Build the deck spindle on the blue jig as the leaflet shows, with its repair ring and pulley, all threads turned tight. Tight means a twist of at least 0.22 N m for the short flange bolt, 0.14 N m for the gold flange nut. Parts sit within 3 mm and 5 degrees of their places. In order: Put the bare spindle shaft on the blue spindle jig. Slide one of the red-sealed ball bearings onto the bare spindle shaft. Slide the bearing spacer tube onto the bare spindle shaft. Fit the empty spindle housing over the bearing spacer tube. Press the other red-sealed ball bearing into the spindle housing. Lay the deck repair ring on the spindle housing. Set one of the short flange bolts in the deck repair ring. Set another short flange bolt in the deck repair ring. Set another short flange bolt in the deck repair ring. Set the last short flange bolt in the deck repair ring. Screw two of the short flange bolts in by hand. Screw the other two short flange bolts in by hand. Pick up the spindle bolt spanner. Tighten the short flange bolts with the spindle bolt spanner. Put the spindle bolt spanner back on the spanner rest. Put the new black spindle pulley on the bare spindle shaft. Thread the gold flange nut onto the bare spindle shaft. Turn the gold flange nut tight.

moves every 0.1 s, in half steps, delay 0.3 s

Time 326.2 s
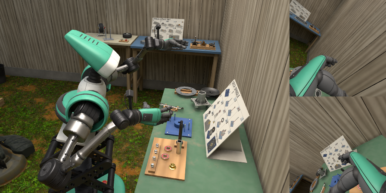C527 R513638492525519595596508473096t515488623i521606624m504606625r487607622l472604602e414680430 L559603619595516474474497404096t515512623i521394624m504394625r487393622l472396602e476652661

hold
R498496500 L498494500
R498486500e509502502 L496484499e510504488
R496474499e513496503 L496472499500500498500e512504479
R496462499500500498500e511484504 L496462499e507492476
R496456499e511474502 L496456501e505484474
R498446500e514464499 L496446501e508476470
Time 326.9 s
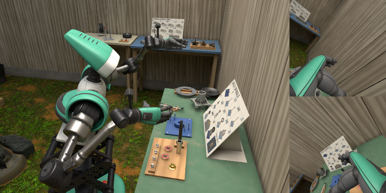C527 R513635492525519595596508473096t515488623i521606624m504606625r487607622l472604602e416680431 L559599619595515473473497404096t515512623i521394624m504394625r487393622l472396602e477652659

R500446500e512460498 L498446500e506474470
R500454500e504458499 L500452500e499470476
R500456500e500458500 L502456500e498470480
R500458500e498460500 L500460500e494470483
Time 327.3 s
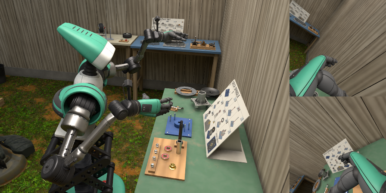C527 R512624491525519595596507473096t515488623i521606624m504606625r487607622l472604602e418673431 L558588619595515473473497404096t515512623i521394624m504394625r487393622l472396602e479647653

R500454500e502458500 L500456500e496468480
R500456500e498458500 L500456500e494468483
R500458500e498458500 L500456500e496468482
R500458500e500458500 L502458498e496468480
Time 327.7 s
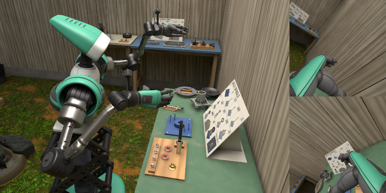C527 R512615491525519595596507473096t515488623i521606624m504606625r487607622l472604602e419664431 L558579619595515473474497404096t515512623i521394624m504394625r487393622l472396602e478641649

R500456500e502458500 L502456500e498468480
R500458500e500460502 L500460500e496468482
R502460500e500460502 L500462500e496470482
R502458500e500458502 L502460500e496468480
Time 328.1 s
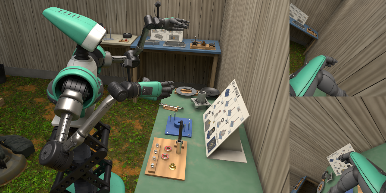C527 R512607492525519595596507473096t515488623i521606624m504606625r487607622l472604602e419657431 L558571619595515473474497404096t515512623i521394624m504394625r487393622l472396602e478635646

R500456502e500458502 L502458500e498468478
R500456500e500458502 L502456500e498468478
R502458500e502458502 L500456502e499468476
R502460500e502460502 L502460500e501470473
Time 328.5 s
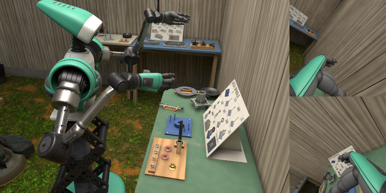C527 R513598491525519595596507473096t515488623i521606624m504606625r487607622l472604602e419649431 L558563619595515473474497404096t515512623i521394624m504394625r487393622l472396602e477628642

R502460500e503464504 L502462500e500472471
R500464500e501466506 L502466500e500476469
R500472500e498472511 L502472500e498482470
R500484500500500502500e500484510 L502484500e500492467
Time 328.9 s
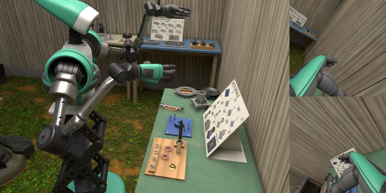C527 R513588492525519595596507473096t515488623i521606624m504606625r487607622l472604602e420638432 L559553619595515473474497404096t515512623i521394624m504394625r487393622l472396602e477620635

Re504496507 Le504502471
L502500500500500502500
R502498502 L502498500
hold
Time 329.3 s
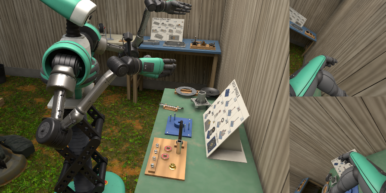C527 R513584491525519595596508473096t515488623i521606624m504606625r487607622l472604602e419634433 L559549619595515473474497404096t515512623i521394624m504394625r487393622l472396602e477619629

hold
hold
B502505497
B505513491
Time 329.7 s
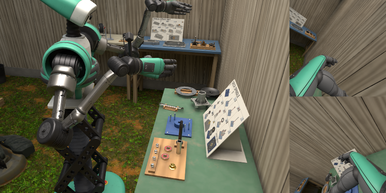C527 R513585492525519595596508473096t515488623i521606624m504606625r487607622l472604602e420634433 L559549619595516473474497404096t515512623i521394624m504394625r487393622l472396602e477619629

B509522484
B512530478
B516539472
B519546466
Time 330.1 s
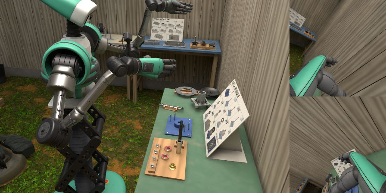C527 R513585492527519594596508471096t515488623i521606624m504606625r487607622l472604602e419634436 L561549618595516472472497404096t515512623i521394624m504394625r487393622l472396602e479619630

B522553461
B525558457
B527562455
B528564453
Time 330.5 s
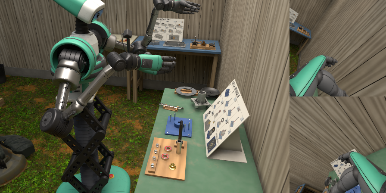C527 R515584503536519591592508462096t515488623i521606624m504606625r487607622l472604602e415634456 L575549624591516462462497407096t515512623i521394624m504394625r487393622l472396602e495619644

B528566452
B529566451
B528564452
B527561455
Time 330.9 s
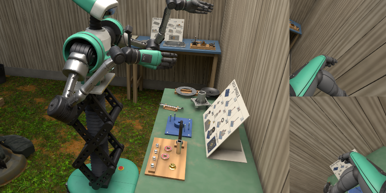C527 R519584517548519585586508450096t515488623i521606624m504606625r487607622l472604602e414634483 L595549628585516450450497413096t515512623i521394624m504394625r487393622l472396602e518619658

B524557458
B522553462
B519546466
B516539472
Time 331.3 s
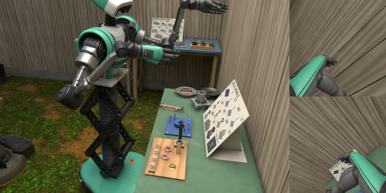C527 R524584529559520578579508439096t515488623i521606624m504606625r487607622l472604602e416634510 L615549629578516440439496421096t515512623i521394624m504394625r487393622l472396602e542618669

B513530478
B509522484
B505512491
hold
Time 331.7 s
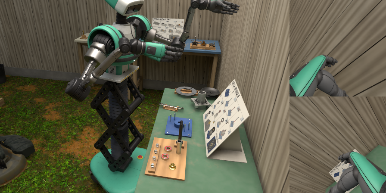C527 R529584537565520573573508432096t515488623i521606624m504606625r487607622l472604602e419634526 L628549629573516433433496426096t515512623i521394624m504394625r487393622l472396602e558618674

hold
hold
hold
hold
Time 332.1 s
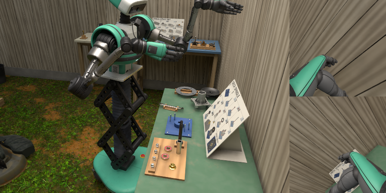C527 R529584537567519572572508431096t515488623i521606624m504606625r487607622l472604602e419634529 L629549628571516432431497427096t515512623i521394624m504394625r487393622l472396602e562618675

hold
Ri499500500m500495500r500499500
Ri497500500m500471496r500482501l500495503
Ri495500500m501447477r501452490l503467506
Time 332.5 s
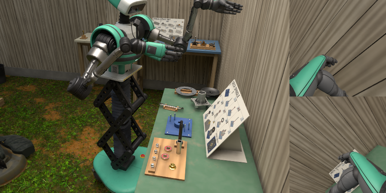C527 R529584537567519572572508431096t515488623i521606624m504606625r487607622l472604602e419634529 L629549628572516432432497427096t515512623i521394624m504394625r487393622l472396602e562618675

Rm502448460r502438461l507440489
Ri497500500m502470456r502458450l507444460
Rr501484463l502472455
Rm500499489r501498481
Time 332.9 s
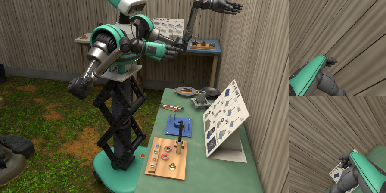C527 R529584537567519572572508431081t515488623i517605624m505562611r488569617l474581609e419634529 L629549628572516432432497427096t515512623i521394624m504394625r487393622l472396602e562618675

Rm500499497l501500492
Rr500500495l501500496
R500498502502500500500r500500498l501500498
R503492505509498496500
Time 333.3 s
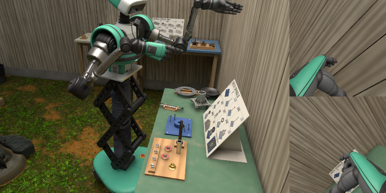C527 R529584537567519572572508431072t515488623i515605624m506544575r490540569l478539563e419634529 L629549628572516432432497427096t515512623i521394624m504394625r487393622l472396602e562618675

R506482509521496492500l500500499
R509472513532494487500e507508503
R511462514543492483500e507508503
R511452512557488478500e511514506
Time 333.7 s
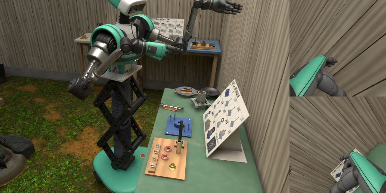C527 R530582538566512574573511433072t515488623i515605624m506543575r490540566l479539561e420635529 L629549628572516432432497427096t515512623i521394624m504394625r487393622l472396602e562618675

R509444506571486475500e518518507
R508438498583482475500e520522508
R507436486593478475500e524522509
R506438470605476473500e527524511
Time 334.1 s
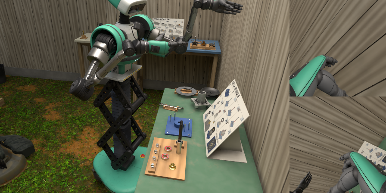C527 R532571541559473576581524446072t515488623i515605624m506543575r490540566l479539560e423637530 L629549628572516432432497427096t515512623i521394624m504394625r487393622l472396602e562618675

R504446450615472475500e529526512
R509464433625466475500e533526514
R516486417632462475500
R528516409638460478500
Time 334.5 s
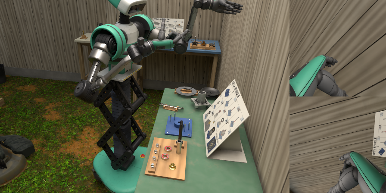C527 R532558536541424550591535478072t515488623i515605624m506543575r490540566l479539560e427641531 L629549628572516432432497427096t515512623i521394624m504394625r487393622l472396602e561618675

R542550408643458481500
R557584419645458483500e542520514
R571616439646460485500e544520516
R581642465647462489500e546516515
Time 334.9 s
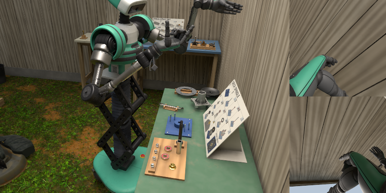C527 R536556515524407471594514532072t515488623i515605624m506543575r490540566l479539560e434646534 L629549628572516432432497427096t515512623i521394624m504394625r487393622l472396602e561618675

R585662497645468493500e546514513
R578672521645476499500e541510512
R555674532640486504500e534504507
R526662525633498510500e521500502
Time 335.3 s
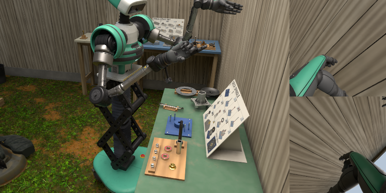C527 R552583502536473411580460545072t515488623i515605624m506543575r490540566l479539560e443650538 L629549628572516432432497427096t515512623i521394624m504394625r487393622l472396602e561618675

R491642506621510512500e507496494
R465610489607516513500e496492489
R451586481594520511500e487490486
R447564488582520512500e487490486
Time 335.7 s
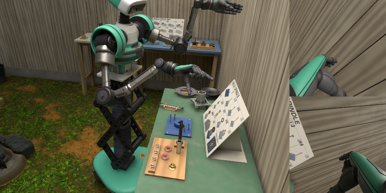C527 R561625507540566436581442490072t515488623i515605624m506543575r490540566l479539560e450652540 L629549628572516432432497427096t515512623i521394624m504394625r487393622l472396602e562618675

R448548494572520512500e487490486
R451536502564518512500e489490488
R456524507555516509500e490492490
R463516508545512509500e492492491
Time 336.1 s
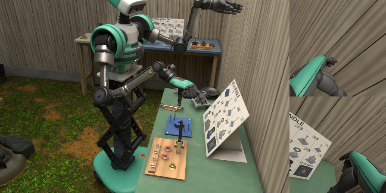C527 R552640506529593477581464454072t515488623i515605624m506543575r490540566l479539560e448650538 L629549628572516432432497427096t515512623i521394624m504394625r487393622l472396602e562618675

R469510508537508509500e494494493
R477504507528506507500e495494495
R483502506519506504500e495496497
R491500504
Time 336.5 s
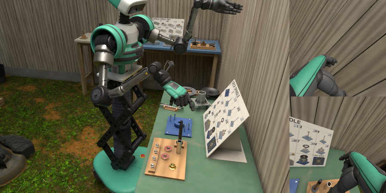C527 R543645509521597511577490437072t515488623i515605624m506543575r490540566l479539560e445649536 L629549628572516432432497427096t515512623i521394624m504394625r487393622l472396602e562619675

hold
hold
R500502500i500496501 L498502500
R500512500t500506501i500490501 L493512507509506502500
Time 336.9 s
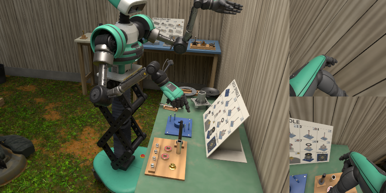C527 R540646510520596522575500434072t515488623i515605624m506543575r490540566l479539560e444648535 L629549628572516432432497427096t515512623i521394624m504394625r487393622l472396602e561618675

R498524500t500511501i500485501 L485524515518512507500
R498548500502500502500t500512501i500486500 L477540525529518511500
R500568500t500513500i500487500 L471554528537524513500
R500580502t500512500i500487500 L468566533544530516500
R498576502t500513500i500487500 L464574534546536515500
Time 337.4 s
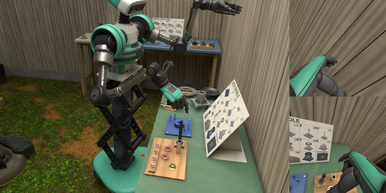C527 R540648510519596522575500434060t515494624i515594625m506543575r490540566l479539560e443649536 L628552629568522430429499430096t515512623i521394624m504394625r487393622l472396602e561620678

R498558500t500512500i500488500 L464576536545540511500
R498538500t500511500i500495500 L464578534545540509500
R500518500t500509500i500496500 L466578531542542508500
R500506500t500505500i500499500 L469578529538542507500
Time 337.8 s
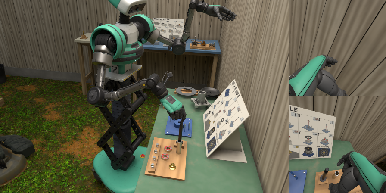C527 R540663510519596523575501434036t515510624i515577625m506543575r490540566l479539560e439653541 L620566635550548428416510447096t515512623i521394624m504394625r487393622l472396602e559624688

Rt501513497i502483496m500500499r500501499l500500499 L471578528535544503500
Rt500501500i500499500m500501500r500501500 L471580526533544500500
Rt500505499i500496499 L471580526530544498500
Rt502525492i503479492m500500498r500500498l501501498 L472580524528544496500
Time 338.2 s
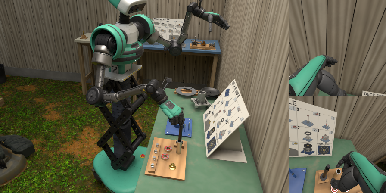C527 R540669510519596522575501434020t515522624i515570625m506543574r490540566l479539560e438654543 L611586643524573436403517483096t515512623i521394624m504394625r487393622l472396602e552632702

Rt500499501i499503501m500499500r500499500l501500500 L474580522525546493500
Rm500500501r500500501l500500501 L474582522523546491500
Rt499486504 L475582519520544490500
L477582519518544488500
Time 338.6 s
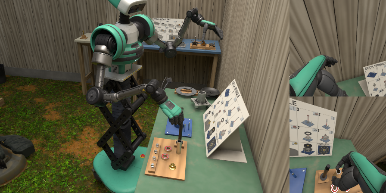C527 R540669510519596522575501434003t516533622i517558623m506544574r490541565l479539559e438654543 L606601648509584447403520514096t515512623i521394624m504394625r487393622l472396602e546638709

L479582517516544487500
L479582517513544485500
L480582514511542482500
L482582512508542480500
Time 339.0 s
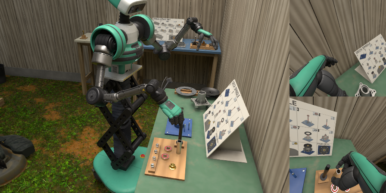C527 R540669510519596522575501434015t515526625i515568625m506544575r490541566l478539560e438654543 L600618652501591459415522547096t515512623i521394624m504394625r487393622l472396602e535645716

L486584511506540480500
L488582511506538478500
L489576508503536477500
L491568506502532479500
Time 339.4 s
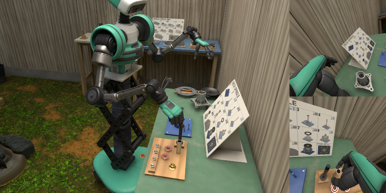C527 R540669510519596522575501434016t515525625i515568625m506544575r490541566l478539560e438654543 L596638656501594467440528575096t515512623i521394624m504394625r487393622l472396602e521651719

L495554503501524484500
L496538501502516487500
L498520500501508494500
hold
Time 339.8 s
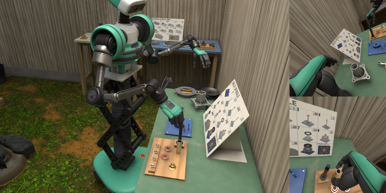C527 R540669510519596522575501434016t515525625i515568625m506544575r490541566l478539560e438654543 L594653658508594467464533587096t515512623i521394624m504394625r487393622l472396602e513654719

hold
hold
hold
R505502503500498500500
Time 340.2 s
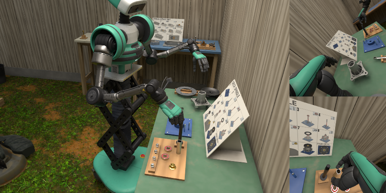C527 R540669510519596522575501434016t515525625i515568625m506544575r490541566l478539560e438654543 L594657658510594467470534589096t515512623i521394624m504394625r487393622l472396602e512655719

R512508508500496500500
R523514514500492500500 L500500500
R530518518500490500500
R528522517
R519526512500496500500
R510528508
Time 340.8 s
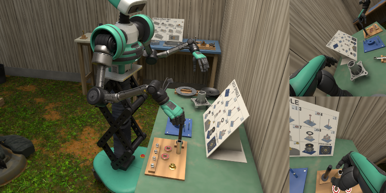C527 R543671512518596523577501437016t515525625i515568625m506544575r490541566l478539560e440654543 L594657658510594467470534589096t515512623i521394624m504394625r487393622l472396602e512655719

R505526505
R503520504
R502512502
hold
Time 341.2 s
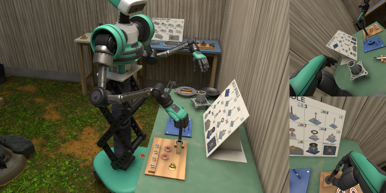C527 R547676515517596524579501439016t515525625i515568625m506544575r490541566l478539560e442655545 L594657658510594467470534589096t515512623i521394624m504394625r487393622l472396602e512655719

hold
Rt500504500i500497500
Rt500507500i500495500
Ri500495500
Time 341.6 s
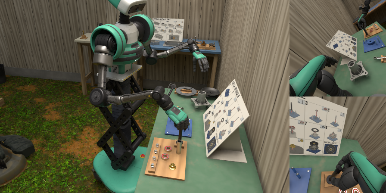C527 R547679515517596524579501439016t515525625i515568625m506544575r490541566l478539560e442655545 L594657658510594467470534589096t515512623i521394624m504394625r487393622l472396602e512655719

Rt500506500i500495500
R500500500t500505500i501495500
Rt500503500i501495500
Rt500504499i500497499m500500499
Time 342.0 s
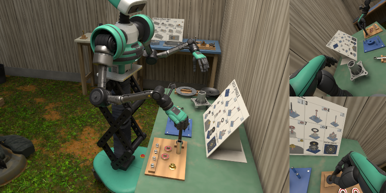C527 R547678515517596524579501439008t515531625i515564625m506544575r490541566l478539560e442655545 L594657658510594467470534589096t515512623i521394624m504394625r487393622l472396602e512655719

Rt500508497i500493497m500500498r500500498l501500498
Rt501512496i502489496m500500497r500500497
Rt501512496m500500497r500500497l501500497
R500498500m500500497r500500497
R500492500i501489496m500500497r500500497l501500497
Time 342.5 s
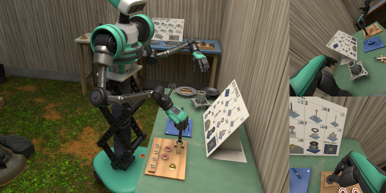C527 R547679515517596524579501439004t515534625i516561625m506544573r490541565l479539558e442655545 L594657658510594467470534589096t515512623i521394624m504394625r487393622l472396602e512655719

R500486500m500500497r500500497
R500486500
Ri502489497m500500497r500500497l500500498
R500494500
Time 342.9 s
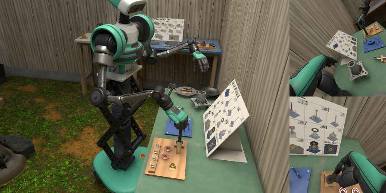C527 R547678515517596524579501439004t515534624i516561625m506544569r490540561l479539555e442655545 L594657658510594467470534589096t515512623i521394624m504394625r487393622l472396602e512655719

Rm500500497r500501497l500501498
hold
R500490500m500500497l500501499
R500480502m500501498r499501499l500501499
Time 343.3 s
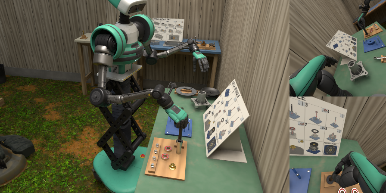C527 R547677515517596524579501439004t515534624i516561626m507544566r490540558l479539553e442655545 L594657658510594467470534589096t515512623i521394624m504394625r487393622l472396602e512655719

R500464512
R501452526
R503444546t502511497r500501499l500501499
R505444564
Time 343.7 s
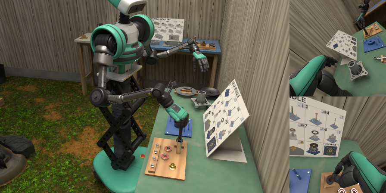C527 R547674515517596524579501439004t515534624i516561626m507545563r490541557l479541551e442655544 L594657658510594467470534589096t515512623i521394624m504394625r487393622l472396602e512655719

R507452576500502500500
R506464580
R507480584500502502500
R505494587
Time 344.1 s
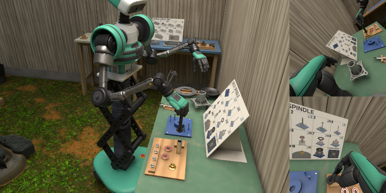C527 R548664526517596523579501439004t515534624i516561626m507545563r490542556l478542551e444655544 L594657658510594467470534589096t515512623i521394624m504394625r487393622l472396602e512655719

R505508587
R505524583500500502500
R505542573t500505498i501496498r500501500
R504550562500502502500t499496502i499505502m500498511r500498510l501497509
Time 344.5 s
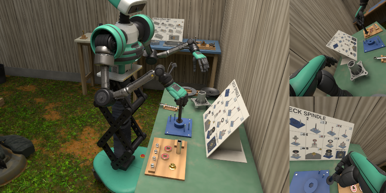C527 R549660543517596523578501438000t516540623i517554624m507545563r490542556l478542550e447657548 L594657658510594467470534589096t515512623i521394624m504394625r487393622l472396602e512655719

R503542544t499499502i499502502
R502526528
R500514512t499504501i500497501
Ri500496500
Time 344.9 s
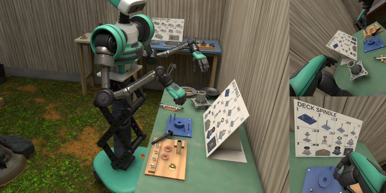C527 R550669558516596523577502437000t516540623i517555624m507543569r490541561l479539555e446660554 L594657658510594467470534589096t515512623i521394624m504394625r487393622l472396602e512655719

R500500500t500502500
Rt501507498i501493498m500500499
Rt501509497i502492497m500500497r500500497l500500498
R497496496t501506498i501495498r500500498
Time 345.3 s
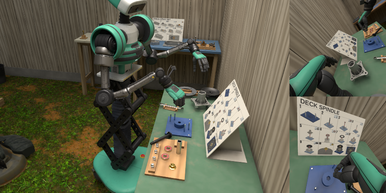C527 R550671560516596523577502437000t515542625i516553626m507543574r490540566l479539559e446661556 L594657658510594467470534589096t515512623i521394624m504394625r487393622l472396602e512655719

R489488488500502500500t500498499i500502499m500500499
R476476472498504502500t500488500i499511500m500500502r500500502l500500501
R462458453496506503500t500483500i499514500m500500503
R448450435495506503500i499512500r500500502l500500502
R439458423495508503500i499506500
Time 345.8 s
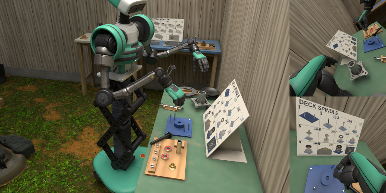C527 R548669558516596522577502436000t515539624i516556625m507543572r490540564l479539558e444661555 L594657658510594467470534589096t515512623i521394624m504394625r487393622l472396602e512655719

R438474417495508503500
R438492415495508505500
R441514418495508505500
R445540432495510505500
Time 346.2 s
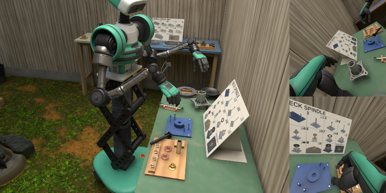C527 R536661542516597518573501431015t515525625i515568625m507543574r490540566l478539560e437658550 L594657658510594467470534589096t515512623i521394624m504394625r487393622l472396602e512655719

R454564446495510505500
R461586459495510505500
R467600468495508503500
R470604471495508503500
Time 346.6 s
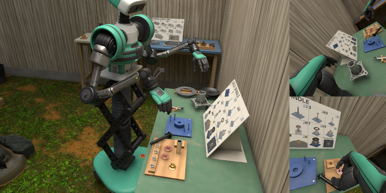C527 R525668527513598514568501427016t515525625i515568625m507543574r490540566l478539560e424655551 L594657658510594467470534589096t515512623i521394624m504394625r487393622l472396602e512655719

R473592477495508503500
R480566484496506503500
R490540490
R497516496498502500500
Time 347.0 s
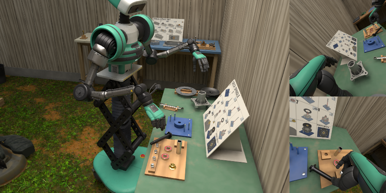C527 R519686521512599511564501424016t515525625i515568625m507543574r490540566l478539560e417655557 L594657658510594467470534589096t515512623i521394624m504394625r487393622l472396602e512655719

R498504500
hold
hold
R501508504
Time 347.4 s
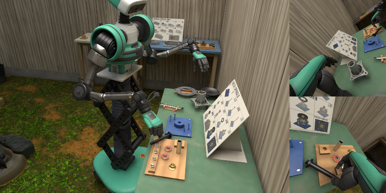C527 R517694520511599509563500422016t515525625i515568625m507543574r490540566l478539560e415655560 L594657658510594467470534589096t515512623i521394624m504394625r487393622l472396602e512655719

R503520505
R504530507500502500500
R504532507
R503528505
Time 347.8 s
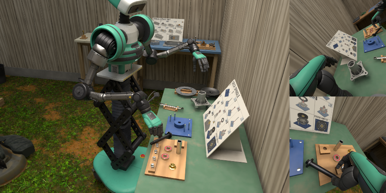C527 R517696520511599509563500422016t515525625i515568625m507543574r490540566l478539560e415656561 L594657658510594467470534589096t515512623i521394624m504394625r487393622l472396602e512655719

R501524504
R500516502
R500510502
hold
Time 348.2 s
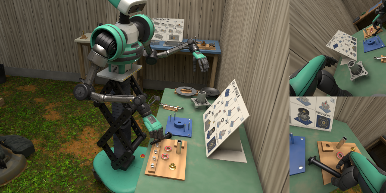C527 R518701521511599509562500421016t515525625i515568625m507543574r490540566l478539560e416657563 L594657658510594467470534589096t515512623i521394624m504394625r487393622l472396602e512655719

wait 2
R500502500
R502504500t500504500i500497500
Rt500507500i500495500
Ri500495500
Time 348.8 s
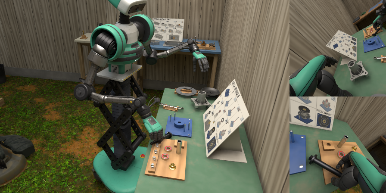C527 R518703521511599509562500421016t515525625i515568625m507543574r490540566l478539560e416657564 L594657658510594467470534589096t515512623i521394624m504394625r487393622l472396602e512655719

Rt500505500i500495500
Rt500505500i501494500
Rt500505500i500500499
Rt500502499i500497499
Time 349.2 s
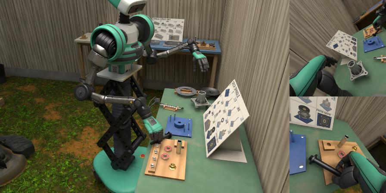C527 R518704521511599509562500421008t515531625i515564626m507543574r490540566l478539560e416657564 L594657658510594467470534589096t515512623i521394624m504394625r487393622l472396602e512655719

Rt500505498i501493498m500500499r500500499l501500499
Rt501509497i502488497m500500497r500500497l501500497
Rt501511496i502487496
Rm500500497r500500497l501500497
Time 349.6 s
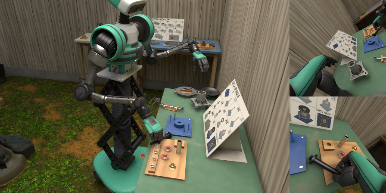C527 R518703521511599509562500421004t515534625i515563625m507543574r490540566l478539560e416657564 L594657658510594467470534589096t515512623i521394624m504394625r487393622l472396602e512655719

Rm500500497r500500497l501501497
Rm500500497
Rm500500497r500500497l500500498
Rm500500497l500500498
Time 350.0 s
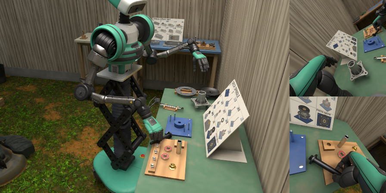C527 R518704521511599509562500421003t516534624i515561625m507543571r490540562l479539556e416657564 L594657658510594467470534589096t515512623i521394624m504394625r487393622l472396602e512655719

Rm500500497r500501497l500500498
R500496502498500502500
R500492502495500507500m500500497r500501498l500501499
R502486502490500512500
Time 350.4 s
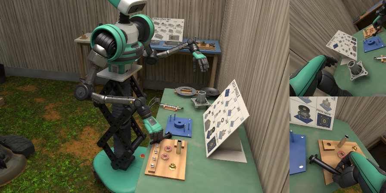C527 R518704521511599509562500421003t516534624i515561625m507544567r490540559l479540553e416657564 L594657658510594467470534589096t515512623i521394624m504394625r487393622l472396602e512655719

R507480503487500517500
R509476506482500522500m500501499r499501499l500501499
R510472508481500526500
R512472510479500529500
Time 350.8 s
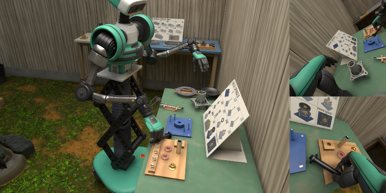C527 R518702522505600504562500421003t516534624i516561625m507544564r490541557l479540552e418658563 L594657658510594467470534589096t515512623i521394624m504394625r487393622l472396602e512655719

R515472511477500529500
R517474513476500531500
R517476513477500529500e557504478
R517476511482500522500
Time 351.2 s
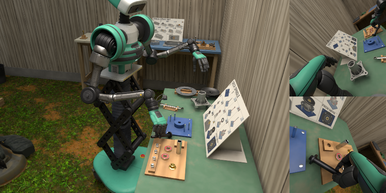C527 R520696523484598487562500421004t516534624i516561625m507545563r490542556l478541551e428660560 L594657658510594467470534589096t515512623i521394624m504394625r487393622l472396602e512655719

R514478509489500517500
R513480512
R510482510
R508486509
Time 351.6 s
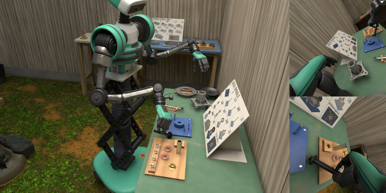C527 R523691525468591474562500421004t516534624i516560625m507545563r490542556l478541551e439661556 L594657658510594467470534589096t515512623i521394624m504394625r487393622l472396602e512655719

R507488505
hold
Rr500501499
Rt500504499
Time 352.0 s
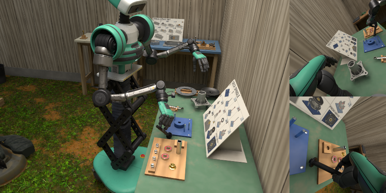C527 R525688527467591474562500421000t516539623i516555624m507545563r490542556l478541551e442661557 L594657658510594467470534589096t515512623i521394624m504394625r487393622l472396602e512655719

Rt499494503i499506503m499499511r500498510l501498509
Rt499497503i499503503
Rt499500502
Rt500505500i501495500r500500502
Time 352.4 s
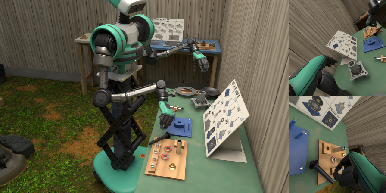C527 R525688527467591474562500421000t516540623i517554624m507544565r490542558l479540553e442661557 L594657658510594467470534589096t515512623i521394624m504394625r487393622l472396602e512655719

R500496500t500496500i500503500m500500501 L497500496t500497501i500503501m500504500r500504500l500503502
R500486500t500489500i499510500 L491504486502498500500t500491501i500509501m500509500r500510500l500507504
R498472498500498498500t500483500i499516500 L481510469504496499500t500488501i500511501m500512500r500512500l500509504
R490456492501492496500t500484500i499516500 L465518446508494498500t500488500i500512500m500512500r500512500l501509504
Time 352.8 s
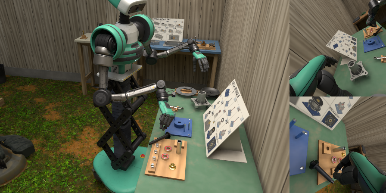C527 R525688527467591474562500421000t515540625i516555626m506544574r490540566l479539560e442661557 L594657657510594467470534589096t515512623i521395624m504395625r487394622l472396603e512655719

R478448484504482491500t500501500i500499500 L452524424510490498500t500489500i500511500m500512500r500512500l501508503
R463450471509470484500t500501500i499499500 L443526412512488498500t500488500i500511500m500512500r500512500l500509502
R452452463512460477500t500496499i500504499 L441528408512488498500t500487500i500511500m500512500r500512500l500512501e476520470
R447454458513456473500t500488499i500512499 L441528408512490498500t500488500i500511500m500512500r500512500l500513500e480522461
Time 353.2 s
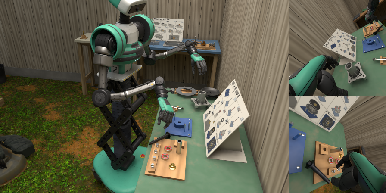C527 R523680525472592473566499425019t515523625i515570626m506544574r490540566l479539560e438660554 L588661647512595473466530589071t515497624i521411626m504410625r488410622l473408608e508657717

R449454459511456473500t500489500 L442530408512490498500t500490500i500512500m500512500r500512500l500512500e483522455
R449454459511456473500 L442530408512488498500t500491500i500511500m500511500r500510500l500507500e485520448
R449454459513454475500 L442530408512488498500t500492500i500506500m500505500r500505500l500505500e484522440
R448456457513454475500 L442530408514488497500t500497500i500504500m500503500r500503500l500504500e482520432
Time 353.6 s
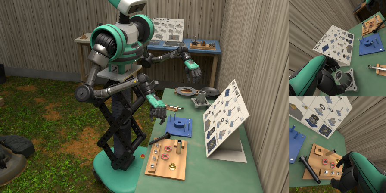C527 R515672518493597476583492445027t515518624i515576625m506543574r490540566l479539560e421654551 L577667631515597481460523589045t515483624i521423626m504424625r488424622l473422609e505660712

R450456455513456473500 L444530407514488497500e491516435
R452458457513460473500 L444530407512490498500t501489497i500507498m500505499e507508445
R458462462512464477500 L442532408512490498500t500499500i500501500m500501500e525504452
R470472473509472484500 L442530408512488498500t500500501i500499500e543498448
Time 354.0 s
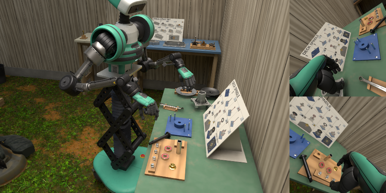C527 R504661509520597487595478476032t515514625i515579625m506543574r490540566l479539560e398640555 L564674609517598493452515586029t515476625i521432626m504432625r488432622l472430609e501665697

R483484485506482489500 L444530407512488498500t499504501i500497501e554492442
R493494495 L445530409512490498500e555486432
R498498498 L445530411512490498500e532488418
R500500500 L446530413512490500500e502490410
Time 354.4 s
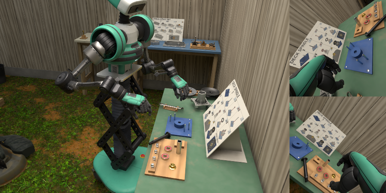C527 R498655503534594497594466494032t515514625i515579625m506543574r490540566l479539560e396639555 L552681590519598504445508583025t515473625i521433625m504433625r488432622l472430609e509665685

L450526422510490500500e499486414
L464518442506492499500e512482440
L481510467504496499500e520484465
L491504487e513490485
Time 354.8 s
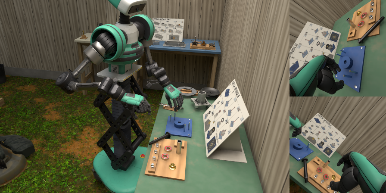C527 R498655503534594498594466494032t515514625i515579625m506543574r490540566l479539560e397639555 L542686574519597513439501579026t515474624i521433626m504433625r488432622l472430609e513663672

hold
L500500502
hold
B500499500
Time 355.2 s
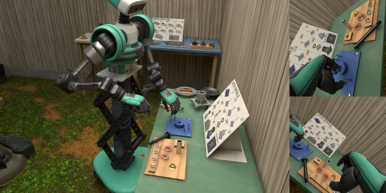C527 R498655503534594498594466494032t515514625i515579625m506543574r490540566l479539560e397639554 L538688568519597516437499578026t515474624i521433626m504433625r488432622l472430609e515660663

B501493500
B502483499
B502472499
B503463499
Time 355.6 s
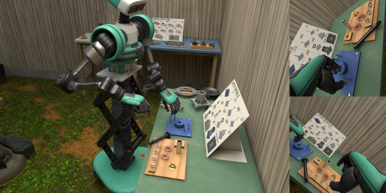C527 R497655503534594498594466494032t515514625i515579625m506543574r490540566l479539560e397639554 L538688568519597516437500578026t515474624i521433626m504433625r488432622l472430609e516660663

B504456499
B504452498
B504451498
B504453498
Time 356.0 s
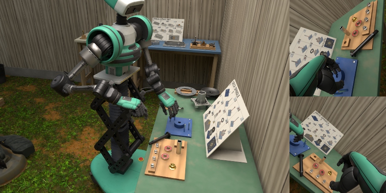C527 R493655491534594498594466494032t515514625i515579625m506543574r490540566l479539560e393639545 L534688556519597516437500578026t515474624i521433626m504433625r488432622l472430609e512660653

B503457499
B503463499
B503471499
B502481499
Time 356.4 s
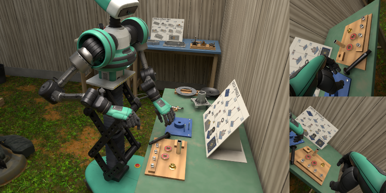C527 R484655470534594498594466494032t515514625i515579625m506543574r490540566l479539560e384639522 L525688534519597516438499578026t515474624i521433626m504433625r488432622l472430609e504660630

hold
hold
hold
hold
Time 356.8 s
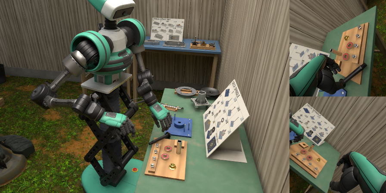C527 R481655461534594498594466493032t515514625i515579625m506543574r490540566l479539560e381639515 L522688526520597516438499578026t515474624i521433626m504433625r488432622l472430609e501660622

hold
hold
Lt500501500i500497500m500501499
Lt500510502i499487502m500510492r500506497l500502500
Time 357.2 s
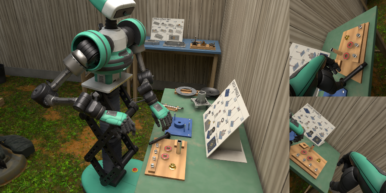C527 R481655462534594498594466493032t515514625i515579625m506543574r490540566l479539560e381639515 L522688527519597516438500578026t515474624i521433626m504433625r488432622l472430609e501660622

Lt500524502i497474501m501519476r501522483l504515494
Lt500532499i495468498m502521459r502526465l506527479
Lt500528497i495476496m502512464r503519452l506527462
Lm501504479r501507467l502515462
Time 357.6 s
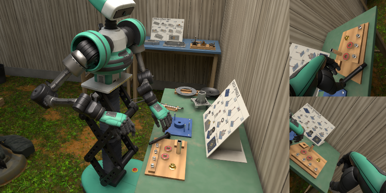C527 R481655462534594498594466493032t515514625i515579625m506543574r490540566l479539560e381639515 L522688527519597516438500578033t515480626i520424627m504440620r487437619l473432609e501660622

Lm500501492r500500483l501503474
Lm500500495l500500491
Lr500499497l501500498
Lt500494502i500506502m500499498l500499498
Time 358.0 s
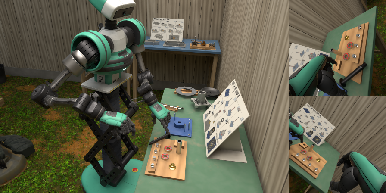C527 R481655462534594498594466493032t515514625i515579625m506543574r490540566l479539560e381639515 L522688527519597516438500578070t515511623i515395624m506457579r490461570l478462567e501660622

L498510500t500488502i500513502e509498502
L496524499t500485501i500516498e519494504
L496532499t500489498i500511495e517496503
L498532498500500498500t500492494i500509488
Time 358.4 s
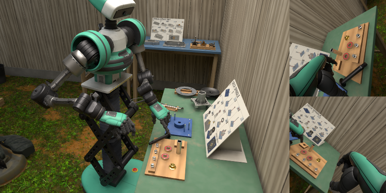C527 R481655462534594498594466493032t515514625i515579625m506543574r490540566l479539560e381639515 L522689527519597516438500578063t515507625i515401626m506456575r490460566l478461560e501660622

L498522498t500492489i501511485
Lt501490484i501511488
Lt501490487i501510494
Lt501488493i501509499
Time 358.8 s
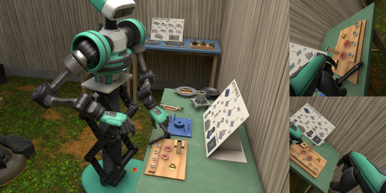C527 R481655462534594498594466493032t515514625i515579625m506543574r490540566l479539560e381639515 L522695526520597516438500578042t515493621i515417616m506456574r490460566l478461560e503659623

Lt501490498i501505500
Lt500496499i500504500
hold
Lt500501500i500501500
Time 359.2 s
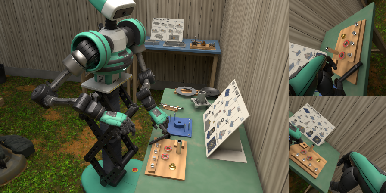C527 R481655462534594498594466493032t515514625i515579625m506543574r490540566l479539560e381639515 L522695526520597516438500578019t517478607i517431608m506456574r490460566l478461560e503659623

Lt501498500
Lt500499500i500501499
Lt500494498i501507497m500500498r500500498l501500498
Lt500499500i500501500m500500499r500500499l501500500
Lt501499501i500498501m500500501
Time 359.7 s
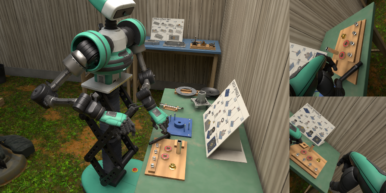C527 R481655462534594498594466493032t515514625i515579625m506543574r490540566l479539560e381639515 L522695526520597516438500578016t517476606i517432608m506456574r490460566l478461560e503659623

Lt500501501m500500501r500500501
hold
L500506500
L500514500
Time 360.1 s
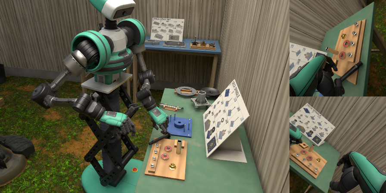C527 R481655462534594498594466493032t515514625i515579625m506543574r490540566l479539560e381639515 L522695526520597516438500578014t517474606i518433607m506457574r490460566l479461560e503659623

L500526498
L502536498
L500536498
L500530498
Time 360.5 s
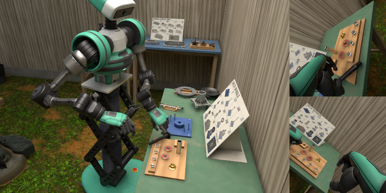C527 R481655462534594498594466493032t515514625i515579625m506543574r490540566l479539560e381639515 L522697526520597516438500578014t517474606i518432608m506456574r490460566l479461560e503659623

L500524500
L500520500
L500516502
L500510500
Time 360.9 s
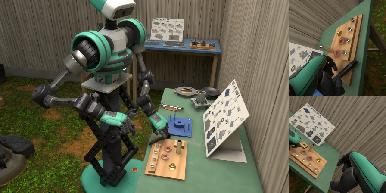C527 R481655462534594498594466493032t515514625i515579625m506543574r490540566l479539560e381639515 L522705525520597516438500578014t517474606i518432608m506456574r490460566l479461560e501660623

hold
hold
hold
L500502500
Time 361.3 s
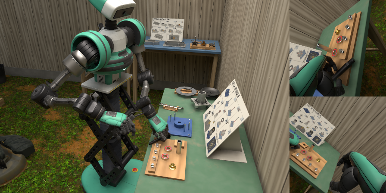C527 R481655462534594498594466493032t515514625i515579625m506543574r490540566l479539560e381639515 L522707526520597516438500578014t517474606i518432608m506456574r490460566l479461560e501660623

L500504500
L498506500
L498506500502500500500
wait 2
L500500500
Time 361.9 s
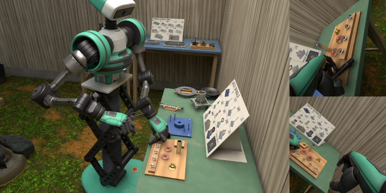C527 R481655462534594498594466493032t515514625i515579625m506543574r490540566l479539560e381639515 L521708526520597516438500578014t517474606i518432608m506456574r490460566l479461560e501660623

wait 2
L502498500
L504496497t501497500i500503500
Lt500495500i500505500
hold
L500498500t500497500i500505500
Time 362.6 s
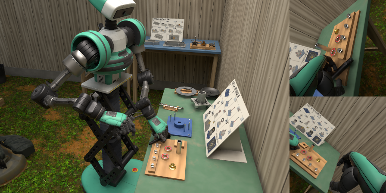C527 R481655462534594498594466493032t515514625i515579625m506543574r490540566l479539560e381639515 L522708526521596517438500578014t517474606i518432608m506456574r490460566l479461560e501660623

Li500505500
Lt501499500i501505500
Lt500498500i500499500
Lt500499499i500502499l500500499
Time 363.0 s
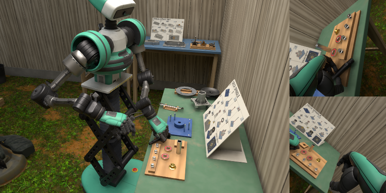C527 R481655462534594498594466493032t515514625i515579625m506543574r490540566l479539560e381639515 L522708525521596517438500578007t517469606i518437608m506457574r490460566l479461560e501660622

Lt500496498i501506497m500500498r500500497l500500498
Lt501493496i502510495m500500497l500500497
Lm500500497r500500497
Lt501491496i502510495m500500497r500500497l501499497
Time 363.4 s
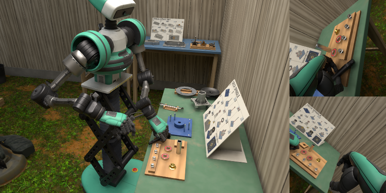C527 R481655462534594498594466493032t515514625i515579625m506543574r490540566l479539560e381639515 L522708525521596517438500578005t517468606i518439608m506457574r490460566l479461559e501660622

Lm500500497r500500497
Lm500500497r500500497l501499498
Lm500500497r500500497l500500498
hold
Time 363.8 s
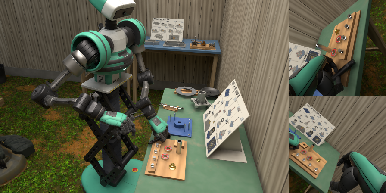C527 R481655462534594498594466493032t515514625i515579625m506543574r490540566l479539560e381639515 L522708525521596517438500578004t518467606i519440608m506457570r490460562l479460556e501660622

L500498500m500500497r500499497l500500498
hold
L500496500
L500494500m500499498r500499499l500499499
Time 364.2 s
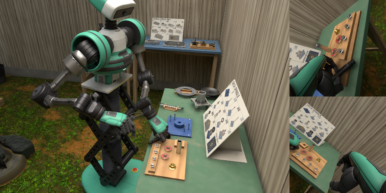C527 R481655462534594498594466493032t515514625i515579625m506543574r490540566l479539560e381639515 L522708525521596517438500578004t518467606i519440608m506456566r490460559l479460553e501660622

L500492500
L500490500
L500490500m500499499r499498499l500499499
L500492500
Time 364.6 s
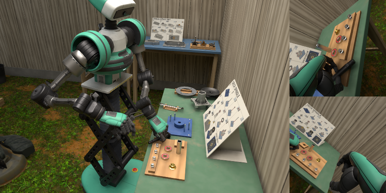C527 R481655462534594498594466493032t515514625i515579625m506543574r490540566l479539560e381639515 L522707525520596517438499578004t518467606i519440608m506456564r490459557l478459552e501660622

hold
hold
hold
L502496500498500502500
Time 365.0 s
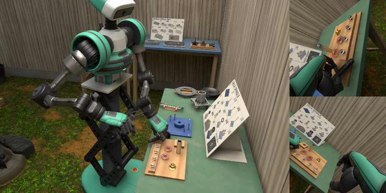C527 R481655462534594498594466493032t515514625i515579625m506543574r490540566l479539560e381639515 L522706525520596517438500578005t518467606i519440608m506455562r490457556l478458551e501660622

L502494500495500505500
L506494499494500509500
L508492500490500512500
L510490500488500513500
L508492500488500513500
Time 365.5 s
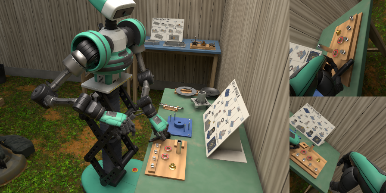C527 R481655462534594498594466493032t515514625i515579625m506543574r490540566l479539560e381639515 L522706525518597515438500578005t518467606i519440608m506455562r490457556l478458551e501660623

L506492499492500510500
L504494501495500507500
L502494500
hold
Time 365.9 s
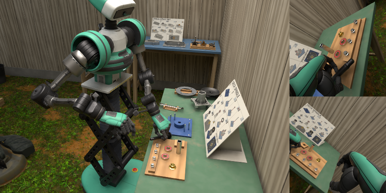C527 R481655462534594498594466493032t515514625i515579625m506543574r490540566l479539560e381639515 L524704524510599508438500578005t518467606i519440608m506455562r490457556l478458551e502661626

hold
R509500506500498500500 L500490500496498503500
R522502516500494500500 L502482502491496506500
R542506528500490500500 L507472505486492511500e506500519
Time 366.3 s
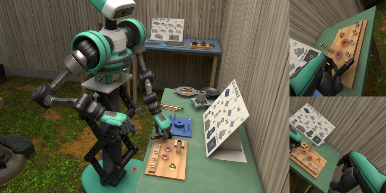C527 R481655462534594498594466493032t515514625i515579625m506543574r490540566l479539560e381639515 L524704524507600506438500579005t518467606i519440608m506455562r490457556l478458551e503661627

R561510541500486500500 L514466507481490516500
R575512550500482500500 L519464514476488521500
R580514553500480500500 L521466524474486522500
R583514555500480498500 L524468530474486522500t501492497e508504558
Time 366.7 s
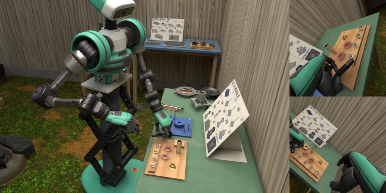C527 R489656467534594500594466500032t515514625i515579625m506543574r490540566l479539560e383639511 L525699525500600496434503575005t518467606i519440608m506455562r490457556l478458551e503661630

R583514555500480498500 L525468532473486520500e510500559
R578512552500480498500 L527470533473486520500
R570510545500482498500 L525472534474488522500
R550508533500488498500 L526476536474488522500
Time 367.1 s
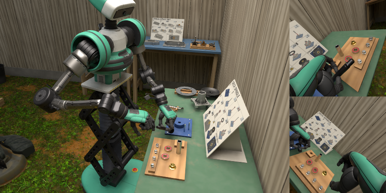C527 R506659479533594505593466513032t515514625i515579625m506543574r490540566l479539560e391638500 L529692530486596476427506568005t518467607i519440609m506455562r490457556l478458551e504662641

R531504522500492498500 L526478538473488520500
R515500511 L526480540475488519500
L526482540475488519500
L526484538475488519500
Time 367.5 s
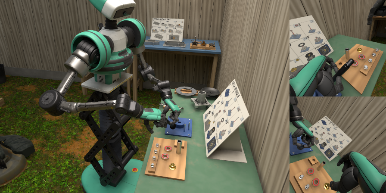C527 R517661486533594508591466522032t515514625i515579625m506543574r490540566l479539560e398637494 L534688535476588459421507560005t518467607i519441608m506455562r490457556l478458551e503662650

L526486538475486519500
R500500500 L526488538477488519500
L526490538477488519500
L526492538477488517500
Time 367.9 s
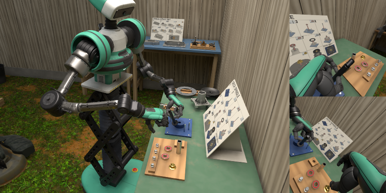C527 R518661487533594508591466523032t515514625i515579625m506543574r490540566l479539560e400637493 L540683543469573439414505551005t518467607i519441608m506455562r490457556l478458551e500660663

L524494538477490517500
L524496538479490517500
L524498538479490517500
L524498536479490517500
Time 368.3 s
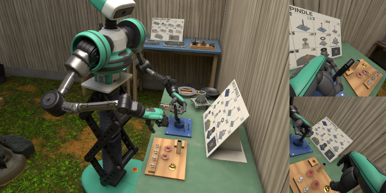C527 R518661487534594508591465523032t515514625i515579625m506543574r490540566l479539560e400637493 L545681551466558426410502543005t518467607i519441608m506455562r490457556l478458551e498658672

L521498534481490516500
L515498525486492511500
L509500516491494508500
L506498507
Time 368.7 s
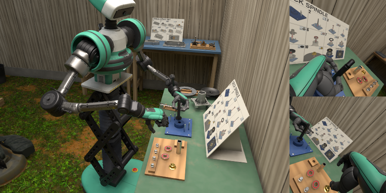C527 R518661487534594508591465523032t515514625i515579625m506543574r490540566l479539560e400637493 L550680558466541416407497536005t518467607i519441608m506455562r490457556l478458551e500653680

hold
Lt502492496i501510494
hold
hold
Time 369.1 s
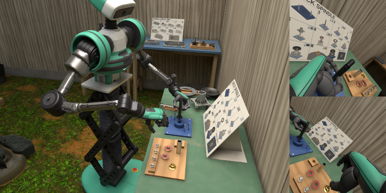C527 R518661487534594508591465523032t515514625i515579625m506543574r490540566l479539560e400637493 L551680560467537413406495534005t518467607i519441608m506455562r490457556l478458551e500651682

L500500500498500500500
L500502498
L500506498496498499500
L501508496492496500500
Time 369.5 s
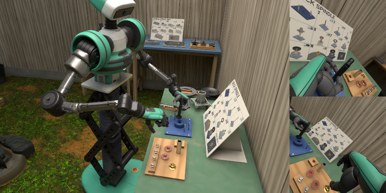C527 R518661487534594508591465523032t515514625i515579625m506543574r490540566l479539560e400637493 L551680560466536413406495534005t518467607i518441608m506455562r490457556l478458551e501651682

L502512498492496500500
L502510498494498501500e508498498
L502508500e497506495
L500506500e491508494
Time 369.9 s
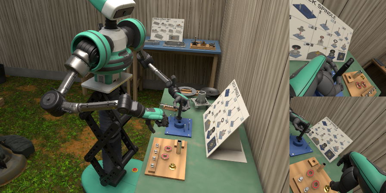C527 R518661487534594508591465523032t515514625i515579625m506543574r490540566l479539560e400637493 L551682559468532411406497533005t519467607i518441608m506455562r490457556l478458551e502651682

Le493504497
L500500500
hold
hold
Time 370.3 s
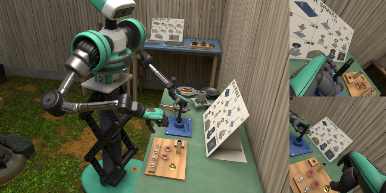C527 R518661487534594508591465523032t515514625i515579625m506543574r490540566l479539560e400637493 L552683559468531410405497532005t519467607i518441608m506455562r490457556l478458551e501652681

L507502496500506500500
L513504493500512500500e524498489
L511504496500510498500e514502487
L504506499
L500506500
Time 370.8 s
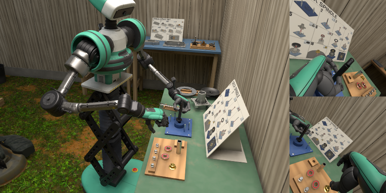C527 R518661487534594508591465523032t515514625i515579625m506543574r490540566l479539560e400637493 L552683558467531411406497534005t519467607i518441608m506455562r490457556l478458551e502652680

L498508500
hold
L498506502
hold
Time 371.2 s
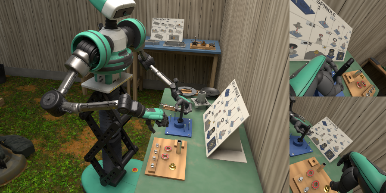C527 R518661487534594508591465523032t515514625i515579625m506543574r490540566l479539560e400637493 L554684557463531412407498538005t519467607i518441608m506455562r490457556l478458551e503653678

hold
L489494506
L482486510
L485484507
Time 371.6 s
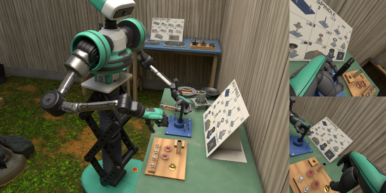C527 R518661487534594508591465523032t515514625i515579625m506543574r490540566l479539560e400637493 L554685558463531412407498538005t520468607i518441608m506455562r490457556l478458551e503653678

L493492504
L498498500
L500502500
L500504500
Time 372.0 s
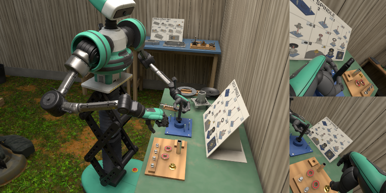C527 R518661487534594508591465523032t515514625i515579625m506543574r490540566l479539560e400637493 L551683559463532412407497538005t519468607i518441608m506455562r490457556l478458551e504650681

L500506500t499492496
L500506500
L500506500
hold
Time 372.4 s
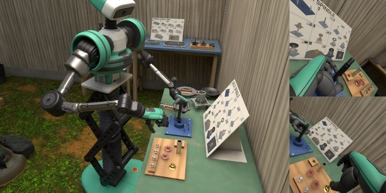C527 R518661487534594508591465523032t515514625i515579625m506543574r490540566l479539560e400637493 L551684559463531412407497538005t519468607i518441608m506455562r490457556l478458551e503651681

L498502502
hold
hold
L500498500
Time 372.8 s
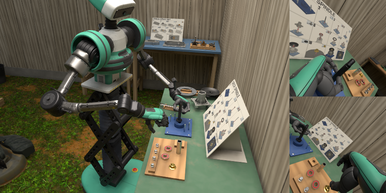C527 R518661487534594508591465523032t515514625i515579625m506543574r490540566l479539560e400637493 L551684559463531412407498538005t518467607i518441608m506455562r490457556l478458551e502652680

L502494498
L505494495
L509494492
hold
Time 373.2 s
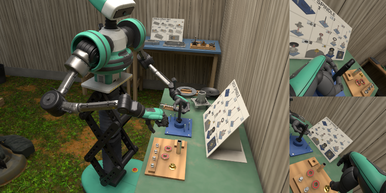C527 R518661487534594508591465523032t515514625i515579625m506543574r490540566l479539560e400637493 L551684559463531412407498538005t518467607i518441608m506455562r490457556l478458551e502651680

L502498498
hold
hold
hold
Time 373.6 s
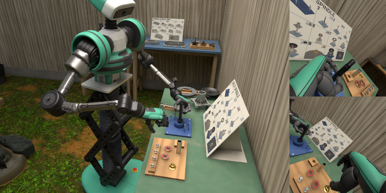C527 R518661487534594508591465523032t515514625i515579625m506543574r490540566l479539560e400637493 L552684558463531412407497538005t518467607i518441608m506455562r490457556l478458551e504651679

L498498500500496500500
L496498501500494500500
hold
L498500500
L500502500
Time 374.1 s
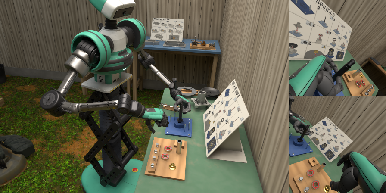C527 R518661487534594508591465523032t515514625i515579625m506543574r490540566l479539560e400637493 L552684558465531412407497536005t518467607i518441608m506455562r490457556l478458551e504651680

L500504500
L500506502
L500506502
L500506500
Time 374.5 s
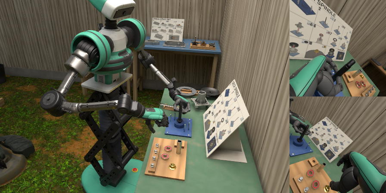C527 R518661487534594508591465523032t515514625i515579625m506543574r490540566l479539560e400637493 L551684558466531411407497535005t518467607i518441608m506455562r490457556l478458551e504651680

L500504500
L500502500
hold
hold
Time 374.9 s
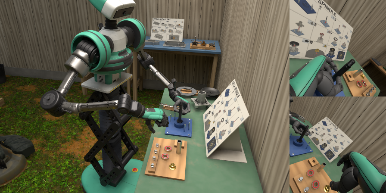C527 R518661487534594508591465523032t515514625i515579625m506543574r490540566l479539560e400637493 L552686558466531411407497535005t518467607i518441608m506455562r490457556l478458551e503652679

L501500504
L501502506
L499504506
L499506504
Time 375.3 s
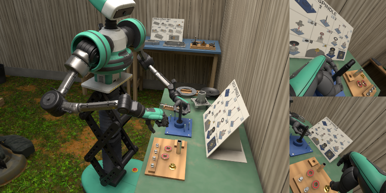C527 R518661487534594508591465523032t515514625i515579625m506543574r490540566l479539560e400637493 L552686558466531411407497535005t518467607i518441608m506455562r490457556l478458551e502652679

hold
hold
hold
R500506502502510502500 L500502500t500496498i501506497
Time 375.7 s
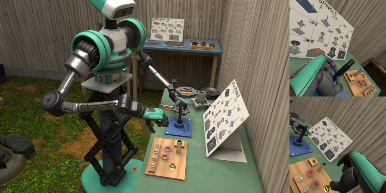C527 R518661487534594508591465523032t515514625i515579625m506543574r490540566l479539560e400637493 L552687559466531411406498535005t517467607i518441608m506455562r490457556l478458551e501653679

R500516502507522503500 Lt499500500i500501500
R500534502513540505500 L503498505504500499500t500501500i500499500
R502546502518554509500 L505496513510500498500t500502500i500498500
R502550502520562508500 L511490526515500495500t500503500i500498500e542458536
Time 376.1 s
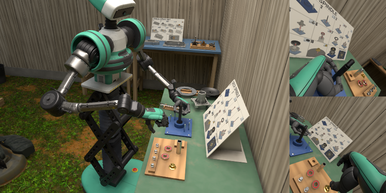C527 R518662487533594508592466521032t515514625i515579625m506543574r490540566l479539560e399637494 L552687559466531411407498535005t517467607i518441608m506455562r490457556l478458551e501653679

R503550504518564509500 L513482534519500492500t500501500i500498500m500501502r500501501l500501501e515468534
R503550504518566509500 L512470538526498489500t500505500i499494499m500501505r500501502l501502504e470498522
R503548504518566509500 L513460542535492483500t499510501i498489499m500501506r500502506l500501503
R501554504520566508500e548568605 L519456553540490478500t498513500i498487499m500500506r500501504l501502505
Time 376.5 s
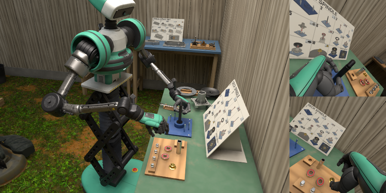C527 R518672487531595509593471478032t515514625i515579625m506543574r490540566l479539560e399647505 L553686562467539414406497535009t517470607i518438609m506455562r490457556l478458551e506647685

R501556504520570510500e556558607 L525452562541492471500t498508500m500500506r501503504l500500503
R503558504520570510500e562544596 L529454574536504468500t500500499i500499500m500501505r500502503l500500503
R505554505520568510500e552526557 L532456589528518466500t500503501i499496501r500501503l500500502
R503544504516556509500e536512517 L533460591522526467500
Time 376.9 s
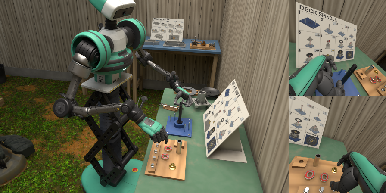C527 R518681488530595509578481440032t515514625i515579625m506543574r490540566l479539560e405658520 L556680571475559423405500531023t516479607i517428608m506456569r490459561l478460555e499648687

R500528502509538506500e522504498 L527464584518526468500
R500518500507524503500e516504501 L524468577516524470500r500499501l501500501
R500510498504512501500e511504504 L519472562514522477500r500499501e529368533
L515478544511518483500r500499501e508424517
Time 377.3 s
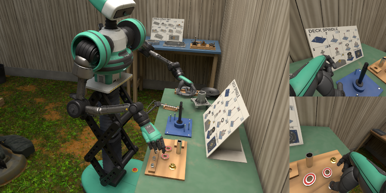C527 R519692488528596510540497408032t515514625i515579625m506543574r490540566l479539560e415664533 L564671592488580442411517543030t516485608i516421608m506457574r490461564l478460558e505623704

L514482538509514486500r500500501l500501501e484472513
L515482542509512484500r500500501e470494514
L516482550512514481500e458514515
L522474569515520474500e437548511
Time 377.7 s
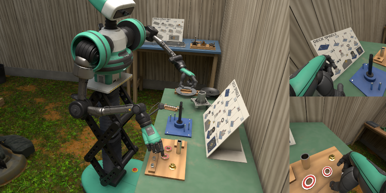C527 R519694488528595510533500405032t515514625i515579625m506543574r490540566l479539560e417665533 L567666603493586450421526555031t516485608i516421609m506457574r490460565l479460559e508606709

L527464584518528470500e425570505
L527462591520530467500e436566497
L525466585520528467500e458542494
L521476565515522474500e477522497
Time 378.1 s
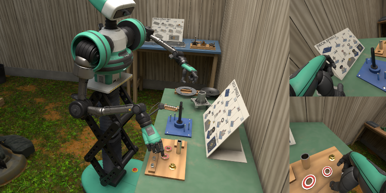C527 R519694488528595510533500406032t515514625i515579625m506543574r490540566l479539560e417665533 L571662614501591458431531566031t516485608i516421609m506457574r490460566l478461560e499609711

L514486540509514486500
R500500500 L508494519505506493500
hold
hold
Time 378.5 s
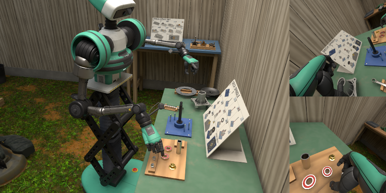C527 R519694488528595510533500406032t515514625i515579625m506543574r490540566l479539560e417665533 L577655631515594469452535581031t516485608i516421609m506457574r490460566l478461560e489619711

R500500500
R504504501
R513508502
R521514504e514500487
R525522503e517500482
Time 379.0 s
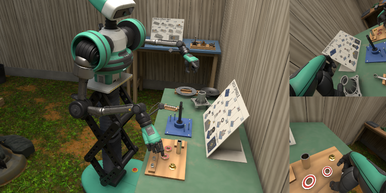C527 R519694488528596510533500406032t515514625i515579625m506543574r490540566l479539560e417665533 L578654634517594470456534583031t516485608i516421609m506457574r490460566l478461560e489620711

R523524502e512498479
R517526503e510498488
R511522502e507498494
R506522501
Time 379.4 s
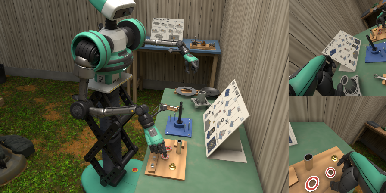C527 R524698489528596510533500406032t515514625i515579625m506543574r490540566l479539560e420665530 L578654634517594470456534583031t516485608i516421609m506457574r490460566l478461560e489620711

R504516501
R502510502
hold
hold
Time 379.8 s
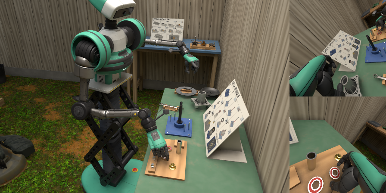C527 R526703489528596510533500406032t515514625i515579625m506543574r490540566l479539560e421665530 L578654634517594470456534583031t516485608i516421609m506457574r490460566l478461560e489620711

Rt500505500i500498500
Rt500507500i500495500
hold
Rt500505500i500496500
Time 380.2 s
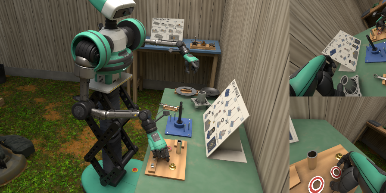C527 R526704490528595510533500406032t515514625i515579625m506543574r490540566l479539560e421665530 L578654634517594470456534583031t516485608i516421609m506457574r490460566l478461560e489620711

Rt500504500i500496500
Rt500504500
Rt500502499i500499500
Rt500506498i500494499m500500498r500500499l500500498
Rt501510497i501490498m500500497r500500497
Rt501511498i501489498m500500497l501500497
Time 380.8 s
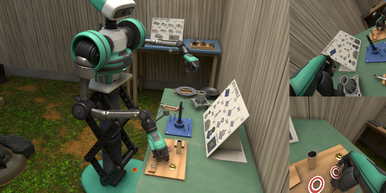C527 R526704490528595510533500406022t515522625i515574625m506543574r490540566l479539560e421665530 L578654634517594470456534583031t516485608i516421609m506457574r490460566l478461560e489620711

R500498500i501489498m500500497r500500497
R500490500m500500497r500500497l501500497
R500480500m500500497
R500474500m500500497r500500497l500500498
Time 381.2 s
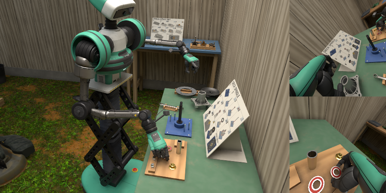C527 R526704490528595510533500406020t515523624i515573625m506543571r490540563l479539557e421665530 L578654634517594470456534583031t516485608i516421609m506457574r490460566l478461560e489620711

R500476500m500500497r500501497l500500498
R500484498
Rm500500497r500501498l500501498
R500498500
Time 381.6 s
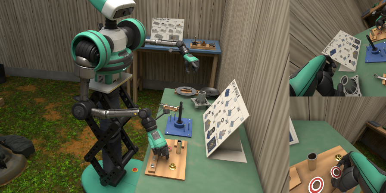C527 R526701490528595510533500406021t515523624i515573625m506544568r490540560l479539555e421665530 L578654634517594470456534583031t516485608i516421609m506457574r490460566l478461560e489620711

hold
R500498502m500501499r500501498l500501499
R503486505500498500500
R507472515500494500500
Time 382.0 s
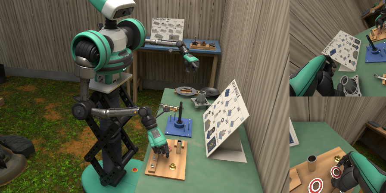C527 R526699490528596510533500406021t515523624i515573625m506544564r490541558l479540552e421665530 L578654634517594470456534583031t516485608i516421609m506457574r490460566l478461560e489620711

R512446528500488500500m500501499r499502499l500501499
R516424540500484500500
R518410547500480500500e523498481
R521406551500478502500
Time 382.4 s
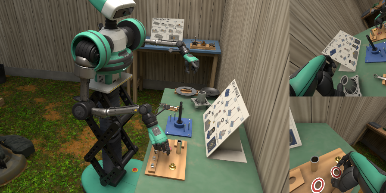C527 R527695492528596511536500407021t515523624i515573625m506545563r490542556l478541551e422665529 L578654634517594470456534583031t516485608i516421609m506457574r490460566l478461560e489620711

R521406553500478502500
R523410554502478500500
R525424562502478500500
R529440572502478500500
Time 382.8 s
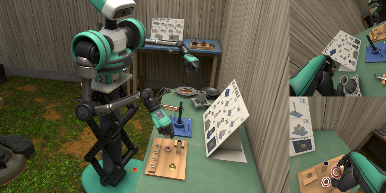C527 R531674503525596514550500413021t515523624i515573625m506545562r489543555l478542551e429664526 L578654634517594470456534583031t516485608i516421609m506457574r490460566l478461560e489620711

R533460583500478500500e546492487
R537474590500478500500e543488479
R538488594500478500500e543490491
R539496600502478500500e545490493
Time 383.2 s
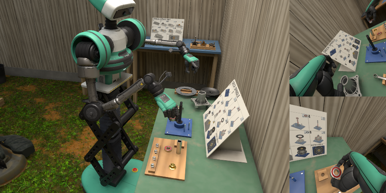C527 R537661518523596518563500422021t515523624i515573625m506545562r489543555l478542551e439664525 L578654634517594470456534583031t516485608i516421609m506457574r490460566l478461560e489620711

R539500602502480500500e550484484
R541498602502480500500e554480483
R540498598502480500500e558474482
R535498591502480500500e558468476
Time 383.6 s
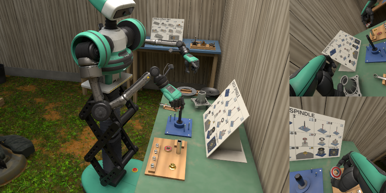C527 R543660536520596521573500432021t515523624i515573625m506545562r489543555l478542551e446662523 L578654634517594470456534583031t516485608i516421609m506457574r490460566l478461560e489620711

R526500566500486500500e548470474
R517500542502490500500e532476479
R508498519e516486487
hold
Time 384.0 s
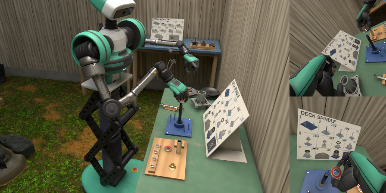C527 R551660557516596524582500443021t515523624i515573625m506545562r489543555l478542551e458657519 L578654634517594470456534583031t516485608i516421609m506457574r490460566l478461560e489620711

R500498500t500510498
hold
R500500500
R500502500
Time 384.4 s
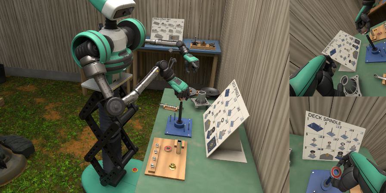C527 R552660560516596525583500445021t515523624i515573625m506545562r489543555l478542551e462653516 L578654634517594470456534583031t516485608i516421609m506457574r490460566l478461560e489620711

R500506502498500498500
R501514504
R501518506
R501518504
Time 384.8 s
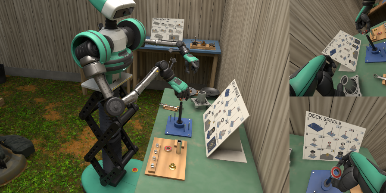C527 R552660560516596525584500445021t515523624i515573625m506545562r489543555l478542551e462653516 L578654634517594470456534583031t516485608i516421609m506457574r490460566l478461560e489620711

R500518502
R500522500
R500524498
R500526498
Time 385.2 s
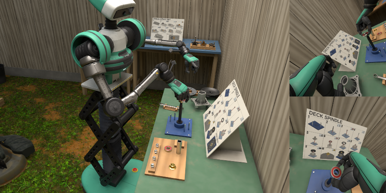C527 R552664561516596524584500445021t515523624i515573625m506545562r489543555l478542551e461654516 L578654634517594470456534583031t516485608i516421609m506457574r490460566l478461560e489620711

R500532500500500498500
R498540500509500492500
R498548498518500488500
R497552496518500488500
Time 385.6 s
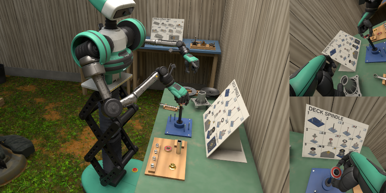C527 R553670561517596524584499445021t515523624i515573625m506545562r489543555l478542551e458655516 L578654634517594470456534583031t516485608i516421609m506457574r490460566l478461560e489620711

R497558496511500492500
R500562498505500495500
R500562500e482504500 L500500500
R500556500e488502500
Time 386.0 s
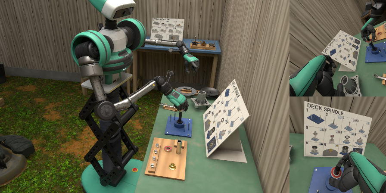C527 R552679561523591533584499445021t514523624i515573625m506545562r489543555l478542551e451658515 L578654634517594470456534583031t516485608i516421609m506457574r490460566l478461560e489620711

R498550500e491504504
R500538500
R500524500
R502512500
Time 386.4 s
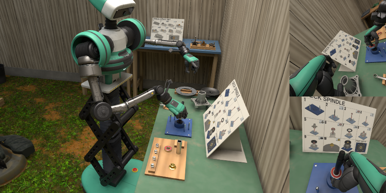C527 R552691561524591535584499445021t514523624i515572625m506545562r489543555l478542551e446659515 L578654634517594470456534583031t516485608i516421609m506457574r490460566l478461560e489620711

R502508500
R502504502
hold
hold
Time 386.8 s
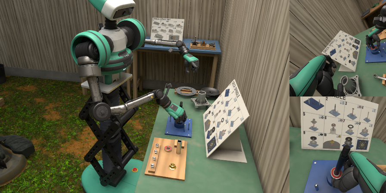C527 R552696561524591535584499445022t514522624i515571625m506545562r489543555l478542551e445660516 L577654634517594470456534583031t516485608i516421609m506457574r490460566l478461560e489620711

Rt501506499i501496499
Rt499500500i500500501
Rt500499500i500501500
Rt500499500i500501500
Rt500498500i500502500
Rt500498500i500503500
Rt501498500i500502500
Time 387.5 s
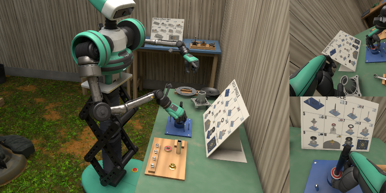C527 R552697561524591535584499445024t513520624i515573625m506545562r489543555l478542551e445660516 L578654634517594470456534583031t516485608i516421609m506457574r490460566l478461560e489620711

Rt501498500i500502500m500499503r500499502l500499501
Rm500499506r501497504l501497503
Rt501499500r500499504l501498506
R498496498t501497500i500503500m500500506r500498504l501498505
R497488495m500500505r500499506l500500502
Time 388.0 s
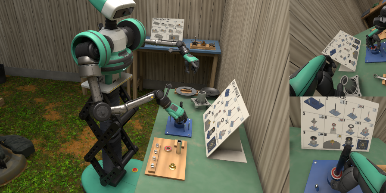C527 R553697561524591535584499445028t514517624i515576625m506545564r490543557l478541551e445660516 L578654634517594470456534583031t516485608i516421609m506457574r490460566l478461560e489620711

R494476489m500499505l500500502
R490462482r500501503
R487450464500502502500t500506500i500495500r500500502l501500503
R483444438500504502500t500506500
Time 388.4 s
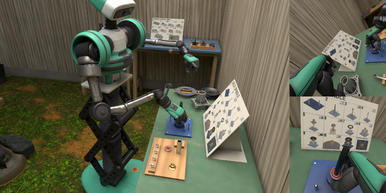C527 R552695561524591535584499445032t515515624i515578625m506544572r490540563l478539556e445660516 L578654634517594470456534583031t516485608i516421609m506457574r490460566l478461560e489620711

R482446420500504500500i500495500e479474445
R480450412500506500500t500504500i500496500
R481460406500506502500t500502500
R480472402500506502500t501507499i501493499m500500498r500501498l500500498
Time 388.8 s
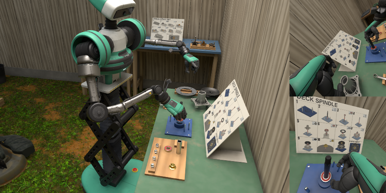C527 R549683549525591534582499443024t515519624i515574625m506543574r490540566l479539559e441656507 L578654634517594470456534583031t516485608i516421609m506457574r490460566l478461560e489620711

R479484398t500499500i500499500m500500501r500501500l500499500
R477492397498506500500t500503500i500496500m500501500r500500499l501500500
R477500397498506500500t499498501i499502501m500501501r500500501l500500501e456460456
R479506396500506500500e459458459
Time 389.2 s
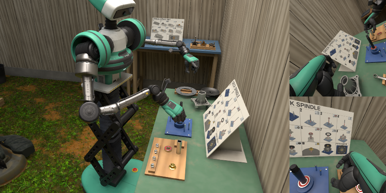C527 R545677531525591533580500440017t516524624i516569625m506543573r490541565l479539559e436652499 L578654634517594470456534583031t516485608i516421609m506457574r490460566l478461560e489620711

R479514398500506502500m500500501r500500501e460460465
R478520402500506502500
R482520420
R487516444500504500500
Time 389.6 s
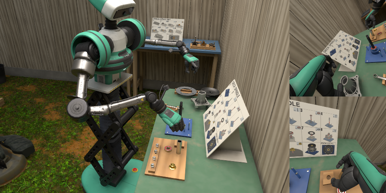C527 R541678510526591532578500437020t515522625i515571626m506544574r490541566l478539559e426644490 L578654634517594470456534583031t516485608i516421609m506457574r490460566l478461560e489620711

R494510469
R498504488
hold
hold
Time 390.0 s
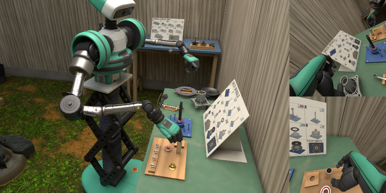C527 R538682495527591531576500435020t515522625i515571626m506544574r490541566l478539559e421638486 L578654634517594470456534583031t516485608i516421609m506457574r490460566l478461560e489620711

R503502504
R508508509
R515514515498500500500
R522520520
R522522518
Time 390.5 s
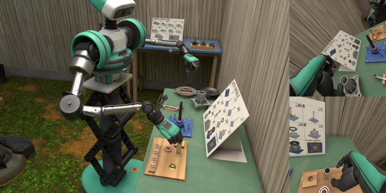C527 R538682494527591531575500434020t515522625i515571626m506544574r490541566l478539559e420638486 L578654634517594470456534583031t516485608i516421609m506457574r490460566l478461560e489620711

R518524517
R510524510
R505522505
R503516504
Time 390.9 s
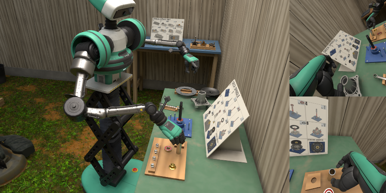C527 R541686497526592530576500434020t515522625i515571626m506544574r490541566l478539559e424642489 L578654634517594470456534583031t516485608i516421609m506457574r490460566l478461560e489620711

R502510502
hold
hold
Rt500504500i500495500
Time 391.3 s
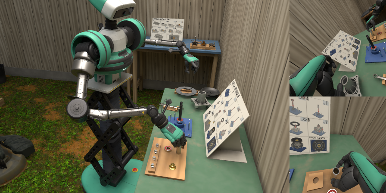C527 R543691499526591530575500434020t515522625i515571626m506544574r490541566l478539559e426644491 L578654634517594470456534583031t516485608i516421609m506457574r490460566l478461560e489620711

Rt500507500i500493500
Ri500493500
Rt500506500i500493500
Rt500505500
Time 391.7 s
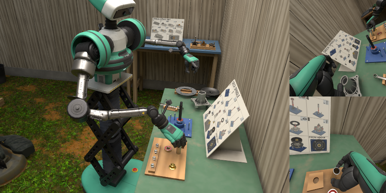C527 R543691499527591530575500434017t515524625i515569626m506544574r490541566l478539559e426645491 L578654634517594470456534583031t516485608i516421609m506457574r490460566l478461560e489620711

Rt500503499i501495499
Rt501507498i502491497m500500498r500500498l501500499
Rt501511496i502487495m500500497r500500497l501500497
R500498500t501513496m500500497
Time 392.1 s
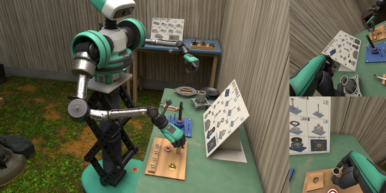C527 R543691499527591530575500434010t515529625i515564627m506544574r490541566l478539559e426645491 L578654634517594470456534583031t516485608i516421609m506457574r490460566l478461560e489620711

R500488502t501514496i501488496m500500497r500500497l501500497
R500478502i502488497m500500497r500500497
R500472500t502513497m500500497r500500497l501500498
R500474498m500500497r500500497l500500498
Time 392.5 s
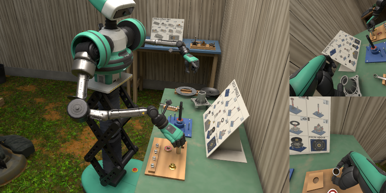C527 R543691499527592530575500434010t515528624i515562625m506544572r490540564l479539557e426645491 L578654634517594470456534583031t516485608i516421609m506457574r490460566l478461560e489620711

R500482500
Ri502487496m500500497r500501497l500501498
hold
Rm500500497l500501498
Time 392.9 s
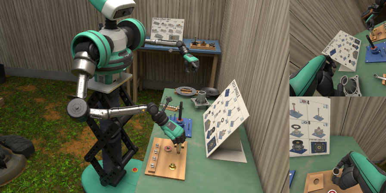C527 R543686499527591530575500434009t515529624i515562626m506544568r490540560l479539554e426643490 L578654634517594470456534583031t516485608i516421609m506457574r490460566l478461560e489620711

Rm500500497r499501498l500501499
R500496500
hold
R500494498m500501500r500502499l500501499
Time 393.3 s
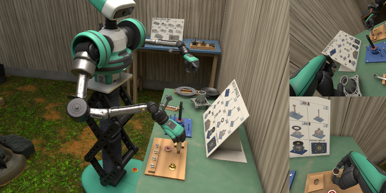C527 R543686499527591530575500434009t515529624i515562626m507544564r490541557l479540552e426643490 L578654634517594470456534583031t516485608i516421609m506457574r490460566l478461560e489620711

R500494498
hold
hold
hold
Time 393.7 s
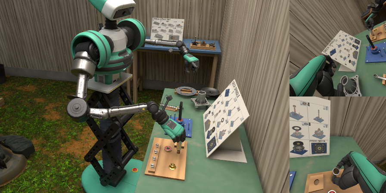C527 R543685499527591530575500434010t515529624i515562626m507545563r490543556l478542551e426643490 L578654634517594470456534583031t516485608i516421609m506457574r490460566l478461560e489620711

R498482500
R499462504
R504438518500498500500
R507420535500496500500
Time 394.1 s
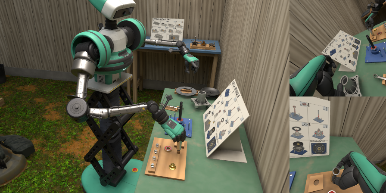C527 R543684499527592530575500434010t515529624i515563626m507545563r490543556l478542551e426643489 L578654634517594470456534583031t516485608i516421609m506457574r490460566l478461560e489620711

R510408549500494500500e530488488
R509408555
R510410557500496500500
R510416561500494500500
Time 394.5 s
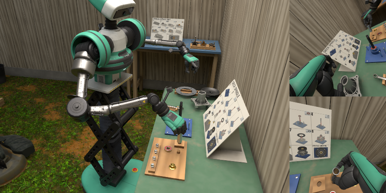C527 R544671504526591531576499436010t515529624i515563626m507545563r490543556l478542551e430641487 L578654634517594470456534583031t516485608i516421609m506457574r490460566l478461560e489620711

R510432569500494500500
R512450579500494502500
R514468591500494502500
R516482599502494500500
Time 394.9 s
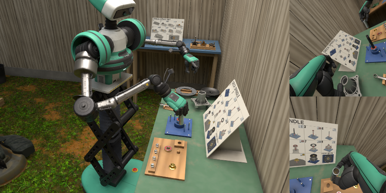C527 R546655515526592531578499438010t515529624i515563626m507545563r490543556l478542551e437640487 L578654634517594470456534583031t516485608i516421609m506457574r490460566l478461560e489620711

R517492605502494500500
R516498607500494500500e562512543
R515500605e561508547
R516500599500496500500e555506548
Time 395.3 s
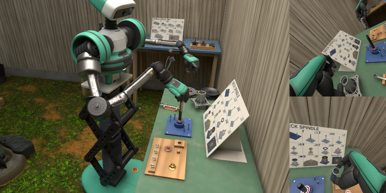C527 R548647533524592532581500441010t515529624i515563626m507545563r490543556l478542551e450643493 L578654634517594470456534583031t516485608i516421609m506457574r490460566l478461560e489620711

R512498577500496500500e543506540
R506498550e528504527
R503500524
hold
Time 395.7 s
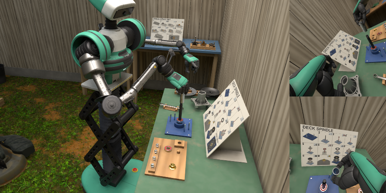C527 R551647555523592533583500444010t515529624i515563626m507545563r490543556l478542551e463645503 L578654634517594470456534583031t516485608i516421609m506457574r490460566l478461560e489620711

hold
hold
R498502498
R497506496498498502500
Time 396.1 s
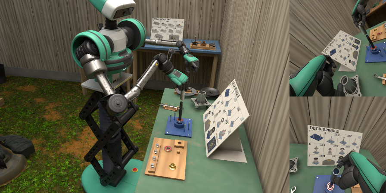C527 R552647562522592533583500445010t515529624i515563626m507545563r490543556l478542551e467645507 L578654634517594470456534583031t516485608i516421609m506457574r490460566l478461560e489620711

R497512495496500503500
R499516494496500503500
R499520496498500502500
R500520498
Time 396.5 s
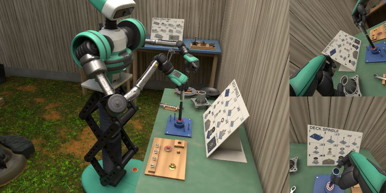C527 R552648561521592533584500445010t515529624i515563626m507545563r490543556l478542551e466646506 L578654634517594470456534583031t516485608i516421609m506457574r490460566l478461560e489620711

R498524498
R498528500
R500532500
R500536500
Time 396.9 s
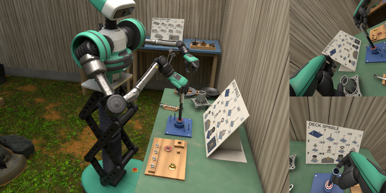C527 R552653560520593532584501445010t515529624i515563626m507545563r490543556l478542551e464647506 L578654634517594470456534583031t516485608i516421609m506457574r490460566l478461560e489620711

R500544498
R500552498
R498558500e479508496
R498562500
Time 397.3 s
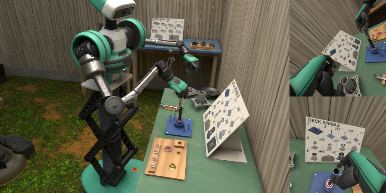C527 R552659560520593532584501445010t515529624i515563626m507545563r490543556l478542551e462648506 L578654634517594470456534583031t516485608i516421609m506457574r490460566l478461560e489620711

R500560500
R498554498
R498538498
R500526500
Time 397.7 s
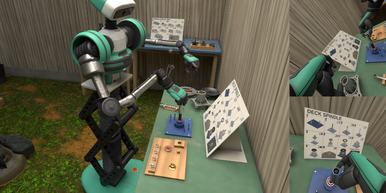C527 R552671560520593532584501445010t515529624i515563626m507545563r490543556l478542551e457650506 L578654634517594470456534583031t516485608i516421609m506457574r490460566l478461560e489620711

R500514500
R500508500
hold
hold
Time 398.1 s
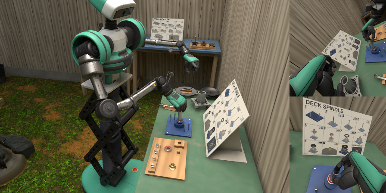C527 R552680560520593532584501445010t515529624i516562626m507545563r490543556l478542551e454652507 L578654634517594470456534583031t516485608i516421609m506457574r490460566l478461560e489620711

Li500500501
R500502500 Lt501502504i500497506m500500505
Lt502509512i502488513m499495523
Lt503517515i503480514m498476542
Lt499521510i505479508m500445543
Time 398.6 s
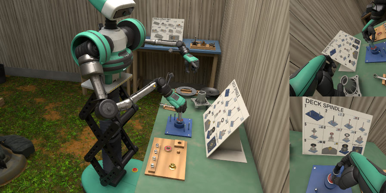C527 R552681560520593532584501445010t515529624i516562626m507545563r490543556l478542551e454652507 L577654634517594470456534583032t516485608i515420609m506457574r490460566l478461560e489620711

Lt499516504i506490503m501445526
Lt498510500i505496500m502464507
Lt499504499i503499500m501485500
hold
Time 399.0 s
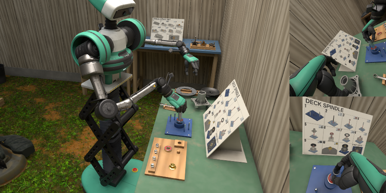C527 R552681560520593532584501445010t515529624i516562626m507545563r490543556l478542551e454652507 L577654634517594470456534583083t517506624i520396624m505419624r490460566l478461560e489620711

Lt499501500m500497500
Rt501508498i501491498 L502500500500498502500t499492501i500504501m500504500
Rt500502500i500498500 L506506499499490504500t499486501i500510501m500511500
R500500498t500499500i500501500 L513514495496478511500t500487501i500512501m500512500
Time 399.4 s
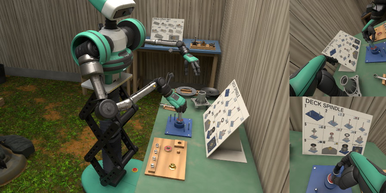C527 R552681560520593532584501445010t515529624i516562626m507545563r490543556l478542551e454652507 L577654634517594470456534583096t516512623i524394624m506394625r490460566l478461560e489620711

R497492496t500499500i500501500 L523524493496460519500t500491501i500511500m500512500
R494480493t500498500i500502500 L533530491495446524500t500494501i500510500m500510500e520490500
R491464484498498500500t500498500i500502500 L537536490491438528500t500499499i500504500m500505500e528494496
R483456469496494499500t500498500i500503500 L538536488491434528500t500499498i500503500m500503500e537496492
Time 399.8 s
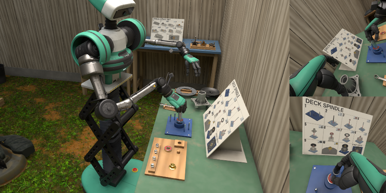C527 R552681560520593532584501445012t515528625i515564626m507545563r490543556l478542551e454652507 L579656633515594470448533579082t515501624i523405626m506404625r490460566l478461560e489619711

R470460441491484494500t500493499i500508499m500501503r500499502l500499501 L539538490492432530500t500504500i500501500m500502500
R459470419488474490500t500488500i500512499m500499506r500498506l501498505 L539538490491432528500t500498500i500504499m500505499r500500499l501500499
R452474406485468489500i500511500m500500506r500498504l500498504e417440411 L537536490493434528500t500499500i500501500m500501500r500499500l501500500
R450474404485466489500i500507500m500500506r500498506l501499506e411424414 L533530491495442524500t500499499
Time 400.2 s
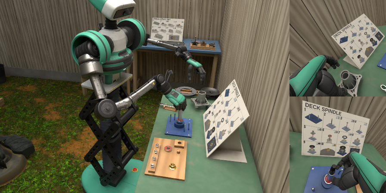C527 R550674557520593531584500446015t515526625i515566626m507545563r490543556l478542551e453650503 L586663632508595470415523548068t515496625i523413626m506413625r490460566l478461560e495617710

R452474404483466489500t500498500m500499505r500499505e407412423 L526522497497458517500t500499499
R452474406483468489500r500499505l501500504e406402438 L516514499498474511500t500498500m500499500
R450474406485468489500m500499502r500500502l500500502 L506506499499488504500t500496500i500502500m500502500
R450476406485466489500r500500501 Lt500499500i500499500m500499500
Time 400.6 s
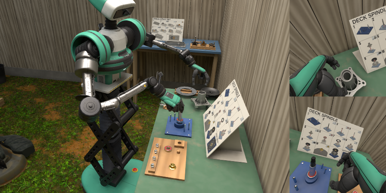C527 R539668536522594524594486469033t515514625i515579626m507545571r490540562l479539557e432634483 L594671629503594467400503501066t515495625i523414626m506415625r490459566l479461560e508619705

R450476404485466489500 Lt500499500i500499500
R453476408486468491500 L500500500500500500500i500499500m500499500
R459478419488474492500 L500500500
R466482431490478492500
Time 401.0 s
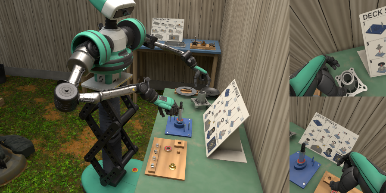C527 R529663516525595519597476494033t515514625i515579626m507544574r490540566l479539559e414611474 L595673629503594466400500493063t515493625i523415626m506415625r490459566l479461560e509620704

R467484439490478492500
R470486443491478494500
R470486445491478494500
R471484447493480493500e479480508
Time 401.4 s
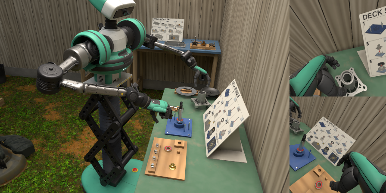C527 R521658499529595515594470514033t515514625i515579626m507544574r490540566l479539559e404595475 L595673629503594466400500493063t515492625i523414626m506414625r490459566l479461560e508620704

R477486456494484493500e481492508
R486488470495488495500
R493494485
hold
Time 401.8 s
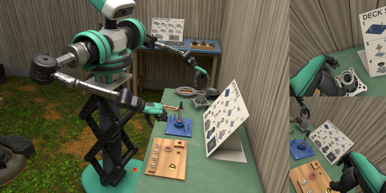C527 R515656487531594512590467528033t515514625i515579626m507544574r490540566l479539559e400590477 L595673629503594466400500493063t515492625i523414626m506414625r490459566l479461560e509620704

R500500500500498500500
hold
hold
L499504496
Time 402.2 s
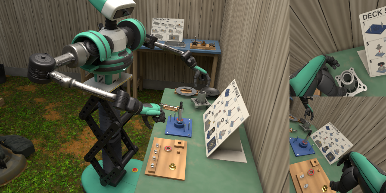C527 R514655484532594511588466532033t515514625i515579626m507544574r490540566l479539559e400589477 L595673629503594466400500493063t515492625i523414626m506414625r490459566l479461560e509620704

L500512490
L501524484
L500532478
L500534480
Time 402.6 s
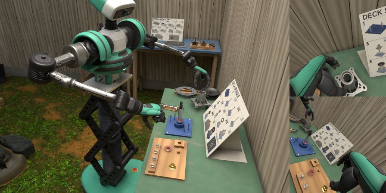C527 R514655484532594511588466533033t515514625i515579626m507544574r490540566l479539559e400590477 L595673629503594466400500493063t515492625i523414626m506414625r490459566l479461560e509622704

L501532484
L500530490
L499524494
L500518498
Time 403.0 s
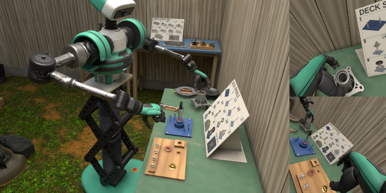C527 R514655484532594511588466533033t515514625i515579626m507544574r490540566l479539559e400590477 L595679625502594466400500493063t515492625i523414626m506414625r490459566l479461560e509627701

L500512500
hold
hold
L500500500t500498500i500502500m500503500
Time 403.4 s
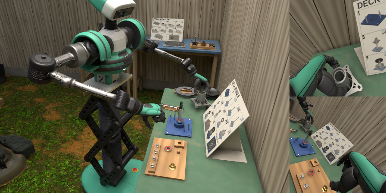C527 R514655484532594512588466533033t515514625i515579626m507544574r490540566l479539559e400590477 L595684623502594466400500493063t515492625i523414626m506414625r490459566l479461560e509630698

Lt500496500i500504500m500505500
Lt500496500m500505500
Lt500496500i500504500m500505500
Lt500496500i500504500m500505500
Lt500496500i500505500m500501500
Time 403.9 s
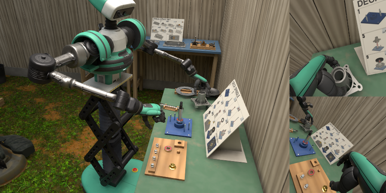C527 R514655484532594512588466533033t515514625i515579626m507544574r490540566l479539559e400590477 L595685623503594466400500493058t515490625i523417626m506418625r490459566l479461560e509631698

Lt500496500i500505500m500499500
R498500500 Lt500496500i500500499
Lt500499500i500501500m500502500
Lt500492499i500505499m500506499r500500499l500500499
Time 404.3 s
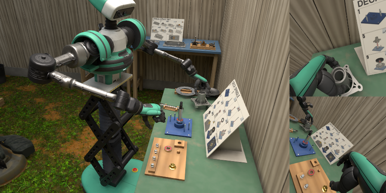C527 R514655484532594512588466533033t515514625i515579626m507544574r490540566l479539559e400590477 L596685623503594466400500493050t515486625i524421626m506420626r490459566l479461560e509631698

Lt501484497i499511499m500510498r500500497l500500497
Lt501479496i499513498m500512497
L500496500m500511497r500500497l501500497
L500488500t502479495i499513498m500512497r500500497l501499497
L500480500r500500497
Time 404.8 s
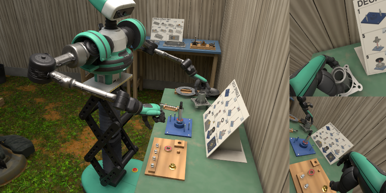C527 R514655484532594511588466533033t515514625i515579626m507544574r490540566l479539559e400589477 L595685623503594466400500493047t515483624i524422625m506421625r490459564l479461558e509631698

L500472500r500500497l500500498
L500472500r500500497l500500498
L500476500
hold
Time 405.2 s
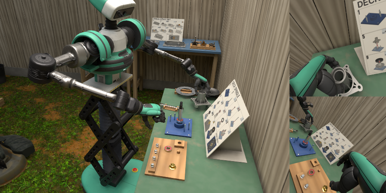C527 R514655484532594511588466533033t515514625i515579626m507544574r490540566l479539559e400590477 L595683623502594466400500493046t515483624i524423625m506422625r490460561l479460555e509630699

Lt503478496r499499498l500499498
hold
R498500498500502500500 L498494500
R486500493500506500500 L497482496r500499499l500499499
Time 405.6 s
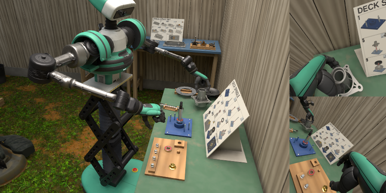C527 R514655484532594511588466533033t515514625i515579626m507544574r490540566l479539559e400589477 L595680623502594466400500493046t515483624i524423625m506422625r491460558l479460553e509629699

R472500483500510500500 L494464493500502500500
R448498466500518500500 L491436487500504500500
R425498452500524500500 L488412480500506500500
R411498443500530498500e429474551 L487394476500506500500e522458508
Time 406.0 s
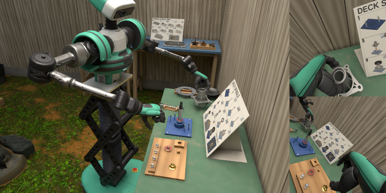C527 R513655484532594511589466531033t515514625i515580626m507544574r490540566l479539559e399589477 L595679623502594466400500493046t515484624i524423625m506422625r490459557l478459551e510628699

R406498441500532498500e424494558 L485390475500508500500e526458505
R410498441500532500500e427506562 L485388477500508500500e525464501
R416502448500530502500e438514557 L485392475500508500500e527474494
R437502460500522502500e456514546 L483402465500508500500e532484485
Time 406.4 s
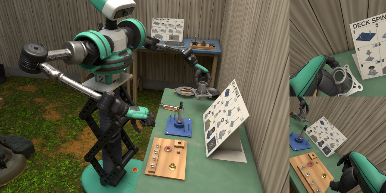C527 R499655474534594505593466516033t515514625i515580626m507544574r490540566l479539559e388582485 L593663619501594466400500496046t515484624i524423625m506422625r490458556l478458551e513622701

R460502473500514500500 L474418454500508502500
R481502486 L468440441500508502500
R495500495500502500500 L461458428498508500500
R500500500 L452478416498508500500
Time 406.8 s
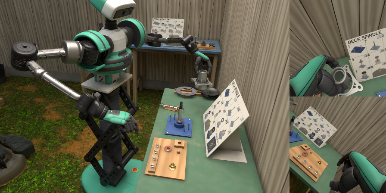C527 R482655463534594498594466496033t515514625i515580626m507544574r490540566l479539559e374584497 L589640612499594467400500503046t515484624i524423625m506422625r490458556l478458551e520617698

L445488409500508500500
L442494406500508500500
L442496404500508500500
L444496403498506500500
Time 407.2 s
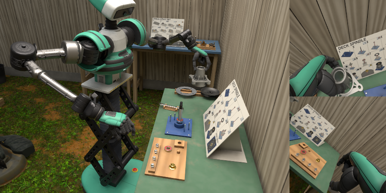C527 R481655461534594497594465494033t515514625i515580626m507544574r490540566l479539559e374584498 L580633597497594466400500508046t515484624i524423625m506422625r490458556l478458551e529624686

L444496403498508500500
L444496403500508500500
L442498404500508500500
L442496406498508500500
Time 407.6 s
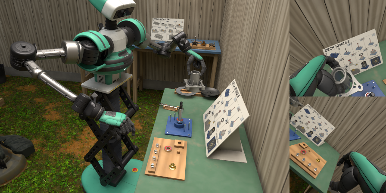C527 R481655461534594497594466494033t515514625i515580626m507544574r490540566l479539559e374584498 L569633577495594466401500513046t515484624i524423625m506422625r490458556l478458551e536631668

L442496406498508500500
L444496405500506498500e508496407
L444496405500506498500e501492406
L444496405498508500500e493492407
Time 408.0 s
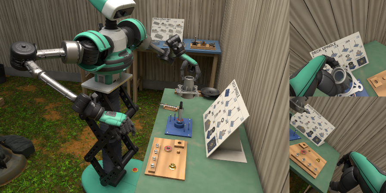C527 R481655461534594497594466494033t515514625i515580626m507544574r490540566l479539559e374584498 L557633556493594467402499519046t515484624i524423625m506422625r490458556l478458551e540633647

L442496406498508500500e492488410
L442496406500508500500e502464418
L445496409500508500500e510442429
R498498500 L456496425498506500500e509442445
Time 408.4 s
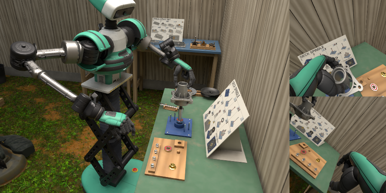C527 R481655461534594497594466494033t515514625i515580626m507544574r490540566l479539559e374584498 L547633539492594467403500523046t515484624i524423625m506422625r490458556l478458551e540632633

L469496449498504500500e505456462
L485496475e502474481
L495494495
hold
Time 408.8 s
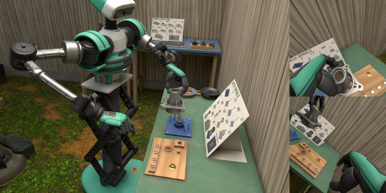C527 R480655461534594497594466494033t515514625i515580626m507544574r490540566l479539559e374584498 L535633520491594468404500528046t516484624i524423625m506422625r490458556l478458551e540623617

hold
hold
L500496500
B500503500
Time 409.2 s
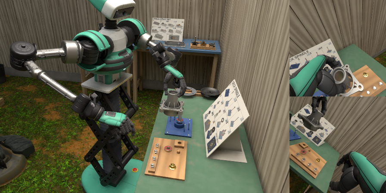C527 R480655461534594497594465494033t515514625i515580626m507544574r490540566l479539559e374584498 L533633517490594468404500529046t516484624i524423625m506422625r490458556l478458551e541620615

B499511500
B499523500
B498535500
B498545500
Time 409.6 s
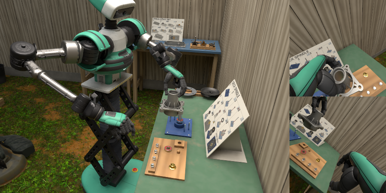C527 R480655461534594498594465494033t515514625i515580626m507544574r490540566l479539559e374584498 L533633516490594468404500529046t516484624i524423625m506422625r490458556l478458551e541620615

B497552500
B497555499
B497555499
B497552500
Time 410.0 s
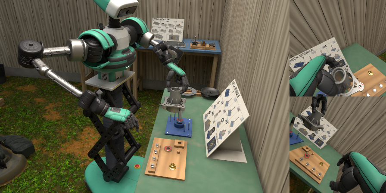C527 R487655476535594498594465494033t515514625i515580626m507544574r490540566l479539559e381584516 L540633531490594468404500529046t516484624i524423625m506422625r490458556l478458551e548620633

B497546500
B498537500
B499527500
B499514500
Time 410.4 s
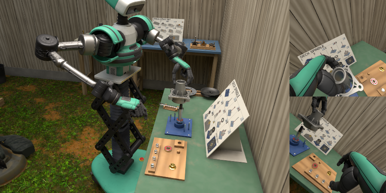C527 R495655497534594497594466494033t515514625i515580626m507544574r490540566l479539559e389584536 L548633552490594468404500529046t516484624i524423625m506422625r490458556l478458551e556620652

hold
hold
hold
hold
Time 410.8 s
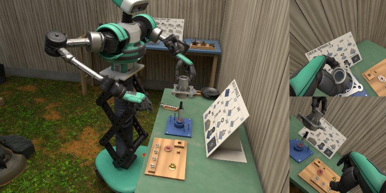C527 R499654507534594497594466494033t515514625i515580626m507544574r490540566l479539559e392584542 L552633562490594467404500529046t516484624i524423625m506422625r490458556l478458551e559620659

hold
hold
hold
hold
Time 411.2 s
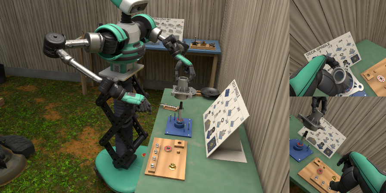C527 R498655505535594498594465494033t515514625i515580626m507544574r490540566l479539559e392584542 L551633560490594468404500529046t516484624i524423625m506422625r490458556l478458551e559620659

hold
hold
L498520502
L496538501
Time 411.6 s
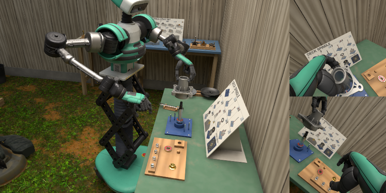C527 R499655506534594497594465494033t515514625i515580626m507544574r490540566l479539559e392584542 L552633561490594468404500529046t516484624i524423625m506422625r490458556l478458551e559620659

L496532499
L498508498
hold
hold
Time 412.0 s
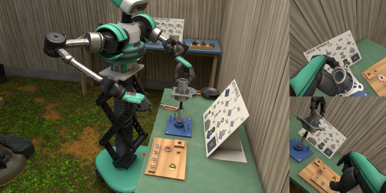C527 R499655506534594497594465494033t515514625i515580626m507544574r490540566l479539559e392584542 L551638560490594468404500529046t516484624i524423625m506422625r490458556l478458551e558622660

L500496502
hold
L500496502
L500496502
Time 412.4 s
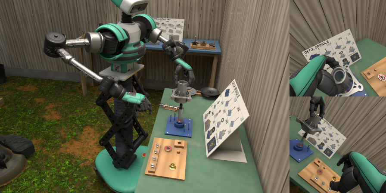C527 R498655505534594497594465494033t515514625i515580626m507544574r490540566l479539559e392584542 L551639560490594468404500529046t516484624i524423625m506422625r490458556l478458551e558623660

hold
hold
L503496504502498500500
L507500505506498499500
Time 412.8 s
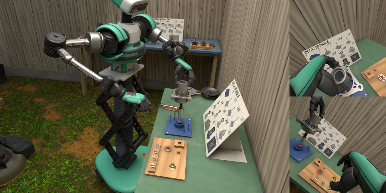C527 R499655505534594497594465494033t515514625i515580626m507544574r490540566l479539559e392584542 L551639560490594468404500529046t516484624i524423625m506422625r490458556l478458551e558623660

L507510503
L502518502
L500524502
L498528502
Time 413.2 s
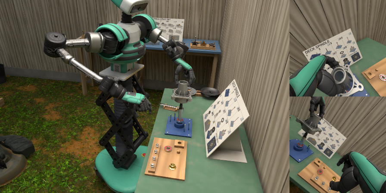C527 R498655506534594497594465494033t515514625i515580626m507544574r490540566l479539559e392584542 L552640561491595469404500528046t516484624i524423625m506422625r490458556l478458551e558622660

L498536500
L498542500
L500550502e496514511
L500556502e496516511
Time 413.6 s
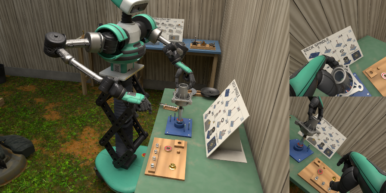C527 R499655505534594497594465494033t515514625i515580626m507544574r490540566l479539559e392584542 L552645561491595470404499528046t516484624i524423625m506422625r490458556l478458551e558625661

L500558502e494520511
L498558502e492522510
L498548502e491516508
L498536502500500500500
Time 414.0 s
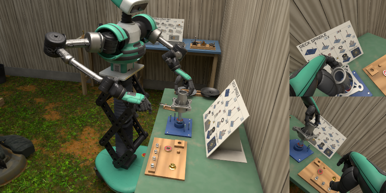C527 R499655505534594497594465494033t515514625i515580626m507544574r490540566l479539559e392584542 L553658561491595470404499528046t516484624i524423625m506422625r490458556l478458551e556630664

L500526502
L500520502
L498516500
L498516500
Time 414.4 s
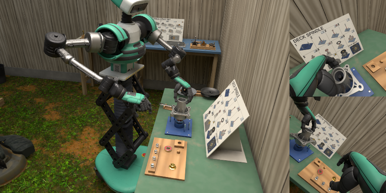C527 R499655506534594497594465494033t515514625i515580626m507544574r490540566l479539559e392584542 L552667561491595470404499528046t516484624i524423625m506422625r490458556l478458551e555632665

L500516500
L500514502
L500508502
L498504502
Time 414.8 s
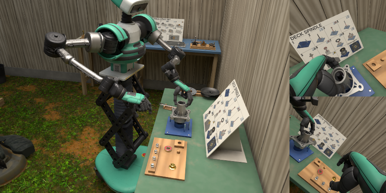C527 R499655505534594497594465494033t515514625i515580626m507544574r490540566l479539559e392584542 L552672561491595470404499528046t516484624i524423625m506422625r490458556l478458551e553634665

hold
hold
hold
hold
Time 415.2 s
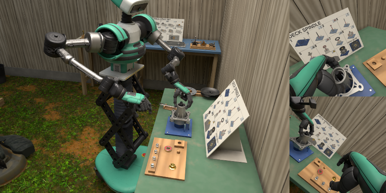C527 R499655506534594497594465494033t515514625i515580626m507544574r490540566l479539559e392584542 L552675561491595470404499528046t516484624i524423625m506422625r490458556l478458551e553635666

L500500500
L500502500
hold
hold
hold
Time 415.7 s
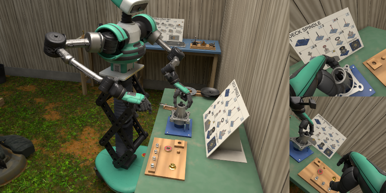C527 R498655506534594497594465494033t515514625i515580626m507544574r490540566l479539559e392584542 L552675561491595470404499528046t516484624i524423625m506422625r490458556l478458551e553635666

L500500500502500502500
L502504498504502501500
L502506498
L500508500
L498506502
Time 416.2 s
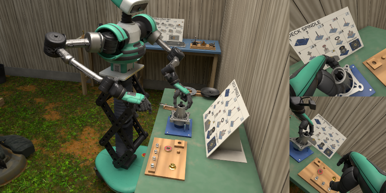C527 R498655506534594497594465494033t515514625i515580626m507544574r490540566l479539559e392584542 L552676560490595471404498528046t516484624i524423625m506422625r490458556l478458551e553635665

L498504502t502477495i498512498m500510498r500499500
hold
hold
hold
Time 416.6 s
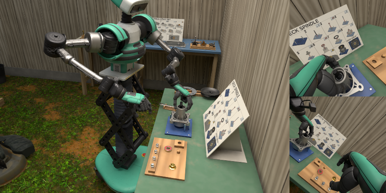C527 R498655506534594497594465494033t515514625i515580626m507544574r490540566l479539559e392584542 L552678560490596472404498529046t516484624i524423625m506423625r490458556l478458551e552636665

R502498502
R507496503500496502500
R511492506498492502500
R518488509499488504500
R523486514499484504500
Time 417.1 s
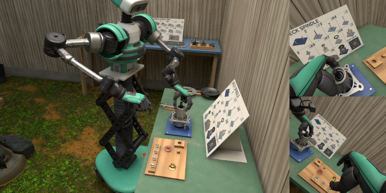C527 R499654506534594497594466494033t515514625i515580626m507544574r490540566l479539559e392584542 L552678560490596472404499529046t516484624i524423625m506422625r490457556l478458551e552636665

R528484519499482506500
R533480522498478509500
R539480529498476511500
R541478530497474513500
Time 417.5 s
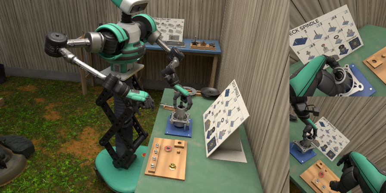C527 R502652508532595500595468504033t515514625i515580626m507544574r490540566l479539559e394583539 L552678560490596472404499529046t516484624i524423625m506422625r490457556l478458551e552636665

R542478534497472513500
R542476536497472515500e542502465
R542476538497472515500e548504464
R542476538495474515500e548508466
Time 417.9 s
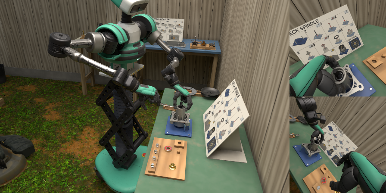C527 R510648514524597503595476522033t515514625i515580626m507544574r490540566l479539559e400582533 L552678560490596472404499529046t516484624i524423625m506422625r490457556l478458551e552636665

R542476538493478516500e549514468
R540474535493482516500e551524469 Le502496498
R537470529493486516500e549532472
R535468521493490514500e550538476
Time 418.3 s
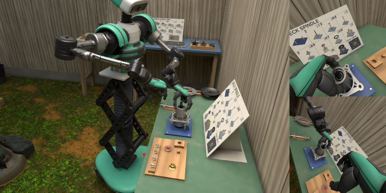C527 R519643524511599502590489542033t515514625i515580626m507544574r490540566l479539559e412584524 L552678560490596472404499529046t516484624i524423625m506422625r490457556l478458551e552636665

R530470516494496511500
R526466507494504509500e542546483 Le500500498
R522466498495512507500e536552489
R516472491497516507500e533564493
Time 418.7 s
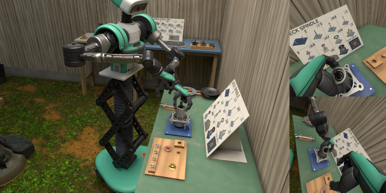C527 R526637529500600498587501549033t515514625i515580626m507544574r490540566l479539559e423591519 L552678560490596472404499529046t516484624i524423625m506422625r490457556l478458551e552635665

R516470487500516500500e533572500
R512480489505516495500e524578507 L502502500
R509496494508512488500e518590517 Lt500477495
R505506497511508482500e508596527
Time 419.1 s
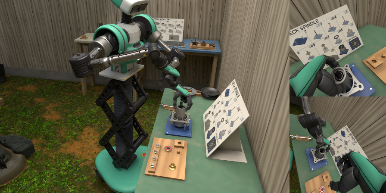C527 R530630527497600497591504540033t515514625i515580626m507544574r490540566l479539559e430604518 L552678560490596472404499529046t516484624i524423625m506423625r490457556l478458551e553635665

R503514493514506477500e498598539
R495524487513506473500e488598551
R483530479511510471500e478594564
R470538471507514474500e470584571
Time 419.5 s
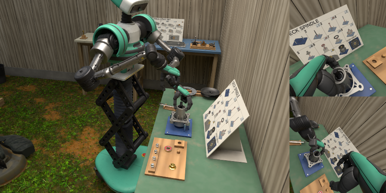C527 R531631526509599505594490533033t515514625i515580626m507544574r490540566l479539559e432623523 L552678560490595472404499529046t516484624i524423625m506423625r490457556l478458551e553635665

R458540466506518478500e464570575
R447544460503520485500e460556575
R438546457502522489500e460546573
R434548458501524494500
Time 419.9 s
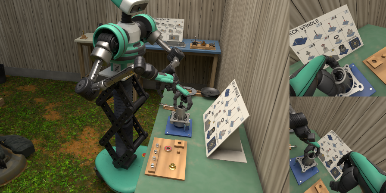C527 R527637521527596509593472525033t515514625i515580626m507544574r490540566l479539559e428638534 L552678560490595472404498529046t516484624i524423625m506423625r490457556l478458551e553635665

R431546463499524496500
R432538467496522499500
R437534472496518501500
R447528478496516503500
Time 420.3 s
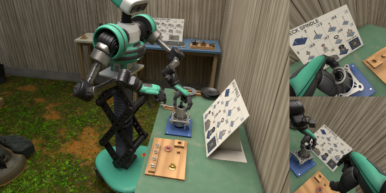C527 R514646512535593506593464508033t515514625i515580626m507544574r490540566l479539559e419649550 L552678560490595472404499529046t516484624i524423625m506422625r490457556l478458551e553635665

R458522484499512504500
R471514489499508504500
R485508495498504502500
hold
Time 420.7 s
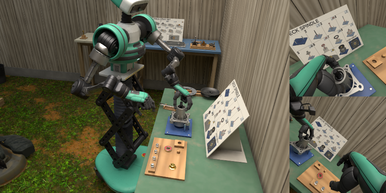C527 R502653507536593499593464496033t515514625i515580626m507544574r490540566l479539559e413652561 L552678560490595472404499529046t516484624i524423625m506422625r490457556l478458551e553635665

R500500500
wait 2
R508510498504506501500 L500504500t500485498i499508499m500506499
R518524496509516502500 Lt500496500i500502500m500502500
R532546496515528505500 L500496500t500501500i500499500m500499500
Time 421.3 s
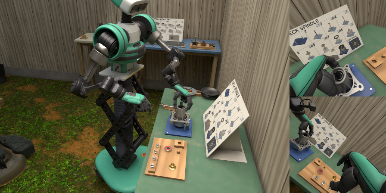C527 R498655506534594497594465494033t515514625i515580626m507544574r490540566l479539559e411652564 L552678560490596472404499529046t516484624i524423625m506423625r490457556l478458551e553635665

R546564495520540508500 L502484502t500501500i500498500m500498500
R556578493524550509500 L503466504t500501500i500498500m500498500
R558584492527554511500 L507454515500504498500i500499500m500499500
R560586492527554511500 L521460545499512494500
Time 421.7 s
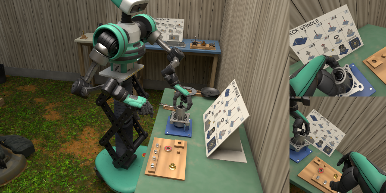C527 R503662505532595500593469478033t515514625i515580626m507544574r490540566l479539559e414654566 L552677560490596472404498529050t516486625i524422625m506421625r490457556l478458551e553635665

R560586494527554511500e574534522 L534474579500520490500r500501502l500501502e537480590
R558582494524552509500 L542482598500524488500r500503503l500501503e536474617
R552572496522548510500 L545482603499526486500t500499500r500502506l501502506e527470625
R538554496516536507500 L543484601499528486500r500501504l500500504e516466631
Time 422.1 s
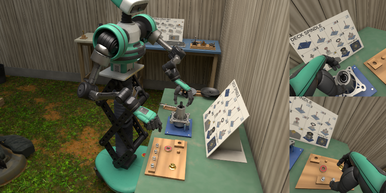C527 R515679503526596509579484441033t515514625i515580626m507544574r490540566l479539559e425660568 L555670567491596472406501534051t516487625i524421625m506420625r490457556l478458551e558632675

R524536497509524504500 L543484600499528486500r500500503l500500502e504460632
R510518500505512503500 L543482600500526488500r500500502l500500502e490456633
L543482601500526488500t499500500r500500502e479448629
L543484601497528486500r500500502e468440623
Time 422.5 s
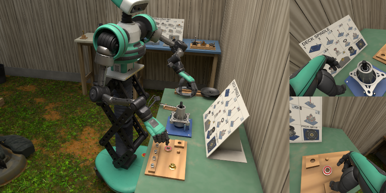C527 R524692503524596516560498420033t515514625i515580626m507544574r490540566l479539559e436663571 L564667585496596473414510549051t516486625i524421625m506420625r490460562l478460556e561627695

L543484601497528486500r500500502l500500501e456434617
L543484601499526486500r500500502l500500501
L545484601500526488500
L543486601500526488500
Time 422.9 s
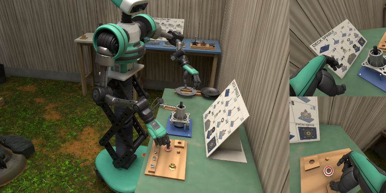C527 R525694503524596517556501417033t515514625i515580626m507544574r490540566l479539559e439664572 L574663609501596472428520567051t515486625i524421625m506420625r490460564l478460558e555613727

L543484600500526488500l501501501
L541486590498524488500
L536488578498522490500
L533488573500520490500
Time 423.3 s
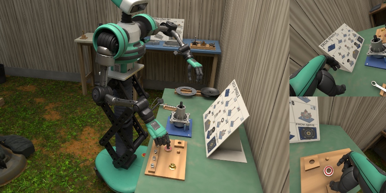C527 R525694503524596517556500417033t515514625i515580626m507544574r490540566l479539559e439664572 L583659630505596471444527579051t515486625i524421625m506420625r490460566l478460559e542600744

L533488571500520490500
L533488571498520490500
L526490560498516490500
L517492543498512492500
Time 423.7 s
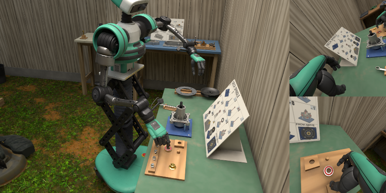C527 R525694503524596517556500417033t515514625i515580626m507544574r490540566l479539559e439664572 L590657647508595470459531586051t515486625i524421625m506420625r490460566l479461560e533594751

L509496525499508496500
L504498509
hold
hold
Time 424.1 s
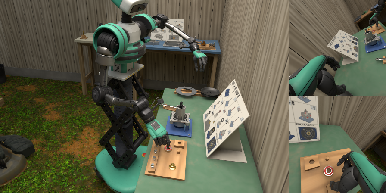C527 R525694503524596517556500417033t515514625i515580626m507544574r490540566l479539559e439664572 L595655658511594467470535589051t515486625i524421625m506420625r490460566l479461560e529592753

hold
hold
L498502498
hold
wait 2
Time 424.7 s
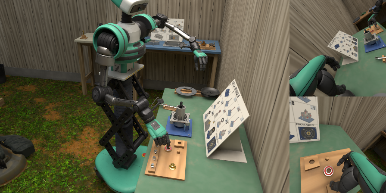C527 R525694503524596517556500417033t515514625i515580626m507544574r490540566l479539559e439664572 L595654659511594467471535589051t515486625i524421625m506420625r490460566l479461560e529592753

R508506500
R517512503
R524522505e505500493
R526530507e495498485
R519532504e496498489
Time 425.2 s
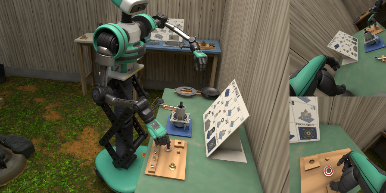C527 R526695503524596517556500417033t515514625i515580626m507544574r490540566l479539559e440664572 L595655658511594467471535589051t515486625i524421625m506420625r490460566l479461560e529592753

R511528504
R505520503
R502514502
R502506500
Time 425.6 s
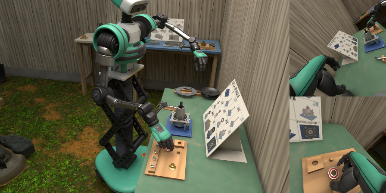C527 R530701504524596517556501417033t515514625i515580626m507544574r490540566l479539559e440664570 L595655658511594467471534589051t515486625i524421625m506420625r490460566l479461560e529592753

hold
R500500500
Rt500503500i500497500
Rt500505500i500495500
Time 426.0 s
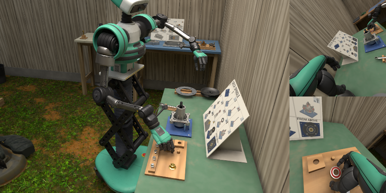C527 R531704504524596517556501417033t515514625i515580626m507544574r490540566l479539559e440664570 L595655658511594467471535589051t515486625i524421625m506420625r490460566l479461560e529592753

Rt500505500
Rt500505500i500495500
Rt500505500i500495500
Ri500495500
Rt500501500i500498500
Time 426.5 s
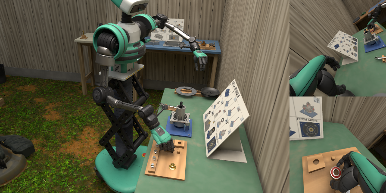C527 R531704504524596517556500417027t515518625i515575626m507544574r490540566l479539559e440664570 L595655658511594467471535589051t515486625i524421625m506420625r490460566l479461560e529592753

Rt500505499i500494499r500500499l500500499
Rt500510498i501490498m500500497r500500497l500500497
Rt500512497i501488497l501500497
R500498500m500500497r500500497
R500490500t501513497i501487497m500500497r500500497l501501498
R500480500t501513498m500500497l500500498
R500474500m500500497r500500497l500500498
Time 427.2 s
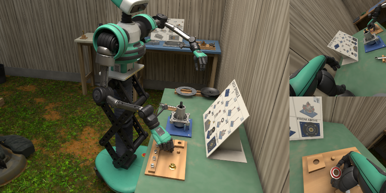C527 R531704504524596517556500417021t515522624i515572625m507544571r490540563l479539557e440664570 L595655658511594467471535589051t515486625i524421625m506420625r490460566l479461560e529592753

R500476500t501509499i502491499m500500497l500500498
R500484500t500506499i501494499m500500497r500501498l500501498
Rt500507499i501493499m500501498
Rt501509498i501491498l500501499
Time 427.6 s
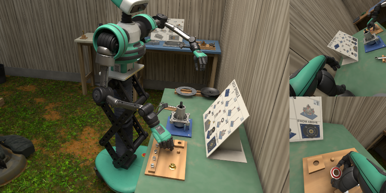C527 R531701504524596517556500417021t515522624i514571625m507544568r490540560l479540555e440664570 L595655658511594467471535589051t515486625i524421625m506420625r490460566l479461560e529592753

Rt501510498i501490498m500501499r499501499
R500498500t501512498i501488498m500500499l500501499
R500486502500498500500t501513498m500500498r500501498
R503468504500496500500
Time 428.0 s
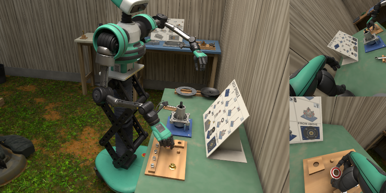C527 R531699504524596517556500417022t515521624i515572625m507545565r490541558l478541552e440664569 L595655658511594467471535589051t515486625i524421625m506420625r490460566l479461560e529592753

R503442505500492500500i502487497r500501499l500500499
R504418509500488500500
R504402511500486500500
R507396513500484500500
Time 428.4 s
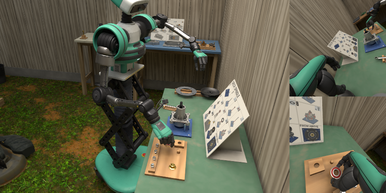C527 R531692505523596517559500419021t515522625i514572626m507545563r490542556l478542551e440663568 L595655658511594467471535589051t515486625i524421625m506420625r490460566l479461560e529592753

R509396514502482500500
R510402520502482500500
R515416532502482500500
R520432547500484500500
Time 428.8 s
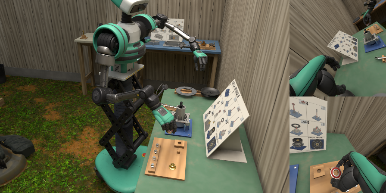C527 R532674507522596519566500425022t515522625i515571625m507545563r490542556l478542551e441661562 L595655658511594467471535589051t515486625i524421625m506420625r490460566l479461560e529592753

R525454564500484500500
R530470578500482500500
R534486589502482500500
R538494594502484500500
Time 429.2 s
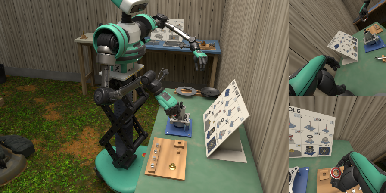C527 R536657517519596522575500434022t515522625i515571625m507545563r490542556l478542551e446659555 L595655658511594467471534589051t515486625i524421625m506420625r490460566l479461560e529592753

R538500598502484500500
R541500600500484500500
R539502600500484500500
R538506594500484500500
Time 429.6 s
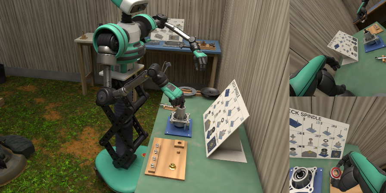C527 R544656537516596524583500444022t515522625i515571625m507545563r490542556l478542551e450660558 L595655658511594467471534589051t515486625i524421625m506420625r490460566l479461560e529592753

R530520578502486500500
R522530559502488500500
R511522533
R504508509
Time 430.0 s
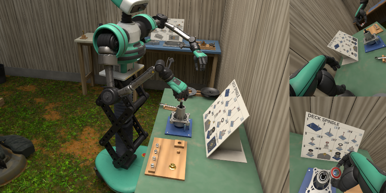C527 R551658556513596526588500453022t515522625i515571625m507545563r490542556l478542551e454662562 L595655658511594467471534589051t515486625i524421625m506420625r490460566l479461560e529592753

R500500500
Rt500513497r500501499
R500500500
R502504500
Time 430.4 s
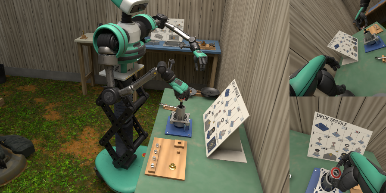C527 R552661560513596526590500456022t515522625i515571625m507545563r490542556l478542551e454662564 L595655658511594467471535589051t515486625i524421625m506420625r490460566l479461560e529592753

R504508499500500502500
R502514500
R502516500
R500516500
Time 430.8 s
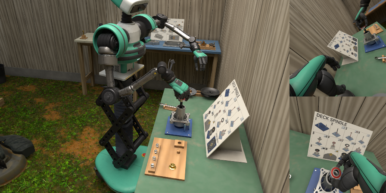C527 R553661560513596527590500456022t515522624i515571625m507545563r490543556l478542551e454662564 L595655658511594467471535589051t515486625i524421625m506420625r490460566l479461560e529592753

R500516500
R500518498
R500518498
R500518500
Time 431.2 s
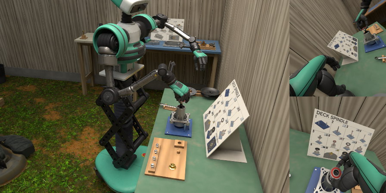C527 R553665560512596527590501456022t515521624i515571625m507545563r490543556l478542551e452663565 L595655658511594467471535589051t515486625i524421625m506420625r490460566l479461560e529592753

R500518500
R500518500
R500518500
R502512500
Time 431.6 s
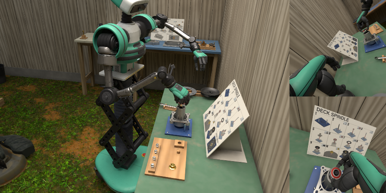C527 R553668560512596527590501456022t515521624i515571625m507545563r490543556l478542551e451663565 L595655658511594467471535589051t515486625i524421625m506420625r490460566l479461560e529592753

R502508500
hold
hold
Rt500510498i501492498
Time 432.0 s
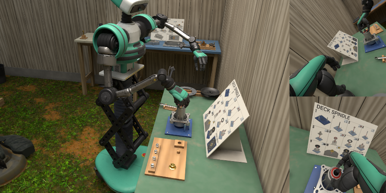C527 R553671560512596527590501456022t515521624i515571625m507545563r490543556l478542551e449663566 L595655658511594467471535589051t515486625i524421625m506420625r490460566l479461560e529592753

Rt500503500i500497500
Rt500499500i500501500
Rt500499500i500502500
Rt500499500i500503500
Rt500499500i500504500
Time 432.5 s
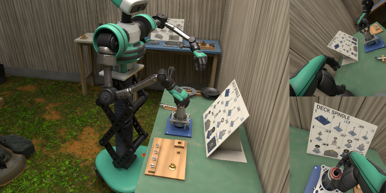C527 R553671560512596527590501456023t515520625i515571625m507545563r490543556l478542551e449663566 L595655658511594467471535589051t515486625i524421625m506420625r490460566l479461560e529592753

hold
Ri500501500
Rt501502499i500498500m499499512r500497510l501497509
Ri500496500
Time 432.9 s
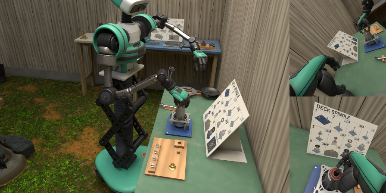C527 R553672560512596527590501456027t514517625i515574625m507545563r490543556l478542551e449663566 L595655658511594467471535589051t515486625i524421625m506420625r490460566l479461560e529592753

Rt500501500i500496500r500498508
Ri500496500
Ri500496500r500500501
Ri500496500
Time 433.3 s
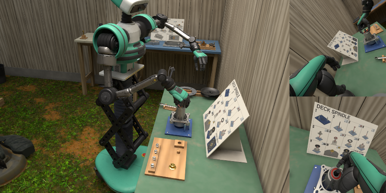C527 R553672560512596527590501456026t515518624i515573625m506543572r490540563l479539558e449663566 L595655658511594467471535589051t515486625i524421625m506420625r490460566l479461560e529592753

Rt500503500i500499500
Rt501508499i501495499m500500499r500500499l500501499
Rt501512498i501491498m500500497r500500497l501500497
Rt501513498i501489498l501500497
Rt501510498i501491498m500500497r500500497l501500497
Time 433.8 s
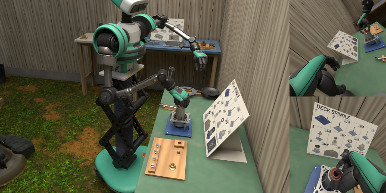C527 R553672560512596527590501456024t515518625i515570625m506543574r490540566l479539560e449663566 L595655658511594467471535589051t515486625i524421625m506420625r490460566l479461560e529592753

R500498500t500506499i500495499m500500497r500500497l501500497
Rt500504499i500496499m500500497r500500497
R500496500m500500497r500501498l500501498
R500494500m500500497
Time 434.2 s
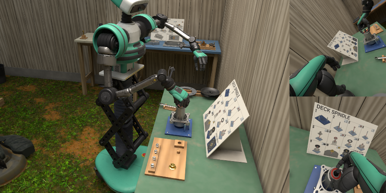C527 R553672560512596527590501456023t515519624i515569625m506544570r490540562l479539556e449663566 L595655658511594467471535589051t515486625i524421625m506420625r490460566l479461560e529592753

R500498500
R500504500
R500506500
R500506500t501506499r499501499
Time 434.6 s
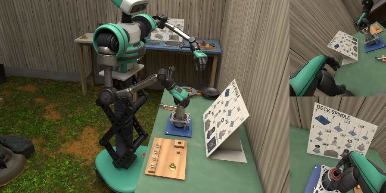C527 R553671560512596527590501456023t515518624i515569625m506544566r490541560l479540554e449663566 L595655658511594467471535589051t515486625i524421625m506420625r490460566l479461560e529592753

Rt501507499i501495499l500501500
Rt501509499i501494499m500501499r500501498l500501499
R498506500t501510499i501493499m500501498r500501498l500501498
Rt501511499i501492499r500501498
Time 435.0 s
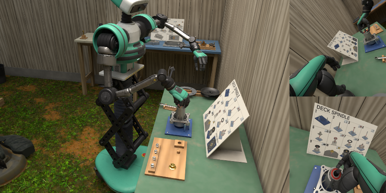C527 R553671560513596527590500456023t515518624i515569625m506544566r490541559l479540554e449663566 L595655658511594467471535589051t515486625i524421625m506420625r490460566l479461560e529592753

Rt501508499i501493499
R500504500t500502500i500497500r500500501l500500501
R500502500t500499500i500500499m500500501
R500496500t500498500i500501500
R498488500t500498500i500502500
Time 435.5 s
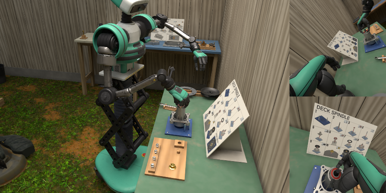C527 R553671560513596526590500456023t515519624i516569625m506545564r490542557l478541552e449663566 L595655658511594467471535589051t515486625i524421625m506420625r490460566l479461560e529592753

R498480500
R496482501t500501500i500504500m500499504r500500502l500500502
R498488500t500502500m500500506l500500503
Rm500500506l501498504
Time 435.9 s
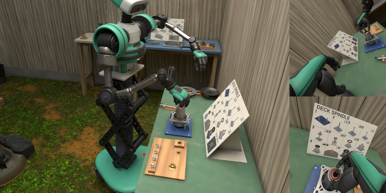C527 R553670560512596527590501456026t515517624i515571625m506545565r490542558l478541553e450663566 L595655658511594467471535589051t515486625i524421625m506420625r490460566l479461560e529592753

Rm500500505r500500502
Rt500503500i500498500r500498506l501498504
Rt500509500i500492500
Rt500502500i500499500r500499503
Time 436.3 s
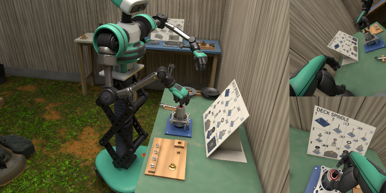C527 R553668560512596527590501456027t515518624i515575625m506544572r490542561l479540556e450663565 L595655658511594467471535589051t515486625i524421625m506420625r490460566l479461560e529592753

Rt500506499i500494499m500500499r500500499l500500499
Rt500503500i500497500m500500501r500500501l500501500
Rr500500501
Rt500503500i500497500r500500501l500500501
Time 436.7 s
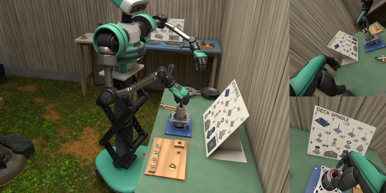C527 R553668560512596527590501456019t515523624i516571625m506544574r490540566l479539560e450663565 L595655658511594467471535589051t515486625i524421625m506420625r490460566l479461560e529592753

Rt500502500i500498500
Rt500506499i500494499m500500498r500500498l500500499
Rt500499500i500501500m500500499r500500499l501500500
Rt500504499i500497499l500500499
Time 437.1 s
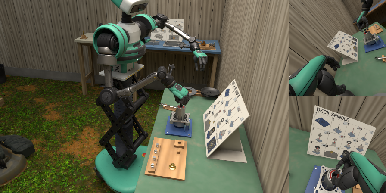C527 R553668560512596527590501456013t515527624i516567625m506544574r490540566l479539560e450663565 L595655658511594467471535589051t515486625i524421625m506420625r490460566l479461560e529592753

Rt499499501i499501501m500500501r500500501l500500501
Rt500502500i500498500l500500499
Rt501506499i501494499m500500498r500501498l500500498
Rt500499500i500501500m500500501r499500500l501500500
R500502500i499503501m500500501r500500501l500500501
R500504500t500496501i499504501
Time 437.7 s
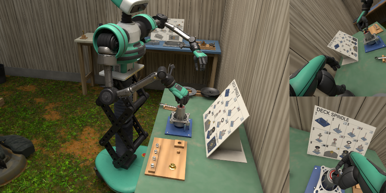C527 R553668560512596527590501456008t515531624i516564625m506543574r490540566l479539559e450663565 L595655658511594467471535589051t515486625i524421625m506420625r490460566l479461560e529592753

R500510500
R500512500t500499500
R498514500
R498514500
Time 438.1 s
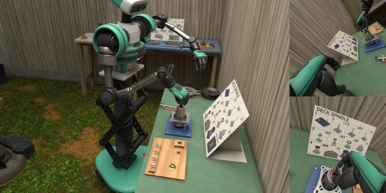C527 R553669560512596527590501456010t515529624i515565626m506543574r490540566l478539559e450663565 L595655658511594467471535589051t515486625i524421625m506420625r490460566l479461560e529592753

R500512500
R500506500
hold
R500504500t500501500
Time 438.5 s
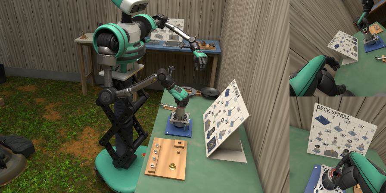C527 R553672560512596527590501456011t515529624i515565626m506543574r490540566l478539559e449663566 L595655658511594467471535589051t515486625i524421625m506420625r490460566l479461560e529592753

hold
Ri499499500
hold
Rt500502500 L499498496500502500500
L496498489502506500500
L493494477502510498500
L489492466502516498500
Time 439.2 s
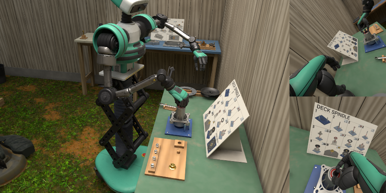C527 R553672560512596527590501456012t515528625i515565626m506543574r490540566l478539559e449663566 L595655658511594467471535589051t515486625i524421625m506420625r490460566l479461560e529592753

Ri500499499 L485490454503520495500
Rt500502499 L479488445503524495500
Rt500503499 L473486438503528495500
L470482433503530493500e537528472
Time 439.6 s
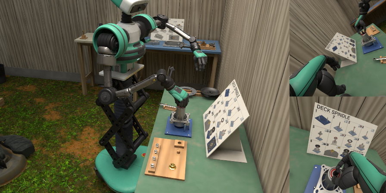C527 R553672560512596527590501456011t515528625i515565626m506543574r490540566l478539559e449663566 L593654653509594468480534592051t515486625i524421625m506420625r490460566l479461560e533594751

Re501500504 L467480429500532492500e537538470
Rt501506499i501495499m500500499r500500499l501500499 L465480429498532492500e534550467
Rt501508498i501493498m500500497r500500497l501500497 L468472433496528491500e528554466
L471472437496524491500e527558462
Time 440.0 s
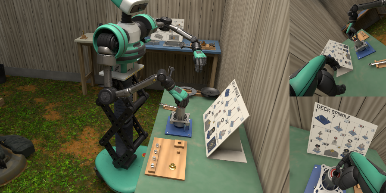C527 R553672560512596527590501456012t515528624i515566625m506544574r490540566l478539559e449664566 L587651640507594468500532595051t515486625i524421625m506420625r490460566l479461560e541600745

Rm500500497r500500497l500500497 L477470446494520491500e519566462
Ri501493499m500500497r500500497 L487468456492514491500e509574462
Rm500500497l500501498 L496470470491506494500e497578464
L507472484491500496500e487580466
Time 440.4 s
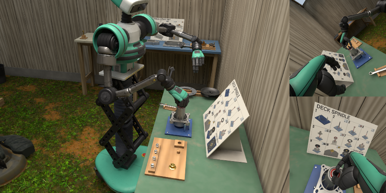C527 R553672560512596527590501456011t515528624i515566625m506544572r490540564l479539557e449663566 L581646628507594465519533592051t515486625i524421625m506420625r490460566l479461560e546609740

Rt500508498i501493498m500500498r500501498 L516480501493494497500e477580468
Rt500509498i501492498m500500498l500501499 L528488519494486499500e465578470
Rm500500497r500501498l500501498 L536498536495480503500e456576474
Rt500507498i501494498 L541508549497474507500e451570477
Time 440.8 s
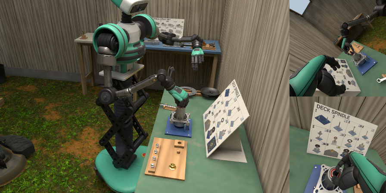C527 R553672560512596527590501456011t516529624i515565626m507544568r490540561l479540555e449663566 L581639621509591459526538589051t515486625i524421625m506420625r490460566l479461560e544629730

Rm500501500 L541520561500472508500e447562478
Rm500500501l500499501 L537528572502470510500e443554483
L532536577505470513500e442546485
Rr499500501 L524542579507470513500e447538488
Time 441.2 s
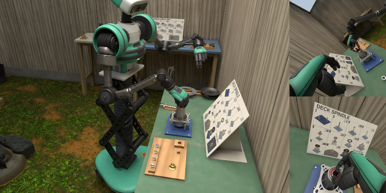C527 R553672560512596527590501456011t516529624i516565625m507544565r490541559l478541553e449663566 L587639628513589457513541590051t515486625i524421625m506420625r490460566l479461560e537640726

L519542574507472513500e451530490
L512540567507476513500e458524492
L508532558506480511500e466516495
L503526544506486509500e475510497
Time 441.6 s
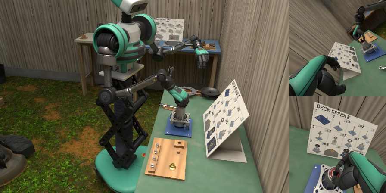C527 R553672560512596527590501456011t516529624i516566625m507544566r490541559l478540554e449663566 L594646644514591461490540591051t515486625i524421625m506420625r490460566l479461560e525650723

L502516528503492505500e483506497
L500508512
L501502504
hold
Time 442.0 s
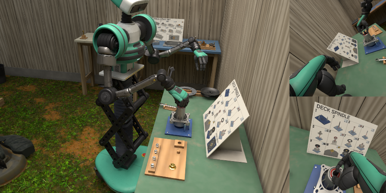C527 R553672560512596527590501456011t516529624i516566625m507544566r490541560l478540554e449663566 L595654657511594467472535590051t515486625i524421625m506420625r490460566l479461560e516655721

hold
hold
hold
hold
L502498498
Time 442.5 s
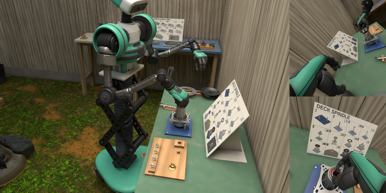C527 R553672560512596527590501456011t516529624i516566625m507544566r490541560l478540554e449663566 L595655658511594467472535589051t515486625i524421625m506420625r490460566l479461560e516655722

hold
L502500500500498502500
hold
L500500500500500500500
R500502500t500507499m500500501l501500500
R500496500t500504499i500496499m500500502r500500502l501500501
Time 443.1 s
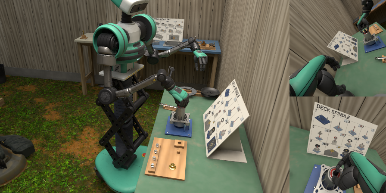C527 R553672560512596527590501456011t516529624i516566625m507544566r490541560l478540554e449663566 L595655658511594467471534589051t515486625i524421625m506420625r490460566l479461560e516655722

R502486500t500499500i499500500m500501504r501498503l501499504
R502472500t499495500i499503500m500500504r501498504l500499504
R502462500m499501504l500500503
R502466500t500496501m500500502r500500502l500500502
R502476500m500500502
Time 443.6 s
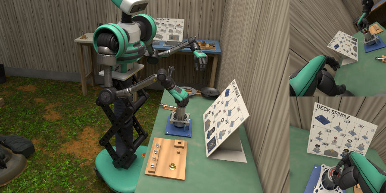C527 R553670560512596527590501456010t515530624i515565625m507544569r490540562l479539556e450663566 L595655658511594467471534589051t515486625i524421625m506420625r490460566l479461560e516655722

R500488500i500501500r499501501
Rm500500502r500501501
R500498500r500501501
hold
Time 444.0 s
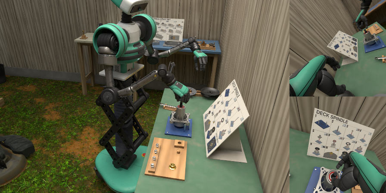C527 R553664560512596527590501456017t515524625i515569625m507544573r491539565l479539559e453662564 L595655658511594467471534589051t515486625i524421625m506420625r490460566l479461560e516655722

hold
Lt500502500i499496501m500505498
Lt500510501i497487501m499518488
Lt500519500i494479500m499531471
Lt500522498i493480497m500529458
Lt500516498i494488497m501514466
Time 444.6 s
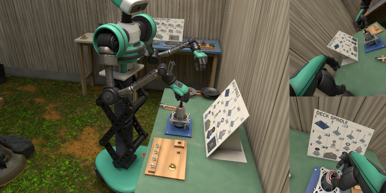C527 R553664560512596527590501456018t515524625i515570625m507544574r490540566l479539559e453662564 L595655658511594467471534589051t515487625i523418626m506424624r490460566l479461560e516655722

Li497496498m501505480
Lm500501492
hold
hold
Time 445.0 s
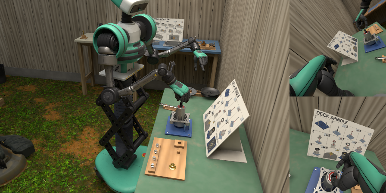C527 R553664560512596527590501456018t515524625i515570625m507544574r490540566l479539559e453662564 L595655658511594467471534589068t515510624i516398625m506455582r490460566l479461560e516655722

hold
hold
R505504513502498500500t500496499i500503500 L498508509497494505500t500493501i500503500
R508510529504496499500t500495499i500505500 L494518522494486511500t500487501i500508500
R515518556508494498500t500496500 L490536539490474520500t500485501i500509500
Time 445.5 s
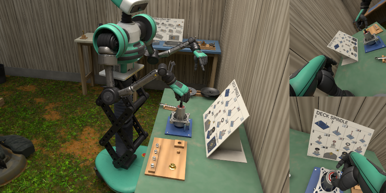C527 R553664560512596527590501456018t515524625i515570625m507544574r490540566l479539559e453662564 L595655658511594467471534589069t515512623i515399625m506456574r490460566l479461560e516655722

R522526577511492496500 L485550556486464529500t500487500i500506499
R525530593515490495500e497504515 L481562569481458537500t500487500i500508499
R526534597515490495500e498504511 L478568574479454539500t501486500i500510500
R528534598515490495500e501502506 L479570576480452541500t500489500i500511500
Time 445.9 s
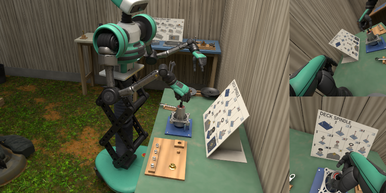C527 R555666566512595530591502458024t515520624i515574625m507544574r490540566l479539559e453663567 L594659662507593464460535585052t515499624i515408626m506456574r490460566l479461560e510656721

R529534600515490495500e506502509 L479572576482450540500t500497500i500510500
R528532598515490495500e511500502 L479570576482450540500t500498500i500505500
R528534598517490494500e514500499 L476570574482452540500i500504500
R528534598517490492500e521496492 L478568572481456538500t500501500e458492504
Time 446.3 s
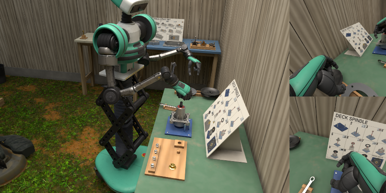C527 R560673587512591541594503465025t515519624i515575625m507544574r490540566l479539559e454664570 L589672677495587451427530561031t515484624i515419626m506456574r490460566l479461560e495659719

R529534600515488493500e527494491 L479560566482460534500t501493499i501510499m500500498r500500499l500500499e464486513
R528534598515490495500e532494498 L485544548489470525500t500498500i500503500m501500500r499500500l500499500e475490509
R528534598517490494500e540492496 L492528530493480516500t500499500i500498500m500500501l500500501
R530534598517490494500e546488495 L497514513m500500501r500500501l500500501
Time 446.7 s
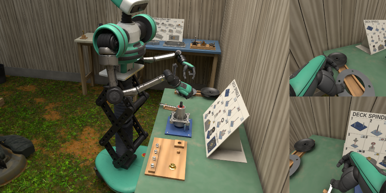C527 R566679608512585551596503473025t515520624i515575625m507544574r490540566l479539559e457664570 L584686692491576436405512528027t515482624i515425626m506457574r490460566l479461560e484659717

R530534596515490495500e546492513
R527532594515490495500e538498535 L500498498500500500500
R524530589515492493500e532500545
R519522565511494494500e524498536
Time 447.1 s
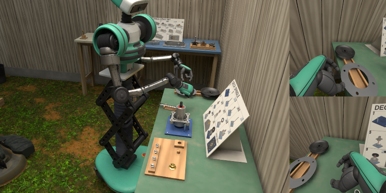C527 R573687632509578562598502482025t515520624i515575625m507544574r490540566l479539559e468662570 L582693699492571430401501512024t515480624i516426625m506457574r490460566l479461560e481658717

R512512540507496496500
R506506517 L500500500
R503502505
hold
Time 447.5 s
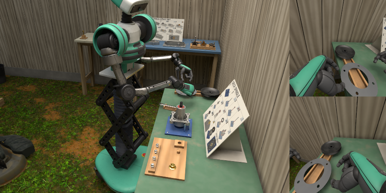C527 R577692647508572569599500488025t515520624i515575625m507544574r490540566l479539559e473661577 L582693699492571430401501512025t515480624i516425625m506457574r490460567l479461560e481658717

hold
R500504500 L500506500
R498510500 L498514498500498500500e494494511
R496522503500498500500 L495526497e491490518
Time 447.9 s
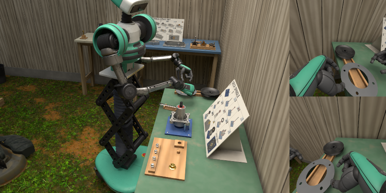C527 R577693650508571570599500489025t515520624i515575625m507544574r490540566l479539559e474661578 L582693699492571430401501512025t515480624i516425625m506457574r490460567l479461560e481658717

R496532503 L495536497
R497538505 L497542496
R499540506 L497544495
R500534508 L496538491e501502496
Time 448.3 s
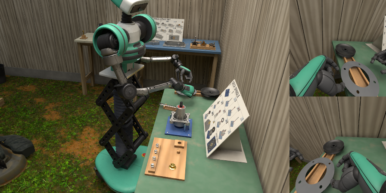C527 R577698650507571570599500489025t515520624i515575625m507544574r490540566l479539559e474661579 L581698698492571430401501511025t515480624i516425625m506457574r490460567l479461560e480657719

R500526512500498500500 L497528486e498498502
R502514518 L499514484e495494507
R502504520 L498504480e493494507
R502498520 L498496480
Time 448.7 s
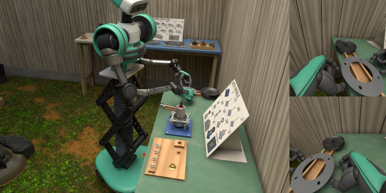C527 R577704652507571570599500490025t515520624i515575625m507544574r490540566l479539559e474661580 L581705697493570429401501511025t515480624i516425625m506457574r490460567l479461560e480658718

R502494518e507498505 L496494482
R502486510e509496494 L498488488
R501480504i500499500e506498489 L498482492i500501500
R500478502t502500500e502498491 L499476496
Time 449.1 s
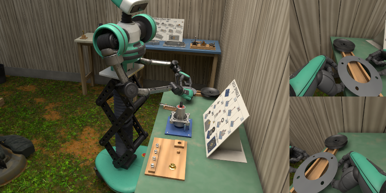C527 R577706656507571570600500490025t514519624i515575625m507544574r490540566l479539559e475661583 L581706693493571430401501511025t514481624i515425625m506457574r490460567l479461560e479657719

R500474502e501500496 L500474498
R500468502t503500500e499500496 L500468500500500500500t502500500i500501500
R500464502t503501500e499500496 L500466500
R500468500e500498498 L500472498i500502500
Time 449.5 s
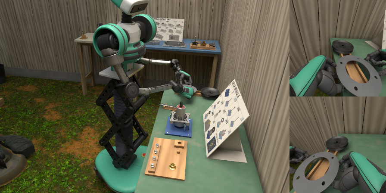C527 R577702656507571570600500490026t513519624i515575625m507544574r490540566l479539559e477661581 L581703692493571430401501511025t514481624i515425625m506457574r490460567l479461560e478656719

R500478500t503501500i501499501e500498500 L500480498
R500488500
Lt502499501
hold
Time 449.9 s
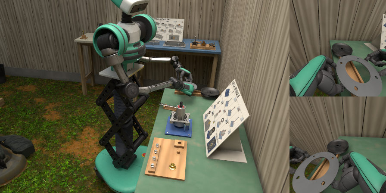C527 R577696656507571570600500490026t514519624i515575625m507544574r490540566l479539559e477661581 L581697692493571430401500511025t515481624i515425625m506457574r490460567l479461560e477655721

Rt502502500
Ri500499499 L500496498
R499492494500502500500 L498490492
R497482484i500499499 L496482482
R494468471500502500500 L496470468t501499499
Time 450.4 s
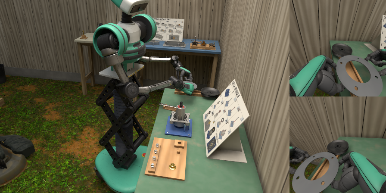C527 R577695656507571570600500490026t515519624i515575626m507544574r490540566l479539559e477660580 L581696692493571430401500511025t515481625i515426625m506457574r490460567l479461560e477655721

R491458457500502500500i500499500 L495458454500502500500
R492448449500502500500 L493450446500504500500t501499499
R491446445500502500500 L492446442500504500500
R491444445500504500500 L495444444
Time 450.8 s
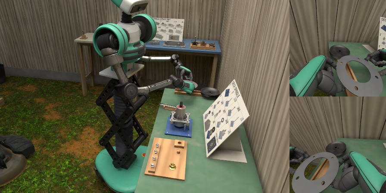C527 R577690652508571570599500489025t515519624i515574625m507544574r490540566l479539559e475661578 L580692688493571430401500511025t515481625i515426625m506457574r490460567l479461560e476655721

R491444445t501501500 L494444442500504500500
R490444443500502500500e493490455 L494446442
R490446443500502500500e492488453 L492446442500504500500
R488450441 L492450442500504500500
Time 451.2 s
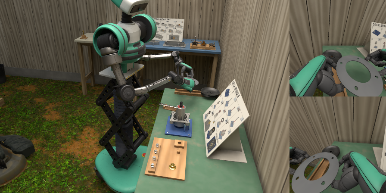C527 R575678639510571570599500486025t515519624i515574625m507544574r490540566l479539559e471660568 L579679675491571430401500513024t515480624i515426625m506457574r490460567l479461560e476654721

R486454442500502502500 L492454440i501502499
R485460438500504500500i501500500 L489462437500504500500
R483468436 L485470436t500500501i501501500
R480478433500502500500 L482478432498504500500
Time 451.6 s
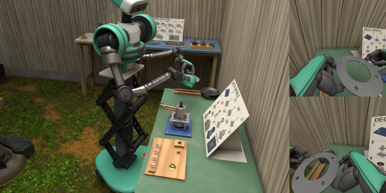C527 R572668627511571570599500485025t515520624i515574625m507544574r490540566l479539559e469658559 L577669662489571431401500516024t515480624i515426625m506457574r490460567l479461560e479656720

R477482429500502502500 L482484430
R475490428500502502500i499500500 L481490426500504498500
R475496426500502500500t501500499 L479494427
R475498426500504500500 L479496425500504500500i500501500
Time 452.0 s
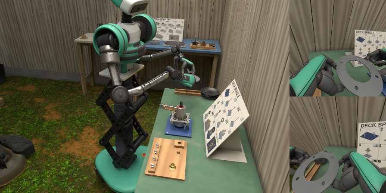C527 R569663615512571570598500483025t515520624i516574625m507544574r490540566l479539559e465656553 L575665650487571430402500518025t515481625i515426625m506457574r490460567l479461560e481658718

R473498426t501500500 L477498425e520508490
R473498426500502500500 L477498425500504500500t500500499e521506492
R475500426500502500500 L477500427e518510478
R475500426t502501500 L479498427e525510481
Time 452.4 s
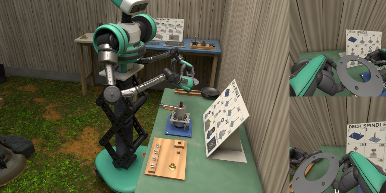C527 R564662600514571569598500480025t515519624i515574625m507544574r490540566l479539559e457652545 L570664635486571431402500520024t515481625i515426625m506457574r490460567l479461560e483660713

R473500426500504500500 L477500425500504500500e529510482
R475498426 L479498425e530510476
R475498428500502500500 L479498427e534510475
R477498427500502502500 L479498427500502500500e536510474
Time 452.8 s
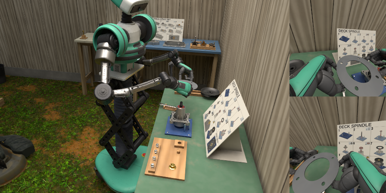C527 R558663583516571569598500478025t515519624i515574625m507544574r490540566l479539559e445645536 L565664617484571431403500522024t515481624i515426625m506457574r490460567l479461560e490663709

R477500427 L481500426500504500500i500500501e541508473
R479498425500504500500 L483498424e542506467
R479500425 L483498424498504498500e544504467
R479500427500502500500t502501501 L481498426t500500501e541504463
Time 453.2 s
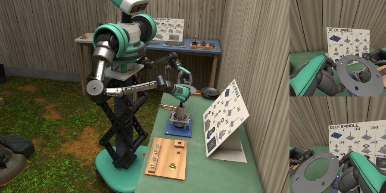C527 R554663569517571569597500476025t515519624i515574625m507544574r490540566l479539559e439640532 L561664604483571432403500524024t515481624i515426625m506457574r490460567l479461560e495664704

R480502431500502500500 L482502430500504500500i500501499e546500466
R481508438 L485508438e547496472
R486516450500502500500 L490516449500502500500e539494482
R489532467500502502500 L493530465i501501500e516498491
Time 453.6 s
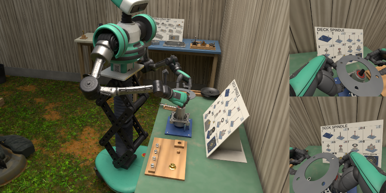C527 R549663552518571568597500474026t515519625i515574625m507544574r490540566l479539559e432633529 L557664586481571432404500526025t515481625i515425626m506457574r490460567l479461560e506665695

R494540481 L494540479
R496550493 L496548491t501500499
R498556498 L498554498
R498556502t501501499 L498556500
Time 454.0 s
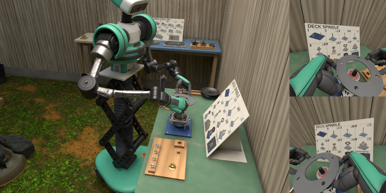C527 R547669543519570568596500473025t515519625i515574625m507544574r490540566l479539559e431634530 L556670578481571432404500527025t514481625i515425625m506457574r490460567l479461560e511665693

R500550502t502501499 L498552500i500502499
R500538502 L500538500
R500526500 L500524502
R498512500 L500510502
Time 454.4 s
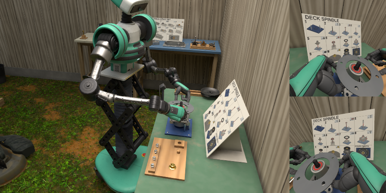C527 R547680543519570568596500473025t515520624i515574625m507544574r490540566l479539559e432639533 L556681577481571432404500527025t515481624i515426625m506457574r490460567l479461560e508665694

Lt501494500i501504500r500500499l500500499
Rt501500500 Lt501486498i502512498m500500497r500500497l500500497
Lt501479496i502519496l501500497
Lt501489498i501511498m500500497r500500497
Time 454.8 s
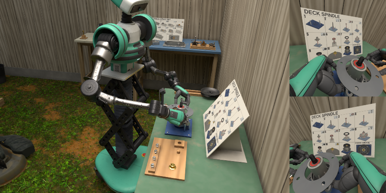C527 R547684543519570568596500473025t515520624i515574625m507544574r490540566l479539559e432640534 L556685577481571432404500527024t515481624i515427625m506457574r490460567l479461560e507665695

Lt501500500i500501500m500500497r500500497l501499497
R500500502 L500500498t500509502i499492502m500500497r500500497
R502502502500500498500 L500502500500502498500t500510502i499491502m500500497r500500497l500500498
R502508502500502498500i501500500 L502506500t500508501i500493501m500500497r500499498l500499498
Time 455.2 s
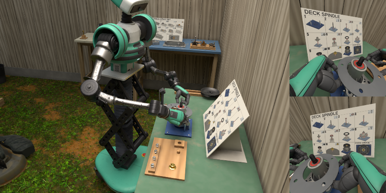C527 R547684543519571568596500473025t515519624i515574625m507544574r490540566l479539559e432640534 L556685577481571432404500527002t515465622i516440623m506457570r490460563l479461556e507665695

R502514502501502496500t502500501 L506512501501502496500t500505501i500496501m500499499l500499499
R503518504501504496500 L508516500501504496500t500503501i500497501m500499501r500499500l500500501
R505520503501504496500 L509518502501504496500t500502501m500500502r500499501
R503522504 L507518503501502496500t501502500i500499500m500500502r500500502l500501502
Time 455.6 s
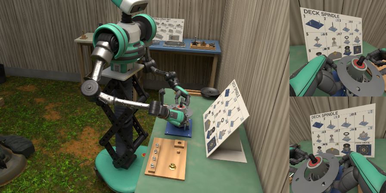C527 R547686543521570568596499472025t515519624i515575625m507544574r490540566l479539559e432641535 L556686577481571432404502528017t515475624i516431624m506456567r490460560l479459554e508665695

R503520504500502498500t501501500 L504516501m500500502r500500502
R502518502500502498500 L502518500i500499500m500500502r500500502l501500502
R500518500 L500518500t500501500m500500502
R500518500 L500518500r500500501
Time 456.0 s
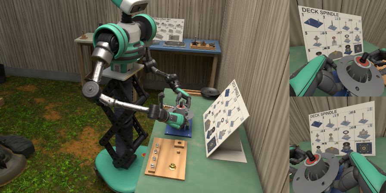C527 R548689543523569568596497471026t515519625i515575625m507544574r490540566l479539559e433643537 L558690577482572433405504530021t515478624i515428625m506456569r490459561l478460555e509665696

R498516500t501501499i499499500 L500516500m500500501
R500512500 L500514500m500500501r500500501
R500508500 L498510500l500501501
R500506502t501501500
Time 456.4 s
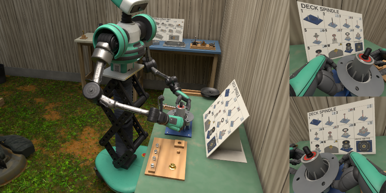C527 R548693543524569568595496470026t515519625i515575625m507544574r490540566l479539559e433645539 L558694577482572433405504530022t515479624i515427625m506456571r490459563l479460557e509665695

Lt500502500i500499500m500500502r499500502l500500502
Ll500500502
Li500499500m500500502
Lr500501501
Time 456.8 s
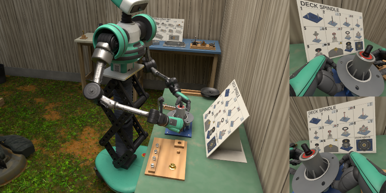C527 R548695544524569568595496470024t516520624i515574625m507544574r490540566l479539559e434646540 L558696577482572433405504530023t515480624i515427625m506456572r490459565l479461559e508665695

R500498498 Lm500500501
R499498494
R497498486t500499500
R496500480
R495496475t499499500
R494492473
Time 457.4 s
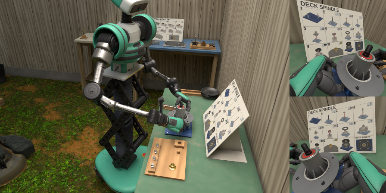C527 R548695543524569568595496470024t516520624i515574625m507544574r490540566l479539559e434646539 L558696577482572433405504530024t515481624i515426625m506456574r490460566l479461560e508665695

R494480473
R495462475e494478479
R496456478
R497466484
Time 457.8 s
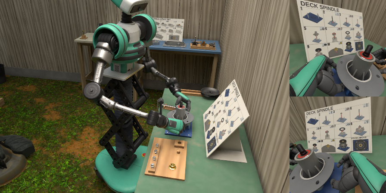C527 R547694538524569568595496470025t515519624i515574625m507544574r490540566l479539559e434645538 L558696577482572433405504530024t515481624i515426625m506456574r490460566l479461560e508665695

R498480490
hold
hold
hold
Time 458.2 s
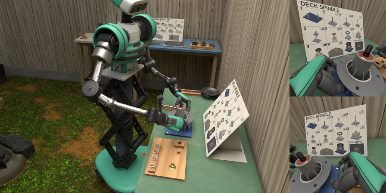C527 R546687533524569568595496470025t515519624i515574625m507544574r490540566l479539559e433641535 L558696577482572433405504530024t515481624i515426625m506456574r490460566l479461560e508665695

Rt500499500i500502500
Rt500493502i500510502
Rt500482501i500520501
Rt500474499i500526498
Rt500476498i501520497
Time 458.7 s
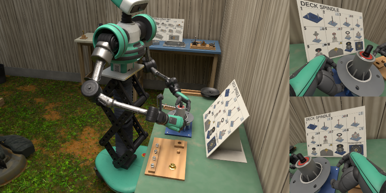C527 R546686533524569568595496470026t515519624i515575625m507544574r490540566l479539559e433641535 L558696577482572433405504530024t515481624i515426625m506456574r490460566l479461560e508665695

hold
hold
Ri500501500
hold
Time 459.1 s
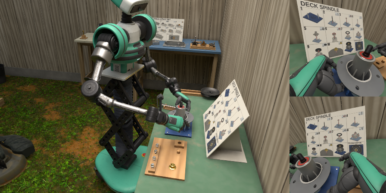C527 R546686533524569568595496470071t515489623i515605624m507544574r490540566l479539559e433641535 L558696577482572433405504530024t515481624i515426625m506456574r490460566l479461560e508665695

R493500497498504502500t500510501i500495501 L500500502
R486502493497514505500t500516501i500490501 L503500505
R472504483496530509500t500515499i500488501 L505500513
R458506476493546516500t500511493i500491499 L508498519
R450506473490554520500t501511486i500491490e432442487 L509496523
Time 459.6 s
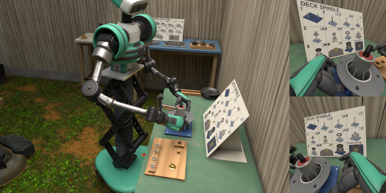C527 R546686533524570568595497469068t515490624i515603625m507544574r490540566l479539559e432641535 L558696577482572433405504530024t515481624i515426625m506456574r490460566l479461560e508665695

R450504475489554518500t501510485i500489484e439474512 L509490523
R452506475491556518500t501509489i501490484e448516543 L509486523e516492527
R449508472490562520500t501512495i501490491e457548570 L511472524500502500500e520490529
R442508465488568523500i502490497e468566586 L514454530502504498500t500501500i500499500e523488532
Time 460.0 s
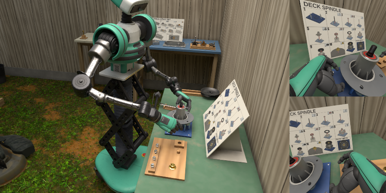C527 R538688528535576555582504443041t515510617i515587623m507544574r490540566l479539559e421631532 L559695581482572433405504530024t515481624i515426625m506456574r490460566l479461560e509665698

R437508462487572525500t501510500i501490500e487568586 L520446547504510491500t500505500i500495500e535478550
R435510460487574527500t499500499i500497499e505562575 L530448567507518482500e554460575
R439508463487574525500t501509496i502490495m500499497r500500498l500500498e522554557 L541452581509524476500e568440592
R444510466487572525500t500497500i500497500m500499500r500500501l500500501e533548542 L545456589511528473500
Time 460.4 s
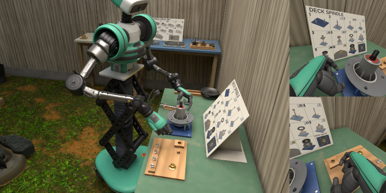C527 R526689520543585530545508411019t517524607i517571608m507544574r490540566l479539559e410642548 L562688587482573434405505532025t515481624i515425625m506456574r490460566l479461560e514661707

R454508473490560522500t501500501r500500501l500500501e536538527 L545456593513530473500
R467508480493542516500t500499500i500499501r500500501e531526514 L545456593513530473500
R482506489496524511500t501514495i502487494m500501498r500500498l501500498 L545456593512528471500
Rt500501500i500501500m500501500r499500500l501500500 L543456591512528471500
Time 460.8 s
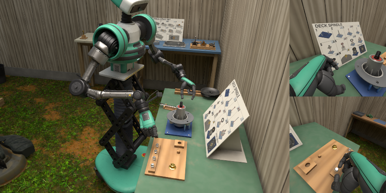C527 R514691512536593501495503400011t517528605i518564606m507543573r490540566l478539559e415651558 L570679605485581443414519548032t515485624i515421625m506456574r490460566l479461560e528646727

Rt500498502i499505502r500500501 L543456591513530473500
Rr500500501l500500501 L541458590513530473500
L542462585511526475500
L536466578510524478500
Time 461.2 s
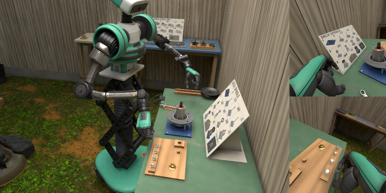C527 R510692509530595494480500402004t518533604i518560605m507544573r490540565l479539559e418653559 L579670624492588453431529567032t515485624i515421625m506456574r490460566l479461560e536619743

L535466571510522478500
L532466569510522478500
L532468569510522480500
L529470561509520482500
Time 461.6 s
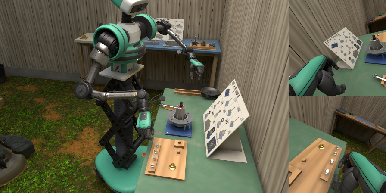C527 R511692509530595494480500402011t518529606i518565607m507544574r490540566l479539560e418653559 L587663640500592461449533579032t515485624i515421625m506456574r490460566l479461560e536602749

L521478545505516487500
L512486528502510491500
hold
hold
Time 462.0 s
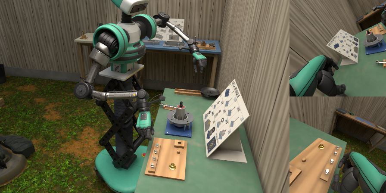C527 R511692509530595494480500402011t518529607i518565607m507544574r490540566l479539560e418653559 L594656655509594467466534588032t515485624i515421625m506456574r490460566l479461560e532589751

hold
hold
R504504497
R509508496
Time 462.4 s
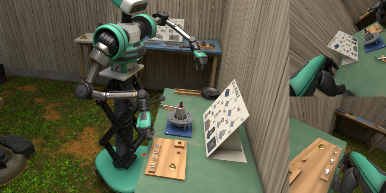C527 R511692509530595494480500402011t518529607i518565607m507544574r490540566l479539560e418653559 L595655658511594467471534589032t515485624i515421625m506456574r490460566l479461560e531587752

R519516494
R525522491
R523526491
R519528492
R511524496
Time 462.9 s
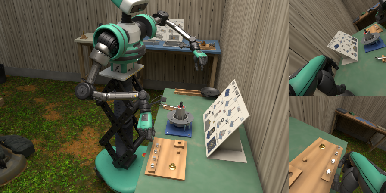C527 R513694509530595494480500402011t518529607i518565607m507544574r490540566l479539560e420654558 L595655658511594467471534589032t515485624i515421625m506456574r490460566l479461560e531587752

R506522499
R502516500
R502510500
hold
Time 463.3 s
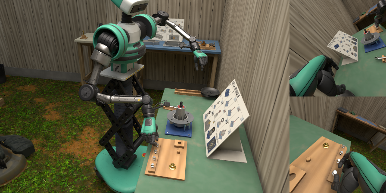C527 R517700507530595494480500402011t518529607i518565607m507544574r490540566l479539560e424656558 L595655658511594467471534589032t515485624i515421625m506456574r490460566l479461560e531587752

hold
Rt500503500i500498500
Rt500505500i501495501
hold
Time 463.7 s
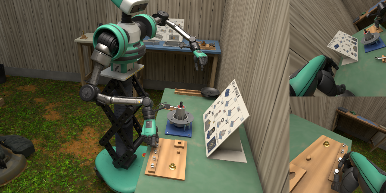C527 R517702507530595494480500402011t518529607i518565607m507544574r490540566l479539560e425656559 L595655658511594467471534589032t515485624i515421625m506456574r490460566l479461560e531587752

Ri501495500
Ri500494500
Rt500501500i500495500
hold
R500500500t500501498i500498498
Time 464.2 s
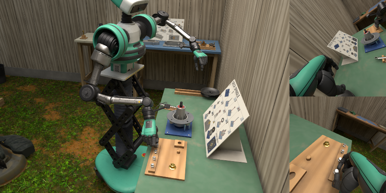C527 R517702507530595494480500402004t518534607i519560608m507544574r490540566l479539560e425656559 L595655658511594467471534589032t515485624i515421625m506456574r490460566l479461560e531587752

Rt500505496i501495496m500500497r500500497l500500498
Rt501507495i502493495l501500497
R500498500t501507496m500500497r500500497
R500488500t501504498i501495497m500500497r500500497l501501497
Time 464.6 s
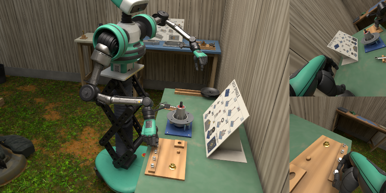C527 R517702507530595494480500402002t517533607i518557609m507544574r490540566l479539560e425656559 L595655658511594467471534589032t515485624i515421625m506456574r490460566l479461560e531587752

R500478500t500502499i500497498m500500497r500500497
R500474500m500500497r500500497l500500498
R500474500m500500497r500501497l500500498e498492490
R500484500m500500497
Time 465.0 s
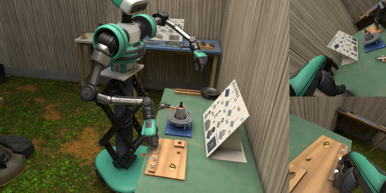C527 R517701507530595494480500402002t518534606i519557608m507544569r490540562l479540556e425656558 L595655658511594467471534589032t515485624i515421625m506456574r490460566l479461560e531587752

hold
R500500500
hold
hold
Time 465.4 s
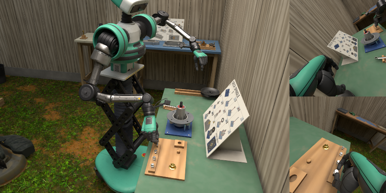C527 R517697507530595494480500402002t518534606i519557608m507544566r491541559l479540553e424655557 L595655658511594467471534589032t515485624i515421625m506456574r490460566l479461560e531587752

hold
R500486502
R503470505502498500500
R507444515
R511424522500496498500
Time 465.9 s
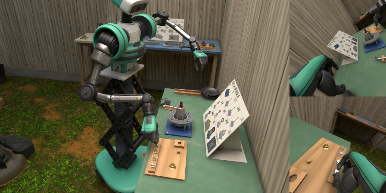C527 R517697507530595494480500402002t518534606i519557608m507544565r491541558l479540553e424655557 L595655658511594467471534589032t515485624i515421625m506456574r490460566l479461560e531587752

R513416532500496498500r499501499l500501499e511498485
R517422542502496500500t500503498i500496498e517500484
R521440555502496500500t500504498i501495498m500501499r499501499l500501499e527506492
R528460570502494498500t500505497i501494497m500501498r500501498l500501499e531512504
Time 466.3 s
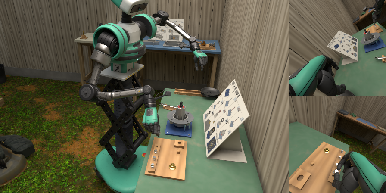C527 R519684511531595495482500402002t518534606i519557608m507544565r490541558l479540553e425655556 L595655658511594467471534589032t515485624i515421625m506456574r490460566l479461560e531587752

R534480585e535516511
R538492594502496500500l500500499e540518516
R540498598502494498500t500504497i501495497l500500499e543520522
R540500598t500505497e544522528
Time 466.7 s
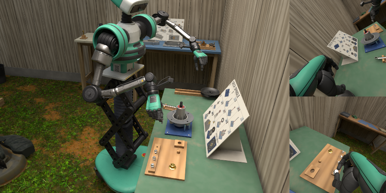C527 R524673526532595496486501401003t518534606i518557608m507545563r490542556l478542552e432657555 L595655658511594467471534589032t515485624i515421625m506456574r490460566l479461560e531587752

R538500598502496498500t500502498i501497498e549520531
R538500598504496497500m500500501r500500501l501500501e551518532
R538504596504494499500e549518541
R538508594502494500500e543522569
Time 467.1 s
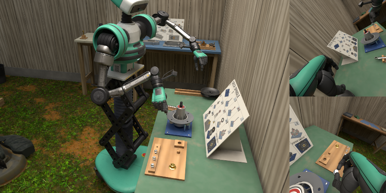C527 R531672544534594498488502401002t518534606i518557608m507545563r490543556l478542551e438660559 L595655658511594467471534589032t515485624i515421625m506456574r490460566l479461560e531587752

R533528583502494500500m500499501r500500501l500499501e522518579
R526550570502496498500
R516552548502496498500
R510542529t500501499
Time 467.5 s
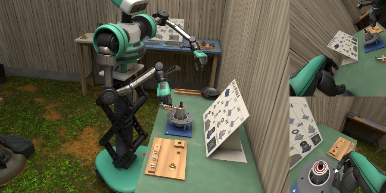C527 R540675566534594501492503400002t518534606i519557608m507545564r490542557l478541552e450665573 L595655658511594467471534589032t515485624i515421625m506456574r490460566l479461560e531587752

R505524513t500502499i500496498
Rt500501499
Ri500497499
hold
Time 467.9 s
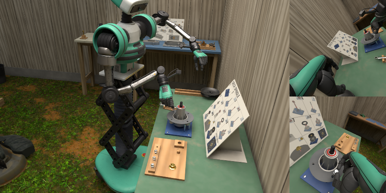C527 R543683573535594502494504400002t518534606i519557608m507544565r490542558l478541552e449666578 L595655658511594467471534589032t515485624i515421625m506456574r490460566l479461560e531587752

hold
R502500502t500503499i501495498
R503502504
R503506504
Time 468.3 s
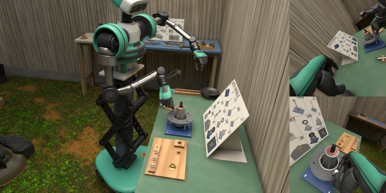C527 R543684573535594502494504400002t518534606i518557608m507544565r490542558l478541552e448666578 L595655658511594467471534589032t515485624i515421625m506456574r490460566l479461560e531587752

R500510500
R500512500
R500510498
R500510500
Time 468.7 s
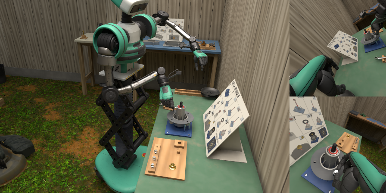C527 R543685574535594502494504400002t518533607i519557608m507544565r490542558l478541552e449666578 L595655658511594467471534589032t515485624i515421625m506456574r490460566l479461560e531587752

R500510500
hold
hold
hold
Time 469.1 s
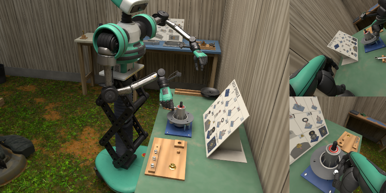C527 R543687574535594502494504400002t518533607i519557608m507544565r490542558l478541552e448666579 L595655658511594467471534589032t515485624i515421625m506456574r490460566l479461560e531587752

R500504500
R500510500
R500514500
R500512498
hold
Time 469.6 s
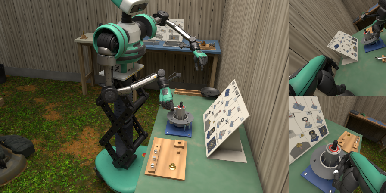C527 R543688574535594502494504400002t518533607i519557608m507544565r490542558l478541552e447666579 L595655658511594467471534589032t515485624i515421625m506456574r490460566l479461560e531587752

hold
hold
Rt500502499i500498499
Rt501500500i500499500
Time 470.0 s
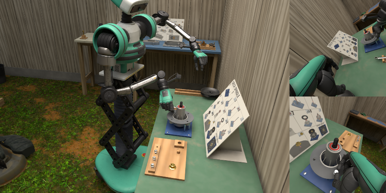C527 R543690574535594502494504400002t518533607i519557608m507544565r490542558l478541552e447666579 L595655658511594467471534589032t515485624i515421625m506456574r490460566l479461560e531587752

Rt500499500i500501500
Rt500498500i500502500
Rt500497500i500503500
Rt500496500i500505500m500500501r500500501l500500501
Rt500499500i500505500m500499505r500499504l501498502
Ri499503500m500500506r500499505l501498503
R498494500t500499500i499503500m500500506r500500504l501498503
R494486501m499500504r500500502l500500502
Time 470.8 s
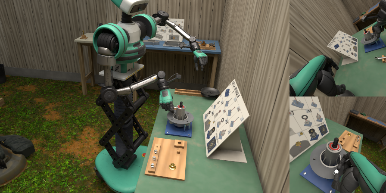C527 R543690574535594502494504400007t518530607i518560608m507544565r490542558l478541553e447666579 L595655658511594467471534589032t515485624i515421625m506456574r490460566l479461560e531587752

R489474496m499500503r500500502l500500502
R482464489500496500500m500500502e492498483
R474470464500490500500r500500502l500500502e472494463
R465490428498478500500r500499501e441482439
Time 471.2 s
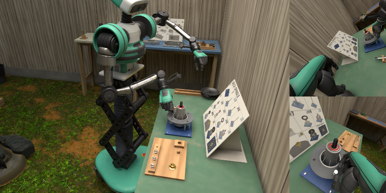C527 R542688574535594502494504400011t518529607i518565608m506543573r490541563l479539557e446666579 L595655658511594467471534589032t515485624i515421625m506456574r490460566l479461560e531587752

R461506400498470500500r500499501e417468423
R459510390498466502500r500499501l501500501e410456416
R459510390498466502500e412444420
R460510392498466500500e415432423
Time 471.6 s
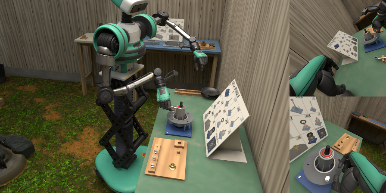C527 R538684566535594504502504400011t518528607i518565608m506543574r490541565l478539558e440664571 L595655658511594467471534589032t515485624i515421625m506456574r490460566l479461560e531587752

R460512392498466500500e420422428
R460512392498466500500e430416435
R460510392498466500500e441412441
R460510392498466500500e454412446
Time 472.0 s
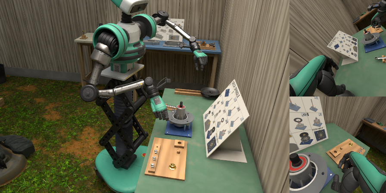C527 R529686544532594511526503404011t518528607i518565608m506543574r490540566l479539559e422653555 L595655658511594467471534589032t515485624i515421625m506456574r490460566l479461560e531587752

R460512392498466500500e467410448
R460512392500468500500e481408447
R460510396500468500500e499404443
R463510399500468500500
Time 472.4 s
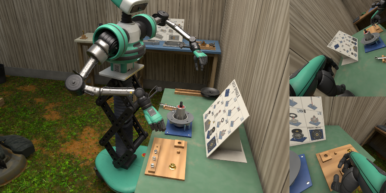C527 R521689521527595517550501413011t518528607i518565608m506543574r490540566l479539559e410635542 L595655658511594467471534589032t515485624i515421625m506456574r490460566l479461560e531587752

R471508416498472500500
R481504438498482498500
R489502467500490500500
R493500487500496500500e509486492
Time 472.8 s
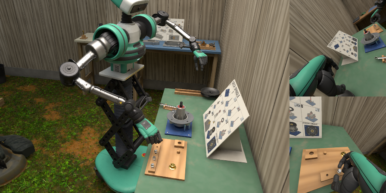C527 R512692497522595523571501429011t518528607i518565608m506543574r490540566l479539559e411611527 L595655658511594467471534589032t515485624i515421625m506456574r490460566l479461560e531587752

hold
hold
hold
hold
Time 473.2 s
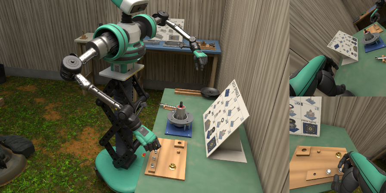C527 R510692491520595523575500434011t518528607i518565608m506543574r490540566l479539559e413607525 L595655658511594467471534589032t515485624i515421625m506456574r490460566l479461560e531587752

hold
Re487528515
Re478560531
Re481578538
Re488582543
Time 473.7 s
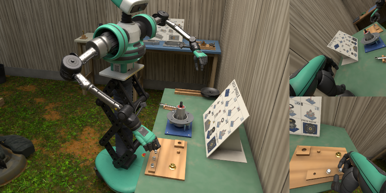C527 R509692491520595523575500434011t518528607i518565608m506543574r490540566l479539559e412609526 L595655658511594467471534589032t515485624i515421625m506456574r490460566l479461560e531587752

Re495586548
Re504586552
Re513584554
Re523580554
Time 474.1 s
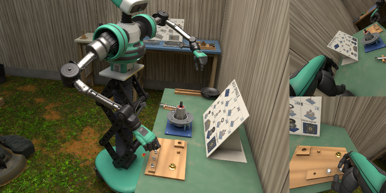C527 R509692491520595523575500434011t518528607i518565608m506543574r490540566l479539559e410621532 L595655658511594467471534589032t515485624i515421625m506456574r490460566l479461560e531587752

Re532576555
R498500500e540572555
Re548568554
R500500502e555562552
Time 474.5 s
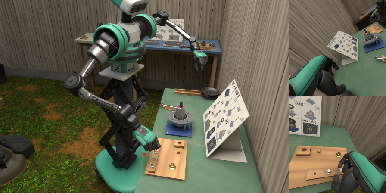C527 R510692491521595523575500434011t518528607i518565608m506543574r490540566l479539559e412638543 L595655658511594467471534589032t515485624i515421625m506456574r490460566l479461560e531587752

Re563556550
Re566546546
R500502502e547528529
hold
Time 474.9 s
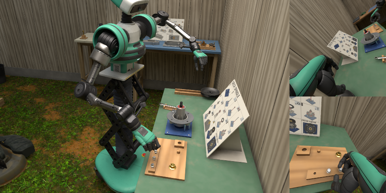C527 R509692491521595523575500434011t518528607i518565608m506543574r490540566l479539559e425656557 L595655658511594467471534589032t515485624i515421625m506456574r490460566l479461560e531587752

hold
R500498498502500500500
hold
R502500502500500500500
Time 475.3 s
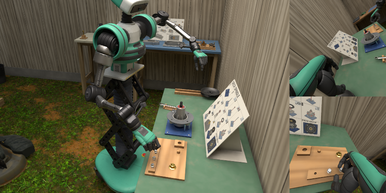C527 R510693491520595523575500434011t518528607i518565608m506543574r490540566l479539559e431659561 L595655658511594467471534589032t515485624i515421625m506456574r490460566l479461560e531587752

R507508505
R514516509
R522524510
R523530512500498500500
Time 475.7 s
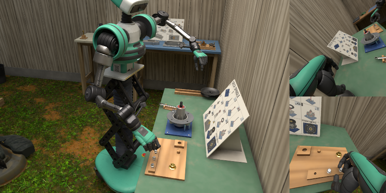C527 R510692491521595523575500434011t518528607i518565608m506543574r490540566l479539559e431659561 L595655658511594467471534589032t515485624i515421625m506456574r490460566l479461560e531587752

R517532511
R509528506
R505520503
R502512502
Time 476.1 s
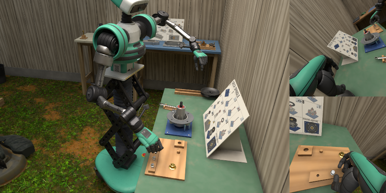C527 R514697493520595523575500434011t518528607i518565608m506543574r490540566l479539559e433660562 L595655658511594467471534589032t515485624i515421625m506456574r490460566l479461560e531587752

hold
hold
Rt499502500i500498500
Rt500505500i501494500
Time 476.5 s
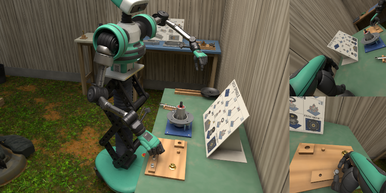C527 R515702494520595524576500434011t518528607i518565608m506543574r490540566l479539559e434661563 L595655658511594467471534589032t515485624i515421625m506456574r490460566l479461560e531587752

hold
Rt500504500i501494500
Ri501494500
Ri501494500
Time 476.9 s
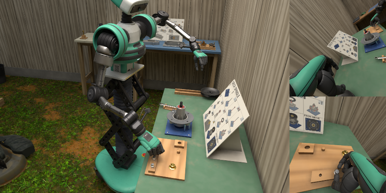C527 R515702494520595523576500434005t518532607i518560608m506543574r490540566l479539559e434661563 L595655658511594467471534589032t515485624i515421625m506456574r490460566l479461560e531587752

Rt500498499i500499499
Rt500502497i500497497m500500499r500500499l500501499
Rt501506496i501495496m500500497r500500497l500500498
Rt501508496i501494496l501500497
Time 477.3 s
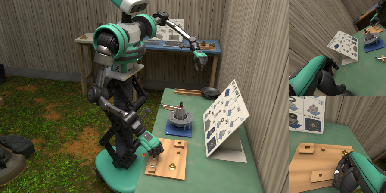C527 R515702494520595523576500434003t517532607i519556609m506543574r490540566l479539559e434661563 L595655658511594467471534589032t515485624i515421625m506456574r490460566l479461560e531587752

Rt501508496i501492496m500500497r500500497l501500497
R500492500m500500497r500500497
R500480500i502491495m500500497r500500497l500500498
R500474498m500500497r500500497l500500498
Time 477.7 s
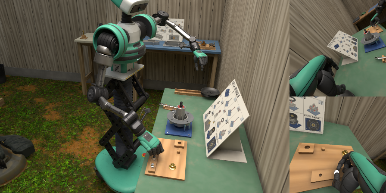C527 R515702494520595523576500434002t518533607i518557608m507544571r490540563l479539556e434661563 L595655658511594467471534589032t515485624i515421625m506456574r490460566l479461560e531587752

R500472500
R500480500m500500497r500501497l500501498
hold
Rm500500497l500501498
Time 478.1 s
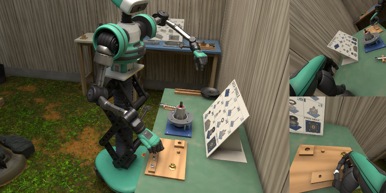C527 R515697494520595523575500434002t518533607i519557608m507544567r491540560l479539554e433660562 L595655658511594467471534589032t515485624i515421625m506456574r490460566l479461560e531587752

Rm500501498r499501499l500501499
hold
R500490502500496500500
R503476505500492500500m500501499r500501499l500501499
R508448509502480500500
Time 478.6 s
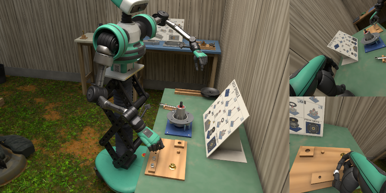C527 R515696494520595523576500434002t518533607i520557609m507544564r490541557l479541552e433660562 L595655658511594467471534589032t515485624i515421625m506456574r490460566l479461560e531587752

R513422512502468500500
R515402515502462500500
R516394517502458502500
R518396521502456502500
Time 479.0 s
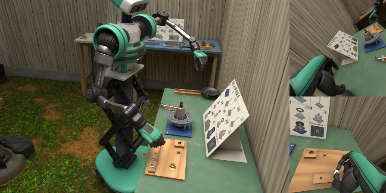C527 R516687496517595526584500445003t518533607i520557608m507545563r490542556l478542551e433658557 L595655658511594467471534589032t515485624i515421625m506456574r490460566l479461560e531587752

R522402526502454500500
R530418539504454499500
R537436552502456500500e544478465
R548460566502456502500
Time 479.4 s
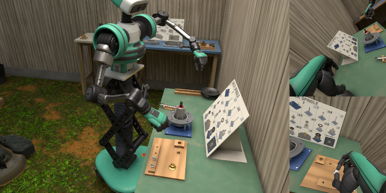C527 R519668500509595530595501469003t518533607i520557608m507545563r490542556l478542551e435653547 L595655658511594467471534589032t515485624i515421625m506456574r490460566l479461560e531587752

R556478576502456502500
R562490583502456502500
R565496589502456500500
R566498593502456500500
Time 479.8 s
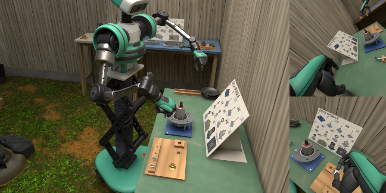C527 R529657514496595532600502505003t518533607i520557608m507545563r490542556l478542551e446647538 L595655658511594467471534589032t515485624i515421625m506456574r490460566l479461560e531587752

R566500593502458500500e560490496
R565500591502458502500e562484496
R563500591502458500500
R563500591502456500500
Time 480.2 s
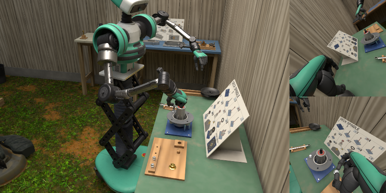C527 R540656530487594530595503532003t518533607i520557608m507545563r490542556l478542551e455646538 L595655658511594467471534589032t515485624i515421625m506456574r490460566l479461560e531587752

R563504591502456500500e578478513
R558516584502458500500e572474512
R551532571502458500500
R541552559502458500500
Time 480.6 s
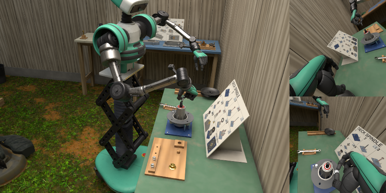C527 R553657549477594525580504560003t518533607i520557608m507545563r490542556l478542551e470643539 L595655658511594468471534589032t515485624i515421625m506456574r490460566l479461560e531587752

R533570551502458500500
R524584540500458500500
R521590532500460500500
R515574523500468500500
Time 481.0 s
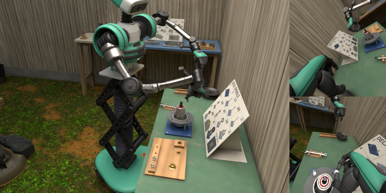C527 R563665563469594517557504582003t518533607i520557608m507545563r490542556l478542551e485639543 L595655658511594467471534589032t515485624i515421625m506456574r490460566l479461560e531587752

R509550516500480500500
R506526507500490498500
R500510502500496498500
Re498496492
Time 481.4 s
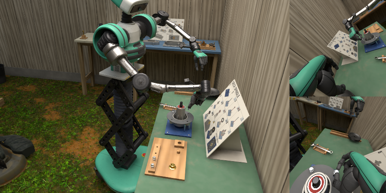C527 R567682570465593508533504594003t518533607i520557608m507545563r490542556l478542551e497636553 L595655658511594467471534589032t515485624i515421625m506456574r490460566l479461560e531587752

hold
hold
R500500498
R499502496
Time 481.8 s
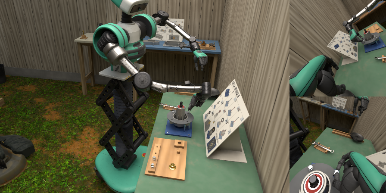C527 R567684570465593508531504595003t518533607i520557608m507545563r490542556l478542551e497635553 L595655658511594467471534589032t515485624i515421625m506456574r490460566l479461560e531587752

R497508496
R498512498
R500514500e501498496
R500512502e501494494
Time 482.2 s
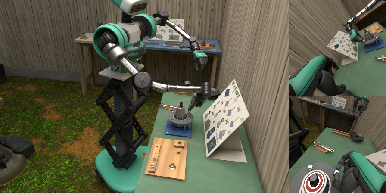C527 R567684569465593508531504595003t518533607i520557608m507545563r490542556l478542551e497635552 L595655658511594467471534589032t515485624i515421625m506456574r490460566l479461560e531587752

R500510500e501496496
R500508500
hold
hold
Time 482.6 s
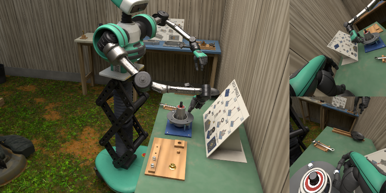C527 R567687569465593508531504595003t518533607i520557609m507545563r490542556l478542551e497634552 L595655658511594467471534589032t515485624i515421625m506456574r490460566l479461560e531587752

hold
hold
R500506500
R498512500498500498500
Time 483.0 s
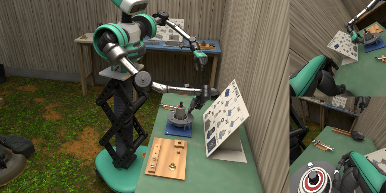C527 R567688569465593508531504595003t518533607i520557609m507545563r490542556l478542551e497634552 L595655658511594467471534589032t515485624i515421625m506456574r490460566l479461560e531587752

R498512500
R500510500
R500506500
hold
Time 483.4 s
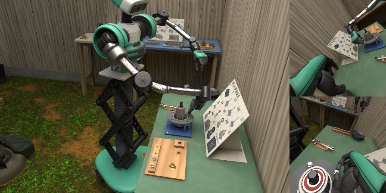C527 R567690569466594507531505595003t518533607i520557608m507545563r490542556l478542551e497635552 L595655658511594467471534589032t515485624i515421625m506456574r490460566l479461560e531587752

hold
Rt500506497i500493496r500501500
Rt500502499i500497499r500501500
Rt500499500i501500500r500499500
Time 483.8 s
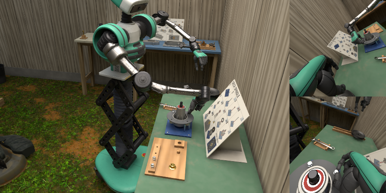C527 R567690570466594507531505595002t518534606i520557608m507545563r490542556l478542551e497635552 L595655658511594467471534589032t515485624i515421625m506456574r490460566l479461560e531587752

Rt500498500i501501500r500499500
Rt500498500i500502500
Rt500497500i500503500
Rt500496500i500504500
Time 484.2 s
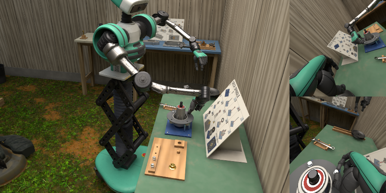C527 R567690570466594507531505595003t518533606i520557608m507545563r490542556l478542551e497635552 L595655658511594467471534589032t515485624i515421625m506456574r490460566l479461560e531587752

Rt499499500i499505500m500499504r500500503l500499503
R500498500m500498507r500499504
R504490499t499500500i498504500m500498507r500497504l501498506
R508480498t500499500m500500506r500499506l500499504
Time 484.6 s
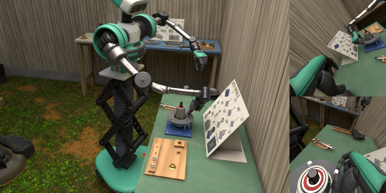C527 R566691569466594507531505595010t518529606i519562608m507545563r490542557l478541551e497635552 L595655658511594467471534589032t515485624i515421625m506456574r490460566l479461560e531587752

R512464498m500500505l500500503
R513448495l500500502
R507428493500504500500r500500502
R494420483500510500500
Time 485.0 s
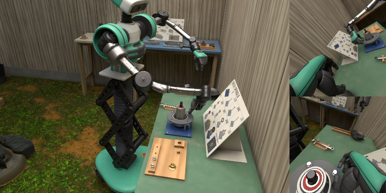C527 R568687569466594507531505595011t517529606i517565608m507544572r490540564l478540557e498633552 L595655658511594467471534589032t515485624i515421625m506456574r490460566l479461560e531587752

R471444457500526500500l501500501
R451474428500542498500
R437494411500554498500
R434498405500556500500
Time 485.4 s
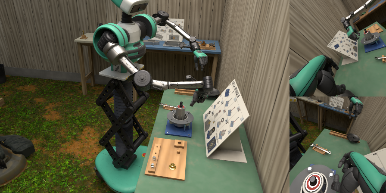C527 R568673567467594508536505593011t518529606i517566608m507543574r490540566l478540558e497632549 L595655658511594467471534589032t515485624i515421625m506456574r490460566l479461560e531587752

R434500407500556500500l500499501
R435500409500558500500
R435500409498558498500e385498466
R432500408498556498500
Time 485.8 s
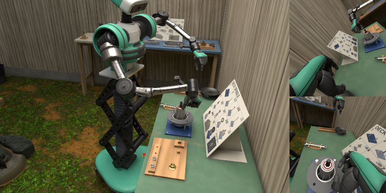C527 R554672546475594521572504569011t518529606i517566608m507543574r490540566l479539559e471639535 L595655658511594467471534589032t515485624i515421625m506456574r490460566l479461560e531587752

R432500408498556498500
R435502409500556500500
R435502409500556500500
R435500409500558498500
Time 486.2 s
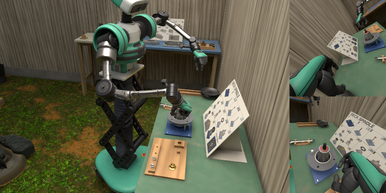C527 R543672530485595528592503539011t518529606i517566608m507543574r490540566l479539560e453638530 L595655658511594467471534589032t515485624i515421625m506456574r490460566l479461560e531587752

R435500411498558498500
R433500412498556500500
R433500412498556500500
R435500411498556498500
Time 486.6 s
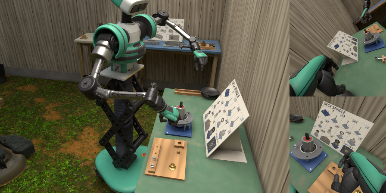C527 R528672508501595531600502493011t518529606i517566608m507543574r490540566l479539560e428633530 L595655658511594467471534589032t515485624i515421625m506456574r490460566l479461560e531587752

R435502411498556498500
R438506415498554500500
R450528433498544500500
R464554454500532500500
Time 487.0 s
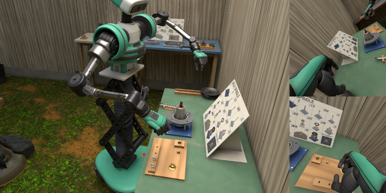C527 R516672492513595529591500458011t518529606i517566608m507543574r490540566l479539560e419632533 L595655658511594467471534589032t515485624i515421625m506456574r490460566l479461560e531587752

R481580477500516502500
R494588493
R500574500498500500500
R500548502
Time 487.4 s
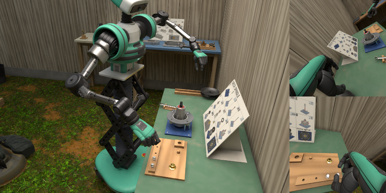C527 R507679479521595524575500434011t518529606i517566608m507543574r490540566l479539560e415634537 L595655658511594467471534589032t515485624i515421625m506456574r490460566l479461560e531587752

R500522502
hold
hold
R507508505
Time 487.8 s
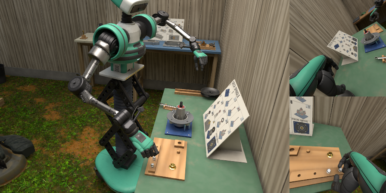C527 R507692478520595523575500434011t518529606i517566608m507543574r490540566l479539560e417639540 L595655658511594467471534589032t515485624i515421625m506456574r490460566l479461560e531587752

R514516507
R520524510
R525530513
R521532512
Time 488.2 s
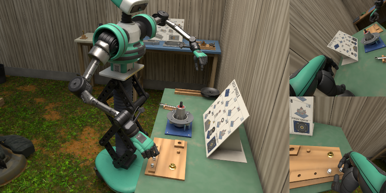C527 R508693479520595523575500434011t518529606i517566608m507543574r490540566l479539560e417639540 L595655658511594467471534589032t515485624i515421625m506456574r490460566l479461560e531587752

R512530508
R505522503
R502514502
R500506502
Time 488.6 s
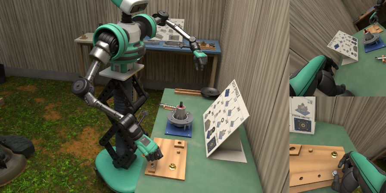C527 R512699481520595523575500434011t518529606i517566608m507543574r490540566l479539560e421642540 L595655658511594467471534589032t515485624i515421625m506456574r490460566l479461560e531587752

hold
hold
Rt500503500i501497500
Rt500505500i501494500
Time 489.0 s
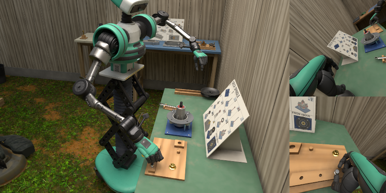C527 R513702482520595523575500434011t518529606i517566608m507543574r490540566l479539560e422643541 L595655658511594467471534589032t515485624i515421625m506456574r490460566l479461560e531587752

hold
Ri500494500
Ri500494500
Rt500501500i501494500
Rt500498499i500499499
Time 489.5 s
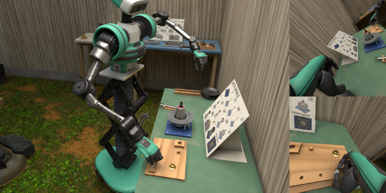C527 R513702482520595523575500434005t518533607i518561608m507543574r490540566l479539560e422643541 L595655658511594467471534589032t515485624i515421625m506456574r490460566l479461560e531587752

Rt500502498i500497497m500500499r500500499l500501499
Rt501506496i501495496m500500497r500500497l501500497
Rt501508496i501494496l501500497
R500498500i501493496m500500497r500500497l501500497
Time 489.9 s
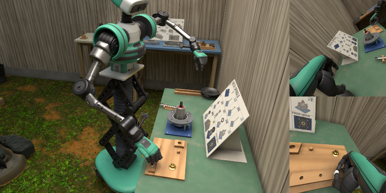C527 R513702482520595523575500434003t518532607i519556609m507543574r490540566l479539560e422643541 L595655658511594467471534589032t515485624i515421625m506456574r490460566l479461560e531587752

R500490500t500508496i502491496m500500497r500500497l501500497
R500478500m500500497r500500497
R500472500m500500497r500500497l500500498
R500474500
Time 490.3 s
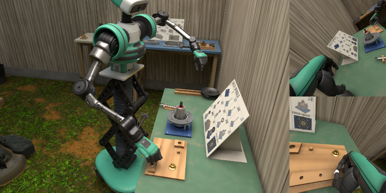C527 R513702482520595523575500434002t518533606i518557608m507543570r490540562l479539556e422643541 L595655658511594467471534589032t515485624i515421625m506456574r490460566l479461560e531587752

R500484500m500500497r500501497l500501498
hold
Rm500500497
Rm500501498r499501499l500501499
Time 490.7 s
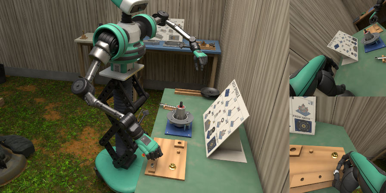C527 R513697482520595523575500434002t518534607i519557609m507543567r491540559l479539554e420642540 L595655658511594467471534589032t515485624i515421625m506456574r490460566l479461560e531587752

R500498502
R506490509500498500500
R516480519500494500500m500501499r500501499l500501499
R532464538502488500500
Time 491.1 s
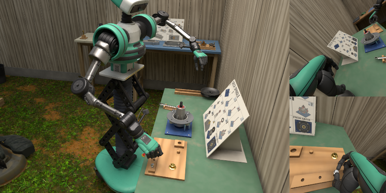C527 R513697482520595523575500434002t518534607i519557609m507544563r490541557l479541552e420641540 L595655658511594467471534589032t515485624i515421625m506456574r490460566l479461560e531587752

R544450556502484502500
R553444569502482502500
R558446574502482500500
R561456577504480499500
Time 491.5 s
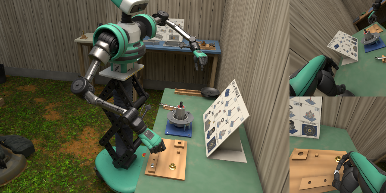C527 R519690489518595525580501440003t518534607i519557609m507545562r490542556l478542551e420640539 L595655658511594467471534589032t515485624i515421625m506456574r490460566l479461560e531587752

R563466579504480499500
R566480583504480501500
R567490586502480502500
R569496588502480500500
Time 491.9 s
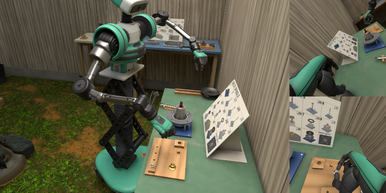C527 R529681504515595529586502450003t518534606i519557609m507545562r490542556l478542551e423640537 L595655658511594467471534589032t515485624i515421625m506456574r490460566l479461560e531587752

R569500588504480499500
R569506588504480499500
R567512586502482500500
R564518583502482500500
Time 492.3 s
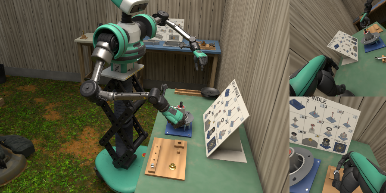C527 R545680524509594532593503465003t518534606i519557609m507545562r490542556l478542551e435643536 L595655658511594467471534589032t515485624i515421625m506456574r490460566l479461560e531587752

R558520576502482500500
R544516558502486500500
R528510539502492500500
R512504518
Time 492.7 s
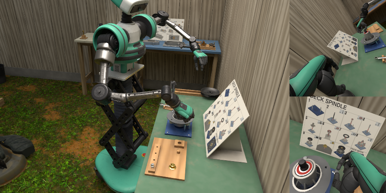C527 R556682540505594534597504476003t518534606i519557609m507545562r490542556l478542551e445647538 L595655658511594467471534589032t515485624i515421625m506456574r490460566l479461560e531587752

hold
hold
hold
R500502500
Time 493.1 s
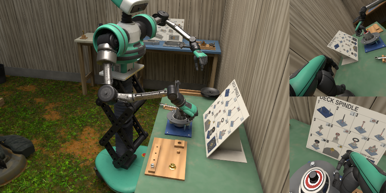C527 R561684547503593535598504481003t518534606i519557609m507545562r490542556l478542551e452649541 L595655658511594467471534589032t515485624i515421625m506456574r490460566l479461560e531587752

hold
R500504502t501507496i501491494r500501500
R500506500
R500508500
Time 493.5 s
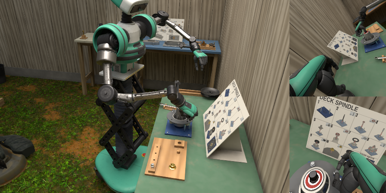C527 R561685547503593536598504481003t518534606i519557609m507545562r490542556l478542551e452649541 L595655658511594467471534589032t515485624i515421625m506456574r490460566l479461560e531587752

R500508500
R500510500
R500510500
hold
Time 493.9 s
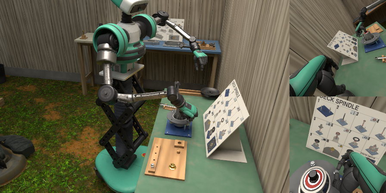C527 R562686547503593536598504481003t519534607i519557609m507545562r490543556l478542551e452650541 L595655658511594467471534589032t515485624i515421625m506456574r490460566l479461560e531587752

hold
hold
R500504500500500502500
R500510500501500506500
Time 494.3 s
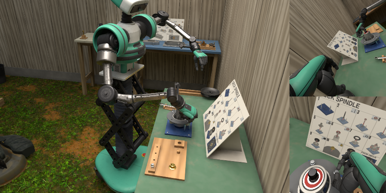C527 R562688547503593536598504481003t519534607i519557609m507545562r490543556l478542551e452650542 L595655658511594467471534589032t515485624i515421625m506456574r490460566l479461560e531587752

R500512500
R500512500
R500508500
hold
hold
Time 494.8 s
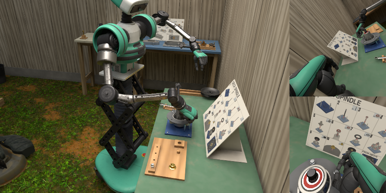C527 R562689547500593536598507481003t519534607i519557609m507545562r490543556l478542551e453650542 L595655658511594467471534589032t515485624i515421625m506456574r490460566l479461560e531587752

hold
Rt501505497i501493496
Rt500502499i500498499
Rt500499500i500501500
Rt500498500i500502500
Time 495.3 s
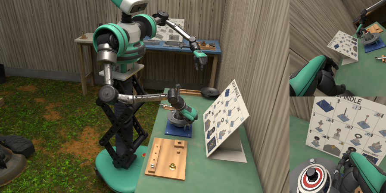C527 R562690547500593536598507481003t519533607i519557608m507545562r490543556l478542551e453650542 L595655658511594467471534589032t515485624i515421625m506456574r490460566l479461560e531587752

Rt500498500i500503500
Rt500497500i500503500
Rt500496500i500503500
Rt499499500i499504500m500499505r500500503l500498504
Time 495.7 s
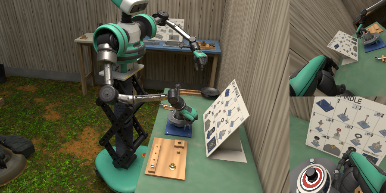C527 R562690547500593536598507481005t519532607i519558608m507545562r490543556l478542551e453650542 L595655658511594467471534589032t515485624i515421625m506456574r490460566l479461560e531587752

R500498500i499504500m500498507r500499504l500499503
R500490498t499500500i499504500m500499508r500498507l501498506
R498480492m500500506
R496468482m500500504r499501503l500500503
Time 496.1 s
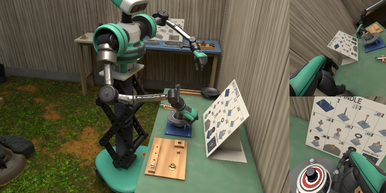C527 R562690547500593536598507481009t518529607i518563608m507544567r490542559l478540554e453650542 L595655658511594467471534589032t515485624i515421625m506456574r490460566l479461560e531587752

R490462471498502500500m499500503r500500502l500500502
R469476447498508500500r500500502l500500502
R448496427498514500500i500500499m500500501
R435508413498518498500r500499501
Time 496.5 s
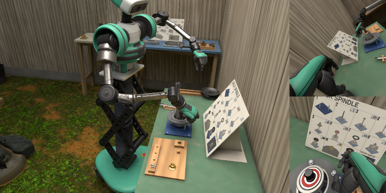C527 R561686545501593536598507481011t518529607i518565608m507544573r490541564l479540558e453649541 L595655658511594467471534589032t515485624i515421625m506456574r490460566l479461560e531587752

R433510412498518498500
R431510412498516498500
R433510412498516498500
R433510412498518498500
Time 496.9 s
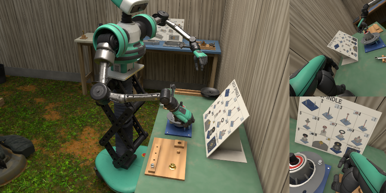C527 R549685527505594534595505469011t518529607i518565608m506543574r490540566l479539559e441645536 L595655658511594467471534589032t515485624i515421625m506456574r490460566l479461560e531587752

R433512412498518500500
R433512412498518500500
R433510412498518498500
R433510412498518498500
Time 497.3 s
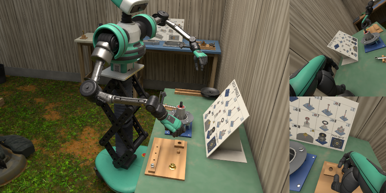C527 R535687508511594531590504458011t518529607i518565607m506543574r490540566l479539559e430640535 L595655658511594467471534589032t515485624i515421625m506456574r490460566l479461560e531587752

R431510412498516498500
R433512412498516498500
R433512414496518501500
R436510417496518501500
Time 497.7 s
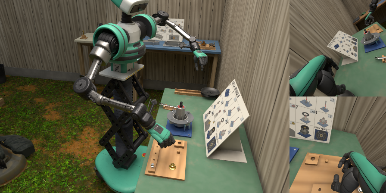C527 R521689489516595528584502446011t518529607i518565607m506543574r490540566l479539559e424638535 L595655658511594467471534589032t515485624i515421625m506456574r490460566l479461560e531587752

R442508424498516498500
R456508442498512498500
R472504463498508500500
R486502482
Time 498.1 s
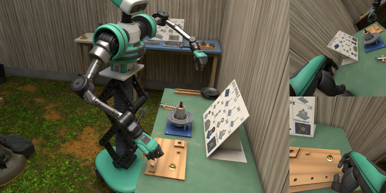C527 R508692471520595525577501436011t518529607i518565607m506543574r490540566l479539559e422636535 L595655658511594467471534589032t515485624i515421625m506456574r490460566l479461560e531587752

hold
R500500500
hold
hold
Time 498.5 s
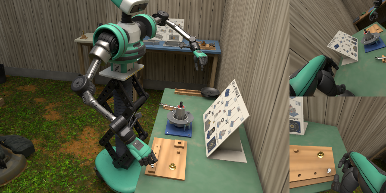C527 R505692466520595523575500434011t518529607i518565607m506543574r490540566l479539559e423636534 L595655658511594467471534589032t515485624i515421625m506456574r490460566l479461560e531587752

R504504501
R509510504
R518518509
R523524512
R520528510
R516526507
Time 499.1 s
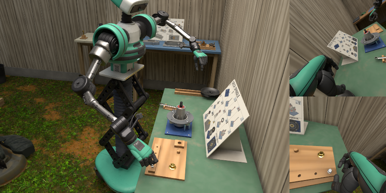C527 R506694467520595523575500434011t518529607i518565607m506543574r490540566l479539559e423636534 L595655658511594467471534589032t515485624i515421625m506456574r490460566l479461560e531587752

R509524506
R505522505
R503516504
R502508502
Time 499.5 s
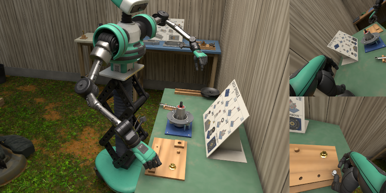C527 R510700469520595523575500434011t518529607i518565607m506543574r490540566l479539559e427639535 L595655658511594467471534589032t515485624i515421625m506456574r490460566l479461560e531587752

hold
R500502500
Rt500503499i500498500
Rt500505499i500495500
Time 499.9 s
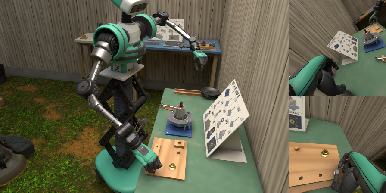C527 R510702469520595523575500434011t518529607i518565607m506543574r490540566l479539559e428640536 L595655658511594467471534589032t515485624i515421625m506456574r490460566l479461560e531587752

R500498500t500505500
Ri500495500
Ri501495500
Rt500501500i501495500
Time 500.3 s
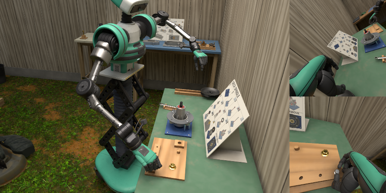C527 R510703469520595523575500434005t518533606i518562608m506543574r490540566l479539559e428640536 L595655658511594467471534589032t515485624i515421625m506456574r490460566l479461560e531587752

Ri500498500
Rt500501498i500498498
R500498500t500502498i500498498m500500497r500501498l500500498
R500490500t501504498i501496498r500500497
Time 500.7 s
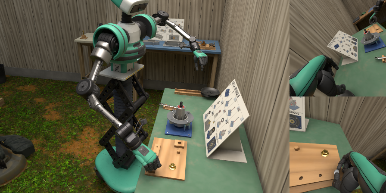C527 R510702469520595523575500434002t518534607i519557608m506543574r490540566l479539559e428640536 L595655658511594467471534589032t515485624i515421625m506456574r490460566l479461560e531587752

R500478500t501505498i501495498m500500497r500500497l501500497
R500474500m500500497r500500497
R500474500t500503499i500497499m500500497r500500497l501501498
R500484500m500500497r500500497l500500498
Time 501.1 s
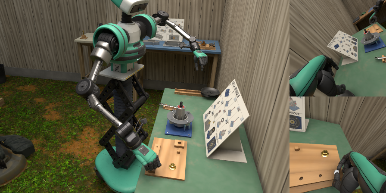C527 R510701469520595523575500434002t518534606i519557608m507544572r490540563l478539558e428640535 L595655658511594467471534589032t515485624i515421625m506456574r490460566l479461560e531587752

Rt500504498m500500497l500500498
Ri501496498r500501498l500501498
R500498500
R500498502
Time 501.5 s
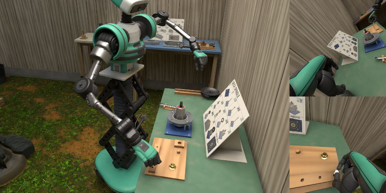C527 R510697469520595523575500434002t518534607i518557608m507544568r490540560l479540555e426639535 L595655658511594467471534589032t515485624i515421625m506456574r490460566l479461560e531587752

R502492510
R507482523
R515466542
R523454561502500500500
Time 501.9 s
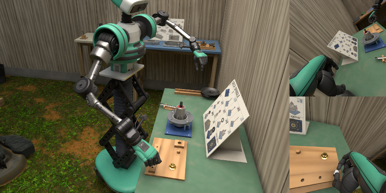C527 R511696470520595523575500434002t518534607i519557608m507544566r490541559l479541553e425639535 L595655658511594467471534589032t515485624i515421625m506456574r490460566l479461560e531587752

R528446576t500505498i500495498m500501499r499501499l500500499
R529446582502500502500t501506497i501494497m500501498
R532452585m500501498r500501498l500501498
R532462589504498499500t501508496i502493496m500501498r500501498
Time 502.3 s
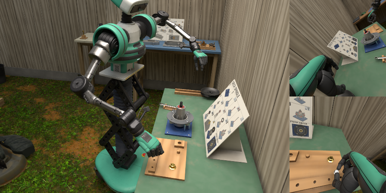C527 R515688482521595524575500434002t518534607i518557608m507544566r490541558l479541553e419637537 L595655658511594467471534589032t515485624i515421625m506456574r490460566l479461560e531587752

R535474593504498499500i501492496
R536484595t500509496m500500499
R536492597
R534498599504500499500i502492495
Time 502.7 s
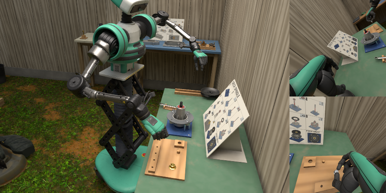C527 R520680498520595525575501434003t518534607i519557608m507545564r490542556l478542551e416637539 L595655658511594467471534589032t515485624i515421625m506456574r490460566l479461560e531587752

R537502601
R536504599504498499500
R536508599
R534512597502500502500
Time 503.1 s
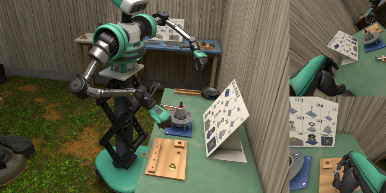C527 R528679519520594527575502434002t518534607i519557609m507545563r490543556l478542551e416641542 L595655658511594467471534589032t515485624i515421625m506456574r490460566l479461560e531587752

R533518593502500502500
R532520585
R523514565t501507496
R514508540502500500500t500505498i500495497
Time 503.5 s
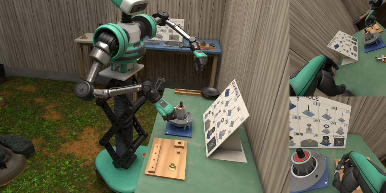C527 R535681540520594528575504434002t518534607i519557609m507545563r490543556l478542551e421647546 L595655658511594467471534589032t515485624i515421625m506456574r490460566l479461560e531587752

R506504519t500504498i500496497
Rm500500501r500500501l500499501
Rt501504498i501496498m500499502
hold
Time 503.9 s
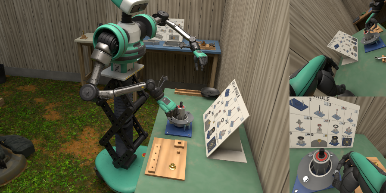C527 R539683551520594529576504435003t518534607i519557608m507545563r490543556l478542551e426653551 L595655658511594467471534589032t515485624i515421625m506456574r490460566l479461560e531587752

hold
R500502500
R500504500
R500506500
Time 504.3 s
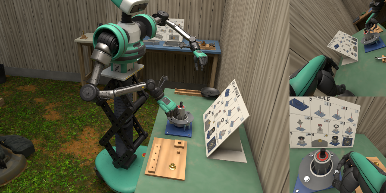C527 R539684552520593530576505435002t518534607i519557608m507544565r490543557l478541552e426653552 L595655658511594467471534589032t515485624i515421625m506456574r490460566l479461560e531587752

R500506498
R500508500
R500508500
R500510500
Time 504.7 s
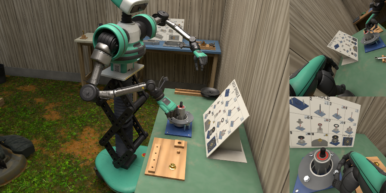C527 R539685552520593530576505435002t518534607i519557608m507544565r490543557l478541552e426653552 L595655658511594467471534589032t515485624i515421625m506456574r490460566l479461560e531587752

R500510500
hold
hold
hold
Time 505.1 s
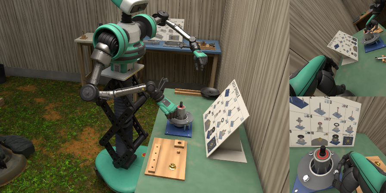C527 R539687552520593530576505435002t518534607i519557608m507544565r490543557l478541552e426653553 L595655658511594467471534589032t515485624i515421625m506456574r490460566l479461560e531587752

R500506500
R500510498500500502500
R500512500
R500510500
R500508500
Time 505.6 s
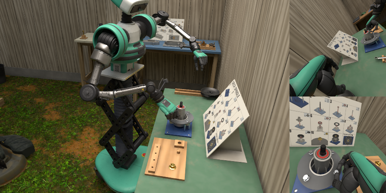C527 R540687552520593530576505435002t518534607i519557608m507544565r490543557l478541552e426653553 L595655658511594467471534589032t515485624i515421625m506456574r490460566l479461560e531587752

hold
hold
Rr500500501l501500501
L499498494500502500500
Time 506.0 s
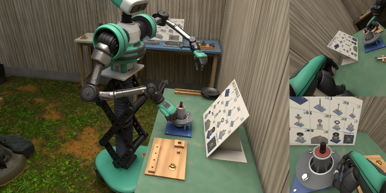C527 R539690551519594530576505435002t518533607i519557608m507544565r490543557l478541552e426654553 L595655658511594467471534589032t515485624i515421625m506456574r490460566l479461560e531587752

L492496481498508498500
L485494464496516499500
L475488448494522499500
L468484435493528497500
L463478428493532495500
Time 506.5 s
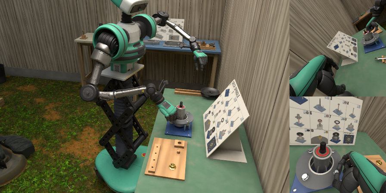C527 R539690551519594530576505435002t518533607i519557608m507544565r490542558l479541553e426654553 L594654656510594466475535590032t515485624i515421625m506456574r490460566l479461560e533589751

L465472429491532494500e520576480
L469468437490530492500e515588474
L476472450492524489500e506598470
Rt500505497 L488470462493518487500e499602464
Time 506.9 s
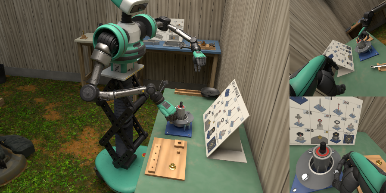C527 R539690551519594530576505435002t518533607i519557608m507544565r490542558l479541553e426654553 L588651644505592461492539592032t515485624i515421625m506456574r490460566l479461560e536598749

Rt500505498 L502474479496508489500e488606460
L516480501498498492500e477602458
L526492519501488496500e467598456
L534502538504480499500e460590455
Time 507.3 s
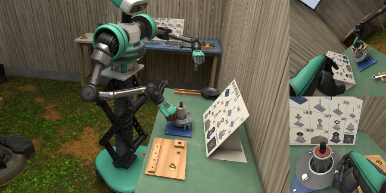C527 R539690551519594530576505435002t518533607i519557608m507544565r490542558l479541553e426654553 L583644632505589455512544589032t515485624i515421625m506456574r490460566l479461560e537623741

L537514552505474503500e454582454
Rt500505497 L535526562507470507500e450572457
Rt500506497i500495498r500500499l500500499 L530534567508470511500e451558459
Rt500505498i500496498 L522536567509470513500e456546464
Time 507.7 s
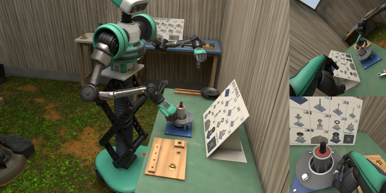C527 R539690551519594530576505435002t518533607i519557608m507544565r490542558l479541553e426654553 L589643637512589456504543590032t515485624i515421625m506456574r490460566l479461560e529642731

L512536561509474514500e461534471
L506532550509480513500e471526477
L503522534506486509500e481516486
Rl500500501 L501512516e491508494
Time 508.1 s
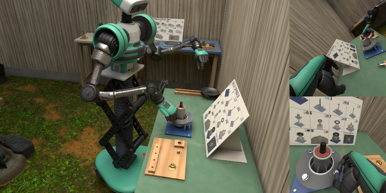C527 R539690552519594530576505435002t518533607i518557608m507544565r490542557l478541552e426654553 L595651652513592463481539590032t515485624i515421625m506456574r490460566l479461560e519653724

L501502504502498502500e498502498
hold
hold
hold
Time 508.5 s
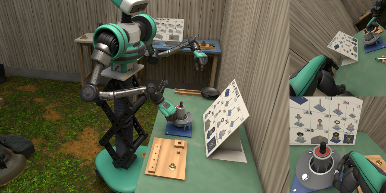C527 R539690552519594530576505435002t518533607i518557608m507544565r490542557l478541552e426654553 L595655658510594467471535589032t515485624i515421625m506456574r490460566l479461560e516655721

Li500499500
Lt500505501i499494501
Lt500514501i499484501
Lt500521500i500478499
Lt501521498i501481497
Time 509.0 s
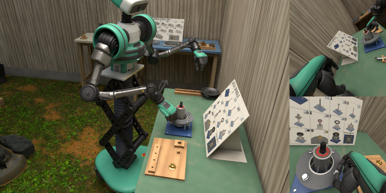C527 R539690552519594530576505435002t518533607i518557608m507544565r490542557l478541553e426654553 L595655658510594468471534590032t515486624i515420625m506456574r490460566l479461560e516655721

hold
hold
hold
hold
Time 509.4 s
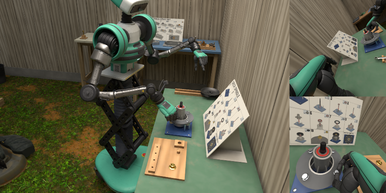C527 R539690552519594530576505435002t518533607i518557608m507544565r490542557l478541553e426654553 L595655658510594468471534590069t515510624i515396624m506456574r490460566l479461560e516655721

L496504489500496502500t500496501i500504501
L491508473499490504500t500491501i500510501
L481516449500482508500t500487501i500512500
L473524428498476513500t500488499
L468528413499470515500t500489494i500509490
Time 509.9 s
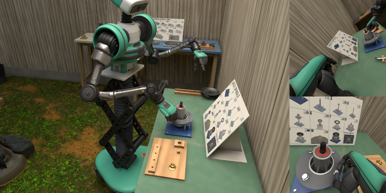C527 R539690552519594530576505435002t518533607i518557608m507544565r490542557l478541553e426654553 L595655657510594468469534589066t515510624i515400626m506456574r490460566l479461560e515656721

L466528405499468515500t500489487i501512483e476526450
L466530403499468515500t500489484i501510484e476528440
L466530405499468516500t501491488i501509491e474526432
L466530405499468516500t501488494i501510498e476522431
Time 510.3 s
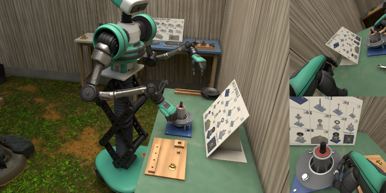C527 R539690552519594530576505435002t518533607i518557608m507544565r490542557l478541553e426654553 L590660644507595469453531583045t516495623i515413623m506456574r490460566l479461560e512659716

L466530405499466515500t501490498i501511500e485514446
L466530405499466515500t501490499i501505500e497508456
Rt501505497l501500500 L466530405499468515500t500498500i500500499e513504463
Rm500501499l501500499 L466530405499468516500t500498498i501506497m500500499r500499499l500500499e525500462
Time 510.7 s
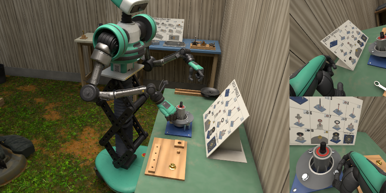C527 R539690552519594530576505435002t518533607i518557608m507544565r490542557l478541553e426654553 L583666624503595469432524569024t517481607i517427607m506456574r490460566l479461560e507664703

L465532407499468516500t500504500i500502500m499500500r500499500l501500500e532498459
Rm500500501 L464530405499468516500t500498500m500500501e535496450
L465530407499468516500t501491498i501507498m500500499r500500499l500500499e537492443
Rm500500501l500500501 L470528410499468515500t500499501i500500501m500500501r500501500l499500500e543486442
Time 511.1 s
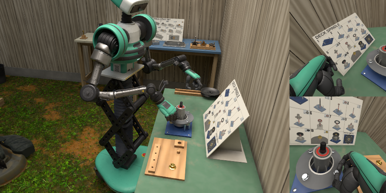C527 R539690552519594530576505435003t518533607i518557608m507545564r490542557l479541552e426654553 L575674601498595469414515549012t517473606i518435606m506456574r490460566l479461559e511665692

L471526418498472513500t500497499i500503499m500500499l500500499e544484444
L478520441498478511500t500502501i499496502m500500501r500500501l500500501e536484458
L487512464500486508500e527486474
L494504483499494504500e516492487
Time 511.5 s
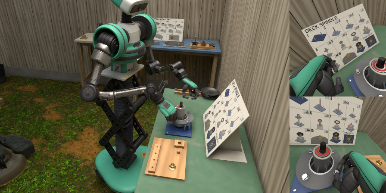C527 R539690552519594530576505435003t518533607i518557608m507545565r490542557l478541552e426654553 L568680582495595468404505528008t517470606i518438607m506457574r490460565l478461559e519662680

Le505498497
Ll501500500
Rt500505498
Rt500503499i501497499 L500500500500498500500
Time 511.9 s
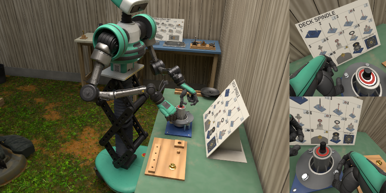C527 R539690551519594530576505435003t518533607i518557608m507545565r490542557l478541553e426654553 L565682575494594467402500519010t518470606i517435608m506457574r490460566l478461560e523661676

Rt500501500i500499500 L499504496500492500500e507496494
R500500500500498500500t500499500i500501500 L498510490500484500500e514492489
R502502500495482497500t500498500i500502500 L498520482500472500500e500494471
R502502500493466493500t500497500i500503500 L497526476500464500500e483498455
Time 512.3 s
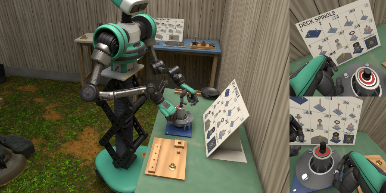C527 R539690551519594530576505435003t518533607i519557608m507545565r490542557l478541553e426654553 L565682575494594467402500518010t518471606i517435608m506457574r490460566l479461560e523661676

R502500498496458493500t500496500i499505500m500500501r500500501l500500501 L496528478500472500500
R502500498499456496500t500494500i499507500m500499503r500500502 L497526484500484500500
R504498497500456498500t499497500m500499505r500498503l500500503 L498520490500492498500
R504498499502456500500t499500500m500500505r500499503 L499514496t500498500i500503500
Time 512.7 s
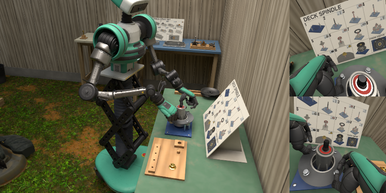C527 R540690552517594529585501447006t518531607i518559608m507545565r490542557l478541553e425651550 L565687571501594466400500498010t517471606i517435608m506457574r490460566l479461560e523660671

R504498501502458500500m500500505l501498504 L500508500500500500500t500495500i501505500
R504496501502458500500t500503500i500496500m500500504r500499506l501498504 Li501505500
R502498502502456500500t500505500i500494500r500499505 L500500500i501505500
R502498500502458500500i501494500 Li500501499
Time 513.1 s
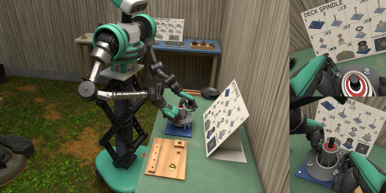C527 R540690551508594533597500476012t517528607i518566608m507544571r490541561l478541556e427644540 L565691569503594466400501493008t518470606i518436608m506457574r490460566l479461560e521660667

R502498500502474500500i501494499 Lt500499500i500500499
Ri501494499 Lt500498500
Rt500497499i500495500 Lt501498498i501506498m500500499r500500499l500500499
Rt500499499i500499500 Lt501493495i502511495m500500497r500500497l500500497
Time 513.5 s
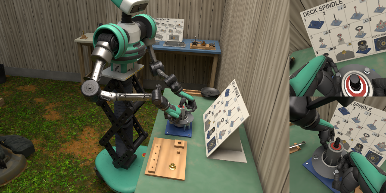C527 R540690551498594534600500505005t517532607i518560608m507544574r490540566l479539559e432641534 L565691569503594466400500493003t517466606i518440608m506457574r490460566l479461560e521660667

Rt501503498i501497498m500500499r500500499l500500499 Lt501491495i502512494
Rm500500498r500500498l500501498 Lt501490495i502512494m500500497r500500497l501500497
Rt500505498i500496498m500500497r500500497 Lt501491495i502511494m500500497r500500497
Rt500503498 Lt501490494i502512493m500500497r500500497l501499498
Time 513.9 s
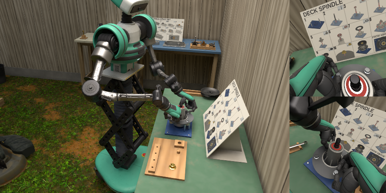C527 R540690551497594535600500507004t517531606i519556608m507544574r490540566l479539559e433641534 L565691569503594466400500493001t518465605i519441608m506457572r490460564l479461557e521660667

R498502500498522500500r500501498l500500499 L500500498500522500500t501489494i502513493m500500497r500500497l500500498
R496504501498560500500t500504498i501495497m500500499 L502500498500560500500m500500497r500500497l500500498
R495504503498590500500e450534555 L504500497500592500500i499513492m500500497l500500498e565486566
R493502506498604500500t499505497i501494497m500500498r500500499l501500498 L505502497500604500500t503489495i494511494m500500497r500499498l500499498
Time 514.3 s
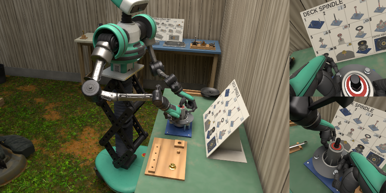C527 R540690551498594535600500505003t518533607i518557608m507544571r490540563l478540557e433641534 L565691569502594466400500494001t518465605i520441608m506457569r490460561l479460555e521660667

R495502505498608500500 L513502502500606502500t502489495m500500497r500499498l500499498
R497502505498610500500t500505497i502492496m500500498r500500498 L514502499500606502500i498505499m500499498
R497504507498610500500t501506497i502491496m500500498l500501499 L514502497500606502500t502489495r500499499l500499499
R498504509498606500500l500501499 L516502497500604502500t502488495i499507497m500499499
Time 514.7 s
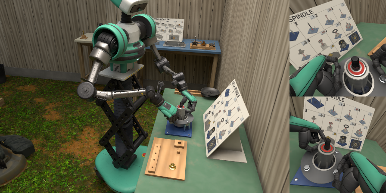C527 R539690551521594527579501438002t518534606i518557608m507544569r490541562l479540555e424651550 L564691568479594475423500563000t518461604i523451604m506456564r490459558l479460552e536655680

R500504508498602500500t500507496i501490495m500500498r499501499l500501499e576544605 L517502494498600502500t502488494i500508496r499499499
R502504510498598502500t500508495r499501498e588524550 L517502494498596500500t501487493i501510494r499499499
R504504507498590502500t500506497i501492496e589514527 L516504497498586500500t501487493
R505504505498556502500t500502499i501497499m500500501r501500500e559506519 L516504497500554500500t500492496i501504497m500500502r500500501l500501501
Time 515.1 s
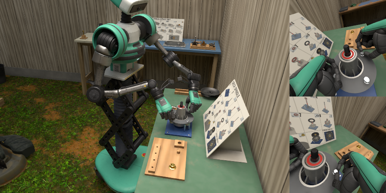C527 R539690551534594508524500403002t518534606i519557608m507544567r490541560l479541554e431662572 L563691568467594494478499597000t518460605i520450606m506455563r490459557l478459551e547646676

R504506501500514502500t500499500i501501500r501499501 L516504499500512502500t499502500i499493500m500501507r500501506l501501503
R504506497502464502500t500498500 L513506503500462500500t497510502i498486502l501502507
R503504495502426502500t500497500i500502500 L512506508502426500500t496512502i498486502m500501508r500501504
R503502493500406500500t500497500i500503500e411466406 L506504511502406500500t495513503r500500502
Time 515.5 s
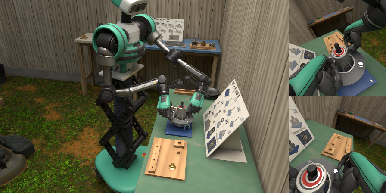C527 R539690552533594491474500403002t518534606i519557608m507544567r490542559l478541554e446666580 L564690568468594509526500596000t521460605i520450606m506455564r490458557l478459552e550636659

R505500493502400500500t500495500i499508500m500500501r500500501l500499501 L502502510500400500500t494509500r500500502l500500502e476548584
R505498493502398500500t500497501m500500504r500500502 L495500505498400500500t499501499m500500502r500500502l500500502e459550559
R503498493502398500500t499500500i499501500m499500507r499499506l500498506 L495498503498398500500t501499499r500500503
R503498495504398497500t499505500i499495500 L494498501498398498500t501495500i500505500
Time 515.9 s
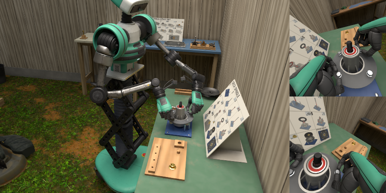C527 R540691552531594512534500406008t518530606i519561608m507544568r491541560l479541554e431660563 L566691569469594490466499594013t517474607i518435608m506457573r490459563l479461558e548645677

R505496497504398499500i500495500 L494498501498398498500t501495500
R507496496504400499500t500504500i500495500 L496498503500398498500i500505500
R507496494504404499500i501495500 L496500503502402498500t500497500i500505500
R507494493504418497500t500497500i500497500e548448447 L496500501502416498500t500498500i500500499e446510433
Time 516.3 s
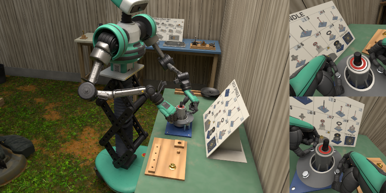C527 R539691552515594530588501453006t517532606i518561608m506544574r490540566l478539560e426643539 L565691569483594470413500548008t517470607i518438608m506457574r490459566l478461560e535655679

R503494495504452497500t501501498i501496497m500500499r500500499l501501499e533472471 L498498500502448498500t500498500i500499500
R502498498502482498500t501508496i501493495m500500497r500500497l501501497 Lt500497500
R498500502t502515494i503488493 Lt500500499i500501500
R498498500500508500500t501513494m500500497r500500497l501500497 L500500502500508500500t501495497i501506497m500500498r500500499l500500498
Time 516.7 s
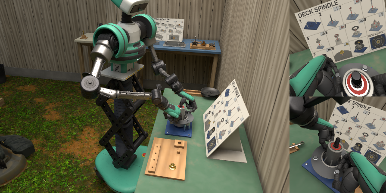C527 R540690551498594534600501504005t517531606i518558608m506544574r490540566l478539560e433633528 L565691569501594465400500497004t517467607i518440608m506457574r490459566l478461560e524659670

R498502500500540502500t501511495i502489494m500500497r500500497 L502502500500538500500t501491494i502511494m500500497r500500497l501500497
R496504501498568500500t501509496m500500497l500500498 L504502499500568500500t501490495i502511494m500500497
R495504503498586500500t502511495i503488492m500500497r500500497l500500498e459532537 L504500499500586500500t501490495i502511494m500500497r500500497l501499497
R497500505498592498500t501509497i501492497m500500497l500500498 L506500499500592502500t500489495i502512494m500500497r500500497
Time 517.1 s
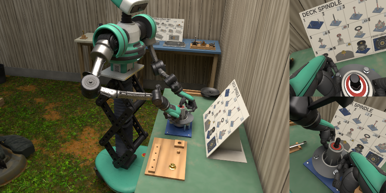C527 R540690551499594534600500502002t517534605i518557608m506544571r490540563l479539556e434631527 L565691569501594466400500498002t518465605i518440608m506457573r490459565l478461559e524659668

R496502503498598498500m500500497r500501497l500501498 L505502497500598502500m500500497l500500498
R496502501498602498500t501509496i501492496m500500497l500501498 L505502497500600502500t500488494i502513493m500500497r500500497l500500498
R495504503498606500500t499499503i498500503m500500508r500500507l500499506 L505502495500600502500m500500497l500500498
R497504505498598500500t499502502 L505502495500592502500
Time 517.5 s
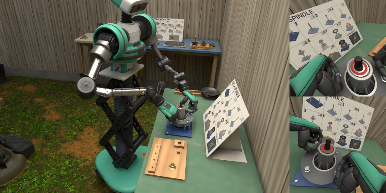C527 R539690552518594529584501445000t518540604i520551605m506544566r490540559l479540554e426637533 L565691569481594472417500556001t519465606i518441607m507457569r490459561l479460555e534655679

R499504504498558500500 L503502495498556500500m500500497r500499497l500499498
R500506502498522502500t500499501i500499500
Rt501505497i501494496m500500499r500501499l501501499
Rt502510494i502489493m500500497r500500497l501500497 Lt500487493m500499499r500499499l500499499
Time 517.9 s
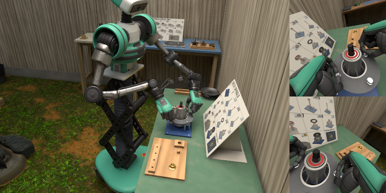C527 R539690552533594511530501405000t517541606i519552608m506543573r490540565l478539559e430656556 L565691569468594491470499595001t519465606i518441608m507457566r490460559l479460553e548645677

R500500500500500500500t502513492i503487491l501500497 L500500498500500500500
Rt502512493m500500497r500500497l501500497
R502500498m500500497r500500497
Rm500500497r500500497l500500498
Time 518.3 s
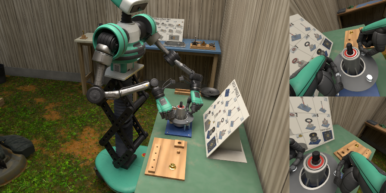C527 R539690552533594510527500404000t518541605i520551607m506544571r490540563l479539557e432658559 L565691569468594491473500596001t519465606i518441608m507456563r490458556l478458551e549644676

Rm500500497r500500497l500500498
Lt500489494i502510494m500499499r500499499
Rt502507496i502493495m500499500r500501500 Lt500496498i501504498m500499500r500499500
Rt501497501i500504499m500500502r500501503l500500502 Lt500501500i500499500m500501500r500501500
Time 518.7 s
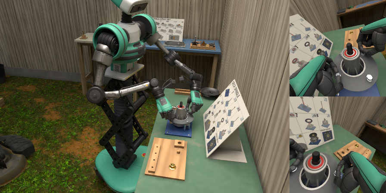C527 R539690552533594509527500404000t517541605i519551607m506544568r490540560l479539555e432658559 L565691569468594491473500596002t519465606i518442608m507456563r490458556l478458551e549644676

Rt500489501i498513500m500498504r500499504l500500505 Lm500501501r500501500
Rt500488502i498514501m500500507 Lt500502500i499497500
Rt500489502r500500502l500500503 Lt500503500i499497500
Rt500493501r500500502l500500502 Lt500505500i500495500m500500501r500500501l500500501
Rt500497500 Lt499505500m500501505r500501502l500502504
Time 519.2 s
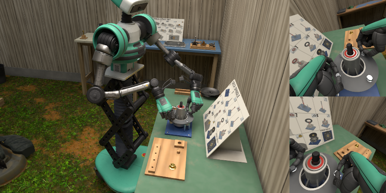C527 R539690551533594509527500404004t518533605i518562607m506542571r490539563l479539558e432658559 L565691568468594491473500596004t519467606i518440608m507456564r490458556l478458551e549644676

Rt500501500r500500502 Lt499502500i500497500m500501507r500501505l500501503
L500500502m500500506l501502505
R500500500500502500500r500501501 L500500502500502500500m500499505l500500503
R498502502500516500500 L500500500500516502500r499499504l500500503
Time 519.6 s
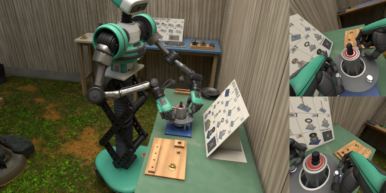C527 R539690551533594509527500404012t518527606i517565608m506543574r490539565l479539559e432658559 L565691568468594491473500596011t518472606i518436608m507457567r490459558l478459553e549644676

R498504502500526500500 L499500496500526502500m500500503l500500502
R500502500500490500500 L500500498500490502500r500500502
R503502495500440500500e458458433 L501502504502440500500r500500502
R503500493500408500500 L495502507502410500500l501500501
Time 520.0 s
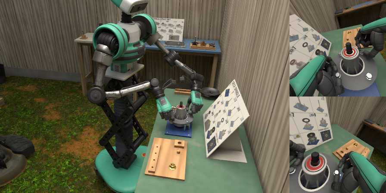C527 R539690551534594506517500402011t518529607i517565608m506543574r491540566l479539560e434660562 L565691568466594494483500598011t518471606i518435608m507456573r490459564l478460558e549642674

R501498496500400500500t499499500i500499500 L493498504500402498500i500501500r500501502l501501501
R503498495502398500500t500499500i501495500 L495496503500400498500t500495500i500505500
R505498497502400500500 L496496503500402498500
R507496496504404499500i501495500 L498498500500404498500i501505500
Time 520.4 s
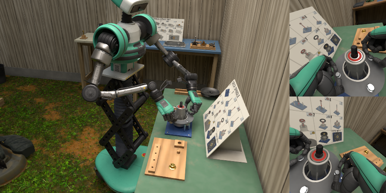C527 R540691552527594520558500419011t518529607i517565608m506543574r491540566l479539560e428653551 L565691569471594481442498581011t518471606i518435608m507457574r490459565l478460559e547646680

R505496495504410499500i500495500 L496500501500408498500i500499499
R505494493504418499500i500495500 L494498501502416498500t500499500i500498500
R504494497502444498500i501495500e532482479 L494498501502444498500t500498500
R502494502i501495500 L498498500502476498500t500497500
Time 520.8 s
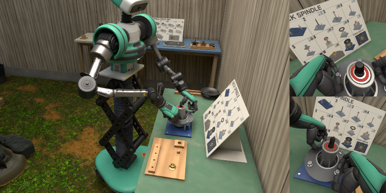C527 R540691552505594533598501482008t518528607i518559608m506543574r491540566l479539560e430631528 L565691569493594466402499518004t518466606i518439608m507457574r490460566l479461559e530657674

Ri500499499 Lt500497500
R498498502502500500500t500504498i500496497m500500499r500500499l500500499
Rt500509497i501492495m500500497r500500497l500500497 Lt500498498i500504498m500500499r500500499
Rt501513494i503488492l501500497 Lt501493495i502509495m500500497r500500497l500500498
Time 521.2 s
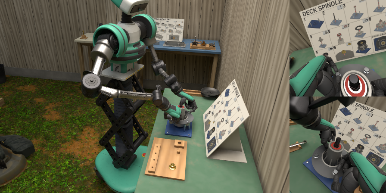C527 R540690551498594534600500507007t518528607i519556609m506543574r491540566l479539560e435629525 L565691569502594466400500493003t518464606i518437608m507457574r490460566l479461559e525658668

Rt501511495i503487491m500500497r500500497 Lt501493495i502509495l501500497
R498502500500504500500t501513494i503484490m500500497r499500497l501501498 L500500500500504500500t501492496m500500497r500500497
R496504503498532500500t501511495m500500497l500500498e475516517 L502500498500532500500m500500497r500500497l501499497
R489504506498564502500t501505499i503485491m500500497r500500497l500500498e453536538 L505500497500566500500t501490495i501509496m500500497r500500497
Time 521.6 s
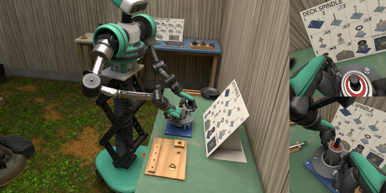C527 R540690551498594534600500507002t518533605i518556609m507543572r491540563l479539557e435629525 L565691569502594466400500493001t518464606i519439607m507457572r490460564l479461558e525658668

R485504507498586500500t501505499m500500497r500501497l500500498e446554558 L505500497500586500500t501489494i501510495m500500497r500500497l500500498
R485504505498594500500t501505498m500500497l500501498e456574576 L506500499498594502500t501487493i501510495m500500497r500500497l500500498
R489504504500574500500i503485491m500500497r500501498l500501498 L505500497498572502500t501487493m500500497l500500498
Ri503485490m500500497r500501498l500501498 L504500497498534500500m500500497r500499497l500499498
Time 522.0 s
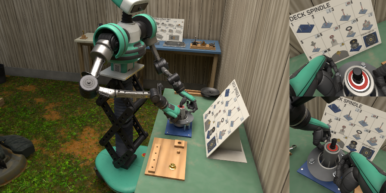C527 R541690552507594533597500477000t518542602i519553608m507543568r490540560l479540554e430632529 L565691569492594468403500523001t518465606i519440606m507456569r490460561l479460555e529657673

Rt500504498i503486491r500501498l500501498 Lm500500497
Rt500499501i502491495m500500497r500501497l500501498 L502500498500502500500m500499498l500499499
Rt499495503i501495498l500501498
Rt500494503i501496498m500502500r499501500l500501500 Lt501486492m500499499r500499499l500499499
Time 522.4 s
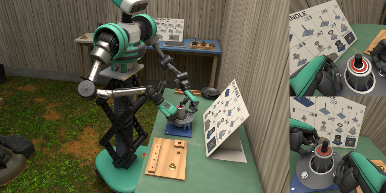C527 R540690551520594528581500441000t518542602i519553608m507543564r490541557l478541552e425644540 L565691569479594473420499560001t518465606i518441606m507456565r490460558l479460552e539653680

R500500500500500500500m500501503r499500502l501499502 L500500500
Rt500497501m500500504r500500504l501499503
Rm500499504r500499503l501499503 Lr499498499
Rr500500502
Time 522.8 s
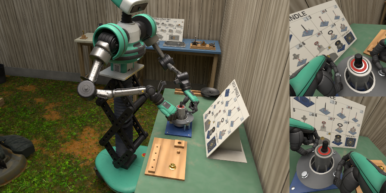C527 R540690551520594528581500441000t518538605i519553609m507545563r490542556l478542551e425644540 L565691569479594473420499560002t518465606i518441606m507455563r490459556l478459551e539653681

Rm500500502r500500502
Rr500500501l501499501 Lt501489494i502508497
Rt499498501i500500498m500500502r500500502l500500501 Lt500496498i500503499
Rt499495502i499507499m500500504r500498503l500500502 Lt500501500i500499500r500501500
Rt499493502i498512500m500500502r500498504l500500502
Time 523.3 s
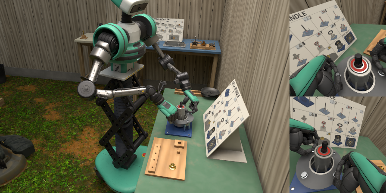C527 R540690551520594528581500441000t518537605i519552609m507544567r490542559l479541554e425644540 L565691569479594473420499560002t518465606i518441606m507455563r490457556l478459551e539653681

Rt499493502i498511500m500500502 L500500500t500502500i500498500
Rt499493502m499500502r500500502l500500502 Lt500503501i500497500
Rm499500504r500500502 Lt500504500i499497500r500499500
Rt500496502m500500502l500500502
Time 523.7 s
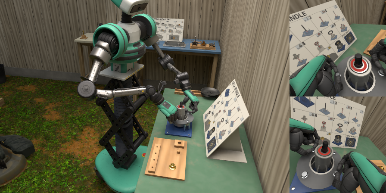C527 R540690551520594528581500441005t518533605i518561608m507544570r490540563l478540556e425644540 L565691569479594473420499560003t518466606i518440607m507455563r490458556l478459551e539653681

Rm500500502 Lt500502500i500498501m500501505r500501504l500501504
Rt500501500r500501501l500499501 Lm500501506l500501503
Lt499501500i500499501m500500506r500502507l501502506
R496502503500506500500t500502499 L500498500500504500500m500500506l501500503
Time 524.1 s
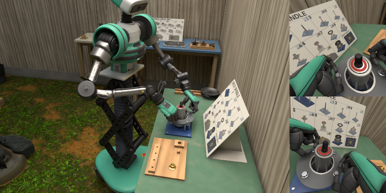C527 R540690551520594528581500441012t517527607i518565607m506543573r490540566l478540558e425644540 L565691569479594473420499560008t518469606i518437607m507455563r490457556l478459551e539653681

R493504506500508500500t500502499i500498500l501499501 L502498500500506500500t500498500i500502500m499500506r500501505l501501505
R497504505500474500500t500505500i500495501 L500500502500474500500t500495500i500505500r500500503
R503502504500432500500 L496500503500434500500m500500502
R504498497502412500500i500495500 L492500502500412498500i501505500
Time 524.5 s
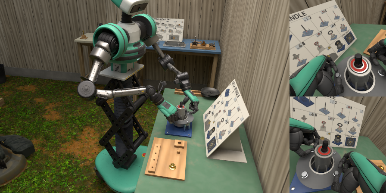C527 R540690552521594527579500439011t517528607i518565607m506543574r490540566l478539559e425645542 L565691568479594474421499561010t518471606i518436608m507456571r490460563l479460557e539652681

R503496493502410500500t500502500i501494500 L494500499500408498500t500498500i501505500
R505494493502424500500t500501500i500499499 L494500499502422498500t500501500i500501499e451510439
R504496497502456500500t501502498i501495497m500500499r500500499l500500499 L496500501502454500500t501497497i501506496m500500498r500500498l500500499
R502496502502484500500t501507495i502491494m500500497r500500497l500500497 Lt502491495i502511493m500500497r500500497l500500497
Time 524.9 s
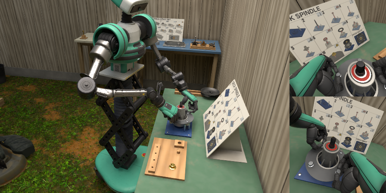C527 R539691553509594533596501472005t517533607i518561609m506543574r490541567l479539560e428635531 L565691569489594467404499529003t518466606i518440608m506456574r490460566l479461560e531657676

R500498502t502512493i503488493l501500497e503494495 L498500502500496500500t502488494i503513493m500500497l501500497
R498498502500512500500t501511494m500500497r500500497e491500504 L498500500500512498500m500500497r500500497l501499497
R496500503500548500500t501514493i501487493m500500497r500500497l501501497e463526530 L502500498500548500500t501487494i501514492m500500497r500500497l501499497
R495502503500580500500m500500497r500500497e446552556 L504500497500582500500i497514492m500500497
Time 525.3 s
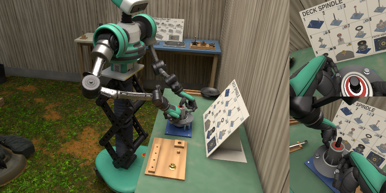C527 R540691552497594534600501507002t518534606i518558608m506543573r490540565l479539559e434631527 L565691569502594466400499493003t518466606i518441608m506456573r490460564l479461558e524658668

R495502503498596498500t502514493m500500497r500500497l500500498 L506502499500596500500t504488494m500500497r500500497l500500498
R495502503498602498500i497487493m500500497r500500497l500500498 L504504499500600502500
R495502503498604500500 L505504497500602502500m500500497r500499497l500500498
R495502503498606500500t504513493i498487492m500500497r500501497l500501498 L505504495498602502500
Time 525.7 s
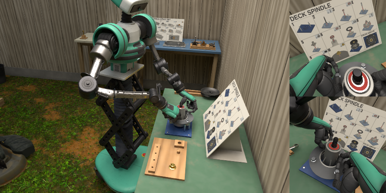C527 R539691552507594534598501478001t517534606i524557608m506543569r490540562l479540555e428636532 L565691568492594467403500523002t516466606i520441608m506456569r490460561l479460555e530657674

R495504503498604500500 L505504495498600502500i500514491m500500497l500499498
R493504506498600500500 L505504493498598500500
R495504507498596502500t502514492m500501499r499501499l500501499 L505504493498596500500m500499498r500499499l500499499
R496504509500594502500e587534576 L503504493498592500500
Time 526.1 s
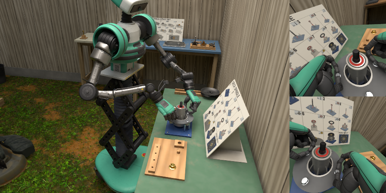C527 R539690552530594517551500414001t518534607i518558608m506543565r490541558l479540552e428658561 L565691569470594484450499587002t518466606i521442608m507456565r490459557l479460552e548645678

R498504509500580502500t500509495i502491496r500501499e580518543 L501502494498578502500t499491495i501509495
R499502506498546502500t500502499i501498499m500499500r501500500l500499500e548506517 L497502496498546502500t499498499i500501499m500501501
R498502502500504500500t500499500i500501500m500499501r501499501l500499501 L498500498500504500500t498501500i500498501r500501501
R500502498500456500500t500498500i499502500 L500502502502456498500t498502500i500497501
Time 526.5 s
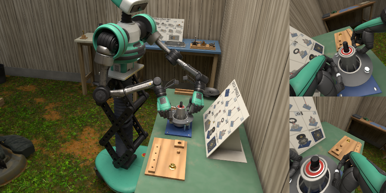C527 R539690552535594495486500401002t520534607i518558608m506544563r490542557l478541551e444665577 L565691568466594505514500599003t522467606i519443607m506455563r490458557l478459551e551635661

R499502496500424502500t500497500i499502500 L501504504502422498500t499503500i500496501
R501502494500408500500t500497500i500503500e416462407 L499502506500408500500t499503500i500496500
R503500493502404500500t499495500i499506500m500500502r500500502l501500502 L495500505498406500500t499504500i499494500m500500503r500500502l500501501
R503498493502402500500t498497500i499506500m500500506r500498503l501498503 L493500506500406500500t498502500m500500506r500500504l501503503
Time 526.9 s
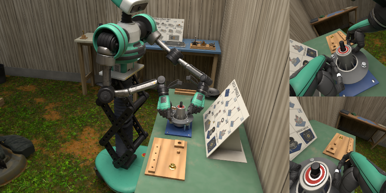C527 R539691552534594498494500400003t520533607i518559608m506543564r491541558l478540552e438663571 L566691568466594503506499600005t521468606i519441608m507456564r490459557l478459551e551639669

R505496493502402500500i499503500m500500506r499499505l501499505e456416382 L495498503500404500500t498500500m500500506l500502505
R505498497502402500500t499505500i501495500m500501507r499500507l500500506 L496498503500402500500t498495500i500505500m500500508r500500507l500501507e437554503
R505498497504402499500t499505500i501495500 L496498503500402498500
R505498497504404499500i501495500l500500502 L496500503502404498500t499496500i500505500
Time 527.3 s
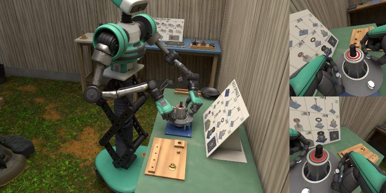C527 R539691552529594517551500414010t519529607i517565608m506543567r491540559l479540554e427655555 L565691569470594484450499587011t519472606i518435608m507457567r491459559l478460552e548645681

R505494493504408499500t500502500i500497500 L496500503502406498500t500497500i500505500
R505494493504416499500t500499499i500497499 L496502503502412500500i500501500e443516432
R505494495504444497500t501504496i501493495m500500498r500500498l500500498 L496502501502442500500t500501500i500501499
R504496499t501509494i502489493m500500497r500500497l501500497e515492493 L496502501502476500500t501499498i501504497m500500499r500500499l501500499
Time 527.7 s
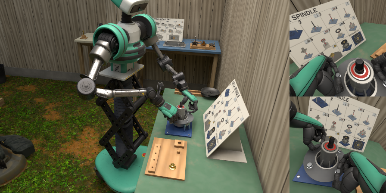C527 R539691553510594532594501467005t517533607i518561608m506544574r490540566l479539560e427636532 L565691569488594468406500535005t517468606i518440608m507457574r491459566l478461559e535655678

Rt501512494i502488493m500500497r500500497 Lm500500497r500500498l501499498
Ri502488494m500500497r500500497l501501497 Lt500498499i501505499r499500497
Rt501513494m500500497r500500497 L498502500502500500500t500497499i501505498m500500497l500499498
Ri502487493m500500497r500500497l500500498 Li501506498m500500497r500500498
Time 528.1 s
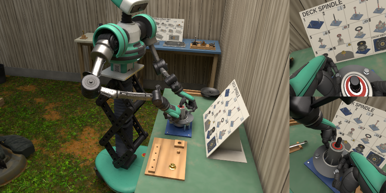C527 R540691552498594534600500507002t518534605i518558607m506544571r490540564l479539557e434630526 L565691569502594465400500493003t518467606i518441607m507457574r491459566l479461559e527657669

R498502502500514500500i503487493m500500497r500500497l500500498e489504504 L498502500502514500500t500496498i501506497r500500498l500500498
R496502503498546500500e470508512 L500504500500546502500i501507497m500500498r500499498
R495502505498570500500m500500497r500501497l500501498 L502504500500572502500t500495498r500499498
R493504504498586500500 L504504501500586502500i501508496m500500498l500500499
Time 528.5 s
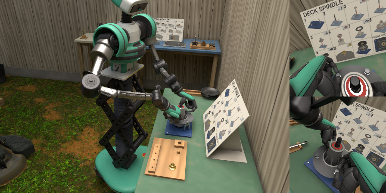C527 R540691552498594534600500505002t518534606i523557608m506544568r490540561l479540555e433630527 L565691569502594466400500494002t518466606i519442608m507456570r490459563l479460557e527657669

R493504504498594500500e468578574 L504504499500594500500t500494497r500500498l500499499
R495504503498598500500m500501498r500501499l500501499 L504506499500598500500t500493497i501509496
R493504504498600500500 L504506497500598502500
R493504506498600500500 L505506497500598502500t501492496i502510496m500499499r500499499l501500499
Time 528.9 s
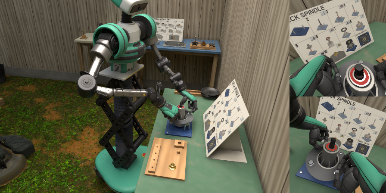C527 R539690552512594532594500465002t517534606i518558608m506544565r490541558l479541552e427634531 L565691569487594468407499536002t518466606i519442608m507456568r490458561l478460555e535655677

R495504505498600500500t502513492r499501499 L505506497498596502500
R495504507500598500500 L505504495498596500500t500490495i502510495m500499498r500499498l500500498
R495504507500596500500e581548596 L505504495498594500500
R498502509498590500500t501511494i502489494r500501499 L505504493498588500500
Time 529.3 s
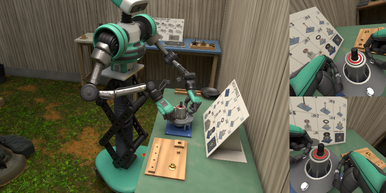C527 R539690552530594517549500413002t518534606i518558608m506545563r490542557l478542552e427654552 L565691568470594485452499588002t518466606i518443607m507456567r490458559l478459554e548645680

R500502508498560502500t500505498i501495498 L503502493498560500500t500496498i501504498r500500501l501500500
R499502504500522502500t499500500i500501500r500499500 L502502498498522500500t499500500i500499500m500500501l501500501
R498504500500474502500t500498500i500501500r500499500 L502504500500474500500t499501499i500498500
R499504496500434500500t500497500i500502500 L503504504502434500500t499502499i500497500l500500501
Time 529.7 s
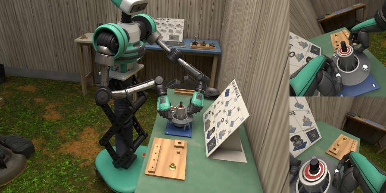C527 R539690552534594492478500402002t519534606i518558608m506545563r490543556l478542551e445665575 L565691568467594508522499598003t520467607i519444607m507455565r490458558l478459552e551634659

R501502494502412500500t500496500i500502500e417462411 L499502506500412500500t499503500i500497500
R503498493502406500500t499495500i499505500m500500501r500500501 L495500505500406500500t499505500i499495500m500500501e479552588
R503498493502402500500t499497500i499506499m500499505r500499504l500498504 L495498505500404500500t499503500i499494500m500501504r500500502l500500502
R505498493502400500500i499505500m500498507l500499503 L497500505500402500500t499501500m500501505r500500503l500500503
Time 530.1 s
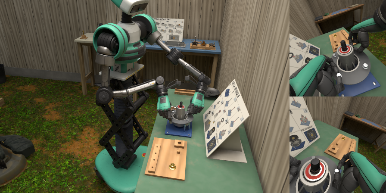C527 R539691552534594498495500400005t519533606i519559608m506545563r490542556l478542551e439664570 L566691568466594503505499600005t520468606i519442607m507455566r490458559l479459553e552637667

R505496495502398500500t499504500i500495500m500499510r500499508l501498507e470400382 L496498503498400498500t499495500i500504500m500501507r500502507l501502506e439552512
R505498497502400500500t500505500i501495500 L496500503500400498500t499495500i500504500
R505498495504404499500i501495500 L498498502500402498500i500504500
R505496495504408499500t500503500i500499500 L496500503502408498500t499497500i500504500
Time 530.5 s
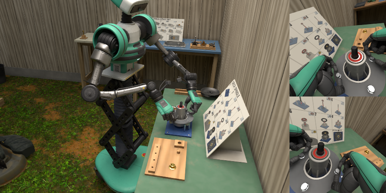C527 R539691553524594523567500426011t518529606i517566608m506543569r490541560l478540555e425646543 L565691569474594478434499575011t519472606i518435607m507456570r490458561l478460556e543650682

R505496495504414497500 L496500501502412500500i500504500
R505494497504434497500t500501498i500495497m500500499e540474474 L496500501502430500500t500502500i500501500e457508441
R505494497502464498500t501506496i502490495m500500497r500500497l500500498 L496502501502462500500t501499498i501503498m500500499r500500499l500499499
Rt502510494i503488493l501500497 L498504502504488499500m500500497r500500498l500499498
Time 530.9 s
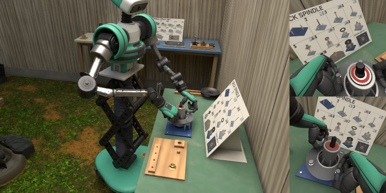C527 R539691553506594533597501477004t518533607i518561608m506544574r490540566l479539559e429632529 L565691569491594466403500524004t518467606i518440608m507457574r490460566l479461560e531657676

R500500500i502489494m500500497r500500497 Lt500497499i500504499r500500497
R498500502500518500500t501513494i502488494m500500497r500500497l501501497e487506507 L500500500502518500500t500497499m500500497l500500498
R496502501500550500500i501487494m500500497e467514517 L502502500500550500500t500496499i501505498r500500498l500500498
R495502503500574500500t500513493i500487493m500500497r500500497l500500498 L504502499500574500500t500495498i501506497m500500498r500499498
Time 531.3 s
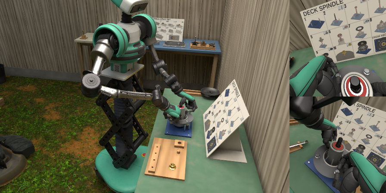C527 R539691552497594534600500508002t518534605i519558607m506544572r490540563l479539558e434629525 L565691569502594465400500493003t518467605i519441607m507457573r490460565l479461559e526658668

R495502505500588500500m500500497r500501497l500500498e459552551 L504504501500588502500t500495498i501507497m500500498r500499498l500499498
R497504505498594500500 L504504499500596502500t500494497r500499498
R494504501498600500500t503513493m500500497r500501498l500501498 L504504499500600502500t500493497i501508497m500499498
R492504502498604500500 L505504497500600502500r500500498l500500499
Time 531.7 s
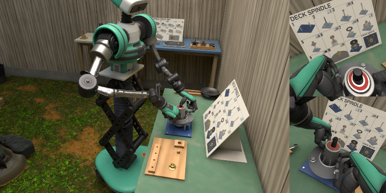C527 R539691552507594533598500478000t517535606i525557608m506544568r490540560l479540555e429631528 L565691568493594467402500522002t518466606i518442607m507457570r490459562l479460556e531657675

R493504504498604500500 L505504497498600502500t500492496i501509496m500500498
R495504505498602500500t503513493m500501498r500501499l500501499 L507504496498598500500
R495504505498598500500e572562606 L507504494498596500500t500490495i502509495r499499499l501500499
R495502507498594502500 L505502493498594500500
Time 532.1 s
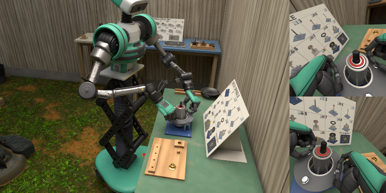C527 R539690553529594519554500416001t518535606i521558608m506544564r490541557l479540552e428654553 L565691568471594483447498585002t518466606i518442607m507456567r490459560l478460555e548645679

R497502507498586502500t501510495i499489493 L503502493498584502500t499492496i501508496m500500499
R497502507500554502500t500503498i500496498 L503500495498552500500t499497499i500503499r501500500l499500500
R497502505500514500500t499500499i501500500 L504500497498512500500t499500500i500499500m500500501
R498504500500466500500t498499499i502501500e464490464 L502502500500466500500t499501499i500498500m500500501l500500501
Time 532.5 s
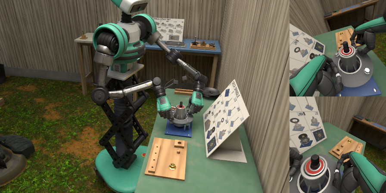C527 R539690552534594496489500401002t519535606i521558608m506545563r490542557l478541551e443664573 L565691568466594505512499599002t519467606i519443607m507456566r490458559l479460554e551635662

R499502496500428502500t499498500i501502500 L501502504500430500500t499502499i500497500r500501500
R501500494500410502500t500497500i501503500 L497502505500410500500t499503500i499497500e490552600
R503500493502404500500t500494500i501507500m500499502r500499502l500499501 L497500505500404500500t499505501i499494500m500500501r500501501l500500501e472554583
R505500493502402500500t499496500i498507500m500499506r500499504l500500503 L497498505500404500500t499503500m500500504r500501504l500500502
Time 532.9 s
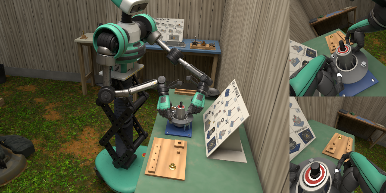C527 R539691552534594494483500401003t519534606i520559608m506545563r490542557l478541551e443664573 L565691568466594506516499599003t520467606i519442607m507456567r491458559l478460554e551635662

R505498493502400500500i498504500l500499503e454412383 L495498505500402498500t499501500m499500506
R505496495504400499500t499504501i497495500m500500509r500499508l501498507 L496498503500400498500t499495500i501504501m499500506r499500506l501501504
R505496497504400499500i498495500 L496498501500400498500r499500504
R507496496504404499500t500504500i499495499 L496498501500404498500i500505500m500500502
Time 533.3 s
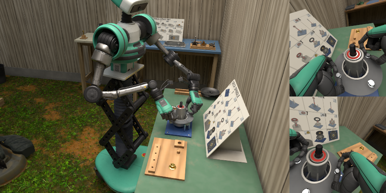C527 R539691553527594518556500417012t518529606i520566608m506543567r490541559l478541553e426649547 L565691569471594482445498583011t518472606i518436607m507456569r491460561l478460556e545648681

R507496494504410497500i500494500 L496498501500408498500t500497500i500506500
R507496493504416497500 L496500503502412498500i500501500
R505494495502440498500t500498499i500499499e536478476 L496500503502438498500t500502500i500501499
R502496500502472498500t501504497i501495495m500500499r500500498l500501499 L496502501502472500500t500496497i501506496m500500498r500500498l500500499
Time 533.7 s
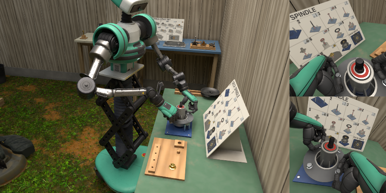C527 R539691553508594532596501472005t517533607i518561608m507543574r490540566l479539559e430631528 L565691569489594467404499529004t518467606i518440608m506457574r490460566l479461559e530657675

Rt501509495i502491493m500500497r500500497l500500497 L498502500502492500500t501491494i502511493m500500497r500500497l500500497
Rt502513494i503488493l501500497 Lt501490494i502512493m500500497l501500497
Rm500500497r500500497l501500497 L498500500502500500500t502489494i503513492m500500497r500500497
Rt501513494i500488494m500500497r500500497l501501497 Li503513493m500500497r500500497l501499498
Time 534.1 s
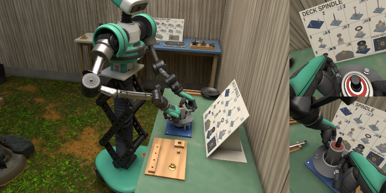C527 R539691552498594534600500507003t518533605i518558607m507544573r490540565l479539559e434628525 L565691569502594465400499493003t518467606i518441608m506457573r490460565l479461559e524658668

Ri495488493m500500497 Lm500500497l500500498
Ri494488492m500500497r500500497l500500498 Lm500500497r500500497l500500498
Rt501508496i494493495m500500499r500500499l500500499 Lt501493497i502508496m500500499r500500499l500500499
Rt503501500i501498499m500500501r500500501l500500501 Lt500499499i500501499m500500501r500500501l500500501
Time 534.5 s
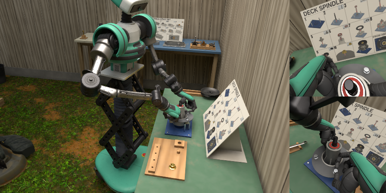C527 R539690552499594535600500505001t519534606i527557608m507544570r491540562l479539555e434628525 L565691569502594466400500493002t517466605i518442607m506457570r490460562l479460556e524658668

Rt502499500i506500500m500500502 L498500502t499501500i499499500m500500502
Rt502498500i506501500 Lt499502500i499498500
Rt500497501i503502500 Lt500503501i500498500
Rt500496500i502503500 Lt500504501i499497500
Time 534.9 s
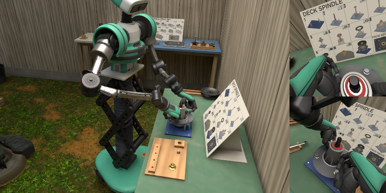C527 R539691552498594534600499506001t517535606i522557608m507544568r491540560l479540554e434628525 L565691569502594466400500493002t518466606i519442608m506457568r490460560l479460554e524658668

R501500504t499495500i499508500m500500502r500500502l500500502 Lt500506502i499496500
Rt499498500i494509500m500500504l500499502 Lt501506501i500497500
Ri490508500r499500503l500499502 Lt501505500
Ri490506500m500500503l500500502 Lt501500499i500499499m500500502r500500502l501500501
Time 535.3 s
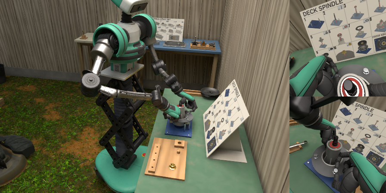C527 R539691552498594534600500506005t518531606i527559608m507544569r491540561l479540555e434628525 L565691569502594466400500493004t517467605i518439608m506457569r490460561l478460555e524658668

Rr500500502l500500502 Lt500498500i500499500m500500503l500500502
Ri499498500 Lm500500504r500500503l501501502
Ri500497500r500500501l500500501 Ll500500502
Lm500500502r500500502l500500502
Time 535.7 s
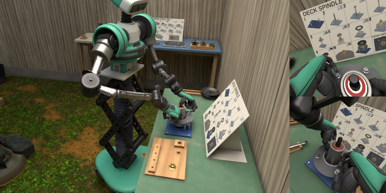C527 R539691552498594534600499506012t517529606i517568608m507544573r490540564l479539558e434629525 L565691569502594466400500493012t518473606i518436608m506457570r490460562l479460556e524658668

hold
R500500500500510500500i500499500
R497500496500534502500 L498500502
R495498495500546500500t500503500i500496500 Lt500496500i500504500
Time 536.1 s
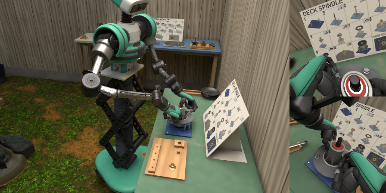C527 R539691552498594534600500506011t517529606i517566608m507543574r490540566l478539559e434629525 L565691569502594466400500493010t518471606i518435608m506457574r490460565l478461559e524658668

R496498499500532498500t500504500i500495500 Lt500495500i500505500
Ri501495500 L498500502i500505500
Rt500503500i501495500 Li501505500
Ri500500499 Lt500499500i500501500
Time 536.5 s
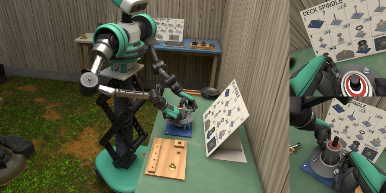C527 R539691552504594534599500487009t517530606i518564608m507543574r490540566l478539559e431627526 L565691569502594466400500493009t518470606i518436608m506457574r490460566l478461559e524658668

R500500500t500502500i500501500 Lt500498500i500499500
Rt500502500 Lt500501499i500502499
Rt500503500 Lt500497498i501507497m500500498r500499498l501500499
Lt501493496i502511495m500500497r500500497l501500497
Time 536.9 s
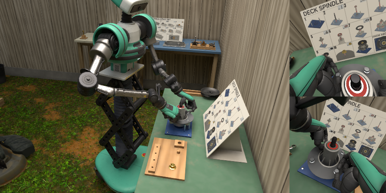C527 R539691552506594534598500482003t517534606i518560608m507543574r490540566l478539559e430627526 L565691569502594466400500493002t518466607i518440608m506457574r490460566l478461559e524658668

Rt500499499i500499499 Lt501492495i502511494m500500497r500500497
Rt501503497i501495497m500500499r500500499l501500499 Lt501491495i502512494m500500497r500500497l501500497
Rt501507495i501491495m500500497r500500497l501500497 Lm500500497r500500497
Rt501510495i501490496 Lm500500497r500500497l500500498
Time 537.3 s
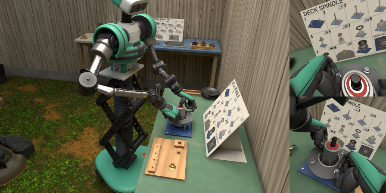C527 R539691552506594534598500482002t517536607i518561608m507543574r490540566l478539559e430627526 L565691569502594466400500493001t518465606i518441608m506457572r490460563l479461557e524658668

Rm500500497r500500497l501500497 Lm500500497r500500497l500500498
Rm500500497r500500497l501500498
Ri502491495m500500497l500500498 Lt501490495m500500497r500499498l500499498
Rm500500497r500500497l500500498
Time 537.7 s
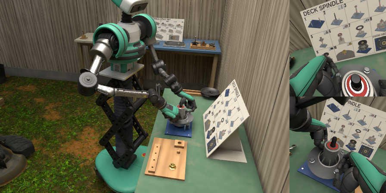C527 R539691552506594534598500482002t517535606i518560607m507544572r490540564l479539557e430627526 L565691569502594466400500493001t518465606i518442608m507457568r490460560l479461555e524658668

R498500502500512500500m500500497l500500498e492514510 L500500498500514500500
R496502503498544502500m500500497r500501497l500501498e477544535 L502500498500548500500m500499498r499499499l500499499
R495502503498574502500 L504500499500580500500
R495502503498592500500t501511494m500500497l500501499 L504502499500598502500
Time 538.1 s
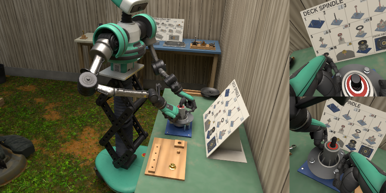C527 R539691552506594534598500482002t517535606i518560607m507544568r490540560l479539554e430627526 L565691569502594466400500493001t518465606i518442608m507457565r490459558l479460552e524658668

R495502503498600498500m500501498r500501499l500501499 L504502497500604502500m500499499r500499499l500499499e579460549
R495500503498600498500 L501502496498604502500
R496500503498598498500 L503502495498602502500
R497500505498596500500m500501499r499501499l500501499 L503502495498600500500
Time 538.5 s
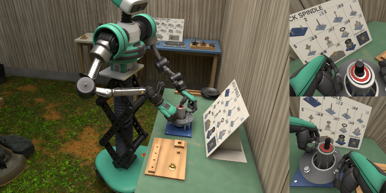C527 R539691552522594526576501435002t517535606i519560607m507544564r490541558l479540552e425645541 L565691569483594471413499549002t518465606i518442608m507456563r490459557l478459551e538653680

R497500507498594500500 L503502495498598500500
R497500507498592500500 L503502493498596500500
R499500506500590500500e591530575 L503502493498594500500
R501500504500572500500t501506497i501495498 L501500494498576500500t500494498i501506497
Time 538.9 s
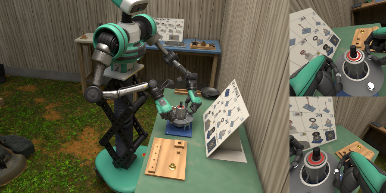C527 R538691552534594506517500402002t517535607i519559607m507545563r490542557l478542551e435661564 L565691569468594490467499595002t518466606i518442608m507455562r490458556l478458551e550642676

Rt501500500i500501500e542504518 L499500496498540500500t500499500i500501500
R502500498500492502500t501498500i500502500 L500500500500494500500t500501500i500499500
R501502494500450502500t501497500i500503500 L501502504502446500500t500502500i500498500
R501500494500422500500t500497500i499503500e419474425 L499502506502416500500t500502500i500497500
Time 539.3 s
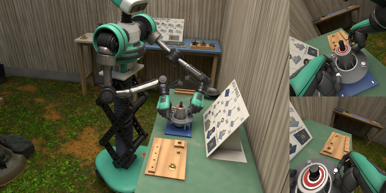C527 R538691552533594488466500406001t516536606i519558607m507545562r490542556l478542551e448665575 L565691569467594507521500598003t518466606i518442608m507455562r490458556l478458551e551635661

R499500494500408500500t500497501i499503500 L495502507500404500500t500503500i500497500e476558593
R501498494502404500500t500496500i499503500m500500501r500500501l500499501 L495500505500400500500t499504500i499494499m500501504r500501502l500501501
R503498493502404500500t500497500m500499505r500500503l500498504 L495500505500398500500t499502500i499494499m500501506r500502506l501502505e448556545
R505498495502404500500t500503500i500498501m499498512r500498510l501497509 L496498503500400498500t499497500i500504500m500501511r500502510l501503509
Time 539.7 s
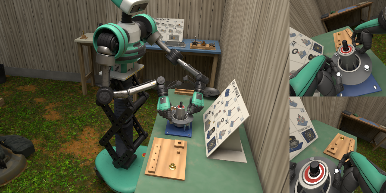C527 R539691552534594497491500400006t517533606i519561607m507545562r490542556l478542551e441663567 L565692569466594499493499600006t519468606i518440608m507455562r490458556l478458551e551640671

R505498497502402500500t500505500i500496501e468402390 L496498503500398498500t500495500i501505500
R506498499504400499500i500496501m500500506 L496498503500396498500t500495500
R504496497504404499500t500503500i501495500 L496498501502398498500
R503496495504412499500t500498500i500499499 L496500501502406498500
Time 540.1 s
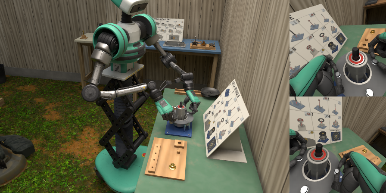C527 R539691552526594521563500422007t517532607i518563608m506543571r490540563l478539557e426645541 L565691569477594474424499564007t518469606i518437608m507456571r490460564l479461558e537654681

R503496495504438499500t501501498i501495497m500500499r500500499l500501499 L496500501502432500500t500499500
R504496497502470498500t501506496i502492495m500500497r500500497l501500497 L498502502502466500500t500502500
Rt501509495i502490495l501500497 L498502502504488499500t500499498i500504498m500500499r500499499l500500499
Rm500500497r500500497l501501497 Lm500500497r500500497l500500498
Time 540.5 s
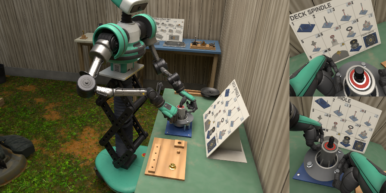C527 R539691552507594533597501476004t517534606i518560608m506544574r490540566l479539560e430629527 L565691569499594465400500502003t518466606i518439608m507456574r490460566l479461560e523659670

R499500504500520500500t501510495i502490495m500500497r500500497l501501497e485522517 L500500500500524500500t500497499i500504499l501500497e520498518
R495500505500554500500i502490495m500500497r500500497e470552545 L504502497500560500500i501504498m500500497r500500497
R493500507500582500500m500500497r500500497l500500498 L504502499500588500500t501497499i501505498m500500497l500499498
R495502505500596500500i501489495m500500497r500501497l500500498 L504502499500602502500t501496499i501506498m500500497r500499498l500499498
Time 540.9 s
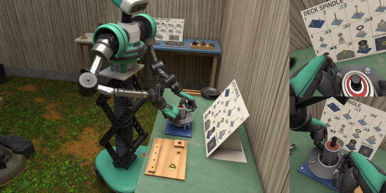C527 R539691552506594533598500483002t518534606i519559607m507544571r490540563l479539557e430628526 L565691569502594466400500492002t518465605i518441607m507456573r490460565l478461559e522659668

R495500505498600498500 L502504498500606502500i501507497m500500497r500499498
R495500505498600498500m500500497r500501498l500501498 L501504496498604502500t500495498r500499498l500499498
R497500505498600500500 L501504494498602502500t501494498i502508496m500500498r500499498
R497502507498598500500 L501504494500602502500
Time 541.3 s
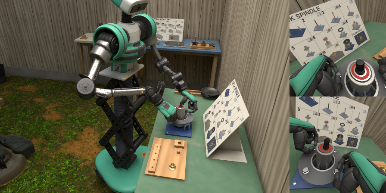C527 R539691552523594525573501431002t518534606i520558608m507544566r490540559l479540553e425647544 L565691569481594472416499554002t518465605i518440608m507456568r490459562l479460556e538653680

R500502508498596500500m500501498r500501499l500501499e581556600 L501502494500602502500t502493498i502509496m500500498r500499498l500500498
R500502508500594500500e591540588 L500502492498598502500
R502500508500588500500t500509495i500492495m500501499r500501499e595524566 L498502492496594503500r500500498
R501500506498558500500t500504498i500496498m500500501e567510537 L497502495496562501500t500497499i500503498r499500500l500500501
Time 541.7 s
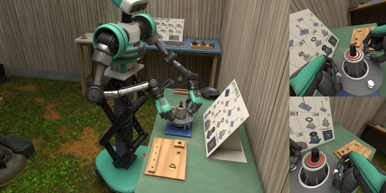C527 R538691552534594507520500402002t518534606i520558608m507544564r490541558l478541552e432660562 L565691569468594489464499593002t517465605i519440608m507456566r490458560l478459554e548645678

R500500502498522500500t500499500i501500500m500499501r500499501l500499501 L495502497498522500500t499500500i500499500m500500501r500500501
R500502498500476500500i501501500r500499501 L496502501502472500500t499501500i500498500
R501502494502436502500t500498500i500502500 L499504504502432500500t499502500i500497500
R501500494502414502500t500497500i500503500e416470417 L497504507502410500500t500503500i500497500
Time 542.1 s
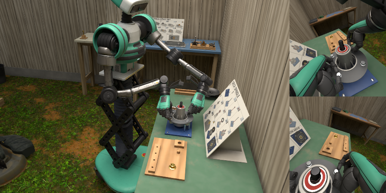C527 R538691552532594487464500407002t518535606i519558608m507545563r490542557l478542551e449665576 L565691569466594508525500597003t518466606i519441608m507456565r490458558l478459552e550635660

R501498494500410500500t500495501i500505500m500500501 L495500505500404500500t500503500i500496500
R500498492502408498500t500495500i499505500m500499505r500499504l501499503 L495498503500402498500i499497500m500500504r500500502l501501502
R503498493502406500500t499498500m500500506e434428397 L495500503500402498500t500502501m500500506l501501504e453550538
R505496495502404500500t499505500i499495500m500500509r500500508l501499507 L495498503500400498500t500496501i500505500m499500508r500502507l501501506
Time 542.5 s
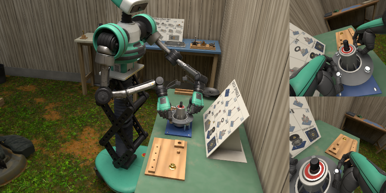C527 R539691552533594502507500400006t518532606i520560608m507544564r490541558l478541552e435660562 L565692569466594494478499598007t518469605i519438608m507456566r490458559l478459553e550643677

R505498495502402500500t499505500i499495500 L495498503500396500500i500505500
R505498495504402499500t500504500i500495500 L498498502500394498500i500505500
R505496497504408499500t500503500i500495500 L496500503502400498500t500498500i499500500e430532439
R505494495504418497500i500499500 L494500501502410498500
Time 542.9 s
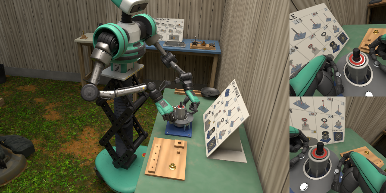C527 R539691552526594520561500421009t517529606i518563608m507543570r490540563l479539556e426649546 L565692569476594475426499567008t518470606i518436608m506456572r490459562l479461557e542650682

R503496495502448498500t500498499i500499499 L496500501502442498500t500498500
R502496498t501502498i501495497m500500499r500500498l500500499 Lt500498500
Rt501507496i502491495m500500497r500500497l500500497 Lt500499498i501504498m500500499r500500499l500500499
Rt501510495i502488494 Lt500499498i501505498m500500497r500500497l500500498
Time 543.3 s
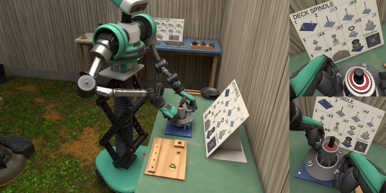C527 R539691552508594533597501474003t517534607i518559609m507543574r490540566l479539560e429631528 L565691569498594465400499504003t518465606i518439608m506456575r490460566l479461560e528658672

Rm500500497r500500497l501500497 Lt500499498l500500497
Rm500500497r500500497 Lt500497499m500500497r500500497
Rt501510495m500500497r500500497l501501498 L496502501i500504499m500500497r500499498l500500498
Rt501508496i502490494m500500497r500500497l500500498 Lt501495498m500500497r500499498l500499498
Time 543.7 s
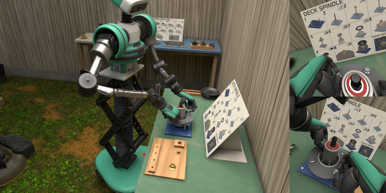C527 R539691552506594533598500482002t517534606i518558608m507543571r490540564l479539557e430629527 L565691569502594466400500493002t518465606i518440607m506456573r490460564l479461558e526658669

Rt501509496i502489494m500500497l500500498 Lt501495498i501506498m500500497r500499498
Rt501510495m500500497r500500497l500500498 Lt501494497i501506497r499499498l500499498
Ri502488493m500500497l500501498 Li501507497m500500498r499499498
Rr499501498 Lt501493497r500499498l500500498
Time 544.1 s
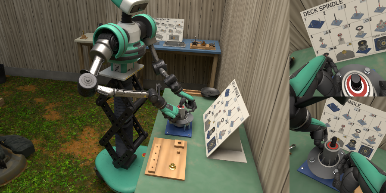C527 R539691552506594533598500482002t517534606i518558608m507543567r490540560l479540554e430629527 L565691569503594466400500493002t518465606i518440608m506456569r490459562l478460556e526658669

R499500504500518500500m500501498l500501499e491516514 L498504498500520502500i501508496m500500498
R497502505500550500500e473546540 L502504498500554502500t501492496i502509496r500499498
R493502507500578500500m500501499r500501499l500501499 L504504497500584502500
R493502506498594500500 L503504495500600500500t501491495i502510495m500499498r500500498l500499499e573468559
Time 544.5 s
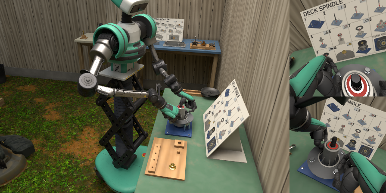C527 R539691552506594533598500482002t517534606i518558608m507543564r490541558l479540552e430629527 L565691569503594466400500493002t518465606i518440608m506456567r490458559l478459554e526658669

R495502505498600500500 L501504494500606502500
R495502505500600498500r500502499 L501504494498606502500
R495502505500598498500 L501504494498604502500
R497502507498596500500 L500504492498600502500t502490495i502510496m500500499r499499499l501499499
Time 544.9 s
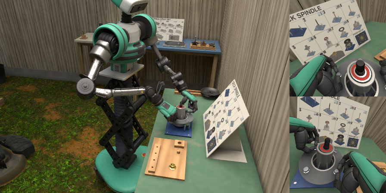C527 R539691552520594527580500439002t516535606i518559609m507545563r490542557l478542551e425642538 L565691569485594470410500543002t517465606i519440607m506456565r490457558l478459553e536654679

R499500506498594502500 L500504492498598500500
R500502508498590502500e589540588 L498504490498596500500
R502502508498588500500i502490494e595524564 L496502491498594502500t500490496
R503500505498566500500t501504498i501495498e573512540 L494502493498570502500t499495498i500504499
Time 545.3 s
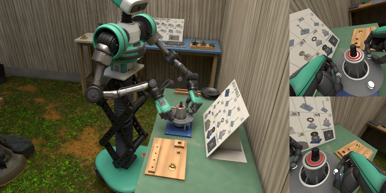C527 R538691552534594505514500401002t516535606i518557608m507545563r490543556l478542551e436662568 L565691569467594491471499596003t518466606i519441607m506455563r490457556l478458552e551641675

R502500502t499500500i500500501 Lt499500500i500499500
R502500498500484502500t500499500i500501500 L498502498500482500500t500501500i500498500
R501502496500442502500t500498500i500502500 L500502502502438498500t500502500i500497500
R501502494502418500500t500497500i499503500 L499504506502412498500t500503500i500496500e497552605
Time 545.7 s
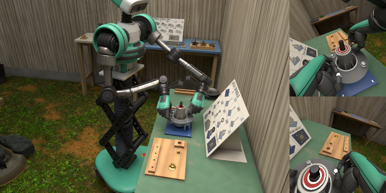C527 R538691552532594487462500407002t516535606i518557608m507545563r490543556l478542551e449665577 L565691568466594509526500597003t519466606i519442607m506455563r489457556l478458551e551633659

R500500492502410500500t500496500i499504500e412460410 L495502505500406500500t499503500i499496500e476558591
R500498492502408500500t500496500i499507499m500499505r500499502l500499501e420446400 L495498505498404500500
R503498493502406500500t501498500i499505499m500499506r500498506l501498505e434430395 L496496503498402498500t499501500m500501504r500501502l500501501
R503498495502406500500t502503501i501495500m499499510r500497510l501498509 L495498503500400498500t499497501i500502501m500501511r501503510l501503508e438554517
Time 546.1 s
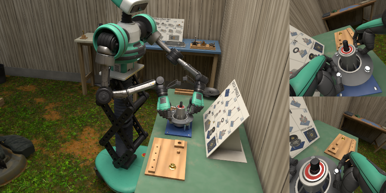C527 R539691552534594498495500400005t516533606i518559608m507545563r490543556l478542551e439663569 L565692569466594498490498599006t519468606i519439607m506455563r489457556l478458551e551639672

R505498495502404500500i500495500 L496498503500396498500t499495501i500504501
R505498495502402500500t501504500i501495500 L496498503500394498500
R505498495504406499500t500503500i500499500 L496498503500398498500t500497500m500500502l500500502
R505498495504412499500 L496500503502406498500i500500499e437518431
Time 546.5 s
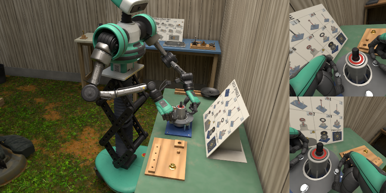C527 R539691552525594522565500424007t517531606i518562608m506543571r490540564l479539558e425646542 L564692569477594474423499563007t518469606i518437608m506457570r490460562l479460556e538653681

R503496495502442498500t500502500 L498500502502434498500t500501499i500501499
R503496495502474498500t500499499i500498499 L498500502502470500500t501500498i501505498r500500499l500500499
Rt500503497i501494497m500500499r500500498l500500498 Lt501495496i502509496m500500497r500500497l500500497
R500498502t500504497i501494497m500500497r500500497 L500500502502500500500t501491495i502511494
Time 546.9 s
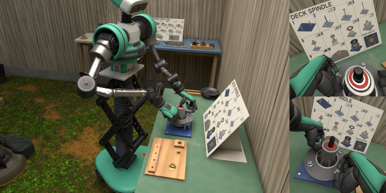C527 R539691552508594532596501472003t518534607i518561608m506543574r490540566l479539560e428632529 L565691569497594465400499506003t517465607i518439608m506457574r490460566l479461559e527658672

R498500502500528500500i501494497r500500497l500500497e482526522 L502500500502530500500i502510495m500500497r500500497l501500497
R495500503500562500500t501505498i501494497m500500497r500500497e468556551 L504500497502566500500t501491496m500500497r500500497
R493502504498588500500t501507497i501493497m500500497r500500497l501500498 L504500499500592500500m500500497l501499498
R493502504498598500500m500500497r500500497l501501498 L504502497498602500500i501510495m500500497r500500497l500500498
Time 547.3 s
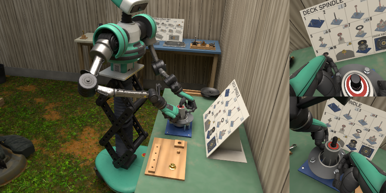C527 R539691552506594533598500482002t517534606i518559607m506543572r490540564l479539558e429631528 L565691569501594466400499495001t518465605i518441607m506457571r491460563l479461557e526658670

R495502503498600498500t501507497i502492496m500500497l500501498 L503502495498606502500m500500497l500500498
R495502503498600498500i502491495m500500497r500501498l500500498 L501504496498604502500m500500497r499500497l500500498
R495502505498598500500t501508496i502490495r500501498l500500498 L503504493498602502500
R497502507500596500500t500509495m500501498r500501498l500501498e571564606 L503504493500598500500m500499497r500499498l500499498
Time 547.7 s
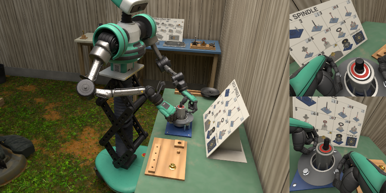C527 R539691552522594526576500435001t518535606i518559608m506543568r490540561l479540556e424644541 L565691569483594471413500549001t517465605i519441607m506457568r491460560l479460554e536655679

R497502507500592500500r500501498l500501498 L503502493500596500500
R497502507498590502500m500501498l500501498e590534580 L500502492498594502500
R499500506498586502500t500508496i501492496e592520563 L498502492498590502500t501492496i502508496r500499499l500499500
R501500504498556502500t500503499i500497499m501500500l500500501 L496502493498558500500t500497499i501503499r499500500
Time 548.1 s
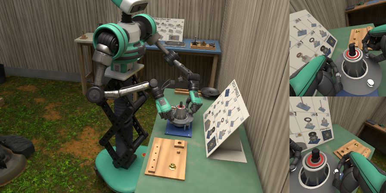C527 R538691552535594503509500400001t518535606i519558608m506544565r490541558l478541553e437663569 L565691569467594493476499597002t518466605i518441607m506456564r490460557l479460552e550641674

R500502502500516500500t500499500i500501500m500499501r500500501 L497500496500518500500t499500500i500499500m500500501r500501500l500501500
R500502498500470500500i500502500 L498502500502468500500t499501500i499498500l500501500
R499502494502434500500t500497500i500503500e430486439 L496504503502428500500t499502499i499497500
R500500492502414500500t500497500i500503500 L495504505502410500500t499503500i499497500e488554600
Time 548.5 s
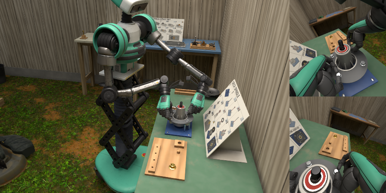C527 R538691552531594487462500407002t518535606i519558608m507544564r490542557l478541552e449665578 L565691568467594508526500597002t519466606i519442607m506456563r490459557l478459551e551634659

R500498492500408500500t500495501i500505500m500500501r500499501 L493502506500404502500t500504500i500496500e470556582
R503498493500408500500t500496500i499504500m500500505r500500503l500500502 L495498505500402500500i499496500m500500501r500500501l501500501e457554560
R503498495502406500500t500498500m500500506r500500504l501497503 L495500505500400498500t500501500m500501505r500500503l501501503
R505498495504404499500t500505500i500495500m500500508r500499507l501498506 L496500503500398498500t499496501i500504501m500501510r499500509l501501508
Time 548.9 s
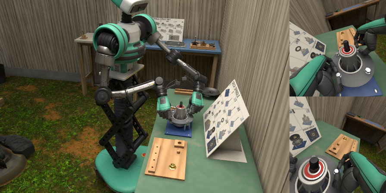C527 R538691552534594503508500400006t518532606i519561608m506543564r490542558l478541553e434660563 L565692569467594493477499597007t518469606i518439607m506456564r491460557l478460551e549644677

R505496497504400499500t499505500i500495500e475400385 L496498503500396498500t500496501l500501507
R505496497502402500500i500495500 L496498503500396498500t500496500
R505496495502406500500t500502500i501495500 L496500501502400498500t500497500i500500499
R505496497504420497500i500500499 L494500501502412498500i500500499
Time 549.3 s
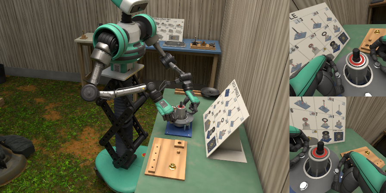C527 R539692552524594523568500427006t518531606i518562608m506543572r491540564l479539558e425645541 L565692569479594473419499559007t517469606i518438608m506457571r490460563l479461557e536655680

R504494497504452497500t500499500i500499500 L496500503502444498500t500503500i500502499
Rt500502498i500496498m500500499r499500499l500500499 Lt500499498i501507498m500500499r500500499l500500499e492498481
Rt501506496i502491496m500500497r500500497l500500497 L498500502t501494496i502510495m500500497r500500497l501500497
Rt501508496i502490495m500500497r500500497 Lt501491495i502511494m500500497
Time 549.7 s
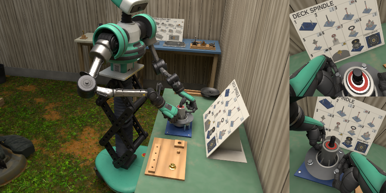C527 R539692552508594532597501475003t517534607i518559608m506543574r491540566l479539559e429631529 L565692569498594465400499503003t517466606i518438608m506457574r490460566l478461560e525659671

R498500502500506500500t501507497i501492496m500500497r500500497l501501497 L498500500500508500500t501492496m500500497r500500497l501499497
R496502503500536500500t501508496i501491495m500500497r500500497l501501498e478538533 L500500500500540502500t501491496i502511494m500500497r500500497l501499497
R495502503500568500500t501510495i502490494m500500497r500500497l501501498 L502502500500574502500m500500497
R493502506498590500500m500500497r500500497l500500498e472592591 L504502499500596500500m500500497r500499497l500500498
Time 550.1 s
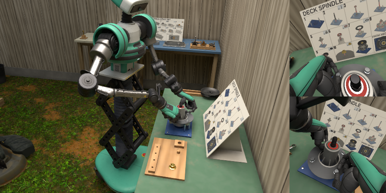C527 R539691552506594533598500482002t518534606i519558608m506543571r490540563l479539557e429630527 L565692569502594466400500494002t517466605i518441608m506457571r490460563l479461557e524658669

R493502506498598500500m500500497r500500497l500500498 L504502497500604500500m500500497r500499497l500500498
R495502505498602498500m500500497l500500498 L501502496500604502500
R495502505498600498500 L501502496498602502500m500500497r500499498l500499498
R495502505498596500500m500501498r500501498l500501498e557572611 L503504493498600502500
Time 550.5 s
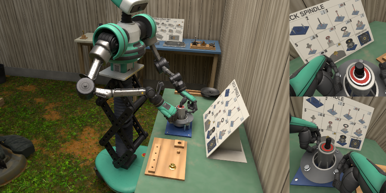C527 R539691552518594529584500445002t517534606i518559608m506543568r490540560l479540554e425641538 L565692569487594469407500537002t516465605i518441608m506457568r490460560l479460554e532656677

R497502507500594500500 L503504493498598500500
R499502506498592500500 L502502491498596500500m500499499r500499499l500499499
R499500506498590502500m500501499r499502499l500501500e594528571 L500502492500596500500
R501500506498578502500t501506497i501494497r500501500 L498500490500582502500t501494498i501507497
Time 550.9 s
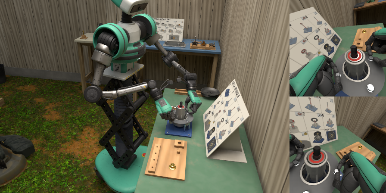C527 R538691552533594510529500404002t518534606i518558608m506544565r491540558l479541552e430659562 L565692569469594486456499590002t517465605i518441608m506457564r490459557l478459552e547646679

R503500504500544500500t500501500i500499500m500499500r500499500l500499500 L496500493498548502500t500499499i500502499m500501500l500501500
R502500500500502500500t500499500i500501500m500499501l500499500 L497502496498504500500t500500499i500499500m500501501r500501501l500501501
R501500496500458500500t501498500i500502500 L496504503502454500500t499501499i500497500
R501502494500426502500t501497500i500503500e426482429 L497504505502420500500t499502499i499496500
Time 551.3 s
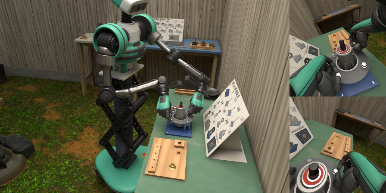C527 R538691552533594489468500405002t517534606i519557607m506545563r490542556l478542551e447665578 L565692569467594507520499598002t518466606i518442607m506456563r490458557l478458551e551635661

R500500492500410502500t500496500i499505500m500500502r500500502l501500501 L495502505502404500500t499503500i499496500e479560598
R502498491502406500500i499506500m500499505r500500505l501498503 L495500505500400500500t499504500i499496500
R503498493502404500500t500497501m500500506l501499505 L495498505500398500500t500502501m500500504r500500503l501501503e449556551
R503498495502404500500t500501501i500499501m500500508r499500507l500499507e441422390 L495498503500400498500t501499501i500501500m500500510r500501509l501502508
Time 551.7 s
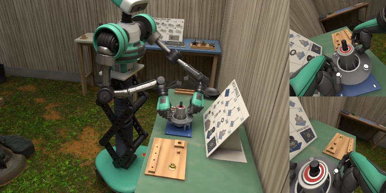C527 R538692552534594499497500400005t518532606i518560607m506544564r491540557l478541551e437662567 L565692569466594497488499599005t517468605i518439607m506457564r490459557l478459552e549643674

R505498495502402500500t500504501i500496501 L496498503500398498500t501496501i500504500r500501508
R505498497504402499500t500505500i500495500 L496498503500394498500t501496501
R505496497504404499500t500504500i501495500 L496500503502396498500t500496500i500505500
R505496495504410499500i500499500 L496500501502400498500i500499500e431522430
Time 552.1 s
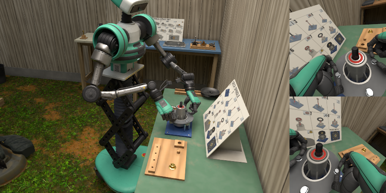C527 R539692552528594518554500416010t517529606i518565608m506543571r490540562l479539556e427653551 L565692569474594478432499574009t517470606i518436607m506457569r490460561l479461555e541651681

R505496495504432497500t500498500i500498499 L496500501502424498500t500498500i500499500
R503496495502466498500t501501498i501495497m500500499r500500499l501500499 L496500503502460500500t500501500i500503499
R502496500502488498500t501505496i502491495m500500497r500500497l501500497 Lt500497498i501508497m500500498r500499498l500499498
Rt501510495i502489495m500500497 L500500502502496500500t501493496i502511495m500500497r500500497l501500497
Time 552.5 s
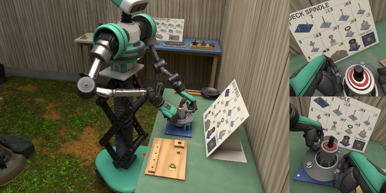C527 R539692553510594532595501468003t517534607i518561609m506543574r490540566l478539559e428634531 L565692569496594465401499510003t517466606i518439608m506457574r490460566l479461560e526659672

R498498502500518500500m500500497r500500497l501500497e489516515 L500500500502518500500t501493496m500500497r500500497l501500497
R495500503500552500500t501510495i502490495m500500497r500500497l501500498e473550546 L502502500502556500500t501492495i502510494m500500497r500500497l501499497
R493502506498580500500t501511495m500500497l500500498 L504502499500586500500t501493496i502510495m500500497r500500497l501500497
R493502506498596500500m500500497r500501497l500500498 L504502499498600500500m500500497r500500497l500500498
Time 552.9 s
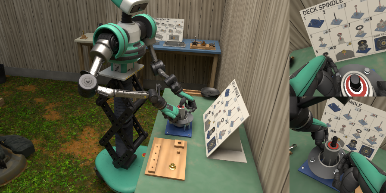C527 R539691552506594534598500482002t518534606i518558607m506543571r490540563l479539557e429632529 L565692569502594466400499493002t517465606i518440608m507457572r490460564l479461558e523659669

R495502505498602500500t501510495i502489494m500500497l500500498 L504502497498606502500m500500497r500500497l500500498
R495502505498600498500m500500497r500501497l500501498 L504502497500606502500m500500497l500500498
R495502505498598500500 L503502495500604500500m500500497r500499497l500499498
R497502507500598500500m500501498r500501498l500501498 L503502493498602500500t503492496m500500497
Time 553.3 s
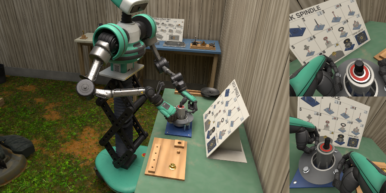C527 R539691552520594527580500440001t518535606i519558608m506543568r490540560l479539554e424644541 L565692569485594470410499543002t517465605i518441607m507457568r490460561l479461555e532656678

R499502506500598500500e582550604 L503502493498600502500
R500502508498594500500e590534580 L502502491498598502500m500499498r499499499l500499499
R499500506498590500500t500509495i500490495m500501499r500501499l500501500e595520564 L500502490498594502500t501492497i501508496
R501500506498562500500t500504498i500496498 L496500493498566502500t500496498i501503498m500499500
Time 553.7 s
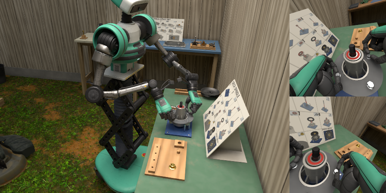C527 R538691552534594508522500402001t518535606i520558608m506544565r490541557l478540552e432661566 L565692569469594489463499593002t517466605i518441607m507456565r491459557l479460552e547645678

R500500502t500499500i501500500m500499500r500499500l500500501 L497500495498528500500t499500500i500499500m500501501r501501500l500501501
R500502498500478502500i501501500m500499501r500499501l500499500 L498502498500478500500t499501499i500498500
R499500494502438502500t500498500i500502500 L498502502500438500500t499502500i500497501
R499500496500442500500t500497500i500503500e438486445 L496500503500440500500t499502500i500497501
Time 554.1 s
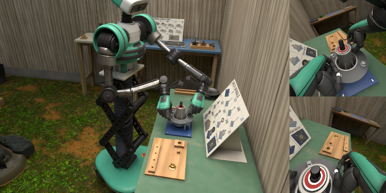C527 R538691552532594487464500407002t518535606i519558608m506545563r490542556l478541551e448666579 L565692569466594509524500597002t519466606i518442607m507456563r490458557l478459551e550635659

R500498498500470498500t500495501i500504500 Lt499504500i499496500
Rt500496500i499505500m500499504r500500502l500500503 L498500498500492500500t500503500i499496500m500500504r499500503l501500502
Ri498504500m500500506r500499506l501499503 Lm500500506r499501504l500500502
Rm500500506l501499506 Lt500500501m500500506l500501505
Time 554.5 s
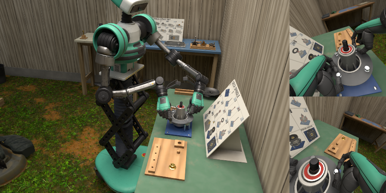C527 R538691552534594497493499400006t518532606i520560608m506544564r490541557l478540551e439664571 L565692568466594498494500600006t518469606i519439608m507457564r491459557l478460552e550641671

Rt499500500i498501500m500500506r500500503 Lt500500501i500499500m500500506r500500505
Rr500500502l501500504 Ll501501504
Rr500500502 L500498502m500500503r500499503l501500502
Rm500500501r500500502 Lr500500502l501500502
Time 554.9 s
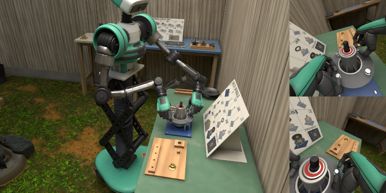C527 R538691552534594498495500400011t518529606i519565608m506544570r490540562l478539555e439664571 L565692568466594498493500600010t518471606i518436608m507457569r490460561l478460555e550641671

Rr500500502l500500501 Lr500500502l500500501
hold
hold
R500500498500464500500 L499500504500462500500e489522535
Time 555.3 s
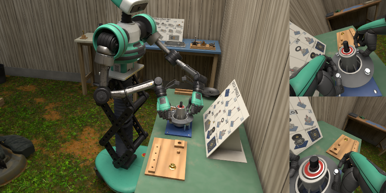C527 R538691552534594498495500400011t517529606i517565608m506543574r490540565l479539559e439664571 L565692569466594498493500600010t518471606i518435608m507457574r490460566l479461560e550641671

R503500493500428500500 L497502507502422500500e467548560
R500498492500408500500 L496500509500400500500
R501498494502404500500 L495496505500398498500
R503498495502402500500e458414384 L495496503500396498500
R507498496502402500500i500499500 L494498501500394498500t500499500e428544476
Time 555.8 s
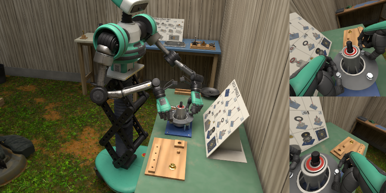C527 R539691552533594506519499402011t517529606i517565608m506543574r490540566l479539560e433661564 L565692569467594490467499595010t518471606i518435608m507457574r490460566l479461560e547645677

R507498496502404500500t500505500i500495500 L496498501500396498500t500495500i500505500
R505496497504408501500 L496498499500400498500
R503496495504424499500i501495500 L496498501502418498500i501505500
R503494493502460498500i501495500 L496498501502454498500i501505500
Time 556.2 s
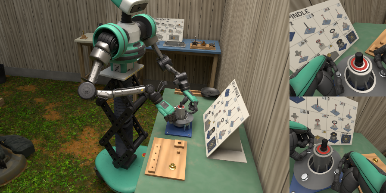C527 R539692553519594527582500443010t517529606i517565608m506543574r490540566l479539560e425640536 L565692570486594469408499539010t518470606i518435608m507457574r490460566l479461560e530657677

Rt500497500i500495500 Lt500499500i500499500
Ri500495500 Lt500498500i500499500
Rt501501499i501497498 Lt500497500
R498500500t501504498i501497497m500500498r500500498l500500498 L500498498500502500500t500497500
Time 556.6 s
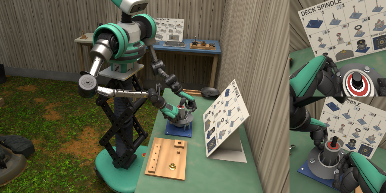C527 R539691552506594533598500481003t517533606i518559608m506543574r490540566l479539560e429631528 L565692569501594465400500495003t518466607i518440608m507457574r490460566l479461560e523659669

R496502501500514500500t501505498i501496497m500500497r500500497 L502500498500516500500t500499498i500503498r500500499
R495502503500546500500t500504499m500500497l500500497 L504500499500546500500t500499498i500505498m500500498r500500497l500499498e537494540
R495502503500574500500i501494497m500500497r500500497e471562557 L504500501500574500500m500500497l501500497
R495502505498594500500t500504498i501493497m500500497l501501498 L504500499500594502500t501497499m500500497r500500497l501500497
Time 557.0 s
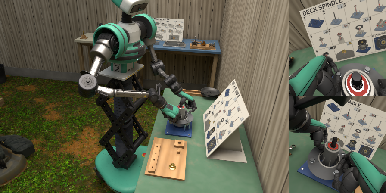C527 R539691552507594533598500481003t518533606i519558608m506543573r490540565l479539559e429631528 L565692569501594466400500496001t517464607i518439608m507457574r490460566l479461560e523659670

R495502505498608500500t501505498m500500497r500501498l501501498 L502502498500606502500i501504498m500500497r500500497l500500498
R495500505498612500500i501492496m500500497r500501498l500501498 L501502496498608502500t501496499i501505498m500500497l500499498
R495500505498608500500t502506497r500501498l500500498 L501502496498604502500i501506497m500500497r500499498l500499498
R497500507498602500500t501507497m500501498r499501498l500500498e572568612 L503502495498600502500t500496498i501507497r500499498
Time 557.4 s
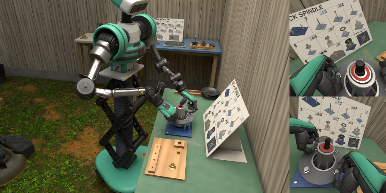C527 R539691552523594526574500433002t517534606i519558608m507543569r490540561l479540556e425648545 L565692569483594471413499549002t517465606i518440608m507457571r490460563l479461557e537654680

R498502509498600500500t501508496i502492496m500501498r499501498l500501498 L501500494498600502500t500495498i501507497m500499498l500499498
R500500508498592500500t500506497i501494497m500500499r500500499 L501500494498590502500t500496498i501505498e535444430
R501500506498556502500t500502499i500498499m500499501r501500501l500500501 L501498496498554500500t500498500i500501500m500500501r500500501l500500501
R501500504498512502500t500499500i499501500 L502498498498512500500t500500499i500499500
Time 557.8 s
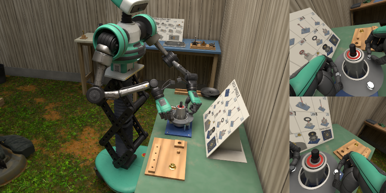C527 R538691552535594503508501400002t518534606i518557608m507544566r490541559l479540553e438663569 L565692569468594490469499595001t519464606i518440607m507457568r490459560l479460554e549643675

R500500500500476500500t501498500i500501500r500500501 L498500500500478500500t500501499i500497500
R500500498500462500500t501497500i500502500 L498500502500462500500t499502500i499497500
R500500498500472500500t501497500i500503500 L498500502500472500500t499502500i499496500
Rt500496500i499507500m500500504r500500502l501499502 L500500500500488500500t500503500
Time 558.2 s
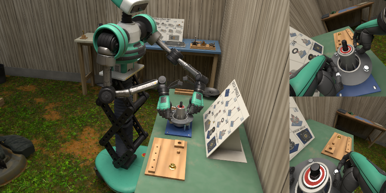C527 R538691552533594492479500402002t517534606i518558608m507543566r491542559l478541554e443665574 L565692569465594499497500600002t519466606i518440607m507457568r490459560l478460555e552639672

Rm500500506r500500503l501498503 L500500500t500503500i500498500m500500503r500500502l500501502
Rt499499500m500500506r499500503 Li500499500m500500504r500501503l501501503
Rl500499502 Lt500502501m500500505r500501504l501501503
R500500500500490500500m500500502r500500502l500500502e491494486 L498500500500492500500r500500502l500500502
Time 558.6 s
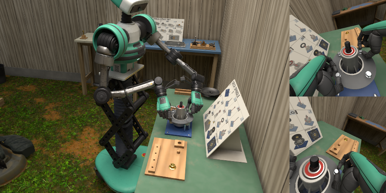C527 R538691552534594498495500400008t518530606i518561608m507543567r490541560l478540554e439664571 L565692569466594494481500598007t518468606i518436608m507457568r490459561l478460555e552640675

R501500496500456500500r500500502e461478449 L498500502500464500500t499501500r500500502l500500502
R501500494502430500500r500500502l500500502 L497502507502436500500
R499500496502446500500 L495502505500422500500
R500498500500468500500r500499501 L495498503500418498500
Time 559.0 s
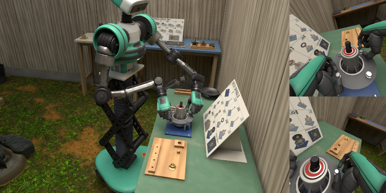C527 R539691552534594499497500400011t517529606i517565608m507543573r490541563l479539558e439663570 L565692569466594493479500598010t518471606i518435608m507457573r490460564l479461558e551641676

R504498497500452500500r500499501 L496498503500416498500
R505500495502420500500t500503500i500496500e460430404 L496498503500416498500t500497500i500503500
R505500493502400500500t501505500i501495500 L496500501500416500500t500495500i500505500
R503498493502406500500i501495500 L496498499502424498500
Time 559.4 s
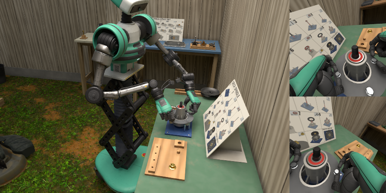C527 R539691552532594511533500405010t517529606i517565608m507543574r490541565l478539560e430658559 L565692569474594478434499575010t517471606i518435608m507457574r490460566l479461560e547647683

R503496493502444500500t500503500i501495500 L496500499502454498500
Ri501495500 Li500499500
Rt499496500i500495500 Lt500499500
R498500502500502498500t500501499i500497498 Lt500498500
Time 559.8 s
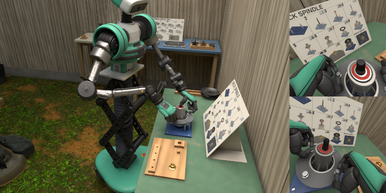C527 R539692552519594527581500442004t518533606i518561608m507543574r490540566l478539560e425642539 L565692570490594467404500527005t517467606i518438608m507457574r490460566l479461560e535655678

Rt501502498i501497497m500500499r500500498l501501498 Lt500497500
R498502500500508500500t501505498i501496497m500500498 L500500498500508500500t500497500
R498500500500530500500r500500497 L502500498500530500500
R496500503500554500500i501494498m500500497l500500498 L504500499500554502500t500503500i500501499
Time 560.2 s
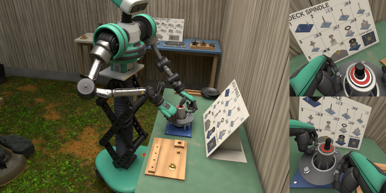C527 R539691552518594529586500448003t517532606i518557608m507543574r490540566l478539560e425639536 L565692570493594466402500520003t517465606i518437608m507457574r490460566l479461560e533656676

R497500505500566500500t500504498i501494497r500501498 L506498501500566502500t501497497i501507497m499500499r500500499l500500499e551470532
R497500505498568500500t500505498m500500498r500501498l500500498 L506500499500568500500t501491494i502512494m500500497r500500497l500500497
R497502507498568500500i501493496m500501498e532558575 L504500497498566500500t502487492i503514492l501500497
R499502506500568500500t501506497i501492496l500501499 L502500498498566502500t502487493i503513493m500500497r500500497
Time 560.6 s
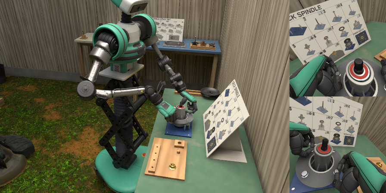C527 R539691552523594525574500433002t518534606i519557608m507543571r490540563l479540557e424645542 L564692569487594469408500539002t517464606i518437608m507457574r490460566l479461560e537654679

R499502506500566500500 L501500496500568502500m500500497r500500497l501499498
R499500506500560500500t501505498i501494497m500500499r500500499 L501500496498560500500t501491496i500510495m500500498r500500498l500500498
R501500504498536500500t500501499i500498499m500499500r500500499l500499500 L499498496498534500500t501498499i499504498m500500501r500500501l500500501
R500502502500506500500t500499500i500501500m500500501r500500501 L498498498498506500500t501501500i499499500m500500502
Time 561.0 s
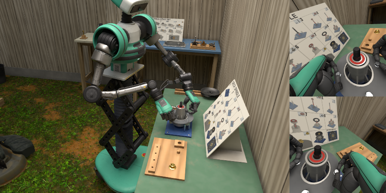C527 R539691552533594512534500406002t517534606i519557608m507544569r490541561l479540555e430657558 L565692569474594479436499577000t517463605i520440607m507457571r491460563l479461557e547646683

R500502500500476502500t500498500i500502500m500500501r500500501 L498500500500476500500t501502500i500498500
R502500498500462502500t500497500i500502500 L498500502500462500500t500503501i499497500
R500500498500472500500t500497500i500503500 L498500502500472500500t500503500i499497500
R500498500t500496500i499506500m500500501r500500501l501500501 L500500500500488500500
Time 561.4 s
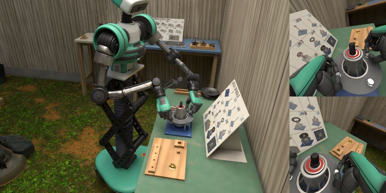C527 R539691552535594504511500401002t517534606i518558608m507544569r490541561l478539555e434661565 L565692569469594485457500590001t517464605i520440607m507457570r491460562l479461557e550643681

Rt500498500m500500503r500500502l501500502e498496492 Lt500502500m500500501r500500501
Rm500500504l500500503 Lt500503501i499499500m500500502r500500502l500500502
Rr500500502l500500502 Lt500503501m500500503
R500500498500490500500m499500502r500500502l500500502 L498500500500492500500r499500502
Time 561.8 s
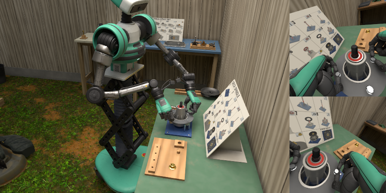C527 R539691552533594509527500404009t517529606i518563608m507544570r490541562l479539556e431659561 L565692569472594480442500582006t517467605i519436607m507457571r491460563l479460557e549645683

R503500495500454500500 L496500503502460500500
R505500495500416500500r500499501 L495500503502426500500
R503500495502398502500m500500501r500499501e465406379 L494498501500408498500t500501500e443544479
R503498495502396502500t500503501i500496500 L496496501500406498500t500497500i500503500r500500501l500501501
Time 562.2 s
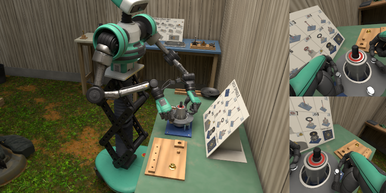C527 R539691552533594510529500404011t517529606i517565608m507544573r490541564l478539558e431659560 L565692569472594480441500580009t517470606i518435607m507457573r490460565l479461559e548645683

R505496495504402499500t500505501i500495500 L496498501500410498500t500495500i500504500
R505496497504410499500t500504500i501494499 L496500501502416498500t500496500i500504500
R505496495502438498500t500503500i501494500 L496500503502442498500t500497500i500504500
Rt500497500i501495500 L498500500502474500500i500499500
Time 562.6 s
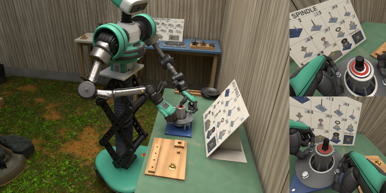C527 R539692553519594527581500442010t517530606i517565608m506543574r490540566l479539559e425642539 L565692569487594468406499535009t517470606i518436607m507457574r490460566l479461559e538653679

Ri500497500 L500500502
Rt500501498i500498498m500500499 Lt500502500i500501500
R500500502502502500500t501504498i501497497m500500497r500501498l500500498 L500498500500502498500t501499498i501505498m500500499r500499499l500499499
Rt501505499i501496498r500500497 L500498498500504498500t501495497i502509497m500500497r500500497l501500497
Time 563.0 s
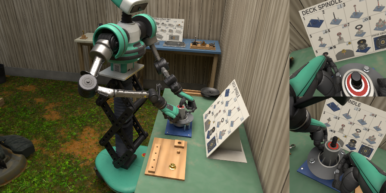C527 R539691552506594533598500482004t517533607i519558609m506543574r490540566l479539559e430631528 L565692569501594466400499494003t517466606i518439608m507457574r490460566l478461560e529656670

R496500501500526500500m500500497r500500497l501500497 L500500498500526500500t501492496i502509495m500500497l501499497e523494524
R496500503498560500500t500504499i500495498m500500497r500500497l501501498 L502500500500560502500i501508496m500500497r500500497
R495502507498584500500t501505497i501494497m500500497l500501498 L504502499500584502500i501509496m500500497r500500497l501499497
R495502505498600500500t501505498m500500497r500501498l500501498 L502502498500600502500m500500497r500500497
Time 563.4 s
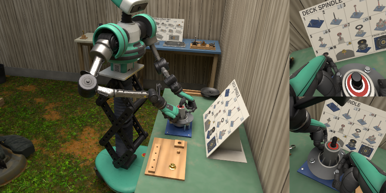C527 R539691552507594534598500480003t518533606i519557608m506544571r490540563l478539557e429631529 L565692570501594466400500496001t518465605i519440607m507457572r490460564l479461558e531656672

R495502505498610498500 L502502498498608502500m500500497r500500497l500500498e576446542
R495500505498606498500t501506497i501492496m500501498r500501498l500500498 L501502496498604502500m500500497r500499497l500500498
R495500507500598500500 L503502495498596500500
R498502509500594500500t501507496i501491495m500501498r500501498l500501498 L501502496498592500500m500500497r500499498l500499498
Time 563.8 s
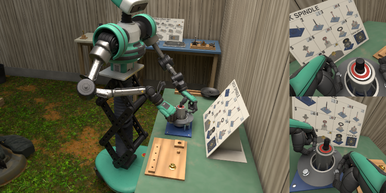C527 R539691552525594523568500427002t517534606i519557608m506544568r490541561l479540555e426649546 L565692569481594473417499556001t518464605i518440607m507456568r490460561l479460555e544649682

R498502509498594500500 L501502496498590502500
R498500511498584500500t501506497i502493496 L499502494498582502500t500495498i501506497e516462429
R500500508498550502500t500502499i500498499m500500501l500499501 L499500496498550500500t500498499i500502499m500500501l500501501
R501500504500512502500t500499500i500501500r500499501l500499501 L498500498500512500500t500501500i500499500m500500502r500500501
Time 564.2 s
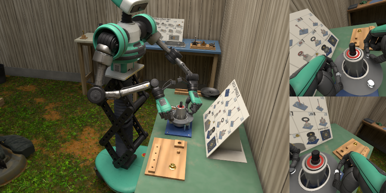C527 R539691552535594502505500400002t518534606i518557608m506545565r490542559l478541552e439663569 L565692569467594491472499596001t518465605i518441608m507456564r490459558l478459552e553638676

R500500500500478500500t500498500 L498500500500476500500t500501500i500498500
R500500500500462500500t500497500i500502500r500500501e461488459 L496500503500460500500t500502500i500497500
R500500500500470500500t500496500i500503500 L498500502500472500500t500503500i500497500
Rt500495501i499507500m500500502r500500501l500500501 L500500500500490500500t500503500i499496500
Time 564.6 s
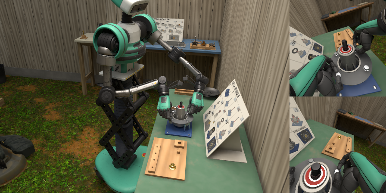C527 R539691552533594493478500402003t518534606i518559608m506545566r490542559l478540553e443665574 L565692569465594500498499600002t518466605i518441607m507456565r490459558l478460553e555635672

Rt500497501i499505500m500499505r500498503l500500502 Lm500500502r500501502l501500501
Rm500499505r500499505 Lt499502501m500500505r500500503l501501504
Rm500499505l500500502 Lm500500506r500500504
R498498500r499500503 Lm500500505r500500504l500500504
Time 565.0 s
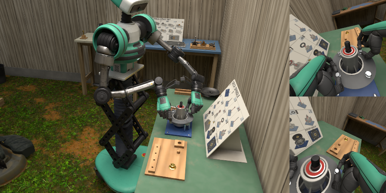C527 R539691553534594498495500400009t518530606i518562608m506545567r490542559l478540553e440663569 L565692569466594494481500598007t518469605i518437607m507456566r490459559l478460553e555636676

R498498498m500500502l500500502 Lm500500504r500500504l500500502
Rr500500502 Lr500500502l500500502
Rm500500501l500500502 Lr500500502
hold
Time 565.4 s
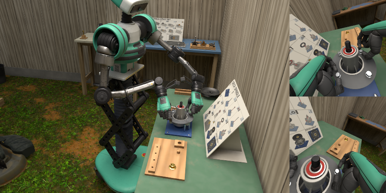C527 R539691553534594498495500400011t518528607i517565608m506543573r490540564l478540556e440663569 L565692569466594494481500598010t517471606i518435608m507457572r490460563l479461557e555636676

Rl501499502
hold
R500500498500478500500l501499501 L498500502500478500500e491514518
R501500496500442500500 L497500505502444500500e484528540
R501498496500430500500 L495500507502420498500
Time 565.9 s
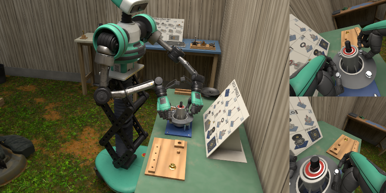C527 R539691552534594498495500400011t518528607i517565608m506543574r490540566l478539559e440663569 L565692569466594494481500598010t517471606i518435608m507457574r490460566l479461559e555636676

R498498498502456500500 L493498504500410498500
R500498498502472500500 L494496501498404498500
R504500497502446500500 L496498503500400498500
R505500495500414500500t500504500i501496500e461424400 L496498503500398498500t500497500i500504500
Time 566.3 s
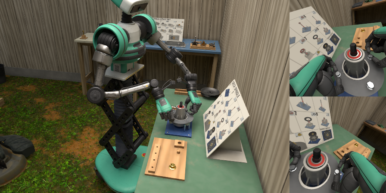C527 R539691552533594509529499404011t518528607i517565608m506543574r490540566l479539559e432659560 L565692570472594482444499583010t517471606i518435608m507457574r490460566l479461559e552641682

R505500495502396500500t500505500i501495500 L494498499502398498500t500495500
R503498493502406500500i501495500 L493498497502410498500i500505500
R503496493502446500500i500495500 L496500499502448498500i501505500
Rt499502500i500495500 Li500499500
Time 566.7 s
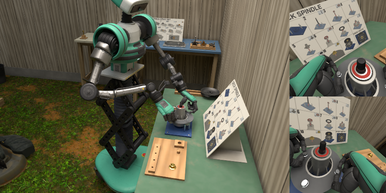C527 R539691553525594522567500426008t518530607i518563608m506543574r490540566l479539559e426650548 L565692570490594467403499526008t517469606i518437608m507457574r490460566l479461559e540651680

Rt500497499i501495499 Lt500499501i500499500
Ri501494499 Lt500498501
R498500500502502500500t501504498i501496498r500500499 Lt500497500
R498500500502510500500i500496497m500500498r500500498l500500498 L500500498500516500500
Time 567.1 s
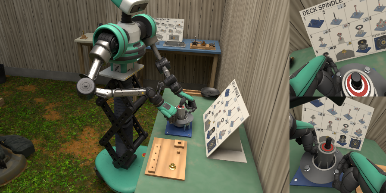C527 R539691552516594530588500452003t517532607i518557608m506543574r490540566l479539559e426637534 L565692570502594466400500494003t517465606i518438608m507457574r490460566l479461559e532655670

R496502503500532500500t501506498i501495496m500500497r500500497 L502500498500556502500t500501499i500501499e540486547
R495502503498556500500t500506497i501494496m500500497r500500497l500500497 L506500499500594502500t501497497i501506497m500500499r500500499l500500499
R497500507498566500500t500506497i501493497m500500497r500500497l500501498 L506500501500612502500t501493495i502511494m500500497r500500497l501500497
R497500507498566500500t500506497i501492496m500500497l500501498 L504500499498612502500t502488493i503514493e574442544
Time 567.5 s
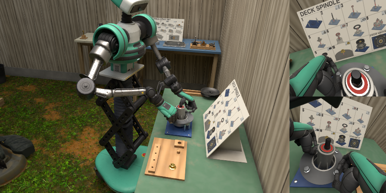C527 R539691552518594530585500448002t518533606i518556608m506543573r490540565l479539558e425638535 L564692569499594466400500503001t517463606i518437608m507457574r490460566l479461559e533655671

R497502505500560498500 L504498497496602503500t501487493i503514493m500500497r500500497l501499497
R497502505500556498500t502508496i502491495m500500498r500501498l500500499 L501498496496592503500m500500497r500500497l501500498
R497502505500552500500 L501498494498588500500i501514492m500500497l500500498
R499502506500552502500t501509495i502490494m500501498l500500499e541536553 L501498494498588500500m500500497r500500497l500500498
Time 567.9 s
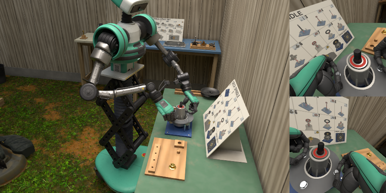C527 R539691552529594518554500416002t517534606i518557608m506543569r490540562l478540556e426650548 L565692569475594478430499571000t518463605i519439607m507457571r490460563l479461557e547647682

R499502506500548502500t501507497i501492496 L499498494498582500500t502490495i498512493
R501500504498530500500t500502499i500497499m500500501 L497498495498552500500t501497498i496504497m500500501r500500501l501500500
R500502502498506500500t500499500i500501500m500499501r500500501l500500501 L497498496498514500500t501500499i499499500l500500501
R500502500500478500500t500498500 L500500500500480500500t501500499i501497500
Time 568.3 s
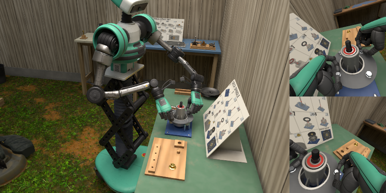C527 R539691552534594506516500401002t518534606i518557608m506544567r490541560l478540554e434660563 L565692569466594498493499600000t516463605i523441608m507457567r491460560l479460554e555635673

R502500500502460500500t500497500i500502500 L500500502500462500500t501501500i501496501l500500501
R500500500500470500500t500497500i500503500 L498500502500470500500t500502501i500496500
R500498500500488500500t500495500i500508500m500500501 L498500500500486500500t500503500i500497500
Rt500497500i499506500m500500504r500500502l500500502
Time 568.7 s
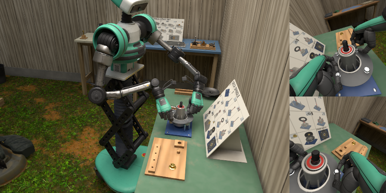C527 R539691552534594507521500402003t517532606i518558608m507543568r490541561l478540555e433660563 L565692569466594497491500600002t517465605i522439607m507457569r491460561l479461555e555635672

Rt500499500m500500505r500499503l501499503 Lm500500501
Rm500500504r500499503 Lt500502500i498499500m500500503r500500502l500500502
Rm500500503l501499502 Lt500503501i497499500m500500504
R500500498500480500500r500500502 L500500502500482500500r499500503l500501502e491516516
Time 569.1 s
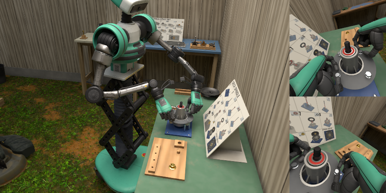C527 R539691552533594510531500405011t517528606i518565608m506543571r490541563l478540557e430658559 L565692569466594494481500598007t517468605i522435608m507457569r491460561l479461555e555636676

R503502495500444500500l500500501 L499502506500448500500i498500500m500500502l500500502e481532537
R505502495502418500500 L497502507502420500500r500500502
R503498495502408500500e478408390 L495498503500408498500l500500502
R504498497502404500500t500504500i501495499 L494498501500408498500t501496500i500503500m499500501r500500501
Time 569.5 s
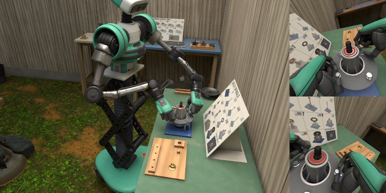C527 R539691552531594513540500408011t517528606i517565608m507543574r491540565l479539559e430657557 L565692569467594491472499596010t517471606i519435607m507457573r490460564l479461557e554637677

R505498497502406500500t500505500 L496498503500410498500t500495500i500505500
R505496497502414500500i501495500 L498498500500414498500t500496500
R503494495502446500500i500495500 L498498500500442498500t500498500i499500500
Rt500497500i500495500 Li500499500
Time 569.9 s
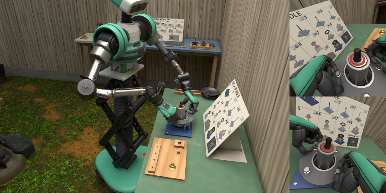C527 R539692553516594529588500452008t517530606i518563608m507543574r491540566l479539559e425640537 L565692570479594473420499561007t517469606i518436608m506457574r490460566l478461560e547646683

Ri500495500 Lt500499500
Rt501502499i501496498 Lt501500499i501504499
Rt501504498m500500498r500500498l500500498 L500500500500502500500t501495497i502509496m500500497r500499498l501499498
R498502500502506500500t500506498i501496497m500500497r500500497 L500500500500506500500t501489494i502514493r500500497
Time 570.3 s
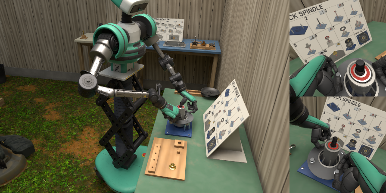C527 R539691552506594533598500482005t517531606i518557608m507543574r491540566l479539559e430630527 L565692570489594467405500531004t517466606i518437608m506457574r490460566l478461560e539653679

R496502503500534500500t500506498i501494497l500500498e480536533 L500500500500522500500t501488493i502514492m501500497r500500497l501500497
R495502505498566500500m500500497r499501498l500501498e468572566 L500500500500540500500t501487493i503514492m501500497r500500497l501500497
R495502505498592500500t501506497i501493496r499501498 L500500498500552500500m500500497r500500497
R495502505498606498500t502506497i502492496m500500498r500501498l500501498 L500500498500560500500m500500497r500500497l500500498
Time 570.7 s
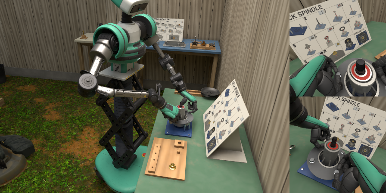C527 R539691552509594533596500473002t517533606i519557608m507543571r491540563l479539557e428632529 L565692570487594468407500538001t518464605i518440607m506457571r490460563l479460557e540652680

R495502505498614498500 L499500496500566502500m500500497r500500497l500500498
R495502507498616498500t502507496i502491495m500501498r500500498 L499502496500568502500
R496500509500618500500e580578633 L499502496500566502500i503515492m500500497r500499497l500499498
R498500511500616500500t501508496i500490494m500501498l501500499e603556618 L499502496498566500500
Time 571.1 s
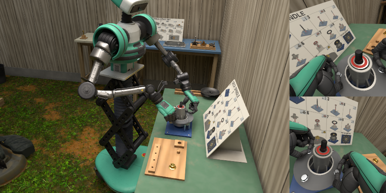C527 R539691552526594522564500423002t517534606i519557608m507543569r490541561l478540555e425647544 L565692570477594475426500568000t518464605i518440607m506457568r490460560l479460555e546648683

R500500510498594500500t501505498i500494497m500500499l500500499e595532577 L497500496498554500500t500493496i501508496m500500499r500500499l500500499
R500500508498550500500t500501500i501499500m500499501r500500501l500500501e555512532 Lt500499500i500501500m500500501r500501501l500501501
R499500504500504500500t499499500i501501500r500500501l500500501 L496500499500496500500t500501500i500499500m500500502
R500500500500470502500t499498500i500502500 L494500501502468500500t500502500i500498500r500500501
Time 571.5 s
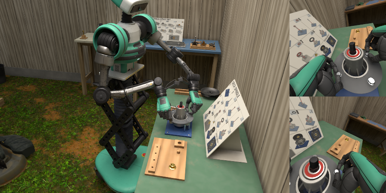C527 R539691552535594496488500401002t518534606i518557608m507544567r490541560l479540554e438664571 L565692569468594488465500594000t519464605i518440607m507457565r490459557l479460552e553639681

R500500500500462502500t500497500i501502500 L496500503500462500500t501502500i500497500
R500500500500476500500t500496500i500503500 L498500502500476500500t500503500i499497500
Rt500496500i499506500m500500502r500500502l500500501 Lt500503500i499497500
R502498500m500500504r500499503l500500502 Lr500500501
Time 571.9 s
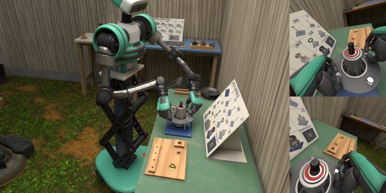C527 R538691552534594496488500401004t517533606i519559608m507543568r490541561l478540555e442665573 L564692569468594487459499591003t518465605i518438607m507457566r490460559l478461553e554639680

Rm500500505r500499503 L502500500t500502501i500499500m500500504r500500502l500500503
Ri499501499r500500502l500500502 Lt499502501m500500506l501500504
R500500500500496500500r500500502 L500498500500496500500t499502501m500500506r500499504
R501500496500470500500i499500500m500500501r500500502 L496500503500468500500r500500504l501501502
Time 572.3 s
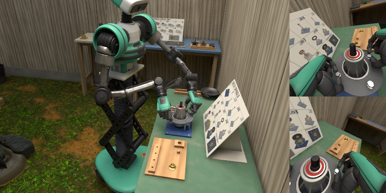C527 R539691553534594498495500400010t517529606i519565608m507543571r490540563l478540557e439664571 L565692569469594484453499588008t518468605i518435608m507457567r490460559l478461554e553640682

R501500494502440500500l501500501e446468433 L495502505500436500500t500501500r499499503l500500502
R500500492502418500500 L496498503500434498500m500500501r500500502l500500502
R500498492502404500500l501499501 L498494498500462498500r500500502
R503498493502398500500e452414383 L498498498502466500500
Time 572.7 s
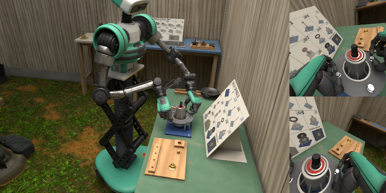C527 R539691552534594505515500401011t517529606i518566608m507543574r490540566l478540558e434661564 L565693570473594478435499576010t518471606i518435608m507457573r490460564l479461558e550643684

R507498496502398500500 L498500500502436500500
R507498496502400500500t500505500i501495500 L496502503500410498500t500495500i501505500
R505496497502406500500 L494498501500402498500e439536439
R503496493504422497500i500495500 L494496501500414498500i500505500
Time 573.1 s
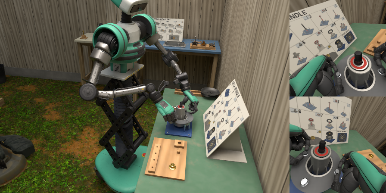C527 R539692552524594523569500428011t517529606i517565608m507543574r490540566l479539559e426650548 L564692569480594472417499555010t518471606i518435608m507457574r490460566l479461559e546647683

R503496493504456497500i500495500 L496498499502450498500i499500500
Rt500496500i500495500 Lt500499500
Rt500496500i501495500 Lt500498500i500499500
Rt500501499i500498498 L500500502500502500500t500502500i500501500
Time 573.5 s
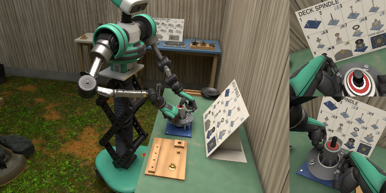C527 R539691552506594533598500481003t517533606i518559608m507543574r490540566l479539559e430631528 L565692570501594466400499495003t518466606i518439608m507457574r490460566l479461559e533654671

R498500500500502500500t501505498i501497497m500500498r500500498l500500498 Lt500498498i501505498m500500499r500500499l500500499
R496500501500512500500t501505499i501497498m500500497r500500497 L500498500500512500500t501495496i502508496m500500497r500500497l500500497
R496500501498542500500t501504499i501496498m500500497r500500497l500500497 L502498498500544500500t501492496i502509496m500500497l501500497
R495502503498572500500t500504498i501494497m500500497r500500497 L502498498500572500500m500500497r500500497e546480558
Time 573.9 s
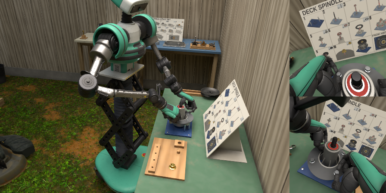C527 R540691552506594534598500482004t517531606i518557608m507543574r490540566l479539559e430631528 L565692570502594466400500494003t518466606i518439608m507457574r490460566l479461559e533654670

R495502505498594500500t500505498i501493497m500500497l500501498 L502500498498592500500m500500497r500500497l501499498
R495502505498606500500t500506497m500500497r500501498l501501498 L502502498500606502500t501494497i501508496m500500497l500500498
R495500505498608498500 L501502496500606502500m500500497r500500497l500500498
R495500507498600498500t501507496i501491495m500500497r500501498l500501498 L501502496498596502500t500493497i501510495m500500497r500500497l500500498
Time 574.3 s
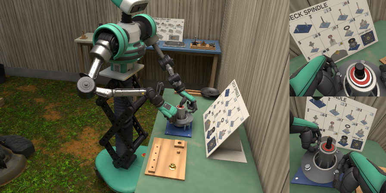C527 R539691552517594529586500449003t518533606i519558608m507543570r490540562l479539556e426636532 L565692569490594468404500530001t518464605i519440608m507457570r490460562l479461556e538653677

R495500507500592500500 L501502496498588502500m500500497l500499498
R497502507500588500500t501508495i502490494m500501498r500501497l500501498 L501500496498586502500m500500497r499499498l500499498
R498502509498588500500e585540585 L501500494500588500500
R500500508498572502500t500505497i501494497m500500499r500500499 L499500494498572500500t500496498i501505497r500500499
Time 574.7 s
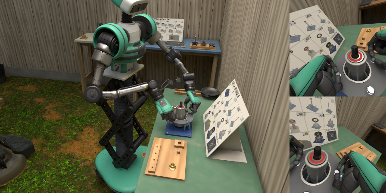C527 R539691552533594510530500405003t517533607i518558608m507543566r490541560l479541554e429656556 L565692569471594483448499586001t518464605i518440608m507457566r491460559l479460554e551642683

Rt500501500i500499500m500499501r500499501l500500501 Lt500499500i500501500m500500501r501501501l500500501
R500500502500500502500t500499500i500501500 L498500500498500500500t500501500i500498500
R500500500500470500500t500498500i500502500r500500501 L496500503500470500500t500501500
R500500500500462500500t500497500i500503500 L496500503500464500500t500502500i499497500m500500501
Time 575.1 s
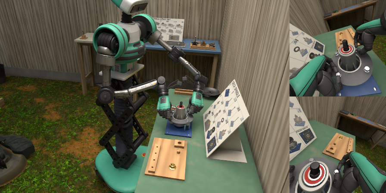C527 R539691552534594492476500403003t518533607i518558608m507544565r490541558l479542552e444665573 L565692569466594500499500600001t518465605i518441607m507457564r490459557l479459552e555635672

R500500500500476500500t500496500i500503500 L498500502500478500500t500503500i499497500
R500500500t500496500i499506500m500500503r500500502l500499502 L500500500500492500500t500503500i500496500m500500501r500500501l500501501
Rt500498500i499504500m500500505r500498503l500498503 Lt500503500i500497500m500500505r499500503l501502503
Rm500500506r500498503l500500503 Lt500502501m500500506r499500504l500501504
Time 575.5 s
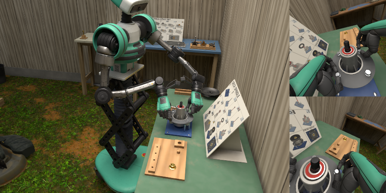C527 R539691552534594498494500400007t518530606i518561608m507543566r491541559l478542553e440663570 L564692569466594494482500598005t518467605i518438608m507457565r491460559l478460553e555636676

Rm499501505r500499503l500500502 Lt500502501m500500506
R500498498500496500500l500500502 L500498500500496500500r500500502l500499503
R499500496500464500500r499501503l501498503 L500500502502470500500m500500502r500500502l501500502
R501500494502426500500m500500501e435460419 L499502504502438500500r500500502
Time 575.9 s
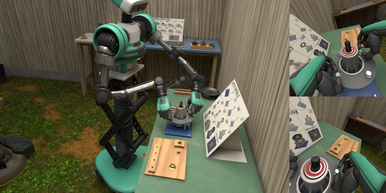C527 R539691552534594498495500400011t518528606i517565608m507543572r491539562l478540556e440663570 L565692569466594494481500598009t518470606i518435608m507457571r490460562l478461556e555636676

R501500494502404500500i500500499l500500501 L495500505500422500500m500499501r500500502l500500501
R503498493502398500500e440418384 L493498504500418500500l500500501
R505498495502398500500 L495498503500416498500
R505498497502398500500t500502500i500498500l501500500 L496498501500414498500t500498500i500502500
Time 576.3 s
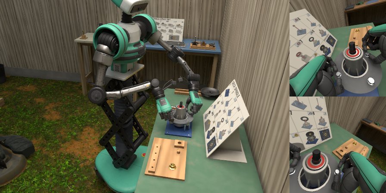C527 R539692552531594512537500407011t518528606i517565608m506543574r490540565l479539559e430656556 L565692569470594483448499585010t518471606i518435608m507457574r490460565l479461559e554639682

R505498497502402500500t500505500i501495500 L498500500500418498500t500495500i500505500
R505498497504408499500 L498500500500422498500
R505496495504434499500i501495500 L496500501502444498500i501505500e468522464
R503494493t500502500i500495500 L498500500502474500500i500500499
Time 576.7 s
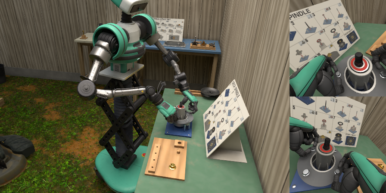C527 R539692553517594528585500447010t518529607i518565608m506543574r490540566l479540559e425642539 L564692569483594470412499547009t518470606i518436608m507456574r490460565l479461560e547646683

Rt500496500i500495500 Lt500499500i500499500
Ri500495500 Lt500502500i500501500
Rt500498500i500499500 Lt500497497i501507497m500500499r500499499l500500499
R498500500500502500500t500507497i501495496m500500499r500500499l500500499 L498500500500502500500t501490494i502513494m500500497r500500497l500500497
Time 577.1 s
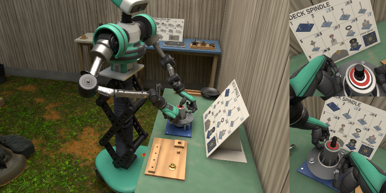C527 R539691552506594533598500481003t518533607i518558608m506543574r490540566l479540559e430630527 L565692569494594466402500517003t518466606i518439607m507456574r490460565l479461560e540651677

R496502503500524500500t501514494i502490493m500500497r500500497l500500497e486522521 L498500500500516500500t502487493i503515492r500500497l501500497
R495502505500558500500t501516492i503486491m500500497e470556553 L500500500500536500500i503514492m500500497r500500497
R493502506498584500500m500500497r500500497 L500500500500550500500t501486493i503515492m500500497r500500497l501499498
R493502506498602498500t502515492i503485491m500500497r500500497l501501498 L500500498500558500500m500500497l501500498
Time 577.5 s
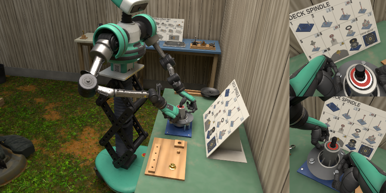C527 R540691552507594533598500480003t518533606i518557608m506543573r490540565l479540559e430630527 L565692570493594466402500519002t518465605i518441607m507456572r490460564l478461558e540651676

R495502505498612498500m500500497l501501498 L500502498500564502500m500500497r500500497l500500498
R495502505498618498500m500500497r500501497l501501498 L497502496500568502500m500500497l500500498
R495502507498618500500i503484490m500500497r500501497l500500498 L497502496500568502500
R496502509498616500500e596566623 L497502496498568500500m500500497r500499498l500499498
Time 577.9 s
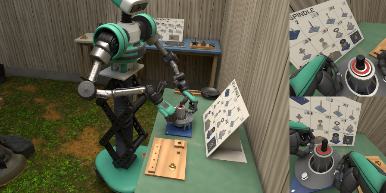C527 R539691552527594521561500420002t517534606i519557608m506544569r490540561l479540555e425651549 L565692569480594473418500558001t519465606i518441608m507456568r490460560l479461555e548645683

R498500511500604500500t502510495i502488493l500500499e601540588 L497502496498560500500t500491495i502511494m500500498
R500500508500564500500t501503498i501496498m500500501r500500501l500500501e568518541 L497502496498534500500t500497499i501503499m500500501r500500501l500500501
R501502506500518502500t501499501i501500500 L496502499500506500500t500501500i500499500
R501500504500478502500t499493503i500504501 L492500502500478500500t501501500i500498500
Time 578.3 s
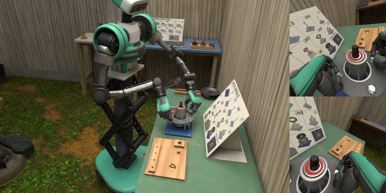C527 R539691552534594495485500401001t516535606i518557609m506544566r490541558l478541553e442665573 L565692569470594484453500588001t519465606i518441608m507456564r490460558l479460552e555638682

R500500502500460500500t499493502 L495502503502462500500t501502500i500497500e490512512
R500500500500470500500t499494502i500503500 L498500502500470500500t500503500i499498500
Rt500493501i499508500m500500502r500500502l501500501 Lt499504501i499496500
Rt501497500i499506499m500500504r500499503l501499503 Lt499503500
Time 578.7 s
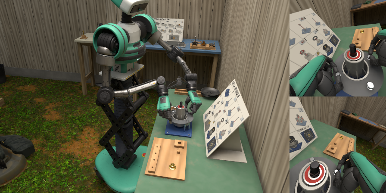C527 R538691552534594497490500401003t517534606i519559609m506544567r490541559l478541554e441664571 L565692569471594481445500584004t519466606i518439608m507456566r491460559l478460554e554638683

Rm500500505l501498503 Lt500502500
Rm500500504r500499503l500499503 Lt500501500m500500504r500500502l500500502
Rm500500503r500500502 Lt499501501m500500505r500501503l500500503
R500500498500482500500m500500502r500500502l500500502 L498500500502478500500m499500506r500500502
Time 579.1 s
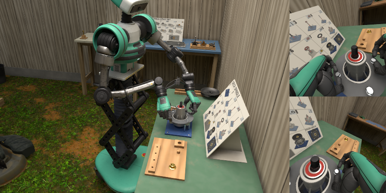C527 R539691552534594498495500400011t517529606i518565608m506543571r490540562l479539557e440663570 L565692569472594480441500581009t518470606i517435608m507456566r491460559l478460554e554639684

R501500496500454500500r500500502 L496502503502442500500t499501500r500500502
R501500496500452500500r500500502 L495500503500416500500m500500503r500500502l500500502
R498498498500474498500r500501501 L494496501500406498500t500499500i500501500r499499504l501501503
R500500498500476500500t500505500i500495500e479482466 L494496501500404498500t500495500i500505500e445542448
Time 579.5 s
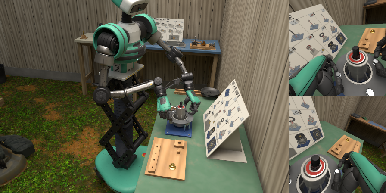C527 R539691552534594501504500400011t518529606i518566608m506543574r490540565l478539559e438663569 L565692569475594478433499574010t518470607i517435608m506456572r491460562l478460557e553640684

R501500496500454500500 L494498501500404498500i501505500
R503500495502452500500i500495500 L496500499500428498500i501505500
Ri501495500 Li501505500
Rt500496500i501495500 Lt500499500i500500499
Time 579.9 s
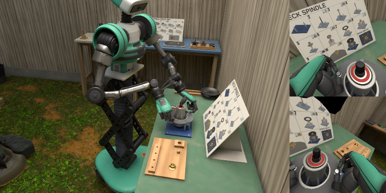C527 R539691552533594509529499404007t518531606i518563608m506543574r490540566l479539559e432659561 L565692570493594466401499517006t517468606i518437608m507456574r490460566l479461560e542650678

Ri501495500 Lt500498500
Rt500499500i500499499 Lt500497500
R498500500500502500500t501507498i501494496m500500499r500500499l500500499 L500500500500502500500t500497500
R498500500500518500500t501513495i502489493m500500497r500500497l501500497 L502500500500530500500t500499500
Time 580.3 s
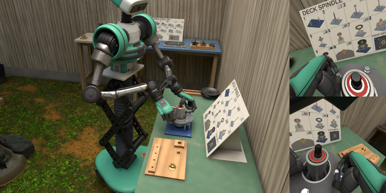C527 R539691552531594515544500410005t518531606i519557609m506543574r490540566l479539559e428655554 L565692570502594466400500494002t517465606i518439608m507456574r490460566l479461560e537652671

R499500504500544500500t502515492i503486491 L504500499500574500500t501497497i501506498m500500499r500500499l500500499e548478558
R499500506498562500500i502486491m500500497r500500497l501501497 L506500501500604502500t502491494i502511495m500500497r500500497l500500497
R500500508498566500500t501515492i502485491m500500497r500500497l501501498 L506500501500614502500t502487492i503514492l501500497
R499500506498562500500t502515492m500500497r500500497l500500498e557528560 L505500497498608502500m500500497r500500497
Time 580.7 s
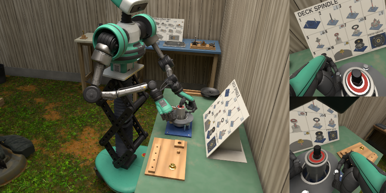C527 R539691552532594513536500407002t518533606i520557608m506543572r490540564l479539557e429656556 L564692569497594466400500509001t517463607i518438607m507456574r490460566l479461560e538652673

R501500506500554500500i503484490m500500497r500500497l500500498 L503498495498594500500i501515492m500500497r500500497l501499497
R501502506500550500500t504514492m500500497r500500497l500500498 L503498495498584500500m500500497
R501502506500548502500 L510500498498582500500t500487493m500500497r500500497l500500498
R502500512500548502500t502507497i503487492m500500497r500501498l500501498 L514496497498580500500t500487493i498506497m500500497r500499497l500500498
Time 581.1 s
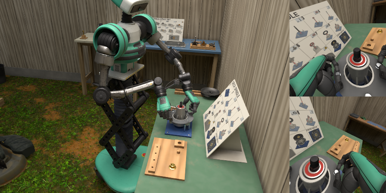C527 R539691552535594497492500400001t515535606i519557609m506544568r490540560l479540555e438663569 L565692569474594479435499576000t519463606i524440607m507456571r490460563l479461557e551642683

R504500511500544502500 L516496497496574503500r500500498
R506500507498526500500t501503499i502493495m500500501r500500501l500500501 L514496497496548503500t500494496i499502499m500500501r500500501l501500500
R504502499500504502500t500495502i499506500m500500505r500498503l501499504 L512498500498514500500t499505501i499494501r500500504l500500503
R503504495500478500500t500488503i498513502m500500506r499500505l500499507e479498476 L513500502500480498500t499512503i498488503m500501507r500500504l500501503
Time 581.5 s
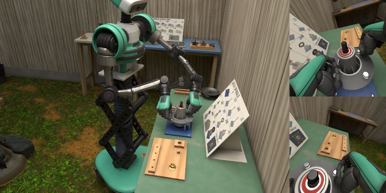C527 R538691553531594485456500410000t518541603i520551606m506543564r491541557l479541552e452666581 L563692569466594499493499600000t519458604i520447605m507456566r490459559l479460553e556634673

R501502496500462500500t499488504i496514503m500500506r500500505l500499505 L511500504500460500500t498513503i497487503m500500506
R500502498500470500500i497512503m500500506r500500503l500500504 L509500504500468500500i497489503m500500505r500500502l500500502
R502500500500486500500i498505501r500500502 Lt500504500i499496501r500500502
Rt500499500i499501500r500500502 Li500501500r500500502
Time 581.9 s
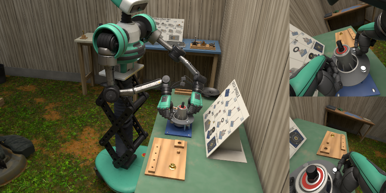C527 R539691552532594486461500408002t518534605i519558606m506543570r490540562l479539557e451666580 L564692569466594497491500600002t518465606i519440607m507457571r490460562l478461556e556634673

Ri500499500 Lr500500502l500500502
hold
Ri500499500 Lr500500501l501500501
R498496500 L498500500500480500500e495510513
R496492501 L498502502502448500500e478536533
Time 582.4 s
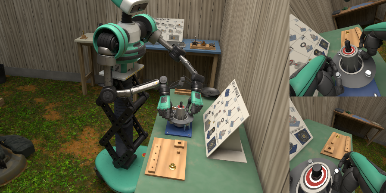C527 R539691552533594490471500404011t517529607i517566608m506543574r490540565l479539560e447665577 L565692569466594494481500598011t518472606i517435608m507456574r490460565l478461559e557634676

R492486502 L497500505500422500500e465552540
R486476501 L495498505500412500500
R479468496 L496498503500408498500
R460466486 L496498501500404498500
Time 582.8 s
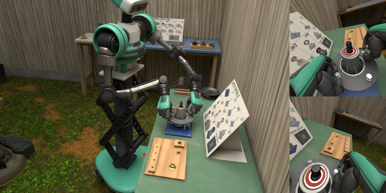C527 R538690552533594490471500404011t517529607i517566608m506543574r490540565l479539560e446665576 L565693569468594487459499591011t518472606i517435608m507456574r490460566l479461559e553640682

R444468475e455498511 L496498501500400498500t500497500i501503500
R448474474e457498517 L494498501502398498500t500495500i501505500
R464482483 L494498501502404498500i501505500
R482490491 L496498501502438498500t500497500i500500499
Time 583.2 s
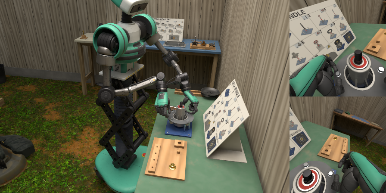C527 R532684551533594490471500404011t517529607i517566608m506543574r490540565l479539560e440665576 L565692569483594470411499546011t518472607i517435608m507457574r490460566l479461559e541651680

Lt500498500
Lt500498500
Lt500498500
L498500500500502500500t500497500
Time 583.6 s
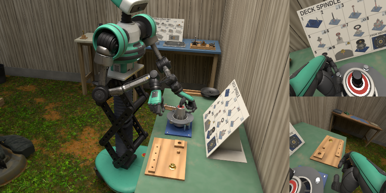C527 R525681547533594490471500404011t517529607i517566608m506543574r490540565l479539560e436664577 L565692570502594465400499494004t518466607i518438608m507456574r490460566l479461559e533655670

L500500498500510500500t500501499i500501500
L502500498500548500500t500499498i500503499m500500498r500500498l500500499e535488540
L506500499500588500500m500500497r500500497l500500498
L506502501500610502500t500498499i500504499m500500497r500500497l500500497
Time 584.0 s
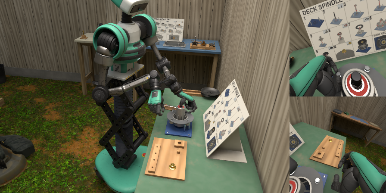C527 R525681548533594490471500404011t517529607i517566608m506543574r490540565l479539560e436664577 L565692570502594466400500494003t518465607i518437607m507456574r490460566l479461559e533655670

L506500499500614502500t501498499m500500497r500500497e575442546
L505498497498606502500t501497499i501504499m500500497r500500497l500500498
L505498497498594502500t500496498i501505498m500500497l500499498
L503498495498588502500t499495498m500500497r500499498l500499498
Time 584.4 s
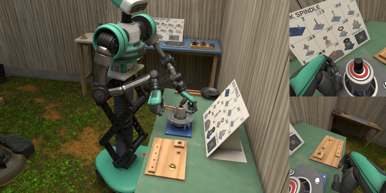C527 R525681547533594490471500404011t517529607i517566608m506543574r490540565l479539560e436664577 L564693569484594471410499545002t518464605i518439607m507456571r490460563l479461557e542650680

L505498495498588500500t499494497i501506497m500500497r500499498l500499498
L505498495496586501500
L505496497496558503500t499498499i500502499m500500501r500501500l501500500
L506496499498522502500t499501500i500499501r500501501l500500501
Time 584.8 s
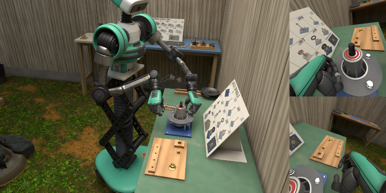C527 R525681547533594490471500404011t517529607i517566608m506543574r490540565l479539560e436664577 L564693569468594488460498592002t519464605i518440607m507456568r490460560l478460554e554638680

L506498501500486500500t499502500i500497501
L505500503500462500500t499502500i500496501
L499500504500468500500t500502500i500496500
L498498500498484500500t500503500
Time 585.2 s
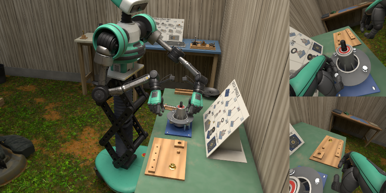C527 R525681547533594490471500404011t517529607i517566608m506543574r490540565l479539560e436664577 L564692569465594501500499600002t520465606i518441607m507456567r490460560l479459554e554635670

L498500498t499503500i499499500m500500503r500500502l500501502
L500502500500500500500t499503500i499499500m500500505r500499504l501502503
L500500500
L500498500500498500500m500500503r500500503l501501502
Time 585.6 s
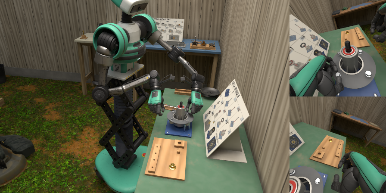C527 R525681548533594490471500404011t517529607i517566608m506543574r490540565l479539560e436664577 L565692569466594493481500598007t519468606i518436607m507456568r490460560l478459554e555636676

L498500502502472500500t499501501l500500502e492518520
L499502506502440500500m499500502r500500502
L495500507500418500500e472540542
L495498505500410498500m500500501l500500501
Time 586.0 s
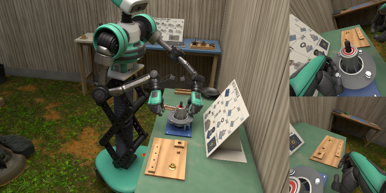C527 R525681547533594490471500404011t517529607i517566608m506543574r490540565l479539560e436664577 L565692569466594493479500598010t518470606i517435608m507456573r491460564l479461558e554637678

L495498503500404498500t500496500i500504500
L496498501500400498500t500495500i501505500
L496498501500408498500
L498498500500444498500i500499500
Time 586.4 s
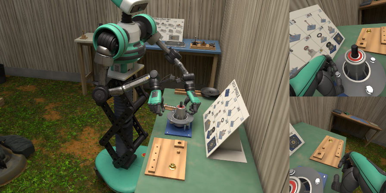C527 R525680548533594489471500404011t517529607i517566608m506543574r490540565l479539560e436664577 L565692570476594476429499570010t517471607i517435608m506457574r490459566l479461559e546647683

L498500500t500499500
L500500500502498500500t500499500
L498500500502502500500t500498500
Lt500497500
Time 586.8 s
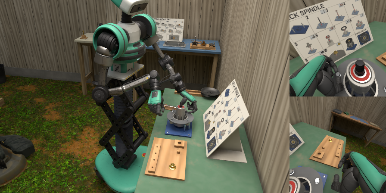C527 R525681547533594490471500404011t517529607i517566608m506543574r490540565l479539560e436664577 L565692569491594466403500526004t517466607i518438608m506457574r490459566l479461560e538653678

L500500500500510500500
L502500500500534500500e527484521
L504500499500556500500t500501499i500503499m500500499
L506500499500564500500t501495496i501509496m500500497r500500497l501499498
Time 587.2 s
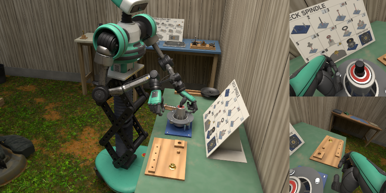C527 R526681548533594490471500404011t517529607i517566608m506543574r490540565l479539560e436664577 L565692570491594467404500526003t518464607i518436608m506457574r490459566l479461560e538653678

L505500497500566502500t502489492i503513493
L504500497498568502500t502488492i503512493m500500497l501500497
L502500498498568502500t500487492i502513493m500500497r499500497l500500497
L502498498498568500500m500500497
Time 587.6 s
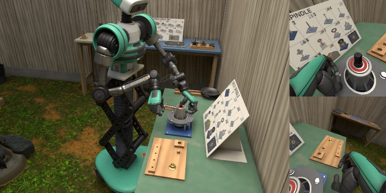C527 R525681547533594490471500404011t517529607i517566608m506543574r490540565l479539560e436664577 L565692569481594472417500556001t518463606i518439607m507457573r490459565l479461559e544648682

L502498498498558500500t499491495i501509496m500500499r500500499
L502498498498534500500t499498498i501502499m500500501r501500501l501500501
L500498500500504500500t500500499i501499500m500500502r501500502
L501500504500474500500t500501500i501498500
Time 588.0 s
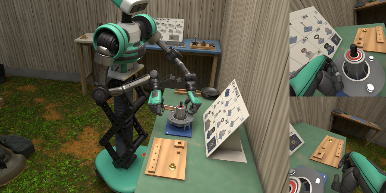C527 R526681547533594490471500404011t517529607i517566608m506543574r490540565l479539560e436664577 L565692569470594484453499588001t521464606i518439607m507456569r490460561l479460556e552640682

L501500504500462500500t500502500i501497500l500500501
L498500502500474500500t500503500i501497500e497506513
L498500500500490500500
Lt498504500i499499500m500500502r499500501l500500501
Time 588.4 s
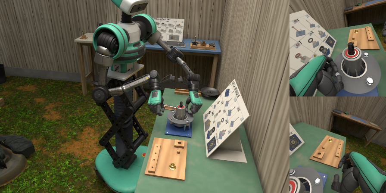C527 R525681547533594490471500404011t517529607i517566608m506543574r490540565l479539560e436664577 L565692569469594485455500589003t521465606i519438607m507457571r491460563l479461557e553640682

Li498500501m500500503r499500502l500500502
R500500500500498500500 L500496500t497503501i498500501
R502500498500492500500 L502488502r500500502
R503500495500484500500 L511476506t499501500
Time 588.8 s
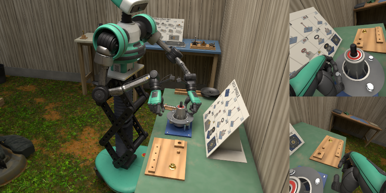C527 R525681547533594490471500404011t517529607i517566608m506543574r490540565l479539560e436664577 L565692569471594482448500585007t520468606i520435607m507457571r491460563l479461557e553640683

R506500491502470500500 L528466517m500500501
R509500486502456500500 L542460528500498500500
R511500483500450500500e455476450 L548462537500492500500
R511500485500446500500 L536470538500484500500
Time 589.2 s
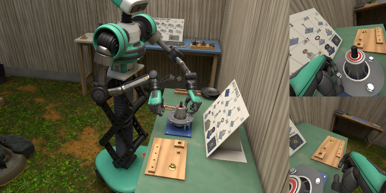C527 R526681547533594491476500403011t517529607i517566608m506543574r490540565l479539560e435664576 L566690570471594482448500585010t518471607i518435608m507457573r490460566l479461559e553639683

R511500485500446500500 L493484526502468502500
R511500483500446500500 L456496513502452500500
R511500483502446500500 L436500507500444500500
R513502483502446500500e471456437 L434500505500444500500
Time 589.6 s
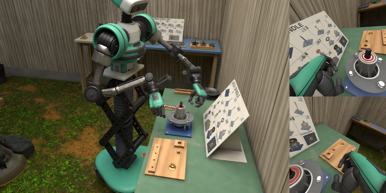C527 R529681544534594505515500401011t517529607i517565608m506543574r490540565l479539560e424658564 L575682577472594480441500581010t518471606i518435608m507457574r490460566l479461559e555637691

R513502483502446500500 L434500505500444500500
R515500483502446500500 L434502505502444500500e457542470
R515500483502446500500 L434502505502444500500e455540460
R515500485500446498500 L433500503502442498500e451538451
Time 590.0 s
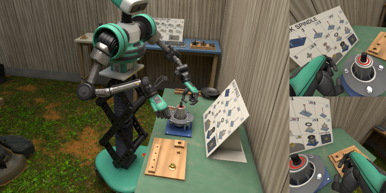C527 R531681542529594517551500414011t517529607i517565608m506543574r490540565l479539560e419649552 L562682579482594471415499552010t518471606i518435608m507457574r490460566l479461559e547646691

R513500485502446498500 L431502504502442498500
R513500485502444500500 L433500503500444500500
R515500483502444500500 L435502503500446500500
R515500483502446500500 L444502503502452500500
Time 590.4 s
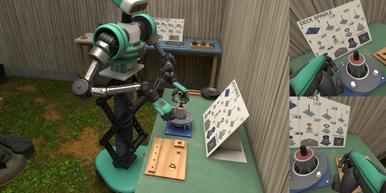C527 R534682539520594527580500440011t517529607i517565608m506543574r490540565l479539560e419639539 L550682580495594466401500514010t518471606i518435608m507457574r490460566l479461559e537654682

R515500485502448500500 L458500502502464500500
R513500485502448500500 L472500502502478500500
R514500487502448500500 L486500501
R513498491502454498500
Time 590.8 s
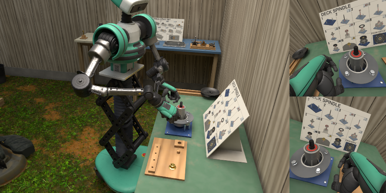C527 R536682536509594533596501470011t517529607i517565608m506543574r490540565l479539560e423632531 L539682581506594466402500481010t518471606i518435608m507457574r490460566l479461559e528658674

R511498494500466498500
R505500497500480500500
R502500498500492500500
hold
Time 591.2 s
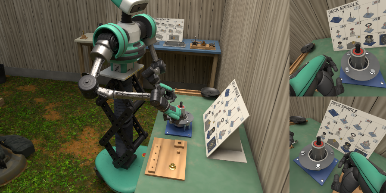C527 R538682534497594534600500509011t517529607i517565608m506543574r490540565l479539560e434633528 L536682581510594467404500471010t518471606i518435608m507457574r490460566l479461559e524659670

R500498500500500500500
hold
hold
hold
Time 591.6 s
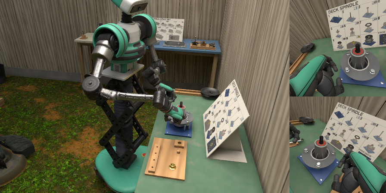C527 R539682533495594534599500515011t517529607i517565608m506543574r490540565l479539560e436634528 L536682581510594467404500472010t518471606i518435608m507457574r490460566l479461559e524659670

L500500500
B499499502
B498495507
B497491513
B496486519
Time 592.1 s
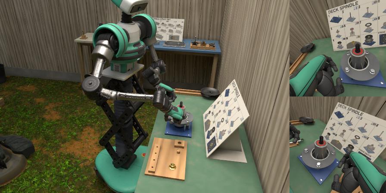C527 R539682533495594534599500515011t517529607i517565608m506543574r490540565l479539560e436634528 L536682581510594467404500472010t518471606i518435608m507457574r490460566l479461559e524659670

B494482525
B493477532
B492474538
B490470543
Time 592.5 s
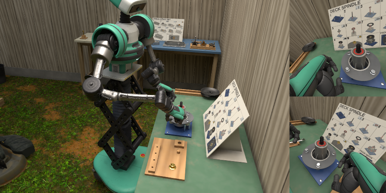C527 R541682533493594533598500520011t517529607i517565608m506543574r490540565l479539560e438634522 L535682580511594468406500467010t518471606i518435608m507457574r490460566l479461559e518659669

B489467547
B489463552
B488460556
B487457560
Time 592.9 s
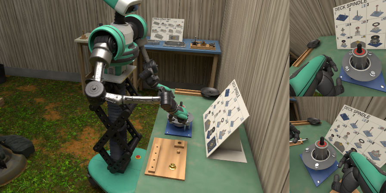C527 R544682533489594532595500532011t517529607i517565608m506543574r490540565l479539560e443634510 L533682579515594469410500455010t518471606i518435608m507457574r490460566l479461559e506659665

B487455563
B487454565
B486453567
B486452568
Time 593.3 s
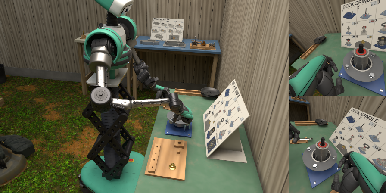C527 R549682533484594530588500548011t517529607i517565608m506543574r490540565l479539560e454634494 L530682577520594472419500441010t518471606i518435608m507457574r490460566l479461559e489659657

B486451569
B486451569
B486452568
B487453566
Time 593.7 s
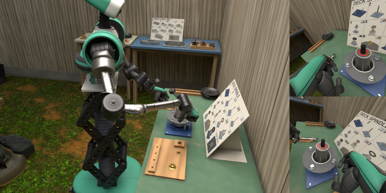C527 R554682535479594527578500562011t517529607i517565608m506543574r490540565l479539560e465634482 L528682575525594476431500428010t518471606i518435608m507457574r490460566l479461559e476659648

B487454564
B487456562
B487458559
B488461555
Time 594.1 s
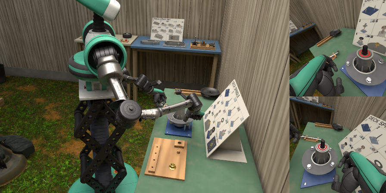C527 R560682538474594522565500576011t517529607i517565608m506543574r490540565l479539560e483634468 L526682571529594482446500416010t518471606i518435608m507457574r490460566l479461559e461659634

B489464551
B490467547
B491471542
B492475536
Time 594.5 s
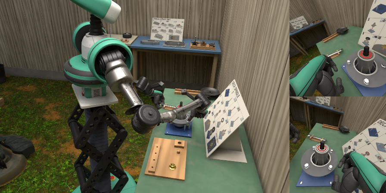C527 R564682541470594517550500587011t517529607i517565608m506543574r490540565l479539560e504634457 L525682568532594487463500407010t518471606i518435608m507457574r490460566l479461559e448659615

B493479530
B494483524
B496487518
B497492512
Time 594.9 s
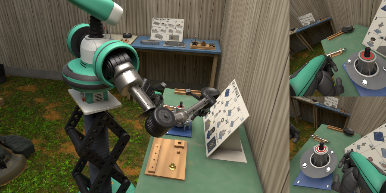C527 R567682544469594514540500592011t517529607i517565608m506543574r490540565l479539560e516634454 L525682566533594491473500404010t518471606i518435608m507457574r490460566l479461559e443659604

hold
hold
hold
R497498505 L510500508
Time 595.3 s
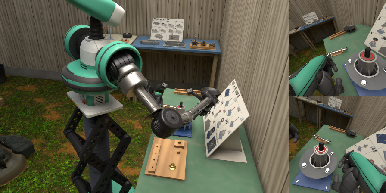C527 R568682544468594513536500593011t517529607i517565608m506543574r490540565l479539560e520634453 L525682565533594492477500403010t518471606i518435608m507457574r490460566l479461559e442659601

R496500503 L524500516
R498500502500498500500 L540500529
L551500539
L546500538500498498500
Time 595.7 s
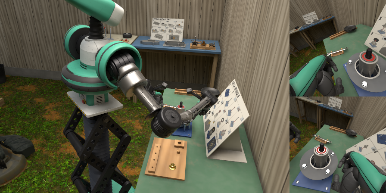C527 R567682545468594512536500593011t517529607i517565608m506543574r490540565l479539560e520634453 L527683567533594492477500403010t518471606i518435608m507457574r490460566l479461559e442658601

L531500524
L517498511
hold
L500498500500500500500
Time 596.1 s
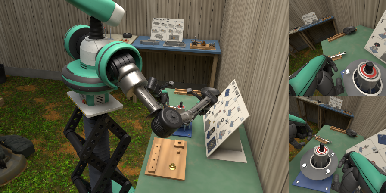C527 R567682545468594512536500593011t517529607i517565608m506543574r490540565l479539560e520634453 L536683574533594492477500403010t518471606i518435608m507457574r490460566l479461559e446656602

hold
hold
hold
hold
hold
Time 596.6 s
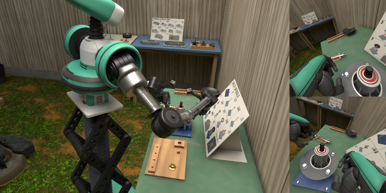C527 R567682545468594512536500593011t517529607i517565608m506543574r490540565l479539560e520634453 L536682574533594492477500403010t518471606i518435608m507457574r490460566l479461559e446656602

R498500502
hold
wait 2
R495504503500492500500 L504504499500492500500
R489508506500484500500 L512510500500482500500e519492484
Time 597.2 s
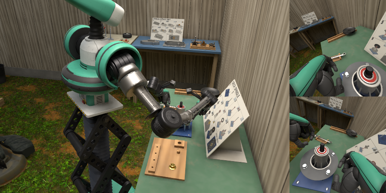C527 R567682546468594512536500593011t517529607i517565608m506543574r490540565l479539560e520634454 L536683575534594492477500403010t518471606i518435608m507457574r490460566l479461559e446656602

R480516510500472500500 L522518498500472500500e539482480
R475524515500464500500 L528524496500466500500e551474477
R477528515500470502500 L524528497500472500500e545474483
R484526509500484502500 L516526501500482500500e531478494
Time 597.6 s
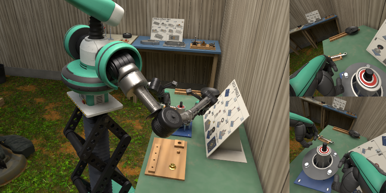C527 R565683546467594509528500596011t517529607i517565608m506543574r490540565l479539560e521635455 L538684575534594495486500401010t518471606i518435608m507457574r490460566l479461559e448656600

R489520504500494500500 L508518500e519486502
R493514504t500503500i500497500 L504512499t500498500i500503500e511492506
Rt500505500i501495500 Lt500495500i501505500
Ri501495500 Li501505500
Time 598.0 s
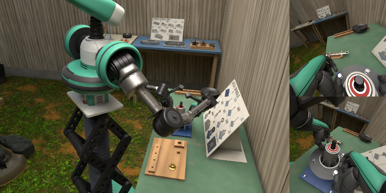C527 R561689549466594503511500599011t517529607i517565608m506543574r490540565l479539560e522638461 L543690575534594501503500400010t518471606i518435608m507457574r490460566l479461559e457650597

Ri501495500 Li501505500
Rt500497500i500495500 L500500502i500505500
Ri500495500 Lt500503500i500505500
Ri500495500 Lt500500499i500502498
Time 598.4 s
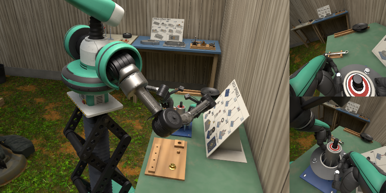C527 R560690549466594503511500599005t517532607i518561608m506543574r490540565l479539560e522639461 L543691574534594501503500400003t518467606i519440608m507457574r490460566l479461559e458650598

Rt500502499i500498499 Lt501494497i501505496m500500497r500500498l500500498
Rt501507497i501496496m500500498r500501499l500500498 Lt501488495i502508494r500500497
Rt501511495i502492494m500500497r500500497 Lt501488494i502510494m500500497l501500497
Rt501512494i502488492m500500497l501500497 Lt501489495i502510495m500500497r500500497
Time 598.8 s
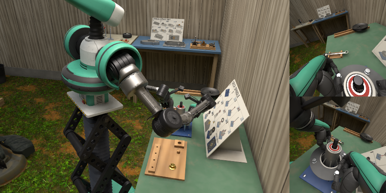C527 R560690549466594503511500599006t517529607i518556609m506543574r490540565l479539560e522639461 L543691575535594501503500400003t518468606i519444607m507457574r490460566l479461559e458650598

R500500500m500500497r500500497 Lt500494497i501507497m500500497r500500497l501499498
Rt500512494i500486492m500500497r500500497l501501498 Lm500500497r500500497l500500498
Rt501511495i495490494m500500497r500500497l500500498 Lm500500497r500500497l500500498
Rt502511494i496488492m500500497r500500497l500500498 Lt500495497i501506497m500500497l500500498
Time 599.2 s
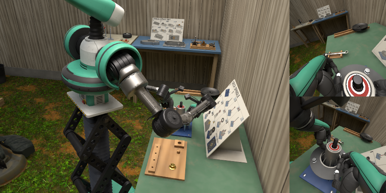C527 R560690549466594503511500599002t518533606i524556608m506543571r491540563l479539557e522639461 L543691574534594501503500400002t518466606i519443608m507456570r490460562l479460556e458650598

Ri499487492m500500497r500500497l500500498 Lm500500497r500499497l500499498
Rt502508496i497491494m500500497l500501498 Lm500500497l500499498
Rt502509495i499490494m500500497r499501498l500501498 Lt501493496i502508496m500499498
Rt502511493i501488492l500501498 Lt501492496m500499498r499499499l500499499
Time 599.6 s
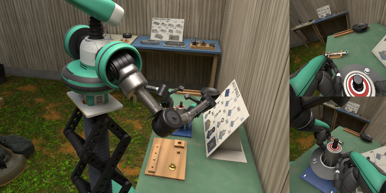C527 R560690549466594504511500599001t517534607i523556609m507543568r491540559l479540554e522639461 L543691574535594501503500400002t517466606i518443608m507456566r491460559l479460553e458650598

Rt501509495i501490494r500501499 Lt501490494i502510494
Rt500503498i499497498m500500501r500500501l500500501 Lt501488494i502511494r499499499
Rt499499500i498501500r501499501 Li502512493r500498499
Rt500498500i499502500
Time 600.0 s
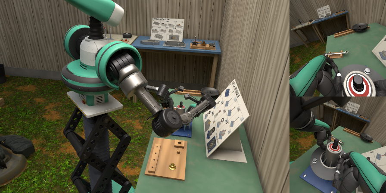C527 R560690549466594503511500599001t519534607i522556609m507543564r490541557l478541552e522639461 L543691574534594501503500400002t518466606i519443608m507455563r490459557l478459551e458650598

Rt500497500i500502500
Rt500497500i499503500
Rt499495500i498507500m500500503r500500502l500500501
Rt499498500m500500506 Lt504488494i494511493
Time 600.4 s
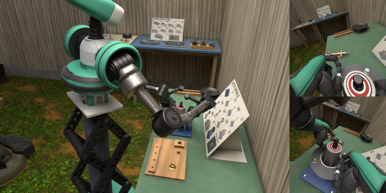C527 R560690549466594503511500599004t518532607i521558609m507543565r491540558l478541553e521639461 L543691574535594501503500400001t517466606i527445608m507455563r490457556l478458551e458650598

Rt499500500m500500506r499501504l501498503
Rt500502500i499501499m500500505r499500504l501498503
Rr499499503l500499503
R502500500m500500502r500500502l500499502 Lt503487492i503511493
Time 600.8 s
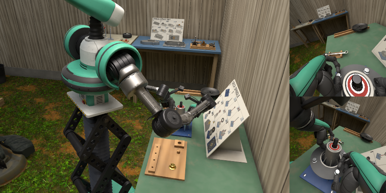C527 R560690549466594503511500599011t517528607i519564609m507543571r491540560l478540555e522639461 L543691574535594501503500400002t517466607i520443609m507455563r490457556l478458551e458650598

R504502499t500503500i500497500r500501503l500500503
Rt500505500i500495500
Lt502488494i497512492
R502500502i500495500
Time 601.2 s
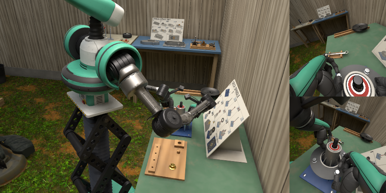C527 R561690549466594503511500599009t517530607i518564608m507543574r490540564l479539558e522639461 L543690574534594501503500400002t519466606i523444608m507455563r490457556l478458551e458650598

Rt500500499i501495500
Rt500498499i500498499 Lt504488493i503512493
Rt501503497i501496497m500500498r500500498l500500498
Rt501508496i502492495m500500497r500500497l501500497
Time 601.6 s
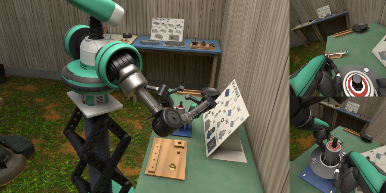C527 R561690549466594503511500599002t517534607i518559608m507543574r490541566l479539560e522639461 L543690574535594501503500400002t517466607i518443609m507455563r490457556l478458551e458650598

Rt501507497i502494496m500500497 Li499512492
Ri501493497m500500497r500500497l501501497
Rt500505498i500494498m500500497r500500497
Rm500500497l500500498 Li502512493
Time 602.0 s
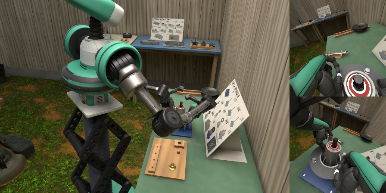C527 R561690549466594503511500599002t518534606i519558607m507543571r490540563l479539557e522639461 L543691574535594501503500400002t519466606i522444608m507455563r490457556l478458551e458650598

Ri501494497m500500497r500500497l500500498
R500502498500508500500t501507496i502492495m500500497l500500498 L500502500500506500500
R501502496500544500500t500505498i501494497m500500497r500501497l500501498 L505502503500542500500e490488561
R501504494498582498500m500500497l500501498 L505504505498580500500i499512492
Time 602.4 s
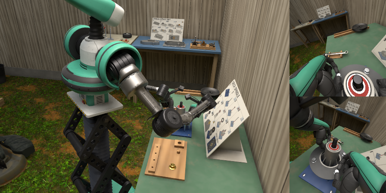C527 R561690549466594503511500599002t518534606i518557608m507543568r490540561l479540555e522639461 L543690574535594501503500400002t519466606i521443608m507455563r490457556l478458551e458650598

R497504495498600498500t500507497i501493496m500501498e436500437 L505504505498600500500e459476621
R495504495500602498500t501509496i502491495r499501499l500501499e421530461 L503506505500604502500e452478606
R495504497502602498500t501510495i502490494m500501499l500501499 L503506505500604500500i502511494
R493504497500602498500t501512494i502488493r500501499e401576524 L505504503500602500500
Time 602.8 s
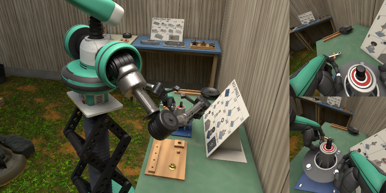C527 R561690548472594518555501583002t518534606i519557608m507544564r490541557l478541552e514637451 L543690574531594485458500409002t520467607i518443608m507455563r490457556l478458551e453647615

R494504499500604498500r500501499 L504506501498602500500
R494504499500604500500 L504506501498604500500
R494502501500594498500 L504506501498594500500e523430542
R494502501498582500500 L504504501498580500500
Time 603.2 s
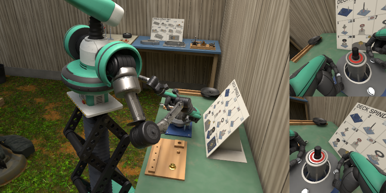C527 R561690548491594533597500526002t518534606i521557608m507545563r490542556l478542551e494651454 L544691574513594469408500461002t520467607i518443607m507455563r490457556l478458551e446639632

R496504501498574500500t501511494 L504504501500570500500t500488494i502510495
R496504503498552500500t500505497i499494497 L502502502500550498500t500494497i501505498
R498502502t500500499i500501500 Lt499500500i500501500
R502502502498486500500t500499500 L498504502498486500500t500501500i500499500e488512502
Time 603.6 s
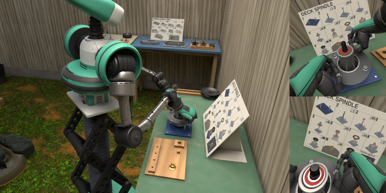C527 R561690548512594533594500466002t518534606i522557608m507545563r490543556l478542551e481663473 L544691574492594467402499520002t521467607i519443607m507455563r490457556l478458551e453626637

R504502501500452500500t500498500i501502500e525480440 L496504503500454500500t500502500i500498500e470530504
R506502499500432502500t500497500i500503500 L494504499500434500500t500503500i500497500
R506500499500418502500t500496501i500504500 L493500495500418500500t500504500i499497500
R506500501500404502500t499494501i498506500m500499505r500498503l500500502e580430400 L495498495500404500500t499503500i499493500m500501505r500500503l500501503
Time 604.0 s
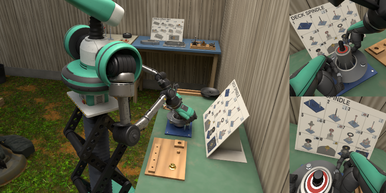C527 R561691548510594533596500471003t518533606i522558608m507545563r490543556l478542551e482662471 L544691575494594466401500516004t521468607i519442608m507455563r490457556l478458551e451628637

R505498503502396502500t499496500m500499506r500498506l501498505 L497496495500396498500t498501500m500501506r500503506
R507496503502396502500t499501500i497502500m500499509r500498506l501497508 L497498496502396498500t497499500i500499500m499501511r500503509l500502506
R507496503503398504500t500505500i498495500m500500508r500499507 L497498495502396500500t498494500i501505500r500502507l501502506e527548413
R509496502503400504500i498495500e586444503 L497498495502396500500
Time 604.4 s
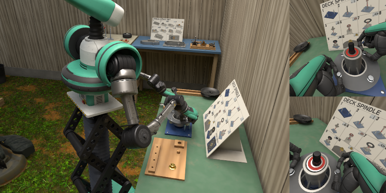C527 R560691549488594531594501535012t517527606i521564608m507544567r490541559l478541553e497649453 L543691575516594469412499453011t520471607i518435608m507456567r490458559l478459553e446641630

R509494502504400501500t500505500i499495500e567482539 L496498493502396500500i500505500m500499501
R504494507504396501500t500503500i500495500e559508568 L496500493500396502500t500502499i500505500e561502390
R502492508505414503500i501495500 L499498494502416502500i500505500e562480422
R499494506503454504500t500502500i500500499 L499498496502454500500t500500499i500501499e542476465
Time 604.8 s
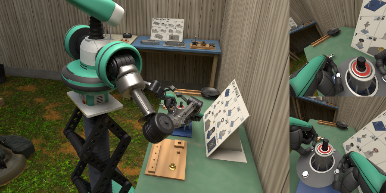C527 R561691548470594515548501588005t517532607i518560608m507543574r490540566l479539559e515638452 L543691575533594487466499406004t517468607i518440608m506457574r490460566l479461559e453649611

R498498502500486502500t501501498i501497498m500500499 L500498498t501494498i501505497m500500498r500500498l500499499
Rt501506496i501493496m500500497r500501498l500501498 Lt501489496i502509494m500500497r500500497l501500497
R498500498500524498500t501510494i502489494r500500497l501500497 L498498500500522500500m500500497r500500497l501500497
R499502496498566498500t501511494m500500497r500500497l501500497 L501500504500564500500t501489495i502511494m500500497r500500497l501500497
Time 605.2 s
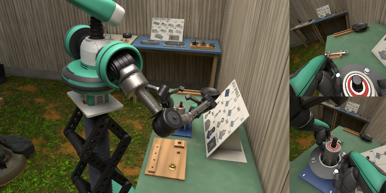C527 R561691549466594503510500599002t517533607i519558608m507543574r490540566l479539559e522639461 L543691574535594501504499400004t517468606i518442607m506456574r490460566l479461559e461646602

R497504495498596498500t501513493i502487493m500500497r500500497l501500497e444490428 L501500506500596500500m500500497r500500497
R493502495500604498500m500500497r500500497e426514446 L501500506500604500500t502488494i503513493m500500497r500500497l500500498
R491502498500602498500m500500497r500500497l500500498e415542474 L503502505500604500500m500500497r500500497l500500498
R494504499500602498500t501512494i497488493m500500497r500500497l500500498e404566507 L505502505500602500500m500500497l500500498
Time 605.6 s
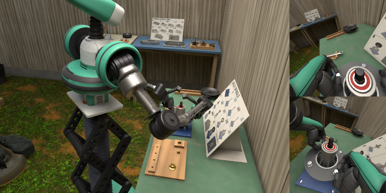C527 R562690548470594515547501588002t519533607i520557608m507544570r490540562l479539556e516637452 L543691574533594488466500406003t517467606i518442608m506456569r490460561l479461555e456645614

R494504499502604498500 L505502503500602500500m500500497r500499497l500499498
R496504499500606498500t503512494i497488492m500500497r500501498l500501498 L505504503498604500500
R496504499500600498500 L504504501498598500500m500499497l500499499
R496504499500586498500 L504502501498582500500
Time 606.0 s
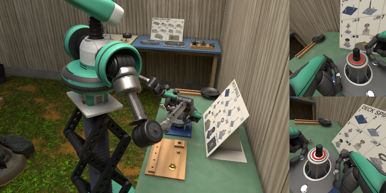C527 R561690548488594532594500535001t516534606i522557608m507544567r490540559l479539553e497649452 L544691574516594470412500453002t517466606i518443608m506456566r490460558l479460553e449636632

R496504499498572500500t503512493m500501498r500501499l500501499 L504502501498570500500r499499499l500499499
R496504499498564500500t502510494i502489493 L507502503498562498500t501490495i502511494
R496504501498542500500t501505498i501495498m500500499 L504500501500540498500t501496498i501505498r500499500
R498502500500516498500t499500500i500501500m500499501r500499501l500499501 L502500502500514500500t500501500i500499500r501501501l500501501
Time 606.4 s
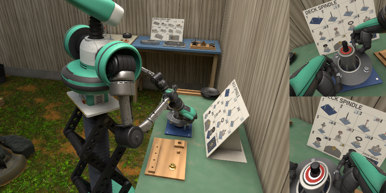C527 R561690548509594534597500474002t518534607i518557608m507544564r490541557l479541552e482662470 L544691574495594466401499513002t517466606i518443608m506455563r490459557l478459552e453624639

R502502500500482500500t499499500e512492471 L498502500500480502500e489510504
R504504499500452500500t500498500i500502500 L496502501500452500500t500502500i500498500
R506502499500436500500t500497500i500503500 L496502499500438500500t500503500i500497500
R506500499500424502500t500494501i499505500m500500501 L495500497500426500500t499505500i499495500m500500501
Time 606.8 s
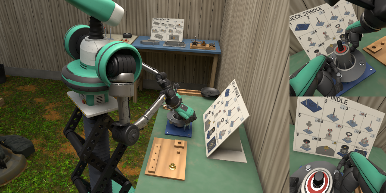C527 R560690548515594531591500459002t518534607i518558608m507544564r491541558l478541552e479664477 L544691574490594467404500528003t518467606i518442608m506455563r491459557l478459552e455622638

R506498501502408502500t500494500i499507500m500500505r500500502l500500503e576434403 L495500497500408500500t500503500i499494499m500501505r499500503l501501502
R507498503502398502500t500498500i499505500m500500506r499501505 L498498498502398498500m500502507r499501504l501501505
R507496503502396502500i500502500m499500506 L497498496502396498500i500498500m500501507r500500506
R507494503502398502500t500505500i501495500m499500506r500500506l501499505 L497498495502396500500t500495500i500505500m500500507r500500506l500500505
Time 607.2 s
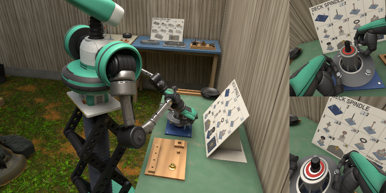C527 R561691548498594533600501506009t517529607i518562608m507543565r491540558l478540553e486658463 L543691574506594466402499481010t517471606i518437608m506455563r491460558l478460552e450628638

R509494502502400502500t500505500e589440498 L497500495500396500500i501505500e539542402
R509494502505398503500t500505500i500494500e568478535 L497500495502396500500i501505500
R503494505505396503500i500494500 L497500495502396502500t500502500i501505500e556514385
R502494508504412501500i500494500 L496500493503414504500t500503500i500505500e555494407
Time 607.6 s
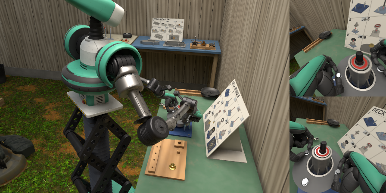C527 R561691548474594520564502577007t517531607i518562608m506543574r490540566l479539559e512638450 L543691575530594481448499415006t517468606i518438608m506457573r490460565l479461559e452645620

R501494506504452501500t500502499i500499499 L497500495500452502500i500505500e535488450
Rt500500499i500497498 Lt500499499i500502499
R498498500500498500500t500503497i501495497m500500498r500500498l500500498 L498500498500498502500t501493497i501505496m500500498r500499498l500500498
Rt501501498i501496498m500500497r500500497 Lt502488496i502509494m500500497r500500497l501500497
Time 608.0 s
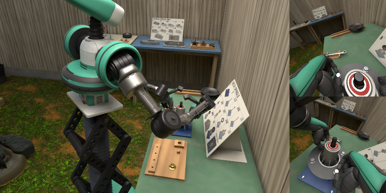C527 R561691549466594504511500599003t517533607i518557609m506543574r490540566l479539560e521639461 L543691574535594500502499400006t517470606i518442608m506457574r490460566l479461559e461645603

Rt501504498i501495498l500500498 Lt501491497m500500497r500500497
R500502498500520500500i501494498m500500497r500500497l500501498 L502500500500520500500t501490496i502511494m500500497r500500497l501499497e496494529
R499502494498560498500t500505498i501494497m500500497 L503500504500560500500t501489495i503513493m500500497r500500497
R496504493498592498500i501493497r500501498l501501498e447490429 L501500506500592500500m500500497r500500497l500500498e463480610
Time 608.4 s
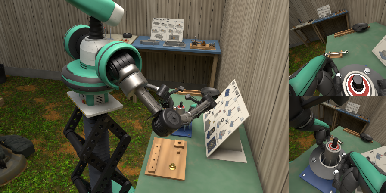C527 R561690549466594504510500599002t518533606i519557608m506543572r490540564l479539558e521639461 L543691574534594501503500400003t518467606i518442608m506457572r490460564l479461557e462645602

R495504495500602498500t500506497i501493496m500501498r500501498l500501498e428512445 L502502508500602500500m500500497r500500497l500500498
R493504495500604500500i502492496m500501498e415538472 L503502505500604500500i503513492m500500497l500500498
R493506497500604500500t501507496i502491495r499501498 L503502505500604500500m500500497r500499497l500499498
R491506498500602498500t501508496m500500498l500500499e396582540 L505502505498604500500e473444577
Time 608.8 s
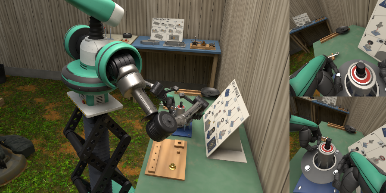C527 R561690548473594520561500580002t517534606i518557608m506544569r490541561l479540555e512639450 L543691574530594483451500413002t517467606i518442609m507456568r490460560l479460554e456641621

R492504500500604498500i501490495r500501498 L505504503498604500500m500499498l500499499
R492504500500600498500t501509495i501489494m500500498l501500498 L504504501498598500500m500499498r499499499l500499499
R494504501500584498500 L502502502498582498500e525430523
R494504501498568500500t502510494i503488493r500500499 L502502502500566498500
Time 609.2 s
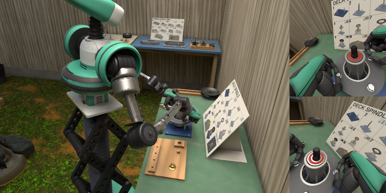C527 R561690548493594534598500519002t517534606i519557608m506544566r490542559l478541554e491654456 L544691574510594468405499469002t517466606i518442609m507456564r490459557l478459552e450630637

R494504501498560500500 L504502501500558500500r500498499
R494504501498548500500t501507497i502492496m500500499 L504502501500546500500t501494497i502508495r500499499
Rt500501499i500499499m500501500 L502502502500524498500t500499500i500501500r500501500
R500502502500498500500t500499500i500501500m500500501 L500502500500498498500t500501500i500499500
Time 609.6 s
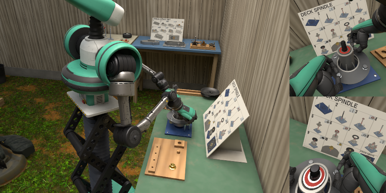C527 R561690548510594533596500472002t518534606i518557608m506544565r490542558l479541552e481661469 L544691574495594466401500515002t517466606i518443608m507455563r490458556l478458551e455619640

R502502502500470500500t499498500i499502500m500500501e518490460 L498502500500470500500t500502500i499498500e483512508
R504502501500450502500t500497500i500502500 L496502501500452502500t500503500i500497500
R504500499500442502500t500497500i500503500 L496502501500444500500t500504500i500497500
R506498499500430500500t500494501i499506500m500500502r500500502l500499502 L496498499500430500500t500504500i499493499m500501503r500500502l500501502
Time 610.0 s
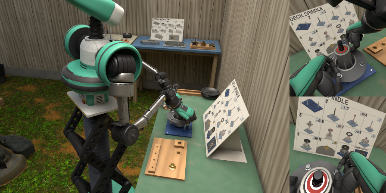C527 R560690548514594532592500461003t518533606i518558608m506544565r490542558l479541552e478664477 L544691574492594467403500526003t517466606i518442609m507455563r490459556l478458551e458616639

R506498501500412500500t500496500m500499505r500497503l500498503e575436405 L494500499500410500500t500502500i499495499m500500506r500501506l500501503
R506500501502398502500t500499500m500500506r500497504l500499505 L496498499502398498500m500500506l501503504
R507498503503396504500m500500505r500498504 L499496496502396498500t500500501m500500506r500500503l501501505e513566434
R507496503503398504500t500505500i501495500m500500504r500501505l500500504 L499498494502396500500t501496501i501505500m500501506r500500505l501501505
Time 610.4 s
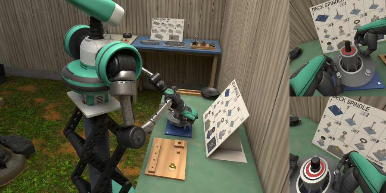C527 R561691548498594533600500506011t517528607i518563608m506544567r490542559l479540553e486659463 L543691575506594466402499481010t517471606i518436608m507456565r490459558l478459552e452624639

R509494502502400502500t500505500e590442500 L497500495502398500500e542544406
R509494502502400502500i500494500m500500502e568480535 L495500495502398502500t500496500i500505500l500500502
R503494505505396503500i500494500 L497498495502396502500i500505500e552522385
R499494506505412503500t500502500i500494500 L497500495502412502500t500503500i501505500e547506401
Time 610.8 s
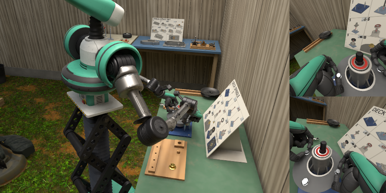C527 R560691548475594522570501571008t517530606i518562608m506544573r490540565l478539559e507641449 L543691574528594478440499420008t518469607i518437608m507457573r490460564l479461558e453638627

R499494506504450501500t500502500i500499499 L499500496502450502500i500505500
R498498502t500503500 Lt500499499i500501499
R498500500500496500500t501501499i501496498 L498500498500498500500t500495498i500503498m500500498r500500498l500500499
R500500498500518500500t501506496i502491496m500500497r500500498l501500498 L498500498500520500500i501503498r500500497l500500498
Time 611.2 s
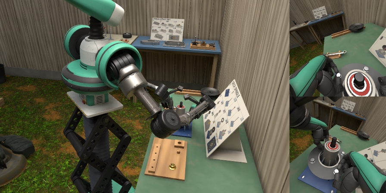C527 R561691549466594504512500599002t517533607i518558609m506544574r490541566l478539559e521639461 L543691575535594501503500400005t517470607i519443608m507457574r490460566l479461560e463643605

R499502496498562498500t502510494i503487494r500500497 L500500502500560500500m500500497l501500497
R498504492498594498500t501513493i502487493m500500497l501500497 L503502505500592500500t500497499i501505498r500499498e460480606
R493502493500604498500m500500497r500500497e429508441 L504502507500604500500t501497499i501506497m500500497r500499498l500499498
R493502497500604498500t502512493m500500497r500500497l501500497e411544475 L503502505500604500500t501496499i501507497r500499498
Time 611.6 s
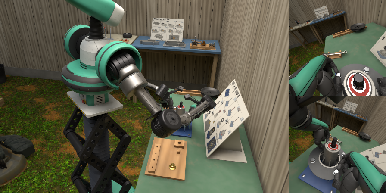C527 R561691549466594507520500598002t518533607i520557608m506544573r490541565l479539558e521639460 L543691574534594498494500400002t517467606i518442608m507457572r490460564l478461558e463643606

R495504497500604498500m500500497 L505502505500604500500
R495504497500604498500m500500497r500500497l500500498e394582540 L505502503500604500500m500499498r500500498l501500499e472444575
R493504497500604498500m500500497l500500498 L504504501498604500500t500495498i502508496
R493504497500600498500m500500497r499501497 L504504501498600500500
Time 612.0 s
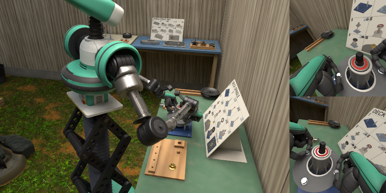C527 R561690548479594527580501560001t517534607i522556608m506544569r491540561l479539555e507641449 L543691575524594476429500429002t518467606i518442608m507457569r490459562l478460556e455637627

R494502499500582500500 L504504501498582500500t500494497i502509495m500500499r500499499l500499499e525428522
R496502501500564500500m500501498l500501499 L504502499500562498500
R496502501500554500500 L504502499500552498500t500493497i501511494m500500498r500499498l500499498
R496502501500550500500t502509495i499490494r500501499 L504502501500548500500t500494497i500508495r500500499l500500499
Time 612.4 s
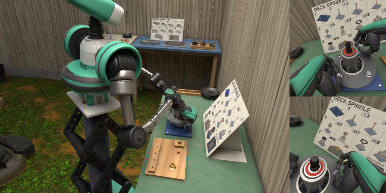C527 R561690548502594534600500494001t517534606i522557609m506544565r490541558l479539553e487658461 L543691574502594466400499493003t518466606i519442608m507456568r490459560l479460555e452624639

R496502501500532500500t500503498i499497498m500499500 L502502502500530500500t500498499i500503498m500500501l500501500
R498502500498506500500t500499500i500501500m500499501r500499500l500499501 L500502502500506498500t500501500i501500500r500500501l500500501
R502502500498478500500t500498500r500499501 L498502502500478500500t500502500i501499500m500500501r500500501e491502508
R504502499500458500500t500497500i501502500 L496502501500460500500t500503500i501498500e482514510
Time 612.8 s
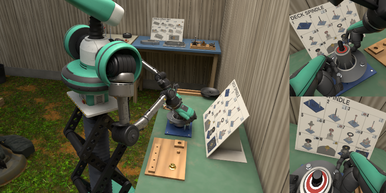C527 R561690548514594532591500458002t518534606i521557609m506545564r490542557l479540552e479664476 L544691574490594467404500529003t518467606i519442608m507456566r490458559l478459553e458614639

R504500499502450500500t500497500i501503500 L496500499500450500500t500503500i500497500
R504498499502444500500t500494500i500508500m500500502r500500501l501500501 L498498498500444500500t500504500i500495500
R506498501502426502500i498507500m500500506r500500504l501500502e560452414 L496500499500426500500t500502500i499495500m500500501r500501501l500501501
R506500501500406502500t500499501m500500506r500499504l500501504 L496500499500406500500m500500504r500500502l501502503
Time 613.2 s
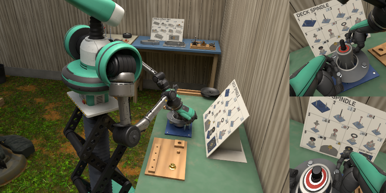C527 R561691548507594533598500480005t517531606i522559608m506544565r490541558l478539553e482662469 L543691574497594466400500507007t518469606i520440608m507456567r490458560l478459554e455617640

R506498501502396502500t500501500i497501499m500500506r500498503l500500504 L498498498502396500500i498499500m500501505r500500503e502572449
R507496503502396502500t500502500i497497499m500500505r500500505l500500504 L497498496502396500500t499498501i498503500m499500506r500501505l501501504
R509494502502400502500t500505500i498495500m500500503e602424477 L497498495502398500500t499495501i499505500l500500503e536550417
R509494502502400502500t500505500e582456514 L497500495502398500500i500505500m500500502
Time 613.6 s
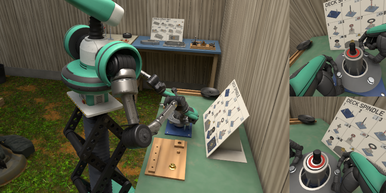C527 R560692548486594530591501541012t517528607i520566608m506544571r490539562l478540557e498649452 L543691575517594470414499448011t518471606i519435608m507456571r490459562l479461556e452631634

R505494505505398503500i500495500e569488547 L497500495502396502500i501506500
R502494508505398503500i501495500 L496502493502396502500t500502500i501506500e555512387
R502494508504428501500t500502500i501495500 L497502495502428502500i501506499e545494421
R501496504502466502500t500502500i500500499 L497500496502468502500t500500499i500502499
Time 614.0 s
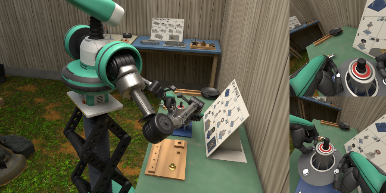C527 R561691548471594515550501587005t517532607i518561608m506543574r490540566l478539559e512639451 L543691575533594486462499407005t517468607i518439608m506457574r490460566l479461559e457639622

R498498500t500500499i500498499 Lt501494497i501505496m500500498r500500499l500500499
Rt501504497i501494497m500500498r500500498l501500499 Lt502488495i502509494m500500497r500500497l501500497
Rt501508495i502490495m500500497r500500497l501500497 Lt501489495i502511494m500500497
Rm500500497r500500497 L500500500t500494497i501508496m500500497r500500497l501499497
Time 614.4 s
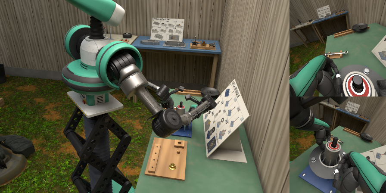C527 R561691549466594503510500599002t517534607i518559608m506543574r490540566l478539559e521640461 L543691574535594501503500400004t517469607i519443608m506457574r490460566l479461559e465640606

Rt501511495i502489494m500500497r500500497l500500497 Lt500496498i501506497m500500497r500500497l500500498
R500500498500516500500t501511494i502488493m500500497r500500497 L500500502498516500500t500494496i502507495m500500497l500500498
R499504496498556498500t501512494i502487493m500500497r500500497l500500498 L501500504498556500500m500500497r500500497l500500498
R499504494498590498500m500500497r500500497l501501498 L503500505500588500500m500500497l500499498e465476601
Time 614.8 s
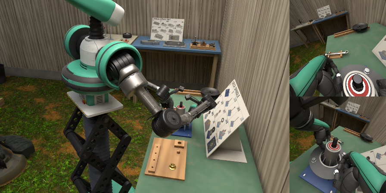C527 R561691549466594504510500599002t518534606i519558608m506544571r490540563l479539557e521640461 L543691574535594501503500400003t518467607i518443608m507457570r490460562l479460556e465640606

R495502495500602498500e429508441 L501500506500602500500t499494496i501509495m500500497r500499497l500499498
R491504496500604498500t500513493m500500497r500501498l500501498e411542473 L504502507500604500500t499492496i501510495m500500497l500499498
R491504498500606498500e397568507 L503502505500604500500t499491495i501511494
R491504498500606498500e390584543 L503502505498606500500i502512493m500499498r499499499l500499499
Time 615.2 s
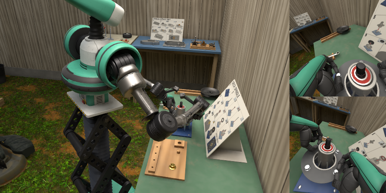C527 R561691548472594520559501581002t519534607i520557608m506544567r490540559l479540554e512639450 L543691574530594484452500412002t519466606i519443608m507456566r491460558l479460553e459636623

R492504500500608498500m500501498r499501498l500501499e389590578 L503504504498608500500l500499499
R492504502500602498500e405580595 L502502502498602500500m500499499r499499499
R494504501500580498500 L504502501498578498500t499491495r500499499
R494504501498560500500r500502499l500500499 L505500503498556498500
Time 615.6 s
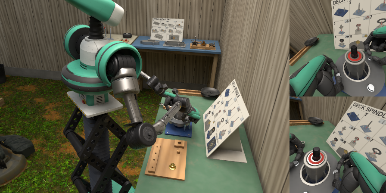C527 R561690548494594534598500519002t518534607i520557608m506544564r490541557l479541552e491654457 L543691574510594468405499469002t519466606i520443608m507456563r490458557l478458551e454624638

R494502501498550500500 L505500503500548500500e529458492
R495502503498546500500t500512493 L505502503500546500500t499491496r500499500
R496502503500534500500t500506497i500494497r500499500 L503500504500532498500t499496498i500506497
R498502502500514500500t500499500i500500501l500500501 Lt500500499i500499500r500501500
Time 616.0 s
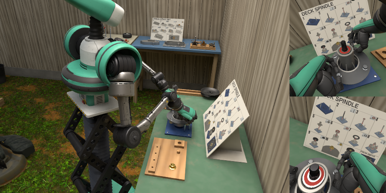C527 R561690548511594533596500470002t518534607i520557608m506545563r490543556l478542551e480663472 L543691574494594466401499516002t519466606i520443608m507455563r490458556l478458551e459611639

R500502502500490500500i500501500 L500502502500490500500t500501500r500501500e495502503
R502502502498468502500t500498500i500502500 L498502502500468502500t500502500i500498500e487508509
R504502501498456502500t500497500i500503500 L496502501500456500500t500503500i500497500
R504500499500452500500t500496501i500504500 L496500499500452500500t500504500i500496500
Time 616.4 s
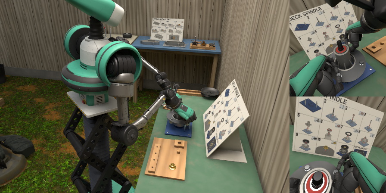C527 R560690548514594532591500460003t518533606i520557609m506545563r490542556l478542551e478664476 L544691574491594467404500527003t519466606i520442608m507455563r490458556l478458551e460611639

R504498499502444500500t500494500i499507500m500499504r500500503l500500501e537466431 L498498498500446500500i499494500m500501505r500502502l500501501
R504498501502424502500t499497500m500498507r500499504l501498505 L496500499500424500500t499502501i498495500m500501506r500501506l501502505
R507500503500404502500t499500499i498503499m500498507r500499507l501499503 L496500499502404500500i498498500m500500506r500501506l500502504e485578466
R507500503502396502500m500500506l501497504 L497498496502396498500m500500506l501502504
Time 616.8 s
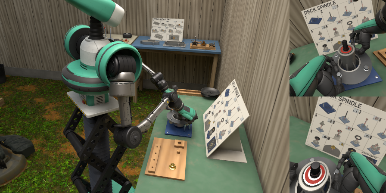C527 R561691548505594533599500487008t518530607i520561608m506545563r490542556l478542552e482662469 L543691574500594466400499499008t519470606i520438608m507455563r490458556l478458551e456615640

R507498503502396502500t500503500i499496500m500501505r500499506l501499505 L499498496502398498500t499497500i499504500m500500506r500500505l500501505e527558431
R507496503503400504500t500505500i500495500 L497500495502398500500t499495500i500505500
R509494502503400504500i500495500r500500502e582460520 L497500495502398502500i500505500
R505494503502398502500i501495500e564494554 L496500493500396502500t500497500i501505500
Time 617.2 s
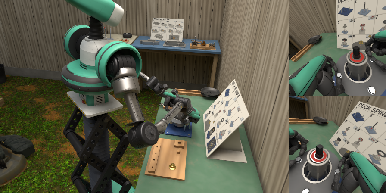C527 R560691549482594528586500552011t517528606i518565608m506543572r490540563l479539556e498648452 L543691575522594473422500437011t518471607i518435608m507456571r490460562l479461556e453630634

R502494508504400501500t500498500i501495500 L496500493500402502500t501503500i501505500
R499496506504434501500t500496500i501495500 L499500494502436502500i501505500
R499498504502472502500t500500499i500498499l500500499 L499502496502472502500t500503500i500505500
Rt500504499i500497498m500500498r500500498l500500498 Lt500498499i500502499
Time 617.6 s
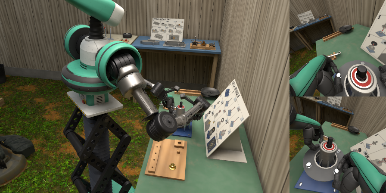C527 R561691548468594509530501595003t517533606i518559608m506543574r490540566l479539560e516639454 L543691574535594493484499401004t517467607i518441608m507456574r490460566l478461560e461639615

R498500498500506500500m500500497r500500497l500500498 L497502496500506502500t500495498i500503497m500500498r500500498l501499498
R499502494498544500500t501504499i501497498m500500497l500500498 L500502498500544502500m500500497r500500497e488490553
R498504492498584500500t501504499i501495498m500500497r500501498l500501498 L502502502500584502500t500496499i501504498m500500497l501500498
R495504495500602498500t501504498i501494497r500501498e435498432 L501502506500604500500i501506498m500500497r500500498l500500498e458468615
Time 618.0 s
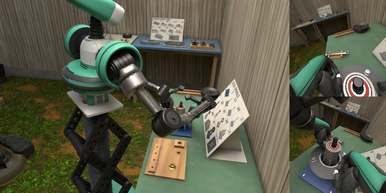C527 R561691549466594504510500599003t517533606i519557608m506544573r490540565l479539559e521640462 L543691575535594501504500400004t518469606i519444608m507456574r490460566l478461560e465641605

R493502497500604498500t500504499i501493497m500500498r500501498l500501498e417528462 L501502506498606500500t500496498i501507497m500500497r500499498l500500498
R491504498500604498500t501502500i501494497m500500498r500500498e402560498 L503504505498606500500i501508497r500499498
R491504498500606498500i501496498m500500499e390580532 L503504504500606500500t500495497i502508496m500500498r500499498l500499498
R491504498500608498500e387588566 L502504502500608500500
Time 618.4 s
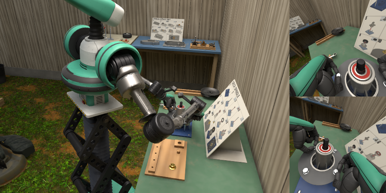C527 R561691548473594521562500578000t517535604i518557608m507544570r490541562l478540556e513639451 L543691574530594483449500414002t518467607i518443608m507456570r490460563l479461557e460637621

R491504498500608498500t501501501i501495498e396584592 L502506502500606502500t500494496i502509495m500500498r500500498l500499498
R492502500500588498500t501502500i501493497m500500499 L504504501498586500500
R492502502498566498500t500502500r500501499l501500499 L502502502498562498500t501493497i501511495m500500498r499499498
R494504501498552500500t500503500i501492496 L502502502500550500500
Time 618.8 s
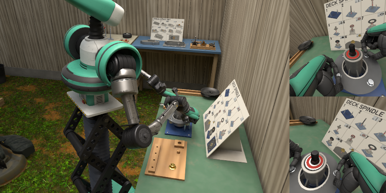C527 R561690548498594535600500506000t518538603i519556608m507544568r490541561l478540555e487657461 L543691574506594467402500482002t518466606i520443608m507456568r490459560l479459554e454621639

R492504502498548500500t500503500i501492496m500500499r500501498 L502502502500546500500t501492496i501512494m500500498l500500499
R493502504500538500500r500500499 L502502502500538498500t501495497i501507496m500500499
Rt500497502i500499498m500500502r500499502l500500501 Lt500499499i501501499m500500501l501500500e505498495
R497502505498498500500t500490505i499507500m500500505r500498503l500500503 L501502504500498500500t500500499i501499500r500500501l500500501
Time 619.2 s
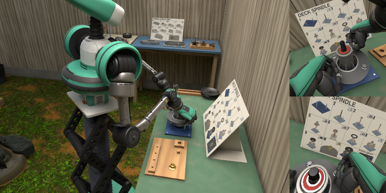C527 R561691547512594532594500465000t518541602i519554607m507544567r490542560l479540554e479664475 L544691574492594467402499522002t518467607i518443608m507456566r490458559l478459553e460610639

R499504504498476500500t500487504i499511500m500500504r500497504l500500503 L498502502500476502500t499502500i500498500e497494505
R500502502500462500500t500487504i499510500r500499503l500500503 L496502501500462502500t499503500i500497500
R502504500500456500500t499489503m500500502 L498502498500456500500t500504500i500497500
R504502499500454500500t499491503i500501500m499500503r500501501e529474441 L500500498500454498500t500504500i499494500m500500502r500501501l501500501
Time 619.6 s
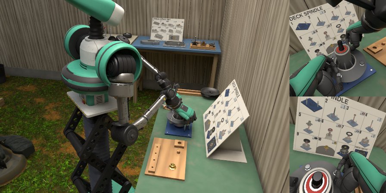C527 R561690548513594532593500464000t518536604i518560607m507543571r491539563l479540557e479664476 L544691574492594467403500523003t518467606i519442608m507456566r490458559l478459554e461609639

R506498501502438500500t500499500r500501501l500499501 L498500498500440500500t500502500m500501505r500500502l500500502
R506500501502414502500t500503499r500501501 L496498501502416500500i499497500m500500506r500500502
R506500501500400502500r499501501 L496500499502400500500r500500502l500500502e492578463
R507496503502398502500 L497498496502396498500m499500503r500500502
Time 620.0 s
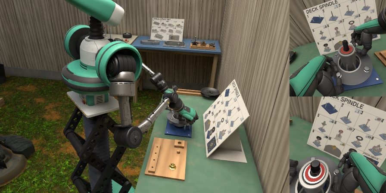C527 R561691548503594534600500492014t517525607i518565607m506543573r491540564l479540558e482661468 L543691574501594466400500494010t518471606i519436608m507456568r490458560l478459554e457614640

R507496503502398502500t500504500i500495500r500500501 L499498494502398498500t500495500i500505499r500502504l501502504e532556426
R509496502502398502500e595438495 L497500495502398500500
R509494502503398504500t500503500i500495500l501500501e576474534 L497500495500398502500i500505500
R503494505505396503500t500502500i501495500e564500565 L496502493500396502500t500501500i500505500r500500501
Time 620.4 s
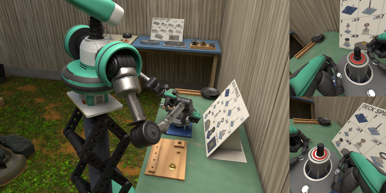C527 R560692549480594527582501558011t518529606i518565607m506543574r490540566l478539559e500647451 L543691575523594474427500432011t518471606i518435608m506457573r490458563l478459557e455629633

R500492508505412503500t500502500i501495500 L496500493502414502500t500503500i500505500
R499494506502452502500t500503500i500499500 L497500495502452502500i501505500
Rt500503500i500501500 Lt500499500i500501500
Rt500501499i500497499l500500499 Lt501495499i501503498m500500499r500500499l501500499
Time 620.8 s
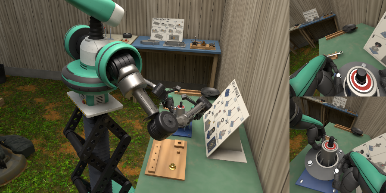C527 R561691548467594508523500597004t518533606i518559608m506543574r490540566l479539560e517640456 L543691574535594496491499400005t517469606i518441608m506457574r490460566l478461560e463638614

R498498500500500500500t500502498i500495498m500500498r500500498l500500498 Lm500500498r500500498l501499498
R500500500i501495498m501500497r500500497l500500497 Lt501496499i501504498m500500497r500500497
Rt501504498i501494498 Li501505498l500500498
Rt500505498m500500497r500500497l500500498 L504502499t500496498i501506497m500500498r500499498l500500498
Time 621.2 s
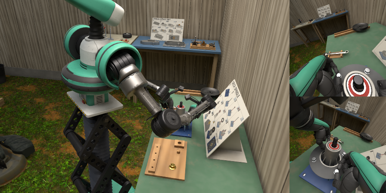C527 R561691549466594503511500599002t517534606i518558608m506543573r490540566l479539559e521640462 L543691574535594501503499400003t518467606i519443608m506457573r490460565l479461559e466639606

Rt500506497i501494497m500500497r500500497l500500498 Lt500496498i501507497m500499498r500499498l500500498
Rm500500497l500501498 Lt500495497i501507496m500499498r500499498l500499498
Rm500500497r500500497l501501498
Rm500500497l501501498 Lt501494497i501509495m500500498r500500498l500499498
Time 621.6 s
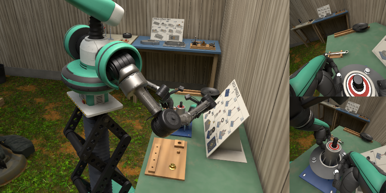C527 R561691549466594503511500599002t518534606i518557608m506543569r490540562l479540556e521640462 L543691574535594501503500400002t518467606i519442608m506456570r490459562l479460556e466639606

R500502500500504500500m500500497r500500497l500501498 L502502500500506500500
R502504498500538500500 L503504504500538500500
R501506494500580498500i501493496m500501498r499501498l500500498 L503504505500578500500t502492496i502511494m500500498r500499498l501500499e471480590
R496504493498600498500t501508496i502492495m500501498l500501498e437498431 L506504507500600500500
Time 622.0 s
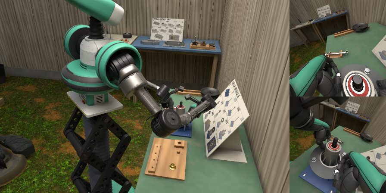C527 R561691549466594504512500599002t518534606i519557608m507544566r491540559l479541553e521640461 L543691574535594500502500400002t517466606i518442608m506456568r490459560l478459554e466639606

R495504495500602498500t501509496i502490495e418528459 L506504507500604502500
R495506497500604500500t501510495i502488494m500501499r500502499 L507506505500606502500t502490495i503512493m500500498r500499499l500499499
R493504497500606498500t501511494i501487493e391578528 L507506505500606500500e465446579
R494504499500608498500t501512494 L507506503498608500500t502490495i501513492m500499498r500499498l500499499
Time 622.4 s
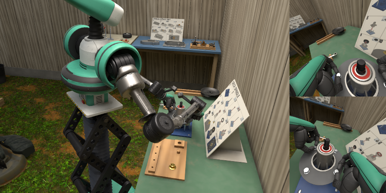C527 R561691548473594520561501579002t518534606i519558608m507544563r490541557l478542551e513639452 L543691574530594483451500413002t517466606i518442608m506456566r490458558l479459553e461636621

R494504499500608498500i500487492 L506504501498608500500e504422542
R494504501500590498500 L506504501498588498500
R496504501498566498500 L505504503498562498500
R498504500498550500500 L505504503500548500500
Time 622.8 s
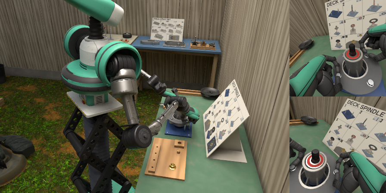C527 R561691548494594534599500517002t517534606i524557609m507545563r490543556l478542551e492653455 L544691574509594467404499471002t516466605i522443608m506455564r490457557l478458552e454625637

R498504500498546500500 L505504503502544500500e525470491
R498504500500542500500t503509495i500489493e494514542 L505504503500540500500t502492496i502510495l500500499
R498504500500526500500t501503499i500496498 L503504504498526498500t500497499i500503499l500500499
R500504502500504500500t500499500i499500500 L503504504500506498500t499500500i500499500l500500501
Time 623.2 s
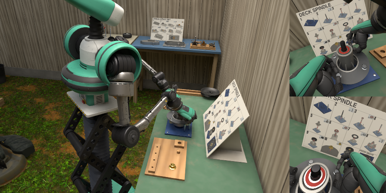C527 R560690548512594532594500467002t517534606i521557608m507545563r490543556l478542551e478663475 L544691574493594467402500520003t518466606i518443608m506455563r490457556l478458552e461609639

R502504502498482502500t499498500i499502500 L500504502500482500500t499501500i500498500l500500501e495494505
R504504499498464502500t500497500i500503500 L498504500500464502500t499502499i500497500e489504508
R504502499500456500500t500497500i500503500 L496504501500456500500t499503500i499497500
R504498499502454500500t500494502i500507500m500499502r500499501l500499501e527476441 L498502500500456500500t500505500i499494500m500500502r500501502l501501501
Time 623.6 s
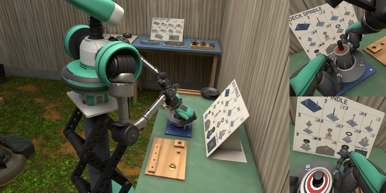C527 R560691548515594531591500459003t517534606i521557608m507545563r490543556l478542551e479664477 L544691574491594467404500528003t518467606i518442608m506455563r490457556l478458552e461610638

R504496501502446500500t500494501i498506500m500499505r500499504l500500503 L498498498500446500500t500503500m500501505r500500503l500500501
R506498501500422502500t500498500m500500506l500499504 L496500499502424500500t500501500m500500506r500500504l501502503
R504500501500404502500t501501499m500500506r500499507l501498506e592422408 L496500499502404500500m500500506r500501504l500501503e487578466
R507498503502396502500i498500499m500500506r500499505 L498498498502396498500m500501505r500500504l501502505
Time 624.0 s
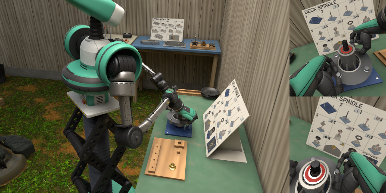C527 R561691548504594534599500489011t517528607i521563608m507545564r490542557l478542551e483661467 L544692574500594465400499498010t517471606i518437608m506455564r490458557l478459552e457614640

R507498503503398504500t501504500i499495500m500499505r500499505l501498504 L499498494502396498500t500497500i500504500m500501505r500502505l501501505e527556431
R511496502503400504500t500505500i499495500e596432489 L497500495500398500500t500495500i500505500r500502504
R509494502502400502500i500495500e575468526 L497500495500398502500i501505500
R505494505504396501500i501494500e561498557 L494502493502396502500t500498500i501505500
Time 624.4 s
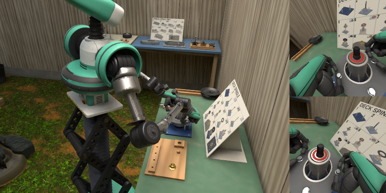C527 R560692549479594526579501561011t518529606i518564608m507544573r490540565l479539558e506642449 L544691575525594475429500429010t517471606i518435608m506457573r490458564l479461558e456632630

R502494508505404503500t500497500 L496500493502404502500t501503500i501505500
R499494506505438503500i500497500 L499500494502440502500t501503500i501505500
R498498502502476502500t500501499i500497498r500500499 L500502498500476502500t500499499i500502498
R498498500500494500500t501508497i501494495m500500497r500500497l500501498 L498502498t500495499i500503498m500500498r500499498l500500498
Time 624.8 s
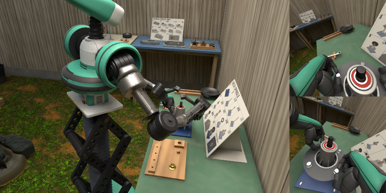C527 R561691548467594507521501598004t517532606i519558609m507543574r490540566l479539559e519639459 L543691574535594497493499400004t517468606i519442608m506457574r490460566l479461560e464639610

R498500498500508500500t501504498i501497497l500500497 L495500497500510502500i500503498m500500497
R499502496498548498500t501504499i501496498m500500497r500500497l500500498 L498500500502548502500t500495498i500504498m500500497r500500497l500500497
R498502492498588498500t500504499i501495498m500500497r500501498l500501498 L501502504500586500500t500495498i501506498m500500497r500500497e469478598
R494502493500604498500t500504498r500501498e432504434 L501502506500604500500t500495497i501507497m500500497l500500498
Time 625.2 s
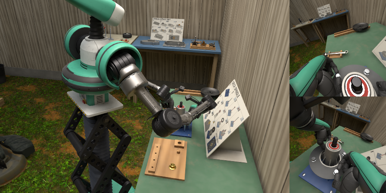C527 R561691549466594504510500599003t518533606i519557608m507544572r490540564l479539558e521639462 L543691575535594500504499400004t518468606i519443608m506456573r490460565l479461559e466640606

R493502495500604498500t500505497i501494497m500500498l500501498e417532464 L501502506500604500500t500494497m500500497r499499498l500499498
R491502498500602498500i501493497r500501498 L503502505500604500500i502508496m500500497r499499498
R492502500500602498500t500506497i501492497m500500498e398576531 L503502505498604500500t500493496l500499498e465446577
R492502500500606498500i501492496l500500499 L503504504498606500500
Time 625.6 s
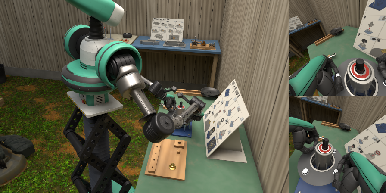C527 R561691548475594523570501571002t518534606i519558607m507544569r490541561l478540555e509641449 L544691574528594480440500420003t518467607i518443608m506456569r490459561l479460556e458634626

R494502499500606498500t501507496i502491496r500500499 L503504504498604500500t500492496i501509495m500499499r500499498e506422542
R494502501500588498500 L503502504498584498500
R496502503500564498500t501508495i502490495m500501498r499501498l500501499 L505502505500560498500t500491495i501511494m500500498l501500499
R496502503500550498500 L505502505500548500500
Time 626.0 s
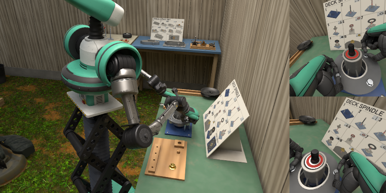C527 R561691548495594534599500515002t518534606i518557608m507544567r490542560l478540554e493652455 L544691574509594467404499473002t518466606i520443608m506456567r490459560l478459554e454625637

R497502505500546500500t500510494i501489494l501501498 L505502505500544500500t500490495i502512494m500500498r500499498l500499498e523472491
R497502505500540500500t500507496i501492496r500500499l500500499 L506502507500538498500t500493496i502509496r500500499l500499499
R499500504498522500500t500502499i501498499r501500500l500499500 L503502505500522498500t500498499i500503499m500500501l500500501
R501502504498502500500t500499500i500501500m500500501r500500501l500500501 L503502505500502500500t500501500i500499500r500500501
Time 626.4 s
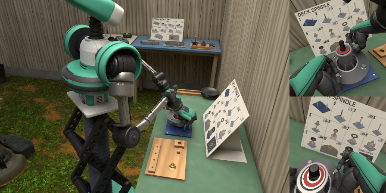C527 R560691547512594533594500466002t519534606i519557608m507545565r490543558l478541553e479663474 L544691574492594467402499521002t518467606i518443608m506456565r490458558l478459553e461610638

R503502504500480500500t500498500i500502500l500500501 L501502506500480500500t500502500i500498500r500500501e495496505
R504502501500464500500t500497500i500502500 L498502502500464500500t499503500i499497500e486508509
R504500499500456500500t500497500i500503500 L496500499500456500500t499503500i499497500
R504498499502454502500t500495500i500506500m500499502r500499501l500500501 L498498498500454500500t499504500i499494500m500500502r500501501l500501501
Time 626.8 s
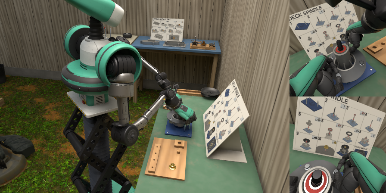C527 R560691548514594531591500460003t518533606i519558608m507545565r490542558l478541553e478664477 L544691574491594467404500527003t519467607i518442608m506456565r490458558l478459553e461611638

R504498501502440502500t499497500i499505500m500499505r500498503l501498503e547464429 L498500498500442500500t500502500m500501505r500500503l501502503
R506498501500416502500t499499500m500500506r500498504l501499504 L496500499500418500500m500500506r500499504l501501504
R506500501500402502500m500500505l500500503 L496500499502400500500m500500505r500500504l501501504e490576463
R507496503502398502500r500499503l500500502 L498498498502396498500m500500504r500500502l500500502
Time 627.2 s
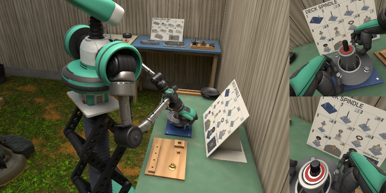C527 R561691548501594534600500497011t518528606i519564608m507544568r490541560l478540555e485659463 L543692574503594466401499490011t518472606i518436608m506456568r490458560l478460555e455619640

R507496503504398501500t500505500i500495500m499500502r500500504l501499503 L499498494502398498500t500495500i501505500r500502504l500500502e532554426
R509496502502400502500r500500503l501499502 L497500495502398500500
R509496502502400502500i500495500m500500501e576472532 L497500495502398502500i501505500r500501502
R503496505503396504500t500502500i500495500e562504563 L496502493500396502500t499500500i501505500e548532384
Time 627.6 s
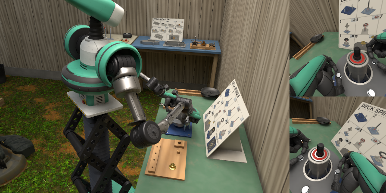C527 R560692549478594525577501564010t517529606i518564608m506544573r490540565l478539558e506642449 L544691575525594476432499427010t518471607i518436608m506457574r490459564l479461559e456633630

R500494508505408503500t500497500i501495500 L496500493502410502500t500503500i500505500e542518396
R499494506504448501500t500498500i500499500 L499500494502448502500i500506500
R498498502502482502500t501502498i501496497m500500499r500500499l500500499 Lt501497498i500503497r500500499
Ri500498498m500500498r500501498l500501498 Lt501491496i502507495m500500497r500500497l500500498
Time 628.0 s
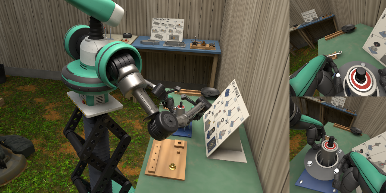C527 R561691548467594508525501597003t517533606i518559608m506543574r490540566l479539560e517639455 L543691574535594495489499401004t517468607i519441609m506457574r490460566l479461559e462639614

Rt500504499i500497498m500500497r500500497 Lt501487494i502510492l501500497
Ri501496498m500500497r500500497l501501498 Li502511493m500500497r500500497
Rt500504499i501494498m500500497r500501498l501500498 Lt501488494i503513493m500500497r500500497l501499497
R498500500500504500500t500505498i501493497r500501498l500500498 L498502498500504502500m500500497r500500497
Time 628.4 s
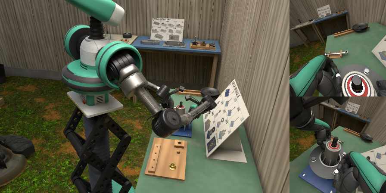C527 R561691549466594504510500599003t518533606i518558607m507544572r490540564l478540558e521640461 L543691574535594501503500400003t518468606i519443608m506457572r490460564l478461558e466640606

R499502496498536498500t500506497m500500498r500501498l500500498 L498502502500534500500m500500497r500500497l500500498
R499504494496576499500t501507497i502492496m500500498r500501498 L501502504500576500500m500500497r500500497l500500498
R496504493498598498500e441490430 L501502506500600500500e459470610
R495504495500602498500t501508496i502491496m500500498r500500498l500501499e421522455 L501504506500604502500m500500497r500499498l500499498
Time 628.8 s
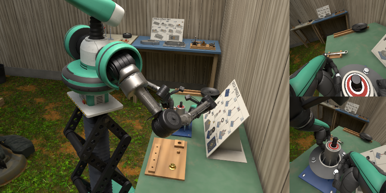C527 R561691549466594505514500599002t517533606i518557608m507544569r490541562l479540556e521640461 L543691574534594500500500400002t517466606i518442608m506457569r490460561l479460555e466640606

R493504497500602498500e406552489 L503504505500602502500
R491504498500604498500t501509495i501490494m500501498r500501498l500501498 L503504505498602500500
R492504500500606498500 L503504504498606500500m500499498r499499498l500499499e475440566
R494504499500608498500t501510494i501489493 L503506504498608500500
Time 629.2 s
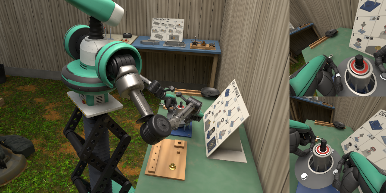C527 R561691548479594527579500562003t518533607i520558608m507544567r490541559l478541554e505643449 L544691574524594477431500428002t518467606i518443608m506456565r490459558l479459552e457632629

R494504501500594498500 L503504504498592500500
R494504501498570498500t501512494i502488494m500500498r500500499l500500499 L505502503500568498500r500498499e529430511
R496504501498552500500 L505502503500552498500
R496502503498546500500 L505502505500546498500e523468493
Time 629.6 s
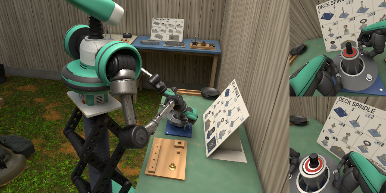C527 R561691548502594535600500494003t518533607i518557608m507545565r490542558l478541553e485659463 L544691574502594466400499492002t518467606i519443608m506455563r490458556l478458551e455619639

R496502503500544500500t501510495i502490495r500501499 L505502505500542498500t500491495i502510494
R499502504500528500500t500504498i501496498r500501500 L503502505500526498500t500496498i501504498
R501504504498506500500t500499500i500501500m500500501r500500501 L503502505500506500500t500501500i500499500r500501500
R503504504498482500500r500499501 L501504506500482502500e493498506
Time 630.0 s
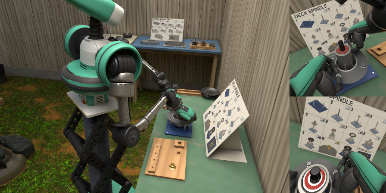C527 R560691547513594532593500464003t518533607i518557608m507545563r490542557l478541552e480663473 L544691574492594467403500523002t518467606i519443608m506455563r490457556l478458551e460611639

R502502502500464502500t500497500i499502500 L499502504500466500500t499502500i499498500e486508509
R504500499500456502500t500497500i499503500 L496500501500456500500t499503500i499497500
R504500499500454500500t500495500i499507500m500500501l500500501 L498500498500454500500t499506500i499493500m500500501r500500501l500500501
R504498499502442500500t499498500m500499505r500499504 L498500498500442500500t500503500m500501506r500501504l501502503
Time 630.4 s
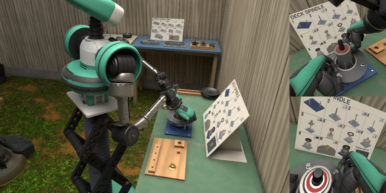C527 R561691548511594532595500469005t518532607i518559608m507545564r490542558l478541552e480663473 L544692575493594466402500518004t519468606i518441608m506455563r490458556l478458551e459612639

R504498501502418502500m500499507l501497503e568446411 L496500499502420500500m500502507r500501503l501503503e474574483
R506500501500402502500i500501500m500499507l501498504 L496498499502402498500t500499500m500501507r500501506l500501502
R509498502502398502500r500500502 L499498496502396498500m500500505l501502503e509568445
R507496503502398502500t500505500i500495500m500500503r500499505l500500505 L499498494500396500500t500496500i501505500m500499504r500501506l500500505
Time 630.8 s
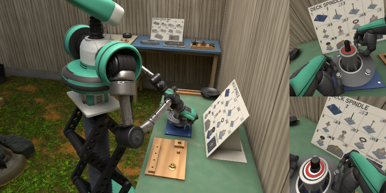C527 R560691548499594534600500503011t518528607i517565608m507544567r490541560l478541553e484659464 L543692574505594466401499484012t518472606i517435608m506456566r490458558l478460553e455619639

R509496502502400502500 L497500495502398500500t500495500e541546412
R507496503502400502500i501495500e577468527 L495502495502398500500i501505500l500499503
R505496505503396504500t500501500i501495500 L497500495502396502500i500505500m500500501
R501494506505406503500t500497500i501495500 L496500493502406502500t500503500i500505500
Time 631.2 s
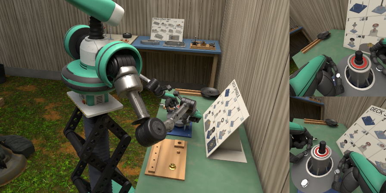C527 R560692549477594523573501569007t517531607i518563608m507543573r490540565l478539558e505643450 L544691575527594477438499422008t518470606i518437608m506457573r490460565l479461558e455633629

R501494506504442501500i500495500 L499500494502444502500i500505500
Rt500502498i500497497r500500499l501500499 L499502496500480502500t501498499i501503498
R498500500500494500500t501509496i501493495m500500497r500500497l501500497 Lt501495498i501503497m500500498r500500498l500500498
R498500498500510500500t501513494i502490493 L498500498500512502500t500494498i501504497m500500497r500500497
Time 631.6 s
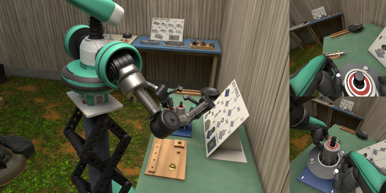C527 R561691549466594505515500599004t517531607i519558609m507543574r490540566l478539560e520639459 L543691574535594500500500400005t517469606i518442609m507457574r490460566l479461560e464641608

R497500496498552500500m500500497r500500497l501500497 L500500502500552502500i501505497m500500497r500500497l500500497e484486562
R498502492498590498500t502512494i503487493m500500497r500500497l501500497 L503500504500588500500t499495498i501507497m500500497r500500497
R495502495498604498500m500500497e430504437 L501502506500604500500t500495498m500500497l501499498e458466613
R493502495500604498500m500500497r500500497l500500498e412538469 L501502506500604500500i501508496m500500497r500499498l501499498
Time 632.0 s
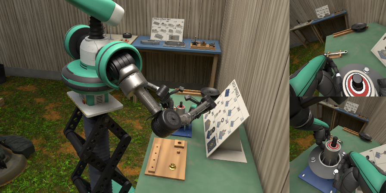C527 R561691549467594508525500597002t517533606i518557608m507543571r491540563l479539557e519639458 L543692574534594496489500401003t518467606i519442608m507457571r490460563l478461558e463640610

R491504498500602500500m500500497r499500497l500500498 L503502505500604500500t501494497i502509496m500500497r500499498l500499498
R492504500500602498500e395582536 L505502503498604500500e468446576
R492504500500606498500m500500497r500501498l500501498 L505504503498606500500t501493496i501509495m500499498r500499498l500500498
R492504502500606498500 L504504501498604500500e510420541
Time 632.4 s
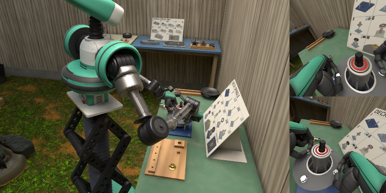C527 R561691548478594526578500563002t518533607i518557608m507543568r491540560l479539554e508641449 L544691574525594477432500427002t517467606i518443608m507456568r490459561l479460555e457635626

R494502501500586498500 L505502503498582498500t502492496i502510494r499499498
R496502503500562500500m500501498r499501499l500501499 L505500503498560498500
R496502503500550500500 L505500503500548500500t501491495i502512493m500500498l500499499e528454496
R496502503498548500500 L506500501500546500500t501489495i501513493r500499499e520482490
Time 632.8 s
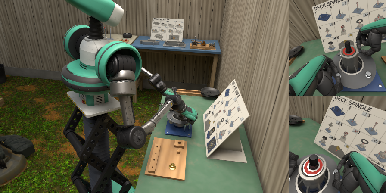C527 R561691548504594534599500490002t518533607i518557608m507544564r491541558l479540552e483660465 L544692574501594466400500497002t518466606i519442608m507455566r490458559l479460553e456618640

R496502503498538500500t500507497i501493496 L507500503500538498500t500494497i500508496m500500499
R499502504t500501500i500499500m500500501r501500500 Lt500499499i502502499m500500501r500500501l500501501
R501502504500494500500t500499500i500501500 L500502502500494500500t500501499i502499500m500500502r500501501
R503502504500470500500t500498500i500502500 L498502502500470500500i501498499e491500508
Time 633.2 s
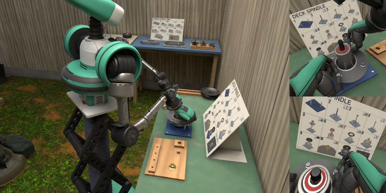C527 R560691547515594531591500458003t518533607i518557608m507545563r490541557l478541551e478664477 L544692574490594467404500528002t518467607i518443608m507455564r490457557l478459552e460613638

R504502501500456502500t500497500i500502500 L498500500500458500500t499503500i500497500
R504500499500452502500t500496500i500503500 L496500499500452500500t500503500i501497500
R504498499500446500500t500495500i499507500m500499503r499499502l500499502e537470433 L498500498500446500500t499504500i500493500m500501503r500500502l501500502
R504498501502426500500t500498500i499505499m500499507r499501504l500498505 L496500499500426500500t500502500i499495500m500501505r500502503
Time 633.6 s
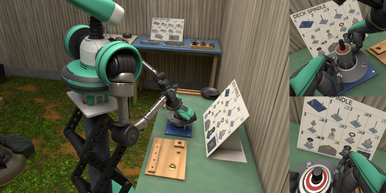C527 R561691548511594532595500469005t518532607i518559609m507545564r491541557l479541551e479664475 L544692575494594466402500518004t519468606i520441608m507455566r490458559l478460553e459612639

R506500501502406502500m500499507r500499505 L496500499500406500500t499501501i498497500m500500506r500502504e483578467
R506498501502396502500m499500506 L498498498502396500500i498499500m500500505r500502503l500500502
R509496502502396502500t500503500i501497500m499500504r500499505l501500504 L499498496502396500500t500498500i499503500r500500505l500501505e525560432
R509496502502400502500t500505500i501495500e604426481 L497500495502398500500t500495500i500505500
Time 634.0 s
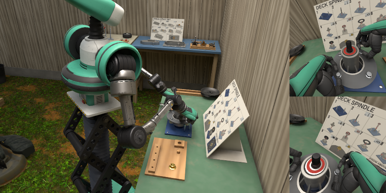C527 R560692549492594533597500524011t518528607i517565608m507543570r490541561l478539555e492653456 L543692575512594468407499463011t518471606i519435608m507456571r490460562l479460555e452627637

R509496502500400502500e583460518 L497500495502398500500t500495500i500505500r500499502
R505496505503398504500i500495500l500500501e568490552 L496500493502396502500i500505500
R501494506505400503500t500502500i500495500 L496500493502398502500t500502500i500505500
R499494506504430501500t500497500i501495500 L497500495502432502500i501505500
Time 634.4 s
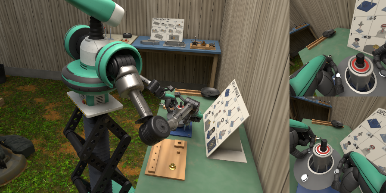C527 R561692548474594521564501577006t518532607i518562608m506543574r490540565l479539559e509640449 L544692575530594481447499415006t518468606i518439608m507456574r490460566l478461560e456636626

Rt500499499i500498499 L497502496500472502500t501499499i501502499l501500499
R498500502500494502500t500502498i500496497m500500499r500500499l500500499 Lt501496498i501503497m500500499r500500498l501500498
R498498500t500504498i500496497m500500497r500500497l500500498 Lt500495498i500503498m500500498r500500497l500500497
Rt500506498i501495498l501500497 Li500504498m500500497
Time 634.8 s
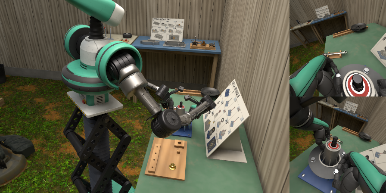C527 R561691549467594504511500599003t518532607i519557608m506543574r490540566l479539560e520640461 L543691575535594501503500400005t517469607i519443608m507456574r490460566l478461560e464641606

Ri501494497m500500497r500500497 Li501505498m500500497r500499498l500500498
Rt501507497i502492496m500500497r500501497l501501498 Lt500496498i501506498m500500497r500499498
R498500498500520498500t501508496l500501498 L500502500500520500500t500495497i501507497r500499498l501499498
R499502496498560498500i502491495m500501498r500501498 L503502504500560500500e479488569
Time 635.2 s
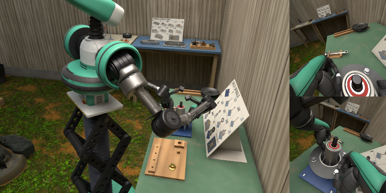C527 R561691549466594504511500599002t517533606i518557608m506543571r490540563l479539557e521640462 L543691574535594501503500400003t518467606i518442608m507456571r490460563l478461557e464641605

R496504493498592498500 L503502505500592500500t501494497i502508496m500500498r500499498l500499498
R495504495498602498500t502509495i501490494m500501498r500501498l500501498e428512445 L501504506500602500500
R491504498500602500500e410546478 L503504505500604500500t501493496i501509495m500500498r500499498
R492504500500606500500t502510496i501489494m500500498r500501498e394572511 L505504505500606500500e463448589
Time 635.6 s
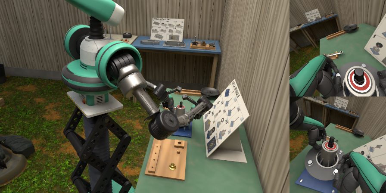C527 R561691548470594515546500589002t517534606i520557608m506544568r490541560l479540555e515638453 L544691574533594489468500405002t517467606i519442608m507456568r490459561l479460555e460639617

R494504499500608498500e387586547 L505504505498608500500t501492496i501510495m500499498r500500498l500500499
R494504499500610498500t503511494i503488493m500500498r499501498l500500499 L505504503498608500500
R494504501500600498500 L505504503498600500500t502491495i502511494m500499498l500499499
R495502503498578498500 L505504503498576498500e528426517
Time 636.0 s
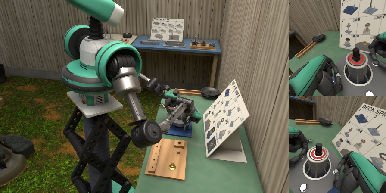C527 R561691548488594532594500535002t516534606i518557608m506544566r490542558l479541553e495650453 L544691574516594470412500453002t517466606i518442607m507456566r490458559l478459554e453629635

R496502503498558498500t503512493m500501499r500501499l500501499 L505504503500556498500t502489494i503512493r499499499l500499499
R496502503500550500500 L505502503500548500500
R496504503500548500500t502511495i502489494e490518551 L507502503500546500500t501491495i501511494m500500499r500499499l500500499
R499502504498532500500t501504498i501495498 L506500501500530498500t500496499i496505498r501500500
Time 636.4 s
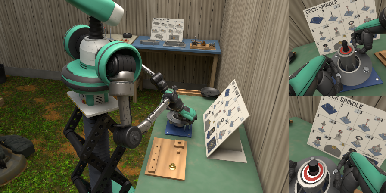C527 R561691548506594534598500482002t517534606i518557608m506544564r490543557l478541552e482661467 L544692574498594465400500504003t518467606i518443607m507455564r490458558l478459553e456618640

R501502504498510500500t500499500i500501500m500499501r500499500l500499501 L502500502500510498500t500501501i496499500m500500501l500500501
R503502504500484500500 L500504502500486500500t500502500i499499500m500500501r500501501e496498503
R502502502500466500500t500498500i500502500 L498504502500466500500t500503500i499498500e489504508
R504502499500456502500t500497500i500503500 L498502500500456500500t500503500i500497500
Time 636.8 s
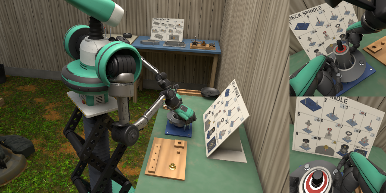C527 R560691548515594531590500457002t517534606i519557608m506545564r490543556l478542552e479664477 L544691574490594467405500530003t518466606i519443608m507455564r490457557l478458552e461611638

R504500499500454502500t500494502i499505500r500500501e529476443 L498500498500454500500t500504500i500494500
R504498499500446500500t500495500i499507500m500499504r500499502l501499503 L498498498500448500500t500502500i499494500m500501504r500500502l500500501
R504498501500426500500t500498500i499505500m500500506r500498506 L496500501500426500500i499496500m500501507l501503503
R505500503500404502500t501501499i500502500m500500506l500500503 L496500499500404500500m499501507r500503504l501501503e483580469
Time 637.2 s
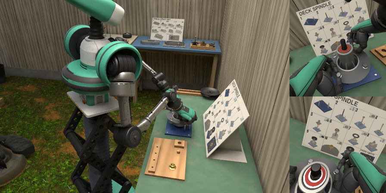C527 R561692548507594533598500479006t517531606i518560608m506544564r490542557l478541552e481662470 L544692574497594466400500507007t518470606i519440608m507455565r490458558l478458553e459612639

R507498503502396502500m500500505l500500503 L498498498502396498500m499500505r500503504l500500503
R508498500503398504500t500503500i500497500m500500504r500500504l501499504 L499498494502398498500t500497500i500503500m500500503r500501506l501501504e527558431
R508496500503400504500t500505500i500495500m500500503 L497500495502398500500t500495500i501505500m500500502r500499504
R509496502502400502500i500495500 L497500495502398502500e546542403
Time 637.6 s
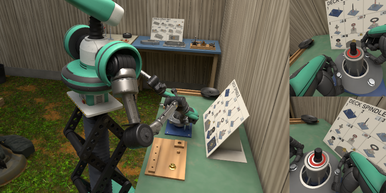C527 R560692549485594529590500544011t517528606i518565608m506544571r490540563l478540556e499647451 L543692575519594471417499445011t518471606i518435608m506456572r490461562l478460556e454629634

R505496505504398501500i500495500l500500501 L494500493500396502500t500501500i501505500l500500501
R501494506505402503500i501495500 L496500493502402502500t500503500i500505500
R499494506503434504500t500502500i500497500 L499500494502436502500i500505500
R499498504502472502500t500502500i500500499 L499500496502474502500t500501500i500505500
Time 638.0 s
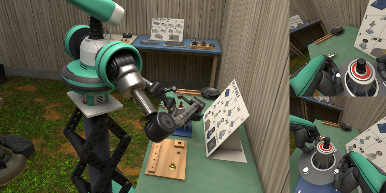C527 R561692548470594515547501588005t517533606i518561608m506544574r490540566l479539559e514637451 L543692574533594487466499406005t517468607i519439608m506457574r490460566l479461559e460637621

R498500500500494500500t500499500i500499499 L498500498500494502500t500498499i500502498
R498500500500506500500t501502498i501495497m500500499r500500499l500500499 L498500498500506502500t501495498i501503497m500500498r500500498l500500498e503492505
R500502498498544500500i501495498m500500497r500500498l501500498e472496465 L502502500500544500500m500500497r500500497e488488551
R500504492498584498500i501495498r500500497l501500497 L503502504500584500500t501496499i501504498m500500497l500500497
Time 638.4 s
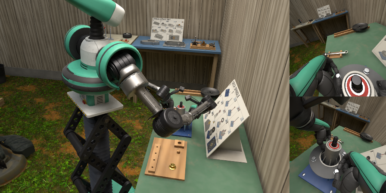C527 R561691549466594504510500599002t517534606i518559608m506544574r490540566l478539560e522639461 L543692575535594501504500400005t517470606i518444608m506457574r490460566l479461560e465641605

R496502493498602498500t500504498m500500497e432504434 L501502506500602500500t500497499i501505498m500500497r500500498e458470613
R493502495500602498500t499505498i501494498m500500497r500501498l500501498e421528461 L501502506500604500500i501506498r500499498l501499498
R493504497500602498500r500501498l500501498e409556492 L503502505500602500500t499496498i501507497m500500498r500499498
R493504497500602498500t500506497i501493497m500500498r500501498 L503502505498602502500
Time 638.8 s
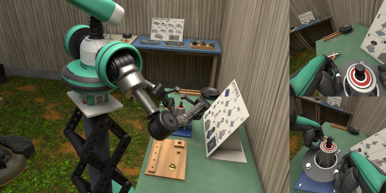C527 R561691548471594518555501584002t519534606i519558607m506544571r490540563l479539557e514638451 L544692574531594485457500410002t519467606i519443607m506456571r490460563l478461557e460637621

R493504497500606498500 L505504503498606502500t499495497i501508496m500500498r499499498l500500498e480438561
R494504499500608498500t500507497i501492496m500500498r500501498l500500499 L504504501498606500500
R496502499500590498500 L503502504498588498500t500494496i502509496m500499498r500499498l500499498e521422524
R496502501498566500500t500508496i502491495m500501498r500501498l500501498 L503502504498564498500
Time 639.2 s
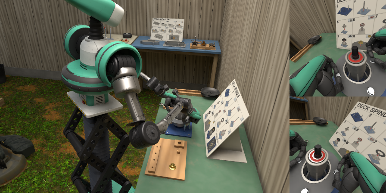C527 R561691548491594533597500526002t518534606i518557608m506544568r490541561l479540555e494651454 L544692574512594469408499462002t518467606i519443608m506456568r490459561l479460555e454626637

R496504501498550500500 L505502503500548500500t500492496i502510495m500500498r500499498
R496502501498546500500t500511495i502489494m500500498r500500498 L505502503502544500500e521474492
R496502501500540500500t500508496i501492496m500500499r500500499 L505502503500540498500t500494497i500508496m500500499l500500499
R498502502500524500500t500502499i501498499m500500501r500500501 L502502502498524498500t500498499i499502499m500500501r500500501l500501500
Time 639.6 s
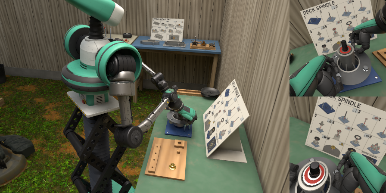C527 R561691548508594534598500478002t518534606i519557608m506544566r490542559l478541553e483661467 L544692574497594465400500509002t518466606i521443608m506455566r490458559l479459553e458614640

R500504502498502500500t500499500i500501500m500500501r500500501l500500501 L501502504500502500500t500501500i499499500l500500501
R502502502498478500500t500498500i500502500 L498502502502480502500t500502500i499498500l500500501e497494505
R504502499500462500500t500497500i500502500 L498504500500464502500t500503500i500498500
R504500499500456500500t500497500i500503500 L498502498498456500500t500503500i500497500
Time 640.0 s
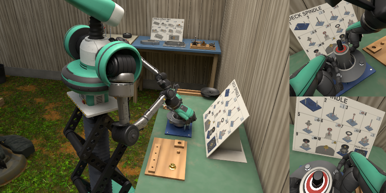C527 R560691548515594531590500457002t518534606i519557608m506544566r490542559l478541553e479664477 L544692574490594467405501530002t518466606i521443608m506456566r490458559l478459553e460612638

R502500500500458502500t500495500i499506500m500500502r500500501l500499501 L498498500500456498500t500504500i500493500m500500502r500501501l501500501
R500498500502474500500t500495501m500499505r500498503l501498503 L500496502500472498500t499502500i498494500m500500504r500502503l501501503
R500498500502490500500t500498500m500500506r500498504l501499503 L502498502m500500506r500502504l500501504
Rt500501500m500500505l501499504 Li498499500r500501505l500501504
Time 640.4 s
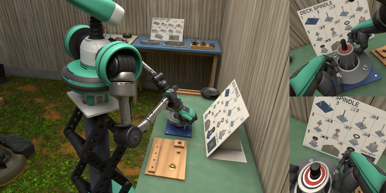C527 R561692548505594533599500485009t518530606i518562608m506544566r490542559l478541554e483661467 L544692574499594466400500501008t518470606i521438608m506456567r490458560l478459554e457615640

Rm500500503r500500502 Lm500500503r500500502
Rr500500502l500500502 Lm500500502r500500502
Rm500500501r500500502l500500501 Li499500500l500500501
Rr500500502 L498498500
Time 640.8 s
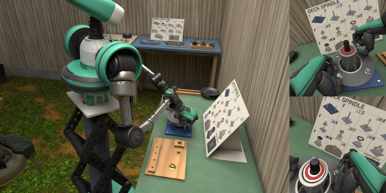C527 R561691548504594534599500489012t518528606i518565608m506544573r490540563l479539558e483660465 L544692574501594465400500497011t517471606i518435608m506456573r490460564l478461558e456617640

Rm500500501
L498498500
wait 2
R500498500500494500500 L500500500500494500500
R502498502500462500500 L495502497500462502500
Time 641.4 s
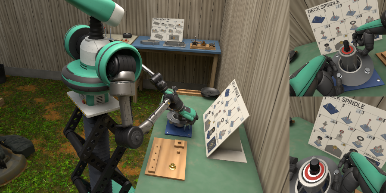C527 R561691548504594534599500489011t518529606i518565608m506543574r490540566l479539559e483660465 L544692574501594465400500497011t517471606i517435608m506456574r490460566l478461559e456617640

R502500502500426502500e566446425 L491502496500428502500
R504500501500406502500 L491500496502406500500
R506496501500402502500 L495498497502400498500e511564445
R507496503502400502500 L497498495502400498500
R509496502502400502500e595434493 L497498496502400500500
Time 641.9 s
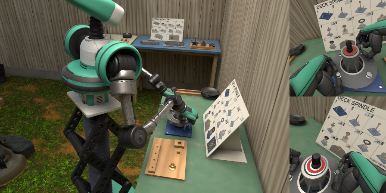C527 R560692549495594533599500515011t518529606i518565608m506543574r490540566l479539559e490655458 L543692574508594467404499472011t517471606i517435608m506456574r490460566l478461559e453624638

R509496502502400502500t500504500i501495500e575470530 L497500495502398500500t500496500i501505500
R505494505503396504500t500505500e564500563 L496500493502394500500t500495500
R501492506505408503500i501495500 L496500493502408502500i501506500
R499494506504446501500i500495500 L497500495500446502500i500505500
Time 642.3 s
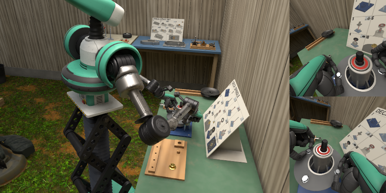C527 R560692549474594521565501576011t518529606i518565608m506543574r490540566l479539559e511639449 L543692574529594480445499416011t517471606i517435608m506456574r490460566l478461559e457636625

Rt500502500i500495500 Lt500500501i500505500
Rt500497500i500495500 L498498500502500500500t500503500i500501499
R498498500t500501498i500497498m500500499 Lt501499498i501504497m500500499r500500499l501500499
R498500498500502500500t501505497i501495496m500500497r500500497l500500498 L500500498500502500500t501494496i502507495m500500497r500500497l501500497
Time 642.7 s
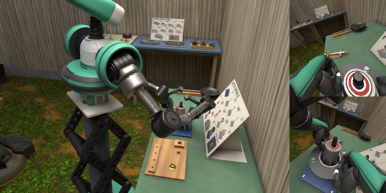C527 R561691549466594504512500599003t518533607i519559608m506543574r490540566l479539559e521639461 L543692574534594500502499400003t517466606i518441608m506456574r490460566l478461559e464641606

R499502496500518500500t501505498i501496497 L500500500500518500500t501495498i501505498
R501502494500558500500t500506498i501493497m500500497r500500497l500500497 L502500502500558500500t500494498i501507497m500500497r500500497l500500497e481486569
R499502494498592498500i502492496m500500497r500500497e447492431 L503502504500590500500i501508497m500500497r500500497l500500498
R495502495498602498500t500506497m500500497l501501498e428512445 L503502505500602500500t501493497i502509496m500500497l500500498
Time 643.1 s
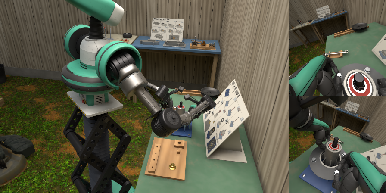C527 R561691549466594504512500599003t518533606i518557608m506544573r490540565l479539559e521639461 L542692574534594500502500400002t518467605i519443607m506456573r490460564l479461558e464641606

R493504497500600498500t500507497i501492496m500500497r500500497l501501498e415538474 L503502504498602500500i502510495m500500497r500500497l500499498
R491504498502602498500t501507496i501491495m500500497l500501498 L504502501498602500500
R491504498500604498500t501508496m500500497r499501498l500500498 L504504499500604500500t501492496m500500497r500499497l501499498e472444571
R491504498500598500500i502490495m500500497r499501498l500500498 L504504499500598500500
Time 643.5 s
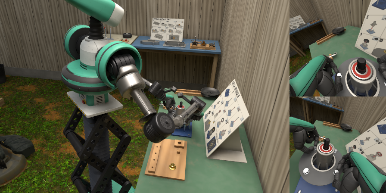C527 R561691548475594522568501574002t518534606i519557608m507544569r491540561l479540555e507641449 L543691575528594481443500418002t518466606i520443608m506456568r490460560l479460555e456634628

R492502500500588500500 L502504498498586500500m500500497l500499498
R492502500500580498500i502491495m500501498r500501498 L502504498498578500500t501493497i501509496e526428517
R494502501500554498500t500503498i500496498m500501500r500501500 L502502498500552498500t500497498i500504498m500500499
Rt499500500i499500500m500500501r500500501l500500501 L502500500500520498500t500501500i500500501m500500502r500500501l500501501
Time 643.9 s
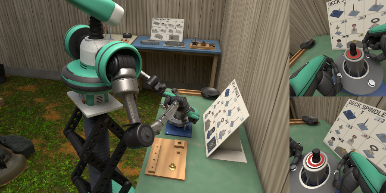C527 R561691548495594534599500513002t518534606i519557608m507544565r490541558l479540553e488656460 L543692575508594467403500474002t518466606i519443608m506456565r490459558l479459552e453622639

R498502500500488502500t500499500i500501500 L498502498500488500500i500499500m500500502
R500502500498464502500t500497500i500502500 L498502498500464502500t500502500i500498500
R502500500500466500500t500496500i500502500 L498502498500464500500t500503500i500497500
Rt500495500i499504500 Lt500504500i500496500
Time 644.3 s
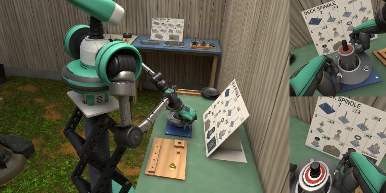C527 R560691548506594534599500483002t517534606i518558608m507544565r490541558l478540553e483660466 L543691574499594466400500503002t518466606i519443608m506456565r491459558l478459552e456616640

R500498500500496500500t500497500i499506499m500499504r500500502l501499502 L500498502i499493500m500500504r500500502l500500502
Rt500499500m500500506r500500504l501499504 Li499495500m500500506r500502503l500500503
Rm500500506r500500504 Li499498500m500500506r500501505l500501503
Rm500500505r500501503l500500504 Li499500500m500500504l500500502
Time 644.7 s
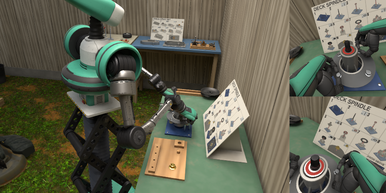C527 R560691548500594534600500501009t517529606i518562608m507544565r490541559l478540553e486658462 L543692574505594466401500485008t518470606i519438608m506456566r491459558l478460553e453621639

R500498500500490500500r500500502l500500502 L498500498500488500500m500500503r500499503l500500502
R502498502500460500500r500500502l500500502 L495502497500452502500r500500502e494536483
R505500503500430502500m500500501 L493500497500418502500r499500502l501501503
R505498503502416502500r500499501 L495498495500402500500e513562444
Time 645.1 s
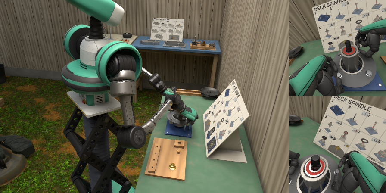C527 R560691548500594534600500501011t517529606i517565607m507543572r490541563l479539558e486658462 L543692574505594466401500485011t518471606i518435608m506456572r491460563l478460556e453621640

R505498503502414502500r500499501 L497498495502398500500
R505496503502416502500 L497500495502398500500e541550412
R507496503502416502500t500504500i500496500 L497500495502398500500t500497501i500504500
R505496503502416502500t500505500e560480526 L497500495502398500500t500495501i501505500e546532387
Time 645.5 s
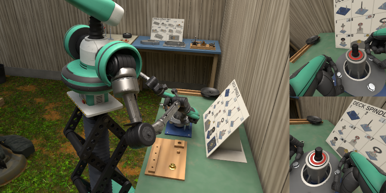C527 R560691549484594529588500548011t517529606i517566607m507543574r490541565l479539560e503644450 L542692574522594473425499434011t518471606i518435608m506456574r490460566l479461559e455634629

R503496504502426502500i500495500 L497498495502410502500i501505500
R499496504502456502500i500495500 L497498495502446502500i501505500
Rt500497500i500495500 Lt500500499i500505500
Ri500495500 Lt500503499i500501499
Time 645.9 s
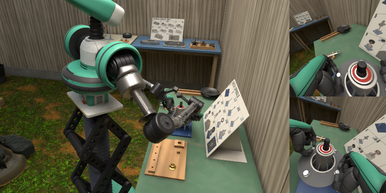C527 R561691549471594517552501585007t517532606i518563608m507543574r490540566l479539560e514638451 L543692574534594492479499402007t518469607i518438608m506456574r490460566l479461559e462640614

Ri500495500 L500500500500502500500t500499498i500503497m500500499l500500499
R500500500500502500500i500495500 Lm500500498r500499498
R500500498500510500500t500502499i500498498 L502500500500516500500t501496499i501505499m500500497l500500498
R499502494500534500500t501508497i501495496m500500498r500500498l500500498 L501500504500556500500i501505498m500500497r500500497l500499498e479488568
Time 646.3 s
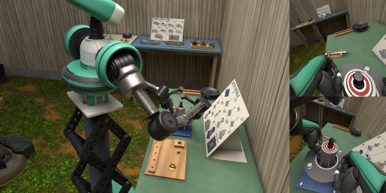C527 R560691549468594512535500594005t517530606i518557608m507543574r490540566l479539560e517639455 L542692574534594500503499400004t518468606i518442608m506456574r490460566l479461559e464641606

R499502494500556500500t501513494i502490492m500500497r500500497 L501500506500594500500t500496499i501506498m500500497r500500497l501499498
R497502496500564500500t502515493i503486491m500500497r500500497l501500497 L501500506500612500500t500495498i501507497r500499498e454460617
R496502499500566498500t502513493m500500497r500500497 L505500503498614500500t500494497i501507497m500500498r500499498l500500498
R494502499500568498500t503513493i500483489m500500497r500500497l501501498e444534495 L504502501498614500500t500494497i501508497e461442592
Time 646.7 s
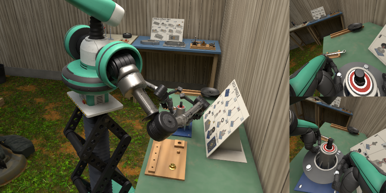C527 R561691549469594515544500590003t517531606i519556608m507543574r490540565l479539559e515638453 L543692574534594495486500401002t518466606i518442608m507456571r490460564l478460557e463640611

R494502499500566500500m500500497r500500497l501501498 L504502499498610498500t500493497m500500498r500499498
R496504499500558500500t503514492i503483489m500500497r500500497l500500498 L504502497498598498500i502509496e497432547
R496504499500550500500m500500497l500500498 L503502495498586500500t500492496i502510495l501500499
R494504499500540500500t502509495i502489494m500500499 L503500495498568500500t500495497i501506497
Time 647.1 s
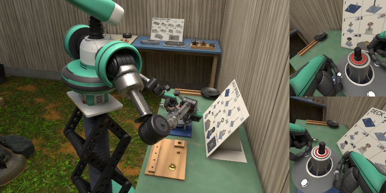C527 R561691548480594527580500560002t516533606i519557609m507543569r490540561l479540556e507640448 L543692574519594472419500442002t518466606i518442607m507456569r490459561l478460555e454631633

Rt500502499i500498499m500500501r500500501l500500501 Lt500499500i500501500l500500501
R496504501498496500500t500499500i500501500m500500502 L496500493500500498500t501502500i500499500m500500501r500500501l500500501
R498504502498470500500t500498500i499502500 L494500491500472500500t501503500i500498500
R500502502500462500500t500497500i500502500 L497500496500462500500t501504500i500498499
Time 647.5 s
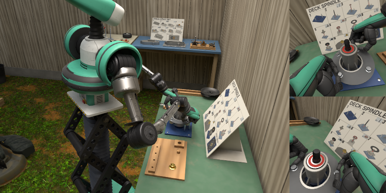C527 R561691548491594534597500526002t517534607i519557609m507543566r490540559l479540553e495650453 L543692575499594466400500503001t517465606i518442608m507456567r490458560l479460554e456615640

R500500500500474500500t500496500i500503500 L500500498500474500500t500504501i500498500
R500498500t500495500i499508499m500500502r500500502l501500502 Lt499504501i499495500m500500502r500501501l500500501
Rt501497500m500500504l500500502 Lm500500504r500501503l500501502
Rt501500500i499504499m500500505r500500502 Lm500500504r500502503l501501503
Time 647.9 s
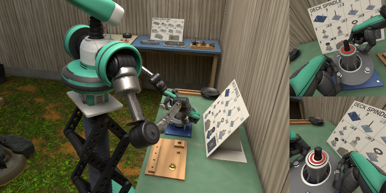C527 R560691549486594531591500543005t517531606i519559609m507543568r490540560l479540555e501645450 L543692574505594465401500487006t519468606i518439608m507456568r490458561l478460555e453621640

Rr500500502l500500502 Lm500500504r500501503
R500500500500498500500i500499500 L500500500500496500500r500500502l501500502
R500500502500470502500m499500501r500500502l500500502 L498500498500468502500i500501500r500500502e496524491
R500500502500436502500r500500502 L495500497500430502500l500500501
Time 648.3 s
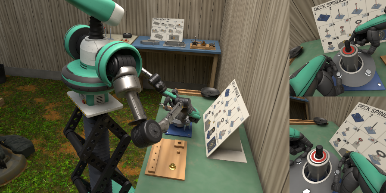C527 R560691549485594530590500544012t517528606i518566608m507543572r491540562l478540557e501645450 L543692574505594466401500485011t518471607i517434608m507456572r490460563l479461558e453622639

R506496499502442500500 L495500495502404500500r500500501e508562451
R505496497502470500500r499500502l501499501 L495498497502398498500
R500500500500464502500 L495498495502398498500e536550417
R500500502500434502500t500501500i500498500 L495500495502398500500t500498500i500502500
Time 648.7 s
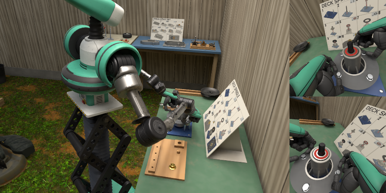C527 R560692549478594526578501562011t518529606i518565608m506543574r491540564l478540559e508640448 L543692574512594468407499463011t517471607i517435608m507456574r490460566l479461559e453627637

R503498505502414502500t500505500i500495500 L499498494502396500500t500495500i501505500
R502496508502410502500 L499500494502400502500i501505500e544526385
R500496508502436502500i501495500 L497500495502430502500i501505500
R499496504i501495500 Lt500498500i500505500
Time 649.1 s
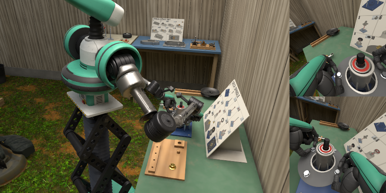C527 R560691548471594517553501585010t518529606i518565608m506543574r490540566l479539560e515635450 L542692574531594484455499411010t517471607i517435608m507456574r490460566l479461559e458638622

R498498500500494500500t500497500i501495500 Li500505500
Ri500495500 Lt500500499i500501500
R500500500500502500500t500498500i500499500 L500500500500502500500t500499498i501503497r500500499
R500500500500506500500t500503499i500498498r500501499l500500499 L502502500500504500500t501498498i501503497m500500498r500500498l500500498
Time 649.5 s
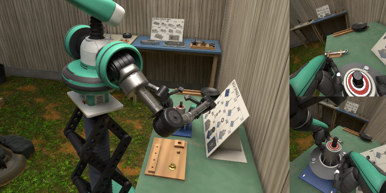C527 R561691549466594504512500599003t518533607i519558608m506543574r490540566l479539560e522638460 L542692574534594501502500400002t518466607i518442609m507456574r490460566l479461559e464641605

R501502496498540500500t500507497i501495496m501500498r500500497l500500498 L502500502500538500500t501497499i501505498m500500497r500500497
R499502494498582498500t501510496i502492495m501500497l501500497e452492436 L503500504500580500500t501496499m500500497r500500497l501500497e468482594
R495502495500602498500t501510495i502491495m500500497r500500497e419520443 L501500506500604500500i501507497m500500497r500500497
R493502495500604498500m500500497r500500497l501501497e402550471 L501502504498608500500t499495498i501508496m500500497l501499498
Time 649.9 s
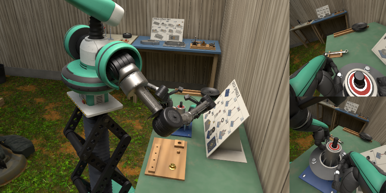C527 R561691549466594505516500599003t518532607i519556608m506543573r490540566l479539559e521637457 L542692574534594500499500400002t518466606i519442608m507456573r490460565l478461558e463641609

R493502495500606500500m500500497r500500497 L504500501498606500500t499496498i501507497m500500497r500500497l500499498
R493502497500606498500m500500497r500500497l500500498e391580534 L504500499498604500500t500498498i501506497m500500497l500500498e468446576
R491502498500602498500t502508496m500500497r500501497l500500498 L504500497498600500500t500497498i501508496m500500497r500500497l500499498
R491502498500592498500 L504500497498590498500t500498499i501507497m500500497r500499498l500499498e502436540
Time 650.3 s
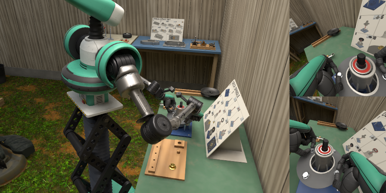C527 R561691548475594523569501572002t517534606i520557608m506543570r490540562l479539556e508641450 L543692574527594480441500420001t518465606i518442608m507456569r490460562l479461556e457635626

R492502500500584498500m500500497r500501497l500501498 L503500495498584498500t500496499m500500497r500499498l500499498
R492502500500564500500t501504498i500495497m500500499r500500499l500500499 L503498495498562498500t500498499i501504498m500500499r500500499l500500499
Rt501500500i500499500m500500501r500499501l500500501 Lt500501500i500501500m500500502r500501501l500501501
R498502498498494500500t501499500i500500499m500500502 L496500491500494500500i500499500
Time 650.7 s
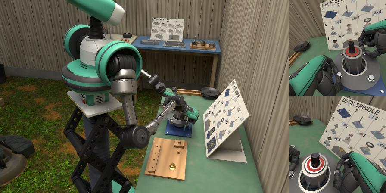C527 R561691548497594534600500509001t517534606i520557608m506543566r490540559l479540554e487656460 L543692575507594467403499477002t518466606i518442608m507456565r490460558l479459553e453623639

R500502498498466500500t501497500i500501499 L494500493502468500500t501503500i500498500
R500500498500464500500t500496500i500502499 L496500499502462500500t501503500i500498499
R500500498500480500500i500502500 L498500500500476500500t500504500i500498499
Rt500496501i499507500m500500503r500500502l500500502 Lt499504500i499495499m500500503r500500502l500500502
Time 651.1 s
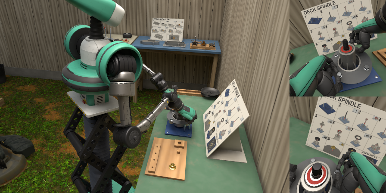C527 R561691548505594534599500485002t517534606i520558609m506543566r490540559l478540554e481661468 L543692574499594465400500502002t517466605i518441609m507456566r490460559l478460553e456616640

R500500502t500498501i498505500m500500505r500501504l500500503 Lt499503501m500500505
Rt500499500m500500505r500500503 Lt500501501m500500506r500499504
Rm500500504r500500502 Li500501500l500500502
R500500500500492500500r500500502l500500502 L500498500502494500500i500501500m499500503r500499503
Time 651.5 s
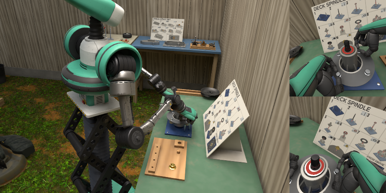C527 R560691548500594534600500501010t517529606i519564608m506543568r490540560l478540555e484659463 L543692574505594466401500485010t517471605i517435608m507456568r490460560l478460554e453622639

R502500502500460502500r500500502e542468457 L500500500502470500500r500500502e496520491
R505500503500422502500m500501501r500500502 L498500498500448500500r500500502l501500502
R507498503500404502500r500500502l501499501 L500500498500458500500
R507498503502400502500l501499501 L500500498500476500500r500500501
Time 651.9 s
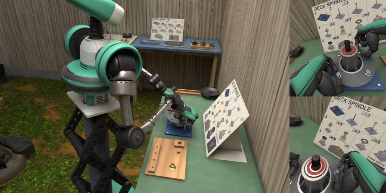C527 R560691548499594534600500503011t517529606i518565608m506543573r490540563l478540557e485658462 L543692574506594466401500484011t518471606i517435608m507456573r491459563l478460556e453622639

R507496503502400502500e597432484 L500500500500466500500l500500501
R507494503502400502500t500503500i500497499 L496500499500442500500t500498500i500503500l500501501
R503494505504400501500t500505500i500494499 L495500497500428500500t500495500i501505500e523538451
R501494506505406503500 L495498497502430500500i501505500
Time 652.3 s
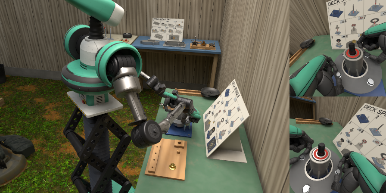C527 R560692549479594526580501560011t517529606i518565608m506544574r490540566l479539559e504644450 L543692574514594469409500458010t518471606i517435608m506456574r491459565l479460558e452628636

R501496504503438504500i500495500 L498500498502456500500i501505500
Rt500497500i500495500 Li500505500
L500500500t500499500i499500500
R496498503i500495500 Lt500501499i500502498
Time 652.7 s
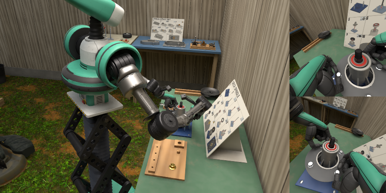C527 R561691549466594506517500598005t517532607i518560608m506544574r490540566l479539559e520640460 L542692574528594479440500420004t518467606i518439608m506456574r491460566l479461559e456636626

R498498500500502500500t501504499i501497498r500501499 L498500498500502500500t500496497i501506496m500500498r499500498l500499498
R500500500500506500500t501510496i501493495m500500497r500500498l500501498 L500500500500506500500t500499499i501504498m500500497r499500497
R500500498500528498500t502515494i503489492r500500497l501500497 L502500500500528500500i501504499
R499500496500552498500t501515492i503487491m500500497r500500497l501500497 L502500500500552500500t501498499i501505499m500500498l501500499e482472542
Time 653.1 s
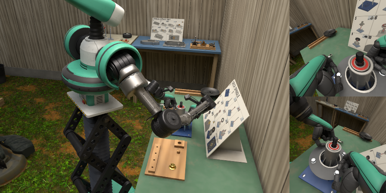C527 R561691549466594504513500599006t517530606i518556608m506544574r490540566l479539559e521640461 L543692574528594480442500418002t518466606i518440608m506456574r491460566l479461559e457636626

R499500494500564498500t501516491i503485490m500500497r500500497l501500498 L500500500500564500500t501496498i501506498m500500498r500500499l501500499
R499502494500566500500m500500497r500500497l500500498e460494455 L502500502500566500500t501495498r500499498l500500498
R499502494500568500500i503484490m500500497r500500497l500500498 L502500500500568500500t500494498i501507497m500500498
R497502495500568498500t504515492m500500497r500500497l500500498 L502502498500568500500i501508496e500452533
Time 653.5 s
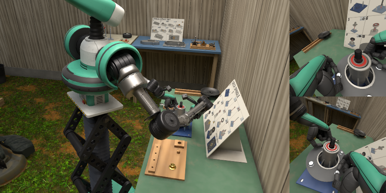C527 R561691549468594512537500593002t517533607i518557608m507544571r490540563l479539556e516638453 L543692574522594474424500435002t518466606i519442608m506456571r490460563l479460557e454631633

R497504496500566498500e444534495 L502502498498566500500t499493497i501509496m500500498r500500499l501499499
R499504494500562500500t503508496i501489493m500500498l500500499 L502502498498562500500t500495497i502508496m500500499
R499500496500540500500t500498501i499504501m500500503r500500502l500500502 L502500498500538500500t500498499i500503499m500500501l500501500
R500500498498510498500t500491504i498511503m500500506l500500504 L499500496500508500500t500501500i500499500m500500501r500500501l500501501
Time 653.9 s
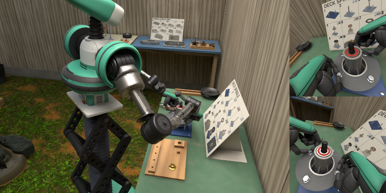C527 R560691549476594525572500570000t515537605i519556609m507544567r491540560l479539554e510639448 L543692574510594467404500473002t518466606i518441608m506456569r490459561l478460555e453625638

R500500500498478500500t499487503i496515502m500500506r499501505l500499503 L495500497500478500500
R502500500500462500500t500489502m500500504l501499503 L495500497500462500500t501503500i500498500
R502502500500470500500t500492502i498507501m500500503r500501503l500500502 L498500500500468500500t501504500i500498500
Rt501499500i499502500r500500502 Lt500505500i499495499m500500501
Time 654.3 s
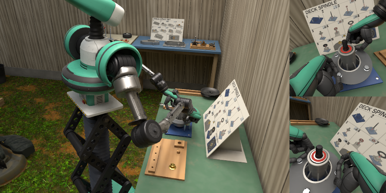C527 R561691549484594530588500547000t517538604i520554606m507544569r491540561l479539555e502645450 L543692574500594466400500500002t518466606i518441608m506456568r490459561l478461555e456617640

Rr500500502l500500501 Lt499503500m500500503r500500502l500500502
Rt500502500i500499500 Lm500500504
Rt500501500 Li500499500m500500504r500500502
Li500501500r500500502l501500502
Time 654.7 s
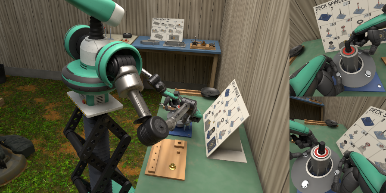C527 R561691549479594526578500563013t517527607i517566608m507544574r490540565l478539559e507640448 L543692574506594466402500481009t519470606i518436608m506456569r490459562l478461556e453623639

R502496498
R502490498 Lm500500501
R505478493 L500500500r500501501l500500501
R509468486
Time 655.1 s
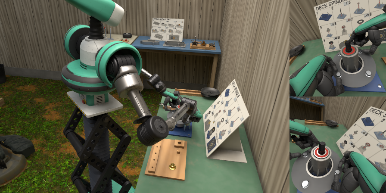C527 R561691549479594527578500563011t517529606i517565608m507544574r490540566l479539559e507640448 L543692574507594466402500481011t518471606i517434608m506457573r490459564l478461558e453623639

R520464469
R535466450
R536470446
R528478458
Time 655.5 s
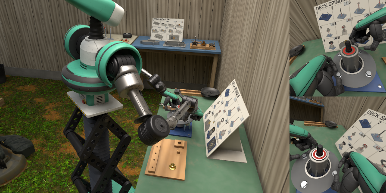C527 R562687547479594527578500563011t517529606i517565608m507544574r490540566l479539559e508638446 L543692574507594466402500481010t518471606i517435608m506457574r490460566l478461560e453623639

R516488476
R506494491
hold
hold
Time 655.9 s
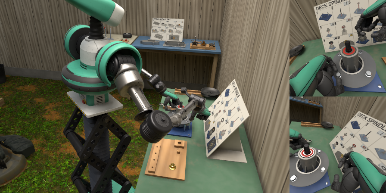C527 R568681537479594527578500563011t517529606i517565608m507544574r490540566l479539559e509630441 L543692574507594466402500481010t518471606i517435608m506457574r490460566l478461560e453623639

hold
Rt500499501i500501502
Rt501493509i499509511m499501512
Rt501479517i501523517m498513534
Rt500467516i503534513m499543547
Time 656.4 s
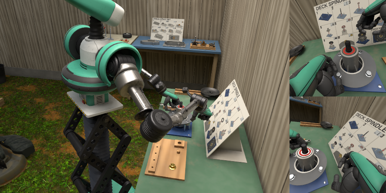C527 R569680536479594526578500563011t517529606i517565608m507544574r490540566l479539559e510629440 L543692574507594466402500481010t518471606i517435608m506457574r490460566l478461560e453623639

Rt498468507i506528504m501557536
Rt497481500i506514499m502544514
Rt498492498i504504499m501525501
hold
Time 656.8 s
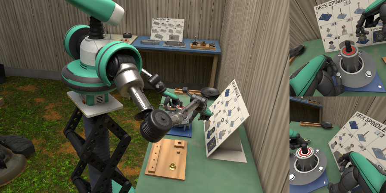C527 R569680536479594526578500563068t518501625i519597626m505570619r490540566l479539559e510629440 L543692574507594466402500481010t518471606i517435608m506457574r490460566l478461560e453623639

hold
R498490509500498500500t499507501i500494501m500491500 L499490504
R494476522500496498500t499511501i500488501m500488500 L498478509
R488454539497494495500t500511501i500488500m500488500 L489466527e486472523
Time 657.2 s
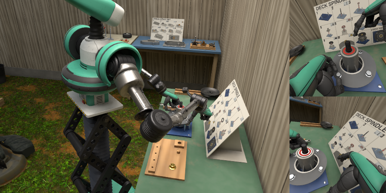C527 R569680536479594526578500563096t516488623i524605625m506606625r490540566l479539559e510629440 L543692574507594466402500481010t518471606i517435608m506457574r490460566l478461560e453623639

R483436557494490493500t500512500i500490499m500488500 L477460546
R479424568494488493500t500511500i500489500m500488500 L463456569502500498500
R478422574496488493500t500511500i500487500m500488500 L451458581504504497500t499503501i499497500
R477428578496488493500t500512500i500487500m500488500 L443462589507508494500t499509501i499492500e419456551
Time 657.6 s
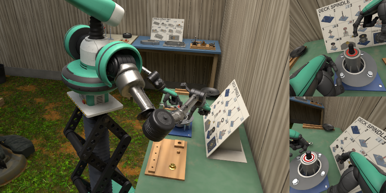C527 R567672543480595524575499566075t515502625i524591625m506591625r490540566l479539559e514629443 L541686579507594466402500481010t518471606i517435608m506457574r490460566l478461560e449618644

R476438582494486493500t500511500i500488500m500488500 L438464588510510490500t498514503i498487501e408454547
R473452587496486493500t500510500i500488500m500488500 L436466586512512487500t498511501e402456538
R472466593496488491500t500509500i500495500m500495500 L434466587512514487500t499506501i499494501e397458527
R471482598496488491500t500508500i500495500m500495500 L436466588512514487500e396454519
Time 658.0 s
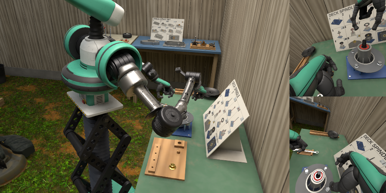C527 R562658559483597518568498573044t515516625i524575625m506575625r490540566l479539559e523633456 L529678597510595471401506485023t517480607i516427608m506457574r490460566l478461560e432610654

R468492602496488491500t500504500i500498500 L436468588512512487500
R468506602496488493500m500498500 L436468586512512489500
R471514598498488492500t501511497i499494498m500494498r500500498l500501499 L436466586512512489500
R474530585498488490500t500501500i500499500m500499500r500499500l500500501 L438466586512514489500
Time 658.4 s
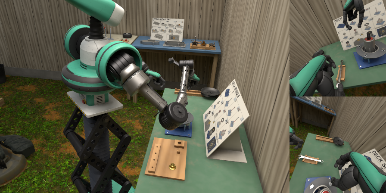C527 R557653576488598514562497578028t515525625i524567625m506568625r490540566l479539559e529637470 L518671613516596477401516494032t516485608i516421609m506457574r490460566l478461560e416603658

R476544574498488490500t500499500i500501500r500500501 L439468584512512489500
R478564564498488492500r500500501 L439470584512512487500
R483578555498488492500 L439470584512512487500
R484590550498488490500 L441470583512512487500
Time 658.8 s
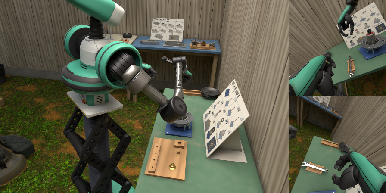C527 R550659598493599510554495584021t515529624i523565625m506565625r490540566l478539560e530641492 L503664633524596485403525505032t516485608i516421609m506457574r490460566l478461560e390595655

R483596548500488490500 L443470579510512490500
R485596546500488492500 L455476562509510492500
R486590542500488492500 L471482540507508494500
R490572533499490494500 L486492519
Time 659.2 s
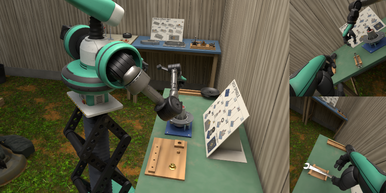C527 R547676609499600508545494589024t515527624i523566625m506566625r490540566l478539560e526645500 L491657651531595491407532515032t516485608i516421609m506457574r490460566l478461560e374595648

R494550520499494496500
R498526509 L500500500
hold
hold
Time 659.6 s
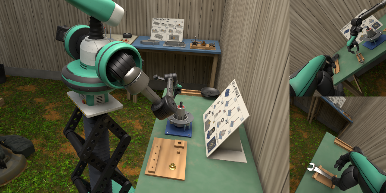C527 R545691617502600506539493592024t515527624i523566625m506566625r490540566l478539560e522647507 L487655657534594493408534519032t516485608i516421609m506457574r490460566l478461560e371596646

hold
hold
hold
R498510500
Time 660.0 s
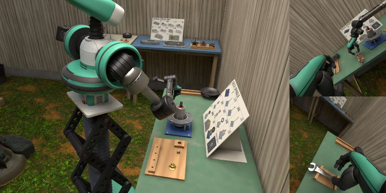C527 R544692617503600507539493592024t515527624i523566625m506566625r490540566l478539560e522648507 L487655656533594493408534519032t516485608i516421609m506457574r490460566l478461560e371596646

R494520501
R490532502500498498500
R490538502500496498500
R494540499
R498534498
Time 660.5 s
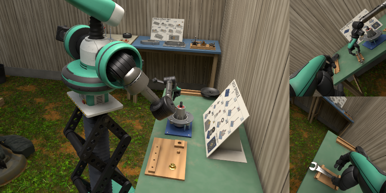C527 R543696617503600507538492592024t515527624i523566625m506566625r490540566l478539560e521649507 L487655656533594493408534519032t516485608i516421609m506457574r490460566l478461560e371596646

R500528498
R500520500
R500512500
R500508500
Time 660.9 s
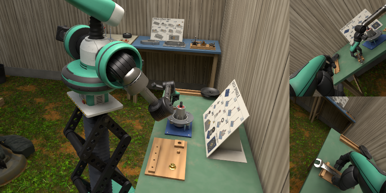C527 R543702617503600507537493593024t515527624i523566625m506566625r490540566l478539560e519650507 L487655656533594493408534519032t516485608i516421609m506457574r490460566l478461560e371596646

hold
hold
R500500500
R500498500
R500494500
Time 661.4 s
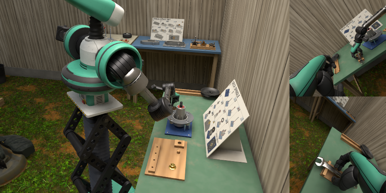C527 R543705617503600507537492593024t515527624i523566625m506566625r490540566l478539560e518650508 L487655656533594493408534519032t516485608i516421609m506457574r490460566l478461560e371596646

R500492500
hold
hold
Rt500502500i500499500m500497500
Rt500504500i500497500m500495500
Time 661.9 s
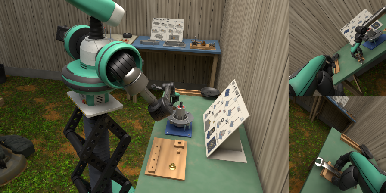C527 R543704617503600507537493593024t515527624i523566625m506566625r490540566l478539560e518650508 L487655656533594493408534519032t516485608i516421609m506457574r490460566l478461560e371596646

Rt500504500i500497500
Rt500504500i500496500m500495500
Rt500503500i500496500m500495500
Rt500503500i500496500m500495500
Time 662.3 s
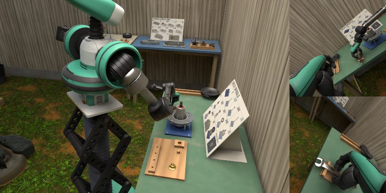C527 R543704617503600507537492593019t515530624i523564625m506562625r490540566l478539560e519650508 L487655656533594493408534519032t516485608i516421609m506457574r490460566l478461560e371596646

Rt500504500i500496500m501500500
Rt500499500i500496500m500501499
Rt500501500i500501500m500498499
Rt500506498i500499499m500495498r500500499l501501499
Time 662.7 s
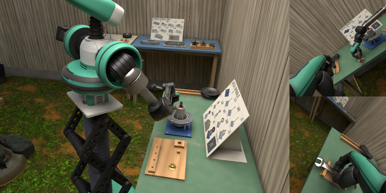C527 R543704617503600507537492593012t515532624i524560625m506558626r490540566l478539560e519650508 L487655656533594493408534519032t516485608i516421609m506457574r490460566l478461560e371596646

Rt501511497i499497499m500494498r500500497l501500497
Rt501512497i499495499m499494498l501500497
R500498500t501511497r500500497l501500497
R500494500m499493498r500500497l501500497
R500490500r500500497
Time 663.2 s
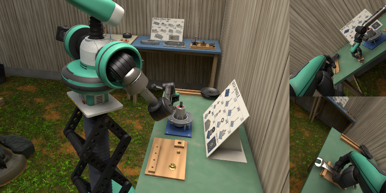C527 R543704617503600507537492593010t515533624i524559625m507558625r490540565l479539559e519650508 L487655656533594493408534519032t516485608i516421609m506457574r490460566l478461560e371596646

R500484500i499495498m500494497r500500497l500500498
R500478500
R502480500r500501497l500501498
R500486500
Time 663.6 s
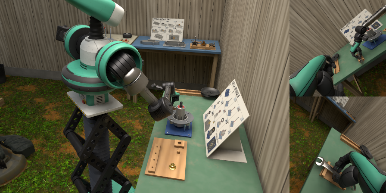C527 R543703617503600507537493593010t516534624i523559625m506557626r490540561l479539555e519650507 L487655656533594493408534519032t516485608i516421609m506457574r490460566l478461560e371596646

hold
Rt500511497r499501499l500501499
hold
hold
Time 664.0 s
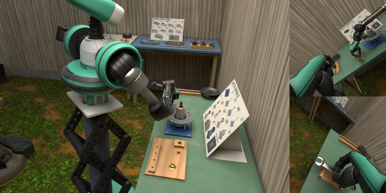C527 R543699617503600507537492593009t516534624i523558625m506557625r490541558l479540553e520650507 L487655656533594493408534519032t516485608i516421609m506457574r490460566l478461560e371596646

R500486492500494500500i500496499r500501499l500501499
R499470484500486498500e522486479
R501444473502474498500
R498424462501464496500
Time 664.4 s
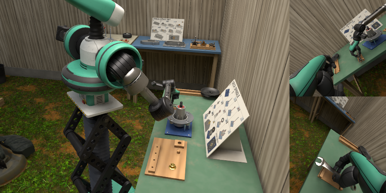C527 R543699617503600507537493593009t515533624i523558625m506557625r490541557l478541552e520649507 L487655656533594493408534519032t516485608i516421609m506457574r490460566l478461560e371596646

R499408455499456496500
R498402451499452494500
R498398449499452494500
R497402447499452494500
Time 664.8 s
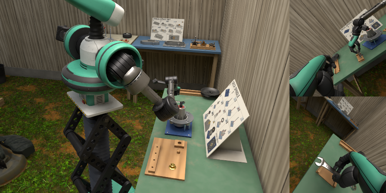C527 R543689612505600508521491597010t515534624i524559625m506557625r490542556l478542551e526646500 L487655657533594493408534519032t516485608i516421609m506457574r490460566l478461560e371596646

R496414442499452496500
R499428433499450496500
R498446419499450496500
R498462409501452496500
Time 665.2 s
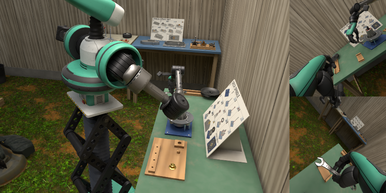C527 R542667600508599510483492598010t515534624i524559625m506557625r490542556l478542551e535634489 L487655656533594493408534519032t516485608i516421609m506457574r490460566l478461560e371596646

R496482399503452495500
R495492393503450495500
R496498389502450498500
R497500386502452498500
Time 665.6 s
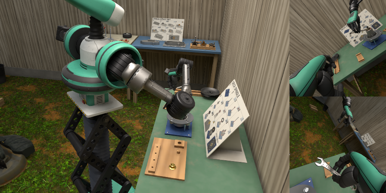C527 R542658586508599513454492589010t515534624i524559625m506557625r490542556l478542551e537629479 L487655656533594493408534519032t516485608i516421609m506457574r490460566l478461560e371596646

R496500391504454497500
R496500399504456497500
R499500423502466500500
R500500451500478500500
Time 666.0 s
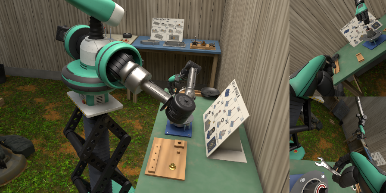C527 R541657561507598519424493565010t515534624i524559625m506557625r490542556l478542551e532622458 L487655656533594493408534519032t516485608i516421609m506457574r490460566l478461560e371596646

R500500478
hold
hold
hold
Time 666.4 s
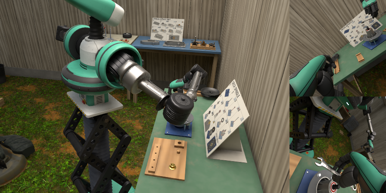C527 R540657547504597522412493547010t515534624i524559625m506557625r490542556l478542551e530617452 L487655656533594493408534519032t516485608i516421609m506457574r490460566l478461560e371596646

B500500502
R500498498 B503502511
B508507527
B514512545
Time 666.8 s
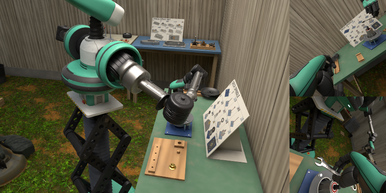C527 R540657547504598522412493547010t515534624i524559625m506557625r490542556l478542551e530617452 L487655656533594493408534519032t516485608i516421609m506457574r490460566l478461560e371596646

B517516557
B519517562
B518516559
B515513549
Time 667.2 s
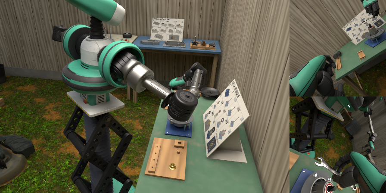C527 R540657556502597522409493541010t515534624i524559625m506557625r490542556l478542551e537617462 L479655662534594496407534513032t516485608i516421609m506457574r490460566l478461560e365596644

B509508532
hold
hold
hold
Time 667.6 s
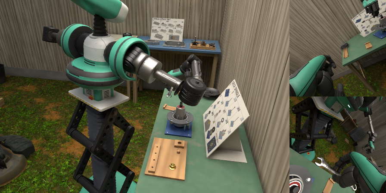C527 R538657584499598521403493525010t515534624i524559625m506557625r490542556l478542551e550617489 L460656678534594500406534497032t516485608i516421609m506457574r490460566l478461560e350596640

hold
hold
hold
hold
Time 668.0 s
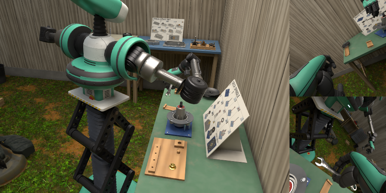C527 R537657586498598522403493523010t515534624i524559625m506557625r490542556l478542551e551617492 L457655678534594502406534495032t516485608i516421609m506457574r490460566l478461560e348596639

L500498498
hold
hold
R506512507
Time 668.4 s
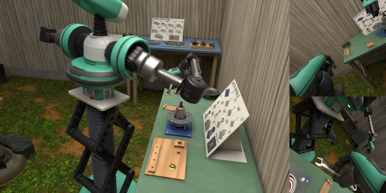C527 R537657587498598522403493523010t515534624i524559625m506557625r490542556l478542551e551617492 L457655679534594501406534495032t516485608i516421609m506457574r490460566l478461560e348596639

R511528514
R519554525
R530576535
R533586540500498500500
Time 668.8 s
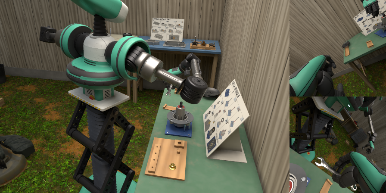C527 R538658587498598522403493523010t515534624i524559625m506557625r490542556l478542551e551619494 L457655679534594502406534495032t516485608i516421609m506457574r490460566l478461560e348596639

R532584538
R524564530
R516540519t499510496r500501499
R508518509
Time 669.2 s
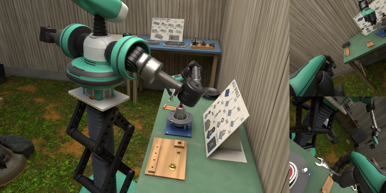C527 R543672593498598521403493522010t515534624i524559625m506557625r490542556l478542551e550626501 L457655679534594502406534495032t516485608i516421609m506457574r490460566l478461560e348596639

hold
hold
hold
R502500498500502500500
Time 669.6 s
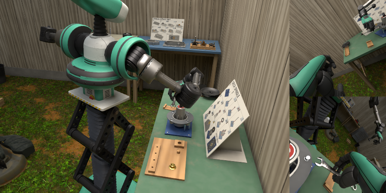C527 R547682598498598521403493522010t515533624i524558625m506557625r490543556l478542551e549631507 L457655679534594502406534495032t516485608i516421609m506457574r490460566l478461560e348596639

R504502497500508500500
R509504492500514502500
R512504487500520502500
R513504485500524502500
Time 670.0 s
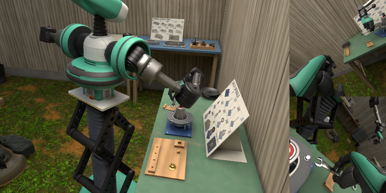C527 R547682598499598522403493523010t515533624i524558625m506557625r490543556l478542551e549631506 L457655679534594502406534495032t516485608i516421609m506457574r490460566l478461560e348596639

R513506485500526502500
R515508485499526504500
R515508485499524504500
R511506485500520502500
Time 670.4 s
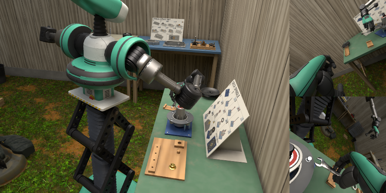C527 R549683596500598522407492535010t515533624i524558625m506557625r490543556l478542551e549630502 L457655679534594502406534495032t516485608i516421609m506457574r490460566l478461560e348596639

R505504485500514500500t501510497i499496498
R499502484500508500500
R497502484
R495502485
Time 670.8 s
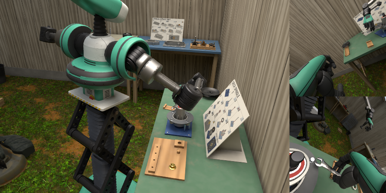C527 R552685592502598521415490552010t515533624i524558625m506557625r490543556l478542551e547627494 L457655679534594502406534495032t516485608i516421609m506457574r490460566l478461560e348596639

R495502487
R496502489
R496500493
hold
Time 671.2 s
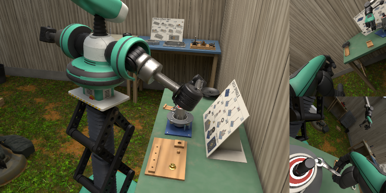C527 R552685589502598521416490554010t515533624i523558625m506557625r490543556l478542551e547625491 L457655679534594502406534495032t516485608i516421609m506457574r490460566l478461560e348596639

hold
hold
R505500495500512500500e502484487
R510500490500524500500
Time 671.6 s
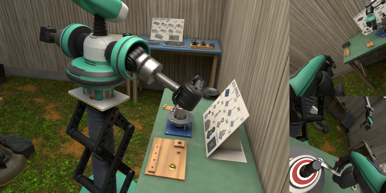C527 R551686588502598521416490554010t515533624i523558625m506557625r490543556l478542551e547625490 L457655679534594502406534495032t516485608i516421609m506457574r490460566l478461560e348596639

R512500487500528500500
R510500488500528500500t501510498m500493497
R511500485500530500500
R511498485500530500500
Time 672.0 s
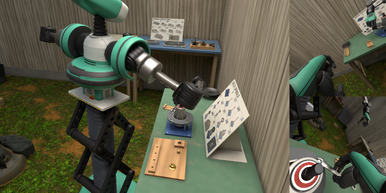C527 R553686587504598521422490562010t515533624i523558625m506557625r490543556l478542551e547622488 L457655679534594502406534495032t516485608i516421609m506457574r490460566l478461560e348595639

R509500484500530500500
R509500484500528498500
R507500482500528500500
R505500483500526500500
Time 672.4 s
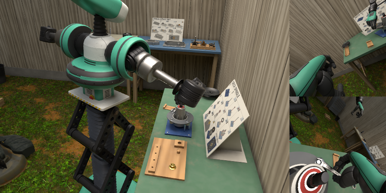C527 R555685585508598520437490577009t514534624i523558625m507558626r490543556l478542551e547617483 L457655679534594501406534495032t516485608i516421609m506457574r490460566l478461560e348595639

R503500487500518500500m499491496
hold
hold
hold
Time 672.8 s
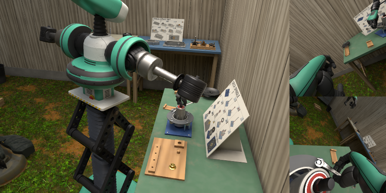C527 R557685582512598518453490588009t514534624i523559625m507558626r490543556l478542551e546609479 L457655679534594501406534495032t516485608i516421609m506457574r490460566l478461560e348595639

R498502498500492500500
R496502503500486500500
R495502505498482500500t503509497m499491495
R493500506498482500500
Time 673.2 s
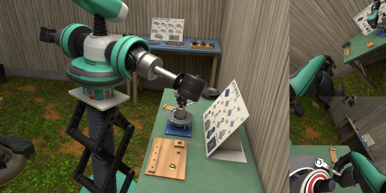C527 R557685582512598518454489588009t514534624i523559625m507558626r490543556l478542551e546608478 L457655679534594501406534495032t516485608i516421609m506457574r490460566l478461560e348595639

R495500503500488500500
hold
R500498502
R503496505
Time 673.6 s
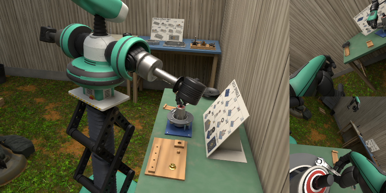C527 R556686583510598519444490582010t515533624i523558625m506557624r490543556l478542551e546613480 L457655679534594502406534495032t516485608i516421609m506457574r490460566l478461560e348595639

R508494511
R514492518
R518482521500498500500
R518474521500492500500t501511497m500494498
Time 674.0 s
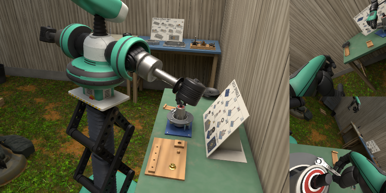C527 R556685584510598519443490582010t516533624i523558624m506556624r490543556l478542551e546614480 L457655679534594502406534495032t516485608i516421609m506457574r490460566l478461560e348595639

R513472516500478500500
R504476509500466500500
R499480504500458500500
R496482503500454500500
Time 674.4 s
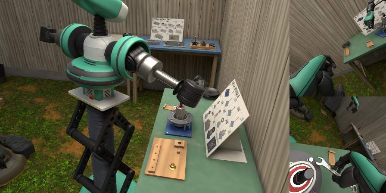C527 R560681588508598520437490577010t516533624i523558625m507556625r490543556l478542551e547618485 L457655679534594502406534495032t516485608i516421609m506457574r490460566l478461560e348595639

R496484503500452500500t499511497i499497499m499494497
R495488505500452500500
R491494508498452500500
R489500508498452500500
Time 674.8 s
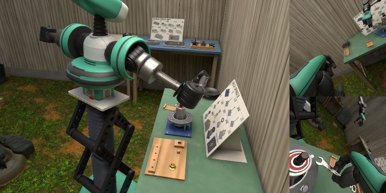C527 R559677589502598522416490553010t516533624i523558625m507556625r490543556l478542551e549624493 L457655679534594502406534495032t516485608i516421609m506457574r490460566l478461560e348595639

R493506506500452500500
R496512503500454502500
R498516502498454500500
R497516505498454500500
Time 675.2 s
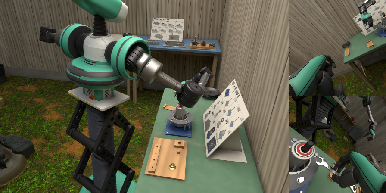C527 R557677590495598521404490526010t516533624i523558625m506556625r490543556l478542551e550627501 L457655679534594502406534495032t516485608i516421609m506457574r490460566l478461560e348595639

R497516505498454500500
R498516502500458500500
R498512502500468500500
R500506500500480500500
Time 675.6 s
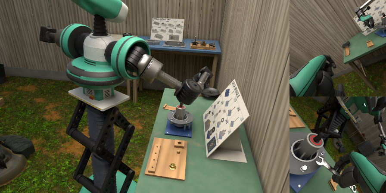C527 R557681591487598517401489488010t516533624i523558625m506556625r490543556l478542551e551630516 L457655679534594502406534495032t516485608i516421609m506457574r490460566l478461560e348595639

R500502500500490498500
hold
Rt498511496i500497499
hold
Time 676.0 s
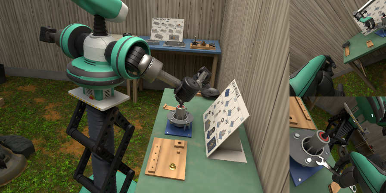C527 R557683591485598516405490472010t516533624i523558625m506556625r490543556l478542551e550630521 L457655679534594502406534495032t516485608i516421609m506457574r490460566l478461560e348595639

hold
R500502498500498500500
R501506494502494500500
R502510491504490497500
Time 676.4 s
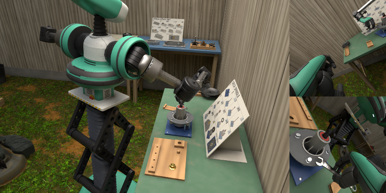C527 R557683591486598515405490471010t515533624i523558625m506556625r490543556l478542551e550630521 L457655679534594502406534495032t516485608i516421609m506457574r490460566l478461560e348595639

R503512487505490495500
R505510485e505494485
R507506484
R509500486
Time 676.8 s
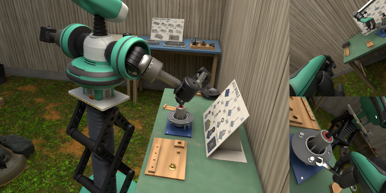C527 R557685590486598517406493466010t515533624i523558625m506557625r490543556l478542551e550630520 L457655679534594502406534495032t516485608i516421609m506457574r490460566l478461560e348595639

R507500486500498500500
R506500489
R505502493t500511497
hold
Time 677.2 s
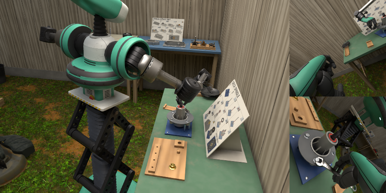C527 R558686587487598517407494465010t515533624i523559625m506556625r490543556l478542551e551629518 L457655679534594502406534495032t516485608i516421609m506457574r490460566l478461560e348596639

hold
R500498500
hold
R500498500500502500500
R506498501500512500500
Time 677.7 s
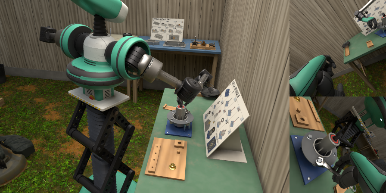C527 R559686586487598517407494464010t515533624i523559625m506556625r490543556l478542551e551629517 L457655679534594502406534495032t516485608i516421609m506457574r490460566l478461560e348596639

R511500502500522500500
R515500501500526500500
R515500501502526500500
R515498501502526500500
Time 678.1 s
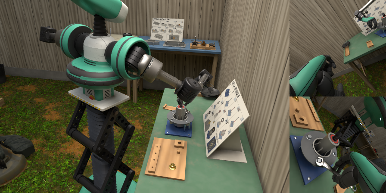C527 R560686586488598518405494470010t515533624i523559625m506557625r490543556l478542551e551629516 L457655679534594502406534495032t516485608i516421609m506457574r490460566l478461560e348596639

R516498501500526500500
R516500501500528500500
R516500499500528500500
R516500497500528500500
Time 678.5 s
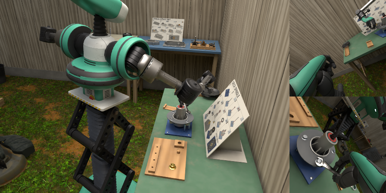C527 R563686586491598520401494488009t515534624i523559625m506557625r490543556l478542551e551629513 L457655679534594502406534495032t516485608i516421609m506457574r490460566l478461560e348596639

R514500497500526500500
R512498498t501509498m499491496
R506498499500506500500
hold
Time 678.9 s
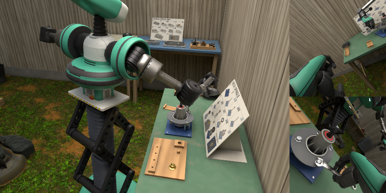C527 R566686586494598521400493506009t515534624i523559625m506558625r490543556l478542551e551629510 L457655679534594502406534495032t516485608i516421609m506457574r490460566l478461560e348596639

R502500500
hold
R506500499502506498500
R510500498502512498500
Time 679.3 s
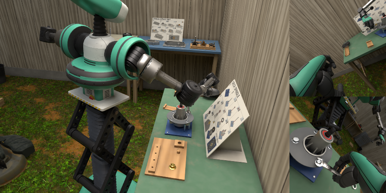C527 R567686586496598521401493513010t515534624i523559625m506558625r490543556l478542551e550629508 L457655679534594502406534495032t516485608i516421609m506457574r490460566l478461560e348596639

R511500496500514500500
R509500496500514500500
R507500496500510500500
hold
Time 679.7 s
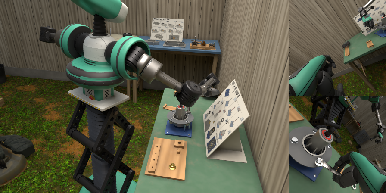C527 R568686586498598522402494518010t515534624i523559625m506558625r490543556l478542551e550629506 L457655679534594502406534495032t516485608i516421609m506457574r490460566l478461560e348596639

hold
R500500500500494500500
R496500501500486500500
R494500501500482498500
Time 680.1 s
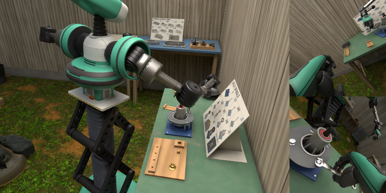C527 R569686586498597522403493524010t515534624i523559625m506558625r490543556l478542551e550628505 L457655679534594502406534495032t516485608i516421609m506457574r490460566l478461560e348596639

R492500502498484498500
R494500501498490500500
hold
R498498502
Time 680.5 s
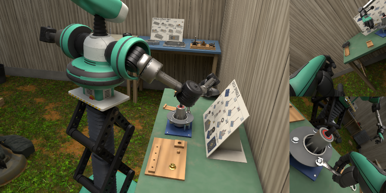C527 R568686586497598522401494515010t515534625i523559625m506557625r490543556l478542551e550629507 L457655679534594502406534495032t516485608i516421609m506457574r490460566l478461560e348596639

R499496506
R499494515
R498492521
R497486525500502500500
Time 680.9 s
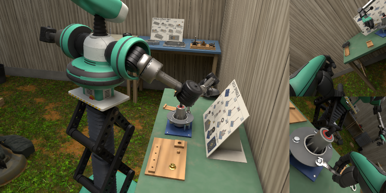C527 R567686587496598521401494512010t515533625i523559625m506557625r490543556l478542551e550629508 L457655679534594502406534495032t516485608i516421609m506457574r490460566l478461560e348596639

R498478529500506500500
R499474533502520500500
R499476533502536500500t500511496e503492485
R498478531500546500500
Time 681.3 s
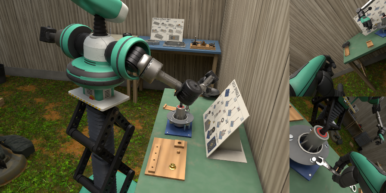C527 R567684591496598521401494513010t515533625i523559625m506556625r490543556l478542551e551629511 L457655679534594502406534495032t516485608i516421609m506457574r490460566l478461560e348596639

R498480531500552500500
R499482533500554498500
R499482533502554498500
R497480533502554500500
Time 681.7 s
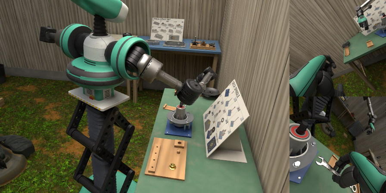C527 R567679599503598521410493543009t515533624i523559625m506556625r490543556l478542551e551628508 L457655679534594502406534495032t516485608i516421609m506457574r490460566l478461560e348596639

R497480533502556500500
R499480535500556498500
R499482535500554498500
R499482535502554498500
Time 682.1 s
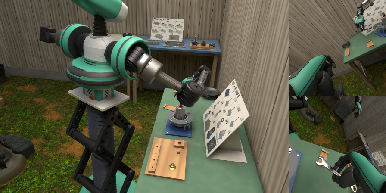C527 R566675606511598518433494574009t516533624i523559625m506556625r490543556l478542551e550628503 L457655679534594502406534495032t516485608i516421609m506457574r490460566l478461560e348596639

R499482533502554498500t499511497i500497500
R499480533502554500500
R499480535500554500500
R499480535500556498500
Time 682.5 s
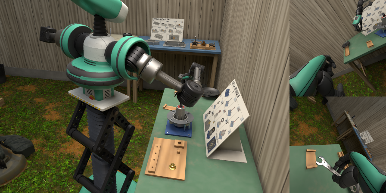C527 R567671613518598513466494594010t515533624i524559625m506556625r490543556l478542551e550627503 L457655679534594502406534495032t516485608i516421609m506457574r490460566l478461560e348596639

R499480535500556498500
R499480535502552498500
R500482531502548498500
R498486523500536498500
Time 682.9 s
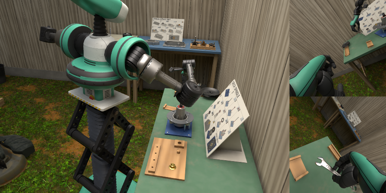C527 R566667620521598505505494600010t515533624i524559626m506556625r490543556l478542551e550631509 L457655679534594502406534495032t516485608i516421609m506457574r490460566l478461560e348596639

R499492515500524500500
R499494506500512500500
hold
hold
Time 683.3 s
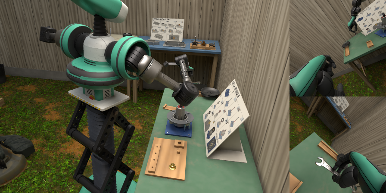C527 R566664624522598500529493595010t515533624i524559626m506556625r490543556l478542551e548634516 L457655679534594502406534495032t516485608i516421609m506457574r490460566l478461560e348596639

R500500500
hold
B501502496
B502504489
B503507481
B504510473
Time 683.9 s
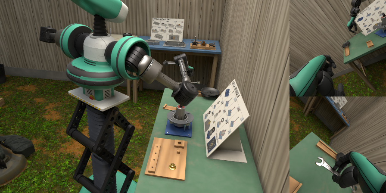C527 R566664625522598500532493594010t515533624i524559626m506556625r490543556l478542551e548634518 L457655679534594502406534495032t516485608i516421609m506457574r490460566l478461560e348596640

B506514465
B508516458
Rt499511497i499496498m500494497 B509519451
B510521444
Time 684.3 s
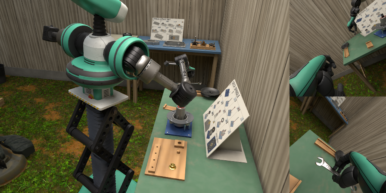C527 R569664620522598498538493592010t515533624i524559626m506556625r490543556l478542551e543634514 L464655681534594500406534501032t516485608i516421609m506457574r490460566l478461560e353596650

B512524437
B513525432
B514527427
B515529423
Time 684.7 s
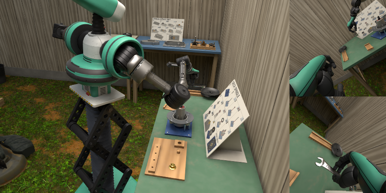C527 R574664609521598495551493585010t515533624i523558625m506556625r490543556l478542551e533634508 L479655685534594494407534515032t516485608i516421609m506457574r490460566l478461560e367596672

B516531419
B516531416
B516531415
B516532414
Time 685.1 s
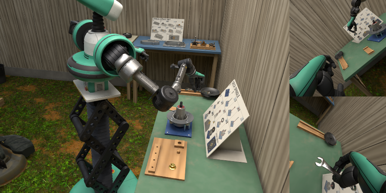C527 R579664592520598491569493572010t515533624i523558625m506556625r490543556l478542551e516634502 L502655686532594487413534535032t516485608i516421609m506457574r490460566l478461560e391596699

B517533413
B517533413
B517532414
B516531416
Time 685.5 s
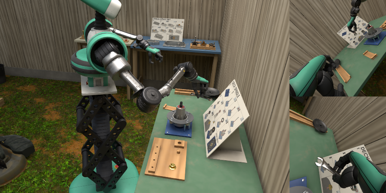C527 R580664574517598487583493556010t515533624i523558625m506556625r490543556l478542551e502634500 L525655683528594481422534553032t516485608i516421609m506457574r490460566l478461560e415596716

B516530419
B515528423
B514527427
B512526432
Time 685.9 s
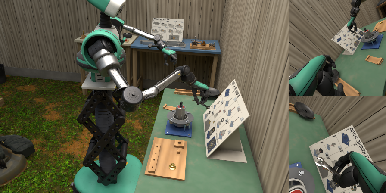C527 R576664551513598482595493531010t515533624i523558625m506556625r490543556l478542551e478634502 L553655671522594474440534572032t516485608i516421609m506457574r490460566l478461560e461596735

B511524438
B511521444
B510519450
B508516457
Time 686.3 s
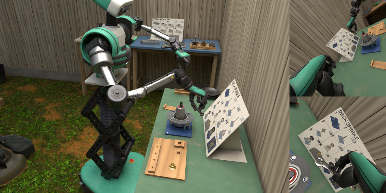C527 R570664537509598480599493513010t515533624i523558625m506556625r490543556l478542551e466634506 L570655659516594470454534582032t516485608i516421609m506457574r490460566l478461560e485596739

B506513464
B505511472
B503508480
Rt500512497i500498500 B501504489
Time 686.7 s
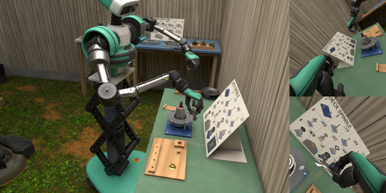C527 R563664527506598479600493498010t515533624i523558625m506556625r490543556l478542551e456634511 L581655647512594468467534588032t516485608i516421609m506457574r490460566l478461560e509596738

hold
hold
Ri499496499
hold
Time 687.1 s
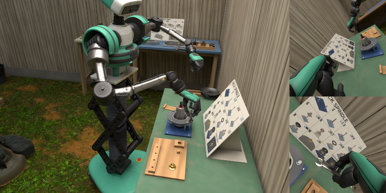C527 R559664523505598479599493492010t515533625i524559625m506557625r490543556l478542551e451634514 L585655642510594467472534590032t516485608i516421609m506457574r490460566l478461560e519596737

hold
R500508502
R498520502
R497540505
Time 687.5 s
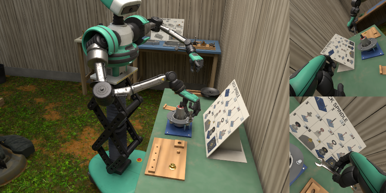C527 R559664523505598479599493492010t515534625i523559626m506557625r490543556l478542551e451634514 L585655642510594467472534590032t516485608i516421609m506457574r490460566l478461560e519596737

R497556507500498500500
R498568509
R498564509
R497548507
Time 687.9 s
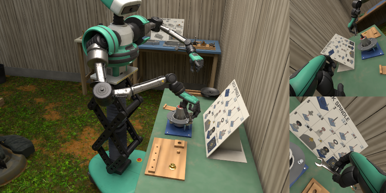C527 R559668523505598479599493492010t515534625i523559626m506557625r490543556l478542551e451636515 L585655642510594467472534590032t516485608i516421609m506457574r490460566l478461560e519596737

R499530504500498500500
R500514502
hold
hold
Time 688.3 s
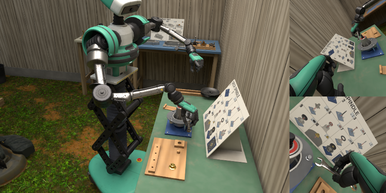C527 R559682525505598479600493493010t515534625i523559626m506557625r490543556l478542551e449640518 L585655642510594467472534590032t516485608i516421609m506457574r490460566l478461560e519596737

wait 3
R498498498
hold
hold
Rt501511496
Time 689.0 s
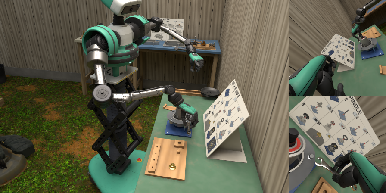C527 R559683525505598479600493494010t515534625i523559626m506557625r490543556l478542551e449640518 L585655642510594467472534590032t516485608i516421609m506457574r490460566l478461560e519596737

hold
hold
R501500504502504500500
R500502508504508499500
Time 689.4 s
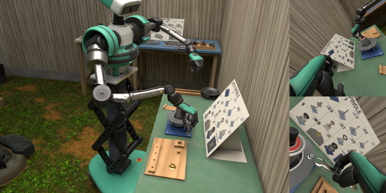C527 R558683525505598479600493494009t515534624i523559626m506557625r490543556l478542551e449640518 L585655642510594467472534590032t516485608i516421609m506457574r490460566l478461560e519596737

R498504513508510500500
R499504516508510500500
R500504518504508501500
R500504518
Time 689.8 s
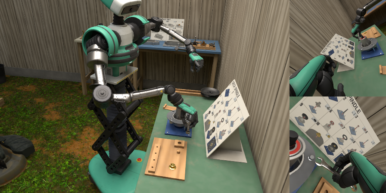C527 R559683526505598481599493490009t515534624i523559626m506557625r490543556l478542551e449640518 L585655642510594467472534590032t516485608i516421609m506457574r490460566l478461560e519596737

R499502516
R497502515
R498500513
R500500510
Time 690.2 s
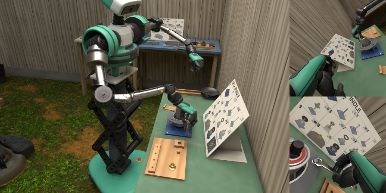C527 R558684530503599484599494485010t515533624i523559625m506557625r490543556l478542551e450642520 L585655642510594467472534590032t516485608i516421609m506457574r490460566l478461560e519596737

hold
hold
hold
R492500502500512498500
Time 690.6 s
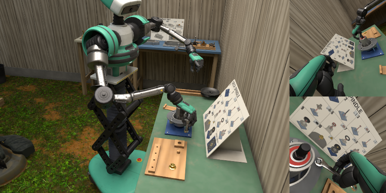C527 R558685532503599484599494485010t515533624i523559626m506557625r490543556l478542551e450643521 L585655642510594467472534590032t516485608i516421609m506457574r490460566l478461560e519596737

R487500505500524498500
R483500506500530500500
R483498506500530502500
R483498508500528500500
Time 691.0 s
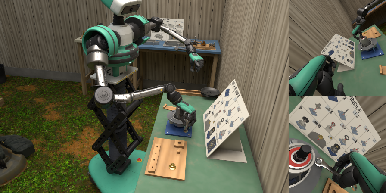C527 R557685532503599483597493478009t515534624i523559626m506557625r490543556l478542551e449644522 L585655642510594467472534590032t516485608i516421609m506457574r490460566l478461560e519596737

R483500508500528500500
R484500509498530500500
R484498509498530500500
R482500512500530502500t501509498i499495498
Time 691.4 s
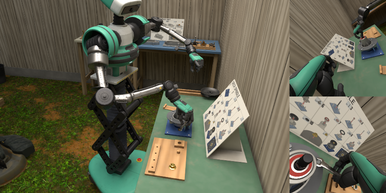C527 R554685533500599484591494458009t515534624i523559626m506558625r490543556l478542551e450647525 L585655642510594467472534590032t516485608i516421609m506457574r490460566l478461560e519596737

R484500511500528502500e513508516
R489500508498518502500
hold
R495500503
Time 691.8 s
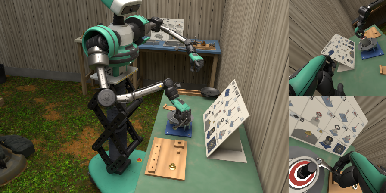C527 R551685535496599484580494440009t515535624i523560626m506559625r490543556l478542551e452650529 L585655642510594467472534590032t516485608i516421609m506457574r490460566l478461560e519596737

hold
hold
R500500500500494500500
R504500497500488500500
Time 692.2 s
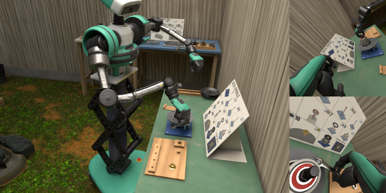C527 R551685535495599484578494438009t515535624i523560626m506559626r490543556l478542551e453650530 L585655642510594467472534590032t516485608i516421609m506457574r490460566l478461560e519595737

R503500495500484500500
R505498495500484500500
R505498495500490500500
hold
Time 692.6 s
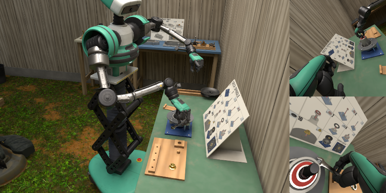C527 R551685535496599483583494444010t515534624i523559625m506558625r490543556l478542551e452649528 L585655642510594467472534590032t516485608i516421609m506457574r490460566l478461560e519595737

R499498496
R496498493
R495496487
R492492481
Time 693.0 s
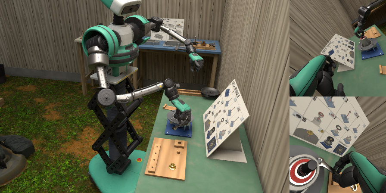C527 R552685534497599483585494448009t515534625i523559625m506557625r490543556l478542551e451648527 L585655642510594467472534590032t516485608i516421609m506457574r490460566l478461560e519595737

R491484475
R491474473502498500500t499510496
R494462481502492500500t501509497i500496499m500496499
R496456493500484500500
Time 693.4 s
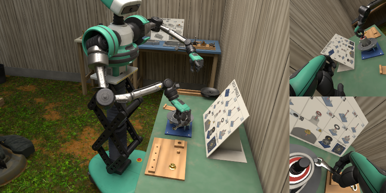C527 R551684531497599483585494448009t516534625i523559625m506557625r490543556l478542551e450648526 L585655642510594467472534590032t516485608i516421609m506457574r490460566l478461560e519595737

R500470502500472500500t500494503i501503502m500503503r500497510l501497509
R502488508500462502500t499497502i501499501m500499502
R502498510500456502500t499499502
R502498508502454500500t500503500i500495500
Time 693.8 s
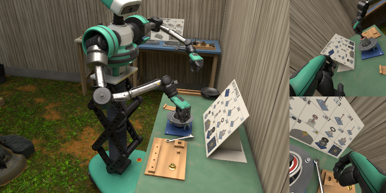C527 R550676528499599483589493455000t516543622i523554624m506552623r490543556l478542551e448645522 L585655642510594467472534590032t516485608i516421609m506457574r490460566l478461560e519595737

R501500506502458498500t500504500i500496500
R501500504502474500500t500503499i499499499m500498499l500500499
Rt500508497i499497498m500496498r500501498l500501498
Rt501509497i499497499m500495498r500500497l501500497
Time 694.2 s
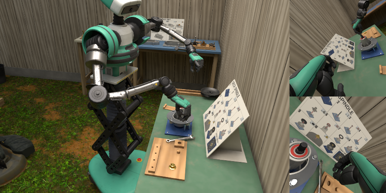C527 R550675530503599483599494484000t515541624i524552625m506551625r490540566l479539560e444641518 L585655642510594467472534590032t516485608i516421609m506457574r490460566l478461560e519595737

Rt500503499i500499500m500498499r500500498l501500498
R500500500500504500500t500500499i500501500m500501500
R502502500502510500500t500494500i500506500m500507500r500500501l500500501
R506506501504522501500t500489500i500510500m500512500r500500502l500500502
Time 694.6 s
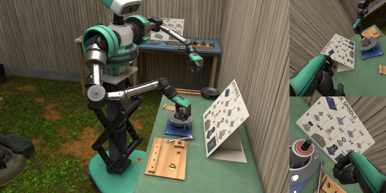C527 R550675530504599484600494492000t515543624i524552625m506550625r490540563l479539557e443639517 L585655642510594467472534590032t516485608i516421609m506457574r490460566l478461560e519595737

R508508498507532503500t500489501i500510500m500511500r500500502
R510508500507538503500r500500502
R512510498507540503500l500500501
R512512500507542503500
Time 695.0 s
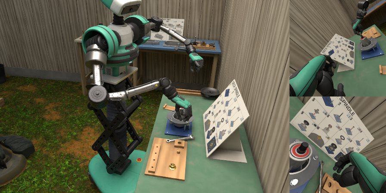C527 R551677530501599487597496478013t515533624i524561625m506561625r490540565l479539559e445642519 L585655642510594467472534590032t516485608i516421609m506457574r490460566l478461560e519595737

R510512498507542503500
R510510500507542503500
R510508500507542503500
R510510498507542503500
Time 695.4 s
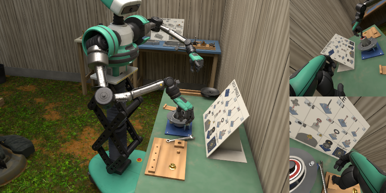C527 R553679530497600492588499453018t515530624i524563625m506563625r490540566l479539560e450645523 L585655642510594467472534590032t516485608i516421609m506457574r490460566l478461560e519595737

R510510498507542503500
R512510498507542503500
R510510498509542502500
R510512498509540502500
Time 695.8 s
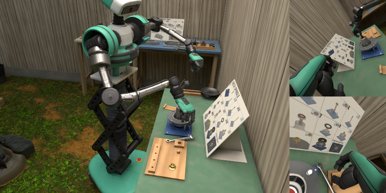C527 R556681530493600500567505426018t515530624i524563625m506563625r490540566l479539560e459649531 L585655642510594467472534590032t516485608i516421609m506457574r490460566l478461560e519595737

R508516500507536503500
R506522501505530503500
R504530501502522502500
R502538502500512500500e506502509
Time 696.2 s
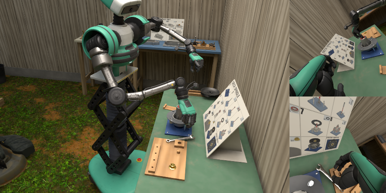C527 R558684530493599509544511411018t515530624i524563625m506563625r490540566l479539560e466650537 L585655642510594467472534590032t516485608i516421609m506457574r490460566l478461560e519595737

R501544504
R501536504
R501524504
R500512500
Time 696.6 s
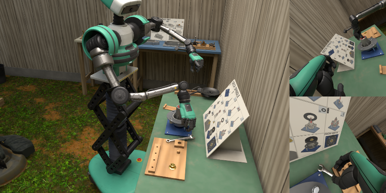C527 R559692530493599511534512407018t515530624i524563625m506563625r490540566l479539560e468650540 L585655642510594467472534590032t516485608i516421609m506457574r490460566l478461560e519595737

hold
hold
hold
R500506500
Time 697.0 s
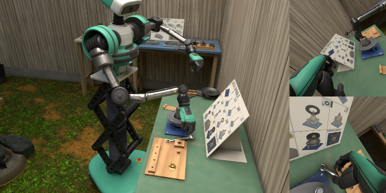C527 R559695531493599511534512407018t515530624i524563625m506563625r490540566l479539560e468651540 L585655642510594467472534590032t516485608i516421609m506457574r490460566l478461560e519595737

R502516498
R502526498
R501532496502502502500
R502532498
R500528498
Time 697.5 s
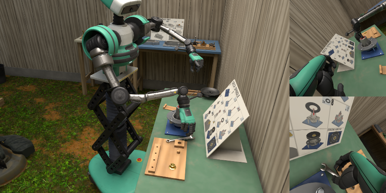C527 R559698531493599511534512407018t515530624i524563625m506563625r490540566l479539560e468651541 L585655642510594467472534590032t516485608i516421609m506457574r490460566l478461560e519595737

R500522500
R500518500
R500512500
R500510500
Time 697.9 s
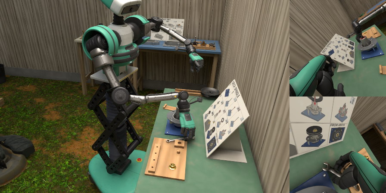C527 R559704530492599512533514407018t515530624i524563625m506563625r490540566l479539560e468652542 L585655642510594467472534590032t516485608i516421609m506457574r490460566l478461560e519595737

R498508502m500501501
R498508502500500500500
Rm500503502
hold
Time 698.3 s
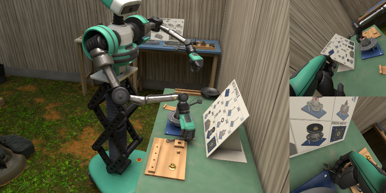C527 R559706530493599511533513407017t515531624i524563625m506561624r490540566l479539560e468652543 L585655642510594467472534590032t516485608i516421609m506457574r490460566l478461560e519595737

Rm500504502
hold
Rt500498501m500505502
R498504500
R498502500t501497501
R500498500
R500494500t501494500i500502500m500507502
R502492500t501494501m500508502
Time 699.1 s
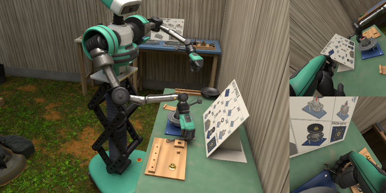C527 R559706530493599511533513407016t515532624i524563625m506562625r490540566l479539560e468652543 L585655642510594467472534590032t516485608i516421609m506457574r490460566l478461560e519595737

Rt501494501
R502498500t501497501
Rt500501499
Rt499502499m500502500
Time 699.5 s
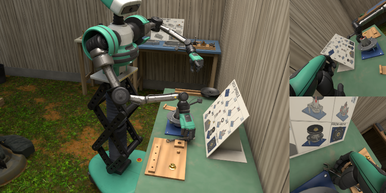C527 R559705530493599511533513407024t515527625i524565625m506567626r490540566l479539560e468652543 L585655642510594467472534590032t516485608i516421609m506457574r490460566l478461560e519595737

R500500498t499502499m500501500
hold
Rm501500500
Ri500501500m500499499
R500500500502500502500t501505499i500499500m500496498r500500499l500500499
R502500500507500503500t501509498i500497499m499494498r500500497l500500497
R504498499511500504500t501510497i499496499m500495498l501500497
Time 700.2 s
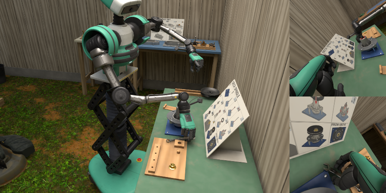C527 R560704530493599511533513407024t515528624i524565625m507568626r490540566l479539560e468652543 L585655642510594467472534590032t516485608i516421609m506457574r490460566l478461560e519595737

R504498497515500505500t499496501i500502501m500502501r500500501l500500501
R502498498515500505500t499497501i500501501m500501501l500500502
R502500498513500503500t499494502l500500502
R502502500509500502500t500500501
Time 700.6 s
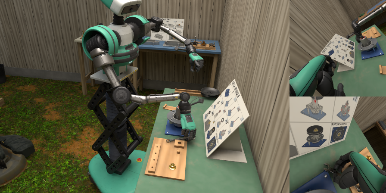C527 R560704530491598517533519408011t516537622i523563624m506562624r490540563l479539557e470651543 L585655642510594467472534590032t516485608i516421609m506457574r490460566l478461560e519595737

R502504500506500501500t500498501
R500504502
hold
hold
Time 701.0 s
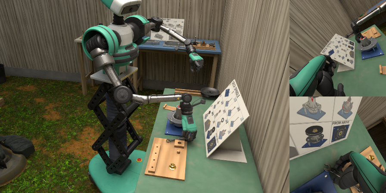C527 R560705530488596526532528410018t515531624i523564625m506563625r490540566l479539559e472650542 L585655642510594467472534590032t516485608i516421609m506457574r490460566l478461560e519595737

R500500500
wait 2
Rm500501501
hold
R500500500500500502500
R500500498502500502500
R500502498505500503500
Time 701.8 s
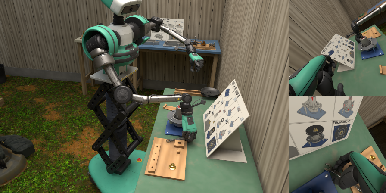C527 R560705530488596526532528410019t515530625i523564625m506564625r490540566l479539559e472650543 L585655642510594467472534590032t516485608i516421609m506457574r490460566l478461560e519595737

R500502498507500503500
R500500498505500503500
R500500498504500501500
hold
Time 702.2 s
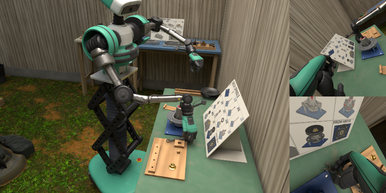C527 R561705530487595528532531410019t515530625i523564625m506564625r490540566l479539559e472649543 L585655642510594467472534590032t516485608i516421609m506457574r490460566l478461560e519595737

Rm501500500
hold
Rt500506500i500496500m500495500
hold
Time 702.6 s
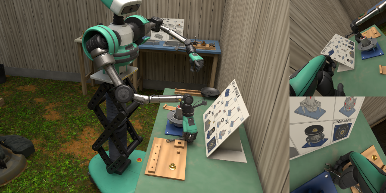C527 R561705530486594530532533411019t515530625i523564625m507564625r490540566l479539559e473649542 L585655642510594467472534590032t516485608i516421609m506457574r490460566l478461560e519595737

Rt500506500i500501500m499494500
Rt500501500i500502500
Rt501505498i500497499m500498498
Rt501510497i500494499m500496497r500501498l500501498
Rt501508497i500496499m500497498r500500497l501500497
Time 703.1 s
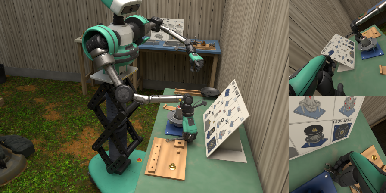C527 R561705530486594530532533411013t515534625i523563625m506560626r490540566l479539559e473649542 L585655642510594467472534590032t516485608i516421609m506457574r490460566l478461560e519595737

Rr500500497l501500497
Rt500508497i499497499m500497499r500500497l501500498
Ri499496499r500500497l500500498
Rr500500497l500500498
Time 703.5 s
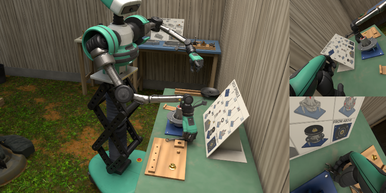C527 R560705530486594530532533411010t515535624i524561625m506559625r490540563l479539557e473649542 L585655642510594467472534590032t516485608i516421609m506457574r490460566l478461560e519595737

Rt501510498i499495499m500496499r500500497l500500498
R500498500t501511497r500501497l500501498
R500494500l500501498
R500492502t500506498i500498499m499498499
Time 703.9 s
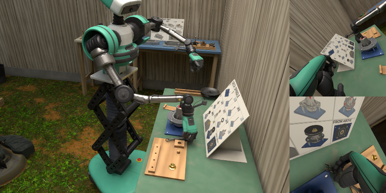C527 R561705530486594530532533411010t515535624i523561625m507559625r490540559l479539554e473649542 L585655642510594467472534590032t516485608i516421609m506457574r490460566l478461560e519595737

R498488502496500501500m499497499r499502500l500501500
R500482502489500498500
R500478500485500497500t501505499i500498500m500495498
R498480502485498495500t501504499i500498500
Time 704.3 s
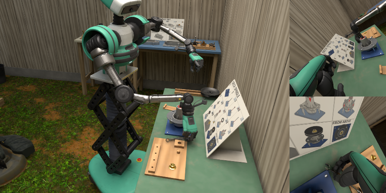C527 R561704530486594530531533411006t515538623i523559625m506559625r490541558l479540552e473649542 L585655642510594467472534590032t516485608i516421609m506457574r490460566l478461560e519595737

R498484502487498497500t501504499i500498500m500498499r500500499l500500499
R500488502491500498500t500497502i501499501m500498501r500498508l501498507
R500494502496500499500t499497502i501499501
Rt499498502i500497501m500498501
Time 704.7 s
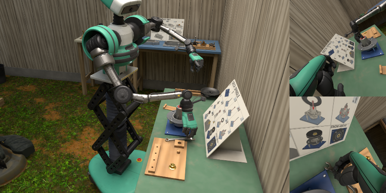C527 R560700530488597520533523408000t516543622i523557624m506555624r490542558l478541553e472649542 L585655642510594467472534590032t516485608i516421609m506457574r490460566l478461560e519595737

Rt500502501i500496500m500497501
R500498500i500495500
Rt500504499i500498499m500498499
Rt501509497i499496499m500496498r500500498l500500498
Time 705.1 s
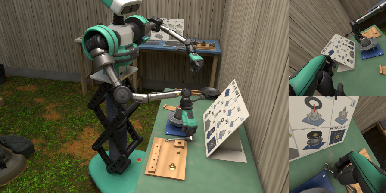C527 R560699530489598517533520408000t515541624i524555626m506553625r490540566l479539560e471650542 L585655642510594467472534590032t516485608i516421609m506457574r490460566l478461560e519595737

R500498498t500505498i499500500m500499499
R500496492502504498500t499482503i503519504m501520504r500500499l500500499
R503490483503508495500t499455502i501543502m501539504r500500501l500500501
R505482473507512493500t500447498i502546498m500549499r500500502
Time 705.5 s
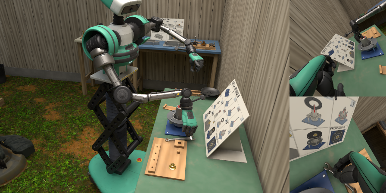C527 R560699530489598518533520408000t515543624i524552626m506551625r490540564l479539558e471650542 L585655642510594467472534590032t516485608i516421609m506457574r490460566l478461560e519595737

R507476464508514490500i498533495m499535496l500500501
R507474462508514488500i498515496m499518496
R508478468506514489500
R505484476505510493500
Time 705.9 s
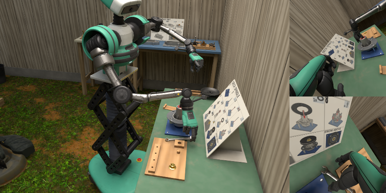C527 R562696525495597522527523406091t515493624i525598627m507600627r490540566l478539559e471649540 L585655642510594467472534590032t516485608i516421609m506457574r490460566l478461560e519595737

R503490487504506497500
hold
hold
R498500500
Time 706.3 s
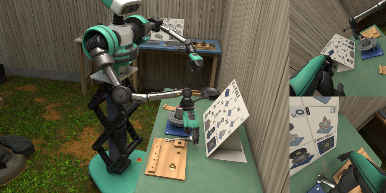C527 R563692520502597526522525406096t515488623i524606624m506606625r490540566l478539559e471648539 L585655642510594467472534590032t516485608i516421609m506457574r490460566l478461560e519595737

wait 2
R500500500i499500500m500498500
Ri497500500m499481499
Ri494500499m498456485
Ri493500499m499446462
Rm501460457
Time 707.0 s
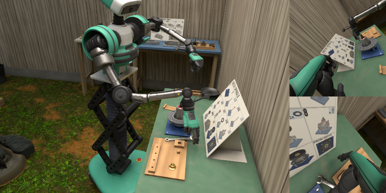C527 R563692520502596526521525406096t515488623i523606624m506600625r490540566l478539559e471648539 L585655642510594467472534590032t516485608i516421609m506457574r490460566l478461560e519595737

Rm501483470
Rm501496488
Rm501499494
Rm500500495
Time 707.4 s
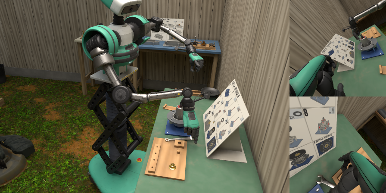C527 R563692520502596526521525405070t515488623i516602625m506544582r490540566l478539559e471648539 L585655642510594467472534590032t516485608i516421609m506457574r490460566l478461560e519595737

Rt500502501i499500500
Rt500512501i499495500
Rt500517501i499489500
Ri500489500
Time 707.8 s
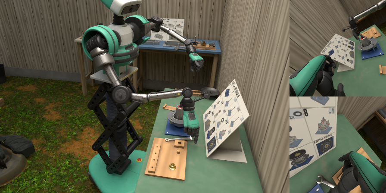C527 R563692520502596526521525406070t515488623i516601625m506543575r490540566l478539559e471648539 L585655642510594467472534590032t516485608i516421609m506457574r490460566l478461560e519595737

Rt500512500i500489500
Rt500513500i500489500
Rt500513500i500489500
Rt500511500i500489500
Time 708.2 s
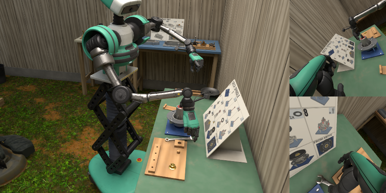C527 R563692520502596526521525406045t515506624i515588626m506544574r490540566l478539559e471648539 L585655642510594467472534590032t516485608i516421609m506457574r490460566l478461560e519595737

Rt500509500i500488500
Rt500508500i500488500
Rt500507500i500494500
Rt500502500i500496500
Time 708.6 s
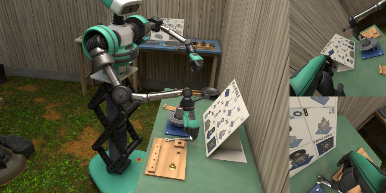C527 R563692520502596526521525406026t515519624i515576626m506543574r490540566l478539559e471648539 L585655642510594467472534590032t516485608i516421609m506457574r490460566l478461560e519595737

Rt500503500
Ri500494499
Rt501507499i501491498m500500497r500500498l501500498
Rt500501500i500501500m500500501r501500500l501500500
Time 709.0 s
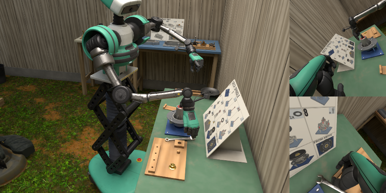C527 R563692520502596526521525406015t515526624i515567626m506543574r490540566l478539559e471648539 L585655642510594467472534590032t516485608i516421609m506457574r490460566l478461560e519595737

R498502502m500500501r500500501
R497506507i499505501r500500501l500500501
R498508511
R498510513
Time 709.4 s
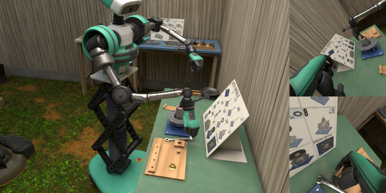C527 R563692520502596526521525406010t515529624i516564625m506543574r490540566l479539559e471648539 L585655642510594467472534590032t516485608i516421609m506457574r490460566l478461560e519595737

R497510513
R497512515
R497512515
R497512513
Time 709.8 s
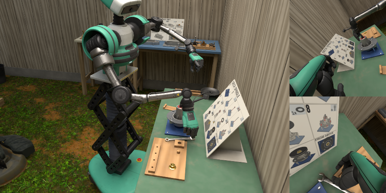C527 R563694522502596526521525406012t515528624i515566626m506543574r490540566l479539559e470649540 L585655642510594467472534590032t516485608i516421609m506457574r490460566l478461560e519595737

R497512513
R497512513
R497512515
R497512513
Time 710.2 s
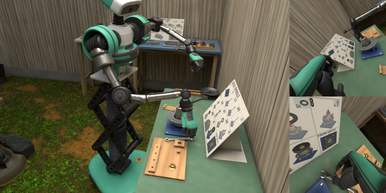C527 R562697525502596526521525406012t515528624i515566626m506543574r490540566l479539559e469650541 L585655642510594467472534590032t516485608i516421609m506457574r490460566l478461560e519595737

R497512513
R498508511
R499504506
R498502502
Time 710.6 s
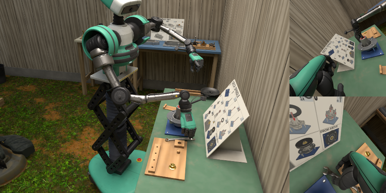C527 R561699528502596526521525406012t515528624i515566626m506543574r490540566l479539559e468652543 L585655642510594467472534590032t516485608i516421609m506457574r490460566l478461560e519595737

hold
hold
R500500500
R500502500500500498500
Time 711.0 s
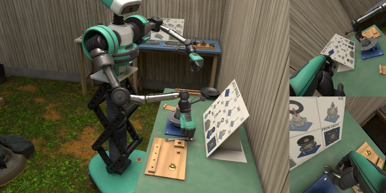C527 R561700529502596526521525406012t515528624i515566626m506543574r490540566l479539559e468652543 L585655642510594467472534590032t516485608i516421609m506457574r490460566l478461560e519595737

R500504502
R500510502498500500500
R500516502498500500500
R500518502
R498516500498500498500
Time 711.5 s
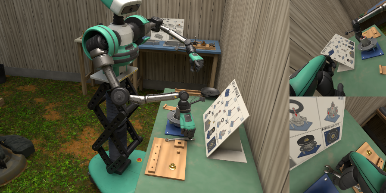C527 R561701529503597526521524405012t515528624i515566626m506543574r490540566l479539559e468652543 L585655642510594467472534590032t516485608i516421609m506457574r490460566l478461560e519595737

R500512500
R500508500
R500504500
hold
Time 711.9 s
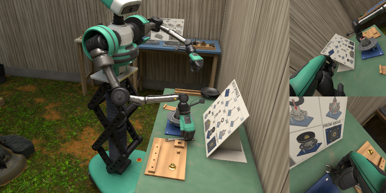C527 R561704529503597524521523405012t515528624i515566626m506543574r490540566l479539559e468653544 L585655642510594467472534590032t516485608i516421609m506457574r490460566l478461560e519595737

R500502500
Ri500500499
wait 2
R500500500504500501500t500503500i500499501
R500500498509500502500t500505500i500498501
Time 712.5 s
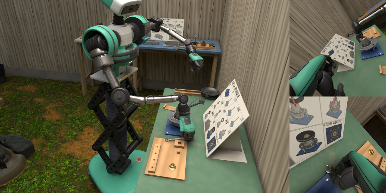C527 R561705529504597524521523405011t515528624i515565625m506543574r490540566l479539559e468653544 L585655642510594467472534590032t516485608i516421609m506457574r490460566l478461560e519595737

Ri500497500
R500500500t500504500i500495500
Rt500504500i500495500
Rt500504500i500495500
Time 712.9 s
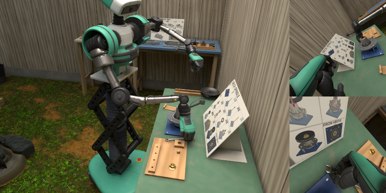C527 R561705529503596528521527406007t515532624i515564626m506543574r490540566l479539559e468653544 L585655642510594467472534590032t516485608i516421609m506457574r490460566l478461560e519595737

Rt500502499i500497499
Rt500506498i501493497m500500498r500500498l500500499
Rt501510496i502489496m500500497r500500497l501500497
Rt501509497i501492497m500500497r500500497
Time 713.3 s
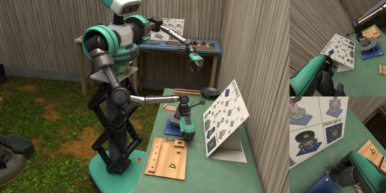C527 R561705529503596528521527406003t515534625i515561626m506543574r490540566l479539559e468652544 L585655642510594467472534590032t516485608i516421609m506457574r490460566l478461560e519595737

Rt501506498i500497499m500500497r500500497l501500497
R498502500500500498500t500503499i500498499m500500497r500500497
R498498500499500494500m500500497l500501498
R496492499498502490500t501504499i501496499m500500497r500501498
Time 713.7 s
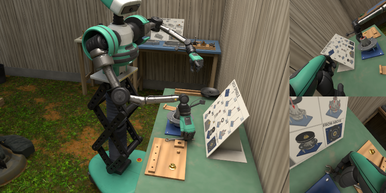C527 R561705529503596528521527406000t515538623i516556624m506544571r490540563l479539557e468652544 L585655642510594467472534590032t516485608i516421609m506457574r490460566l478461560e519595737

R496488499495504487500t501503499m500500497r500501498l500501499
R496486501495504485500t501503499i501496499m500500497l500501498
R496484501497504484500t500504499i500496499m500501498r500501498
R496484501497504486500t500505499m500501498l500501498
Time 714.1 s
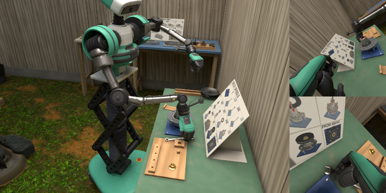C527 R561704529508596527522524405000t516540622i517554623m506544568r490541560l479540554e466653544 L585655642510594467472534590032t516485608i516421609m506457574r490460566l478461560e519595737

R496488501498502488500t499498502i499503502m500499509r500499507l500498507
R498492498498502492500t499498502i499502502
Rt500500502i500500502
R500498500t500503501i500497501
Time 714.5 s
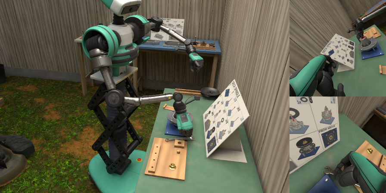C527 R561701530519595524521520404000t516541622i517553624m506545565r490542558l479541552e461656544 L585655642510594467472534590032t516485608i516421609m506457574r490460566l478461560e519595737

Rt500503500i500496500
Rt500506498i501493498m500500499l500500499
Rt501510496i502488496m500500497r500500497l501500498
R500496498t501505499i501495499r500500498
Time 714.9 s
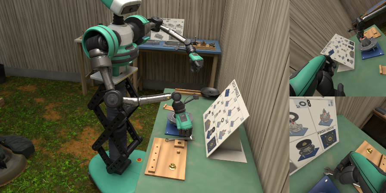C527 R561700529521595523521519404000t515541625i516554626m506543574r490540566l479539560e459656544 L585655642510594467472534590032t516485608i516421609m506457574r490460566l478461560e519595737

R499488494t500482503i498520504m500500499r500500499
R495478487t500456501i497547501m500500502r500500502l500500501
R490470480t500450497i499553497m500500503
R475470477
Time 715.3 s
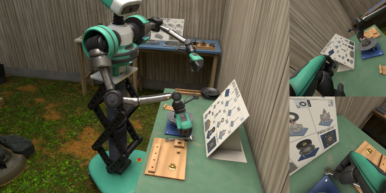C527 R560700529521595523521519404000t515539625i517551625m506543572r490540564l479539558e459656544 L585655642510594467472534590032t516485608i516421609m506457574r490460566l478461560e519595737

R454480477500498502500i501515496l500500501
R439488480501496504500t500496499
R429492480499496504500
R427494482
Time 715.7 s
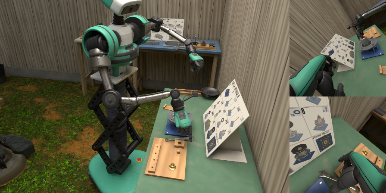C527 R557694525521595523521519404067t515490624i515600625m506543574r490540566l479539559e457656541 L585655642510594467472534590032t516485608i516421609m506457574r490460566l478461560e519595737

R427496482501498504500
R431496481501496504500e434490479
R433496481499496504500
R444496485
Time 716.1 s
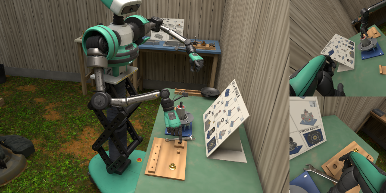C527 R542693521519596523523519404070t515488623i515602625m506543575r490540566l479539560e444657537 L585655642510594467472534590032t516485608i516421609m506457574r490460566l478461560e519595737

R461498490500498502500
R480498494500498502500
hold
hold
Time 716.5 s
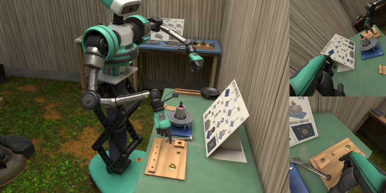C527 R529692518516596523525519405070t515488623i515603625m506543575r490540566l479539560e431654534 L585655642510594467472534590032t516485608i516421609m506457574r490460566l478461560e519595737

hold
hold
hold
hold
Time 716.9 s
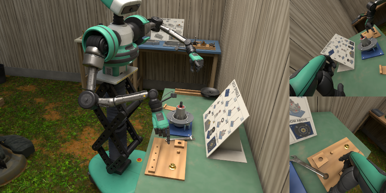C527 R528692517515596523525519405070t515488623i515603625m506543575r490540566l479539560e429654533 L585655642510594467472534590032t516485608i516421609m506457574r490460566l478461560e519595737

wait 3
R498498500
hold
hold
R500500500
hold
Rt500502501i499497501
Rt500508501i499492500
Rt500512501i500489500
Rt500513501i500490497
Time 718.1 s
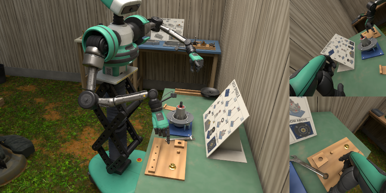C527 R528692517515596523525519405069t515488623i515602625m506543575r490540566l479539560e429654533 L585655642510594467472534590032t516485608i516421609m506457574r490460566l478461560e519595737

Ri500489489
Ri501488483
Rt500501497i501490486
Rt500505493i501491493
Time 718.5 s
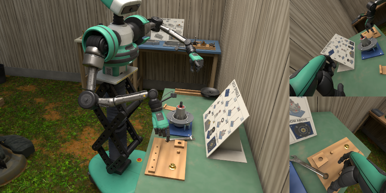C527 R528692517515596523525519405046t515504626i515586622m506543575r490540566l479539560e429654533 L585655642510594467472534590032t516485608i516421609m506457574r490460566l478461560e519595737

Rt500510485i501491498
Rt501510484i501495500
Rt501510488i500497500
Rt501510495i500499500
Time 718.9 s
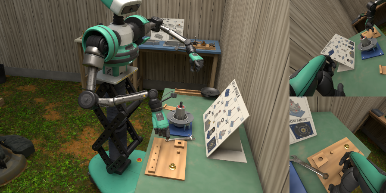C527 R528692517515596523525519405033t515510618i517572608m506543575r490540566l479539560e429654533 L585655642510594467472534590032t516485608i516421609m506457574r490460566l478461560e519595737

Rt500503500
Rt500500499i501496499m500500498r500500499l500501499
Rt500501500i500499500m500501500r500500501l500501500
Rt501503499i500501500r500500501
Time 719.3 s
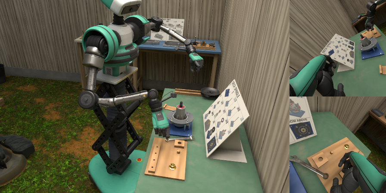C527 R528692517515596523525519405020t516522607i517569608m506543575r490540566l479539560e429654533 L585655642510594467472534590032t516485608i516421609m506457574r490460566l478461560e519595737

Rt501503500m500500501
Rt500501499i500499499r499500500
R500500500t500502500i499500500l500499500
R500502500t500501500i500500501
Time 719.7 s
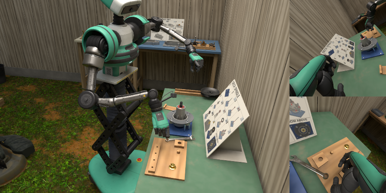C527 R528692517515596523525519405019t517523606i517569608m506544574r490540566l479540560e429654533 L585655642510594467472534590032t516485608i516421609m506457574r490460566l478461560e519595737

R498504502
R499508504
R499512506
R498514509
R498514509
R498514509
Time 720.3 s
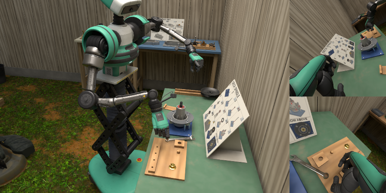C527 R528693518515596523525519405017t517525606i517569608m506544574r490540566l478539560e428654534 L585655642510594467472534590032t516485608i516421609m506457574r490460566l478461560e519595737

R497514507
R499510504
R498506502
hold
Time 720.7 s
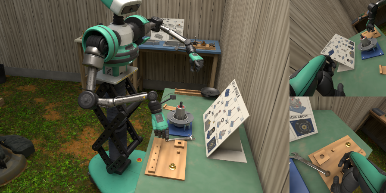C527 R527696519515596523525519405017t517525606i517569608m506544574r490540566l478539560e428655535 L585655642510594467472534590032t516485608i516421609m506457574r490460566l478461560e519595737

hold
hold
R505504503
R509510506
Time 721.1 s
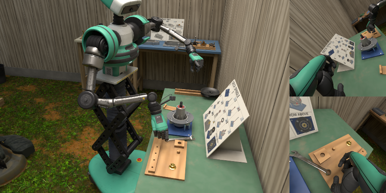C527 R527697520515596523525519405017t517525606i517569608m506544574r490540566l478539560e427655536 L585655642510594467472534590032t516485608i516421609m506457574r490460566l478461560e519595737

R517518511498500498500
R521524514
R517526513
R509526506
R502524502
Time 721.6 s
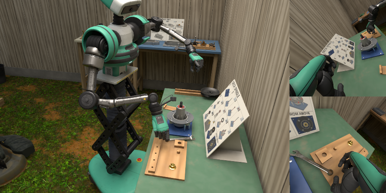C527 R529699521516596523525518405017t517525606i517569608m506544574r490540566l478539560e429656537 L585655642510594467472534590032t516485608i516421609m506457574r490460566l478461560e519595737

R500522500
R498516500
R498512500498502500500
R500506500
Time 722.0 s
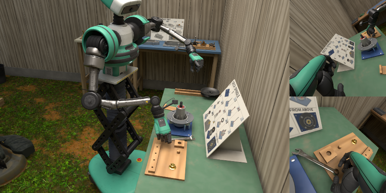C527 R531705523516596522525518405017t517525606i517569608m506544574r490540566l478539560e431657539 L585655642510594467472534590032t516485608i516421609m506457574r490460566l478461560e519595737

R500504502500500500500
hold
R500500500
Ri500500499
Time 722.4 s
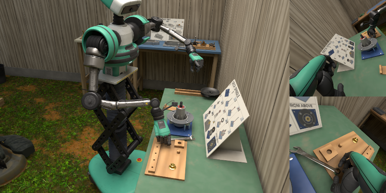C527 R531708523516596521524517405017t517525606i517569608m506544574r490540566l478539560e431658539 L585655642510594467472534590032t516485608i516421609m506457574r490460566l478461560e519595737

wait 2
R500500498507500503500
R500498498513500503500t500503500i500498500
R500498498511500502500t500505500i500496500
hold
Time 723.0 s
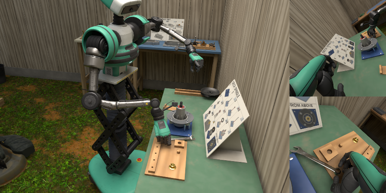C527 R531708523516596522525518405017t517525606i517569607m506544574r490540566l478539560e431658539 L585655642510594467472534590032t516485608i516421609m506457574r490460566l478461560e519595737

Ri500496500
Rt500502500i500496500
Ri500496500
Rt500502500i500495500
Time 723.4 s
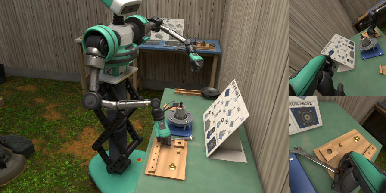C527 R531707523514595528524524406011t517529606i517566607m506543574r490540566l478539560e432657539 L585655642510594467472534590032t516485608i516421609m506457574r490460566l478461560e519595737

hold
Rt500500499i500499499
Rt501504498i501497498m500500498r500500498l501501498
Rt501507497i501494497m500500497r500500497
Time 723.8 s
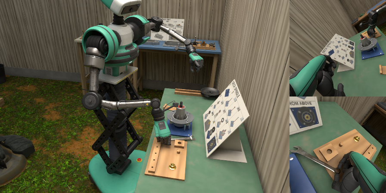C527 R531708523514595528524524406007t517530607i518561608m506543574r490540566l478539560e432657539 L585655642510594467472534590032t516485608i516421609m506457574r490460566l478461560e519595737

Rt501507497i501494497m500500497l501501497
Rt501508497i501493497m500500497r500500497
Ri501492497m500500497r500500497l501500498
Rt501508496m500500497r500500497l500500498
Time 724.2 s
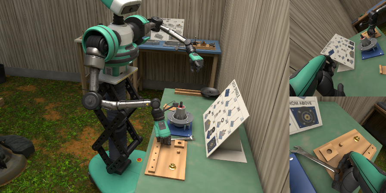C527 R531708523514595528524524406006t517531606i518561607m506543572r490540564l479540558e432657539 L585655642510594467472534590032t516485608i516421609m506457574r490460566l478461560e519595737

Rm500500497r500500497l500500498
hold
Rm500500497r500501497l500501498
hold
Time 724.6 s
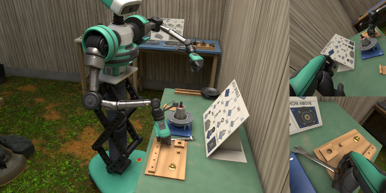C527 R531708523514595528524524406006t517531607i518561608m506544568r490540560l479540555e432657539 L585655642510594467472534590032t516485608i516421609m506457574r490460566l478461560e519595737

Rm500500497r500501498l500501498
hold
Rm500501498r500501499l500501498
hold
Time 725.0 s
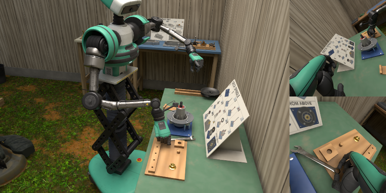C527 R531708523514595528524524406006t517531607i518561608m506544565r490541558l478541552e432657539 L585655642510594467472534590032t516485608i516421609m506457574r490460566l478461560e519595737

hold
R500498502500500502500m500501500r500501499
R500494502499500504500
R502488502495498507500
R504482501492496510500
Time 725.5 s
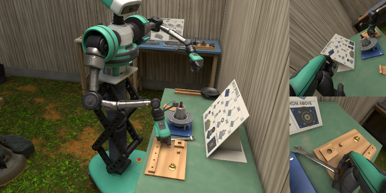C527 R531707523514595528524524406007t518531607i518561608m506545563r490542556l478542551e432657539 L585655642510594467472534590032t516485608i516421609m506457574r490460566l478461560e519595737

R504480501492496512500
R502480502492498512500e524494487
R502486502494498509500
R500490500495498507500
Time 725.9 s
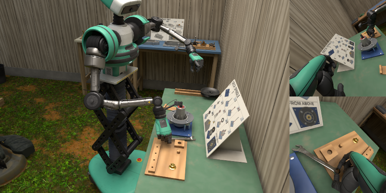C527 R531705523508597524525521405007t518531607i518561608m506545563r490542556l478542550e434657538 L585655642510594467472534590032t516485608i516421609m506457574r490460566l478461560e519595737

R500494500
hold
hold
hold
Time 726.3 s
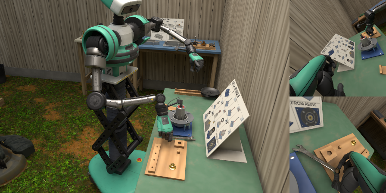C527 R531702523502598520525519405007t518531607i518561608m506545563r490542556l478542550e438656536 L585655642510594467472534590032t516485608i516421609m506457574r490460566l478461560e519595737

R504500497500498500500
R507500496498496500500
R511498494496494501500
R513498491496492499500
R514498491496490499500
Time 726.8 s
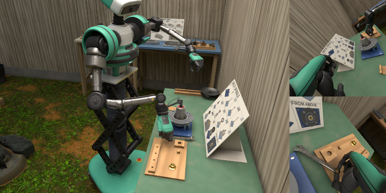C527 R532702522501598520526519405007t518531607i518561608m506545563r490542556l478542550e439656536 L585655642510594467472534590032t516485608i516421609m506457574r490460566l478461560e519595737

R514498491496490499500
R516498489494488499500
R518498488494488499500
R520498488494488499500
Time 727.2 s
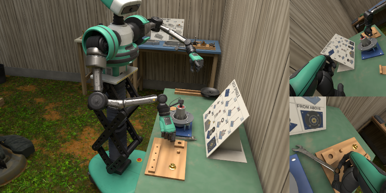C527 R535702521501599517531516406007t518531607i518561608m506545563r490542556l478542550e440656535 L585655642510594467472534590032t516485608i516421609m506457574r490460566l478461560e519595737

R520498486494488499500
R520498486494486499500
R520498486494484499500
R520500488495484497500
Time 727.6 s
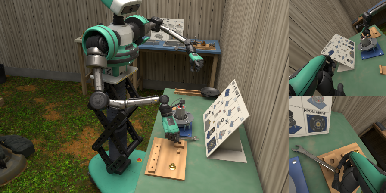C527 R539702518500599512540511409007t518531607i518561608m506545563r490542556l478542550e443654534 L585655642510594467472534590032t516485608i516421609m506457574r490460566l478461560e519595737

R520498488495486497500
R520500488493486497500
R518500488493486497500
R516500489496488499500
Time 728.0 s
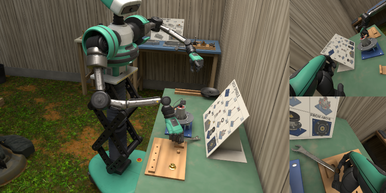C527 R543702515500600508550507414007t518531607i518561608m506545563r490542556l478542550e444653532 L585655642510594467472534590032t516485608i516421609m506457574r490460566l478461560e519595737

R516498489496488499500
R516498491495488497500
R513500491495490497500t499508496r500501500
R511498494498492498500
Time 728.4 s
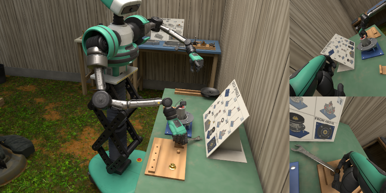C527 R547702513500600504557504418007t518531607i518561608m506545563r490542556l478542550e446652531 L585655642510594467472534590032t516485608i516421609m506457574r490460566l478461560e519595737

R509498494498492498500
hold
hold
hold
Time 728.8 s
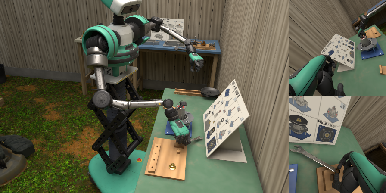C527 R550702511501600501563500423007t517531607i518561608m506545563r490543556l478542550e447651530 L585655642510594467472534590032t516485608i516421609m506457574r490460566l478461560e519595737

R500502500
hold
R500504500500500498500
R500506500501500496500
R498508500501500496500
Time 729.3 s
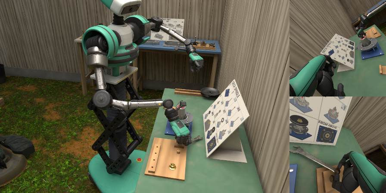C527 R550702511502600501564500423007t517531607i518561608m506545563r490543556l478542550e447651530 L585655642510594467472534590032t516485608i516421609m506457574r490460566l478461560e519595737

R500506500499500496500
R500504500499500496500
hold
hold
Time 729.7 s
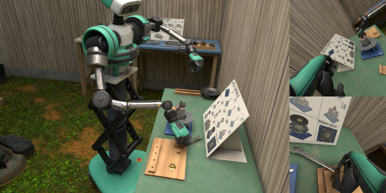C527 R550703511504600502564499423007t517531607i518561608m506545563r490543556l478542550e446652530 L585655642510594467472534590032t516485608i516421609m506457574r490460566l478461560e519595737

R500500500t500506497i501494498
Rt500502499i500498499
Rt500499500i500501500
Rt500498500
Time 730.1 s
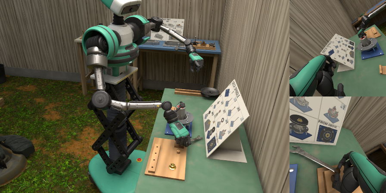C527 R550704511505600501564498423007t517531607i518561608m506545563r490543556l478542550e445652530 L585655642510594467472534590032t516485608i516421609m506457574r490460566l478461560e519595737

Rt500497500i500502500
Rt500497500i500502500
Rt500497500i500503500
Rt500499500i499503500m500499504r500499502l500499501
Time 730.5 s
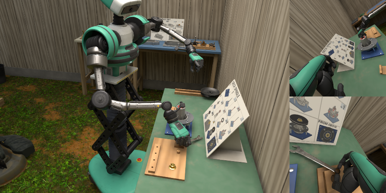C527 R550704511505600501564498423010t517529607i518562608m506545563r490543556l478542550e445652530 L585655642510594467472534590032t516485608i516421609m506457574r490460566l478461560e519595737

Rm500499506r500498506l501498505
R500496500m500500506r500499504l500499504
R500490500m500500506r500497504l501499505
R500480500m500499505r500498504l500500503
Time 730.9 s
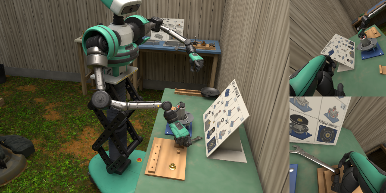C527 R550704511505600501564498423013t517527607i517566608m506544566r490542558l478541552e445652530 L585655642510594467472534590032t516485608i516421609m506457574r490460566l478461560e519595737

R502474502t501501500m500499504
R515470511496500503500l500500502
R529468523491500506500r500500502
R544470536486502509500
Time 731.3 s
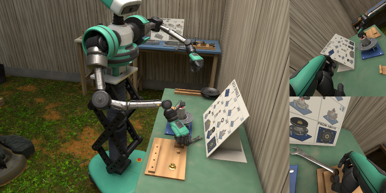C527 R550701511505600501564498423013t517527607i517566608m506544573r490539563l478540557e445652530 L585655642510594467472534590032t516485608i516421609m506457574r490460566l478461560e519595737

R554472544484502511500r500501501e574494522
R556474546484500513500l501499501
R551474541486500513500
R537482533489500508500
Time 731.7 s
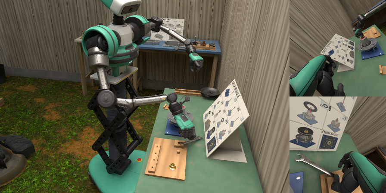C527 R556695516501600494563495423012t518528607i517566608m506543574r490539566l478540559e452652532 L585655642510594467472534590032t516485608i516421609m506457574r490460566l478461560e519595737

R525486522493500504500
R510494510496500503500
R503498504
hold
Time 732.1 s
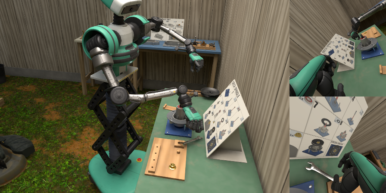C527 R565691523493599485564493423012t518528607i517566608m506543574r490540566l479539559e467649537 L585655642510594467472534590032t516485608i516421609m506457574r490460566l478461560e519595737

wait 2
Rt500497504i500504506m500500505
Rt500487513i498515514m499502521
Rt502472517i503529516m498522542
Rt499467512i505531509m500555544
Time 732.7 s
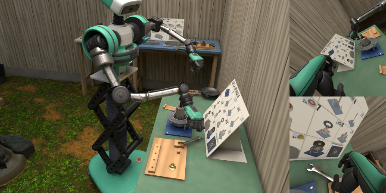C527 R566690524492598484564493423012t518528607i517567608m506543574r490540566l479539559e469649538 L585655642510594467472534590032t516485608i516421609m506457574r490460566l478461560e519595737

Rt498474503i506521501m501557527
Rt497486498i505509498m502537506
Rm501516499
hold
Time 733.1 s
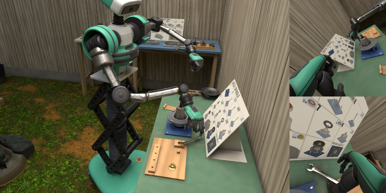C527 R566690524493598484564493423065t519502625i519597626m504566618r490540566l479539559e469649538 L585655642510594467472534590032t516485608i516421609m506457574r490460566l478461560e519595737

Rt499499500
hold
hold
hold
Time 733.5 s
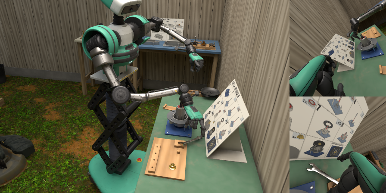C527 R566690524493598484564493423096t516488623i523602626m506606625r490540566l479539559e469649538 L585655642510594467472534590032t516485608i516421609m506457574r490460566l478461560e519595737

Rt500503501i500499500m500496500
Rt500509502i500494500m500490501
Rt500511501i500492499m500487500
Rt500511500m500488500
Rt500510500i500492499m500488500
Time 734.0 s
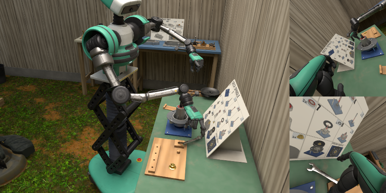C527 R566690524493598484564493423096t515489623i523599626m506604625r490540566l479539559e469649538 L585655642510594467472534590032t516485608i516421609m506457574r490460566l478461560e519595737

Rt500511500i500489500m500488500
Rt500513500i500487500m500488500
Rt500511500i500488500m500488500
Rt500510500i500488500m500488500
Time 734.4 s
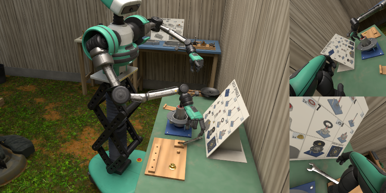C527 R566690524493598484564493423070t515504624i523589625m506587625r490540566l479539559e469649538 L585655642510594467472534590032t516485608i516421609m506457574r490460566l478461560e519595737

Rt500510500i500489500m500490500
Rt500510500i500495500m500495500
Rt500500499
Rt500504499i500496499m500496499r500500499l500500499
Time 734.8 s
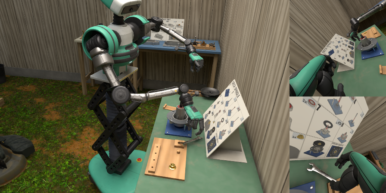C527 R566690524493598484564493423040t515517625i523572625m506572625r490540566l479539559e469649538 L585655642510594467472534590032t516485608i516421609m506457574r490460566l478461560e519595737

Rt500502500i500498500m500499500r499500500l500500501
Rt500503500i500499500m500499500l500500501
Rt501507499i500497500m500497499r500500498l500500499
Rt500499500i500501500m501500500r501500500l500500499
R500504500t500503500i500499500m500498500
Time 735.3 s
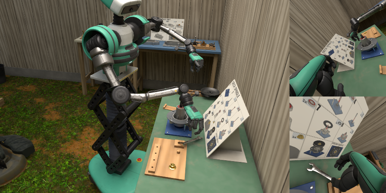C527 R566690524493598484564493423027t515524624i523566625m506566625r490540565l479539559e469649538 L585655642510594467472534590032t516485608i516421609m506457574r490460566l478461560e519595737

R500512502t499499501i500501501m500501501r500500501l500500501
R501524504498500500500t500504500i500498500m499499500
R501532504t500499500i501500500m500501500
R501536504498498500500t500499500
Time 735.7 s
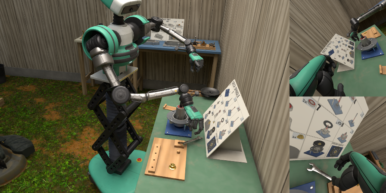C527 R566691524493599484564493423023t515527624i523566625m507565625r491540566l479539559e469649539 L585655642510594467472534590032t516485608i516421609m506457574r490460566l478461560e519595737

R499534506i500501500
R499526504
R500514502
R500506500
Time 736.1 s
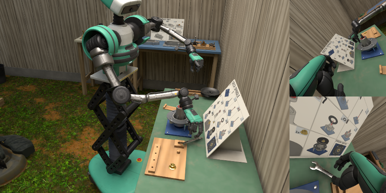C527 R567698525492598483564492424024t515528624i524566625m506566625r490540566l478539560e469650540 L585655642510594467472534590032t516485608i516421609m506457574r490460566l478461560e519595737

hold
hold
hold
R500502500
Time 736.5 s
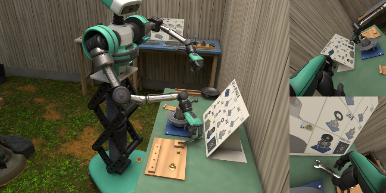C527 R567701525492598483564492424024t515527624i524566625m506566625r490540566l478539560e469651541 L585655642510594467472534590032t516485608i516421609m506457574r490460566l478461560e519595737

R500506500
R498514500
R496518499498500498500
R496520499
R498518498
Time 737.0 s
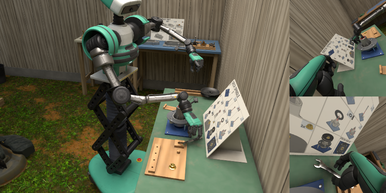C527 R567702525492598483564492424024t515527624i524566625m506566625r490540566l478539560e469651541 L585655642510594467472534590032t516485608i516421609m506457574r490460566l478461560e519595737

R498516500
R500512500
R500508500
R498510498
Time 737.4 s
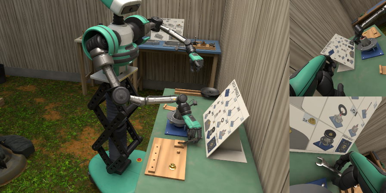C527 R566706525493598482564491424024t515527624i524566625m506566625r490540566l478539560e468651542 L585655642510594467472534590032t516485608i516421609m506457574r490460566l478461560e519595737

hold
R498510498500500500500
hold
Rt502499501
hold
R498508498
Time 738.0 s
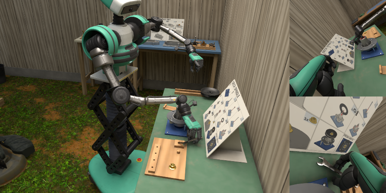C527 R566706525493598482564491424023t514528624i524566625m506566625r490540566l478539560e468651542 L585655642510594467472534590032t516485608i516421609m506457574r490460566l478461560e519595737

R498506498t503499501
R500502498
R500500498
R500496498
R498492500
R500492500
R500494500t499500499
hold
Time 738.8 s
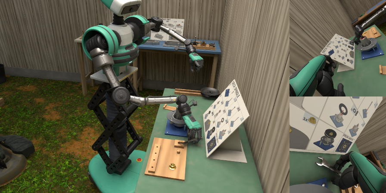C527 R566706525493598482564491424024t516527625i524566625m506566625r490540566l478539560e468652542 L585655642510594467472534590032t516485608i516421609m506457574r490460566l478461560e519595737

Rt499505499i500497500m500497500
Rt499505500i500495500m500495500
Ri500495500
Rt500504500i500495500m500495500
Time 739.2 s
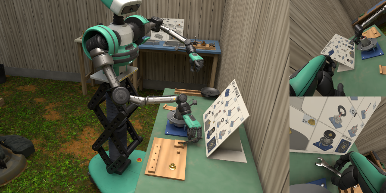C527 R566705525493598482564491424024t516527624i524566625m506566625r490540566l478539560e468651542 L585655642510594467472534590032t516485608i516421609m506457574r490460566l478461560e519595737

Rt500504500i500495500m500495500
Rt500504500i500494500m500495500
Rt500501499i500499499m500499499
Rt500506498i499498499m500498499r500500499l501500499
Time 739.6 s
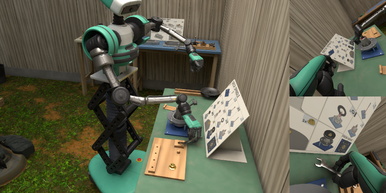C527 R566705525493598482564491424013t515533624i524560626m506560625r490540566l478539560e468651542 L585655642510594467472534590032t516485608i516421609m506457574r490460566l478461560e519595737

Rt501511497i499496498m499496498r500500497l501500497
Rt501512497
Ri499494498m500494498r500500497l501500497
Rr500500497l501500498
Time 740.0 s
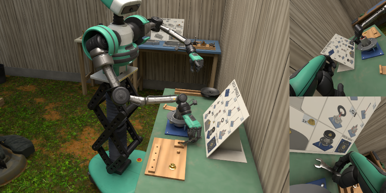C527 R566705525493598482564491424011t515533624i524559625m507559625r490540566l479539559e468651542 L585655642510594467472534590032t516485608i516421609m506457574r490460566l478461560e519595737

Rm500494497l500500498
Rr500500497l500500498
hold
Rr500501497l500501498
R500494500
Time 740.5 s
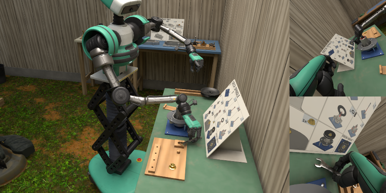C527 R566705525493598482564491424009t515534624i524558625m507559625r490540561l479539555e468651542 L585655642510594467472534590032t516485608i516421609m506457574r490460566l478461560e519595737

R500490500
R498482498502500498500r499501499l500501499
R496478499505500495500e489498484
R496476499507500494500
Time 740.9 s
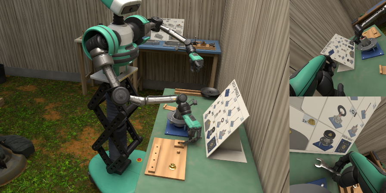C527 R566704525493598482564491424009t515534624i524558625m507558625r491541558l479540553e468651542 L585655642510594467472534590032t516485608i516421609m506457574r490460566l478461560e519595737

R496476501509500494500r500501499l500501499
R496482499
R498490500504500497500
R500494500
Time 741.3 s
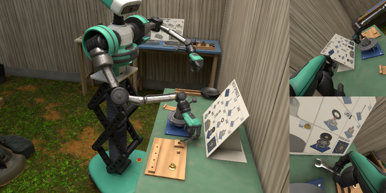C527 R566700525496599485564491424009t515534624i524558625m507558625r490541557l478541552e466651539 L585655642510594467472534590032t516485608i516421609m506457574r490460566l478461560e519595737

hold
hold
hold
R498492500500494500500
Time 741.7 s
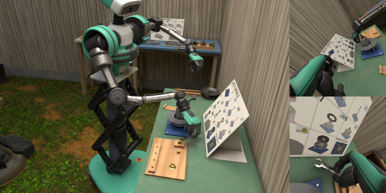C527 R565698525498599488564492424009t515534624i524558625m507558625r490542556l478542551e464651538 L585655642510594467472534590032t516485608i516421609m506457574r490460566l478461560e519595737

R498484500500486500500
R498472500498474500500
R498462502498462502500
R496454503498456502500
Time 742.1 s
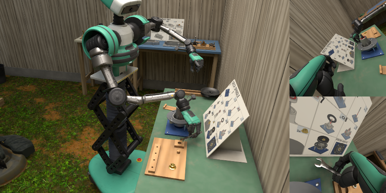C527 R565697525498599488566492425009t515534624i524558625m507558625r490542556l478542551e464651538 L585655642510594467472534590032t516485608i516421609m506457574r490460566l478461560e519595737

R496450501498454500500
R494452501498452500500
R495454503498452500500
R491458506498452500500e475470456
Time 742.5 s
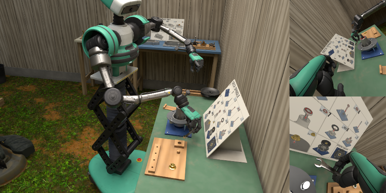C527 R565689526501599486584492446009t515534624i524558625m507558625r490542556l478542551e460649532 L585655642510594467472534590032t516485608i516421609m506457574r490460566l478461560e519595737

R486464509498452500500e473468459
R477474515498452502500
R469482520498452500500
R464492524498452500500
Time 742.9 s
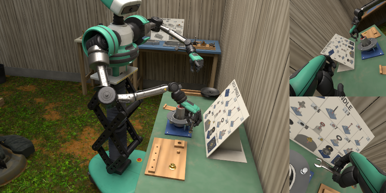C527 R563680526506599484597491478009t515534624i524558625m507558625r490542556l478542551e454644523 L585655642510594467472534590032t516485608i516421609m506457574r490460566l478461560e519596737

R460500524498452500500
R464510522500454500500
R471520518500454500500
R482524512500462500500
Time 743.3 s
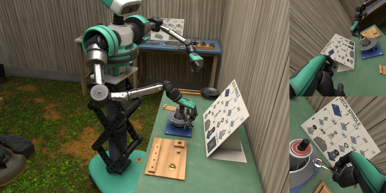C527 R556677531511598485598491517009t515534624i524558625m507558625r490542556l478542551e444638515 L585655642510594467472534590032t516485608i516421609m506457574r490460566l478461560e519595737

R489522506500472500500
R495514503500486500500
hold
hold
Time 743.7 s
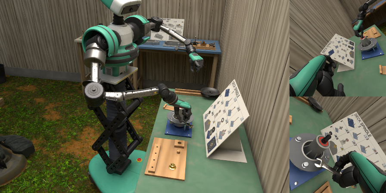C527 R552681534515598487591491541009t515534624i524558625m507558625r490542556l478542551e441635513 L585655642510594467472534590032t516485608i516421609m506457574r490460566l478461560e519595737

R500500500
hold
R498504500
R496506501500498502500
R493510504t501512496m499495498r500501499
R491510506498498502500
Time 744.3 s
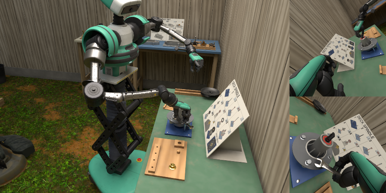C527 R551682534516598488589491544009t515534624i524558625m507558625r490542556l478542551e440635513 L585655642510594467472534590032t516485608i516421609m506457574r490460566l478461560e519595737

R490510510498500502500
R488504513
R488502513
R490502510
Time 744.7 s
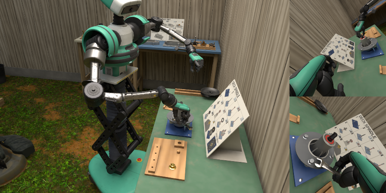C527 R550684535515598488589492545009t515534624i524558625m506559625r490543556l478542551e440635513 L585655642510594467472534590032t516485608i516421609m506457574r490460566l478461560e519595737

R492500510
R493500507
hold
hold
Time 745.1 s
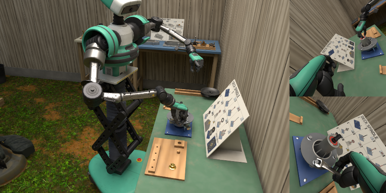C527 R548685538514598487589493545009t515534624i524558625m506559625r490543556l478542551e438635513 L585655642510594467472534590032t516485608i516421609m506457574r490460566l478461560e519595737

hold
R494500499500510500500
R487500497500522500500
R482500493500530500500
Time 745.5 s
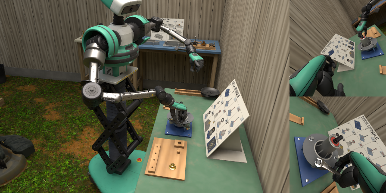C527 R547685538514598487589493545009t515534624i524559625m506559625r490543556l478542551e437635513 L585655642510594467472534590032t516485608i516421609m506457574r490460566l478461560e519595737

R482500493500530500500
R483500495498530500500
R483500497498530500500
R483500497500530500500
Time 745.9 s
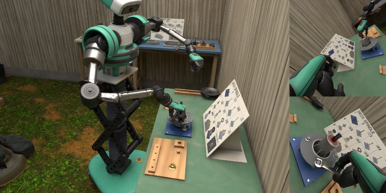C527 R545685537512598486595493531009t515535624i524559625m506559625r490543556l478542551e435636514 L585655642510594467472534590032t516485608i516421609m506457574r490460566l478461560e519595737

R481500498500530500500
R481498498498530500500
R482498500498528500500
R487500498500518502500
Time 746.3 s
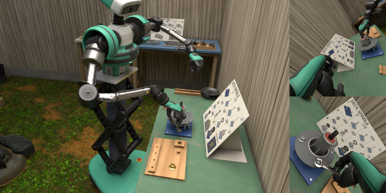C527 R541685536509598484599492510009t515535624i524559625m506559625r490543556l478542551e432638516 L585655642510594467472534590032t516485608i516421609m506457574r490460566l478461560e519595737

R494500499
hold
hold
R500500500498494500500
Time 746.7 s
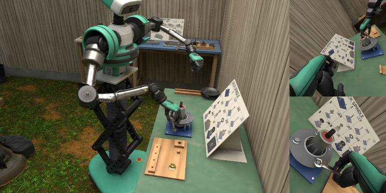C527 R539685536506598483600493495009t515535624i524559626m506560625r490543556l478542551e431641518 L585655642510594467472534590032t516485608i516421609m506457574r490460566l478461560e519595737

R504500499498488500500
R506498501500484500500
R506498501500484500500
hold
R502500500
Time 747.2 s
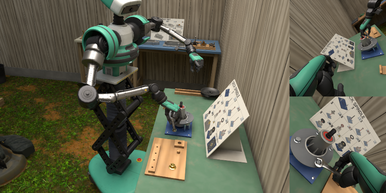C527 R540685536507598482600493500009t515535624i524559626m506559625r490543556l478542551e431640517 L585655642510594467472534590032t516485608i516421609m506457574r490460566l478461560e519595737

R502498498
R503498495
R504496489
R505494485
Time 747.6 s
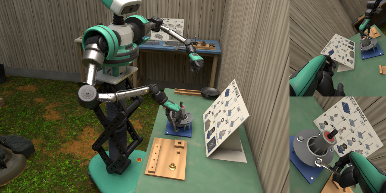C527 R540685536508598482600493506009t515535624i524559626m506559625r490543556l478542551e431640517 L585655642510594467472534590032t516485608i516421609m506457574r490460566l478461560e519595737

R506488478
R508484478
R508482480
R505484485
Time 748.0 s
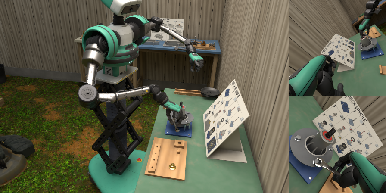C527 R541685534508598482600493506009t515535624i524559626m506559625r490543556l478542551e432639516 L585655642510594467472534590032t516485608i516421609m506457574r490460566l478461560e519595737

R502488491
hold
hold
Rt501510497i499493498
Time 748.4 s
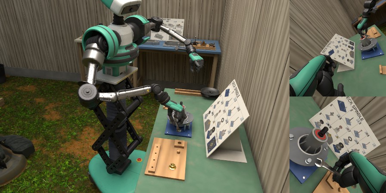C527 R543681530508598482600493506009t515535624i524559626m506559625r490543556l478542551e432637515 L585655642510594467472534590032t516485608i516421609m506457574r490460566l478461560e519595737

R500498502500498500500
R500488510502494502500 L505500503500494502500
R500476522502492502500 L510502508502488502500
R499454543502484502500 L520506516503476505500
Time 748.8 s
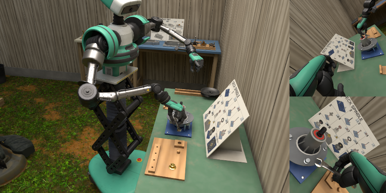C527 R543681530508598482600493506009t515535624i524559626m506559625r490543556l478542551e433637515 L585655642510594467472534590032t516485608i516421609m506457574r490460566l478461560e519595737

R500436561502476502500 L527510523506466507500
R500422571504472501500 L534512528508460509500
R501420577504472501500 L536510527508458511500
R500428582504470501500e542492496 L536510527506456511500
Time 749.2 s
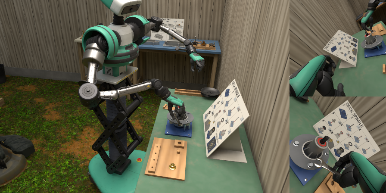C527 R543674536509598484599494515009t515535624i524559626m506559625r490543556l478542551e434636514 L588656644511595470460532586032t516485608i516421609m506457574r490460566l478461560e519595738

R501438587505470503500e549496500 L536512527508456509500
R501454594505470503500 L539512529508456509500
R502468600505470503500 L539510529508456509500
R501486606505470503500 L539512529508454509500
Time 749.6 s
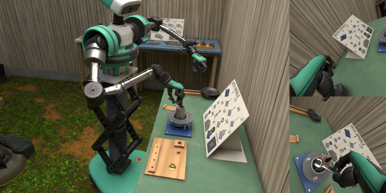C527 R542659553511599489594494535009t515535624i524558626m506559625r490543556l478542551e440634513 L595659650511597478434523572032t516485608i516421609m506457574r490460566l478461560e519595738

R502494610505470503500 L539510529508454509500
R501504608505470503500 L538510527508456509500
R500514602504470501500 L539512529508456511500
R500534592504470501500 L538512527508456511500
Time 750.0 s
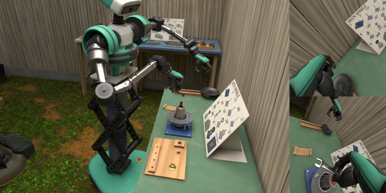C527 R543654574511599494584495554009t515535624i524558626m506559625r490543555l478542551e452636516 L603661656510599487414515548032t516485608i516421609m506457574r490460566l478461560e522595736

R500550582505470503500 L538510527508456509500
R500570571505470503500 L536510525508458509500
R498584562503470504500 L533510524508462509500
R499594555503472504500 L524508518506472507500
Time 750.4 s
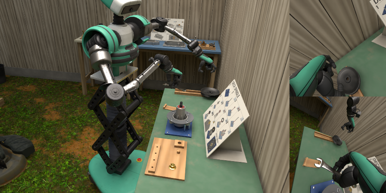C527 R543659595510600498571495571009t515535624i524558626m506559625r490543555l478542551e463641524 L611664663505600495402506519032t516485608i516421609m506457574r490460566l478461560e528595732

R501598553505472503500 L515506511503482504500
R500596551505472503500 L507502507502490502500
R499588545503474504500
R499566533502480502500
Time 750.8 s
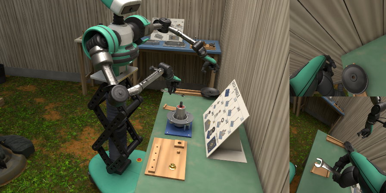C527 R543679609506600502552495585009t515535624i524558626m506559625r490543555l478542551e466647533 L617666668500600499400500494032t516485608i516421609m506457574r490460566l478461560e535596727

R500542520502486500500
R500520510
hold
hold
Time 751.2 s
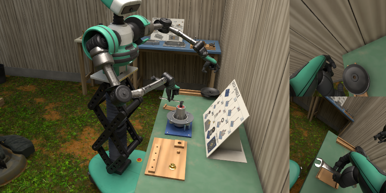C527 R543693617504600504539495592009t515535624i524558626m506559625r490543555l478542551e468649538 L618666668500600500400500492032t516485608i516421609m506457574r490460566l478461560e535596726

hold
R500504500
R500512500
R502524500500502500500
R504532499500504500500
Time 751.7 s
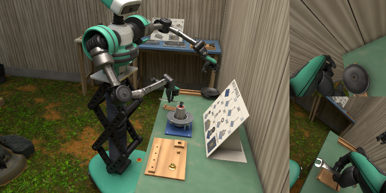C527 R543694618504600504538494592009t515535624i524558626m506559625r490543555l478542551e469650540 L617666668500600500400500492032t516485608i516421609m506457574r490460566l478461560e535596726

R504536499
R504534499498502500500
R502526500
R500518500
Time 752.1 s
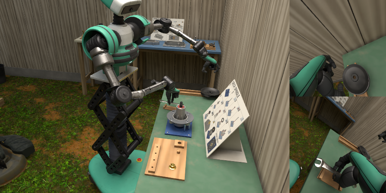C527 R543699617504600504539494592009t515535624i524558626m506559625r490543555l478542551e468651541 L617666668500600500400500492032t516485608i516421609m506457574r490460566l478461560e535596726

R500510500
R498510500
hold
Rm500497499
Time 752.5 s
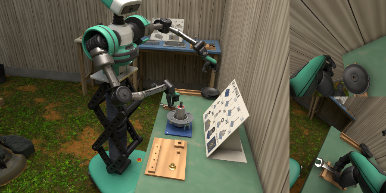C527 R544704617504600504540495592009t515534624i524558625m506559625r490543555l478542551e468652542 L617666668500600500400500492032t516485608i516421609m506457574r490460566l478461560e535596726

Ri500498499
Rt500503499
hold
Rt500501500i499500500m501500500
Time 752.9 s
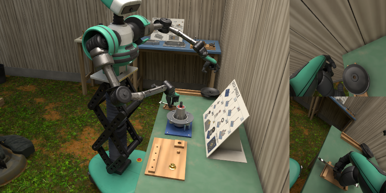C527 R544706618504600504540495592000t516542622i523554624m506554623r490543555l478542551e468652543 L617666668500600500400500492032t516485608i516421609m506457574r490460566l478461560e535596726

Rt500499500i500501500m500501500
Rt500496501i500504501m500504501r500499501l500499501
Rt500494501i501505501m500505501r500499502l500500503
hold
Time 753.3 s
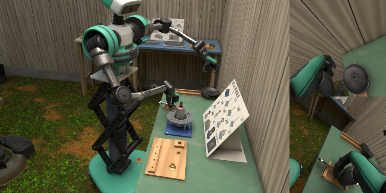C527 R544706618504600503540495592000t516543622i523553624m506554623r490543555l478542551e468652543 L617666668500600500400500492032t516485608i516421609m506457574r490460566l478461560e535596726

Rt500496501i500503500m500502500r500499502l500500502
Rt500497501i500502500
Rt500495501i500503500m500502500r500500502
Rt500495501m500502500l501499500
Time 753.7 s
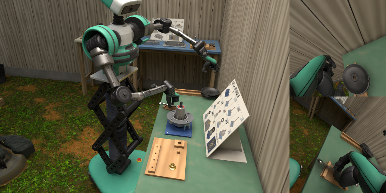C527 R544706618504600503540495592005t515539622i523558625m506558624r490542557l478542553e468652543 L617666668500600500400500492032t516485608i516421609m506457574r490460566l478461560e535596726

Rt500494501r500500501
R500500498l501499500
Rt500493501i500502500m500503500r500500501l500500501
Rt500491502i500503501m500503501r500499503l500500502
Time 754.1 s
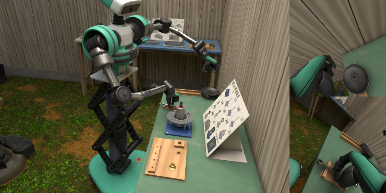C527 R544705618504600503540495592009t515536623i523561625m506560624r490541559l478541554e468652543 L617666668500600500400500492032t516485608i516421609m506457574r490460566l478461560e535596726

R500500500t499489502i500504501m500504501r500498503
R500500500t499488502i500505501m500504501r500499503l500500502
Rt499489501m500504500r500500502
Rt499491500i500502500r500500502l500500502
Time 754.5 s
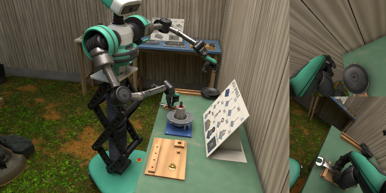C527 R544705617504600503540495592016t516532623i524563625m506563625r490541561l478540555e468652542 L617666668500600500400500492032t516485608i516421609m506457574r490460566l478461560e535596726

Rt500493500r500500502
Rt500496500l501499502
Rt500495500i500503500m500502500
R500498500t500501500
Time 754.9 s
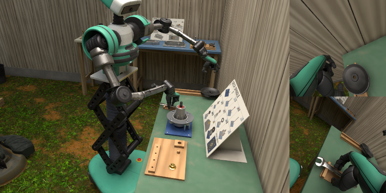C527 R544705618504600503540495592030t515523625i524568626m506568625r490540564l478540557e468652542 L617666668500600500400500492032t516485608i516421609m506457574r490460566l478461560e535596726

Rt500503500m500502500
Rt501504500
Rt500503500
Rt500503500
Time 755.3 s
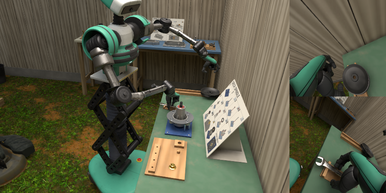C527 R544705617504600503540495592036t515519624i524570626m506570625r490540566l479539559e468652542 L617666668500600500400500492032t516485608i516421609m506457574r490460566l478461560e535596726

hold
Rt500502500
hold
Rt500502500 Le498506500
Le496518501
hold
Rt500502499 Le496516501
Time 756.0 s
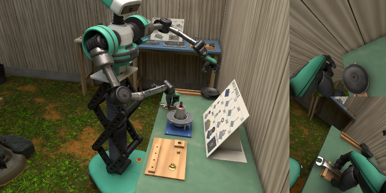C527 R544705617504600503540495592033t515523625i524571626m506570625r490540566l479539559e468652542 L617666668500600500400500492032t516485608i516421609m506457574r490460566l478461560e535596726

Le496518501
Le496518501
Le496518501
Rt500499500 Le494522501
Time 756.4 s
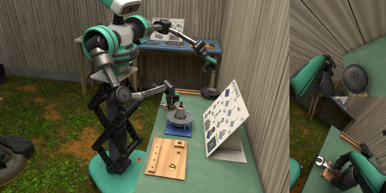C527 R544705617504600503540495592032t515523625i524571626m506570625r490540566l479539559e468652542 L618666668500600500400500492032t516485608i516421609m506457574r490460566l478461560e535599727

Le494522501
Rt500499501 Le492524502
Le494526499
Le492528500
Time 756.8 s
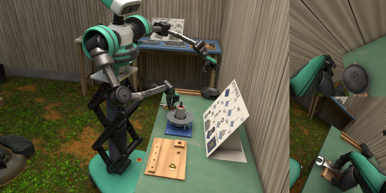C527 R544705617504600503540495592031t515524624i524571626m506570625r490540566l479539559e468652542 L617666668500600500400500492032t516485608i516421609m506457574r490460566l478461560e533604727

Rt500499500 Le491534498
Le491538496
L500500498e488548492
Le487556486
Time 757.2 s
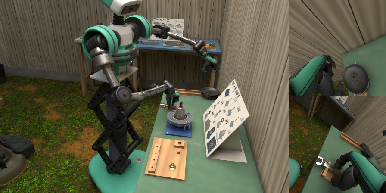C527 R544705617504600503540495592032t515524625i524571626m506570625r490540566l479539559e468652542 L617666668500600500400500492032t516485608i516421609m506457574r490460566l478461560e532610727

Le484564481
L500498500e483570475
Rt500498500 Le483576467
Le481578459
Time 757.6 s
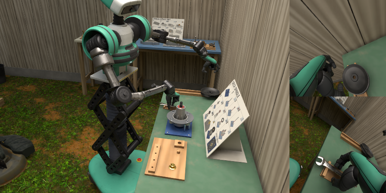C527 R544705617504600503540495592032t515524624i524571626m506570625r490540566l479539559e468652542 L617666668500600500400500492032t516485608i516421609m506457574r490460566l478461560e530618725

Le481576449
Le482572440
Le483566434
Le484560432
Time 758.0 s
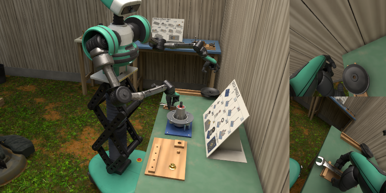C527 R544705617504600503540495592032t515523624i524571626m506570625r490540566l479539559e468652542 L617666668500600499400500492032t516485608i516421609m506457574r490460566l478461560e525637716

Rt500501500 Le490538451
hold
L502498500
hold
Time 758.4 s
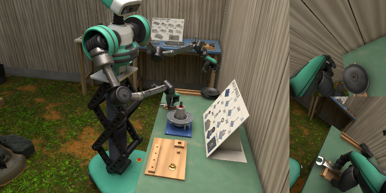C527 R544705617504600503540495592033t515522624i524571626m506570625r490540566l479539559e468652542 L617666668500600499400500492032t516485608i516421609m506457574r490460566l478461560e523647706

hold
R500492500 L502512500500498500500t500497498i500503498
R500480500 L504530501500492500500t500498500i500502500
R500464502 L507560503500484500500t500493499i501507498m500500498r500500498l501500498
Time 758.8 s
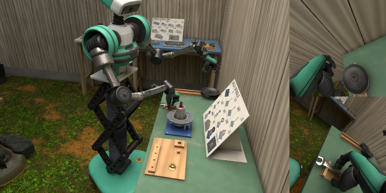C527 R544705617504600503540495592033t515522624i524571626m506570625r490540566l479539559e468652542 L617666668500600500400500492032t516485608i516421609m506457574r490460566l478461560e522649703

R500452500 L509582504500478500500t500499499i500501499m500499500r500500501l501500500
R494448481502506500500 L511594504500474500500t500495498i501506498m500500499r500500499l500500499
R487450458504512497500t500497500i500503500m500503500 L511592504500474498500t501501499i500498500m500500501r500500501l500500501
R475458428503518495500t500492500i500508500m500509500 L509570502502480498500
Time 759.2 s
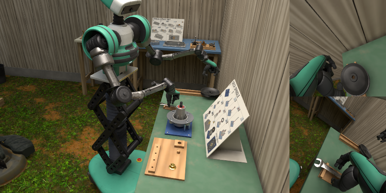C527 R544699618504600503540495592033t515523624i524571626m506570625r490540566l479539559e469651541 L619677669499600500402499482024t516480607i516426607m506456573r490460565l479461559e520651700

R467462407505522495500t500492500i500508500 L504544501502488500500t500502500
R460466396505524495500 L502518500
R460466394505524495500 L500504500500498498500
R462466393505526495500
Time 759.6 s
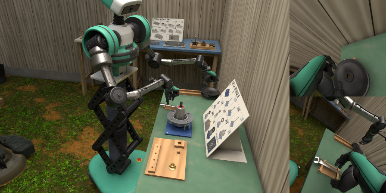C527 R539689604508600506550491586046t515517624i524577626m506578625r490540566l479539559e458648530 L621692669500600500405499468026t517481606i516425607m506456574r490460566l479461560e519654695

R462466395505526495500
R462466395505526495500 L500500500
R462466393505524495500
R462466393505524495500
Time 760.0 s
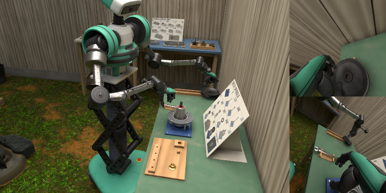C527 R532682582513599508565485575050t515515624i524579626m506579625r490540566l479539559e439640517 L621693669500600500405500467026t516481606i516424607m506456574r490460566l479461560e519654695

R462466395505526495500
R462468395505526495500
R462466395505526495500
R462466395505524495500
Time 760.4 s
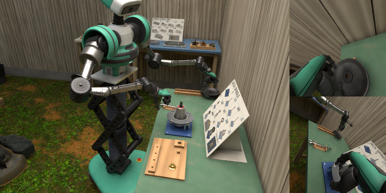C527 R524674561519598509576480561050t515515624i524579626m506579625r490540566l479539559e421623508 L621693669500600500405500467026t516481606i516424607m506456574r490460566l479461560e519654695

R463466397505524495500
R465468399505524495500e471382510
R466468403505524495500e463414520
R465466399505524495500e455450528
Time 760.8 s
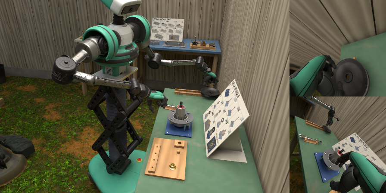C527 R517668542524597509584475548050t515515624i524579626m506579625r490540566l479539559e411602505 L621693669500600500405500467026t516481606i516424607m506456574r490460566l479461560e519654695

R464462395505524495500e449470531
R461468400507524494500e451492530
R464468405505524495500e453502530
R473476426503518495500e468508521 L500498500
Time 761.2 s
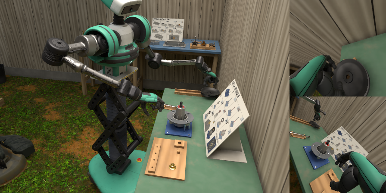C527 R510660518529595507591470529050t515515624i524579626m506579625r490540566l479539559e401582510 L621693669500600500405500467026t516481606i516424607m506456574r490460566l479461560e519654695

R482486451502512498500e477512515
R493490475
R498498492500502500500
hold
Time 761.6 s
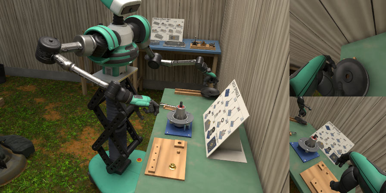C527 R504656503534594506593466517050t515515624i524579626m506579625r490540566l479539559e394583514 L621693669500600500405500467026t516481606i516424607m506456574r490460566l479461560e519655695

hold
L500506498
L500512492
L503524485
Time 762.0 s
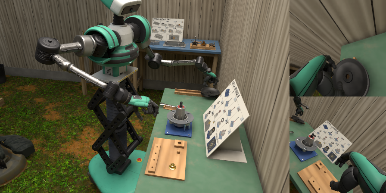C527 R504655501534594505593466515050t515515624i524579626m506579625r490540566l479539559e393583515 L621693669500600500405500467026t516481606i516424607m506456574r490460566l479461560e519655695

R500500500 L505532483
L503536485
L502532489
L501528494
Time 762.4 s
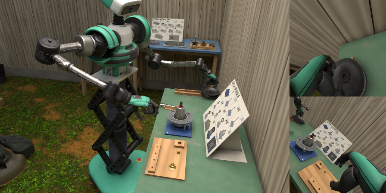C527 R504655501534594505593466515050t515515624i524579626m506579625r490540566l479539559e393583515 L622698667500600500405500467026t516481606i516424607m506456574r490460566l479461560e519655693

L501522496
L500518498
L500510500
L500506500i500500501
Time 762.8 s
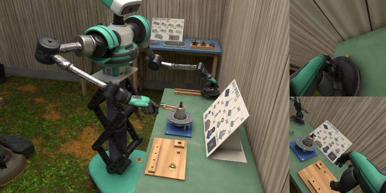C527 R504655501534594505593466515050t515515624i524579626m506579625r490540566l479539559e393583515 L622704665500600500405500467026t516481606i516424607m506456574r490460566l479461560e519656691

hold
hold
L498506500500500502500t501498500i500502501
Lt501496500i500504501
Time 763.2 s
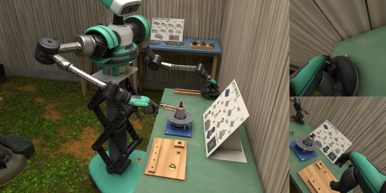C527 R503655501534594505593466515050t515515624i524579626m506579625r490540566l479539559e393583515 L622704665501600500405501467026t516481606i517425607m506456574r490460566l479461560e519656690

hold
Lt500497500i500504500
Lt499502500i500504500
Li500504500
Lt500502500i500500501
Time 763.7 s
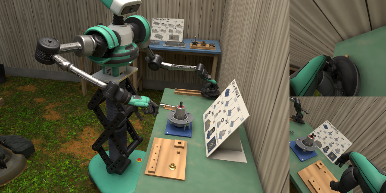C527 R504655501534594505593466515050t515515624i524579626m506579625r490540566l479539559e393583515 L622704665501600500405501467021t517479606i517429607m506456574r490460566l479461560e519656690

Lt500496499i500504499m500500499r500500499l500500499
Lt501490498i502508497m500500497r500500497l500500497
Lt501487497i502512496l501500497
Lm500500497r500500497
L498502500t501487496i502514495m500500497r500500497l501499498
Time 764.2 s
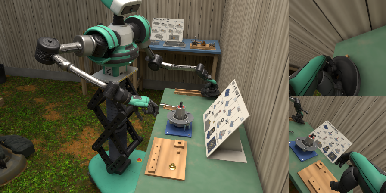C527 R504655501534594505593466515050t515515624i524579626m506579625r490540566l479539559e393583515 L622705665501600500405500467021t516479606i517430607m506456573r490460565l479461559e519656690

L498498500m500500497l501500498
L498492500m500500497r500500497l500500498
L500482500t501489496i502512495m500500497l500500498
L500474500t500490496i501511495m500500497r500499497l500500498
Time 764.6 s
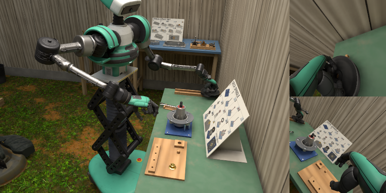C527 R504655501534594505593466515050t515515624i524579626m506579625r490540566l479539559e393583515 L622704665500600500405500467020t517478607i517430608m506456569r490460561l479460556e519656690

L500472500t500489496i502512495m500500497l500499498
L500478500t500487495i502513494m500500497r500499498l500499498
L502484500i502514494m500499498
Lt500485494i502515493r500499499l500499499
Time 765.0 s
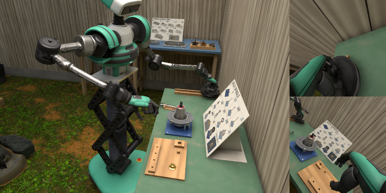C527 R504655501534594505593466515050t515515624i524579626m506579625r490540566l479539559e393583515 L622702665500600500405500467020t517478607i517431608m506456566r490460559l479460553e519656691

L500494500
hold
Lr499499499
L498496500
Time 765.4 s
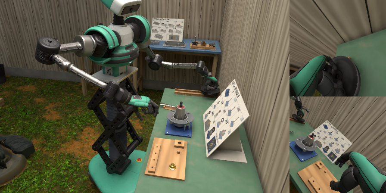C527 R504655501534594505593466515050t515515624i524579626m506579625r490540566l479539559e393583515 L622699665500600500405500467020t517478607i517431608m506455563r490459557l478459551e520655691

L494488493500504500500
L489476484500508500500
L480456469500516500500
L471440457500524500500
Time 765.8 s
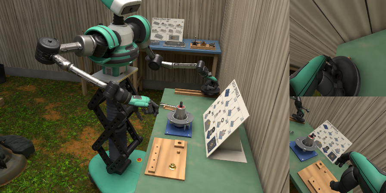C527 R504655501534594505593466515050t515515624i524579626m506579625r490540566l479539559e393583515 L622698664500600500405500468020t517478607i517431608m506455563r490458556l478458551e520656691

L465430450500528500500
L463428446500530500500e501492516
L463428446500530502500
L465426446500530502500
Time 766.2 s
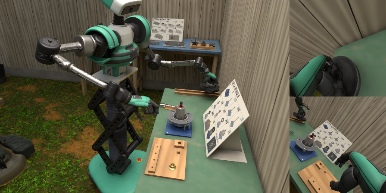C527 R504655501534594505593466515050t515515624i524579626m506579625r490540566l479539559e393583515 L617689658500600500402500480020t517478607i517431608m506455563r490458556l478458551e518656693

L465426446498530502500
L464426444498530500500
L462430444500530500500
L460438443500530500500
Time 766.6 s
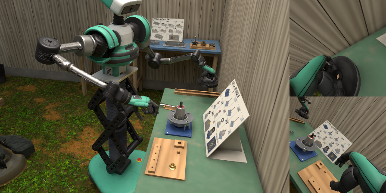C527 R504655501534594505593466515050t515515624i524579626m506579625r490540566l479539559e393583515 L610675647500600500400500501020t517478607i517431608m506455563r490458556l478458551e519654695

L457450437500530502500
L455462431500530502500
L453472428498530500500
L450482424498530500500
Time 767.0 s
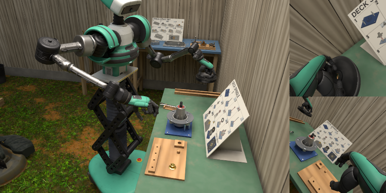C527 R504655501534594505593466515050t515515624i524579626m506579625r490540566l479539559e393583515 L602662635500600500403500523020t517478607i517431608m506455563r490458556l478458551e523653694

L448492423500530500500
L445496421500530500500
L445496421498528500500
L445496421498528500500
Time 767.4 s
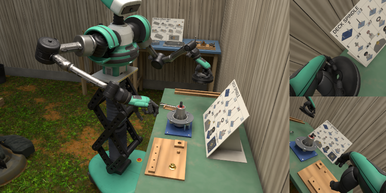C527 R504655501534594505593466515050t515515624i524579626m506579625r490540566l479539559e393583515 L592657620500600500410500543020t517478607i517431608m506455563r490458556l478458551e525653689

L447496421500530500500
L447498421500530500500
L447500421498530502500
L445502421498530502500
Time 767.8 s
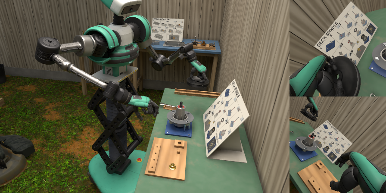C527 R504655501534594505593466515050t515515624i524579626m506579625r490540566l479539559e393583515 L581657603500600500421500561020t517478607i517431608m506455563r490458556l478458551e526654682

L446502423498530500500
L446504423500528500500
L447508421500528500500
L447510421498528500500
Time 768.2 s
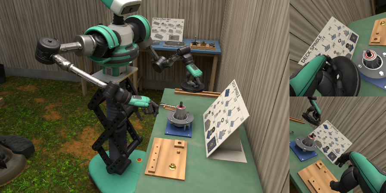C527 R504655501534594505593466515050t515515624i524579626m506579625r490540566l479539559e393583515 L570658586500600500436500577020t517478607i517431608m506455563r490458556l478458551e528654674

L448510425498530500500e514486469
L452510432498528500500e531474480
L465508450498520500500e532472487
L479504468498512500500e518484490
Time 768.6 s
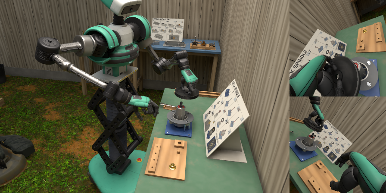C527 R504655501534594505593466515050t515515624i524579626m506579625r490540566l479539559e393583515 L559660570500600500453500588020t517478607i517431608m506455563r490458556l478458551e528653664

L491500486
hold
hold
hold
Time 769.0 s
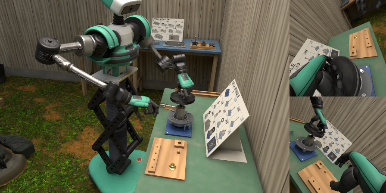C527 R504655501534594505593466515050t515515624i524579626m506579625r490540566l479539559e393583515 L552662560500600500466500594020t517478607i517431608m506455563r490458556l478458551e533648659

hold
hold
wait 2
L498500500500504500500
L498506498500506500500
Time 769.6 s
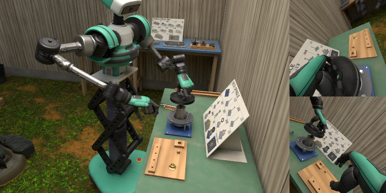C527 R504655501534594505593466515050t515515624i524579626m506579625r490540566l479539559e393583515 L552662560500600500465500594020t517478607i517431608m506455563r490458556l478458551e533648660

L498512498500506500500
L498514498500506500500
L498514498
L498516500t499485494r500499500
L498516500
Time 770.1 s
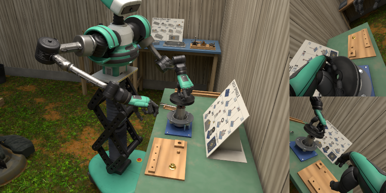C527 R504655501534594505593466515050t515515624i524579626m506579625r490540566l479539559e393583515 L552664560500600500468500595020t517478607i517431608m506455563r490458556l478458551e533649660

L500516500
L500516500
L500518500
L500516500
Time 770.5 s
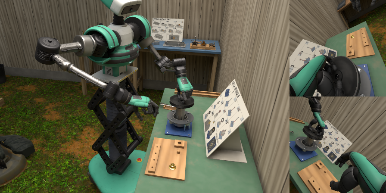C527 R504655501534594505593466515050t515515624i524579626m506579625r490540566l479539559e393583515 L552668559500600500470500595020t516478608i517431608m506455563r490457556l478458551e532650661

L500514500
L500512500
L502508502
hold
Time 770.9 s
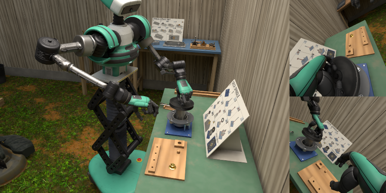C527 R504655501534594505593466515050t515515624i524579626m506579625r490540566l479539559e393583515 L551671559500600500470500595020t516478608i517431608m506455563r490457556l478458551e531650662

L502498500
hold
hold
hold
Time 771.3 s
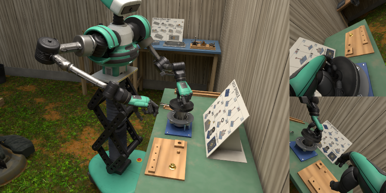C527 R504655501534594505593466515050t515515624i524579626m506579625r490540566l479539559e393583515 L551673560500600500470500595020t516478607i517431608m506455563r490457556l478458551e530651662

R503500504500498500500
R510500510498494500500
R518502517494488501500
R524504526492484502500
R529504533490480500500e525502483
R537504543489476498500e531504480
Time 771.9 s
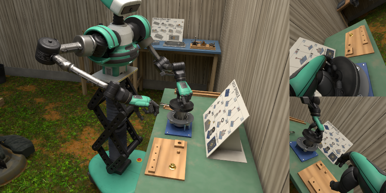C527 R505655502534594505592466518050t515515624i524579626m506579625r490540566l479539559e394584515 L551673559500600500470500595020t516478607i517431608m506455563r490457556l478458551e530651662

R541506551489472498500e536512476
R544506558487468497500e540522476
R548506564486468493500e542528477
R547508570490468490500e538540478
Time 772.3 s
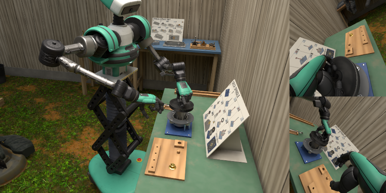C527 R513656511533594503587468537050t515515624i524579626m506579625r490540566l479539559e401586510 L551673560500600500470500595020t516478608i517431608m506455563r490457556l478458551e531651662

R547504570489468486500e535546483
R546500568491470484500e536550489
R542498567492474481500e527558492 Le500500498
R539494560492480479500e518566500
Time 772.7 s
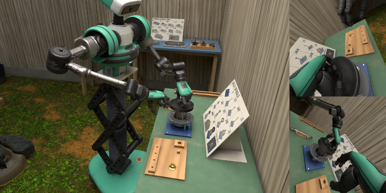C527 R523657525539592503573467559050t515515624i524579626m506579625r490540566l479539559e409593505 L551673559500600500470500595020t516478608i517431608m506455563r490457556l478458551e530651662

R534490548493484477500e510574508
R531480534495490476500e503578516
R526470517500496482500e498582523
R520460500503500487500e496586531
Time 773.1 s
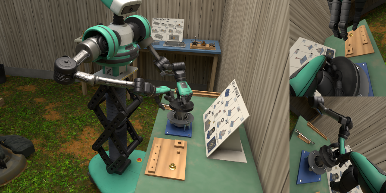C527 R530657536549587505560462571050t515515624i524579626m506579625r490540566l479539559e413602504 L551673560500600500470500595020t516478608i517431608m506455563r490457556l478458551e530651662

R510454480507506494500e498588539
R498456458511512502500e497584546
R484468440512520508500e496580552
R471482428511526512500e495572554
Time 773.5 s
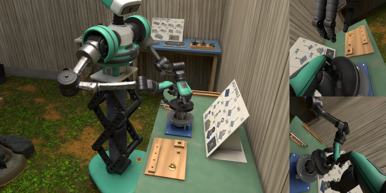C527 R535648538559580507553455571050t515515624i524579626m506579625r490540566l479539559e413624511 L551673559500600500470500595020t516478608i517431608m506455563r490457556l478458551e530651662

R457496421513530516500e493564557
R447508419514532520500e493554555
R439516421514534520500e491546555
R434524428516534519500e490540551
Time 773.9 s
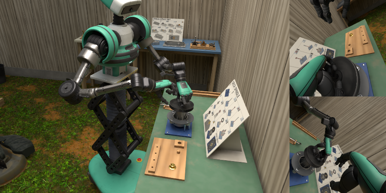C527 R529644524554584505568453557050t515515624i524579626m506579625r490540566l479539559e411639522 L551673560500600500470500595020t516478608i517431608m506455563r490457556l478458551e530651662

R432528438516532519500e491532547
R435528450514530520500e492524540
R443524461512526518500e495518534
R453522471511520514500e497514527
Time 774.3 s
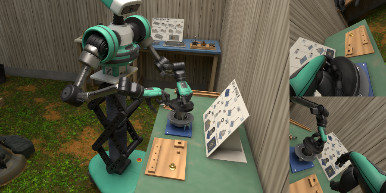C527 R515649508543590504584458533050t515515624i524579626m506579625r490540566l479539559e409648534 L551673560500600500470500595020t516478608i517431608m506455563r490457556l478458551e530651662

R465516480508514511500e498508519
R480508490e498504509 Lt501485493i502514494
R493502497500502502500
hold
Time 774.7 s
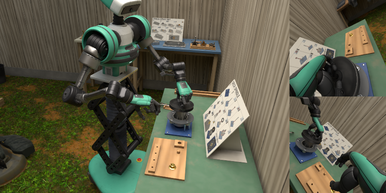C527 R505655501535594505592465516050t515515624i524579626m506579625r490540566l479539559e408652541 L551673559500600500470500595020t516478608i517431608m506455563r490457556l478458551e530651662

hold
hold
hold
hold
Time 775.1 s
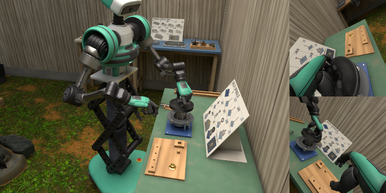C527 R504655501534594505593465515050t515515624i524579626m506579625r490540566l479539559e408652541 L551673560500600500470500595020t516478607i517431608m506455563r490457556l478458551e530651662

Rt500499500i500501500
Rt500494501i498507501m499490496
Rt500485501i496517501m499475482
Rt501478500i494522499m500468463
Rt500480498i493518497m501476460
Rm501490471
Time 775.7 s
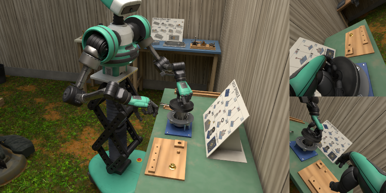C527 R504655501534594505593466515053t515511625i522584627m506573622r490540566l479539559e408652541 L551673560500600500470500595020t516478607i517431608m506455563r490457556l478458551e530651662

Ri498503499m500499488
Rm500500495
Rm500500497
hold
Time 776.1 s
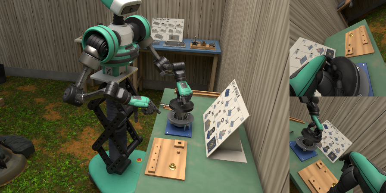C527 R504655501534594505593465515071t515488623i515604624m506544577r490540566l479539559e408652541 L551673560500600500470500595020t516478607i517431608m506455563r490457556l478458551e530651662

R501504496502502502500t500509501i500495501 L500500500t500492497i501509497
R508512490503504504500t501515502i500490502 Lt500499500i500501500
R518526480504510507500t500515499i500488501 L502496500t500501500i500499500
R532544465506516511500t500512493i500487494 L502486500t500502500i500498500
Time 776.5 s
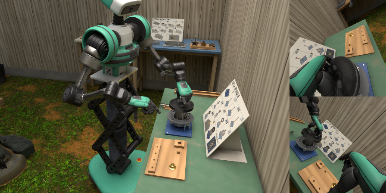C527 R504655501534594505593466515071t515488623i515605624m506544574r490540566l479539559e408652541 L551673560500600500470500595020t516478607i517431608m506455563r490457556l478458551e530651662

R541560453509522514500t500511486i500489491 L503472504t499503500i499497500
R546568446509524516500t501510485i501489484 L504460509t499504500i499494500m500501503r500501502l500501501
R548572443509526516500t501509489i501489488 L513460532498500498500t499503499m500500506r500500504l500501504
R550572443509526516500i501490492 L526468568493500497500t499505501i499493500m500500506r500501503l500501503
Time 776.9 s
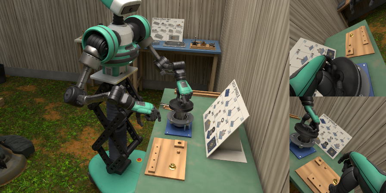C527 R509664494527596507596473503040t515510618i515586620m506544574r490540566l479539559e412651536 L552670560500600499470501595023t516480608i517429609m506455563r490457556l478458551e531650662

R550572445509526516500i500497498 L538480598489500496500t500503501m500500506r500502506l501501505
R550572445508526517500t500505499i500497499 L543486610487502497500m500501505r500502505l500500503
R548570445508526517500i500497500 L543488612487502498500m500501504r500501505l500500503
R547568448507526515500 L543488612489500498500r500500502l500500502
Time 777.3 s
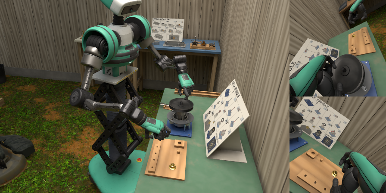C527 R518677483518598511598484487026t516518607i517574608m506544574r490540566l479539559e420651531 L555664569502600496470504595031t515485608i516422609m506456569r490458560l478460554e533650668

R540558455507522513500t500498500i500499500 L541488610489500498500r500500502
R527540470504514509500t500501500i500497499m500500499r500501499l500500499 L541486610489500496500
R515520483501508506500i500499500m501500500r500500501l500500501 L543486610487500497500
R507508494t500501500i500498500r499500500l500499500 L543486610487500498500l501501501
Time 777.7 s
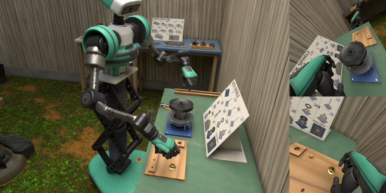C527 R528693472507598516595498467020t516522606i517571608m506544574r490540566l479539559e439649525 L565661595505599486470515594032t516485608i516421609m506457574r490460565l478460559e529647698

Rt501500500i500501500m500500501r500500501l500500501 L543488610489500498500
Ri500501500 L543488610489500496500e451460571
L542488606489500496500e447476552
L541488602489500498500e449492533
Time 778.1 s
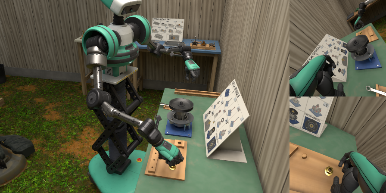C527 R530696469505598517593501464019t516523606i517569607m507544574r490540566l479539559e443647524 L573658614507597478471523593032t516485608i516420609m506457574r490460566l478461559e523640715

L536490589491500498500
L526496566494500499500
L516498540
L507500515500500500500
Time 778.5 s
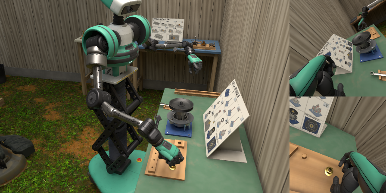C527 R530696469506598516593501464019t517523606i517570607m506544575r490540566l479539560e443647525 L582655638510594469472533590032t516485608i516420609m506457574r490460566l479461560e510635727

L501500504500500500500
hold
hold
hold
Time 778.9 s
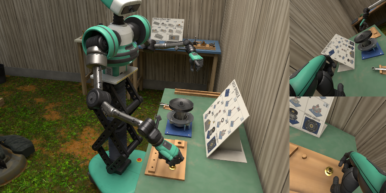C527 R530696469505599516593501464019t517523606i517570607m506544575r490540566l479539560e443647525 L585655643510594467472535590032t516485608i516420609m506457574r490460566l479461560e508635727

hold
L500502498
hold
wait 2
R505508503
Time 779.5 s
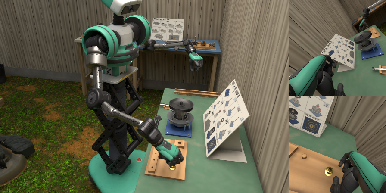C527 R530696469505599516593501464019t517523606i517570607m506544575r490540566l479539560e443647525 L584655643510594467472534590032t516485608i516420609m506457574r490460566l479461560e508636727

R510518508
R515528513
R515534513
R512536510
R506530507
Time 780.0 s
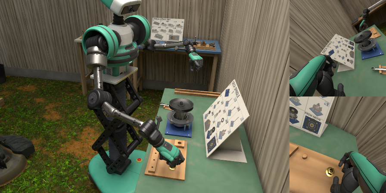C527 R532699470506598516593501464019t517523606i517570607m506544575r490540566l479539560e443648525 L584655643510594467472534590032t516485608i516420609m506457574r490460566l479461560e508636727

R503522504
R501514504
R500506502
hold
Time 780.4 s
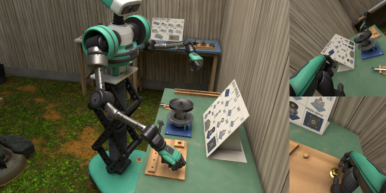C527 R534706472505598516593501464019t517523606i517570607m506544575r490540566l479539560e446649527 L584655643510594467472534590032t516485608i516420609m506457574r490460566l479461560e508636727

hold
Rt500503500i500497500
Rt500505500i500495500
hold
Rt500503500i500495500
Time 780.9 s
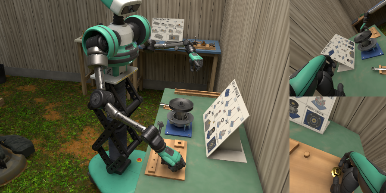C527 R534707473505599516593501464019t517523606i517570607m506544575r490540566l479539560e446649527 L584655643510594467472534590032t516485608i516420609m506457574r490460566l479461560e508636727

Rt500502500i500495500
Rt500502500i500495500
Rt500503500i500499500
Rt500501499i500497499m500500499r500500499l500500499
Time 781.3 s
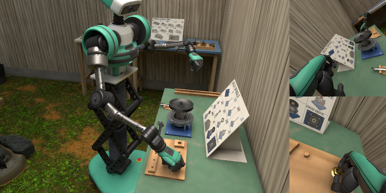C527 R534707473505599516593501464012t517528606i517565608m506544575r490540566l479539560e446649527 L584655643510594467472534590032t516485608i516420609m506457574r490460566l479461560e508636727

Rt500504498i501494497m500500497r500500497l500500497
Rt501507496i502491495l501500497
R500498500m500500497r500500497
R500490500t501509496i502490495m500500497r500500497l501501498
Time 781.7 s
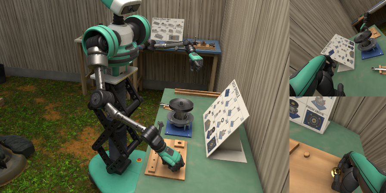C527 R534707473505599516593501464009t517529606i518563608m506544574r490540566l478539559e446649527 L584655643510594467472534590032t516485608i516420609m506457574r490460566l479461560e508636727

R500480500m500500497l500500498
R500474500m500500497r500500497l500500498
R500476500m500500497r500500497l500500498
R500486500
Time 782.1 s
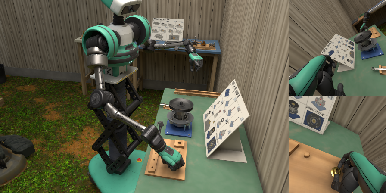C527 R534706473505599516593501464008t518530606i518563608m506544570r490540562l479540556e446649527 L584655643510594467472534590032t516485608i516420609m506457574r490460566l479461560e508636727

Ri502489495m500500497r500501497l500501498
R500498500
hold
R500496502500498500500m500501498r499501499l500501498
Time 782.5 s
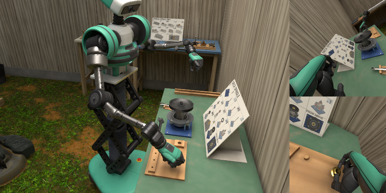C527 R534702473505599516593501464008t518530606i518563608m506544566r491540559l479540554e445649526 L584655643510594467472534590032t516485608i516420609m506457574r490460566l479461560e508636727

R502486508500490500500
R506470517500480498500
R508444531502464498500r500502499
R512422547502448500500
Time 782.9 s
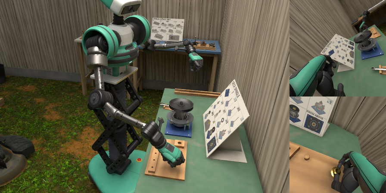C527 R534701473505599516594501465009t518530606i519563608m506544564r490541557l478541551e445649526 L584655643510594467472534590032t516485608i516420609m506457574r490460566l479461560e508636727

R515406556502438500500
R516400560502434500500
R516398560502434500500
R517402562502432502500
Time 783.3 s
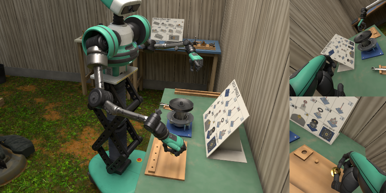C527 R536689480501599517600500493009t518530606i519563608m506545563r490543556l478542551e445646524 L584655643510594467472534590032t516485608i516420609m506457574r490460566l479461560e508636727

R517412566502432502500
R519424574502434502500
R519444586502434500500
R522462598502432500500
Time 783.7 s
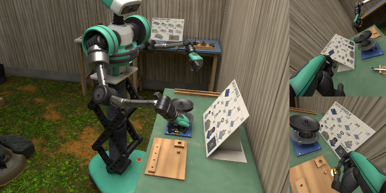C527 R539669493493599515592500540009t518530606i519563608m506545563r490543556l478542551e452640519 L584655643510594467472534590032t516485608i516420609m506457574r490460566l479461560e508636727

R526480607502432502500e548478507
R529490612502434502500e545468499
R527498615502434502500e546466503
R525500615504434499500e553464510
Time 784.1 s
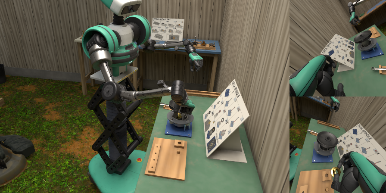C527 R543658514486599509558501581009t518530606i519563608m506545563r490543556l478542551e466633519 L584655643510594467472534590032t516485608i516420609m506457574r490460566l479461560e508636727

R525506615504434499500e559464519
R525512615502434500500e567462527
R525518611502436500500e569466539
R523518602502442500500e566470546
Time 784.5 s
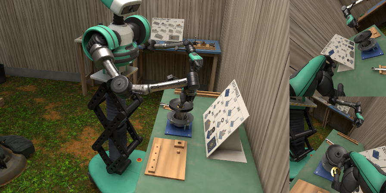C527 R548659538483598502514500599009t518530606i519563608m506545563r490543556l478542551e476626521 L584655643510594467472534590032t516485608i516420609m506457574r490460566l479461560e508636727

R516514576502456500500e553480542
R510510549500472500500e533490532
R504504522500486500500
hold
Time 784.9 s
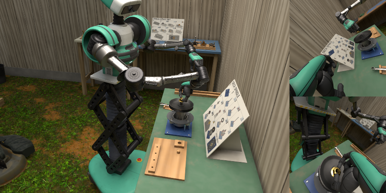C527 R553663558483598495473500596009t518530606i519563608m506545563r490543556l478542551e489620529 L584655643510594467472534590032t516485608i516420609m506457574r490460566l479461560e508636727

hold
hold
R498504502
R498508502502500498500
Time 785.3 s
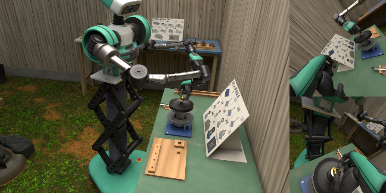C527 R553663561483598494467500594009t518530606i519563608m506545563r490543556l478542551e492619532 L584655643510594467472534590032t516485608i516420609m506457574r490460566l479461560e508636727

R496514501501500496500
R496516501499500496500
R496518501
R498518500500500498500
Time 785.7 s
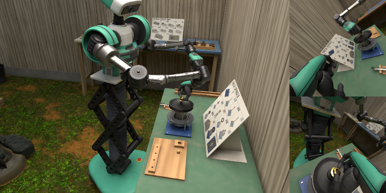C527 R553665561485599495467500594009t518530606i519563608m506545563r490543556l478542551e491621531 L584655643510594467472534590032t516485608i516420609m506457574r490460566l479461560e508636727

R500516500
R500512500
R500506500
R500502500
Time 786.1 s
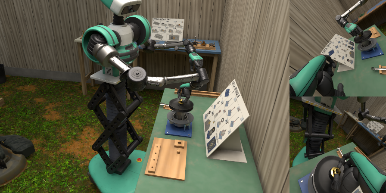C527 R553669561486599494467501594009t518530606i519563608m506545563r490543556l478542551e490622531 L584655643510594467472534590032t516485608i516420609m506457574r490460566l479461560e508636727

hold
hold
R502502498500540502500
R503500495499580506500
R501502494501598504500
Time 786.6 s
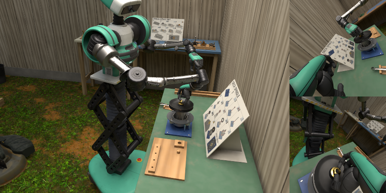C527 R553669561486599494467501594009t518530606i519563608m506545563r490543556l478542551e490622531 L584655643510594467472534590032t516485608i516420609m506457574r490460566l479461560e508636727

R501502494500600502500e411528445
R499502494500602500500
R499502494498602500500
R499502494498600500500
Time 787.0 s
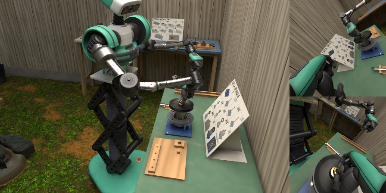C527 R553669561483598505528500596009t518530606i519563608m506545563r490543556l478542551e476628522 L584655643510594467472535590032t516485608i516420609m506457574r490460566l479461560e508636727

R499502494498600498500
R497504495498600498500
R497504496500600498500
R497504496500600498500
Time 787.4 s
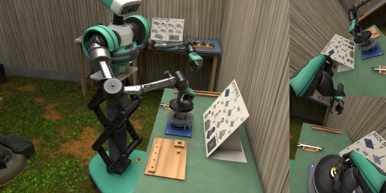C527 R553669560488598513579501561009t518530606i519563608m506545563r490543556l478542551e463631516 L584655643510594467472535590032t516485608i516420609m506457574r490460566l479461560e508636727

R498502498498602500500
R498502498498602500500t500508497i501489494
R498502498498602500500
R498502498498600500500
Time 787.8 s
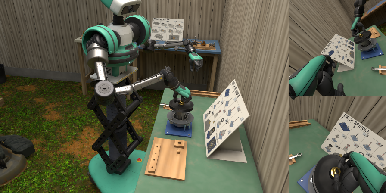C527 R552669560502598518599501486009t518530606i519563608m506545563r490543556l478542551e453635515 L584655643510594467472535590032t516485608i516420609m506457574r490460566l479461560e508636727

R498502500496600501500
R496502503496602501500
R496502503496596501500t500506498i501491496
R498502500496560501500t500502499i500497499
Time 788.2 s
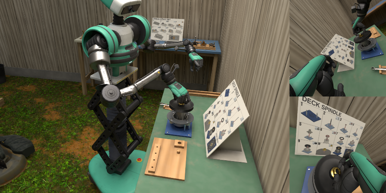C527 R552669560512598514572501431009t518530607i518562608m506545563r490543556l478542551e458642522 L584655643510594467472534590032t516485608i516420609m506457574r490460566l479461560e508636727

Rt500499500i500501500
R499502496500494502500i500502500
R501500496500474502500t500498500i500502500
R503502493500434502500t500497500i500503500e457478441
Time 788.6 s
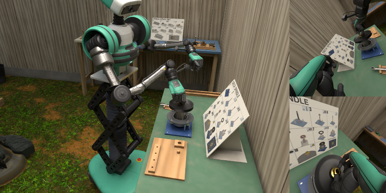C527 R552669561517598505527500404009t517530607i518563608m506545563r490543556l478542551e469648537 L584655643510594467472535590032t516485608i516420609m506457574r490460566l479461560e508636727

R505502493500398500500t499494500i499506500m500500502r500499501l500499501
R503500493502380500500t499493501m500499506r500499502l501497503
R503498495504376501500t498495499i499504499m500500506r500498506l500499504
R504496499504378499500t500499499m500500506r500499504l500499503e459444439
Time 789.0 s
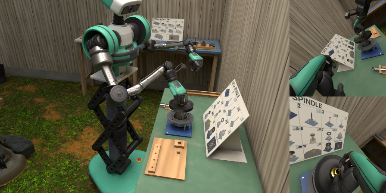C527 R552670560514599510556500417014t518526607i518566608m506545563r490543556l478542551e465646532 L584655643510594467472535590032t516485608i516420609m506457574r490460566l479461560e508636727

R506496501504384499500t500502499m500500505r500499506l500500505
R506496501504388499500m500499504r500499505e508450468
R506496501504390499500t500502500l501500504
R504496501506388499500m500500502
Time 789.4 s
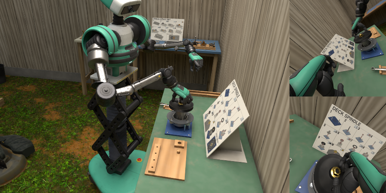C527 R552670560500599517599501489022t517521606i517571608m506544570r490541561l478540555e453636516 L584655642510594467472534590032t516485608i516420609m506457574r490460566l479461560e508636727

R503498505506384499500m500500501r500500501
R503496505506380499500
R504496507504378499500
R502496508504376499500
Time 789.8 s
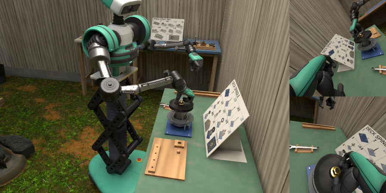C527 R553670560488598513578502562019t517523606i517571608m506543574r490540566l479539559e459629513 L584655643510594467472534590032t516485608i516420609m506457574r490460566l479461560e508636727

R500496508502374502500t500503499i500497499m500500499r500500499
R497494507502396502500t500501500i500498500m499500500r499500500
R499494504500444502500t500502500i500498500m500500499
R498496500500482500500t501505499i501495499m500500498r500500498l500500498
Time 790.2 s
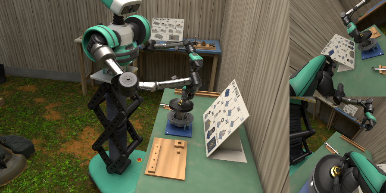C527 R553670561483598501503500600019t517524606i517571608m506543574r490540566l479539559e479626523 L584655643510594467472534590032t516485608i516420609m506457574r490460566l479461560e508636727

Rt500499500i500499500m500500501r501500500l500499500
Rt500502499i500497499m501500500r500500499l500500499
R500500500t500498501i500502501m500500502r500500501l500500501
Rt500500501i500499501
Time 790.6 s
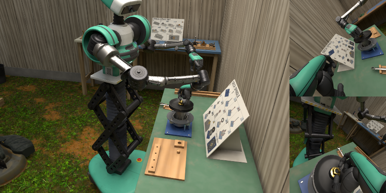C527 R553669561483598495467500595012t517527605i518566607m506543573r490540565l479539558e491621532 L584655643510594467472534590032t516485608i516420609m506457574r490460566l479461560e508636727

R500500502500504500500t500504501i500496501
R498498500500510500500
R496500499500512500500i501495500
R498500498500512500500t500498500
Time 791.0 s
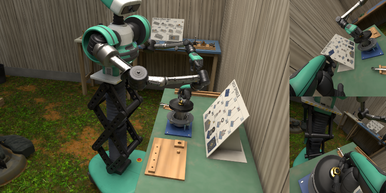C527 R553669561483598495468500595012t517527607i517566608m506543574r490540566l478539559e491621532 L584655643510594467472534590032t516485608i516420609m506457574r490460566l479461560e508636727

R498500500500512500500t501502498i501497498m500500499
R500500500500518500500t501506497i501494496m500500497r500500497l501500498
R501502496498552500500t501510496i501492495e458512464
R501502494498592500500m500500497r500500497l501501497
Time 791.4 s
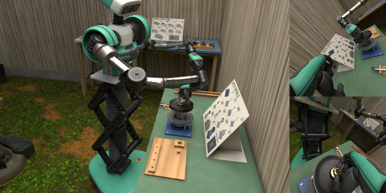C527 R553669561483598496477500597010t517528607i518562608m506543574r490540566l478539559e489622530 L584655643510594467472534590032t516485608i516420609m506457574r490460566l479461560e508636727

R498502492498616500500i501490496m500500497r500500497
R498502492498622498500t501509496m500500497r500500497l501500498
R498502492498622498500i502490496m500500497r500500497l500500498
R497504495500620498500e404520469
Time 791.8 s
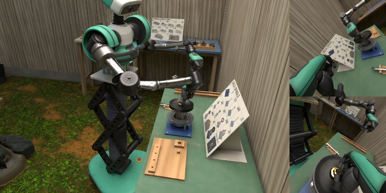C527 R553669561483598505532501595008t517530606i518563607m506543570r490540562l479540556e475627520 L584655643510594467472535590032t516485608i516420609m506457574r490460566l479461560e508636727

R495504497500618498500m500500497r500501497l500500498e419552504
R495504497498618500500e441568530
R495504497498620500500m500500497l500501498
R495504497498622500500
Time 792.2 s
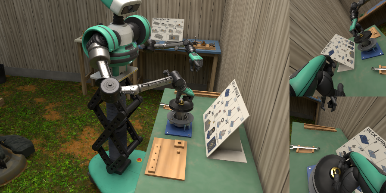C527 R552669561493598516592500539008t518530606i518563608m506543567r490540559l479540554e455633515 L584655643510594467472535590032t516485608i516420609m506457574r490460566l479461560e508636727

R494504499496624501500m500501498r499501499
R494504499496626501500
R496502501496626501500m500501499r500501499l500501499
R496502503496622501500t500508497i501491496r500501499
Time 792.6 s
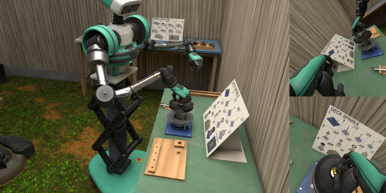C527 R552669561507598517590501455008t518530606i518563608m506544564r490541557l478541552e453644524 L584655643510594467472535590032t516485608i516420609m506457574r490460566l479461560e508635727

R496502503496588501500t500504498i500496498
R496502501496540503500t501500500i500500499r500499501l500499501
R498502498498502502500t500499500i500501500r500499501
R499502496500482502500t500498500i500502500
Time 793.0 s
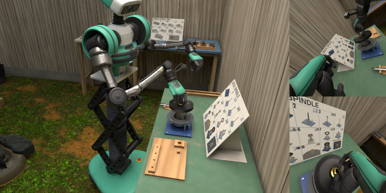C527 R552669561517598506531501405009t518530606i518563608m506545563r490542556l478542551e466652541 L584655643510594467472534590032t516485608i516420609m506457574r490460566l479461560e508635727

R501502494500448500500t499497500i500503500
R505500495500408500500t499496500i500504500e441478422
R505500495502384502500t498493501i499505500m500499505r500500502l501499502
R503498495502376502500t498494500i499504500m500500506r500499506l501498503
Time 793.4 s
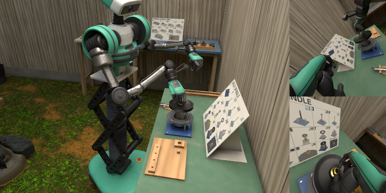C527 R552670560515599508543500410012t518528607i518565608m506545563r490541557l478541552e464651538 L584655643510594467472534590032t516485608i516420609m506457574r490460566l479461560e508635727

R504498499504376499500t499498500m500500506l501499505
R506498501506378499500t500501499m500500506r500500503
R506496501506380499500m500499505r500500502l500500503
R506494501506380499500r500500502
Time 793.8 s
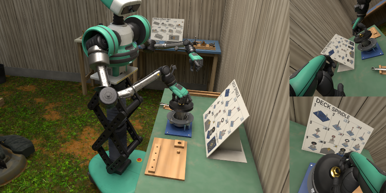C527 R552670560505599515593501462021t516521607i517570608m506544568r490540561l479539555e454646525 L584655643510594467472534590032t516485608i516420609m506457574r490460566l479461560e508636727

R505496503506380499500r500500502l500500502
R505496505506378499500m500500501r500500502
R504496507506376499500
R502496510506374499500
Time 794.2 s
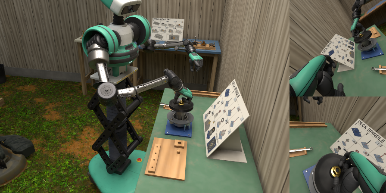C527 R552670560490598514589502545019t516523606i517570608m506543574r490540564l478539559e455636517 L584655643510594467472534590032t516485608i516420609m506457574r490460566l479461560e508636727

R502496508504374499500t500501500i500499500
R500494508504374499500t500503500i500496499m500500499r500500499l501500499
R499494506502402502500t500502500i500498500m500501500r500500501l501500500
R499496504500450502500t500502499i500498499r499500500
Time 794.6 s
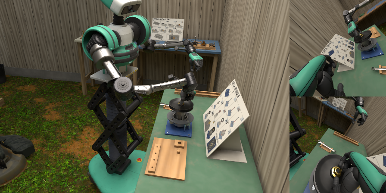C527 R553670561483598504522500597019t516523606i517570608m506543574r490540566l478539560e474631523 L584655643510594467472534590032t516485608i516420609m506457574r490460566l479461560e508636727

R498498500t501505498i501495498m500500498r500500498l500500498
R498498498500498500500t500499500i500499500m500499500r500501500l499500500
Rt501499501i500502501m500500501r500500501l500500501
hold
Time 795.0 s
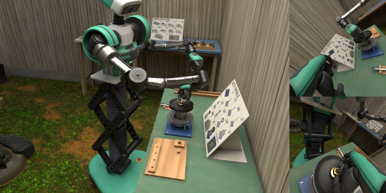C527 R553670561483598495468499595014t517526605i517567607m506544574r490540565l479539559e490624533 L584655643510594467472534590032t516485608i516420609m506457574r490460566l479461560e508636727

Rt500504501i500496501
R500500502500502500500i500495500
R498500500500506500500t500504500i500495500
R498498498500510500500t500499500i501495500
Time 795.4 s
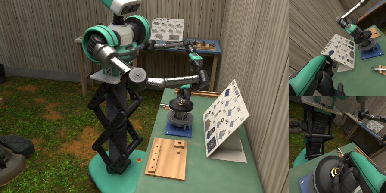C527 R552669561483598495467499595014t517526606i517567608m506544574r490540566l479539560e490624533 L584655643510594467472534590032t516485608i516420609m506457574r490460566l479461560e508636727

R498498498500512500500i501495500
R500500500498512500500t500501499i500498499r500500499l500500499
R502502498498536500500t501505498i501495497m500500497r500500497l500500498
R501502494498578500500t501509496i501493495l501500497
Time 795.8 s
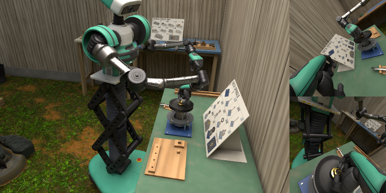C527 R552669561483598496472499596010t517528607i518562609m506544574r490540566l479539560e490624533 L584655643510594467472534590032t516485608i516420609m506457574r490460566l479461560e508636727

R498502492498610498500i502492495m500500497r500500497e401540436
R498502492498624498500t501509496i502489495m500500497r500500497l501501497e385536438
R496502493500624498500t500509497i502489496m500500497r500500497
R494504493500622500500m500500497r500500497l500500498
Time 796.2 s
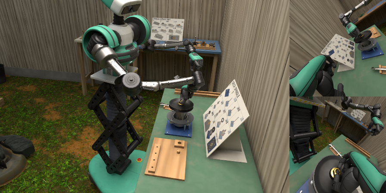C527 R553669561482598501510501599009t518529606i518562608m506544572r490540564l479539557e483628528 L585655643510594467472535590032t516485608i516420609m506457574r490460566l479461560e508636727

R495504495498620500500m500500497r500500497l500500498e412524481
R495506497498618500500e432538506
R493506497498620498500m500500497r500501497l500501498
R493506497498622498500
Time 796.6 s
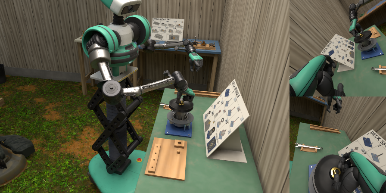C527 R553669561489598514583501556009t518530607i519563608m506544568r490540560l479540555e461634517 L584655643510594467472535590032t516485608i516420609m506457574r490460566l479461560e508636727

R493504497498624500500t500508496m500500497l500501498
R494504499498624500500
R494504501496626501500m500501498r500501499l500501499
R495504503496626501500
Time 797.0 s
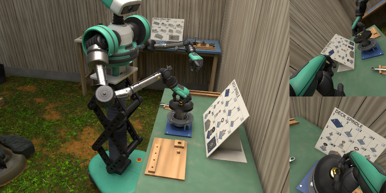C527 R552669560504598518597501474008t518530607i519562608m506544565r490541557l478541552e451642520 L584655643510594467472535590032t516485608i516420609m506457574r490460566l479461560e508636727

R495504505496608501500t500505498i501493497
R495502505496560503500t500501500i500499500m500499501r500499500
R496502501498516502500t500499500i500501500l500499500
R497504496498488502500t500498500i500502500
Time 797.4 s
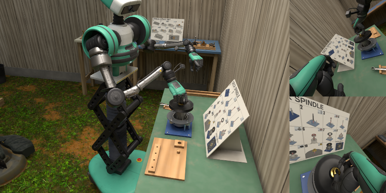C527 R552669560517598507535501406009t518530607i519562609m506545562r490542556l478542551e465653541 L584655643510594467472534590032t516485608i516420609m506457574r490460566l479461560e508636727

R499502496500462502500t500497500i500502500
R503502495502424502500t500497500i500503500e450484435
R505500495502392500500t499493499i499507499m500500503r500500503l501500501
R505500495502378500500t498494500m500500506r500499504l501499505
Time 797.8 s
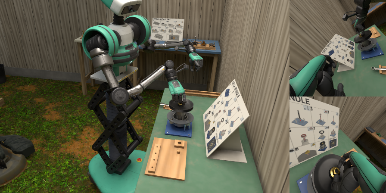C527 R551670560515599507538500408012t518528607i519564609m506544563r490540556l478541551e464653541 L584655643510594467472534590032t516485608i516420609m506457574r490460566l479461560e508636727

R504498499504374499500i498503499m500500506r500500507
R504496501504374499500t500501500m500500506l500499503
R506496501506376499500t500502500m500500505r500500502l500500502
R506494501506378499500r500500502l500500502
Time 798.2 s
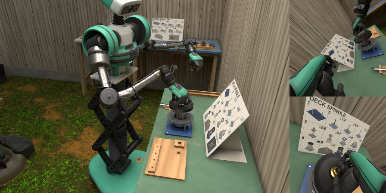C527 R552670560506599515589501454021t517521607i518571608m506544568r490540560l479540554e455648528 L584655643510594467472535590032t516485608i516420609m506457574r490460566l479461560e508636727

R507494503506380499500r500500502
R505496505505378497500m500500501l500500502
R505496505506376499500r500500502
R504496507506374499500
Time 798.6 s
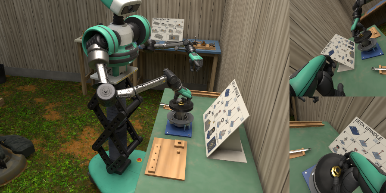C527 R552670560490598514588502548019t517523607i517570608m506544574r490540565l478540558e457636518 L584655643510594467472534590032t516485608i516420609m506457574r490460566l479461560e508636727

R502494508504374499500t500502500l501499501
R500494508504376499500t500503499i500497499m500500499r500500499l501499500
R500494508502390502500t500502500i500498500m499500500r499500500l500500501
R499494506500434502500t500503499i500497499m500500499r500500499l500500499
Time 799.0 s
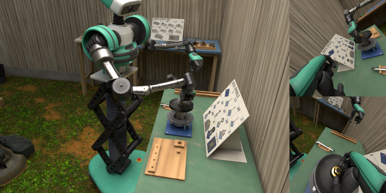C527 R552670561483598503518500598019t517523607i517570608m506544574r490540566l478539559e478630525 L584655643510594467472534590032t516485608i516420609m506457574r490460566l479461560e508636727

R500496502t500499500i500500501m500500501l500500501
R498498498500496500500t500500499i500498500l501500500
Rt500499500i500501500r500500501l500500501
R500500500i500501500
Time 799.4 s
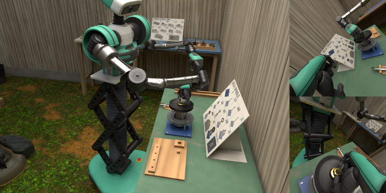C527 R552670561483598495468500595015t517526606i517568607m506543574r490540566l479539559e490624533 L585655643510594467472534590032t516485608i516420609m506457574r490460566l479461560e508636727

Rt501503501i501496500
R500500502500496500500t501504500
R498498500500494500500i500495500e503488495
R500498500500500500500t500503500i500495500e500488492
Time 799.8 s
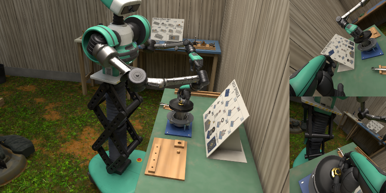C527 R552670561483598495468499595015t517526606i517568608m506543575r490540566l479539560e490624534 L584655643510594467472534590032t516485608i516420609m506457574r490460566l479461560e508636727

R500498500500508500500t499498500i500495500e496494489
R500500500500512500500t500498500i500499500e492500489
R500500498498524500500t500503499i500497498m500500498r500500498l500500499
R501502496498560500500t501508497i501494496m500500497r500500497l501500497
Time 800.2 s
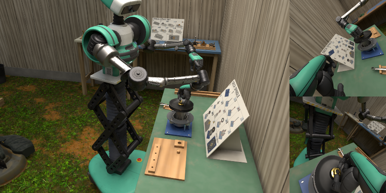C527 R552669561483598495468499595010t517528606i518562608m506543575r490540566l478539560e490623532 L584655643510594467472534590032t516485608i516420609m506457574r490460566l479461560e508636727

R501502496498592500500t501509497i502492496m500500497
R498502492500608498500m500500497r500500497l501501497
R498504492500610498500t500509496i502490495m500500497r500500497l501500497
R496504493498610500500i501489495m500500497r500500497l500500498
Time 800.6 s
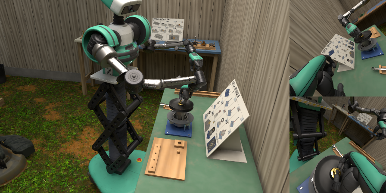C527 R553669561482598499497500600009t518529606i518562608m506544572r490540564l479539558e486624529 L584655643510594467472535590032t516485608i516420609m506457574r490460566l479461560e508636727

R497504495498610500500i501489495m500500497r500500497l500500498
R495504495498612500500
R494506493498612498500m500500497r500501497l500501498e431520490
R495506495498610498500
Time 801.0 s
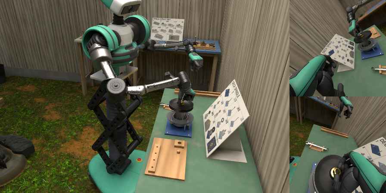C527 R553669561486598511568501573008t518530606i518563608m506544569r491540561l479539555e466631518 L584655643510594467472535590032t516485608i516420609m506457574r490460566l479461560e508636727

R493506497498610498500m500500497l500501498
R493506497498612500500m500501498r499501499
R493506497498612500500
R494504499498612500500
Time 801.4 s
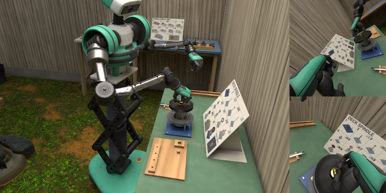C527 R552669561501598517600500494008t518530606i518563608m506544565r491541558l479541552e452637516 L584655643510594467472535590032t516485608i516420609m506457574r490460566l479461560e508636727

R494504501496612501500m500501499r500501499l500501499
R495504503496612503500
R495504503496598503500t499505498i501493497e569524578
R496504503498558502500t500501499i500498499m500499501l500499501
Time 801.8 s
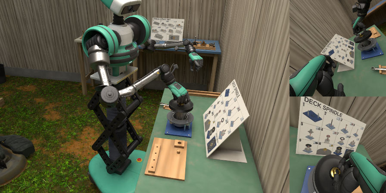C527 R552669560513598513566501425009t519530606i518563608m506545563r490541557l478541552e459647528 L584655643510594467472534590032t516485608i516420609m506457574r490460566l479461560e508636727

R498504500498516502500t500499500i500501500r500499501
R497504496498490502500t500498500i500502500
R497502495498466500500t500497500i500502500
R501502496500428500500t499497500i499503500
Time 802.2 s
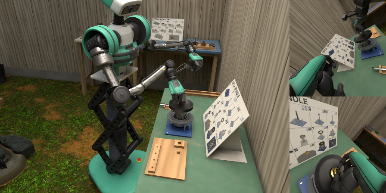C527 R552669561517598506528501404009t519530606i518563608m506544564r490542556l478541552e468650539 L585655643510594467472534590032t516485608i516420609m506457574r490460566l479461560e508636727

R505502495502394502500t498494501i499506500m500500502r500500502l501500501e432466418
R505500495502378502500t498494501m500500506r500499504l500500503
R504498497504376499500t499497500m500500506l500499503
R504498499504378499500t500500499m500500506r500500506
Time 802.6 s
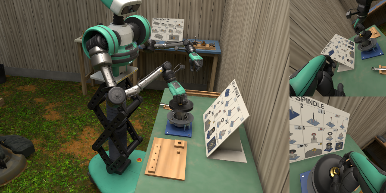C527 R552670560512599512568501426016t518525606i517567608m506544564r490541558l478541552e459646528 L584655643510594467472535590032t516485608i516420609m506457574r490460566l479461560e508636727

R506496501504380499500m500499505l501498503
R506496501504382499500t500501500l501499503e518450468
R506496501506386499500m500500502r500500502
R506496501506386499500l500500502
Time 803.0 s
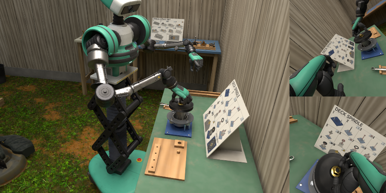C527 R552670560497599516600502504020t517523606i517571608m506544572r490540564l478539556e452636516 L584655643510594467472534590032t516485608i516420609m506457574r490460566l479461560e508636727

R503496505506382499500
R504496507504378499500i500500499
R502496508504376499500t500502500i501498500
R500496508504376501500i501498499
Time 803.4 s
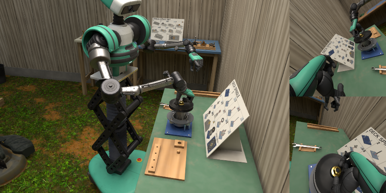C527 R552670560486598511565501576019t517523606i517571608m506544574r490540566l478539559e464630516 L584655643510594467472534590032t516485608i516420609m506457574r490460566l479461560e508636727

R500496508502378502500t500501500i500499500
R499496506500414500500t500501499i500498499
R498496502500462500500t500505498i500495498m500500498r500500498l501501499
Rt499500500i500499500m500500501r499500500l501500500
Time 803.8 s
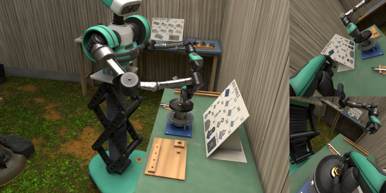C527 R552670561482598500494499600017t517524607i518569607m506544574r490540566l478539559e481626525 L584655643510594467472534590032t516485608i516420609m506457574r490460566l479461560e508636727

Rt500500501m500500501l500500501
Rm500500501r500500501
hold
Rt500504500i500496500
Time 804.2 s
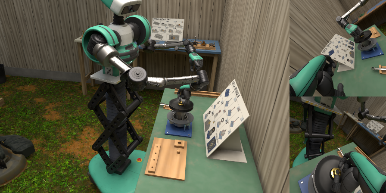C527 R552670561484599495468499595014t517526606i517567607m506543574r490540566l479539559e490622532 L584655643510594467472534590032t516485608i516420609m506457574r490460566l479461560e508636727

R500500502500502500500t500505500
R500500500500506500500i500495501
R500500498500510500500t500498500i500495501
R500500500500512500500i501495500
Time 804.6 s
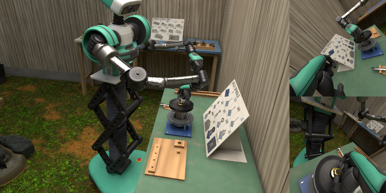C527 R552670561483598495468500595011t517528607i518565607m506543574r490540566l478539560e490622532 L584655643510594467472534590032t516485608i516420609m506457574r490460566l479461560e508636727

R500500500500512500500t501501499i501498498
R500500498498528500500t501506497i501495496m500500497r500500497l501500498
R501502496498570500500t501510496i501492495e441520453
R501502494498606500500m500500497r500500497l501501497
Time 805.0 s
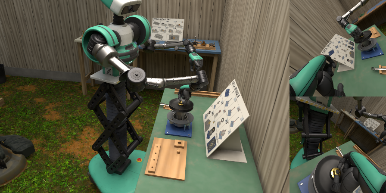C527 R552670562483598496474500597011t517527607i518562609m506543574r490540566l478539560e489623531 L584655643510594467472534590032t516485608i516420609m506457574r490460566l479461560e508636727

R498502492498620500500t500509497i502490496m500500497r500500497l501500497
R496504493498622498500m500500497r500500497l501500497
R496504493498622498500m500500497r500500497l500500498
R495506495500620498500t500508496m500500497r500500497l500500498e406528478
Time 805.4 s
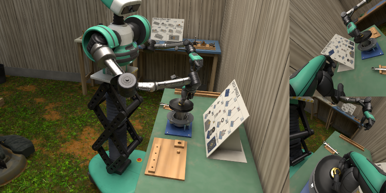C527 R553670561483598506538501592009t518530607i518562608m506544570r490540562l479539556e473629520 L584655643510594467472535590032t516485608i516420609m506457574r490460566l479461560e508636727

R495506495500618498500e426550509
R493506495498618500500m500500497r500501497l500501498
R493506495498622500500e477552537
R493506497496624501500
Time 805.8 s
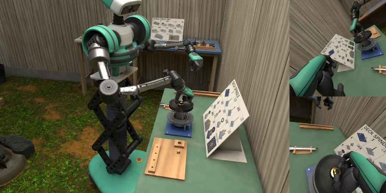C527 R552669561492598516591500541008t518530607i519563608m506544567r490540559l479539554e458632515 L584655643510594467472535590032t516485608i516420609m506457574r490460566l479461560e508636727

R494506499496626501500m500501498r499501499l500501499
R494504501496626501500
R495504503496626501500
R495504505496614501500t500506497i501493497e575526589
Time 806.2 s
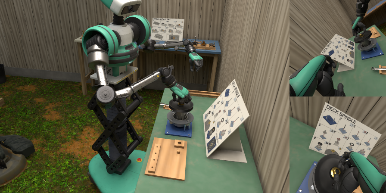C527 R552669560507598517591501458008t518530607i519563608m506544564r490541557l479540552e452643521 L584655643510594467472535590032t516485608i516420609m506457574r490460566l479461560e508636727

R495504503496570503500t500502499i500498499
R496502501498522502500t500499500i500501500m500500501
R497502496498492502500t500498500i500501500
R497502496500470502500t500497500i500502500
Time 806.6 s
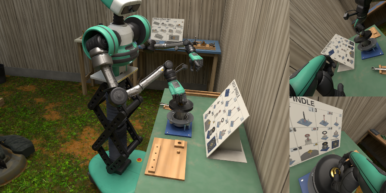C527 R552670561517598506531501405009t518530606i519563608m506545563r490541557l478541552e465652539 L584655643510594467472534590032t516485608i516420609m506457574r490460566l479461560e508636727

R501502496500432502500t500497500i500503500
R505502495502396500500t499493501i499507499m500499502r500500502l500500502
R505500495502378500500t499495500m500499505r500500504l501498503e430456408
R504498497502376500500t499497500m500499507r500499503l501498505
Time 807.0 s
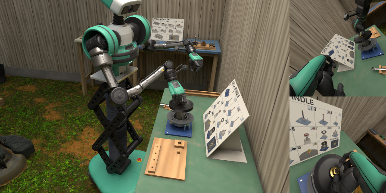C527 R551670560514599509549501413013t519527606i519565608m506545564r490541557l478541552e462651536 L584655643510594467472534590032t516485608i516420609m506457574r490460566l479461560e508636727

R504498499504378499500t499501499i499501500m500500506r500499506
R506498501504380499500t499501500m500500505l500500503
R506496501506382499500r500500504l500500503
R507496503506382499500m500500502
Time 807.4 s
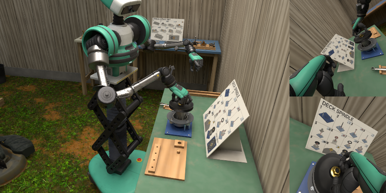C527 R552671560502599516598502481020t517522607i517571607m506543571r490540561l479539556e452641520 L584655643510594467472534590032t516485608i516420609m506457574r490460566l479461560e508636727

R507496503506378499500r500500502
R505496505504376499500
R504496507504374499500
R502496508504374501500t500502500i500498500
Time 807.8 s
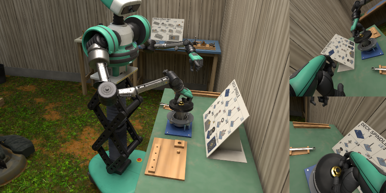C527 R552670560490598514586501552019t517523607i517571607m506543574r490540565l478539559e456635516 L584655643510594467472534590032t516485608i516420609m506457574r490460566l479461560e508636727

R500496508504374501500i500499500
R498494509502380502500t500505499i500496499m500500498r500500498l501500499
R499494506502420502500t500500499i500499500m500500501r501500500l501500500
R500496502500466500500t500503499i500497499m500500499r500500499
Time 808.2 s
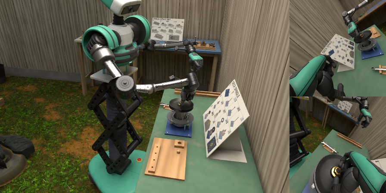C527 R552671561482598501502500600017t517524607i517570607m506543574r490540566l478539559e482628527 L584655643510594467472534590032t516485608i516420609m506457574r490460566l479461560e508636727

Rt500499501i500500501m500500501r500500501l500500501
Rt500501500i500498500
Ri500499501
Rt501504500i501495500
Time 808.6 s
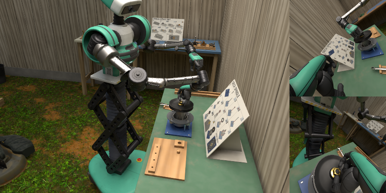C527 R552670561484599495467500594014t517527606i517567607m506543573r490540566l479539559e490624533 L584655643510594467472534590032t516485608i516420609m506457574r490460566l479461560e508636727

R500500502500498502500t501504500
R498500502500500500500i501495500
R498500500500506500500t500498500i500498500
R498500500500512500500t500502499i500498499r500500499l500500499
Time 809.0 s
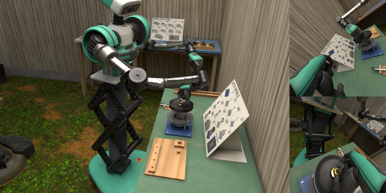C527 R552670561483598495467499594010t517529606i518564608m506543574r490540566l479539560e490624533 L584655643510594467472534590032t516485608i516420609m506457574r490460566l479461560e508636727

R500500500500518500500t501506497i501495497m500500497r500500497l500500497
R502500498498548500500t501510496i501492496l501500497
R501502496498582500500t501508496m500500497r500500497
R499502494498604498500t500510496i501490496m500500497r500500497l501501498e406538441
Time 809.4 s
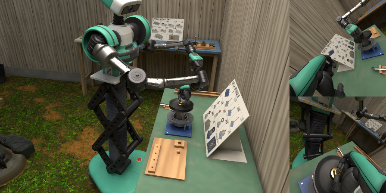C527 R552670561483598496472500596009t517529606i518562608m506543574r490540566l479539559e490624533 L584655643510594467472534590032t516485608i516420609m506457574r490460566l479461560e508636727

R499502494498610498500m500500497l500500498
R499504494498610500500m500500497r500500497l500500498
R496504493500610500500m500500497r500500497l500500498
R496504493498610498500
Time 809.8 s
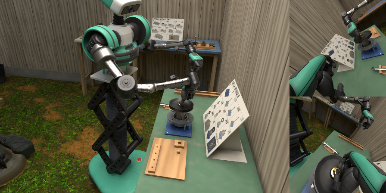C527 R553670561483598505530501595008t518530607i518563608m506543570r490540562l479540556e478630524 L584655643510594467472535590032t516485608i516420609m506457574r490460566l479461560e508636727

R496504493498612498500m500500497r500501497l500501498
R495506495498610500500
R495506495498610500500
R495506497498610500500m500501498r500501499l500501499
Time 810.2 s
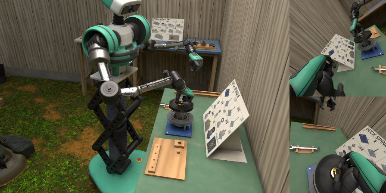C527 R552670561493598516593501537008t517530607i518563608m506543566r490540558l479540553e455635516 L584655643510594467472535590032t516485608i516420609m506457574r490460566l479461560e508636727

R494504499496612499500
R494504499496612501500
R494504501498610500500i502490495r499501499
R494504501498610500500
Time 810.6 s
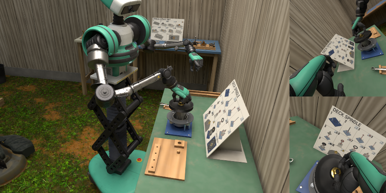C527 R552670561505598518596501471009t517530607i518563608m506544563r490541557l478541552e452639518 L584655643510594467472535590032t516485608i516420609m506457574r490460566l479461560e508636727

R495504503496606503500t501507496i502492496
R495504503496572503500t500503499i500497499
R496502501496528503500t500499500i499500500r501499500
R498502498498496502500t499498500i499501500e500494492
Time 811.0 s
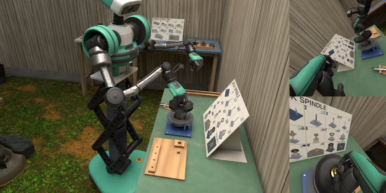C527 R552670560517598508539501408009t518530606i518563608m506544563r490542556l478541551e465651537 L584655643510594467472534590032t516485608i516420609m506457574r490460566l479461560e508636727

R497502496500476502500t499497500i500502500
R501502496500440500500i500503500
R505502495500402500500t499495500i499506500m500500501r500500501l500500501
R505500495502380500500t499494501i499506500m500499506r500498503l500499504e429458410
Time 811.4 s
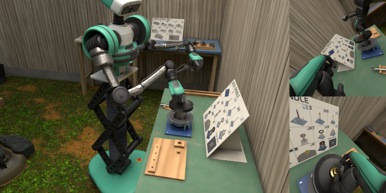C527 R551670561516598506531501405011t518529607i518564608m506544563r491541556l478541551e467651540 L584655643510594467472534590032t516485608i516420609m506457574r490460566l479461560e508636727

R504498497502376500500t499495500m500498507r499499505l500499503
R504496499504378499500t500499500m500499507l501498505
R506496499504380499500m500500505r500500503l500500503
R506496501504382499500m500501504r500501504l500500503
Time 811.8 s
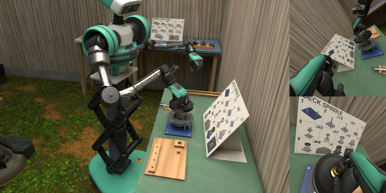C527 R552671560506599515590501456020t516522607i517571608m506543568r490540559l478541554e454643522 L584655643510594467472535590032t516485608i516420609m506457574r490460566l479461560e508636727

R506496501504384499500t500501500l500500502e537458480
R507496503506384499500r500500502
R505496503506380499500r500500502
R503498505506376501500l501500501
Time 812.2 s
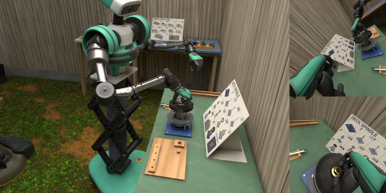C527 R552671561492599515593502538020t517522607i517571608m506543573r490541564l478540558e455634515 L584655643510594467472534590032t516485608i516420609m506457574r490460566l479461560e508636727

R504496507504374501500i500499500r500500501l501499501
R502496510504374499500t500501499i500498499e616456558
R500494508502376500500t501504499i501496498m500500499r500500499l500500499e609450566
R499494504502406502500t500502500i500498500m500500501r499500500l500501500e581460557
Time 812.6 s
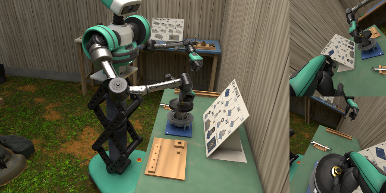C527 R552671561483598505531500595019t516523607i517571608m506544574r490540566l479539559e474629521 L584655643510594467472534590032t516485608i516420609m506457574r490460566l479461560e508636727

R499496504500454502500t500502500i500498500m499500500r500500499l500500499
Rt501505498i501495498m500500497r500500498l500500498
R498498498t500500499i500498500m500500501r500500501l500499500
Rt500498501i500500501m500500501r500500501l500500501
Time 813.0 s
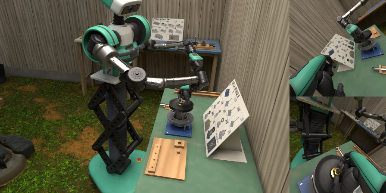C527 R552671562483598496469499595015t517526606i517568607m506544574r490540566l479540559e489622531 L584655643510594467472534590032t516485608i516420609m506457574r490460566l479461560e508636727

Ri500497501m500500502
R500500502500502500500t500498501
R500500500500506500500i500495500
R500500498500510500500i500495501
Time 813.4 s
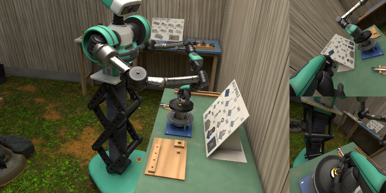C527 R552670561483598495468500595014t517526606i517565608m506543574r490540566l478539559e490622532 L584655643510594467472534590032t516485608i516420609m506457574r490460566l479461560e508636727

R500500498500512500500i500498500
R500500498500514500500t500503499i500498498
R502500498498540500500t501506498i501496497m500500497r500500498l501500498
R501502496498582500500t501509497i502492496r500500497
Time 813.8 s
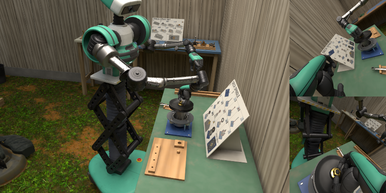C527 R552670562483598496474499596013t517525606i518561609m506543574r490540566l478539559e489622530 L584655643510594467472534590032t516485608i516420609m506457574r490460566l479461560e508636727

R500502492498612498500m500500497r500500497l501500497
R498502490498624498500t500509497i502490496m500500497r500500497
R496502493498624500500t500508497m500500497r500500497l501500498e387516445
R495504495500622500500m500500497r500500497l500500498e398514461
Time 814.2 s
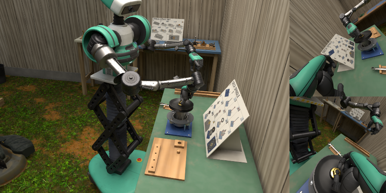C527 R553670561482598502513501599009t518528606i519562608m506543571r490540564l479539557e482625525 L585655643510594467472535590032t516485608i516420609m506457574r490460566l479461560e508636727

R493506497500618498500m500500497r500500497l500500498e411544496
R493506497500618498500e430572528
R491506498498620500500m500500497r500501497l500501498
R491506498498622500500e483558546
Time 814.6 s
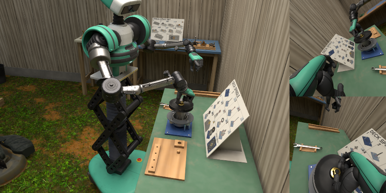C527 R553670561490598514584501554008t518530607i519562608m506544568r490540560l479539555e461630515 L584655643510594467472535590032t516485608i516420609m506457574r490460566l479461560e508635727

R494506499498624500500e512556561
R494506501498626500500i500489494m500501498r500501499l500501499
R493504504496626501500
R493504504496626503500
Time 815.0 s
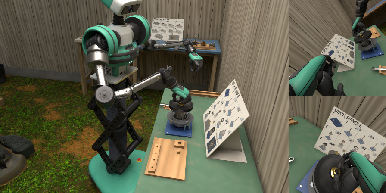C527 R552670560504598518596501473008t519530607i519562609m506544564r490541557l479540552e451643521 L584655643510594467472534590032t516485608i516420609m506457574r490460566l479461560e508636727

R495504503496602503500t499504498i501494497
R496504503496554503500t500501500i501499500m500500501
R496504501498512502500t500499500i501501500
R496504499498488502500t500498500i501502500e494496483
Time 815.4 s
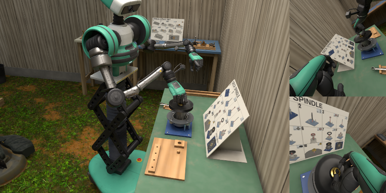C527 R552670561517598507534501406009t519530607i518562608m506545563r490542557l478541551e464654543 L584655643510594467472534590032t516485608i516420609m506457574r490460566l479461560e508636727

R499504496500460500500t499497500i500502500
R503500495500420500500t499497500i499503500
R505500495502388502500t499493501i499507499m500499504r500499502l500498502
R504500497502376502500t498493500i499506499m500499507r500499506l500499503e435454409
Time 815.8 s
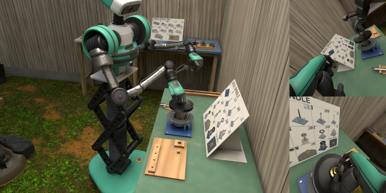C527 R551671560516599507539500408012t519528607i519564609m506545564r490542557l478541551e464653541 L584655643510594467472534590032t516485608i516420609m506457574r490460566l479461560e508636727

R504498497504376499500t498497500m500499507
R506496499504376499500t499501499m500500506l501499505
R506496501506376499500i499500500r500500502
R507496503506378499500r500500502l501499504
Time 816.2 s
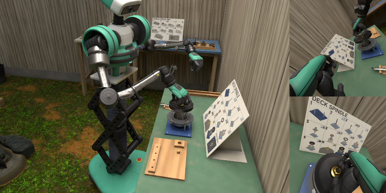C527 R552671560504599516594502467022t517521607i517571608m506543570r490540562l478540554e452645524 L584655643510594467472535590032t516485608i516420609m506457574r490460566l479461560e508636727

R507496503506380499500t500501500m500500501r500500502
R505496503506378499500r500500502
R503496505506374499500
R504496507506374499500
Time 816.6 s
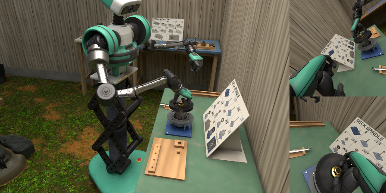C527 R552671561491599515591502541020t517523606i517571608m506543573r490540564l479539559e454638518 L584655643510594467472534590032t516485608i516420609m506457574r490460566l479461560e508636727

R502494510504374499500t500501500i500499500
R500494508504374499500t500502499i500497499
R499494506502394502500t500501500i500499500
R499496504500440502500t500501500i500498500
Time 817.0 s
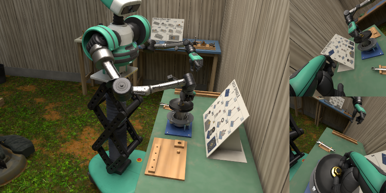C527 R552671561483598505527500596019t517523606i517571608m506543574r491540565l479539559e473632522 L584655643510594467472534590032t516485608i516420609m506457574r490460566l479461560e508636727

R498498502500478500500t501505499i501495499m500500498r500500498l500501498
Rt500501500i500500501m500500501r500500501l500501500
Rt500503499i500497499m500500499r499500500
Rt500502501i500497501m500500501r500500501l500500501
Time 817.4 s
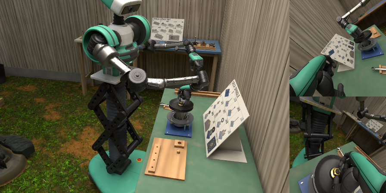C527 R552671562483598495468500595015t517526606i517568607m506543573r491540565l479539559e490625533 L584655643510594467472534590032t516485608i516420609m506457574r490460566l479461560e508636727

R500500502500504500500t500503501i500495500
R500500502500506500500t500500501i500496501r500500501
R498500500500510500500t500498500i501495500
R498500500500512500500i501495500
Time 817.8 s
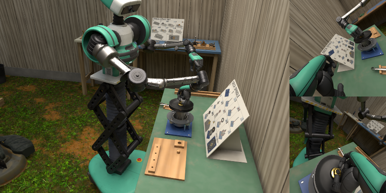C527 R552670561483598495468500595010t517528606i518564608m506543574r490540566l479539559e490625533 L584655643510594467472534590032t516485608i516420609m506457574r490460566l479461560e508636727

R500500500500512500500t500503499i500498499r500500499
R502500498498528500500t501508498i501496497m500500497r500500497l500500498
R501502494498570500500t501511496i501493495
R499502494498606500500m500500497r500500497l501500497
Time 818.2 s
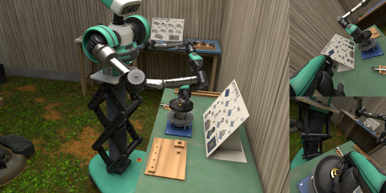C527 R552670562483598496475499597010t517527606i518560608m506543574r490540566l479539559e488626532 L584655643510594467472534590032t516485608i516420609m506457574r490460566l479461560e508636727

R496502493498620500500m500500497r500500497e388540441
R497504495498622500500m500500497r500500497l501501498
R497504495498622498500m500500497r500500497l500500498
R495504495498620498500
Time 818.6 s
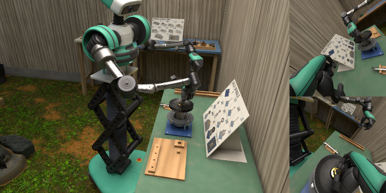C527 R552670561483598506539501592008t517530606i518563608m506543570r490540562l479539556e473633523 L584655643510594467472534590032t516485608i516420609m506457574r490460566l479461560e508636727

R495504495500618498500m500500497r500501497l500500498e425536503
R493504495500618498500
R493504497498622500500m500500497r500501498l500501498e474552542
R493504497496624501500
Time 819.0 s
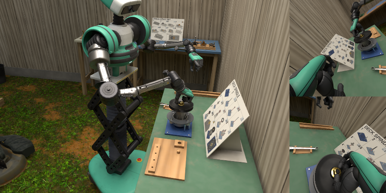C527 R552670561494598516595501532008t518530606i518563608m506543567r490540559l479540554e454638518 L584655643510594467472535590032t516485608i516420609m506457574r490460566l479461560e508636727

R494504501496626501500m500501498r499501498
R494504501496626501500l500501499
R495504503496626501500
R495502503496614501500t500505498i501493497r500501500e573524589
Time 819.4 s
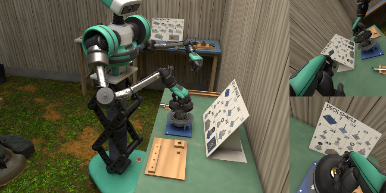C527 R552670560507598517591501458008t518530606i518563608m506543564r490541557l478541552e451646525 L584655643510594467472534590032t516485608i516420609m506457574r490460566l479461560e508635727

R495502503496568503500t500501499i500498499r500500501
R496502501498522502500t500499500i500501500l500499501
R498502498498492502500t500498500
R497502496500470502500t500497500i500502500
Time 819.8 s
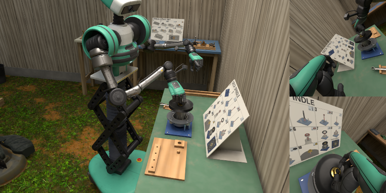C527 R552670561517598506531501405009t518530606i518563608m506544563r490542556l478542551e463654543 L584655643510594467472534590032t516485608i516420609m506457574r490460566l479461560e508636727

R501500496500432500500t499497500i499503500
R505500497502396500500t499494501i499506500m500499503r500499501l501500501e436476415
R505500497502378500500t499496500m500500506r500500502l501498503
R505498497504376499500m500499507r500499506l501499505
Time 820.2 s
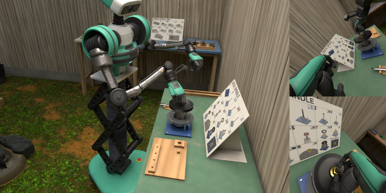C527 R551671560514599509549500413013t518527606i517565608m506544563r490542557l478541552e461653540 L584655643510594467472534590032t516485608i516420609m506457574r490460566l479461560e508636727

R506496499504376499500m500500506
R506496501504376499500m500500505r500500504l500500503
R506494501506378499500r500500502
R506496501506380499500m500500502r500500502l500500502
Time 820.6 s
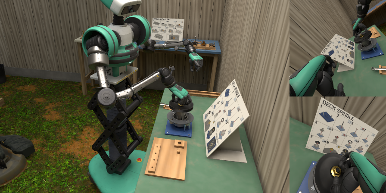C527 R552671561501599516598502482019t517523606i517570608m506543570r490540562l479539557e451645523 L584655643510594467472534590032t516485608i516420609m506457574r490460566l479461560e508636727

R507496503506378499500r500500502
R503496505506376499500r500500502
R504494507506374499500
R502494508504374499500t500503500i500498500
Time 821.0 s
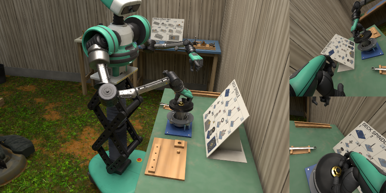C527 R552671560488598512578502563019t517523606i517570608m506543574r490541565l478539559e460637519 L584655643510594467472534590032t516485608i516420609m506457574r490460566l479461560e508636727

R502494508504376501500t500502500i501497499l501500500
R500496508502384502500i500498500
R499496506502424502500t500502499i501497499r500500499
Rt500505498i501495498m500500498r500500497l500500498
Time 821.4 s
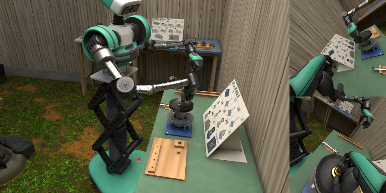C527 R552671561483599502511500599017t517524606i517569608m506543574r490540566l478539559e476632525 L584655643510594467472534590032t516485608i516420609m506457574r490460566l479461560e508636727

R498498498500494500500t500500501i500501500m500500501r500499500l500499500
R498498498t500499501r500500501l500500501
Rt500498501
Rt500502500i500497500
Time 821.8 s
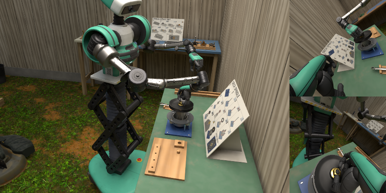C527 R552671561483598495468499595012t517527605i518565606m506543573r490540565l479539558e490625534 L584655643510594467472534590032t516485608i516420609m506457574r490460566l479461560e508636727

R500500502498504500500t500505500i500495500
R500500500498508500500
R500500498500510500500t500499500i501496501
R500500500500512500500i501495501
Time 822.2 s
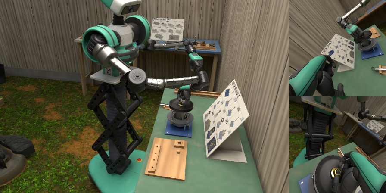C527 R552671562483598495468500595012t517528606i517565607m506543575r490540566l479539560e490625534 L584655643510594467472534590032t516485608i516420609m506457574r490460566l479461560e508636727

R500500500500512500500t500499500i500499500
R500500498500520500500t500504499i500497498m500500498r500500499l500500499
R501500496500556500500t501508497i501495496m500500497r500500497l500500497
R501502494498596500500t501509496i501492495m500500497l501500497
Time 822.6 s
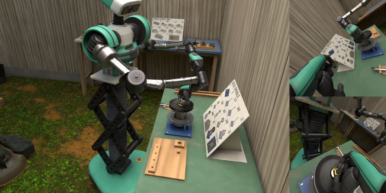C527 R552671562483598496476500597011t517527607i518562609m506543575r490540566l479539560e488626533 L584655643510594467472534590032t516485608i516420609m506457574r490460566l479461560e508636727

R498502492498618500500m500500497r500500497
R496502493498624498500t500509497i502490496m500500497r500500497l501501498e385534448
R496502493498624498500m500500497l501500498e389524455
R494504493498622498500m500500497r500500497l500500498e402520471
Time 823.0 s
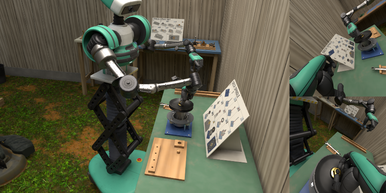C527 R553671561482598504523500597009t518530606i518563607m507543572r490540563l479539557e480631527 L584655643510594467472535590032t516485608i516420609m506457574r490460566l479461560e508636727

R495504495498620500500t500509496m500500497l500500498
R493504495498620500500m500500497r500501497l500500498
R493504497498620498500
R494504499496622499500m500500497r500501498l500501498
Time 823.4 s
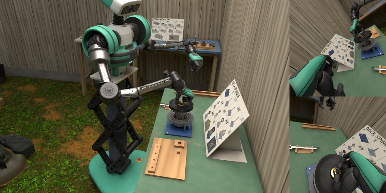C527 R552670561492598515589501545008t518530607i519563608m507543568r490540560l479540555e458637518 L584655643510594467472535590032t516485608i516420609m506457574r490460566l479461560e508636727

R494504501496624501500
R494504501496626501500m500501498r500501498
R494504501496626501500
R495504503496618501500t500507497i501492496l500501499
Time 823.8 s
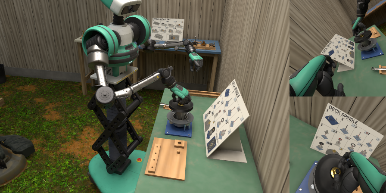C527 R552670560506598517592501462008t518530607i519563608m507544564r490541558l479540552e451643522 L584655643510594467472534590032t516485608i516420609m506457574r490460566l479461560e508636727

R495502505496578503500t500503499i500497499r500500501l500501500
Rt500499500i500501500m500499501l500500501
R498502498498496502500l500499501
R497502496500476502500t500497500i500502500
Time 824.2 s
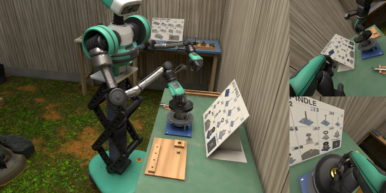C527 R552670561517598507533501406009t518530606i519563608m507544563r490542556l478541551e463653540 L584655643510594467472534590032t516485608i516420609m506457574r490460566l479461560e508636727

R501502496500440502500t500497500i500502500e461486447
R505500495502402500500t499494500i499506500m500500501r500499501
R505500495502380500500i499506499m500500505r500498503l501498502
R504500497504376499500m500500506r500497504l501499505
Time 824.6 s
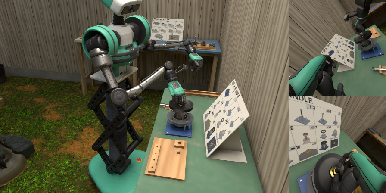C527 R551671560514599508546501411012t518527606i518565608m507543564r490542557l478541552e462652539 L584655643510594467472534590032t516485608i516420609m506457574r490460566l479461560e508636727

R504498499504378499500m500500506r500500505
R506496501504380499500i499500500m500500505l500500503
R506496501504380499500t500501500m500500504r500501503l500500502
R506496501506380499500l500500502
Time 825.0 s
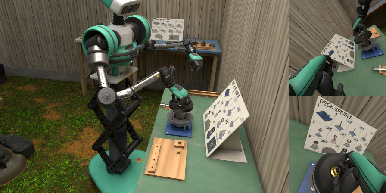C527 R552671560502599516597502477020t517523607i518571608m507543570r491539562l479539556e451644522 L584655643510594467472534590032t516485608i516420609m506457574r490460566l479461560e508636727

R505496503506380499500r500500502
R505496505506378499500l500500501
R504496507506376499500
R504496507504374499500t500501500i500499500m500500501
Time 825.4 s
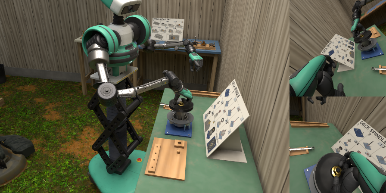C527 R552671560489598513582502558019t517523607i517571608m507543574r491540565l479539559e459636518 L584655643510594467472534590032t516485608i516420609m506457574r490460566l479461560e508635727

R502496508502374502500
R500496508502376502500
R497494507502412502500t500501499i500498499
R498496502500458502500t500505498i501495498m500500498r499500499l501500499
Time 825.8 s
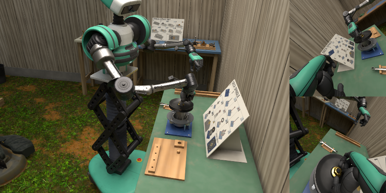C527 R552671561483598501507500600018t517524607i517570608m507543574r491540566l478539559e481629527 L584655643510594467472534590032t516485608i516420609m506457574r490460566l479461560e508635727

R498498498t500499500i500499500m500500499l501500500
Rt500501500i500499500r500500501
Rt500499501i500502501m500500501l500500501
Ri500501501
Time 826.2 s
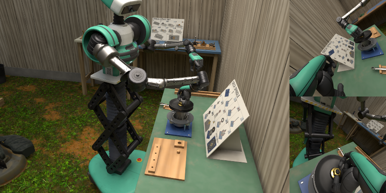C527 R552671561483598495467499594013t517527605i517567606m507543573r490540565l479539559e490624534 L584655643510594467472534590032t516485608i516420609m506457574r490460566l479461560e508635727

Rt500503501i500497501
R500498502500496500500t500505500i500495500
Ri500495500
R500500500500502500500t500499500i501495500
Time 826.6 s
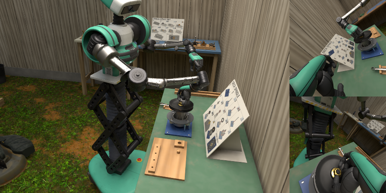C527 R552671561483598494467500594015t517526606i517568608m507543574r490540566l479539560e490624534 L584655643510594467472534590032t516485608i516420609m506457574r490460566l479461560e508635727

R500500500500510500500i500495500
R500500500500512500500t500499499i500499499
R500500498500522498500t501505498i501497498m500500499r500500498l500500499
R501502496500552498500t501508497i501494496m500500497r500500497l500500497
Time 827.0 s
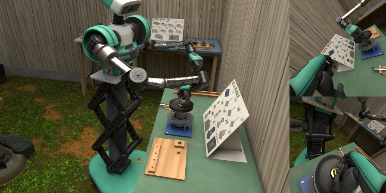C527 R552671561483598495469500595010t517527607i518562608m507543574r490540566l479539560e490624534 L584655643510594467472534590032t516485608i516420609m506457574r490460566l479461560e508635727

R501502494498582500500t501509497i502492496l501500497
R499504494498596500500t501509497i502490496m500500497r500500497e416534446
R499504494500598500500m500500497r500500497l501501498
R497504495500598500500t500508496m500500497l500500498
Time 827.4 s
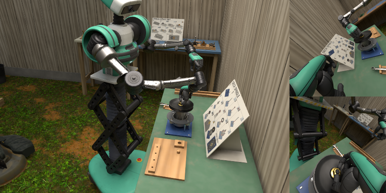C527 R553670561482598500503500600009t518529606i518562608m507543572r490540564l479539557e482629528 L584655643510594467472535590032t516485608i516420609m506457574r490460566l479461560e508636727

R497504495500586500500t500505498i500493497m500500499
R497504496500550500500t500501499i500498499m500500501r500500501l500500501
R498504498500512500500t500499500i500501500m500500502l500500502
R500504500500488500500t500498500i501501500
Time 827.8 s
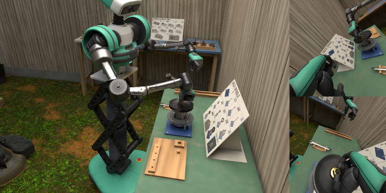C527 R553670561485598510559500581008t518530607i519563608m507543569r490540561l479540555e469633521 L584655643510594467472535590032t516485608i516420609m506457574r490460566l479461560e508636727

R500504500500476500500t500497501i500502500
R500500502500468500500t500496500i500502500
R500498502500462500500t499494500i499507500m500500501r500500501
R500498502500460500500t499496500m500500502r500500502l500500501
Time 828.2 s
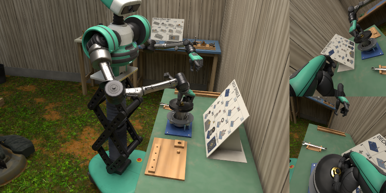C527 R552671561486598512565500576010t518529606i519564608m507543570r490540562l479539557e464634519 L584655643510594467472534590032t516485608i516420609m506457574r490460566l479461560e508636727

R500498502500460500500i498504500m500500503l500500502
R500500502500460500500r500500502
R500500502500460500500r500500502
R500498502500460500500m500500501l500500501
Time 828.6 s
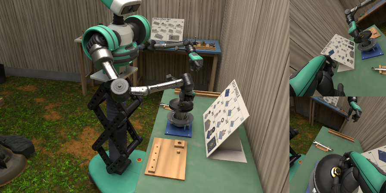C527 R552671561484598507539500592019t517523607i518571608m507543572r491540564l479539558e472632522 L584655643510594467472534590032t516485608i516420609m506457574r490460566l479461560e508636727

R498498502502460500500
R498500502502460502500
R500498502500460500500
R500498502500462500500
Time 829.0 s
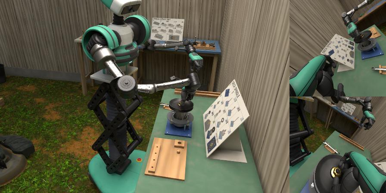C527 R552671561483598502511500599019t517523607i517571608m507543574r491540566l478539559e480630526 L584655643510594467472534590032t516485608i516420609m506457574r490460566l479461560e508636727

R498498502500462500500t500502499i500499499
R498498502500460500500t500503499i501496499m500500499
R498500502500464500500t500503500i500497500m499500500
R500500500500480500500t500503499i500497499
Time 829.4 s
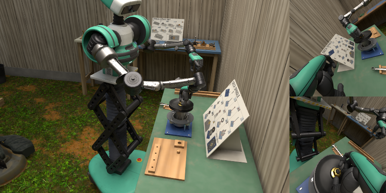C527 R552671561483598498483499598019t517523607i517571608m507543574r491540566l478539559e487626531 L584655643510594467472534590032t516485608i516420609m506457574r490460566l479461560e508636727

R500500500t500498500i500500501
Rt500499500i500499500
Rt500500501i500501501
R500498500498498500500
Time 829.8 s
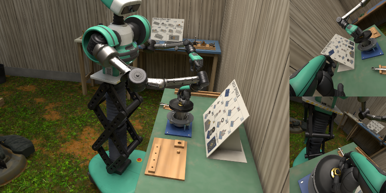C527 R552671561484599495466499594014t517526606i517568607m506543574r491540566l478539559e490625534 L584655643510594467472534590032t516485608i516420609m506457574r490460566l479461560e508636727

R500498500500492500500e508488500
R500498502500486500500t500503500i500495500e511484502
Rt501505500
Ri501494500
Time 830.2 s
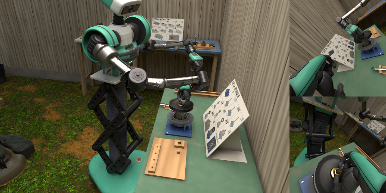C527 R552671561483598494464500593015t517526607i517568608m506543574r491540566l478539559e491624534 L584655643510594467472534590032t516485608i516420609m506457574r490460566l479461560e508636727

Rt500498500i501494500
Ri501494499
Rt500501499i500497498
Rt501508497i501493496m501500498r499500498l501500498
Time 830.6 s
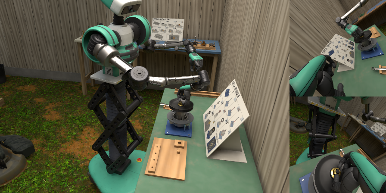C527 R552671561484598493460500592009t517529607i518563609m506543574r491540566l478539559e492622534 L584655643510594467472534590032t516485608i516420609m506457574r490460566l479461560e508636727

Rt501512495i502490494m501500497r500500497
R500502498500510500500t501512495i502489494m500500497r500500497l501500497
R500502498500540500500t501513494i502486493m500500497r500500497
R499502496500570500500m500500497r500500497l500500498
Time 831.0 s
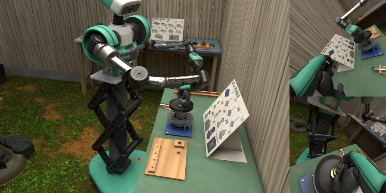C527 R552671562484598493460500592009t517528607i518561608m506543573r490540565l479539558e492622534 L584655643510594467472534590032t516485608i516420609m506457574r490460566l479461560e508636727

R501504496500584500500m500500497r500500497l500500498
R499504496498588500500m500500497r500500497l500501498
R499504494498588500500e419526453
R499504494500588500500i503486493m500500497r500501497l500501498
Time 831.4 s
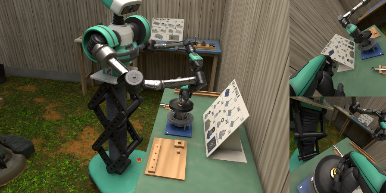C527 R552670561483598499493500600008t517529607i518562608m506543569r490540561l479540555e486625530 L584655643510594467472535590032t516485608i516420609m506457574r490460566l479461560e508636727

R499506494500588500500
R497506495498588500500
R497506495498588500500m500501498r499501499l500501498
R497506495500578500500
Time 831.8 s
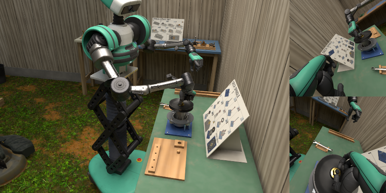C527 R553670561485598509552500585008t518529607i518562608m506543565r490540558l479541553e471631520 L584655643510594467472535590032t516485608i516420609m506457574r490460566l479461560e508636727

R497504496500546500500
R498504498500516500500m500501500r500502499
hold
hold
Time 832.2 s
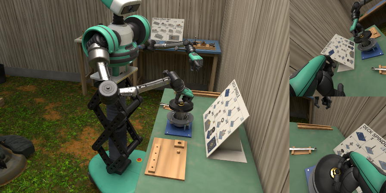C527 R553670561492598516590500544008t517530607i519562609m506544563r490541556l478542551e457634515 L584655643510594467472535590032t516485608i516420609m506457574r490460566l479461560e508636727

R497506496498536502500
R495506497498566500500
R495504497500552500500
R497504496500522500500
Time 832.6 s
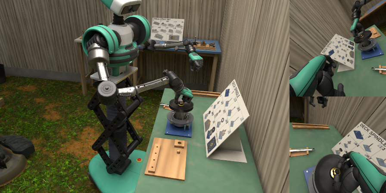C527 R553670561493598516592500540009t517530607i519562609m506545563r490543556l478542551e455634515 L584655643510594467472534590032t516485608i516420609m506457574r490460566l479461560e508636727

hold
hold
R497506496498536502500
R495506497498564502500
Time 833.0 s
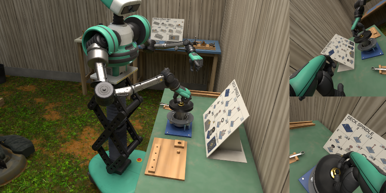C527 R552670561498598518599500511009t516530607i519562609m506545563r490543556l478542551e452635515 L584655643510594467472535590032t516485608i516420609m506457574r490460566l479461560e508636727

R495506497500552500500
R497506496500524500500
hold
Rt505512493
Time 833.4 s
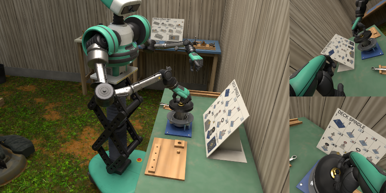C527 R552670561503598518599500483009t515530607i519562609m506545563r490543556l478542551e451638517 L584655643510594467472535590032t516485608i516420609m506457574r490460566l479461560e508636727

R499506496498504502500
R497506496498518502500
R497506496498532500500
R497506496500526500500
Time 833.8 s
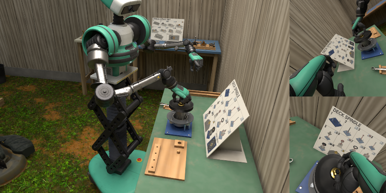C527 R552670561504598518598500480009t515530607i519562609m506545563r490543556l478542551e451639518 L584655643510594467472535590032t516485608i516420609m506457574r490460566l479461560e508636727

hold
hold
R497506496498522502500
R498506498498536502500
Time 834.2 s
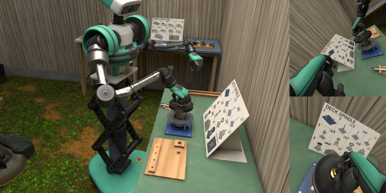C527 R552670561506598517594500466009t516530607i519562609m506545563r490543556l478542551e452641520 L584655643510594467472535590032t516485608i516420609m506457574r490460566l479461560e508636727

R498506498500528502500
R498506498
hold
Rt506512494
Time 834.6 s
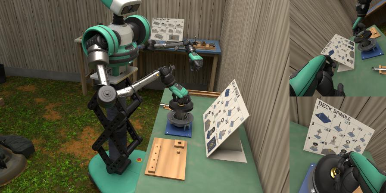C527 R552670561508598515588500452009t515530607i520563610m506545563r490543556l478542551e454643522 L584655643510594467472535590032t516485608i516420609m506457574r490460566l479461560e508636727

Rt505509496i501488494
R499506496500494502500t502503499i500496498
R500506498500486502500t500499500i500501500
R500506498500488500500
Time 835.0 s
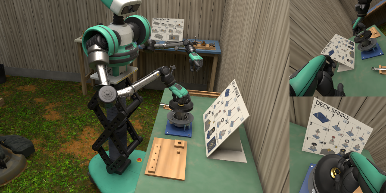C527 R552670561508598516588500452009t515530607i520563610m506545563r490543556l478542551e454643522 L584655643510594467472534590032t516485608i516420609m506457574r490460566l479461560e508636727

R500504498t499498500i500503500
R500494498t499497500i500503500
R500482500t499493501i499507499m500500502r500499501l500499501e507490493
R500464500t500494500i498506499m500499505r500499502
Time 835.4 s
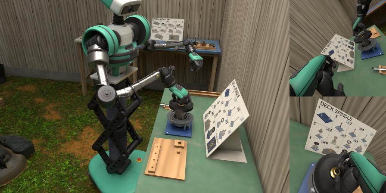C527 R552671560507598516591500459011t515529607i520564610m506545563r490543556l478542551e453642521 L584655643510594467472534590032t516485608i516420609m506457574r490460566l479461560e508636727

R498452498t502497500i498504499m500500506r500498506l501498505
R487452484498496498500t502500499i498501499m500500506r500499504l501499504
R470462465497490495500t502498499i499502499m500500505l501498504
R451474441494484491500t500493501i499508500m500499504r500498503l500499504
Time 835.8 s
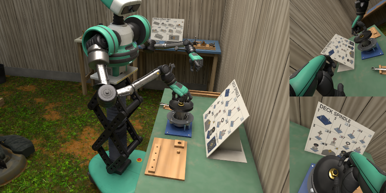C527 R552666560507598516591500458020t514522607i518571609m506544567r490542557l478541552e454640520 L584655643510594467472534590032t516485608i516420609m506457574r490460566l479461560e508636727

R435486423492480489500t498487508i498513508m500499503r500498503l500500504
R430492414491478487500t498490508r500499503
R428492415491476487500i499505506r500500502
R428492417491476487500t499498503
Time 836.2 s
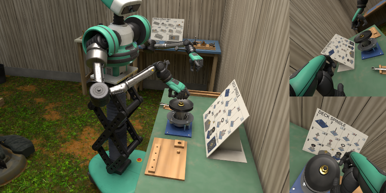C527 R545659551511599513594494466027t516518607i517576608m506544573r490540562l479539558e446636514 L584655643510594467472535590032t516485608i516420609m506457574r490460566l479461560e508636727

R430492418491476487500t500499501r500501501
R430494416491476487500r500501501
R430492418493476487500t501500500e444312515
R436492425494480489500e477338527
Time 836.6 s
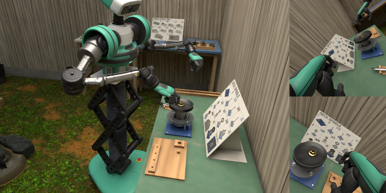C527 R530658533518598509597484483039t514510615i515584616m506543574r490539565l478539559e420615505 L584655643510594467472535590032t516485608i516420609m506457574r490460566l479461560e508636727

R444492428494486489500
R450496435494484489500e560346533
R450494433493482487500
R447494439494480491500
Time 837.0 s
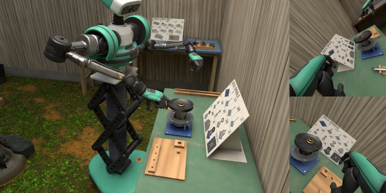C527 R515656515526596506596474500039t515509616i515584617m506543574r490540566l478539559e409571509 L584655643510594467472535590032t516485608i516420609m506457574r490460566l479461560e508636727

R457494450496484493500
R471496469497490496500
R487500484
hold
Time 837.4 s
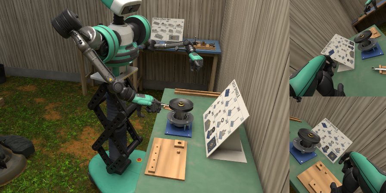C527 R505655503533594505593467513039t515509616i515584617m506543574r490540566l478539559e419553514 L584655643510594467472534590032t516485608i516420609m506457574r490460566l479461560e508636727

hold
hold
hold
hold
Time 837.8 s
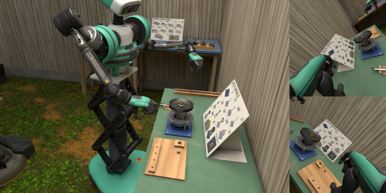C527 R504655501533594506593466515039t515509616i515584617m506543574r490540566l478539559e420552514 L584655643510594467472534590032t516485608i516420609m506457574r490460566l479461560e508636727

R498498500
hold
hold
hold
hold
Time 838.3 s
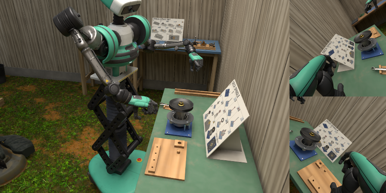C527 R503655501533594505593467515039t515509616i515584617m506543574r490540566l478539559e420552514 L584655643510594467472534590032t516485608i516420609m506457574r490460566l479461560e508636727

R500500500
hold
hold
hold
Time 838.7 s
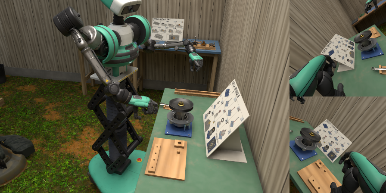C527 R504655501533594505593467515039t515509616i515584617m506543574r490540566l478539559e420552514 L584655643510594467472534590032t516485608i516420609m506457574r490460566l479461560e508636727

hold
hold
hold
hold
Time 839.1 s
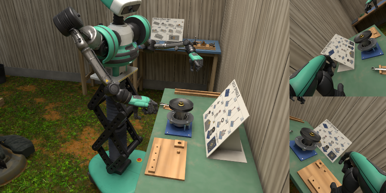C527 R504655501533594505593467515039t515509616i515584617m506543574r490540566l478539559e420552514 L584655643510594467472534590032t516485608i516420609m506457574r490460566l479461560e508636727

done
